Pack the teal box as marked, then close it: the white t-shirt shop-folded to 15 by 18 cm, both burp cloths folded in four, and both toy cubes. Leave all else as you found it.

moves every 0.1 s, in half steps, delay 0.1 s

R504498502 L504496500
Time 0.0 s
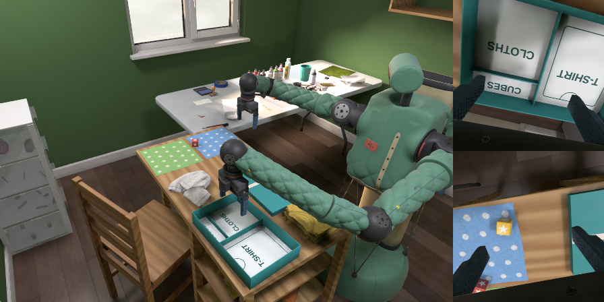C532 R527685605500600500560500420110e566676715 L508689460500600500560500420110e622684435

R504494502e494514496 L504494500
R504484502e492504494 L502484500e493486512
R504470502e492490494 L502470500e491472512
R504456502e487494487 L504454500e491460512
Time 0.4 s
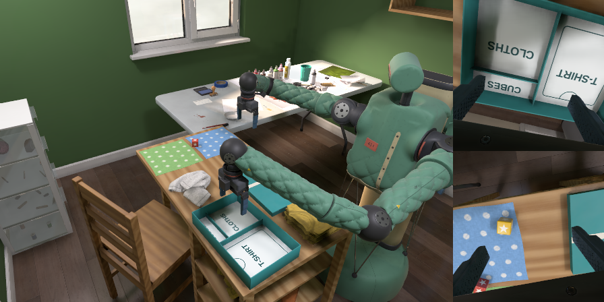C532 R527682605500600500560500420110e566673715 L508686460500600500560500420110e622681435

R504450502e483500483 L504450500e489458513
R504454500e485496485 L502452500e491458514
R504458502e491484489 L502458500e489458513
R504456502e494472494 L504456500e493456510
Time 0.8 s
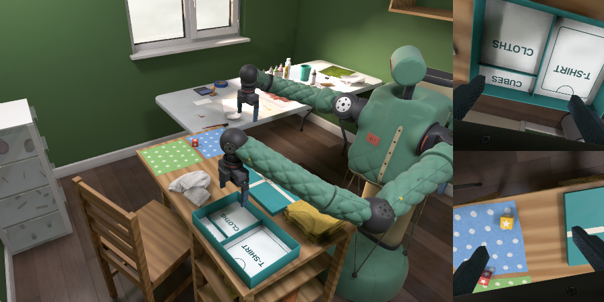C532 R527673605500600500560500420110e565668714 L508677460500600500560500420110e622673435

R504452502e494468494 L504452500e491454512
R504454502e492472492 L504454500e491456512
R504462502e492478494 L504460500e491462514
R502458502e490480491 L504458500e489458513
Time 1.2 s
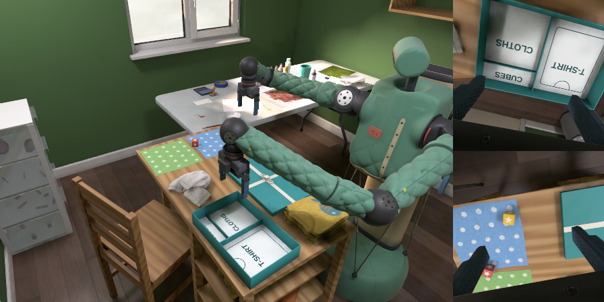C532 R527665605500600500560500420110e565659714 L508669460500600500560500420110e622664435

R502454502e492474492 L502454500e491454512
R504454502e492474492 L504454500e491456512
R506456502e492474494 L504456500e493456512
R506456500e492476492 L504456500e491456512
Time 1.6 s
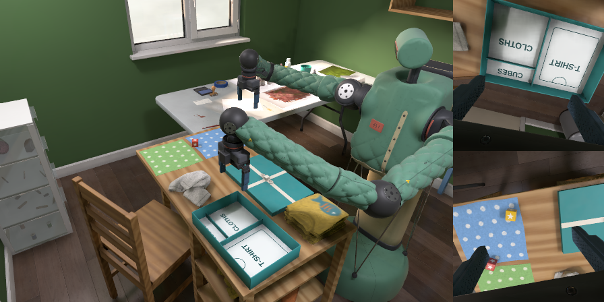C532 R527657605500600500560500420110e565653714 L508661460500600500560500420110e622657435

R504454502e492470492 L502454498e491454514
R504458502e498460498 L504456500e491456512
R504470502e502458502 L504468500e493466512
Re500482498 Le491482512
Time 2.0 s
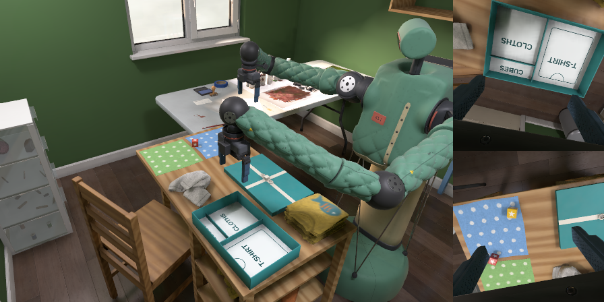C532 R527648605500600500560500420110e566639715 L508652460500600500560500420110e622647435

hold
hold
hold
hold
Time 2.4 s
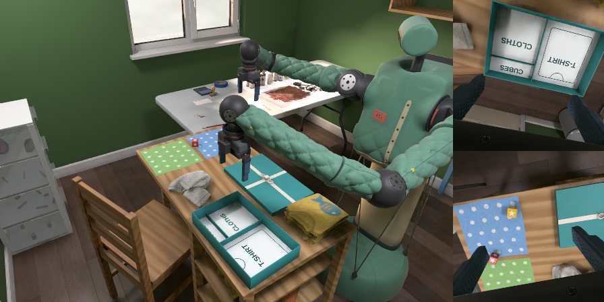C532 R527648605500600500560500420110e567638715 L508652460500600500560500420110e622647435

hold
B500498500
B501494500
B502489500
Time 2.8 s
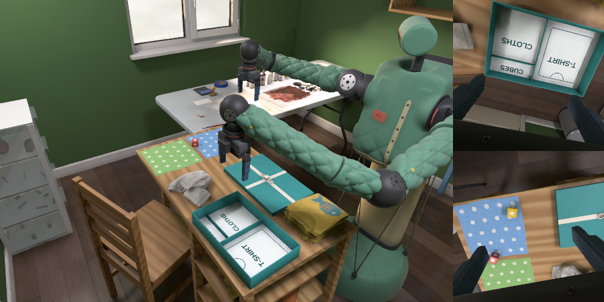C532 R527648605500600500560500420110e567638716 L508652460500600500560500420110e622647435

B503483500
B503478500
B504473500
B504469500
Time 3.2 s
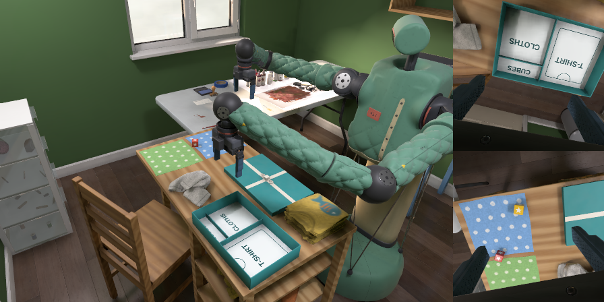C532 R521648610500600500560500420110e562637720 L502652466500600500560500420110e617647440

B505465500
B506461500
R504498506 B507458500
B507454500
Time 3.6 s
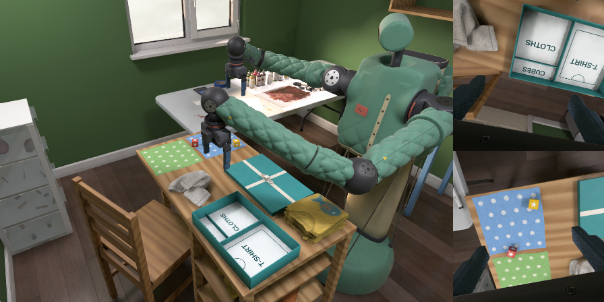C532 R509648622500600500560500420110e549637733 L490652478500600500560500420110e604647453

B507452500
B507449500
B507448500
B508448500
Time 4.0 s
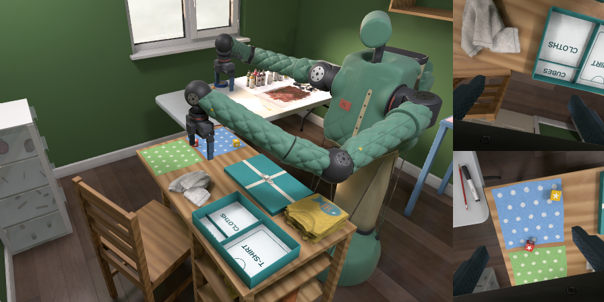C532 R494648637500600500560500420110e535636748 L476652492500600500560500420110e590647467

B508448500
B508448500
B507449500
B507451500
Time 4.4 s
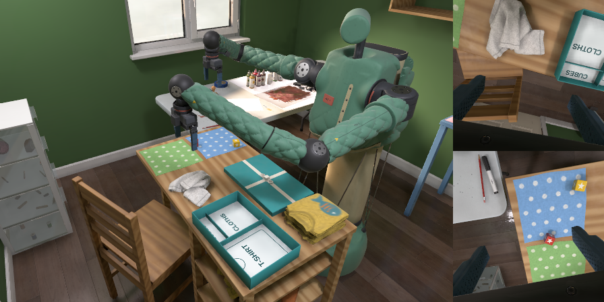C532 R479648652500600500560500420110e519637763 L460652507500600500560500420110e575647482

R506496502 B507453500
B507456500
B506460500
B505463500
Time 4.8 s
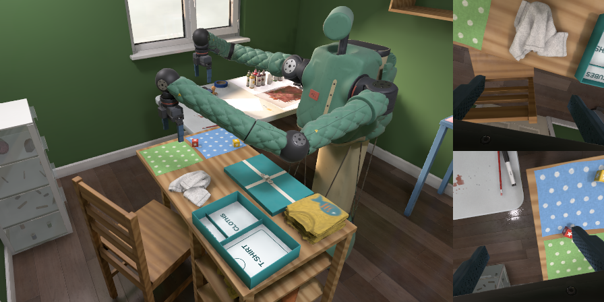C532 R466648665500600500560500420110e505638775 L447652520500600500560500420110e561647495

B505467500
B504471499
B503476500
B503481500
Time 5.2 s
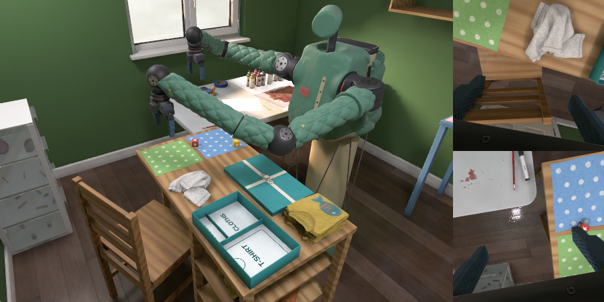C532 R457648674500600500560500420110e497638784 L439652529500600500560500420110e553647504

B502487500
L504496498 B501492500
hold
R504496500
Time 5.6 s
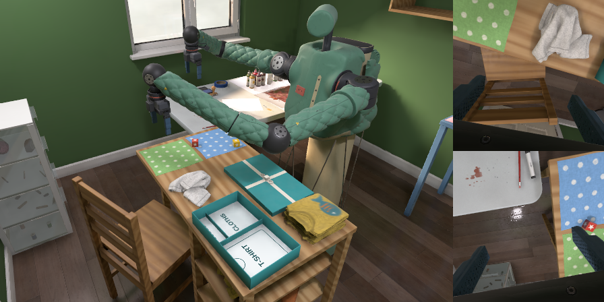C532 R455648677500600500560500420110e494639787 L436652532500600500560500420110e550647506

hold
hold
hold
hold
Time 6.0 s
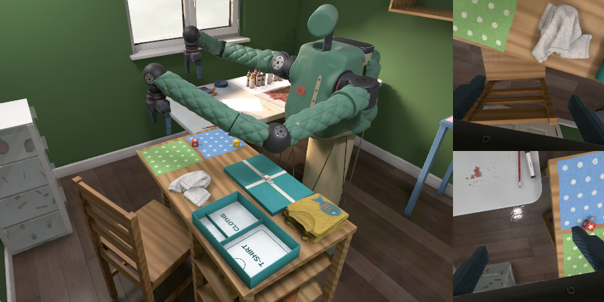C532 R455648676500600500560500420110e494639787 L436652532500600500560500420110e550647507

hold
hold
L530502528500502500497e509492488
L557506555500506500494e526482465
Re492520492 L572508570500508502500e537468452
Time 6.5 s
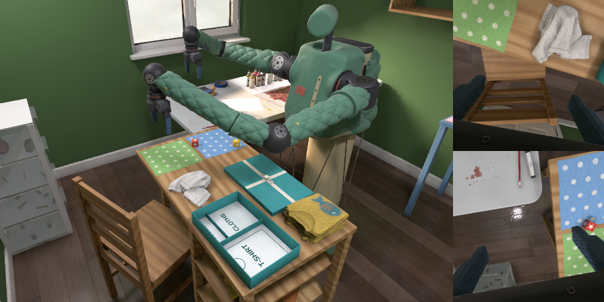C532 R454648676500600500560500420110e494639786 L438652534500600500560500420110e551646505

L572508570502508500497e537452456
L570510570502506500500e530438462
L570510570502506498496e530430470
L568510570502506498500e523430479
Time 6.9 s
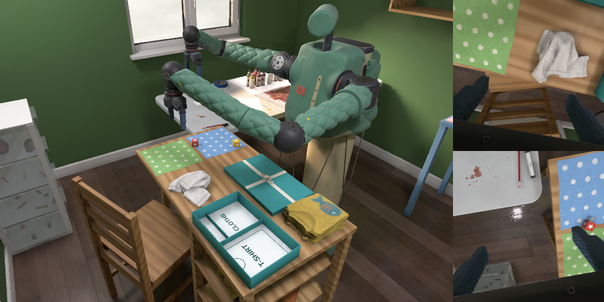C532 R455647676500600500560500420110e494639787 L453655550499600499555500416097e562633492

L568510570502508500497e519458485
Re490524491 L570510570502508500500e511492491
L570512568502506498497e502504498
Re494508494 L570508570502506498500e502476500
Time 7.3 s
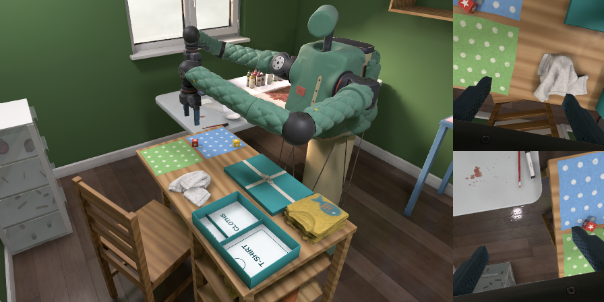C532 R455648676500600500560500420110e494640786 L465658562499600499551500414094e566627489

L570510570500508500497e500476502
Re494514496 L570508570500508500500e496492504
L566510568502506500500e492506508
Re491526489 L544506543e492508508
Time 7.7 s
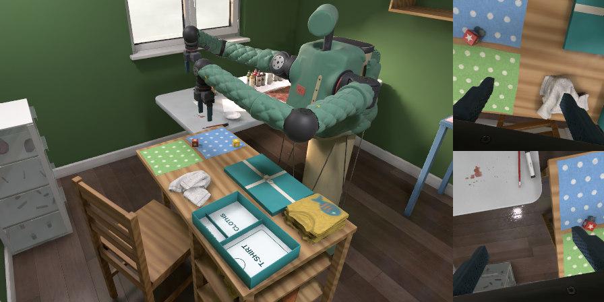C532 R455647676500600500560500420110e494640786 L481661578499600499546500411088e567623488

Le492510506
Re494508494 L504496500
hold
hold
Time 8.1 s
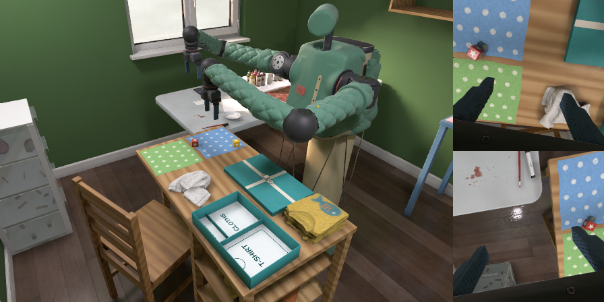C532 R454648676500600500560500420110e494638787 L484662582499600500546500411088e567624488

hold
hold
L504496500
R504498502 L506494500
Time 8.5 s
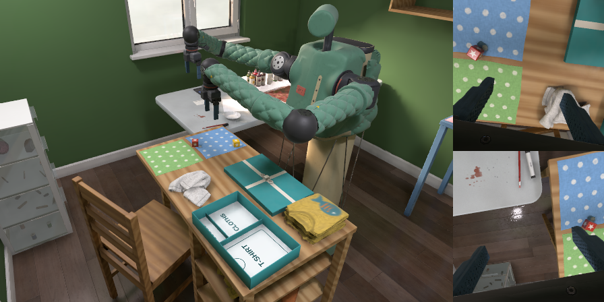C532 R455648676500600500560500420110e494639786 L484661582500600500546500411088e567624488

hold
hold
hold
L525528523500504500496
L545558547500508500493
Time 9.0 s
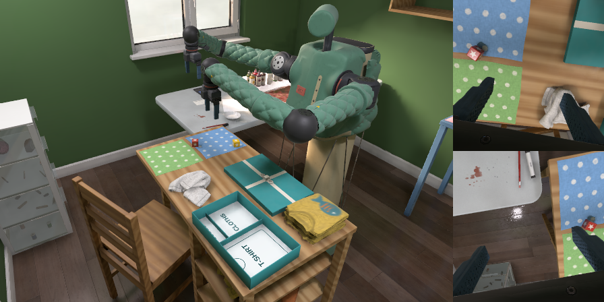C532 R455648676500600500560500420110e494638787 L484661582500600500546500411088e567624488

L559574559500510500500e483538513
L559570557500508500496e485536511
L557568557500508500500
L559572559500508500496
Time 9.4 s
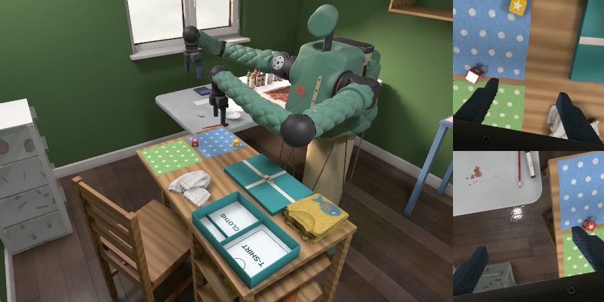C532 R455648676500600500560500420110e494639786 L494675593500600500540500409077e566630489

L559572557500510500500
L557572555500510500496
L557574555500508500500
L553576553500508500500
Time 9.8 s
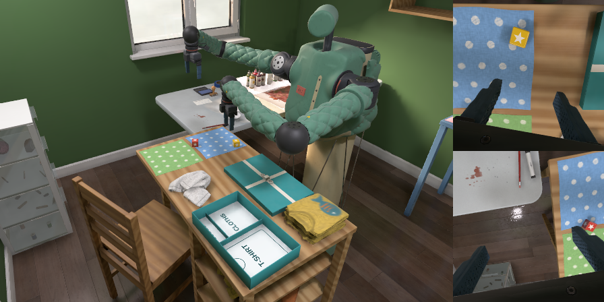C532 R455648676500600500560500420110e494639786 L507692606500600499534499406069e561641494

L542586542
L528594528502504500500e491560520
L515600513e499560512
Re492518492 L508598502
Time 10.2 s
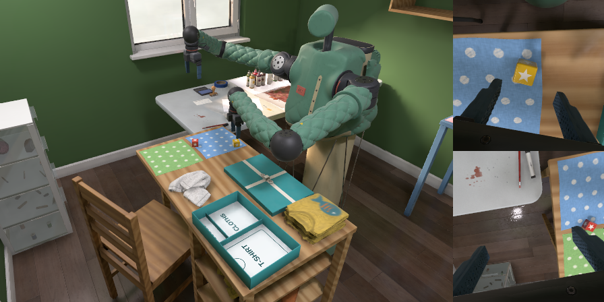C532 R455648676500600500560500420110e494639786 L514708614500600499531499405069e559650496

L504564500500500500500
hold
L502498500
hold
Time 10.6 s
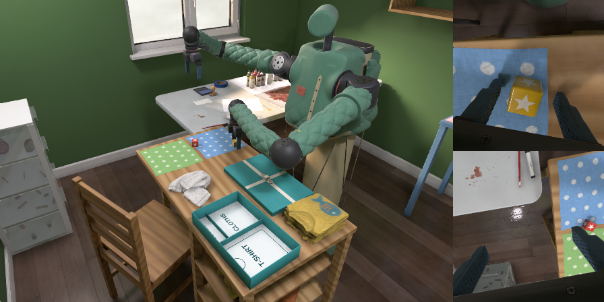C532 R454648676500600500560500420110e494640786 L514722614500600500530500405069e560658497

hold
hold
hold
L500496498
hold
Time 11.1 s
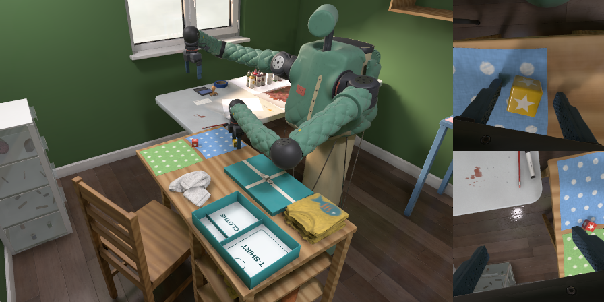C532 R455648676500600500560500420110e494640786 L514722614500600500530500405069e560658497

hold
hold
L502498500500500500460
L502498500500500500460
L504498500500500500460
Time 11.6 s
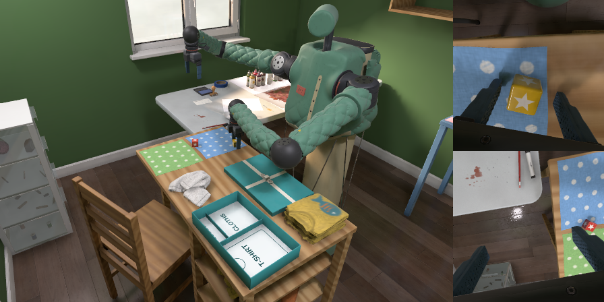C532 R455648676500600500560500420110e494640786 L514722614500600500530500405061e560658497

L504498500500500500474
hold
hold
hold
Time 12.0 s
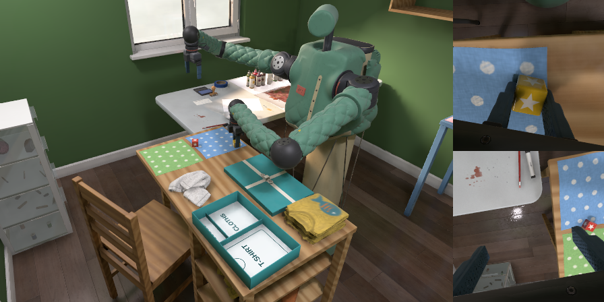C532 R455648676500600500560500420110e494640786 L514722614500600500530500405033e560658497

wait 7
L504454500500498500500
L502412498500496500500
L500388492500496500500
L501398480500496500500e505444486
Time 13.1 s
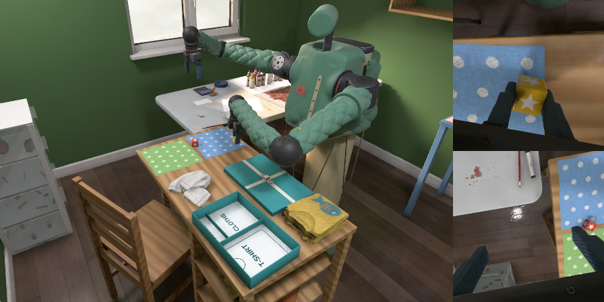C532 R454648676500600500560500420110e494639786 L514711614500600500532500405033e559651496

L497420452500494500500e526450465
L490450421500494500500e547470451
L488476397500494500500
L488490393500494500500
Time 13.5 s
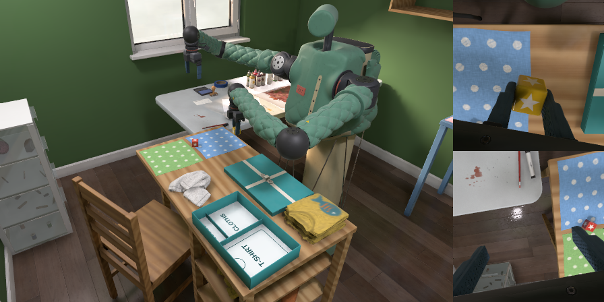C532 R455648676500600500560500420110e493640786 L513697602500600500535500406033e569643486

L488496393500494500500
L488496393498494500500
L488494395498494500500
L488494393500494500500
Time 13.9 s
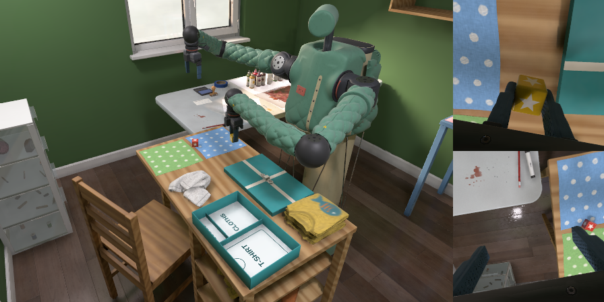C532 R455648676500600500560500420110e494639787 L510696580500600500539500408033e583642475

L488496391500494500500e562498463
Re490522491 L490496395500494502500e560496467
L488494393498494502500e554492471
Re489532487 L488496393498494500500e552498473
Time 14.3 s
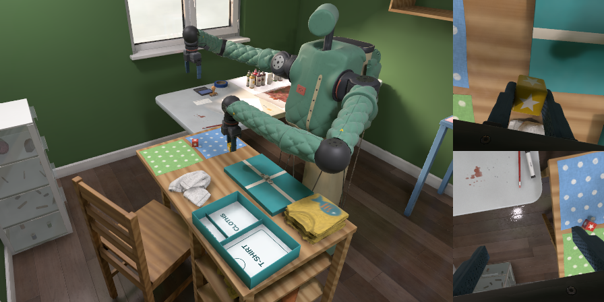C532 R455648676500600500560500420110e494640786 L507696558500600500543500410033e598641467

L486494395500494500500e543498480
Re494512494 L488494395500494500500e541500482
L490496395500494500500e539502484
L488494395498494502500e533498488
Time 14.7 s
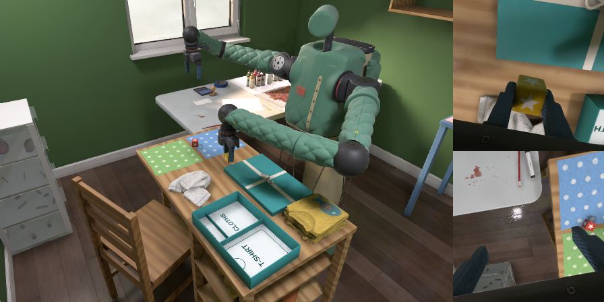C532 R454648676500600500560500420110e494640786 L504696538501600500546500411033e606641463

L488496391498494502500e533500488
L488494395500494500500e525498491
L488496395500494500500
L488494395500494500500
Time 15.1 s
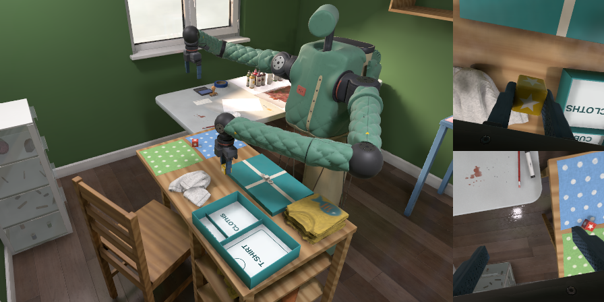C532 R455648676500600500560500420110e494639786 L501695514501600500551500414033e616640460

L488494391498494502500
L488494395498494502500
L488496393
L488494391500494500500e500496500
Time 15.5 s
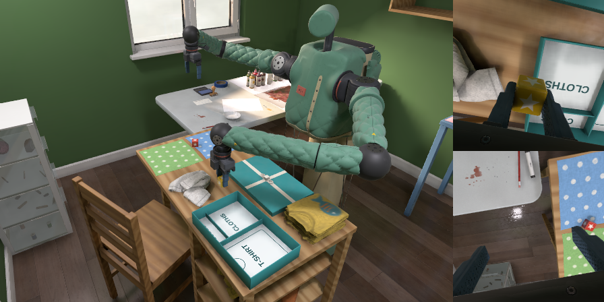C532 R454648676500600500560500420110e494639787 L498694495500600500554500416033e620640459

L488494395500494500500e494494502
L488494393498494500500e488498503
L488504395498494502500e488506503
Re491522489 L488514399500494502500e482510505
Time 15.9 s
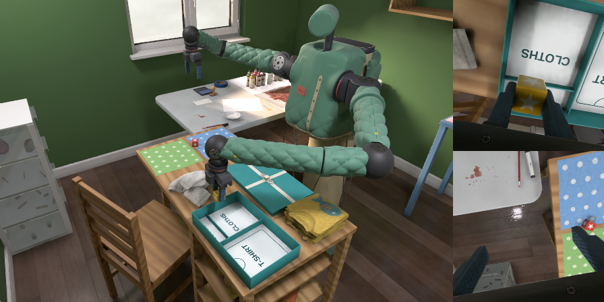C532 R454648676500600500560500420110e494640786 L495694469501600500557500418033e621639458

L489538413
L492556429498498500500
L498546462
L501516488
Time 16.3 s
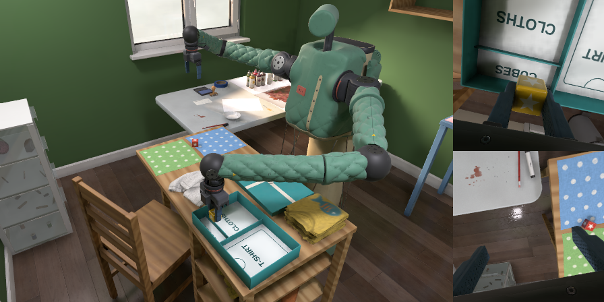C532 R454648676500600500560500420110e494638787 L492701454500600500559500420033e619642459

L502498500
hold
L502502500
L502520500
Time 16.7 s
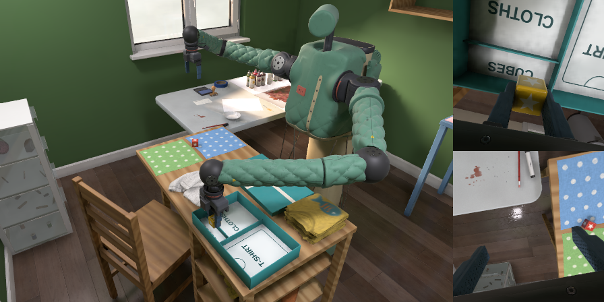C532 R454647676500600500560500420110e494638787 L492704452500600499559499420033e619643459

L504542500
L506554500
L506556500e484528507
Re489524489 L504554502e486522507
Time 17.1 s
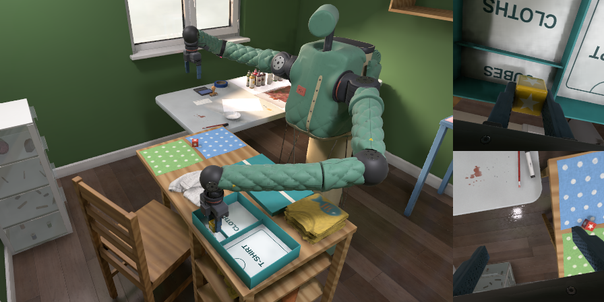C532 R454648676500600500560500420110e494638787 L492713452501600499559499420033e619647459

L504550502
L504532502
L502508500
hold
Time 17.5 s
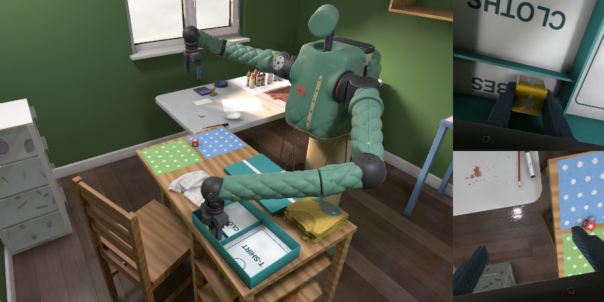C532 R454648676500600500560500420110e494638787 L493721452500600499559499420033e619650460

hold
L502500500500500500517
hold
hold
hold
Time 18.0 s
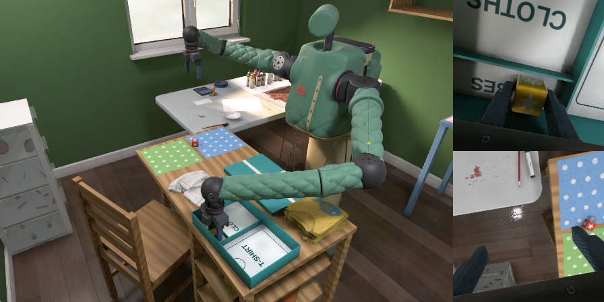C532 R454648676500600500560500420110e494638787 L493721452500600499559499420050e618650460

hold
hold
hold
L502456500
L502418500
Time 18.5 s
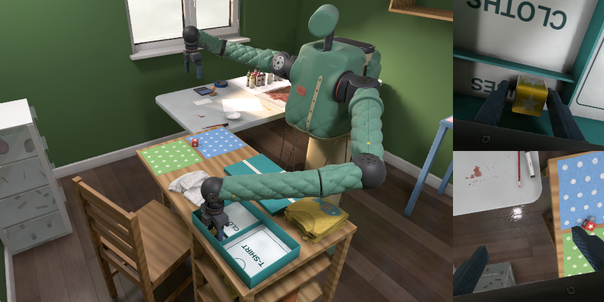C532 R454648676500600500560500420110e494638787 L493721453500600499559499420050e618650460

L502394508e490460499
L505406520502500500505e492462500
Re489530489 L500416544500504500500
L498440568500506500500
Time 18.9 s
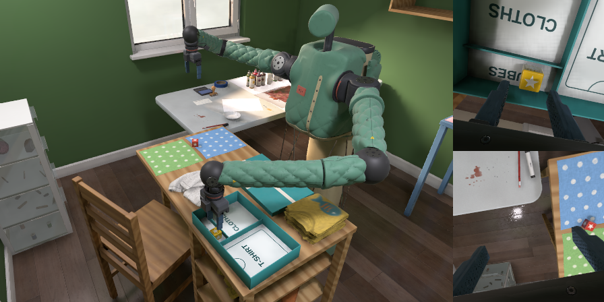C532 R455647676500600500560500420110e494638787 L492703455500600500559500420050e620642459

L495456590500508500500
L501472592502508500500
L498474598502508500500
L499474596500508500503
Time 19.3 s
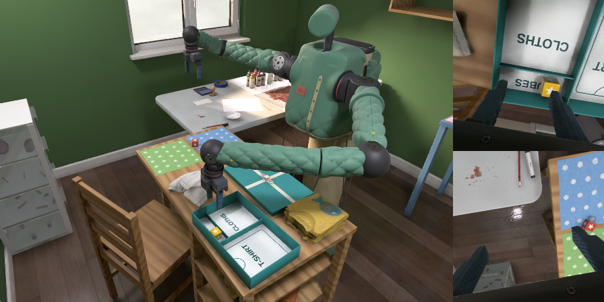C532 R454648676500600500560500420110e494638787 L492694471500600499555500417055e618638459

R506498506 L499476596500508500500
L496474598502508500500e463490512
L497474596502508500500e459490514
L499472594500508500504
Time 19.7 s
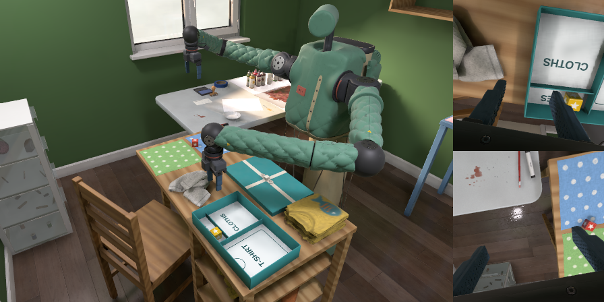C532 R454648676500600500560500420110e495637787 L490689493500600500550500413058e612636461

L499474594500508500500
L497474594500508500500
L499476596502508498500
L499474596502508498504e447490523
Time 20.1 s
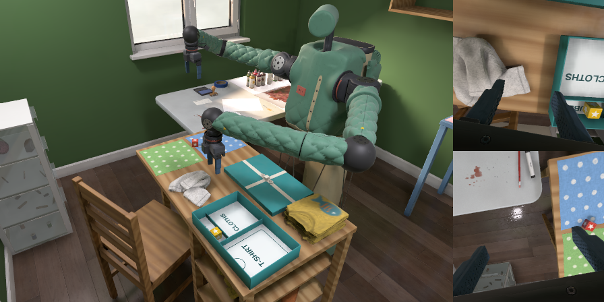C532 R454648676500600500560500420110e494638787 L489684511500600499545499411062e607635463

L498474598502508500500e449486523
L499474594500508500500
L499474596500508500500
L497474590500508500500
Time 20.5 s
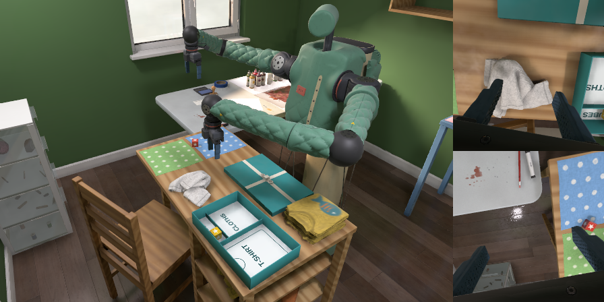C532 R455648676500600500560500420110e495637787 L489680531500600500540499408066e598632467

L499482558
L503492522502502500505
hold
L504498496
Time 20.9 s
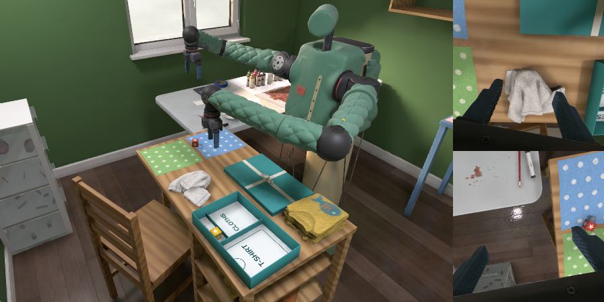C532 R454648676500600500560500420110e494638787 L488677543500600500537500407066e591631470

L502496498500500500497
hold
hold
hold
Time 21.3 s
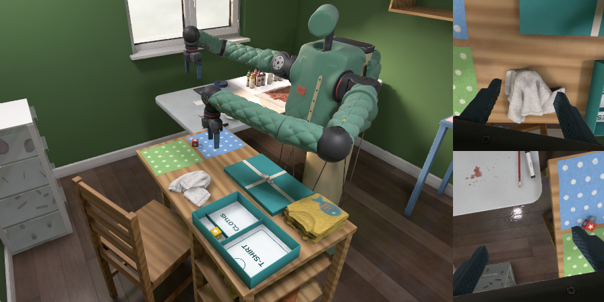C532 R455648676500600500560500420110e495637787 L488676543501600500537500407068e591631471

hold
L488510537500506502500
L474522575500510502500e434512540
L464530598500514500500e419514552
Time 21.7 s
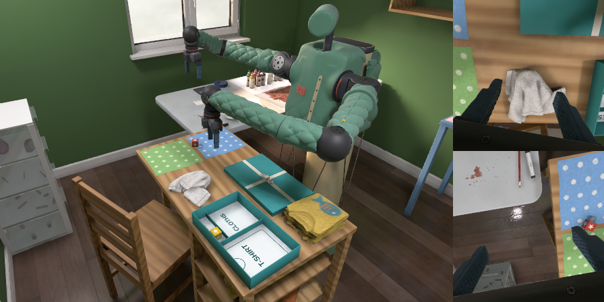C532 R455647676500600500560500420110e494637787 L487677545500600500536500407068e589631472

L463528596500514500500
L465530594500512500500
L467528594500512500500
L467528592500512502500
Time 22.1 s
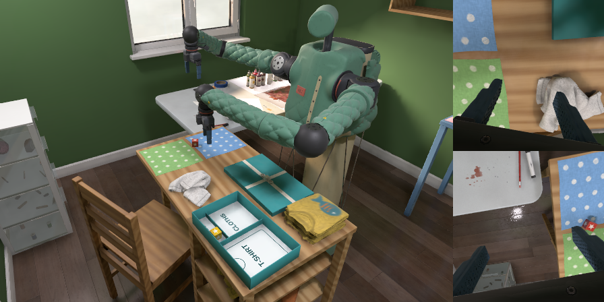C532 R454648677500600500560500420110e494639787 L478685567501600500526499403068e570635485

L467528594500514502500e428518566
L467528594500514502500e428516572
R504498502e492518492 L465526594500514500500e428518576
Re489526489 L465528594502512500500e433522578
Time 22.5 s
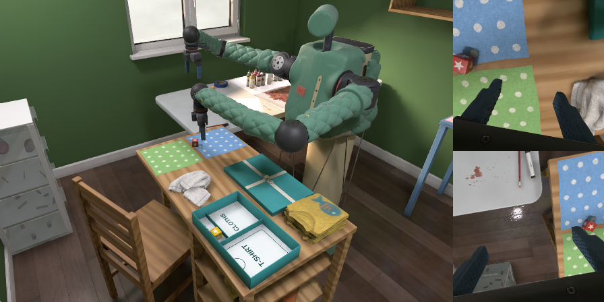C532 R455648676500600500560500420110e494638787 L470691587500600499516499401068e556637498

L465530592502512500500
L467536590500514502500
L471546583500514502500
L478564565
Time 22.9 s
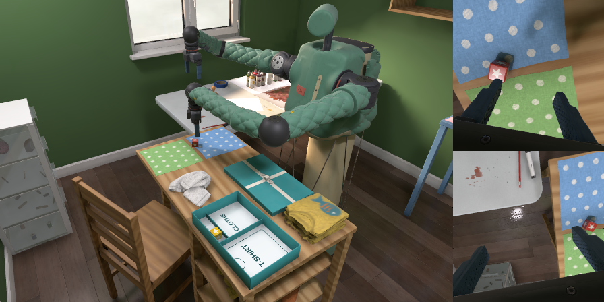C532 R454648677500600500560500420110e494639786 L463697603501600499508499400068e548641509

L485584547e471552552
L492596528e482556539
L497592518e488556531
L500558508e493540522
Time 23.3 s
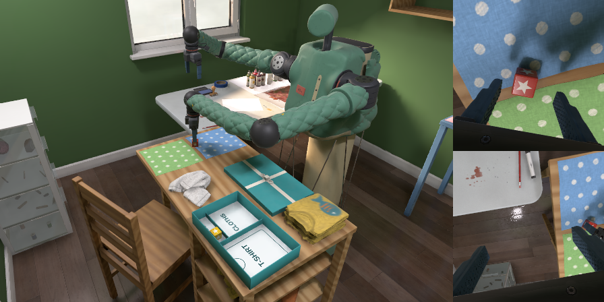C532 R455648677500600500560500420110e493640786 L459714614501600499505499400068e542650519

L502520504e493516516
hold
hold
hold
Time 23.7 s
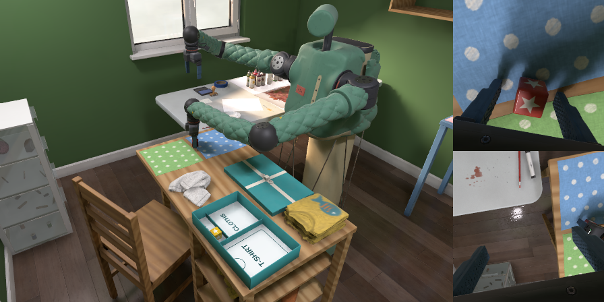C532 R455648677500600500560500420110e494640786 L459722616500600500505500400068e542653520

hold
hold
L502496498
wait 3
L502496500500500500460
L502496500500500500460
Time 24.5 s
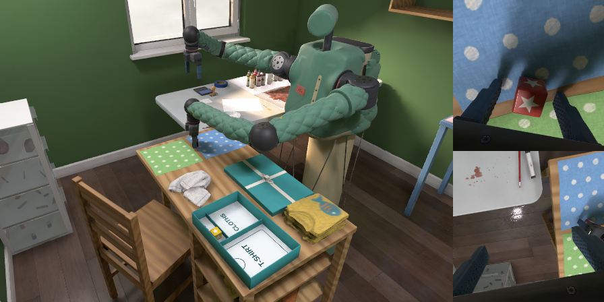C532 R455648677500600500560500420110e494640786 L459722615500600500505500400068e542653520

L502496500500500500460
L502496500500500500466
hold
hold
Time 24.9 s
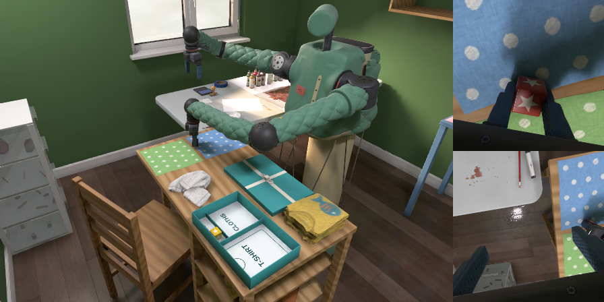C532 R455648677500600500560500420110e494640786 L459722615500600500505500400033e542653520

hold
hold
hold
L504498500
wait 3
L504458500
L504420500500498500500
L502398500500496500500
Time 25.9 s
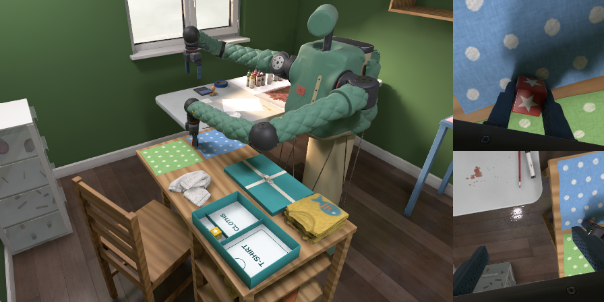C532 R454648676500600500560500420110e494640786 L459717615500600500505500400033e541650520

L504402498500496500500e492454506
Re494514494 L505408480500496500500e503454490
L508426458500494500500e511464479
L514454433500490500500
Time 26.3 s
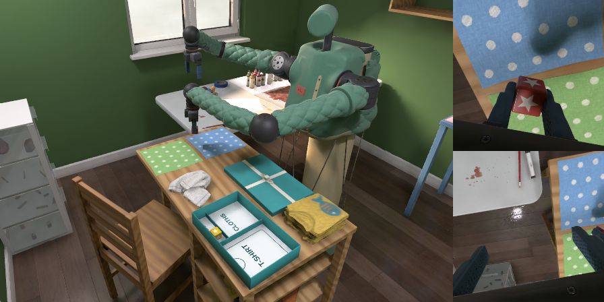C532 R455648677500600500560500420110e493640786 L459700614500600499507499400033e542642518

L517478413500488500500
L517494405500490500500
L517496405500490500500
L517496405500490500500e539502452
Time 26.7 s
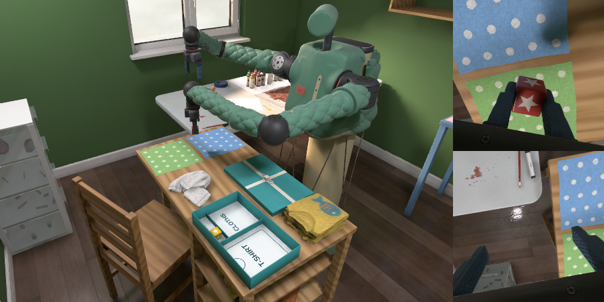C532 R455648676500600500560500420110e494639786 L462694598500600500515500401033e550640507

Re492518492 L519496405500490500500e543500450
L519496407500490500500e543502454
R504498502e491524489 L517498405500488500500e541504456
L517496407500488500500
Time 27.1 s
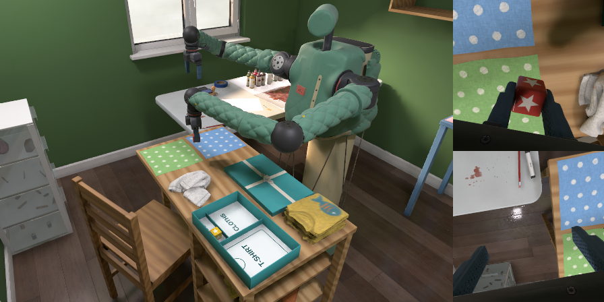C532 R455648676500600500560500420110e494638787 L465694578500600500522500402033e560639494

L517498407498490500500
L517496405500490500500
L517496405500490500500
L519496405500490500500e540500468
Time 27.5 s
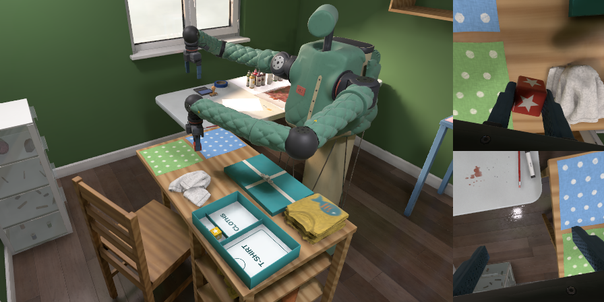C532 R454648676500600500560500420110e494639787 L469694556500600500530500405033e574640482

L519496407498490500500e540496470
L517496407498490500500e540500472
L517498407500490500500e542506472
L517496405500488500500e537504476
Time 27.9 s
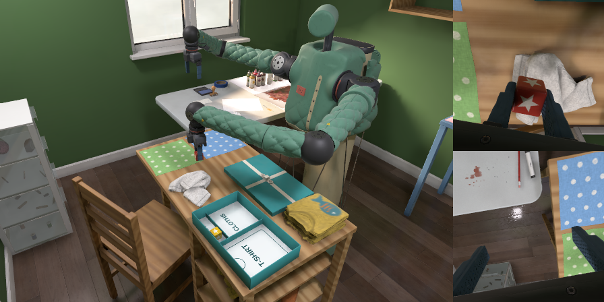C532 R455648676500600500560500420110e494638787 L472694537500600499537499407033e584639475

L517498405500488500500e539504476
L517496405500490500500e535506480
L519498407500490500500e533504482
Re490526491 L517496407500490500500
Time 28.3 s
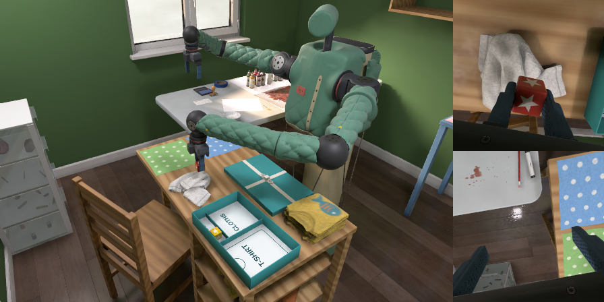C532 R454648676500600500560500420110e494638787 L475694517500600500544500410033e594639469

L517496405498490500500
L517496405498490500500
L517496405500490500500
L519498405500488500500e525502489
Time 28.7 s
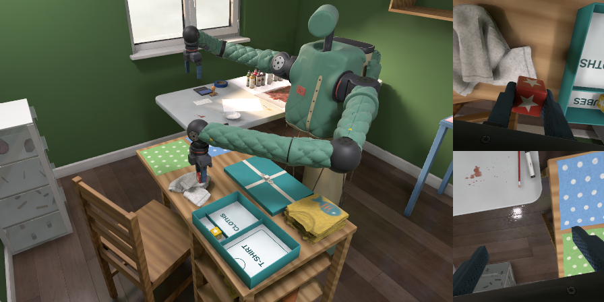C532 R454648676500600500560500420110e494639787 L478694500501600499550499413033e600639466

L519498405500488502500e519500491
L519498405498490502500e516502493
Re491524489 L517508411500490500500e510510495
L514530421500492500500e506516498
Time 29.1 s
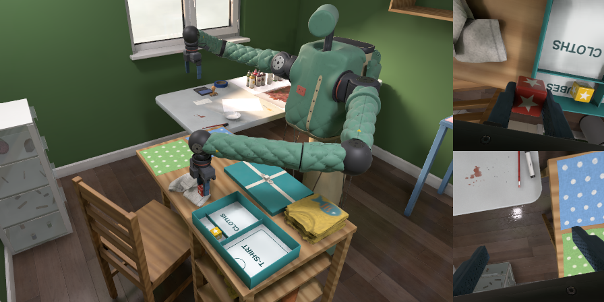C532 R455647676500600500560500420110e494637787 L481694478500600500557500418033e608639463

L512554433
L506572456
L505584474
L505592490e485546509
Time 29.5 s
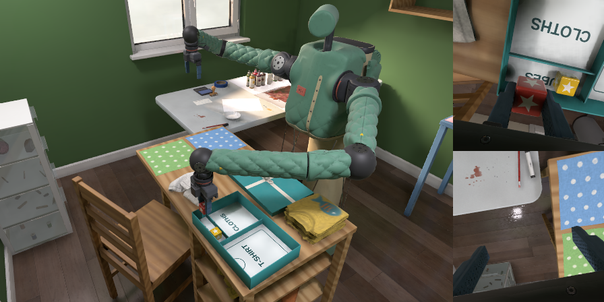C532 R454648676500600500560500420110e494638787 L483707466501600500559500419033e610645462

L504586498e481542511
L502554500e485526509
Le488516507
hold
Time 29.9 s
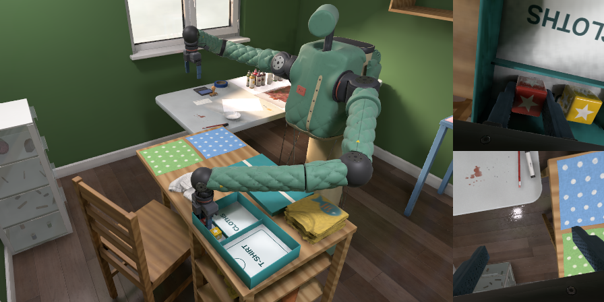C532 R454648676500600500560500420110e494638787 L483721465500600500559500419033e609650463

hold
L502500500500500500515
L502500500500500500514
hold
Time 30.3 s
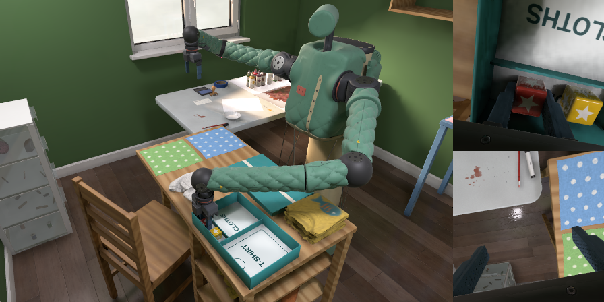C532 R455648676500600500560500420110e494638787 L483721465500600500559500419041e609651463

hold
hold
hold
hold
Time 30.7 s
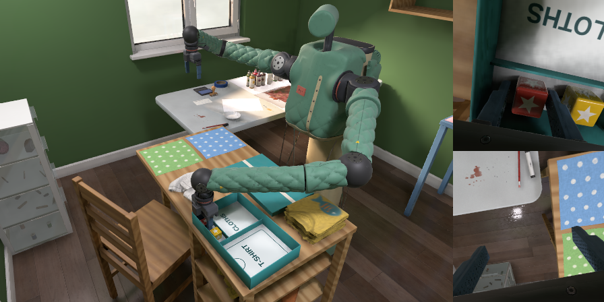C532 R454648676500600500560500420110e494638787 L483722465500600500559500419047e609651463

L504496500
R504490506e489516489 L504488500e488494505
R506474506e489500489 L502472500e486478507
R506456506e489484487 L502454500e486464507
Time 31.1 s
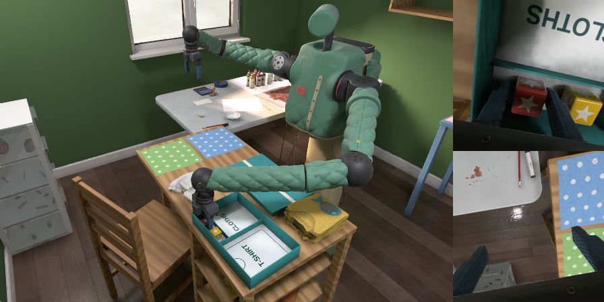C532 R454646676500600500560500420110e494638787 L483720465500600500559500419047e609650463

R506446504e485484485 L504444500e486456507
R506442504e481490481 L504442500e486456505
R506446504e481494481 L502444500e486460505
R504458504e485492485 L502456500e486468507
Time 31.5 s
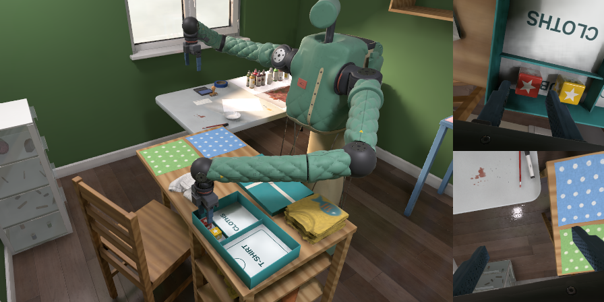C532 R455634676500600500560500420110e493628786 L483708465500600500559500419047e610638463

R504464504e489484487 L502462500e486468507
R504466504e494472494 L502464500e486466507
R506476504e498474498 L502474500e486476507
R506490506e496498496
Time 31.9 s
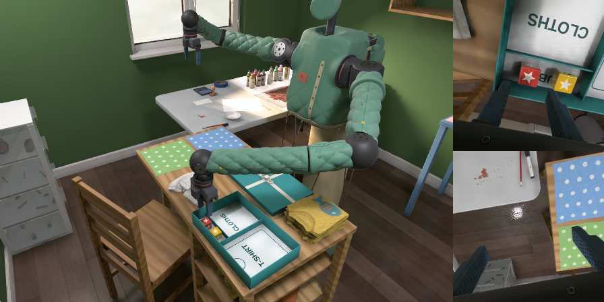C532 R454628676500600500560500420110e494618787 L483701465500600500559500419047e609630463

Re491520489
hold
hold
R508502504500502500494e494510496 L506492504
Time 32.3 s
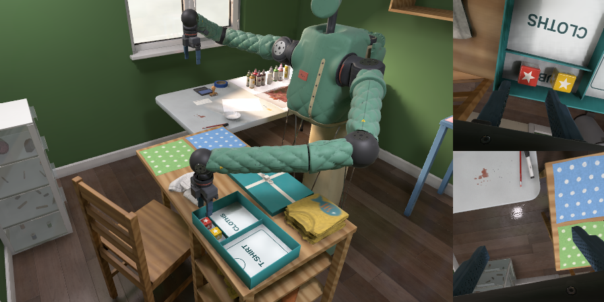C532 R454628676500600500560500420110e494618787 L483702465500600500559500419047e609630463

R516518501500512500500e513468511 L512474535500506502500
R524536497500524502488e523440519 L520458567500514502503
R528548498500532502500e521452515 L525458592500524500500
R528550496498532502495e510484507 L529472596502528500500
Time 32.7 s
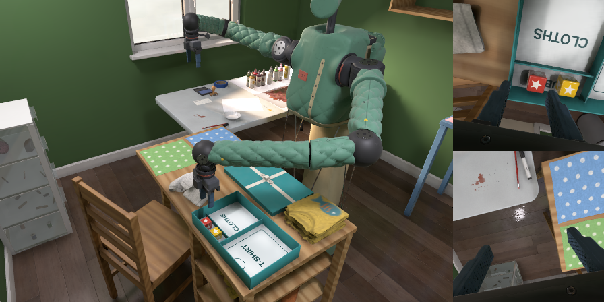C532 R457633675500600501551500414098e499606790 L485696475499600499554500416050e611629462

R525550491498530500500e496508498 L527488598502530500494
R523550489500532500494e490514495 L526498600500532500493
R523550489500532500500 L526504602500532498500
R525550489500532500494 L528502602502532500500
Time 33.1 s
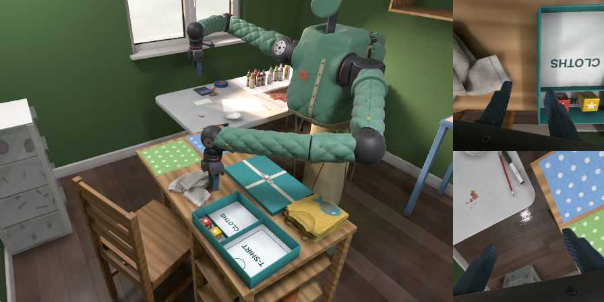C532 R461644673500600500530500405087e502599792 L490695495499600499534500406043e613627461

R527548489500530500500 L530500602502532500500
R529546490500530500494 L531500598500532500500e477504509
R527548491500532500500 L530502600500532500500e473504511
R525550489498532500494 L528500600500532500496e469506512
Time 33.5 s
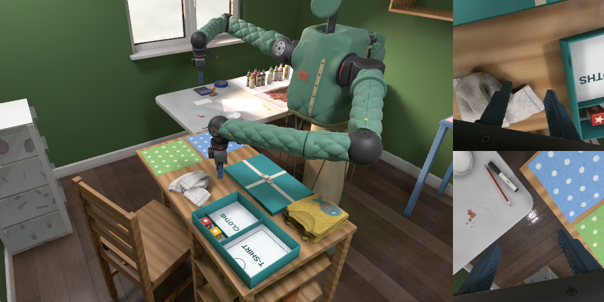C532 R466655670500600500508500400075e502599792 L496695516499600499512499401043e611629462

R525550489498530502500 L528502602502532498500e465508514
R525550489500530502494 L528502600502532498495
R525546491500530500500 L529502596500530500500
R525548489500532500494 L530502602500532500500
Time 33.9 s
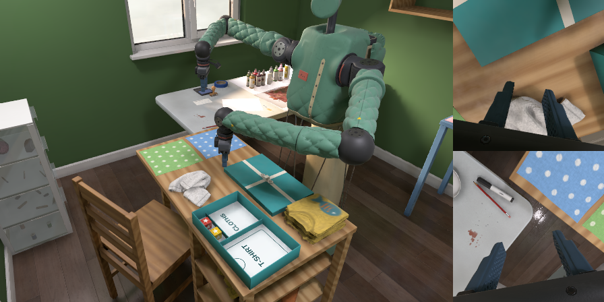C532 R470666668500600500486500401063e500602791 L501696536500600500489500401038e606629464

R525548489500532500500 L528500600500532500500
R525550489500530500494 L528500600500532500497e449504525
R525548489500530500500 L528502600502532500500
R525548489500530502495 L529502598502532500500
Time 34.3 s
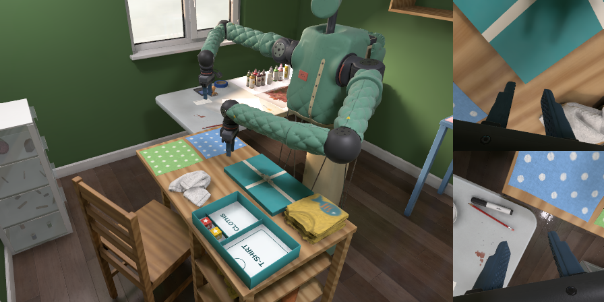C532 R475678666500600500462500408051e497611789 L507697560499600500464499407035e595630469

R525548489500532502500 L531502598500530500500
R525548487500532500494 L530500600500530500497
R525548489500530500500 L528500600500532500500
R525548489500530500494 L528502600500532500500e433506546
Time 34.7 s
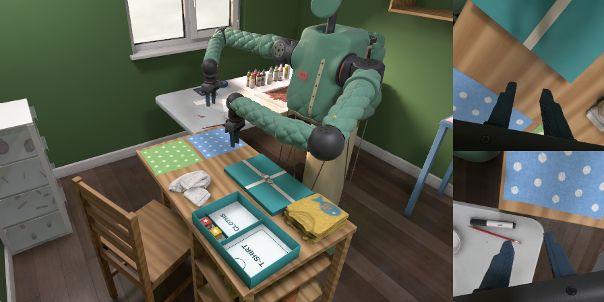C532 R480689663500600500442500419040e495621788 L513698580499600500444499417032e583633476

R525548489500530500500 L528502600500532500500e433506548
R527550489500532502496 L528504600502532500500e433510554
R529556492500528502500 L527516596502530500500
R530560494500526500500 L525530588500528500503
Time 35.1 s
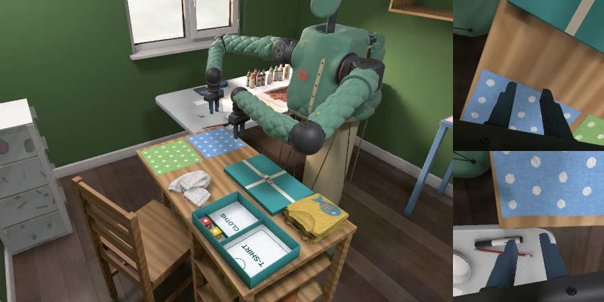C532 R485700661500600500426500433030e495631786 L518700601499600500427500432032e570634487

R534570496500520500500 L520554575500524500500
R536574498500516500500 L515574561500518500500
R538576500500514502500 L511588549502514500497
R536572500500512502500 L510584543500512500500
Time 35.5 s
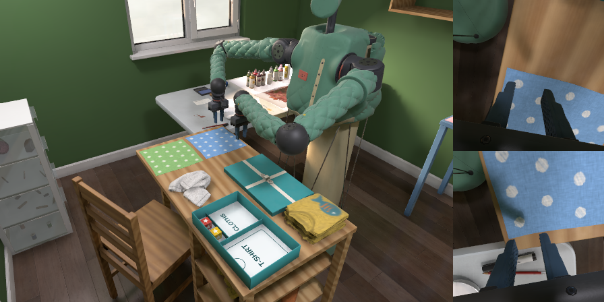C532 R491716661500600500417500444030e496642785 L521714615500600500418500443035e562644497

R526544501 L507554526500508500500
R512514501
R504498500500500500500
L502496498
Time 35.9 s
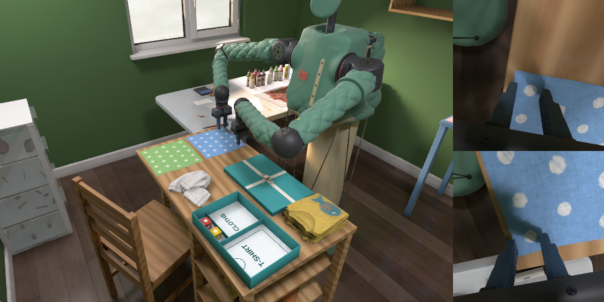C532 R494722661499600500416499446030e497645785 L521722618500600500416500446030e560649500

hold
hold
hold
R502496500
R504494500
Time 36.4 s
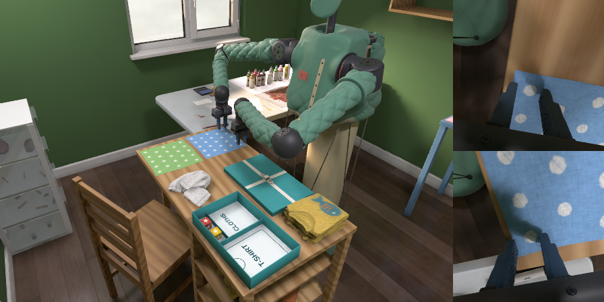C532 R494722661500600500416500446030e497645785 L521721618500600500416500446030e560649500

hold
hold
hold
R500502500 L502502500
R500506500 L502506500
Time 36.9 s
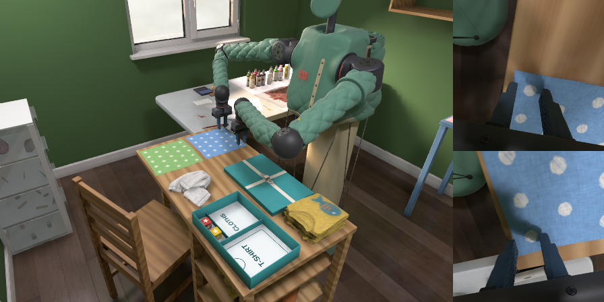C532 R494722661500600500416500446030e497645785 L521722618500600500416500446030e560649500

R502508498 L504508498
R502506498 L504508498e498502504
R502506498 L504508500
R502506500 L502506500
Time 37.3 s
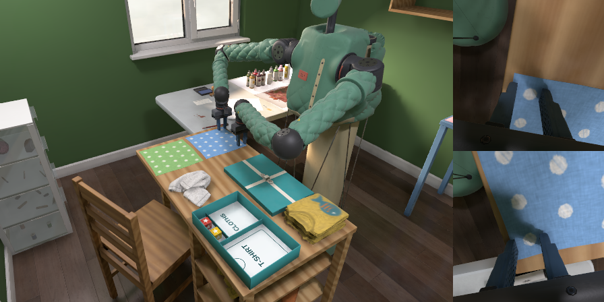C532 R494723661500600500416500446030e497646785 L522724618500600500416500446030e561649500

R502504500 L502504500
hold
hold
R500504498500500500494 L502504498500500500494
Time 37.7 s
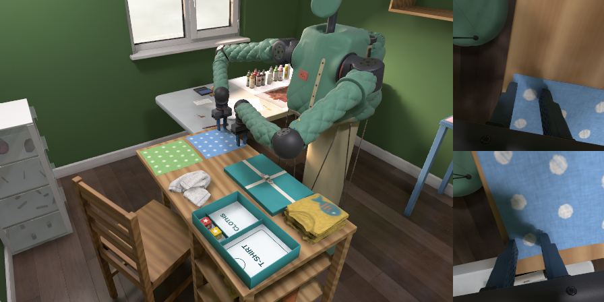C532 R494724661500600500416500446030e497647784 L522724618500600500416500446030e560649500

R498502498500500500490 L500502498500500500490
R498502498 L498502498
R496502498500500500490 L496502496500500502490
R498502496500500500494 L498502496500500502494
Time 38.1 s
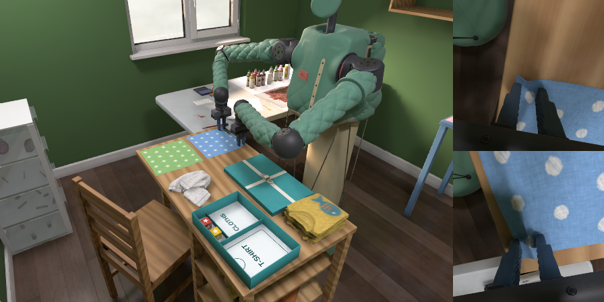C532 R493724660500600500416500446019e497647784 L521724617500600500416500446019e560649500

R498502496500502500490 L498502496500500500490
R498502498 L498502496
R496502498500500500497 L498502496500500500497
R496502496 L498502496
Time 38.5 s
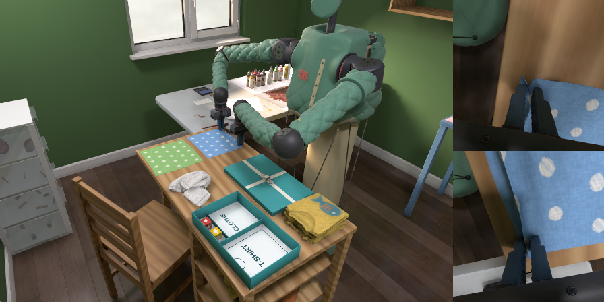C532 R493724660500600500416500446002e497648784 L520724617500600500416500446003e561649500

R496502496 L498502496500500502495
L498502496
R498502498 L498502496500500500500
R498502498
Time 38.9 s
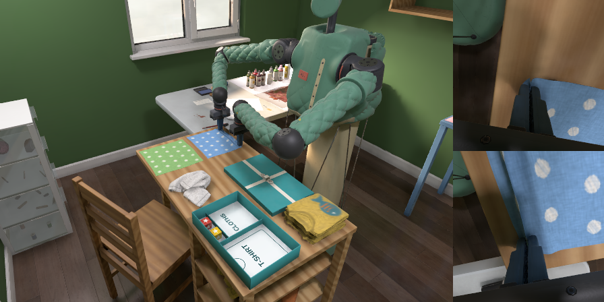C532 R492724659500600500416500446002e497649783 L519724616500600500416500446002e561649499

hold
hold
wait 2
R500490500502500496500 L502490498502500496500
R498476498504500492500 L500478496504500492500
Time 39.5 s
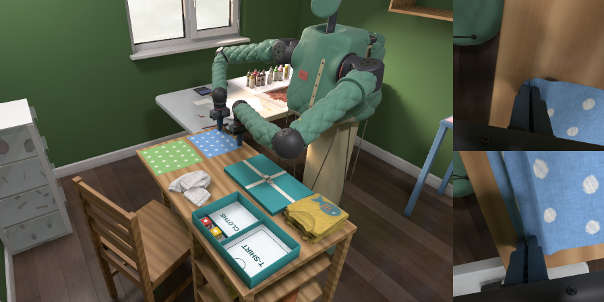C532 R492724659500600500416500446002e497650783 L519724616500600500416500446002e561649499

R496468496507500490500 L496468496507500490500
R494464494507500490500 L494466494507500490500
R490466491507500490500 L492466492507500490500
R489468489507500490500 L489468489507500490500
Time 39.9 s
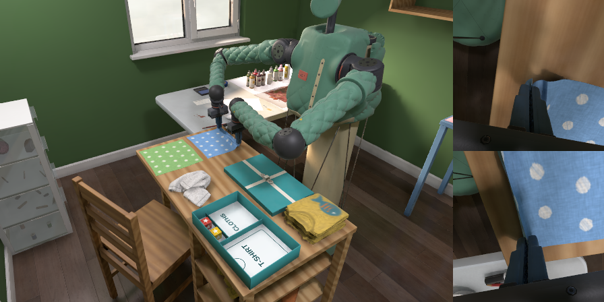C532 R490719658507600504416508446002e495651781 L518719615506600504416507446002e562647498

R485470489507500490500 L485470489507500490500
R481470487507500490500 L483472487507500488500
R479472485507500490500 L481474485507500488500
R479476485507500490500 L479476483507500490500
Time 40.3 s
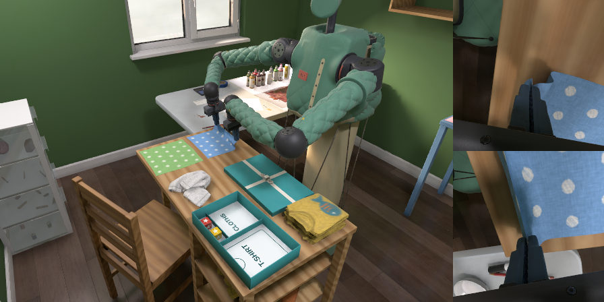C532 R486712656515599509417517447002e492658775 L514712613515598509417517447002e563645496

R475478483507500490500 L475478483507500490500
R473480480507500490500e476524459 L475480483507500490500e496494500
R471482480507500490500e470510460 L471482480507500490500
R471484480509500490500e466500462 L471484478507500490500
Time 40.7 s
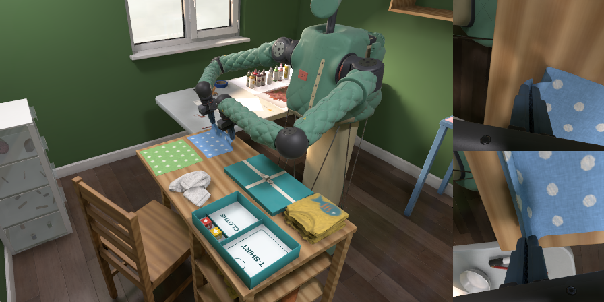C532 R480708652522597513419526448002e487661768 L508708609522597514419526448002e563644495

R471486480509500490500e466500460 L471488478507500490500
R469488478507500490500e466496458 L469490476507500490500
R467492478507500490500e466496458 L467492476507500490500
R467496478506500492500e468496458 L469496478507500490500
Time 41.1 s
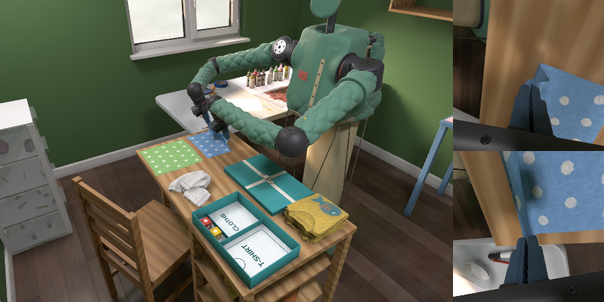C532 R474706648529594518421534449002e480660761 L501706605529594519421534449002e563644495

R467498478507500490500e468496456 L469500478507500490500
R469500478507500490500e470496456 L469502478507500490500
R469504478507500490500e470494456 L471504478507500490500
R469506480507500490500e470492456 L471506478505500490500
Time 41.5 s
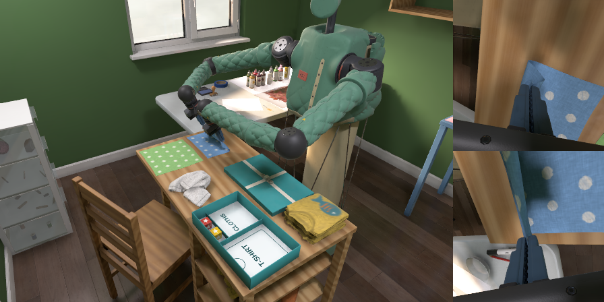C532 R467707643536591523424542451002e474658753 L494707600535591523424542451002e562646497

R471508480507500490500e472492458 L471510480505500490500
R475512483507500490500e474494458 L473512482507500490500
R475514483506500492500e474492456 L475514483507500490500
R477516483506500492500e474490456 L479518483507500490500
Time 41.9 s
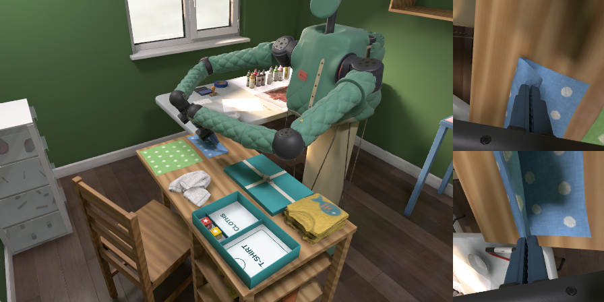C532 R461709640542587526427549453002e471655747 L488709597541587527427549453002e561648499

R479518485507500490500e476490459 L481520485507500490500
R483520487505500490500e478492459 L483520485507500490500
R490512493e486496471 L490512491
R498502498
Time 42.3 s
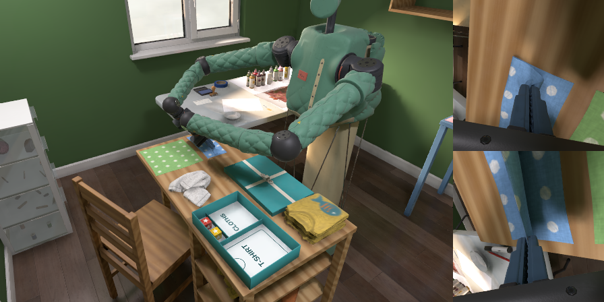C532 R456714636548582530431557456002e466652740 L483714593548582532431557456002e559652503

hold
hold
R502498500502500500500
hold
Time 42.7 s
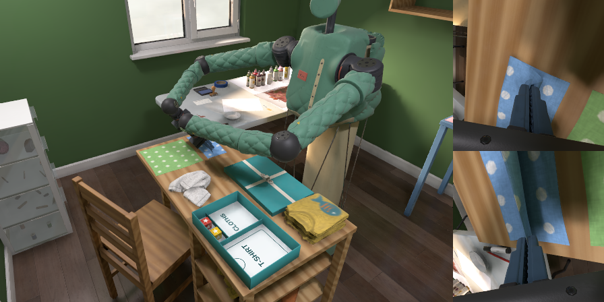C532 R456714636548582530431557455002e466652740 L483714593548582531431557456002e559652502

hold
hold
R512486507498500504500e496486500 L512488505498502504500
R521476511496500508500e497468514 L521478511496502508500
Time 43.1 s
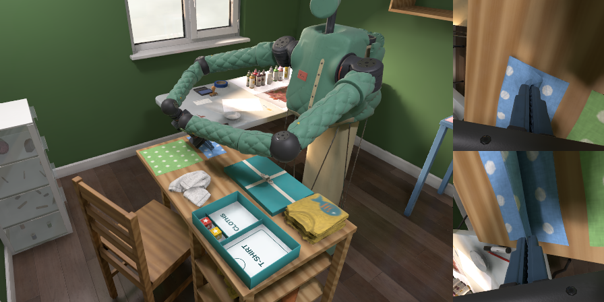C532 R455714636548582531431557456002e466651740 L483714593548582531431557456002e560652502

R525470515493500510500e501468520 L525470513493500510500
R525470513493500510500 L525470513494500508500
R523472513493500510500 L523472513494500508500
R521472513495500510500 L523474513494500508500
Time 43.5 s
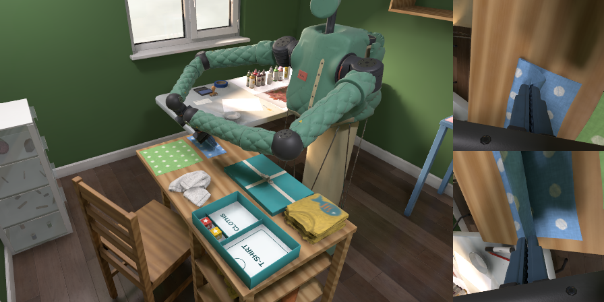C532 R460709639543586527427550453002e467644747 L488709596543586527427551454002e561648499

R521474513496500508500 L523474513495500510500
R523472513494500508500 L523474511495500510500
R525472513493500510500 L523472511493500510500
R523472515495500510500 L525472513494500508500
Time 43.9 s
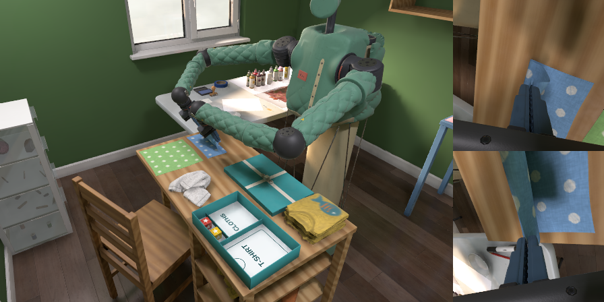C532 R464705641538589524425545452002e469642752 L491705598537590524425544452002e562646497

R523474513495500510500 L525472513494500508500
R523474513496500508500 L523474513496500508500
R525478513496500508500 L523478513496500508500
R525486515496500508500 L525486513496500508500e496490502
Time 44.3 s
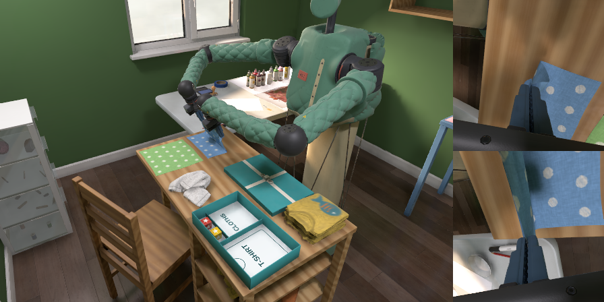C532 R468700644532593520422538450002e472638757 L496700601532593521422538450002e562642496

R525500515 L527502514e496496504
R521514511 L523516511
R506524502502500496500 L512526505502500498500
R490524491504500494500 L500524498502500494500
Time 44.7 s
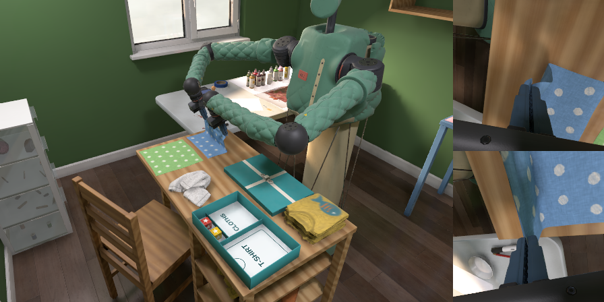C532 R473701647529594518421534449002e474637761 L501701604529594519421534449002e563642495

R483522487504500492500 L489522489504500492500
R481520485504500492500 L483520487506500492500
R481518487506500492500 L481520485506500492500
R481518487506500492500 L481518487504500492500
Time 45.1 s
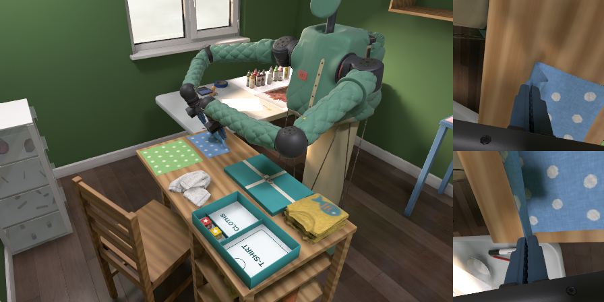C532 R469706644534592521423540451002e471641756 L498706602534591522423540451002e563646496

R481520487504500492500 L481520487504500492500
R481522487504500494500 L483520487504500492500
R481522487504500494500 L483524485504500492500
R481520485504500494500 L481522485504502494500
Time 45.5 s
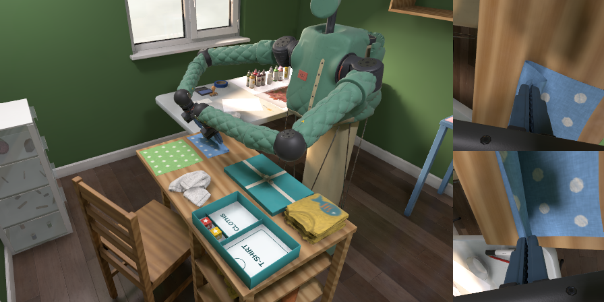C532 R465710642539589524425546452002e470644752 L494710600539589525425546452002e563649498

R481520487504500494500 L481522487504500494500
R481522487504498494500 L483520487504500492500
R481522487506498492500 L483522485504500492500
R481522485506500492500 L483524485504500492500
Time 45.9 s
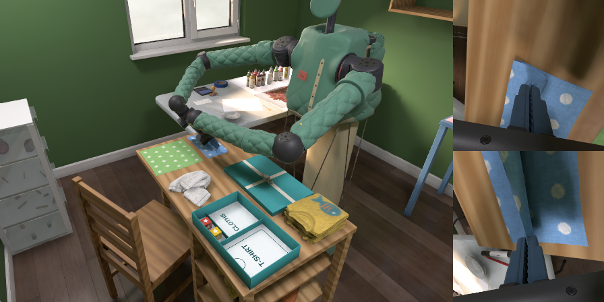C532 R460715639543586527427551453002e467647746 L489715597543586528428551454002e562653500

R481522487504500494500 L481522485504500494500e485514523
R485520489504500494500 L483520487504500494500
R490510493 L490510491
hold
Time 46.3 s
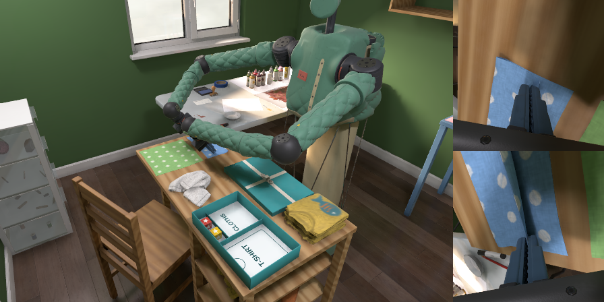C532 R456721636548582531431557456002e465652739 L485721594548582531431557456002e560656503

hold
R504496500
hold
R500498498 L500498498
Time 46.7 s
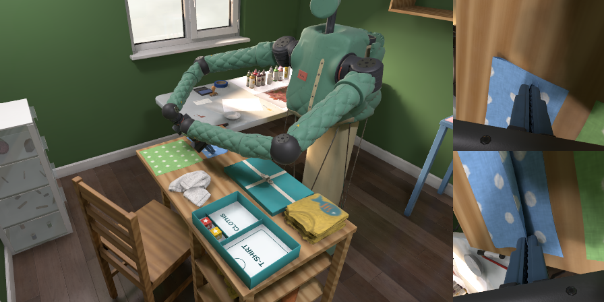C532 R456721636548582531431557456002e465652739 L485721594548582531431557456002e560656503

R494498494 L494498496
R490496491500500500510 L492498492500500500514
L494496494500500500510
R498494500
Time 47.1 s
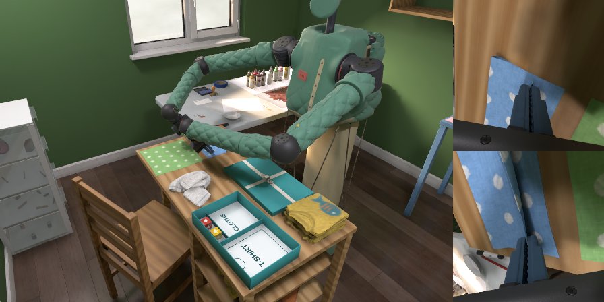C532 R454721635548582531431557456003e465652738 L483721593548582531431557456007e560656504

hold
hold
R502496498 L500496498
R498496496 L498496496
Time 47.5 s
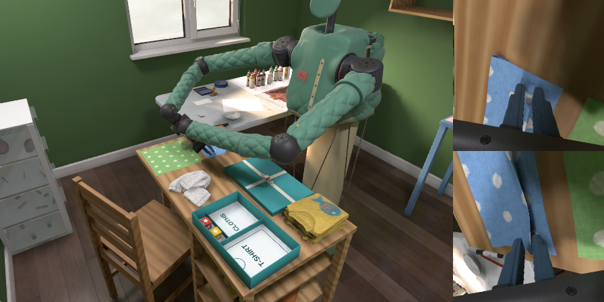C532 R454721635548582531431557456012e465652738 L483721593548582531431557456012e559656504

R494496494 L494496494
R488494491e491502477 L488494491
R485494487e490504471 L483494489
R481496485e490506469 L481496487
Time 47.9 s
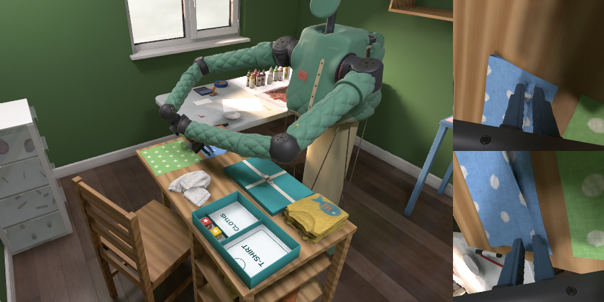C532 R452720634548582531431557456012e464651735 L481721591548582531431557456012e559655505

R481498485 L481498487
R481492485 L481494485
R481478487e486488471 L483480485
R483462489e481470473 L485462487
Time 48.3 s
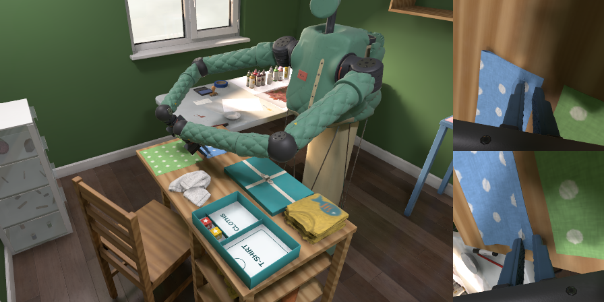C532 R447720631548582531431557456012e462651732 L476720589548582531431557456012e557654506

R490446491e485468481 L490446491
R496442496e487470485 L496442496
R500460498e491480487 L500460498
hold
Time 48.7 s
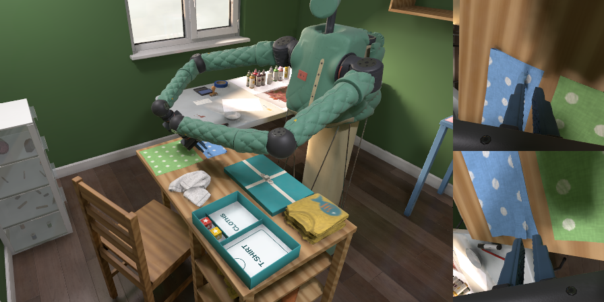C532 R445710629548582531431557456012e460643731 L474710587548582531431557456012e556649505

hold
R502498500
hold
hold
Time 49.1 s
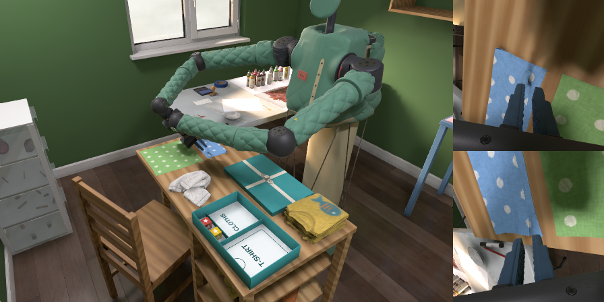C532 R445710629548582531431557456012e460643731 L473710587548582531431557456012e556649505

R504494500
hold
hold
R504496500498498500504 L504498500498498500505
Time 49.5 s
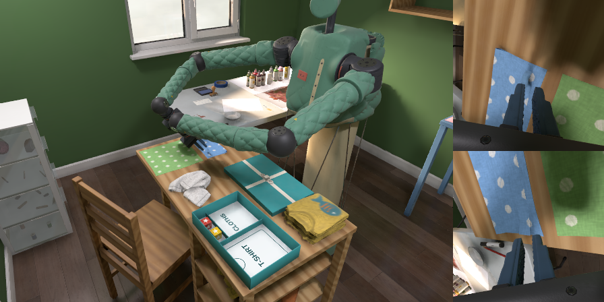C532 R445709629548582531431557456012e460643731 L474710587548582531431557456012e556649505

R508498504494486502500 L508498502494488502500
R514500509488476505509 L512498507488476505506
R516500509486470507500 L514498509486470507500e509492486
R516498509486468507504 L516500509486468507504
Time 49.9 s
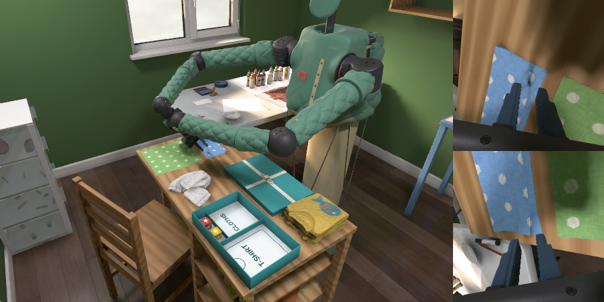C532 R446710630544584531434554447021e460643733 L474710587544584531434554447021e558649503

R515498511484466505500 L514500507484466505500
R515500511484468505504 L514502507484466505505
R514500509484468505500 L514500509486468505500
R514500509486468507505 L514500507486468507504
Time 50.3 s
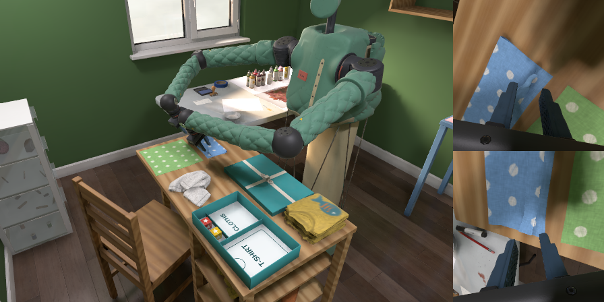C532 R449710632532590530448543426029e462641738 L477711590532590530449543426030e562646498

R516500509484468507500 L514498507484468507500e502484492
R516500509484468507504 L514498507484468505505
R516500509484468505500 L514500507486468505500
R516500509486468505505 L514500507486468505504
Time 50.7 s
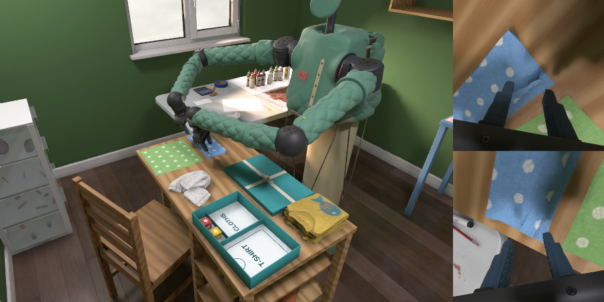C532 R451711634521594525466532411038e465640744 L480711591522594526466532412039e563642495

R516500507486468505500 L514500505486468507500
R516500507484468507504 L516500505484468507504
R516498509484468507500 L516500505484468505500
R516498509484470505504 L516498507486470505505e490482505
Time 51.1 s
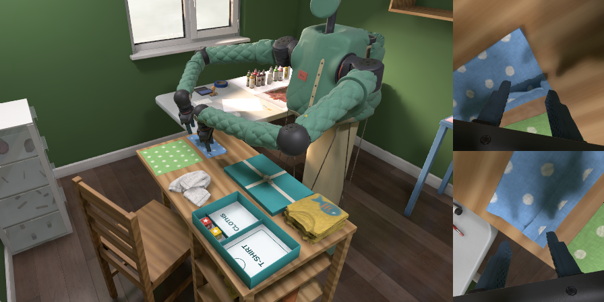C532 R454712636512598519486520403047e468639750 L482712592512597519486521403047e564639493

R516498509486468505500 L514498505486468505500e490486507
R516500507486468505505 L514498505484468507504e490488507
R516500505484468507500 L516500505484468507500e487492511
R516500505484468507504 L516500505484468505504e485492513
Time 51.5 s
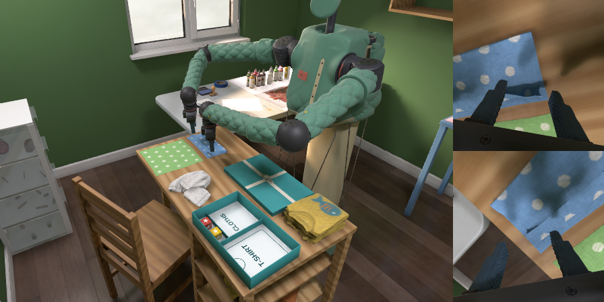C532 R457712638505599510508510401056e471637757 L484712593504599510508510401056e563635493

R518498505486468505500 L514500507486468505500e485492513
R520504503488468503500 L512504509488468505500e483498517
R524514497492466502500 L507514514492466504500
R526524493496466502500 L501524522496466500500
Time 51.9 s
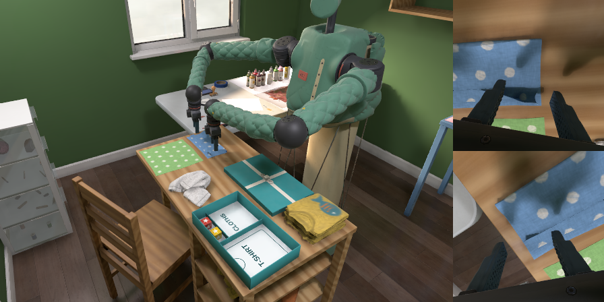C532 R459713638500600501528501404060e474635761 L486713595500600501528501404060e561633495

R529530488498466500500 L496532528500466500500
R527528489500466500500 L495530526500466500500
R518518493500478500500 L499518518500478500500
hold
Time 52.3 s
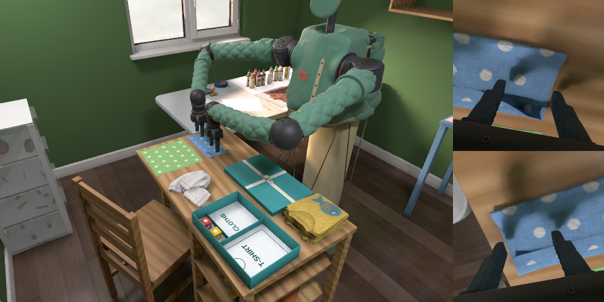C532 R464719637500600500551500414060e473638760 L485719600500600500551500414060e558639499

hold
hold
R502506496 L498506496
R498516494 L494516494
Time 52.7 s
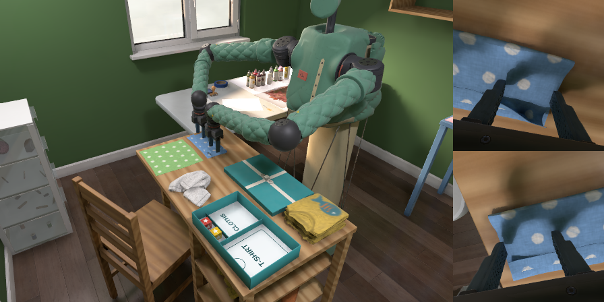C532 R465720636500600499554500416060e473638760 L486720601500600500554500416060e558640500

R491516489 L488514491
R483504487e487504477 L483502489e494502508
R481498485 L479496485e494496506
R481496485 L481496485
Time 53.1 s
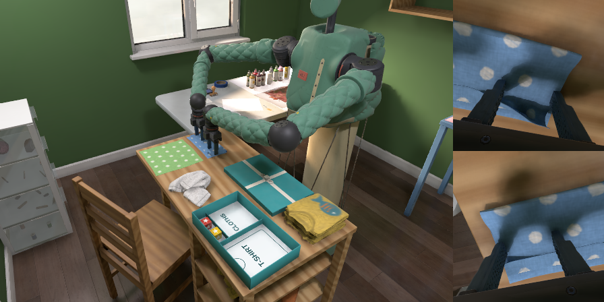C532 R463723634500600500554499416060e472639758 L483723599500600500554500416060e557641501

R481496485 L481498485
R479494485 L481496487
R479496485 L481496487
R479498485 L479496485
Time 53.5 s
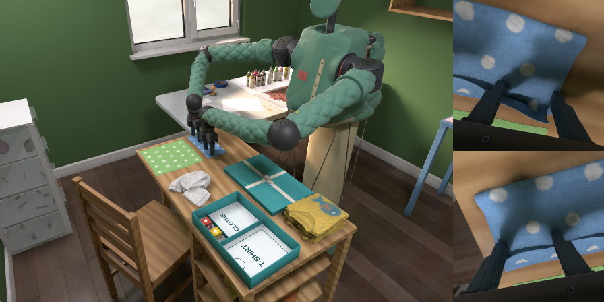C532 R458723631500600500554500416060e470640754 L478723596500600500554500416060e557640501

R481496485 L479496485
R481496487 L481496485
R483490487 L483492487
R485484487 L487488489
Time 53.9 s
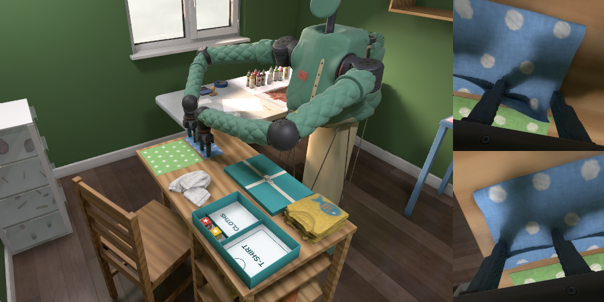C532 R454723629500600500554499416060e469641752 L473723593500600500554500416060e556640501

R488478491 L490480491
R492474494 L492474494e494492506
R494470496 L494472494e494484504
R496472496 L494474496e494492506
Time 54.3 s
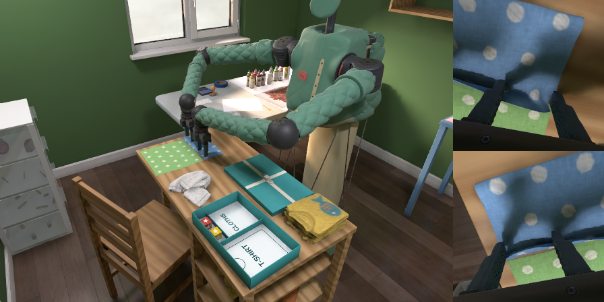C532 R451719627500600499554499416060e468640750 L471720591500600500554500416060e556638501

R498482498 L498482498e494502508
Le494502508
R502496498
hold
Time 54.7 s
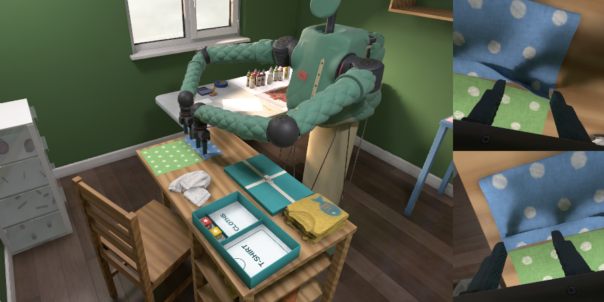C532 R450716626500600500554500416060e467639750 L470716591500600500554500416060e556636501

hold
hold
R502496502500502500497 L502496498500502500497
R498492506500514500500 L507492490500514500500
R493488510500528502504 L511488483500528502504
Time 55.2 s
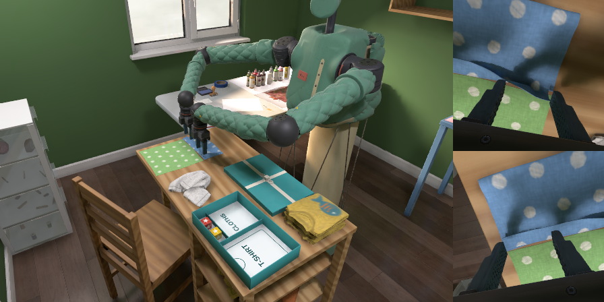C532 R450716626500600499553499415060e467639750 L470716590500600500552500415060e556635501

R493486512500536502500 L513486481500536502500
R493486512500536500496 L513486481500538500496
R493486514500536500500 L513486481500540500500
R493488514500536500500 L511488481500538500500
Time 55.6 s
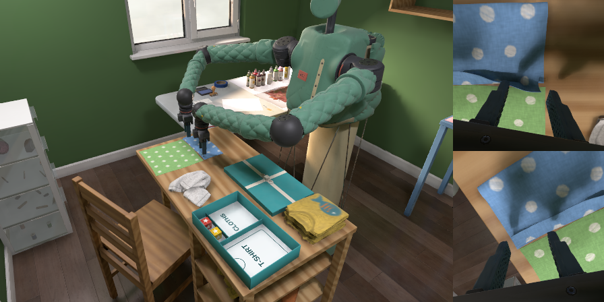C532 R447713629500600499527499404050e469638753 L472714586499600500525500403050e559633497

R495490510500538500500 L509490486500538500500e500490498
R496490506500538500497 L506492492500538498495
R498492502500536500507e495498490 L502494498500538500500
R500496500500536500500 L502498500500538500500
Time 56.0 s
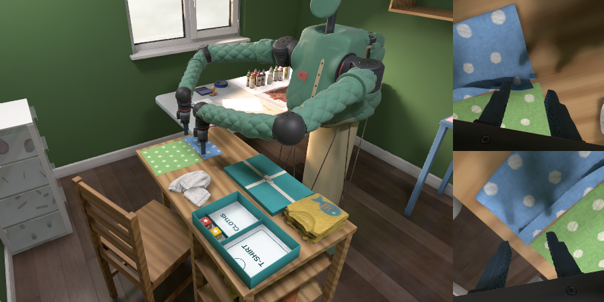C532 R446712631500600499500499400047e469638754 L473713584500600500498500400045e560630496

R502496498500538500500 L500498502500540500500
R504498498500538500497 L500496502500540500495
R504496498500536500507 L500496502500538500500
R502496498500536500500 L502496500500538500500
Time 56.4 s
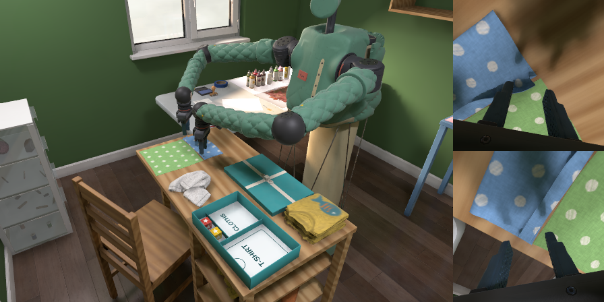C532 R446712630500600499477499403044e469638754 L472713584500600500474500404040e559630496

R502496498500536500500 L502498500500538500500
R502496498500538500496 L502496500500538500495e489498511
R502496500500538500500 L502498502500538500500
R502496500500536500495 L500496502500538502500
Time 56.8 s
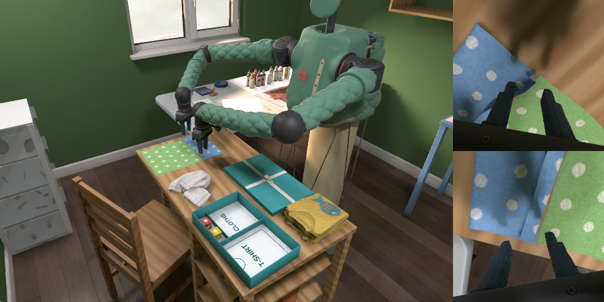C532 R446712630500600499452499412040e469638753 L472713584500600500449500414035e559629496

R502498500500536500500 L502498502500538502500
R502498498500538502500 L500496502500538500496
R502496498502538502500 L500496502500540500500
R504498498500536500497 L500502502500536500500e489502511
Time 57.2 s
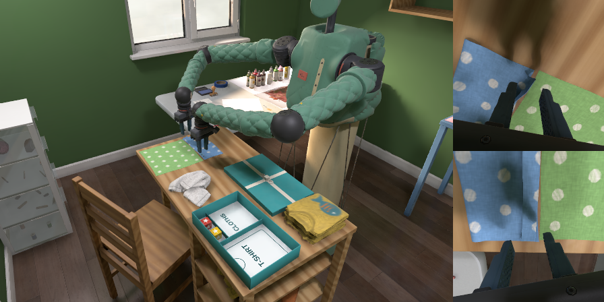C532 R446712630499600499430499428039e470639754 L472713585500600500427500432031e559628497

R504508498500534500500 L502530504500528500500
R504520498500528500500 L502554506500516500500
R502514496500516500500 L502546504500508500500
R502504498 L502516502500502502503
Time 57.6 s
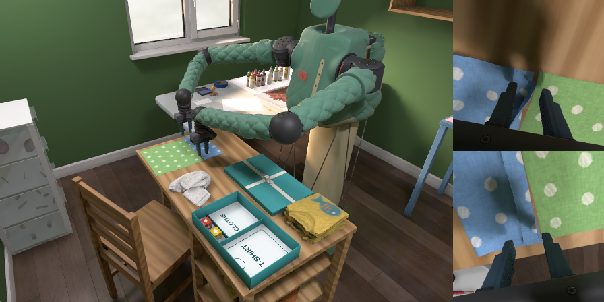C532 R446715629500600500416500446036e469641753 L471721586500600500416500446031e557632499

L502498500
L504494500500500500496
L502496500500500500500
hold
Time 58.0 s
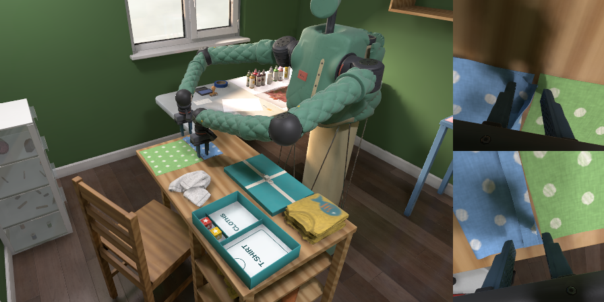C532 R446715630500600500416500446036e470641753 L471721586500600500416500446030e557632499

hold
hold
hold
L504496500500500500490
hold
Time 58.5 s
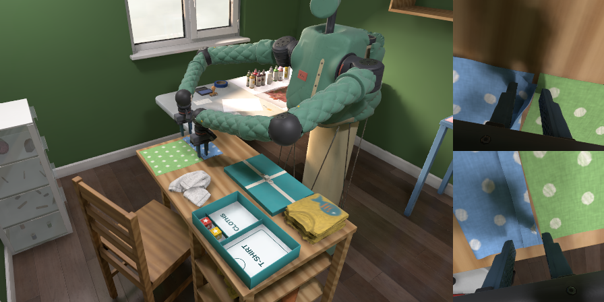C532 R446716629500600500416500446036e470641753 L471721586500600500416500446021e557633499

hold
hold
L502496498500500500490
hold
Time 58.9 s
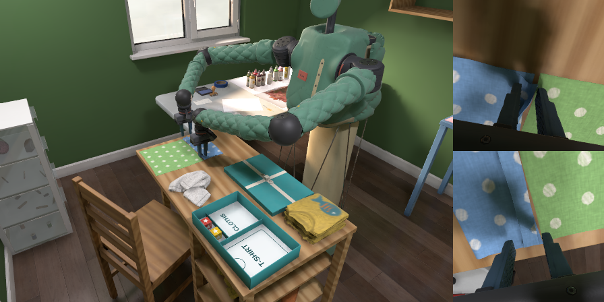C532 R446716630500600500416500446036e470641753 L471721586500600500416500446010e557633499

hold
hold
L502498500500500500495
L502498500500500500495
hold
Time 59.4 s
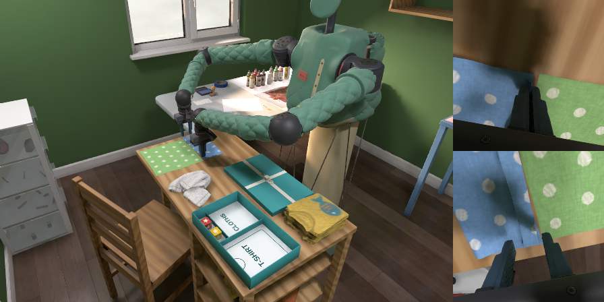C532 R446716629500600500416500446036e470641753 L471721586500600500416500446002e557633499

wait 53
L502490500
L502484500
L500482498
L500482498
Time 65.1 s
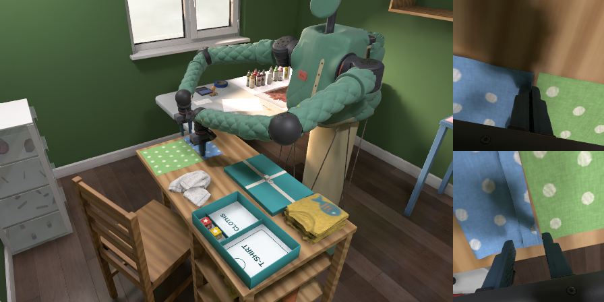C532 R446716629500600500416500446036e470641753 L471720586500600500416500446002e557632499

L500480498e494492506
L500480498
L500482498
L502484500
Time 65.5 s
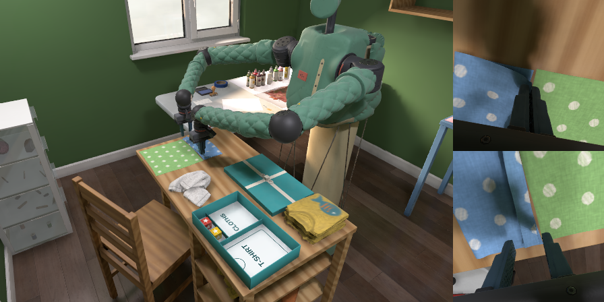C532 R446716629500600500416500446036e470641753 L471717585500600500416500446002e557629498

hold
hold
hold
R502510500
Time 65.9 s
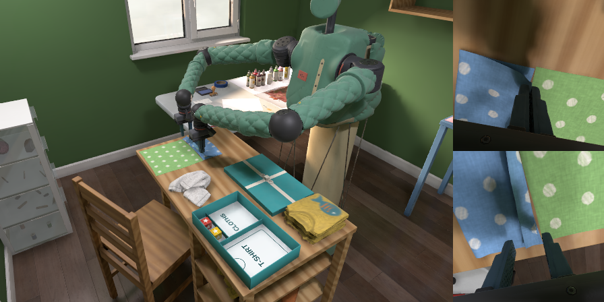C532 R446716630500600500416500446036e470641753 L470715585500600500416500446002e557629498

R500522500
R502530500e495510486
R502526500
R502516500
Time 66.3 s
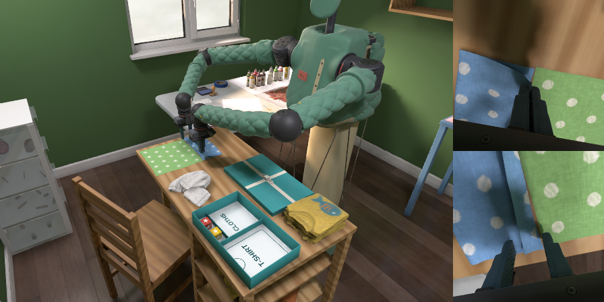C532 R446721630500600500416500446036e469642752 L470715585500600500416500446002e557628498

R504512500500500500496
R500502498
R498498496500500500493
hold
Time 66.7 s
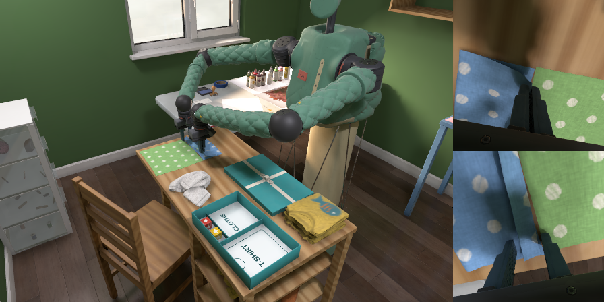C532 R446723629500600500416500446029e469643752 L471715586500600500416500446002e557628498

R498496498500500502496
R498492498
R500488498500500500496
R500484498
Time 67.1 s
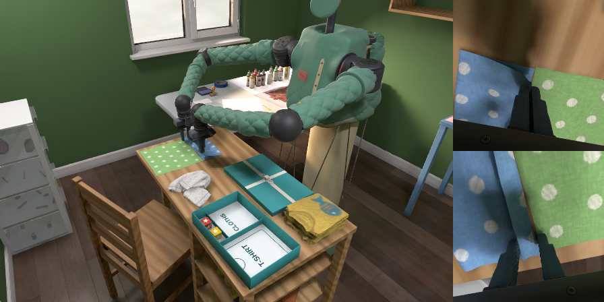C532 R445723629500600499416499446021e469643751 L470715585500600500416500446002e557628498

R498486498500500500493
R498488496
R498492496500500500495
R498496496
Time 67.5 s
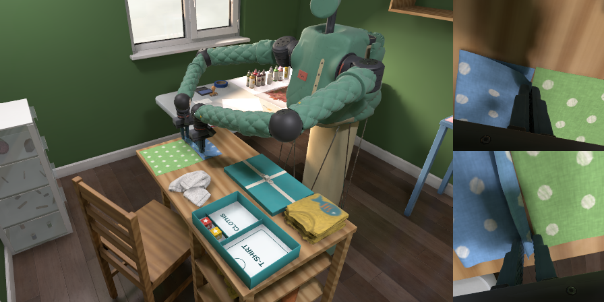C532 R444720628500600499416500446008e469642751 L470715585500600500416500446002e557628498

R498500496
R498502496
R500502498
R502500500500500500497
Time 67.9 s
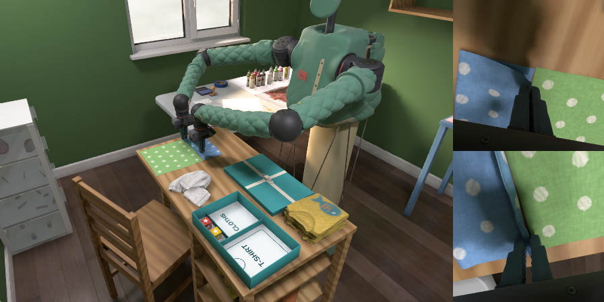C532 R443721628500600499416500446008e468643750 L470715585500600500416500446002e557628498

hold
hold
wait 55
R512484505 L514492505
R519472511 L525486511
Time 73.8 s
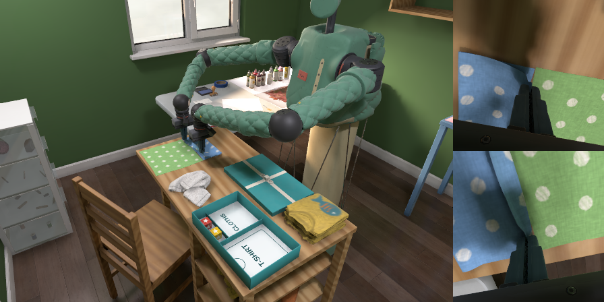C532 R444721628500600499416500446002e469643751 L471715586500600500416500446002e557628498

R523466513 L529480516
R523468513 L527476516
R523468513 L525472513
R521470513 L523472511
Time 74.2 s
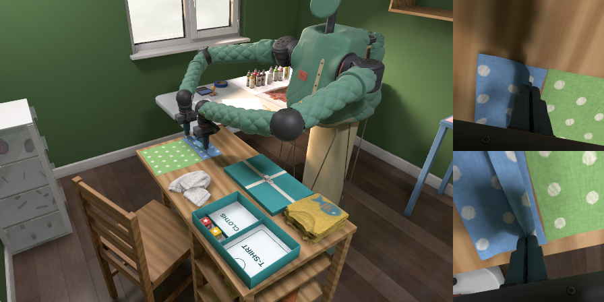C532 R447715630500600499416500446002e470641754 L476711589500600500416500446002e558627497

R523468513 L523472513
R525468513 L523472513
R525468513 L523472513e496490504
R523470513 L523472511e496488504
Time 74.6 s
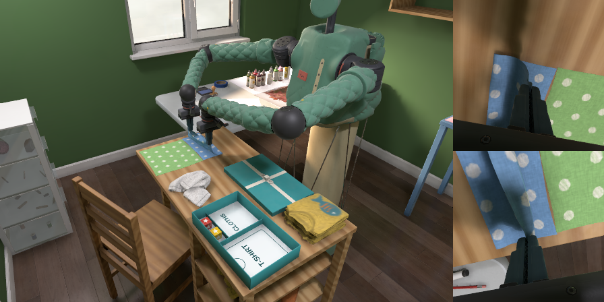C532 R452710633500600499416499446002e472638757 L480706591500600500416500446002e559625496

R525468513 L523472513e496490504
R525470513 L523472513e496492504
R525468513 L523472513
R523468515 L523472513
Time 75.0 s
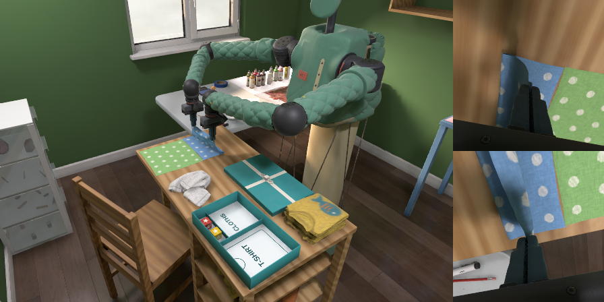C532 R457703637500600499416499446002e474635762 L485700594500600500416500446002e559620495

R525468513 L523472513
R525470513 L523472513
R525470513 L523472513
R523472515 L523474513
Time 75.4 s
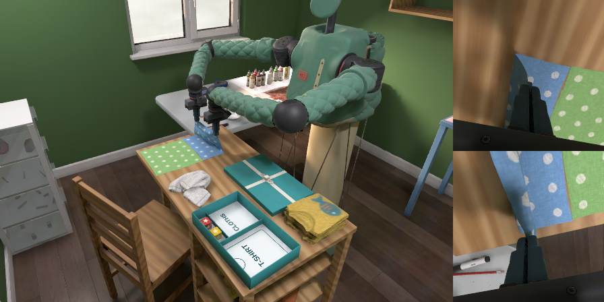C532 R461697640500600499416499446002e476632765 L489695597500600500416500446002e560617495

R525484513 L525488513
R527498514 L525506513
R527512516 L525518513
R523518513 L521520513
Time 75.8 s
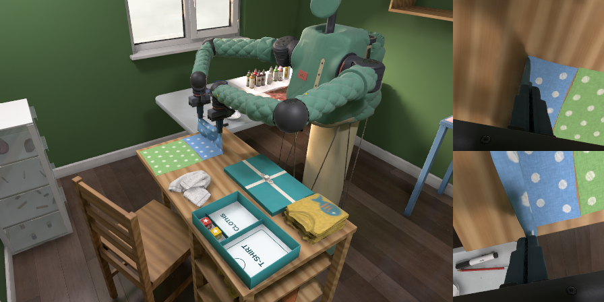C532 R466697643500600499416499446002e478631768 L494696600500600500416500446002e560618495

R518514509 L516512509
hold
hold
hold
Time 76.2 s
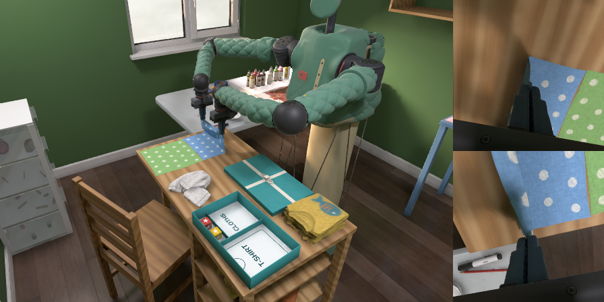C532 R468699644500600499416500446002e479631769 L495698601500600500416500446002e560619495

hold
hold
R502498498
hold
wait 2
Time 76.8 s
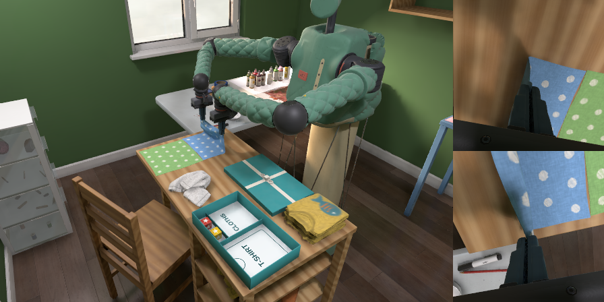C532 R468699644500600499416500446002e479631769 L495698601500600500416500446002e560619495

hold
R500498500 L502498498
R496506496504500494500 L496506496504500494500
R490512491509500488500 L488514491509500488500
R485518487511500485500 L483520487511500487500
R483516489511500485500e474514462 L483520487509500486500e496528508
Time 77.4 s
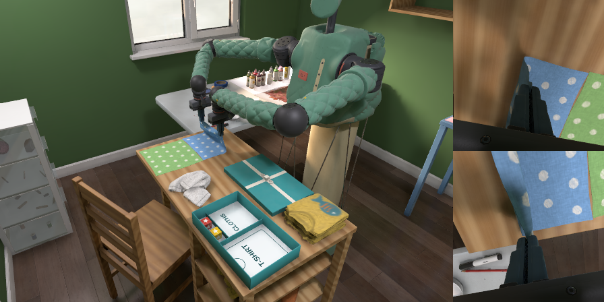C532 R466702642507600504416508446002e476633765 L493700600507600505416508446002e560624495

R487516489509500486500 L485518489509500484500e493528510
R487514489509500486500 L485518489509500484500e493528510
R489516489511500485500 L485518489511500487500
R487516489511500485500 L485518487511500487500
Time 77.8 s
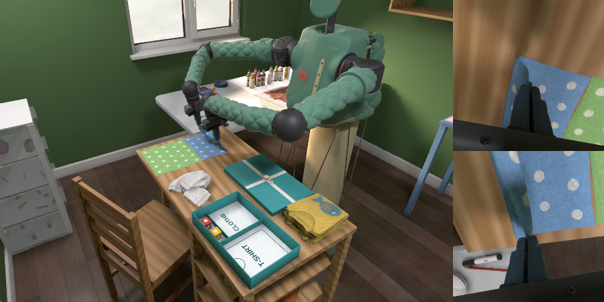C532 R462706640518598511418521447002e472636758 L489705597517598511418521447002e560628496

R485516487509500486500 L485518487511500485500
R485516489509500486500 L485518487509500484500
R487514489511500485500 L485518489509500484500
R487514489511500485500 L485518489509500486500
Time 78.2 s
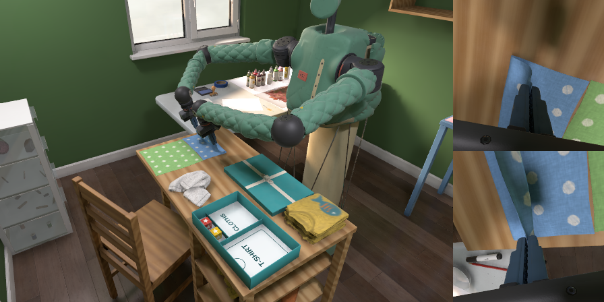C532 R459709638527595517420532448002e469639753 L486709595527595517420532449002e559633497

R487514489509500486500 L485518487509500486500
R485516489509500486500 L483516487511500485500
R485516489511500485500 L485518489511500485500
R487514489511500485500 L485516489509500486500
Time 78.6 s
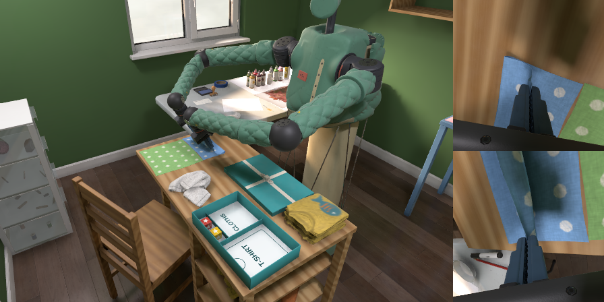C532 R455714636538589524425546452002e465643743 L481713592538589525425546452002e558641500

R492506492 L492508492504500492500
hold
L504496500
hold
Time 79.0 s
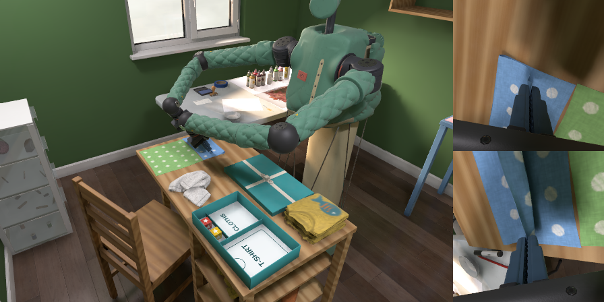C532 R454715635542587527427550453002e464645741 L480715591542587527427550453002e557643502

hold
hold
R496502498502500496500 L498502496502500496500
R492506496504500494500 L496506492504500494500
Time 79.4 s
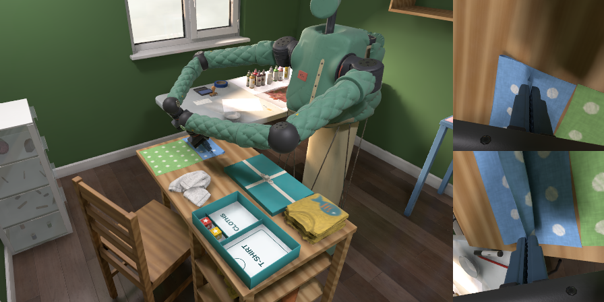C532 R454715635542587527427550453002e464645741 L480715591542587527427550453002e557643502

R490508495504500494500 L495508490504500492500
R490506495504500494500 L493508490504500494500e489514519
R488506495504500494500 L494506494504500494500e487512521
R490506495504500494500 L496506494504500494500
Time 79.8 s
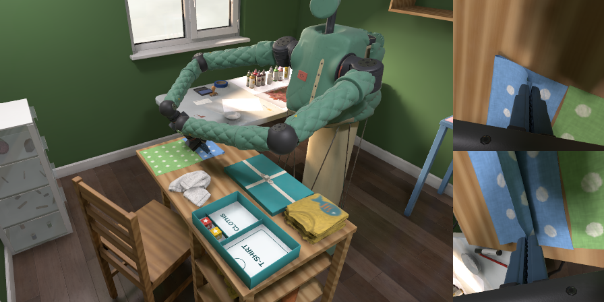C532 R451717633546583530430555455002e463646736 L478717589546583530430555455002e556645504

R496504498502500496500 L500504496
L500500496
R502496500
hold
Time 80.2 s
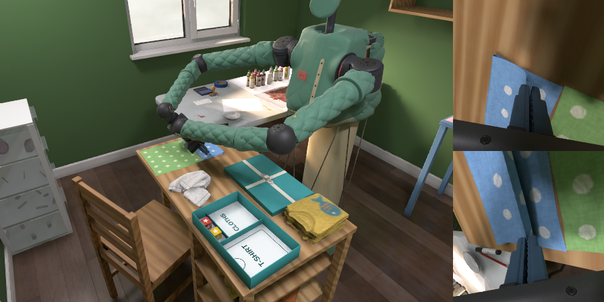C532 R450718633548582530431557455002e462647735 L477718588548582531431557456002e556646504

hold
R496498496 L498498496
R490500493 L492500494
R486500491 L490502491
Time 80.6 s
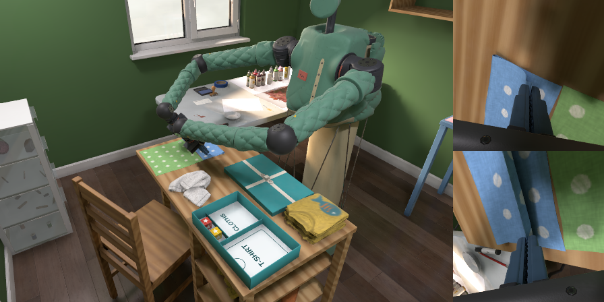C532 R449719632548582530431557455002e462647734 L476718588548582531431557456002e555646505

R487500489 L490502491
R489500489 L490500491500500500500
R488500491 L492500492500500498500
R488502493502500498500 L494502494502500496500
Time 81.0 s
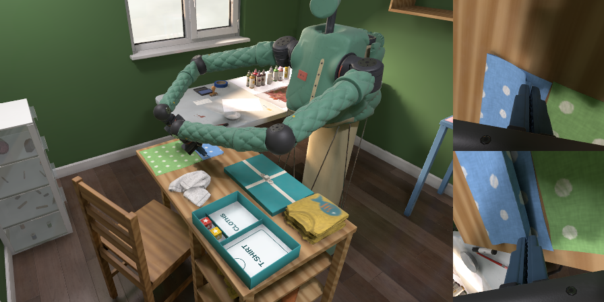C532 R446719631548582530431557455002e461648732 L474719586548582531431557456002e555647506

R490504491504500496500 L494504494502500496500
R490506491504500494500e488506461 L494506494504500496500
R492504494504500494500e488502463 L494506494504500496500
R494502496e491500473 L498502498502500496500
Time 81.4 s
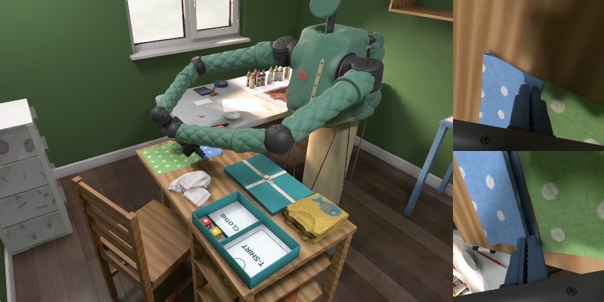C532 R443721629551580532433560457002e460649728 L472721585551580533433560457002e554648507

hold
hold
R504494500
L502498498
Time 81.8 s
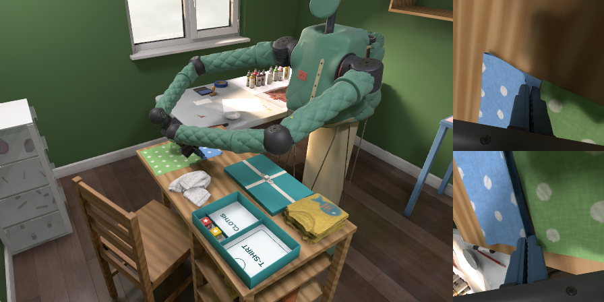C532 R443721629552579533433561457002e459648726 L472721585552579533434561457002e553649508

R502496500 L502498498
L502498498
L502498498
hold
hold
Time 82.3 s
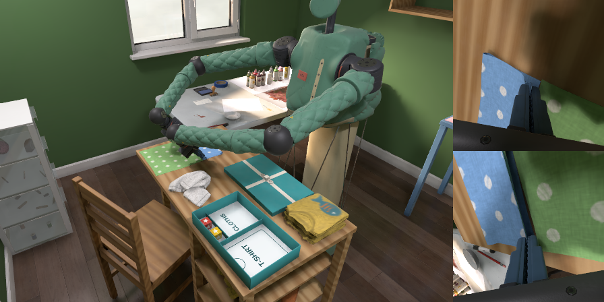C532 R443721629552579533433561457002e459648726 L472721585552579533434561457002e553649508

hold
R498496498 L500496498
R494496496500500500508 L498496496500500500508
R496496496
hold
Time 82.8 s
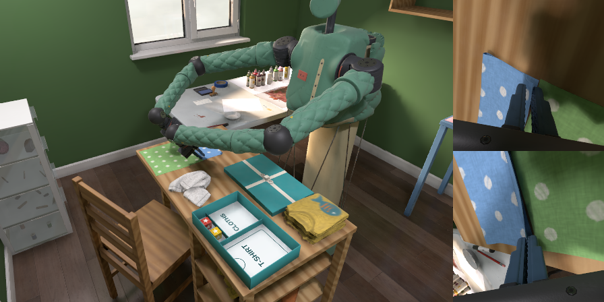C532 R442721628552579533433561457007e459648726 L471721584552579533434562457010e553649509

R504494498 L502496500
hold
hold
hold
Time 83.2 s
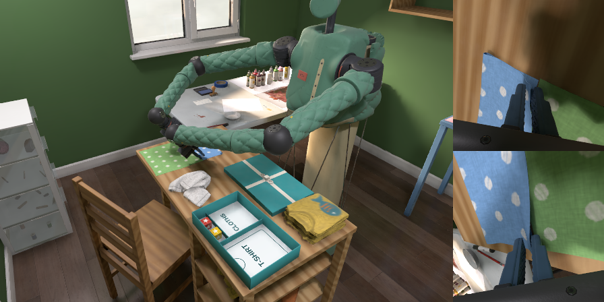C532 R442721628552579533433561457010e459648726 L471721584552579533434562457010e553649509

R500498498 L502496498
R498496498 L500496498
R496496496 L496496496
R494494496e491496475 L494496496
R492496494e488486471 L492496494
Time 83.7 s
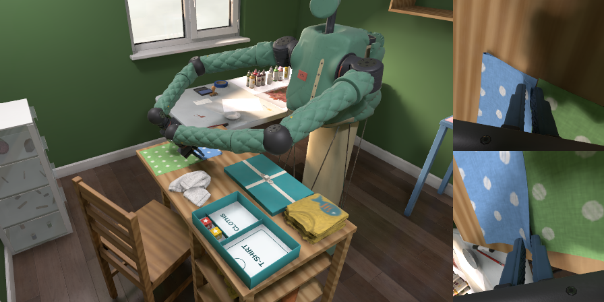C532 R441721627552579533433561457010e459647724 L470721584552579533434562457010e553649509

R490494491e488486469 L490496491
R489496489 L488496491
R488494491 L488494491
R486480491 L487480489e483492521
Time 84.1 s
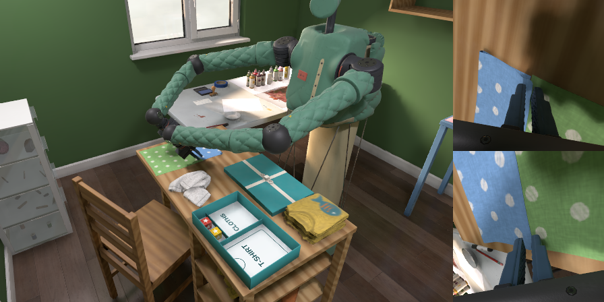C532 R438721626552579533434561457010e457645722 L467721582552579534434562457010e551648511

R485460489e488478471 L485460489e481480519
R489440489e485460475 L488440491e483474513
R496432494e489464483 L496434494e488476507
R500452498e493482486 L502454496
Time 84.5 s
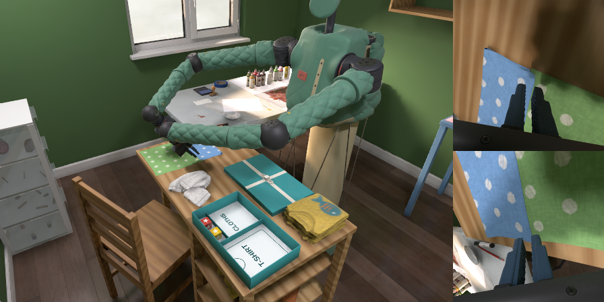C532 R435713624552579533433561457010e455638720 L464713580552579533434562457010e550642510

R502480500e497500486
hold
hold
R502496500 L502496500
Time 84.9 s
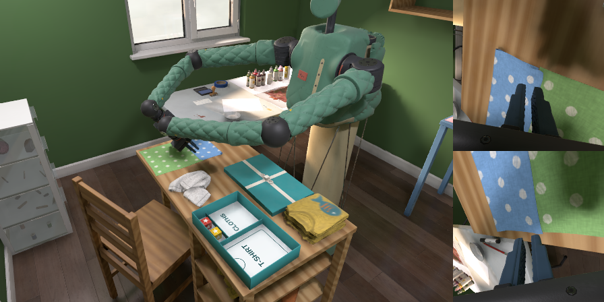C532 R435709624552579533433561457010e455637720 L464709580552579533434561457010e550641510

hold
L504494500
R504494500 L506494502
hold
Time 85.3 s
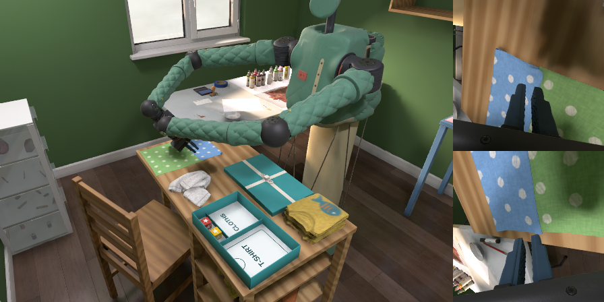C532 R435709624552579533433561457010e455637721 L464709580552579533434562457010e550641510

hold
hold
R496494498498500506504 L506496506492490506503
R490490495493500510503 L507494512485478511506
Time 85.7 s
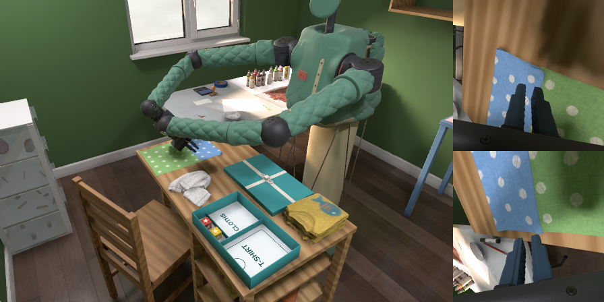C532 R435709624551580532433560457010e455636721 L465709581550580533434560455010e551641509

R486488493491500512500 L509494517481472513500
R488488493491500512500 L509494515481470513500
R488490493493500514500 L507494516479472513503
R486490493493500514500 L507494514479472513505e500480494
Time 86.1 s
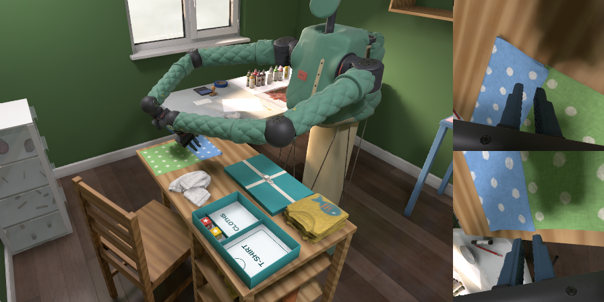C532 R432707622544586528428552454013e456635723 L466708584536588530440546434019e554636503

R486490493493500512500 L509496517481470513500e500478494
R486490493491500512504 L509494515481470513503e500474494
R486488493491500514500 L509494515481472515500
R486488495493500514505 L509494513481472513503
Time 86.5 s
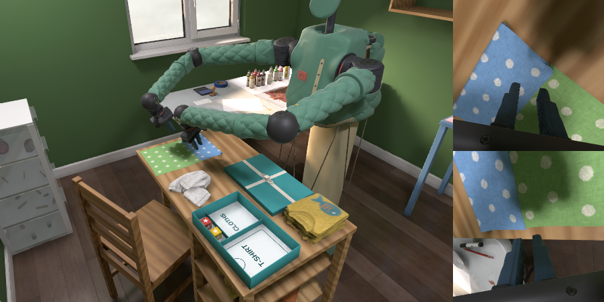C532 R428706621536590523424543451017e456634725 L467708587522595523452531418024e555629500

R486488493493500512500 L509492513481472513500
R486490493491500512500 L507492512481472513503
R486490493491500512500 L509494513479472513500
R486488493493500514503 L509494513479472513503
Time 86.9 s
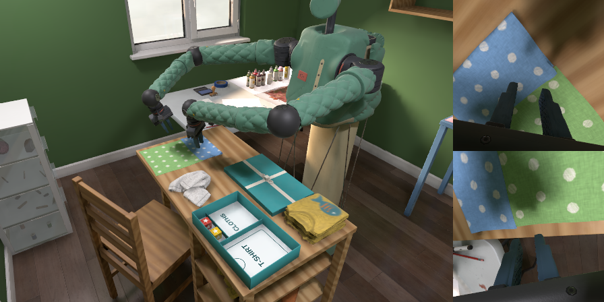C532 R425704620528594518421534449018e457633727 L468707590509599512468515406030e555623500

R486488493493500514500 L509492515481472513500e481470521
R486488493491500512500 L509494517481472513500
R486490493491500512500 L507498522488470507500
R486492493493500514503 L502506530494466504504
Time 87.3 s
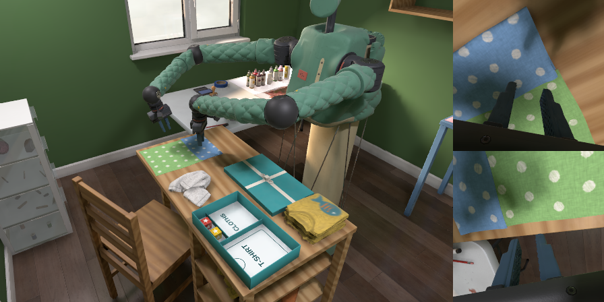C532 R422702619521597513419525448021e457631728 L470706593500600501485501401033e553617502

R486488493493500512500 L498508532498464500500
R486488493491500512500 L498510536500464500500
R486488493491500512500 L498510538500462500500e476516533
R488488493493500514500 L498510538500464502504
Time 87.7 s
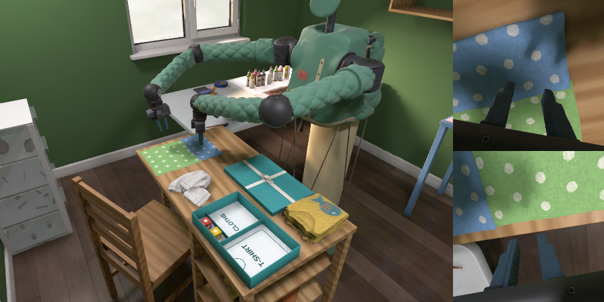C532 R418701617512599507417514447024e458631731 L469709600500600500514500401037e548618508

R488486493493500514500 L498508538500464502500
R486484493491500514504 L498510538500464500500
R488482493491500512500 L498510538500462500500
R490480495493500512505 L498514536500464500503
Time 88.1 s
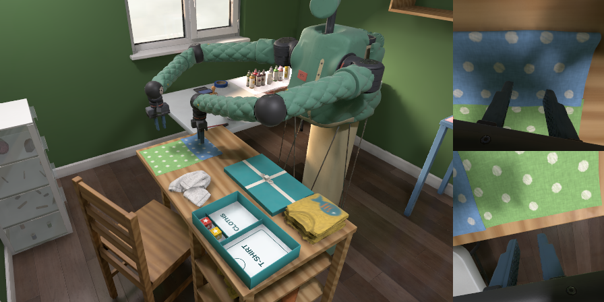C532 R415698616503600502416503446028e458630733 L468712608500600500539500408041e544621514

R494472496 L500532530502470500500e482530531
R496466498 L501548522502480500500e486540527
R500472498 L501536510500490502500
R502486498
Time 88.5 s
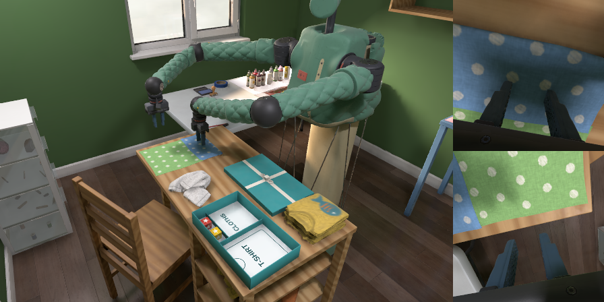C532 R413693615500600500416500446030e458628734 L467720613500600500554500416044e542626518

hold
L502496500500500500500
hold
hold
R502498500 L502498500
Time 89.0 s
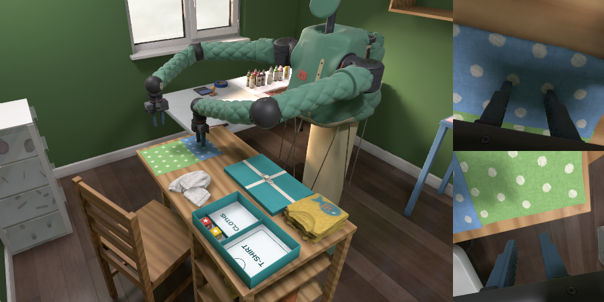C532 R413693615500600500416500446030e458628734 L467720613500600500554500416044e542626518

hold
R502498498 L502498500
hold
hold
hold
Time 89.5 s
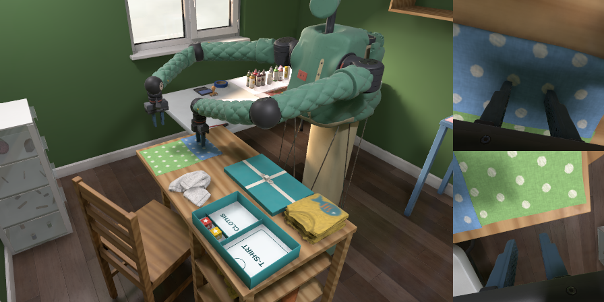C532 R413694615500600500416500446030e458628734 L467720613500600500554500416044e542626519

L504502500
L504508500
L502510500500502500500
L502510498
L502510498500502500500
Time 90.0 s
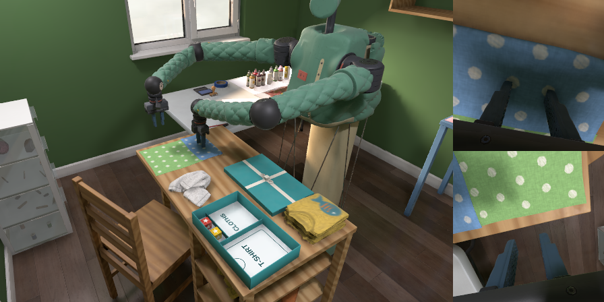C532 R413694615500600500416500446030e458628734 L467722613500600500553500415044e542628519

R504496500 L504508498
L504504500
hold
hold
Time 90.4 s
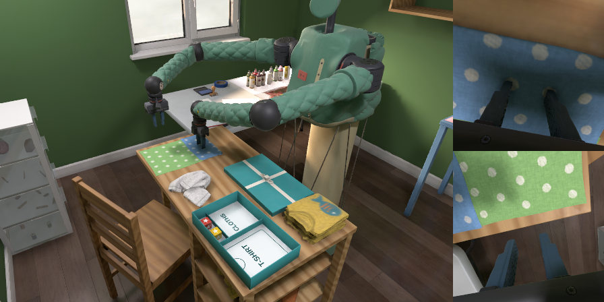C532 R413693615500600500416500446030e458628734 L467724613500600500553500415044e542628519

L504502500500502500494
hold
hold
hold
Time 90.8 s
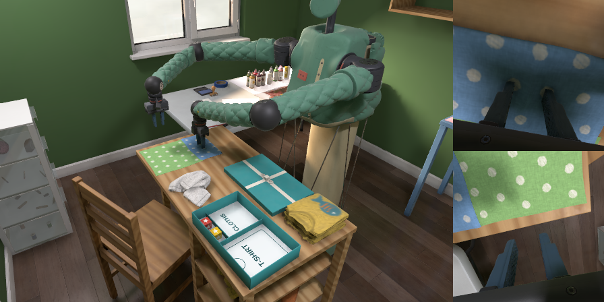C532 R413694615500600500416500446030e458628734 L467724613500600500552500415038e542628519

L504502500500500500494
hold
L504502500500500500494
hold
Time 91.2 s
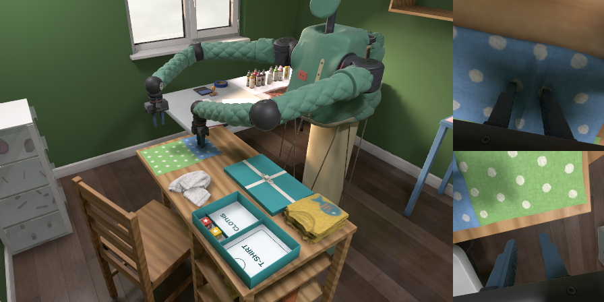C532 R413694615500600500416500446030e458628734 L467724613500600500552500415027e542628519

L504502500500500500494
hold
L502502500500500500494
hold
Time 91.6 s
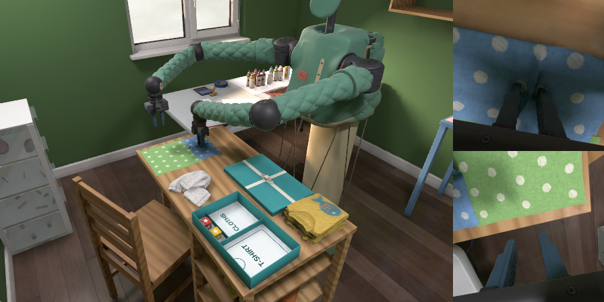C532 R413694615500600500416500446030e458628734 L467724613500600500552500415021e542628519

L504502498
L504502498500500500494
hold
L504502500500500500497
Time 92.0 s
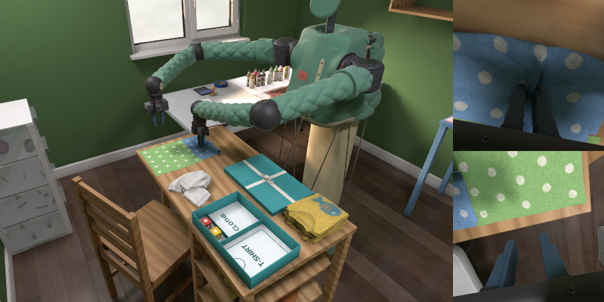C532 R413693615500600500416500446030e458628734 L467724613500600500552500415011e542628519

hold
L504502500500500500495
hold
hold
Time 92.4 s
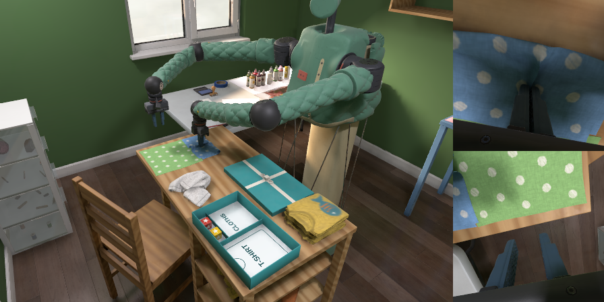C532 R413694615500600500416500446030e458628734 L467724613500600500552500415002e542628519

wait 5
L502492500
L502482500
L504476500
L504472500
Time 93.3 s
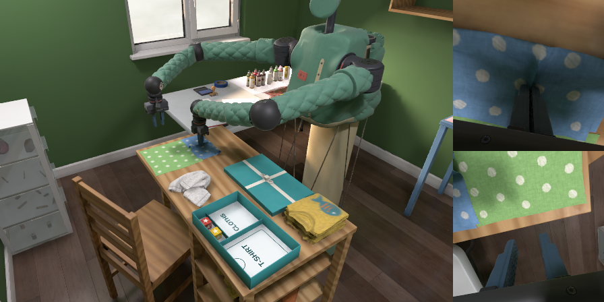C532 R413694615500600500416500446030e458628734 L467721613500600500552500415002e542627519

L504472498e496492506
L502472498e496490506
L502472500
L502472500
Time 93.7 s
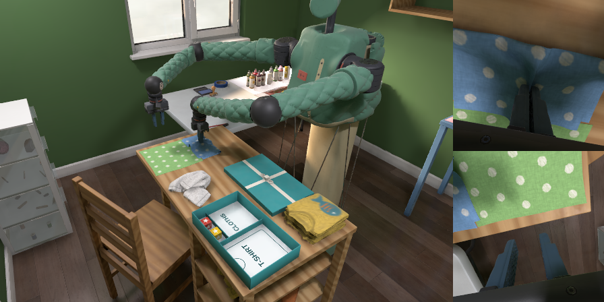C532 R413693615500600500416500446030e458628734 L467716613500600500552500415002e542624518

L504474500
L504474500
L504482500
hold
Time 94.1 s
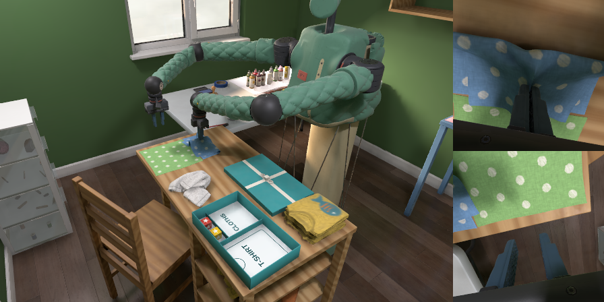C532 R413693615500600500416500446030e458628734 L467712613500600500552500415002e542621517

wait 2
L502506500
L502516500
L502522500
L502520500
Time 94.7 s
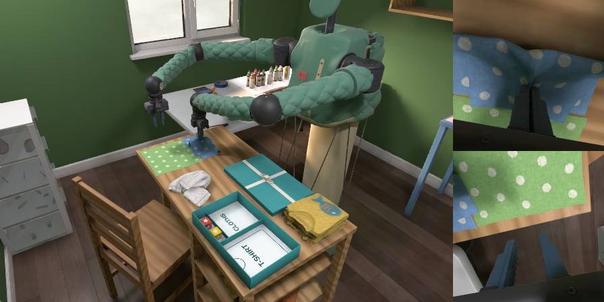C532 R413693615500600500416500446030e458628734 L467714613500600500552500415002e542623518

L502520500500500502500
L504520500e495516510
Re497502490 L504520500
L502520500
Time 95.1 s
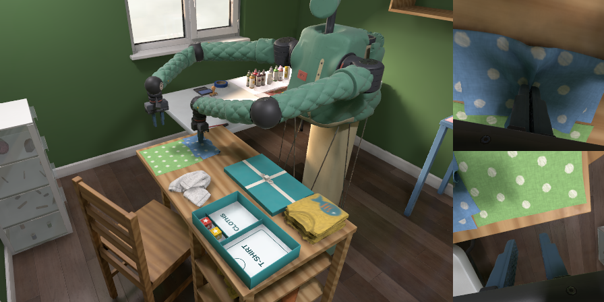C532 R413694615500600500416500446030e458628734 L467719613499600500552500415002e542625518

L502520500
L502520498
L502510498
hold
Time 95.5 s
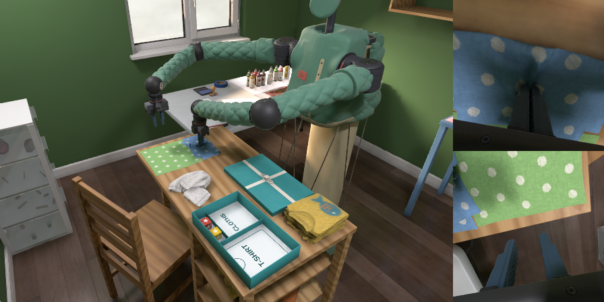C532 R413693615500600500416500446030e458628734 L467724613500600500552500415002e542628519

hold
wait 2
L504500500500500500514
L504500500500500500506
hold
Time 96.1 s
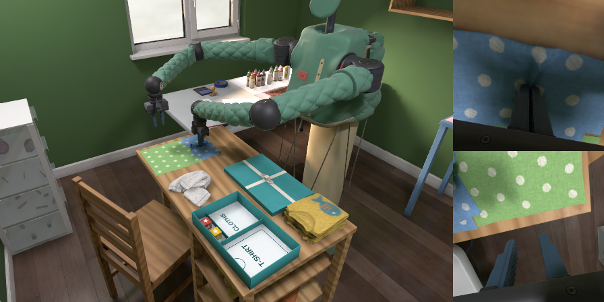C532 R413693615500600500416500446030e458628734 L467724613500600500552500415002e542628519

hold
L502500500500500500507
hold
hold
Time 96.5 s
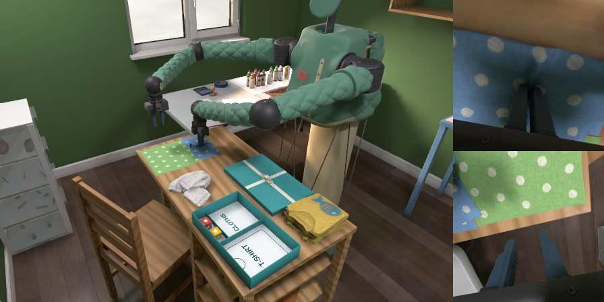C532 R413693615500600500416500446030e458628734 L467724613500600500552500415013e542628519

hold
L504500498500500500507
hold
hold
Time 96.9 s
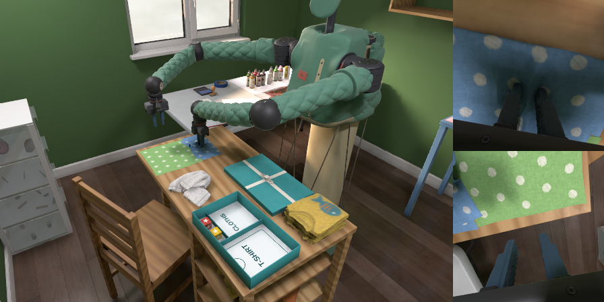C532 R413694615500600500416500446030e458628734 L467724613500600500552500415020e542628519

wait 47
L502500500500500500506
hold
hold
hold
hold
hold
L504500498500500500507
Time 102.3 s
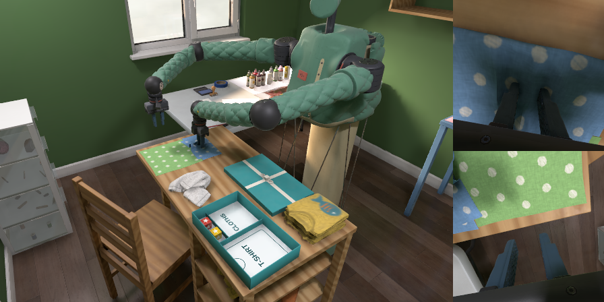C532 R413693615500600500416500446030e458628734 L467724613500600500552500415025e542628519

hold
hold
hold
L504500500500500500507
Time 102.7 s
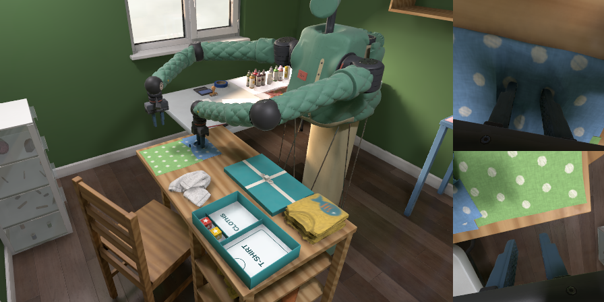C532 R413694615500600500416500446030e458628734 L467724613500600500552500415032e542628519

hold
hold
hold
L504500500500500500507
hold
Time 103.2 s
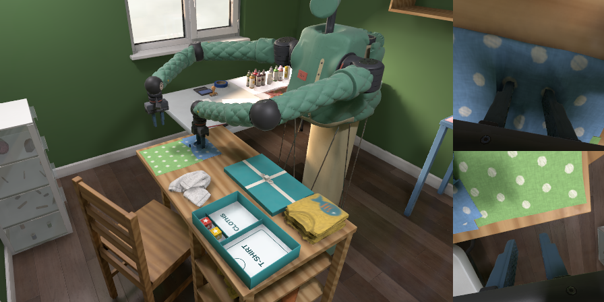C532 R413693615500600500416500446030e458628734 L467724613500600500552500415045e542628519

hold
hold
L504500500500500500507
hold
hold
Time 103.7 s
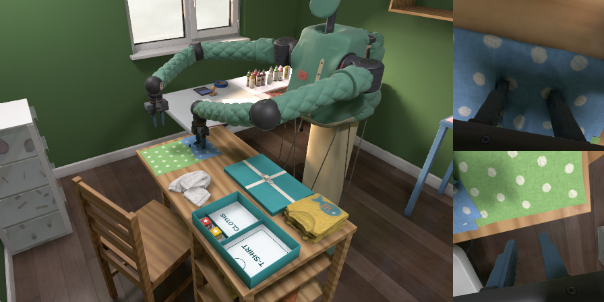C532 R413693615500600500416500446030e458628734 L467724613500600500553500415051e542628519

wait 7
L504472500
L508444502500500500524
L516428507e498466498
L525430513500500500539
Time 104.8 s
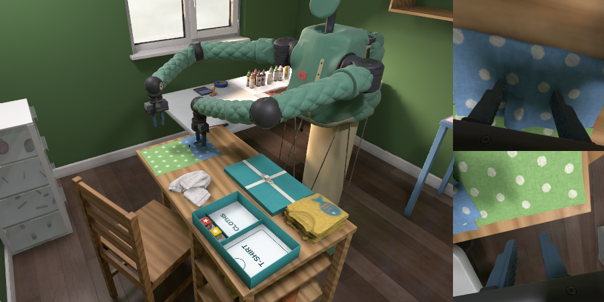C532 R413694615500600500416500446030e458628734 L468717614500600500553500415070e542626518

L531434518
L531440520
L519462511
hold
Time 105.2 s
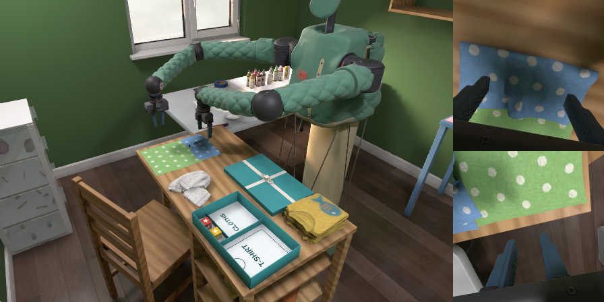C532 R413693615500600500416500446030e458628734 L473704617500600500552500415098e543617516

hold
hold
R533512510500500500493 L516498471500500500484
R565528522500500500486 L525500443500500500468e528502458
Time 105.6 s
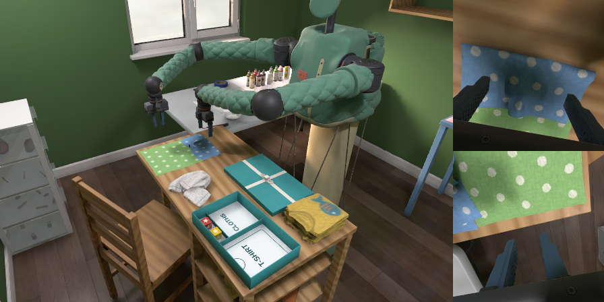C532 R415694616500600500416500446030e459628735 L474704616500600500552500415098e544617515

R583538529 L532502426500498502500e537498446
R583534527500500502489e514512531 L530502430500498502460
R581538527 L530504430500498500479
R577536526500500500492 L526500429500500498481
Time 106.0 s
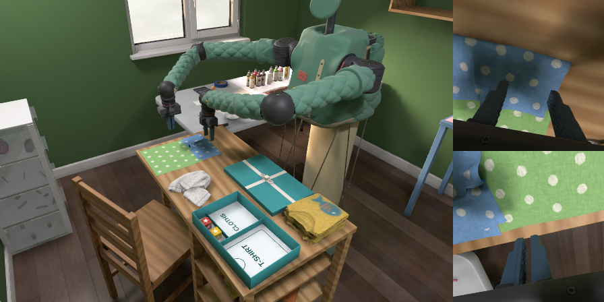C532 R431702622499600500416499446008e463630744 L480705601499600500553501415050e552615503

R579544526 L528506429
R573544524 L528508433500498500491
R559560517 L525522439
R538568508 L521534455e521522479
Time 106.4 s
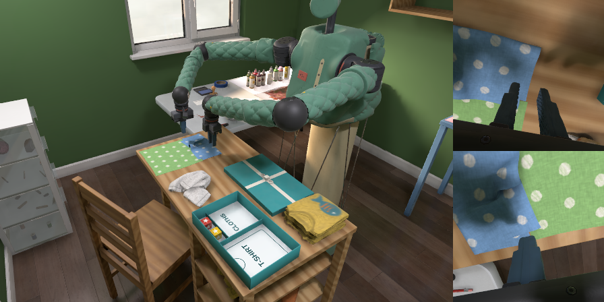C532 R445713626499600500416499446000e466633749 L485708587499600500554500416025e562616493

R520550503 L511528475
L504510492
hold
hold
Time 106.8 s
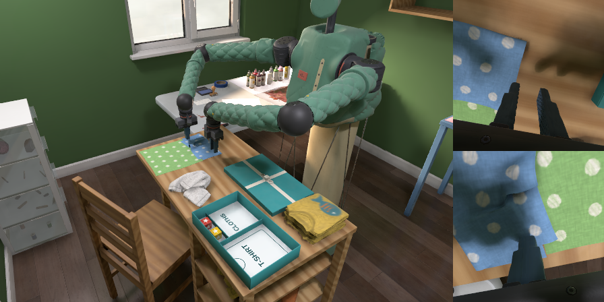C532 R448720627500600500416500446000e466635749 L486712584500600500554500416025e563618491

hold
hold
R502502498
R502508498
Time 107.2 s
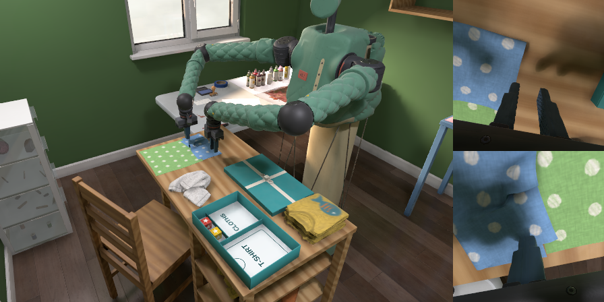C532 R448720627500600500416500446000e466635749 L486712584500600500554500416025e563618491

R502510500
R502510500
R504510500
R504508500
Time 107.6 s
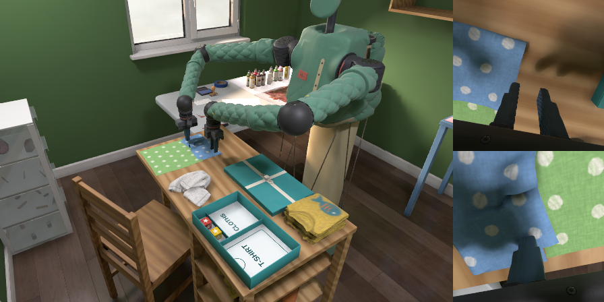C532 R448723627500600500416500446000e466636748 L486712584500600500554500416025e563618491

R502504500
hold
hold
R500500504
R498500508
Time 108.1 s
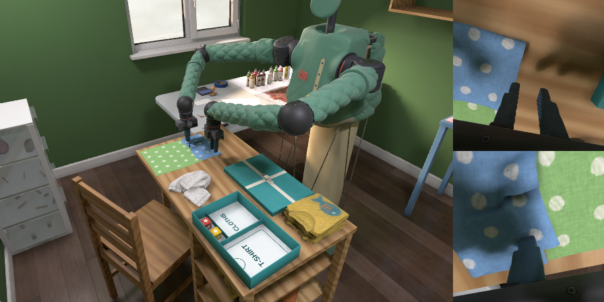C532 R448723627500600500416500446000e466636748 L486712584500600500554500416025e563618491

R497500512
R497500514
R497500514
R497500512
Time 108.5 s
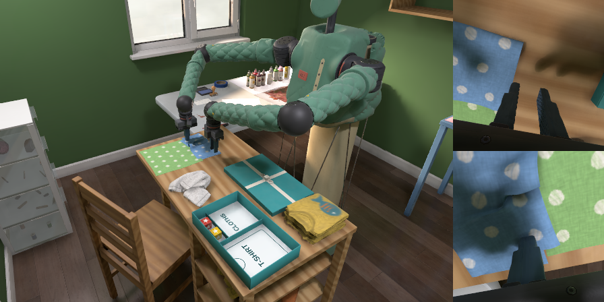C532 R447723629500600500416500446000e467636750 L486712584500600500554500416025e563618491

R497500512
R497500512
R497500512
R497500510
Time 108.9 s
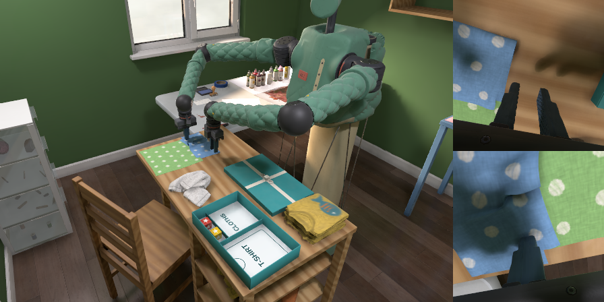C532 R446723631500600500416500446000e468635752 L486712584500600500554500416025e563618491

R500500508
hold
hold
hold
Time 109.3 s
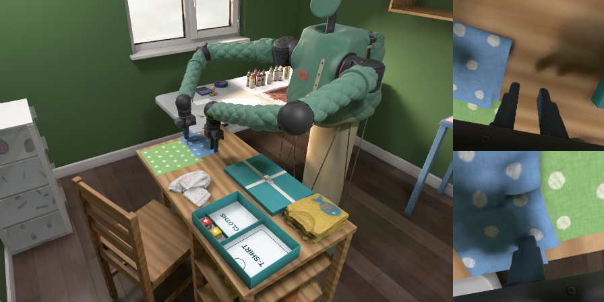C532 R445723632500600500416500446000e468635753 L486712584500600500554500416025e563618491

R492464504500500500514
R478432507500500500509
R451420513e498472504
R435436518
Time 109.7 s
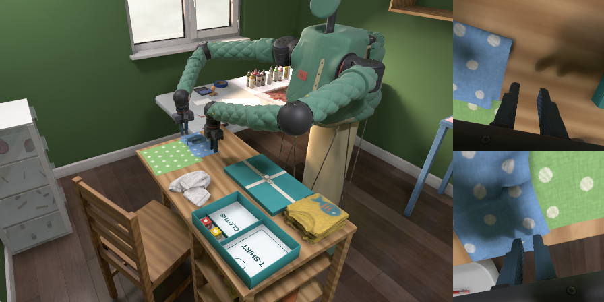C532 R442715633500600500416500446013e469633754 L486712584500600500554500416025e563618491

R421442520500500500508
R419444521500500500514
R419444521
R427448522
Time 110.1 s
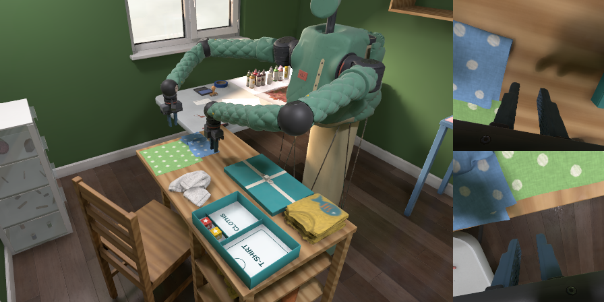C532 R423703638500600500416500446022e469628756 L486712584500600500554500416025e563618491

R453464513
hold
hold
hold
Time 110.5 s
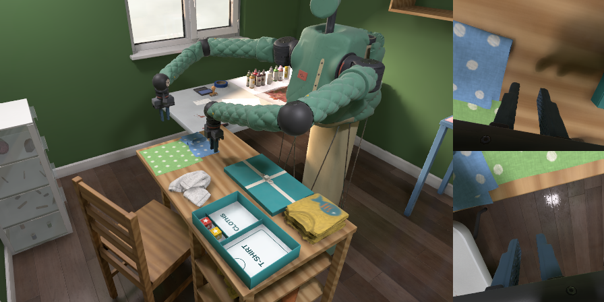C532 R417699640500600500416500446022e469627755 L486712584500600500554500416025e563618491

hold
R537512490494500498493 L481500511500500500492
R571528480490500493487 L459502524500500500485
R587536479488500491500 L448504531
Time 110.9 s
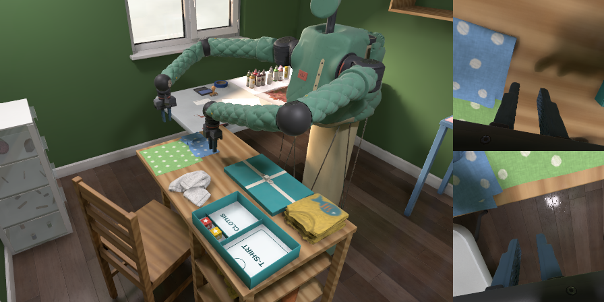C532 R424702638502600496416500446022e470628757 L482712586500600500554500416012e560619494

R587534479486500491478 L448504529500500500487e457518548
R589534477486500491500 L450506527e457516550
R585538477486500491500e502512500 L452510525
R563556482 L467528518500500502500
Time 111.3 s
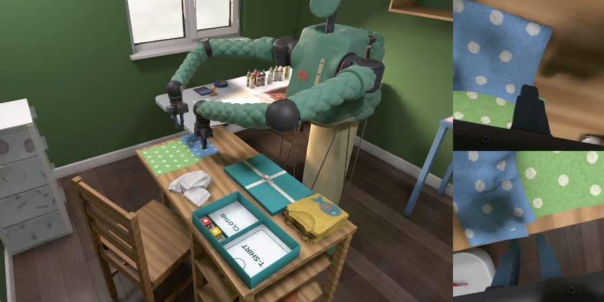C532 R441710633508599487416500446010e472630760 L471714592500600500554500416000e553621503

R537566488496500498500 L483540513
R520550493498500498500 L496532506
hold
hold
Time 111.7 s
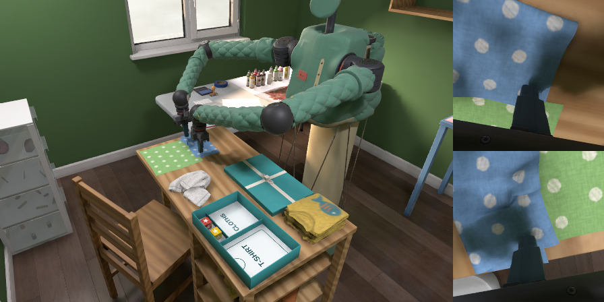C532 R446720632510598485416500446000e472633759 L468720594500600500554500416000e551625506

L504496500
R502496500
hold
hold
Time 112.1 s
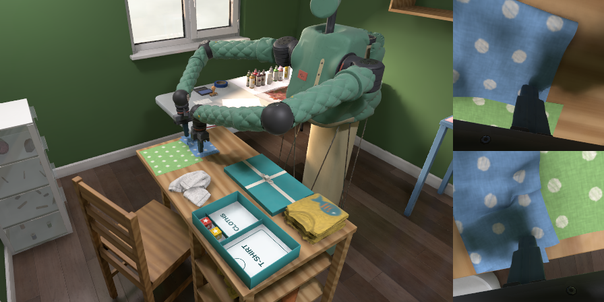C532 R446720632509598485416500446000e472633759 L468720594500600500554500416000e551625506

R500498498
hold
hold
hold
R504502500 L502502500
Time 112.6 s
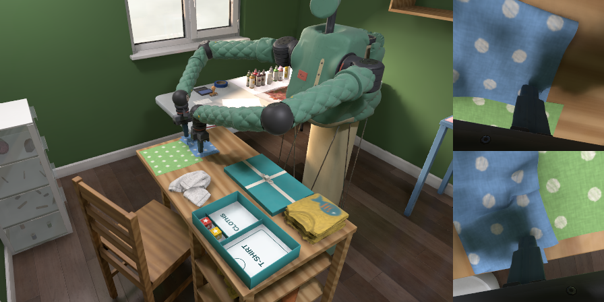C532 R446720632509598485416500446000e472633759 L468720594500600500554500416000e551625506

R504508500 L502506500
R502510500 L502508500
R502510500 L502508500
R502510500 L504508500
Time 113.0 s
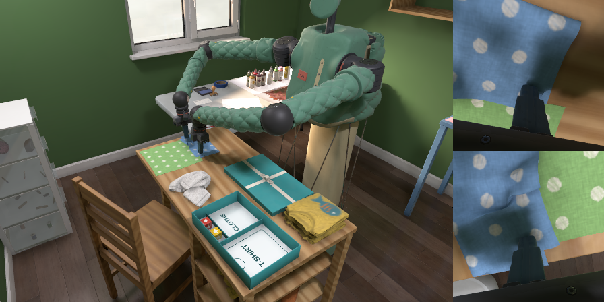C532 R445722632509598485416500446000e471633758 L468722594500600500554500416000e551626506

R504510500 L504508500
hold
hold
hold
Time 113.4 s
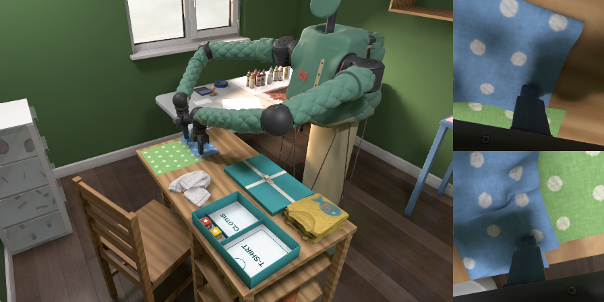C532 R445723632509598485416500446000e471634758 L468724594500600500554500416000e550628506

L502500500
L502500498
L504500496
L508500492
L511500491
L511500491
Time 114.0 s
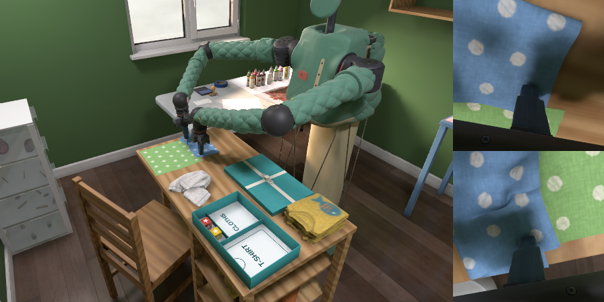C532 R445723632509598485416500446000e471634758 L469724593500600500554500416000e551628505

L511500491e500500500
L511500491
L511500491
L513500491
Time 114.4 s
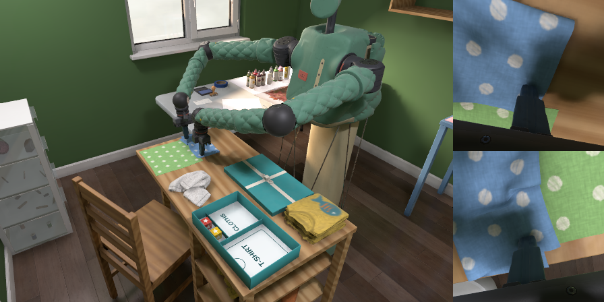C532 R445723632509598485416500446000e471634758 L470724592499600500554500416000e552626504

L513500491
L511500491
L511500491
L511500491
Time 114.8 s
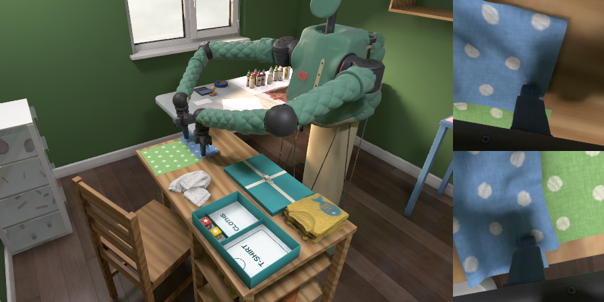C532 R445723632509598485416500446000e471634758 L472724590499600500554500416000e554626502

L511500491
L511500491
hold
hold
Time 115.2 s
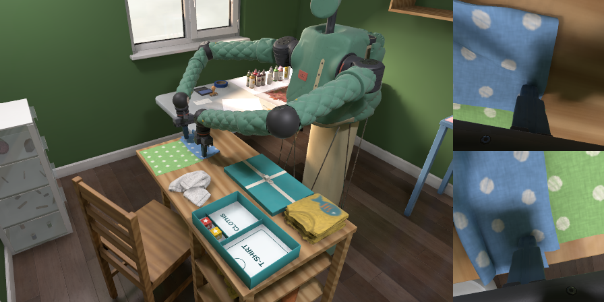C532 R445723632509598485416500446000e471634758 L473724588499600500554501416000e555626501

hold
R502476502500500500514 L509464511500500500514
R502450504500500500518 L517430525500500500540e489468509
R502430508 L524410543e487454511
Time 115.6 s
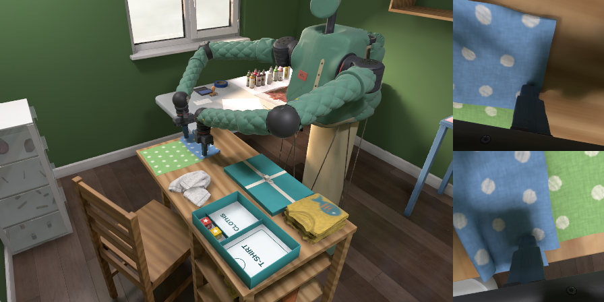C532 R445719632509598485416500446006e472633759 L474717590500600500554501416012e555623500

R501430514500500500527 L529416554500500500540
R499432518 L529420558500500500532
R497436514 L525426553
R498460508 L518454535
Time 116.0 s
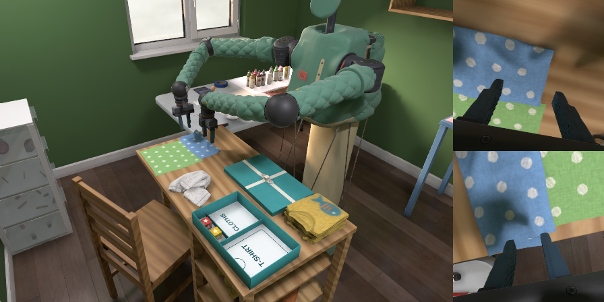C532 R445707635509598485416500446033e474629763 L479703600499600500554501416066e553616502

R500484502 L509482511
L504496500
hold
R504496500
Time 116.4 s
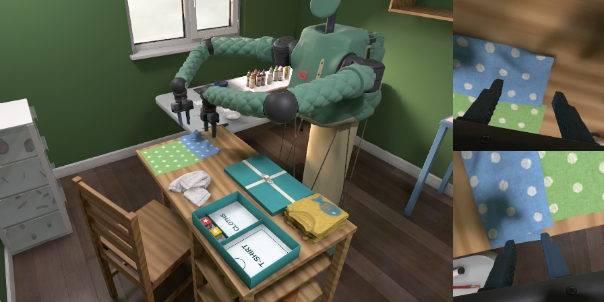C532 R444704636510598485416500446033e474628764 L480699603499600500554501416066e552613503

hold
R506496502
R506496500
R506496500
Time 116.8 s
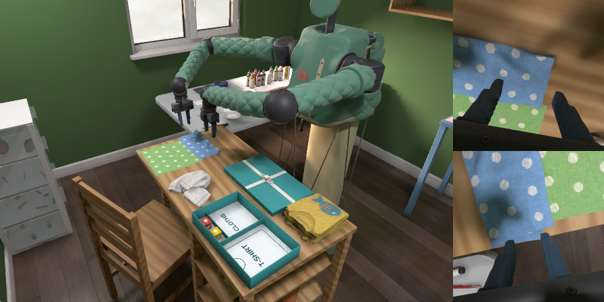C532 R445704636510598485416500446033e475628764 L480699603499600500554501416066e552613503

hold
R502496500
L504496500
R506508498504500504478 L507498490500500500484
R518538493513500511500 L516504463e517502479
R527566487521500513468 L524508437500500500467
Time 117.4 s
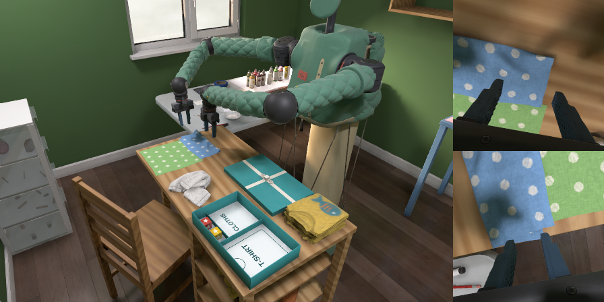C532 R445704636509599486416500446032e474628764 L481699603500600500554500416066e553613503

R525580487521500513500 L526508425
R518572493516500509500 L524510435
R510542501 L514504465
L506498492
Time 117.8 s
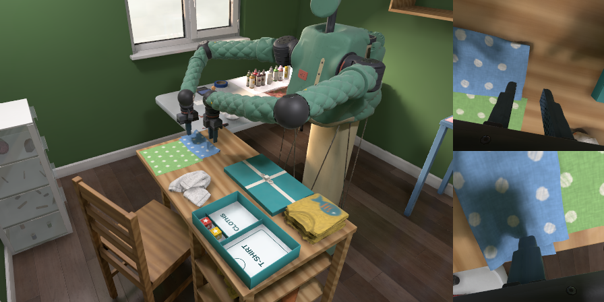C532 R449721634500600500416500446000e470634755 L485702589500600501554501416033e562613493

hold
hold
hold
L502498496
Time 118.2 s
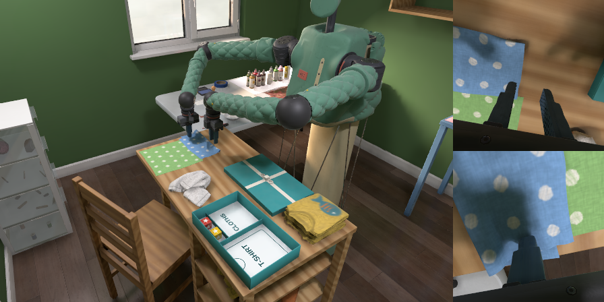C532 R449721634500600500416500446000e470634755 L485701589500600500554500416033e562613493

R502498494 L502498496
R500498494 L502498496
hold
L502498498
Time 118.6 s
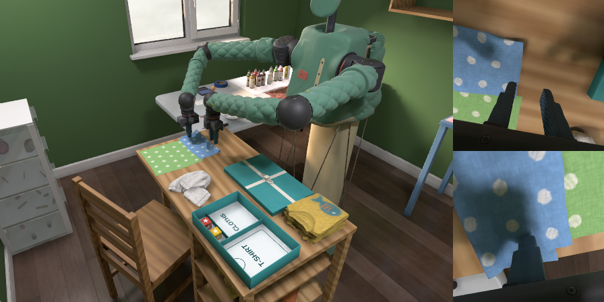C532 R449721633500600500416500446000e469634755 L485702588500600500554500416033e562613492

hold
hold
R504502500e493500490
R504506500 Le490502505
R502508498
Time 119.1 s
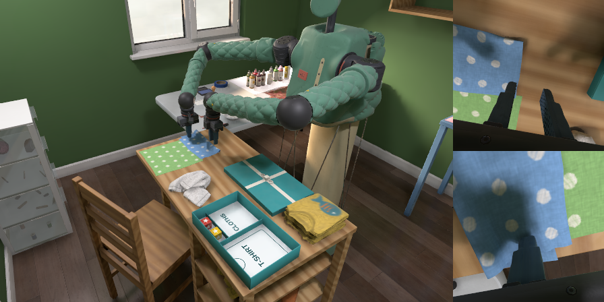C532 R449722634500600500416500446000e469634754 L485702588500600500554500416033e562613492

R502508498
hold
L502496500
hold
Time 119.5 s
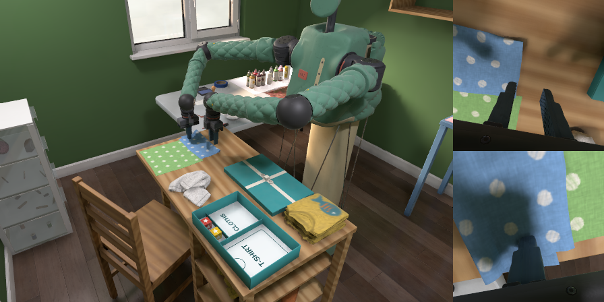C532 R449723633500600500416500446000e469634754 L485702588500600500554500416033e562612493

hold
R504498504
R506498506
R508498506
R510498507
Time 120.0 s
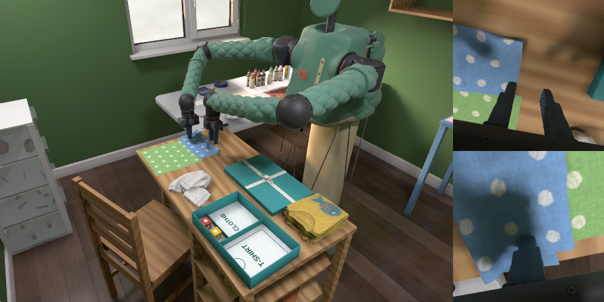C532 R450723634500600500416500446000e469633755 L485702588500600500554500416033e562612493

R510498507
R508498508
R508498508
R508498508
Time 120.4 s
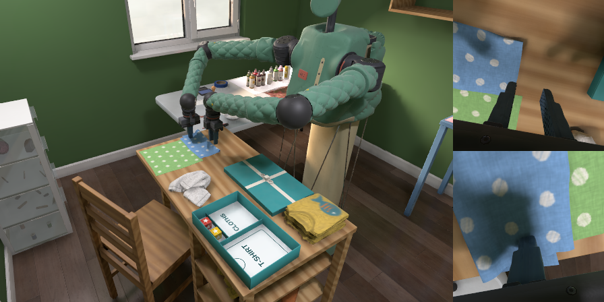C532 R451723636500600500416500446000e470633756 L485702588500600500554500416033e562612493

R508498506
R508498506
R508498508
R508498508
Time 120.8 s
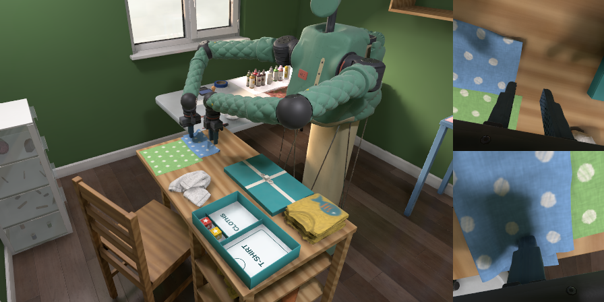C532 R452723637500600500416500446000e471633757 L485702588500600500554500416033e562612493

hold
hold
hold
L500500502500514500497
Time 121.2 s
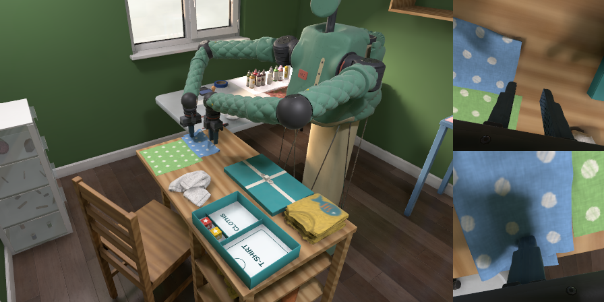C532 R452723638500600500416500446000e471633758 L485702588500600500554500416033e562612493

L498504504500530500494
L498506504500538500500
L498506502500536500497
L498506504500536502500
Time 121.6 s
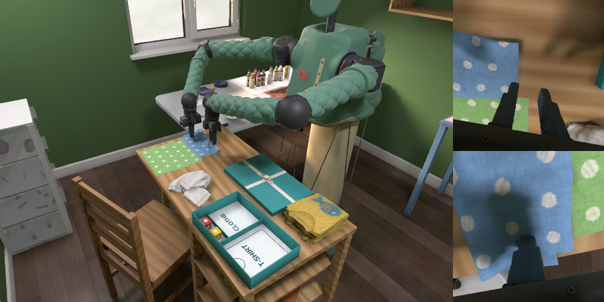C532 R452723638500600500416500446000e471633758 L484703588500600500536500407023e561613493

L498506504500536502497e487506511
L498506504500536500500
R504498500 L496506504500536500497
L496506506500536500500
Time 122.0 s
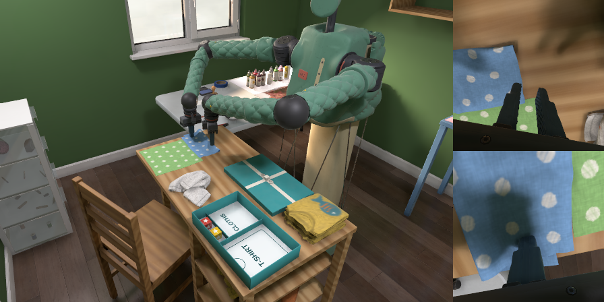C532 R452723638500600500416500446000e471633758 L483705589500600500511500401017e560614494

L496506504500536500497
L498506504500536500500
L498506504500536502497e489506511
L498506504500536502500
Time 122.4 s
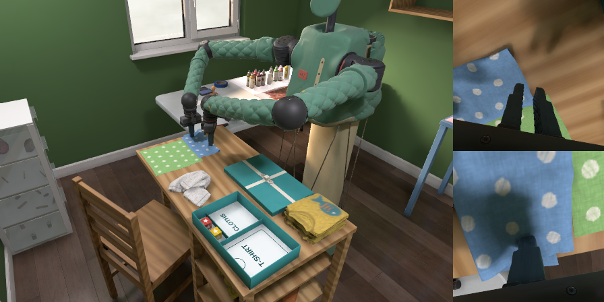C532 R452723638500600500416500446000e471633758 L482707590500600500485500401011e559615496

L498506504498536500500
L498506504498536500500
L496504504500536500496
L496506504500536500500
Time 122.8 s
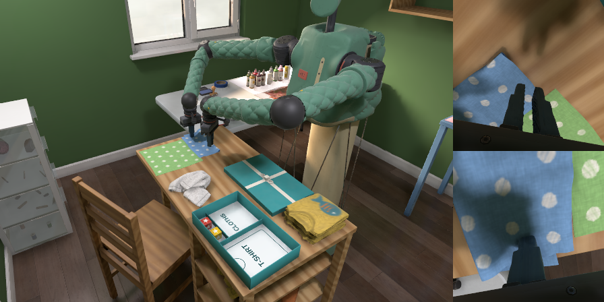C532 R452723638500600500416500446000e471632758 L481709591500600500460500408005e557615497

L496506504500536500500e489506511
L498506504500536500500
L496506504500536500495
L496512506500536500500
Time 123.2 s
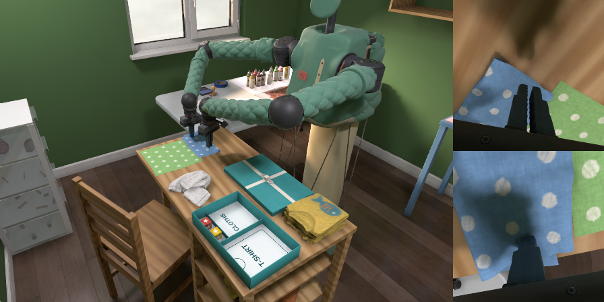C532 R452723638500600500416500446000e471633758 L480710592500600500438500422000e556616499

L494522506500536502500
L490544507500536502500
L485558509500534500500e478542529
L490542507500522500500e480532527
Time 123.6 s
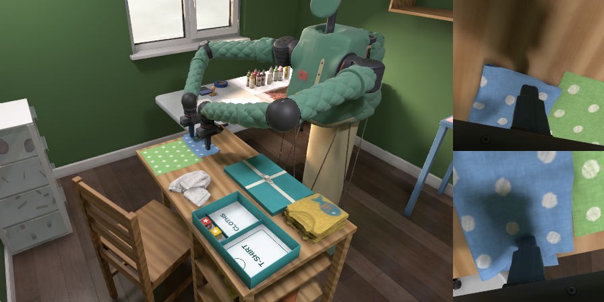C532 R452723638500600500416500446000e471633758 L477718593500600500420500440000e554619501

L496514504e487514517
hold
hold
hold
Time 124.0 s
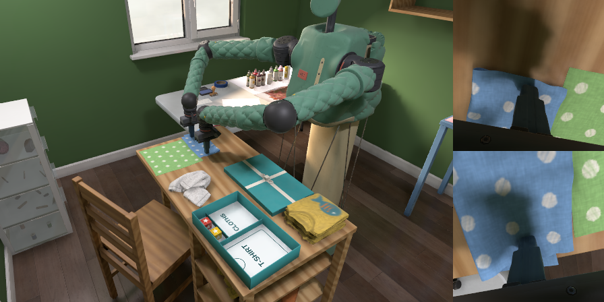C532 R452723638500600500416500446000e471633758 L476722594500600500416500446000e552622503

hold
L502498502
hold
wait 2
L504502500
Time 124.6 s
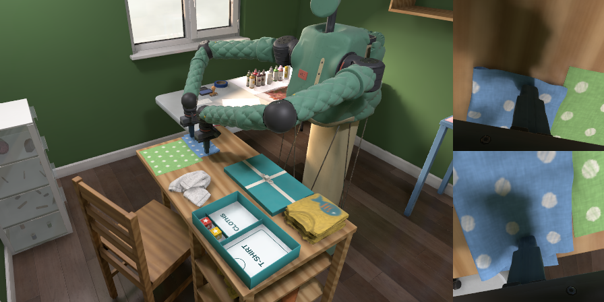C532 R452723638500600500416500446000e471633758 L476722594500600500416500446000e552622503

L504506500
L502510500
L502508500
L502504500
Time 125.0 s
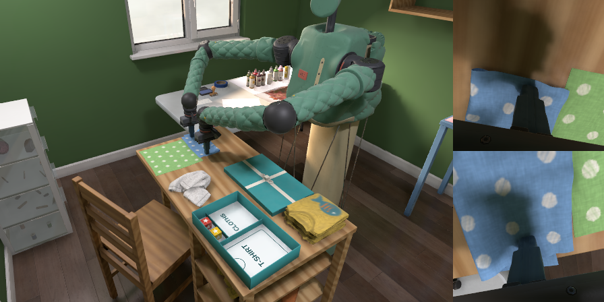C532 R452723638500600500416500446000e471633758 L476724594500600500416500446000e552623503

hold
hold
R510498495 L512502497
R521498491 L522502493
R527498489 L527502489
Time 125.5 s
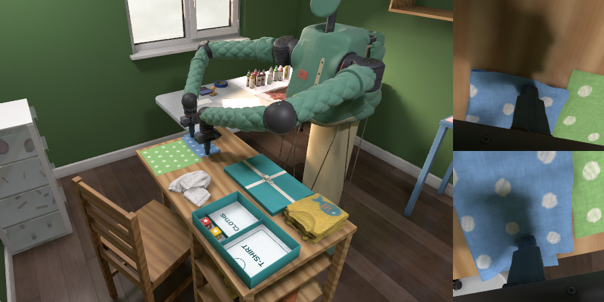C532 R453723637500600500416500446000e471633758 L477724594500600500416500446000e553623503

R527498489 L529502490
R525498491 L527502489
R525498491 L529502492
R525498491 L529502492
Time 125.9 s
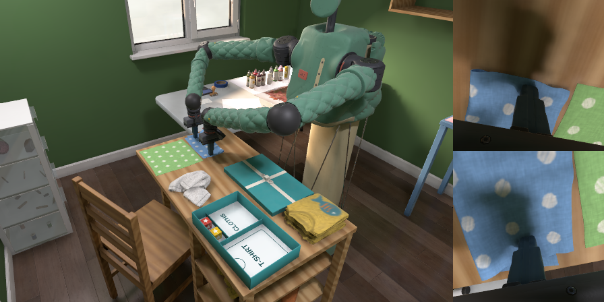C532 R458723635500600500416500446000e471634757 L482724592499600500416499446000e555623500

R525498489 L529502492
R525498489 L527502489
R525498489 L527502489
R525498489 L529502490e506504494
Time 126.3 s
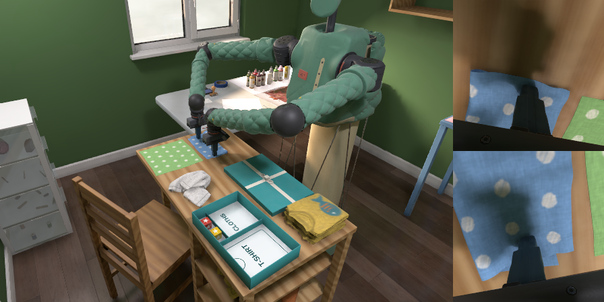C532 R463723633500600500416500446000e470635755 L487724591499600500416499446000e558623497

R525498489 L527502491e504500496
R525498489 L527502491
R523498491 L527502491
R516498495 L518502493
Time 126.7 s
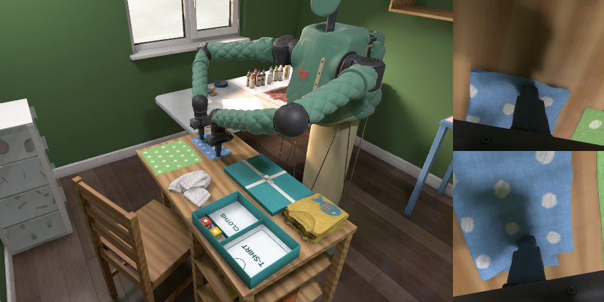C532 R467723631500600500416500446000e469635754 L491724589499600500416499446000e560621494

L510502497
hold
hold
R498482498 L502486498
R494466496500500500514 L498470494500500500514
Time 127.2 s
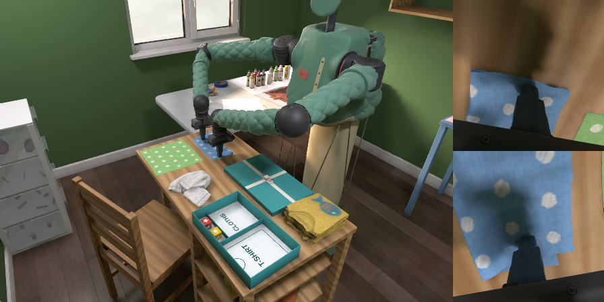C532 R468723631500600500416500446000e469635753 L493723588500600500416500446000e562621493

R489460489500500502512 L489462489500500500512
R483466485500500502522 L483466485500500500522
R477468481 L477468481
R477470481 L477470481
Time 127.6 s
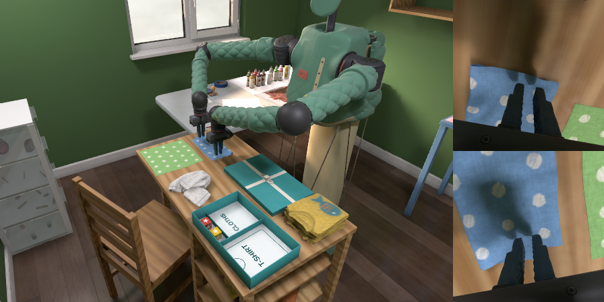C532 R465717628500600499416499446021e468634752 L490717586500600500416500446012e563618492

R487480487 L485480487
hold
hold
hold
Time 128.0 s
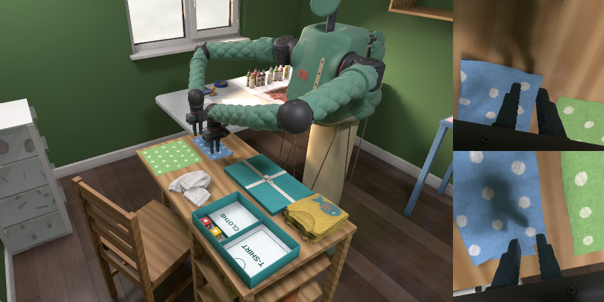C532 R462714626500600500416499446022e467633751 L487714584500600500416500446022e563616492

hold
R502496498
hold
hold
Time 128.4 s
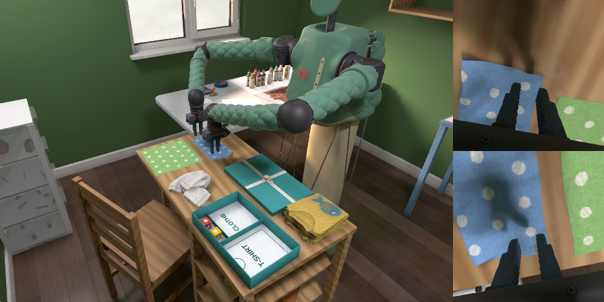C532 R462714626500600499416499446022e467633751 L487714584500600500416500446022e563616492

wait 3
R502498502
hold
R504498502
hold
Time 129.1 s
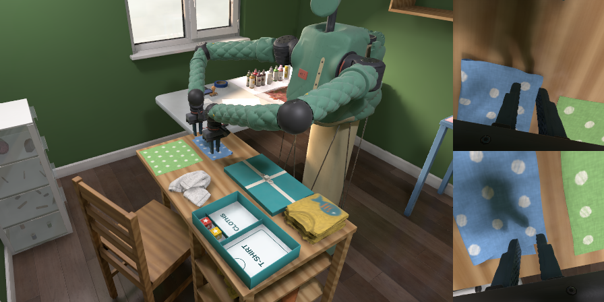C532 R462714627500600499416499446022e467633751 L487714584500600500416500446022e563616492

hold
R500500500e496514492 L508494496500486500500
R498504500500502500500 L514490495500472500500
R498506498 L516488493500466500500
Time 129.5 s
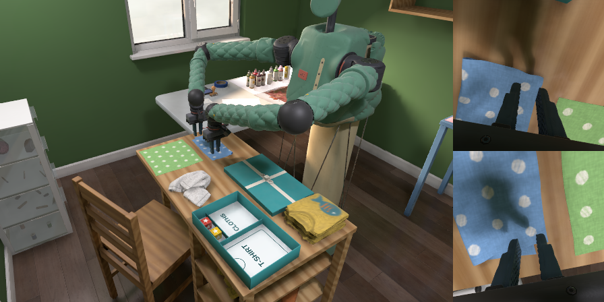C532 R462715627500600500416499446022e467635751 L488714583500600500421500438022e564617491

R498502498500502500500 L514486493500466500500
R500506500 L516490493500466500500
R498506500500502500503 L518490493500466500504e506504494
R498506498 L516490493500466500500e504500496
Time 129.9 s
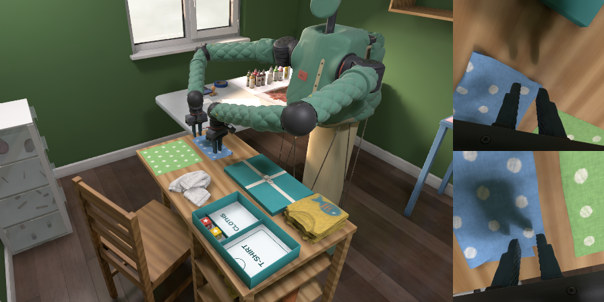C532 R461716627500600500415500447022e467635751 L491712582500600500439500421022e566617488

R498504498 L516490493500466500500
R500506500500502500495 L516490493500464500500
R498504500 L517488491500464500500
R498506500 L517488491500466500500
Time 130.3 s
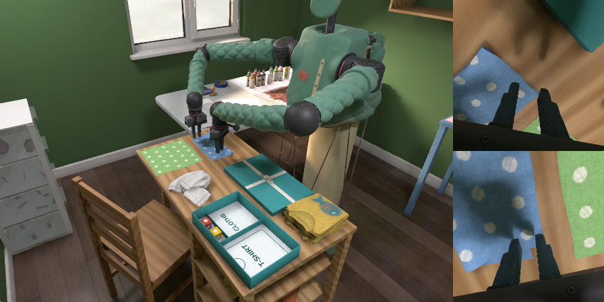C532 R460718627500600499414500448020e467636750 L494710580500600500461500408026e569616486

R498504500 L516490493500466500500
R498506500500502500500 L516490493500466500503e506502494
R498504500 L516490493500466500500e506498494
R498506500500502502503 L514488493500466500500
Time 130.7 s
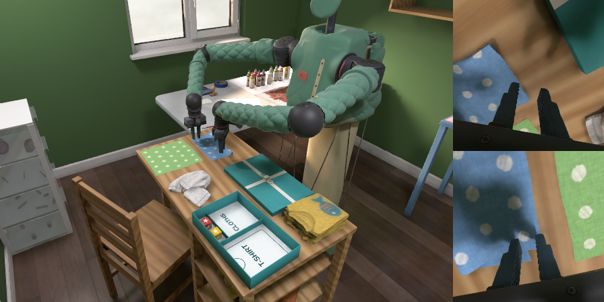C532 R459720626500600499414500449020e467636750 L496709579500600500481500402026e571616485

R498504498 L516488493500466500496
R500506498500502500495 L516488493500466502500
R500504498 L516490493500468502500
R500502500 L510492497500480500500
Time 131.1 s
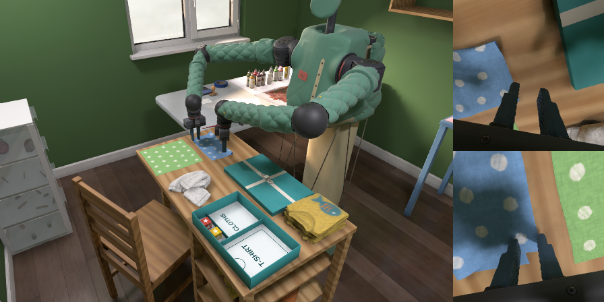C532 R459721626500600499413500450020e467637749 L499707577499600500508500400025e574615482

hold
hold
hold
hold
hold
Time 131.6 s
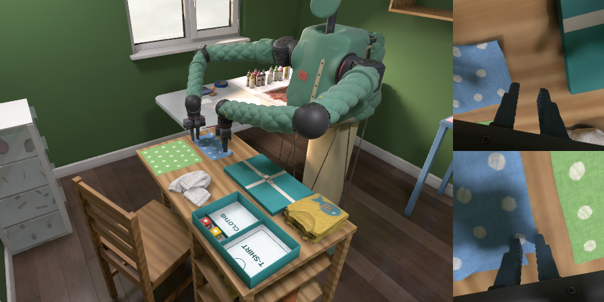C532 R458722626500600499413500450018e467637750 L500707577500600500512500401025e574615482

R502502500
R502506500
R502510500
R502508500
R502504500
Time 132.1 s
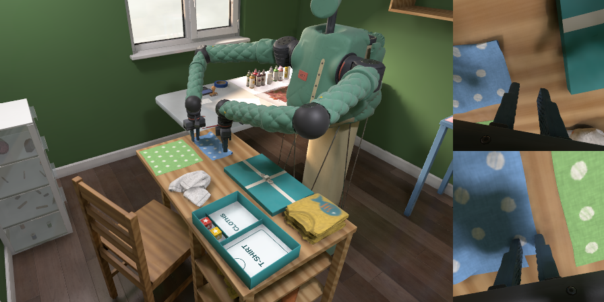C532 R458723626500600499413500450018e467638749 L500706577500600500512500401025e574615482

hold
hold
R504502500500500500496
R506502502500500500492
hold
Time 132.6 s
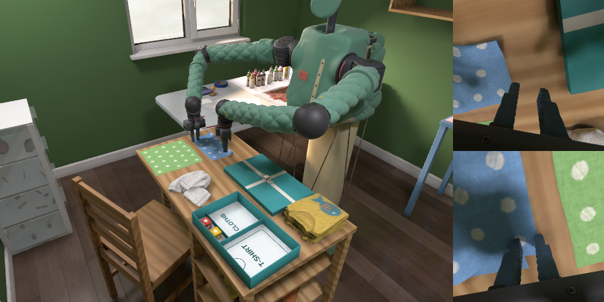C532 R458723626500600500413500450018e467638749 L500707577500600500512500401025e574615482

R506502502500500502496
R506502502
R506504502500500500497
R508504502
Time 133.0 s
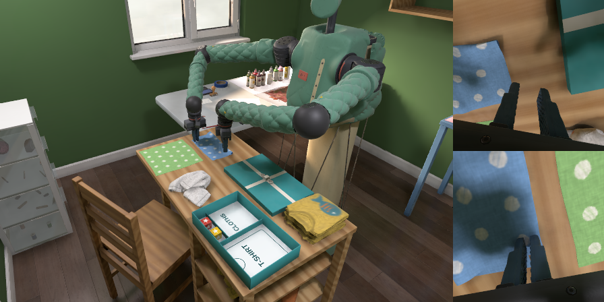C532 R459723627500600500413500450000e467638749 L500706577500600500512500401025e574615482

hold
R508502502
hold
hold
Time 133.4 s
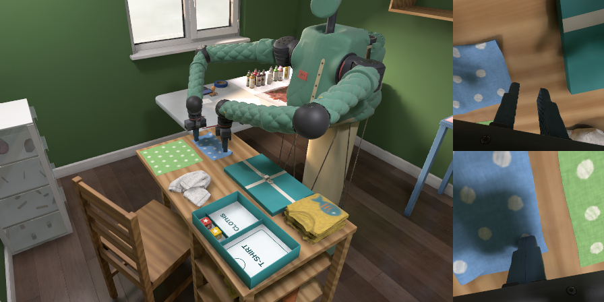C532 R460723627500600500413500450000e467638750 L500707577500600500512500401025e574615482

R506504502
hold
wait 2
R504498500
R504492500500500500530
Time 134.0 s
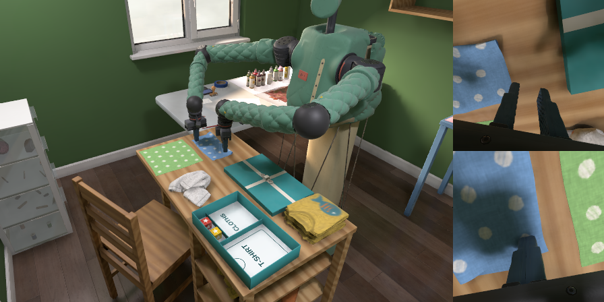C532 R460723627500600499413500450000e467638750 L500706577500600500512500401025e574615482

R506486500502500498500
R506484500502500496500
hold
R504494500 L504498498
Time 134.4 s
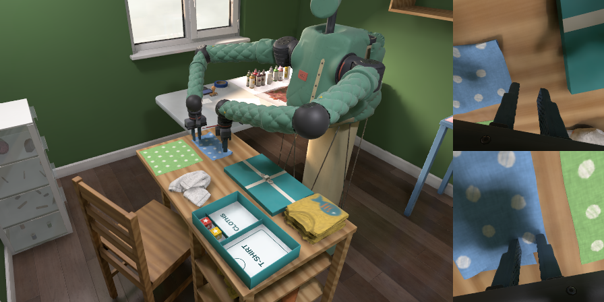C532 R460722627502600500413502450030e467637750 L500706577500600500512500401025e574615482

hold
R502496500
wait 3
R502502500
R502508500
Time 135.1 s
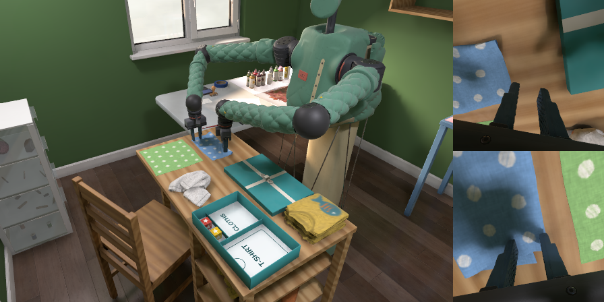C532 R460721627502600500413502450030e467637750 L500707577500600500512500401025e574615482

R504510500
R504510500
hold
hold
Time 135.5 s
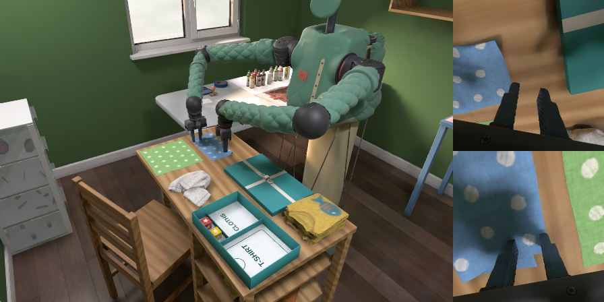C532 R460723627502600500413502450030e467638750 L500707577500600500512500401025e574615482

hold
R504502500502500500495
R506502502502500498490
hold
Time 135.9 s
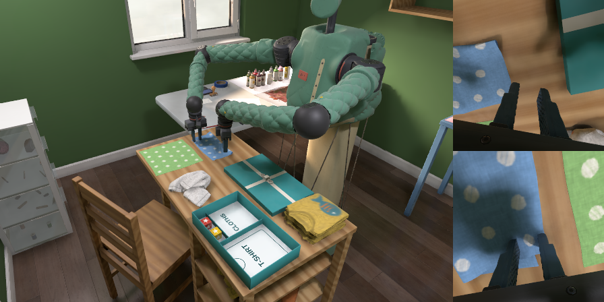C532 R461723627502600501413502450020e467638750 L500707577500600500512500401025e574615482

R506502502500500498497
R508502504
R508502504500500498495
R508502504502500498500
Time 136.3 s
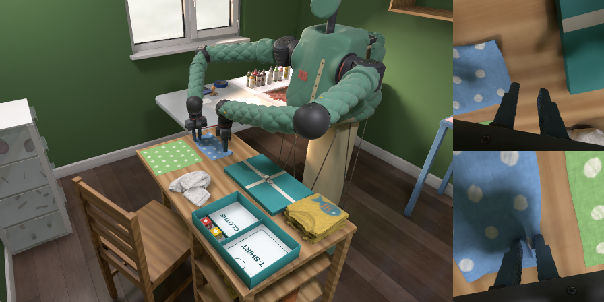C532 R461723628502600501413502450013e467638750 L500707577500600500512500401025e574615482

R508504502502500498496
R508504502502500498500
R510504503502500498497
R510504503
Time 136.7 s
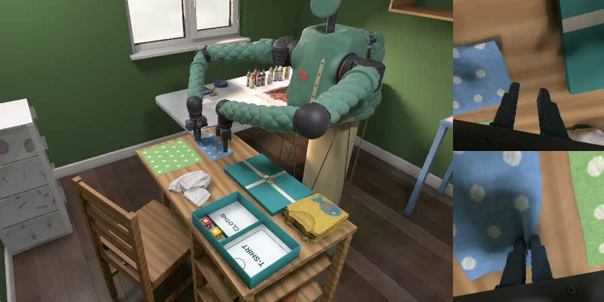C532 R462723628503600502413503450003e467638750 L500707577500600500512500401025e574615482

R510504505
R508504504500500498500
R508504504
hold
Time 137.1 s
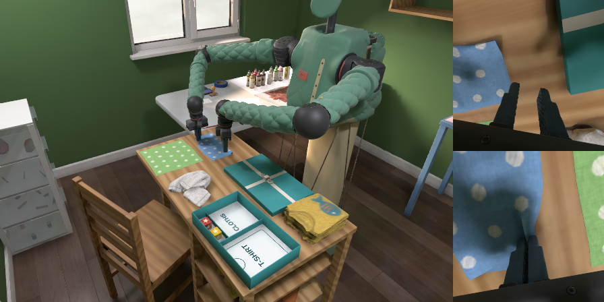C532 R463723629503600502413504450003e468638750 L500707577500600500512500401025e574615482

hold
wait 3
R506494502500500502500
R506484502498500504500
R504476500498500504500
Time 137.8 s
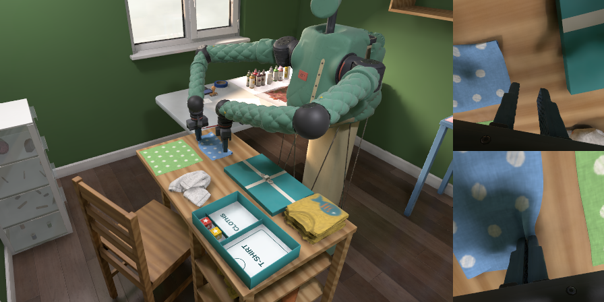C532 R463723629502600501413503450002e468638752 L500707577500600500512500401025e574615482

R504472500498500504500
R510476505498500504500
R513480511
R515486517
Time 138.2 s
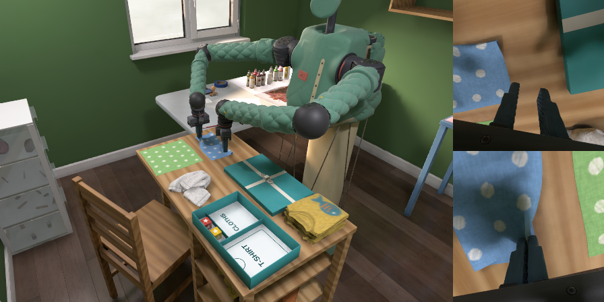C532 R464719630500600500413500450002e469636753 L500707577500600500512500401025e574615482

R515488517
R517490517
R517490517
R517490517
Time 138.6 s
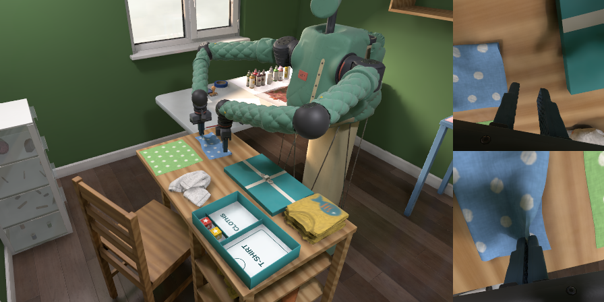C532 R467717634500600499413500450002e471635758 L500707577500600500512500401025e574615482

R517490515
R512492509
hold
hold
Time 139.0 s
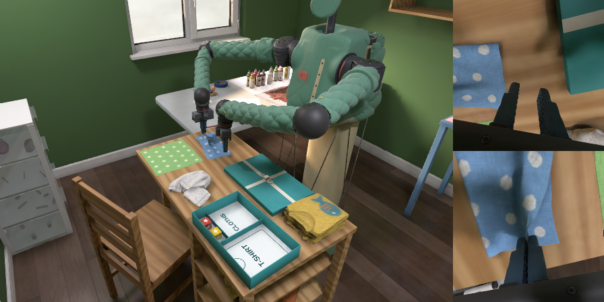C532 R469716636500600499413500450002e472634760 L500707577500600500512500401025e574615482

hold
hold
hold
hold
R500502500500502500500e494500492
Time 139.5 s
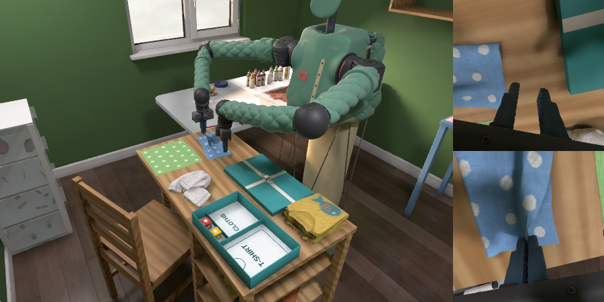C532 R469716636500600500413500450002e472634760 L500707577500600500512500401025e574615482

R498508500500504500500e493498490
R496512498500504502500e493504488
R496512498500504502500
R496512498500504500500
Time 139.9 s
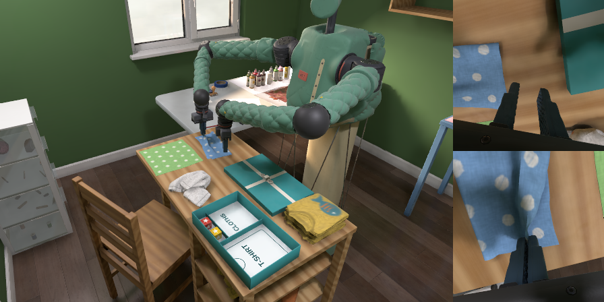C532 R468718636500600500412499452002e472634759 L500707577500600500512500401025e574615482

R496512500500504500500
R496512498500504500500
R496512498500504500500
R496512498500504500500
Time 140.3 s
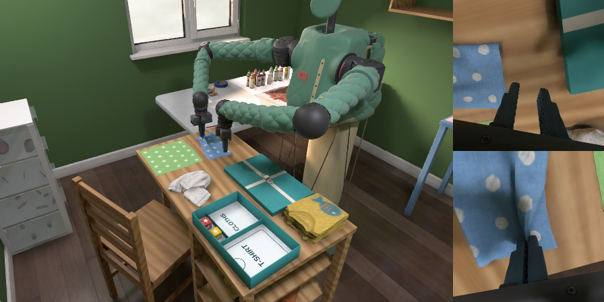C532 R467721635500600500411500455002e471635758 L500707577500600500512500401025e574615482

R496512498
R498506498500502502500
hold
hold
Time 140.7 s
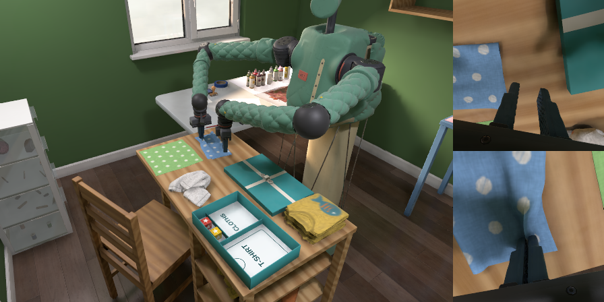C532 R466723635500600500410499456002e471636758 L500707577500600500512500401025e574615482

R500496500500500500507
R496496498500500500514
R492498496
R492498494500500500518
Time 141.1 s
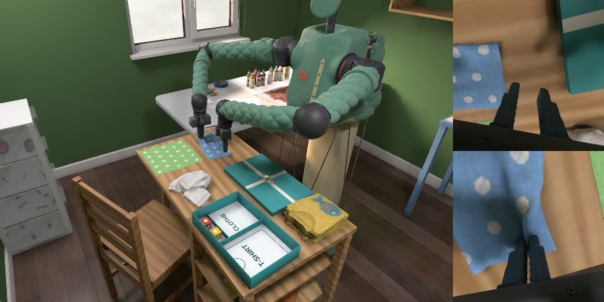C532 R465723635500600499410499456016e471636757 L500707577500600500512500401025e574615482

R494496496
R494496496500500500509
R494496496
R494498496500500500508
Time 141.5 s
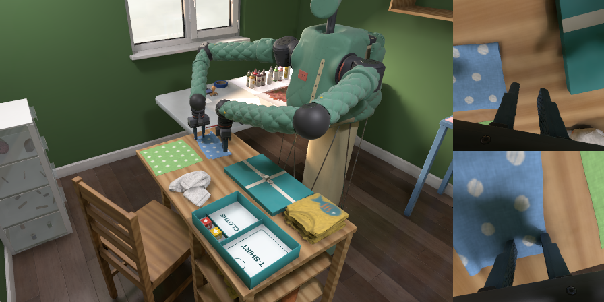C532 R463723634500600499410500456032e471636756 L500707577500600500512500401025e574615482

R494498496
R494496496
hold
hold
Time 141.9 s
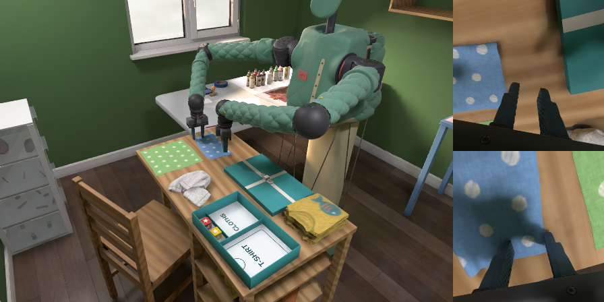C532 R461723633500600499410500456040e470636756 L500707577500600500512500401025e574615482

hold
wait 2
R498456500 L503496520502488500507
R490418501500498500496 L506498538502476500513
R466406506500496502500 L507498548500470500500
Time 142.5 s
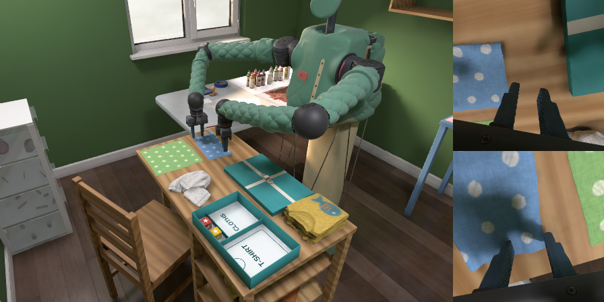C532 R460715633500600499410500456040e471634757 L500706581500600500520500402038e572616483

R443422511500494500493 L507498548500470500506e466510528
R427426512500492500500 L507498550500472500500e464510532
R429432510500490500500 L507498546500474500500e468510528
R454456507 L506498530500482500500
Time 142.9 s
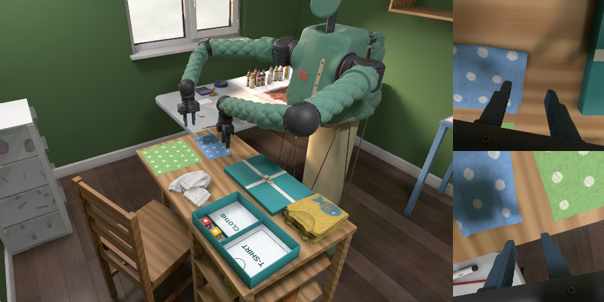C532 R447700635500600499413500451033e471628759 L501707591500600500539500408044e566617488

R484482503
hold
hold
L494516498502500502503
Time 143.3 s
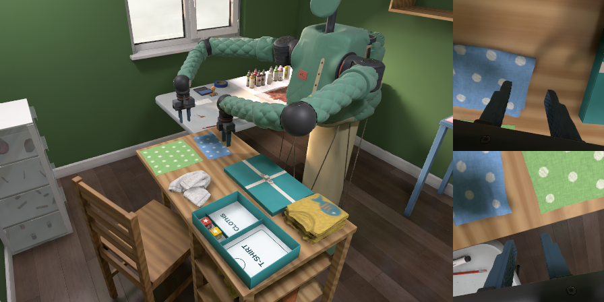C532 R445699636500600499413500450033e471628759 L501707592500600500542500409044e565617489

L484536497502498502497
L478548495502496502500
L478546495502496502493
L480544493
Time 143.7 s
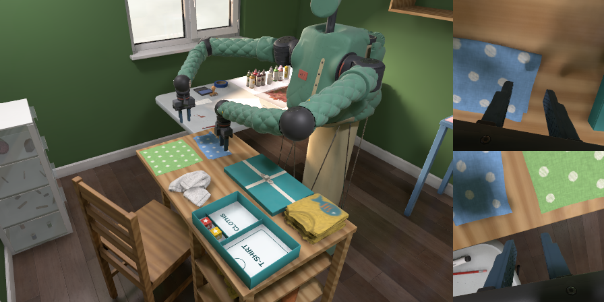C532 R444699636500600499413500450033e471628759 L497716592499600501544502410040e565624490

L482540493502498502500e491532512
L490526497e491518510
Le494512508
L502496500
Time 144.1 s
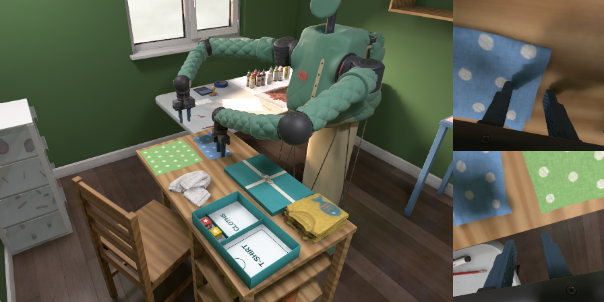C532 R445699636500600499413499450033e471628759 L494722591498600502545503411040e564627491

hold
hold
L502504500
L502508500
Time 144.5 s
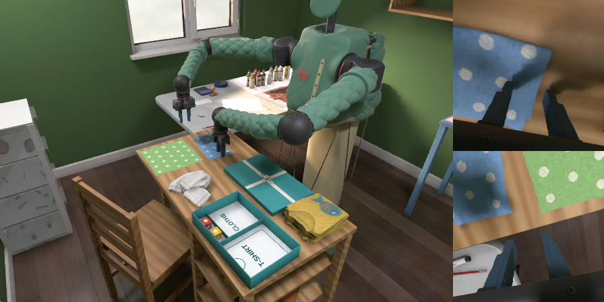C532 R445699636500600499413499450033e471628759 L494722591498600502545503411040e564628491

L502512500
L502510498
hold
L502502500
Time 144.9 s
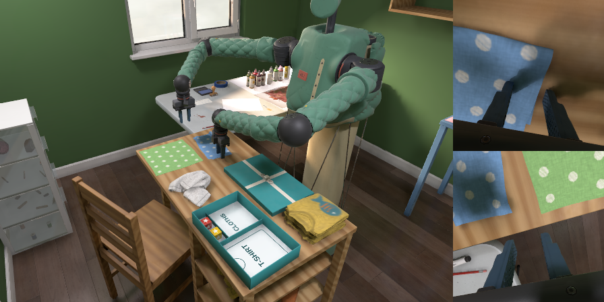C532 R445699636500600499413499450033e471628759 L494724591498600502545503411040e564629491

hold
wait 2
L502502502500498500495
L500502504502498500490
L500502506
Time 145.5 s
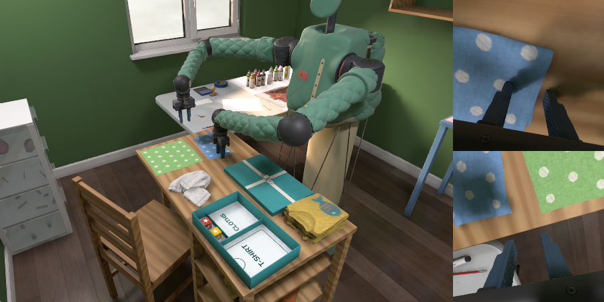C532 R445699636500600499413499450033e471628759 L494724591498600503545503411030e564630492

L500502504500500500494
L500502506500500502500
L500504506502500502495
L500502506
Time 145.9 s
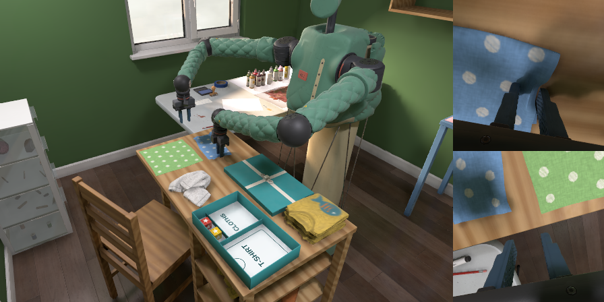C532 R445699636500600499413499450033e471628759 L493724592498600504545504411019e564630492

L502502504502500500496
L500502506
L500504506502500502495
L500502508
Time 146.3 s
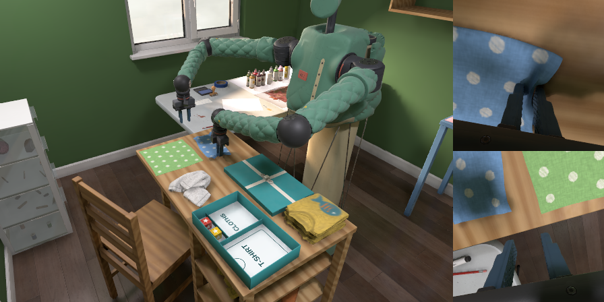C532 R445699636500600499413499450033e471628759 L493724593498600505545505411010e564631492

L500504506504500502497
L500504506
L500504506
L500504508
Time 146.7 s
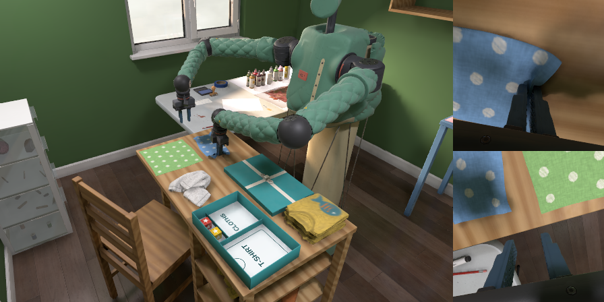C532 R445699636500600499413499450033e471628759 L492724594496600506545507411006e564632492

L500504506
L500504504
hold
hold
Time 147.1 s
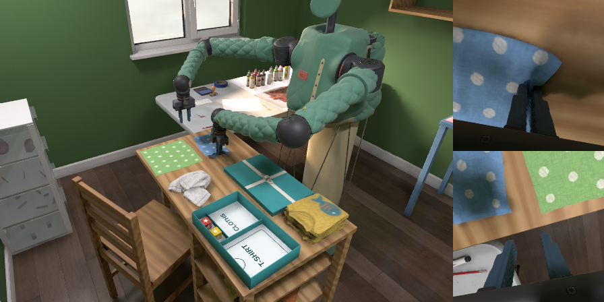C532 R445699636500600499413499450033e471628759 L492724595496600506545507411006e563632493

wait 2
R494494502 L500492506496500498500e481490517
R486492503 L497482512490500495500
R480490505 L493474516486500495500
R480490505500498500500 L493472518488500493500
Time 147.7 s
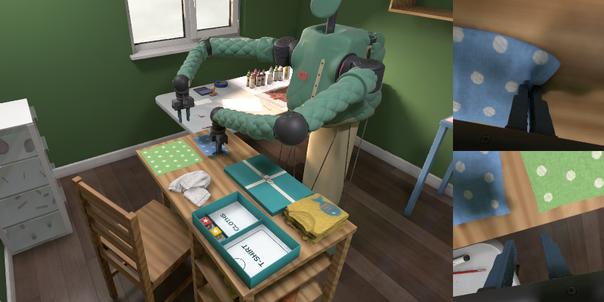C532 R443698636500600499413499450033e471628759 L491722596498600503545504411005e560629495

R482490505 L493470518490500495500
R484490503 L493474518492498496500
R482490503 L493474518492498498500
R480490503 L491474520492498498500
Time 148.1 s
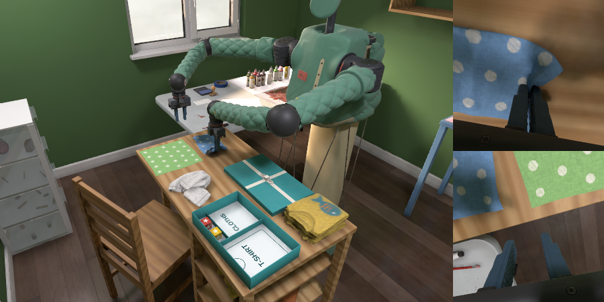C532 R438697637500600499414500449033e471627759 L489717600502600495546495411005e553624502

R480490505 L493474520492500496500
R480490505500498500500 L493476520492500496500
R480490503 L493476520492500496500
R482490503e491494485 L491474520492498498500
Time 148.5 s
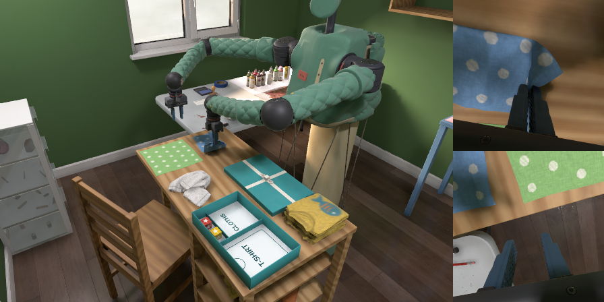C532 R434696638500600499414500449033e471627759 L487713604505599491546489412005e549621507

R482490503e493494490 L493474520492498498500
R482490505e494500492 L493474518492498498500
R482490503 L493476520494500496500
R480490503500498502500 L493476520494500496500
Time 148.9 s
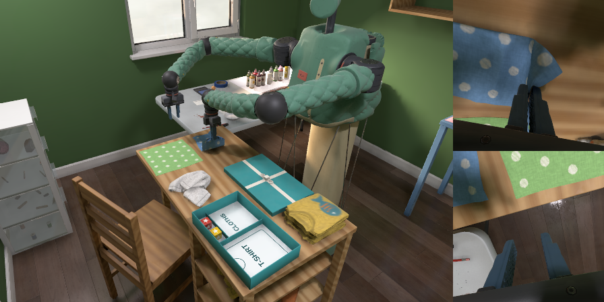C532 R429694639500600499414500449033e470626758 L484708608507599484547483413005e544617514

R480490503 L493476520492498496500
R480490505 L491474520492498498500e473486545
R482490505 L491474522492498498500
R482490503500498500500 L491480522492500496500
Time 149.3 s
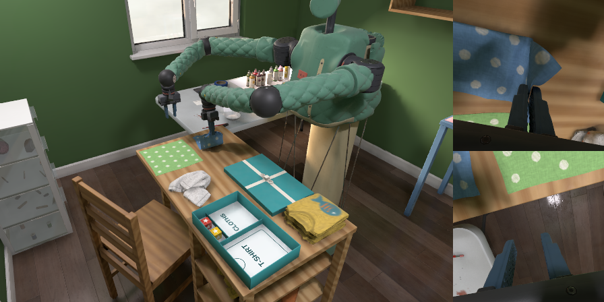C532 R424693640500600499415499448033e470626758 L482703612510597480547477415005e540613521

R482490503 L493494520490500495500
R482490503 L493508520490498495500
R482490503 L493516518488498495500
R480490503 L493518520488500495500
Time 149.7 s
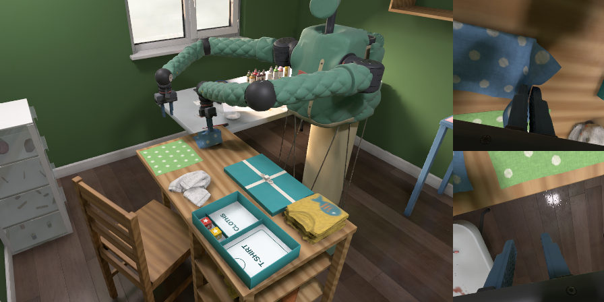C532 R420692641500600499415499447033e470626757 L480703616514596474547471417005e537612527

R480490505 L493518520488500495500
R482490505 L493516520490498495500
R482490503500498500500 L493518520490498495500
R482490503 L493518518488498495500
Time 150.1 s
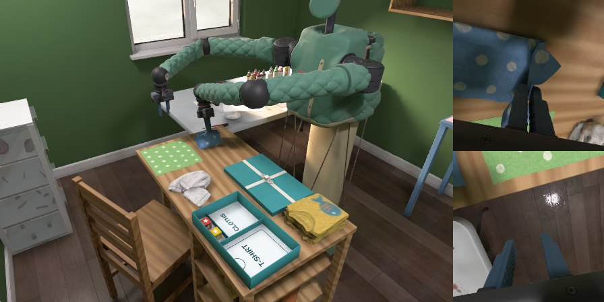C532 R415691642500600499415500447033e469626757 L478707620518593467546463419005e532614536

R482490503 L493518518488500495500
R480490505 L493516520490500495500
R482490505 L493516518490500495500
R484490503 L493516518490500495500e483514559
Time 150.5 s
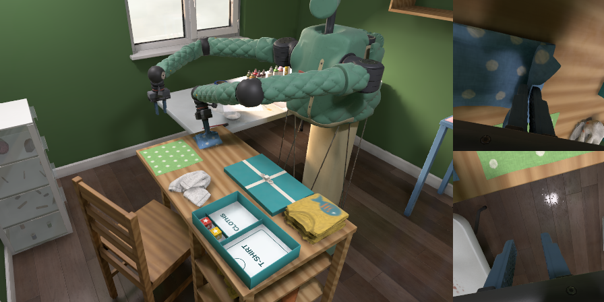C532 R410689643500600499415500447033e469626755 L476712624522589459545454423004e528618548

R490492501 L497510512e488510543
Le493510524
Re495510490
hold
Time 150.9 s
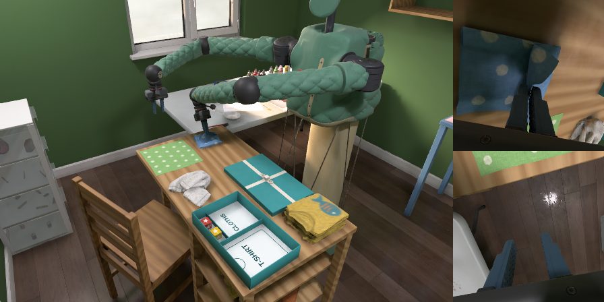C532 R408689643500600499415500447033e468626755 L475714626523587456544450425004e527618552

hold
hold
hold
hold
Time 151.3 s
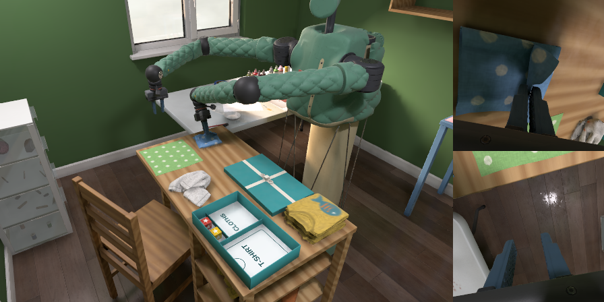C532 R408689643500600499415500447033e468625755 L475714626523587456544451425004e527617552

L502496500
hold
L502496500498498500500
hold
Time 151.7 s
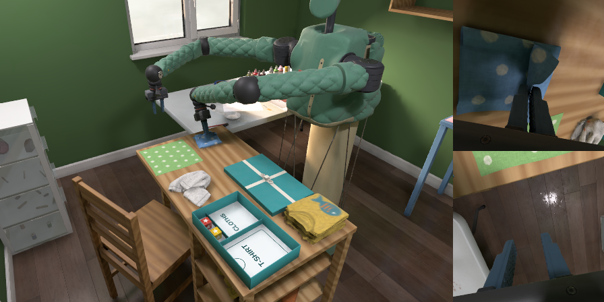C532 R408689643500600499415500447033e468625755 L475714626523587456544450425004e527617552

hold
L502500504498500500500
L498502508494500498500
L497502512492500496500
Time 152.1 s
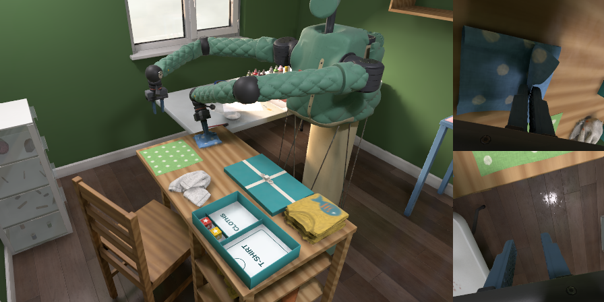C532 R408689643500600499415500447033e468625755 L474714627524586454544448427004e526618555

R502496500500498500500 L497502514490500495500
L497502512490502495500
L497504512490502495500
L495502510492500496500e494542538
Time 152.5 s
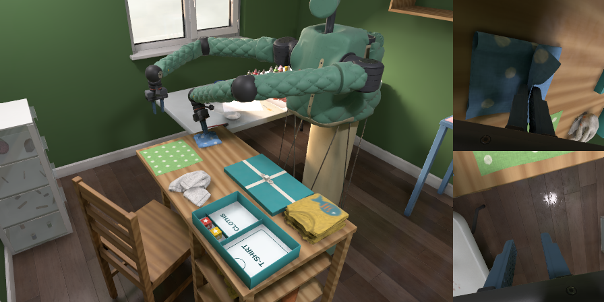C532 R408689643500600499416500446033e468625755 L473715630527581449542442430004e524619562

L495502512492500496500e498562530
L495504510492500496500e503578524
L497504510490500497500e504590528
L500502508492500498500e507578524
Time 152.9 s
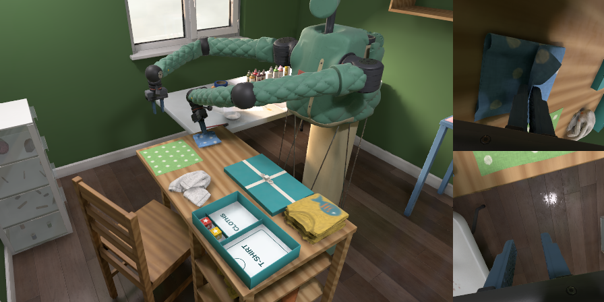C532 R408689643500600499416500446033e468625755 L471716632530577444540437434004e525633565

L500500506494500498500e507560522
Le503534520
hold
hold
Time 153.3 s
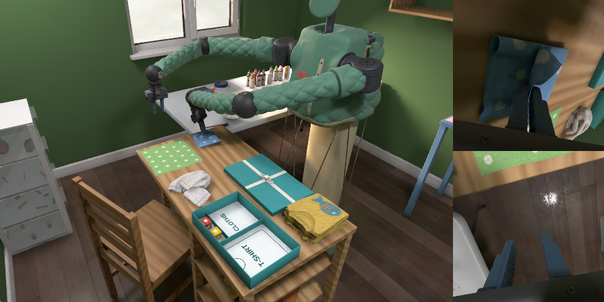C532 R408689643500600499416500446033e468625755 L471717633531576442539435435004e526640566

L504498500
hold
hold
L500500506508500504500e497500510
L497502512514500509500e498492502
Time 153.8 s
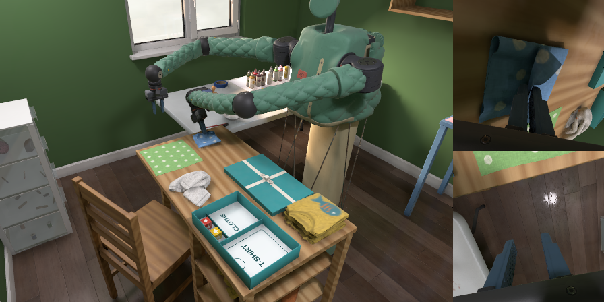C532 R408689643500600499416500446033e468625755 L471717634530577444540436434004e526639566

L495504514518500509500e498490500
L495504514516500509500e500494500
L498500508512500507500e498500506
Le497502510
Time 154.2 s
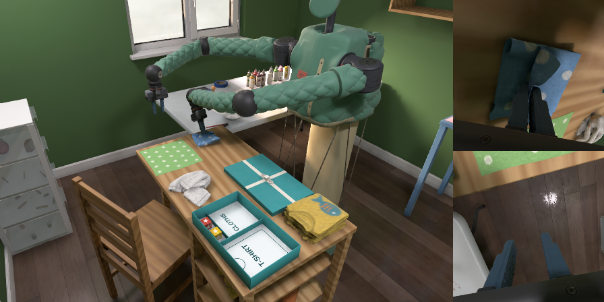C532 R408689643500600499416500446033e468625755 L470718636526583451543445429004e526637563

L502496500
hold
hold
L504498500500500500515
hold
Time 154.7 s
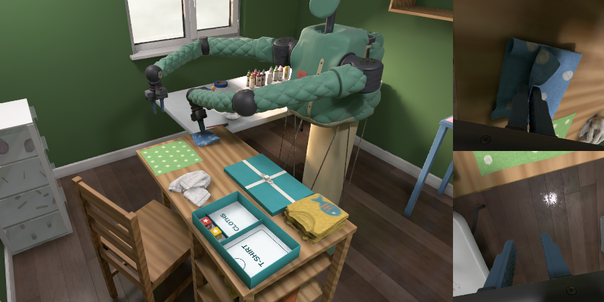C532 R408689643500600499416500446033e468625755 L469718636525584452543446428004e526636563

hold
hold
hold
hold
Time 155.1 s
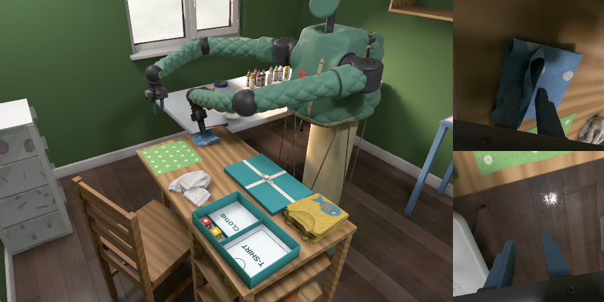C532 R408689643500600499416500446033e468625755 L469719636525584452543446428019e526636563

hold
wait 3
L495496514512500507500
L486498529523500513500
L484500535531500516500
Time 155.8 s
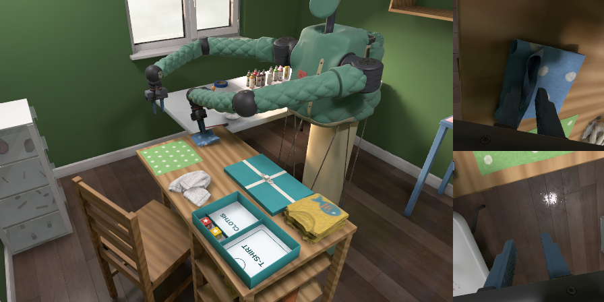C532 R408689643500600499416500446033e468625755 L468718638523587457545451425019e526636562

L484500533533500518500
L484498533533500518500
L486492531531500518500
L491482524525500513500
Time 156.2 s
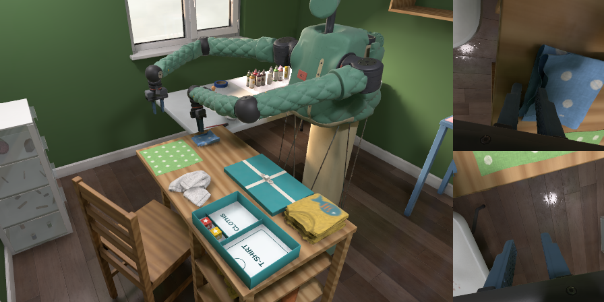C532 R408689643500600499416500446033e468625755 L465719645512597477549475417019e528640556

L495470512519500511500e505502482
L500464506514500507500
L502462502512500507504
L508470498510500505500
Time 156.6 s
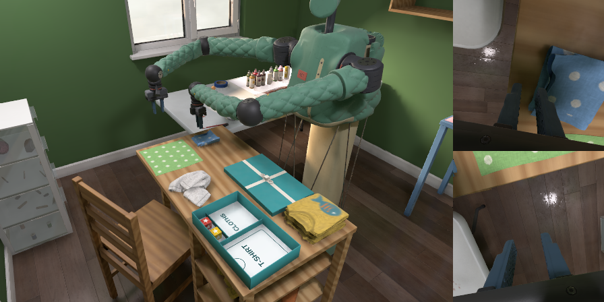C532 R408689643500600499416500446033e468625755 L463713648505599490550489414019e530641549

L515474489508500504508
L523480485506500502500
L525482481504500502504
L527482481504500502500
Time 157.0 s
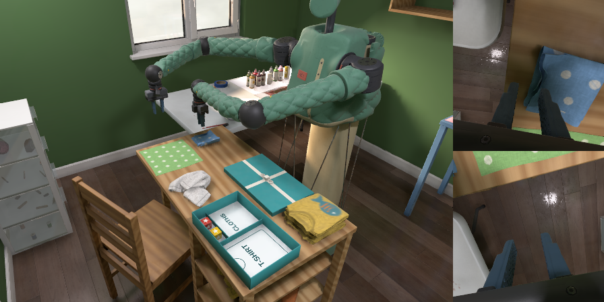C532 R408689643500600499416500446033e468625755 L466709646502600495551495414032e532640543

L527482481504500502505
L525484481
L525484481502502500504
L527484481504502500500
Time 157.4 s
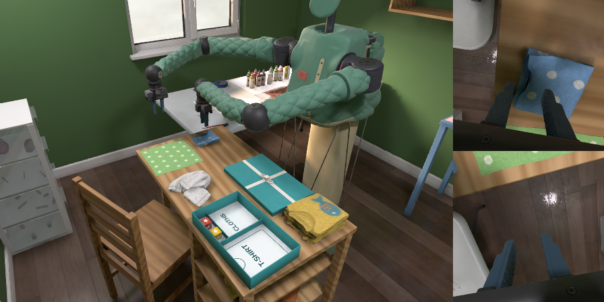C532 R408689643500600499416500446033e468625755 L471706642501600497550497414041e535640536

L527484481504500502504e511498475
L527484479504500502500
L527484481504500502505
L525486481
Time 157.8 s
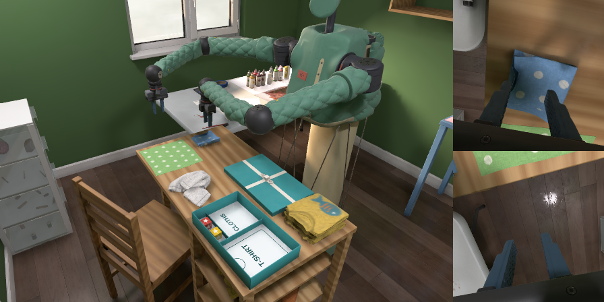C532 R408689643500600499416500446033e468625755 L476703638499600500550500413050e538639529

L523484483502500500500
L517488489
hold
hold
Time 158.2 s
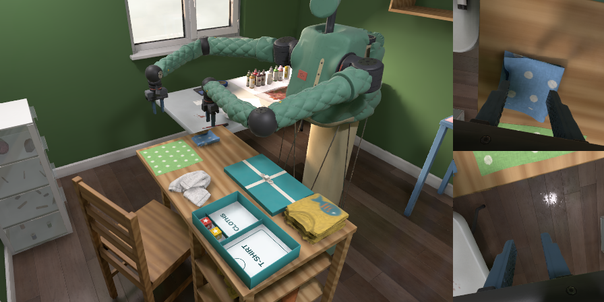C532 R408689643500600499416500446033e468625755 L479701635499600502550502413049e540639524

hold
L501514480502500502503
L498532458502502502500
L497544444502502502494
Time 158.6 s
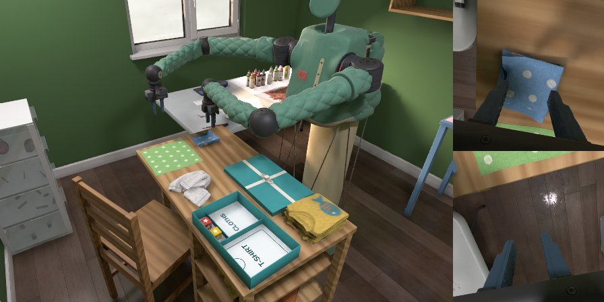C532 R408689643500600499416500446033e468625755 L479704633499600502550502413052e541639523

L497544446502502500493
L499544450502502500500e521522475
L499540454502502502500
L500524470
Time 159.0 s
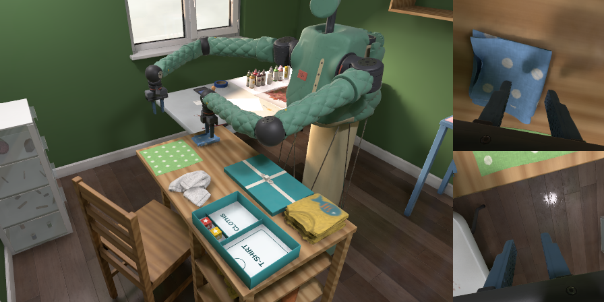C532 R408689643500600499416500446033e468625755 L478714621498600504548504412045e548644514

hold
L502498500
hold
hold
L502502500
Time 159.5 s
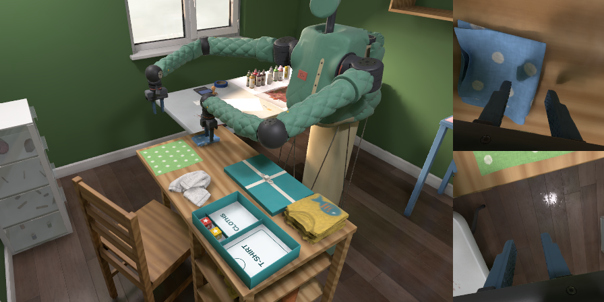C532 R408689643500600499416500446033e468625755 L478716620498600504548504412045e549645513

L502510500
L504514500
L504514498
L502512498
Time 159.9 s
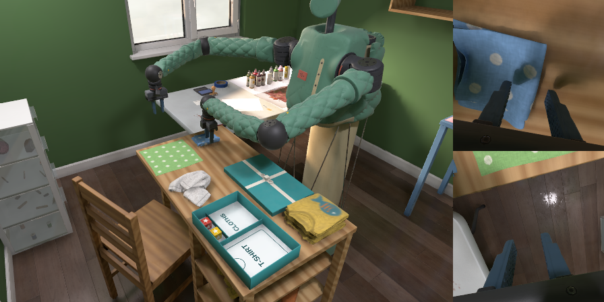C532 R408689643500600499416500446033e468625755 L478719620498600504548504412045e549647513

L502514500
L502514500
L502514500
L502514500
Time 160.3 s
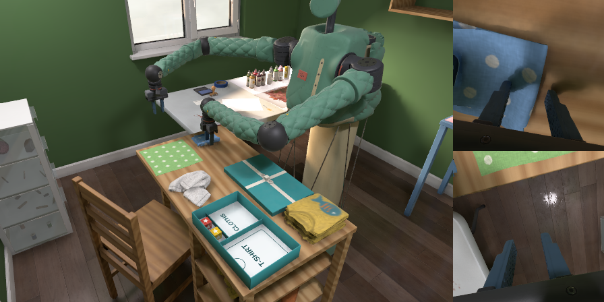C532 R408689643500600499416500446033e468625755 L478722619498600504548504412045e549649514

L502512500
L504506500
hold
hold
L502502502500500500495
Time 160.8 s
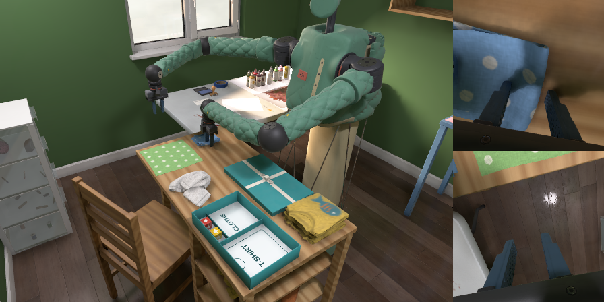C532 R408689643500600499416500446033e468625755 L478724619498600504548504412045e550650514

L500502504500500500490
L500502506502500500500
L500502508502500502488
L500502506502500502500
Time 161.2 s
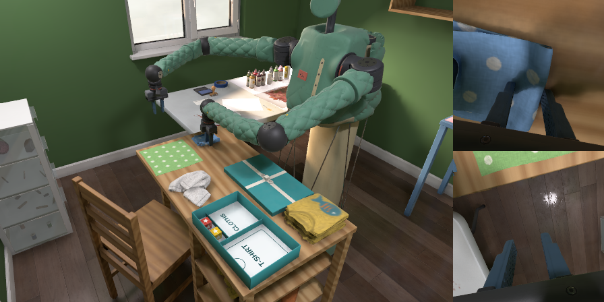C532 R408689643500600499416500446033e468625755 L477724620498600504548505412031e549650515

L500502506502500500494
L500502506502500500500
L500502504502500502495
L500502504502500502500
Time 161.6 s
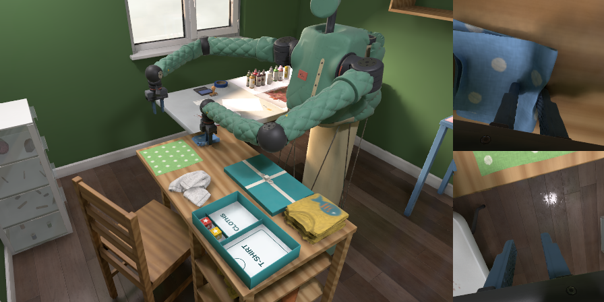C532 R408689643500600499416500446033e468625755 L477724622497600505548506412020e549651515

L500502504502500502494
L500502506504500502500
L500502506504500502495
L500502504504500502500e498506506
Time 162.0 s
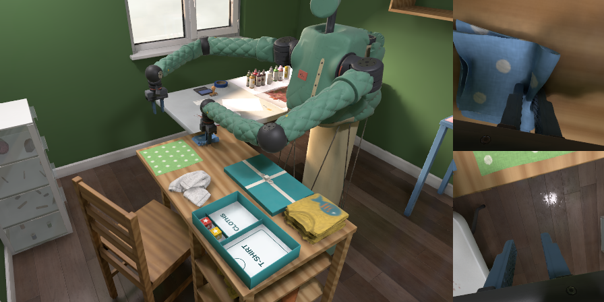C532 R408689643500600499416500446033e468625755 L476724623496600508548509413011e549652515

L500502504504500502496
L500502506504500502500
L500502506504500502500
L500502506
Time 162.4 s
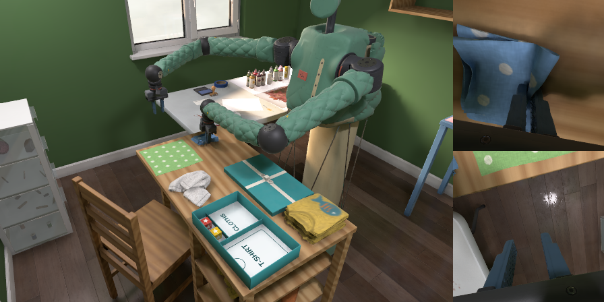C532 R408689643500600499416500446033e468625755 L476724624494599510547511413007e550652515

L500502504
L500502504
hold
hold
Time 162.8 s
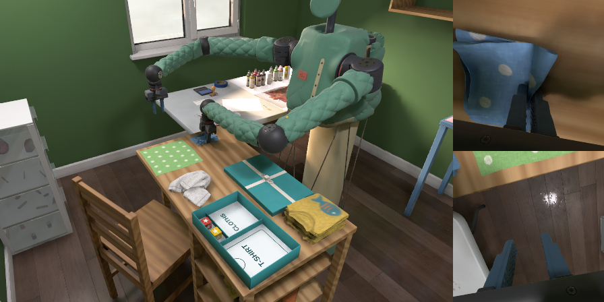C532 R408689643500600499416500446033e468625755 L475724624494599511547512413007e549652515

hold
hold
L506474494508500504500
L509446490516500509500
L511428485516500509495
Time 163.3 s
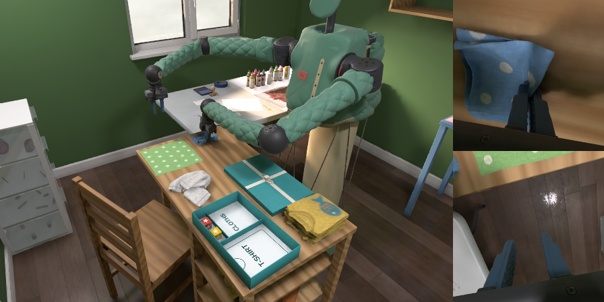C532 R408689643500600499416500446033e468625755 L475719624491598516547518414005e552652511

L511428485512500507500e516482471
L511428485510500505500e511476475
L511430485508500504500
L511428485508500504500
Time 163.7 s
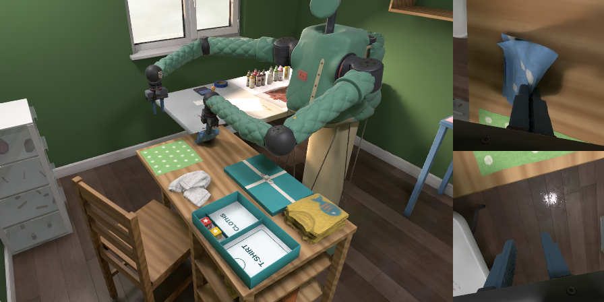C532 R408689643500600499416500446033e468625755 L477706621487597522546526415003e555648506

L511430483508500502500
L511428479508500502500
L512432473508500504500
L514440465506500504500e524482469
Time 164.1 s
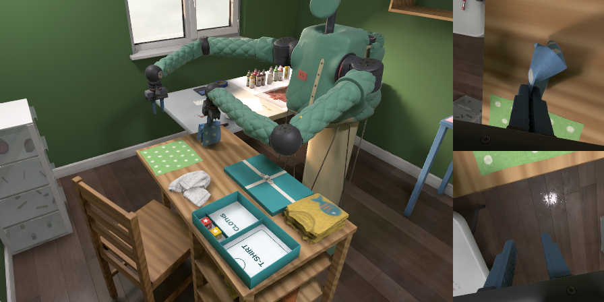C532 R408689643500600499416500446033e468625755 L479690616484595528545532417003e561643498

L513452453504498502500e528484468
L511466443e532488466
L510480432502498500500e538496464
L510488430500496500500e540496462
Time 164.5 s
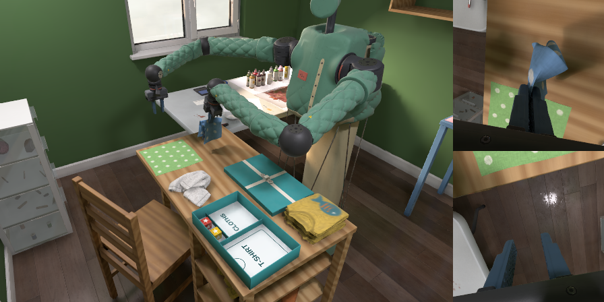C532 R408689643500600499416500446033e468625755 L481684607483594530546534418003e566640492

L512490431
L512490431500498500500
L510490430500498500500
L510492430
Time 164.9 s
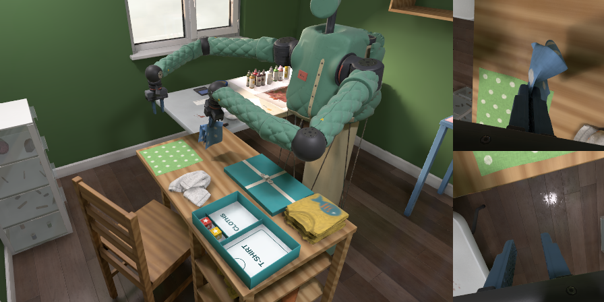C532 R408689643500600499416500446033e469625755 L483682590482594530548534419003e578638481

L510492430500498500500
L510490428500496500500
L510490430e538492474
L510490428500498500500
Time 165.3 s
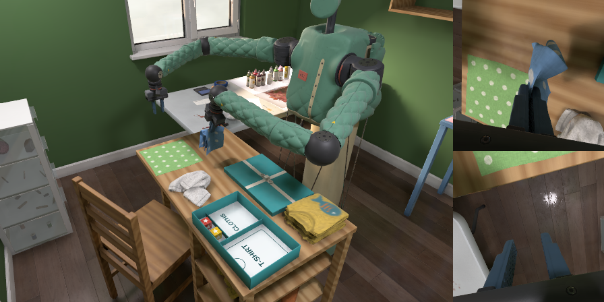C532 R408689643500600499416500446033e469625755 L484681578482594529549534420003e585638476

L510490428500496500500
L512492431
L512492429
L510492430500498500500
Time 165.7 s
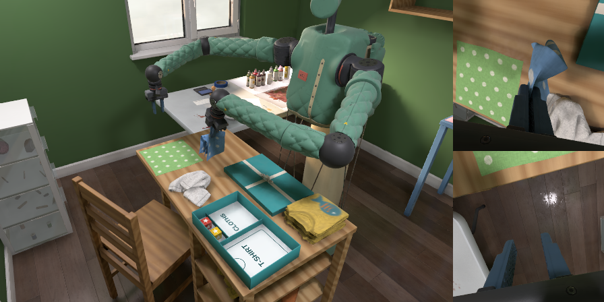C532 R408689643500600499416500446033e469625755 L486679563482594529551534421003e595636470

L510490428500496502500
L510490430e531494486
L510490426500498500500
L510490430500498500500
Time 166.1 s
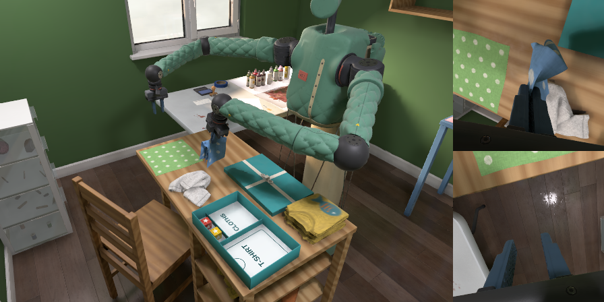C532 R408689643500600499416500446033e469625755 L487678548481594529552535422003e604635466

L510492430500496500500
L510490430
L510490430500498500500
L512490429500496500500
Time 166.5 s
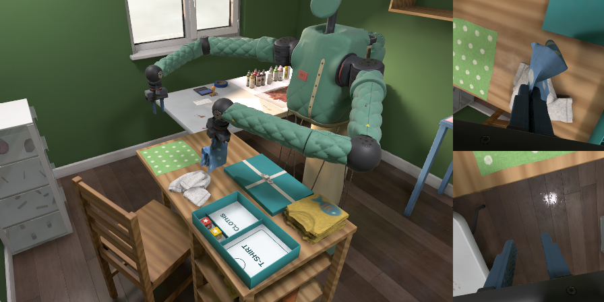C532 R408689643500600499416500446033e469625755 L489676532480594528553535423003e614634462

L512490429e525494491
L510492430e525494491
L510492428500498500500e520496493
L514496429498496500500e524504493
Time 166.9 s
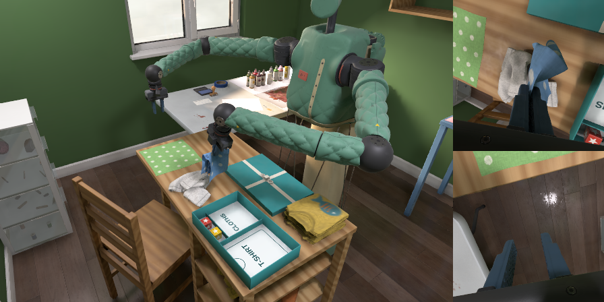C532 R408689643500600499416500446033e469625755 L490675519480594528555535424003e620632460

L516498429e524500493
L520506435500498500500
L522510435
L526516435
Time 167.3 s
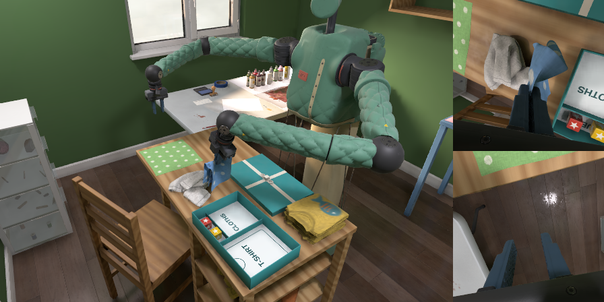C532 R408689643500600499416500446033e469625755 L493676505480594528556534425003e627632458

L528520435
L528522435
L525518441
L518510463
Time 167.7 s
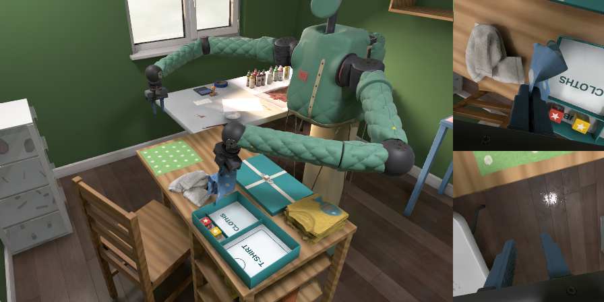C532 R408689643500600499416500446033e469625755 L499681490479594528556534425003e636634456

hold
hold
hold
hold
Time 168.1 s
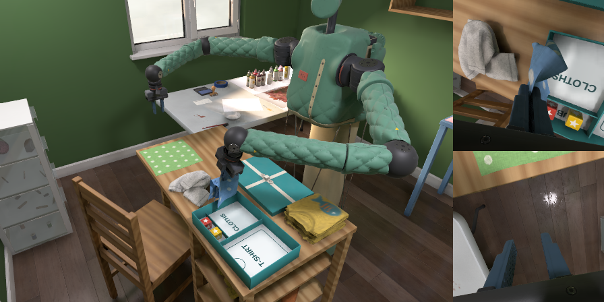C532 R408689643500600499416500446033e469625755 L500682488480594527556534425003e637635456

hold
hold
hold
hold
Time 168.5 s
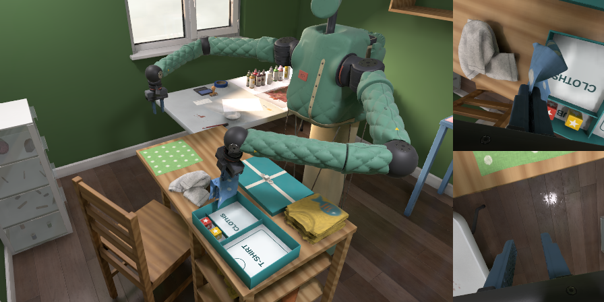C532 R408689643500600499416500446033e469625755 L500682488480594527556534425003e637635456

hold
hold
hold
L506510494e492502502
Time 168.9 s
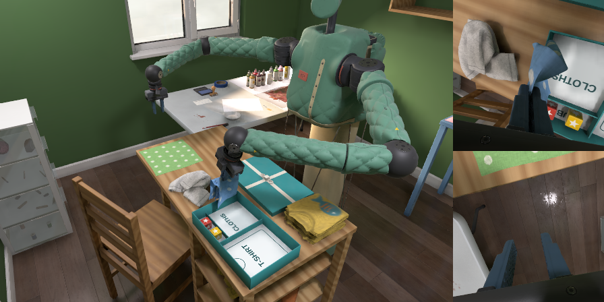C532 R408689643500600499416500446033e469625755 L500682488480594527556534425003e637635456

L511522491
L513528489498500500500
L513528489
L511528489498500498500
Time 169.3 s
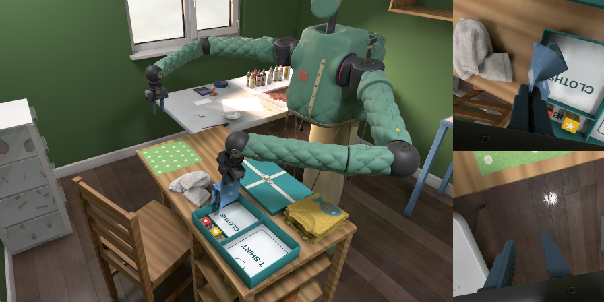C532 R408689643500600499416500446033e469625755 L501687486480594527556533424003e639636456

L511528491498500498500
L511528491
L511528491498500500500
L511528491
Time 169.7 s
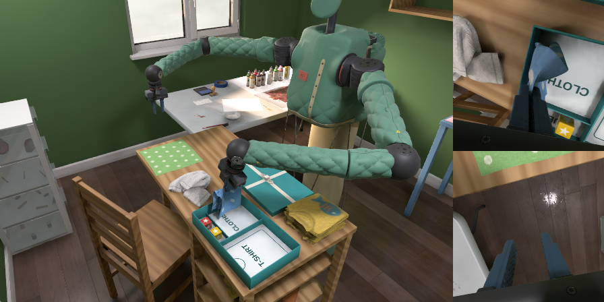C532 R408689643500600499416500446033e469625755 L503694484481595526557532424003e640638456

L508528494500500502500
L506528496502500502500
L504530496504500502500
L506528492506500502500e496516504
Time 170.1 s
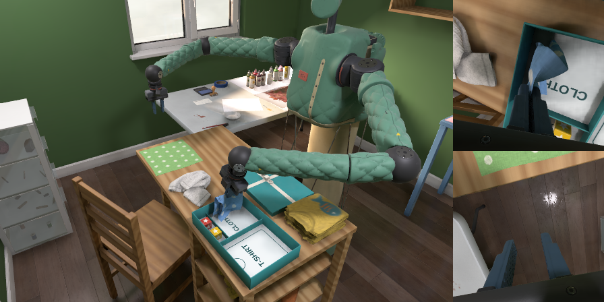C532 R408689643500600499416500446033e469625755 L504700483480594526556533424003e641641457

L509526488504500504500
L513524485504500504500
L517524485
L517522483504500502500
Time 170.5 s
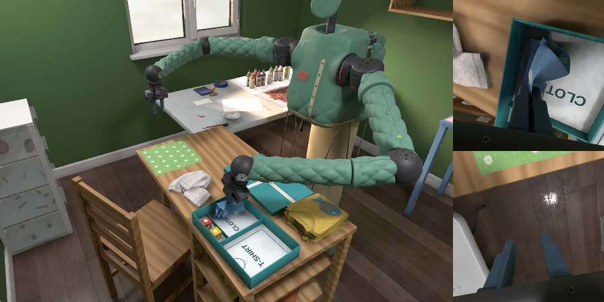C532 R408689643500600499416500446033e469625755 L506706480478593529556536425003e644643457

L515520483504500504500
L515520483
L515522483504500504500
L515522483
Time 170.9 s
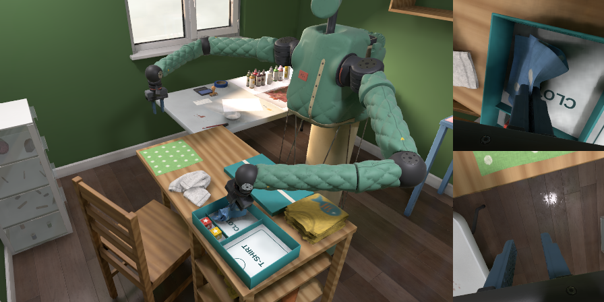C532 R408689643500600499416500446033e469625755 L508710478477592531555539426003e647645457

L515522481504500502500
L515520483504498502500
L515520485504500502500
L511512491502500502500
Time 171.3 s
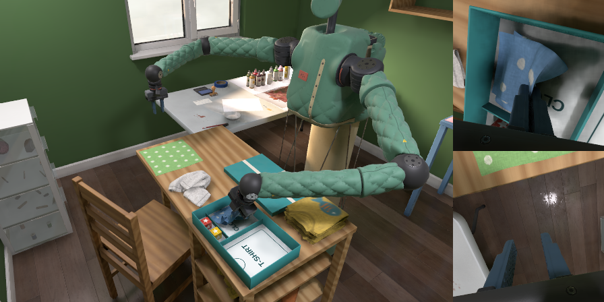C532 R408689643500600499416500446033e469625755 L511715474475591533554542427003e650648457

hold
hold
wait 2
L506502496
L513506491
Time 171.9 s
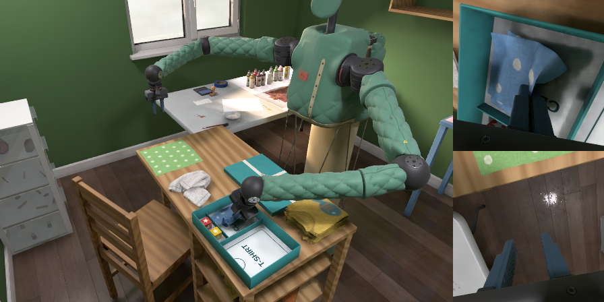C532 R408689643500600499416500446033e469625755 L511716473475591534554542427003e652648457

L515510487
L515510487
L515510489e494504502
L513508489e494498500
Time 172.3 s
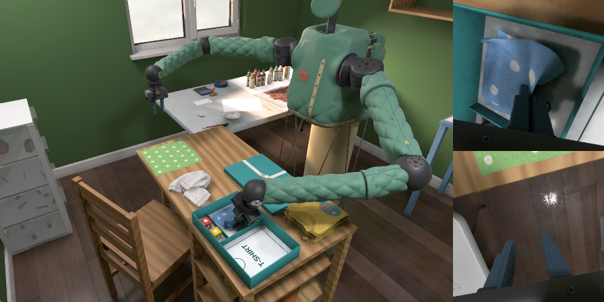C532 R408689643500600499416500446033e469625755 L513719471475591534554542427003e653649458

L508502492e490504501
Le488506501
hold
hold
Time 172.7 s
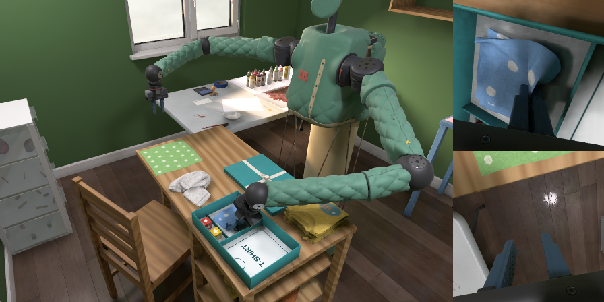C532 R408689643500600499416500446033e469625755 L515720469475591534554542427003e654648457

hold
L502498500500500500517
L502496500
hold
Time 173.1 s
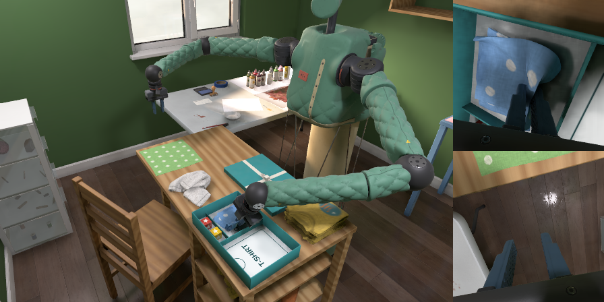C532 R408689643500600499416500446033e469625755 L515720470475591534554542427020e654648457

hold
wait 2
L504496498
L510490493500500500505
L515482485500500502508
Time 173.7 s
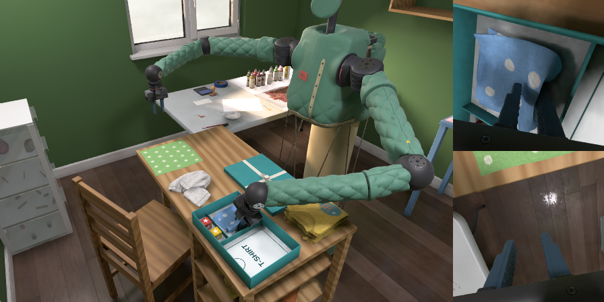C532 R408689643500600499416500446033e469625755 L515719469475591534554542427020e655648457

L517472479
L517464479500500500505
L517448481
L513440485
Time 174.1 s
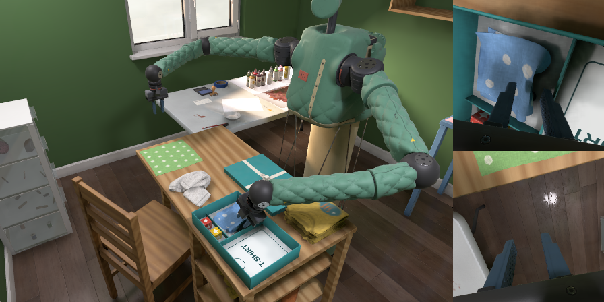C532 R408689643500600499416500446033e469625755 L518712465475591534554542427033e658645456

L508456492
L504482498
hold
hold
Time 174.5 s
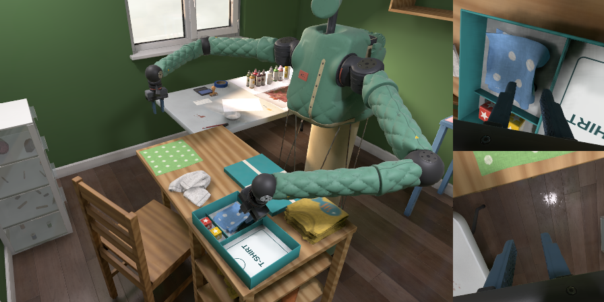C532 R408689643500600499416500446033e469625755 L519707464475591534554542427033e659643456

L503480514490500493506
L504460528481500485511
L504446538475500483500
L504450544475502483504e454468495
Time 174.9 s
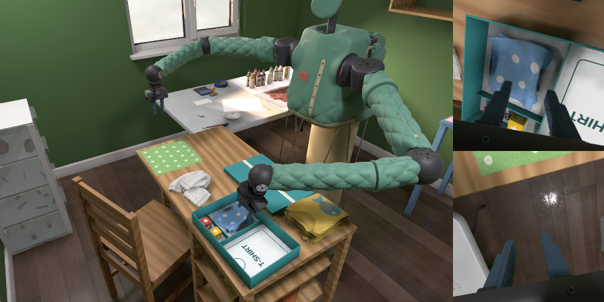C532 R408689643500600499416500446033e469625755 L519701468482596523557530423044e656639455

L501452554477506485500e446470497
L499452562481512487503e444474499
L498456568483516489500e442478501
L498456572485518489504
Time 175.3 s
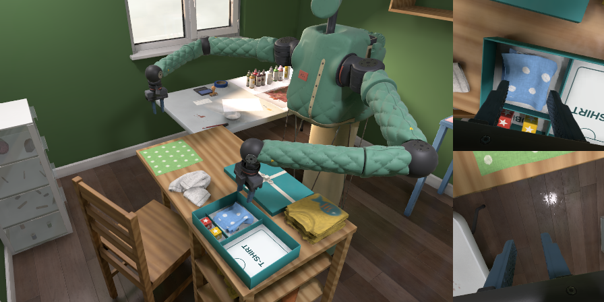C532 R408689643500600499416500446033e469625755 L519693479491599511555514417051e651634455

L498458574485516489500
L496460568486514491500
L499474546490510493500
hold
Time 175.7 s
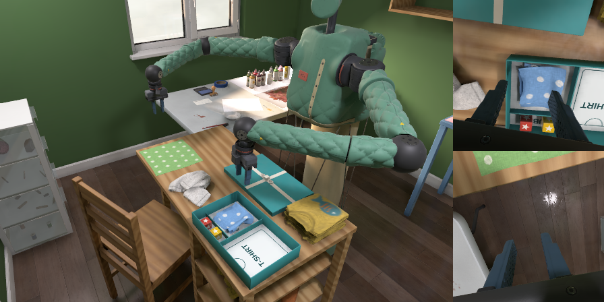C532 R408689643500600499416500446033e469625755 L518684494499600500545500411055e639628455

hold
L504498498
R502496496 L498498504500502500497
R497504484 L467504522500514500500
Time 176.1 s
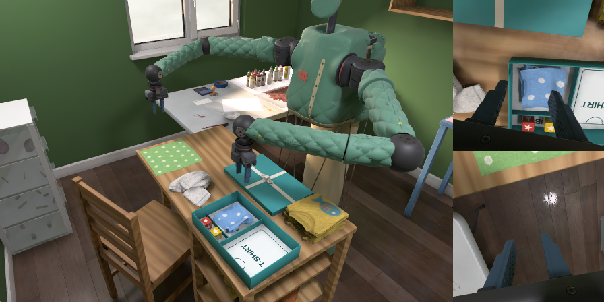C532 R408689643500600499416500446033e469625755 L518684494500600500545500411055e639628455

R490512467500500500503 L434510540500528500505
R484516457 L417516549500536500500e399512522
R485516453 L415516549500538502490e398508526
R489512453500500502496 L417512551500538502500e398506530
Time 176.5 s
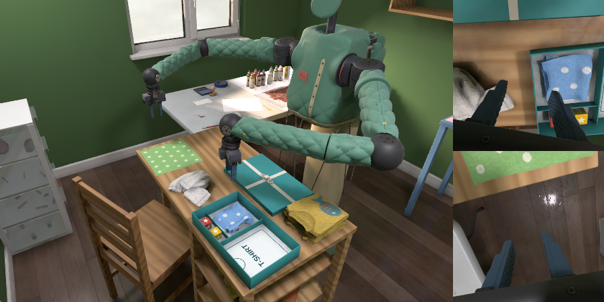C532 R405692636501600499416500446036e466627750 L504687502500600500526500403055e626630458

R490510455 L421510552500538502500
R490510455 L421510552500538502500
R486512457 L419514550500538502500
R487512455 L417514551500538500500
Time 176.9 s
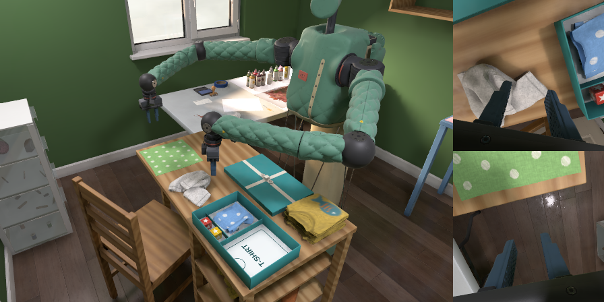C532 R402695625500600499416500446032e461630739 L485691514500600500496500400045e603632466

R487512455e477510439 L417514551500538500495e399508552
R487514455 L417512551500536502500e405508555
R486512457500500502503 L417512549500536502500e407508559
R488514457 L419514552500536502500
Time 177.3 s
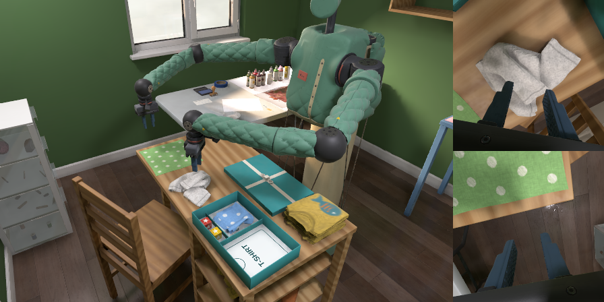C532 R399699617500600499416500446032e458631732 L469694523500600501472501404040e589632473

R489512455 L419512550500536502495
R489512455500500500495 L419512552500538502500
R489514455 L419512550498538502500
R488518457 L417514551498538502500e409506585
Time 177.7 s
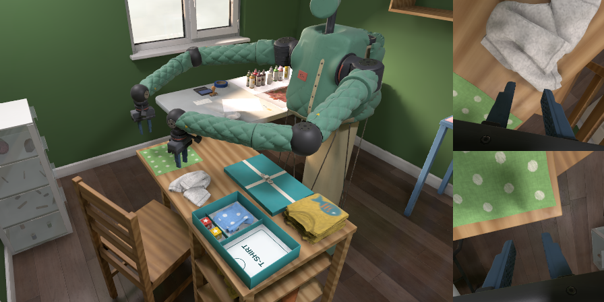C532 R395703607500600500416500446032e455633720 L449698535500600500445501417035e567634489

R490522461 L419514550500536502495e415506587
R492526463 L421516548500538502500e417514593
R494530468 L423526548500536502500e420520600
R496536472 L432546540500528502500
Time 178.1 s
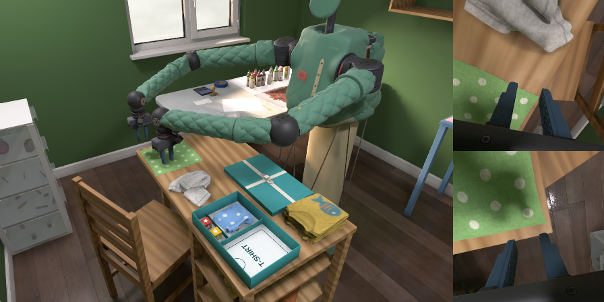C532 R393708601500600500416500446030e453636714 L434701544501600500427501432030e556634501

R497540478 L438564535500522502500
R499542484 L448580527500518502500
R501540486 L457578524498514502500
R500522492 L475552515498508502500
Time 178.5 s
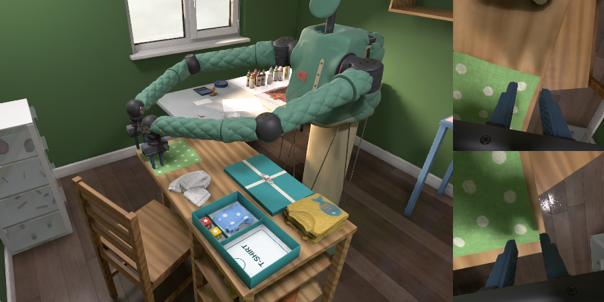C532 R392718596500600500416500446030e453640707 L420718551501600500416501445030e543642521

R504506496
hold
L506496498
R502496500
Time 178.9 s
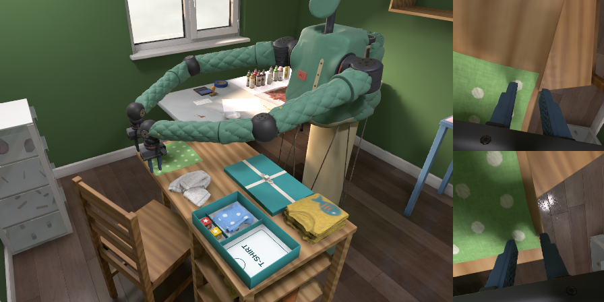C532 R392719595500600499416500446030e453641706 L419720552500600500416500446030e542644523

hold
R500498500
R500498500 L502498500
hold
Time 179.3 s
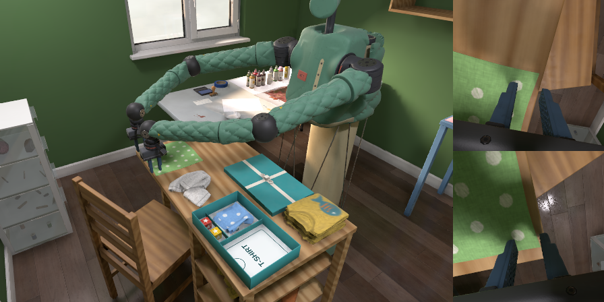C532 R392720596500600499416500446030e453641706 L418721552500600500416500446030e542644524

L504496500
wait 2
R504500500 L504500500
R504504500 L506504500502500500500
R504508498 L506506500
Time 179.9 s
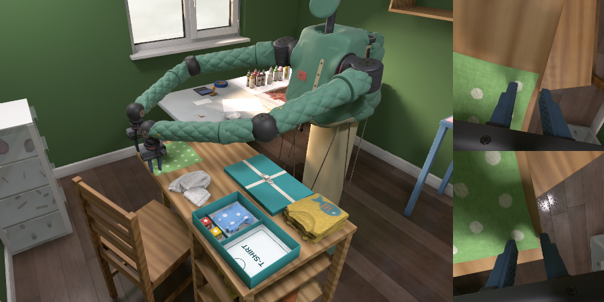C532 R392721596500600499416500446030e453641706 L419721552500600500416500446030e542644524

R504508498502500498500 L506506500
R504506498 L506504500
R504506500502500500503 L508506500500500498500
R504506500500500500500 L508504500
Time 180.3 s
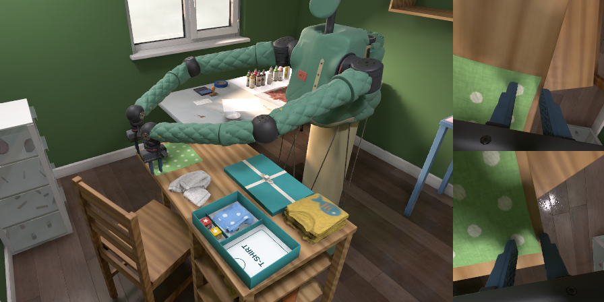C532 R392723595501600501416501446030e453642705 L419723552501600501416501446030e542646524

R504506500 L506504502
R502502500500500500496 L504502500
hold
hold
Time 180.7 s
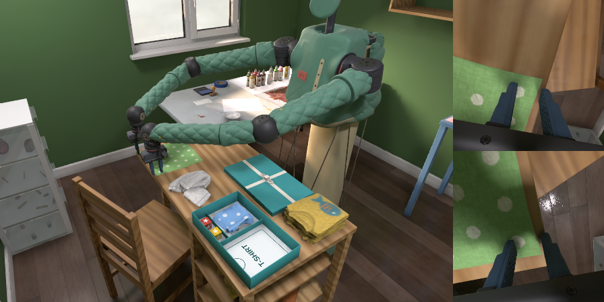C532 R392724595501600501416501446030e453643704 L420724552501600501416501446030e542646524

R502502500500500500497
hold
hold
R504500500 L506502500500500500495e489504523
R506500502500500500493 L508502502502500500491e489504521
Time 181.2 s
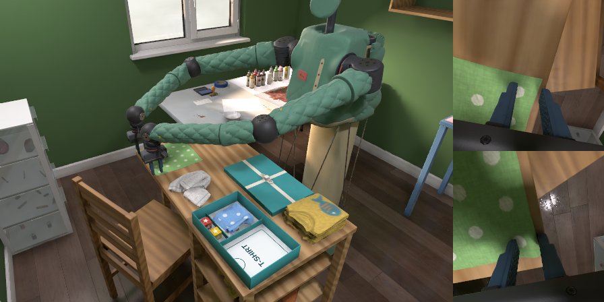C532 R392724595501600501416502446027e453643704 L420724552501600501416502446030e542646524

L508502502
R506502502500500500497 L508502500500500500495
R508500504 L510502503
R508500504500500500495 L508502502500500500496
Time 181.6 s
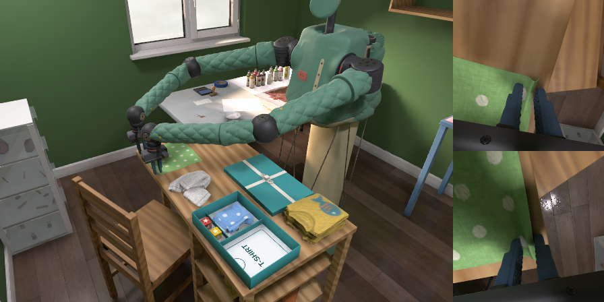C532 R393724596502600501416502446016e453643705 L420724553502600501416502446016e542645524

R508502504 L508502502
R508502502502500498497 L508502502502500498497
R508502504 L510502503
R508502502500500498497 L510502503502500498497
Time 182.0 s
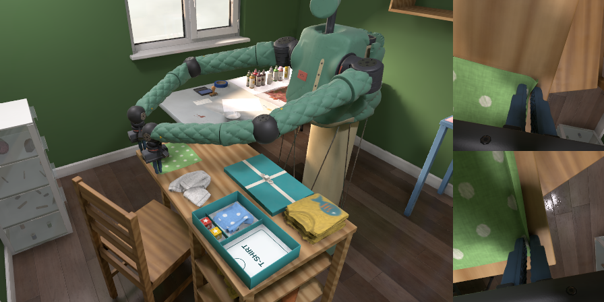C532 R394724596502600502416503446007e453643705 L421724553503600502416503446007e542645523

R508502504 L510502503
R508502504 L508502502500500500500
R508502504 L508502502
R508502502 L510502503
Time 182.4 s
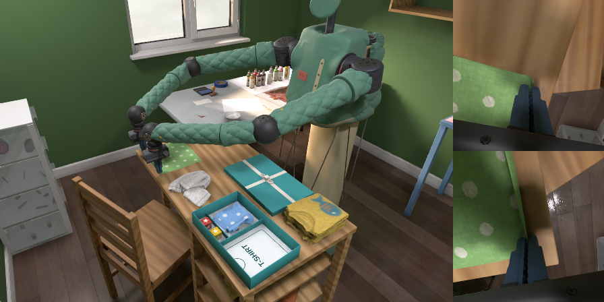C532 R394724597503600501416503446002e453643706 L422724554503600502416504446002e543646523

hold
R506502500
hold
hold
hold
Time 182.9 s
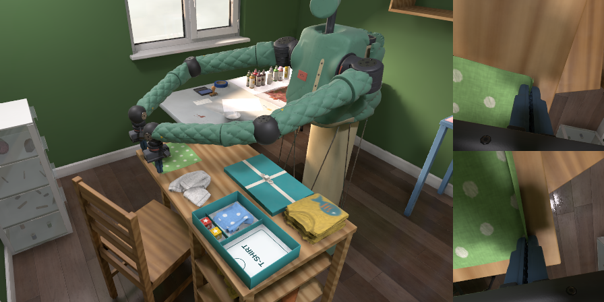C532 R395724597503600501416503446002e453643707 L423724554503600502416503446002e543646522

R508490504500500504500 L510490501498500504500
R514478507498500506500 L516478501496500506500
R517468511496500508500 L522470503496500508500
R519466513496500508500 L524470507496500508500
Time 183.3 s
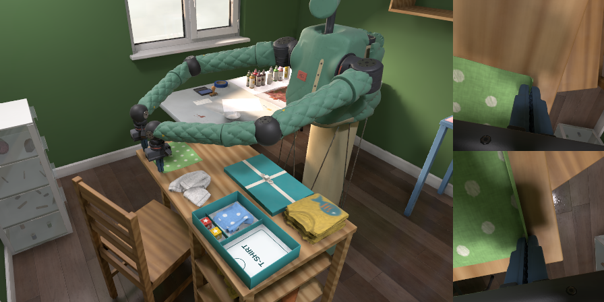C532 R396722598500600500416500446002e454642709 L424722555500600500416500446002e545645519

R521470513496500508500 L526472509496500508500
R521474513496500506500 L524474509496500506500
R521474513496500506500 L522476509496500506500
R519474515496500508500 L521476511496500506500
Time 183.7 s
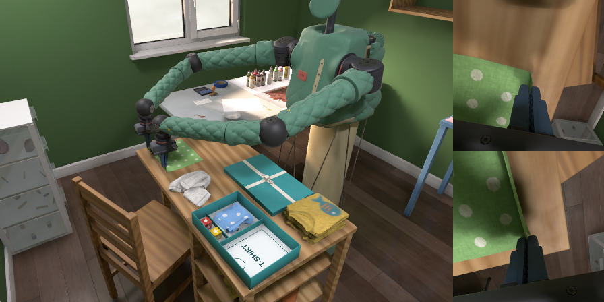C532 R401716601495600496416494446002e455639718 L429716557494600497416493447002e549642511

R521474515496502508500 L523474511496500506500e502490494
R523472515496500506500 L526472509496498506500e500486494
R523472515496500506500 L526472509496498506500
R521472513498500508500 L524474509496500506500
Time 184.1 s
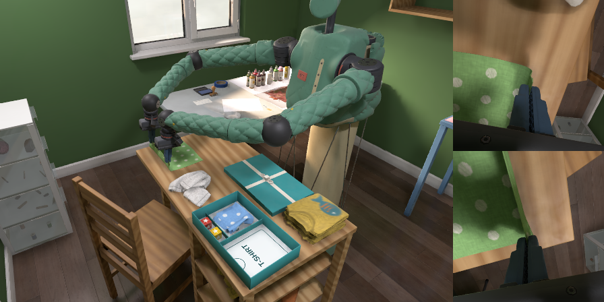C532 R405712603491599493416489446002e456638723 L433712560490599494416489446002e551639508

R521474515498500508500 L524474509496500506500
R521474513496500508500 L523474511496500506500
R521474515496500508500 L523476511496500506500
R521474515498500506500 L524476509496500506500
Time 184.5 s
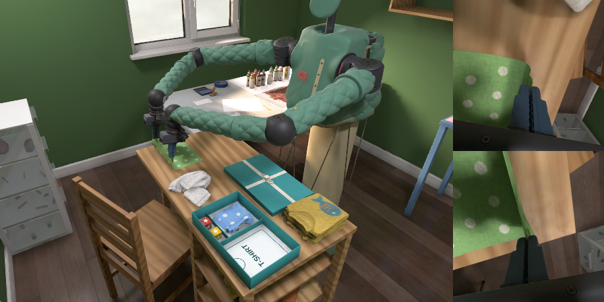C532 R409707606486598490417483447002e458636730 L437707562486599491417483447002e554636504

R521474513498500506500e503488514 L524474509496500506500
R521474513496502508500e505488518 L523474511496500508500
R521472515496502508500e507498518 L523474511496500508500
R521474515496500508500e507500516 L524476509494500506500
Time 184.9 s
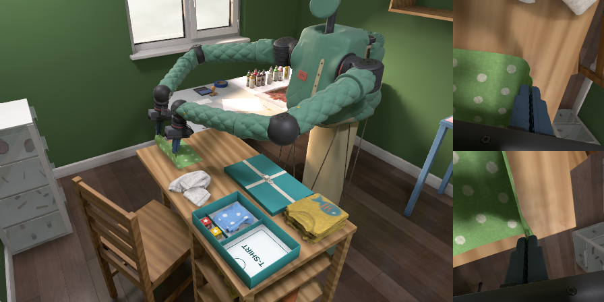C532 R413702608481597487418477448002e460633736 L441702565480597489418477448002e556633501

R521486515496500508500 L524488509494500506500
R521500513495500510500 L523502511494500508500
R521512513495500510500 L525514511493500510500
R519518513495500510500 L524518509493498510500
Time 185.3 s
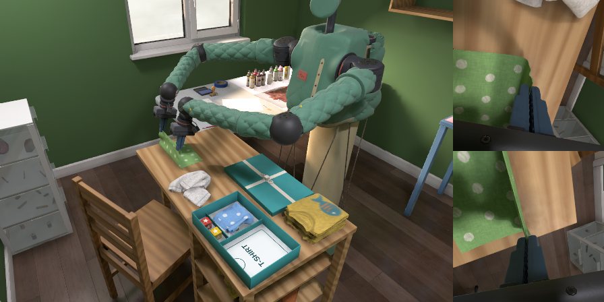C532 R418701612475595483420470449002e463632743 L446701568474595484419470449002e558632498

R519520513493500510500 L522522509493498510500
R519520515493500512500 L522522509493500510500
R519518515493500512500 L522520509493500510500
R521520513495500512500 L522518509493500510500
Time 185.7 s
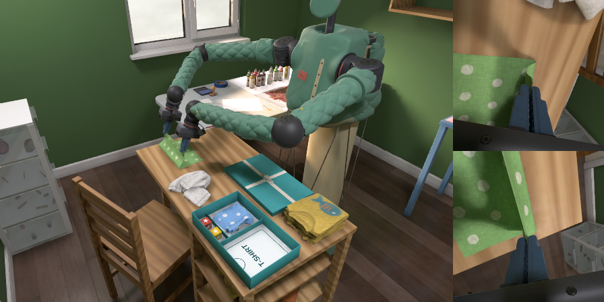C532 R421705614469593479422463450002e465634747 L449706570468593481422463450002e559634497

R521520513495502512500 L524520509491500510500e498514506
R521520513493500510500 L524522509491500510500e496508506
R519520515493500510500 L521522511493500510500e496514508
R519520513493500512500 L522520509493498510500
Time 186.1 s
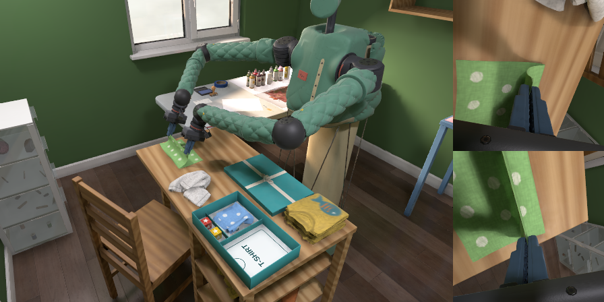C532 R426711617462589475425454452002e468635753 L453711573461589476425454452002e560636496

R519520513495500512500 L522518509493498510500
R521520513495500510500 L522522509493500510500
R519520513493502510500 L522522509493500510500
R519520513493500512500 L523520511493500510500
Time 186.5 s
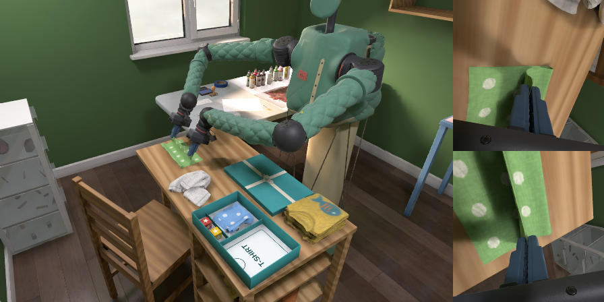C532 R430715619456585471428447454002e471637756 L457715575455585472429447454002e561639496

R521516515495500510500 L523518511494500508500
R523516517498500508500 L525516513494500506500
R525512517 L527512514
R525510517 L529510514
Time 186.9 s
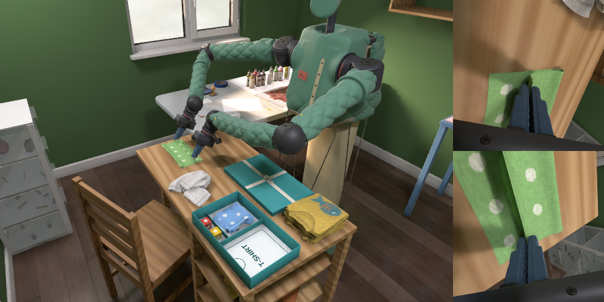C532 R434719622452582469431443456002e473638760 L462719578451582470431443456002e561642497

R517504513 L522506509
hold
hold
hold
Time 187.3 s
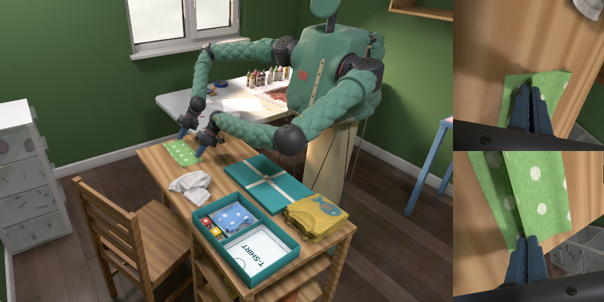C532 R436720623452582469431442456002e474638761 L464720580451582470431443456002e562643497

R502496502500502500515 L504498498500498500515
R504496504
hold
L504496500
hold
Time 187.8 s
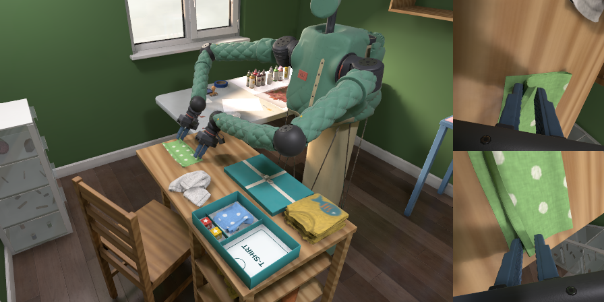C532 R436720624452582469431443456017e474638762 L464720580451582469431443455017e562643497

R504498500
R510498503504500496500 L508498504502500496500e494498506
R514496507507500490500 L514498509507500490500
R518496509507498488500 L518498509509500488500
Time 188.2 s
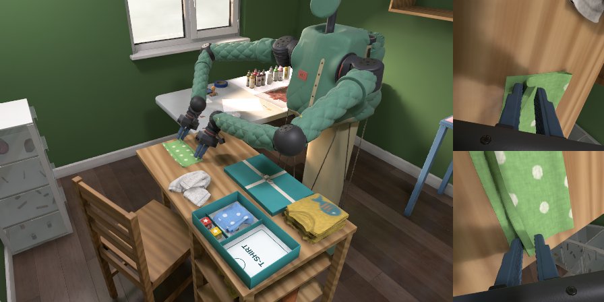C532 R437720624453583470430445455017e474638761 L465720580453583470430444455017e562642497

R518498509507500488500 L518500509509500486500
R518498509509500486500 L518498509507502486500
R516496507509500486500 L516496509507500488500
R516498509509500488500e491496487 L516498507507500488500
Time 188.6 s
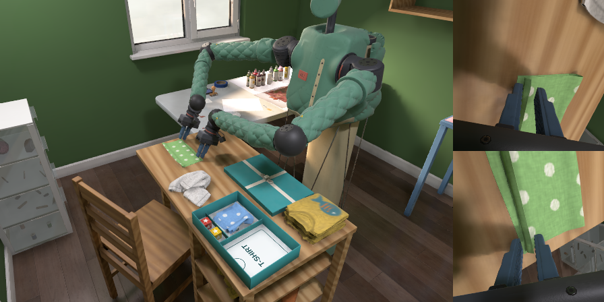C532 R440720626461589475425454452017e474636761 L468720582461589475425454453017e562643496

R518498509509500488500e491496487 L518500509509500488500
R518498509507500488500e493496490 L518498509509500488500
R518498509507500486500 L516496509509500488500
R518498509509500486500 L516498509509500486500
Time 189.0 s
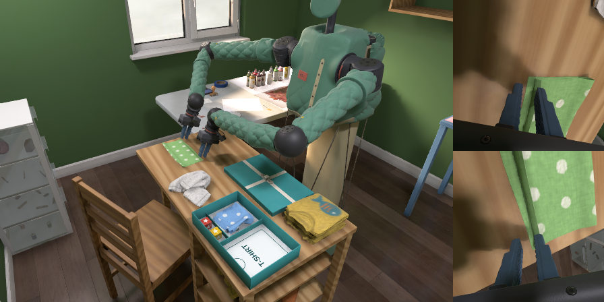C532 R443720628468592479422461450017e473635761 L471721584467592480422462450017e563644496

R518494507509500486500 L518496509509500486500
R518480509511500485500 L518482509509500484500
R518464509513500483500 L518464509511500483500
R512444507515500479500 L512444505513500479500e494478500
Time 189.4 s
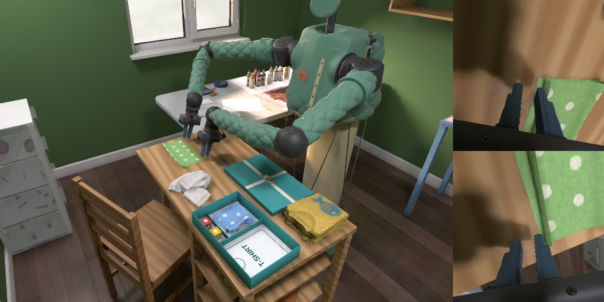C532 R446718630479597486418475448017e472634759 L474719586478597486419474448017e563643495

R506434500513500477500 L508436500515500477500
R504452498509500484500 L502452500511500485500
hold
R504496500 L502496500
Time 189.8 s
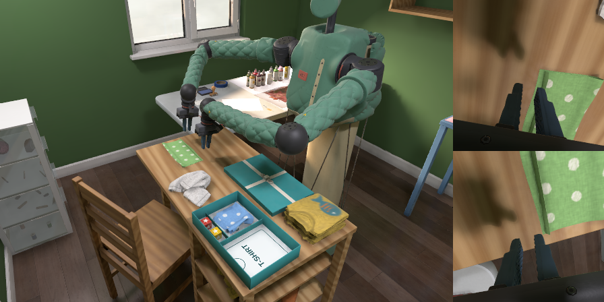C532 R447709631491599493416488447017e471631757 L475709586490599495416489447017e563640495

hold
R502496500
hold
L504498498
R504496498
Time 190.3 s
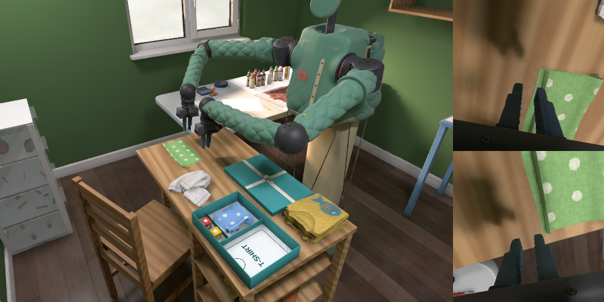C532 R447709631491599494416489446017e470631757 L475709586491599495416489446017e563640495

hold
hold
hold
R505496484502484500505 L513488485502486498503
R508494466502470498504 L524482471504474496507
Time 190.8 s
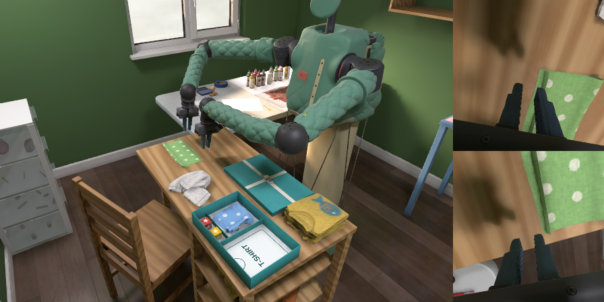C532 R447709630491599494417489446017e470632756 L475709586491599495416489446017e564640494

R513492455504462498500 L528478462504466496500
R510492457504462500500 L528478464504466496504
R510494461504462500500 L526478463504466496500
R510494461502462498503 L526478465504466496503
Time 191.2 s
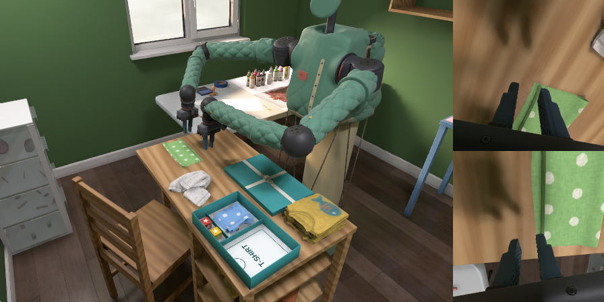C532 R449708623493600494431491428021e467633750 L480705580494600496429493430027e568640489

R512494459502462498500 L526478465504466496500
R510494461502462498505e477504451 L528480466504468496503e525502481
R510494461504462498500 L528480464504466496500e527502479
R510492459504462500500 L528478462504466496500e529500478
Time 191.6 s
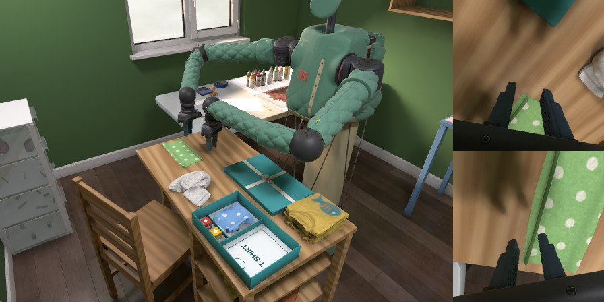C532 R450708614496600495456494410026e462634740 L485701572498600498450498413033e577640482

R512494459504464500500 L532482460504466498500e533500476
R510494459502464498504 L535482456502466498504
R508492460502462498500 L537482454500466500500
R510494461502462498500 L537484454500466500500
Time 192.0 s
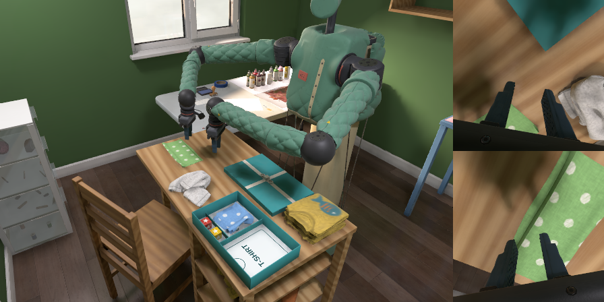C532 R452707605498600497482496402030e458635731 L491698563500600500473500404037e586639476

R512494461504464500500 L537484454500466500500
R510494459504464500503 L537484454500466500504
R510496459504462500500 L539484454500466500500
R510500457502462498500 L537484454500466500500
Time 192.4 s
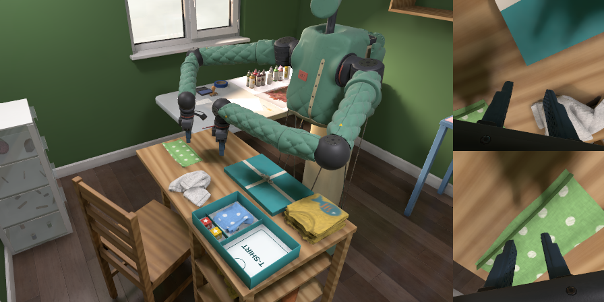C532 R454706597499600499508499400033e455635722 L499695553499600500498500400041e596639470

R513512449502462500500 L537484454500466500500
R513524441502462500504e484514423 L537484454500466498504e545494479
R516532435504462502500 L539484454500466498500e545492479
R514534435502464502500 L537484452500466500500
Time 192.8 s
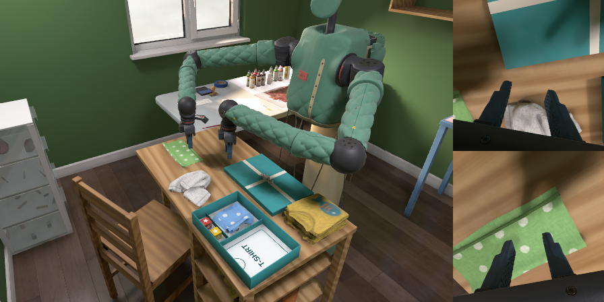C532 R456710586500600501535501406037e453637709 L506692544500600500522500403045e607637465

R515542441502468502500 L537486452500466500500
R513548451502472502500 L534484458500470500500
R508532472500484502500 L523488475500480500500
R504512492500494500500 L511494491500492500504
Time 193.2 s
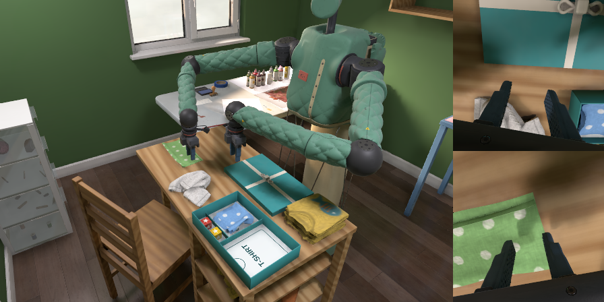C532 R458718575498600502553503415037e452641699 L512690535500600500542500409045e615637462

hold
hold
hold
hold
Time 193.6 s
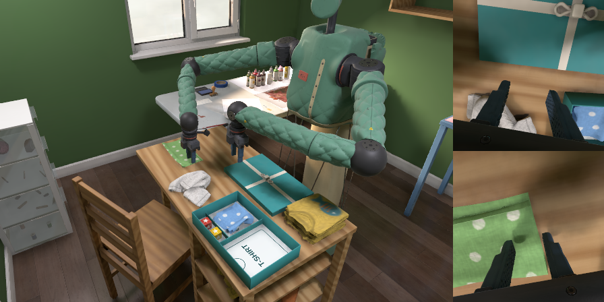C532 R458720574498600502556503417037e452641697 L513690534500600500545500411049e616637461

R502502498
R502508498
R502510500 L502498500500500500503
R502510500
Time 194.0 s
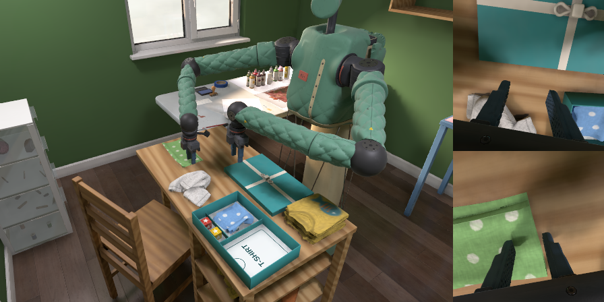C532 R458722574498600502556503417037e452642697 L513690534500600500545500411049e616637461

R502510500
R504508498 L502496502500500500496
R502504500
R502502500
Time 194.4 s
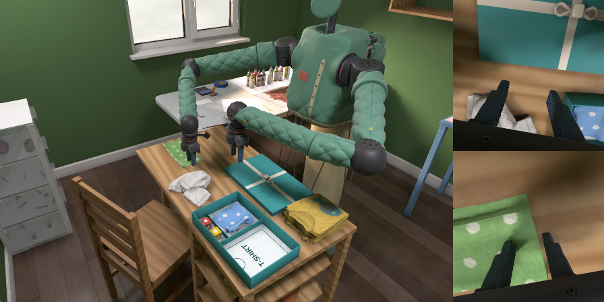C532 R458724573498600502556503417037e452643697 L513690534500600500545500411045e616637461

hold
hold
L502498500
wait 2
R500502502500500500496
R500502504500500500491
R498502506
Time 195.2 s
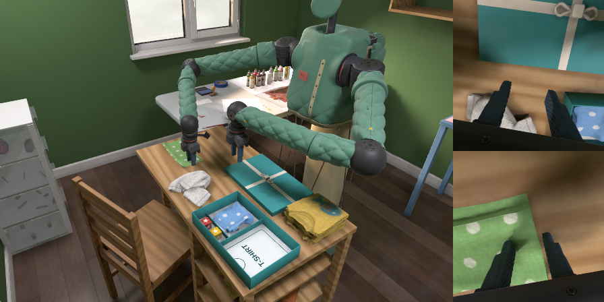C532 R458724574498600502556503417030e452643697 L513690534500600500545500411046e616637461

R498502506502500502494
R498502506
R500502506500500500495
R498502508500500500500
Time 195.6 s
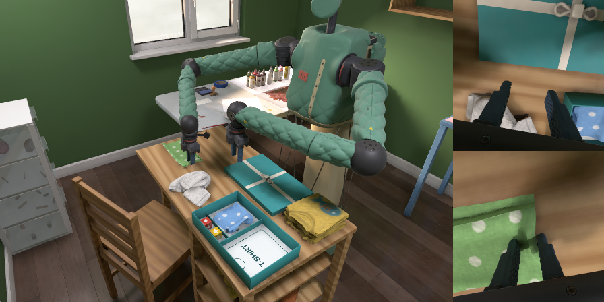C532 R458724575498600503556504417018e452643697 L513690534500600500545500411046e616637461

R498502508502500502495
R498502508
R500502506502500502497
R500502506
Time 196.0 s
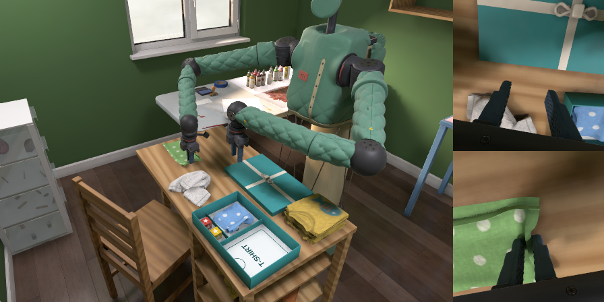C532 R457724576497600504556505417010e452643698 L513690534500600500545500411046e616637461

R500502506504500502497
R498502508
R498502506
R498502508
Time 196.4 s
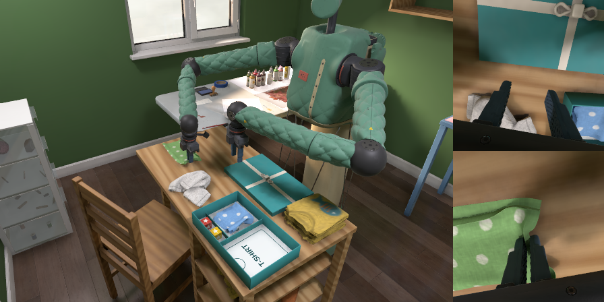C532 R456724577496600506556507417007e452642698 L513690534500600500545500411046e616637461

hold
R500502506
hold
hold
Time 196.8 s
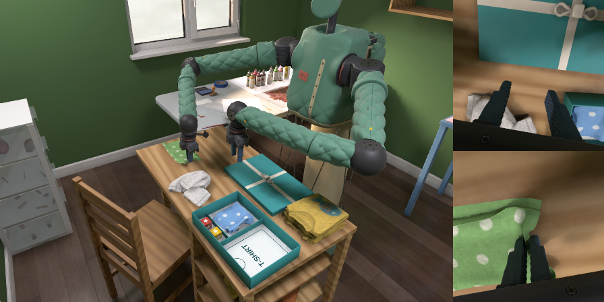C532 R456724577496600506556507417007e452642698 L513690534500600500545500411046e616637461

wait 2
R500492506496500496500
R497480512490500493500
R493472516488502493500
R491472518490500493500
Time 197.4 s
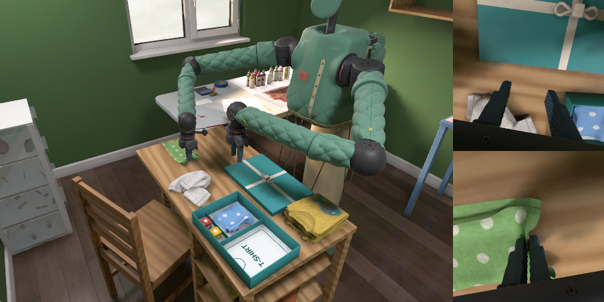C532 R455721579499600501556501417005e453641704 L513690534500600500545500411046e616637461

R491474518492500494500
R489474517492500496500
R491476518492500496500
R489476519492500496500
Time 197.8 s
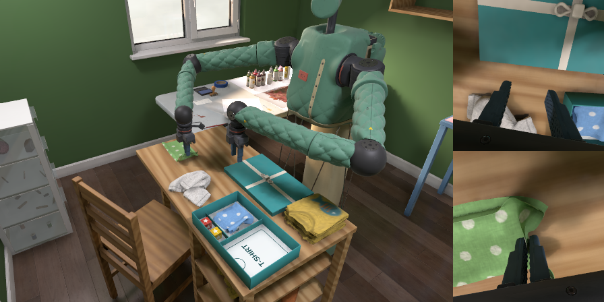C532 R452716583503600495556494417005e454640711 L513690534500600500545500411046e616637461

R491476520494500496500
R489474519494500496500
R489474517494500496500
R489474519492500496500
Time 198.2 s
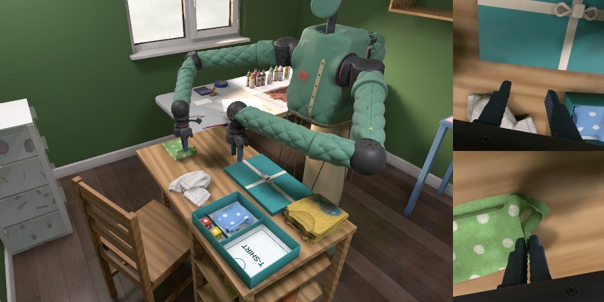C532 R450712586506599491556489418005e454639716 L513690534500600500545500411046e616637461

R491476520492500496500
R491476520492500496500
R489476519494500496500
R489474517494500496500
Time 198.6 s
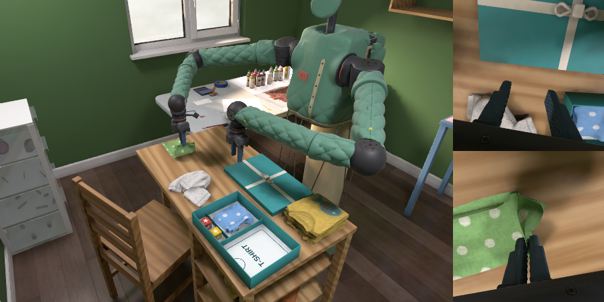C532 R447707591509598485555482418005e456637724 L513690534500600500545500411046e616637461

R491474518494500496500e503490516
R491476520492500496500
R491474520492500496500
R489478519494500496500
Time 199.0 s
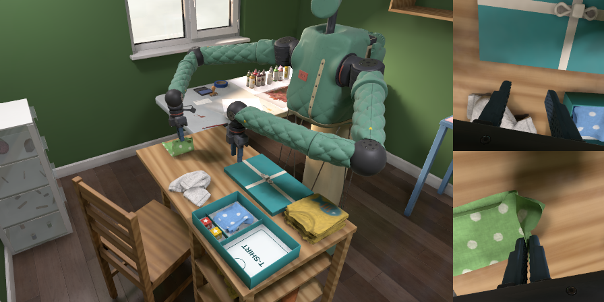C532 R444703595513597480554477419005e458634731 L513690534500600500545500411046e616637461

R491488518492500494500
R489500519490502493500
R489510519488502491500
R491514518488500491500
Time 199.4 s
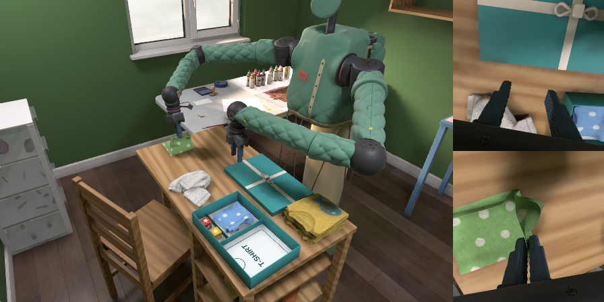C532 R442702598516595475553470420005e460634735 L513690534500600500545500411046e616637461

R491518518488500491500
R491518518488502493500
R491518516488502493495
R491516518488502491500
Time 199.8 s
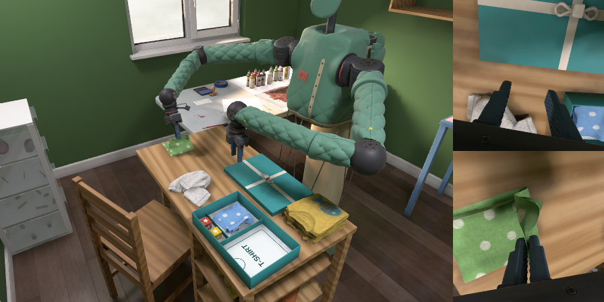C532 R440706602522592467550460423005e462636740 L513690534500600500545500411046e616637461

R491516518488502491500
R491516518486500491500
R491516518488500491500
R489518519488502491500
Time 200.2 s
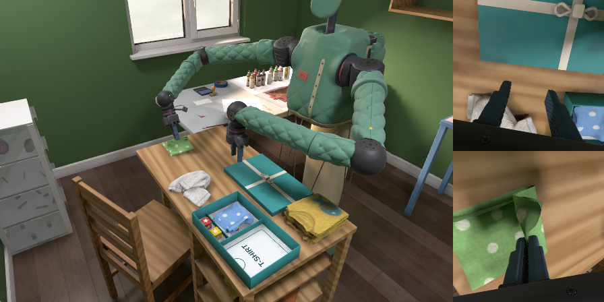C532 R437710606528587459547451427003e465638745 L513690534500600500545500411046e616637461

R491516518488502493500
R491516518488502493500
R491516518488502491500
R491516518488500491500
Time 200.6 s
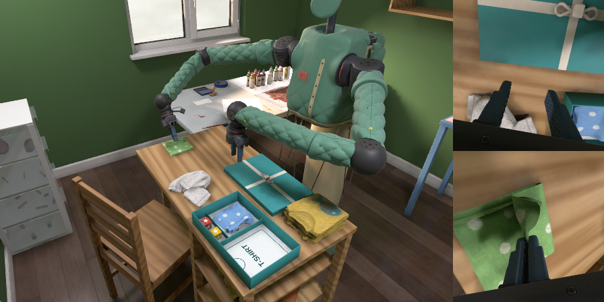C532 R435715609532582452543443430003e467641749 L513690534500600500545500411046e616637461

R489512519490500493500
R487508523494500496500
R485506525496500498500
R487506523496500498500
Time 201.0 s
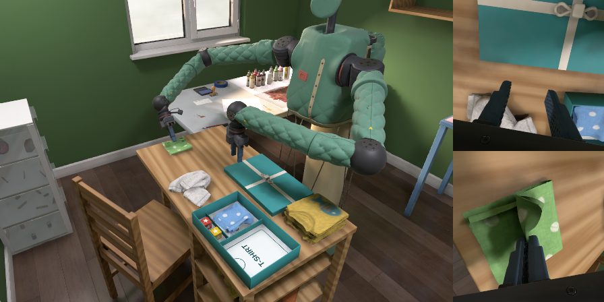C532 R432718614535578448540437434003e469642752 L513690534500600500545500411046e616637461

R493502514
hold
hold
hold
hold
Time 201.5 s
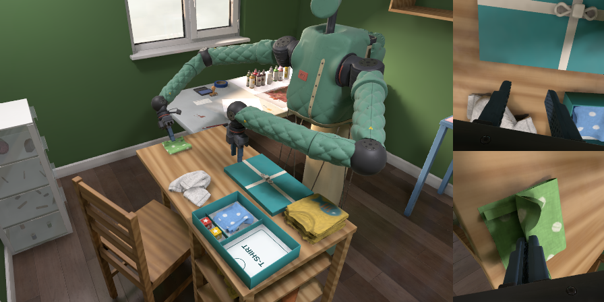C532 R430719616536576447540436435003e470643753 L513690534500600500545500411046e616637461

R502496502502500502516
R500496504506500504500e491496485
R500496504
hold
hold
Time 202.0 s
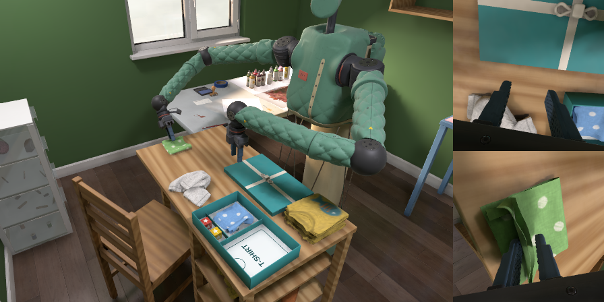C532 R429719617535578449541438433019e470641753 L513690534500600500545500411046e616637461

R502496502502500502500
R498498508508500506500
R493498514514500509500
R491498518517500511500
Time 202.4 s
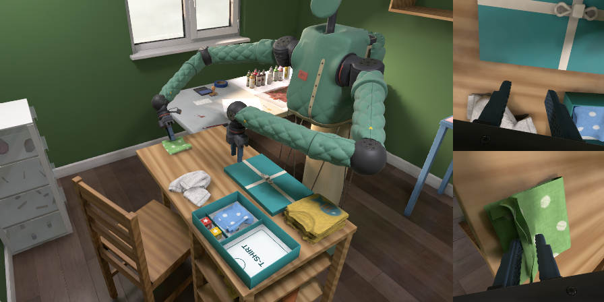C532 R429719618533581451542441431019e470641753 L513690534500600500545500411046e616637461

R491496518519500513500
R491498518519500513500
R489498517519500513500
R491498518519500513500
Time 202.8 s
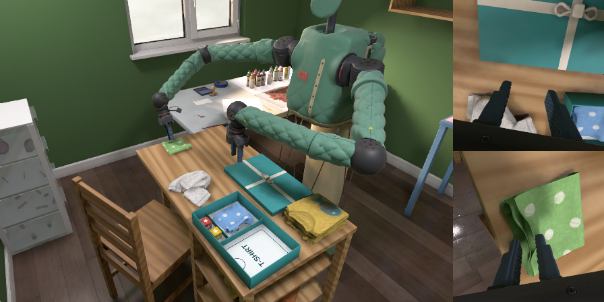C532 R426719622525589462547455424019e469638753 L513690534500600500545500411046e616637461

R491498518517500513500
R491496518517500513500
R489498519519500513500
R491498518519500513500
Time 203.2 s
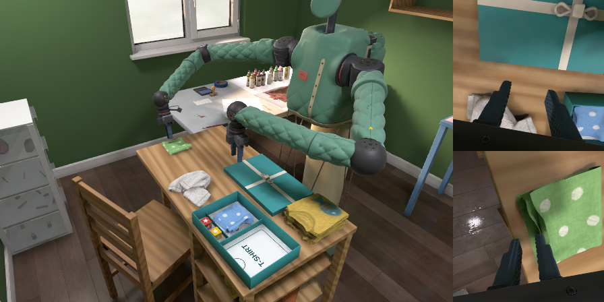C532 R423719626516596476551471419019e468636751 L513690534500600500545500411046e616637461

R491496518517500511500
R491484516515500511500
R493468516514500509500
R493446514514500509500
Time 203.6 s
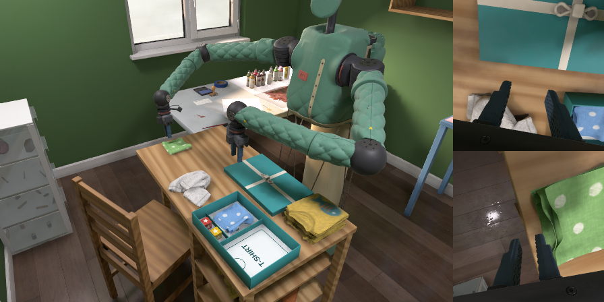C532 R421718629509599486552483416019e467635750 L513690534500600500545500411046e616637461

R493436512512500509500e491476489
R498454508508500504500e491484487
hold
hold
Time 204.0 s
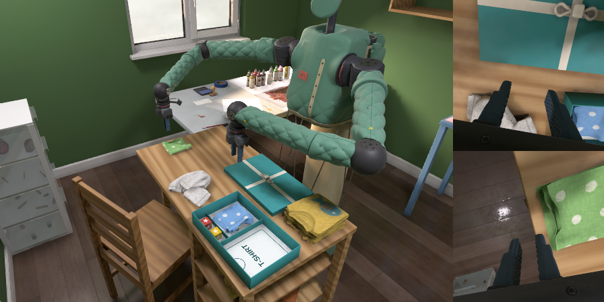C532 R420709631505600492553491415019e467631751 L513690534500600500545500411046e616637461

hold
R503488510502504502503 L474502531
R505478522502508502506 L448506563500498502500e416512533
R502474532502512502500 L433508582e393512546
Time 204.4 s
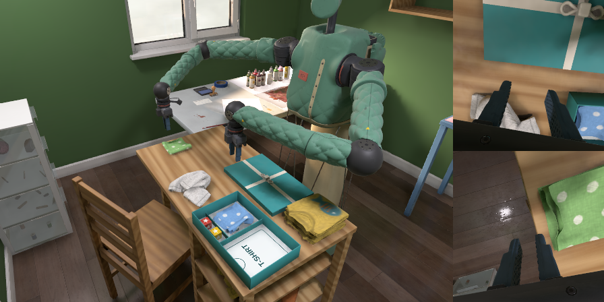C532 R420707633504600493550492414025e468630753 L508691540500600500545500411046e609638464

R502476532502512500500 L431506582500496500500
R506474528502510500500 L433506580
R506474528502510502505 L436506576
R504472528504510502500 L435508578500498502500e404510561
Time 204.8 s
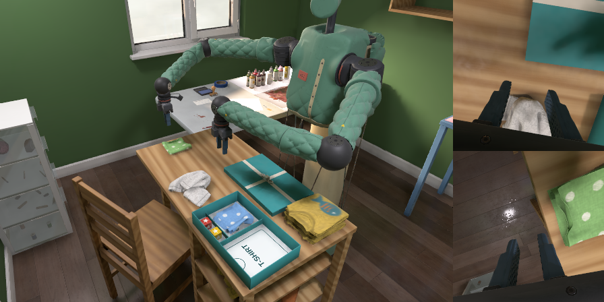C532 R420703640503600494543493410030e470628758 L493693557500600500547500412046e589640474

R504474528504510500503 L435508578500496502500
R504474528502512500500 L433506578
R504476530502512502500 L433508578500498502500
R504476530504510502500 L433506580500498502500
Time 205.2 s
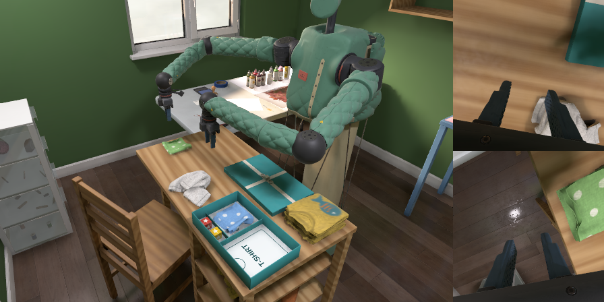C532 R421699645502600495537495407033e472626761 L481694571500600500549500413046e576641483

R504476530504510500505 L436508576500496500500e422508576
R504472528502512500500 L433508580e421506582
R504474528502510502503 L433506578500498502500e425506584
R504474530502510502500 L433506580500498502500e429510588
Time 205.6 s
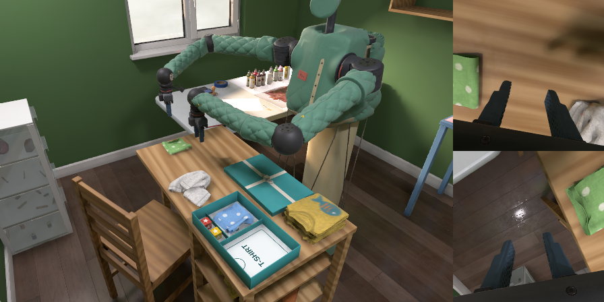C532 R421694652501600497529497404041e476624767 L464697590500600500551500414046e556643502

R504474528504510500500 L435506578500496502500e433508590
R504472528504512500500 L435506578e434508596
R505476526502510502500 L440506573500498502500e443504591
R505484518502506502500 L461504548
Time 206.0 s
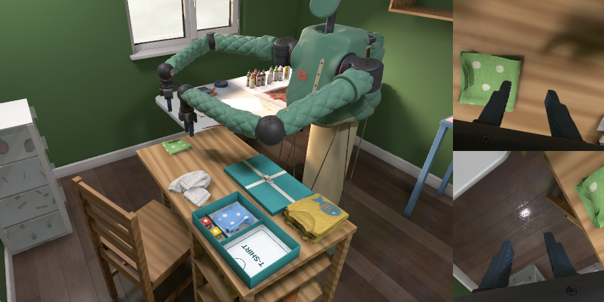C532 R421690657500600499522499403041e478622770 L452699604500600500552500415046e547643515

R504492506500502500506
L502496496
hold
hold
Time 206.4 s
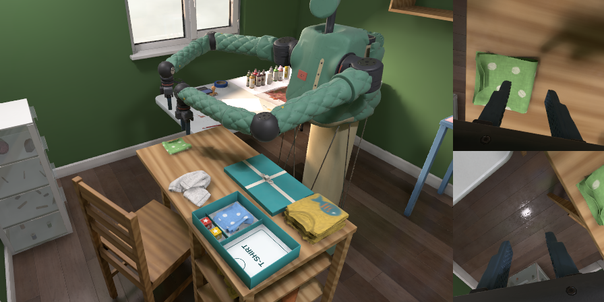C532 R421689659500600499521499402047e480621771 L449699608500600500553500415046e543643522

R504496502500500500497
hold
L502496500
R502496498
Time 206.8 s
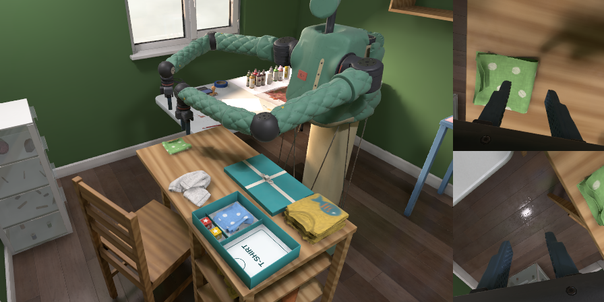C532 R421689659500600499521499402044e480621772 L449699608500600500552500415046e542643522

hold
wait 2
R504496500
hold
hold
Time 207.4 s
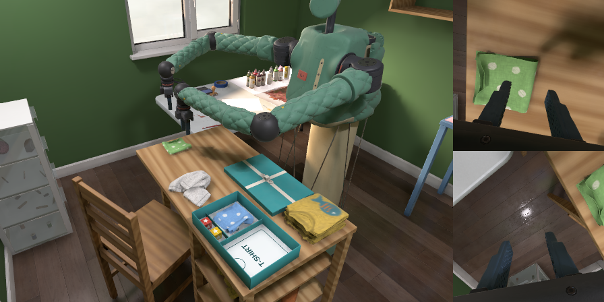C532 R421689659500600499521499402044e480621772 L449699608500600500553500415046e543643522

hold
L492516492502498500500
L485536483504496502500
L479548477
L479546477502498502500
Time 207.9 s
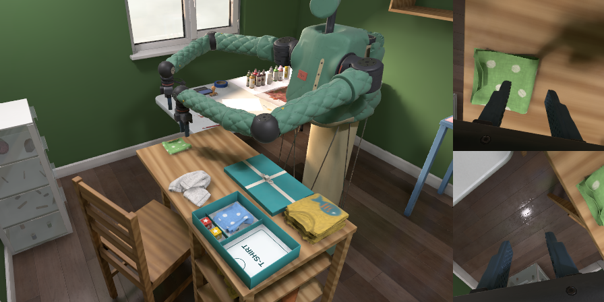C532 R421689659500600499521499402044e480621772 L447703606500600501554501416046e543645522

L479544479504498502500
L483544481504496504500
L491526487
hold
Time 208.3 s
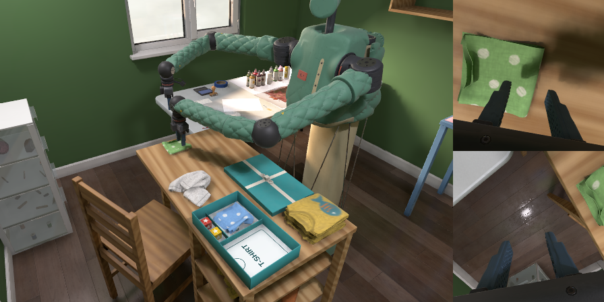C532 R421689659500600499521499402044e480621772 L442714601498600503556504417046e544652523

L502496500
hold
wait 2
L502506500
L502516500e493508518
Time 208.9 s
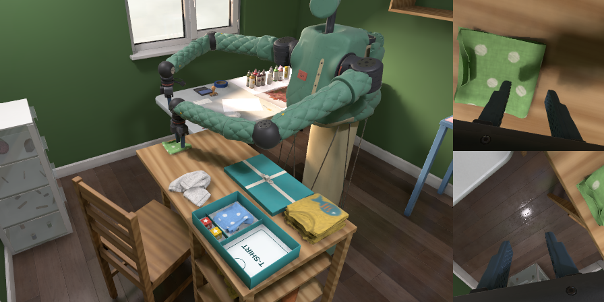C532 R421689659500600499521499402044e480621772 L441714601497600503556504417046e544652523

L504522500
L502520500
L502520500
L502520500
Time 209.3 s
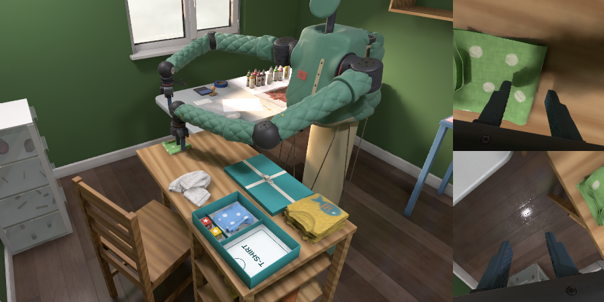C532 R421689659500600499521499402044e480621772 L441720601497600503556504417046e545654524

L502520498
L502518498
L504512498
L504502500
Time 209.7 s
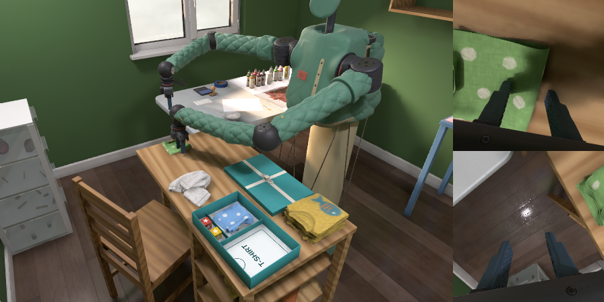C532 R421689659500600499521499402044e480621772 L441724601497600503556504417046e545656525

hold
hold
L502502502500500500495
L502502504502500500490
L500502506
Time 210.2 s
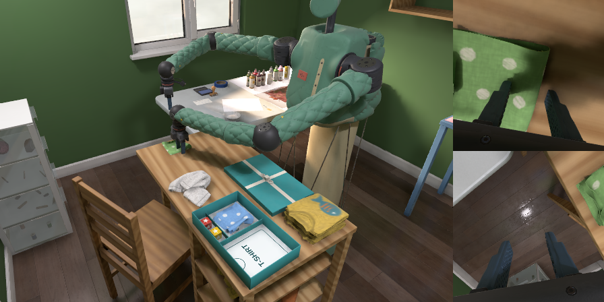C532 R421689659500600499521499402044e480621772 L441724601498600503556504417045e545656525

L500502506502500502495
L500502508
L500502506502500502493
L498502508
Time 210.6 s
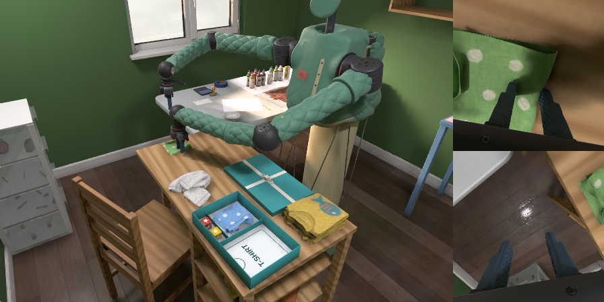C532 R421689659500600499521499402044e480621772 L441724602497600504556505417025e545657525

L500502508502500500496
L498502508502500502500
L500502506502500502494
L500502506504500502500
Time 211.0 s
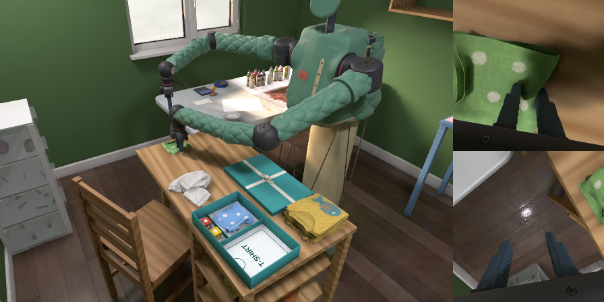C532 R421689659500600499521499402044e480621772 L440724604496600506556507417015e545657526

L500502506504500502495
L500502506504500502500
L500502506504500504495
L500502508504500504500
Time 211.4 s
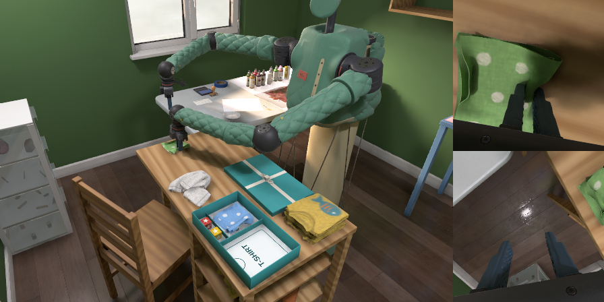C532 R421689659500600499521499402044e480621772 L439724604495600508556509417012e545658526

L500502508504502502495
L497504510504502502495
L497504510502500502495
hold
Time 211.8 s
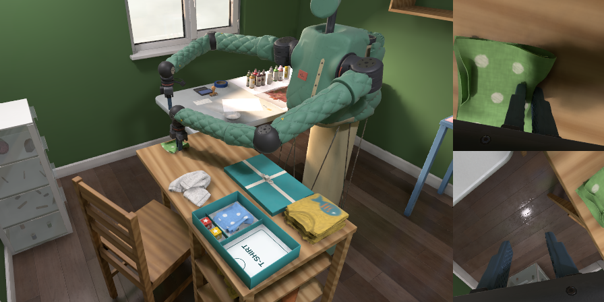C532 R421689659500600499521499402044e480621772 L439724605493599510555512417010e545659526

hold
hold
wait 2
L504476500510500507500e505500490
L506448496515500511500e516496471
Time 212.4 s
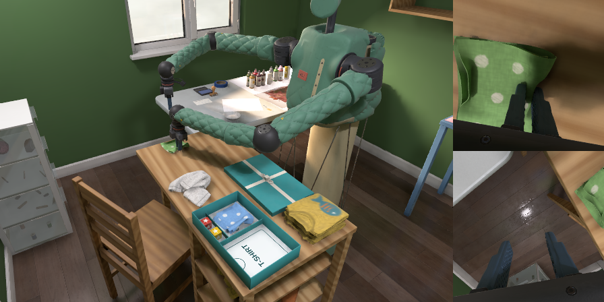C532 R421689659500600499521499402044e480621772 L438724605493599509555512418010e545659526

L511430489515500511500e516492467
L515424487512500507500e511488475
L515424485508500504500e507482478
L513426487508500504500e505482482
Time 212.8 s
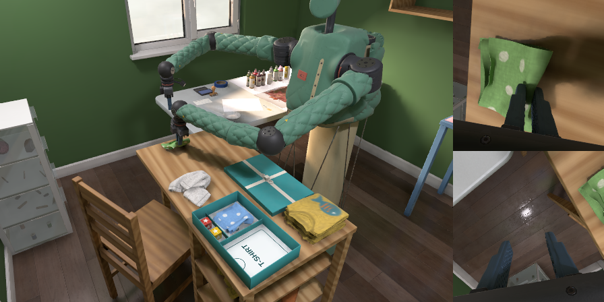C532 R421688659500600499521499402044e480621772 L440710604486597519554524419009e550655516

L511432487506500504500e505484484
L511428485508500504500e505482484
L513430485508502504500
R504496498 L513432483508500504500
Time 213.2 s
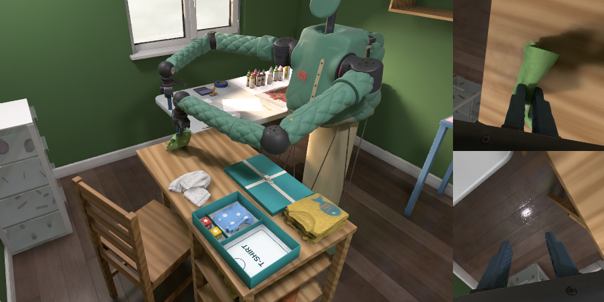C532 R421689659500600499521499402044e480622772 L442698601484596523554528420009e552652512

L517436477506500504500
L522440467506500504500
L527454455
L529468448
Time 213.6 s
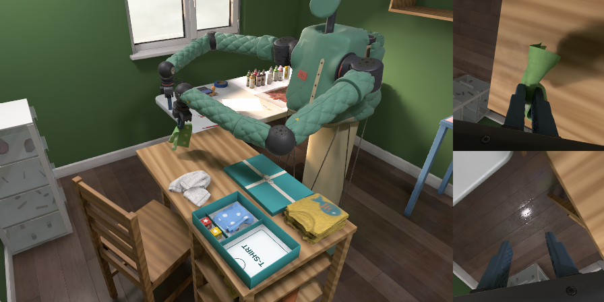C532 R421689659500600499521499402044e480621772 L445685596481594528552534422009e556648505

L533478440e528492466
L534486438500498498500e532494464
L534488438e536500464
L536490438e534502468
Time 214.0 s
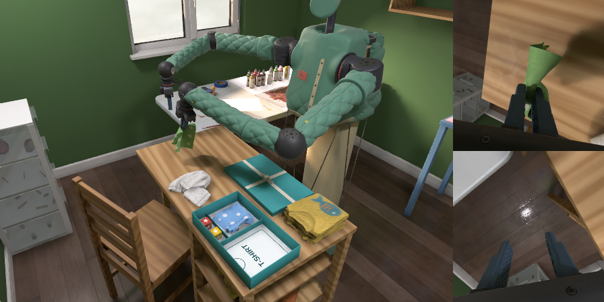C532 R421689659500600499521499402044e480621772 L451680583480594528553534422009e566647494

L536490438500500500500e538502466
L534490438
L533492440500498500500
L534492438
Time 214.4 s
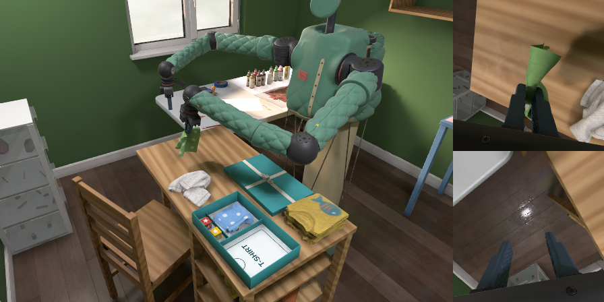C532 R421689659500600499521499402044e480621772 L458679570480594528553534423009e575646485

L534492438
L534490438
L534490438e540498472
L536490438500498500500e540494472
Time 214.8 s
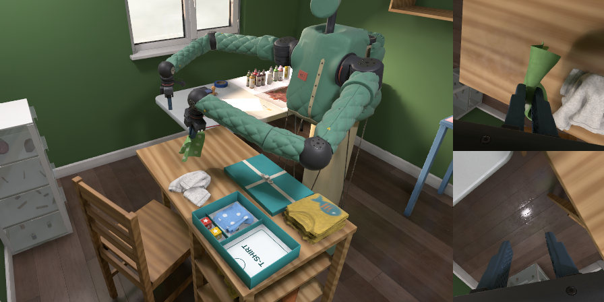C532 R421689659500600499521499402044e480621772 L463678559480594528554534423009e582647480

L536490438
L534490438
L534490438
L534490436
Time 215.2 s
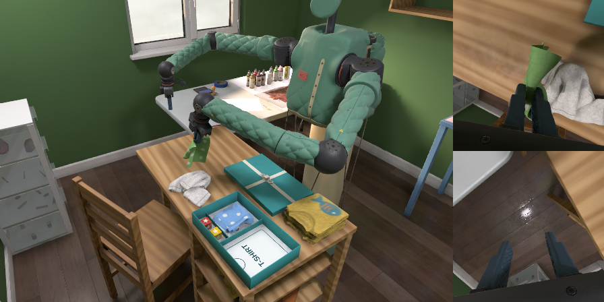C532 R421689659500600499521499402044e480622772 L471676545480594528554535424009e595645472

L536490436500498500500
L536490438e535494482
L533490440e537494482
L533490440e535494484
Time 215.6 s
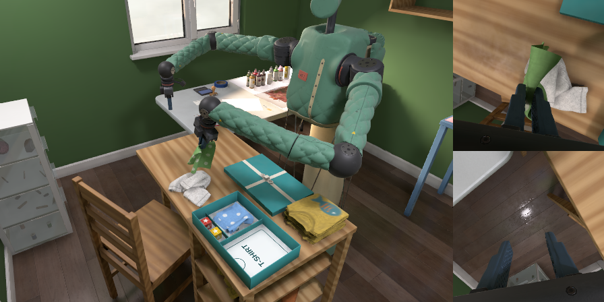C532 R421689659500600499521499402044e480621772 L477675531480594528555535424009e605644467

L534492438
R502496500 L534490438500498500500
L534492436
L534492438
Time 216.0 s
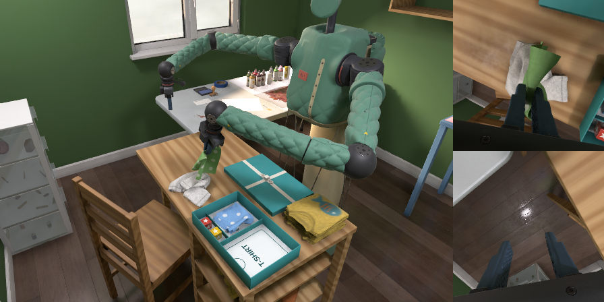C532 R421689659500600499521499402044e480621772 L484673519479594528556535424009e615643463

L535498440
L535502440
L538508438498498498500e535498490
L537512440e537498490
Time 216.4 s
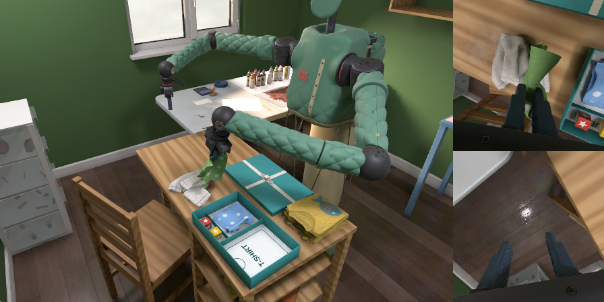C532 R421688659500600499521499402044e480621772 L490674506479594528556535425009e624642460

L537518442e535502492
L537524442498500498500
L537522444
L537524444
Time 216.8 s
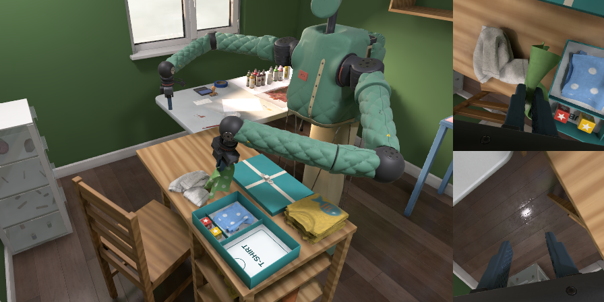C532 R421688659500600499521499402044e480622772 L497677496480594527557533425009e631642458

L537524444498500500500
L537522446496500500500
L524512467
hold
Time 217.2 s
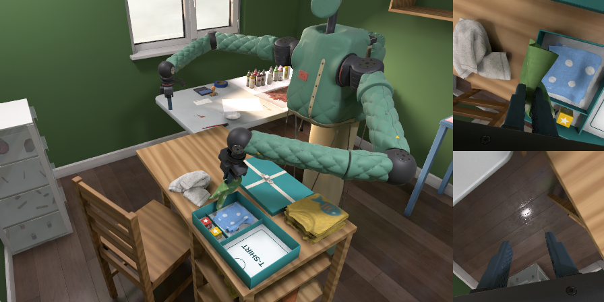C532 R421688659500600499521499402044e480622772 L504683484481595525557532424009e640643457

L502498500
hold
hold
hold
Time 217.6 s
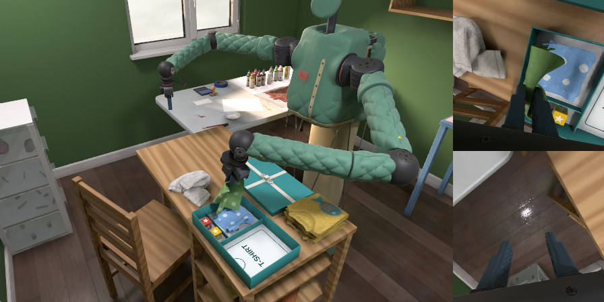C532 R421689659500600499521499402044e480622772 L505683483481595524557531424009e641644457

hold
hold
hold
hold
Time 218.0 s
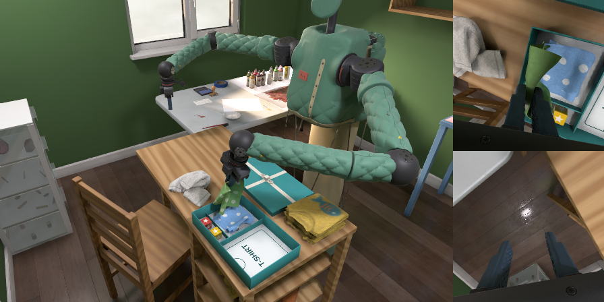C532 R421688659500600499521499402044e480622772 L505683483481595525557531424009e641644457

hold
hold
hold
hold
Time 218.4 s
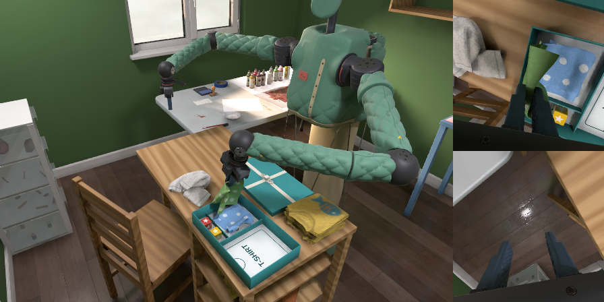C532 R421689659500600499521499402044e480622772 L505683483481595525557531424009e641644457

hold
hold
hold
hold
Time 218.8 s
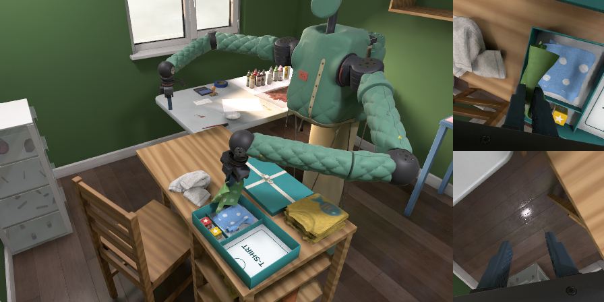C532 R421689659500600499521499402044e480622772 L505683483481595525557531424009e641644457

hold
hold
hold
hold
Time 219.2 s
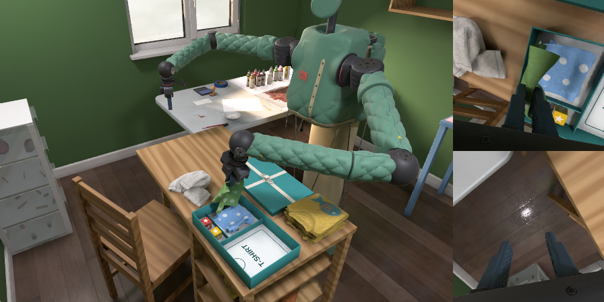C532 R421689659500600499521499402044e480622772 L505683483481595525557531424009e641644457

hold
hold
hold
hold
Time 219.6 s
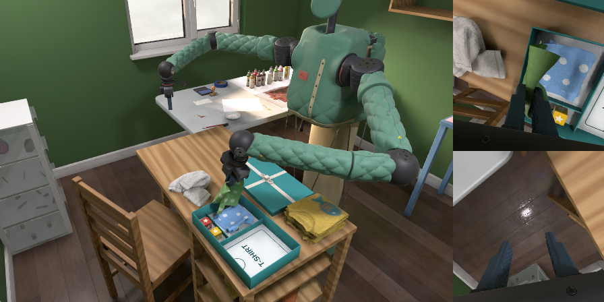C532 R421689659500600499521499402044e480622772 L505683483481595525557531424009e641644457

hold
hold
hold
hold
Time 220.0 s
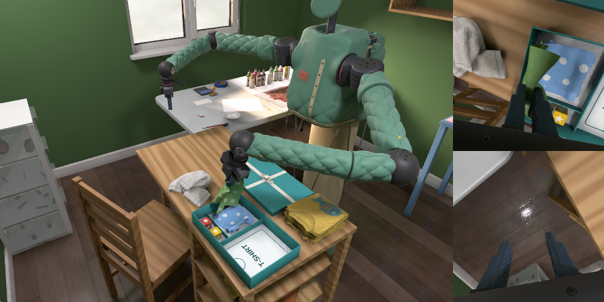C532 R421689659500600499521499402044e480622772 L505683483481595525557531424009e641644457

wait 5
L498504506504500502500
L493512514506500502500
L489516517506500504500
L489516515506500504500
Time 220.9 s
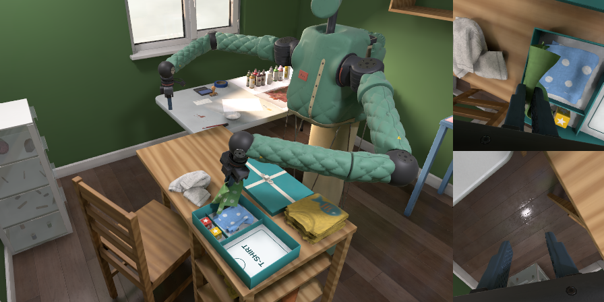C532 R421688659500600499521499402044e480622772 L504685485480594527557534425009e640646458

L493516512506500504500e488514505
L495518510506500506500e490516505
L498518506506500506500e492518506
L502522502506500504500e496520506
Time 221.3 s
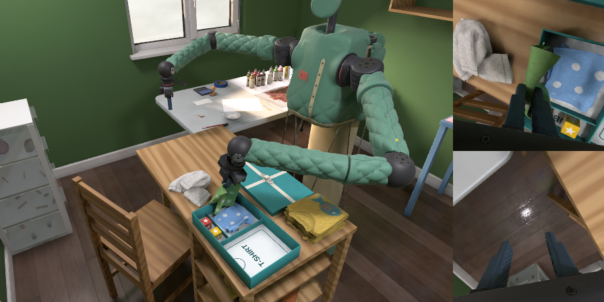C532 R421689659500600499521499402044e480621772 L502689487477593530556538426009e640647458

L506520496506500504500e500516504
L508518492506500504500
L511514489506500504500
L515512485504500504500
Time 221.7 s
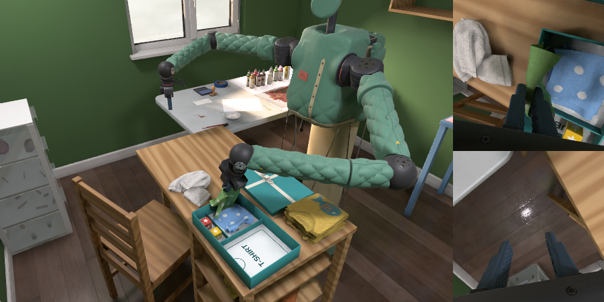C532 R421689659500600499521499402044e480622772 L502693486474591534554542428009e643650459

L515510483
L515510483502500502500
L515514485
L515516485502500502500
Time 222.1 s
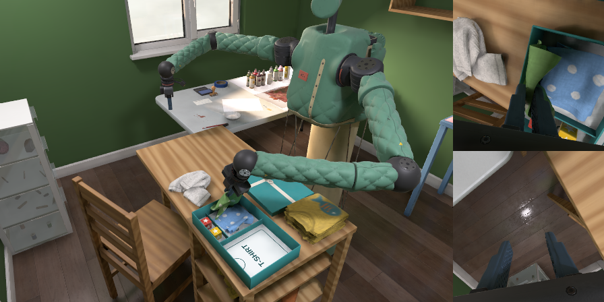C532 R421688659500600499521499402044e480622772 L504696483473589536553545428009e646652459

L513518485
L513516485502500500500
L513516487
L513516487
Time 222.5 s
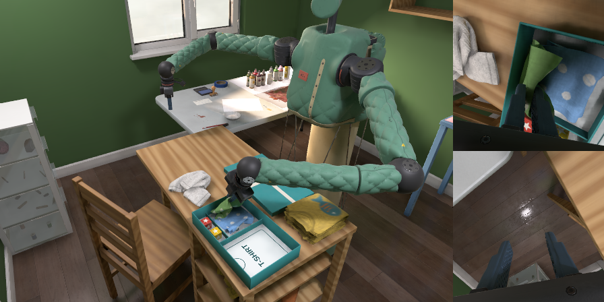C532 R421689659500600499521499402044e480622772 L507700480472589537553546429009e649653459

L513518489500500502500
L513518487
L513516485
L513514487
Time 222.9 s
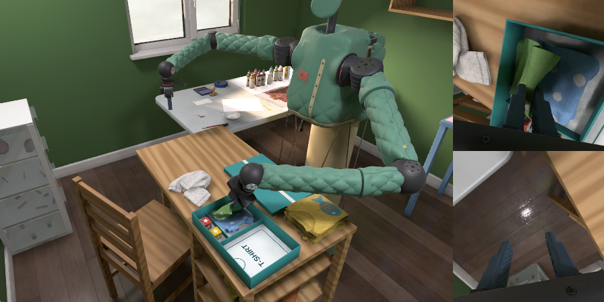C532 R421689659500600499521499402044e480622772 L509705477472588537553547429009e652655459

L509510490502500500500
hold
hold
hold
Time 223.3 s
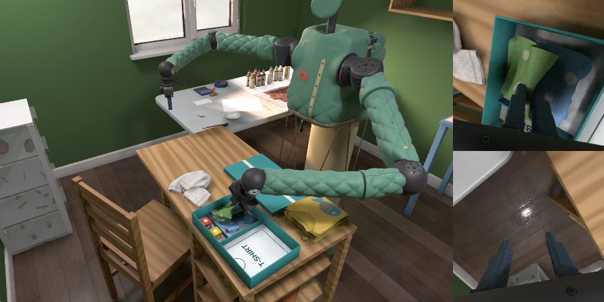C532 R421689659500600499521499402044e480622772 L510707475472588538553547430009e652655459

hold
L506502496498500500500
L511508491
L513512489498500498500
L513512489498500498500
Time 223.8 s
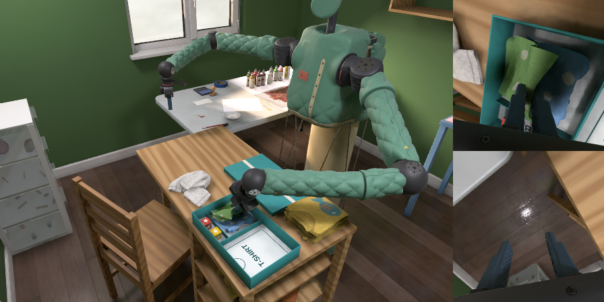C532 R421689659500600499521499402044e480622772 L511708474472589537553547429009e653655459

L513512489496500498500
L513514489
L513512489496500498500
L513512489
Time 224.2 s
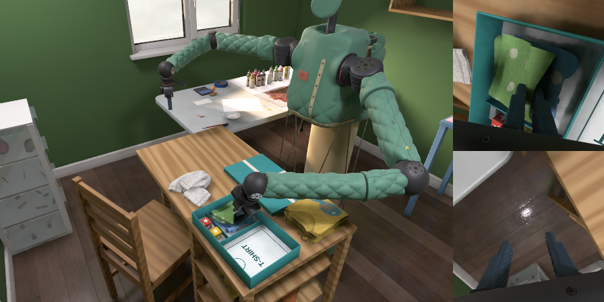C532 R421689659500600499521499402044e480622772 L513711472473590536554544428009e654656459

L511512491
L508516492e490502501
L506516494498500500500
L504514496
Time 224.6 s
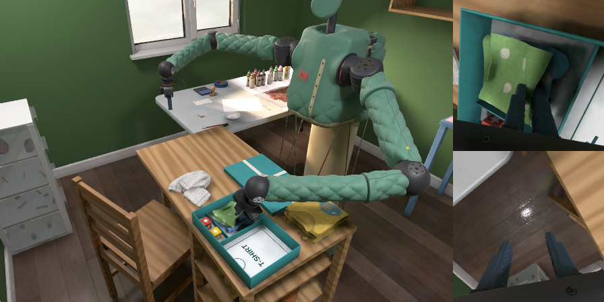C532 R421688659500600499521499402044e480621772 L515715470474590534554543428009e655655459

L504510498
hold
hold
hold
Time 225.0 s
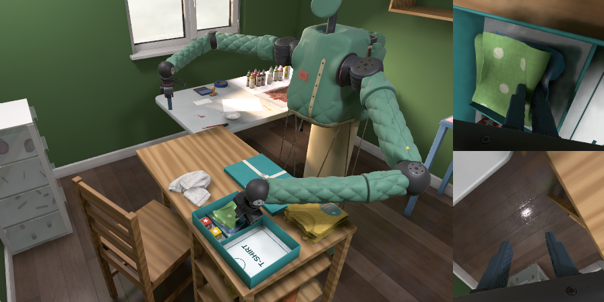C532 R421689659500600499521499402044e480621772 L515716470474591534554542427009e655656460

L502498498500500500515
L504496498
hold
L504496498500500500511
L508490492
L513482485500500500503
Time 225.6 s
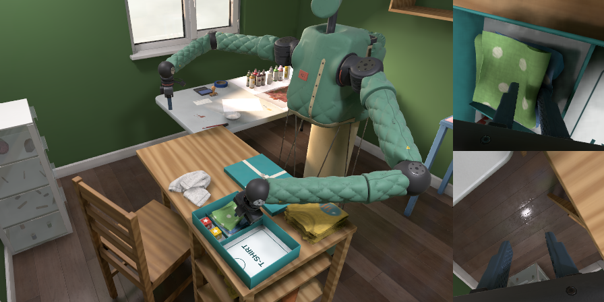C532 R421689659500600499521499402044e480621772 L515716470475591534554542427027e656656459

L517472479
L517464479502500500503
L517448481
L515440485
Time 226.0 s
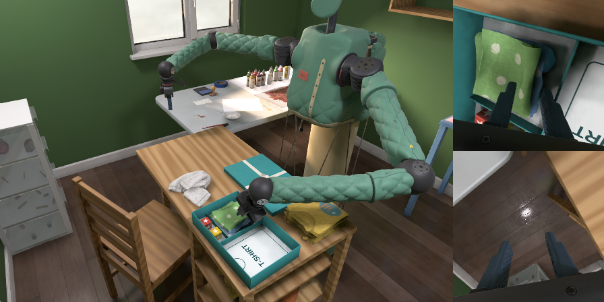C532 R421689659500600499521499402044e480621772 L518711466475591534554542428033e658654459

L511454491
hold
L502496500
hold
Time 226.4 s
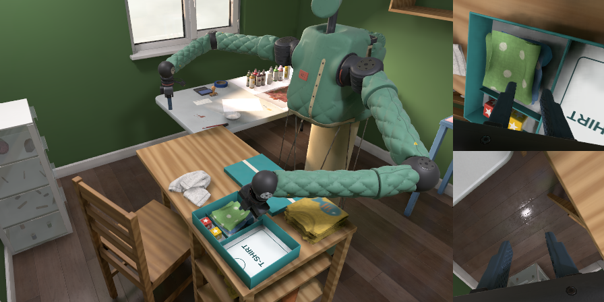C532 R421689659500600499521499402044e480621772 L519703464475590534554543428033e660651458

L502494502498500500511
L503480512488500493500
L507464526479500487523
L504456538475500483500
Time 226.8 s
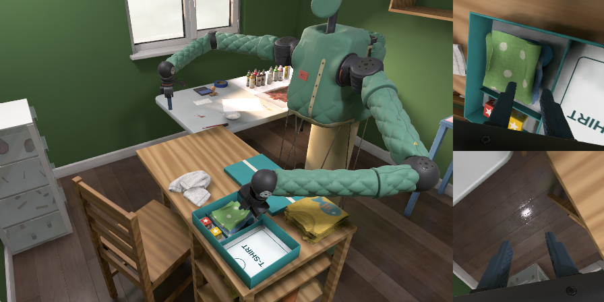C532 R421688659500600499521499402044e480621772 L519701466477593530555537426047e658648457

L503458546475502481511
L499458558477508483500e444472495
L496462568481514487511
L494462574483516489500
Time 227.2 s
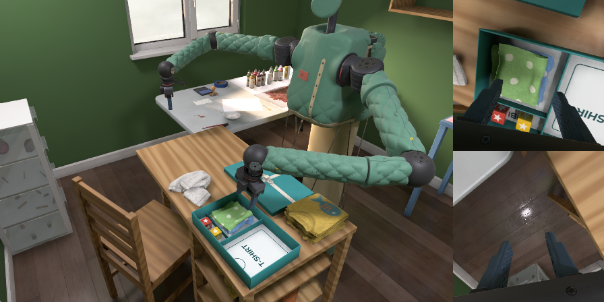C532 R421689659500600499521499402044e480621772 L519694474489598515557519420067e652644456

L492464580485516489510
L492466580484516491500
L492468574486514491500
L498478544490508493500
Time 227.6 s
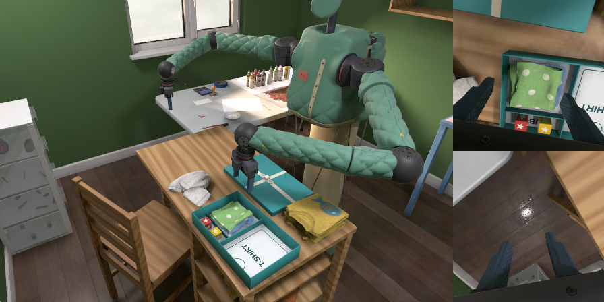C532 R421689659500600499521499402044e480622772 L517687490497600504548505413088e642640456

L501490518
hold
hold
R524498463500496500505 L494502506502498500504
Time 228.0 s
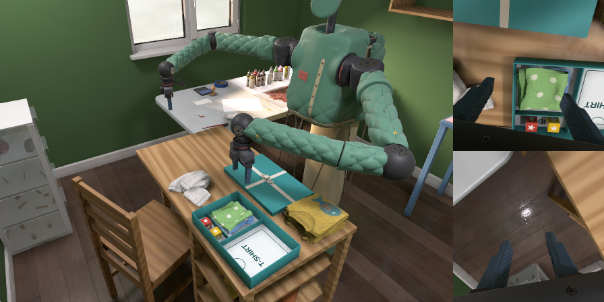C532 R421688659500600499521499402044e480622772 L517684496500600500545500411088e637639457

R542500426500492500511 L483504515
R551502405502490500500 L477506519500496500500
R551502409502490500511 L479506519500494502500
R555502407500490500500e454514429 L481504519500494502500e465504508
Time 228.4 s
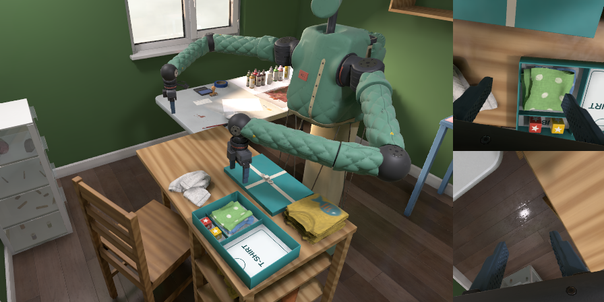C532 R428689647500600500525500403055e475624765 L513685498500600500547500412092e633640458

R555500409498490502505e456510427 L481504521500496500500
R553498409498490502500 L481502519500496500500
R553500409500492500506 L481504519500496500505
R553500407500492500500 L479504519500494502500
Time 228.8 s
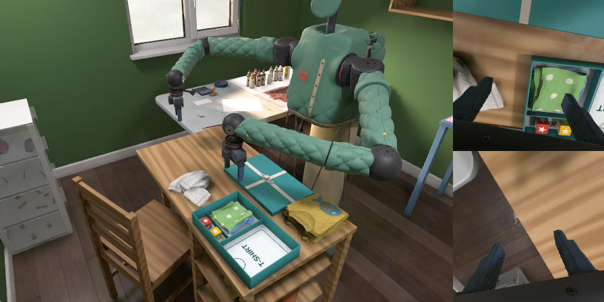C532 R440690626499600499533500405072e465627748 L508687503500600500550500414092e626641459

R553502405500490500505 L479504521
R553502407500490500500 L479504519500496500500
R553502409500490500506e465516404 L481504519500496500500
R553500409500490500500e468512400 L481504519500494500500
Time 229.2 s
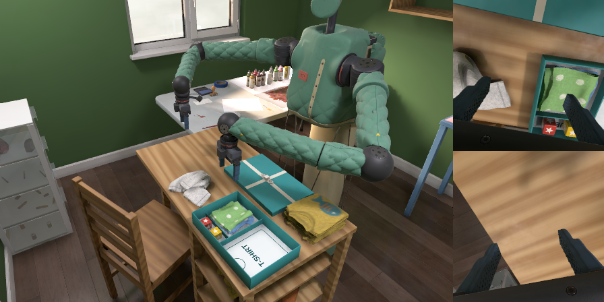C532 R450691606500600500539500408083e457630731 L503689507500600500553500415097e620643461

R553500409500490500505 L481504519500494500500
R553500409500490500500 L479504521500496500500
R553502409498490500506 L479504519500496502504
R553502407498490500500 L479504519500494502500
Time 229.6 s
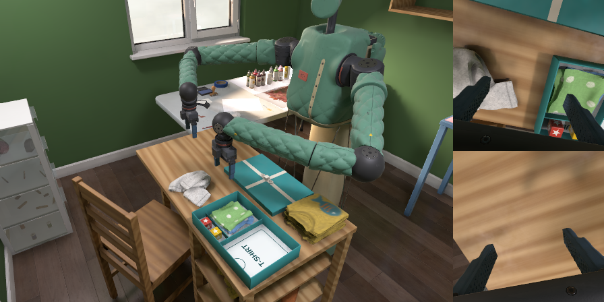C532 R461692587500600500545500411094e453633711 L499690511500600500556500417097e615644463

R553502407500490500505 L481504519
R555500407500490500500e490512387 L481504519500496500500
R551500415500492500500e494506397 L481504519500496500500
R535498444500494502500e498508430
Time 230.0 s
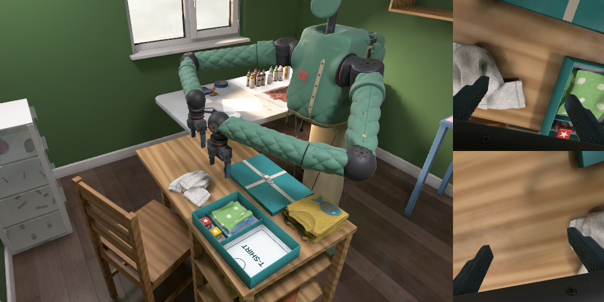C532 R470693571500600500551500414099e451635696 L494691514500600500559500419101e611645465

Re500510466 L498498506
R504496500498500500500 L502496502500500500503
hold
R500498502 L502496502500500500497
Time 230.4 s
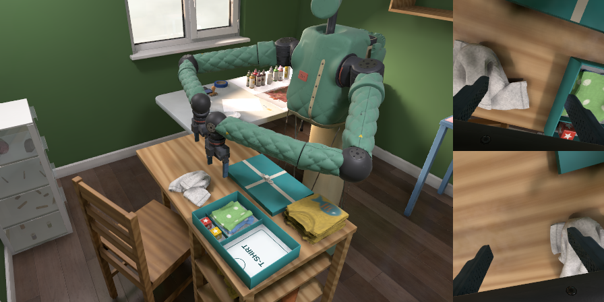C532 R474693564500600500553500415099e450635688 L493692516500600500560500420104e609646466

hold
hold
hold
hold
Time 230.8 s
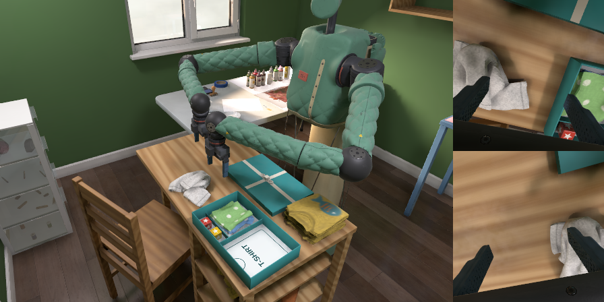C532 R474693564500600499553500415099e450635688 L493692516500600500560500420099e609646466

L502496500
hold
R502498502 L500496500
L500496502
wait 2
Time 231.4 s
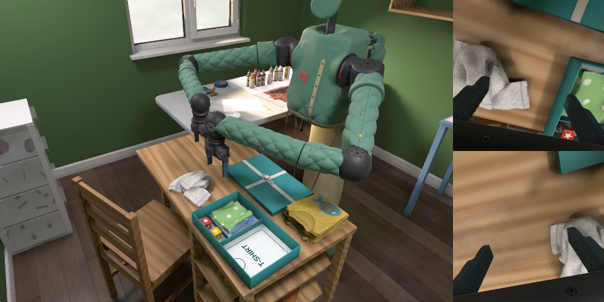C532 R474693564500600499553500415099e450635689 L492692516500600500560500420099e608646466

hold
R491510485500500500484 L489512487500492502486e490504505
R480524471498500500468 L474528472502484502472
R474532462 L466538464502482502500
R472534462498500500480 L466538464502482502472
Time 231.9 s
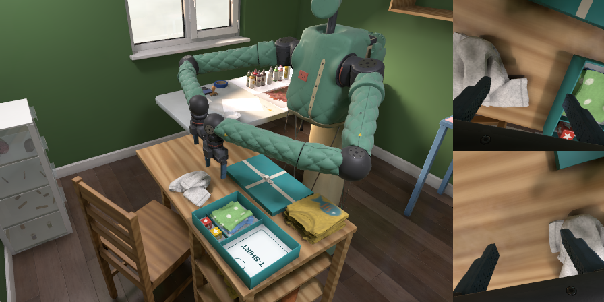C532 R471697560500600499553499415067e451637685 L489696512499600501565501424074e607647467

R474532462 L468534464500482502500
R476530465498500500484 L468532466500480502486
R476530465496500498500 L468534468500480502500
R478534465496500498495 L468536468502482502494
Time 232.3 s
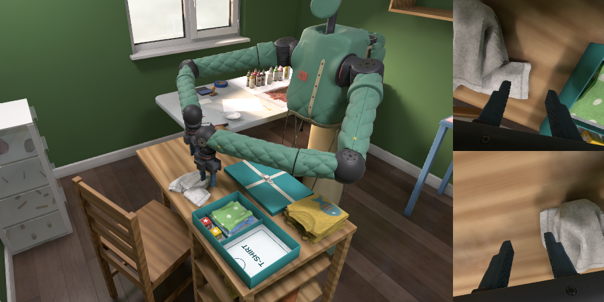C532 R465704552501600498553498415035e452641679 L481704505498600502575502434042e604651469

R483540473 L474542472502486502500
R491546481 L481548481500490502500e479522517
R497552490 L492554492e483522515
R502550496 L500554498
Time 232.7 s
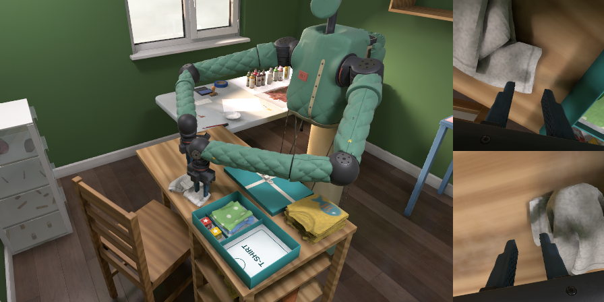C532 R462714547502600497553496415030e453646674 L476714499498600502581503441036e602655472

R502530498 L502534502
hold
hold
hold
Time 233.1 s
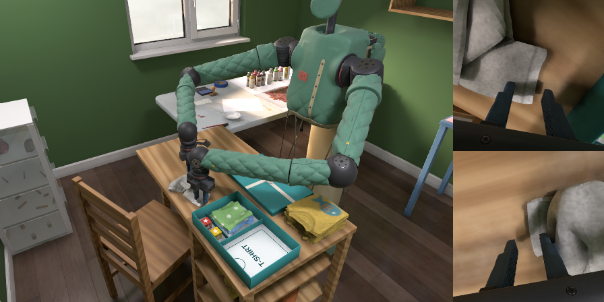C532 R462720546502600497553496415030e453648674 L476720499497600502581503441036e602657472

R504500498 L502502500
R504506492 L502506500
R505508490 L502510500
R503506490 L502508500
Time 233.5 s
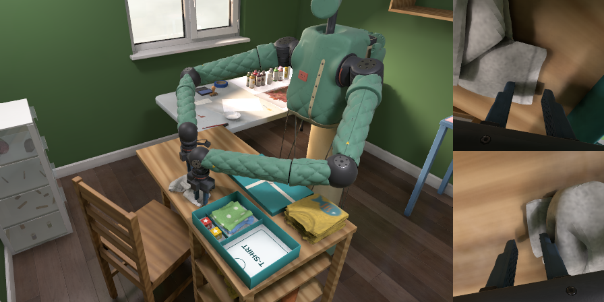C532 R462720545502600497553496415030e454648673 L476721499497600502581503441036e602657472

R502506494 L502508502
R502508496 L502506502
R502510500 L502508502
R502510500 L502508500
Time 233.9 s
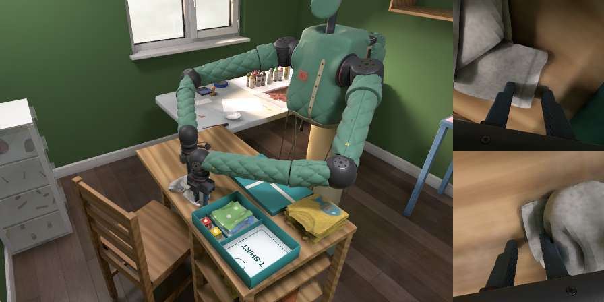C532 R462722544502600497553496415030e454649671 L476723499497600502581504441036e602659473

hold
L502506500
hold
R502504502
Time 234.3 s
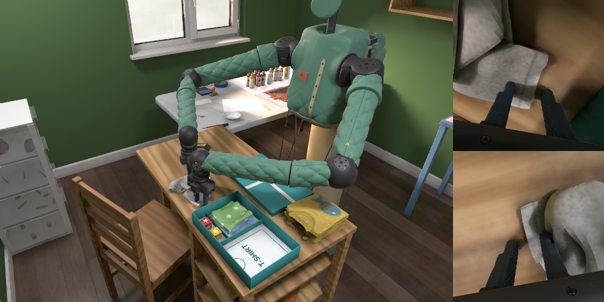C532 R462723544502600496553496415030e454650671 L476723500497600502580504441036e602659473

R502504502500500500496 L502506500500500500495
R502504500 L500506502
R504504498502500500492 L498504502498500500491
R504504498 L498504504
R504504498500500500497 L500504502500500498495
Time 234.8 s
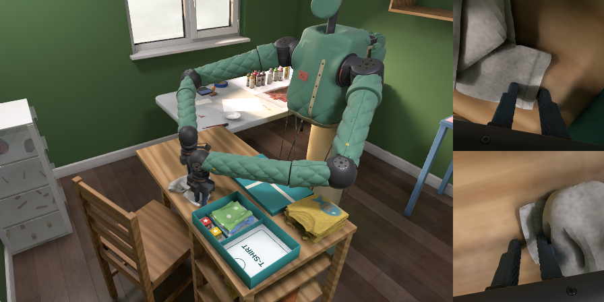C532 R462723543502600496553496415022e454650671 L475723500496600503580505441027e601659473

R504504498 L498504504500500500500
R504504498500500500496 L498506504500498500495
R506504496500500500500 L498506504
R506504498498500500497 L498504504500500500496
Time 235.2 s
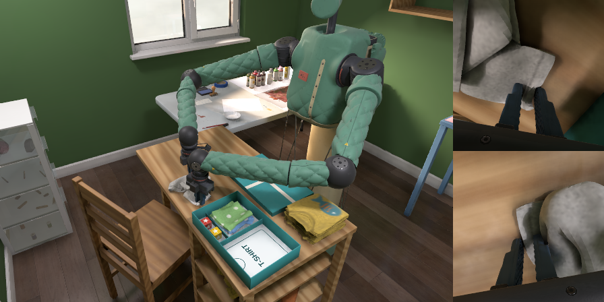C532 R463723543502600495553495415014e454650671 L475723500496600503580505441017e601660474

R506504498 L498506504500500502500
R504504498498500498497 L498506504500500502497
R506504496 L498504504500500502500
R504504498498500498497 L498506504502500502497
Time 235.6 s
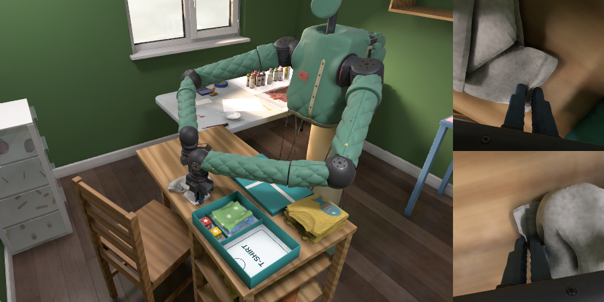C532 R463723542503600494553493415007e454651671 L474723501495600504581507441009e601660474

R506504496 L496506506
L498504504500500502500
R506504496 L496506506
hold
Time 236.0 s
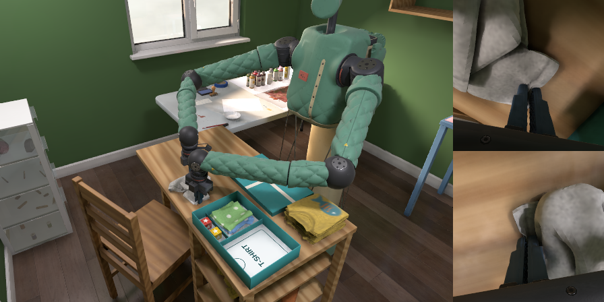C532 R464723541504600493553492416002e455651671 L473723502493600505580508441005e601660474

R504504498 L498506504
hold
hold
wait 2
R498476506504500502500 L504476500496502496500
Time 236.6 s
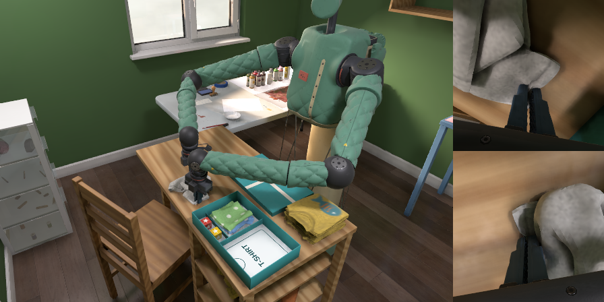C532 R464723541504600493553492415002e455651670 L472723502493600505580508441005e600661474

R491448512508500504500 L508448498494504492500e478470501
R487426515510500507500 L508426498492506492500e474458499
R491424520508500506500 L512424501494506494500e480460497
R491422520506500504500 L514420503496506496500
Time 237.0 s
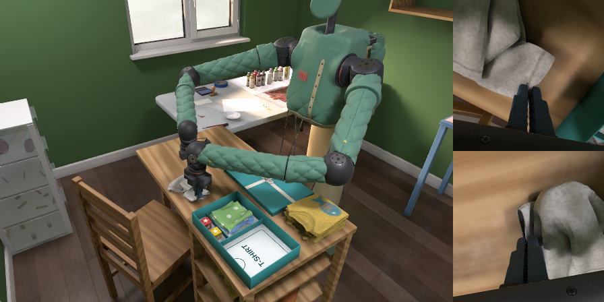C532 R462714543501600498553498415002e453646670 L473714501498600501579502438004e599655473

R491426518 L514424503498506498500
R489428513 L512426503
R489430513500498500500 L512426503500506500500
R489428513 L512426503500506500500
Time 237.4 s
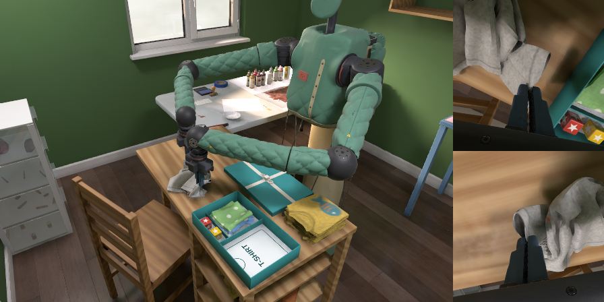C532 R459697546499600500553500415002e451637674 L476697502499600500576501435004e599646470

R489426515500498500500 L512428505500506500500e490470497
R491428516 L512428505500506498500e490466497
R491426516500498500500 L512424505500506500500
R491428516 L514426509500506500500
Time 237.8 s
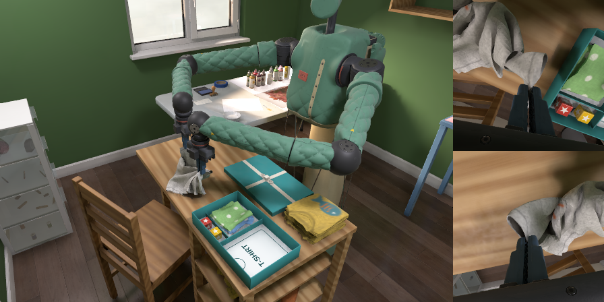C532 R457682549499600499555500416002e450630677 L478682503499600500573501432004e600639468

R491428518500498500500 L514428509500506500500
R493430522 L515430515500506498500
R494430528502498500500 L517428521500506500500
R498432532500496500500 L516434531500508500500
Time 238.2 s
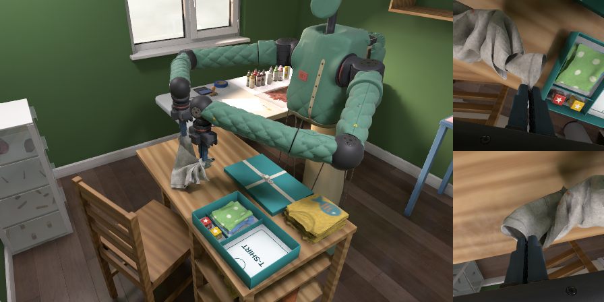C532 R455670553499600499555500417002e449625680 L480669505500600500570500429004e600635467

R500434536e499474520 L518438535500508500500
R500436540500498500500e499472522 L518438541500508500500e484462503
R502438540502496500500 L520440541500508500500e488442499
R502442544 L520444543500508498500e488454501
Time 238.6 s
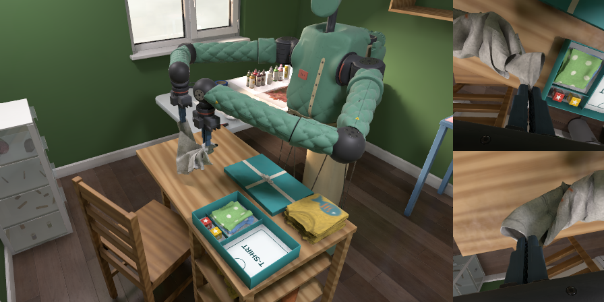C532 R454656562499600500558500418002e449617688 L484656513499600500566500424004e600625466

R502436540500498500500 L518436539500506500500e482458507
R502438544500498500500 L520442543502508500500e486448503
R503442546500496500500e500498508 L519446545502508500500e490444505
R507448550e503494526 L519448549500506500500e486462507
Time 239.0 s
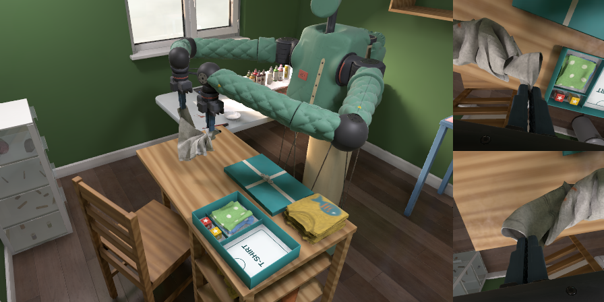C532 R454644571499600500559500419002e449613695 L488644522499600500561500421004e599613466

R509454553e504482536 L519454553500504500500e475480513
R513460559 L521464559e477478513
R518466563 L521466561e481454513
R520472567 L522472565e481458513
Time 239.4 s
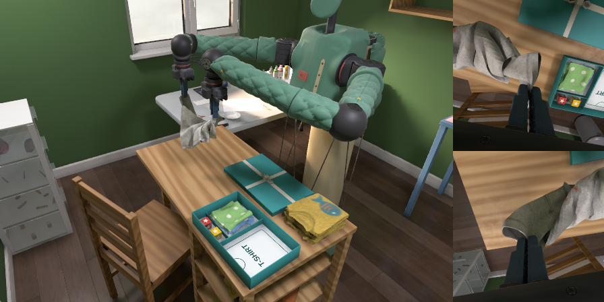C532 R455636581499600499560500420002e450609703 L490637532499600500560500420004e597608468

R520474565 L520472565e477472515
R520474565 L520476565
R520476565 L520476565
R520476565 L520476565
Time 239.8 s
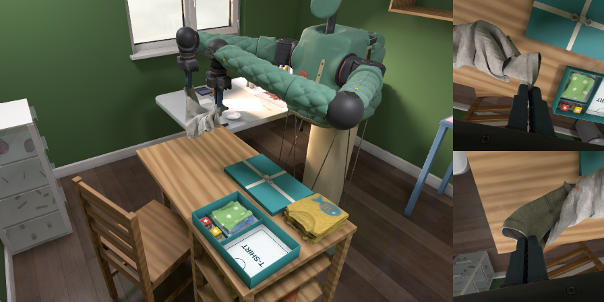C532 R459631597499600499560500420002e453608719 L495632548499600500560500420004e592599471

R521478561 L521478561
R514484539 L514484539
R507492514
hold
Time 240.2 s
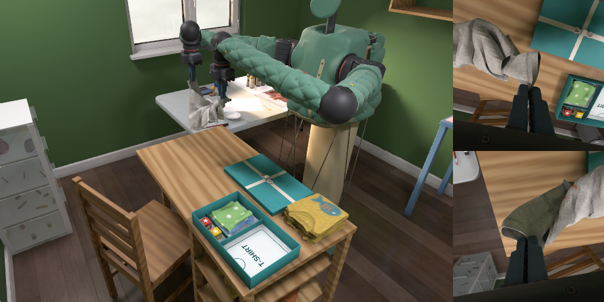C532 R462628606499600499560500420002e456608727 L497629557499600500560500420004e589597473

hold
hold
hold
L506496504
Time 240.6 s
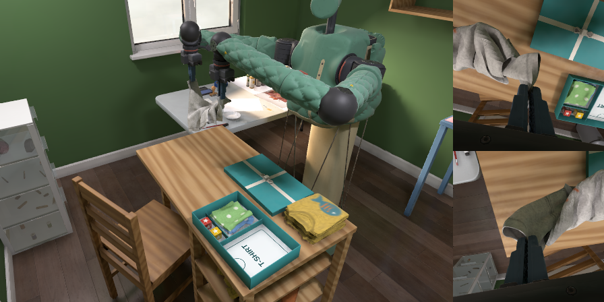C532 R462629605499600500560500420002e456608727 L497629556500600500560500420004e589597473

R504496500
L506498500
hold
hold
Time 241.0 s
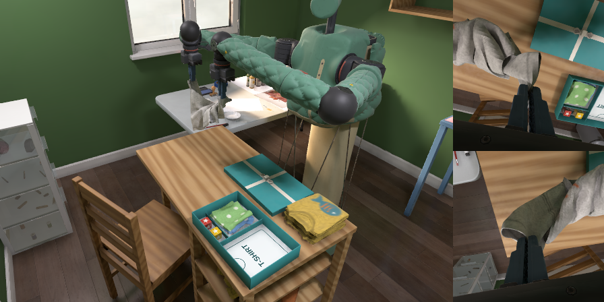C532 R462629605499600499560500420002e456608727 L497629556499600500560500420004e589597473

hold
hold
hold
hold
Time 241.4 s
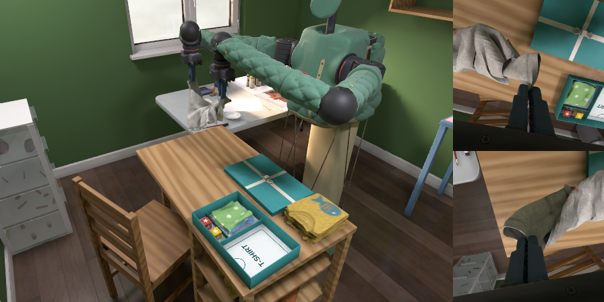C532 R462629605499600500560500420002e456608727 L497629556499600500560500420004e589597473

hold
hold
hold
hold
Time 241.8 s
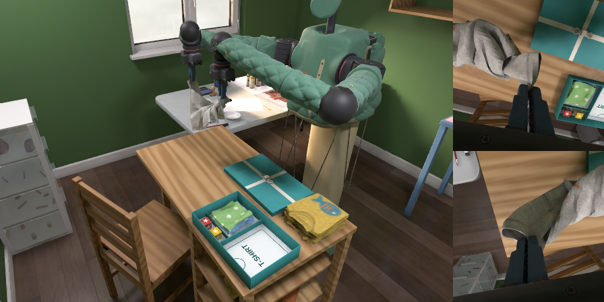C532 R462629605499600500560500420002e456608727 L497629556499600500560500420004e589597473

hold
hold
hold
hold
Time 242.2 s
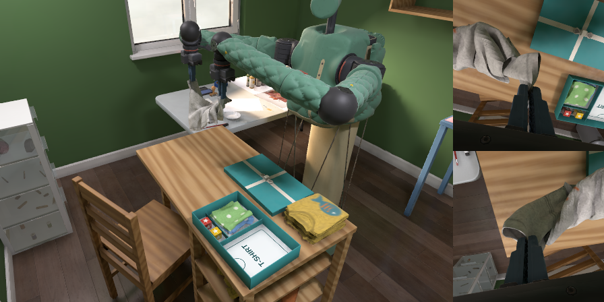C532 R462629605499600500560500420002e456608727 L497629556499600500560500420004e589597473

hold
hold
R504522500 L498470508
R504548500e500520502 L491444516e477470519
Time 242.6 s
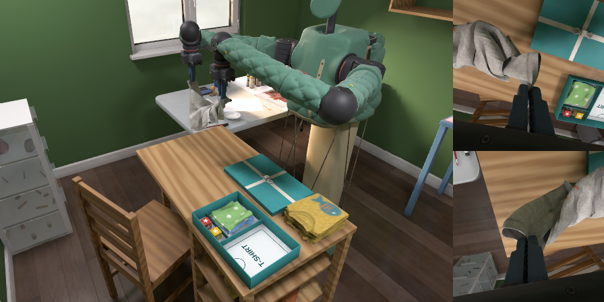C532 R462630605499600500560500420002e456608727 L497628557500600500560500420004e589597473

R502564500e500526504 L489430521e481434525
R502560500500498500500e500526502 L489432521e485430525
R504560500 L491432520e483446525
R506556498500500500500 L491436518
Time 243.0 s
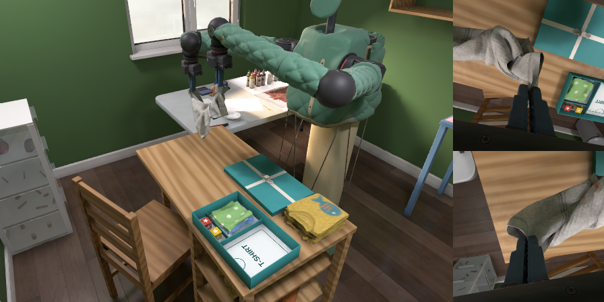C532 R461642605500600500560500420002e456612729 L494616561500600500560500420004e587586477

R504534496 L495458510
R504512498
hold
hold
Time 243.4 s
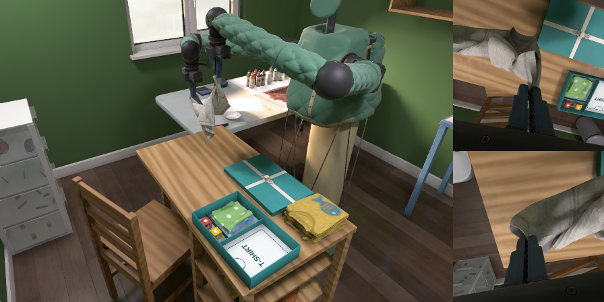C532 R462649605500600500560500420002e456615730 L493609562500600500560500420004e585580480

hold
hold
R502496500500500500540
R502498500500500500540
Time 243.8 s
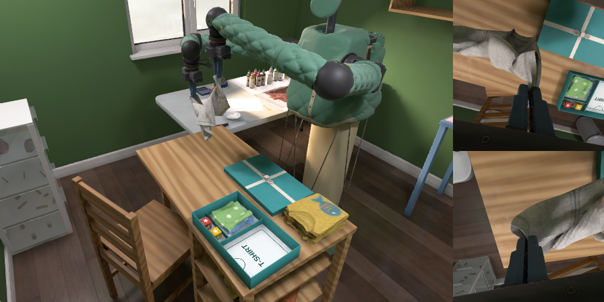C532 R462648605500600500560500420005e456615730 L493609563499600500560500420004e585580480

R504498498500500500539
R504496498
hold
hold
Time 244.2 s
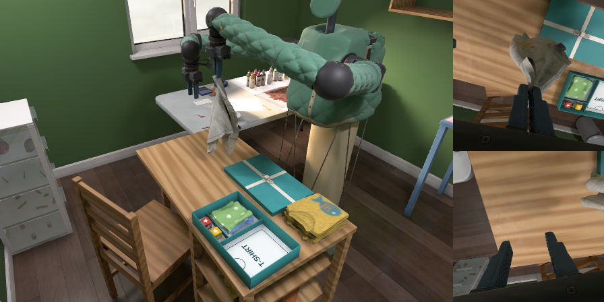C532 R462649605500600500560500420044e456615730 L493609562499600500560500420004e585580480

R504496500500500500511
R495498510
R485498525
R476496537
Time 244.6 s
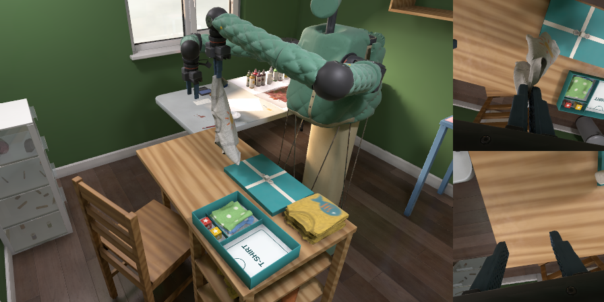C532 R460649607500600500560500420055e457615732 L493609562499600500560500420004e585580480

R474496539
R474496539
R476496537
R482496527
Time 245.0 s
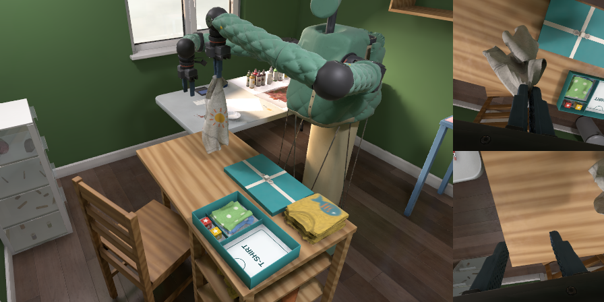C532 R454649616500600499560499420055e460616740 L493609563499600500560500420004e585580480

R493496514
hold
hold
hold
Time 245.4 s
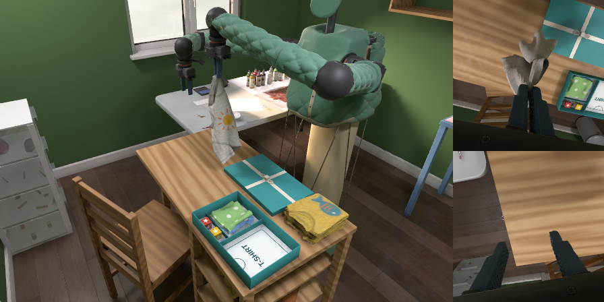C532 R453648617500600500560500420055e461616742 L493609562499600500560500420004e585580480

hold
hold
R504496498
hold
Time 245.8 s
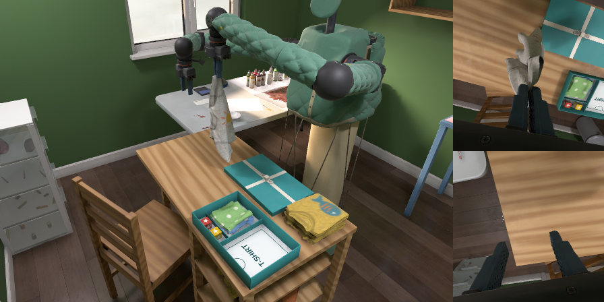C532 R453648617500600500560500420055e461616742 L493609563499600500560500420004e585580480

hold
R504498498
hold
hold
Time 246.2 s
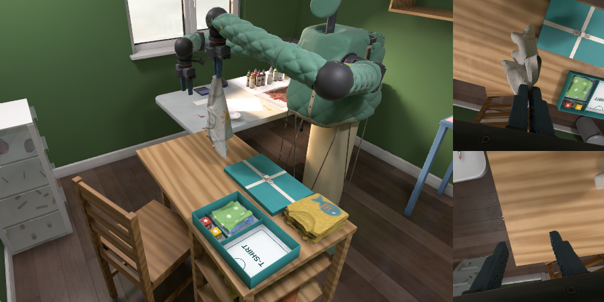C532 R453649617500600500560500420055e461616741 L493609562499600500560500420004e585580480

R504496500
hold
hold
hold
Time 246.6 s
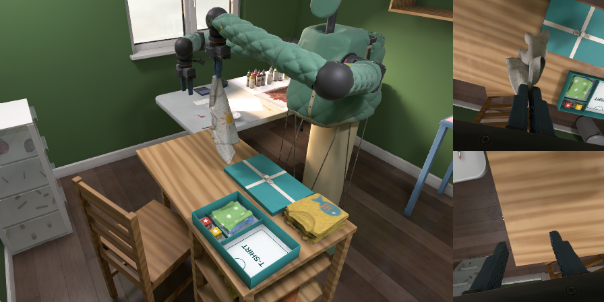C532 R453649617500600500560500420055e461616741 L493609562499600500560500420004e585580480

hold
hold
hold
hold
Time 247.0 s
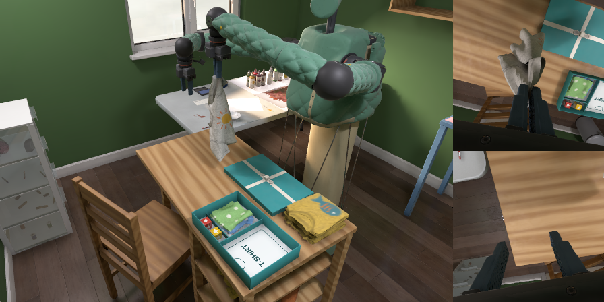C532 R453649617500600500560500420055e461616741 L493609562499600500560500420004e585580480

hold
hold
hold
hold
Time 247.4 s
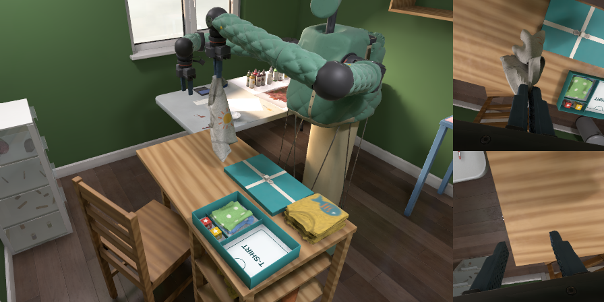C532 R453649617500600500560500420055e461616741 L493609562499600500560500420004e585580480

hold
hold
hold
hold
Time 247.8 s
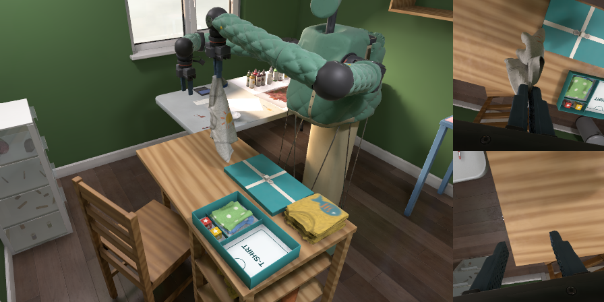C532 R453649617500600500560500420055e461616741 L493609562499600500560500420004e585580480

hold
hold
hold
hold
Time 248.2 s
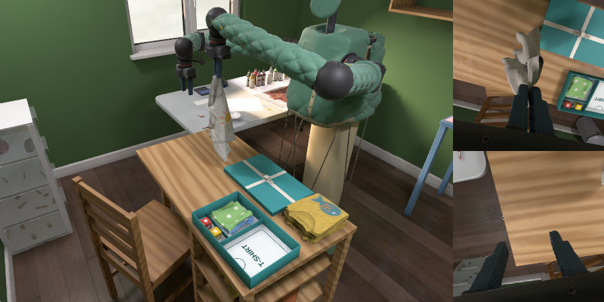C532 R453649617500600500560500420055e461616741 L493609562499600500560500420004e585580480

hold
hold
hold
hold
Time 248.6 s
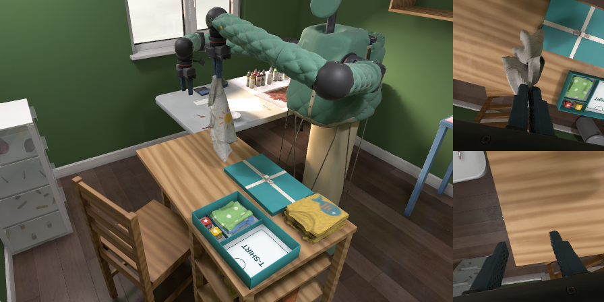C532 R453649617500600500560500420055e461616741 L493609562499600500560500420004e585580480

hold
hold
hold
hold
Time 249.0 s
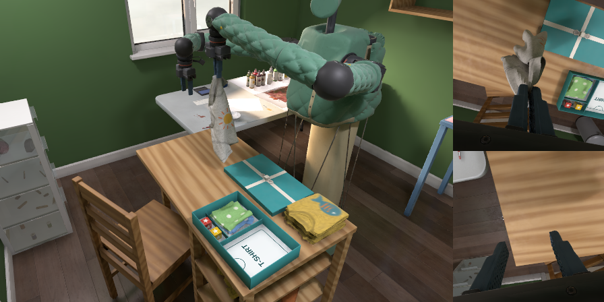C532 R453649617500600500560500420055e461616741 L493609562499600500560500420004e585580480

hold
hold
hold
hold
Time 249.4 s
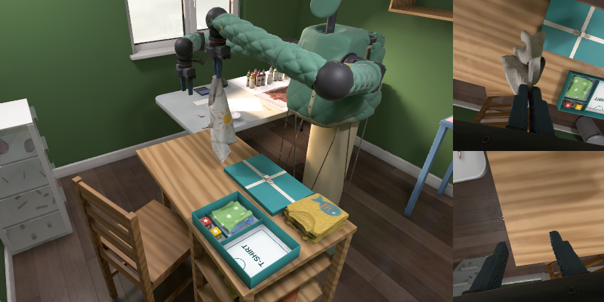C532 R453649617500600500560500420055e461616741 L493609562499600500560500420004e585580480

hold
hold
hold
hold
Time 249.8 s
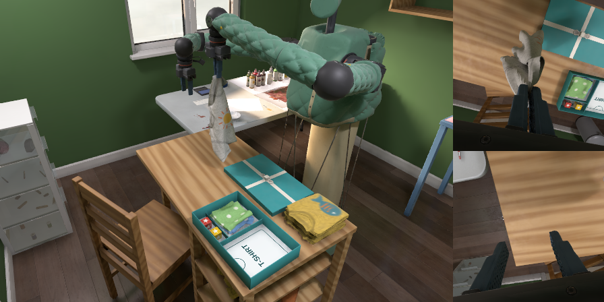C532 R453649617500600500560500420055e461616741 L493609562499600500560500420004e585580480

hold
hold
hold
hold
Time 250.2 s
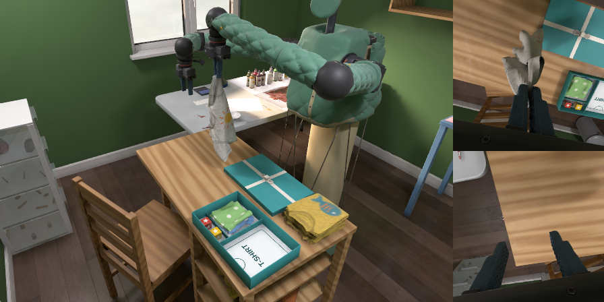C532 R453649617500600500560500420055e461616741 L493609562499600500560500420004e585580480

hold
hold
hold
hold
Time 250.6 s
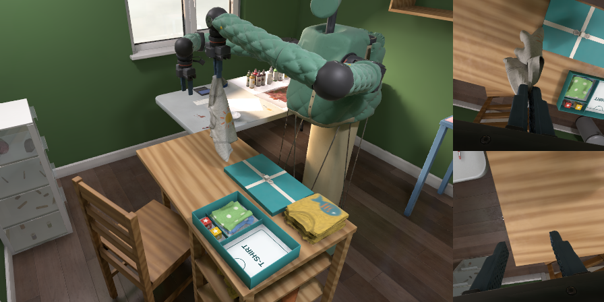C532 R453649617500600500560500420055e461616741 L493609562499600500560500420004e585580480

hold
hold
hold
hold
hold
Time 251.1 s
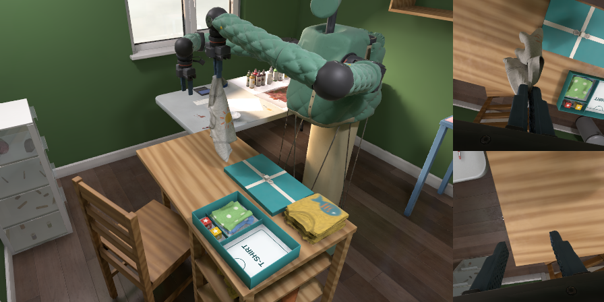C532 R453649617500600500560500420055e461616741 L493609562499600500560500420004e585580480

hold
hold
hold
hold
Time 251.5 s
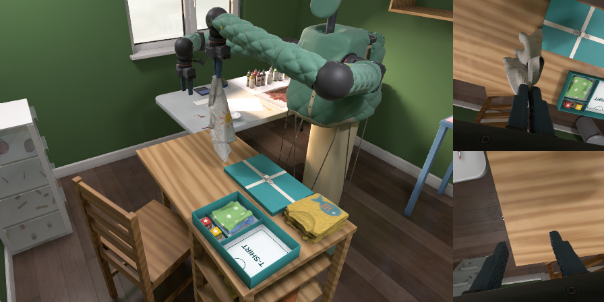C532 R453649617500600500560500420055e461616741 L493609562499600500560500420004e585580480

hold
hold
hold
hold
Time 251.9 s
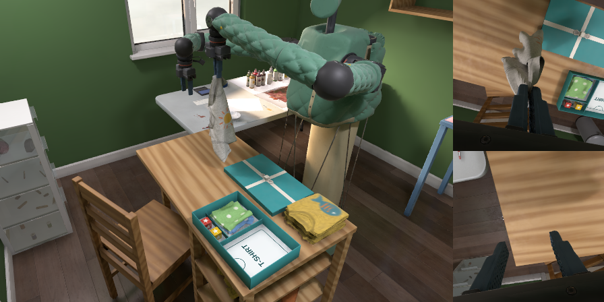C532 R453649617500600500560500420055e461616741 L493609562499600500560500420004e585580480

hold
hold
hold
hold
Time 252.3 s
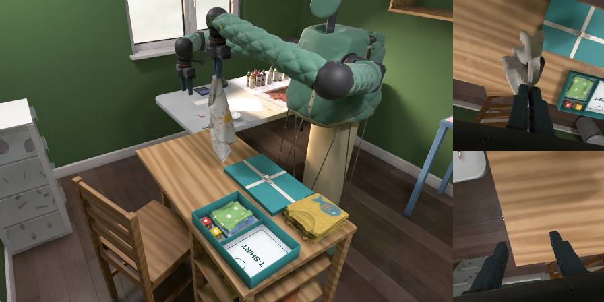C532 R453649617500600500560500420055e461616741 L493609562499600500560500420004e585580480

hold
hold
hold
hold
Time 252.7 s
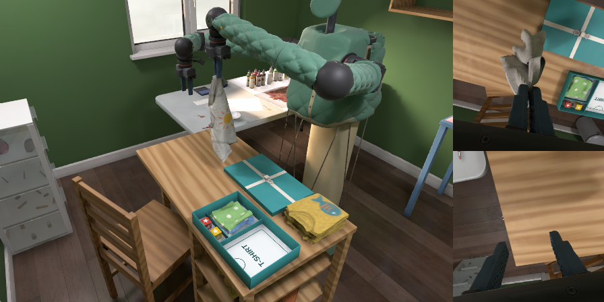C532 R453649617500600500560500420055e461616741 L493609562499600500560500420004e585580480

hold
hold
hold
R504502494496510492500 L504492500
R505510490491522483505 L504486500
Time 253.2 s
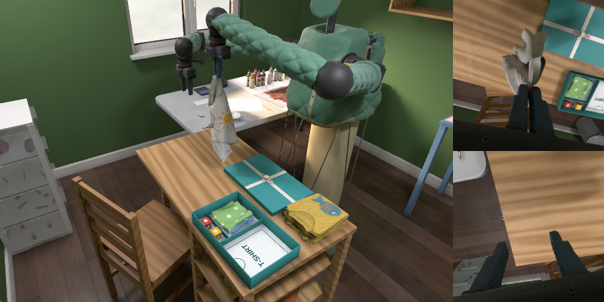C532 R453649617502600499558498419055e461616741 L493609562499600500560500420004e585580480

R505516488489528477500 L502484500
R505514488489528477503e502512504 L502486500
R505512486489528477500 L504486498
R505512486489528477500 L506484498
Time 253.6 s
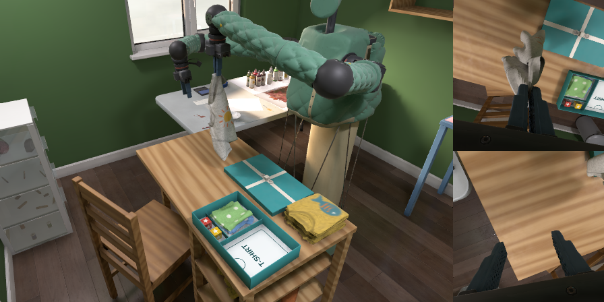C532 R453652614517598489539483409058e462618744 L492606563499600500560500420004e585579480

R505514488489526479500 L506484498e496490508
R505514486487528479500 L504484500e497480510
R505512486487528477500 L504484500e498484508
R503512486489528477504 L504484500
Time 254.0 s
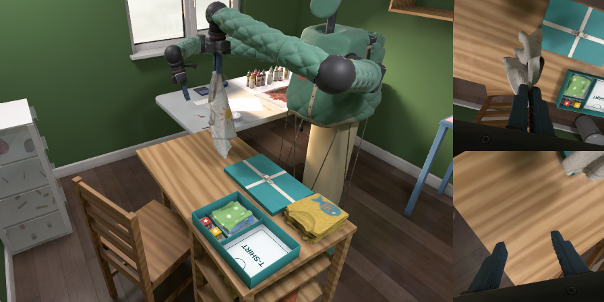C532 R454656611529593477517471406058e464621747 L493604562500600500560500420004e586575481

R501512486489528477500 L504486498
R503512484489528477505 L502486498
R503512486487528477500 L502484500
R503512486487528479500 L504484500
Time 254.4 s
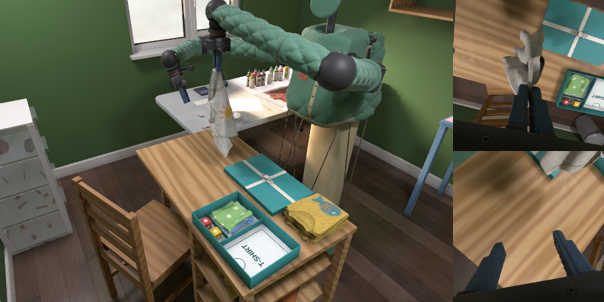C532 R453659608538585464493463407063e466624751 L492601562499600500560500420004e586573481

R501510488489528479500 L506484500
R501510486489528477500 L506484500
R501510484489528477500 L504484500
R503512482489526477504 L502486498
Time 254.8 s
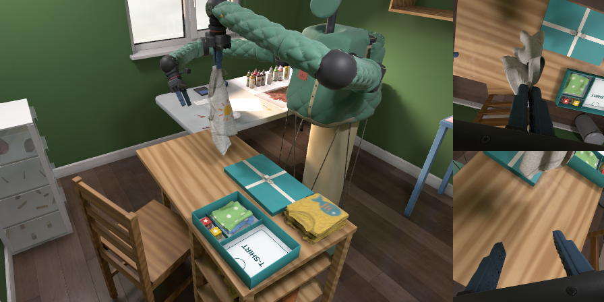C532 R453662606542575449469460414063e468627754 L493599563499600500560500420004e586572482

R507508480489522473500e500512500 L502486498e494490508
R511508479490516469506 L504484500e497480510
R515504479492512467500 L506484500e497482510
R519506477492510467500 L504486500
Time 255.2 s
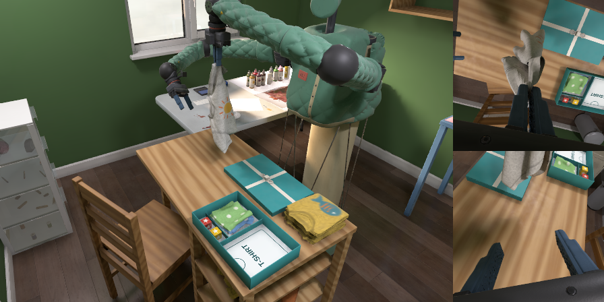C532 R454664602548564440452462421069e469628755 L493596562499600500560500420004e587569482

R519504475492510465500 L504486498
R518504473490510465503 L504484500
R517504475490512465500 L504484500
R517504475492512467500 L504484500
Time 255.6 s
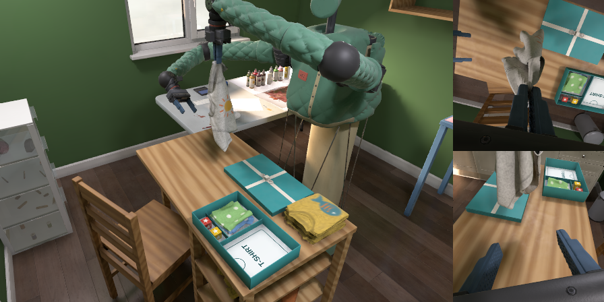C532 R458666596558545432436473428072e469635754 L493594562499600500560500420004e588567483

R517502475492510465500 L504484500
R517504475492510465503 L504486498
R515504477492512465500 L504486498
R515504475490512465500 L504486500
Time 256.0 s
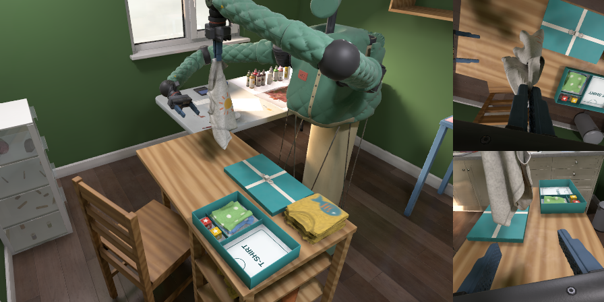C532 R461667591561526425426486435075e469641752 L493591562499600500560500420004e588566483

R515502475490510465500 L504484500e491490510
R515504477492510467500 L504486500e497482510
R509500486495506480500 L504488500e495488510
R506498494498502492505 Le492500508
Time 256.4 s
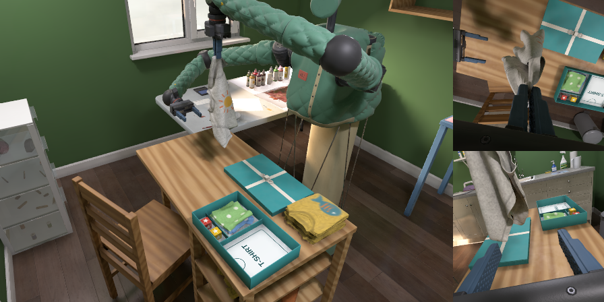C532 R463669587560510421420499440075e469646751 L493589562500600500560500420004e589563484

hold
R504498498500500500497
hold
hold
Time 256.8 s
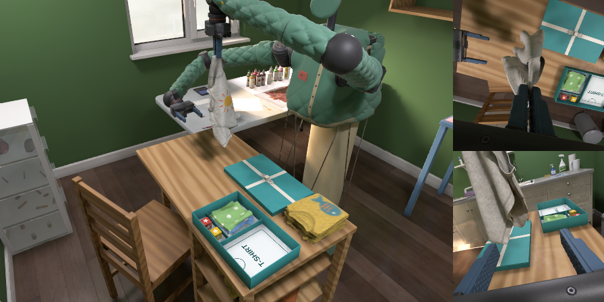C532 R463669587560509420420500440077e470647750 L493589562499600500560500420004e589562485

R502496500
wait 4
L504498498
L504498496
hold
R504496500
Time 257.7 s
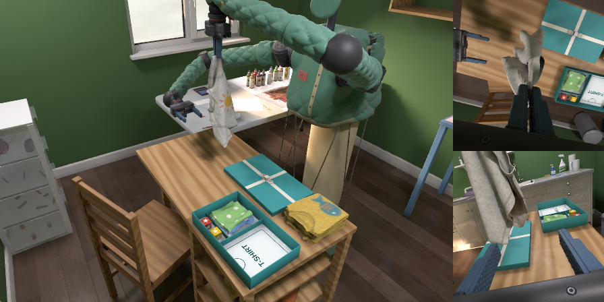C532 R463669587560509420420500440077e470647750 L493589562499600500560500420004e589562484

hold
hold
hold
hold
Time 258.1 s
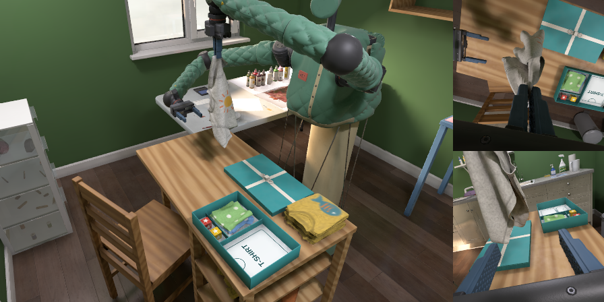C532 R463668587560509420420500440077e470647750 L493589562499600500560500420004e589562484

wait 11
L504498500500510500500
R502496498 L504498500500520500500
R502496496e493502486 L504498500500524500500
Re493502486 L504496500500524500500
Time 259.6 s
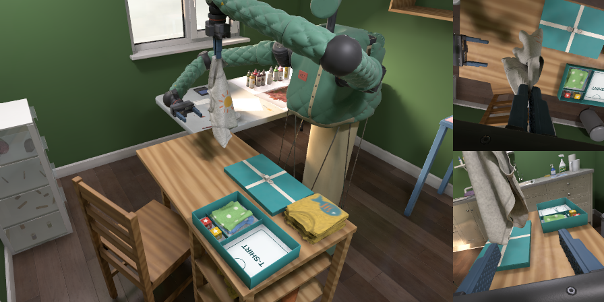C532 R463668587560509420420500440077e470647750 L493589562500600500553500415004e589563484

R502496496 L504496500500524500500
R502496496 L504496500500524500500e494496506
R502496496 L504496500500524500500e502480508
R502496498 L506496500500524500500e500484508
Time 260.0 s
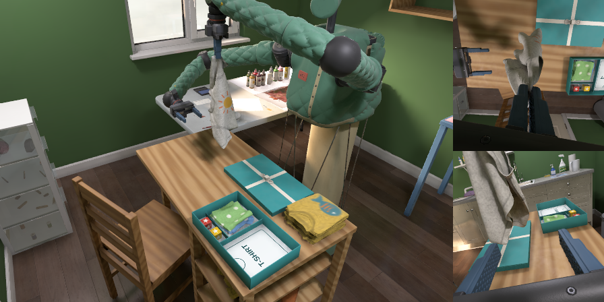C532 R462668586560509420420500440077e469647749 L493589562500600500535500406004e589562485

R502496498 L506498500500524500500
L502496498500524500500
R500498496 L502496498500524500500
R500498496 L504498498500524500500
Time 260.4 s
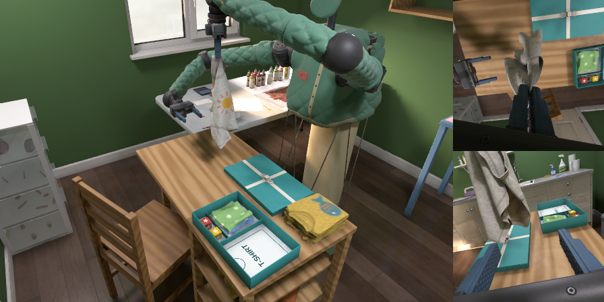C532 R462668586560509420420500440077e469647749 L493589562500600500518500402004e589562485

R502496496 L504498500500524502500
L504496500500524502500
R504496498 L504496500500524500500
R502496496 L504498500500524500500e488508503
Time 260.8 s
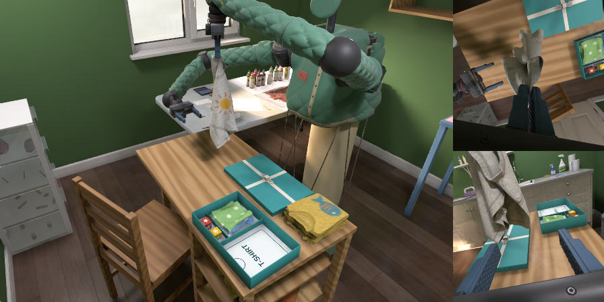C532 R462668585560509420420500440077e469647749 L493589562500600500501500400004e588564484

L504498500500524500500e496492508
R502498496 L504496500500524500500e501478510
R502498498 L506496500500524500500
R502496498 L504496500500524500500
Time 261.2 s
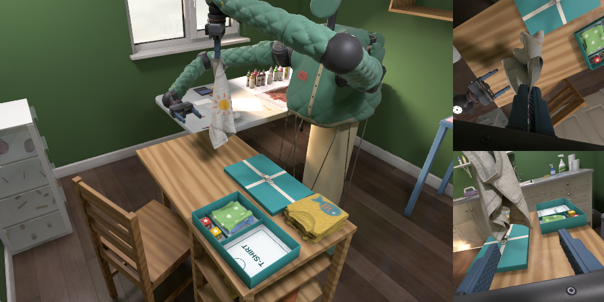C532 R462668584560509420420500440077e468647748 L493589562500600500484500401004e590561485

R502496496 L504498498500526500500e486516501
L502498498500524500500
R502496496 L504498498500524500500
L504496500500524500500
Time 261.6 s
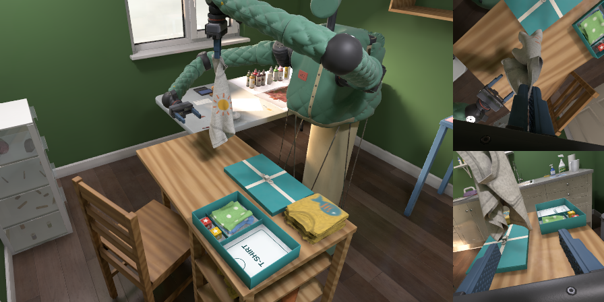C532 R462668584560509420420500440077e468647747 L493589562500600500469500405004e589562484

R502496496 L504496500500524502500
L504496500500524502500
R502498496 L504496500500524500500e488510503
R502498496 L504496500500524500500e496492508
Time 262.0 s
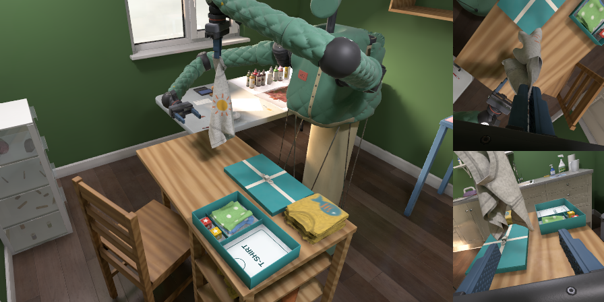C532 R461668583560509420420500440077e468648747 L493589562499600500451500413004e588564484

L504498500500524500500e501478510
R502496498 L506496500500524500500
L506496500500514500500
hold
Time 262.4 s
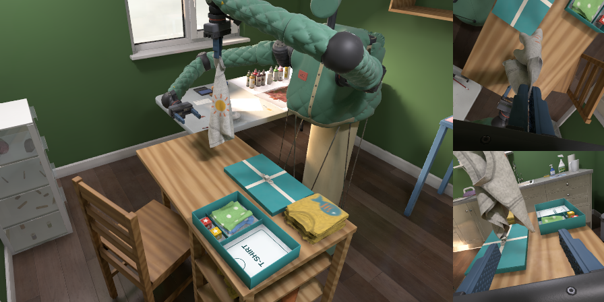C532 R461668583560509420420500440077e468648747 L493589562500600500439500421004e590561485

L502498498
hold
hold
hold
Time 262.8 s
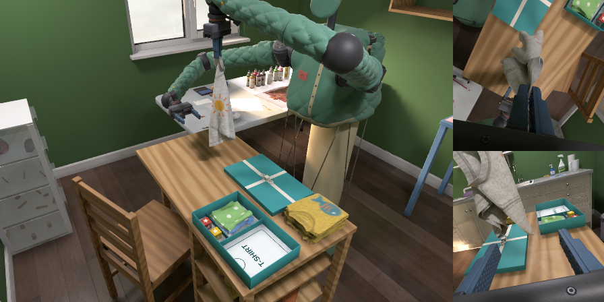C532 R461668583560509420420500440077e468648746 L493589562500600500438500421004e589561485

hold
hold
hold
hold
R504496498
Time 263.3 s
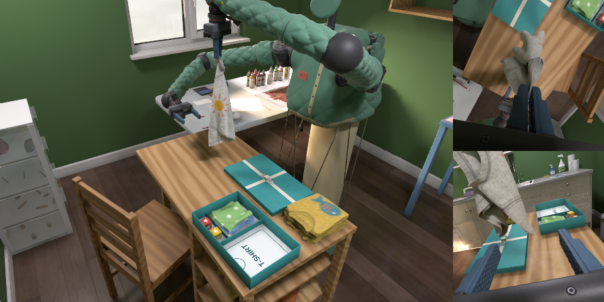C532 R461668583560509420420500440077e468648746 L493589562500600500438500421004e589561485

hold
hold
hold
hold
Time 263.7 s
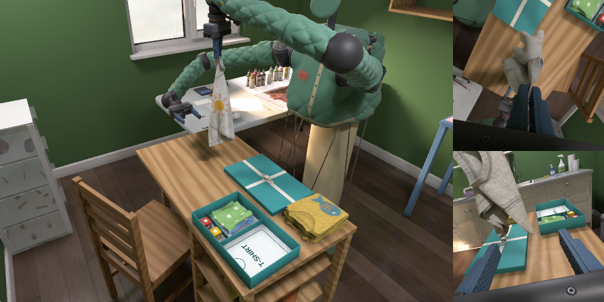C532 R461668583560509420420500440077e468648746 L493589562500600500438500421004e589561485

hold
hold
hold
hold
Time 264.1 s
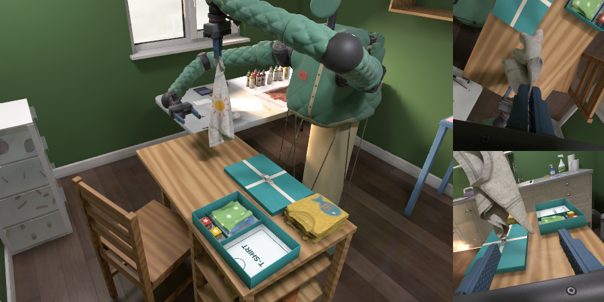C532 R461668583560509420420500440077e468648746 L493589562500600500438500421004e589561485

hold
hold
hold
hold
R515508485500500500503
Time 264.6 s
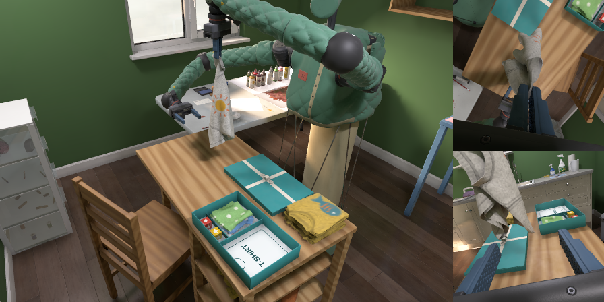C532 R461668583560509420420500440077e468648746 L493589562500600500438500421004e589561485

R530520470500500500497
R538528458
R534526460500500502493
R534526460
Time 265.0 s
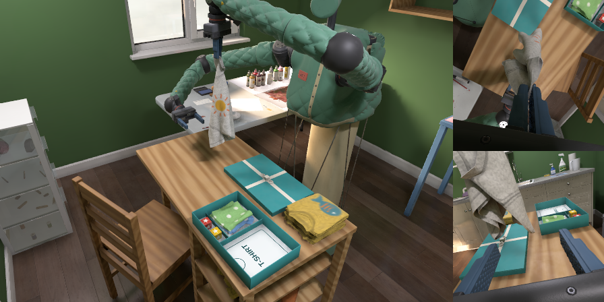C532 R467673576560509421420500440073e467651743 L493589562500600500438500421004e589561485

R534526462e490524461
R536524460e490524459
R536518458500500500494e490524457
R537512456e490524455
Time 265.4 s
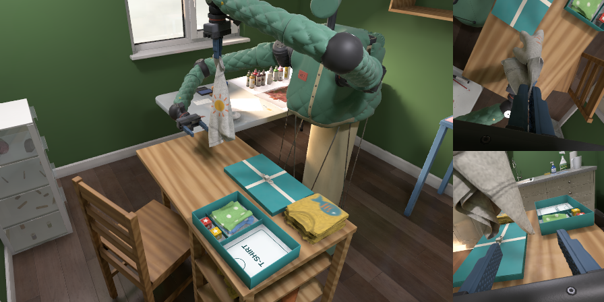C532 R474679567560509420420499440067e465656734 L493589562500600500438500421004e589561485

R539508454500500500497e491524453
R539502454e491520453
R539500454500502500496e491518451
R539500454e491516451
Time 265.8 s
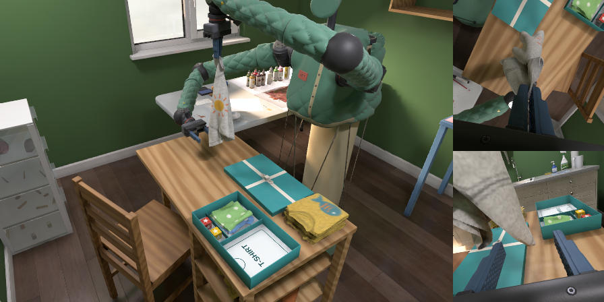C532 R480680559560508420420500440060e463659728 L493589562500600500438500421004e589561485

R537502456
R524498473
R511498489
hold
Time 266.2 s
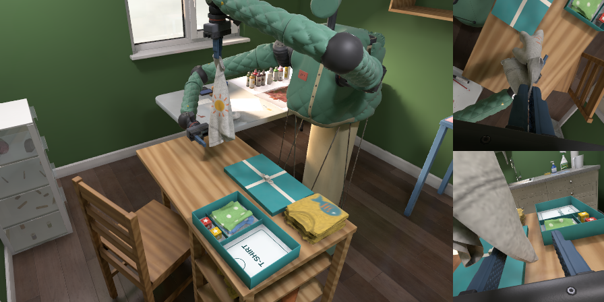C532 R486681552559508420420500440060e462661721 L493589562500600500438500421004e589561485

hold
hold
hold
hold
R504496500500500500485
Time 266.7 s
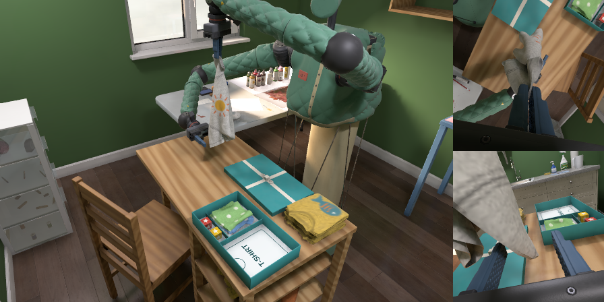C532 R486681552559508420420500440060e462661721 L493589562500600500438500421004e589561485

hold
hold
hold
R502498500500500502485
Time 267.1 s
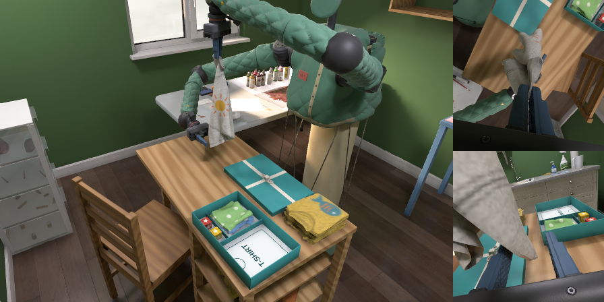C532 R486681552559508420420500440045e462661721 L493589562500600500438500421004e589561485

hold
hold
R504496498500500500485
hold
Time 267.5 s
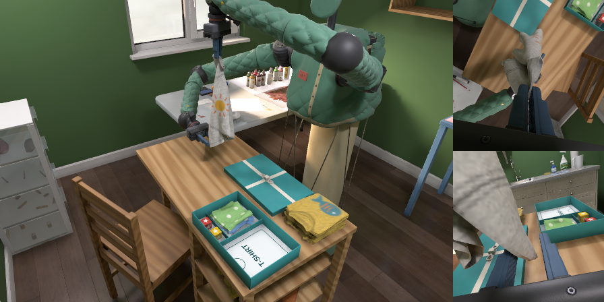C532 R486681552559509420420499440020e462661721 L493589562500600500438500421004e589561485

hold
hold
R502498500500500500492
R502498500500500500492
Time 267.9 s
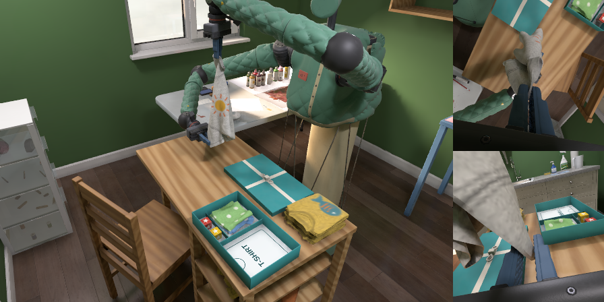C532 R486681552559508420420499440006e462661721 L493589562500600500438500421004e589561485

R502496500500500500495
R504496500
hold
hold
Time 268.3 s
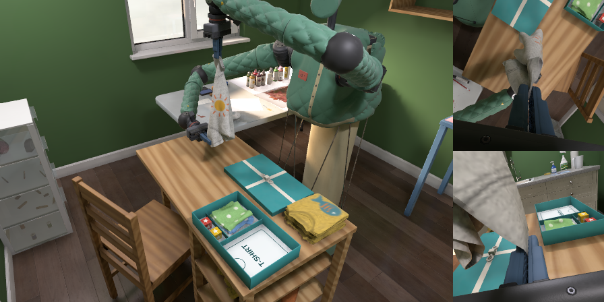C532 R486681552559508420420499440002e462661721 L493589562500600500438500421004e589561485

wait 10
R495494512506500504500 L508496496500496500500
R489492523510500507500 L512494493500492500500
R482488533512500509500 L517492491500488500500
R482488537514498509500 L519492491500486500500e508498496
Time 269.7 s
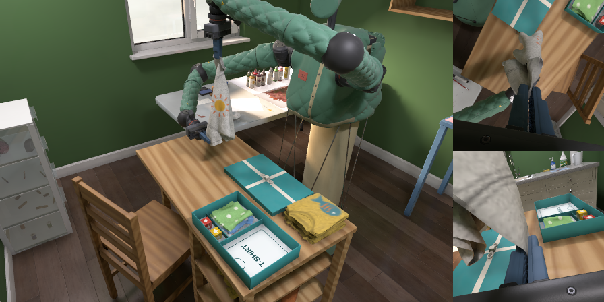C532 R485680554559512420420500440002e461657723 L493589561500600500441500420004e590561484

R480484539515500511500 L517492489500484500500
R478484543515500513500 L517494487500482500500
R475480547517500513500 L519496487500482500500
R475480547517500513500e495440522 L519498487500482500500
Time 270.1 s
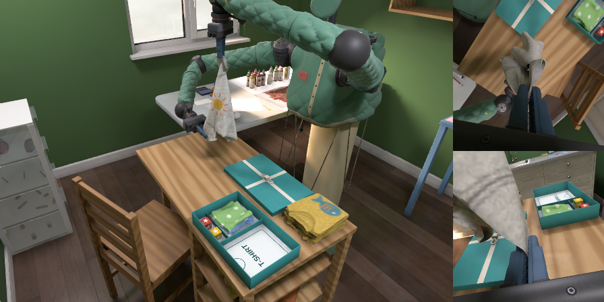C532 R479678563557526422420499440002e460644732 L497588559500600500451500413004e595559483

R475476549519500515500e497438524 L519498485500480500500
R475474551521498515500e499442522 L519500485500478500500
R475470553521498515500 L521502487500478500500
R473468557521500515500 L521504487500478500500
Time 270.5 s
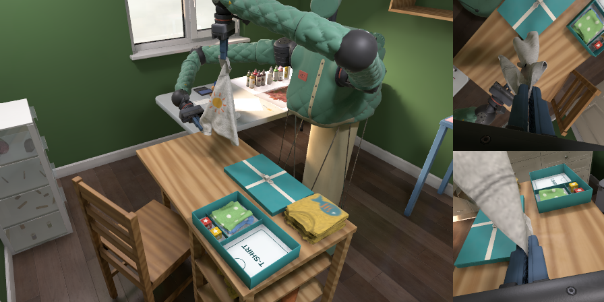C532 R474673574554542427420500440002e461631739 L500589556500600500465500406004e599558481

R473464557521500517500 L519506487500476500500
R475464555523500517500 L517508487500476500500
R475460555523500517500 L517512487500476500500e510504493
R475458555523500515500 L517514487500476500500e510504493
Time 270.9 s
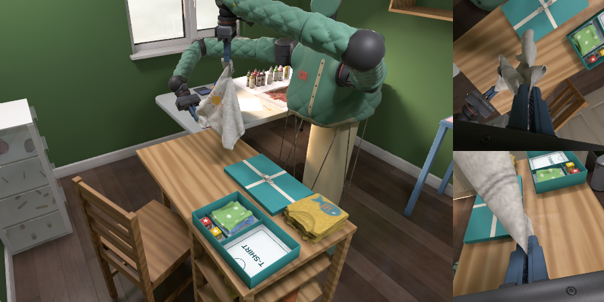C532 R467667585548558435420499440002e463621747 L503591554500600500481500402004e603558479

R477456555523500515500 L517514489500476500500e508506492
R477454555523498517500 L515516491500476500500e504508494
R477450555525498519500 L512518493500474500500e504508494
R479450553525500517500 L512518493502474502500e502508494
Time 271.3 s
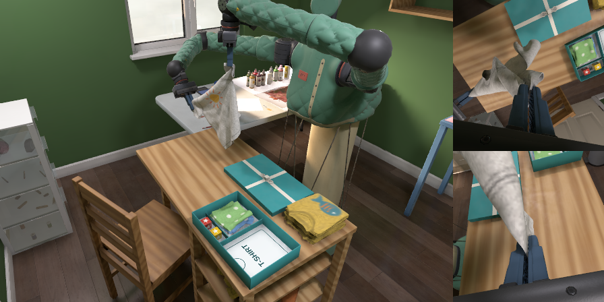C532 R462658597540573445420499440002e466614752 L505595551500600500499500400004e607558477

R481448551523500517500 L510520495500474500500
R483450547523500517500 L510522495500476500500
R483448547523500517500 L508526498500476500500
R483446545523500515500 L506526498500476500500
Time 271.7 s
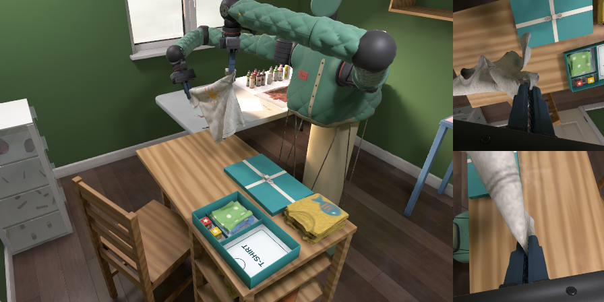C532 R457648607530586458420499440002e468608754 L507600550500600500517500401004e609559476

R488446541523500515500e497470490 L506526500500476500500
R488444541523500515500e497468490 L504526500500478500500
R490444537521500517500 L504526502500478502500
R492448536519500515500 L504524504500478502500
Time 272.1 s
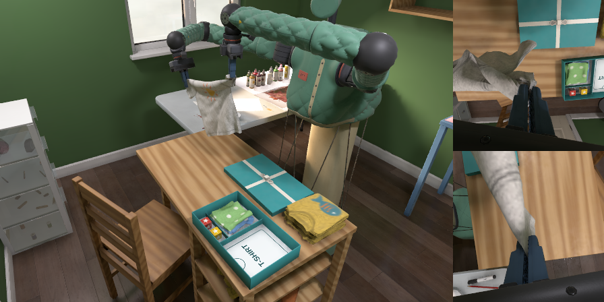C532 R454639615521593471420500440002e468603755 L507605551500600500531500405004e609559475

R494450532519498515500 L502524504500480500500
R494450530519500513500 L500524506502480500500
R496454528519500513500 L500524506500482500500e484504505
R499456524517500511500 L500524506500482500500
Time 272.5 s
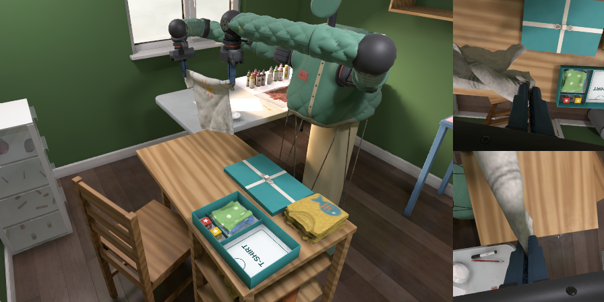C532 R452629622511598483420499440002e468599754 L506610552500600500545500411004e608560475

R499458522515500511500 L500520508500484500500
R499460520513500511500 L498518508500484500500
R501464516514500509500 L498516508500486500500
R501468514512500509500e495478484 L498514506500488500500
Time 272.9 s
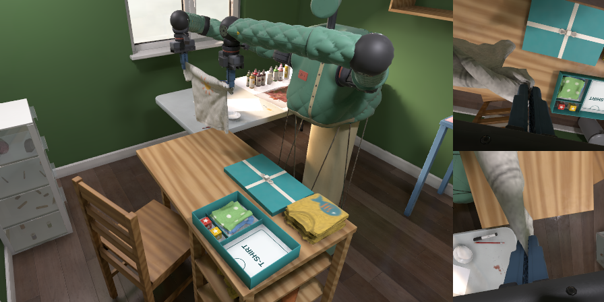C532 R451620628503600495420499440002e468594752 L505616553500600500557500418004e606560476

R502478508e495486484 L502508504
Re495496488
L504498500
hold
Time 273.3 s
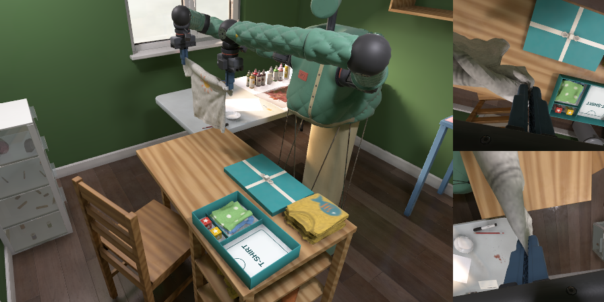C532 R450617629500600499420500440002e468592751 L505618554500600500560500420004e605560476

hold
hold
hold
hold
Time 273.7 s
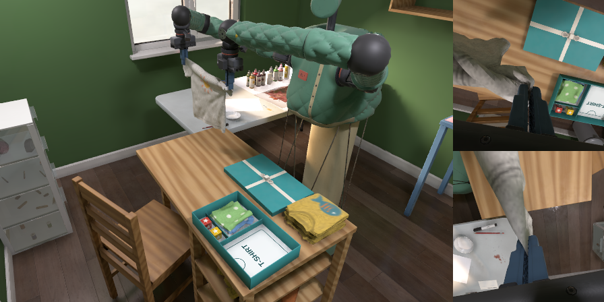C532 R450617629500600499420500440002e468592751 L505618554500600500560500420004e605560476

hold
hold
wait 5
R506496496 L506496496 B500499500
R508496492 L508496492 B500497500
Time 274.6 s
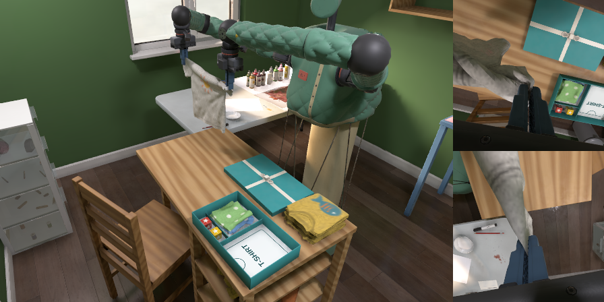C532 R450617629500600499420500440002e468592751 L505618554500600500560500420004e605560476

R511496489 L511496489 B500494500
R513498487 L513498487 B500491500
R515498485 L517498483 B500489500
R519496481 L519498481 B500487500
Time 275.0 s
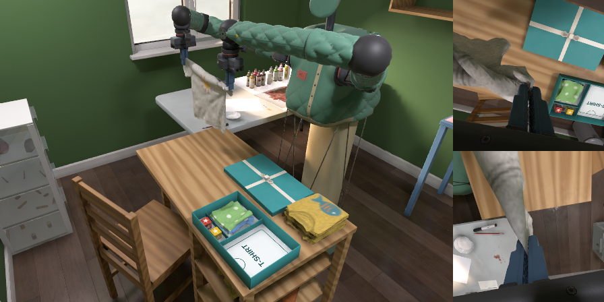C532 R450617629500600499420500440002e465592752 L505618554500600500560500420004e606561477

R521496477 L521496477 B500485500
R524496473 L524496473e521508489 B500484500
R524496473e488488467 L521498475e519508489 B500484500
R524494473 L523498475e519510489 B500484500
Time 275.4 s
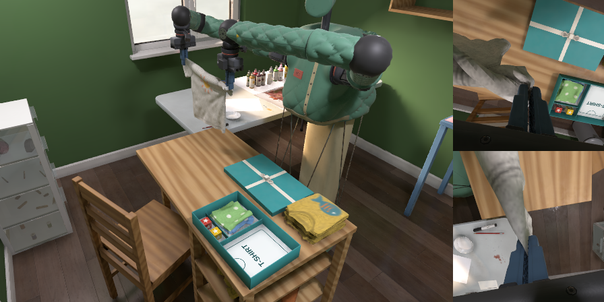C532 R450617629500600499420500440002e459590752 L505618554500600500560500420004e608562480

R521494477 L521496475e517512487 B500485500
R519498479 L519496477e513510491 B500487500
R517496481 L517498481 B500488500
R515498483 L515498485 B500490500
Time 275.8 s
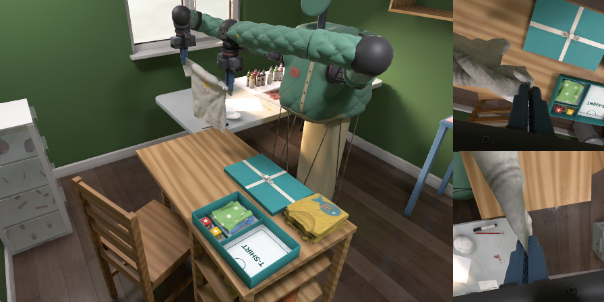C532 R450617629500600499420499440002e456588753 L505618554500600500560500420004e609563482

R513496489 L513496489 B500492500
R508496492 L510496493
R506496496 L506498496 B500498500
hold
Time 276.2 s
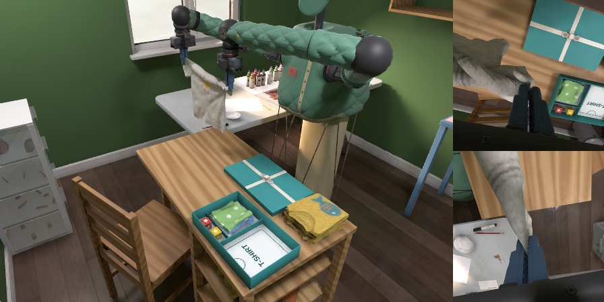C532 R450617629500600499420500440002e453587753 L505618554500600500560500420004e610563483

hold
hold
hold
hold
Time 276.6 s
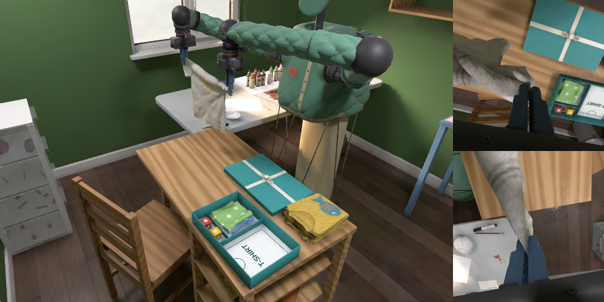C532 R450617629500600499420500440002e453588753 L505618554500600500560500420004e610563483

hold
hold
hold
hold
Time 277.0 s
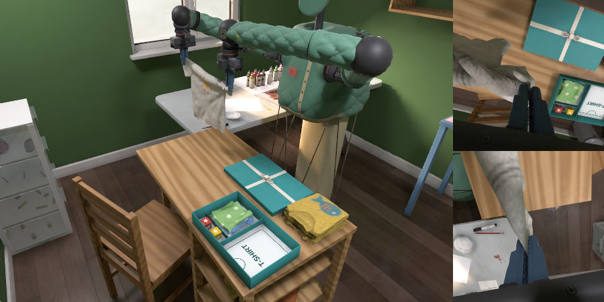C532 R450617629500600499420500440002e453588753 L505618554500600500560500420004e610563483

hold
hold
hold
hold
hold
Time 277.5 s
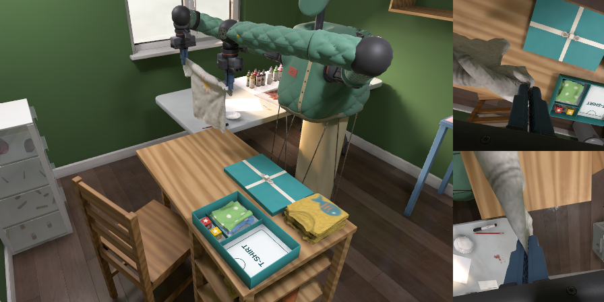C532 R450617629500600499420500440002e453588753 L505618554500600500560500420004e610563483

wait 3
R506496498 L504498498
R518496499500506500500 L499498486500506500500
R530498500500514500500 L493498474500514500500
R540498498500520500500 L488498465500520500500
R544498498500522500500 L486500461500522500500
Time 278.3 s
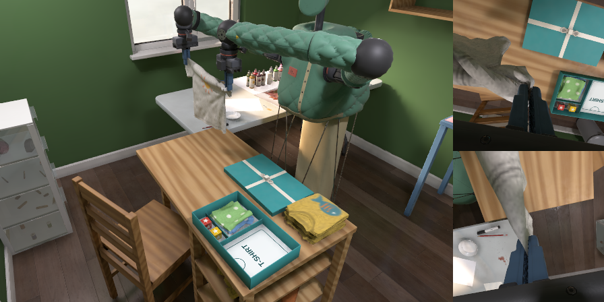C532 R454617629500600499416499445002e453587753 L503618551500600500555500416004e610565483

R550498497500524500500 L482500459500524500500
R556500495500526500500 L480502457500526500500
R561502491500528500500 L476504457500528502500e484520497
R565504490500530500500 L474506456500530502500
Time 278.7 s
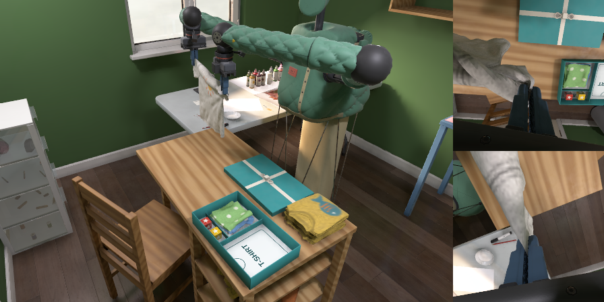C532 R465618628500600499407499463002e452586752 L498619541500600501536500407004e610569481

R569506486500532500500 L472504456498530502500
R571508482500532498500e492482467 L472508458498532500500
R575510478500534498500e490478459 L468512460500534500500
R575512476500534500500e489480453 L466514460500534500500
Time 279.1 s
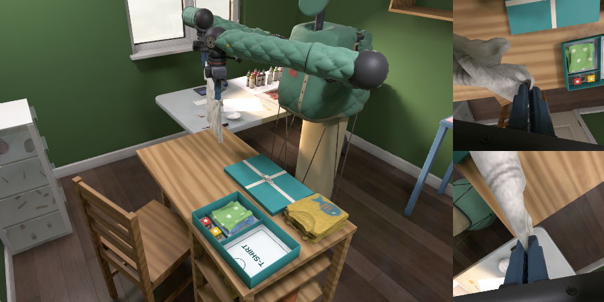C532 R479620625500600499401500486003e451581747 L492621533500600500514500401004e607573480

R580514470500536500500e487478445 L466514462500536502500
R582516467500536500500e485476439 L466518468500536502500
R580518462500536500500e486474429 L466518472498536500500
R582520461500536500500e486474421 L463522474498536500500
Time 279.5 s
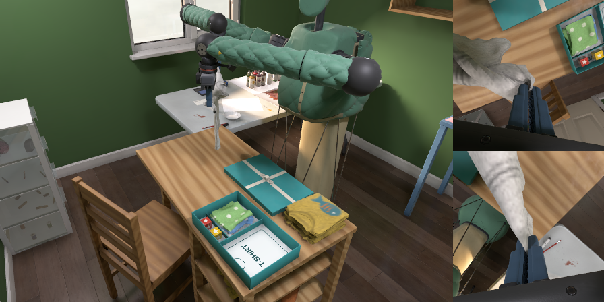C532 R493624619499600499400499508002e450577739 L485625526500600501492501400004e604577480

R579524456500536498500e487476415 L467524478500536500500
R579524452498536498500e491476405 L467526482500536502500
R577526448498536500500e492476401 L469526486500534502500
R575528448500534500500e494480399 L470528490500534502500
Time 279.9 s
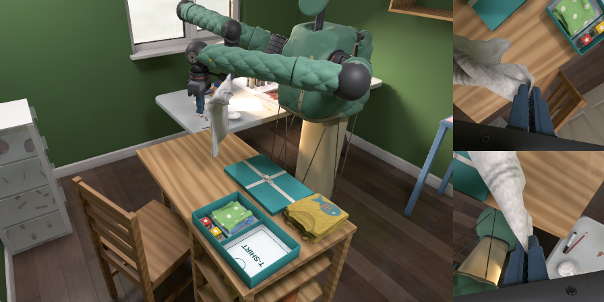C532 R509629610500600499406500533002e448570722 L477630522500600500466500406004e598581481

R571528446500534500500e498482394 L472528492498534502500
R567530444500534500500e500484396 L476532497498532500500
R563530443498532500500e506488394 L476530501500532500500
R557530445498530500500e508492402 L480530503500530502500
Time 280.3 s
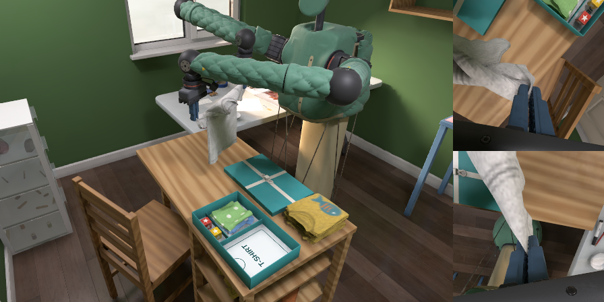C532 R524637597499600500418500557002e449563696 L470638520500600500443500418004e591586483

R555530447498528500500e509496404 L482530503500528502500
R549528447500528500500e511498408 L484528505498526502500
R545528450500526500500e511504416 L486526507498526500500
R541528454500524500500e512508421 L489528509500524500500
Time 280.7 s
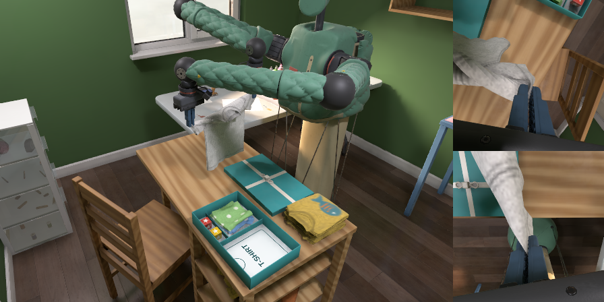C532 R534644585499600500431499572002e453560676 L466645521500600500428500431004e588590484

R532524460498520500500e510510436 L492524508500520500500
R528520466498516500500e509510446 L494520508500516502500
R517510481498510500500 L496510508500510502500
R508502494 L500500506500504500500
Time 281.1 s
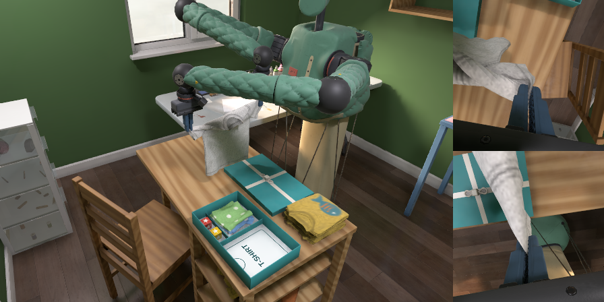C532 R540648578499600500439500579002e455560666 L465649522500600500420500440004e586592484

hold
hold
hold
hold
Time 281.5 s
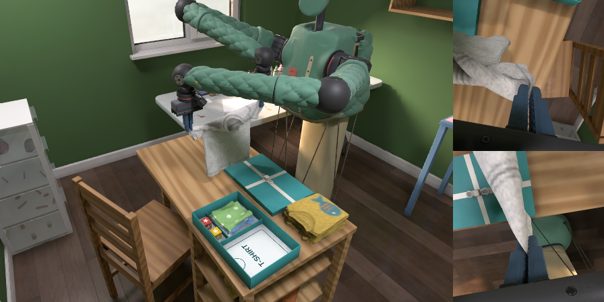C532 R540648578499600499440500580002e455560665 L465649522500600500420500440004e586593484

R500498502 L500498502
R498498504 L498498504
hold
hold
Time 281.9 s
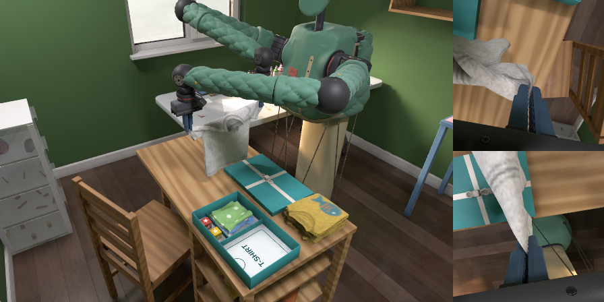C532 R539648578499600499440500580002e455560665 L464649522500600500420500440004e586593484

hold
R502496502
hold
hold
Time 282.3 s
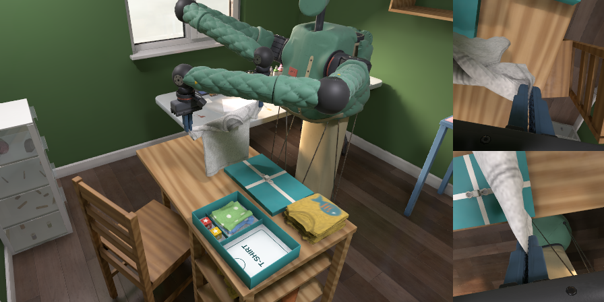C532 R539648578499600499440500580002e455560665 L464649522500600500420500440004e585593484

hold
hold
hold
R500500506 L500500506
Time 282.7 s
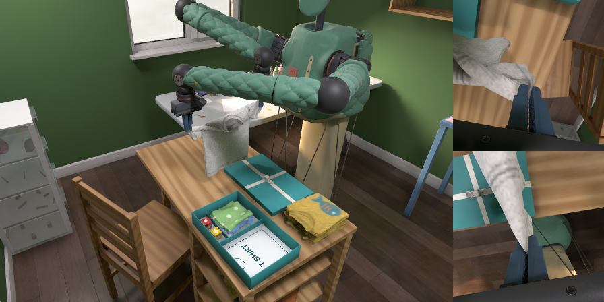C532 R539648578499600499440500580002e455560665 L464649522500600500420500440004e585593484

R491516518496500496500 L489516517498500498500
R480534533494500494500 L478532533496500498500
R472544542492500494500 L469544544494500496500e444518529
R469546544490500493500 L467544544494500496500
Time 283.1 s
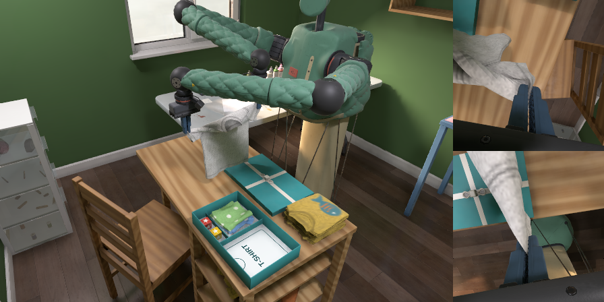C532 R537653582502600497440504580002e452564670 L461654526501600499420500440004e582594486

R472544542490500493500 L470542542494500498500
R476544541490500493500 L474542539494500498500
R476544541492500496500e474550571 L476542539494500498500
R476544541492500496500e478550571 L474542539494500498500
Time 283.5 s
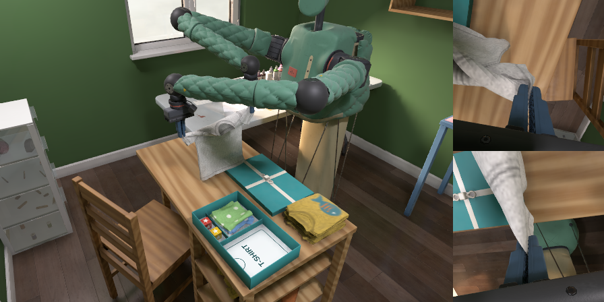C532 R530663590507599490440512579002e446574684 L455664534504600495420500440004e572597491

R476544539492502494500e480554573 L474544539496500498500
R476544539490500493500e482558579 L472544538496500498500
R474544539490500493500e488558579 L474544539494500498500
R474544539492500494500 L474542539494500498500
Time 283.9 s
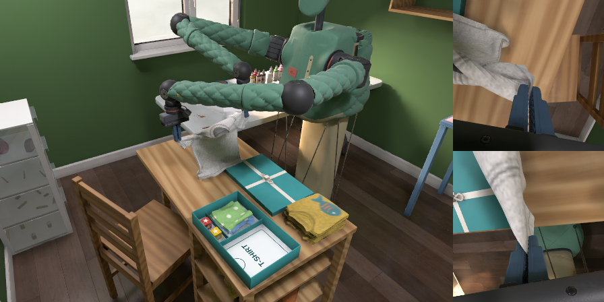C532 R524672599511598484441520578002e442583699 L449674543506599492420500440004e563601497

R476544539492500494500 L474542539494500496500
R476544537492500496500 L474542537e443526549
R476544539490500495500 L474544537496502498500e443530551
R476544539490500493500 L474542537494500498500e447534551
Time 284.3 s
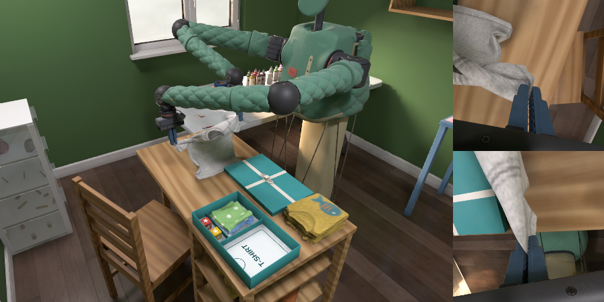C532 R518682607516596478442527577002e441594715 L443683551509599488420500440004e553605505

R476544539492500494500 L476546539494500498500e447538553
R476544539492500494500 L474542537494500498500
R476544537492500494500 L474542537496500498500
R474546539490502493500 L474544539496500498500
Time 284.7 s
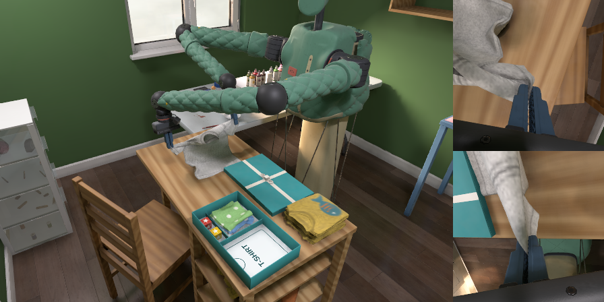C532 R512693616521594472444535575002e444605737 L436694560512598484420500440004e542611516

R474544539490502495500e523534581 L472542538494500498500
R476544539490500495500 L474544539494502498500
R476544539492500494500 L474542539494502498500
R476544539492500494500 L474542537496500498500e454536572
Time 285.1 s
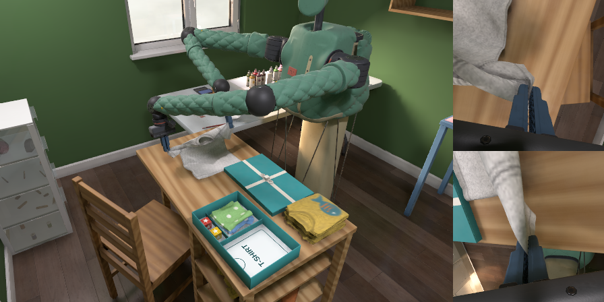C532 R507701623524591466445542573002e448611749 L430702566514597481420500440004e536616524

R474544539492500494500 L474544539496500498500
R476544539492500494500 L474542537494500498500
R476546539490500493500 L474544539494500498500
R474544537490500495500 L474542539494500498500
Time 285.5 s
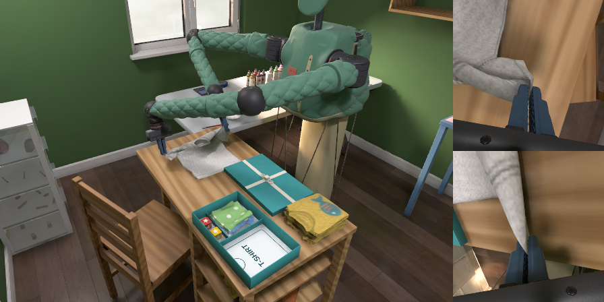C532 R500713632529587460448549570002e456618767 L424713575517596477420500440004e527624540

R474538537492500496500 L474536537494500498500
R476532539492500494500 L474532539494500498500
R478516539490500493500e531502548 L474516537496500498500
R478506537492500494500 L478504535496500498500
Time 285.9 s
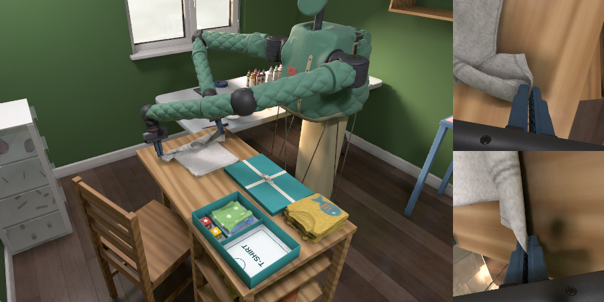C532 R494720640533583455450556566002e463620778 L417720584520595474420500440004e521631554

R487496521 L487494521
R498496508498500500500 L498496508498502500500
L502496496
hold
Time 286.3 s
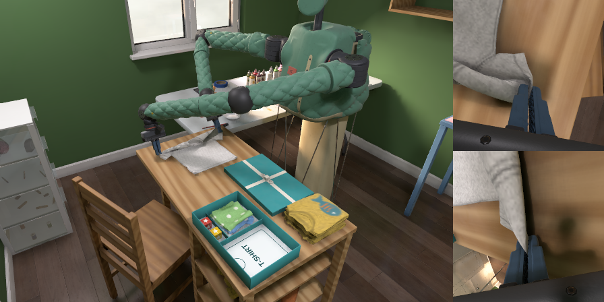C532 R492719643534581453451558565002e466620782 L415720586520594473420500440004e519631559

hold
hold
R504498498
R506498498
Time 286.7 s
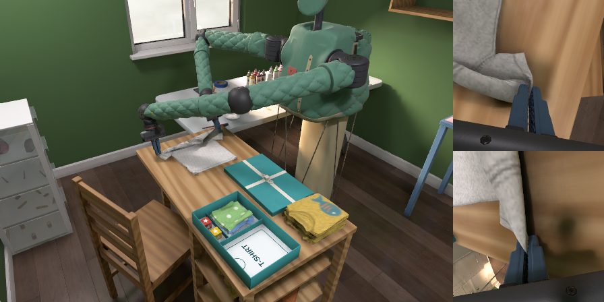C532 R492720643534581453451558565002e466620782 L415720586520594472420500441004e519631559

L504496498
hold
hold
hold
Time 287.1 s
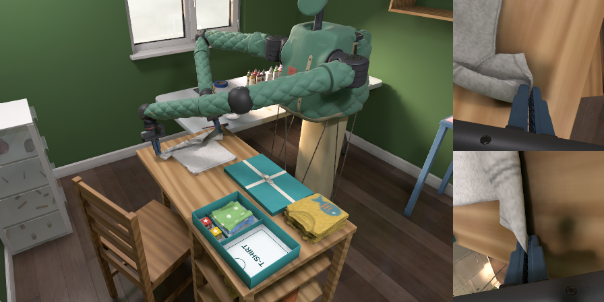C532 R492720643534582453451558565002e466620782 L415720586520594472420500441004e519631559

hold
hold
hold
hold
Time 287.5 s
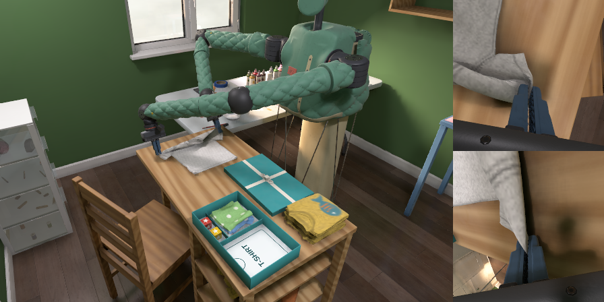C532 R492720643534582453451558565002e466620782 L415720586520594472420500440004e519631559

hold
hold
hold
hold
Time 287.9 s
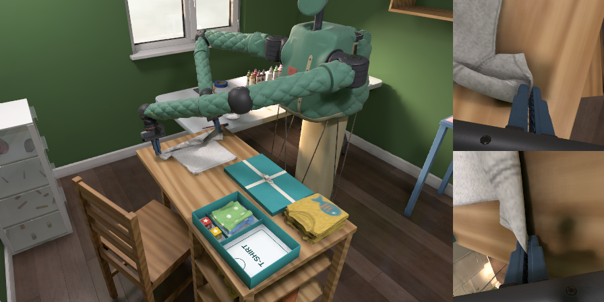C532 R492720643534582453451558565002e466620782 L415720586520594472420500440004e519631559

hold
hold
hold
hold
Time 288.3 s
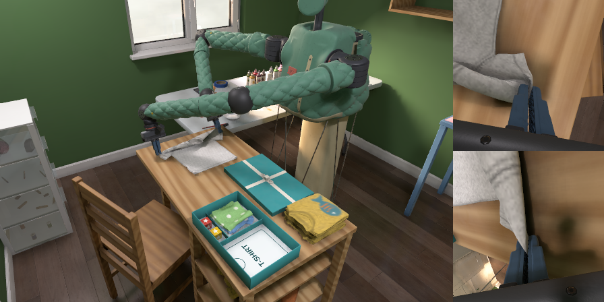C532 R492720643534582453451558565002e466620782 L415720586520594472420500440004e519631559

hold
R504496498500500500516 L504496500500500500514
hold
hold
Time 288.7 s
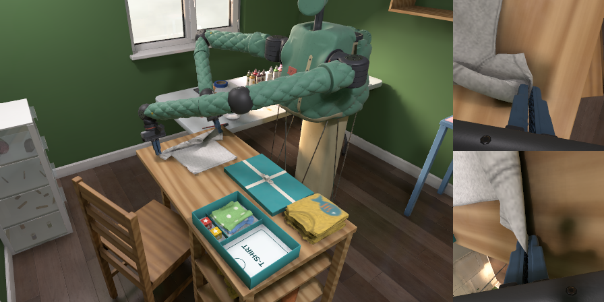C532 R492720642534581453451558565002e466620782 L415720586520594472420500440012e519631559

R504498500
hold
hold
hold
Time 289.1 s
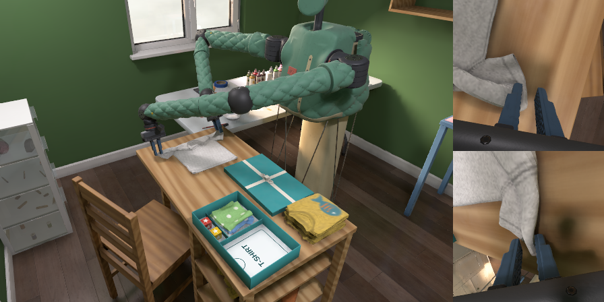C532 R493720643534581453451558565018e466620782 L415720586520594472420500440018e519631559

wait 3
R500498502504500502500 L500496496502500502500
R498498508508500504500 L496496494506500504500
R495498512512500507500e498506498 L493496490508500504500e495510520
R493498514512500509500e500508498 L493496490508500506500
R493498514511500511500e498506496 L492494492508500506500
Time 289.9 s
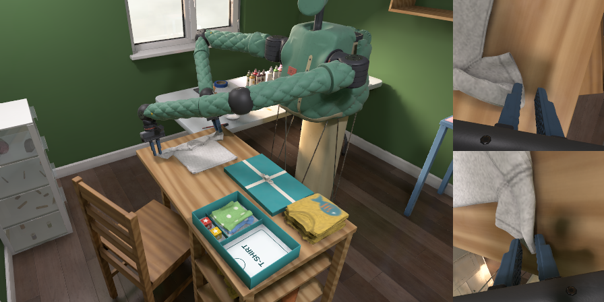C532 R491720644531585458449553568018e466621782 L414720585518595476420500441018e520631557

R493498514511500511500 L492496492508500506500
R493498512512500509500 L492496492508500506500
R491498512514500509500 L492496492508500506500
R491498514514500509500 L492496492508500506500
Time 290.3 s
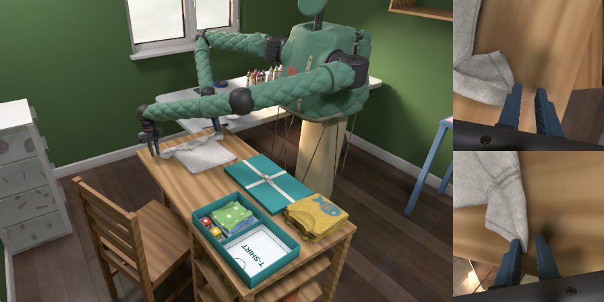C532 R489720647525590465446543572018e466620781 L411720583514597481420500441018e521631554

R493500514512500509500 L492496492508500506500
R493500514512500509500 L491494489508498506500
R493498514512500509500 L492496492508500506500
R493488514513500511500 L492486492510500507500
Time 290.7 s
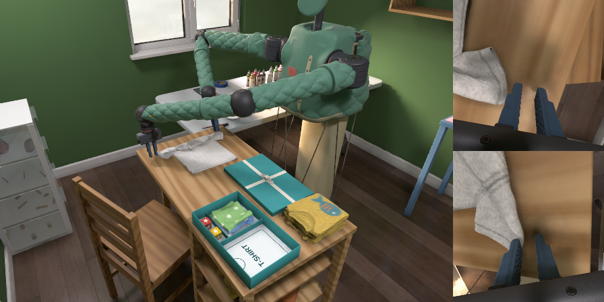C532 R487720650520594473444534575018e465620781 L409720581510599486420500440018e522632552

R493472516517500513500 L494470494514500509500
R495450512519500515500 L500450496515500511500
R500428506523500517500 L506434498515500513500e512482467
R500422496521500515504 L514428503513500511504e514474467
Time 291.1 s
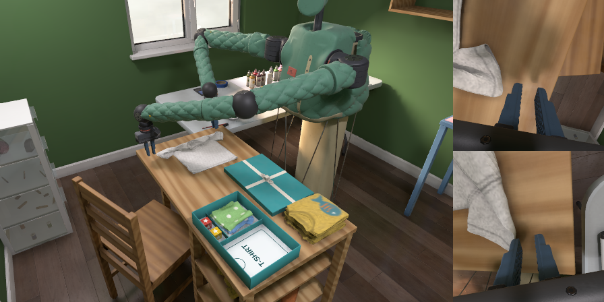C532 R485715653512598482441522578018e464618780 L407715580505600494420500440018e524631546

R499428490515500511500 L522432505
R497440486510500507500 L530440506
R495442486508500504500e482472469 L530442506
R493442484508500504500e482472467 L530440504
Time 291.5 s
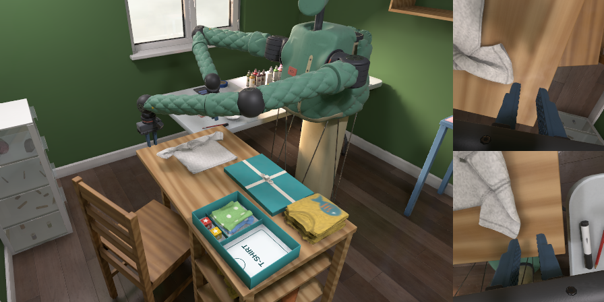C532 R484700651504600494440507580022e460612773 L412700581500600500420500440022e530621535

R491444479508500506500e480474465 L534440504e507476486
R489446477508500504505e482484469 L540446504e509480486
R484444471e482472465 L540440506500500500504e511470487
R482454471502500502500e484476467 L546452509
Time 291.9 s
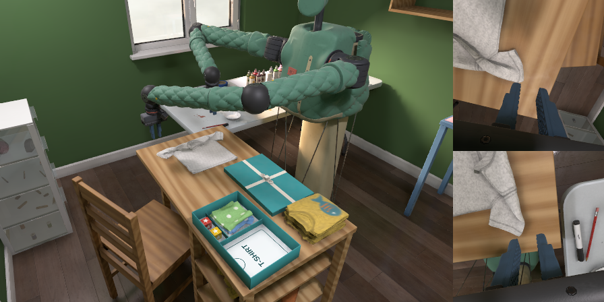C532 R482690647500600498440502580022e457608768 L417690582500600500420500440022e533615530

R480456467e486480469 L547454511
R478458467500500500503 L549458511500500500505
R476460465 L553464513
R474456464 L551456511500500500503
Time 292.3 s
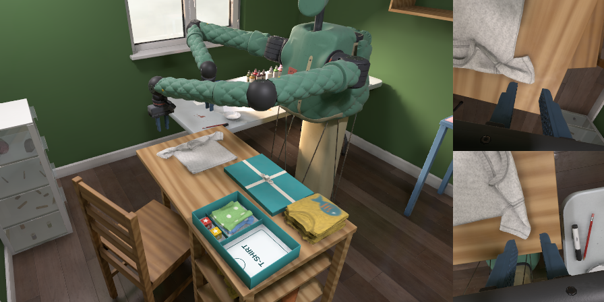C532 R477682641500600499440501580030e455603763 L427682584500600500420499440030e537610523

R476460465 L555462511e513484483
R482468471 L544470508e511484489
L524482505e500498500
R500496498500500500505 L508494502e491512510
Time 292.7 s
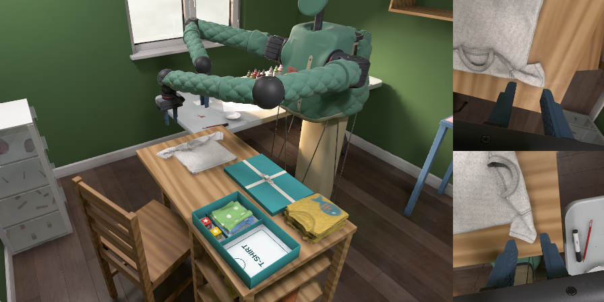C532 R472674634500600499440501580030e452598757 L436674586499600500420499440033e542604517

Le489512511
hold
L504496498
hold
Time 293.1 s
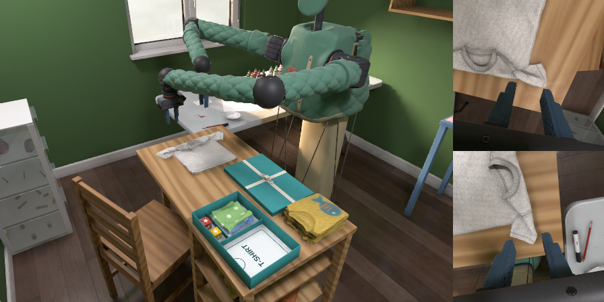C532 R471674634500600499440501580035e452598757 L437674587500600500420500440033e542605517

hold
hold
hold
R504510494500500502503 L504506504502516500500
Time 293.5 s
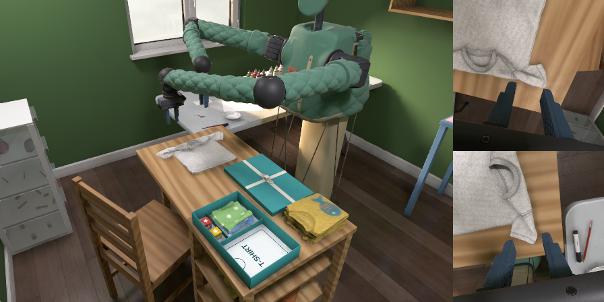C532 R472674633500600499440501580035e452598757 L437674586500600500420500440033e543605517

R507522490 L506512508502530500500
R507528488 L506518508502538500500
R505526488498500502495 L506516508500540500500e485520515
R507526488 L508516508500540500500e485518515
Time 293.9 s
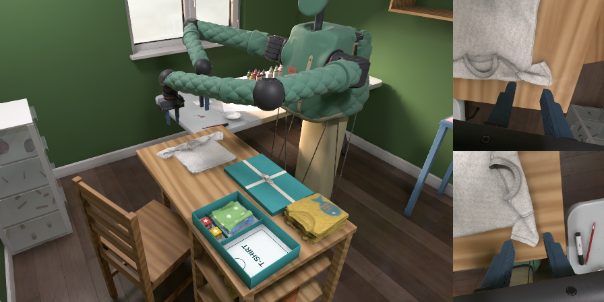C532 R472678632499600499440500580038e451600754 L437677588500600501409500458033e542608517

R509526490498500502496 L507514510502538500504e487522513
R509528488498500502500 L507516510502538500500e489528511
R507528488 L505516510502538500500e489522513
R507528488500500502500e489514479 L505516510502538500497
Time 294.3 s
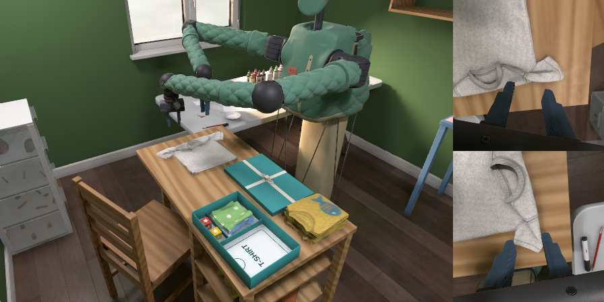C532 R473684630498600498440501580034e449601752 L438681590501600502402501481037e542610517

R507528490500500504500e489510479 L508516508502538500500
R507524488498500504500 L508512508502538500500
R506530492 L508518508500538500500
R504528492498500502504 L505516510500538500500
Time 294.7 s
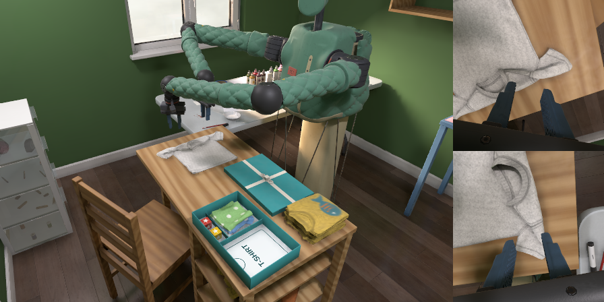C532 R474691627497600497440501580034e448604747 L439685592502600503401501512034e541612518

R504528492 L505516510502538500500
R506528494 L507516510502538500500
R504530494500500502497 L508516508502538500504
R504528496 L507516510502538500500
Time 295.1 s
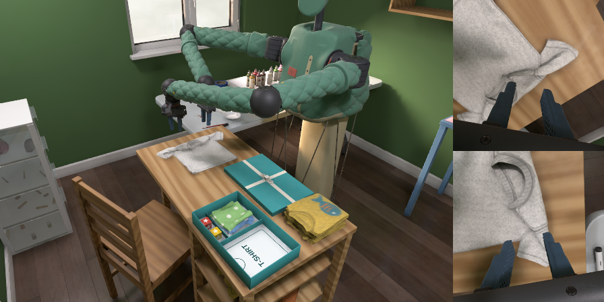C532 R474697626496600496440501580038e447607745 L439689594502600503407501536034e540615519

R504530496e493510482 L507516510502540500500
R504530498 L507516510502540500500
R502528498 L506516508502538500500
R502530498 L508520508502538500500e489518515
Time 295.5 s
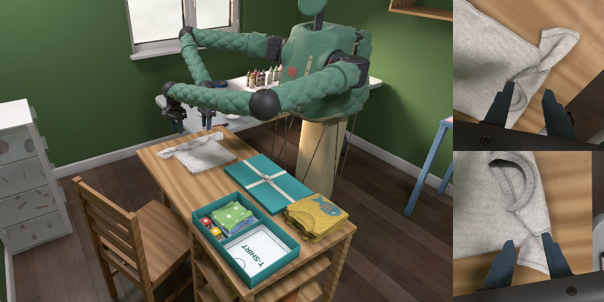C532 R474704625495600496440500580035e445609743 L440693596504600503422501563038e540619520

R504528498 L508524508500536500500
R504530500 L513546513500528502503
R504530500 L519572515500518502500
R502530500 L523592515e493560516
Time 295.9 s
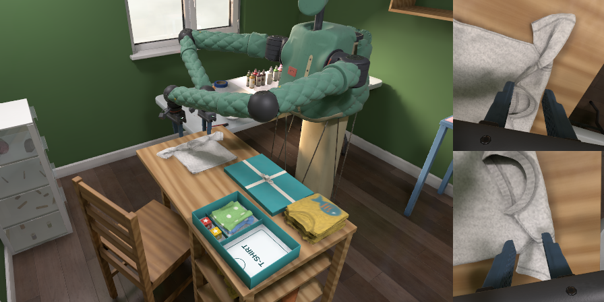C532 R474710625495600496440500580035e445612741 L441699598504600503437500578038e539621521

R502526498 L521592513500502500496e493558518
R502516500 L514558509e493540516
L508522504
hold
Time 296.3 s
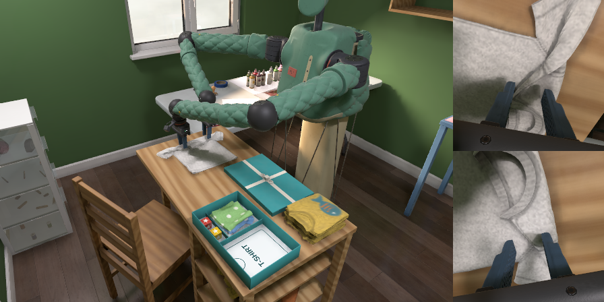C532 R474716625496600496440500580035e445615740 L445717601504600503440500580036e539631522

hold
hold
hold
hold
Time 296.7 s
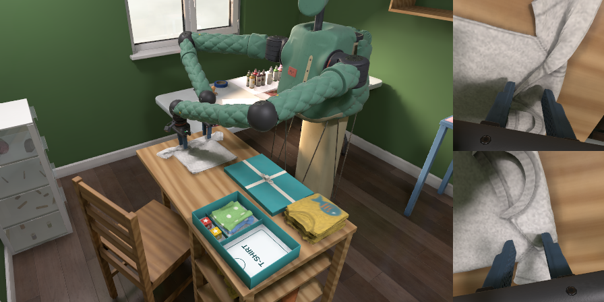C532 R474716625495600496440500580035e445615740 L445717601504600503440500580036e539631522

hold
R502512498 L504508500
R500526496 L504520498
R500532496e495516480 L504526498
R500522498e495506486 L502520498
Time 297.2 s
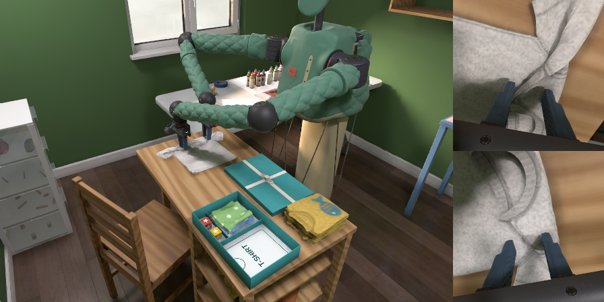C532 R474719625495600496440500580035e444616739 L445719601504600503440500580036e539632522

R502514500e498506492 L502514500
R504508500 L504508500
L502496500
hold
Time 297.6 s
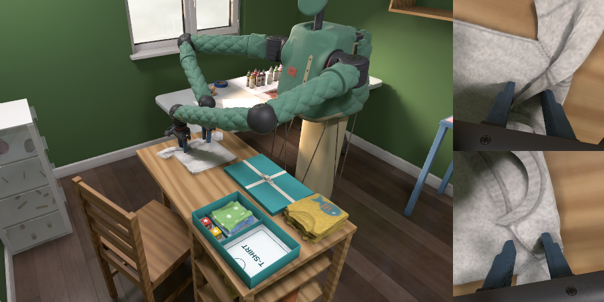C532 R474723625495600496440500580036e444617737 L445722600504600503440500580036e539634523

hold
hold
hold
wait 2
R502498502500500498495 L502498502500500500494
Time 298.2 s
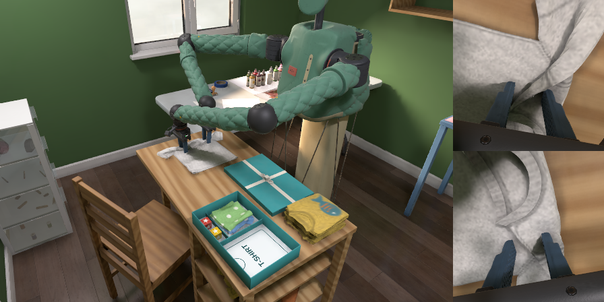C532 R474723625495600496440500580035e444617737 L445723601504600503440500580036e539634523

R500498504500500498490 L500498504500500500490
R498500506 L498498506
R500498506498500500494 L498496504500500500493
R500498506 L500496504
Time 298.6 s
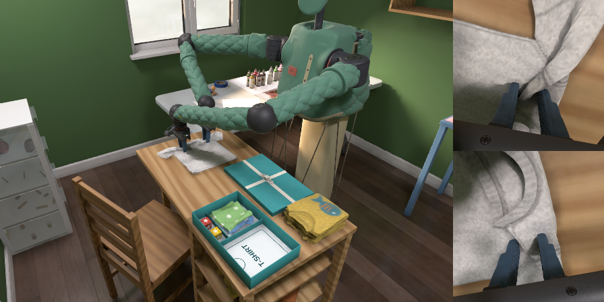C532 R473723625496600497440500580020e444617738 L445723601504600503440500580019e538634524

R500500504500500500496 L500498504500500500496
R498500504 L500498506
R500498504500500500495 L498498504500500500495
R498498506 L498498504
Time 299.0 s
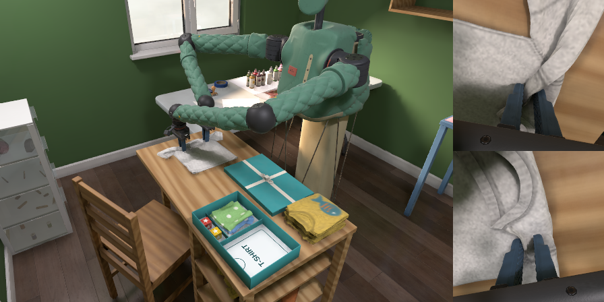C532 R472723626496600496440500580011e444617740 L444723602504600503440500580010e538634525

R500498506500500500497 L500498506500500500497
R500498506 L500498506
R500500504 L500498506500500500495
R498500504 L498498504
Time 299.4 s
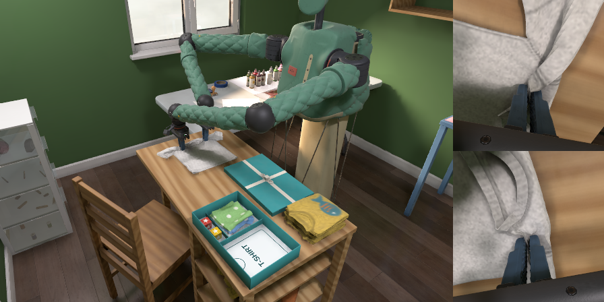C532 R472723628496600496440501580006e445617742 L443723604505600503440500580002e537635526

R498498506 L498498504
hold
hold
hold
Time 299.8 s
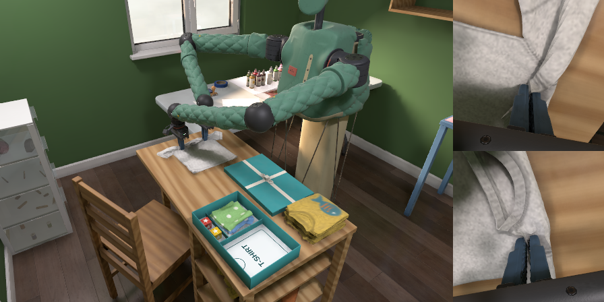C532 R471723628496600496440501580006e445617742 L442723604505600503440500580002e536635527

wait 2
R500492502 L502490502
R500486506 L500482506
R498480508500500500495 L495478510
R495480510 L493480512
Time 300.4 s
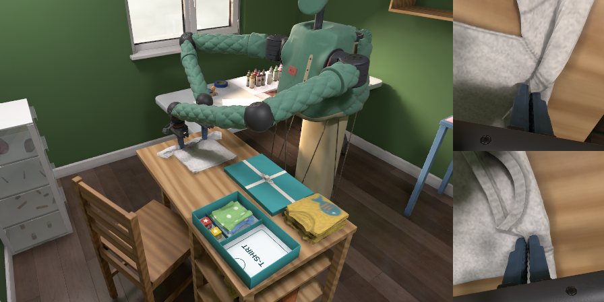C532 R471721629496600496440501580005e446617744 L442721605505600503440500580002e536634527

L496484508
hold
hold
hold
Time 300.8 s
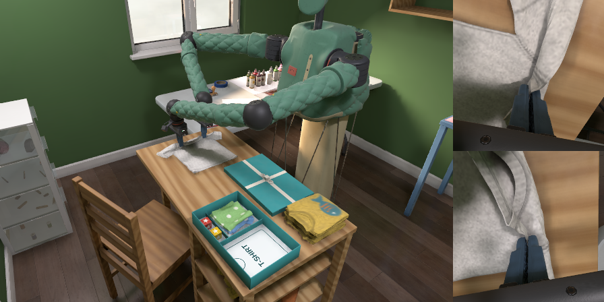C532 R470720630496600496440501580002e446616746 L441719606505600503440500580002e535633528

hold
hold
L504496500
hold
R502494502498500500500 L502496500498500500500
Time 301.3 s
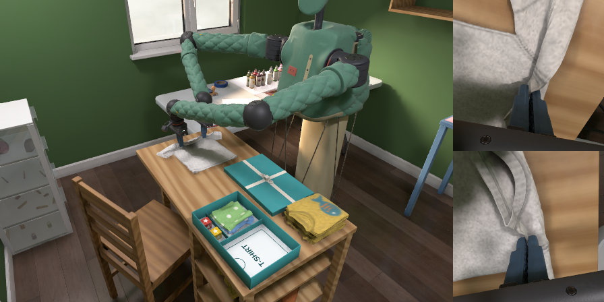C532 R470720630496600496440501580002e446616746 L441719606505600503440500580002e535633528

R498492508490500495500 L496490508492500496500
R495488514483500489500 L491486516485500489500
R493488516479500485500e525500559 L489482523481500487500
R493488516481500485500e525502553 L489484521481500487500e456486576
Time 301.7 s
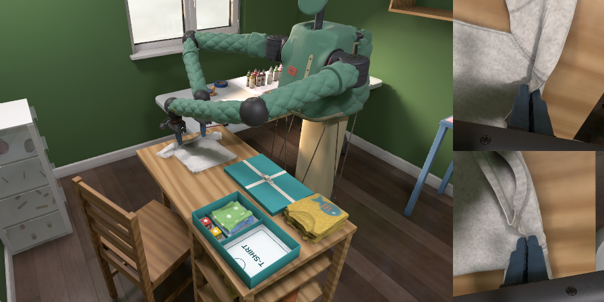C532 R469718632503599486441512580002e450616756 L439717609511599495440511580002e530631536

R493490512481500485500e525506551 L489488515481500485500e457488580
R493492510481500487500 L489492513481500485500
R493500512479500487500 L491502516479500485500
R493500512479500485500 L489504515479500487500
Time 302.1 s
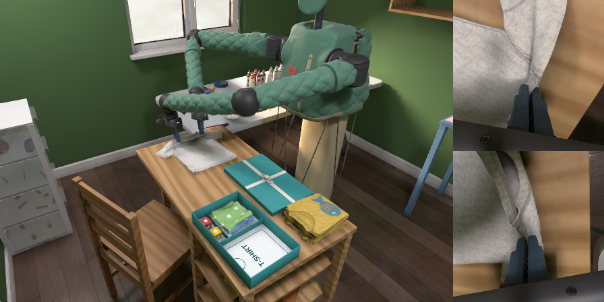C532 R467717635511596475442527577002e455617764 L437716612520596483442526577002e524628546

R493502512481500485500 L491504518479500487500
R493502512481500485500 L491506518479502485500
R495502512481500487500 L491506516479502485500
R493504514483500489500 L491508516481500487500
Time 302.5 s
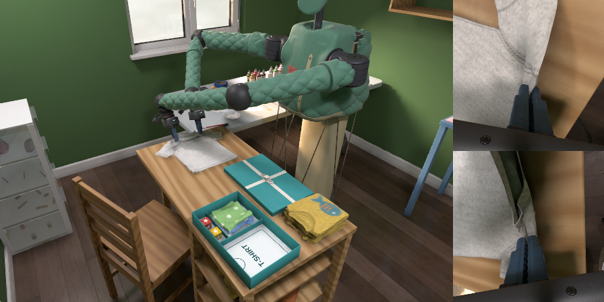C532 R465718638523589460447545571002e462620776 L434718616531589467447545572002e517629566

R493510516488500493500 L491508518
R491510516496500496515 L491510518496500498515
R495506510 L493506510
R500500502 L500500504
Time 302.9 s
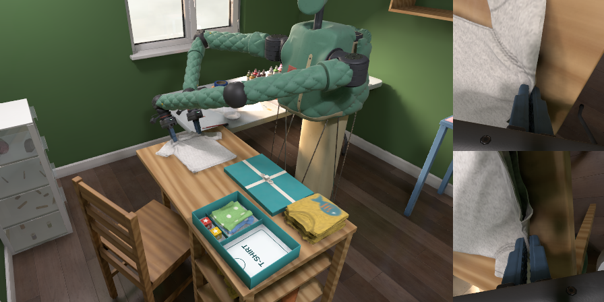C532 R463720640526586456448551569016e464621779 L431720619535586463448550569010e515632574

hold
hold
hold
R502496502502500502500 L502498502502500502500
R498498506506500504500 L498498506506500504500e499508518
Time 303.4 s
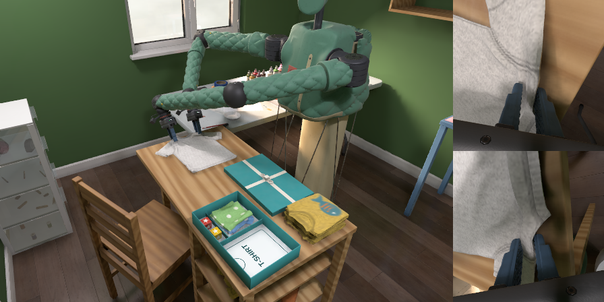C532 R462721641526586456448551569017e464621779 L431720619534586463448550569017e515632575

R495498510510500509500 L495498510510500509500e497508512
R493498514512500509500 L493496512512500509500e499510510
R493498514512500509500 L493498514514500509500
R493500514512500509500 L493498514512500509500
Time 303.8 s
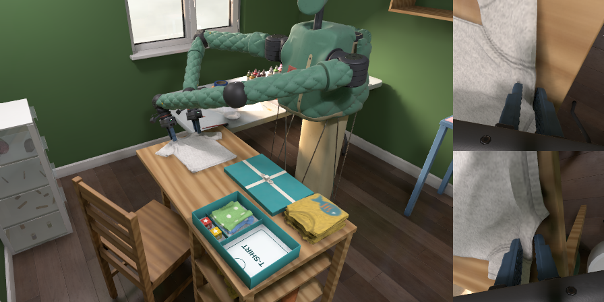C532 R461721643522589461446544572017e464620779 L430721621530590468446544572017e515631573

R493500514512500509500 L493500514511500511500
R493498514513500511500 L493498514511500511500
R493498514513500511500 L493498512512500509500
R493498512512500509500 L493498512512500509500
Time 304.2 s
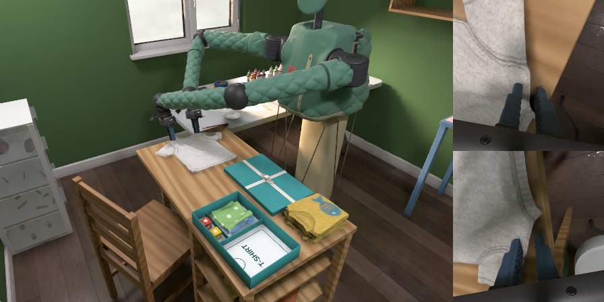C532 R459721646515594470443533575017e463619778 L427721624524594477443533576017e517632569

R493498512510500507500e489492483 L493498512512500509500
R498498506506500504500e491492487
R500496502e494500492
hold
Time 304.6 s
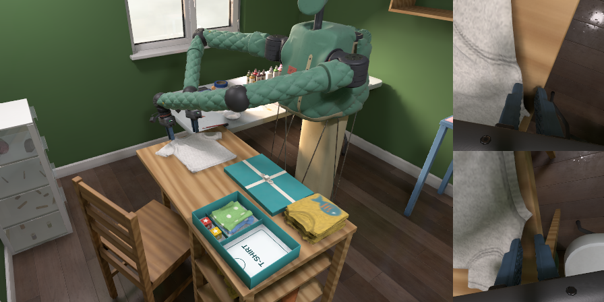C532 R457721648511596475442527577017e462618777 L426721626520596482442526577017e517633567

hold
hold
hold
L504498498
R504496498
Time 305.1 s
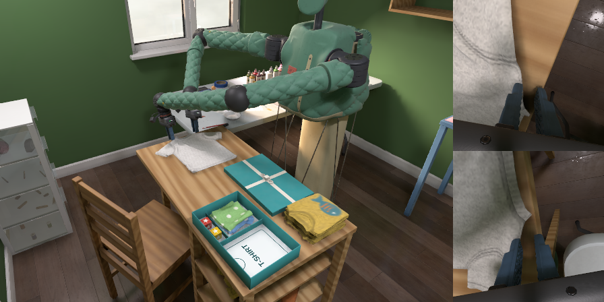C532 R457721648511596475442527577017e462618777 L426721626520596482442526577017e517633567

hold
hold
R502498498
hold
R500498504504500502500 L500496502504500502500
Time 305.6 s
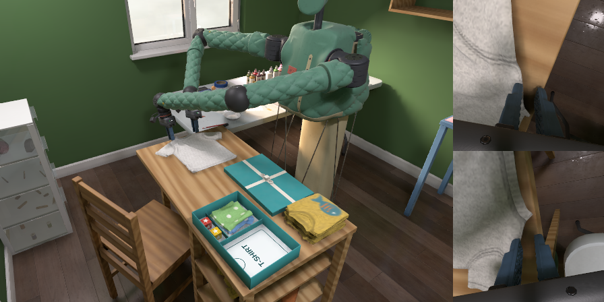C532 R457721647511596475442527577017e462618776 L426721626520596482442526577017e517633567

R495496510510500507500 L498496508510500507500
R493486514513500511500 L493486514514500509500e500506504
R491472516515500511500 L491472518513500511500
R493450514515500513500 L493448512515500513500
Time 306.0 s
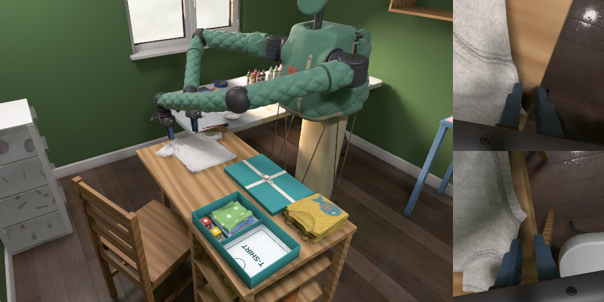C532 R456721649507598480441520579017e462617776 L425721628516598488442520579017e518633565

R500428506517500513504 L502428504519500515505
R508428496515500511500 L505412484515490515500e515472447
R510448495510498505500 L506406468507476512500e513460455
R510462497506500500500 L504408460501466510500e510456465
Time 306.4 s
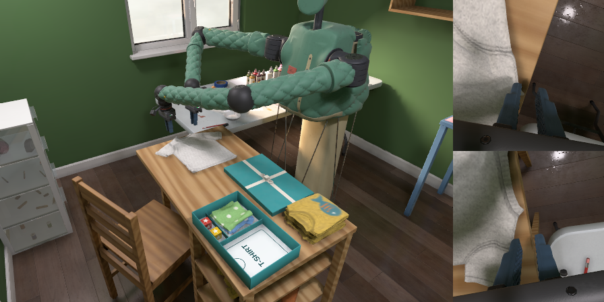C532 R455708650499600492440506580021e461614775 L424705627506600499437504577022e522624551

R510466499504500498500 L504416462500466508500e514462467
R510464499504500500500e493488490 L506430464500466506500e509472474
R510464499504500500500 L510446467500464504500e509480478
R510460497504500500500e493482488 L510458467500462500505
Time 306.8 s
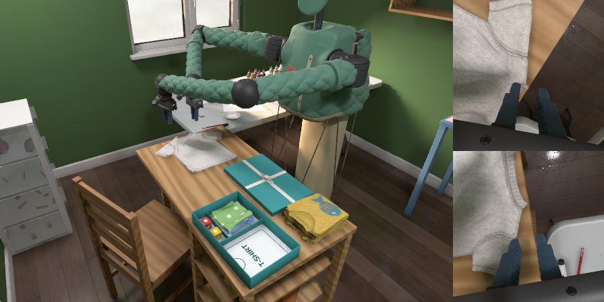C532 R457701650499600495440504580021e461611775 L425690620500600500420500559022e525615542

R512466497504500498500e493488488 L514472469500462500503
R510460495 L512474469500464500500
R512466497504500498504 L514480471500464500500
R510464497 L512476471500464500500
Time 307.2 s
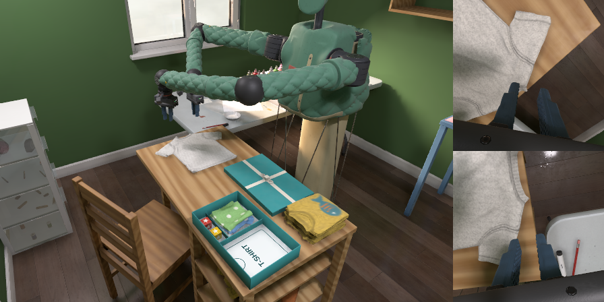C532 R458695649500600497440503580021e460609774 L426685614500600500408500539025e528612538

R512464497504500500503 L512476471500464500500
R514464497 L514480471500464500500
R514462497 L514478471500464500503
R514464497 L514478469500464500500
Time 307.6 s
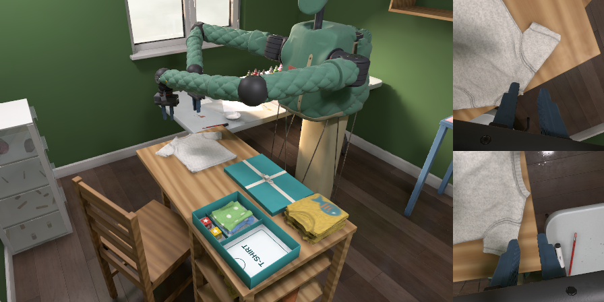C532 R461687649500600499440501580024e460607773 L428681607500600500401500510025e531610532

R514466495500500500503 L512476471500464500503
R516466495 L512478471500462500500
R516464495500500500504 L514478471500464500500
R516464495 L514478471500464500500e506490492
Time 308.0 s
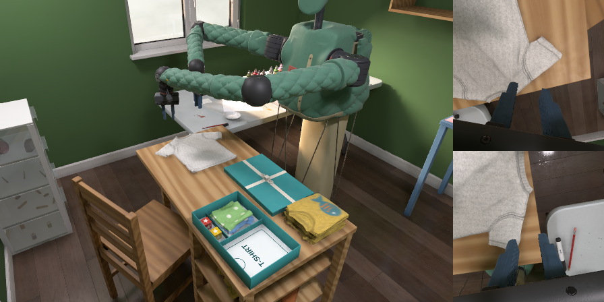C532 R463680648500600499440501580029e460606773 L430677601500600500401500484029e534608527

R516466495e496486492 L512476469502464500500
R516466495 L512474471502462500500
R516462495502500500504 L514476471500462500503
R518466495 L514480471500464500500
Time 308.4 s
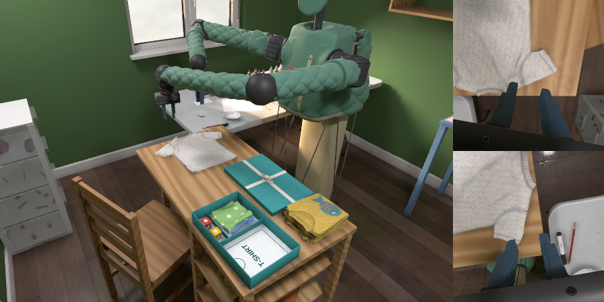C532 R465674647499600499440501580029e460603773 L432673596500600500408500462029e537605524

R516466495 L512478471500464500500
R512474497 L509482478500474500500
L507490490
hold
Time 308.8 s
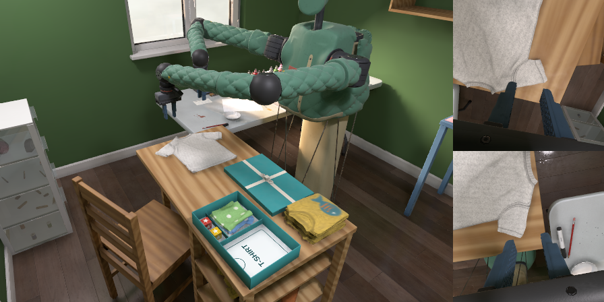C532 R468668646500600500440500580033e460602772 L434669590500600500420500441032e540603520

hold
hold
hold
R510506499500484500500 L532506498
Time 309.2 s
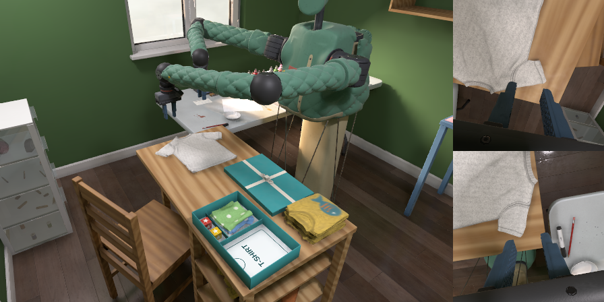C532 R468669646500600500440500580033e460602772 L434669590500600500420500441032e540603520

R518514499500468502500 L560518499
R522520501500462502500 L574524498e526512467
R522518501500462502500 L574524498498500502500
R520518503500462502500e496504496 L572522498
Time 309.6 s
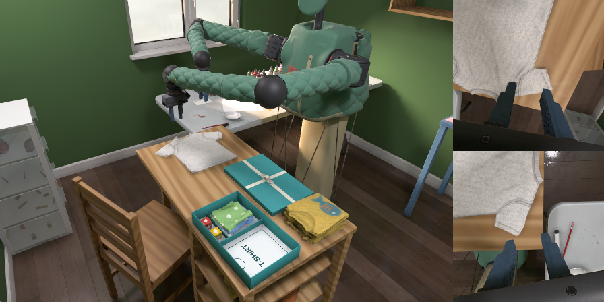C532 R470671646499600500427500568033e459603771 L443673590499600500420500441032e545604514

R520520503500462502504e496502494 L572526498
R520520501500462502500 L572524498500502500500
R520520501500464502500 L572526498500502500504
R520518501500462502500 L572522496
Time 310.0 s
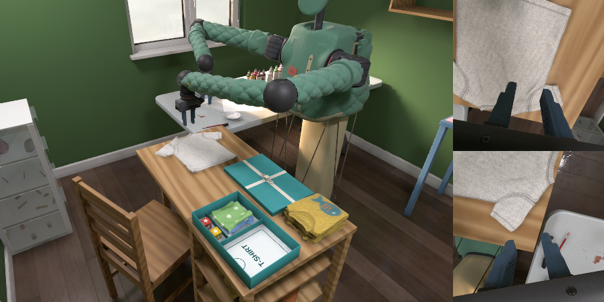C532 R474676647498600499411499546034e459604771 L458679590498600499419498441032e552605506

R522520501500462502500 L574524498500500500500
R522520501500462500500 L574524498498500502497e525510477
R520518501500462502500e493504490 L572526498e527510479
R520520503502462502500e493502490 L572524498e525514477
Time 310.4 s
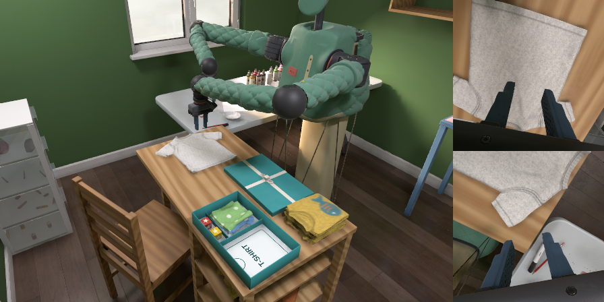C532 R478681647497600498402498518037e459606771 L474685589497600498419496441034e561607498

R520520501502462502503e493504490 L574524498500500500500e525518475
R520520501500464502500e494508492 L572526498500502500500e527518479
R520518501500462502500 L572526498
R520518501500462502500 L570528498500502502500
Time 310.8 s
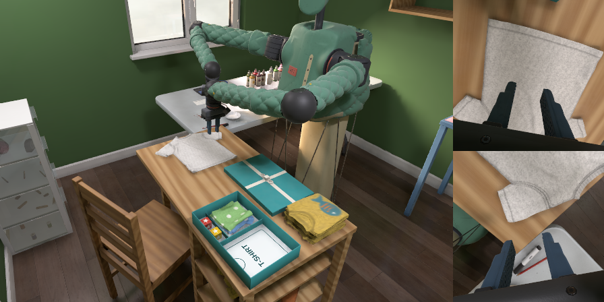C532 R482686648496600498401496490040e458606769 L488690589497600498419496442033e568609493

R520520501500462500496 L568534498
R522520501500462500500 L562542499
R520520501500462502500 L554550501
R520522501500462502500 L546558503
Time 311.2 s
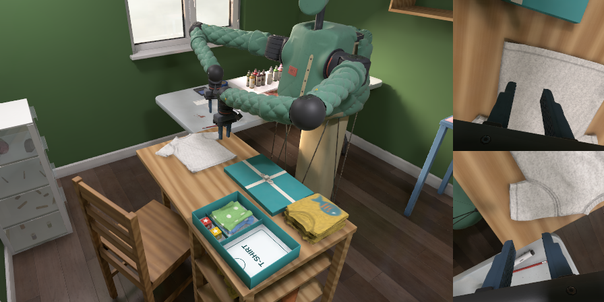C532 R485690648496600497406496467036e457608769 L500697589495600498418495442033e573613489

R520530501500464502500e491506485 L540562500498500500500e504536496
R522552501500472502500e485512477 L536566500e502538498
R522572499500484502500e482522469 L532560502e504538498
R522590497500492500500e478536461 L522540501e502528500
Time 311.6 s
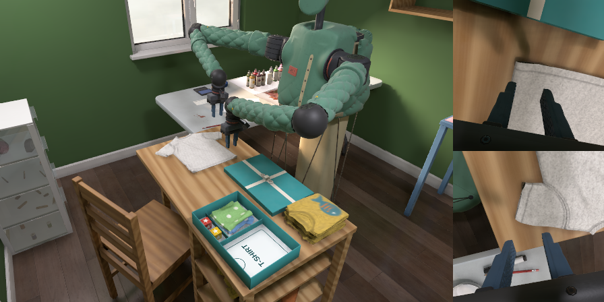C532 R489697648496600496417494445036e456610766 L508710589496600497418495442033e575620488

R520590497e480538461 Le498508502
R514560499500500500500
hold
hold
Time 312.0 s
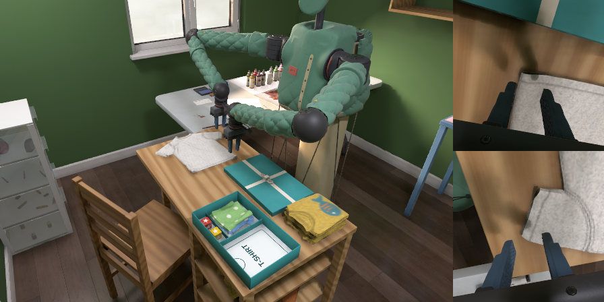C532 R492715648496600497419495442036e453616760 L511716589496600497418495442033e575622488

hold
R500520500 L504518500
R496540502 L504536502
R496542502 L504540502
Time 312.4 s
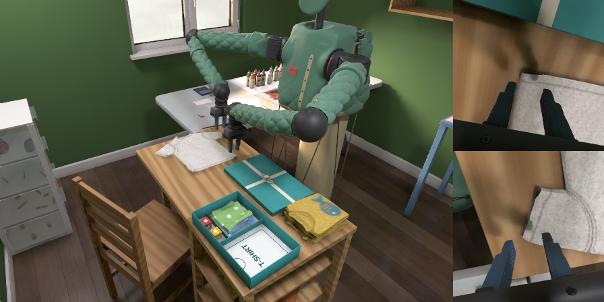C532 R492718648496600496419494442036e452618759 L511718589496600497418495442033e575625489

R498528502 L502526502
R504516500 L504516500
R504508500500500500500 L504508500
hold
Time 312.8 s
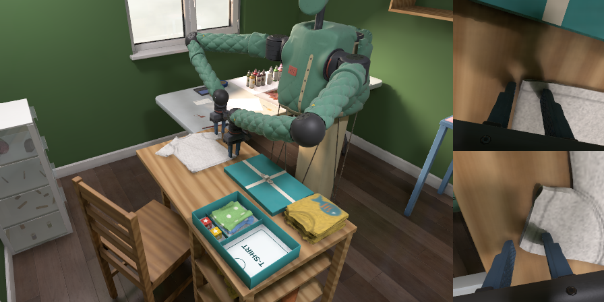C532 R491723648496600496419494442036e452620758 L511724589496600497418495442033e574628489

R502502500500500500495 L502502498500500500495
R500502498 L500502498
R498502498500500500490 L498502496500500500493
R496502496500500502500 L498502496
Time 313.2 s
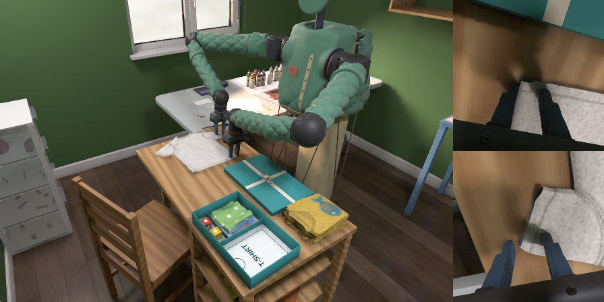C532 R491723648496600496419495442036e452620758 L511724589496600497418495443028e574628489

R496502496500500502495 L498502496500500502495
R496502496498500502500 L496502496
R496502496498500502495 L496502496498500502495
R496502496498500504500 L496502496498500504500
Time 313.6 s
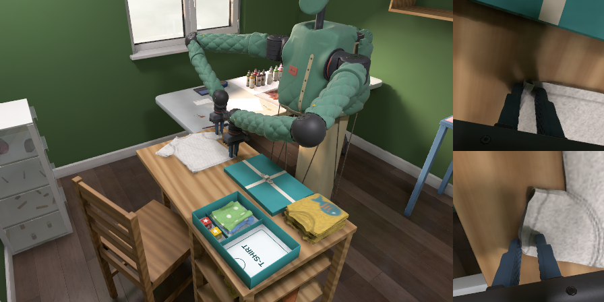C532 R490723647495600496419493442021e452620758 L510724589495600497418494443019e575628489

R496502496498500504495 L498502496498500504496
R496502496498500504500 L498502494498498504500
R496502496498502504497e496500496 L498502496496500504497
R496502496498502504500e496500496 L496502496498500504500
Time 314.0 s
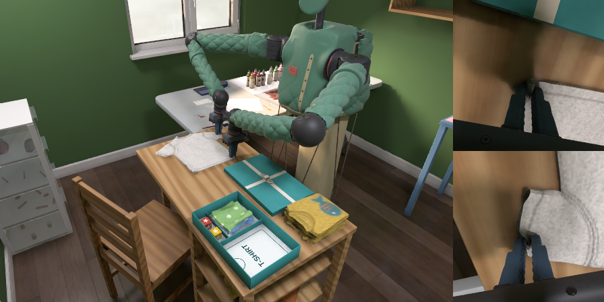C532 R489723646492599494419490442006e452620758 L509724588492599494419490442005e574628489

R496502498498500504495e496496496 L498502496498500502500
R496502498e496498492 L496502494
R496502498
R496502498 L498502496
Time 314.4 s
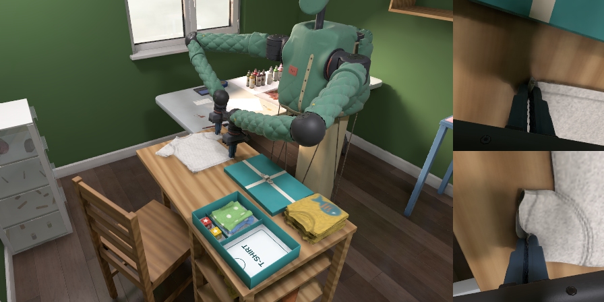C532 R488723646490599492419488442003e452620758 L508724587491599493419488443005e574628489

hold
hold
hold
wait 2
R494488496506500492500 L500496498506500492500
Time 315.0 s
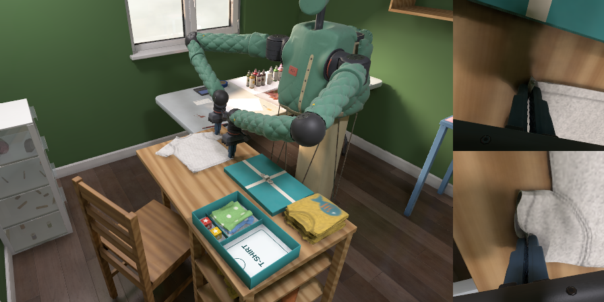C532 R488723645490599492419488442003e452620758 L508724587491599493419488443005e574627489

R488474491511500485500 L498490498511500485500
R485462487515500481500 L496486496515500481500
R487458487515500481500 L498484496515500481495
R483456483513500483500 L498482494513500483500
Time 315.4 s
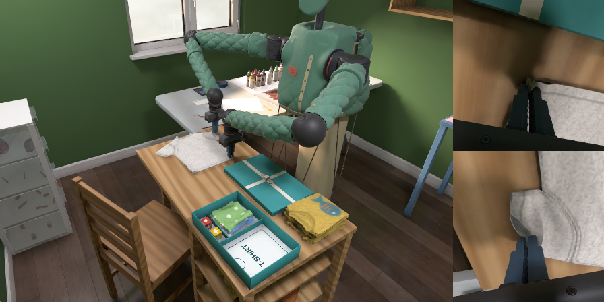C532 R485718644500600500419500442003e450617756 L506722586501600501418501442004e575627488

R475456481509500484500 L496484496509500486500e496498502
R471456478509500486500 L494486496509500488500e494498504
R473462478509500488500 L494488496509500488500
R483476485506500492500 L496492496506500492500
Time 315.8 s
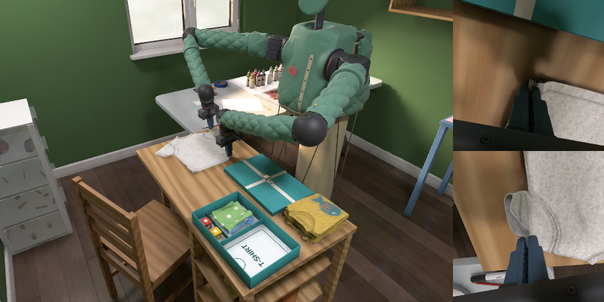C532 R479710640511599507419513442003e449612752 L505719585511599508419514443003e575627488

R494488494 L500496498
hold
hold
R504498500
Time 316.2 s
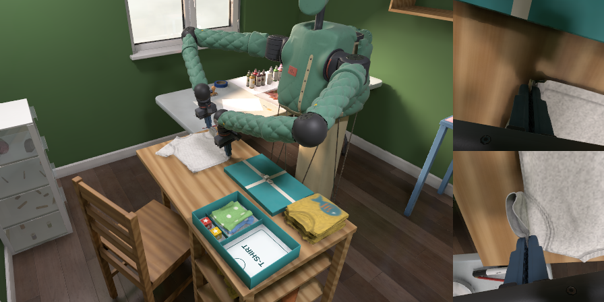C532 R478708638514599509420516443003e448611750 L505719585514599510419517443003e576627488

hold
R502500500
L500500500
hold
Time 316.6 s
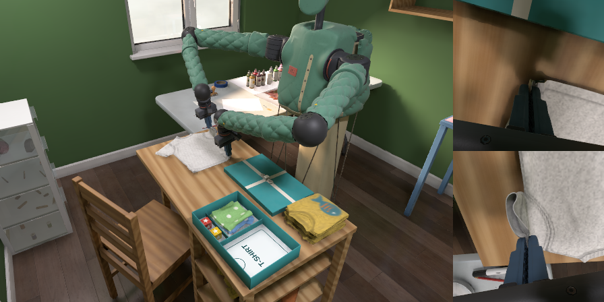C532 R478708638514599509420516443003e448611750 L505719585514599510419517443003e576627488

R502498500
hold
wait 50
R491482489504500494500e491488477 L500494498504500494500
R477470481507500490500 L496490496507500488500
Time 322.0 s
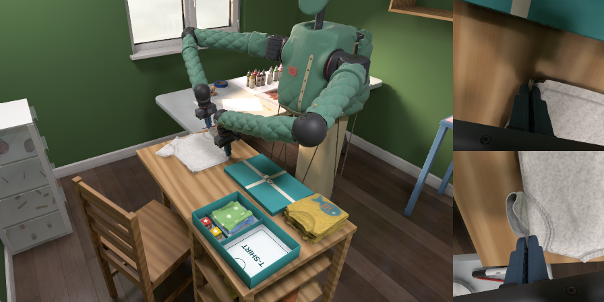C532 R477708638514599509420517443003e448610749 L505719585514599510420517443003e575627488

R469462474509500488500 L494488494509500486500
R471466476511500487500 L494488494511500487500
R471470478511500487500 L494488494511500487500
R471478478509500486500 L494490494509500488500
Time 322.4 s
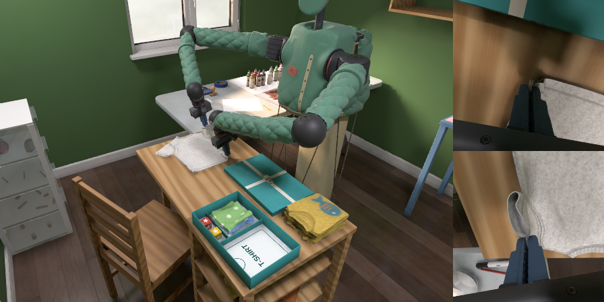C532 R472703634521597515421526444003e446608745 L503717584522596516421527444003e575628488

R469490478509500488500 L494492494509500488500
R469502476509500488500 L494496494509500486500
R471514476509500486500e483510439 L494500494509500486500
R471524476509500486500 L494502494509500486500
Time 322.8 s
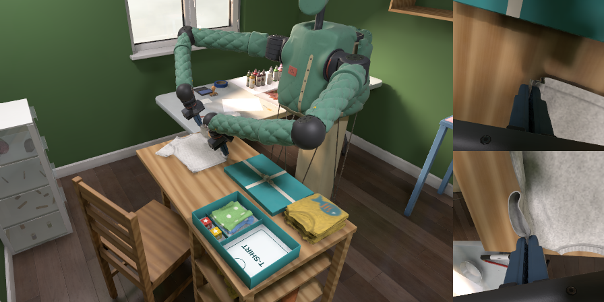C532 R464701629531593522425538446003e443608735 L501716583532592522425539447003e574631489

R471528478509500488500 L494504494509500488500
R471530478509500488500 L494506494509500488500
R471530476509498488500 L494506496509500488500e485520513
R471532478509498488500 L494506496509500486500
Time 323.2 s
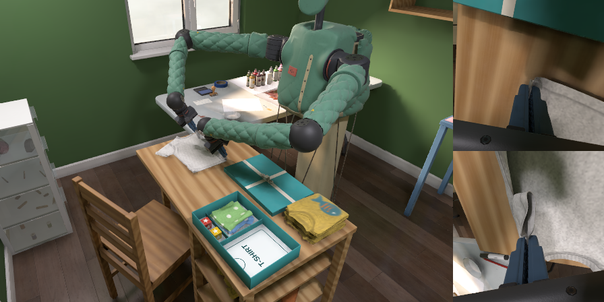C532 R458708624540587527429549449003e441612725 L499718581540587528429549450003e573635491

R471534478509500490500 L494508496509500488500
R471538478509500490500 L494508494509500490500
R469538476504500494500e493530440 L494506492504500494500
R473538476e493526444 L494504494
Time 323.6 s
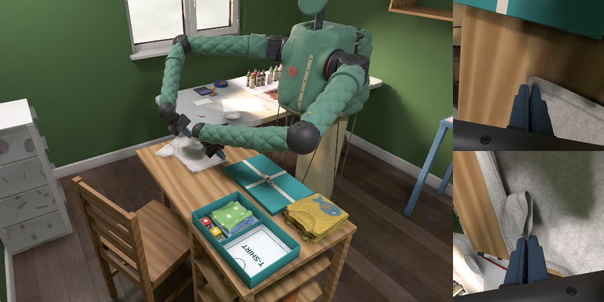C532 R452714620546583532433556451003e440615718 L498720580546583533432556453003e572637492

R483522487
L502502500
R500492500
hold
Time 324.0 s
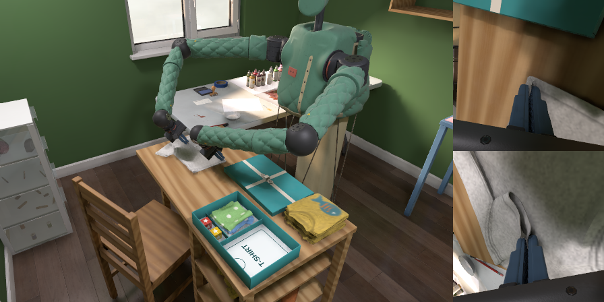C532 R448720617547582533433557452003e439618713 L497721580547582533433557453003e571638493

hold
hold
R502496498
R502494498
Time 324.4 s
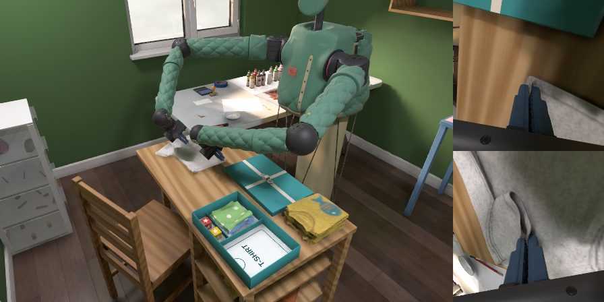C532 R448720617547582533433557452003e439618712 L497721579547582533433557453003e571638493

hold
hold
hold
L504490500496500506500
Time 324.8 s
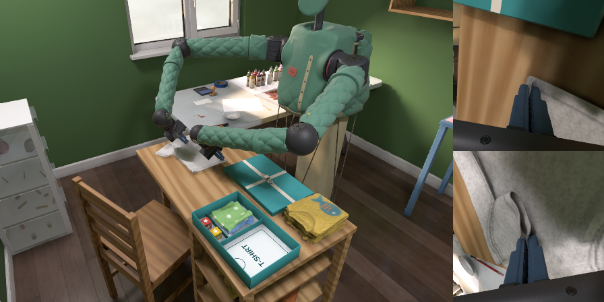C532 R448720617547582533433557452003e439618712 L497721580547582533433557453003e571638493

L504484500491500514500e498478498
L504480500489500517500
L506480502489500515500
L506480502489500515500
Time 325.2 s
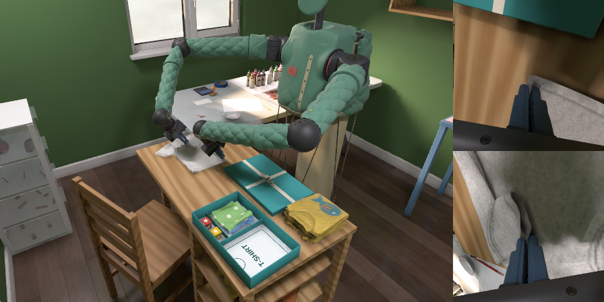C532 R448720617547582533433557452003e439617712 L497718580538588527428547449003e572633491

L504480500489500517500
L504482500489500515500
L504482502489500515500
L504486502
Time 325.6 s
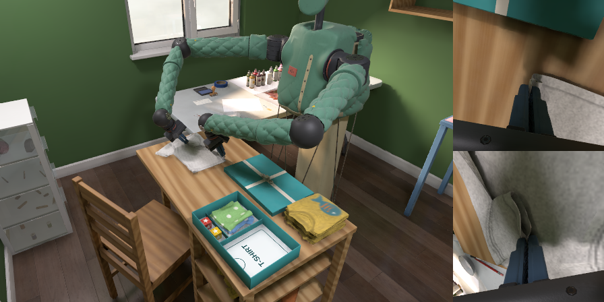C532 R448720617547582533433557452003e439617712 L497714580528594520423535446003e574628489

hold
hold
hold
L508488502498500504500
L514480505496500508500
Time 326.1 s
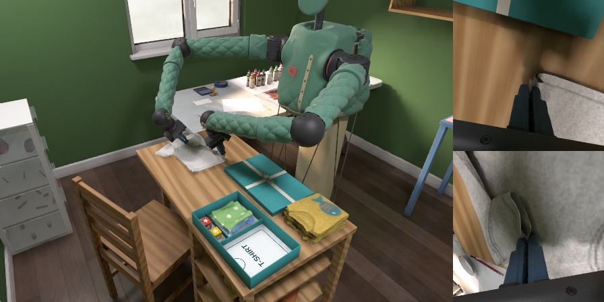C532 R448720617547582533433557452003e439617712 L497714580527594519423533446003e574627489

L516478507496500506500
L514484507
hold
L504496500
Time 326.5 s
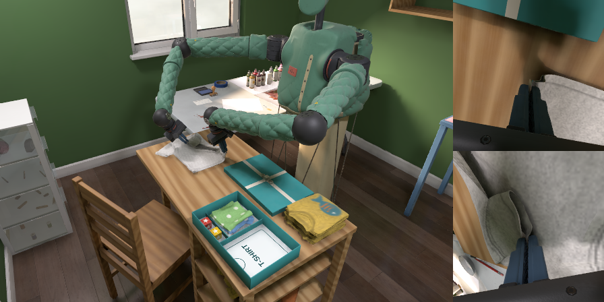C532 R448720617547582533433557452003e439617712 L500711581524596517422529445003e575625488

hold
hold
hold
hold
hold
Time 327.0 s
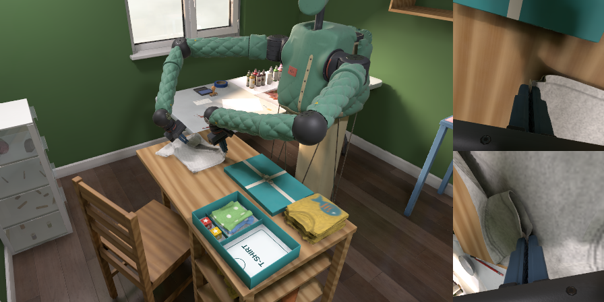C532 R448720617547582533433557452003e439617712 L500710582524596517422529445003e575624488

L504496500
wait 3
L506504502509500490500e492518508
L508510504515500479500
L506514502520500473500
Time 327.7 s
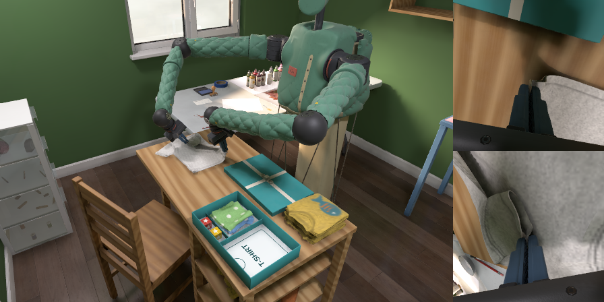C532 R448720617547582533433557452003e439617712 L500711582526595519423532445003e575625488

L502514500520500471500
L498512496520500471500
L492508494520500473500e477542523
L488510491519500475500e475540525
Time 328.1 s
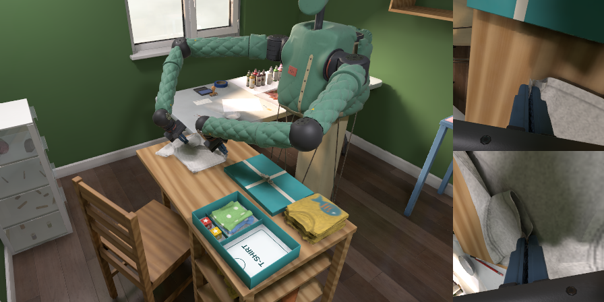C532 R448720617547582533433557452003e439617712 L500714582544584531431554451003e573633491

L487512489517500477500
L487514487513500483500
L489514487507500488500
L489514489
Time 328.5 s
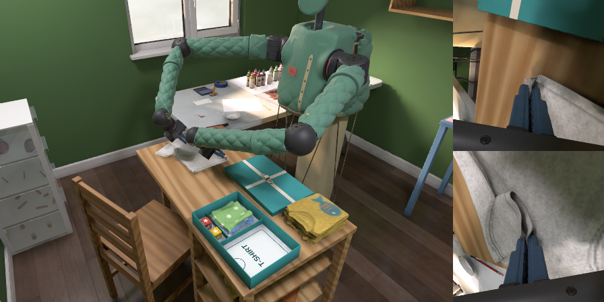C532 R448720617547582533433557452003e439617712 L497717579558571541442571459003e569641495

L491512489
L492506492
L494504494
hold
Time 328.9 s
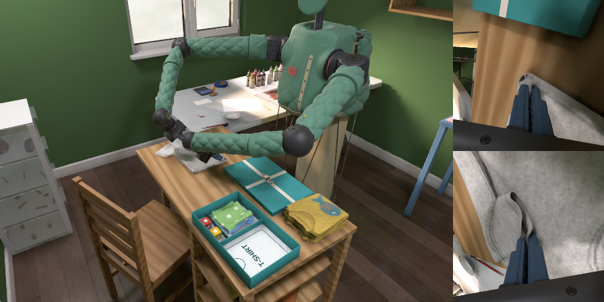C532 R448720617547582533433557452003e439617712 L494720577559570541443572460003e568642496

hold
hold
R502496500500500500515 L504498500502500500515
hold
L502498500500500500500
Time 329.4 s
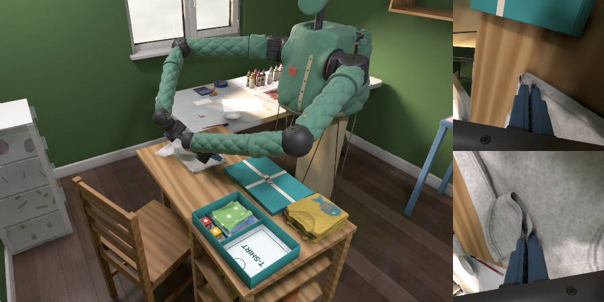C532 R448720617547582533433557452003e439617712 L494720577559570542443572460003e568643496

L502496500
hold
hold
hold
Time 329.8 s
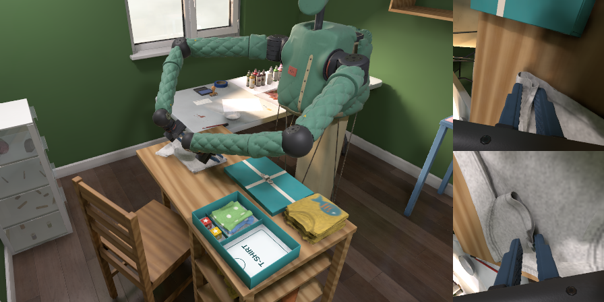C532 R448720617547582533433557452018e439617712 L494720577559569542443572460017e568643496

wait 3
R500498498500500504500 L500498498498500504500
R494498494496500508500 L494498494491500512500
R490498491491500512500 L492500492487500517500e494480500
R488498491491500512500 L490500491487500519500
R489498489491500512500 L490500491487500521500
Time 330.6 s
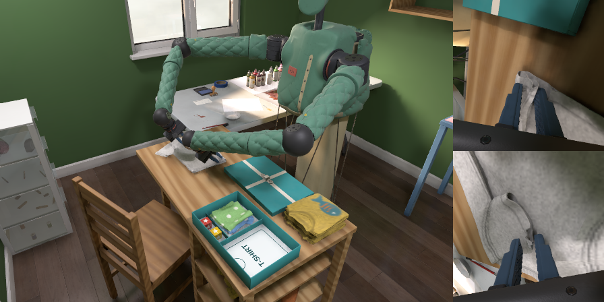C532 R446720616542586529430551450018e439616713 L493720576553576537438564456017e568638495

R489498489491500512500 L490500491487500521500
R489498489491500514500 L491498489487500519500
R489498489491500514500 L490498491487500519500
R491498489491500512500 L490500493487500519500
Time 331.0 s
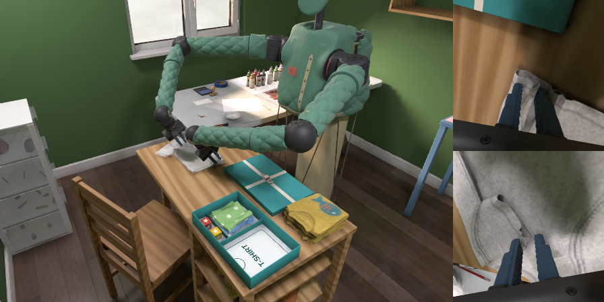C532 R443720614535591524426542447018e439615715 L490721574541586530430551450017e570635493

R488500491491500512500 L490500491485500519500
R488500491491500512500 L490498491485500519500e496482500
R488498491493500514500 L490498491487500521500e496482500
R489488489491500516500 L490488491487500519500
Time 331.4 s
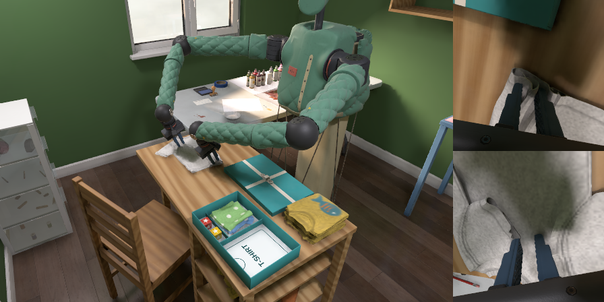C532 R440721612527595518423533445018e439615716 L488721573529594520424535446017e571630492

R489470489489500517500 L489470489487500519500
R490448491485500519500 L490450491485500521500
R494432496485500521500 L496434494485500523500
R496424494485500521506e505468524 L494426494485500521505e502446494
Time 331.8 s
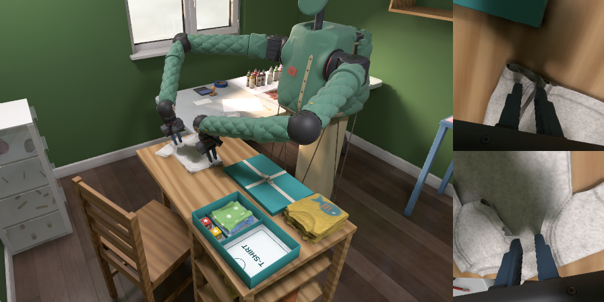C532 R438716610517598512421520443018e440612720 L485716571517598512420521444018e572624490

R497422488489500515500e503466510 L487428489489500515500
R493422482493500510506 L477432487493500510511
R491428479496502508500 L477438485496500506500
R491424479496502508507 L475436485496500508505
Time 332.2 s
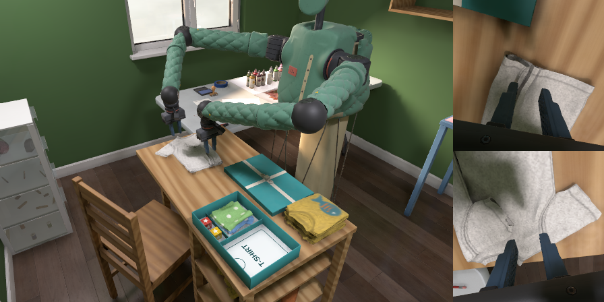C532 R436701608505600503419506441030e441604726 L482702569505600504419507442028e573613489

R493422482494500508500 L477434485494500508500
R497438486496500506500 L485448489496500506500e496474504
R500466492 L494470496498500504500
hold
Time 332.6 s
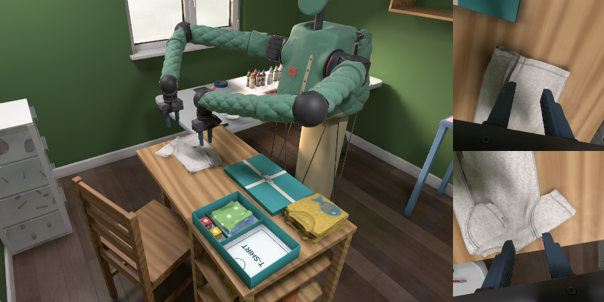C532 R434686604500600499418500442037e442598727 L477689566500600500418501442033e574605489

hold
R502498500
hold
hold
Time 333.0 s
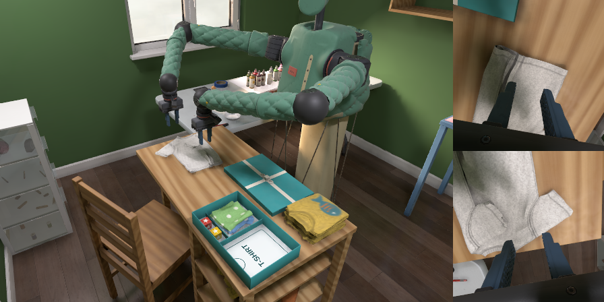C532 R434686603500600499418500442037e442599727 L477689566500600500418500442033e574606489

R506494502
hold
hold
hold
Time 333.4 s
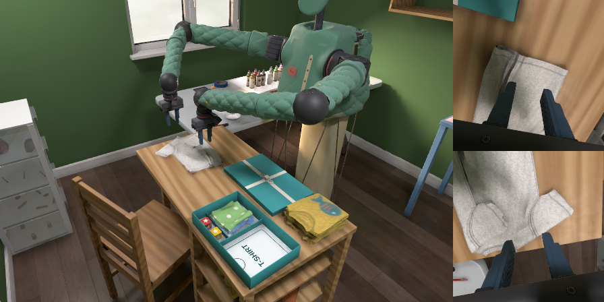C532 R434685604500600499418500442037e442598727 L477689566500600500418500442033e574605489

R488508493e493506474 L515518511500500500491
R475518489e492510465 L529540522500500500481
R469524484502502498500e490516459 L537554526
R467524484502502498503e492518463 L537556524500500500493
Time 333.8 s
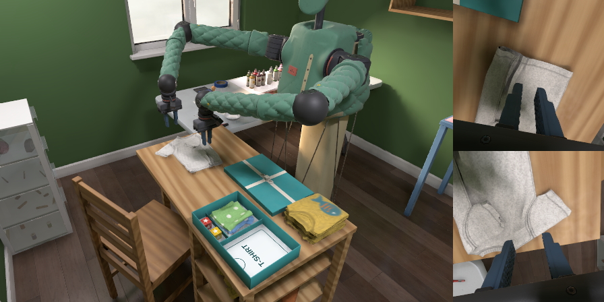C532 R431688602500600500418500442037e441599724 L480695569500600500418500442015e573609489

R467520482500502498500 L537552526
R469522484500502498500 L535552526500500500495
R469520486 L531556522
R467522486502502498495 L525560517
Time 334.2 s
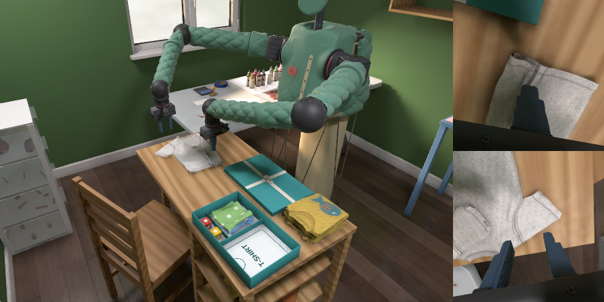C532 R423694599503600501417503444040e440602719 L487706574500600500418500442000e573616489

R469524484 L519564513
R471528484502502498500 L514562509e489544509
R475530487 L508546502e489532509
R481532489 L504526502e492522508
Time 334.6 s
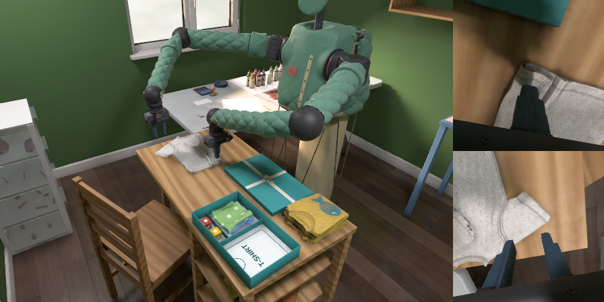C532 R416700596504600502417505445035e439605713 L490720576501600500418501442000e572623490

R486538493 L504514500e494516506
R488538493 L504506500
R492542492
R494538494 L504500500
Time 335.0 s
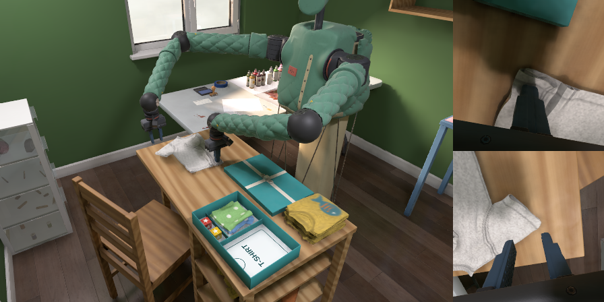C532 R413707594504600502417505445035e439609710 L490723576500600500418500442000e572624490

R498524496 L508500502
L512500507
L515500511
L517500511
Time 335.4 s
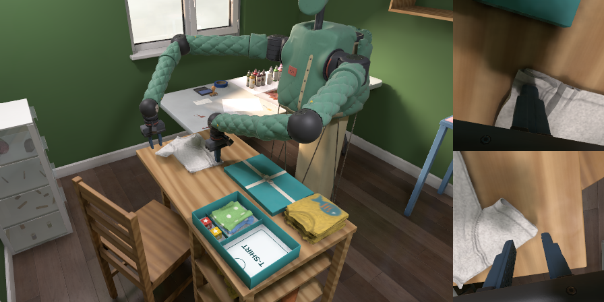C532 R412713593504600502417505445035e439612708 L491723577500600500418500442000e572624490

L517500511
L516500509
L516500509
L515500511
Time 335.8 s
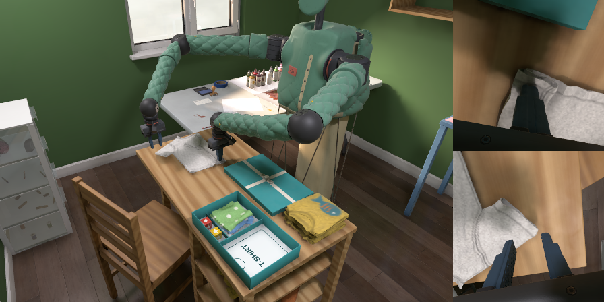C532 R412713593504600502417505445035e439612708 L494723579500600500418500442000e572624490

L515500511
L515500511
hold
L508498502
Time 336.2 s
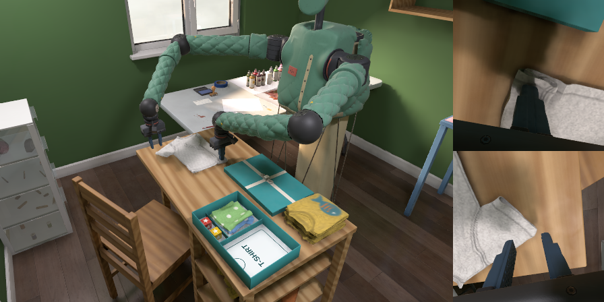C532 R412713593504600502417505445035e439612708 L496723581500600500418500442000e572625490

L504490500
L502480500
L498458498e498482500
L492440494500500500514e500464496
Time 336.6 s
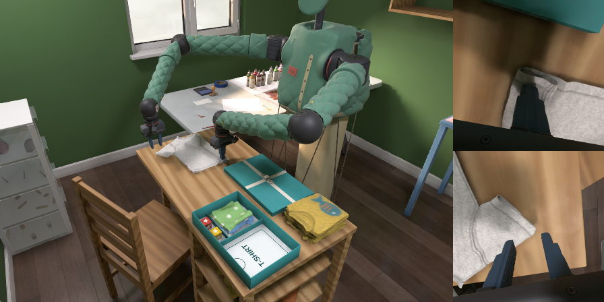C532 R412713593504600502417505445035e439612708 L496721581500600500418500442000e572624490

Re499506482 L483426483500500502508
L473422474500500500513
L464424468
L458440466500500500515
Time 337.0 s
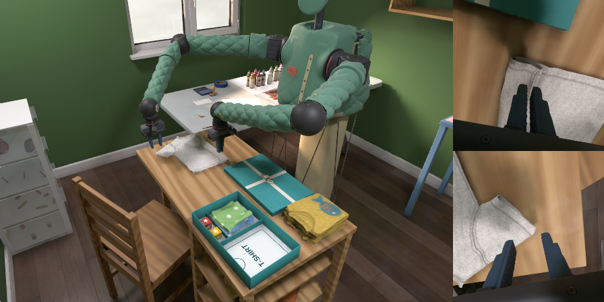C532 R412712593504600502417504445035e439611708 L492708578500600500418500442007e573614489

L444454459500502500500
L436470454500504500509
L432482454500506500500
L436486458e475504517
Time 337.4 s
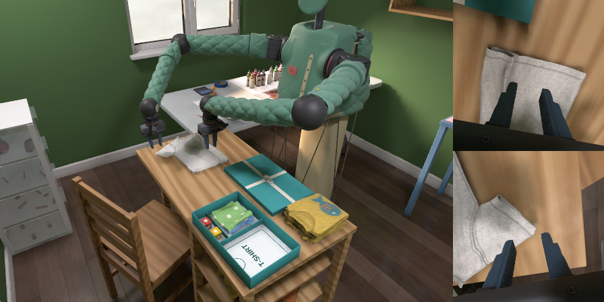C532 R412713593504600502417505445035e439611708 L480698569501600500417501444031e572611490

L461490474
L489494489
hold
hold
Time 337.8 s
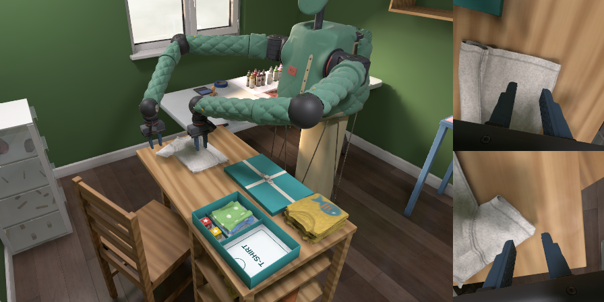C532 R412713593504600502417505445035e439611708 L472697564501600500417501445031e571610491

R502504500 L489518489500500500500
R502512500 L475538477502500498500
R502516500 L468552472502498496500
R502514500500498500504 L470550472502498496500
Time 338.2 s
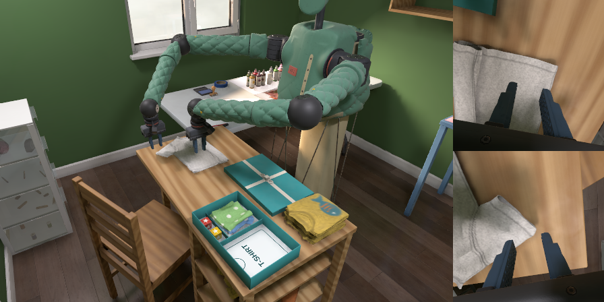C532 R412715594504600502417505445035e439612708 L469702561502600501417502445031e569615492

R504512502 L473550476502498496500
R504512502 L479554479e477542519
R504512502500500502497 L485556485502500500500e475542521
R504512500 L491556489e479544519
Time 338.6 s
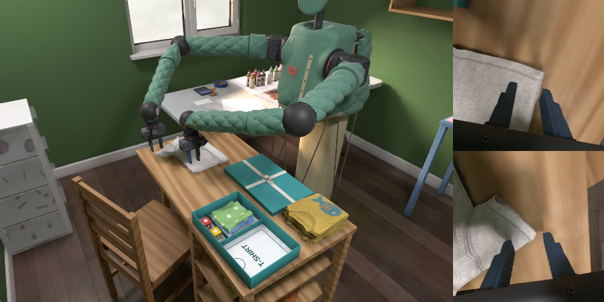C532 R412718594504600502417505444039e439614708 L463712557504600503417505444031e566620494

R504506500 L496536496
L500512498
hold
hold
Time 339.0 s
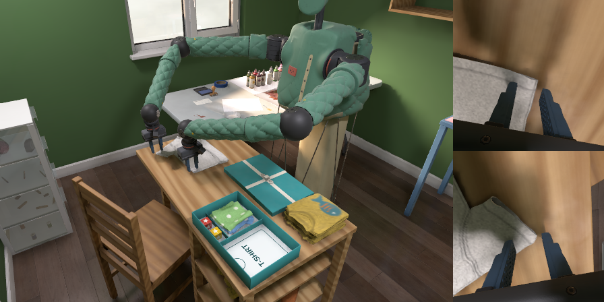C532 R412720594504600502417504444036e439615707 L462720555504600503417505444031e565624495

hold
hold
hold
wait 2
R502498498
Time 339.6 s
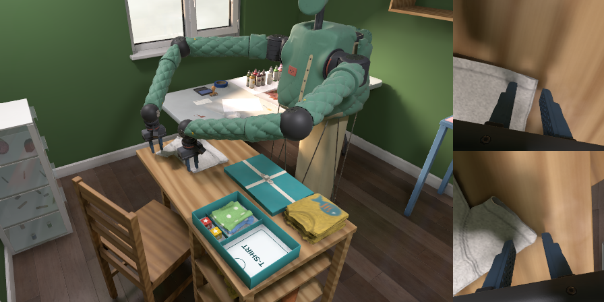C532 R412720594504600502417504444036e439615707 L462720555504600503417505444031e565624495

hold
hold
hold
R504506500 L502510500
R504516502 L502520500
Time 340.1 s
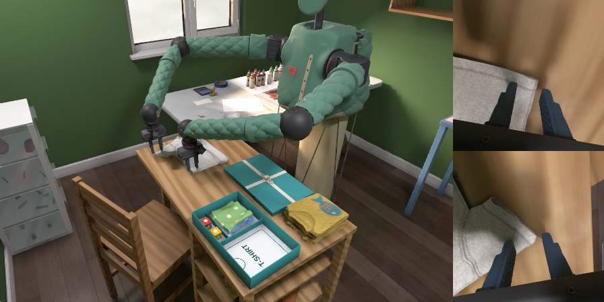C532 R412721594504600502417504444036e439615707 L462721555504600503417505444031e565625495

R504518502 L504520500
R502510500 L502510500
hold
R504498500500498500495 L504500500500500500496
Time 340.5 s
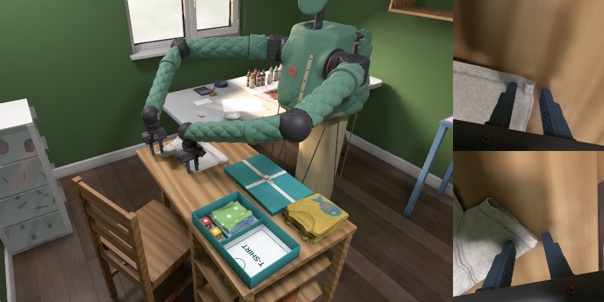C532 R412724594504600502417504444036e439617706 L462724556504600503417505444031e565627496

hold
R506498502500500500490 L506500502500500498495
R508498504 L506500502
R508500504502500498494 L508500502502500498495
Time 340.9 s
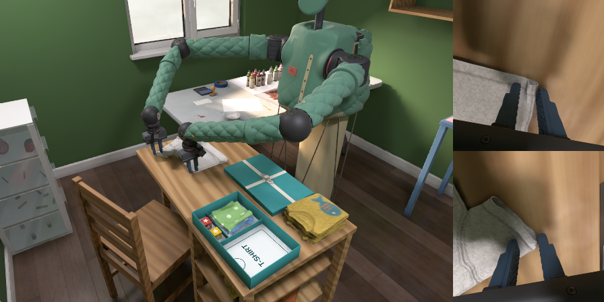C532 R413724594504600502418504444025e439617707 L462724556505600503417506444022e564627496

R508498504 L508500502
R508500502502500498495 L508502502502500498496
R510500505502500498500 L508500502502500498500
R508500504502500496496 L508502502502500498496
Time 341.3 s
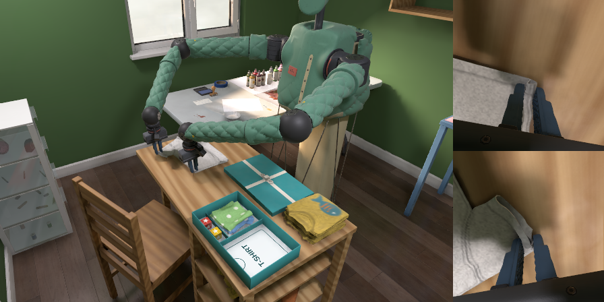C532 R414724595505600503418506444014e439617707 L463724557507600505417508444013e565627496

R508500504502500496500 L508502502502500496500
R508500504502500496497 L508502502502500494497
R510500505504500496500 L508502502
R508500504504500496495 L508502502502500498500
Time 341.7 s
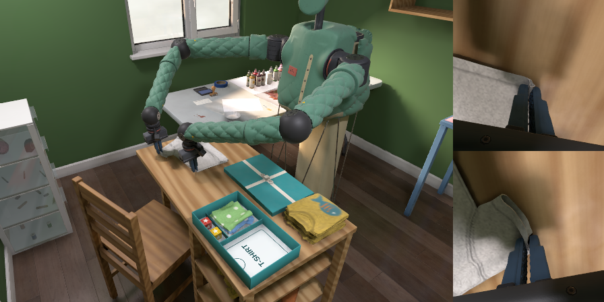C532 R415723596509599505418510444006e439617707 L464724557510599506418511444004e564628496

R510500505e499506480 L510502503
L510502503
R506500502
L506502502
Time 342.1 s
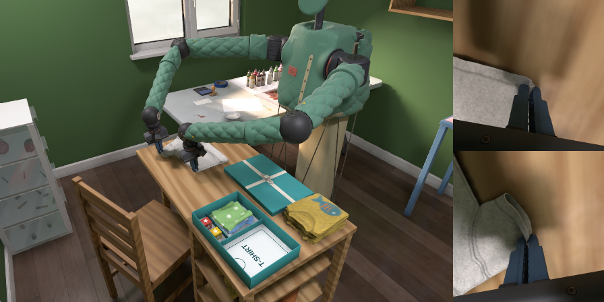C532 R416723596510599506418512444003e439616706 L465724558510599507418512444004e565628496

hold
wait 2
R508492502494500508500 L506494500496500508500
R510482505489502515500 L506488502489500515500e500484498
R515468511487502519500 L508484502487500519500
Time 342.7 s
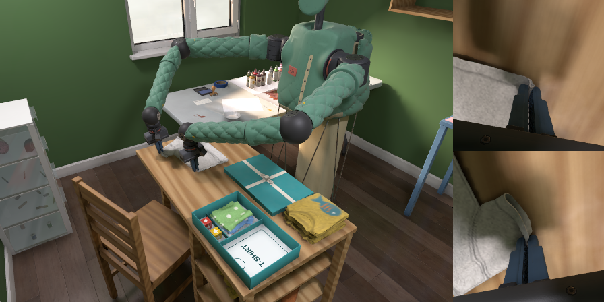C532 R416723597507600504418508443003e439615710 L465723558507600505417508444003e566626495

R523458515489500517500 L508480504489500517500
R531456518489500515500 L512480505489500517500
R533456520491500512500 L514478507487500519500
R535458524493500512500 L516478507487500521500
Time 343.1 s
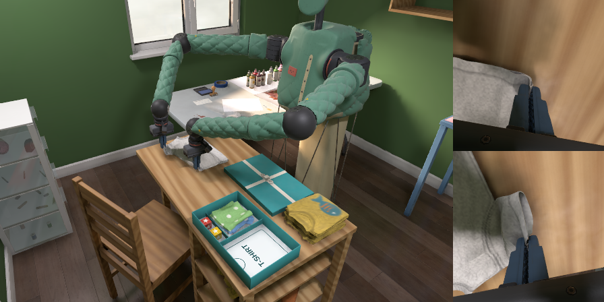C532 R420716599496600496418494444003e440611718 L466720559495600497417495444003e568622493

R537456524493500512500e506482534 L516478509487500521500
R539458524491500512500e506484530 L516480509487500519500
R539458524491500512500 L516480509487500519500
R541460526491500512500 L516482509487500521500
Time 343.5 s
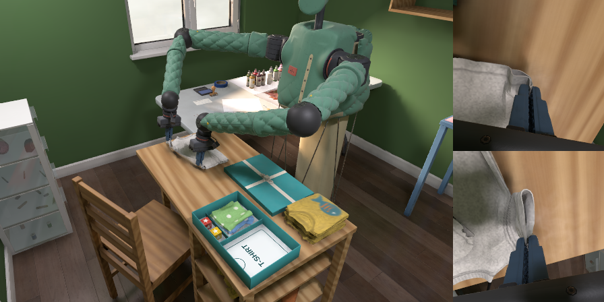C532 R428707605486599490419483444003e442606730 L469716561479597486420475446003e571616491

R539464524493500512500 L516484509487500519500
R525476513496500508500 L510488505491500512500
R510490505
hold
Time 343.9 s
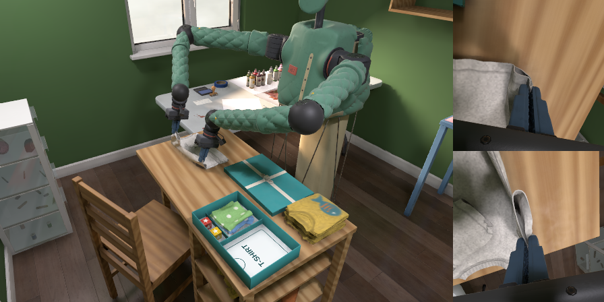C532 R434701609480597485420475445003e444605736 L471713562469593479423463448003e572616490

L502500500
R504496500
hold
R506494500
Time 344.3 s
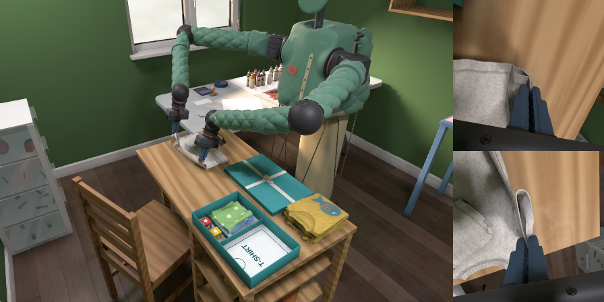C532 R434701609480597486420475445003e444605736 L471714562469593479423463448003e571616490

R506494500 L504496500
R504496500 L504498500
hold
hold
hold
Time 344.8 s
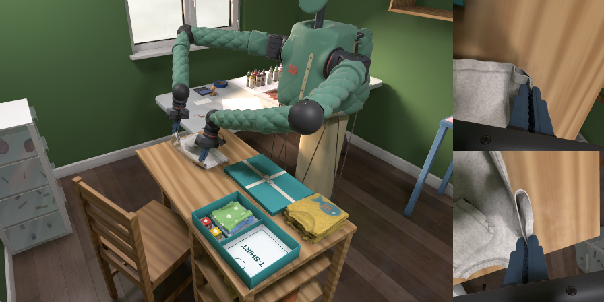C532 R434701609480597486420475445003e444605736 L471714562469593479423463448003e571616490

R506494502500500502500e500514496 L504496500498500502500
R517486511496500506500e504512508 L506492502493500510500
R533480520493500510500 L510490505489500515500
R541482526491500512500 L510488505487500521500
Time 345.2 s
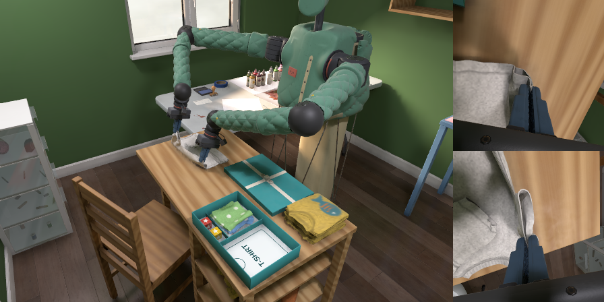C532 R437699611477596483421471446003e445606741 L472713562464590476425457450003e572616490

R543502526491500514500 L510500505487500521500
R541518524491500514500 L508506504487500521500
R541528524491500516500 L508510504487500519500
R541532526489500515500 L510514505487500519500
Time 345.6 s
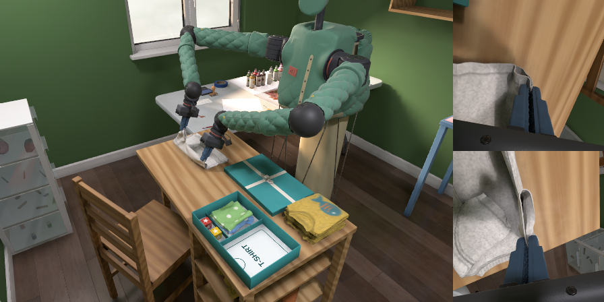C532 R445702616468592477424461448003e447610747 L473714564452581468432442454003e572620490

R541534526489500517500 L512510505487498517500e490522507
R541534524489500517500 L514510507489500515500e490518507
R541536526489500515500e505530510 L514510507491500514500
R541536526489500513500 L516512509495500510500
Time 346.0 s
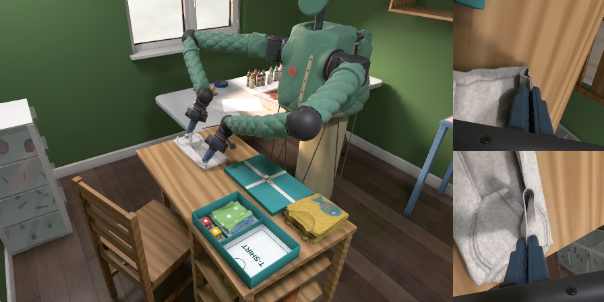C532 R452709621459586471429449451003e449615751 L475716565444574462439432459003e571622491

R539534524491500514500 L516510509496500506500
R539534524 L514508507
R535530522 L512506505
R523518513 L508504502
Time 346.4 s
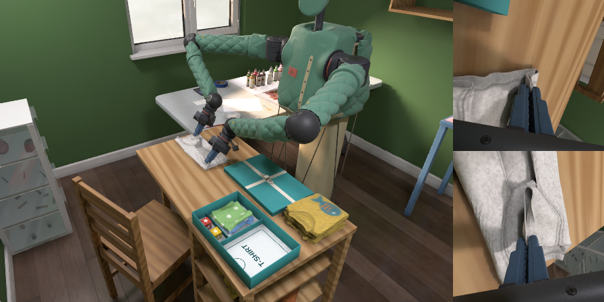C532 R459716626453582467433442454003e450621754 L478719566441571460441429461003e570626491

hold
hold
hold
hold
hold
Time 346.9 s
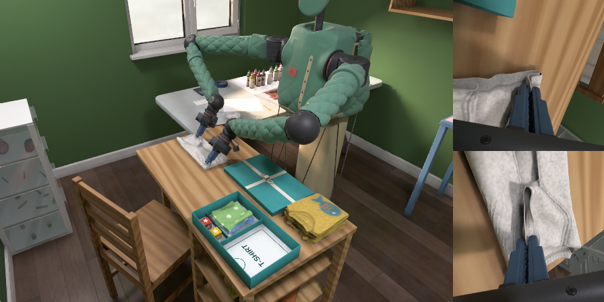C532 R461718627453582467432442454003e450623755 L478719566441571460441429461003e570626491

R500500500
hold
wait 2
R502494498500500500515 L502494500500500500514
R502490498 L502490500
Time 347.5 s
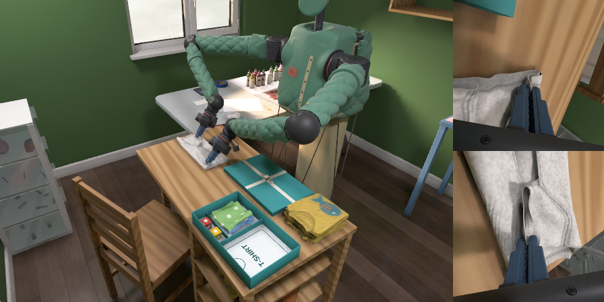C532 R461719627453582467432442454003e450623755 L478719566441571460441429461003e570626491

hold
hold
hold
R504498500 L502496500502500500500
R508498504502500496500 L506498502506500494500
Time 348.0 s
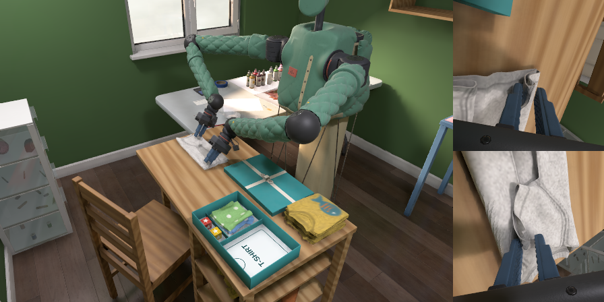C532 R461718627453582467432443454018e450623755 L478718567441571460441429461017e570626491

R514498507506500492500 L510498505509500486500
R516498507509500488500 L512498505511500485500
R516500507509500488500e495486488 L512500507511500483500e498490500
R514500509509500488500 L514500507511500483500e498486500
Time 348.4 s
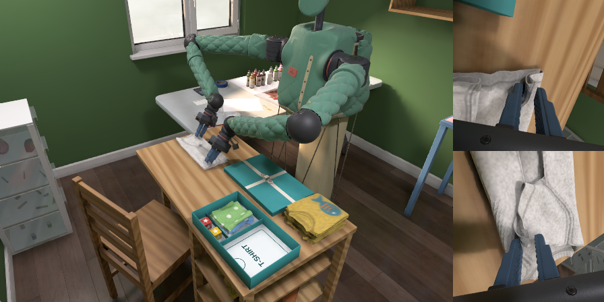C532 R463718628457585470430447452018e450622755 L479719567447577464436436457017e571625491

R514498509509500488500 L512498507511500483500
R516500509509500486500 L514502507513500483500
R516498507509500486500 L514500507513500483500
R516500507509500488500 L514500507511500485500
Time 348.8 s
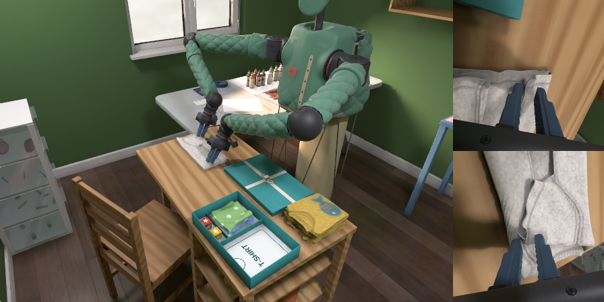C532 R465719630466591476425458449018e450619754 L481719569458586472428450452017e572622490

R516500507509500488500 L512500507511500485500
R514500509509500488500 L512500507511500483500
R514496509509500486500 L512498507511500483500
R514484509511500485500 L514486509513500483500
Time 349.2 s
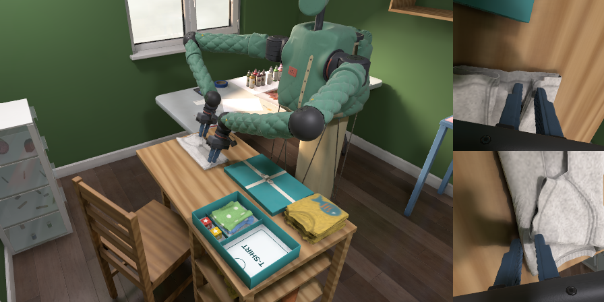C532 R468719631473594481422466447018e450618754 L483720570467592478424461448017e572622490

R514468507513500483500e495474488 L514470509515500481500e502500500
R510446505515500479500e495464490 L510446505515500479500e500470498
R506430498515500477504e497458488 L508432498515498477505e500460502
R499420490513500481500e495462488 L514422497515488479500e504462494
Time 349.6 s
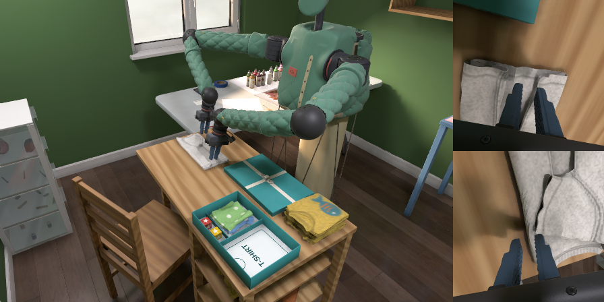C532 R470714633484598489419481444018e449614753 L485715572481597487419477445017e574619489

R493420482509500486504e493464480 L526432497515478483510e515478491
R487418475509500488500e491468477 L532434498513474485500
R484418469507500490505e490462465 L532440498513472485500
R480428463506504492500 L532450498509468488500
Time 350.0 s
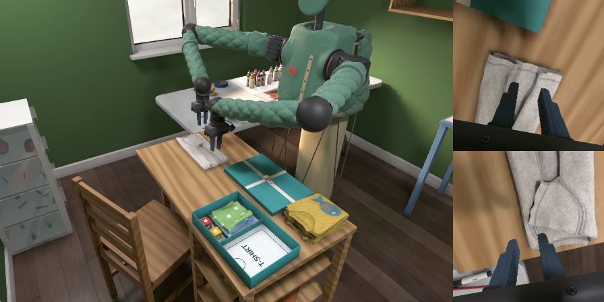C532 R467696629497600497418496443031e448604750 L490699571496600497427495432027e578610486

R473434452504508496504 L530462496504466494504
R471448442502512498500 L530472496502466498500
R466454436500514500505 L530480496502466500500
R466460434500514500500 L530482496500466500500
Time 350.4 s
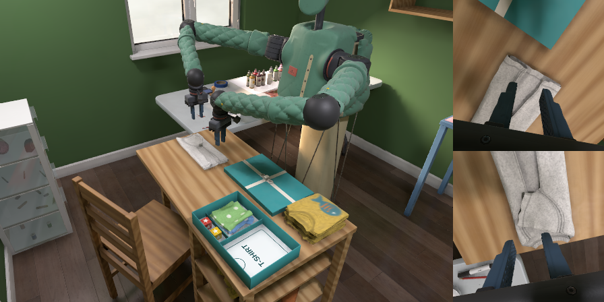C532 R462685621500600499415499448035e446599743 L495692571500600500442500418031e582608484

R467464438500512500500e486480435 L530484496500466500503
R480476463e490486455 L530482496500466500500e516494493
R495488486 L530482496500466500500
L530478498500464500500
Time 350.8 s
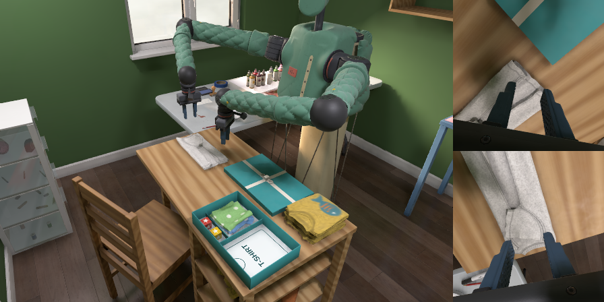C532 R455678609500600500411500455040e444595732 L501689569500600500467500406034e588606481

L530484498500468500500
L518490497500480500500
L508496498500492500505
hold
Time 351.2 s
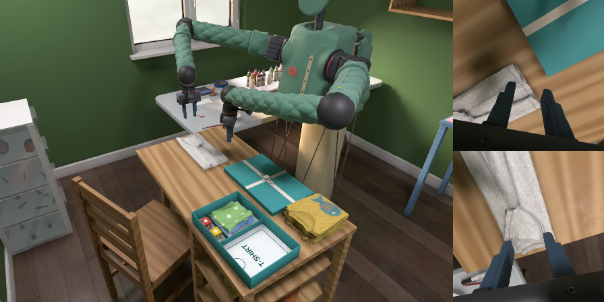C532 R456678609500600499411500455040e444595732 L506687569500600500485500401034e591605480

R502498500
hold
L504496500500500500497
hold
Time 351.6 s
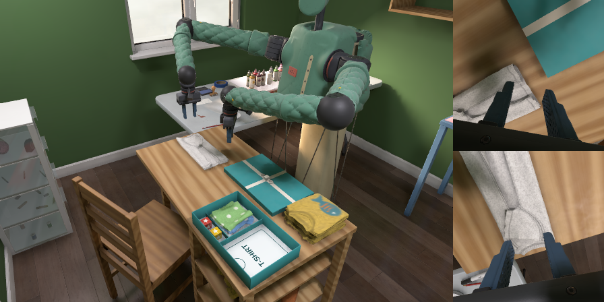C532 R455678609500600499411500455040e444595732 L506687569500600500485500401039e591605480

hold
hold
R507504486500516502500 L502504504502492500500
R514510473502530502500 L500510506502484502500
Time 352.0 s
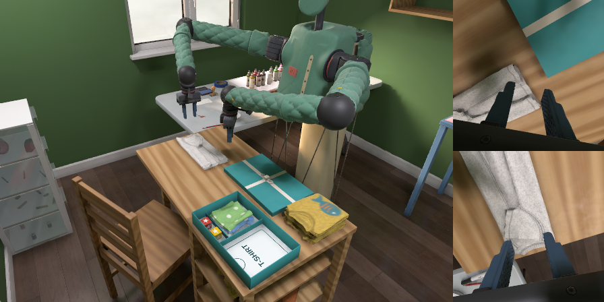C532 R456678608500600499409499458040e444595731 L506687569500600500487500401036e591606480

R516512465504536502500 L498516506502480504500
R516512465504536502500 L498514506502480504504
R516512467502536502500 L500514508502480502500
R516512469502538502500e491502445 L499512510502480502500
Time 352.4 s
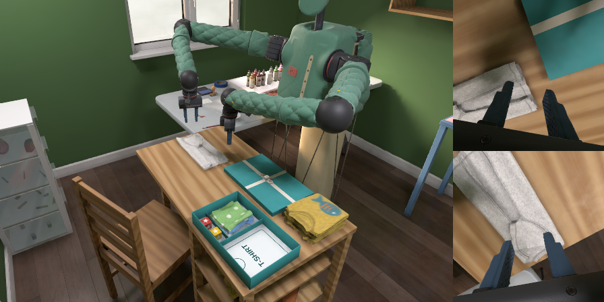C532 R458682601499600502402499483040e442595722 L505691571498600502502502400040e590609480

R516512469502538502500e491504445 L498514508502480504500
R516512467502536502500e493502440 L498514506502480504500
R516512465502536500500 L500514506502480502500e490514505
R516512465502538502500 L498514506502480502503
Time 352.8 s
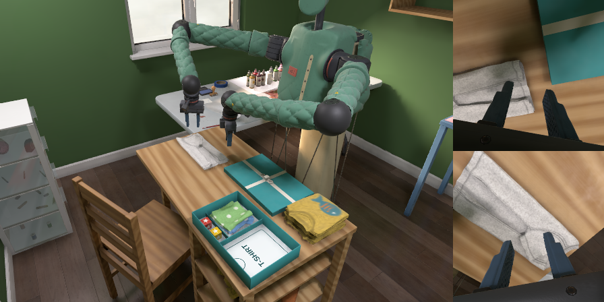C532 R461685594499600504400498510040e441595712 L504694572496600502516503401040e589611480

R516510467502536502500 L498510506502480504500
R516512467502536502500 L500514508502480504500
R516512465502536502500 L500514508502480504496
R516512467504536502500 L498514506502480502496
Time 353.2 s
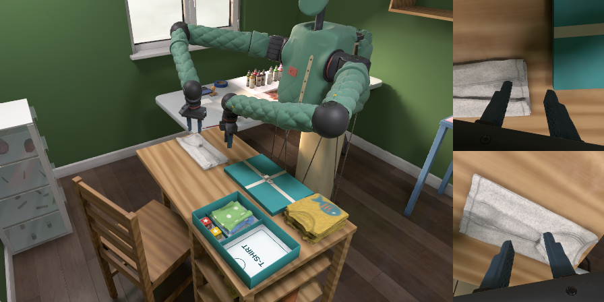C532 R464688587499600506406497535040e440596703 L503697574493600503530505405043e588614480

R518512467504536502500 L500514506502480502500
R516512467502536502500 L498514508502480504500
R516512467502536502500 L498514508502480504500
R516512469502536502500e501512448 L498514508502480502500
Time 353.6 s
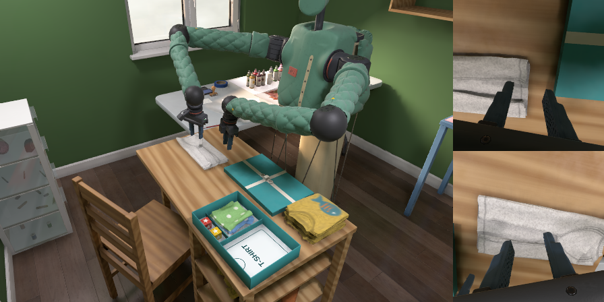C532 R466691580500600508419495558040e440597693 L502701575491600503543506410039e587617481

R516512467502538502500e503510444 L498518508502480502500
R516514467502538502500e503514448 L498524508502482504500
R518518467502536500500e505518444 L496536508502488502500
R518524465502534502500e505522446 L492544508e483532513
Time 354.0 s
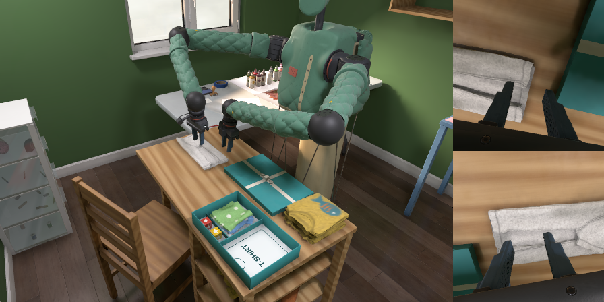C532 R469695573501599510437493577040e440598684 L501706576489599503554508416039e586622482

R524548465502522502500e505536440 L492552508e481530513
R530572464e506554432 L492548506
R534588466e508562432 L496532504
R534584468e509556438 L500510502
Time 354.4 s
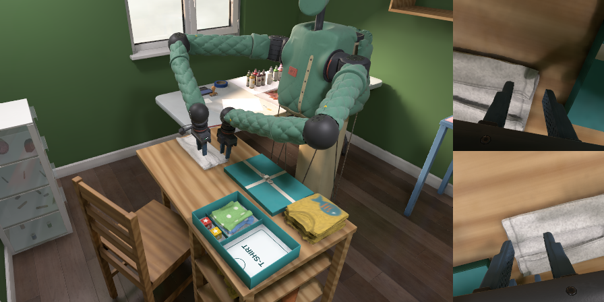C532 R475709566502599511445492583040e442606673 L499716577490599503554508416039e583626484

R523552481
R510516495
R502496500
hold
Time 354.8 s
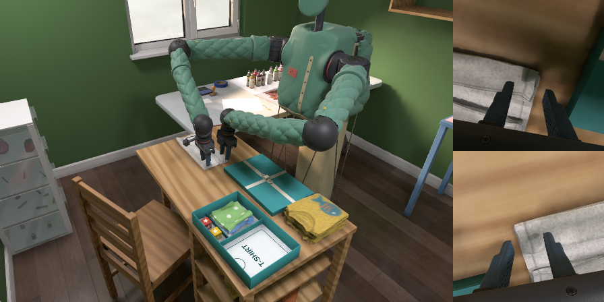C532 R478716563501599511445492583040e442609668 L499716577489599503554509416039e583627484

hold
hold
R500498500 L500498502
L500498502
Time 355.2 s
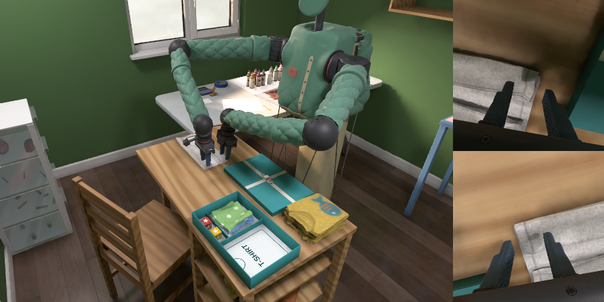C532 R477716563502599511445492583040e442609668 L499716577489599503554508416039e583627484

R500496502
hold
hold
hold
R504514500 L502512500
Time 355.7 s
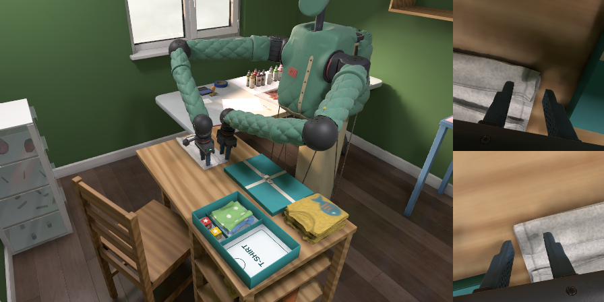C532 R477716563502599511445492583040e442609668 L499716577489599503554508416039e583627484

R504528500 L500526500
R504532500 L500530502
R502524502 L500524502
R502518502 L502518502
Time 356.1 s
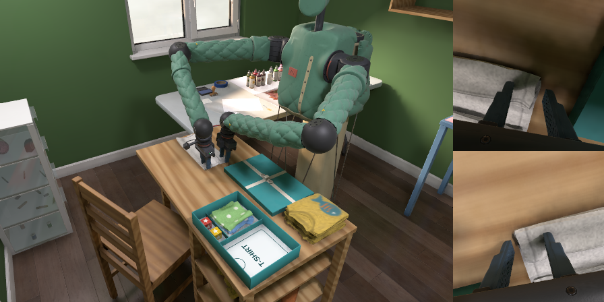C532 R478721563502599511445492583040e442612667 L498721577489599503554508416039e583630484

R502510502 L504510500
R502504500 L504504500
R502500502500502500495 L502502502500500500496
R500500504
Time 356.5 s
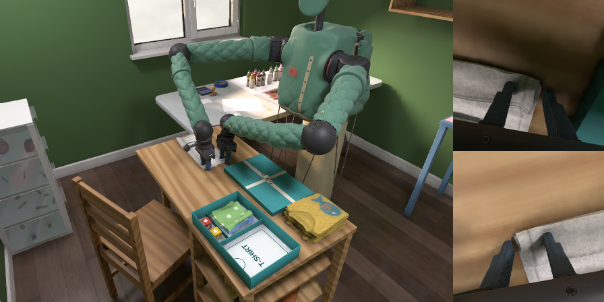C532 R478723563501599511445492583035e443614667 L499723577489599503554509416039e583632484

R498500504502500500495 L500502504502500502491
R498500506 L500502506
R498500506502500502494 L498502508502500502493
R498500508502500502500 L497502510504500502500
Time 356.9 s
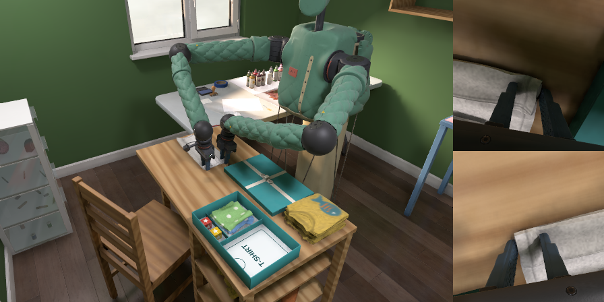C532 R477723564501599512445491583025e443614667 L498723578488599504554510416024e583632484

R498500508504500502495 L498502508504500502495
R498500508504500502500 L498502506504500502500
R498500506504500504495 L498502508506500504494e504508500
R496500508506500504500 L498502508506500504500
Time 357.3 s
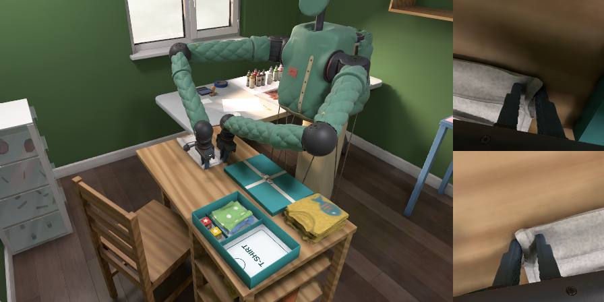C532 R477723565499599514446487583015e443613666 L497723579486599507554513417014e584633484

R496500508508500504495 L500502508506500504496
R498500508508500504500 L498502508508500504500
R498500506508500506497 L498502508510500507496
R498500508508500504500 L498502508508500506500
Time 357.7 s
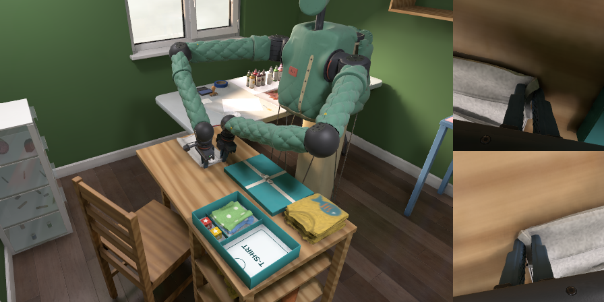C532 R476723566496598520446481582007e444611663 L497723580483598512553519418007e586634483

R498500508506500504500 L500502508506500504500
R498500508504500502500 L497502510
R498502508 L497504510
R498502508 L497504510
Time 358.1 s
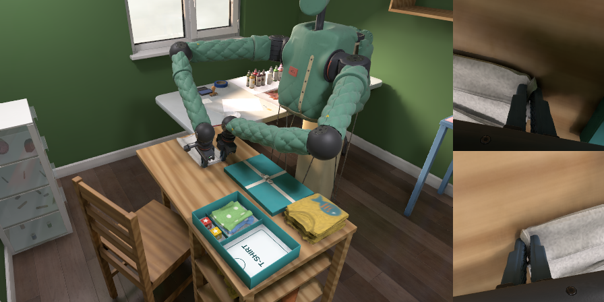C532 R475723566494597523447478582007e444611662 L496723581481597514553522418007e587635483

hold
hold
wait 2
R500496500494500496500 L504498502494500496500
R502492496486500491500 L508492500488500491500
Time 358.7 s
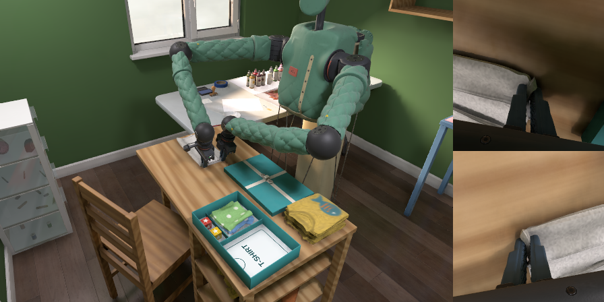C532 R475723567494597522446478582007e444611662 L496723581481597514553522418007e587636483

R507490490484500491500 L510490493486500491500
R513490485486500491500 L513492487486500491500
R515492481490500493500 L517494481488500493500
R517496479490500495500 L517496479490500493495e494488502
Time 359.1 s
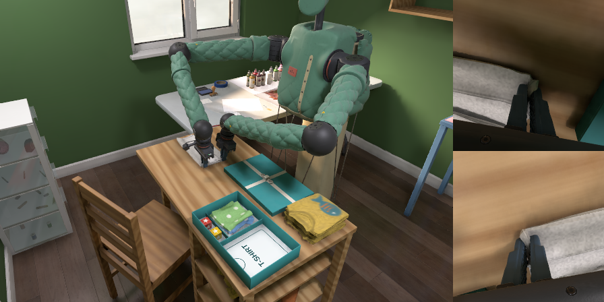C532 R476722565500599514445489583007e443613667 L497722579487599506554512417006e583632484

R517498479490500495500 L517496477492500496500e500486498
R515496481490500493500 L515494481492500496500
R507490490492500494500 L509492490492500494500
R500484500492500496500 L502486502490500493500
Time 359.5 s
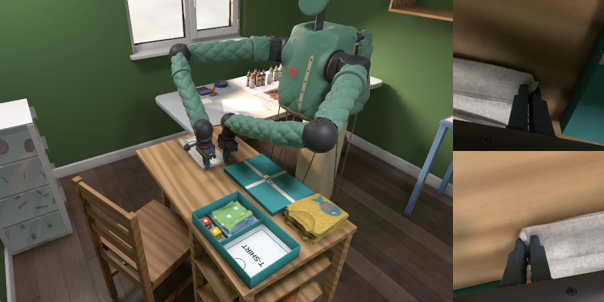C532 R479722560504600507445496583007e442615667 L501722575490600500554505416004e583628484

R491468518490500495500 L491468520490500493500
R484450531490500493500 L482450531490500493500
R478442539490500493500 L478442539490500493500
R478444539490500493500e490482564 L478444541488500493500e440470537
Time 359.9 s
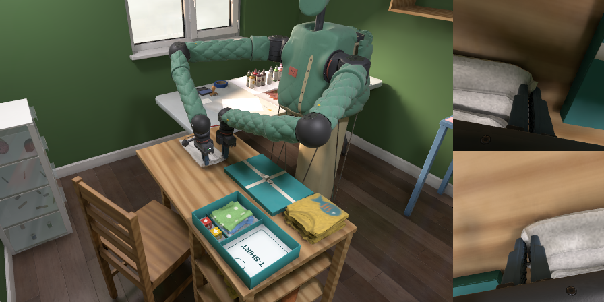C532 R477714564509600500445504583007e440612679 L498714578496600493554496416004e574623489

R476446541490500493500 L476444541488500493500e438466541
R480452537490500493500 L478452537490500493500
R487470523 L487470523
hold
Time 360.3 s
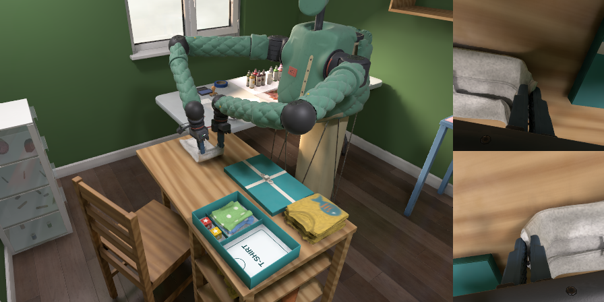C532 R472704572513599493445513583007e439608693 L493704586500599485554488417004e564616496

hold
hold
hold
hold
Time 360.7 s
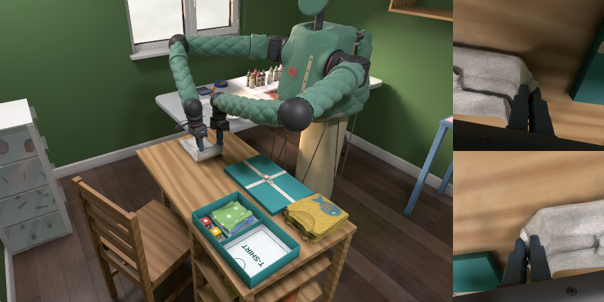C532 R472704572513599494445513583007e439608693 L493704586500599486554488417004e563616496

R502496504
L504496502
hold
hold
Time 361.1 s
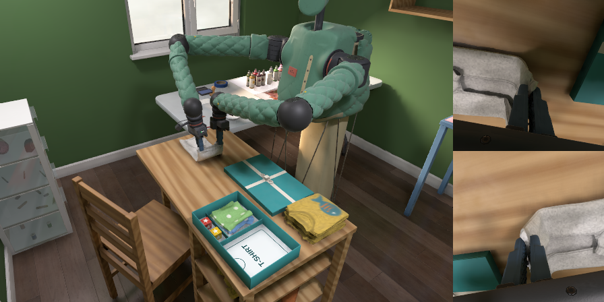C532 R471704573513599493446513583007e439608693 L493704587500599485554488417004e563616496

hold
hold
R493478516496500498500 L493480516496500498500
R482460531492500496500 L482462531492500496500
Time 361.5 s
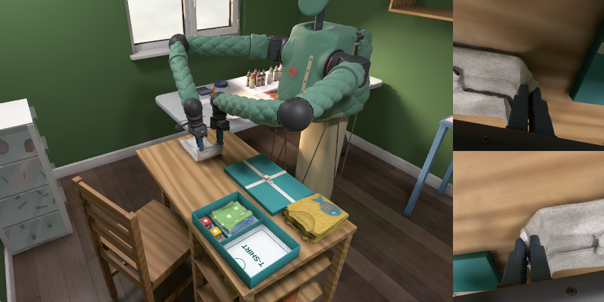C532 R471704572513599494445513583007e439608693 L493704587500599486554488417004e563616496

R476450543488500493500 L478450543488500493500
R478454543490500493500 L478452543488500493500e445470551
R478456539490500493500 L478454541490500493500e449470549
R480458535490500493500 L478456535490500493500
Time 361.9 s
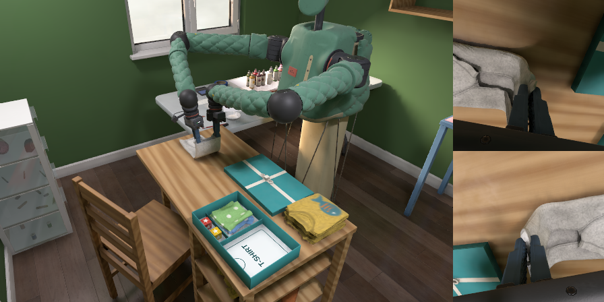C532 R466694581518598487446521582007e439606710 L488695595505597478553479418004e551608507

R480466535490500493500 L480466535490500493500
R478476537490500493500 L478478537490500493500
R476490537490500493500 L478490539490500493500
R476506539490500493500 L478502539490500495500
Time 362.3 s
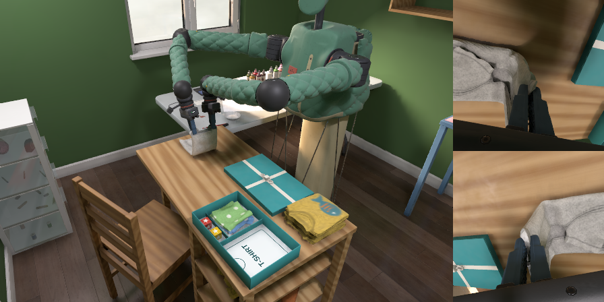C532 R461689588522595480447529580007e441608724 L483689603509595472552471420004e542605517

R478520537490500493500 L478518539490500495500
R478528537490500495500 L478528537490500493500e454520562
R478532537490500495500e510528541 L480534537490500493500e454524566
R478534539490500493500 L480534539490500493500e456528566
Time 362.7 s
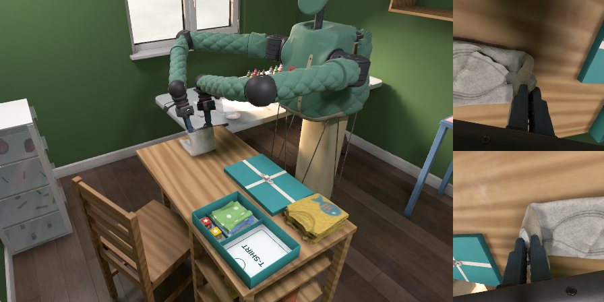C532 R456693595526593474449536578007e443612733 L478692610513593466551464422004e535606526

R478532539490500493500 L478534539490500495500e458528568
R478538539490500493500 L478538539490500495500
R478540539490500495500 L478540539490500495500
R476534537490500495500e512522533 L476534539490500493500
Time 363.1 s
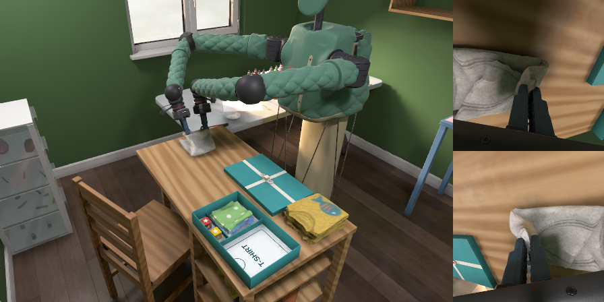C532 R451701603530590468450544575007e445618743 L473701618517590460549457425004e527611539

R478540537492500496500 L480540537492500496500
R478544537494500496500 L480544539494502498500
R478552537 L478552537
R478554537 L478556537
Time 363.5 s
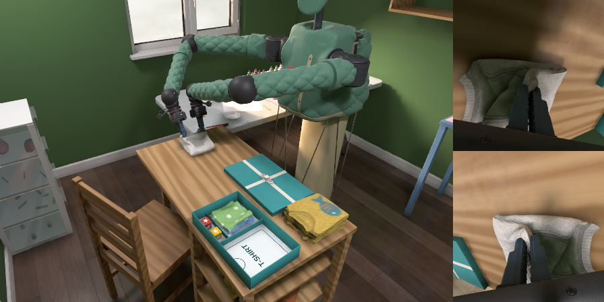C532 R445711612534586462452550572007e449623751 L467711627520586454547450427004e520619554

R487536523 L489538523500500500500
hold
hold
R504496498
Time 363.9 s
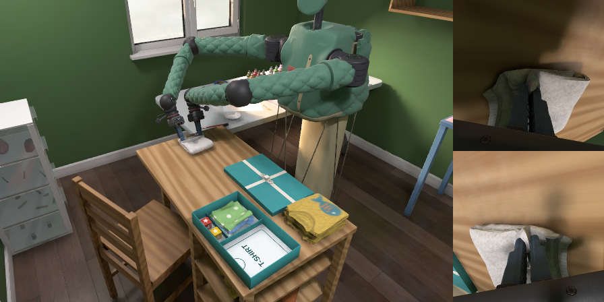C532 R442718616534586462452550572007e450625753 L465718631520586454547450427004e519623558

hold
R502498500
R502498498 L502498500
L502498498
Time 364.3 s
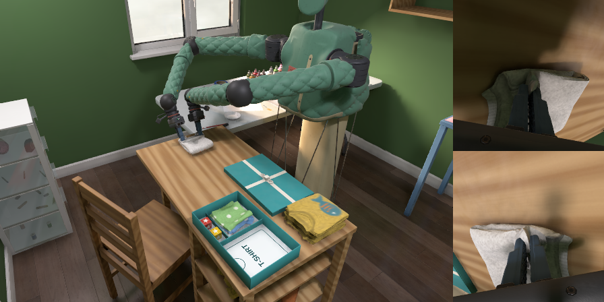C532 R443718616534586462452550572007e450625753 L465717631520586454547450427004e519623558

hold
hold
R502496498
hold
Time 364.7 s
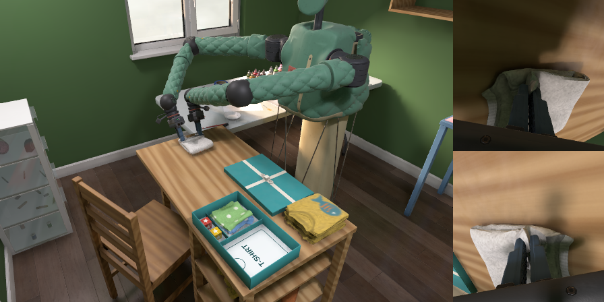C532 R443718616534586462452550572007e450625753 L465717631520586454547450427004e519623558

R504496498 L504496498502500500500
R506496494504500502500 L504496496506500502500
R504494494508500506511 L504496496508500506514
R502494500512500509500 L502496500510498507500
R500494506514500509508 L500496506512498507518
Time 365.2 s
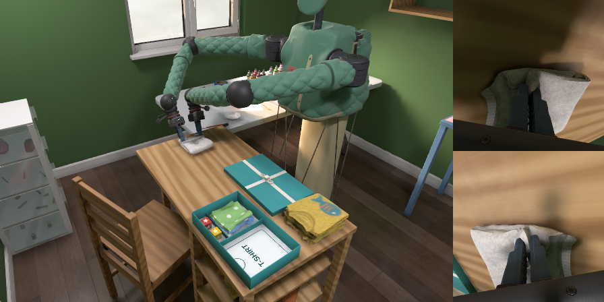C532 R443717615531588465451546574018e449624750 L465717630518589457548454425004e520623554

R500498508514500509500 L500496508514500509500e505508488
R500498506512500509504e489490473 L500498506512500509504
R500496504512500509500 L498496504512500509500
R496496508514500509510 L497496510514500509510
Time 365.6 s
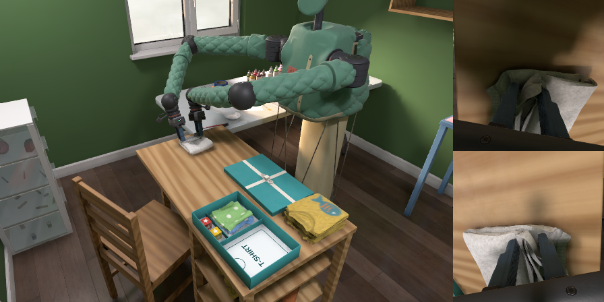C532 R442717616527592472449538577026e448622749 L464717631514592464550463422026e522623551

R489498517517500511500 L495498518517500511500
R485498523519500511510 L495500524519500511510
R485498523517500511500 L495500524517500511500
R489498517514500509506 L497498520514500509506
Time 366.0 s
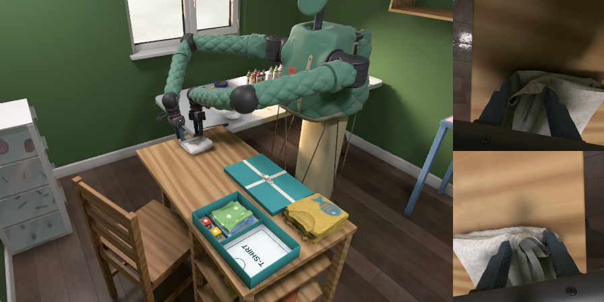C532 R440717619520596483447525581046e447619746 L463717635507597475553475419046e524625547

R493498512510500507500 L497496512510500507500
R498496506506500504500 L500496504506500504500
hold
R502496500502500502500
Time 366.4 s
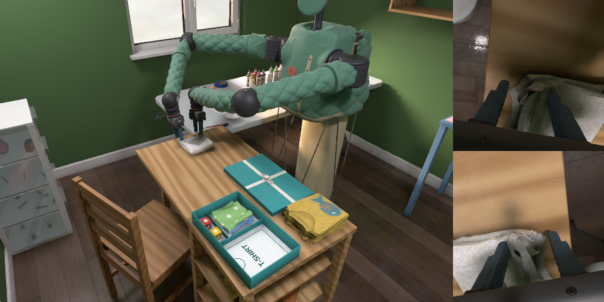C532 R438718622515598490446517582052e446617745 L462717638503598482554484417052e525628544

L502496502
hold
R504496500
hold
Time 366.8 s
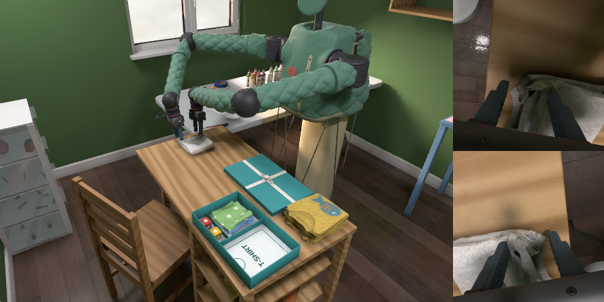C532 R437718622515598491445516582052e446617744 L462717638502598483554484417052e525628544

hold
hold
R504496498 L504496498
hold
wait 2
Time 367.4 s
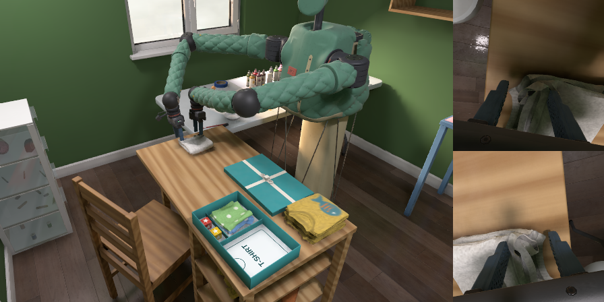C532 R438717622515598491445516582052e446617744 L462717638502598482554484417052e525628544

R504504500502500500500 L504508498502500502500
R504514498504500502500 L504516498504500504500
R504520498 L504522498504500502500
R504516498 L504518500e500516506
R502514500 L504514500
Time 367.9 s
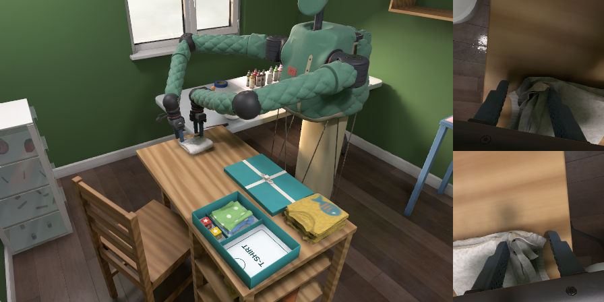C532 R438721622514599492445514583052e445618742 L462721637501599485554486417052e526630543

R502510500 L502508500
hold
R504500500500500500494 L502502500500500500495
R504500498 L502502498
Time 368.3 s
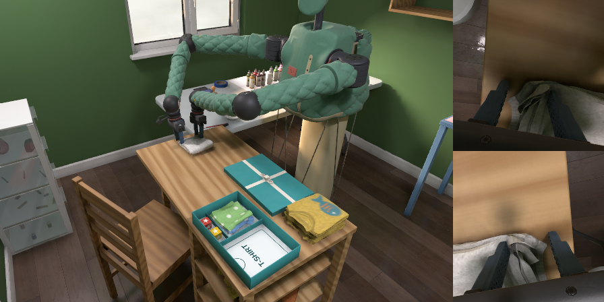C532 R438722622514599492445514582052e445619742 L462723637501599484554486417052e526630544

R506500496498500498492 L504502496498500500490
R506500494 L506502494496500500500
R506500494496500498494 L506500494496500498493
R508500492496500498500 L506502492
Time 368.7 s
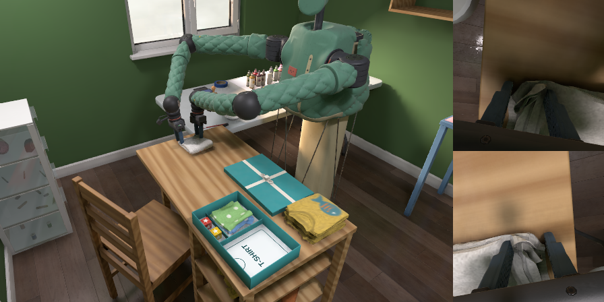C532 R438723621515599491445516582036e445619742 L463723637502598482554484417036e525630544

R506500494496500498494 L506502492496500498495
R508500492494500498500 L506500492496500498500
R506500494494500498494 L506500494496500498495
R508500494494500496500 L506502492494500496500
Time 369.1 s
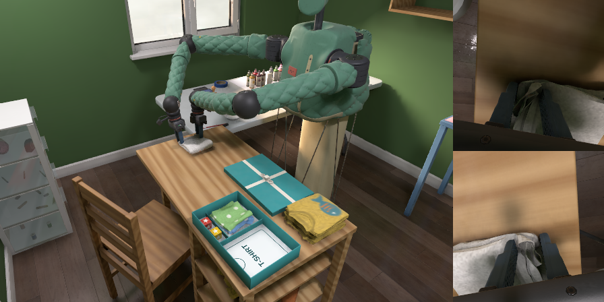C532 R439722620517598488446520582026e446620743 L463723636504598480553481418026e525629545

R508500494494500496495 L506502494494500496494
R506500494494500496500 L506502494494500496500
R506500494494500496494 L506502492494500498494
R508500494 L506502492496500498500
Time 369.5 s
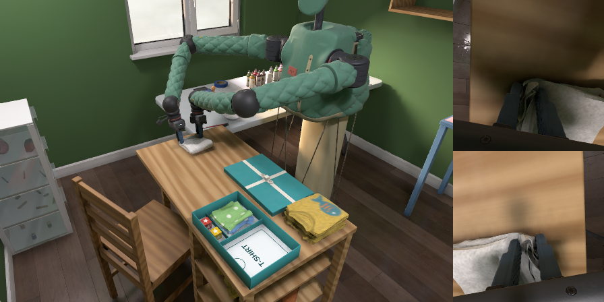C532 R440722619520597484447524581016e446621744 L464723635507597476553476418016e524629547

R508500494498500500493 L506502492498500500494
R508500492 L506502492
R506502492 L506504492
R506502494 L506504494
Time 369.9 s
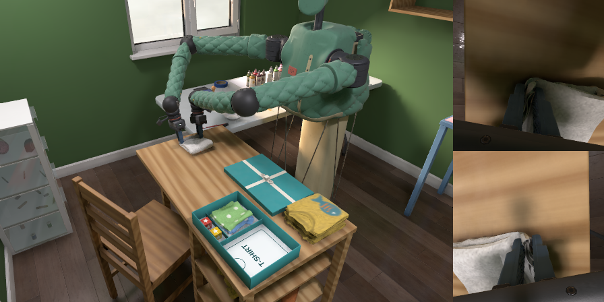C532 R441722618520596483447526581012e446621744 L464722634507596474552474419012e524628546

hold
R504502498500500500495 L504504498500500500495
hold
R504502498500500500495 L504504498502500500495
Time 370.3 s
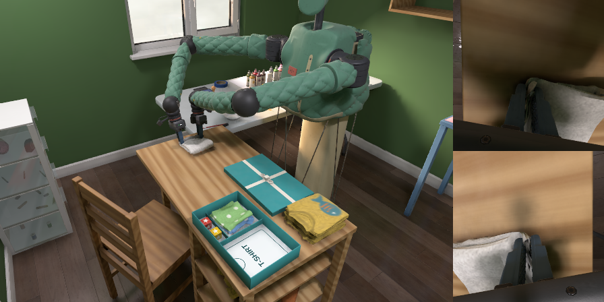C532 R441722618521596482447526581009e446622743 L465722633507596474552474419009e524628546

R504502498500500500495 L504504498502500500495
hold
hold
hold
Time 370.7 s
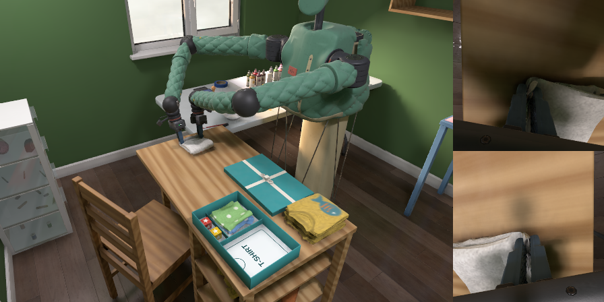C532 R441722617521596482447526580007e446622743 L465722633507596474552474419007e524628546

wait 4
R504494500504500504500e495494486 L504496498506500502500
R504484498510500509500 L504486498510500507500
R506472494514500509500 L506474492512500509500e514494471
R508464492514500509500 L509464490514500509500
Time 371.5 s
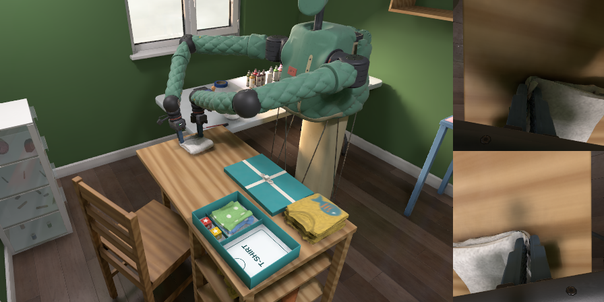C532 R441720617517598487446520582007e445619741 L465720633504598479553480418006e526627542

R511456491514500509500 L511456489514498509500
R515452485512500509500 L513454487514500509500
R517448479512500509500 L515452481512500509500
R517454479512500509500 L515454479512500507500
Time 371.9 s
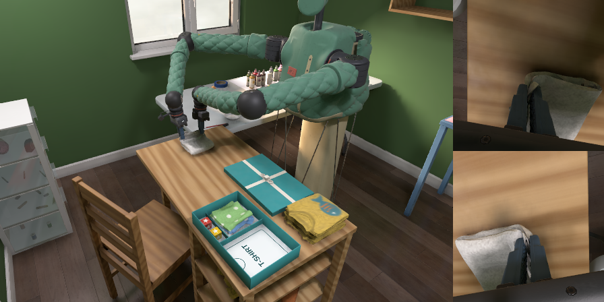C532 R443712615512599494445511583006e444615737 L466712630499599487554490416006e530625534

R511468485 L513468485
R506488494504500502500
L502496502500500500500
hold
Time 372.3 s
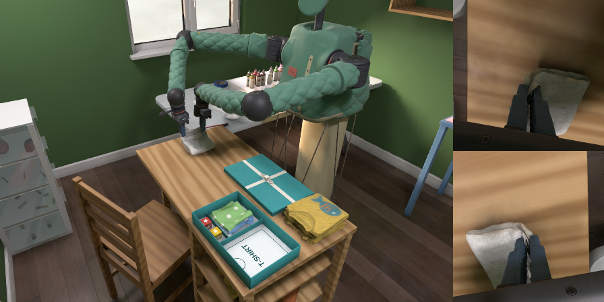C532 R444707612509600499445506583006e443612733 L468707628497600491554495416006e534623528

L502498500
hold
hold
R504496498 L504498498
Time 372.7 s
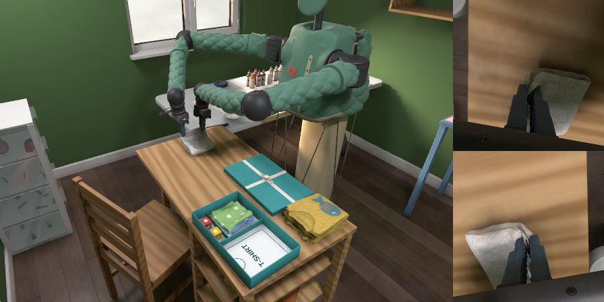C532 R444707612509600499445506583006e443612733 L468707628497600491554495416006e534623528

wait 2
L502498500
hold
R506488494502500500500e495494482 L506486494502500502500e502498496
R513468483506500502500 L513468483506500504500e515488477
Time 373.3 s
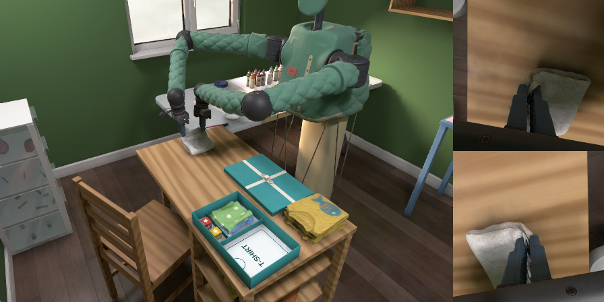C532 R444707612509600499445506583006e442611732 L468708628497600491554495416006e534623527

R520452473508500504500 L520454473508500504500
R524450469506500504500 L524452469506500504500
R522452471 L524452471504500502500
R522452471502500502500 L522452473
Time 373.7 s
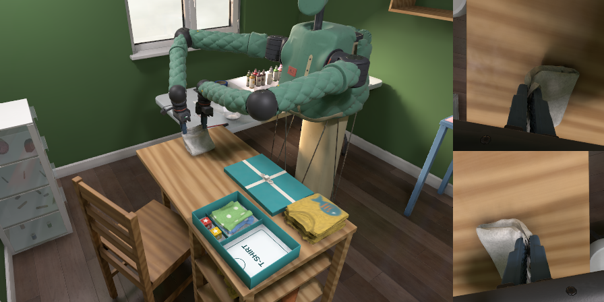C532 R448699607507600503445501584006e441606726 L472699622493600496554500416006e540618519

R522454473 L520456471
R522454469 L522456469
R522456469 L522456467
R522456469500502500500e496482464 L524454467500502500500e523476477
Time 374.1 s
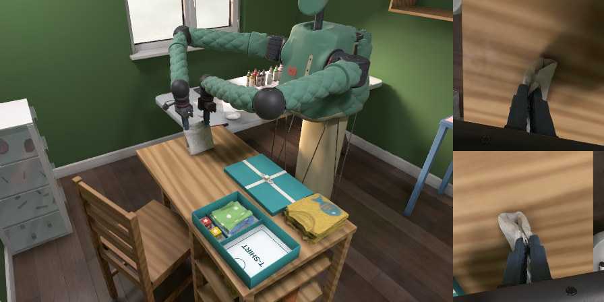C532 R452690601506600504445500584006e441602721 L475690616493600496554500416006e546613512

R522456471500504500500 L522456467500504500500
R522454471500506500500 L522454467500506500500
R520454471500510500500 L524454463500510500500
R518452471500516500500 L524452457500516500500
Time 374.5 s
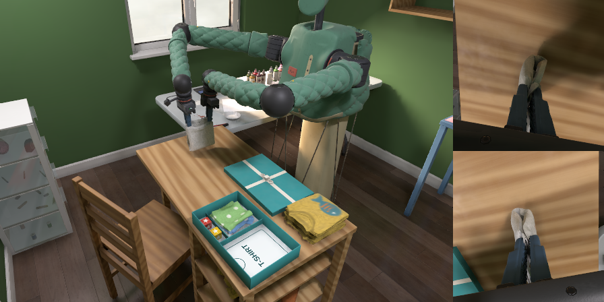C532 R456681595506600503448500585006e440598716 L480681609493600496551500414006e552607506

R518452471500522500500 L527454453500520500500
R516454473500526500500 L527456447500524500500
R513458475500528500500 L525460447500528500500e544482466
R513464475500530500500e500486472 L521464447500530500500
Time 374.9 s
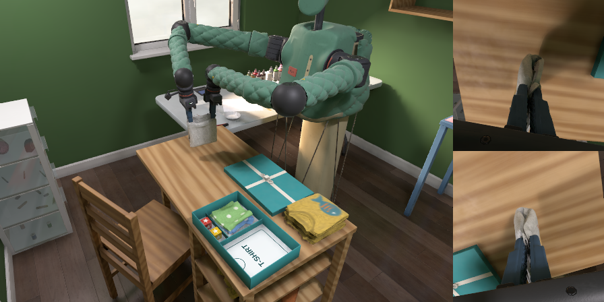C532 R458672589507600502462501593006e441594712 L485673599492600497538501407006e562602498

R511468477500530500500e500488472 L519468449500530498500
R509470478500532500500e499490474 L517470449500532500500
R509476478500532500500e499494476 L515476447500534500500
R509476478500534500500e499494476 L513478445500534500500
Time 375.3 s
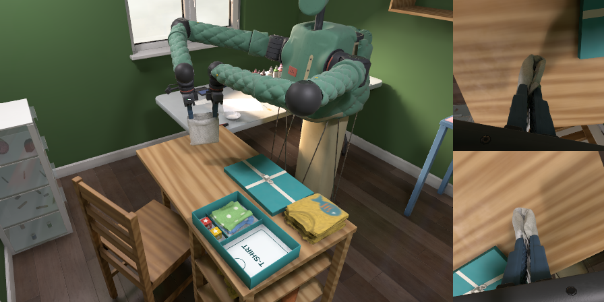C532 R460667585507600501481501598006e441591709 L487667590492600499519501402006e569600492

R509478478500534500500e502490472 L511478443498534500500
R509478478500536500500 L509478444498534500500
R511480479500536500500 L509480444500536500500
R511480477500536500500 L505482442500536500500
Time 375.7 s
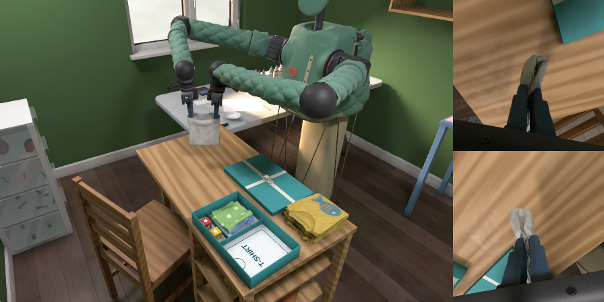C532 R461663581507600499505501600006e441587705 L489663578492600500494500400006e579599486

R511482477500536500500 L503484440500538500500
R511484477500536500500 L501486442500536500500
R511486479500536500500 L499486442500536500500
R511486479500534500500 L499488448500534500500e525506487
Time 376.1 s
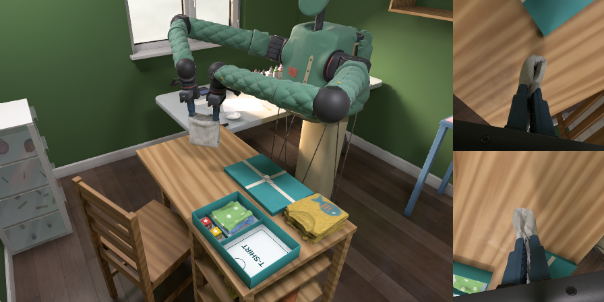C532 R463660576507600497531501595006e442585702 L489660566493600503469500405006e588600482

R509488478500534500500 L495488450500534500500
R509490478500534500500 L493488454498532502500
R509492480500532500500 L493492454498530502500
R509490480500530500500 L491492453500530500500
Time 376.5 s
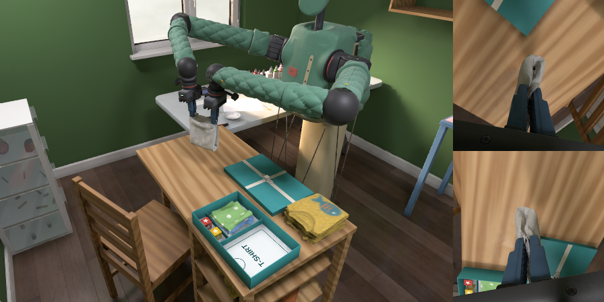C532 R465658571506600495555500583006e443582697 L488658555493600504445500417006e595601478

R509492480500528500500 L490492457500530500500
R509492480500526500500 L492492463500526500500
R509492482498524500500 L494492468500524500500
R507492486498522500500e503494474 L494494472500520500500
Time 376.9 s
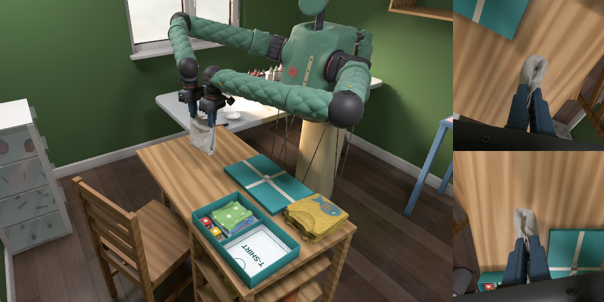C532 R466657567506600495569500572006e443581694 L486657547494600506430500428005e597602478

R507494488500518500500e504494472 L493494476498518500500
R507494488500516500500e501500474 L493494478498516502500
R506496492500512500500e499508478 L497496484500512502500
R504498496 L500498492
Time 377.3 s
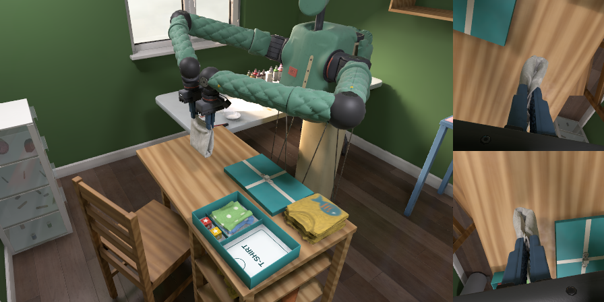C532 R467656564505600493579500561006e444578691 L484657540495600506421500439005e598603477

L502496500500502500500
hold
hold
hold
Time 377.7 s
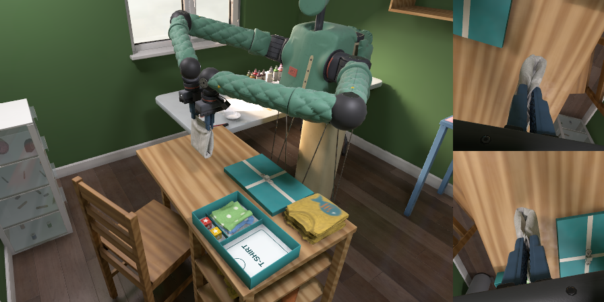C532 R468656563505600493580500561006e444578691 L484657540495600506420500440005e598603477

R502496502 L502498502
R500496504 L500496504
L500496506
R500498504
hold
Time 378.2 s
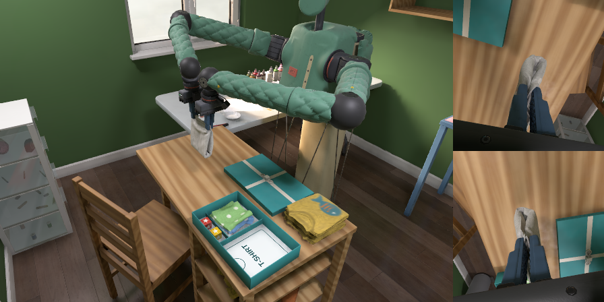C532 R467656564505600493580500561006e444578691 L484657540495600506420500440005e598603477

hold
hold
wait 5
B500503500
B500509500
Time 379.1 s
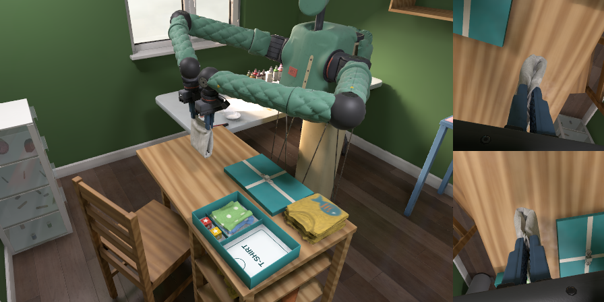C532 R467656564505600493580500561006e444579691 L484657540495600506420500440005e598603477

B501517500
B501524500
B501531500
B502537500
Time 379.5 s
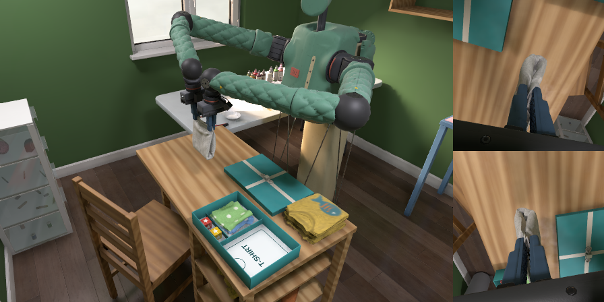C532 R471656558505600493580500561006e449578683 L488657534495600506420500440005e604603469

B502543500
B502548500
B502552500
B502557500
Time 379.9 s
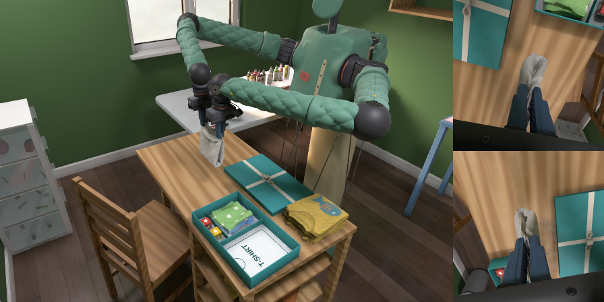C532 R482656543505600493580500561006e460578667 L498657519495600506420500440005e614603453

B502561500
B503565500
B503567500
B503567500
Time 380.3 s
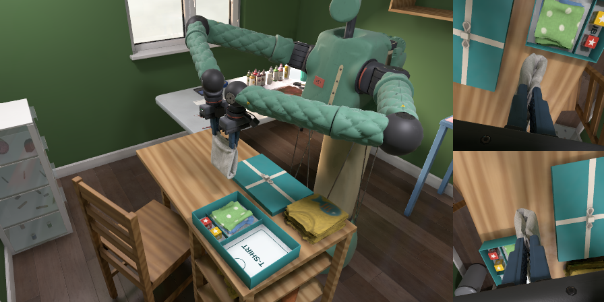C532 R494656525505600493580500561006e471578652 L510656501495600506420500440005e625603438

B502566500
B502566500
B503567500
B503564500
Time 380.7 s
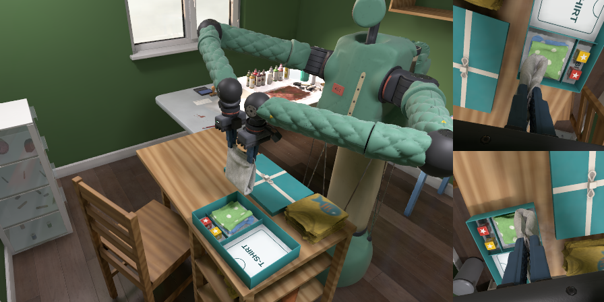C532 R510656502505600493580500560006e487579629 L526657479495600506420500440005e640603415

B502561500
B502556501
B502552501
B502548500
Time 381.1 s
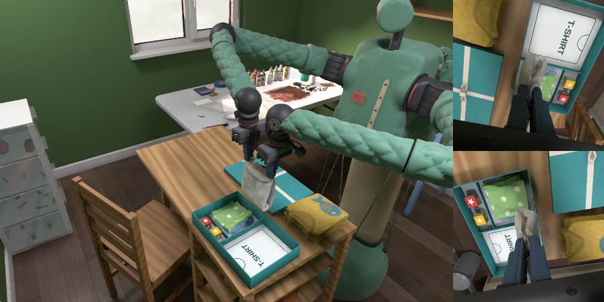C532 R526656478505600493580500561006e504578604 L542657455495600507420500440005e658603390

B502542499
B502536500
B501529500
B501523500
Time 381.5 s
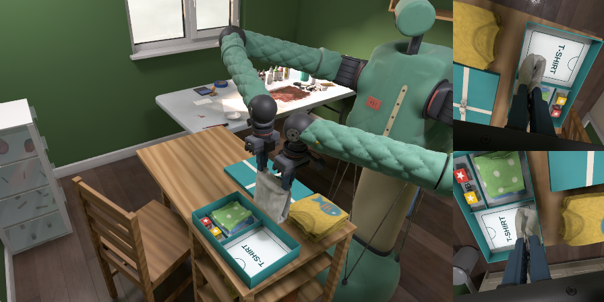C532 R535656465505600493580500560006e512579592 L552657441495600507420500440005e666603377

B501516500
B500508500
hold
hold
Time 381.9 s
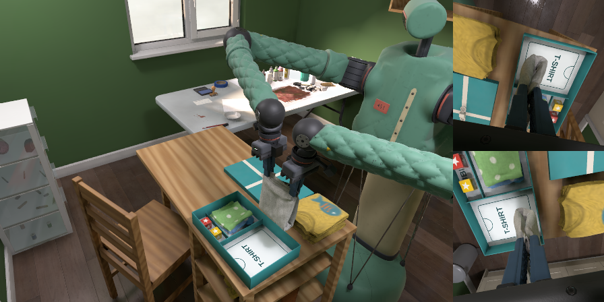C532 R538656460505600493580500560006e515579588 L555657437495600507420500440005e668603374

hold
hold
hold
hold
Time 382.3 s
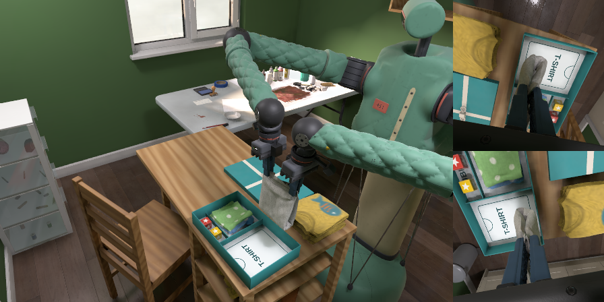C532 R538656461505600493580500561006e515579588 L554657437495600506420500440005e669603374

hold
hold
hold
hold
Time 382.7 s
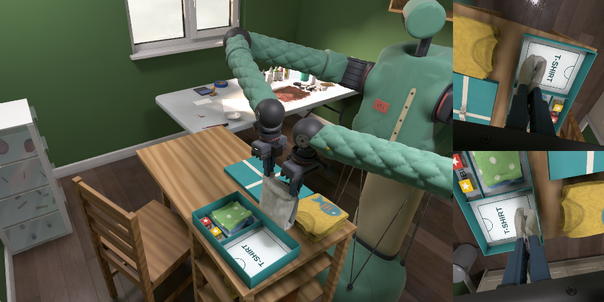C532 R538656461505600493580500560006e515578588 L555657437495600506420500440005e669603374

hold
R506518500 L508516502
R508538500502500498500 L512536503502500498500
R508548500504500496500 L510548503504500496500
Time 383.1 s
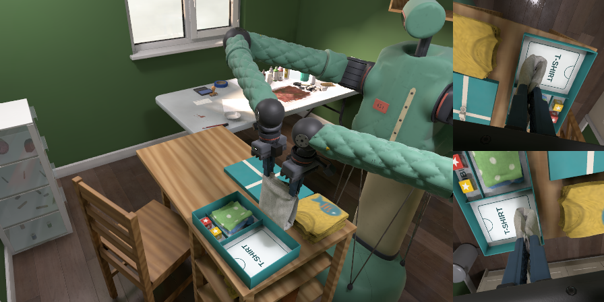C532 R539659461505600493580500561006e514581587 L555659438495600506420500440005e669605373

R504544500504500494500 L506546500504500494500
R506546502 L506546502502502494500
R506548504502500496500 L506546504502502494500e488528503
R506544504504500494500 L504544504504500494500e488526503
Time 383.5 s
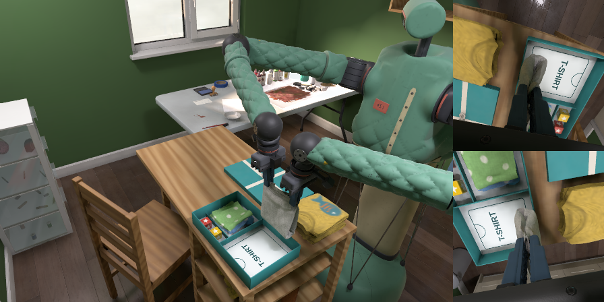C532 R539669461508600496579496561006e513586585 L556669438499600509420505441005e668610373

R504542502504502492500 L504542502504500494500
R504538500506500492500 L502540502506500492500
R502540502506500492500 L502538502506500492500
R500532500507500490500 L500532500507500490500
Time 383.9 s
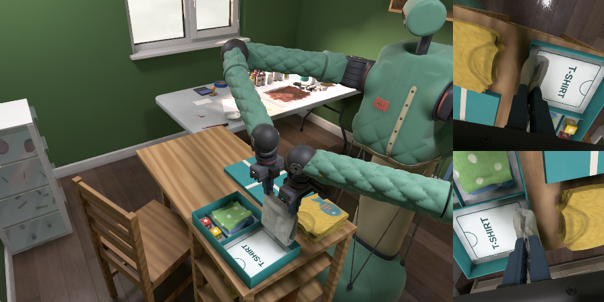C532 R540677461513599499579490560006e512590583 L556677438503599512420510441005e667614374

R498528500509500488500 L498528498507500490500
R494524496509500488500 L494524496509500488500
R490522491509500490500 L490522493509500488500
R485518487507500490500 L485516489507500490500
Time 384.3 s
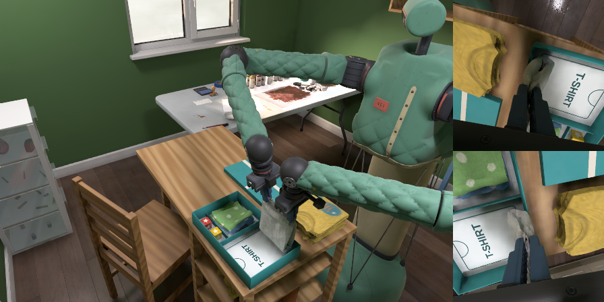C532 R539684460520598505578481560006e512595579 L556684437510598518421519441005e665619375

R479512485507500490500 L479514485507500490500
R475512483507502490500 L475512481507500490500e463518518
R475510481506500492500 L475510483506500492500e463512518
R485504487504500494500 L485504487504500494500
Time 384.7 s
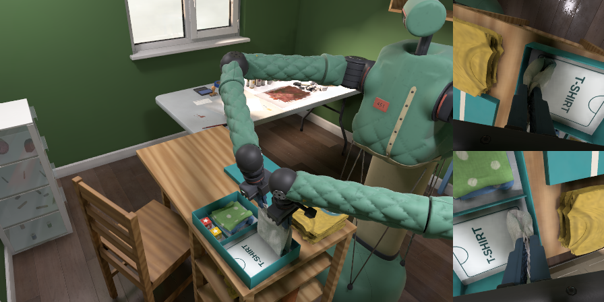C532 R534688457528595510576471558006e512601573 L550689434518596523423529443005e659622378

R496496496 L494498496
hold
hold
hold
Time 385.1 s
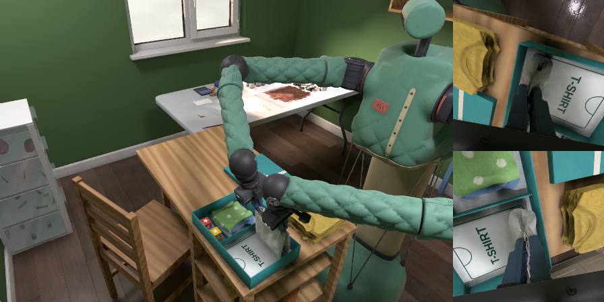C532 R532689455530595511576469558006e512602572 L549689432520595525424531443005e658622378

hold
R500500498 L502498498
L502498498
hold
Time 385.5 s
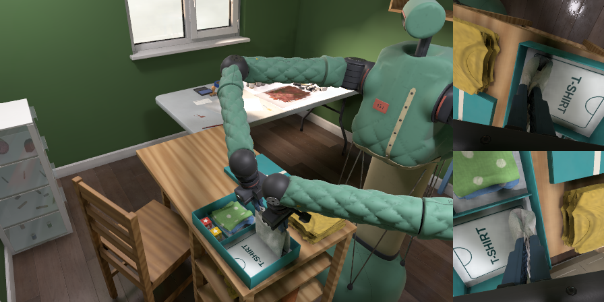C532 R532689455530595511576469558006e512602572 L549689432520595525424531443005e658622378

R502496500
hold
hold
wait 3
R490506493504500496500 L490506491504500496500
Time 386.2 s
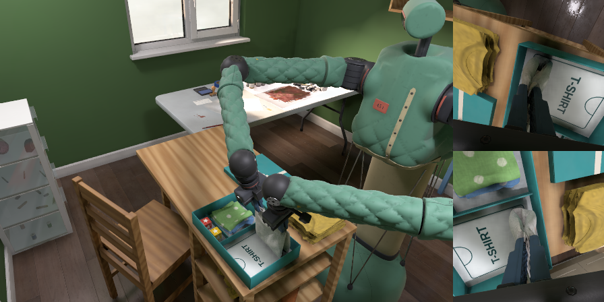C532 R532689455530595511576469558006e513602572 L549689432520595525424531443005e658622378

R479516485506500492500 L479516483506500492500
R471526478507500490500 L471526478507500490500
R473526478507500490500 L471528480507500490500
R475526481506500492500 L473526482506500492500
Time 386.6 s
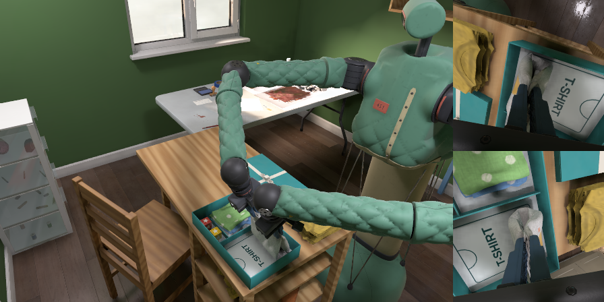C532 R527694451536592516574462556006e514607565 L543694428526592529426538445005e652626382

R477524481506500492500 L475526481506500492500
R475526483506500494500 L477526481504500492500
R477528483506500494500 L477528483504500492500
R477532483504500492500 L477530483504500494500e450524535
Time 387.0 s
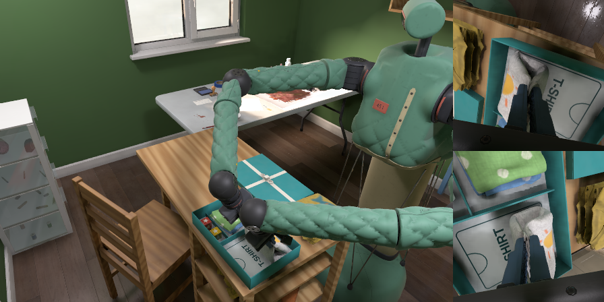C532 R522699447540590520572456554006e515611559 L539699424530589533428544446005e647629385

R477532483504500492500 L477532483504500494500
R477534485504500494500 L477532483504500494500
R481532485504500496500 L481532487
R485532487 L483530487502500498500
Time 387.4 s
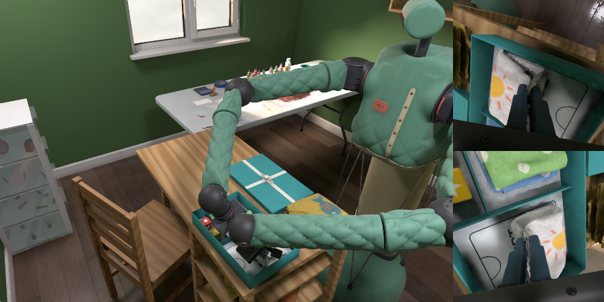C532 R516708443545586523569450553006e518620550 L533708420535587536430550448005e639634391

R487526489 L487528489
R488524491 L488526491
R490524493 L490522493
R494514496 L494512498
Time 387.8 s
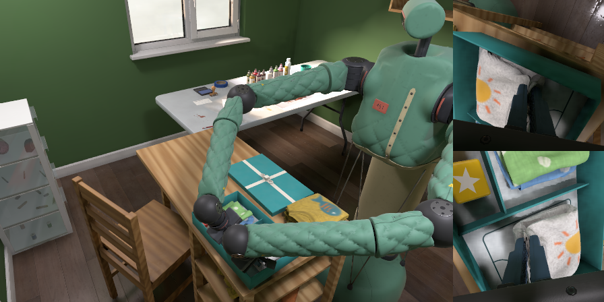C532 R514713441545586523569450553006e520623546 L530713418535586537430550449005e636637393

L500504500498500500500
hold
hold
L502496500
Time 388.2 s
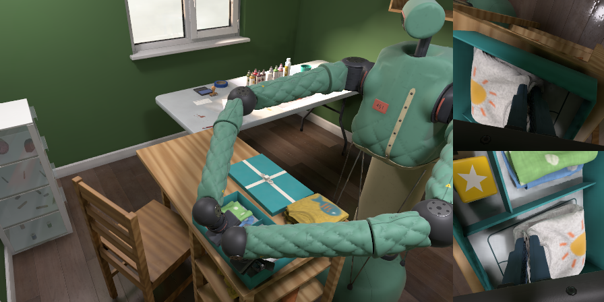C532 R513715440545586523569450553006e520624545 L530715418535587536430550448005e635638394

hold
R502496502
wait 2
R500500500 L500500500
R496504498 L498502498
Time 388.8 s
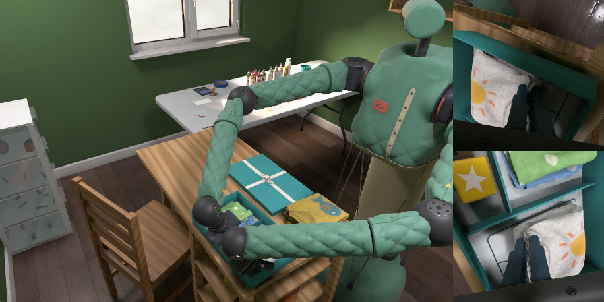C532 R513714440545586523569450553006e520624545 L530715418535586536430550448005e635639395

R496506496 L498504498
R496502496500500500515 L496502498500500500515
hold
R500496502
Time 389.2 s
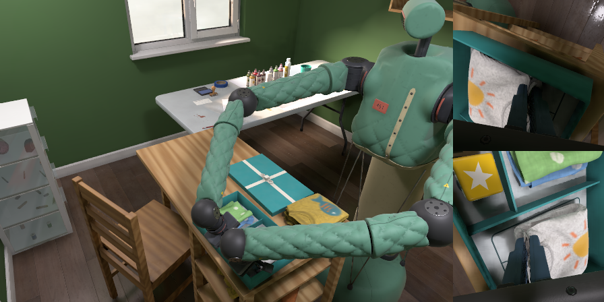C532 R512716439545586523569450553006e521625543 L529716417535586536430550448005e634639395

R502496504498500502500 L502494502498500502500
R502496502498500504500 L502494502498500504500e485502513
R502496502498500504500e509506480 L502496502498500504500e487500513
R502498500496500506500 L502498500496500506500
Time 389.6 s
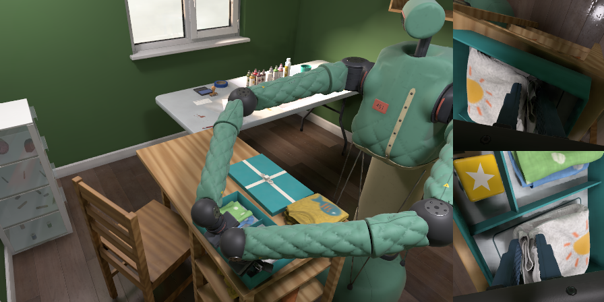C532 R512716439544587522570451553021e520625544 L528716417534587535430549448020e635638395

R498498498491500512500 L498498498491500510500
R494500496489500515500 L494500494489500515500
R492500496487500519500 L492500494487500519500
R490502495485500521500 L492502494485500521500
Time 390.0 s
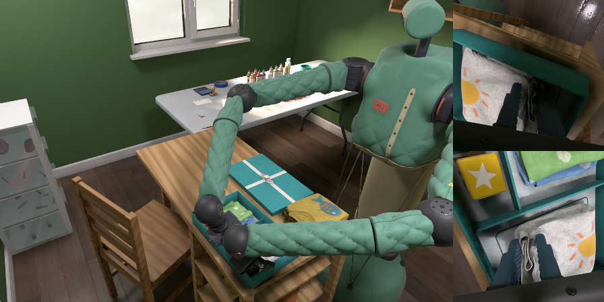C532 R511716438536592517573461556021e519621547 L527716416527592530426539445020e638636392

R492500494483500521500 L492502496483500521500
R492500494483500521500 L492502494483500523500
R492502496483500523500 L492502496483500525500
R494502498483500523500 L494500496485500523500e510496493
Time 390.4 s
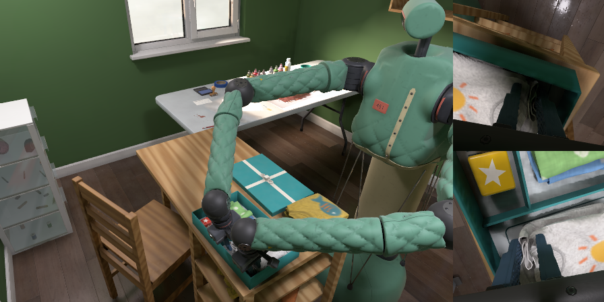C532 R509717437523597507577477559021e517618552 L526717415514597520422523442020e642635389

R494500494483500523500 L494500496485500521500
R494500496485500521500 L494500496485500521500
R494502498485500519500 L496500496485500519500
R496500496485500519500 L496500496485500519500
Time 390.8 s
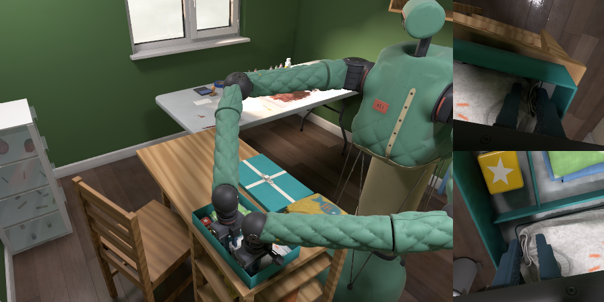C532 R507718436506600494580499561021e515613558 L524718414496600507420502440020e648632385

R496496496487502517500 L496498498487500517500
R498494500489502515500 L498496498489500515500
R500486502494500508500 L500484498
R500472502498500500500 L502472500500500502500
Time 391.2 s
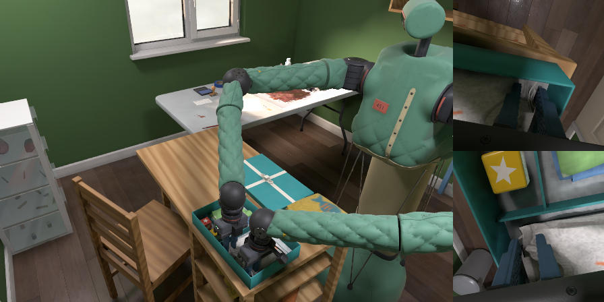C532 R506718435495599486579512560021e515611560 L523718413486599499420488441020e650631383

R502456502504500494500 L502454504504500494500e481486509
R504442502507500490500 L504444504507500490500
R508430504509500490500 L506430506507500490500
R512426509507500490500 L512426509507500490500
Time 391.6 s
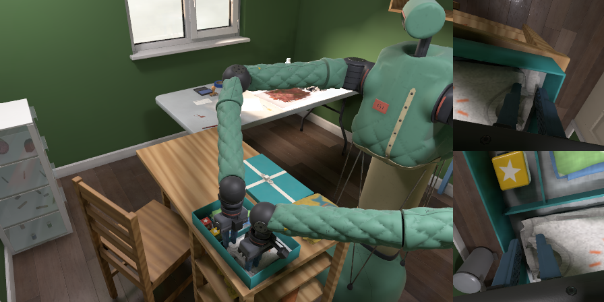C532 R506710435498599488580509560021e515607561 L523710413488599501420491441020e650627382

R517420511506498492500e504474492 L515418511507500490500
R519414515506500492500 L519414515506500492500e490470503
R525412517 L525414519e496468500
R527416522 L529414520e504468496
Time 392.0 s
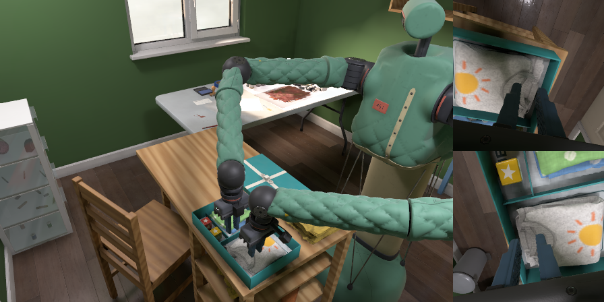C532 R510692438504600493580501560021e515597564 L526692415494600506420499440020e652617381

R531422524 L531422522
R529434522 L529436522
R519460515 L519462515
L508484504
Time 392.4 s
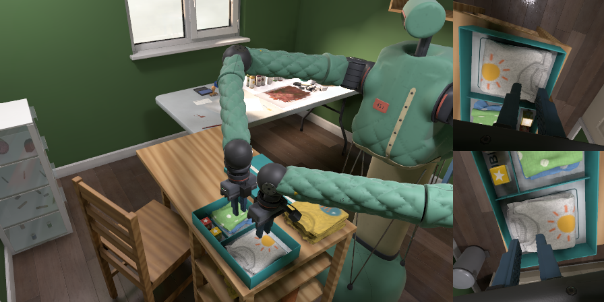C532 R515679442504600493580501560021e515590569 L531679419494600506420499440020e656612379

hold
hold
R520516509500500500490 L520518507500500500490
R539536520500500500479 L539536516500500500479
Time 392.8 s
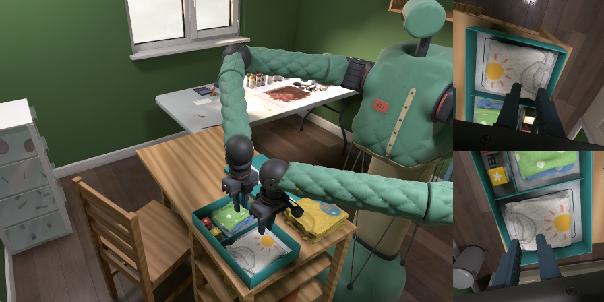C532 R515678442505600493580500560021e515590570 L532678420495600506420500440020e657612378

R550556531 L551556525e514534493
R550564533 L550564533e512534495
R550574537 L550574535e508538496
R548582537 L548580537
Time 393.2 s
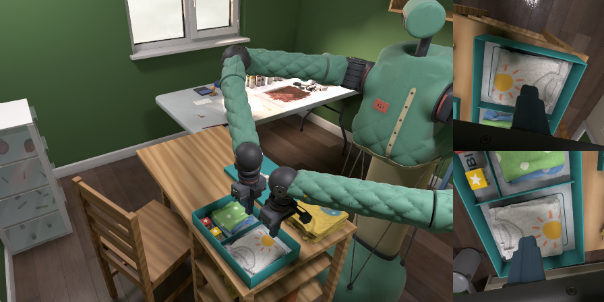C532 R525690448505600493580500560000e513594573 L542690425495600506420499440000e662617376

R540578532e494546496 L540576532
R533572526e497538486 L535572526
R523564517 L525566517
R515560511 L515560511
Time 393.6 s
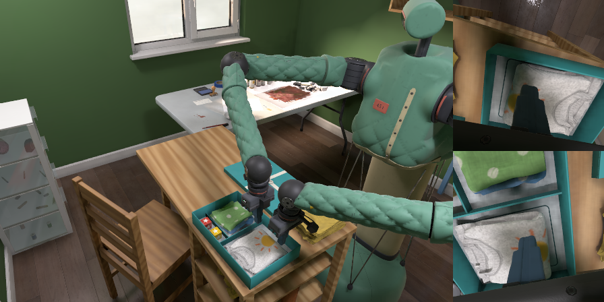C532 R533706454505600493580500560000e512601573 L550707431495600506420500440000e665625375

R510548507 L508548506
R504540504 L504540504
R504532502 L504532502
R502524502 L504522502
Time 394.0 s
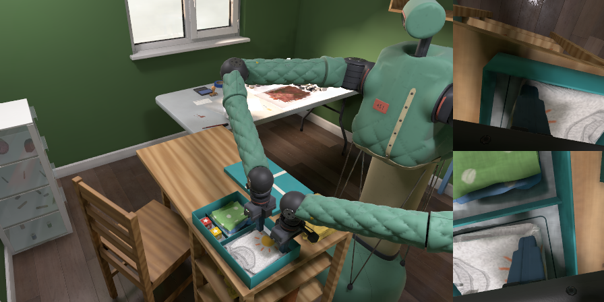C532 R534717455505600493580500560000e512606571 L551717432495600506420500440000e665630376

R502516502 L504518502
R502512502 L502512502
L500506502
R502502502
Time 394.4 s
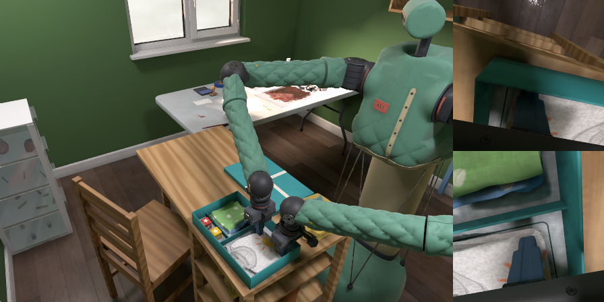C532 R534720455505600493580500560000e512608571 L551721432495600506420500440000e665632376

R502500502 L502500502
hold
R502496502 L502496500
R502492502 L502492502
R504490504 L504490504
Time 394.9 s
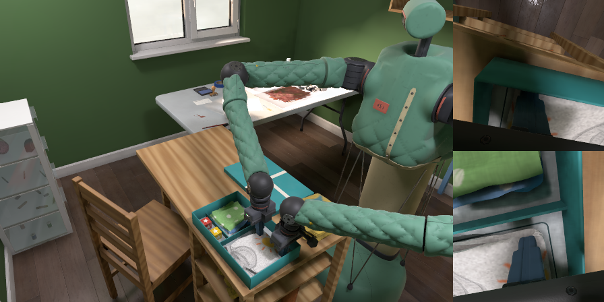C532 R534720455505600493580500560000e512608571 L551720432495600506420500440000e665632376

R508492504 L506492504
R510496507 L510494507
R510496507 L510496507
R508496506 L508498506
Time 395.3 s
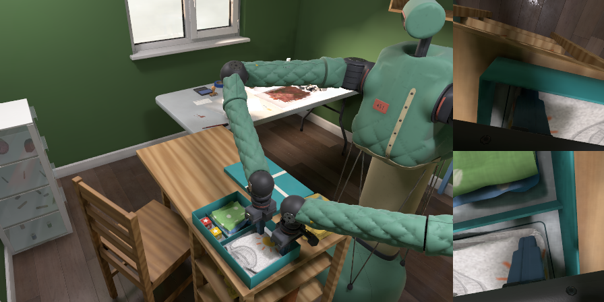C532 R536720456505600493580500560000e512607572 L552719433495600506420500440000e665631375

L506498504
R504498504
R502496502 L502494502
R502482502 L502480502
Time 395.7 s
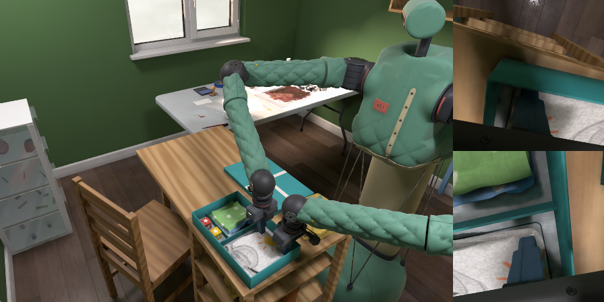C532 R536719456505600493580500560000e512607572 L553720433495600506420500440000e666631375

R500464502e502488496 L502464502e490486503
R498442500 L498444500e490474501
R496428496 L494430498
R490422493 L490420491
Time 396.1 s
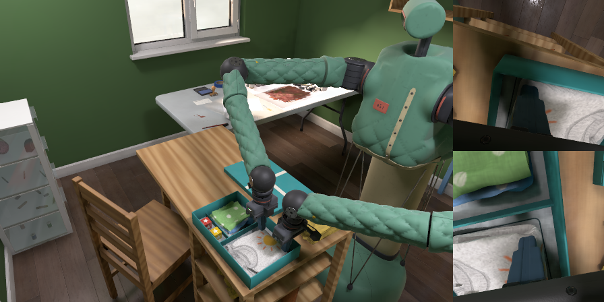C532 R536711456505600493580500560000e512601574 L553711433495600506420499440000e666626375

R485414489 L485416487
R479412485 L477410485e484466505
R475412481 L475414483e480464507
R473420480e507474486 L473418480e477468509
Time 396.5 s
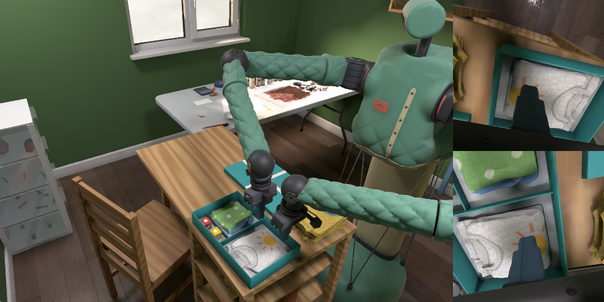C532 R532694453505600493580500560000e513594576 L549695430495600506420500440000e665617374

R473422478 L473422480e477476509
R475422481 L475422483e475474513
R479428485 L479430485e477474511
R486456493 L488454491e481488509
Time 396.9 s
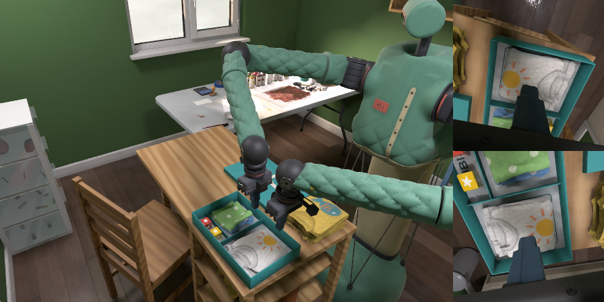C532 R527680449505600493580500560000e514588575 L544681426495600506420500440000e664612375

R496478496 Le488502505
hold
L500498500
hold
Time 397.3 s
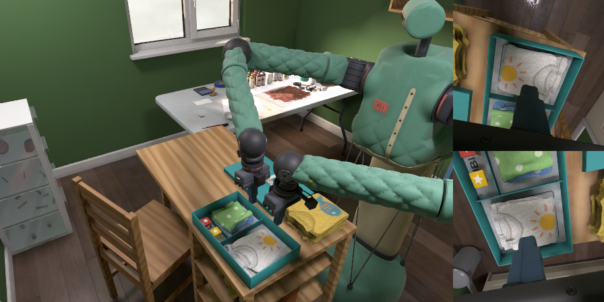C532 R525675448505600493580500560000e515586575 L542675425495600506420500440000e663609376

hold
hold
L504496502
R502496502
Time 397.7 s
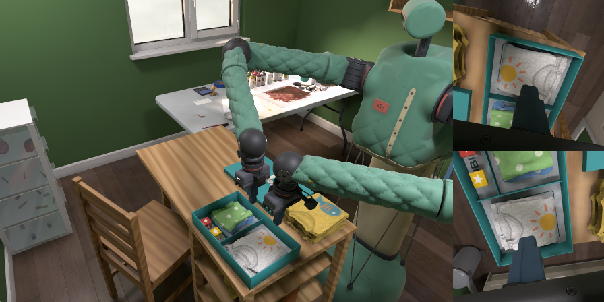C532 R525675448505600493580500560000e515586575 L542675425495600506420500440000e663609376

L502496502
hold
hold
R486526495500500500514 L490526493500500500514
R473556488500500500520 L477556485500500500520
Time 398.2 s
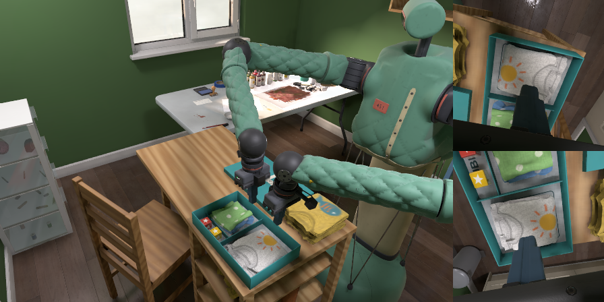C532 R524676448505600493580500560000e514587574 L541676425495600506420500440000e662610376

R463580482502500496500 L465580478502500496500
R461584474504500494500 L461582476504500494500e449548525
R464582472504500492500 L463582474504500492500
R467578474504500494500 L465576474504500494500
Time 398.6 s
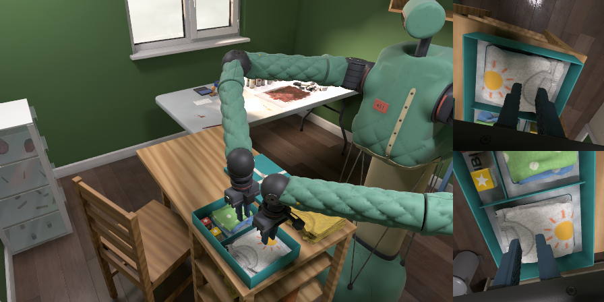C532 R516694442509600496580495560020e514599566 L533694419499600509420505441020e655619379

R471576478504500494500 L471578478504500494500
R477574481504500494500 L475574483504500494500
R481572487504500494500 L483572487504500494500e456550532
R488566491 L486564491504500496500e460546530
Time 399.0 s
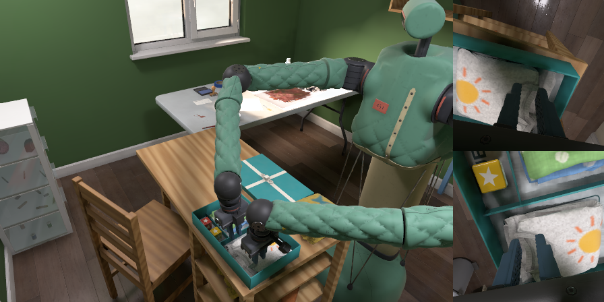C532 R511708439513599499579490560020e515608560 L528708415503599512420510441020e650627383

R494552496502500498500 L494552494502500496500e466538526
R500542498502500498500 L498542498
R500528500502500498500 L502528502500500498500
R500518502 L502518500
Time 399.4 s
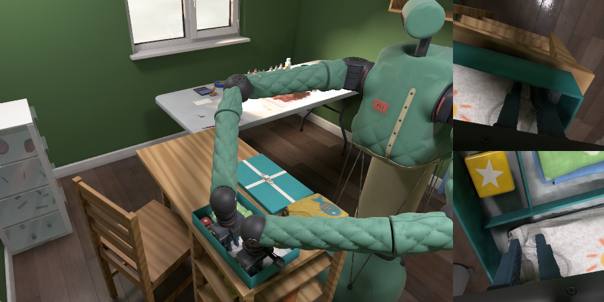C532 R510720437516599502579487560020e516616555 L527719414506599514420514441020e646633386

hold
R502502502 L502500502
R506500504 L504498504
R508500506 L508500506
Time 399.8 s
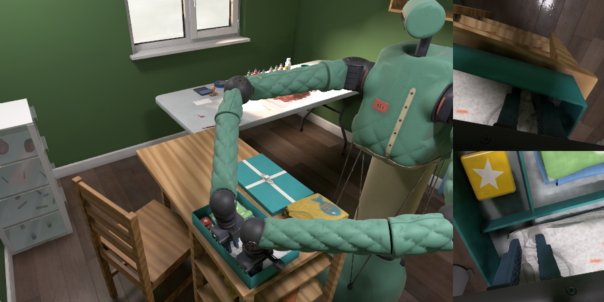C532 R510721438516599502579486560020e516617554 L527721414507599514420514441020e645634387

R510500509 L510498507
R512500509 L512498509
R513500511 L512498509
R513500511 L514498509
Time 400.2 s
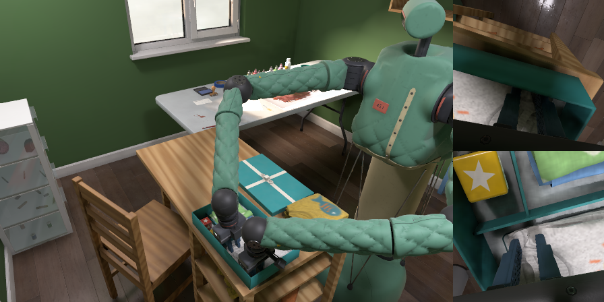C532 R511721439516599501579487560020e516617556 L529721416506599514420514441020e647634386

R511500511 L512498509
R512500509 L512498509
R510500509 L510498509
R508500506
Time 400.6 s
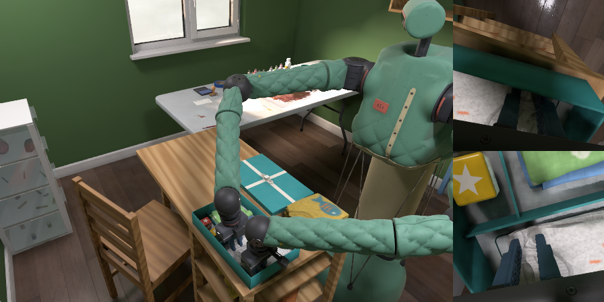C532 R513721440516599501579487560020e516616557 L531721417506599514420514441020e648635385

R506500504 L504498504
R504496502 L502494502
R504482502498500502500 L502480502500500502500
R504464502 L502462502498500504500e494488502
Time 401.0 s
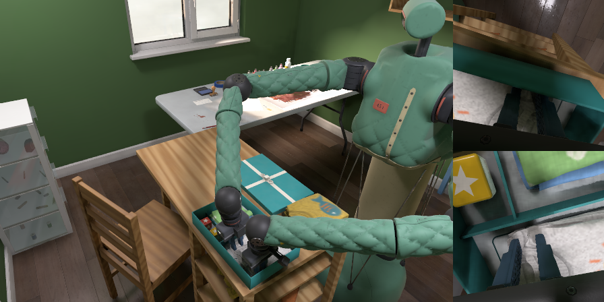C532 R514720440515599501579487560020e515616558 L531720417506599514420514441020e649634384

R506446504496500506500e500474502 L506444504494500508500e500478496
R510434509493500510490 L510432507491500512491e509470490
R519428517491500514491 L521430515491500512500e517470487
R533434524491500512480 L533434524493500510480e523472485
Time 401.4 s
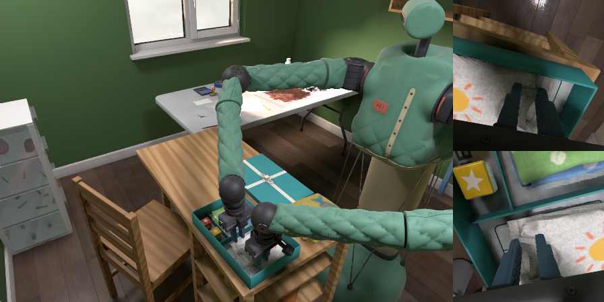C532 R515709442509600497580495560019e514606563 L533708419499600509420505441011e653626381

R544442535494500508500 L546444533494500508500e529480484
R554458541496500504500 L554458539496500506500e531484484
R560478545 L560478543
R556492541 L554490541
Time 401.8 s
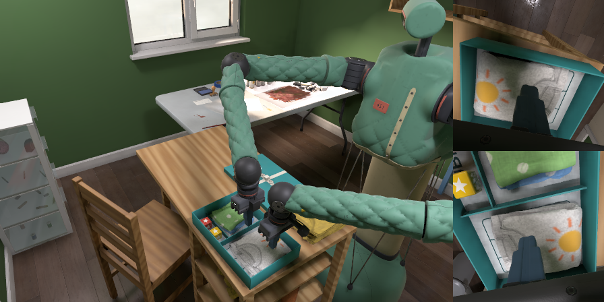C532 R524700449505600493580501560000e513599570 L542700425495600506420499441000e660622377

R536496528 L536498528
L513498511
hold
hold
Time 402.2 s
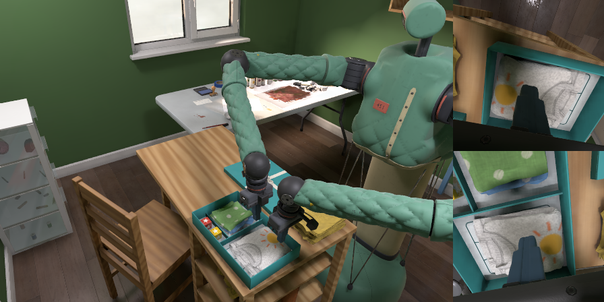C532 R530700453505600493580500560000e513597575 L547700429495600506420500440000e664621375

R520516509 L515516515
R537534518500500502500 L530534528
R541552522 L534550530e500530502
R531554518 L529554524e496528504
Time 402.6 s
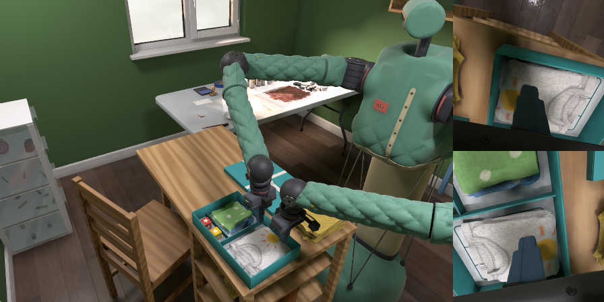C532 R535706456504600493580501560000e512599574 L552706433495600506420500441000e665624375

R519556513 L519554515
R512548509 L510548509
R504536504 L504536504
R504528504 L504528502
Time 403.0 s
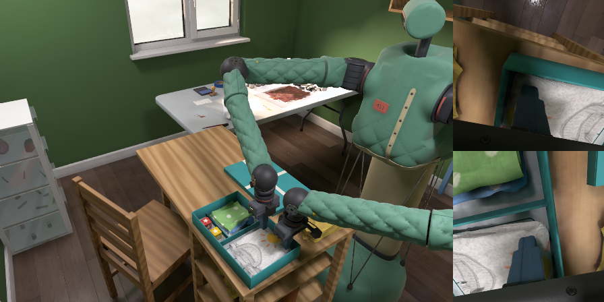C532 R538717457505600493580500560000e512605573 L554717435495600506420500441000e665629375

R502512502 L502512502
hold
R498496500 L498498500
R494498498e503506482 L494498496
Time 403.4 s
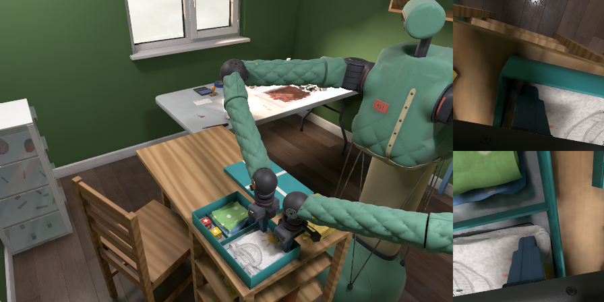C532 R538719457505600493580501560000e512606573 L554719435495600506420500441000e665630375

R490498493e503508480 L492498494
R490498491 L490496491
R490498493 L490496493
R490496493 L490498493
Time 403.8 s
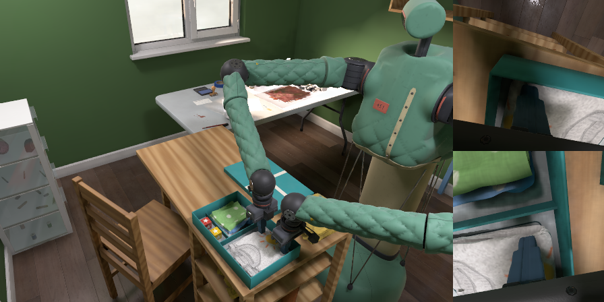C532 R536719456505600493580500560000e512606571 L552719434495600506420500441000e664630376

R490496493 L490498493
R490496493 L490496491
R490498493 L490496493
R490498491 L490498493
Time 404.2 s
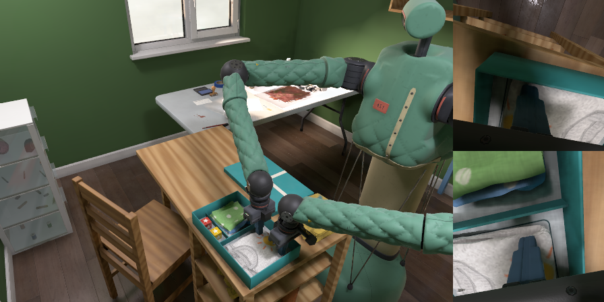C532 R533719454505600493580500560000e512606571 L550718432495600506420500441000e663630376

R490498493 L490498493
R492496494 L490498493
R494496496 L494496498
R498492498 L498492500
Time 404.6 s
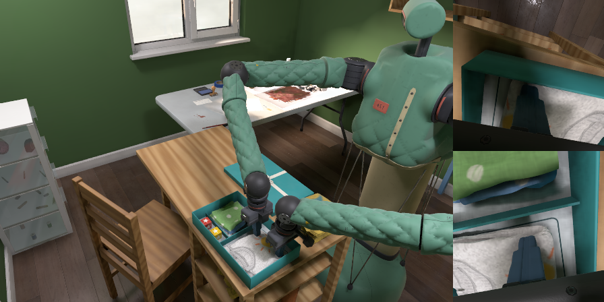C532 R531719453505600493580500560000e512607570 L548719430495600506420500440000e662631377

R500480500 L500480500
R500464500 L500464500
R500448500 L498448500e492480502
R498436498 L496436498e492476502
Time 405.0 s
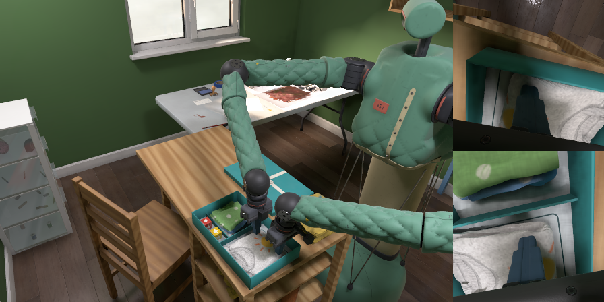C532 R531713452505600493580501560000e512604571 L547713430495600506420500441000e663628376

R494428498 L494428496e492474502
R492428498 L494428496e492474502
R492430496 L494430496e488472503
R494436496 L494436496
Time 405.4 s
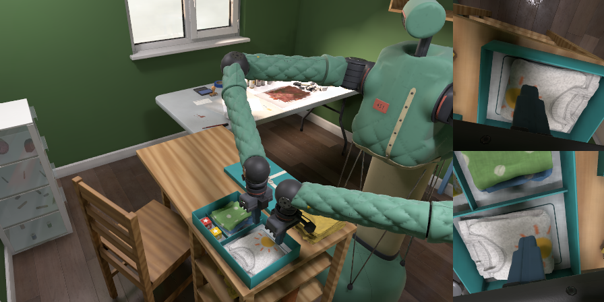C532 R529699451504600493580501560000e513597573 L546699429495600506420500441000e663620376

R498460498e503490490 L496460498
R500484500
hold
L502498500
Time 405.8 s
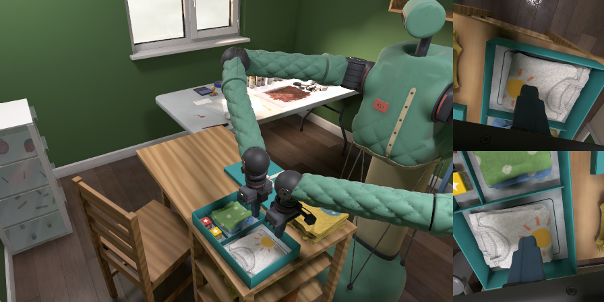C532 R529694451505600493580501560000e513594573 L545694429495600506420500441000e663618376

R498498500500500500514 L498498498500500500514
R478504493500500500513 L485504485500500500513
R459514484500500500524 L468514470500500500524
R447526473 L454524463
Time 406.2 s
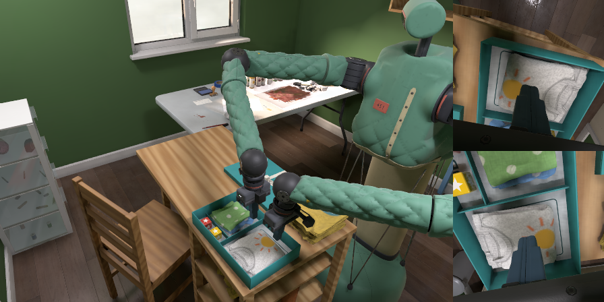C532 R524695449505600493580500560013e513596572 L542695425495600506420500441020e661619376

R448536465500500500518 L450536463500500500511
R454546465 L454548465
R462556470 L462556470e456540526
R469560478 L471562478e463538524
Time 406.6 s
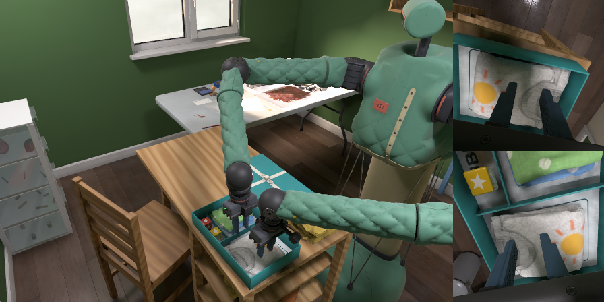C532 R514705442505600494580500560031e514604565 L532706418496600507420501441031e654625380

R481562485 L479560487
R488556491 L488556493
R494548496e508540468 L496548496
R500534498 L500534498
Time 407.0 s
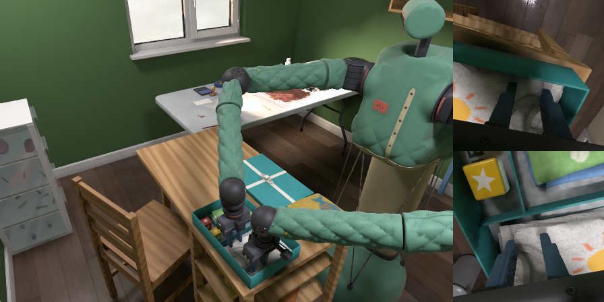C532 R511717439505600493580500560031e514611561 L528717415496600507420501441031e651630382

R502522500 L502522500
R502510502 L502512502
hold
R506498504 L504498504
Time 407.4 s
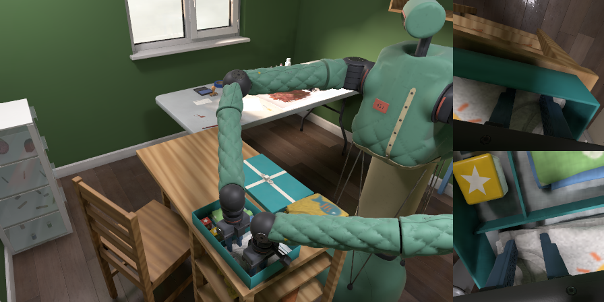C532 R511721439505600493580500560031e515613559 L528721415496600507420500441031e651633383

R510500507 L510498507
R511498511 L512498509
R511498511 L513498511
R513498511 L513498511
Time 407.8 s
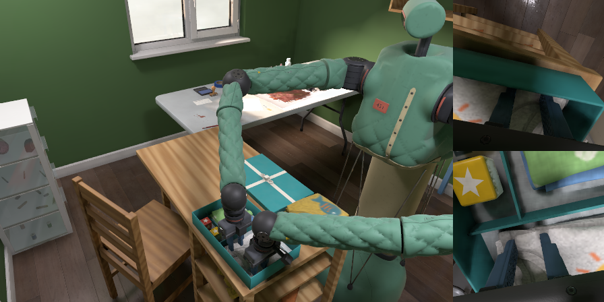C532 R512721440505600493580500560031e515612560 L530721416495600507420500441031e652633382

R515498511 L513498511
R515498511 L514498509
R513500511 L514498509
R512500509 L512498507
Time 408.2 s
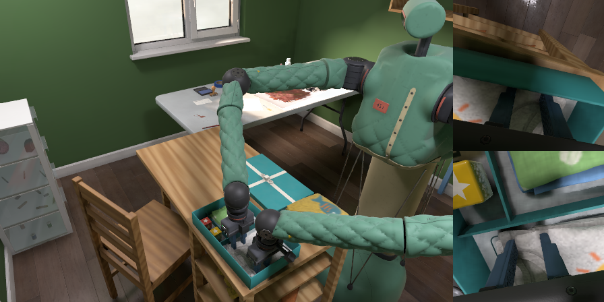C532 R515721442505600493580500560031e514612562 L533721418495600506420500441031e654633381

R510498507 L508498506
R506498504
R504500504500500500495 L502498502500500500495
R504500504 L504498504
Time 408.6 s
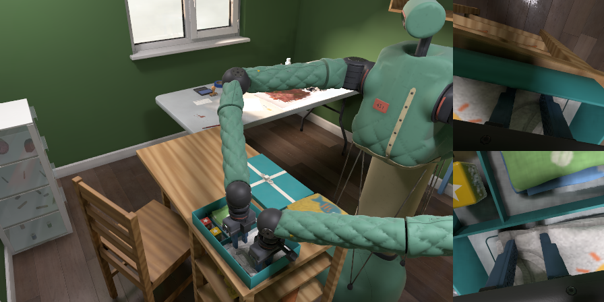C532 R516721443505600493580500560031e514612563 L533721419495600507420500440030e654633381

R506498506500500500490 L506498504500500502490
R506498506 L506498504
R506500504500500500496 L506498504500500500497
R506500504 L506498504
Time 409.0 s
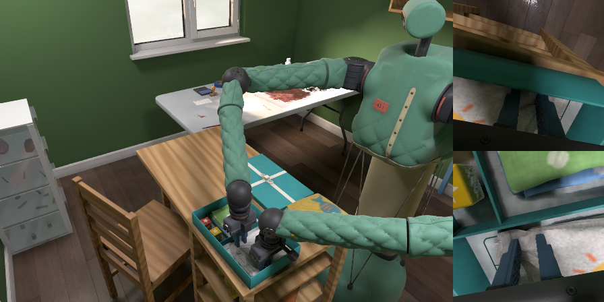C532 R517721443505600493580500560018e514611563 L534721420495600507420500440017e655633381

R506500506500500500495 L506498504498500500495
R508500506 L506498504
R508500506500500500496 L506498506500500500497
R508500506 L506498504
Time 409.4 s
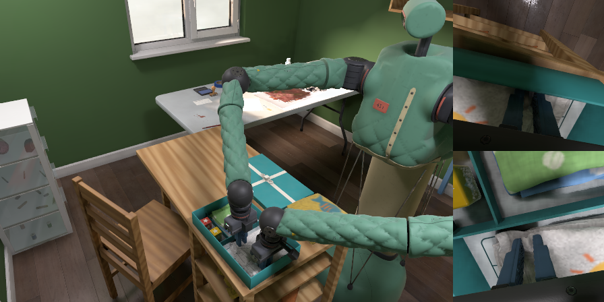C532 R517721444505600493580500560011e514611564 L535721420495600506420500440010e655633381

R506500506500500500496 L506498504500500500497
R506500506 L506498504
R506500506 L506498504e486502507
hold
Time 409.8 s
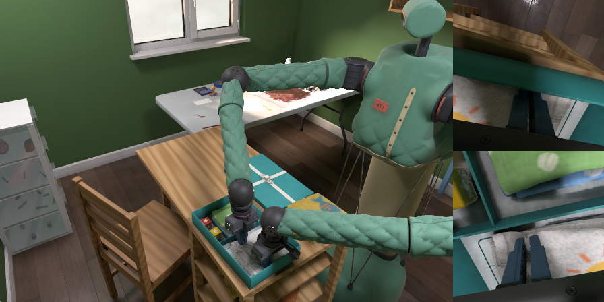C532 R518721445505600493580501560007e513611564 L536721421495600506420500440004e656633380

hold
hold
L504500502500500500495
hold
hold
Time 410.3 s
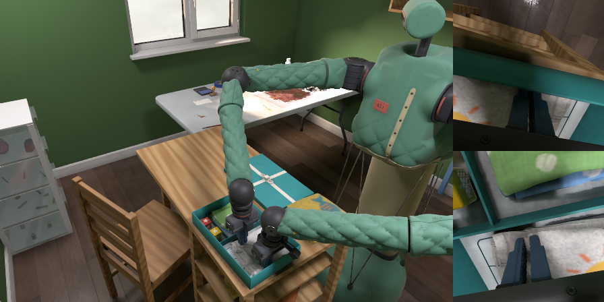C532 R518721445505600493580501560007e513611565 L536721421495600506420500440004e656632380

L502498500
R504502502
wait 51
R502490502 L502488502
R502480502 L502476502
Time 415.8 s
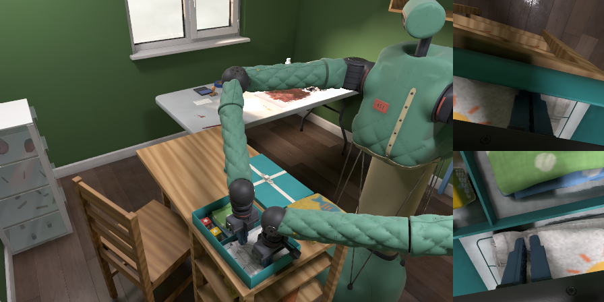C532 R518721445505600493580500560007e513611565 L536721421495600506420500440002e656631380

R504470504 L502468502
R506464504 L504464502
R506460504 L504460504
R504462504 L504462504
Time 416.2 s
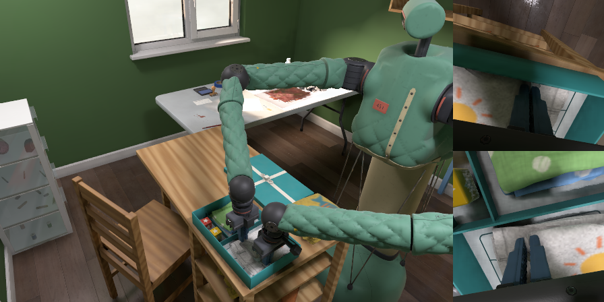C532 R519716445505600493580500560006e513608566 L536716421495600506420500440002e657629379

R504476502 L504476502
hold
hold
R500498502
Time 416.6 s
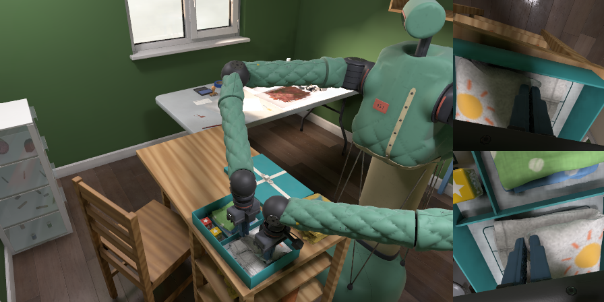C532 R519711445505600493580500560006e513606567 L537711421495600506420500440002e657628379

hold
R502492504 L502492502
R502480504 L504480502
R502468502 L504470502
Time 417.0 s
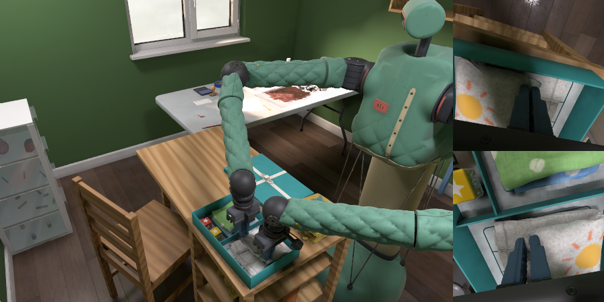C532 R519711445505600493580500560006e513606567 L537711421495600506420500440002e657627379

R502464502e503490488 L502464502e490486503
R500466500 L500466500e488488505
R496472498 L496470496
R492478494 L492480494
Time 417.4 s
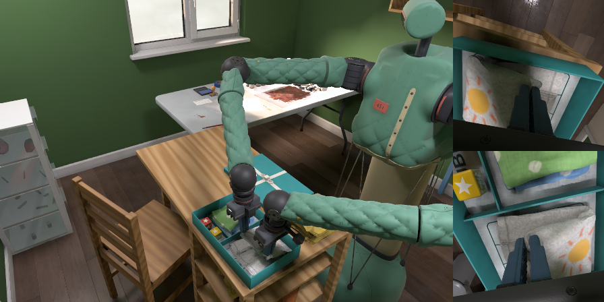C532 R519704446505600493580500560006e513601568 L537704421495600506420500440002e658623378

R486488491 L488488491
R486498491 L486498491
R486508491 L487506489
R487512489 L487514489
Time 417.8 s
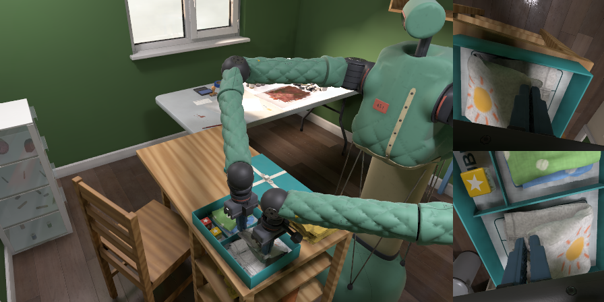C532 R517703444505600493580500560006e514601567 L535703420495600507420500441002e656623379

R487518489 L486518491
R490522491 L488522491
R490526493 L490524491
R492524496 L492524496
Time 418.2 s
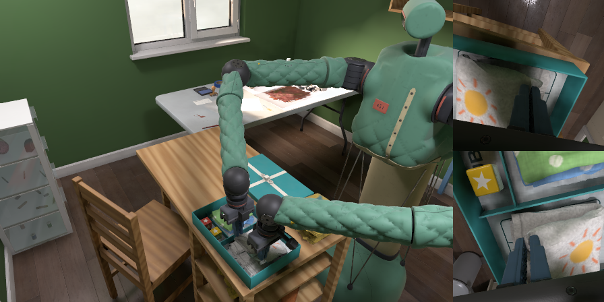C532 R513708441505600493580500560006e514606564 L531708417495600507420500440002e654627380

R496512498 L496512498
hold
hold
L504496502
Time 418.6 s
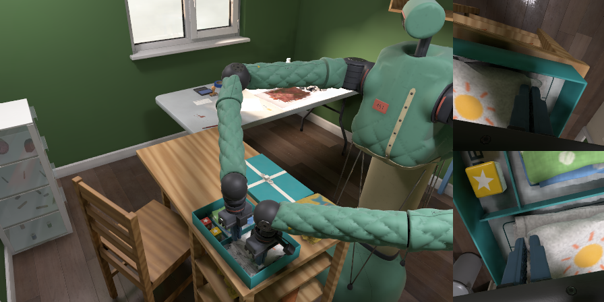C532 R512711440505600493580500560006e514607563 L530711416495600506420500440002e653628381

L502498502
hold
L502500502
hold
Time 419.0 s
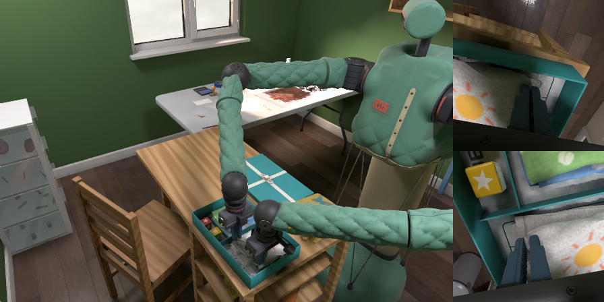C532 R512711441505600493580500560006e514607563 L530711416495600506420500440002e653628381

hold
hold
R500510502504500494500 L500508500504500494500
R500522500511500489500 L500522500509500488500e465522522
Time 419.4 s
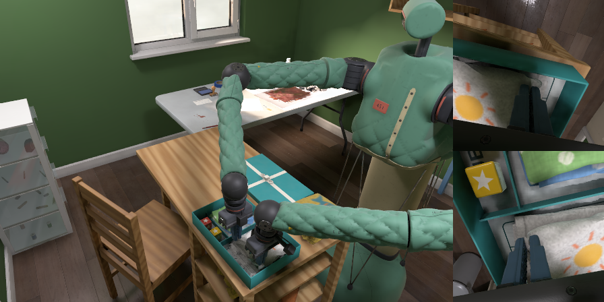C532 R512711441505600493580500560006e514607563 L530711417495600507420500440002e653628381

R500530500513500485500 L500530500511500485500
R500524498511500485500 L500524500511500485500
R502518502509500488500 L502518502509500486500
R504512502506500492505 L502514502507500490515
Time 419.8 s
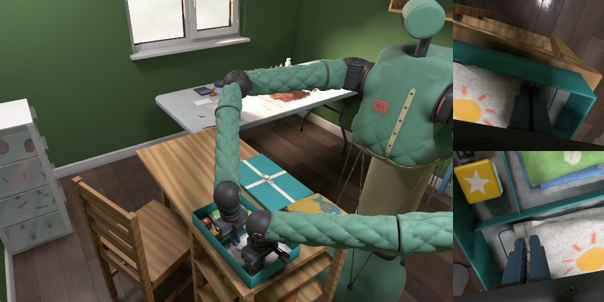C532 R512717440517599502579485560006e515614558 L530717416507599515420515441002e648632384

R500504500502500496500 L500506500502500496509
R498502498502500498515 L496500498502500498513
R494498496 L494496496500500500500
R494498494500500500500 L494496496
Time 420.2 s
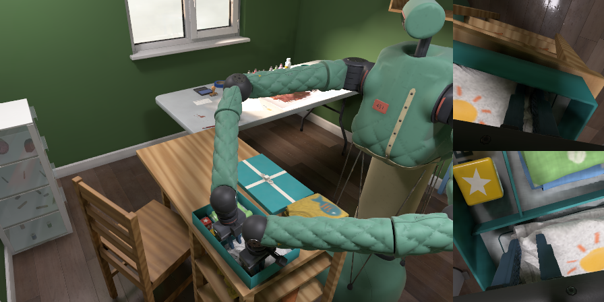C532 R511718440519598504579483559021e516616556 L529719416509598517421518441021e646633386

L496496498
R498496500 L498496498
R496496500496500506497 L498496498496500506500
R494496496493500510509 L494496496493500510500
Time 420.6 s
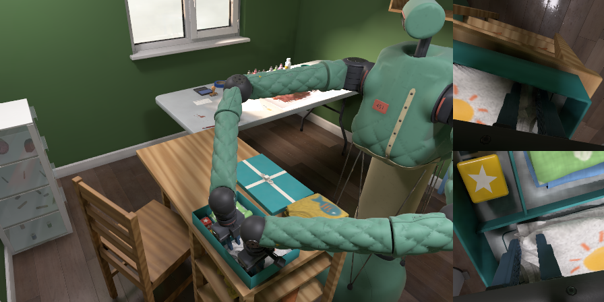C532 R510719439518598503579484560021e516616556 L528719415508598516421516441021e646633386

R494496496491500512500 L492496496491500512500
R492496494491500512500 L492498496491500512500
R490498493489500513500 L492498494489500513500
R492500494489500515500 L492498494489500515500
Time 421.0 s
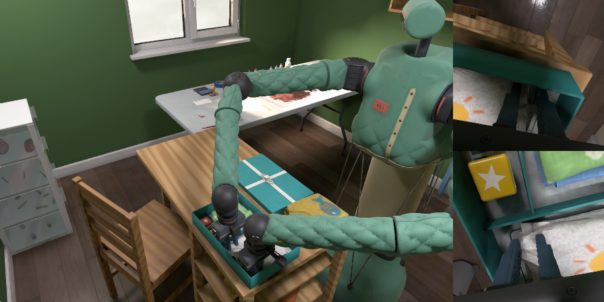C532 R508718437509600496580495560020e515614557 L526719414499600509420505441021e648632384

R492498496487500517500 L492498494489500515500e498500502
R492496496487500515500 L494498494489500515500
R494496496489500513500 L494496498489500515500
R498496498491500512500 L496496498491500514500
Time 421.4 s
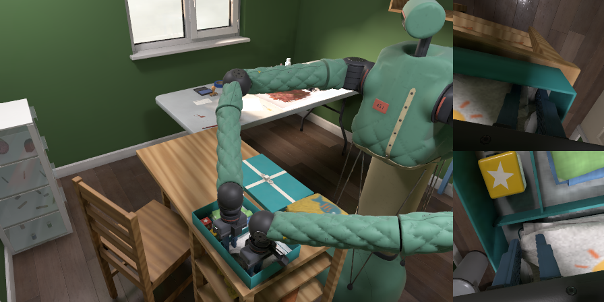C532 R507719436500599489580507560020e515612559 L525719412490599503420493441021e650631383

R498484498 L498484500496500506500
R500470500500500500500 L500470500500500500500
R502452502504500494500e505490486 L502452502502500494500
R504440504506500492500 L504440502504500492500
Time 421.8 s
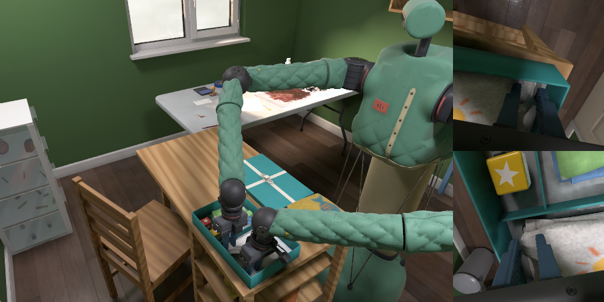C532 R506714436497599487579510560020e515608560 L524714412487599500420490441021e651628382

R510428507506500492500 L510428507506500492500
R517426513506500492500 L517426513506500492500e490478503
R523420517504500492500 L523422517506500492500e492468502
R529420522504500492500 L527418522504500492500
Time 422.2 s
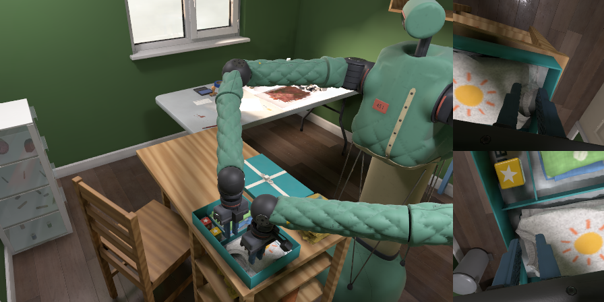C532 R509699438503600491580503560020e515600563 L527699414493600505420497441021e652621381

R535422526 L535422524
R538422530502500498513 L540422530502500498512
R544428535 L544428533
R548430537502500500529e498490508 L548430535500500498529e517474491
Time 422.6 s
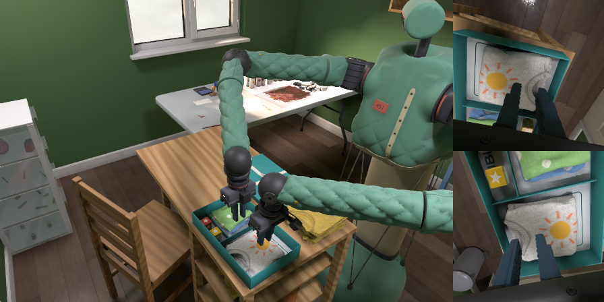C532 R515686443505600493580501560020e514594568 L533686419494600506420499440021e656615379

R550438537e501472520 L548438539e516474495
R546448535e503468518 L546448535e516480493
R529468524e504484506 L531472522e504496496
L512486509
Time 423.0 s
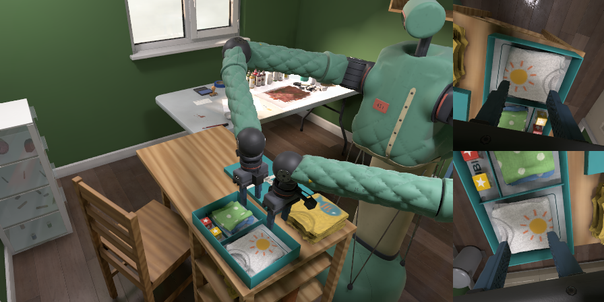C532 R525674450504600493580501560049e515584577 L543674426495600506420499440050e663608376

hold
hold
hold
hold
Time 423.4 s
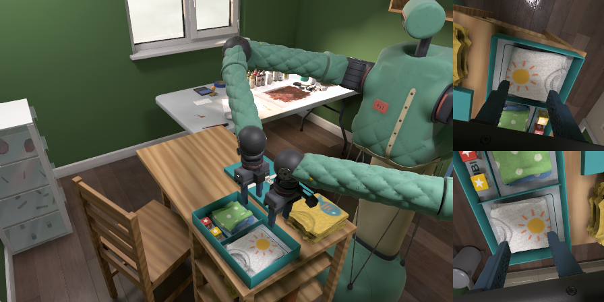C532 R525674450505600493580500560049e515585577 L543674426495600506420500440050e663608376

R506494504 L506492504
R506494504 L506492504
hold
L502498500
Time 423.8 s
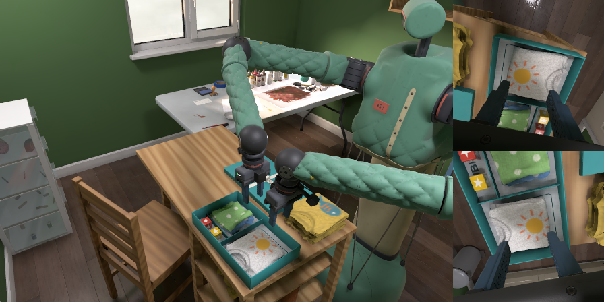C532 R525674451504600493580501560049e515584577 L543673426495600506420500440050e663608376

hold
hold
R512528505500500500478 L510528509500500500478
R524558509500500500462 L517558517500500500461
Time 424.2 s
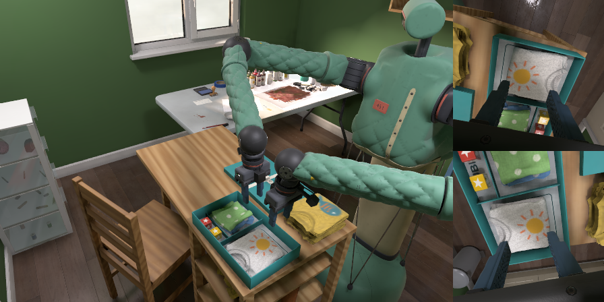C532 R526675451504600493580500560049e514585577 L544675426495600506420500440050e663609375

R525580513 L521580519e496548500
R521578513500500500469e495534484 L519576515500500502467e496542502
R521580513e495546482 L521580515e498544504
R519576513 L519578513e494548504
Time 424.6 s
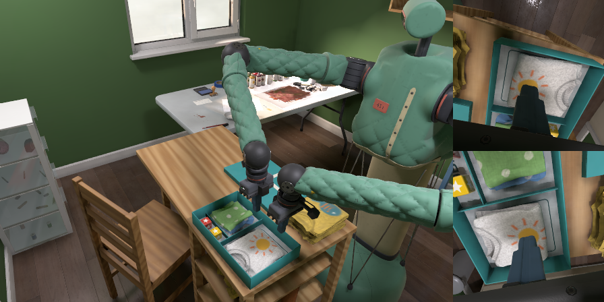C532 R530692453505600493580500560000e513592575 L548692430495600506420500441000e665616375

R515576513 L515576513e492550506
R512572509 L511572511e490548507
R510566507 L510566509e485542509
R508560506 L508558506e485538509
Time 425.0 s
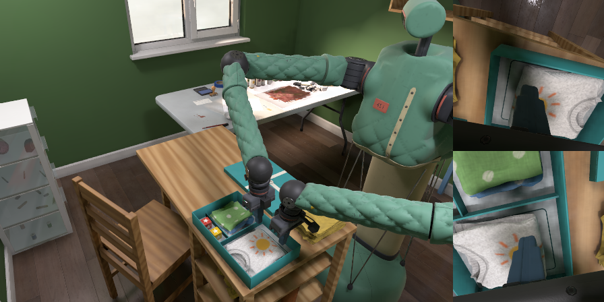C532 R533708455505600494580500560000e513599573 L550708432495600506420500441000e664624375

R506550506 L506550504e490534507
R504538504 L504540502e490528507
R504530502 L504532502
R504526502 L504524502
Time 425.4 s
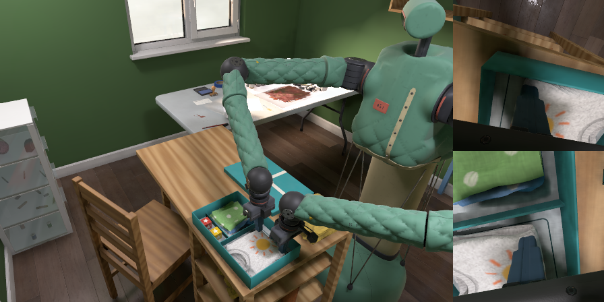C532 R534717455505600494580500560000e512605571 L551718432495600506420500441000e664629376

R502516502 L502514502
R502510502 L502510502
R502504502
L502500502
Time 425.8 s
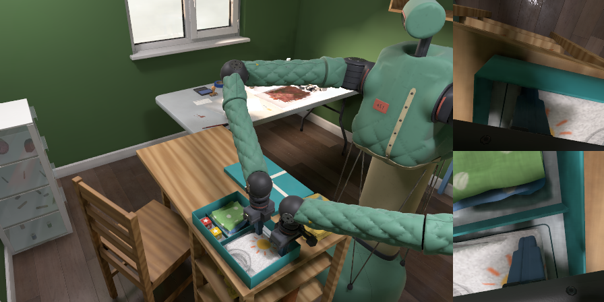C532 R534720455505600494580500560000e512606571 L551720432495600506420499441000e664630376

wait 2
R502496502 L502496502
R504494502 L504494504
R508494504 L508494504
R510494507 L510496507
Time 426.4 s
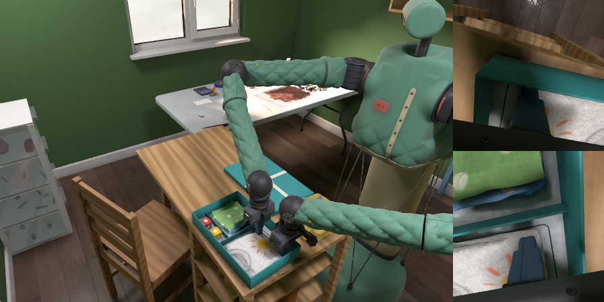C532 R534720456505600493580500560000e512606571 L551720432495600506420499441000e664630376

R510496509 L510496507
R508496508 L510496507
R508498508 L510496507
R510496507 L510498509
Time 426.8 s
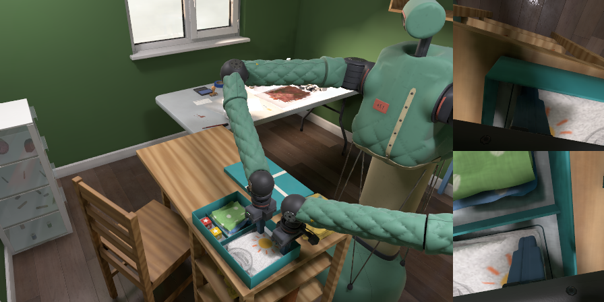C532 R535720457505600493580500560000e512606572 L553720433495600506420499441000e665630376

R510496507 L508498506
L506498504
hold
R502496502 L502494502
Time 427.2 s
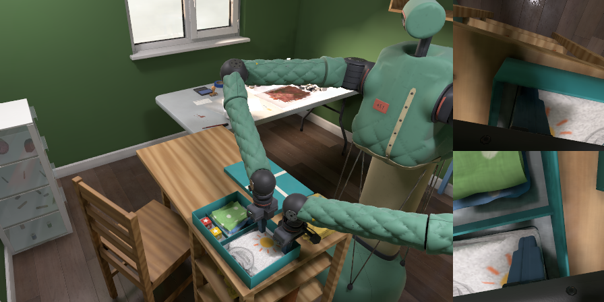C532 R537720458505600493580500560000e512606572 L554720434495600506420499440000e665630375

R502480502 L502478502
R502460502 L502460502
R500440500 L500440500e494476500
R498430498500500500514 L496428498500500500514e490468501
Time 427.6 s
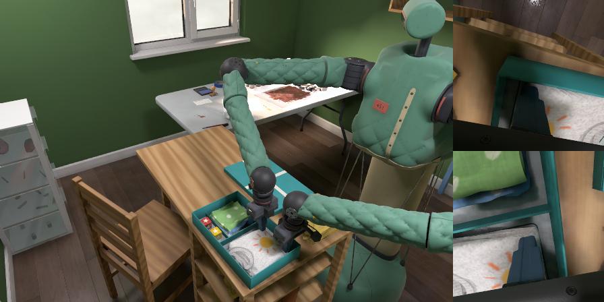C532 R537716458505600493580500560000e512604573 L554716434495600506420499441000e666629375

R492420494500500500511 L490418495500500500511e490464501
R488416491500500500528 L488416491500500500528
R485414489e504472500 L485416489
R481414487500500500532e506466494 L481414487500500498533
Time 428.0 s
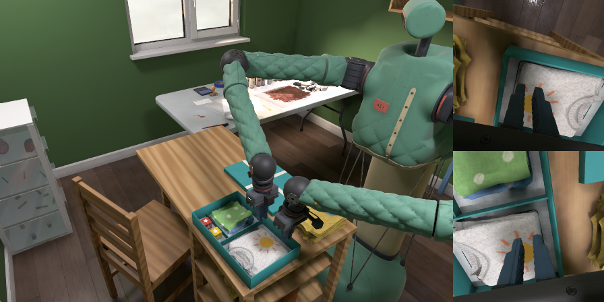C532 R535699456505600493580500560012e513594577 L552699433495600506420499440019e666619374

R479416485 L479418485
R479422485500500500517 L479420485500500500516
R479422485 L479424485
R483430487 L481428487e481470509
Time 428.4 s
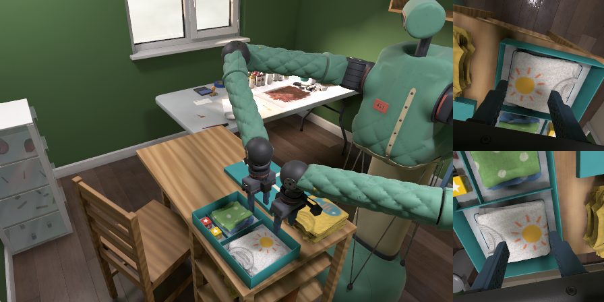C532 R530682453505600493580500560061e514587577 L547682429495600506420500441060e665612375

R488454491 L490454493e486480507
R496480498 L496478498e488498505
hold
hold
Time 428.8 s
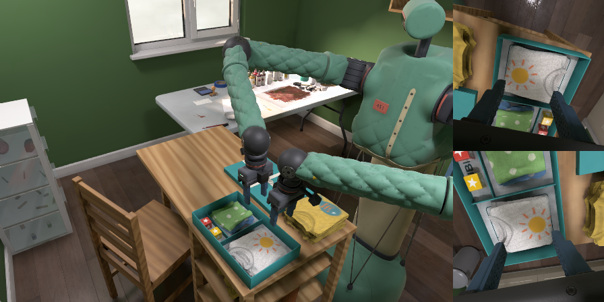C532 R528675451505600493580500560061e514584577 L545675428495600506420500441060e664608375

hold
hold
R502498502 L502498500
R500498500
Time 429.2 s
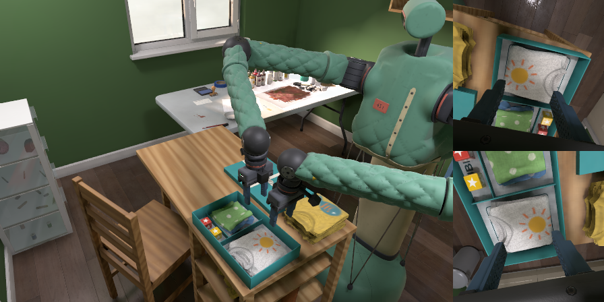C532 R528675451505600493580500560061e514584577 L545675428495600506420500440060e664608375

hold
hold
R502498502
hold
R509494523500500500503 L504494496500500500504
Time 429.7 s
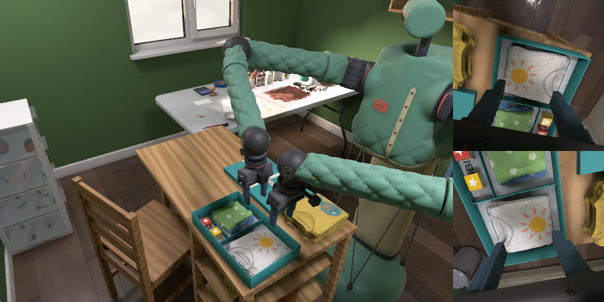C532 R528675451505600493580500560061e514584577 L545675428495600506420500440060e664608375

R519486561502500502500 L509490482
R527480592504502504497 L514486473498500498507
R530478602504502504500 L518486471496500498500
R532480604506500502493 L518486469496500498504
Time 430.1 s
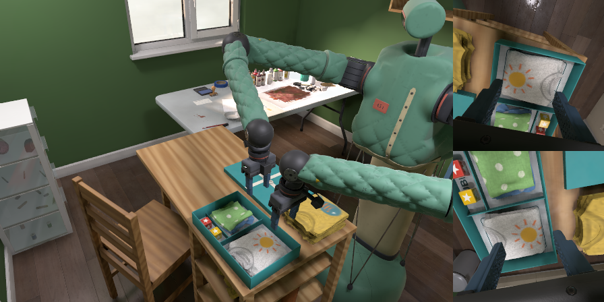C532 R531673464503600494580501560064e514582586 L547674424496600506420500441067e666608374

R530480602506500502500e502488570 L516488467
R529482598506502502500e504490570 L514488467498500498503
R528486600506502502500e506494572 L516490467
R528492600e506504576 L516488467498500498503
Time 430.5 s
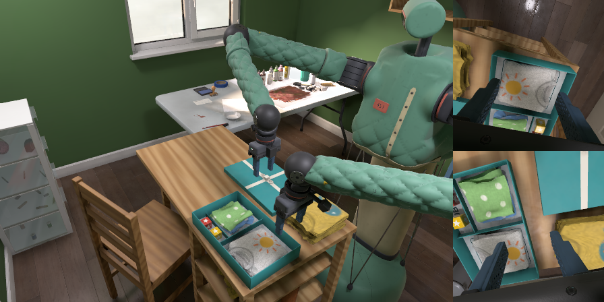C532 R538670487500600498581501559057e515578608 L550671416497600504420500441074e671607372

R528498600504502500503e508506577 L516486467
R528506602502504500500 L516486469496500500504
R526512600 L518488469496500500500e506494498
R526516600502502500495 L518486469498500498503
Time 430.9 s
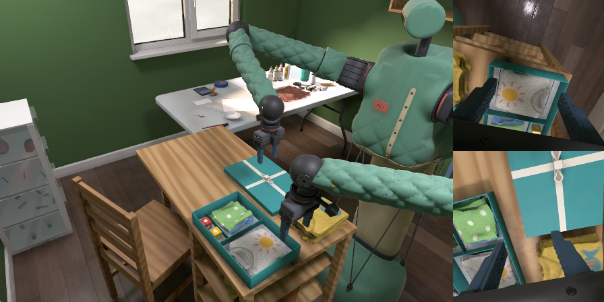C532 R543671508500600499582501558060e518580628 L553669409498600502420499441081e675605371

R527518598502504500500 L516486467498500498500
R526518600 L516488465498500498504
R526516600e527534592 L516488467
R522512577500502498500e524524569 L515488475498500498500
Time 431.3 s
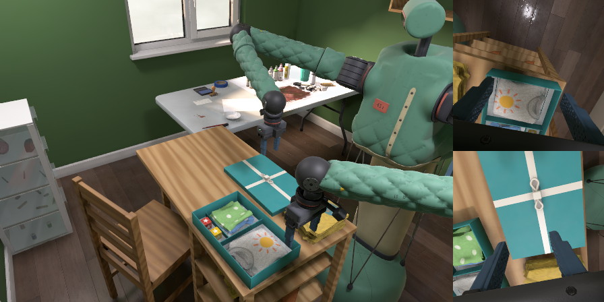C532 R547674526500600499583501556055e521585643 L556667403499600501420500441088e678604370

R514504539e510512529
Re498500494
R502498496502500500500
L502500496
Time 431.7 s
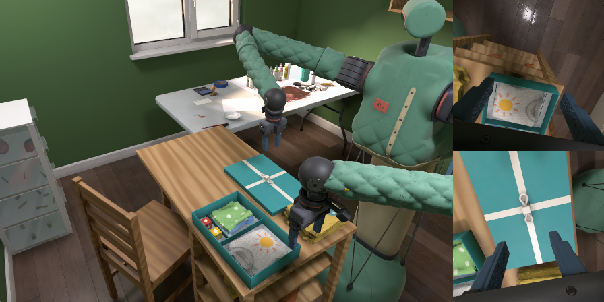C532 R549676533500600499583500555055e525588653 L557667401500600500420500441088e680604370

R502496500
hold
R504496502
R504496502 L504496502
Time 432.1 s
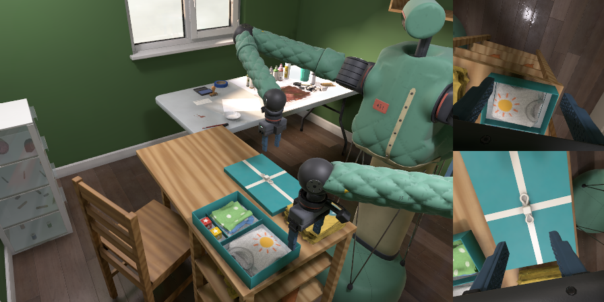C532 R549676533500600499583500555055e525588654 L557667401500600500420500441088e680604370

L504496500
hold
hold
hold
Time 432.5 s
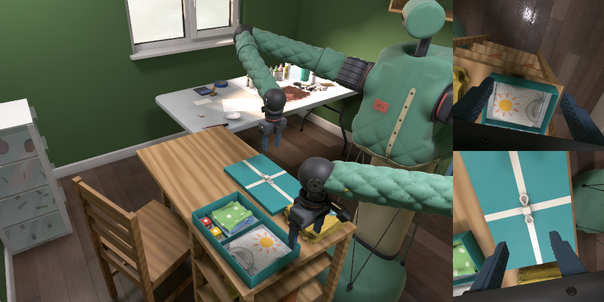C532 R549676533500600499583500555055e525588654 L557666401500600500420500441088e680604370

R502534500500500500497
R500570502500500500494
R498592502
R496590502500500502497e480532467
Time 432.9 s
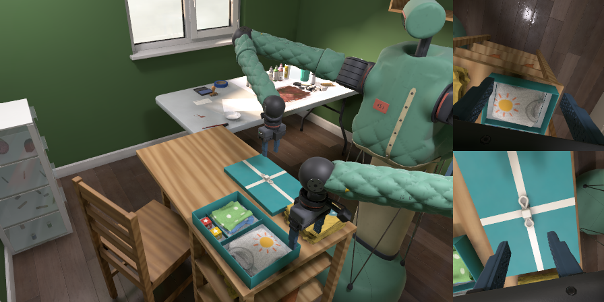C532 R548688534501600499583500555049e523593652 L557666401500600500420500441088e680604370

R498588502e480530465
R500590502e480536463
R502590500e480540461
R502584500e480532461 L504498500
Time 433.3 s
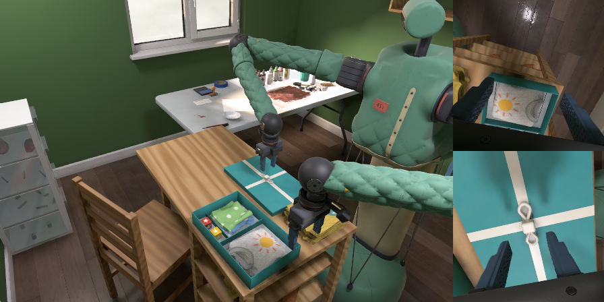C532 R548707534500600500583500555046e520600646 L557666401500600500420500441088e680604370

R502550500e488524471
R504518500e493512484
Re495502490
R502494500
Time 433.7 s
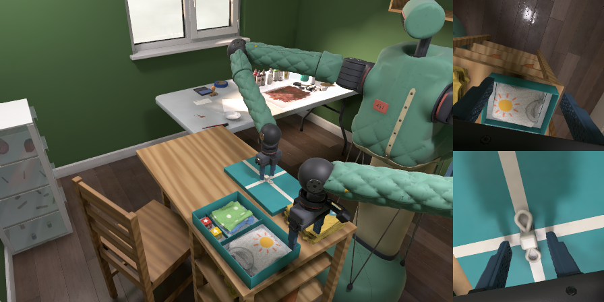C532 R548714534500600499583500555046e519603644 L557667401500600500420500441088e680604370

hold
hold
hold
R500496498
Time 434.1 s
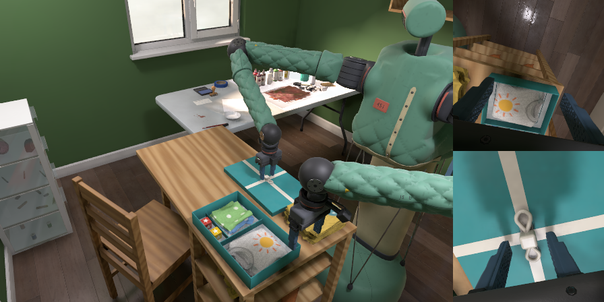C532 R548714534500600499583500555046e519603644 L557666401500600500420500441088e680603370

R500496496
hold
hold
hold
R504506504e498518496
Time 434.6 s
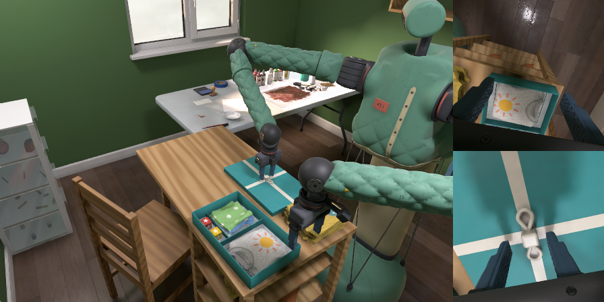C532 R547714533500600499583500555046e518602643 L557666401500600500420500441088e680603370

R506514506500502500503e498528502
R506518506e498534502
R504512502500500500500e496526494
R504508500500500500494
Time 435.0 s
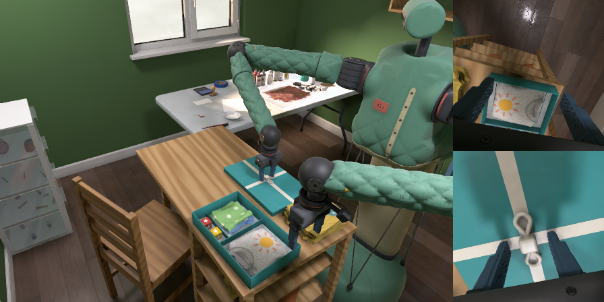C532 R548718534500600499584500555049e519608645 L557666401500600500420500441088e680604370

R502500498
hold
R502498500500500500492
hold
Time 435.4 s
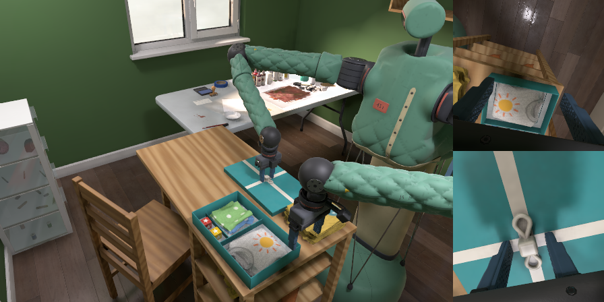C532 R548718534500600499584500555036e519609645 L557666401500600500420500441088e680604370

hold
R504496500500500500491
hold
R502496500500500502489
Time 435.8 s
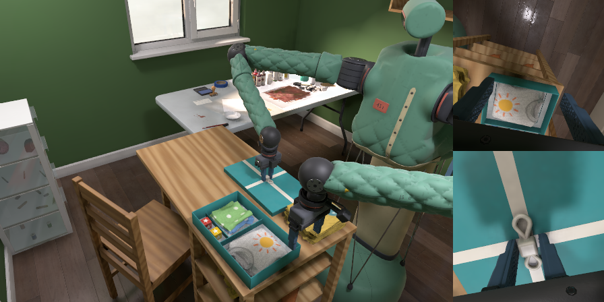C532 R548718534501600499584500555027e519609645 L557666401500600500420500441088e680604370

hold
hold
hold
R502498500500500500490
R502498500500500500490
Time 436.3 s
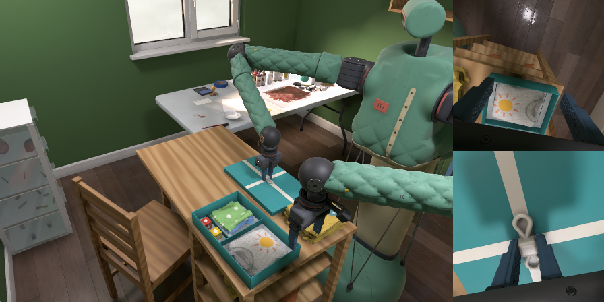C532 R548718534500600499584500555021e519609645 L557666401500600500420500441088e680604370

R504498500500500500490
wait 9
R504494500
R504486500e500514498
R502476500e502512504
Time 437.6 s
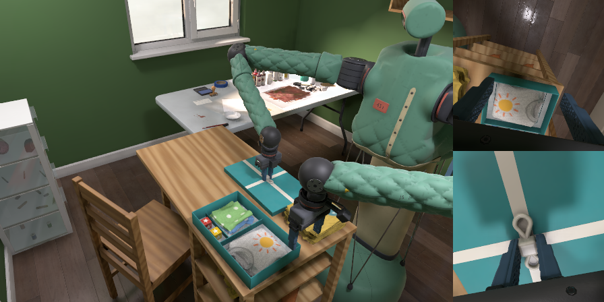C532 R548717534500600499584500555021e519609646 L557666401500600500420500441088e680604370

R502470500e502508504
R502458500e504500506
R504452500e502492504 Le490506503
R504444500e504486504
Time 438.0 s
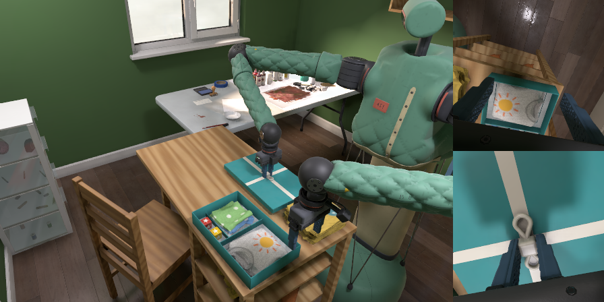C532 R548711534500600499584500555021e521610650 L557667401500600500420500441088e680604370

R502438498e502476502
R502442500e502478500
R502442500
R504450500
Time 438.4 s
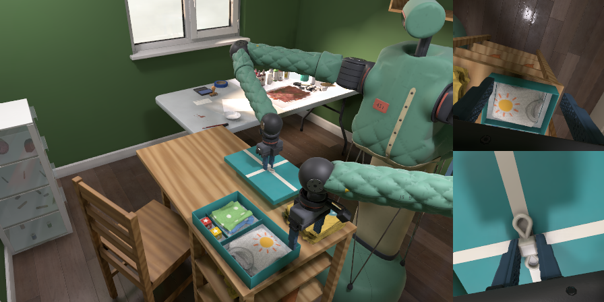C532 R548701534500600499584500555021e522606652 L557666401500600500420500441088e680603370

R504460500
R502476500
hold
R502496500
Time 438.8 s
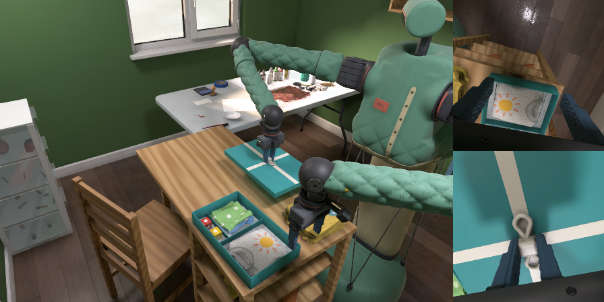C532 R548693535500600499584500555021e523603654 L557666401500600500420500441088e680603370

hold
hold
hold
R492488471500498500500
R479482445
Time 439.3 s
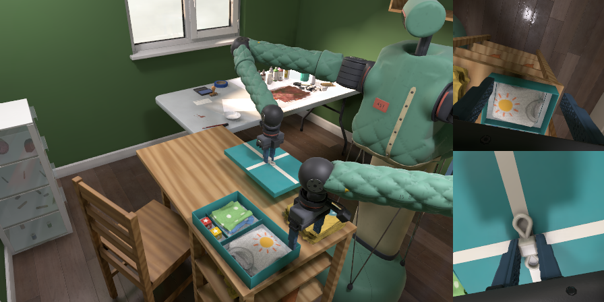C532 R548693534500600499584500555021e522603652 L557666401500600500420500441088e680603370

R474482430e470480420
R474486430
R476488431500498502500
R478492433
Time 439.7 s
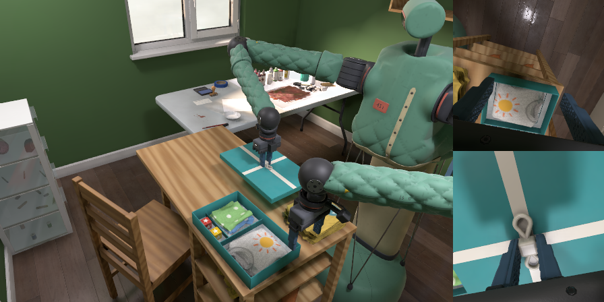C532 R543691522501600499583500555021e518600642 L557667401500600500420500441088e680604370

R480498433
R480500433e481496419
R480502429498498500500e483494415
R480500429e484502421
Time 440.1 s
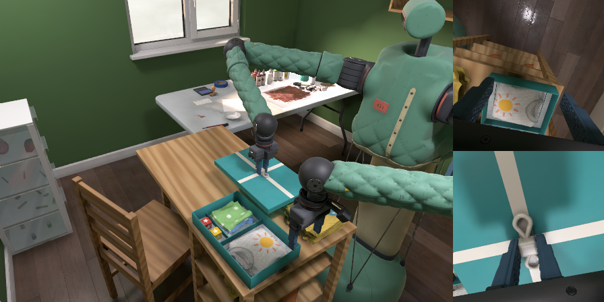C532 R538690508500600500583500556021e514599627 L557666401500600500420500441088e680603370

R480502429e487504419
R478500431500498502500e489506419
R480500433e490508421
R480500431e493508419
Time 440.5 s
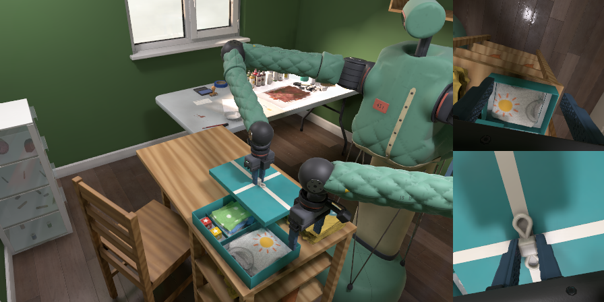C532 R532691491500600500582500557021e511598609 L557667401500600500420500441088e680603370

R478500431
R478502431
R478500431498498500500
R480502431
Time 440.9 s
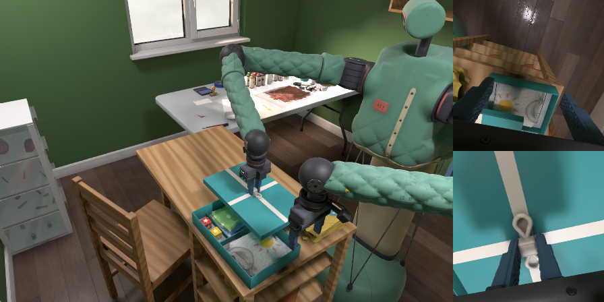C532 R528692477500600500582500558021e511599596 L557666401500600500420500441088e680603370

R478502431
R478504431500498502500
R478512437
R477522439e506526424
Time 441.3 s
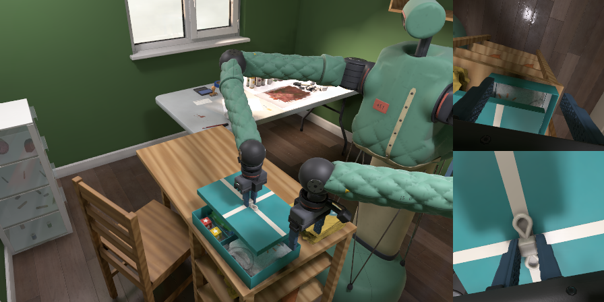C532 R523694462500600500581500559021e511601582 L557666401500600500420500441088e680603370

R479534449e508528430
R482540461
R489528481
R496508496
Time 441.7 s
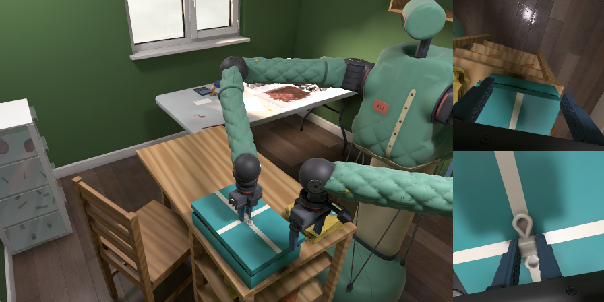C532 R519702452500600500581500559021e512605573 L557667400500600500420500441088e680604370

hold
R502496504
hold
hold
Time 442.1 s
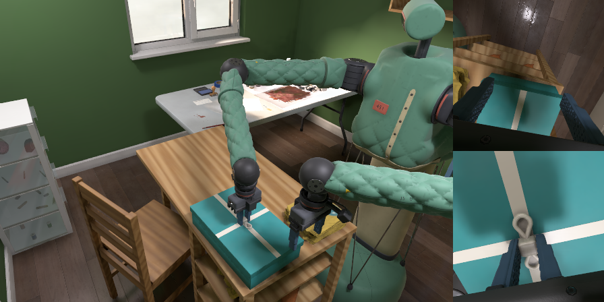C532 R519702452500600499581501559021e512605573 L557666401500600500420500441088e681604370

R500498502
R498496504
hold
hold
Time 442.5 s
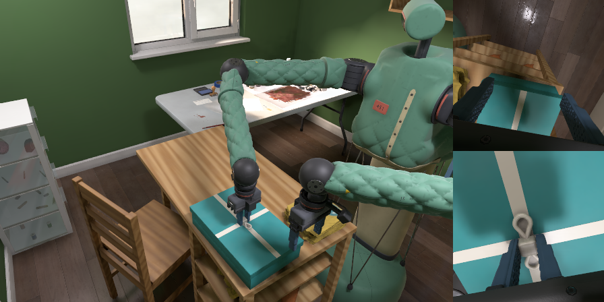C532 R518702452500600499581501559021e512605573 L557667400500600500420500441088e681604370

hold
hold
R502500502
R504502502500498500500
R504502502
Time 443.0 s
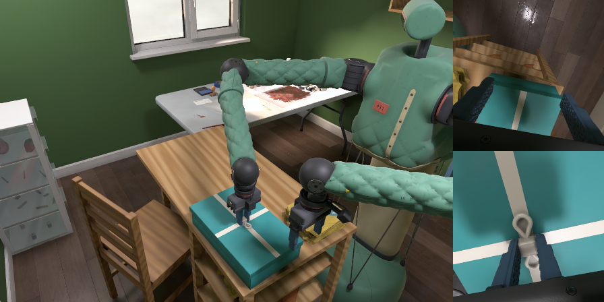C532 R518702452500600499581501559021e512605573 L557666401500600500420500441088e681604370

R502502502
R500504502
R500504502
R502504502
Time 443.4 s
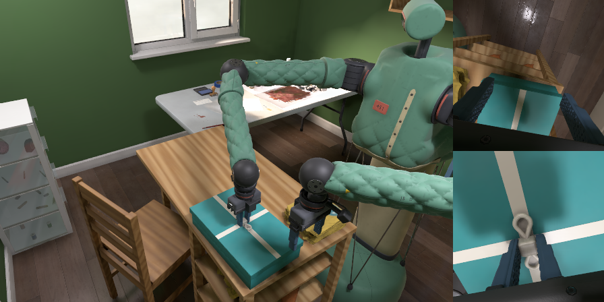C532 R518704452500600499580500560021e512606573 L557666401500600500420500441088e681604370

R502502502
hold
R500498502
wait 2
R502500502
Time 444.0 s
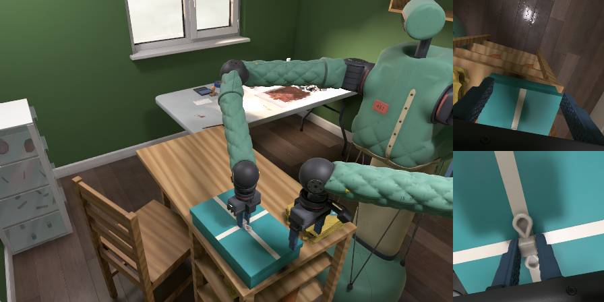C532 R518705452500600499580500560021e512607572 L557666401500600500420500441088e681604370

R502504502
R502506504
R500506504
R500508502
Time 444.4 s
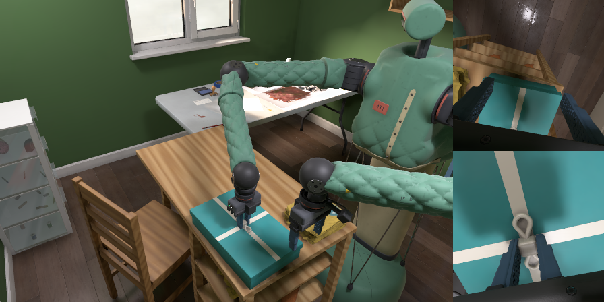C532 R518706452500600499580500560021e512607572 L557666401500600500420500441088e681604370

R502508502
R502504502
R500502502
R500500502
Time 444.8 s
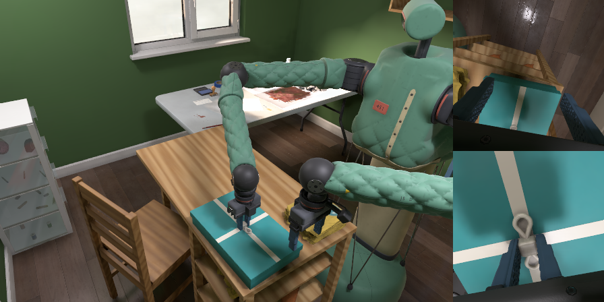C532 R518708452500600499580500560021e512609572 L557666401500600500420500441088e681604370

hold
hold
R500498502500500500514
R500498502500500500506
hold
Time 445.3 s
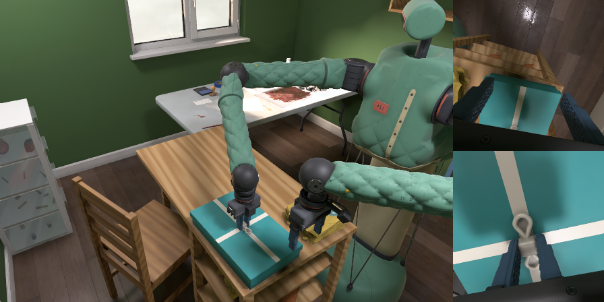C532 R518708452500600499580500560031e512609572 L557666401500600500420500441088e680604370

R502498502
R502498502500500500519
hold
hold
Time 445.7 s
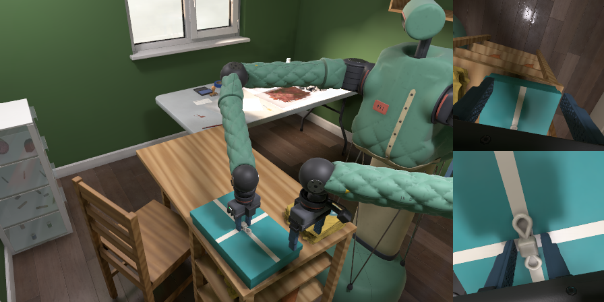C532 R518708452500600499580500560043e512609572 L557666401500600500420500441088e681604370

hold
R500498504500500500509
R500496504
R502492502500500500505
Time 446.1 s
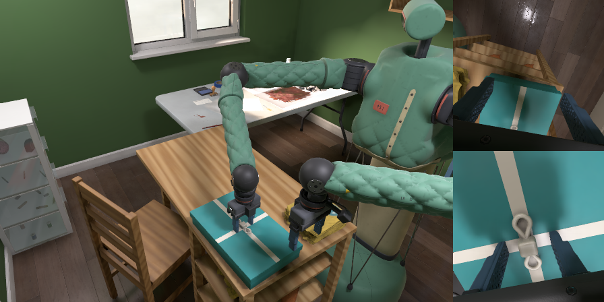C532 R518708452500600499580500560055e512609572 L557666401500600500420500441088e681604370

R502482502
R502470502500500500506
R500454504
R502442502500500500512
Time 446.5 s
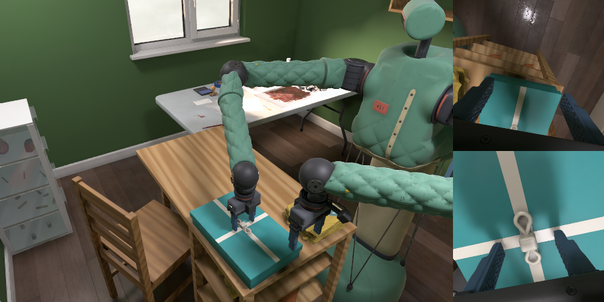C532 R518703452500600500580500560066e512606573 L557666401500600500420500441088e681604370

R503430512
R505418526500496500511e501464518
R506418542500494500500
R505418552500492500505
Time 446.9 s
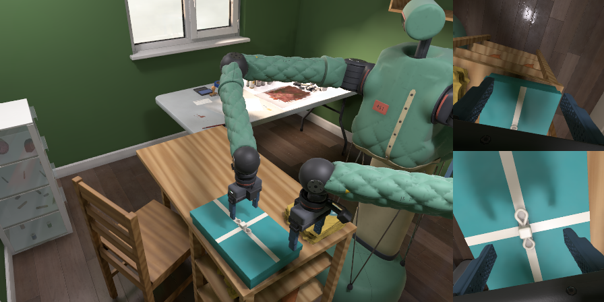C532 R519690455500600499579500561089e512600577 L557667401500600500420500441088e681604370

R502428562500490500500
R500438574500486500505
R499450580500484500500
R497454584500486498506
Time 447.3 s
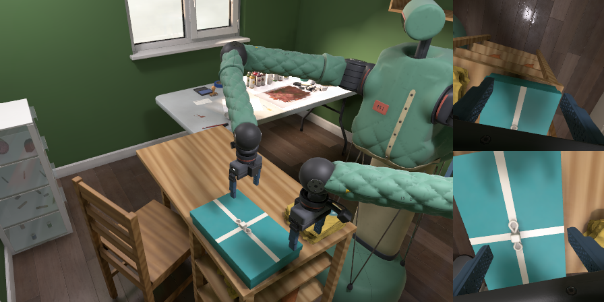C532 R519675470499600499573501569099e512592595 L557666401500600500420500441088e680604370

R497458584500486498500
R499456586502486500505e506488572
R499456584502484500500
R499456584500484500500
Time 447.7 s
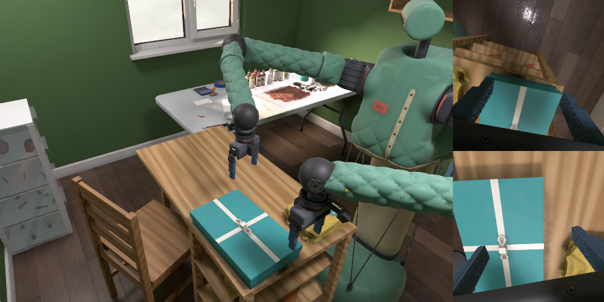C532 R518667488500600499565501576110e513589614 L557666401500600500420500441088e680604370

R500468564500490500500
R502482530
hold
hold
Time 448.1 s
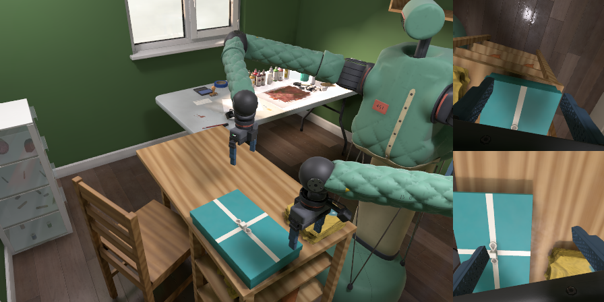C532 R518663496500600499562501579110e515589622 L557666401500600500420500441088e681604370

R502498498
hold
R504496502
R506496502500498500500
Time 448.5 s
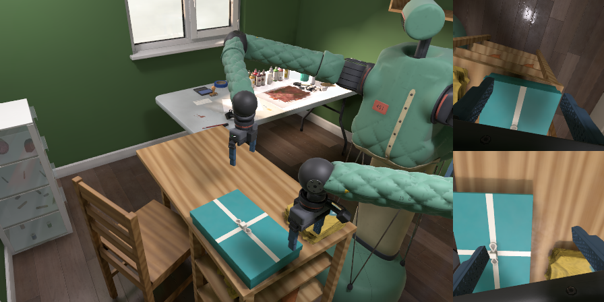C532 R518663496500600499562501579110e515589622 L557666401500600500420500441088e680604370

hold
hold
hold
R502496500
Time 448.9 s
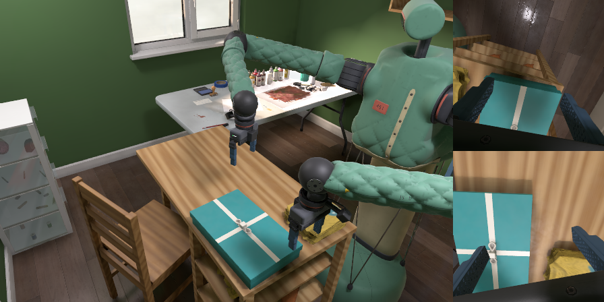C532 R518663496500600499561501579110e515589622 L557666401500600500420500441088e680604370

hold
hold
hold
hold
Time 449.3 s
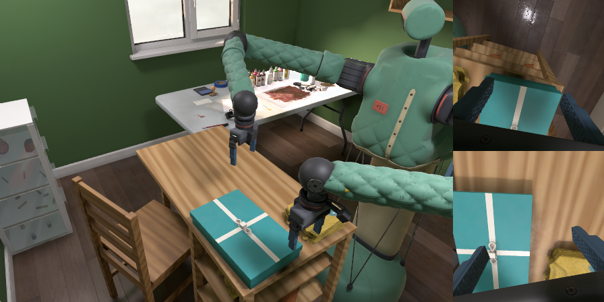C532 R518663496500600499561501579110e515589622 L557666401500600500420500441088e680604370

hold
hold
hold
hold
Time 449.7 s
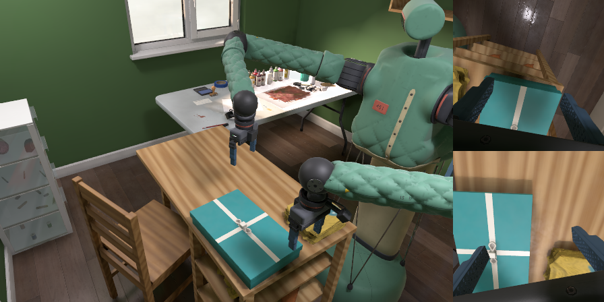C532 R518663496500600499561501579110e515589622 L557666401500600500420500441088e680604370

done
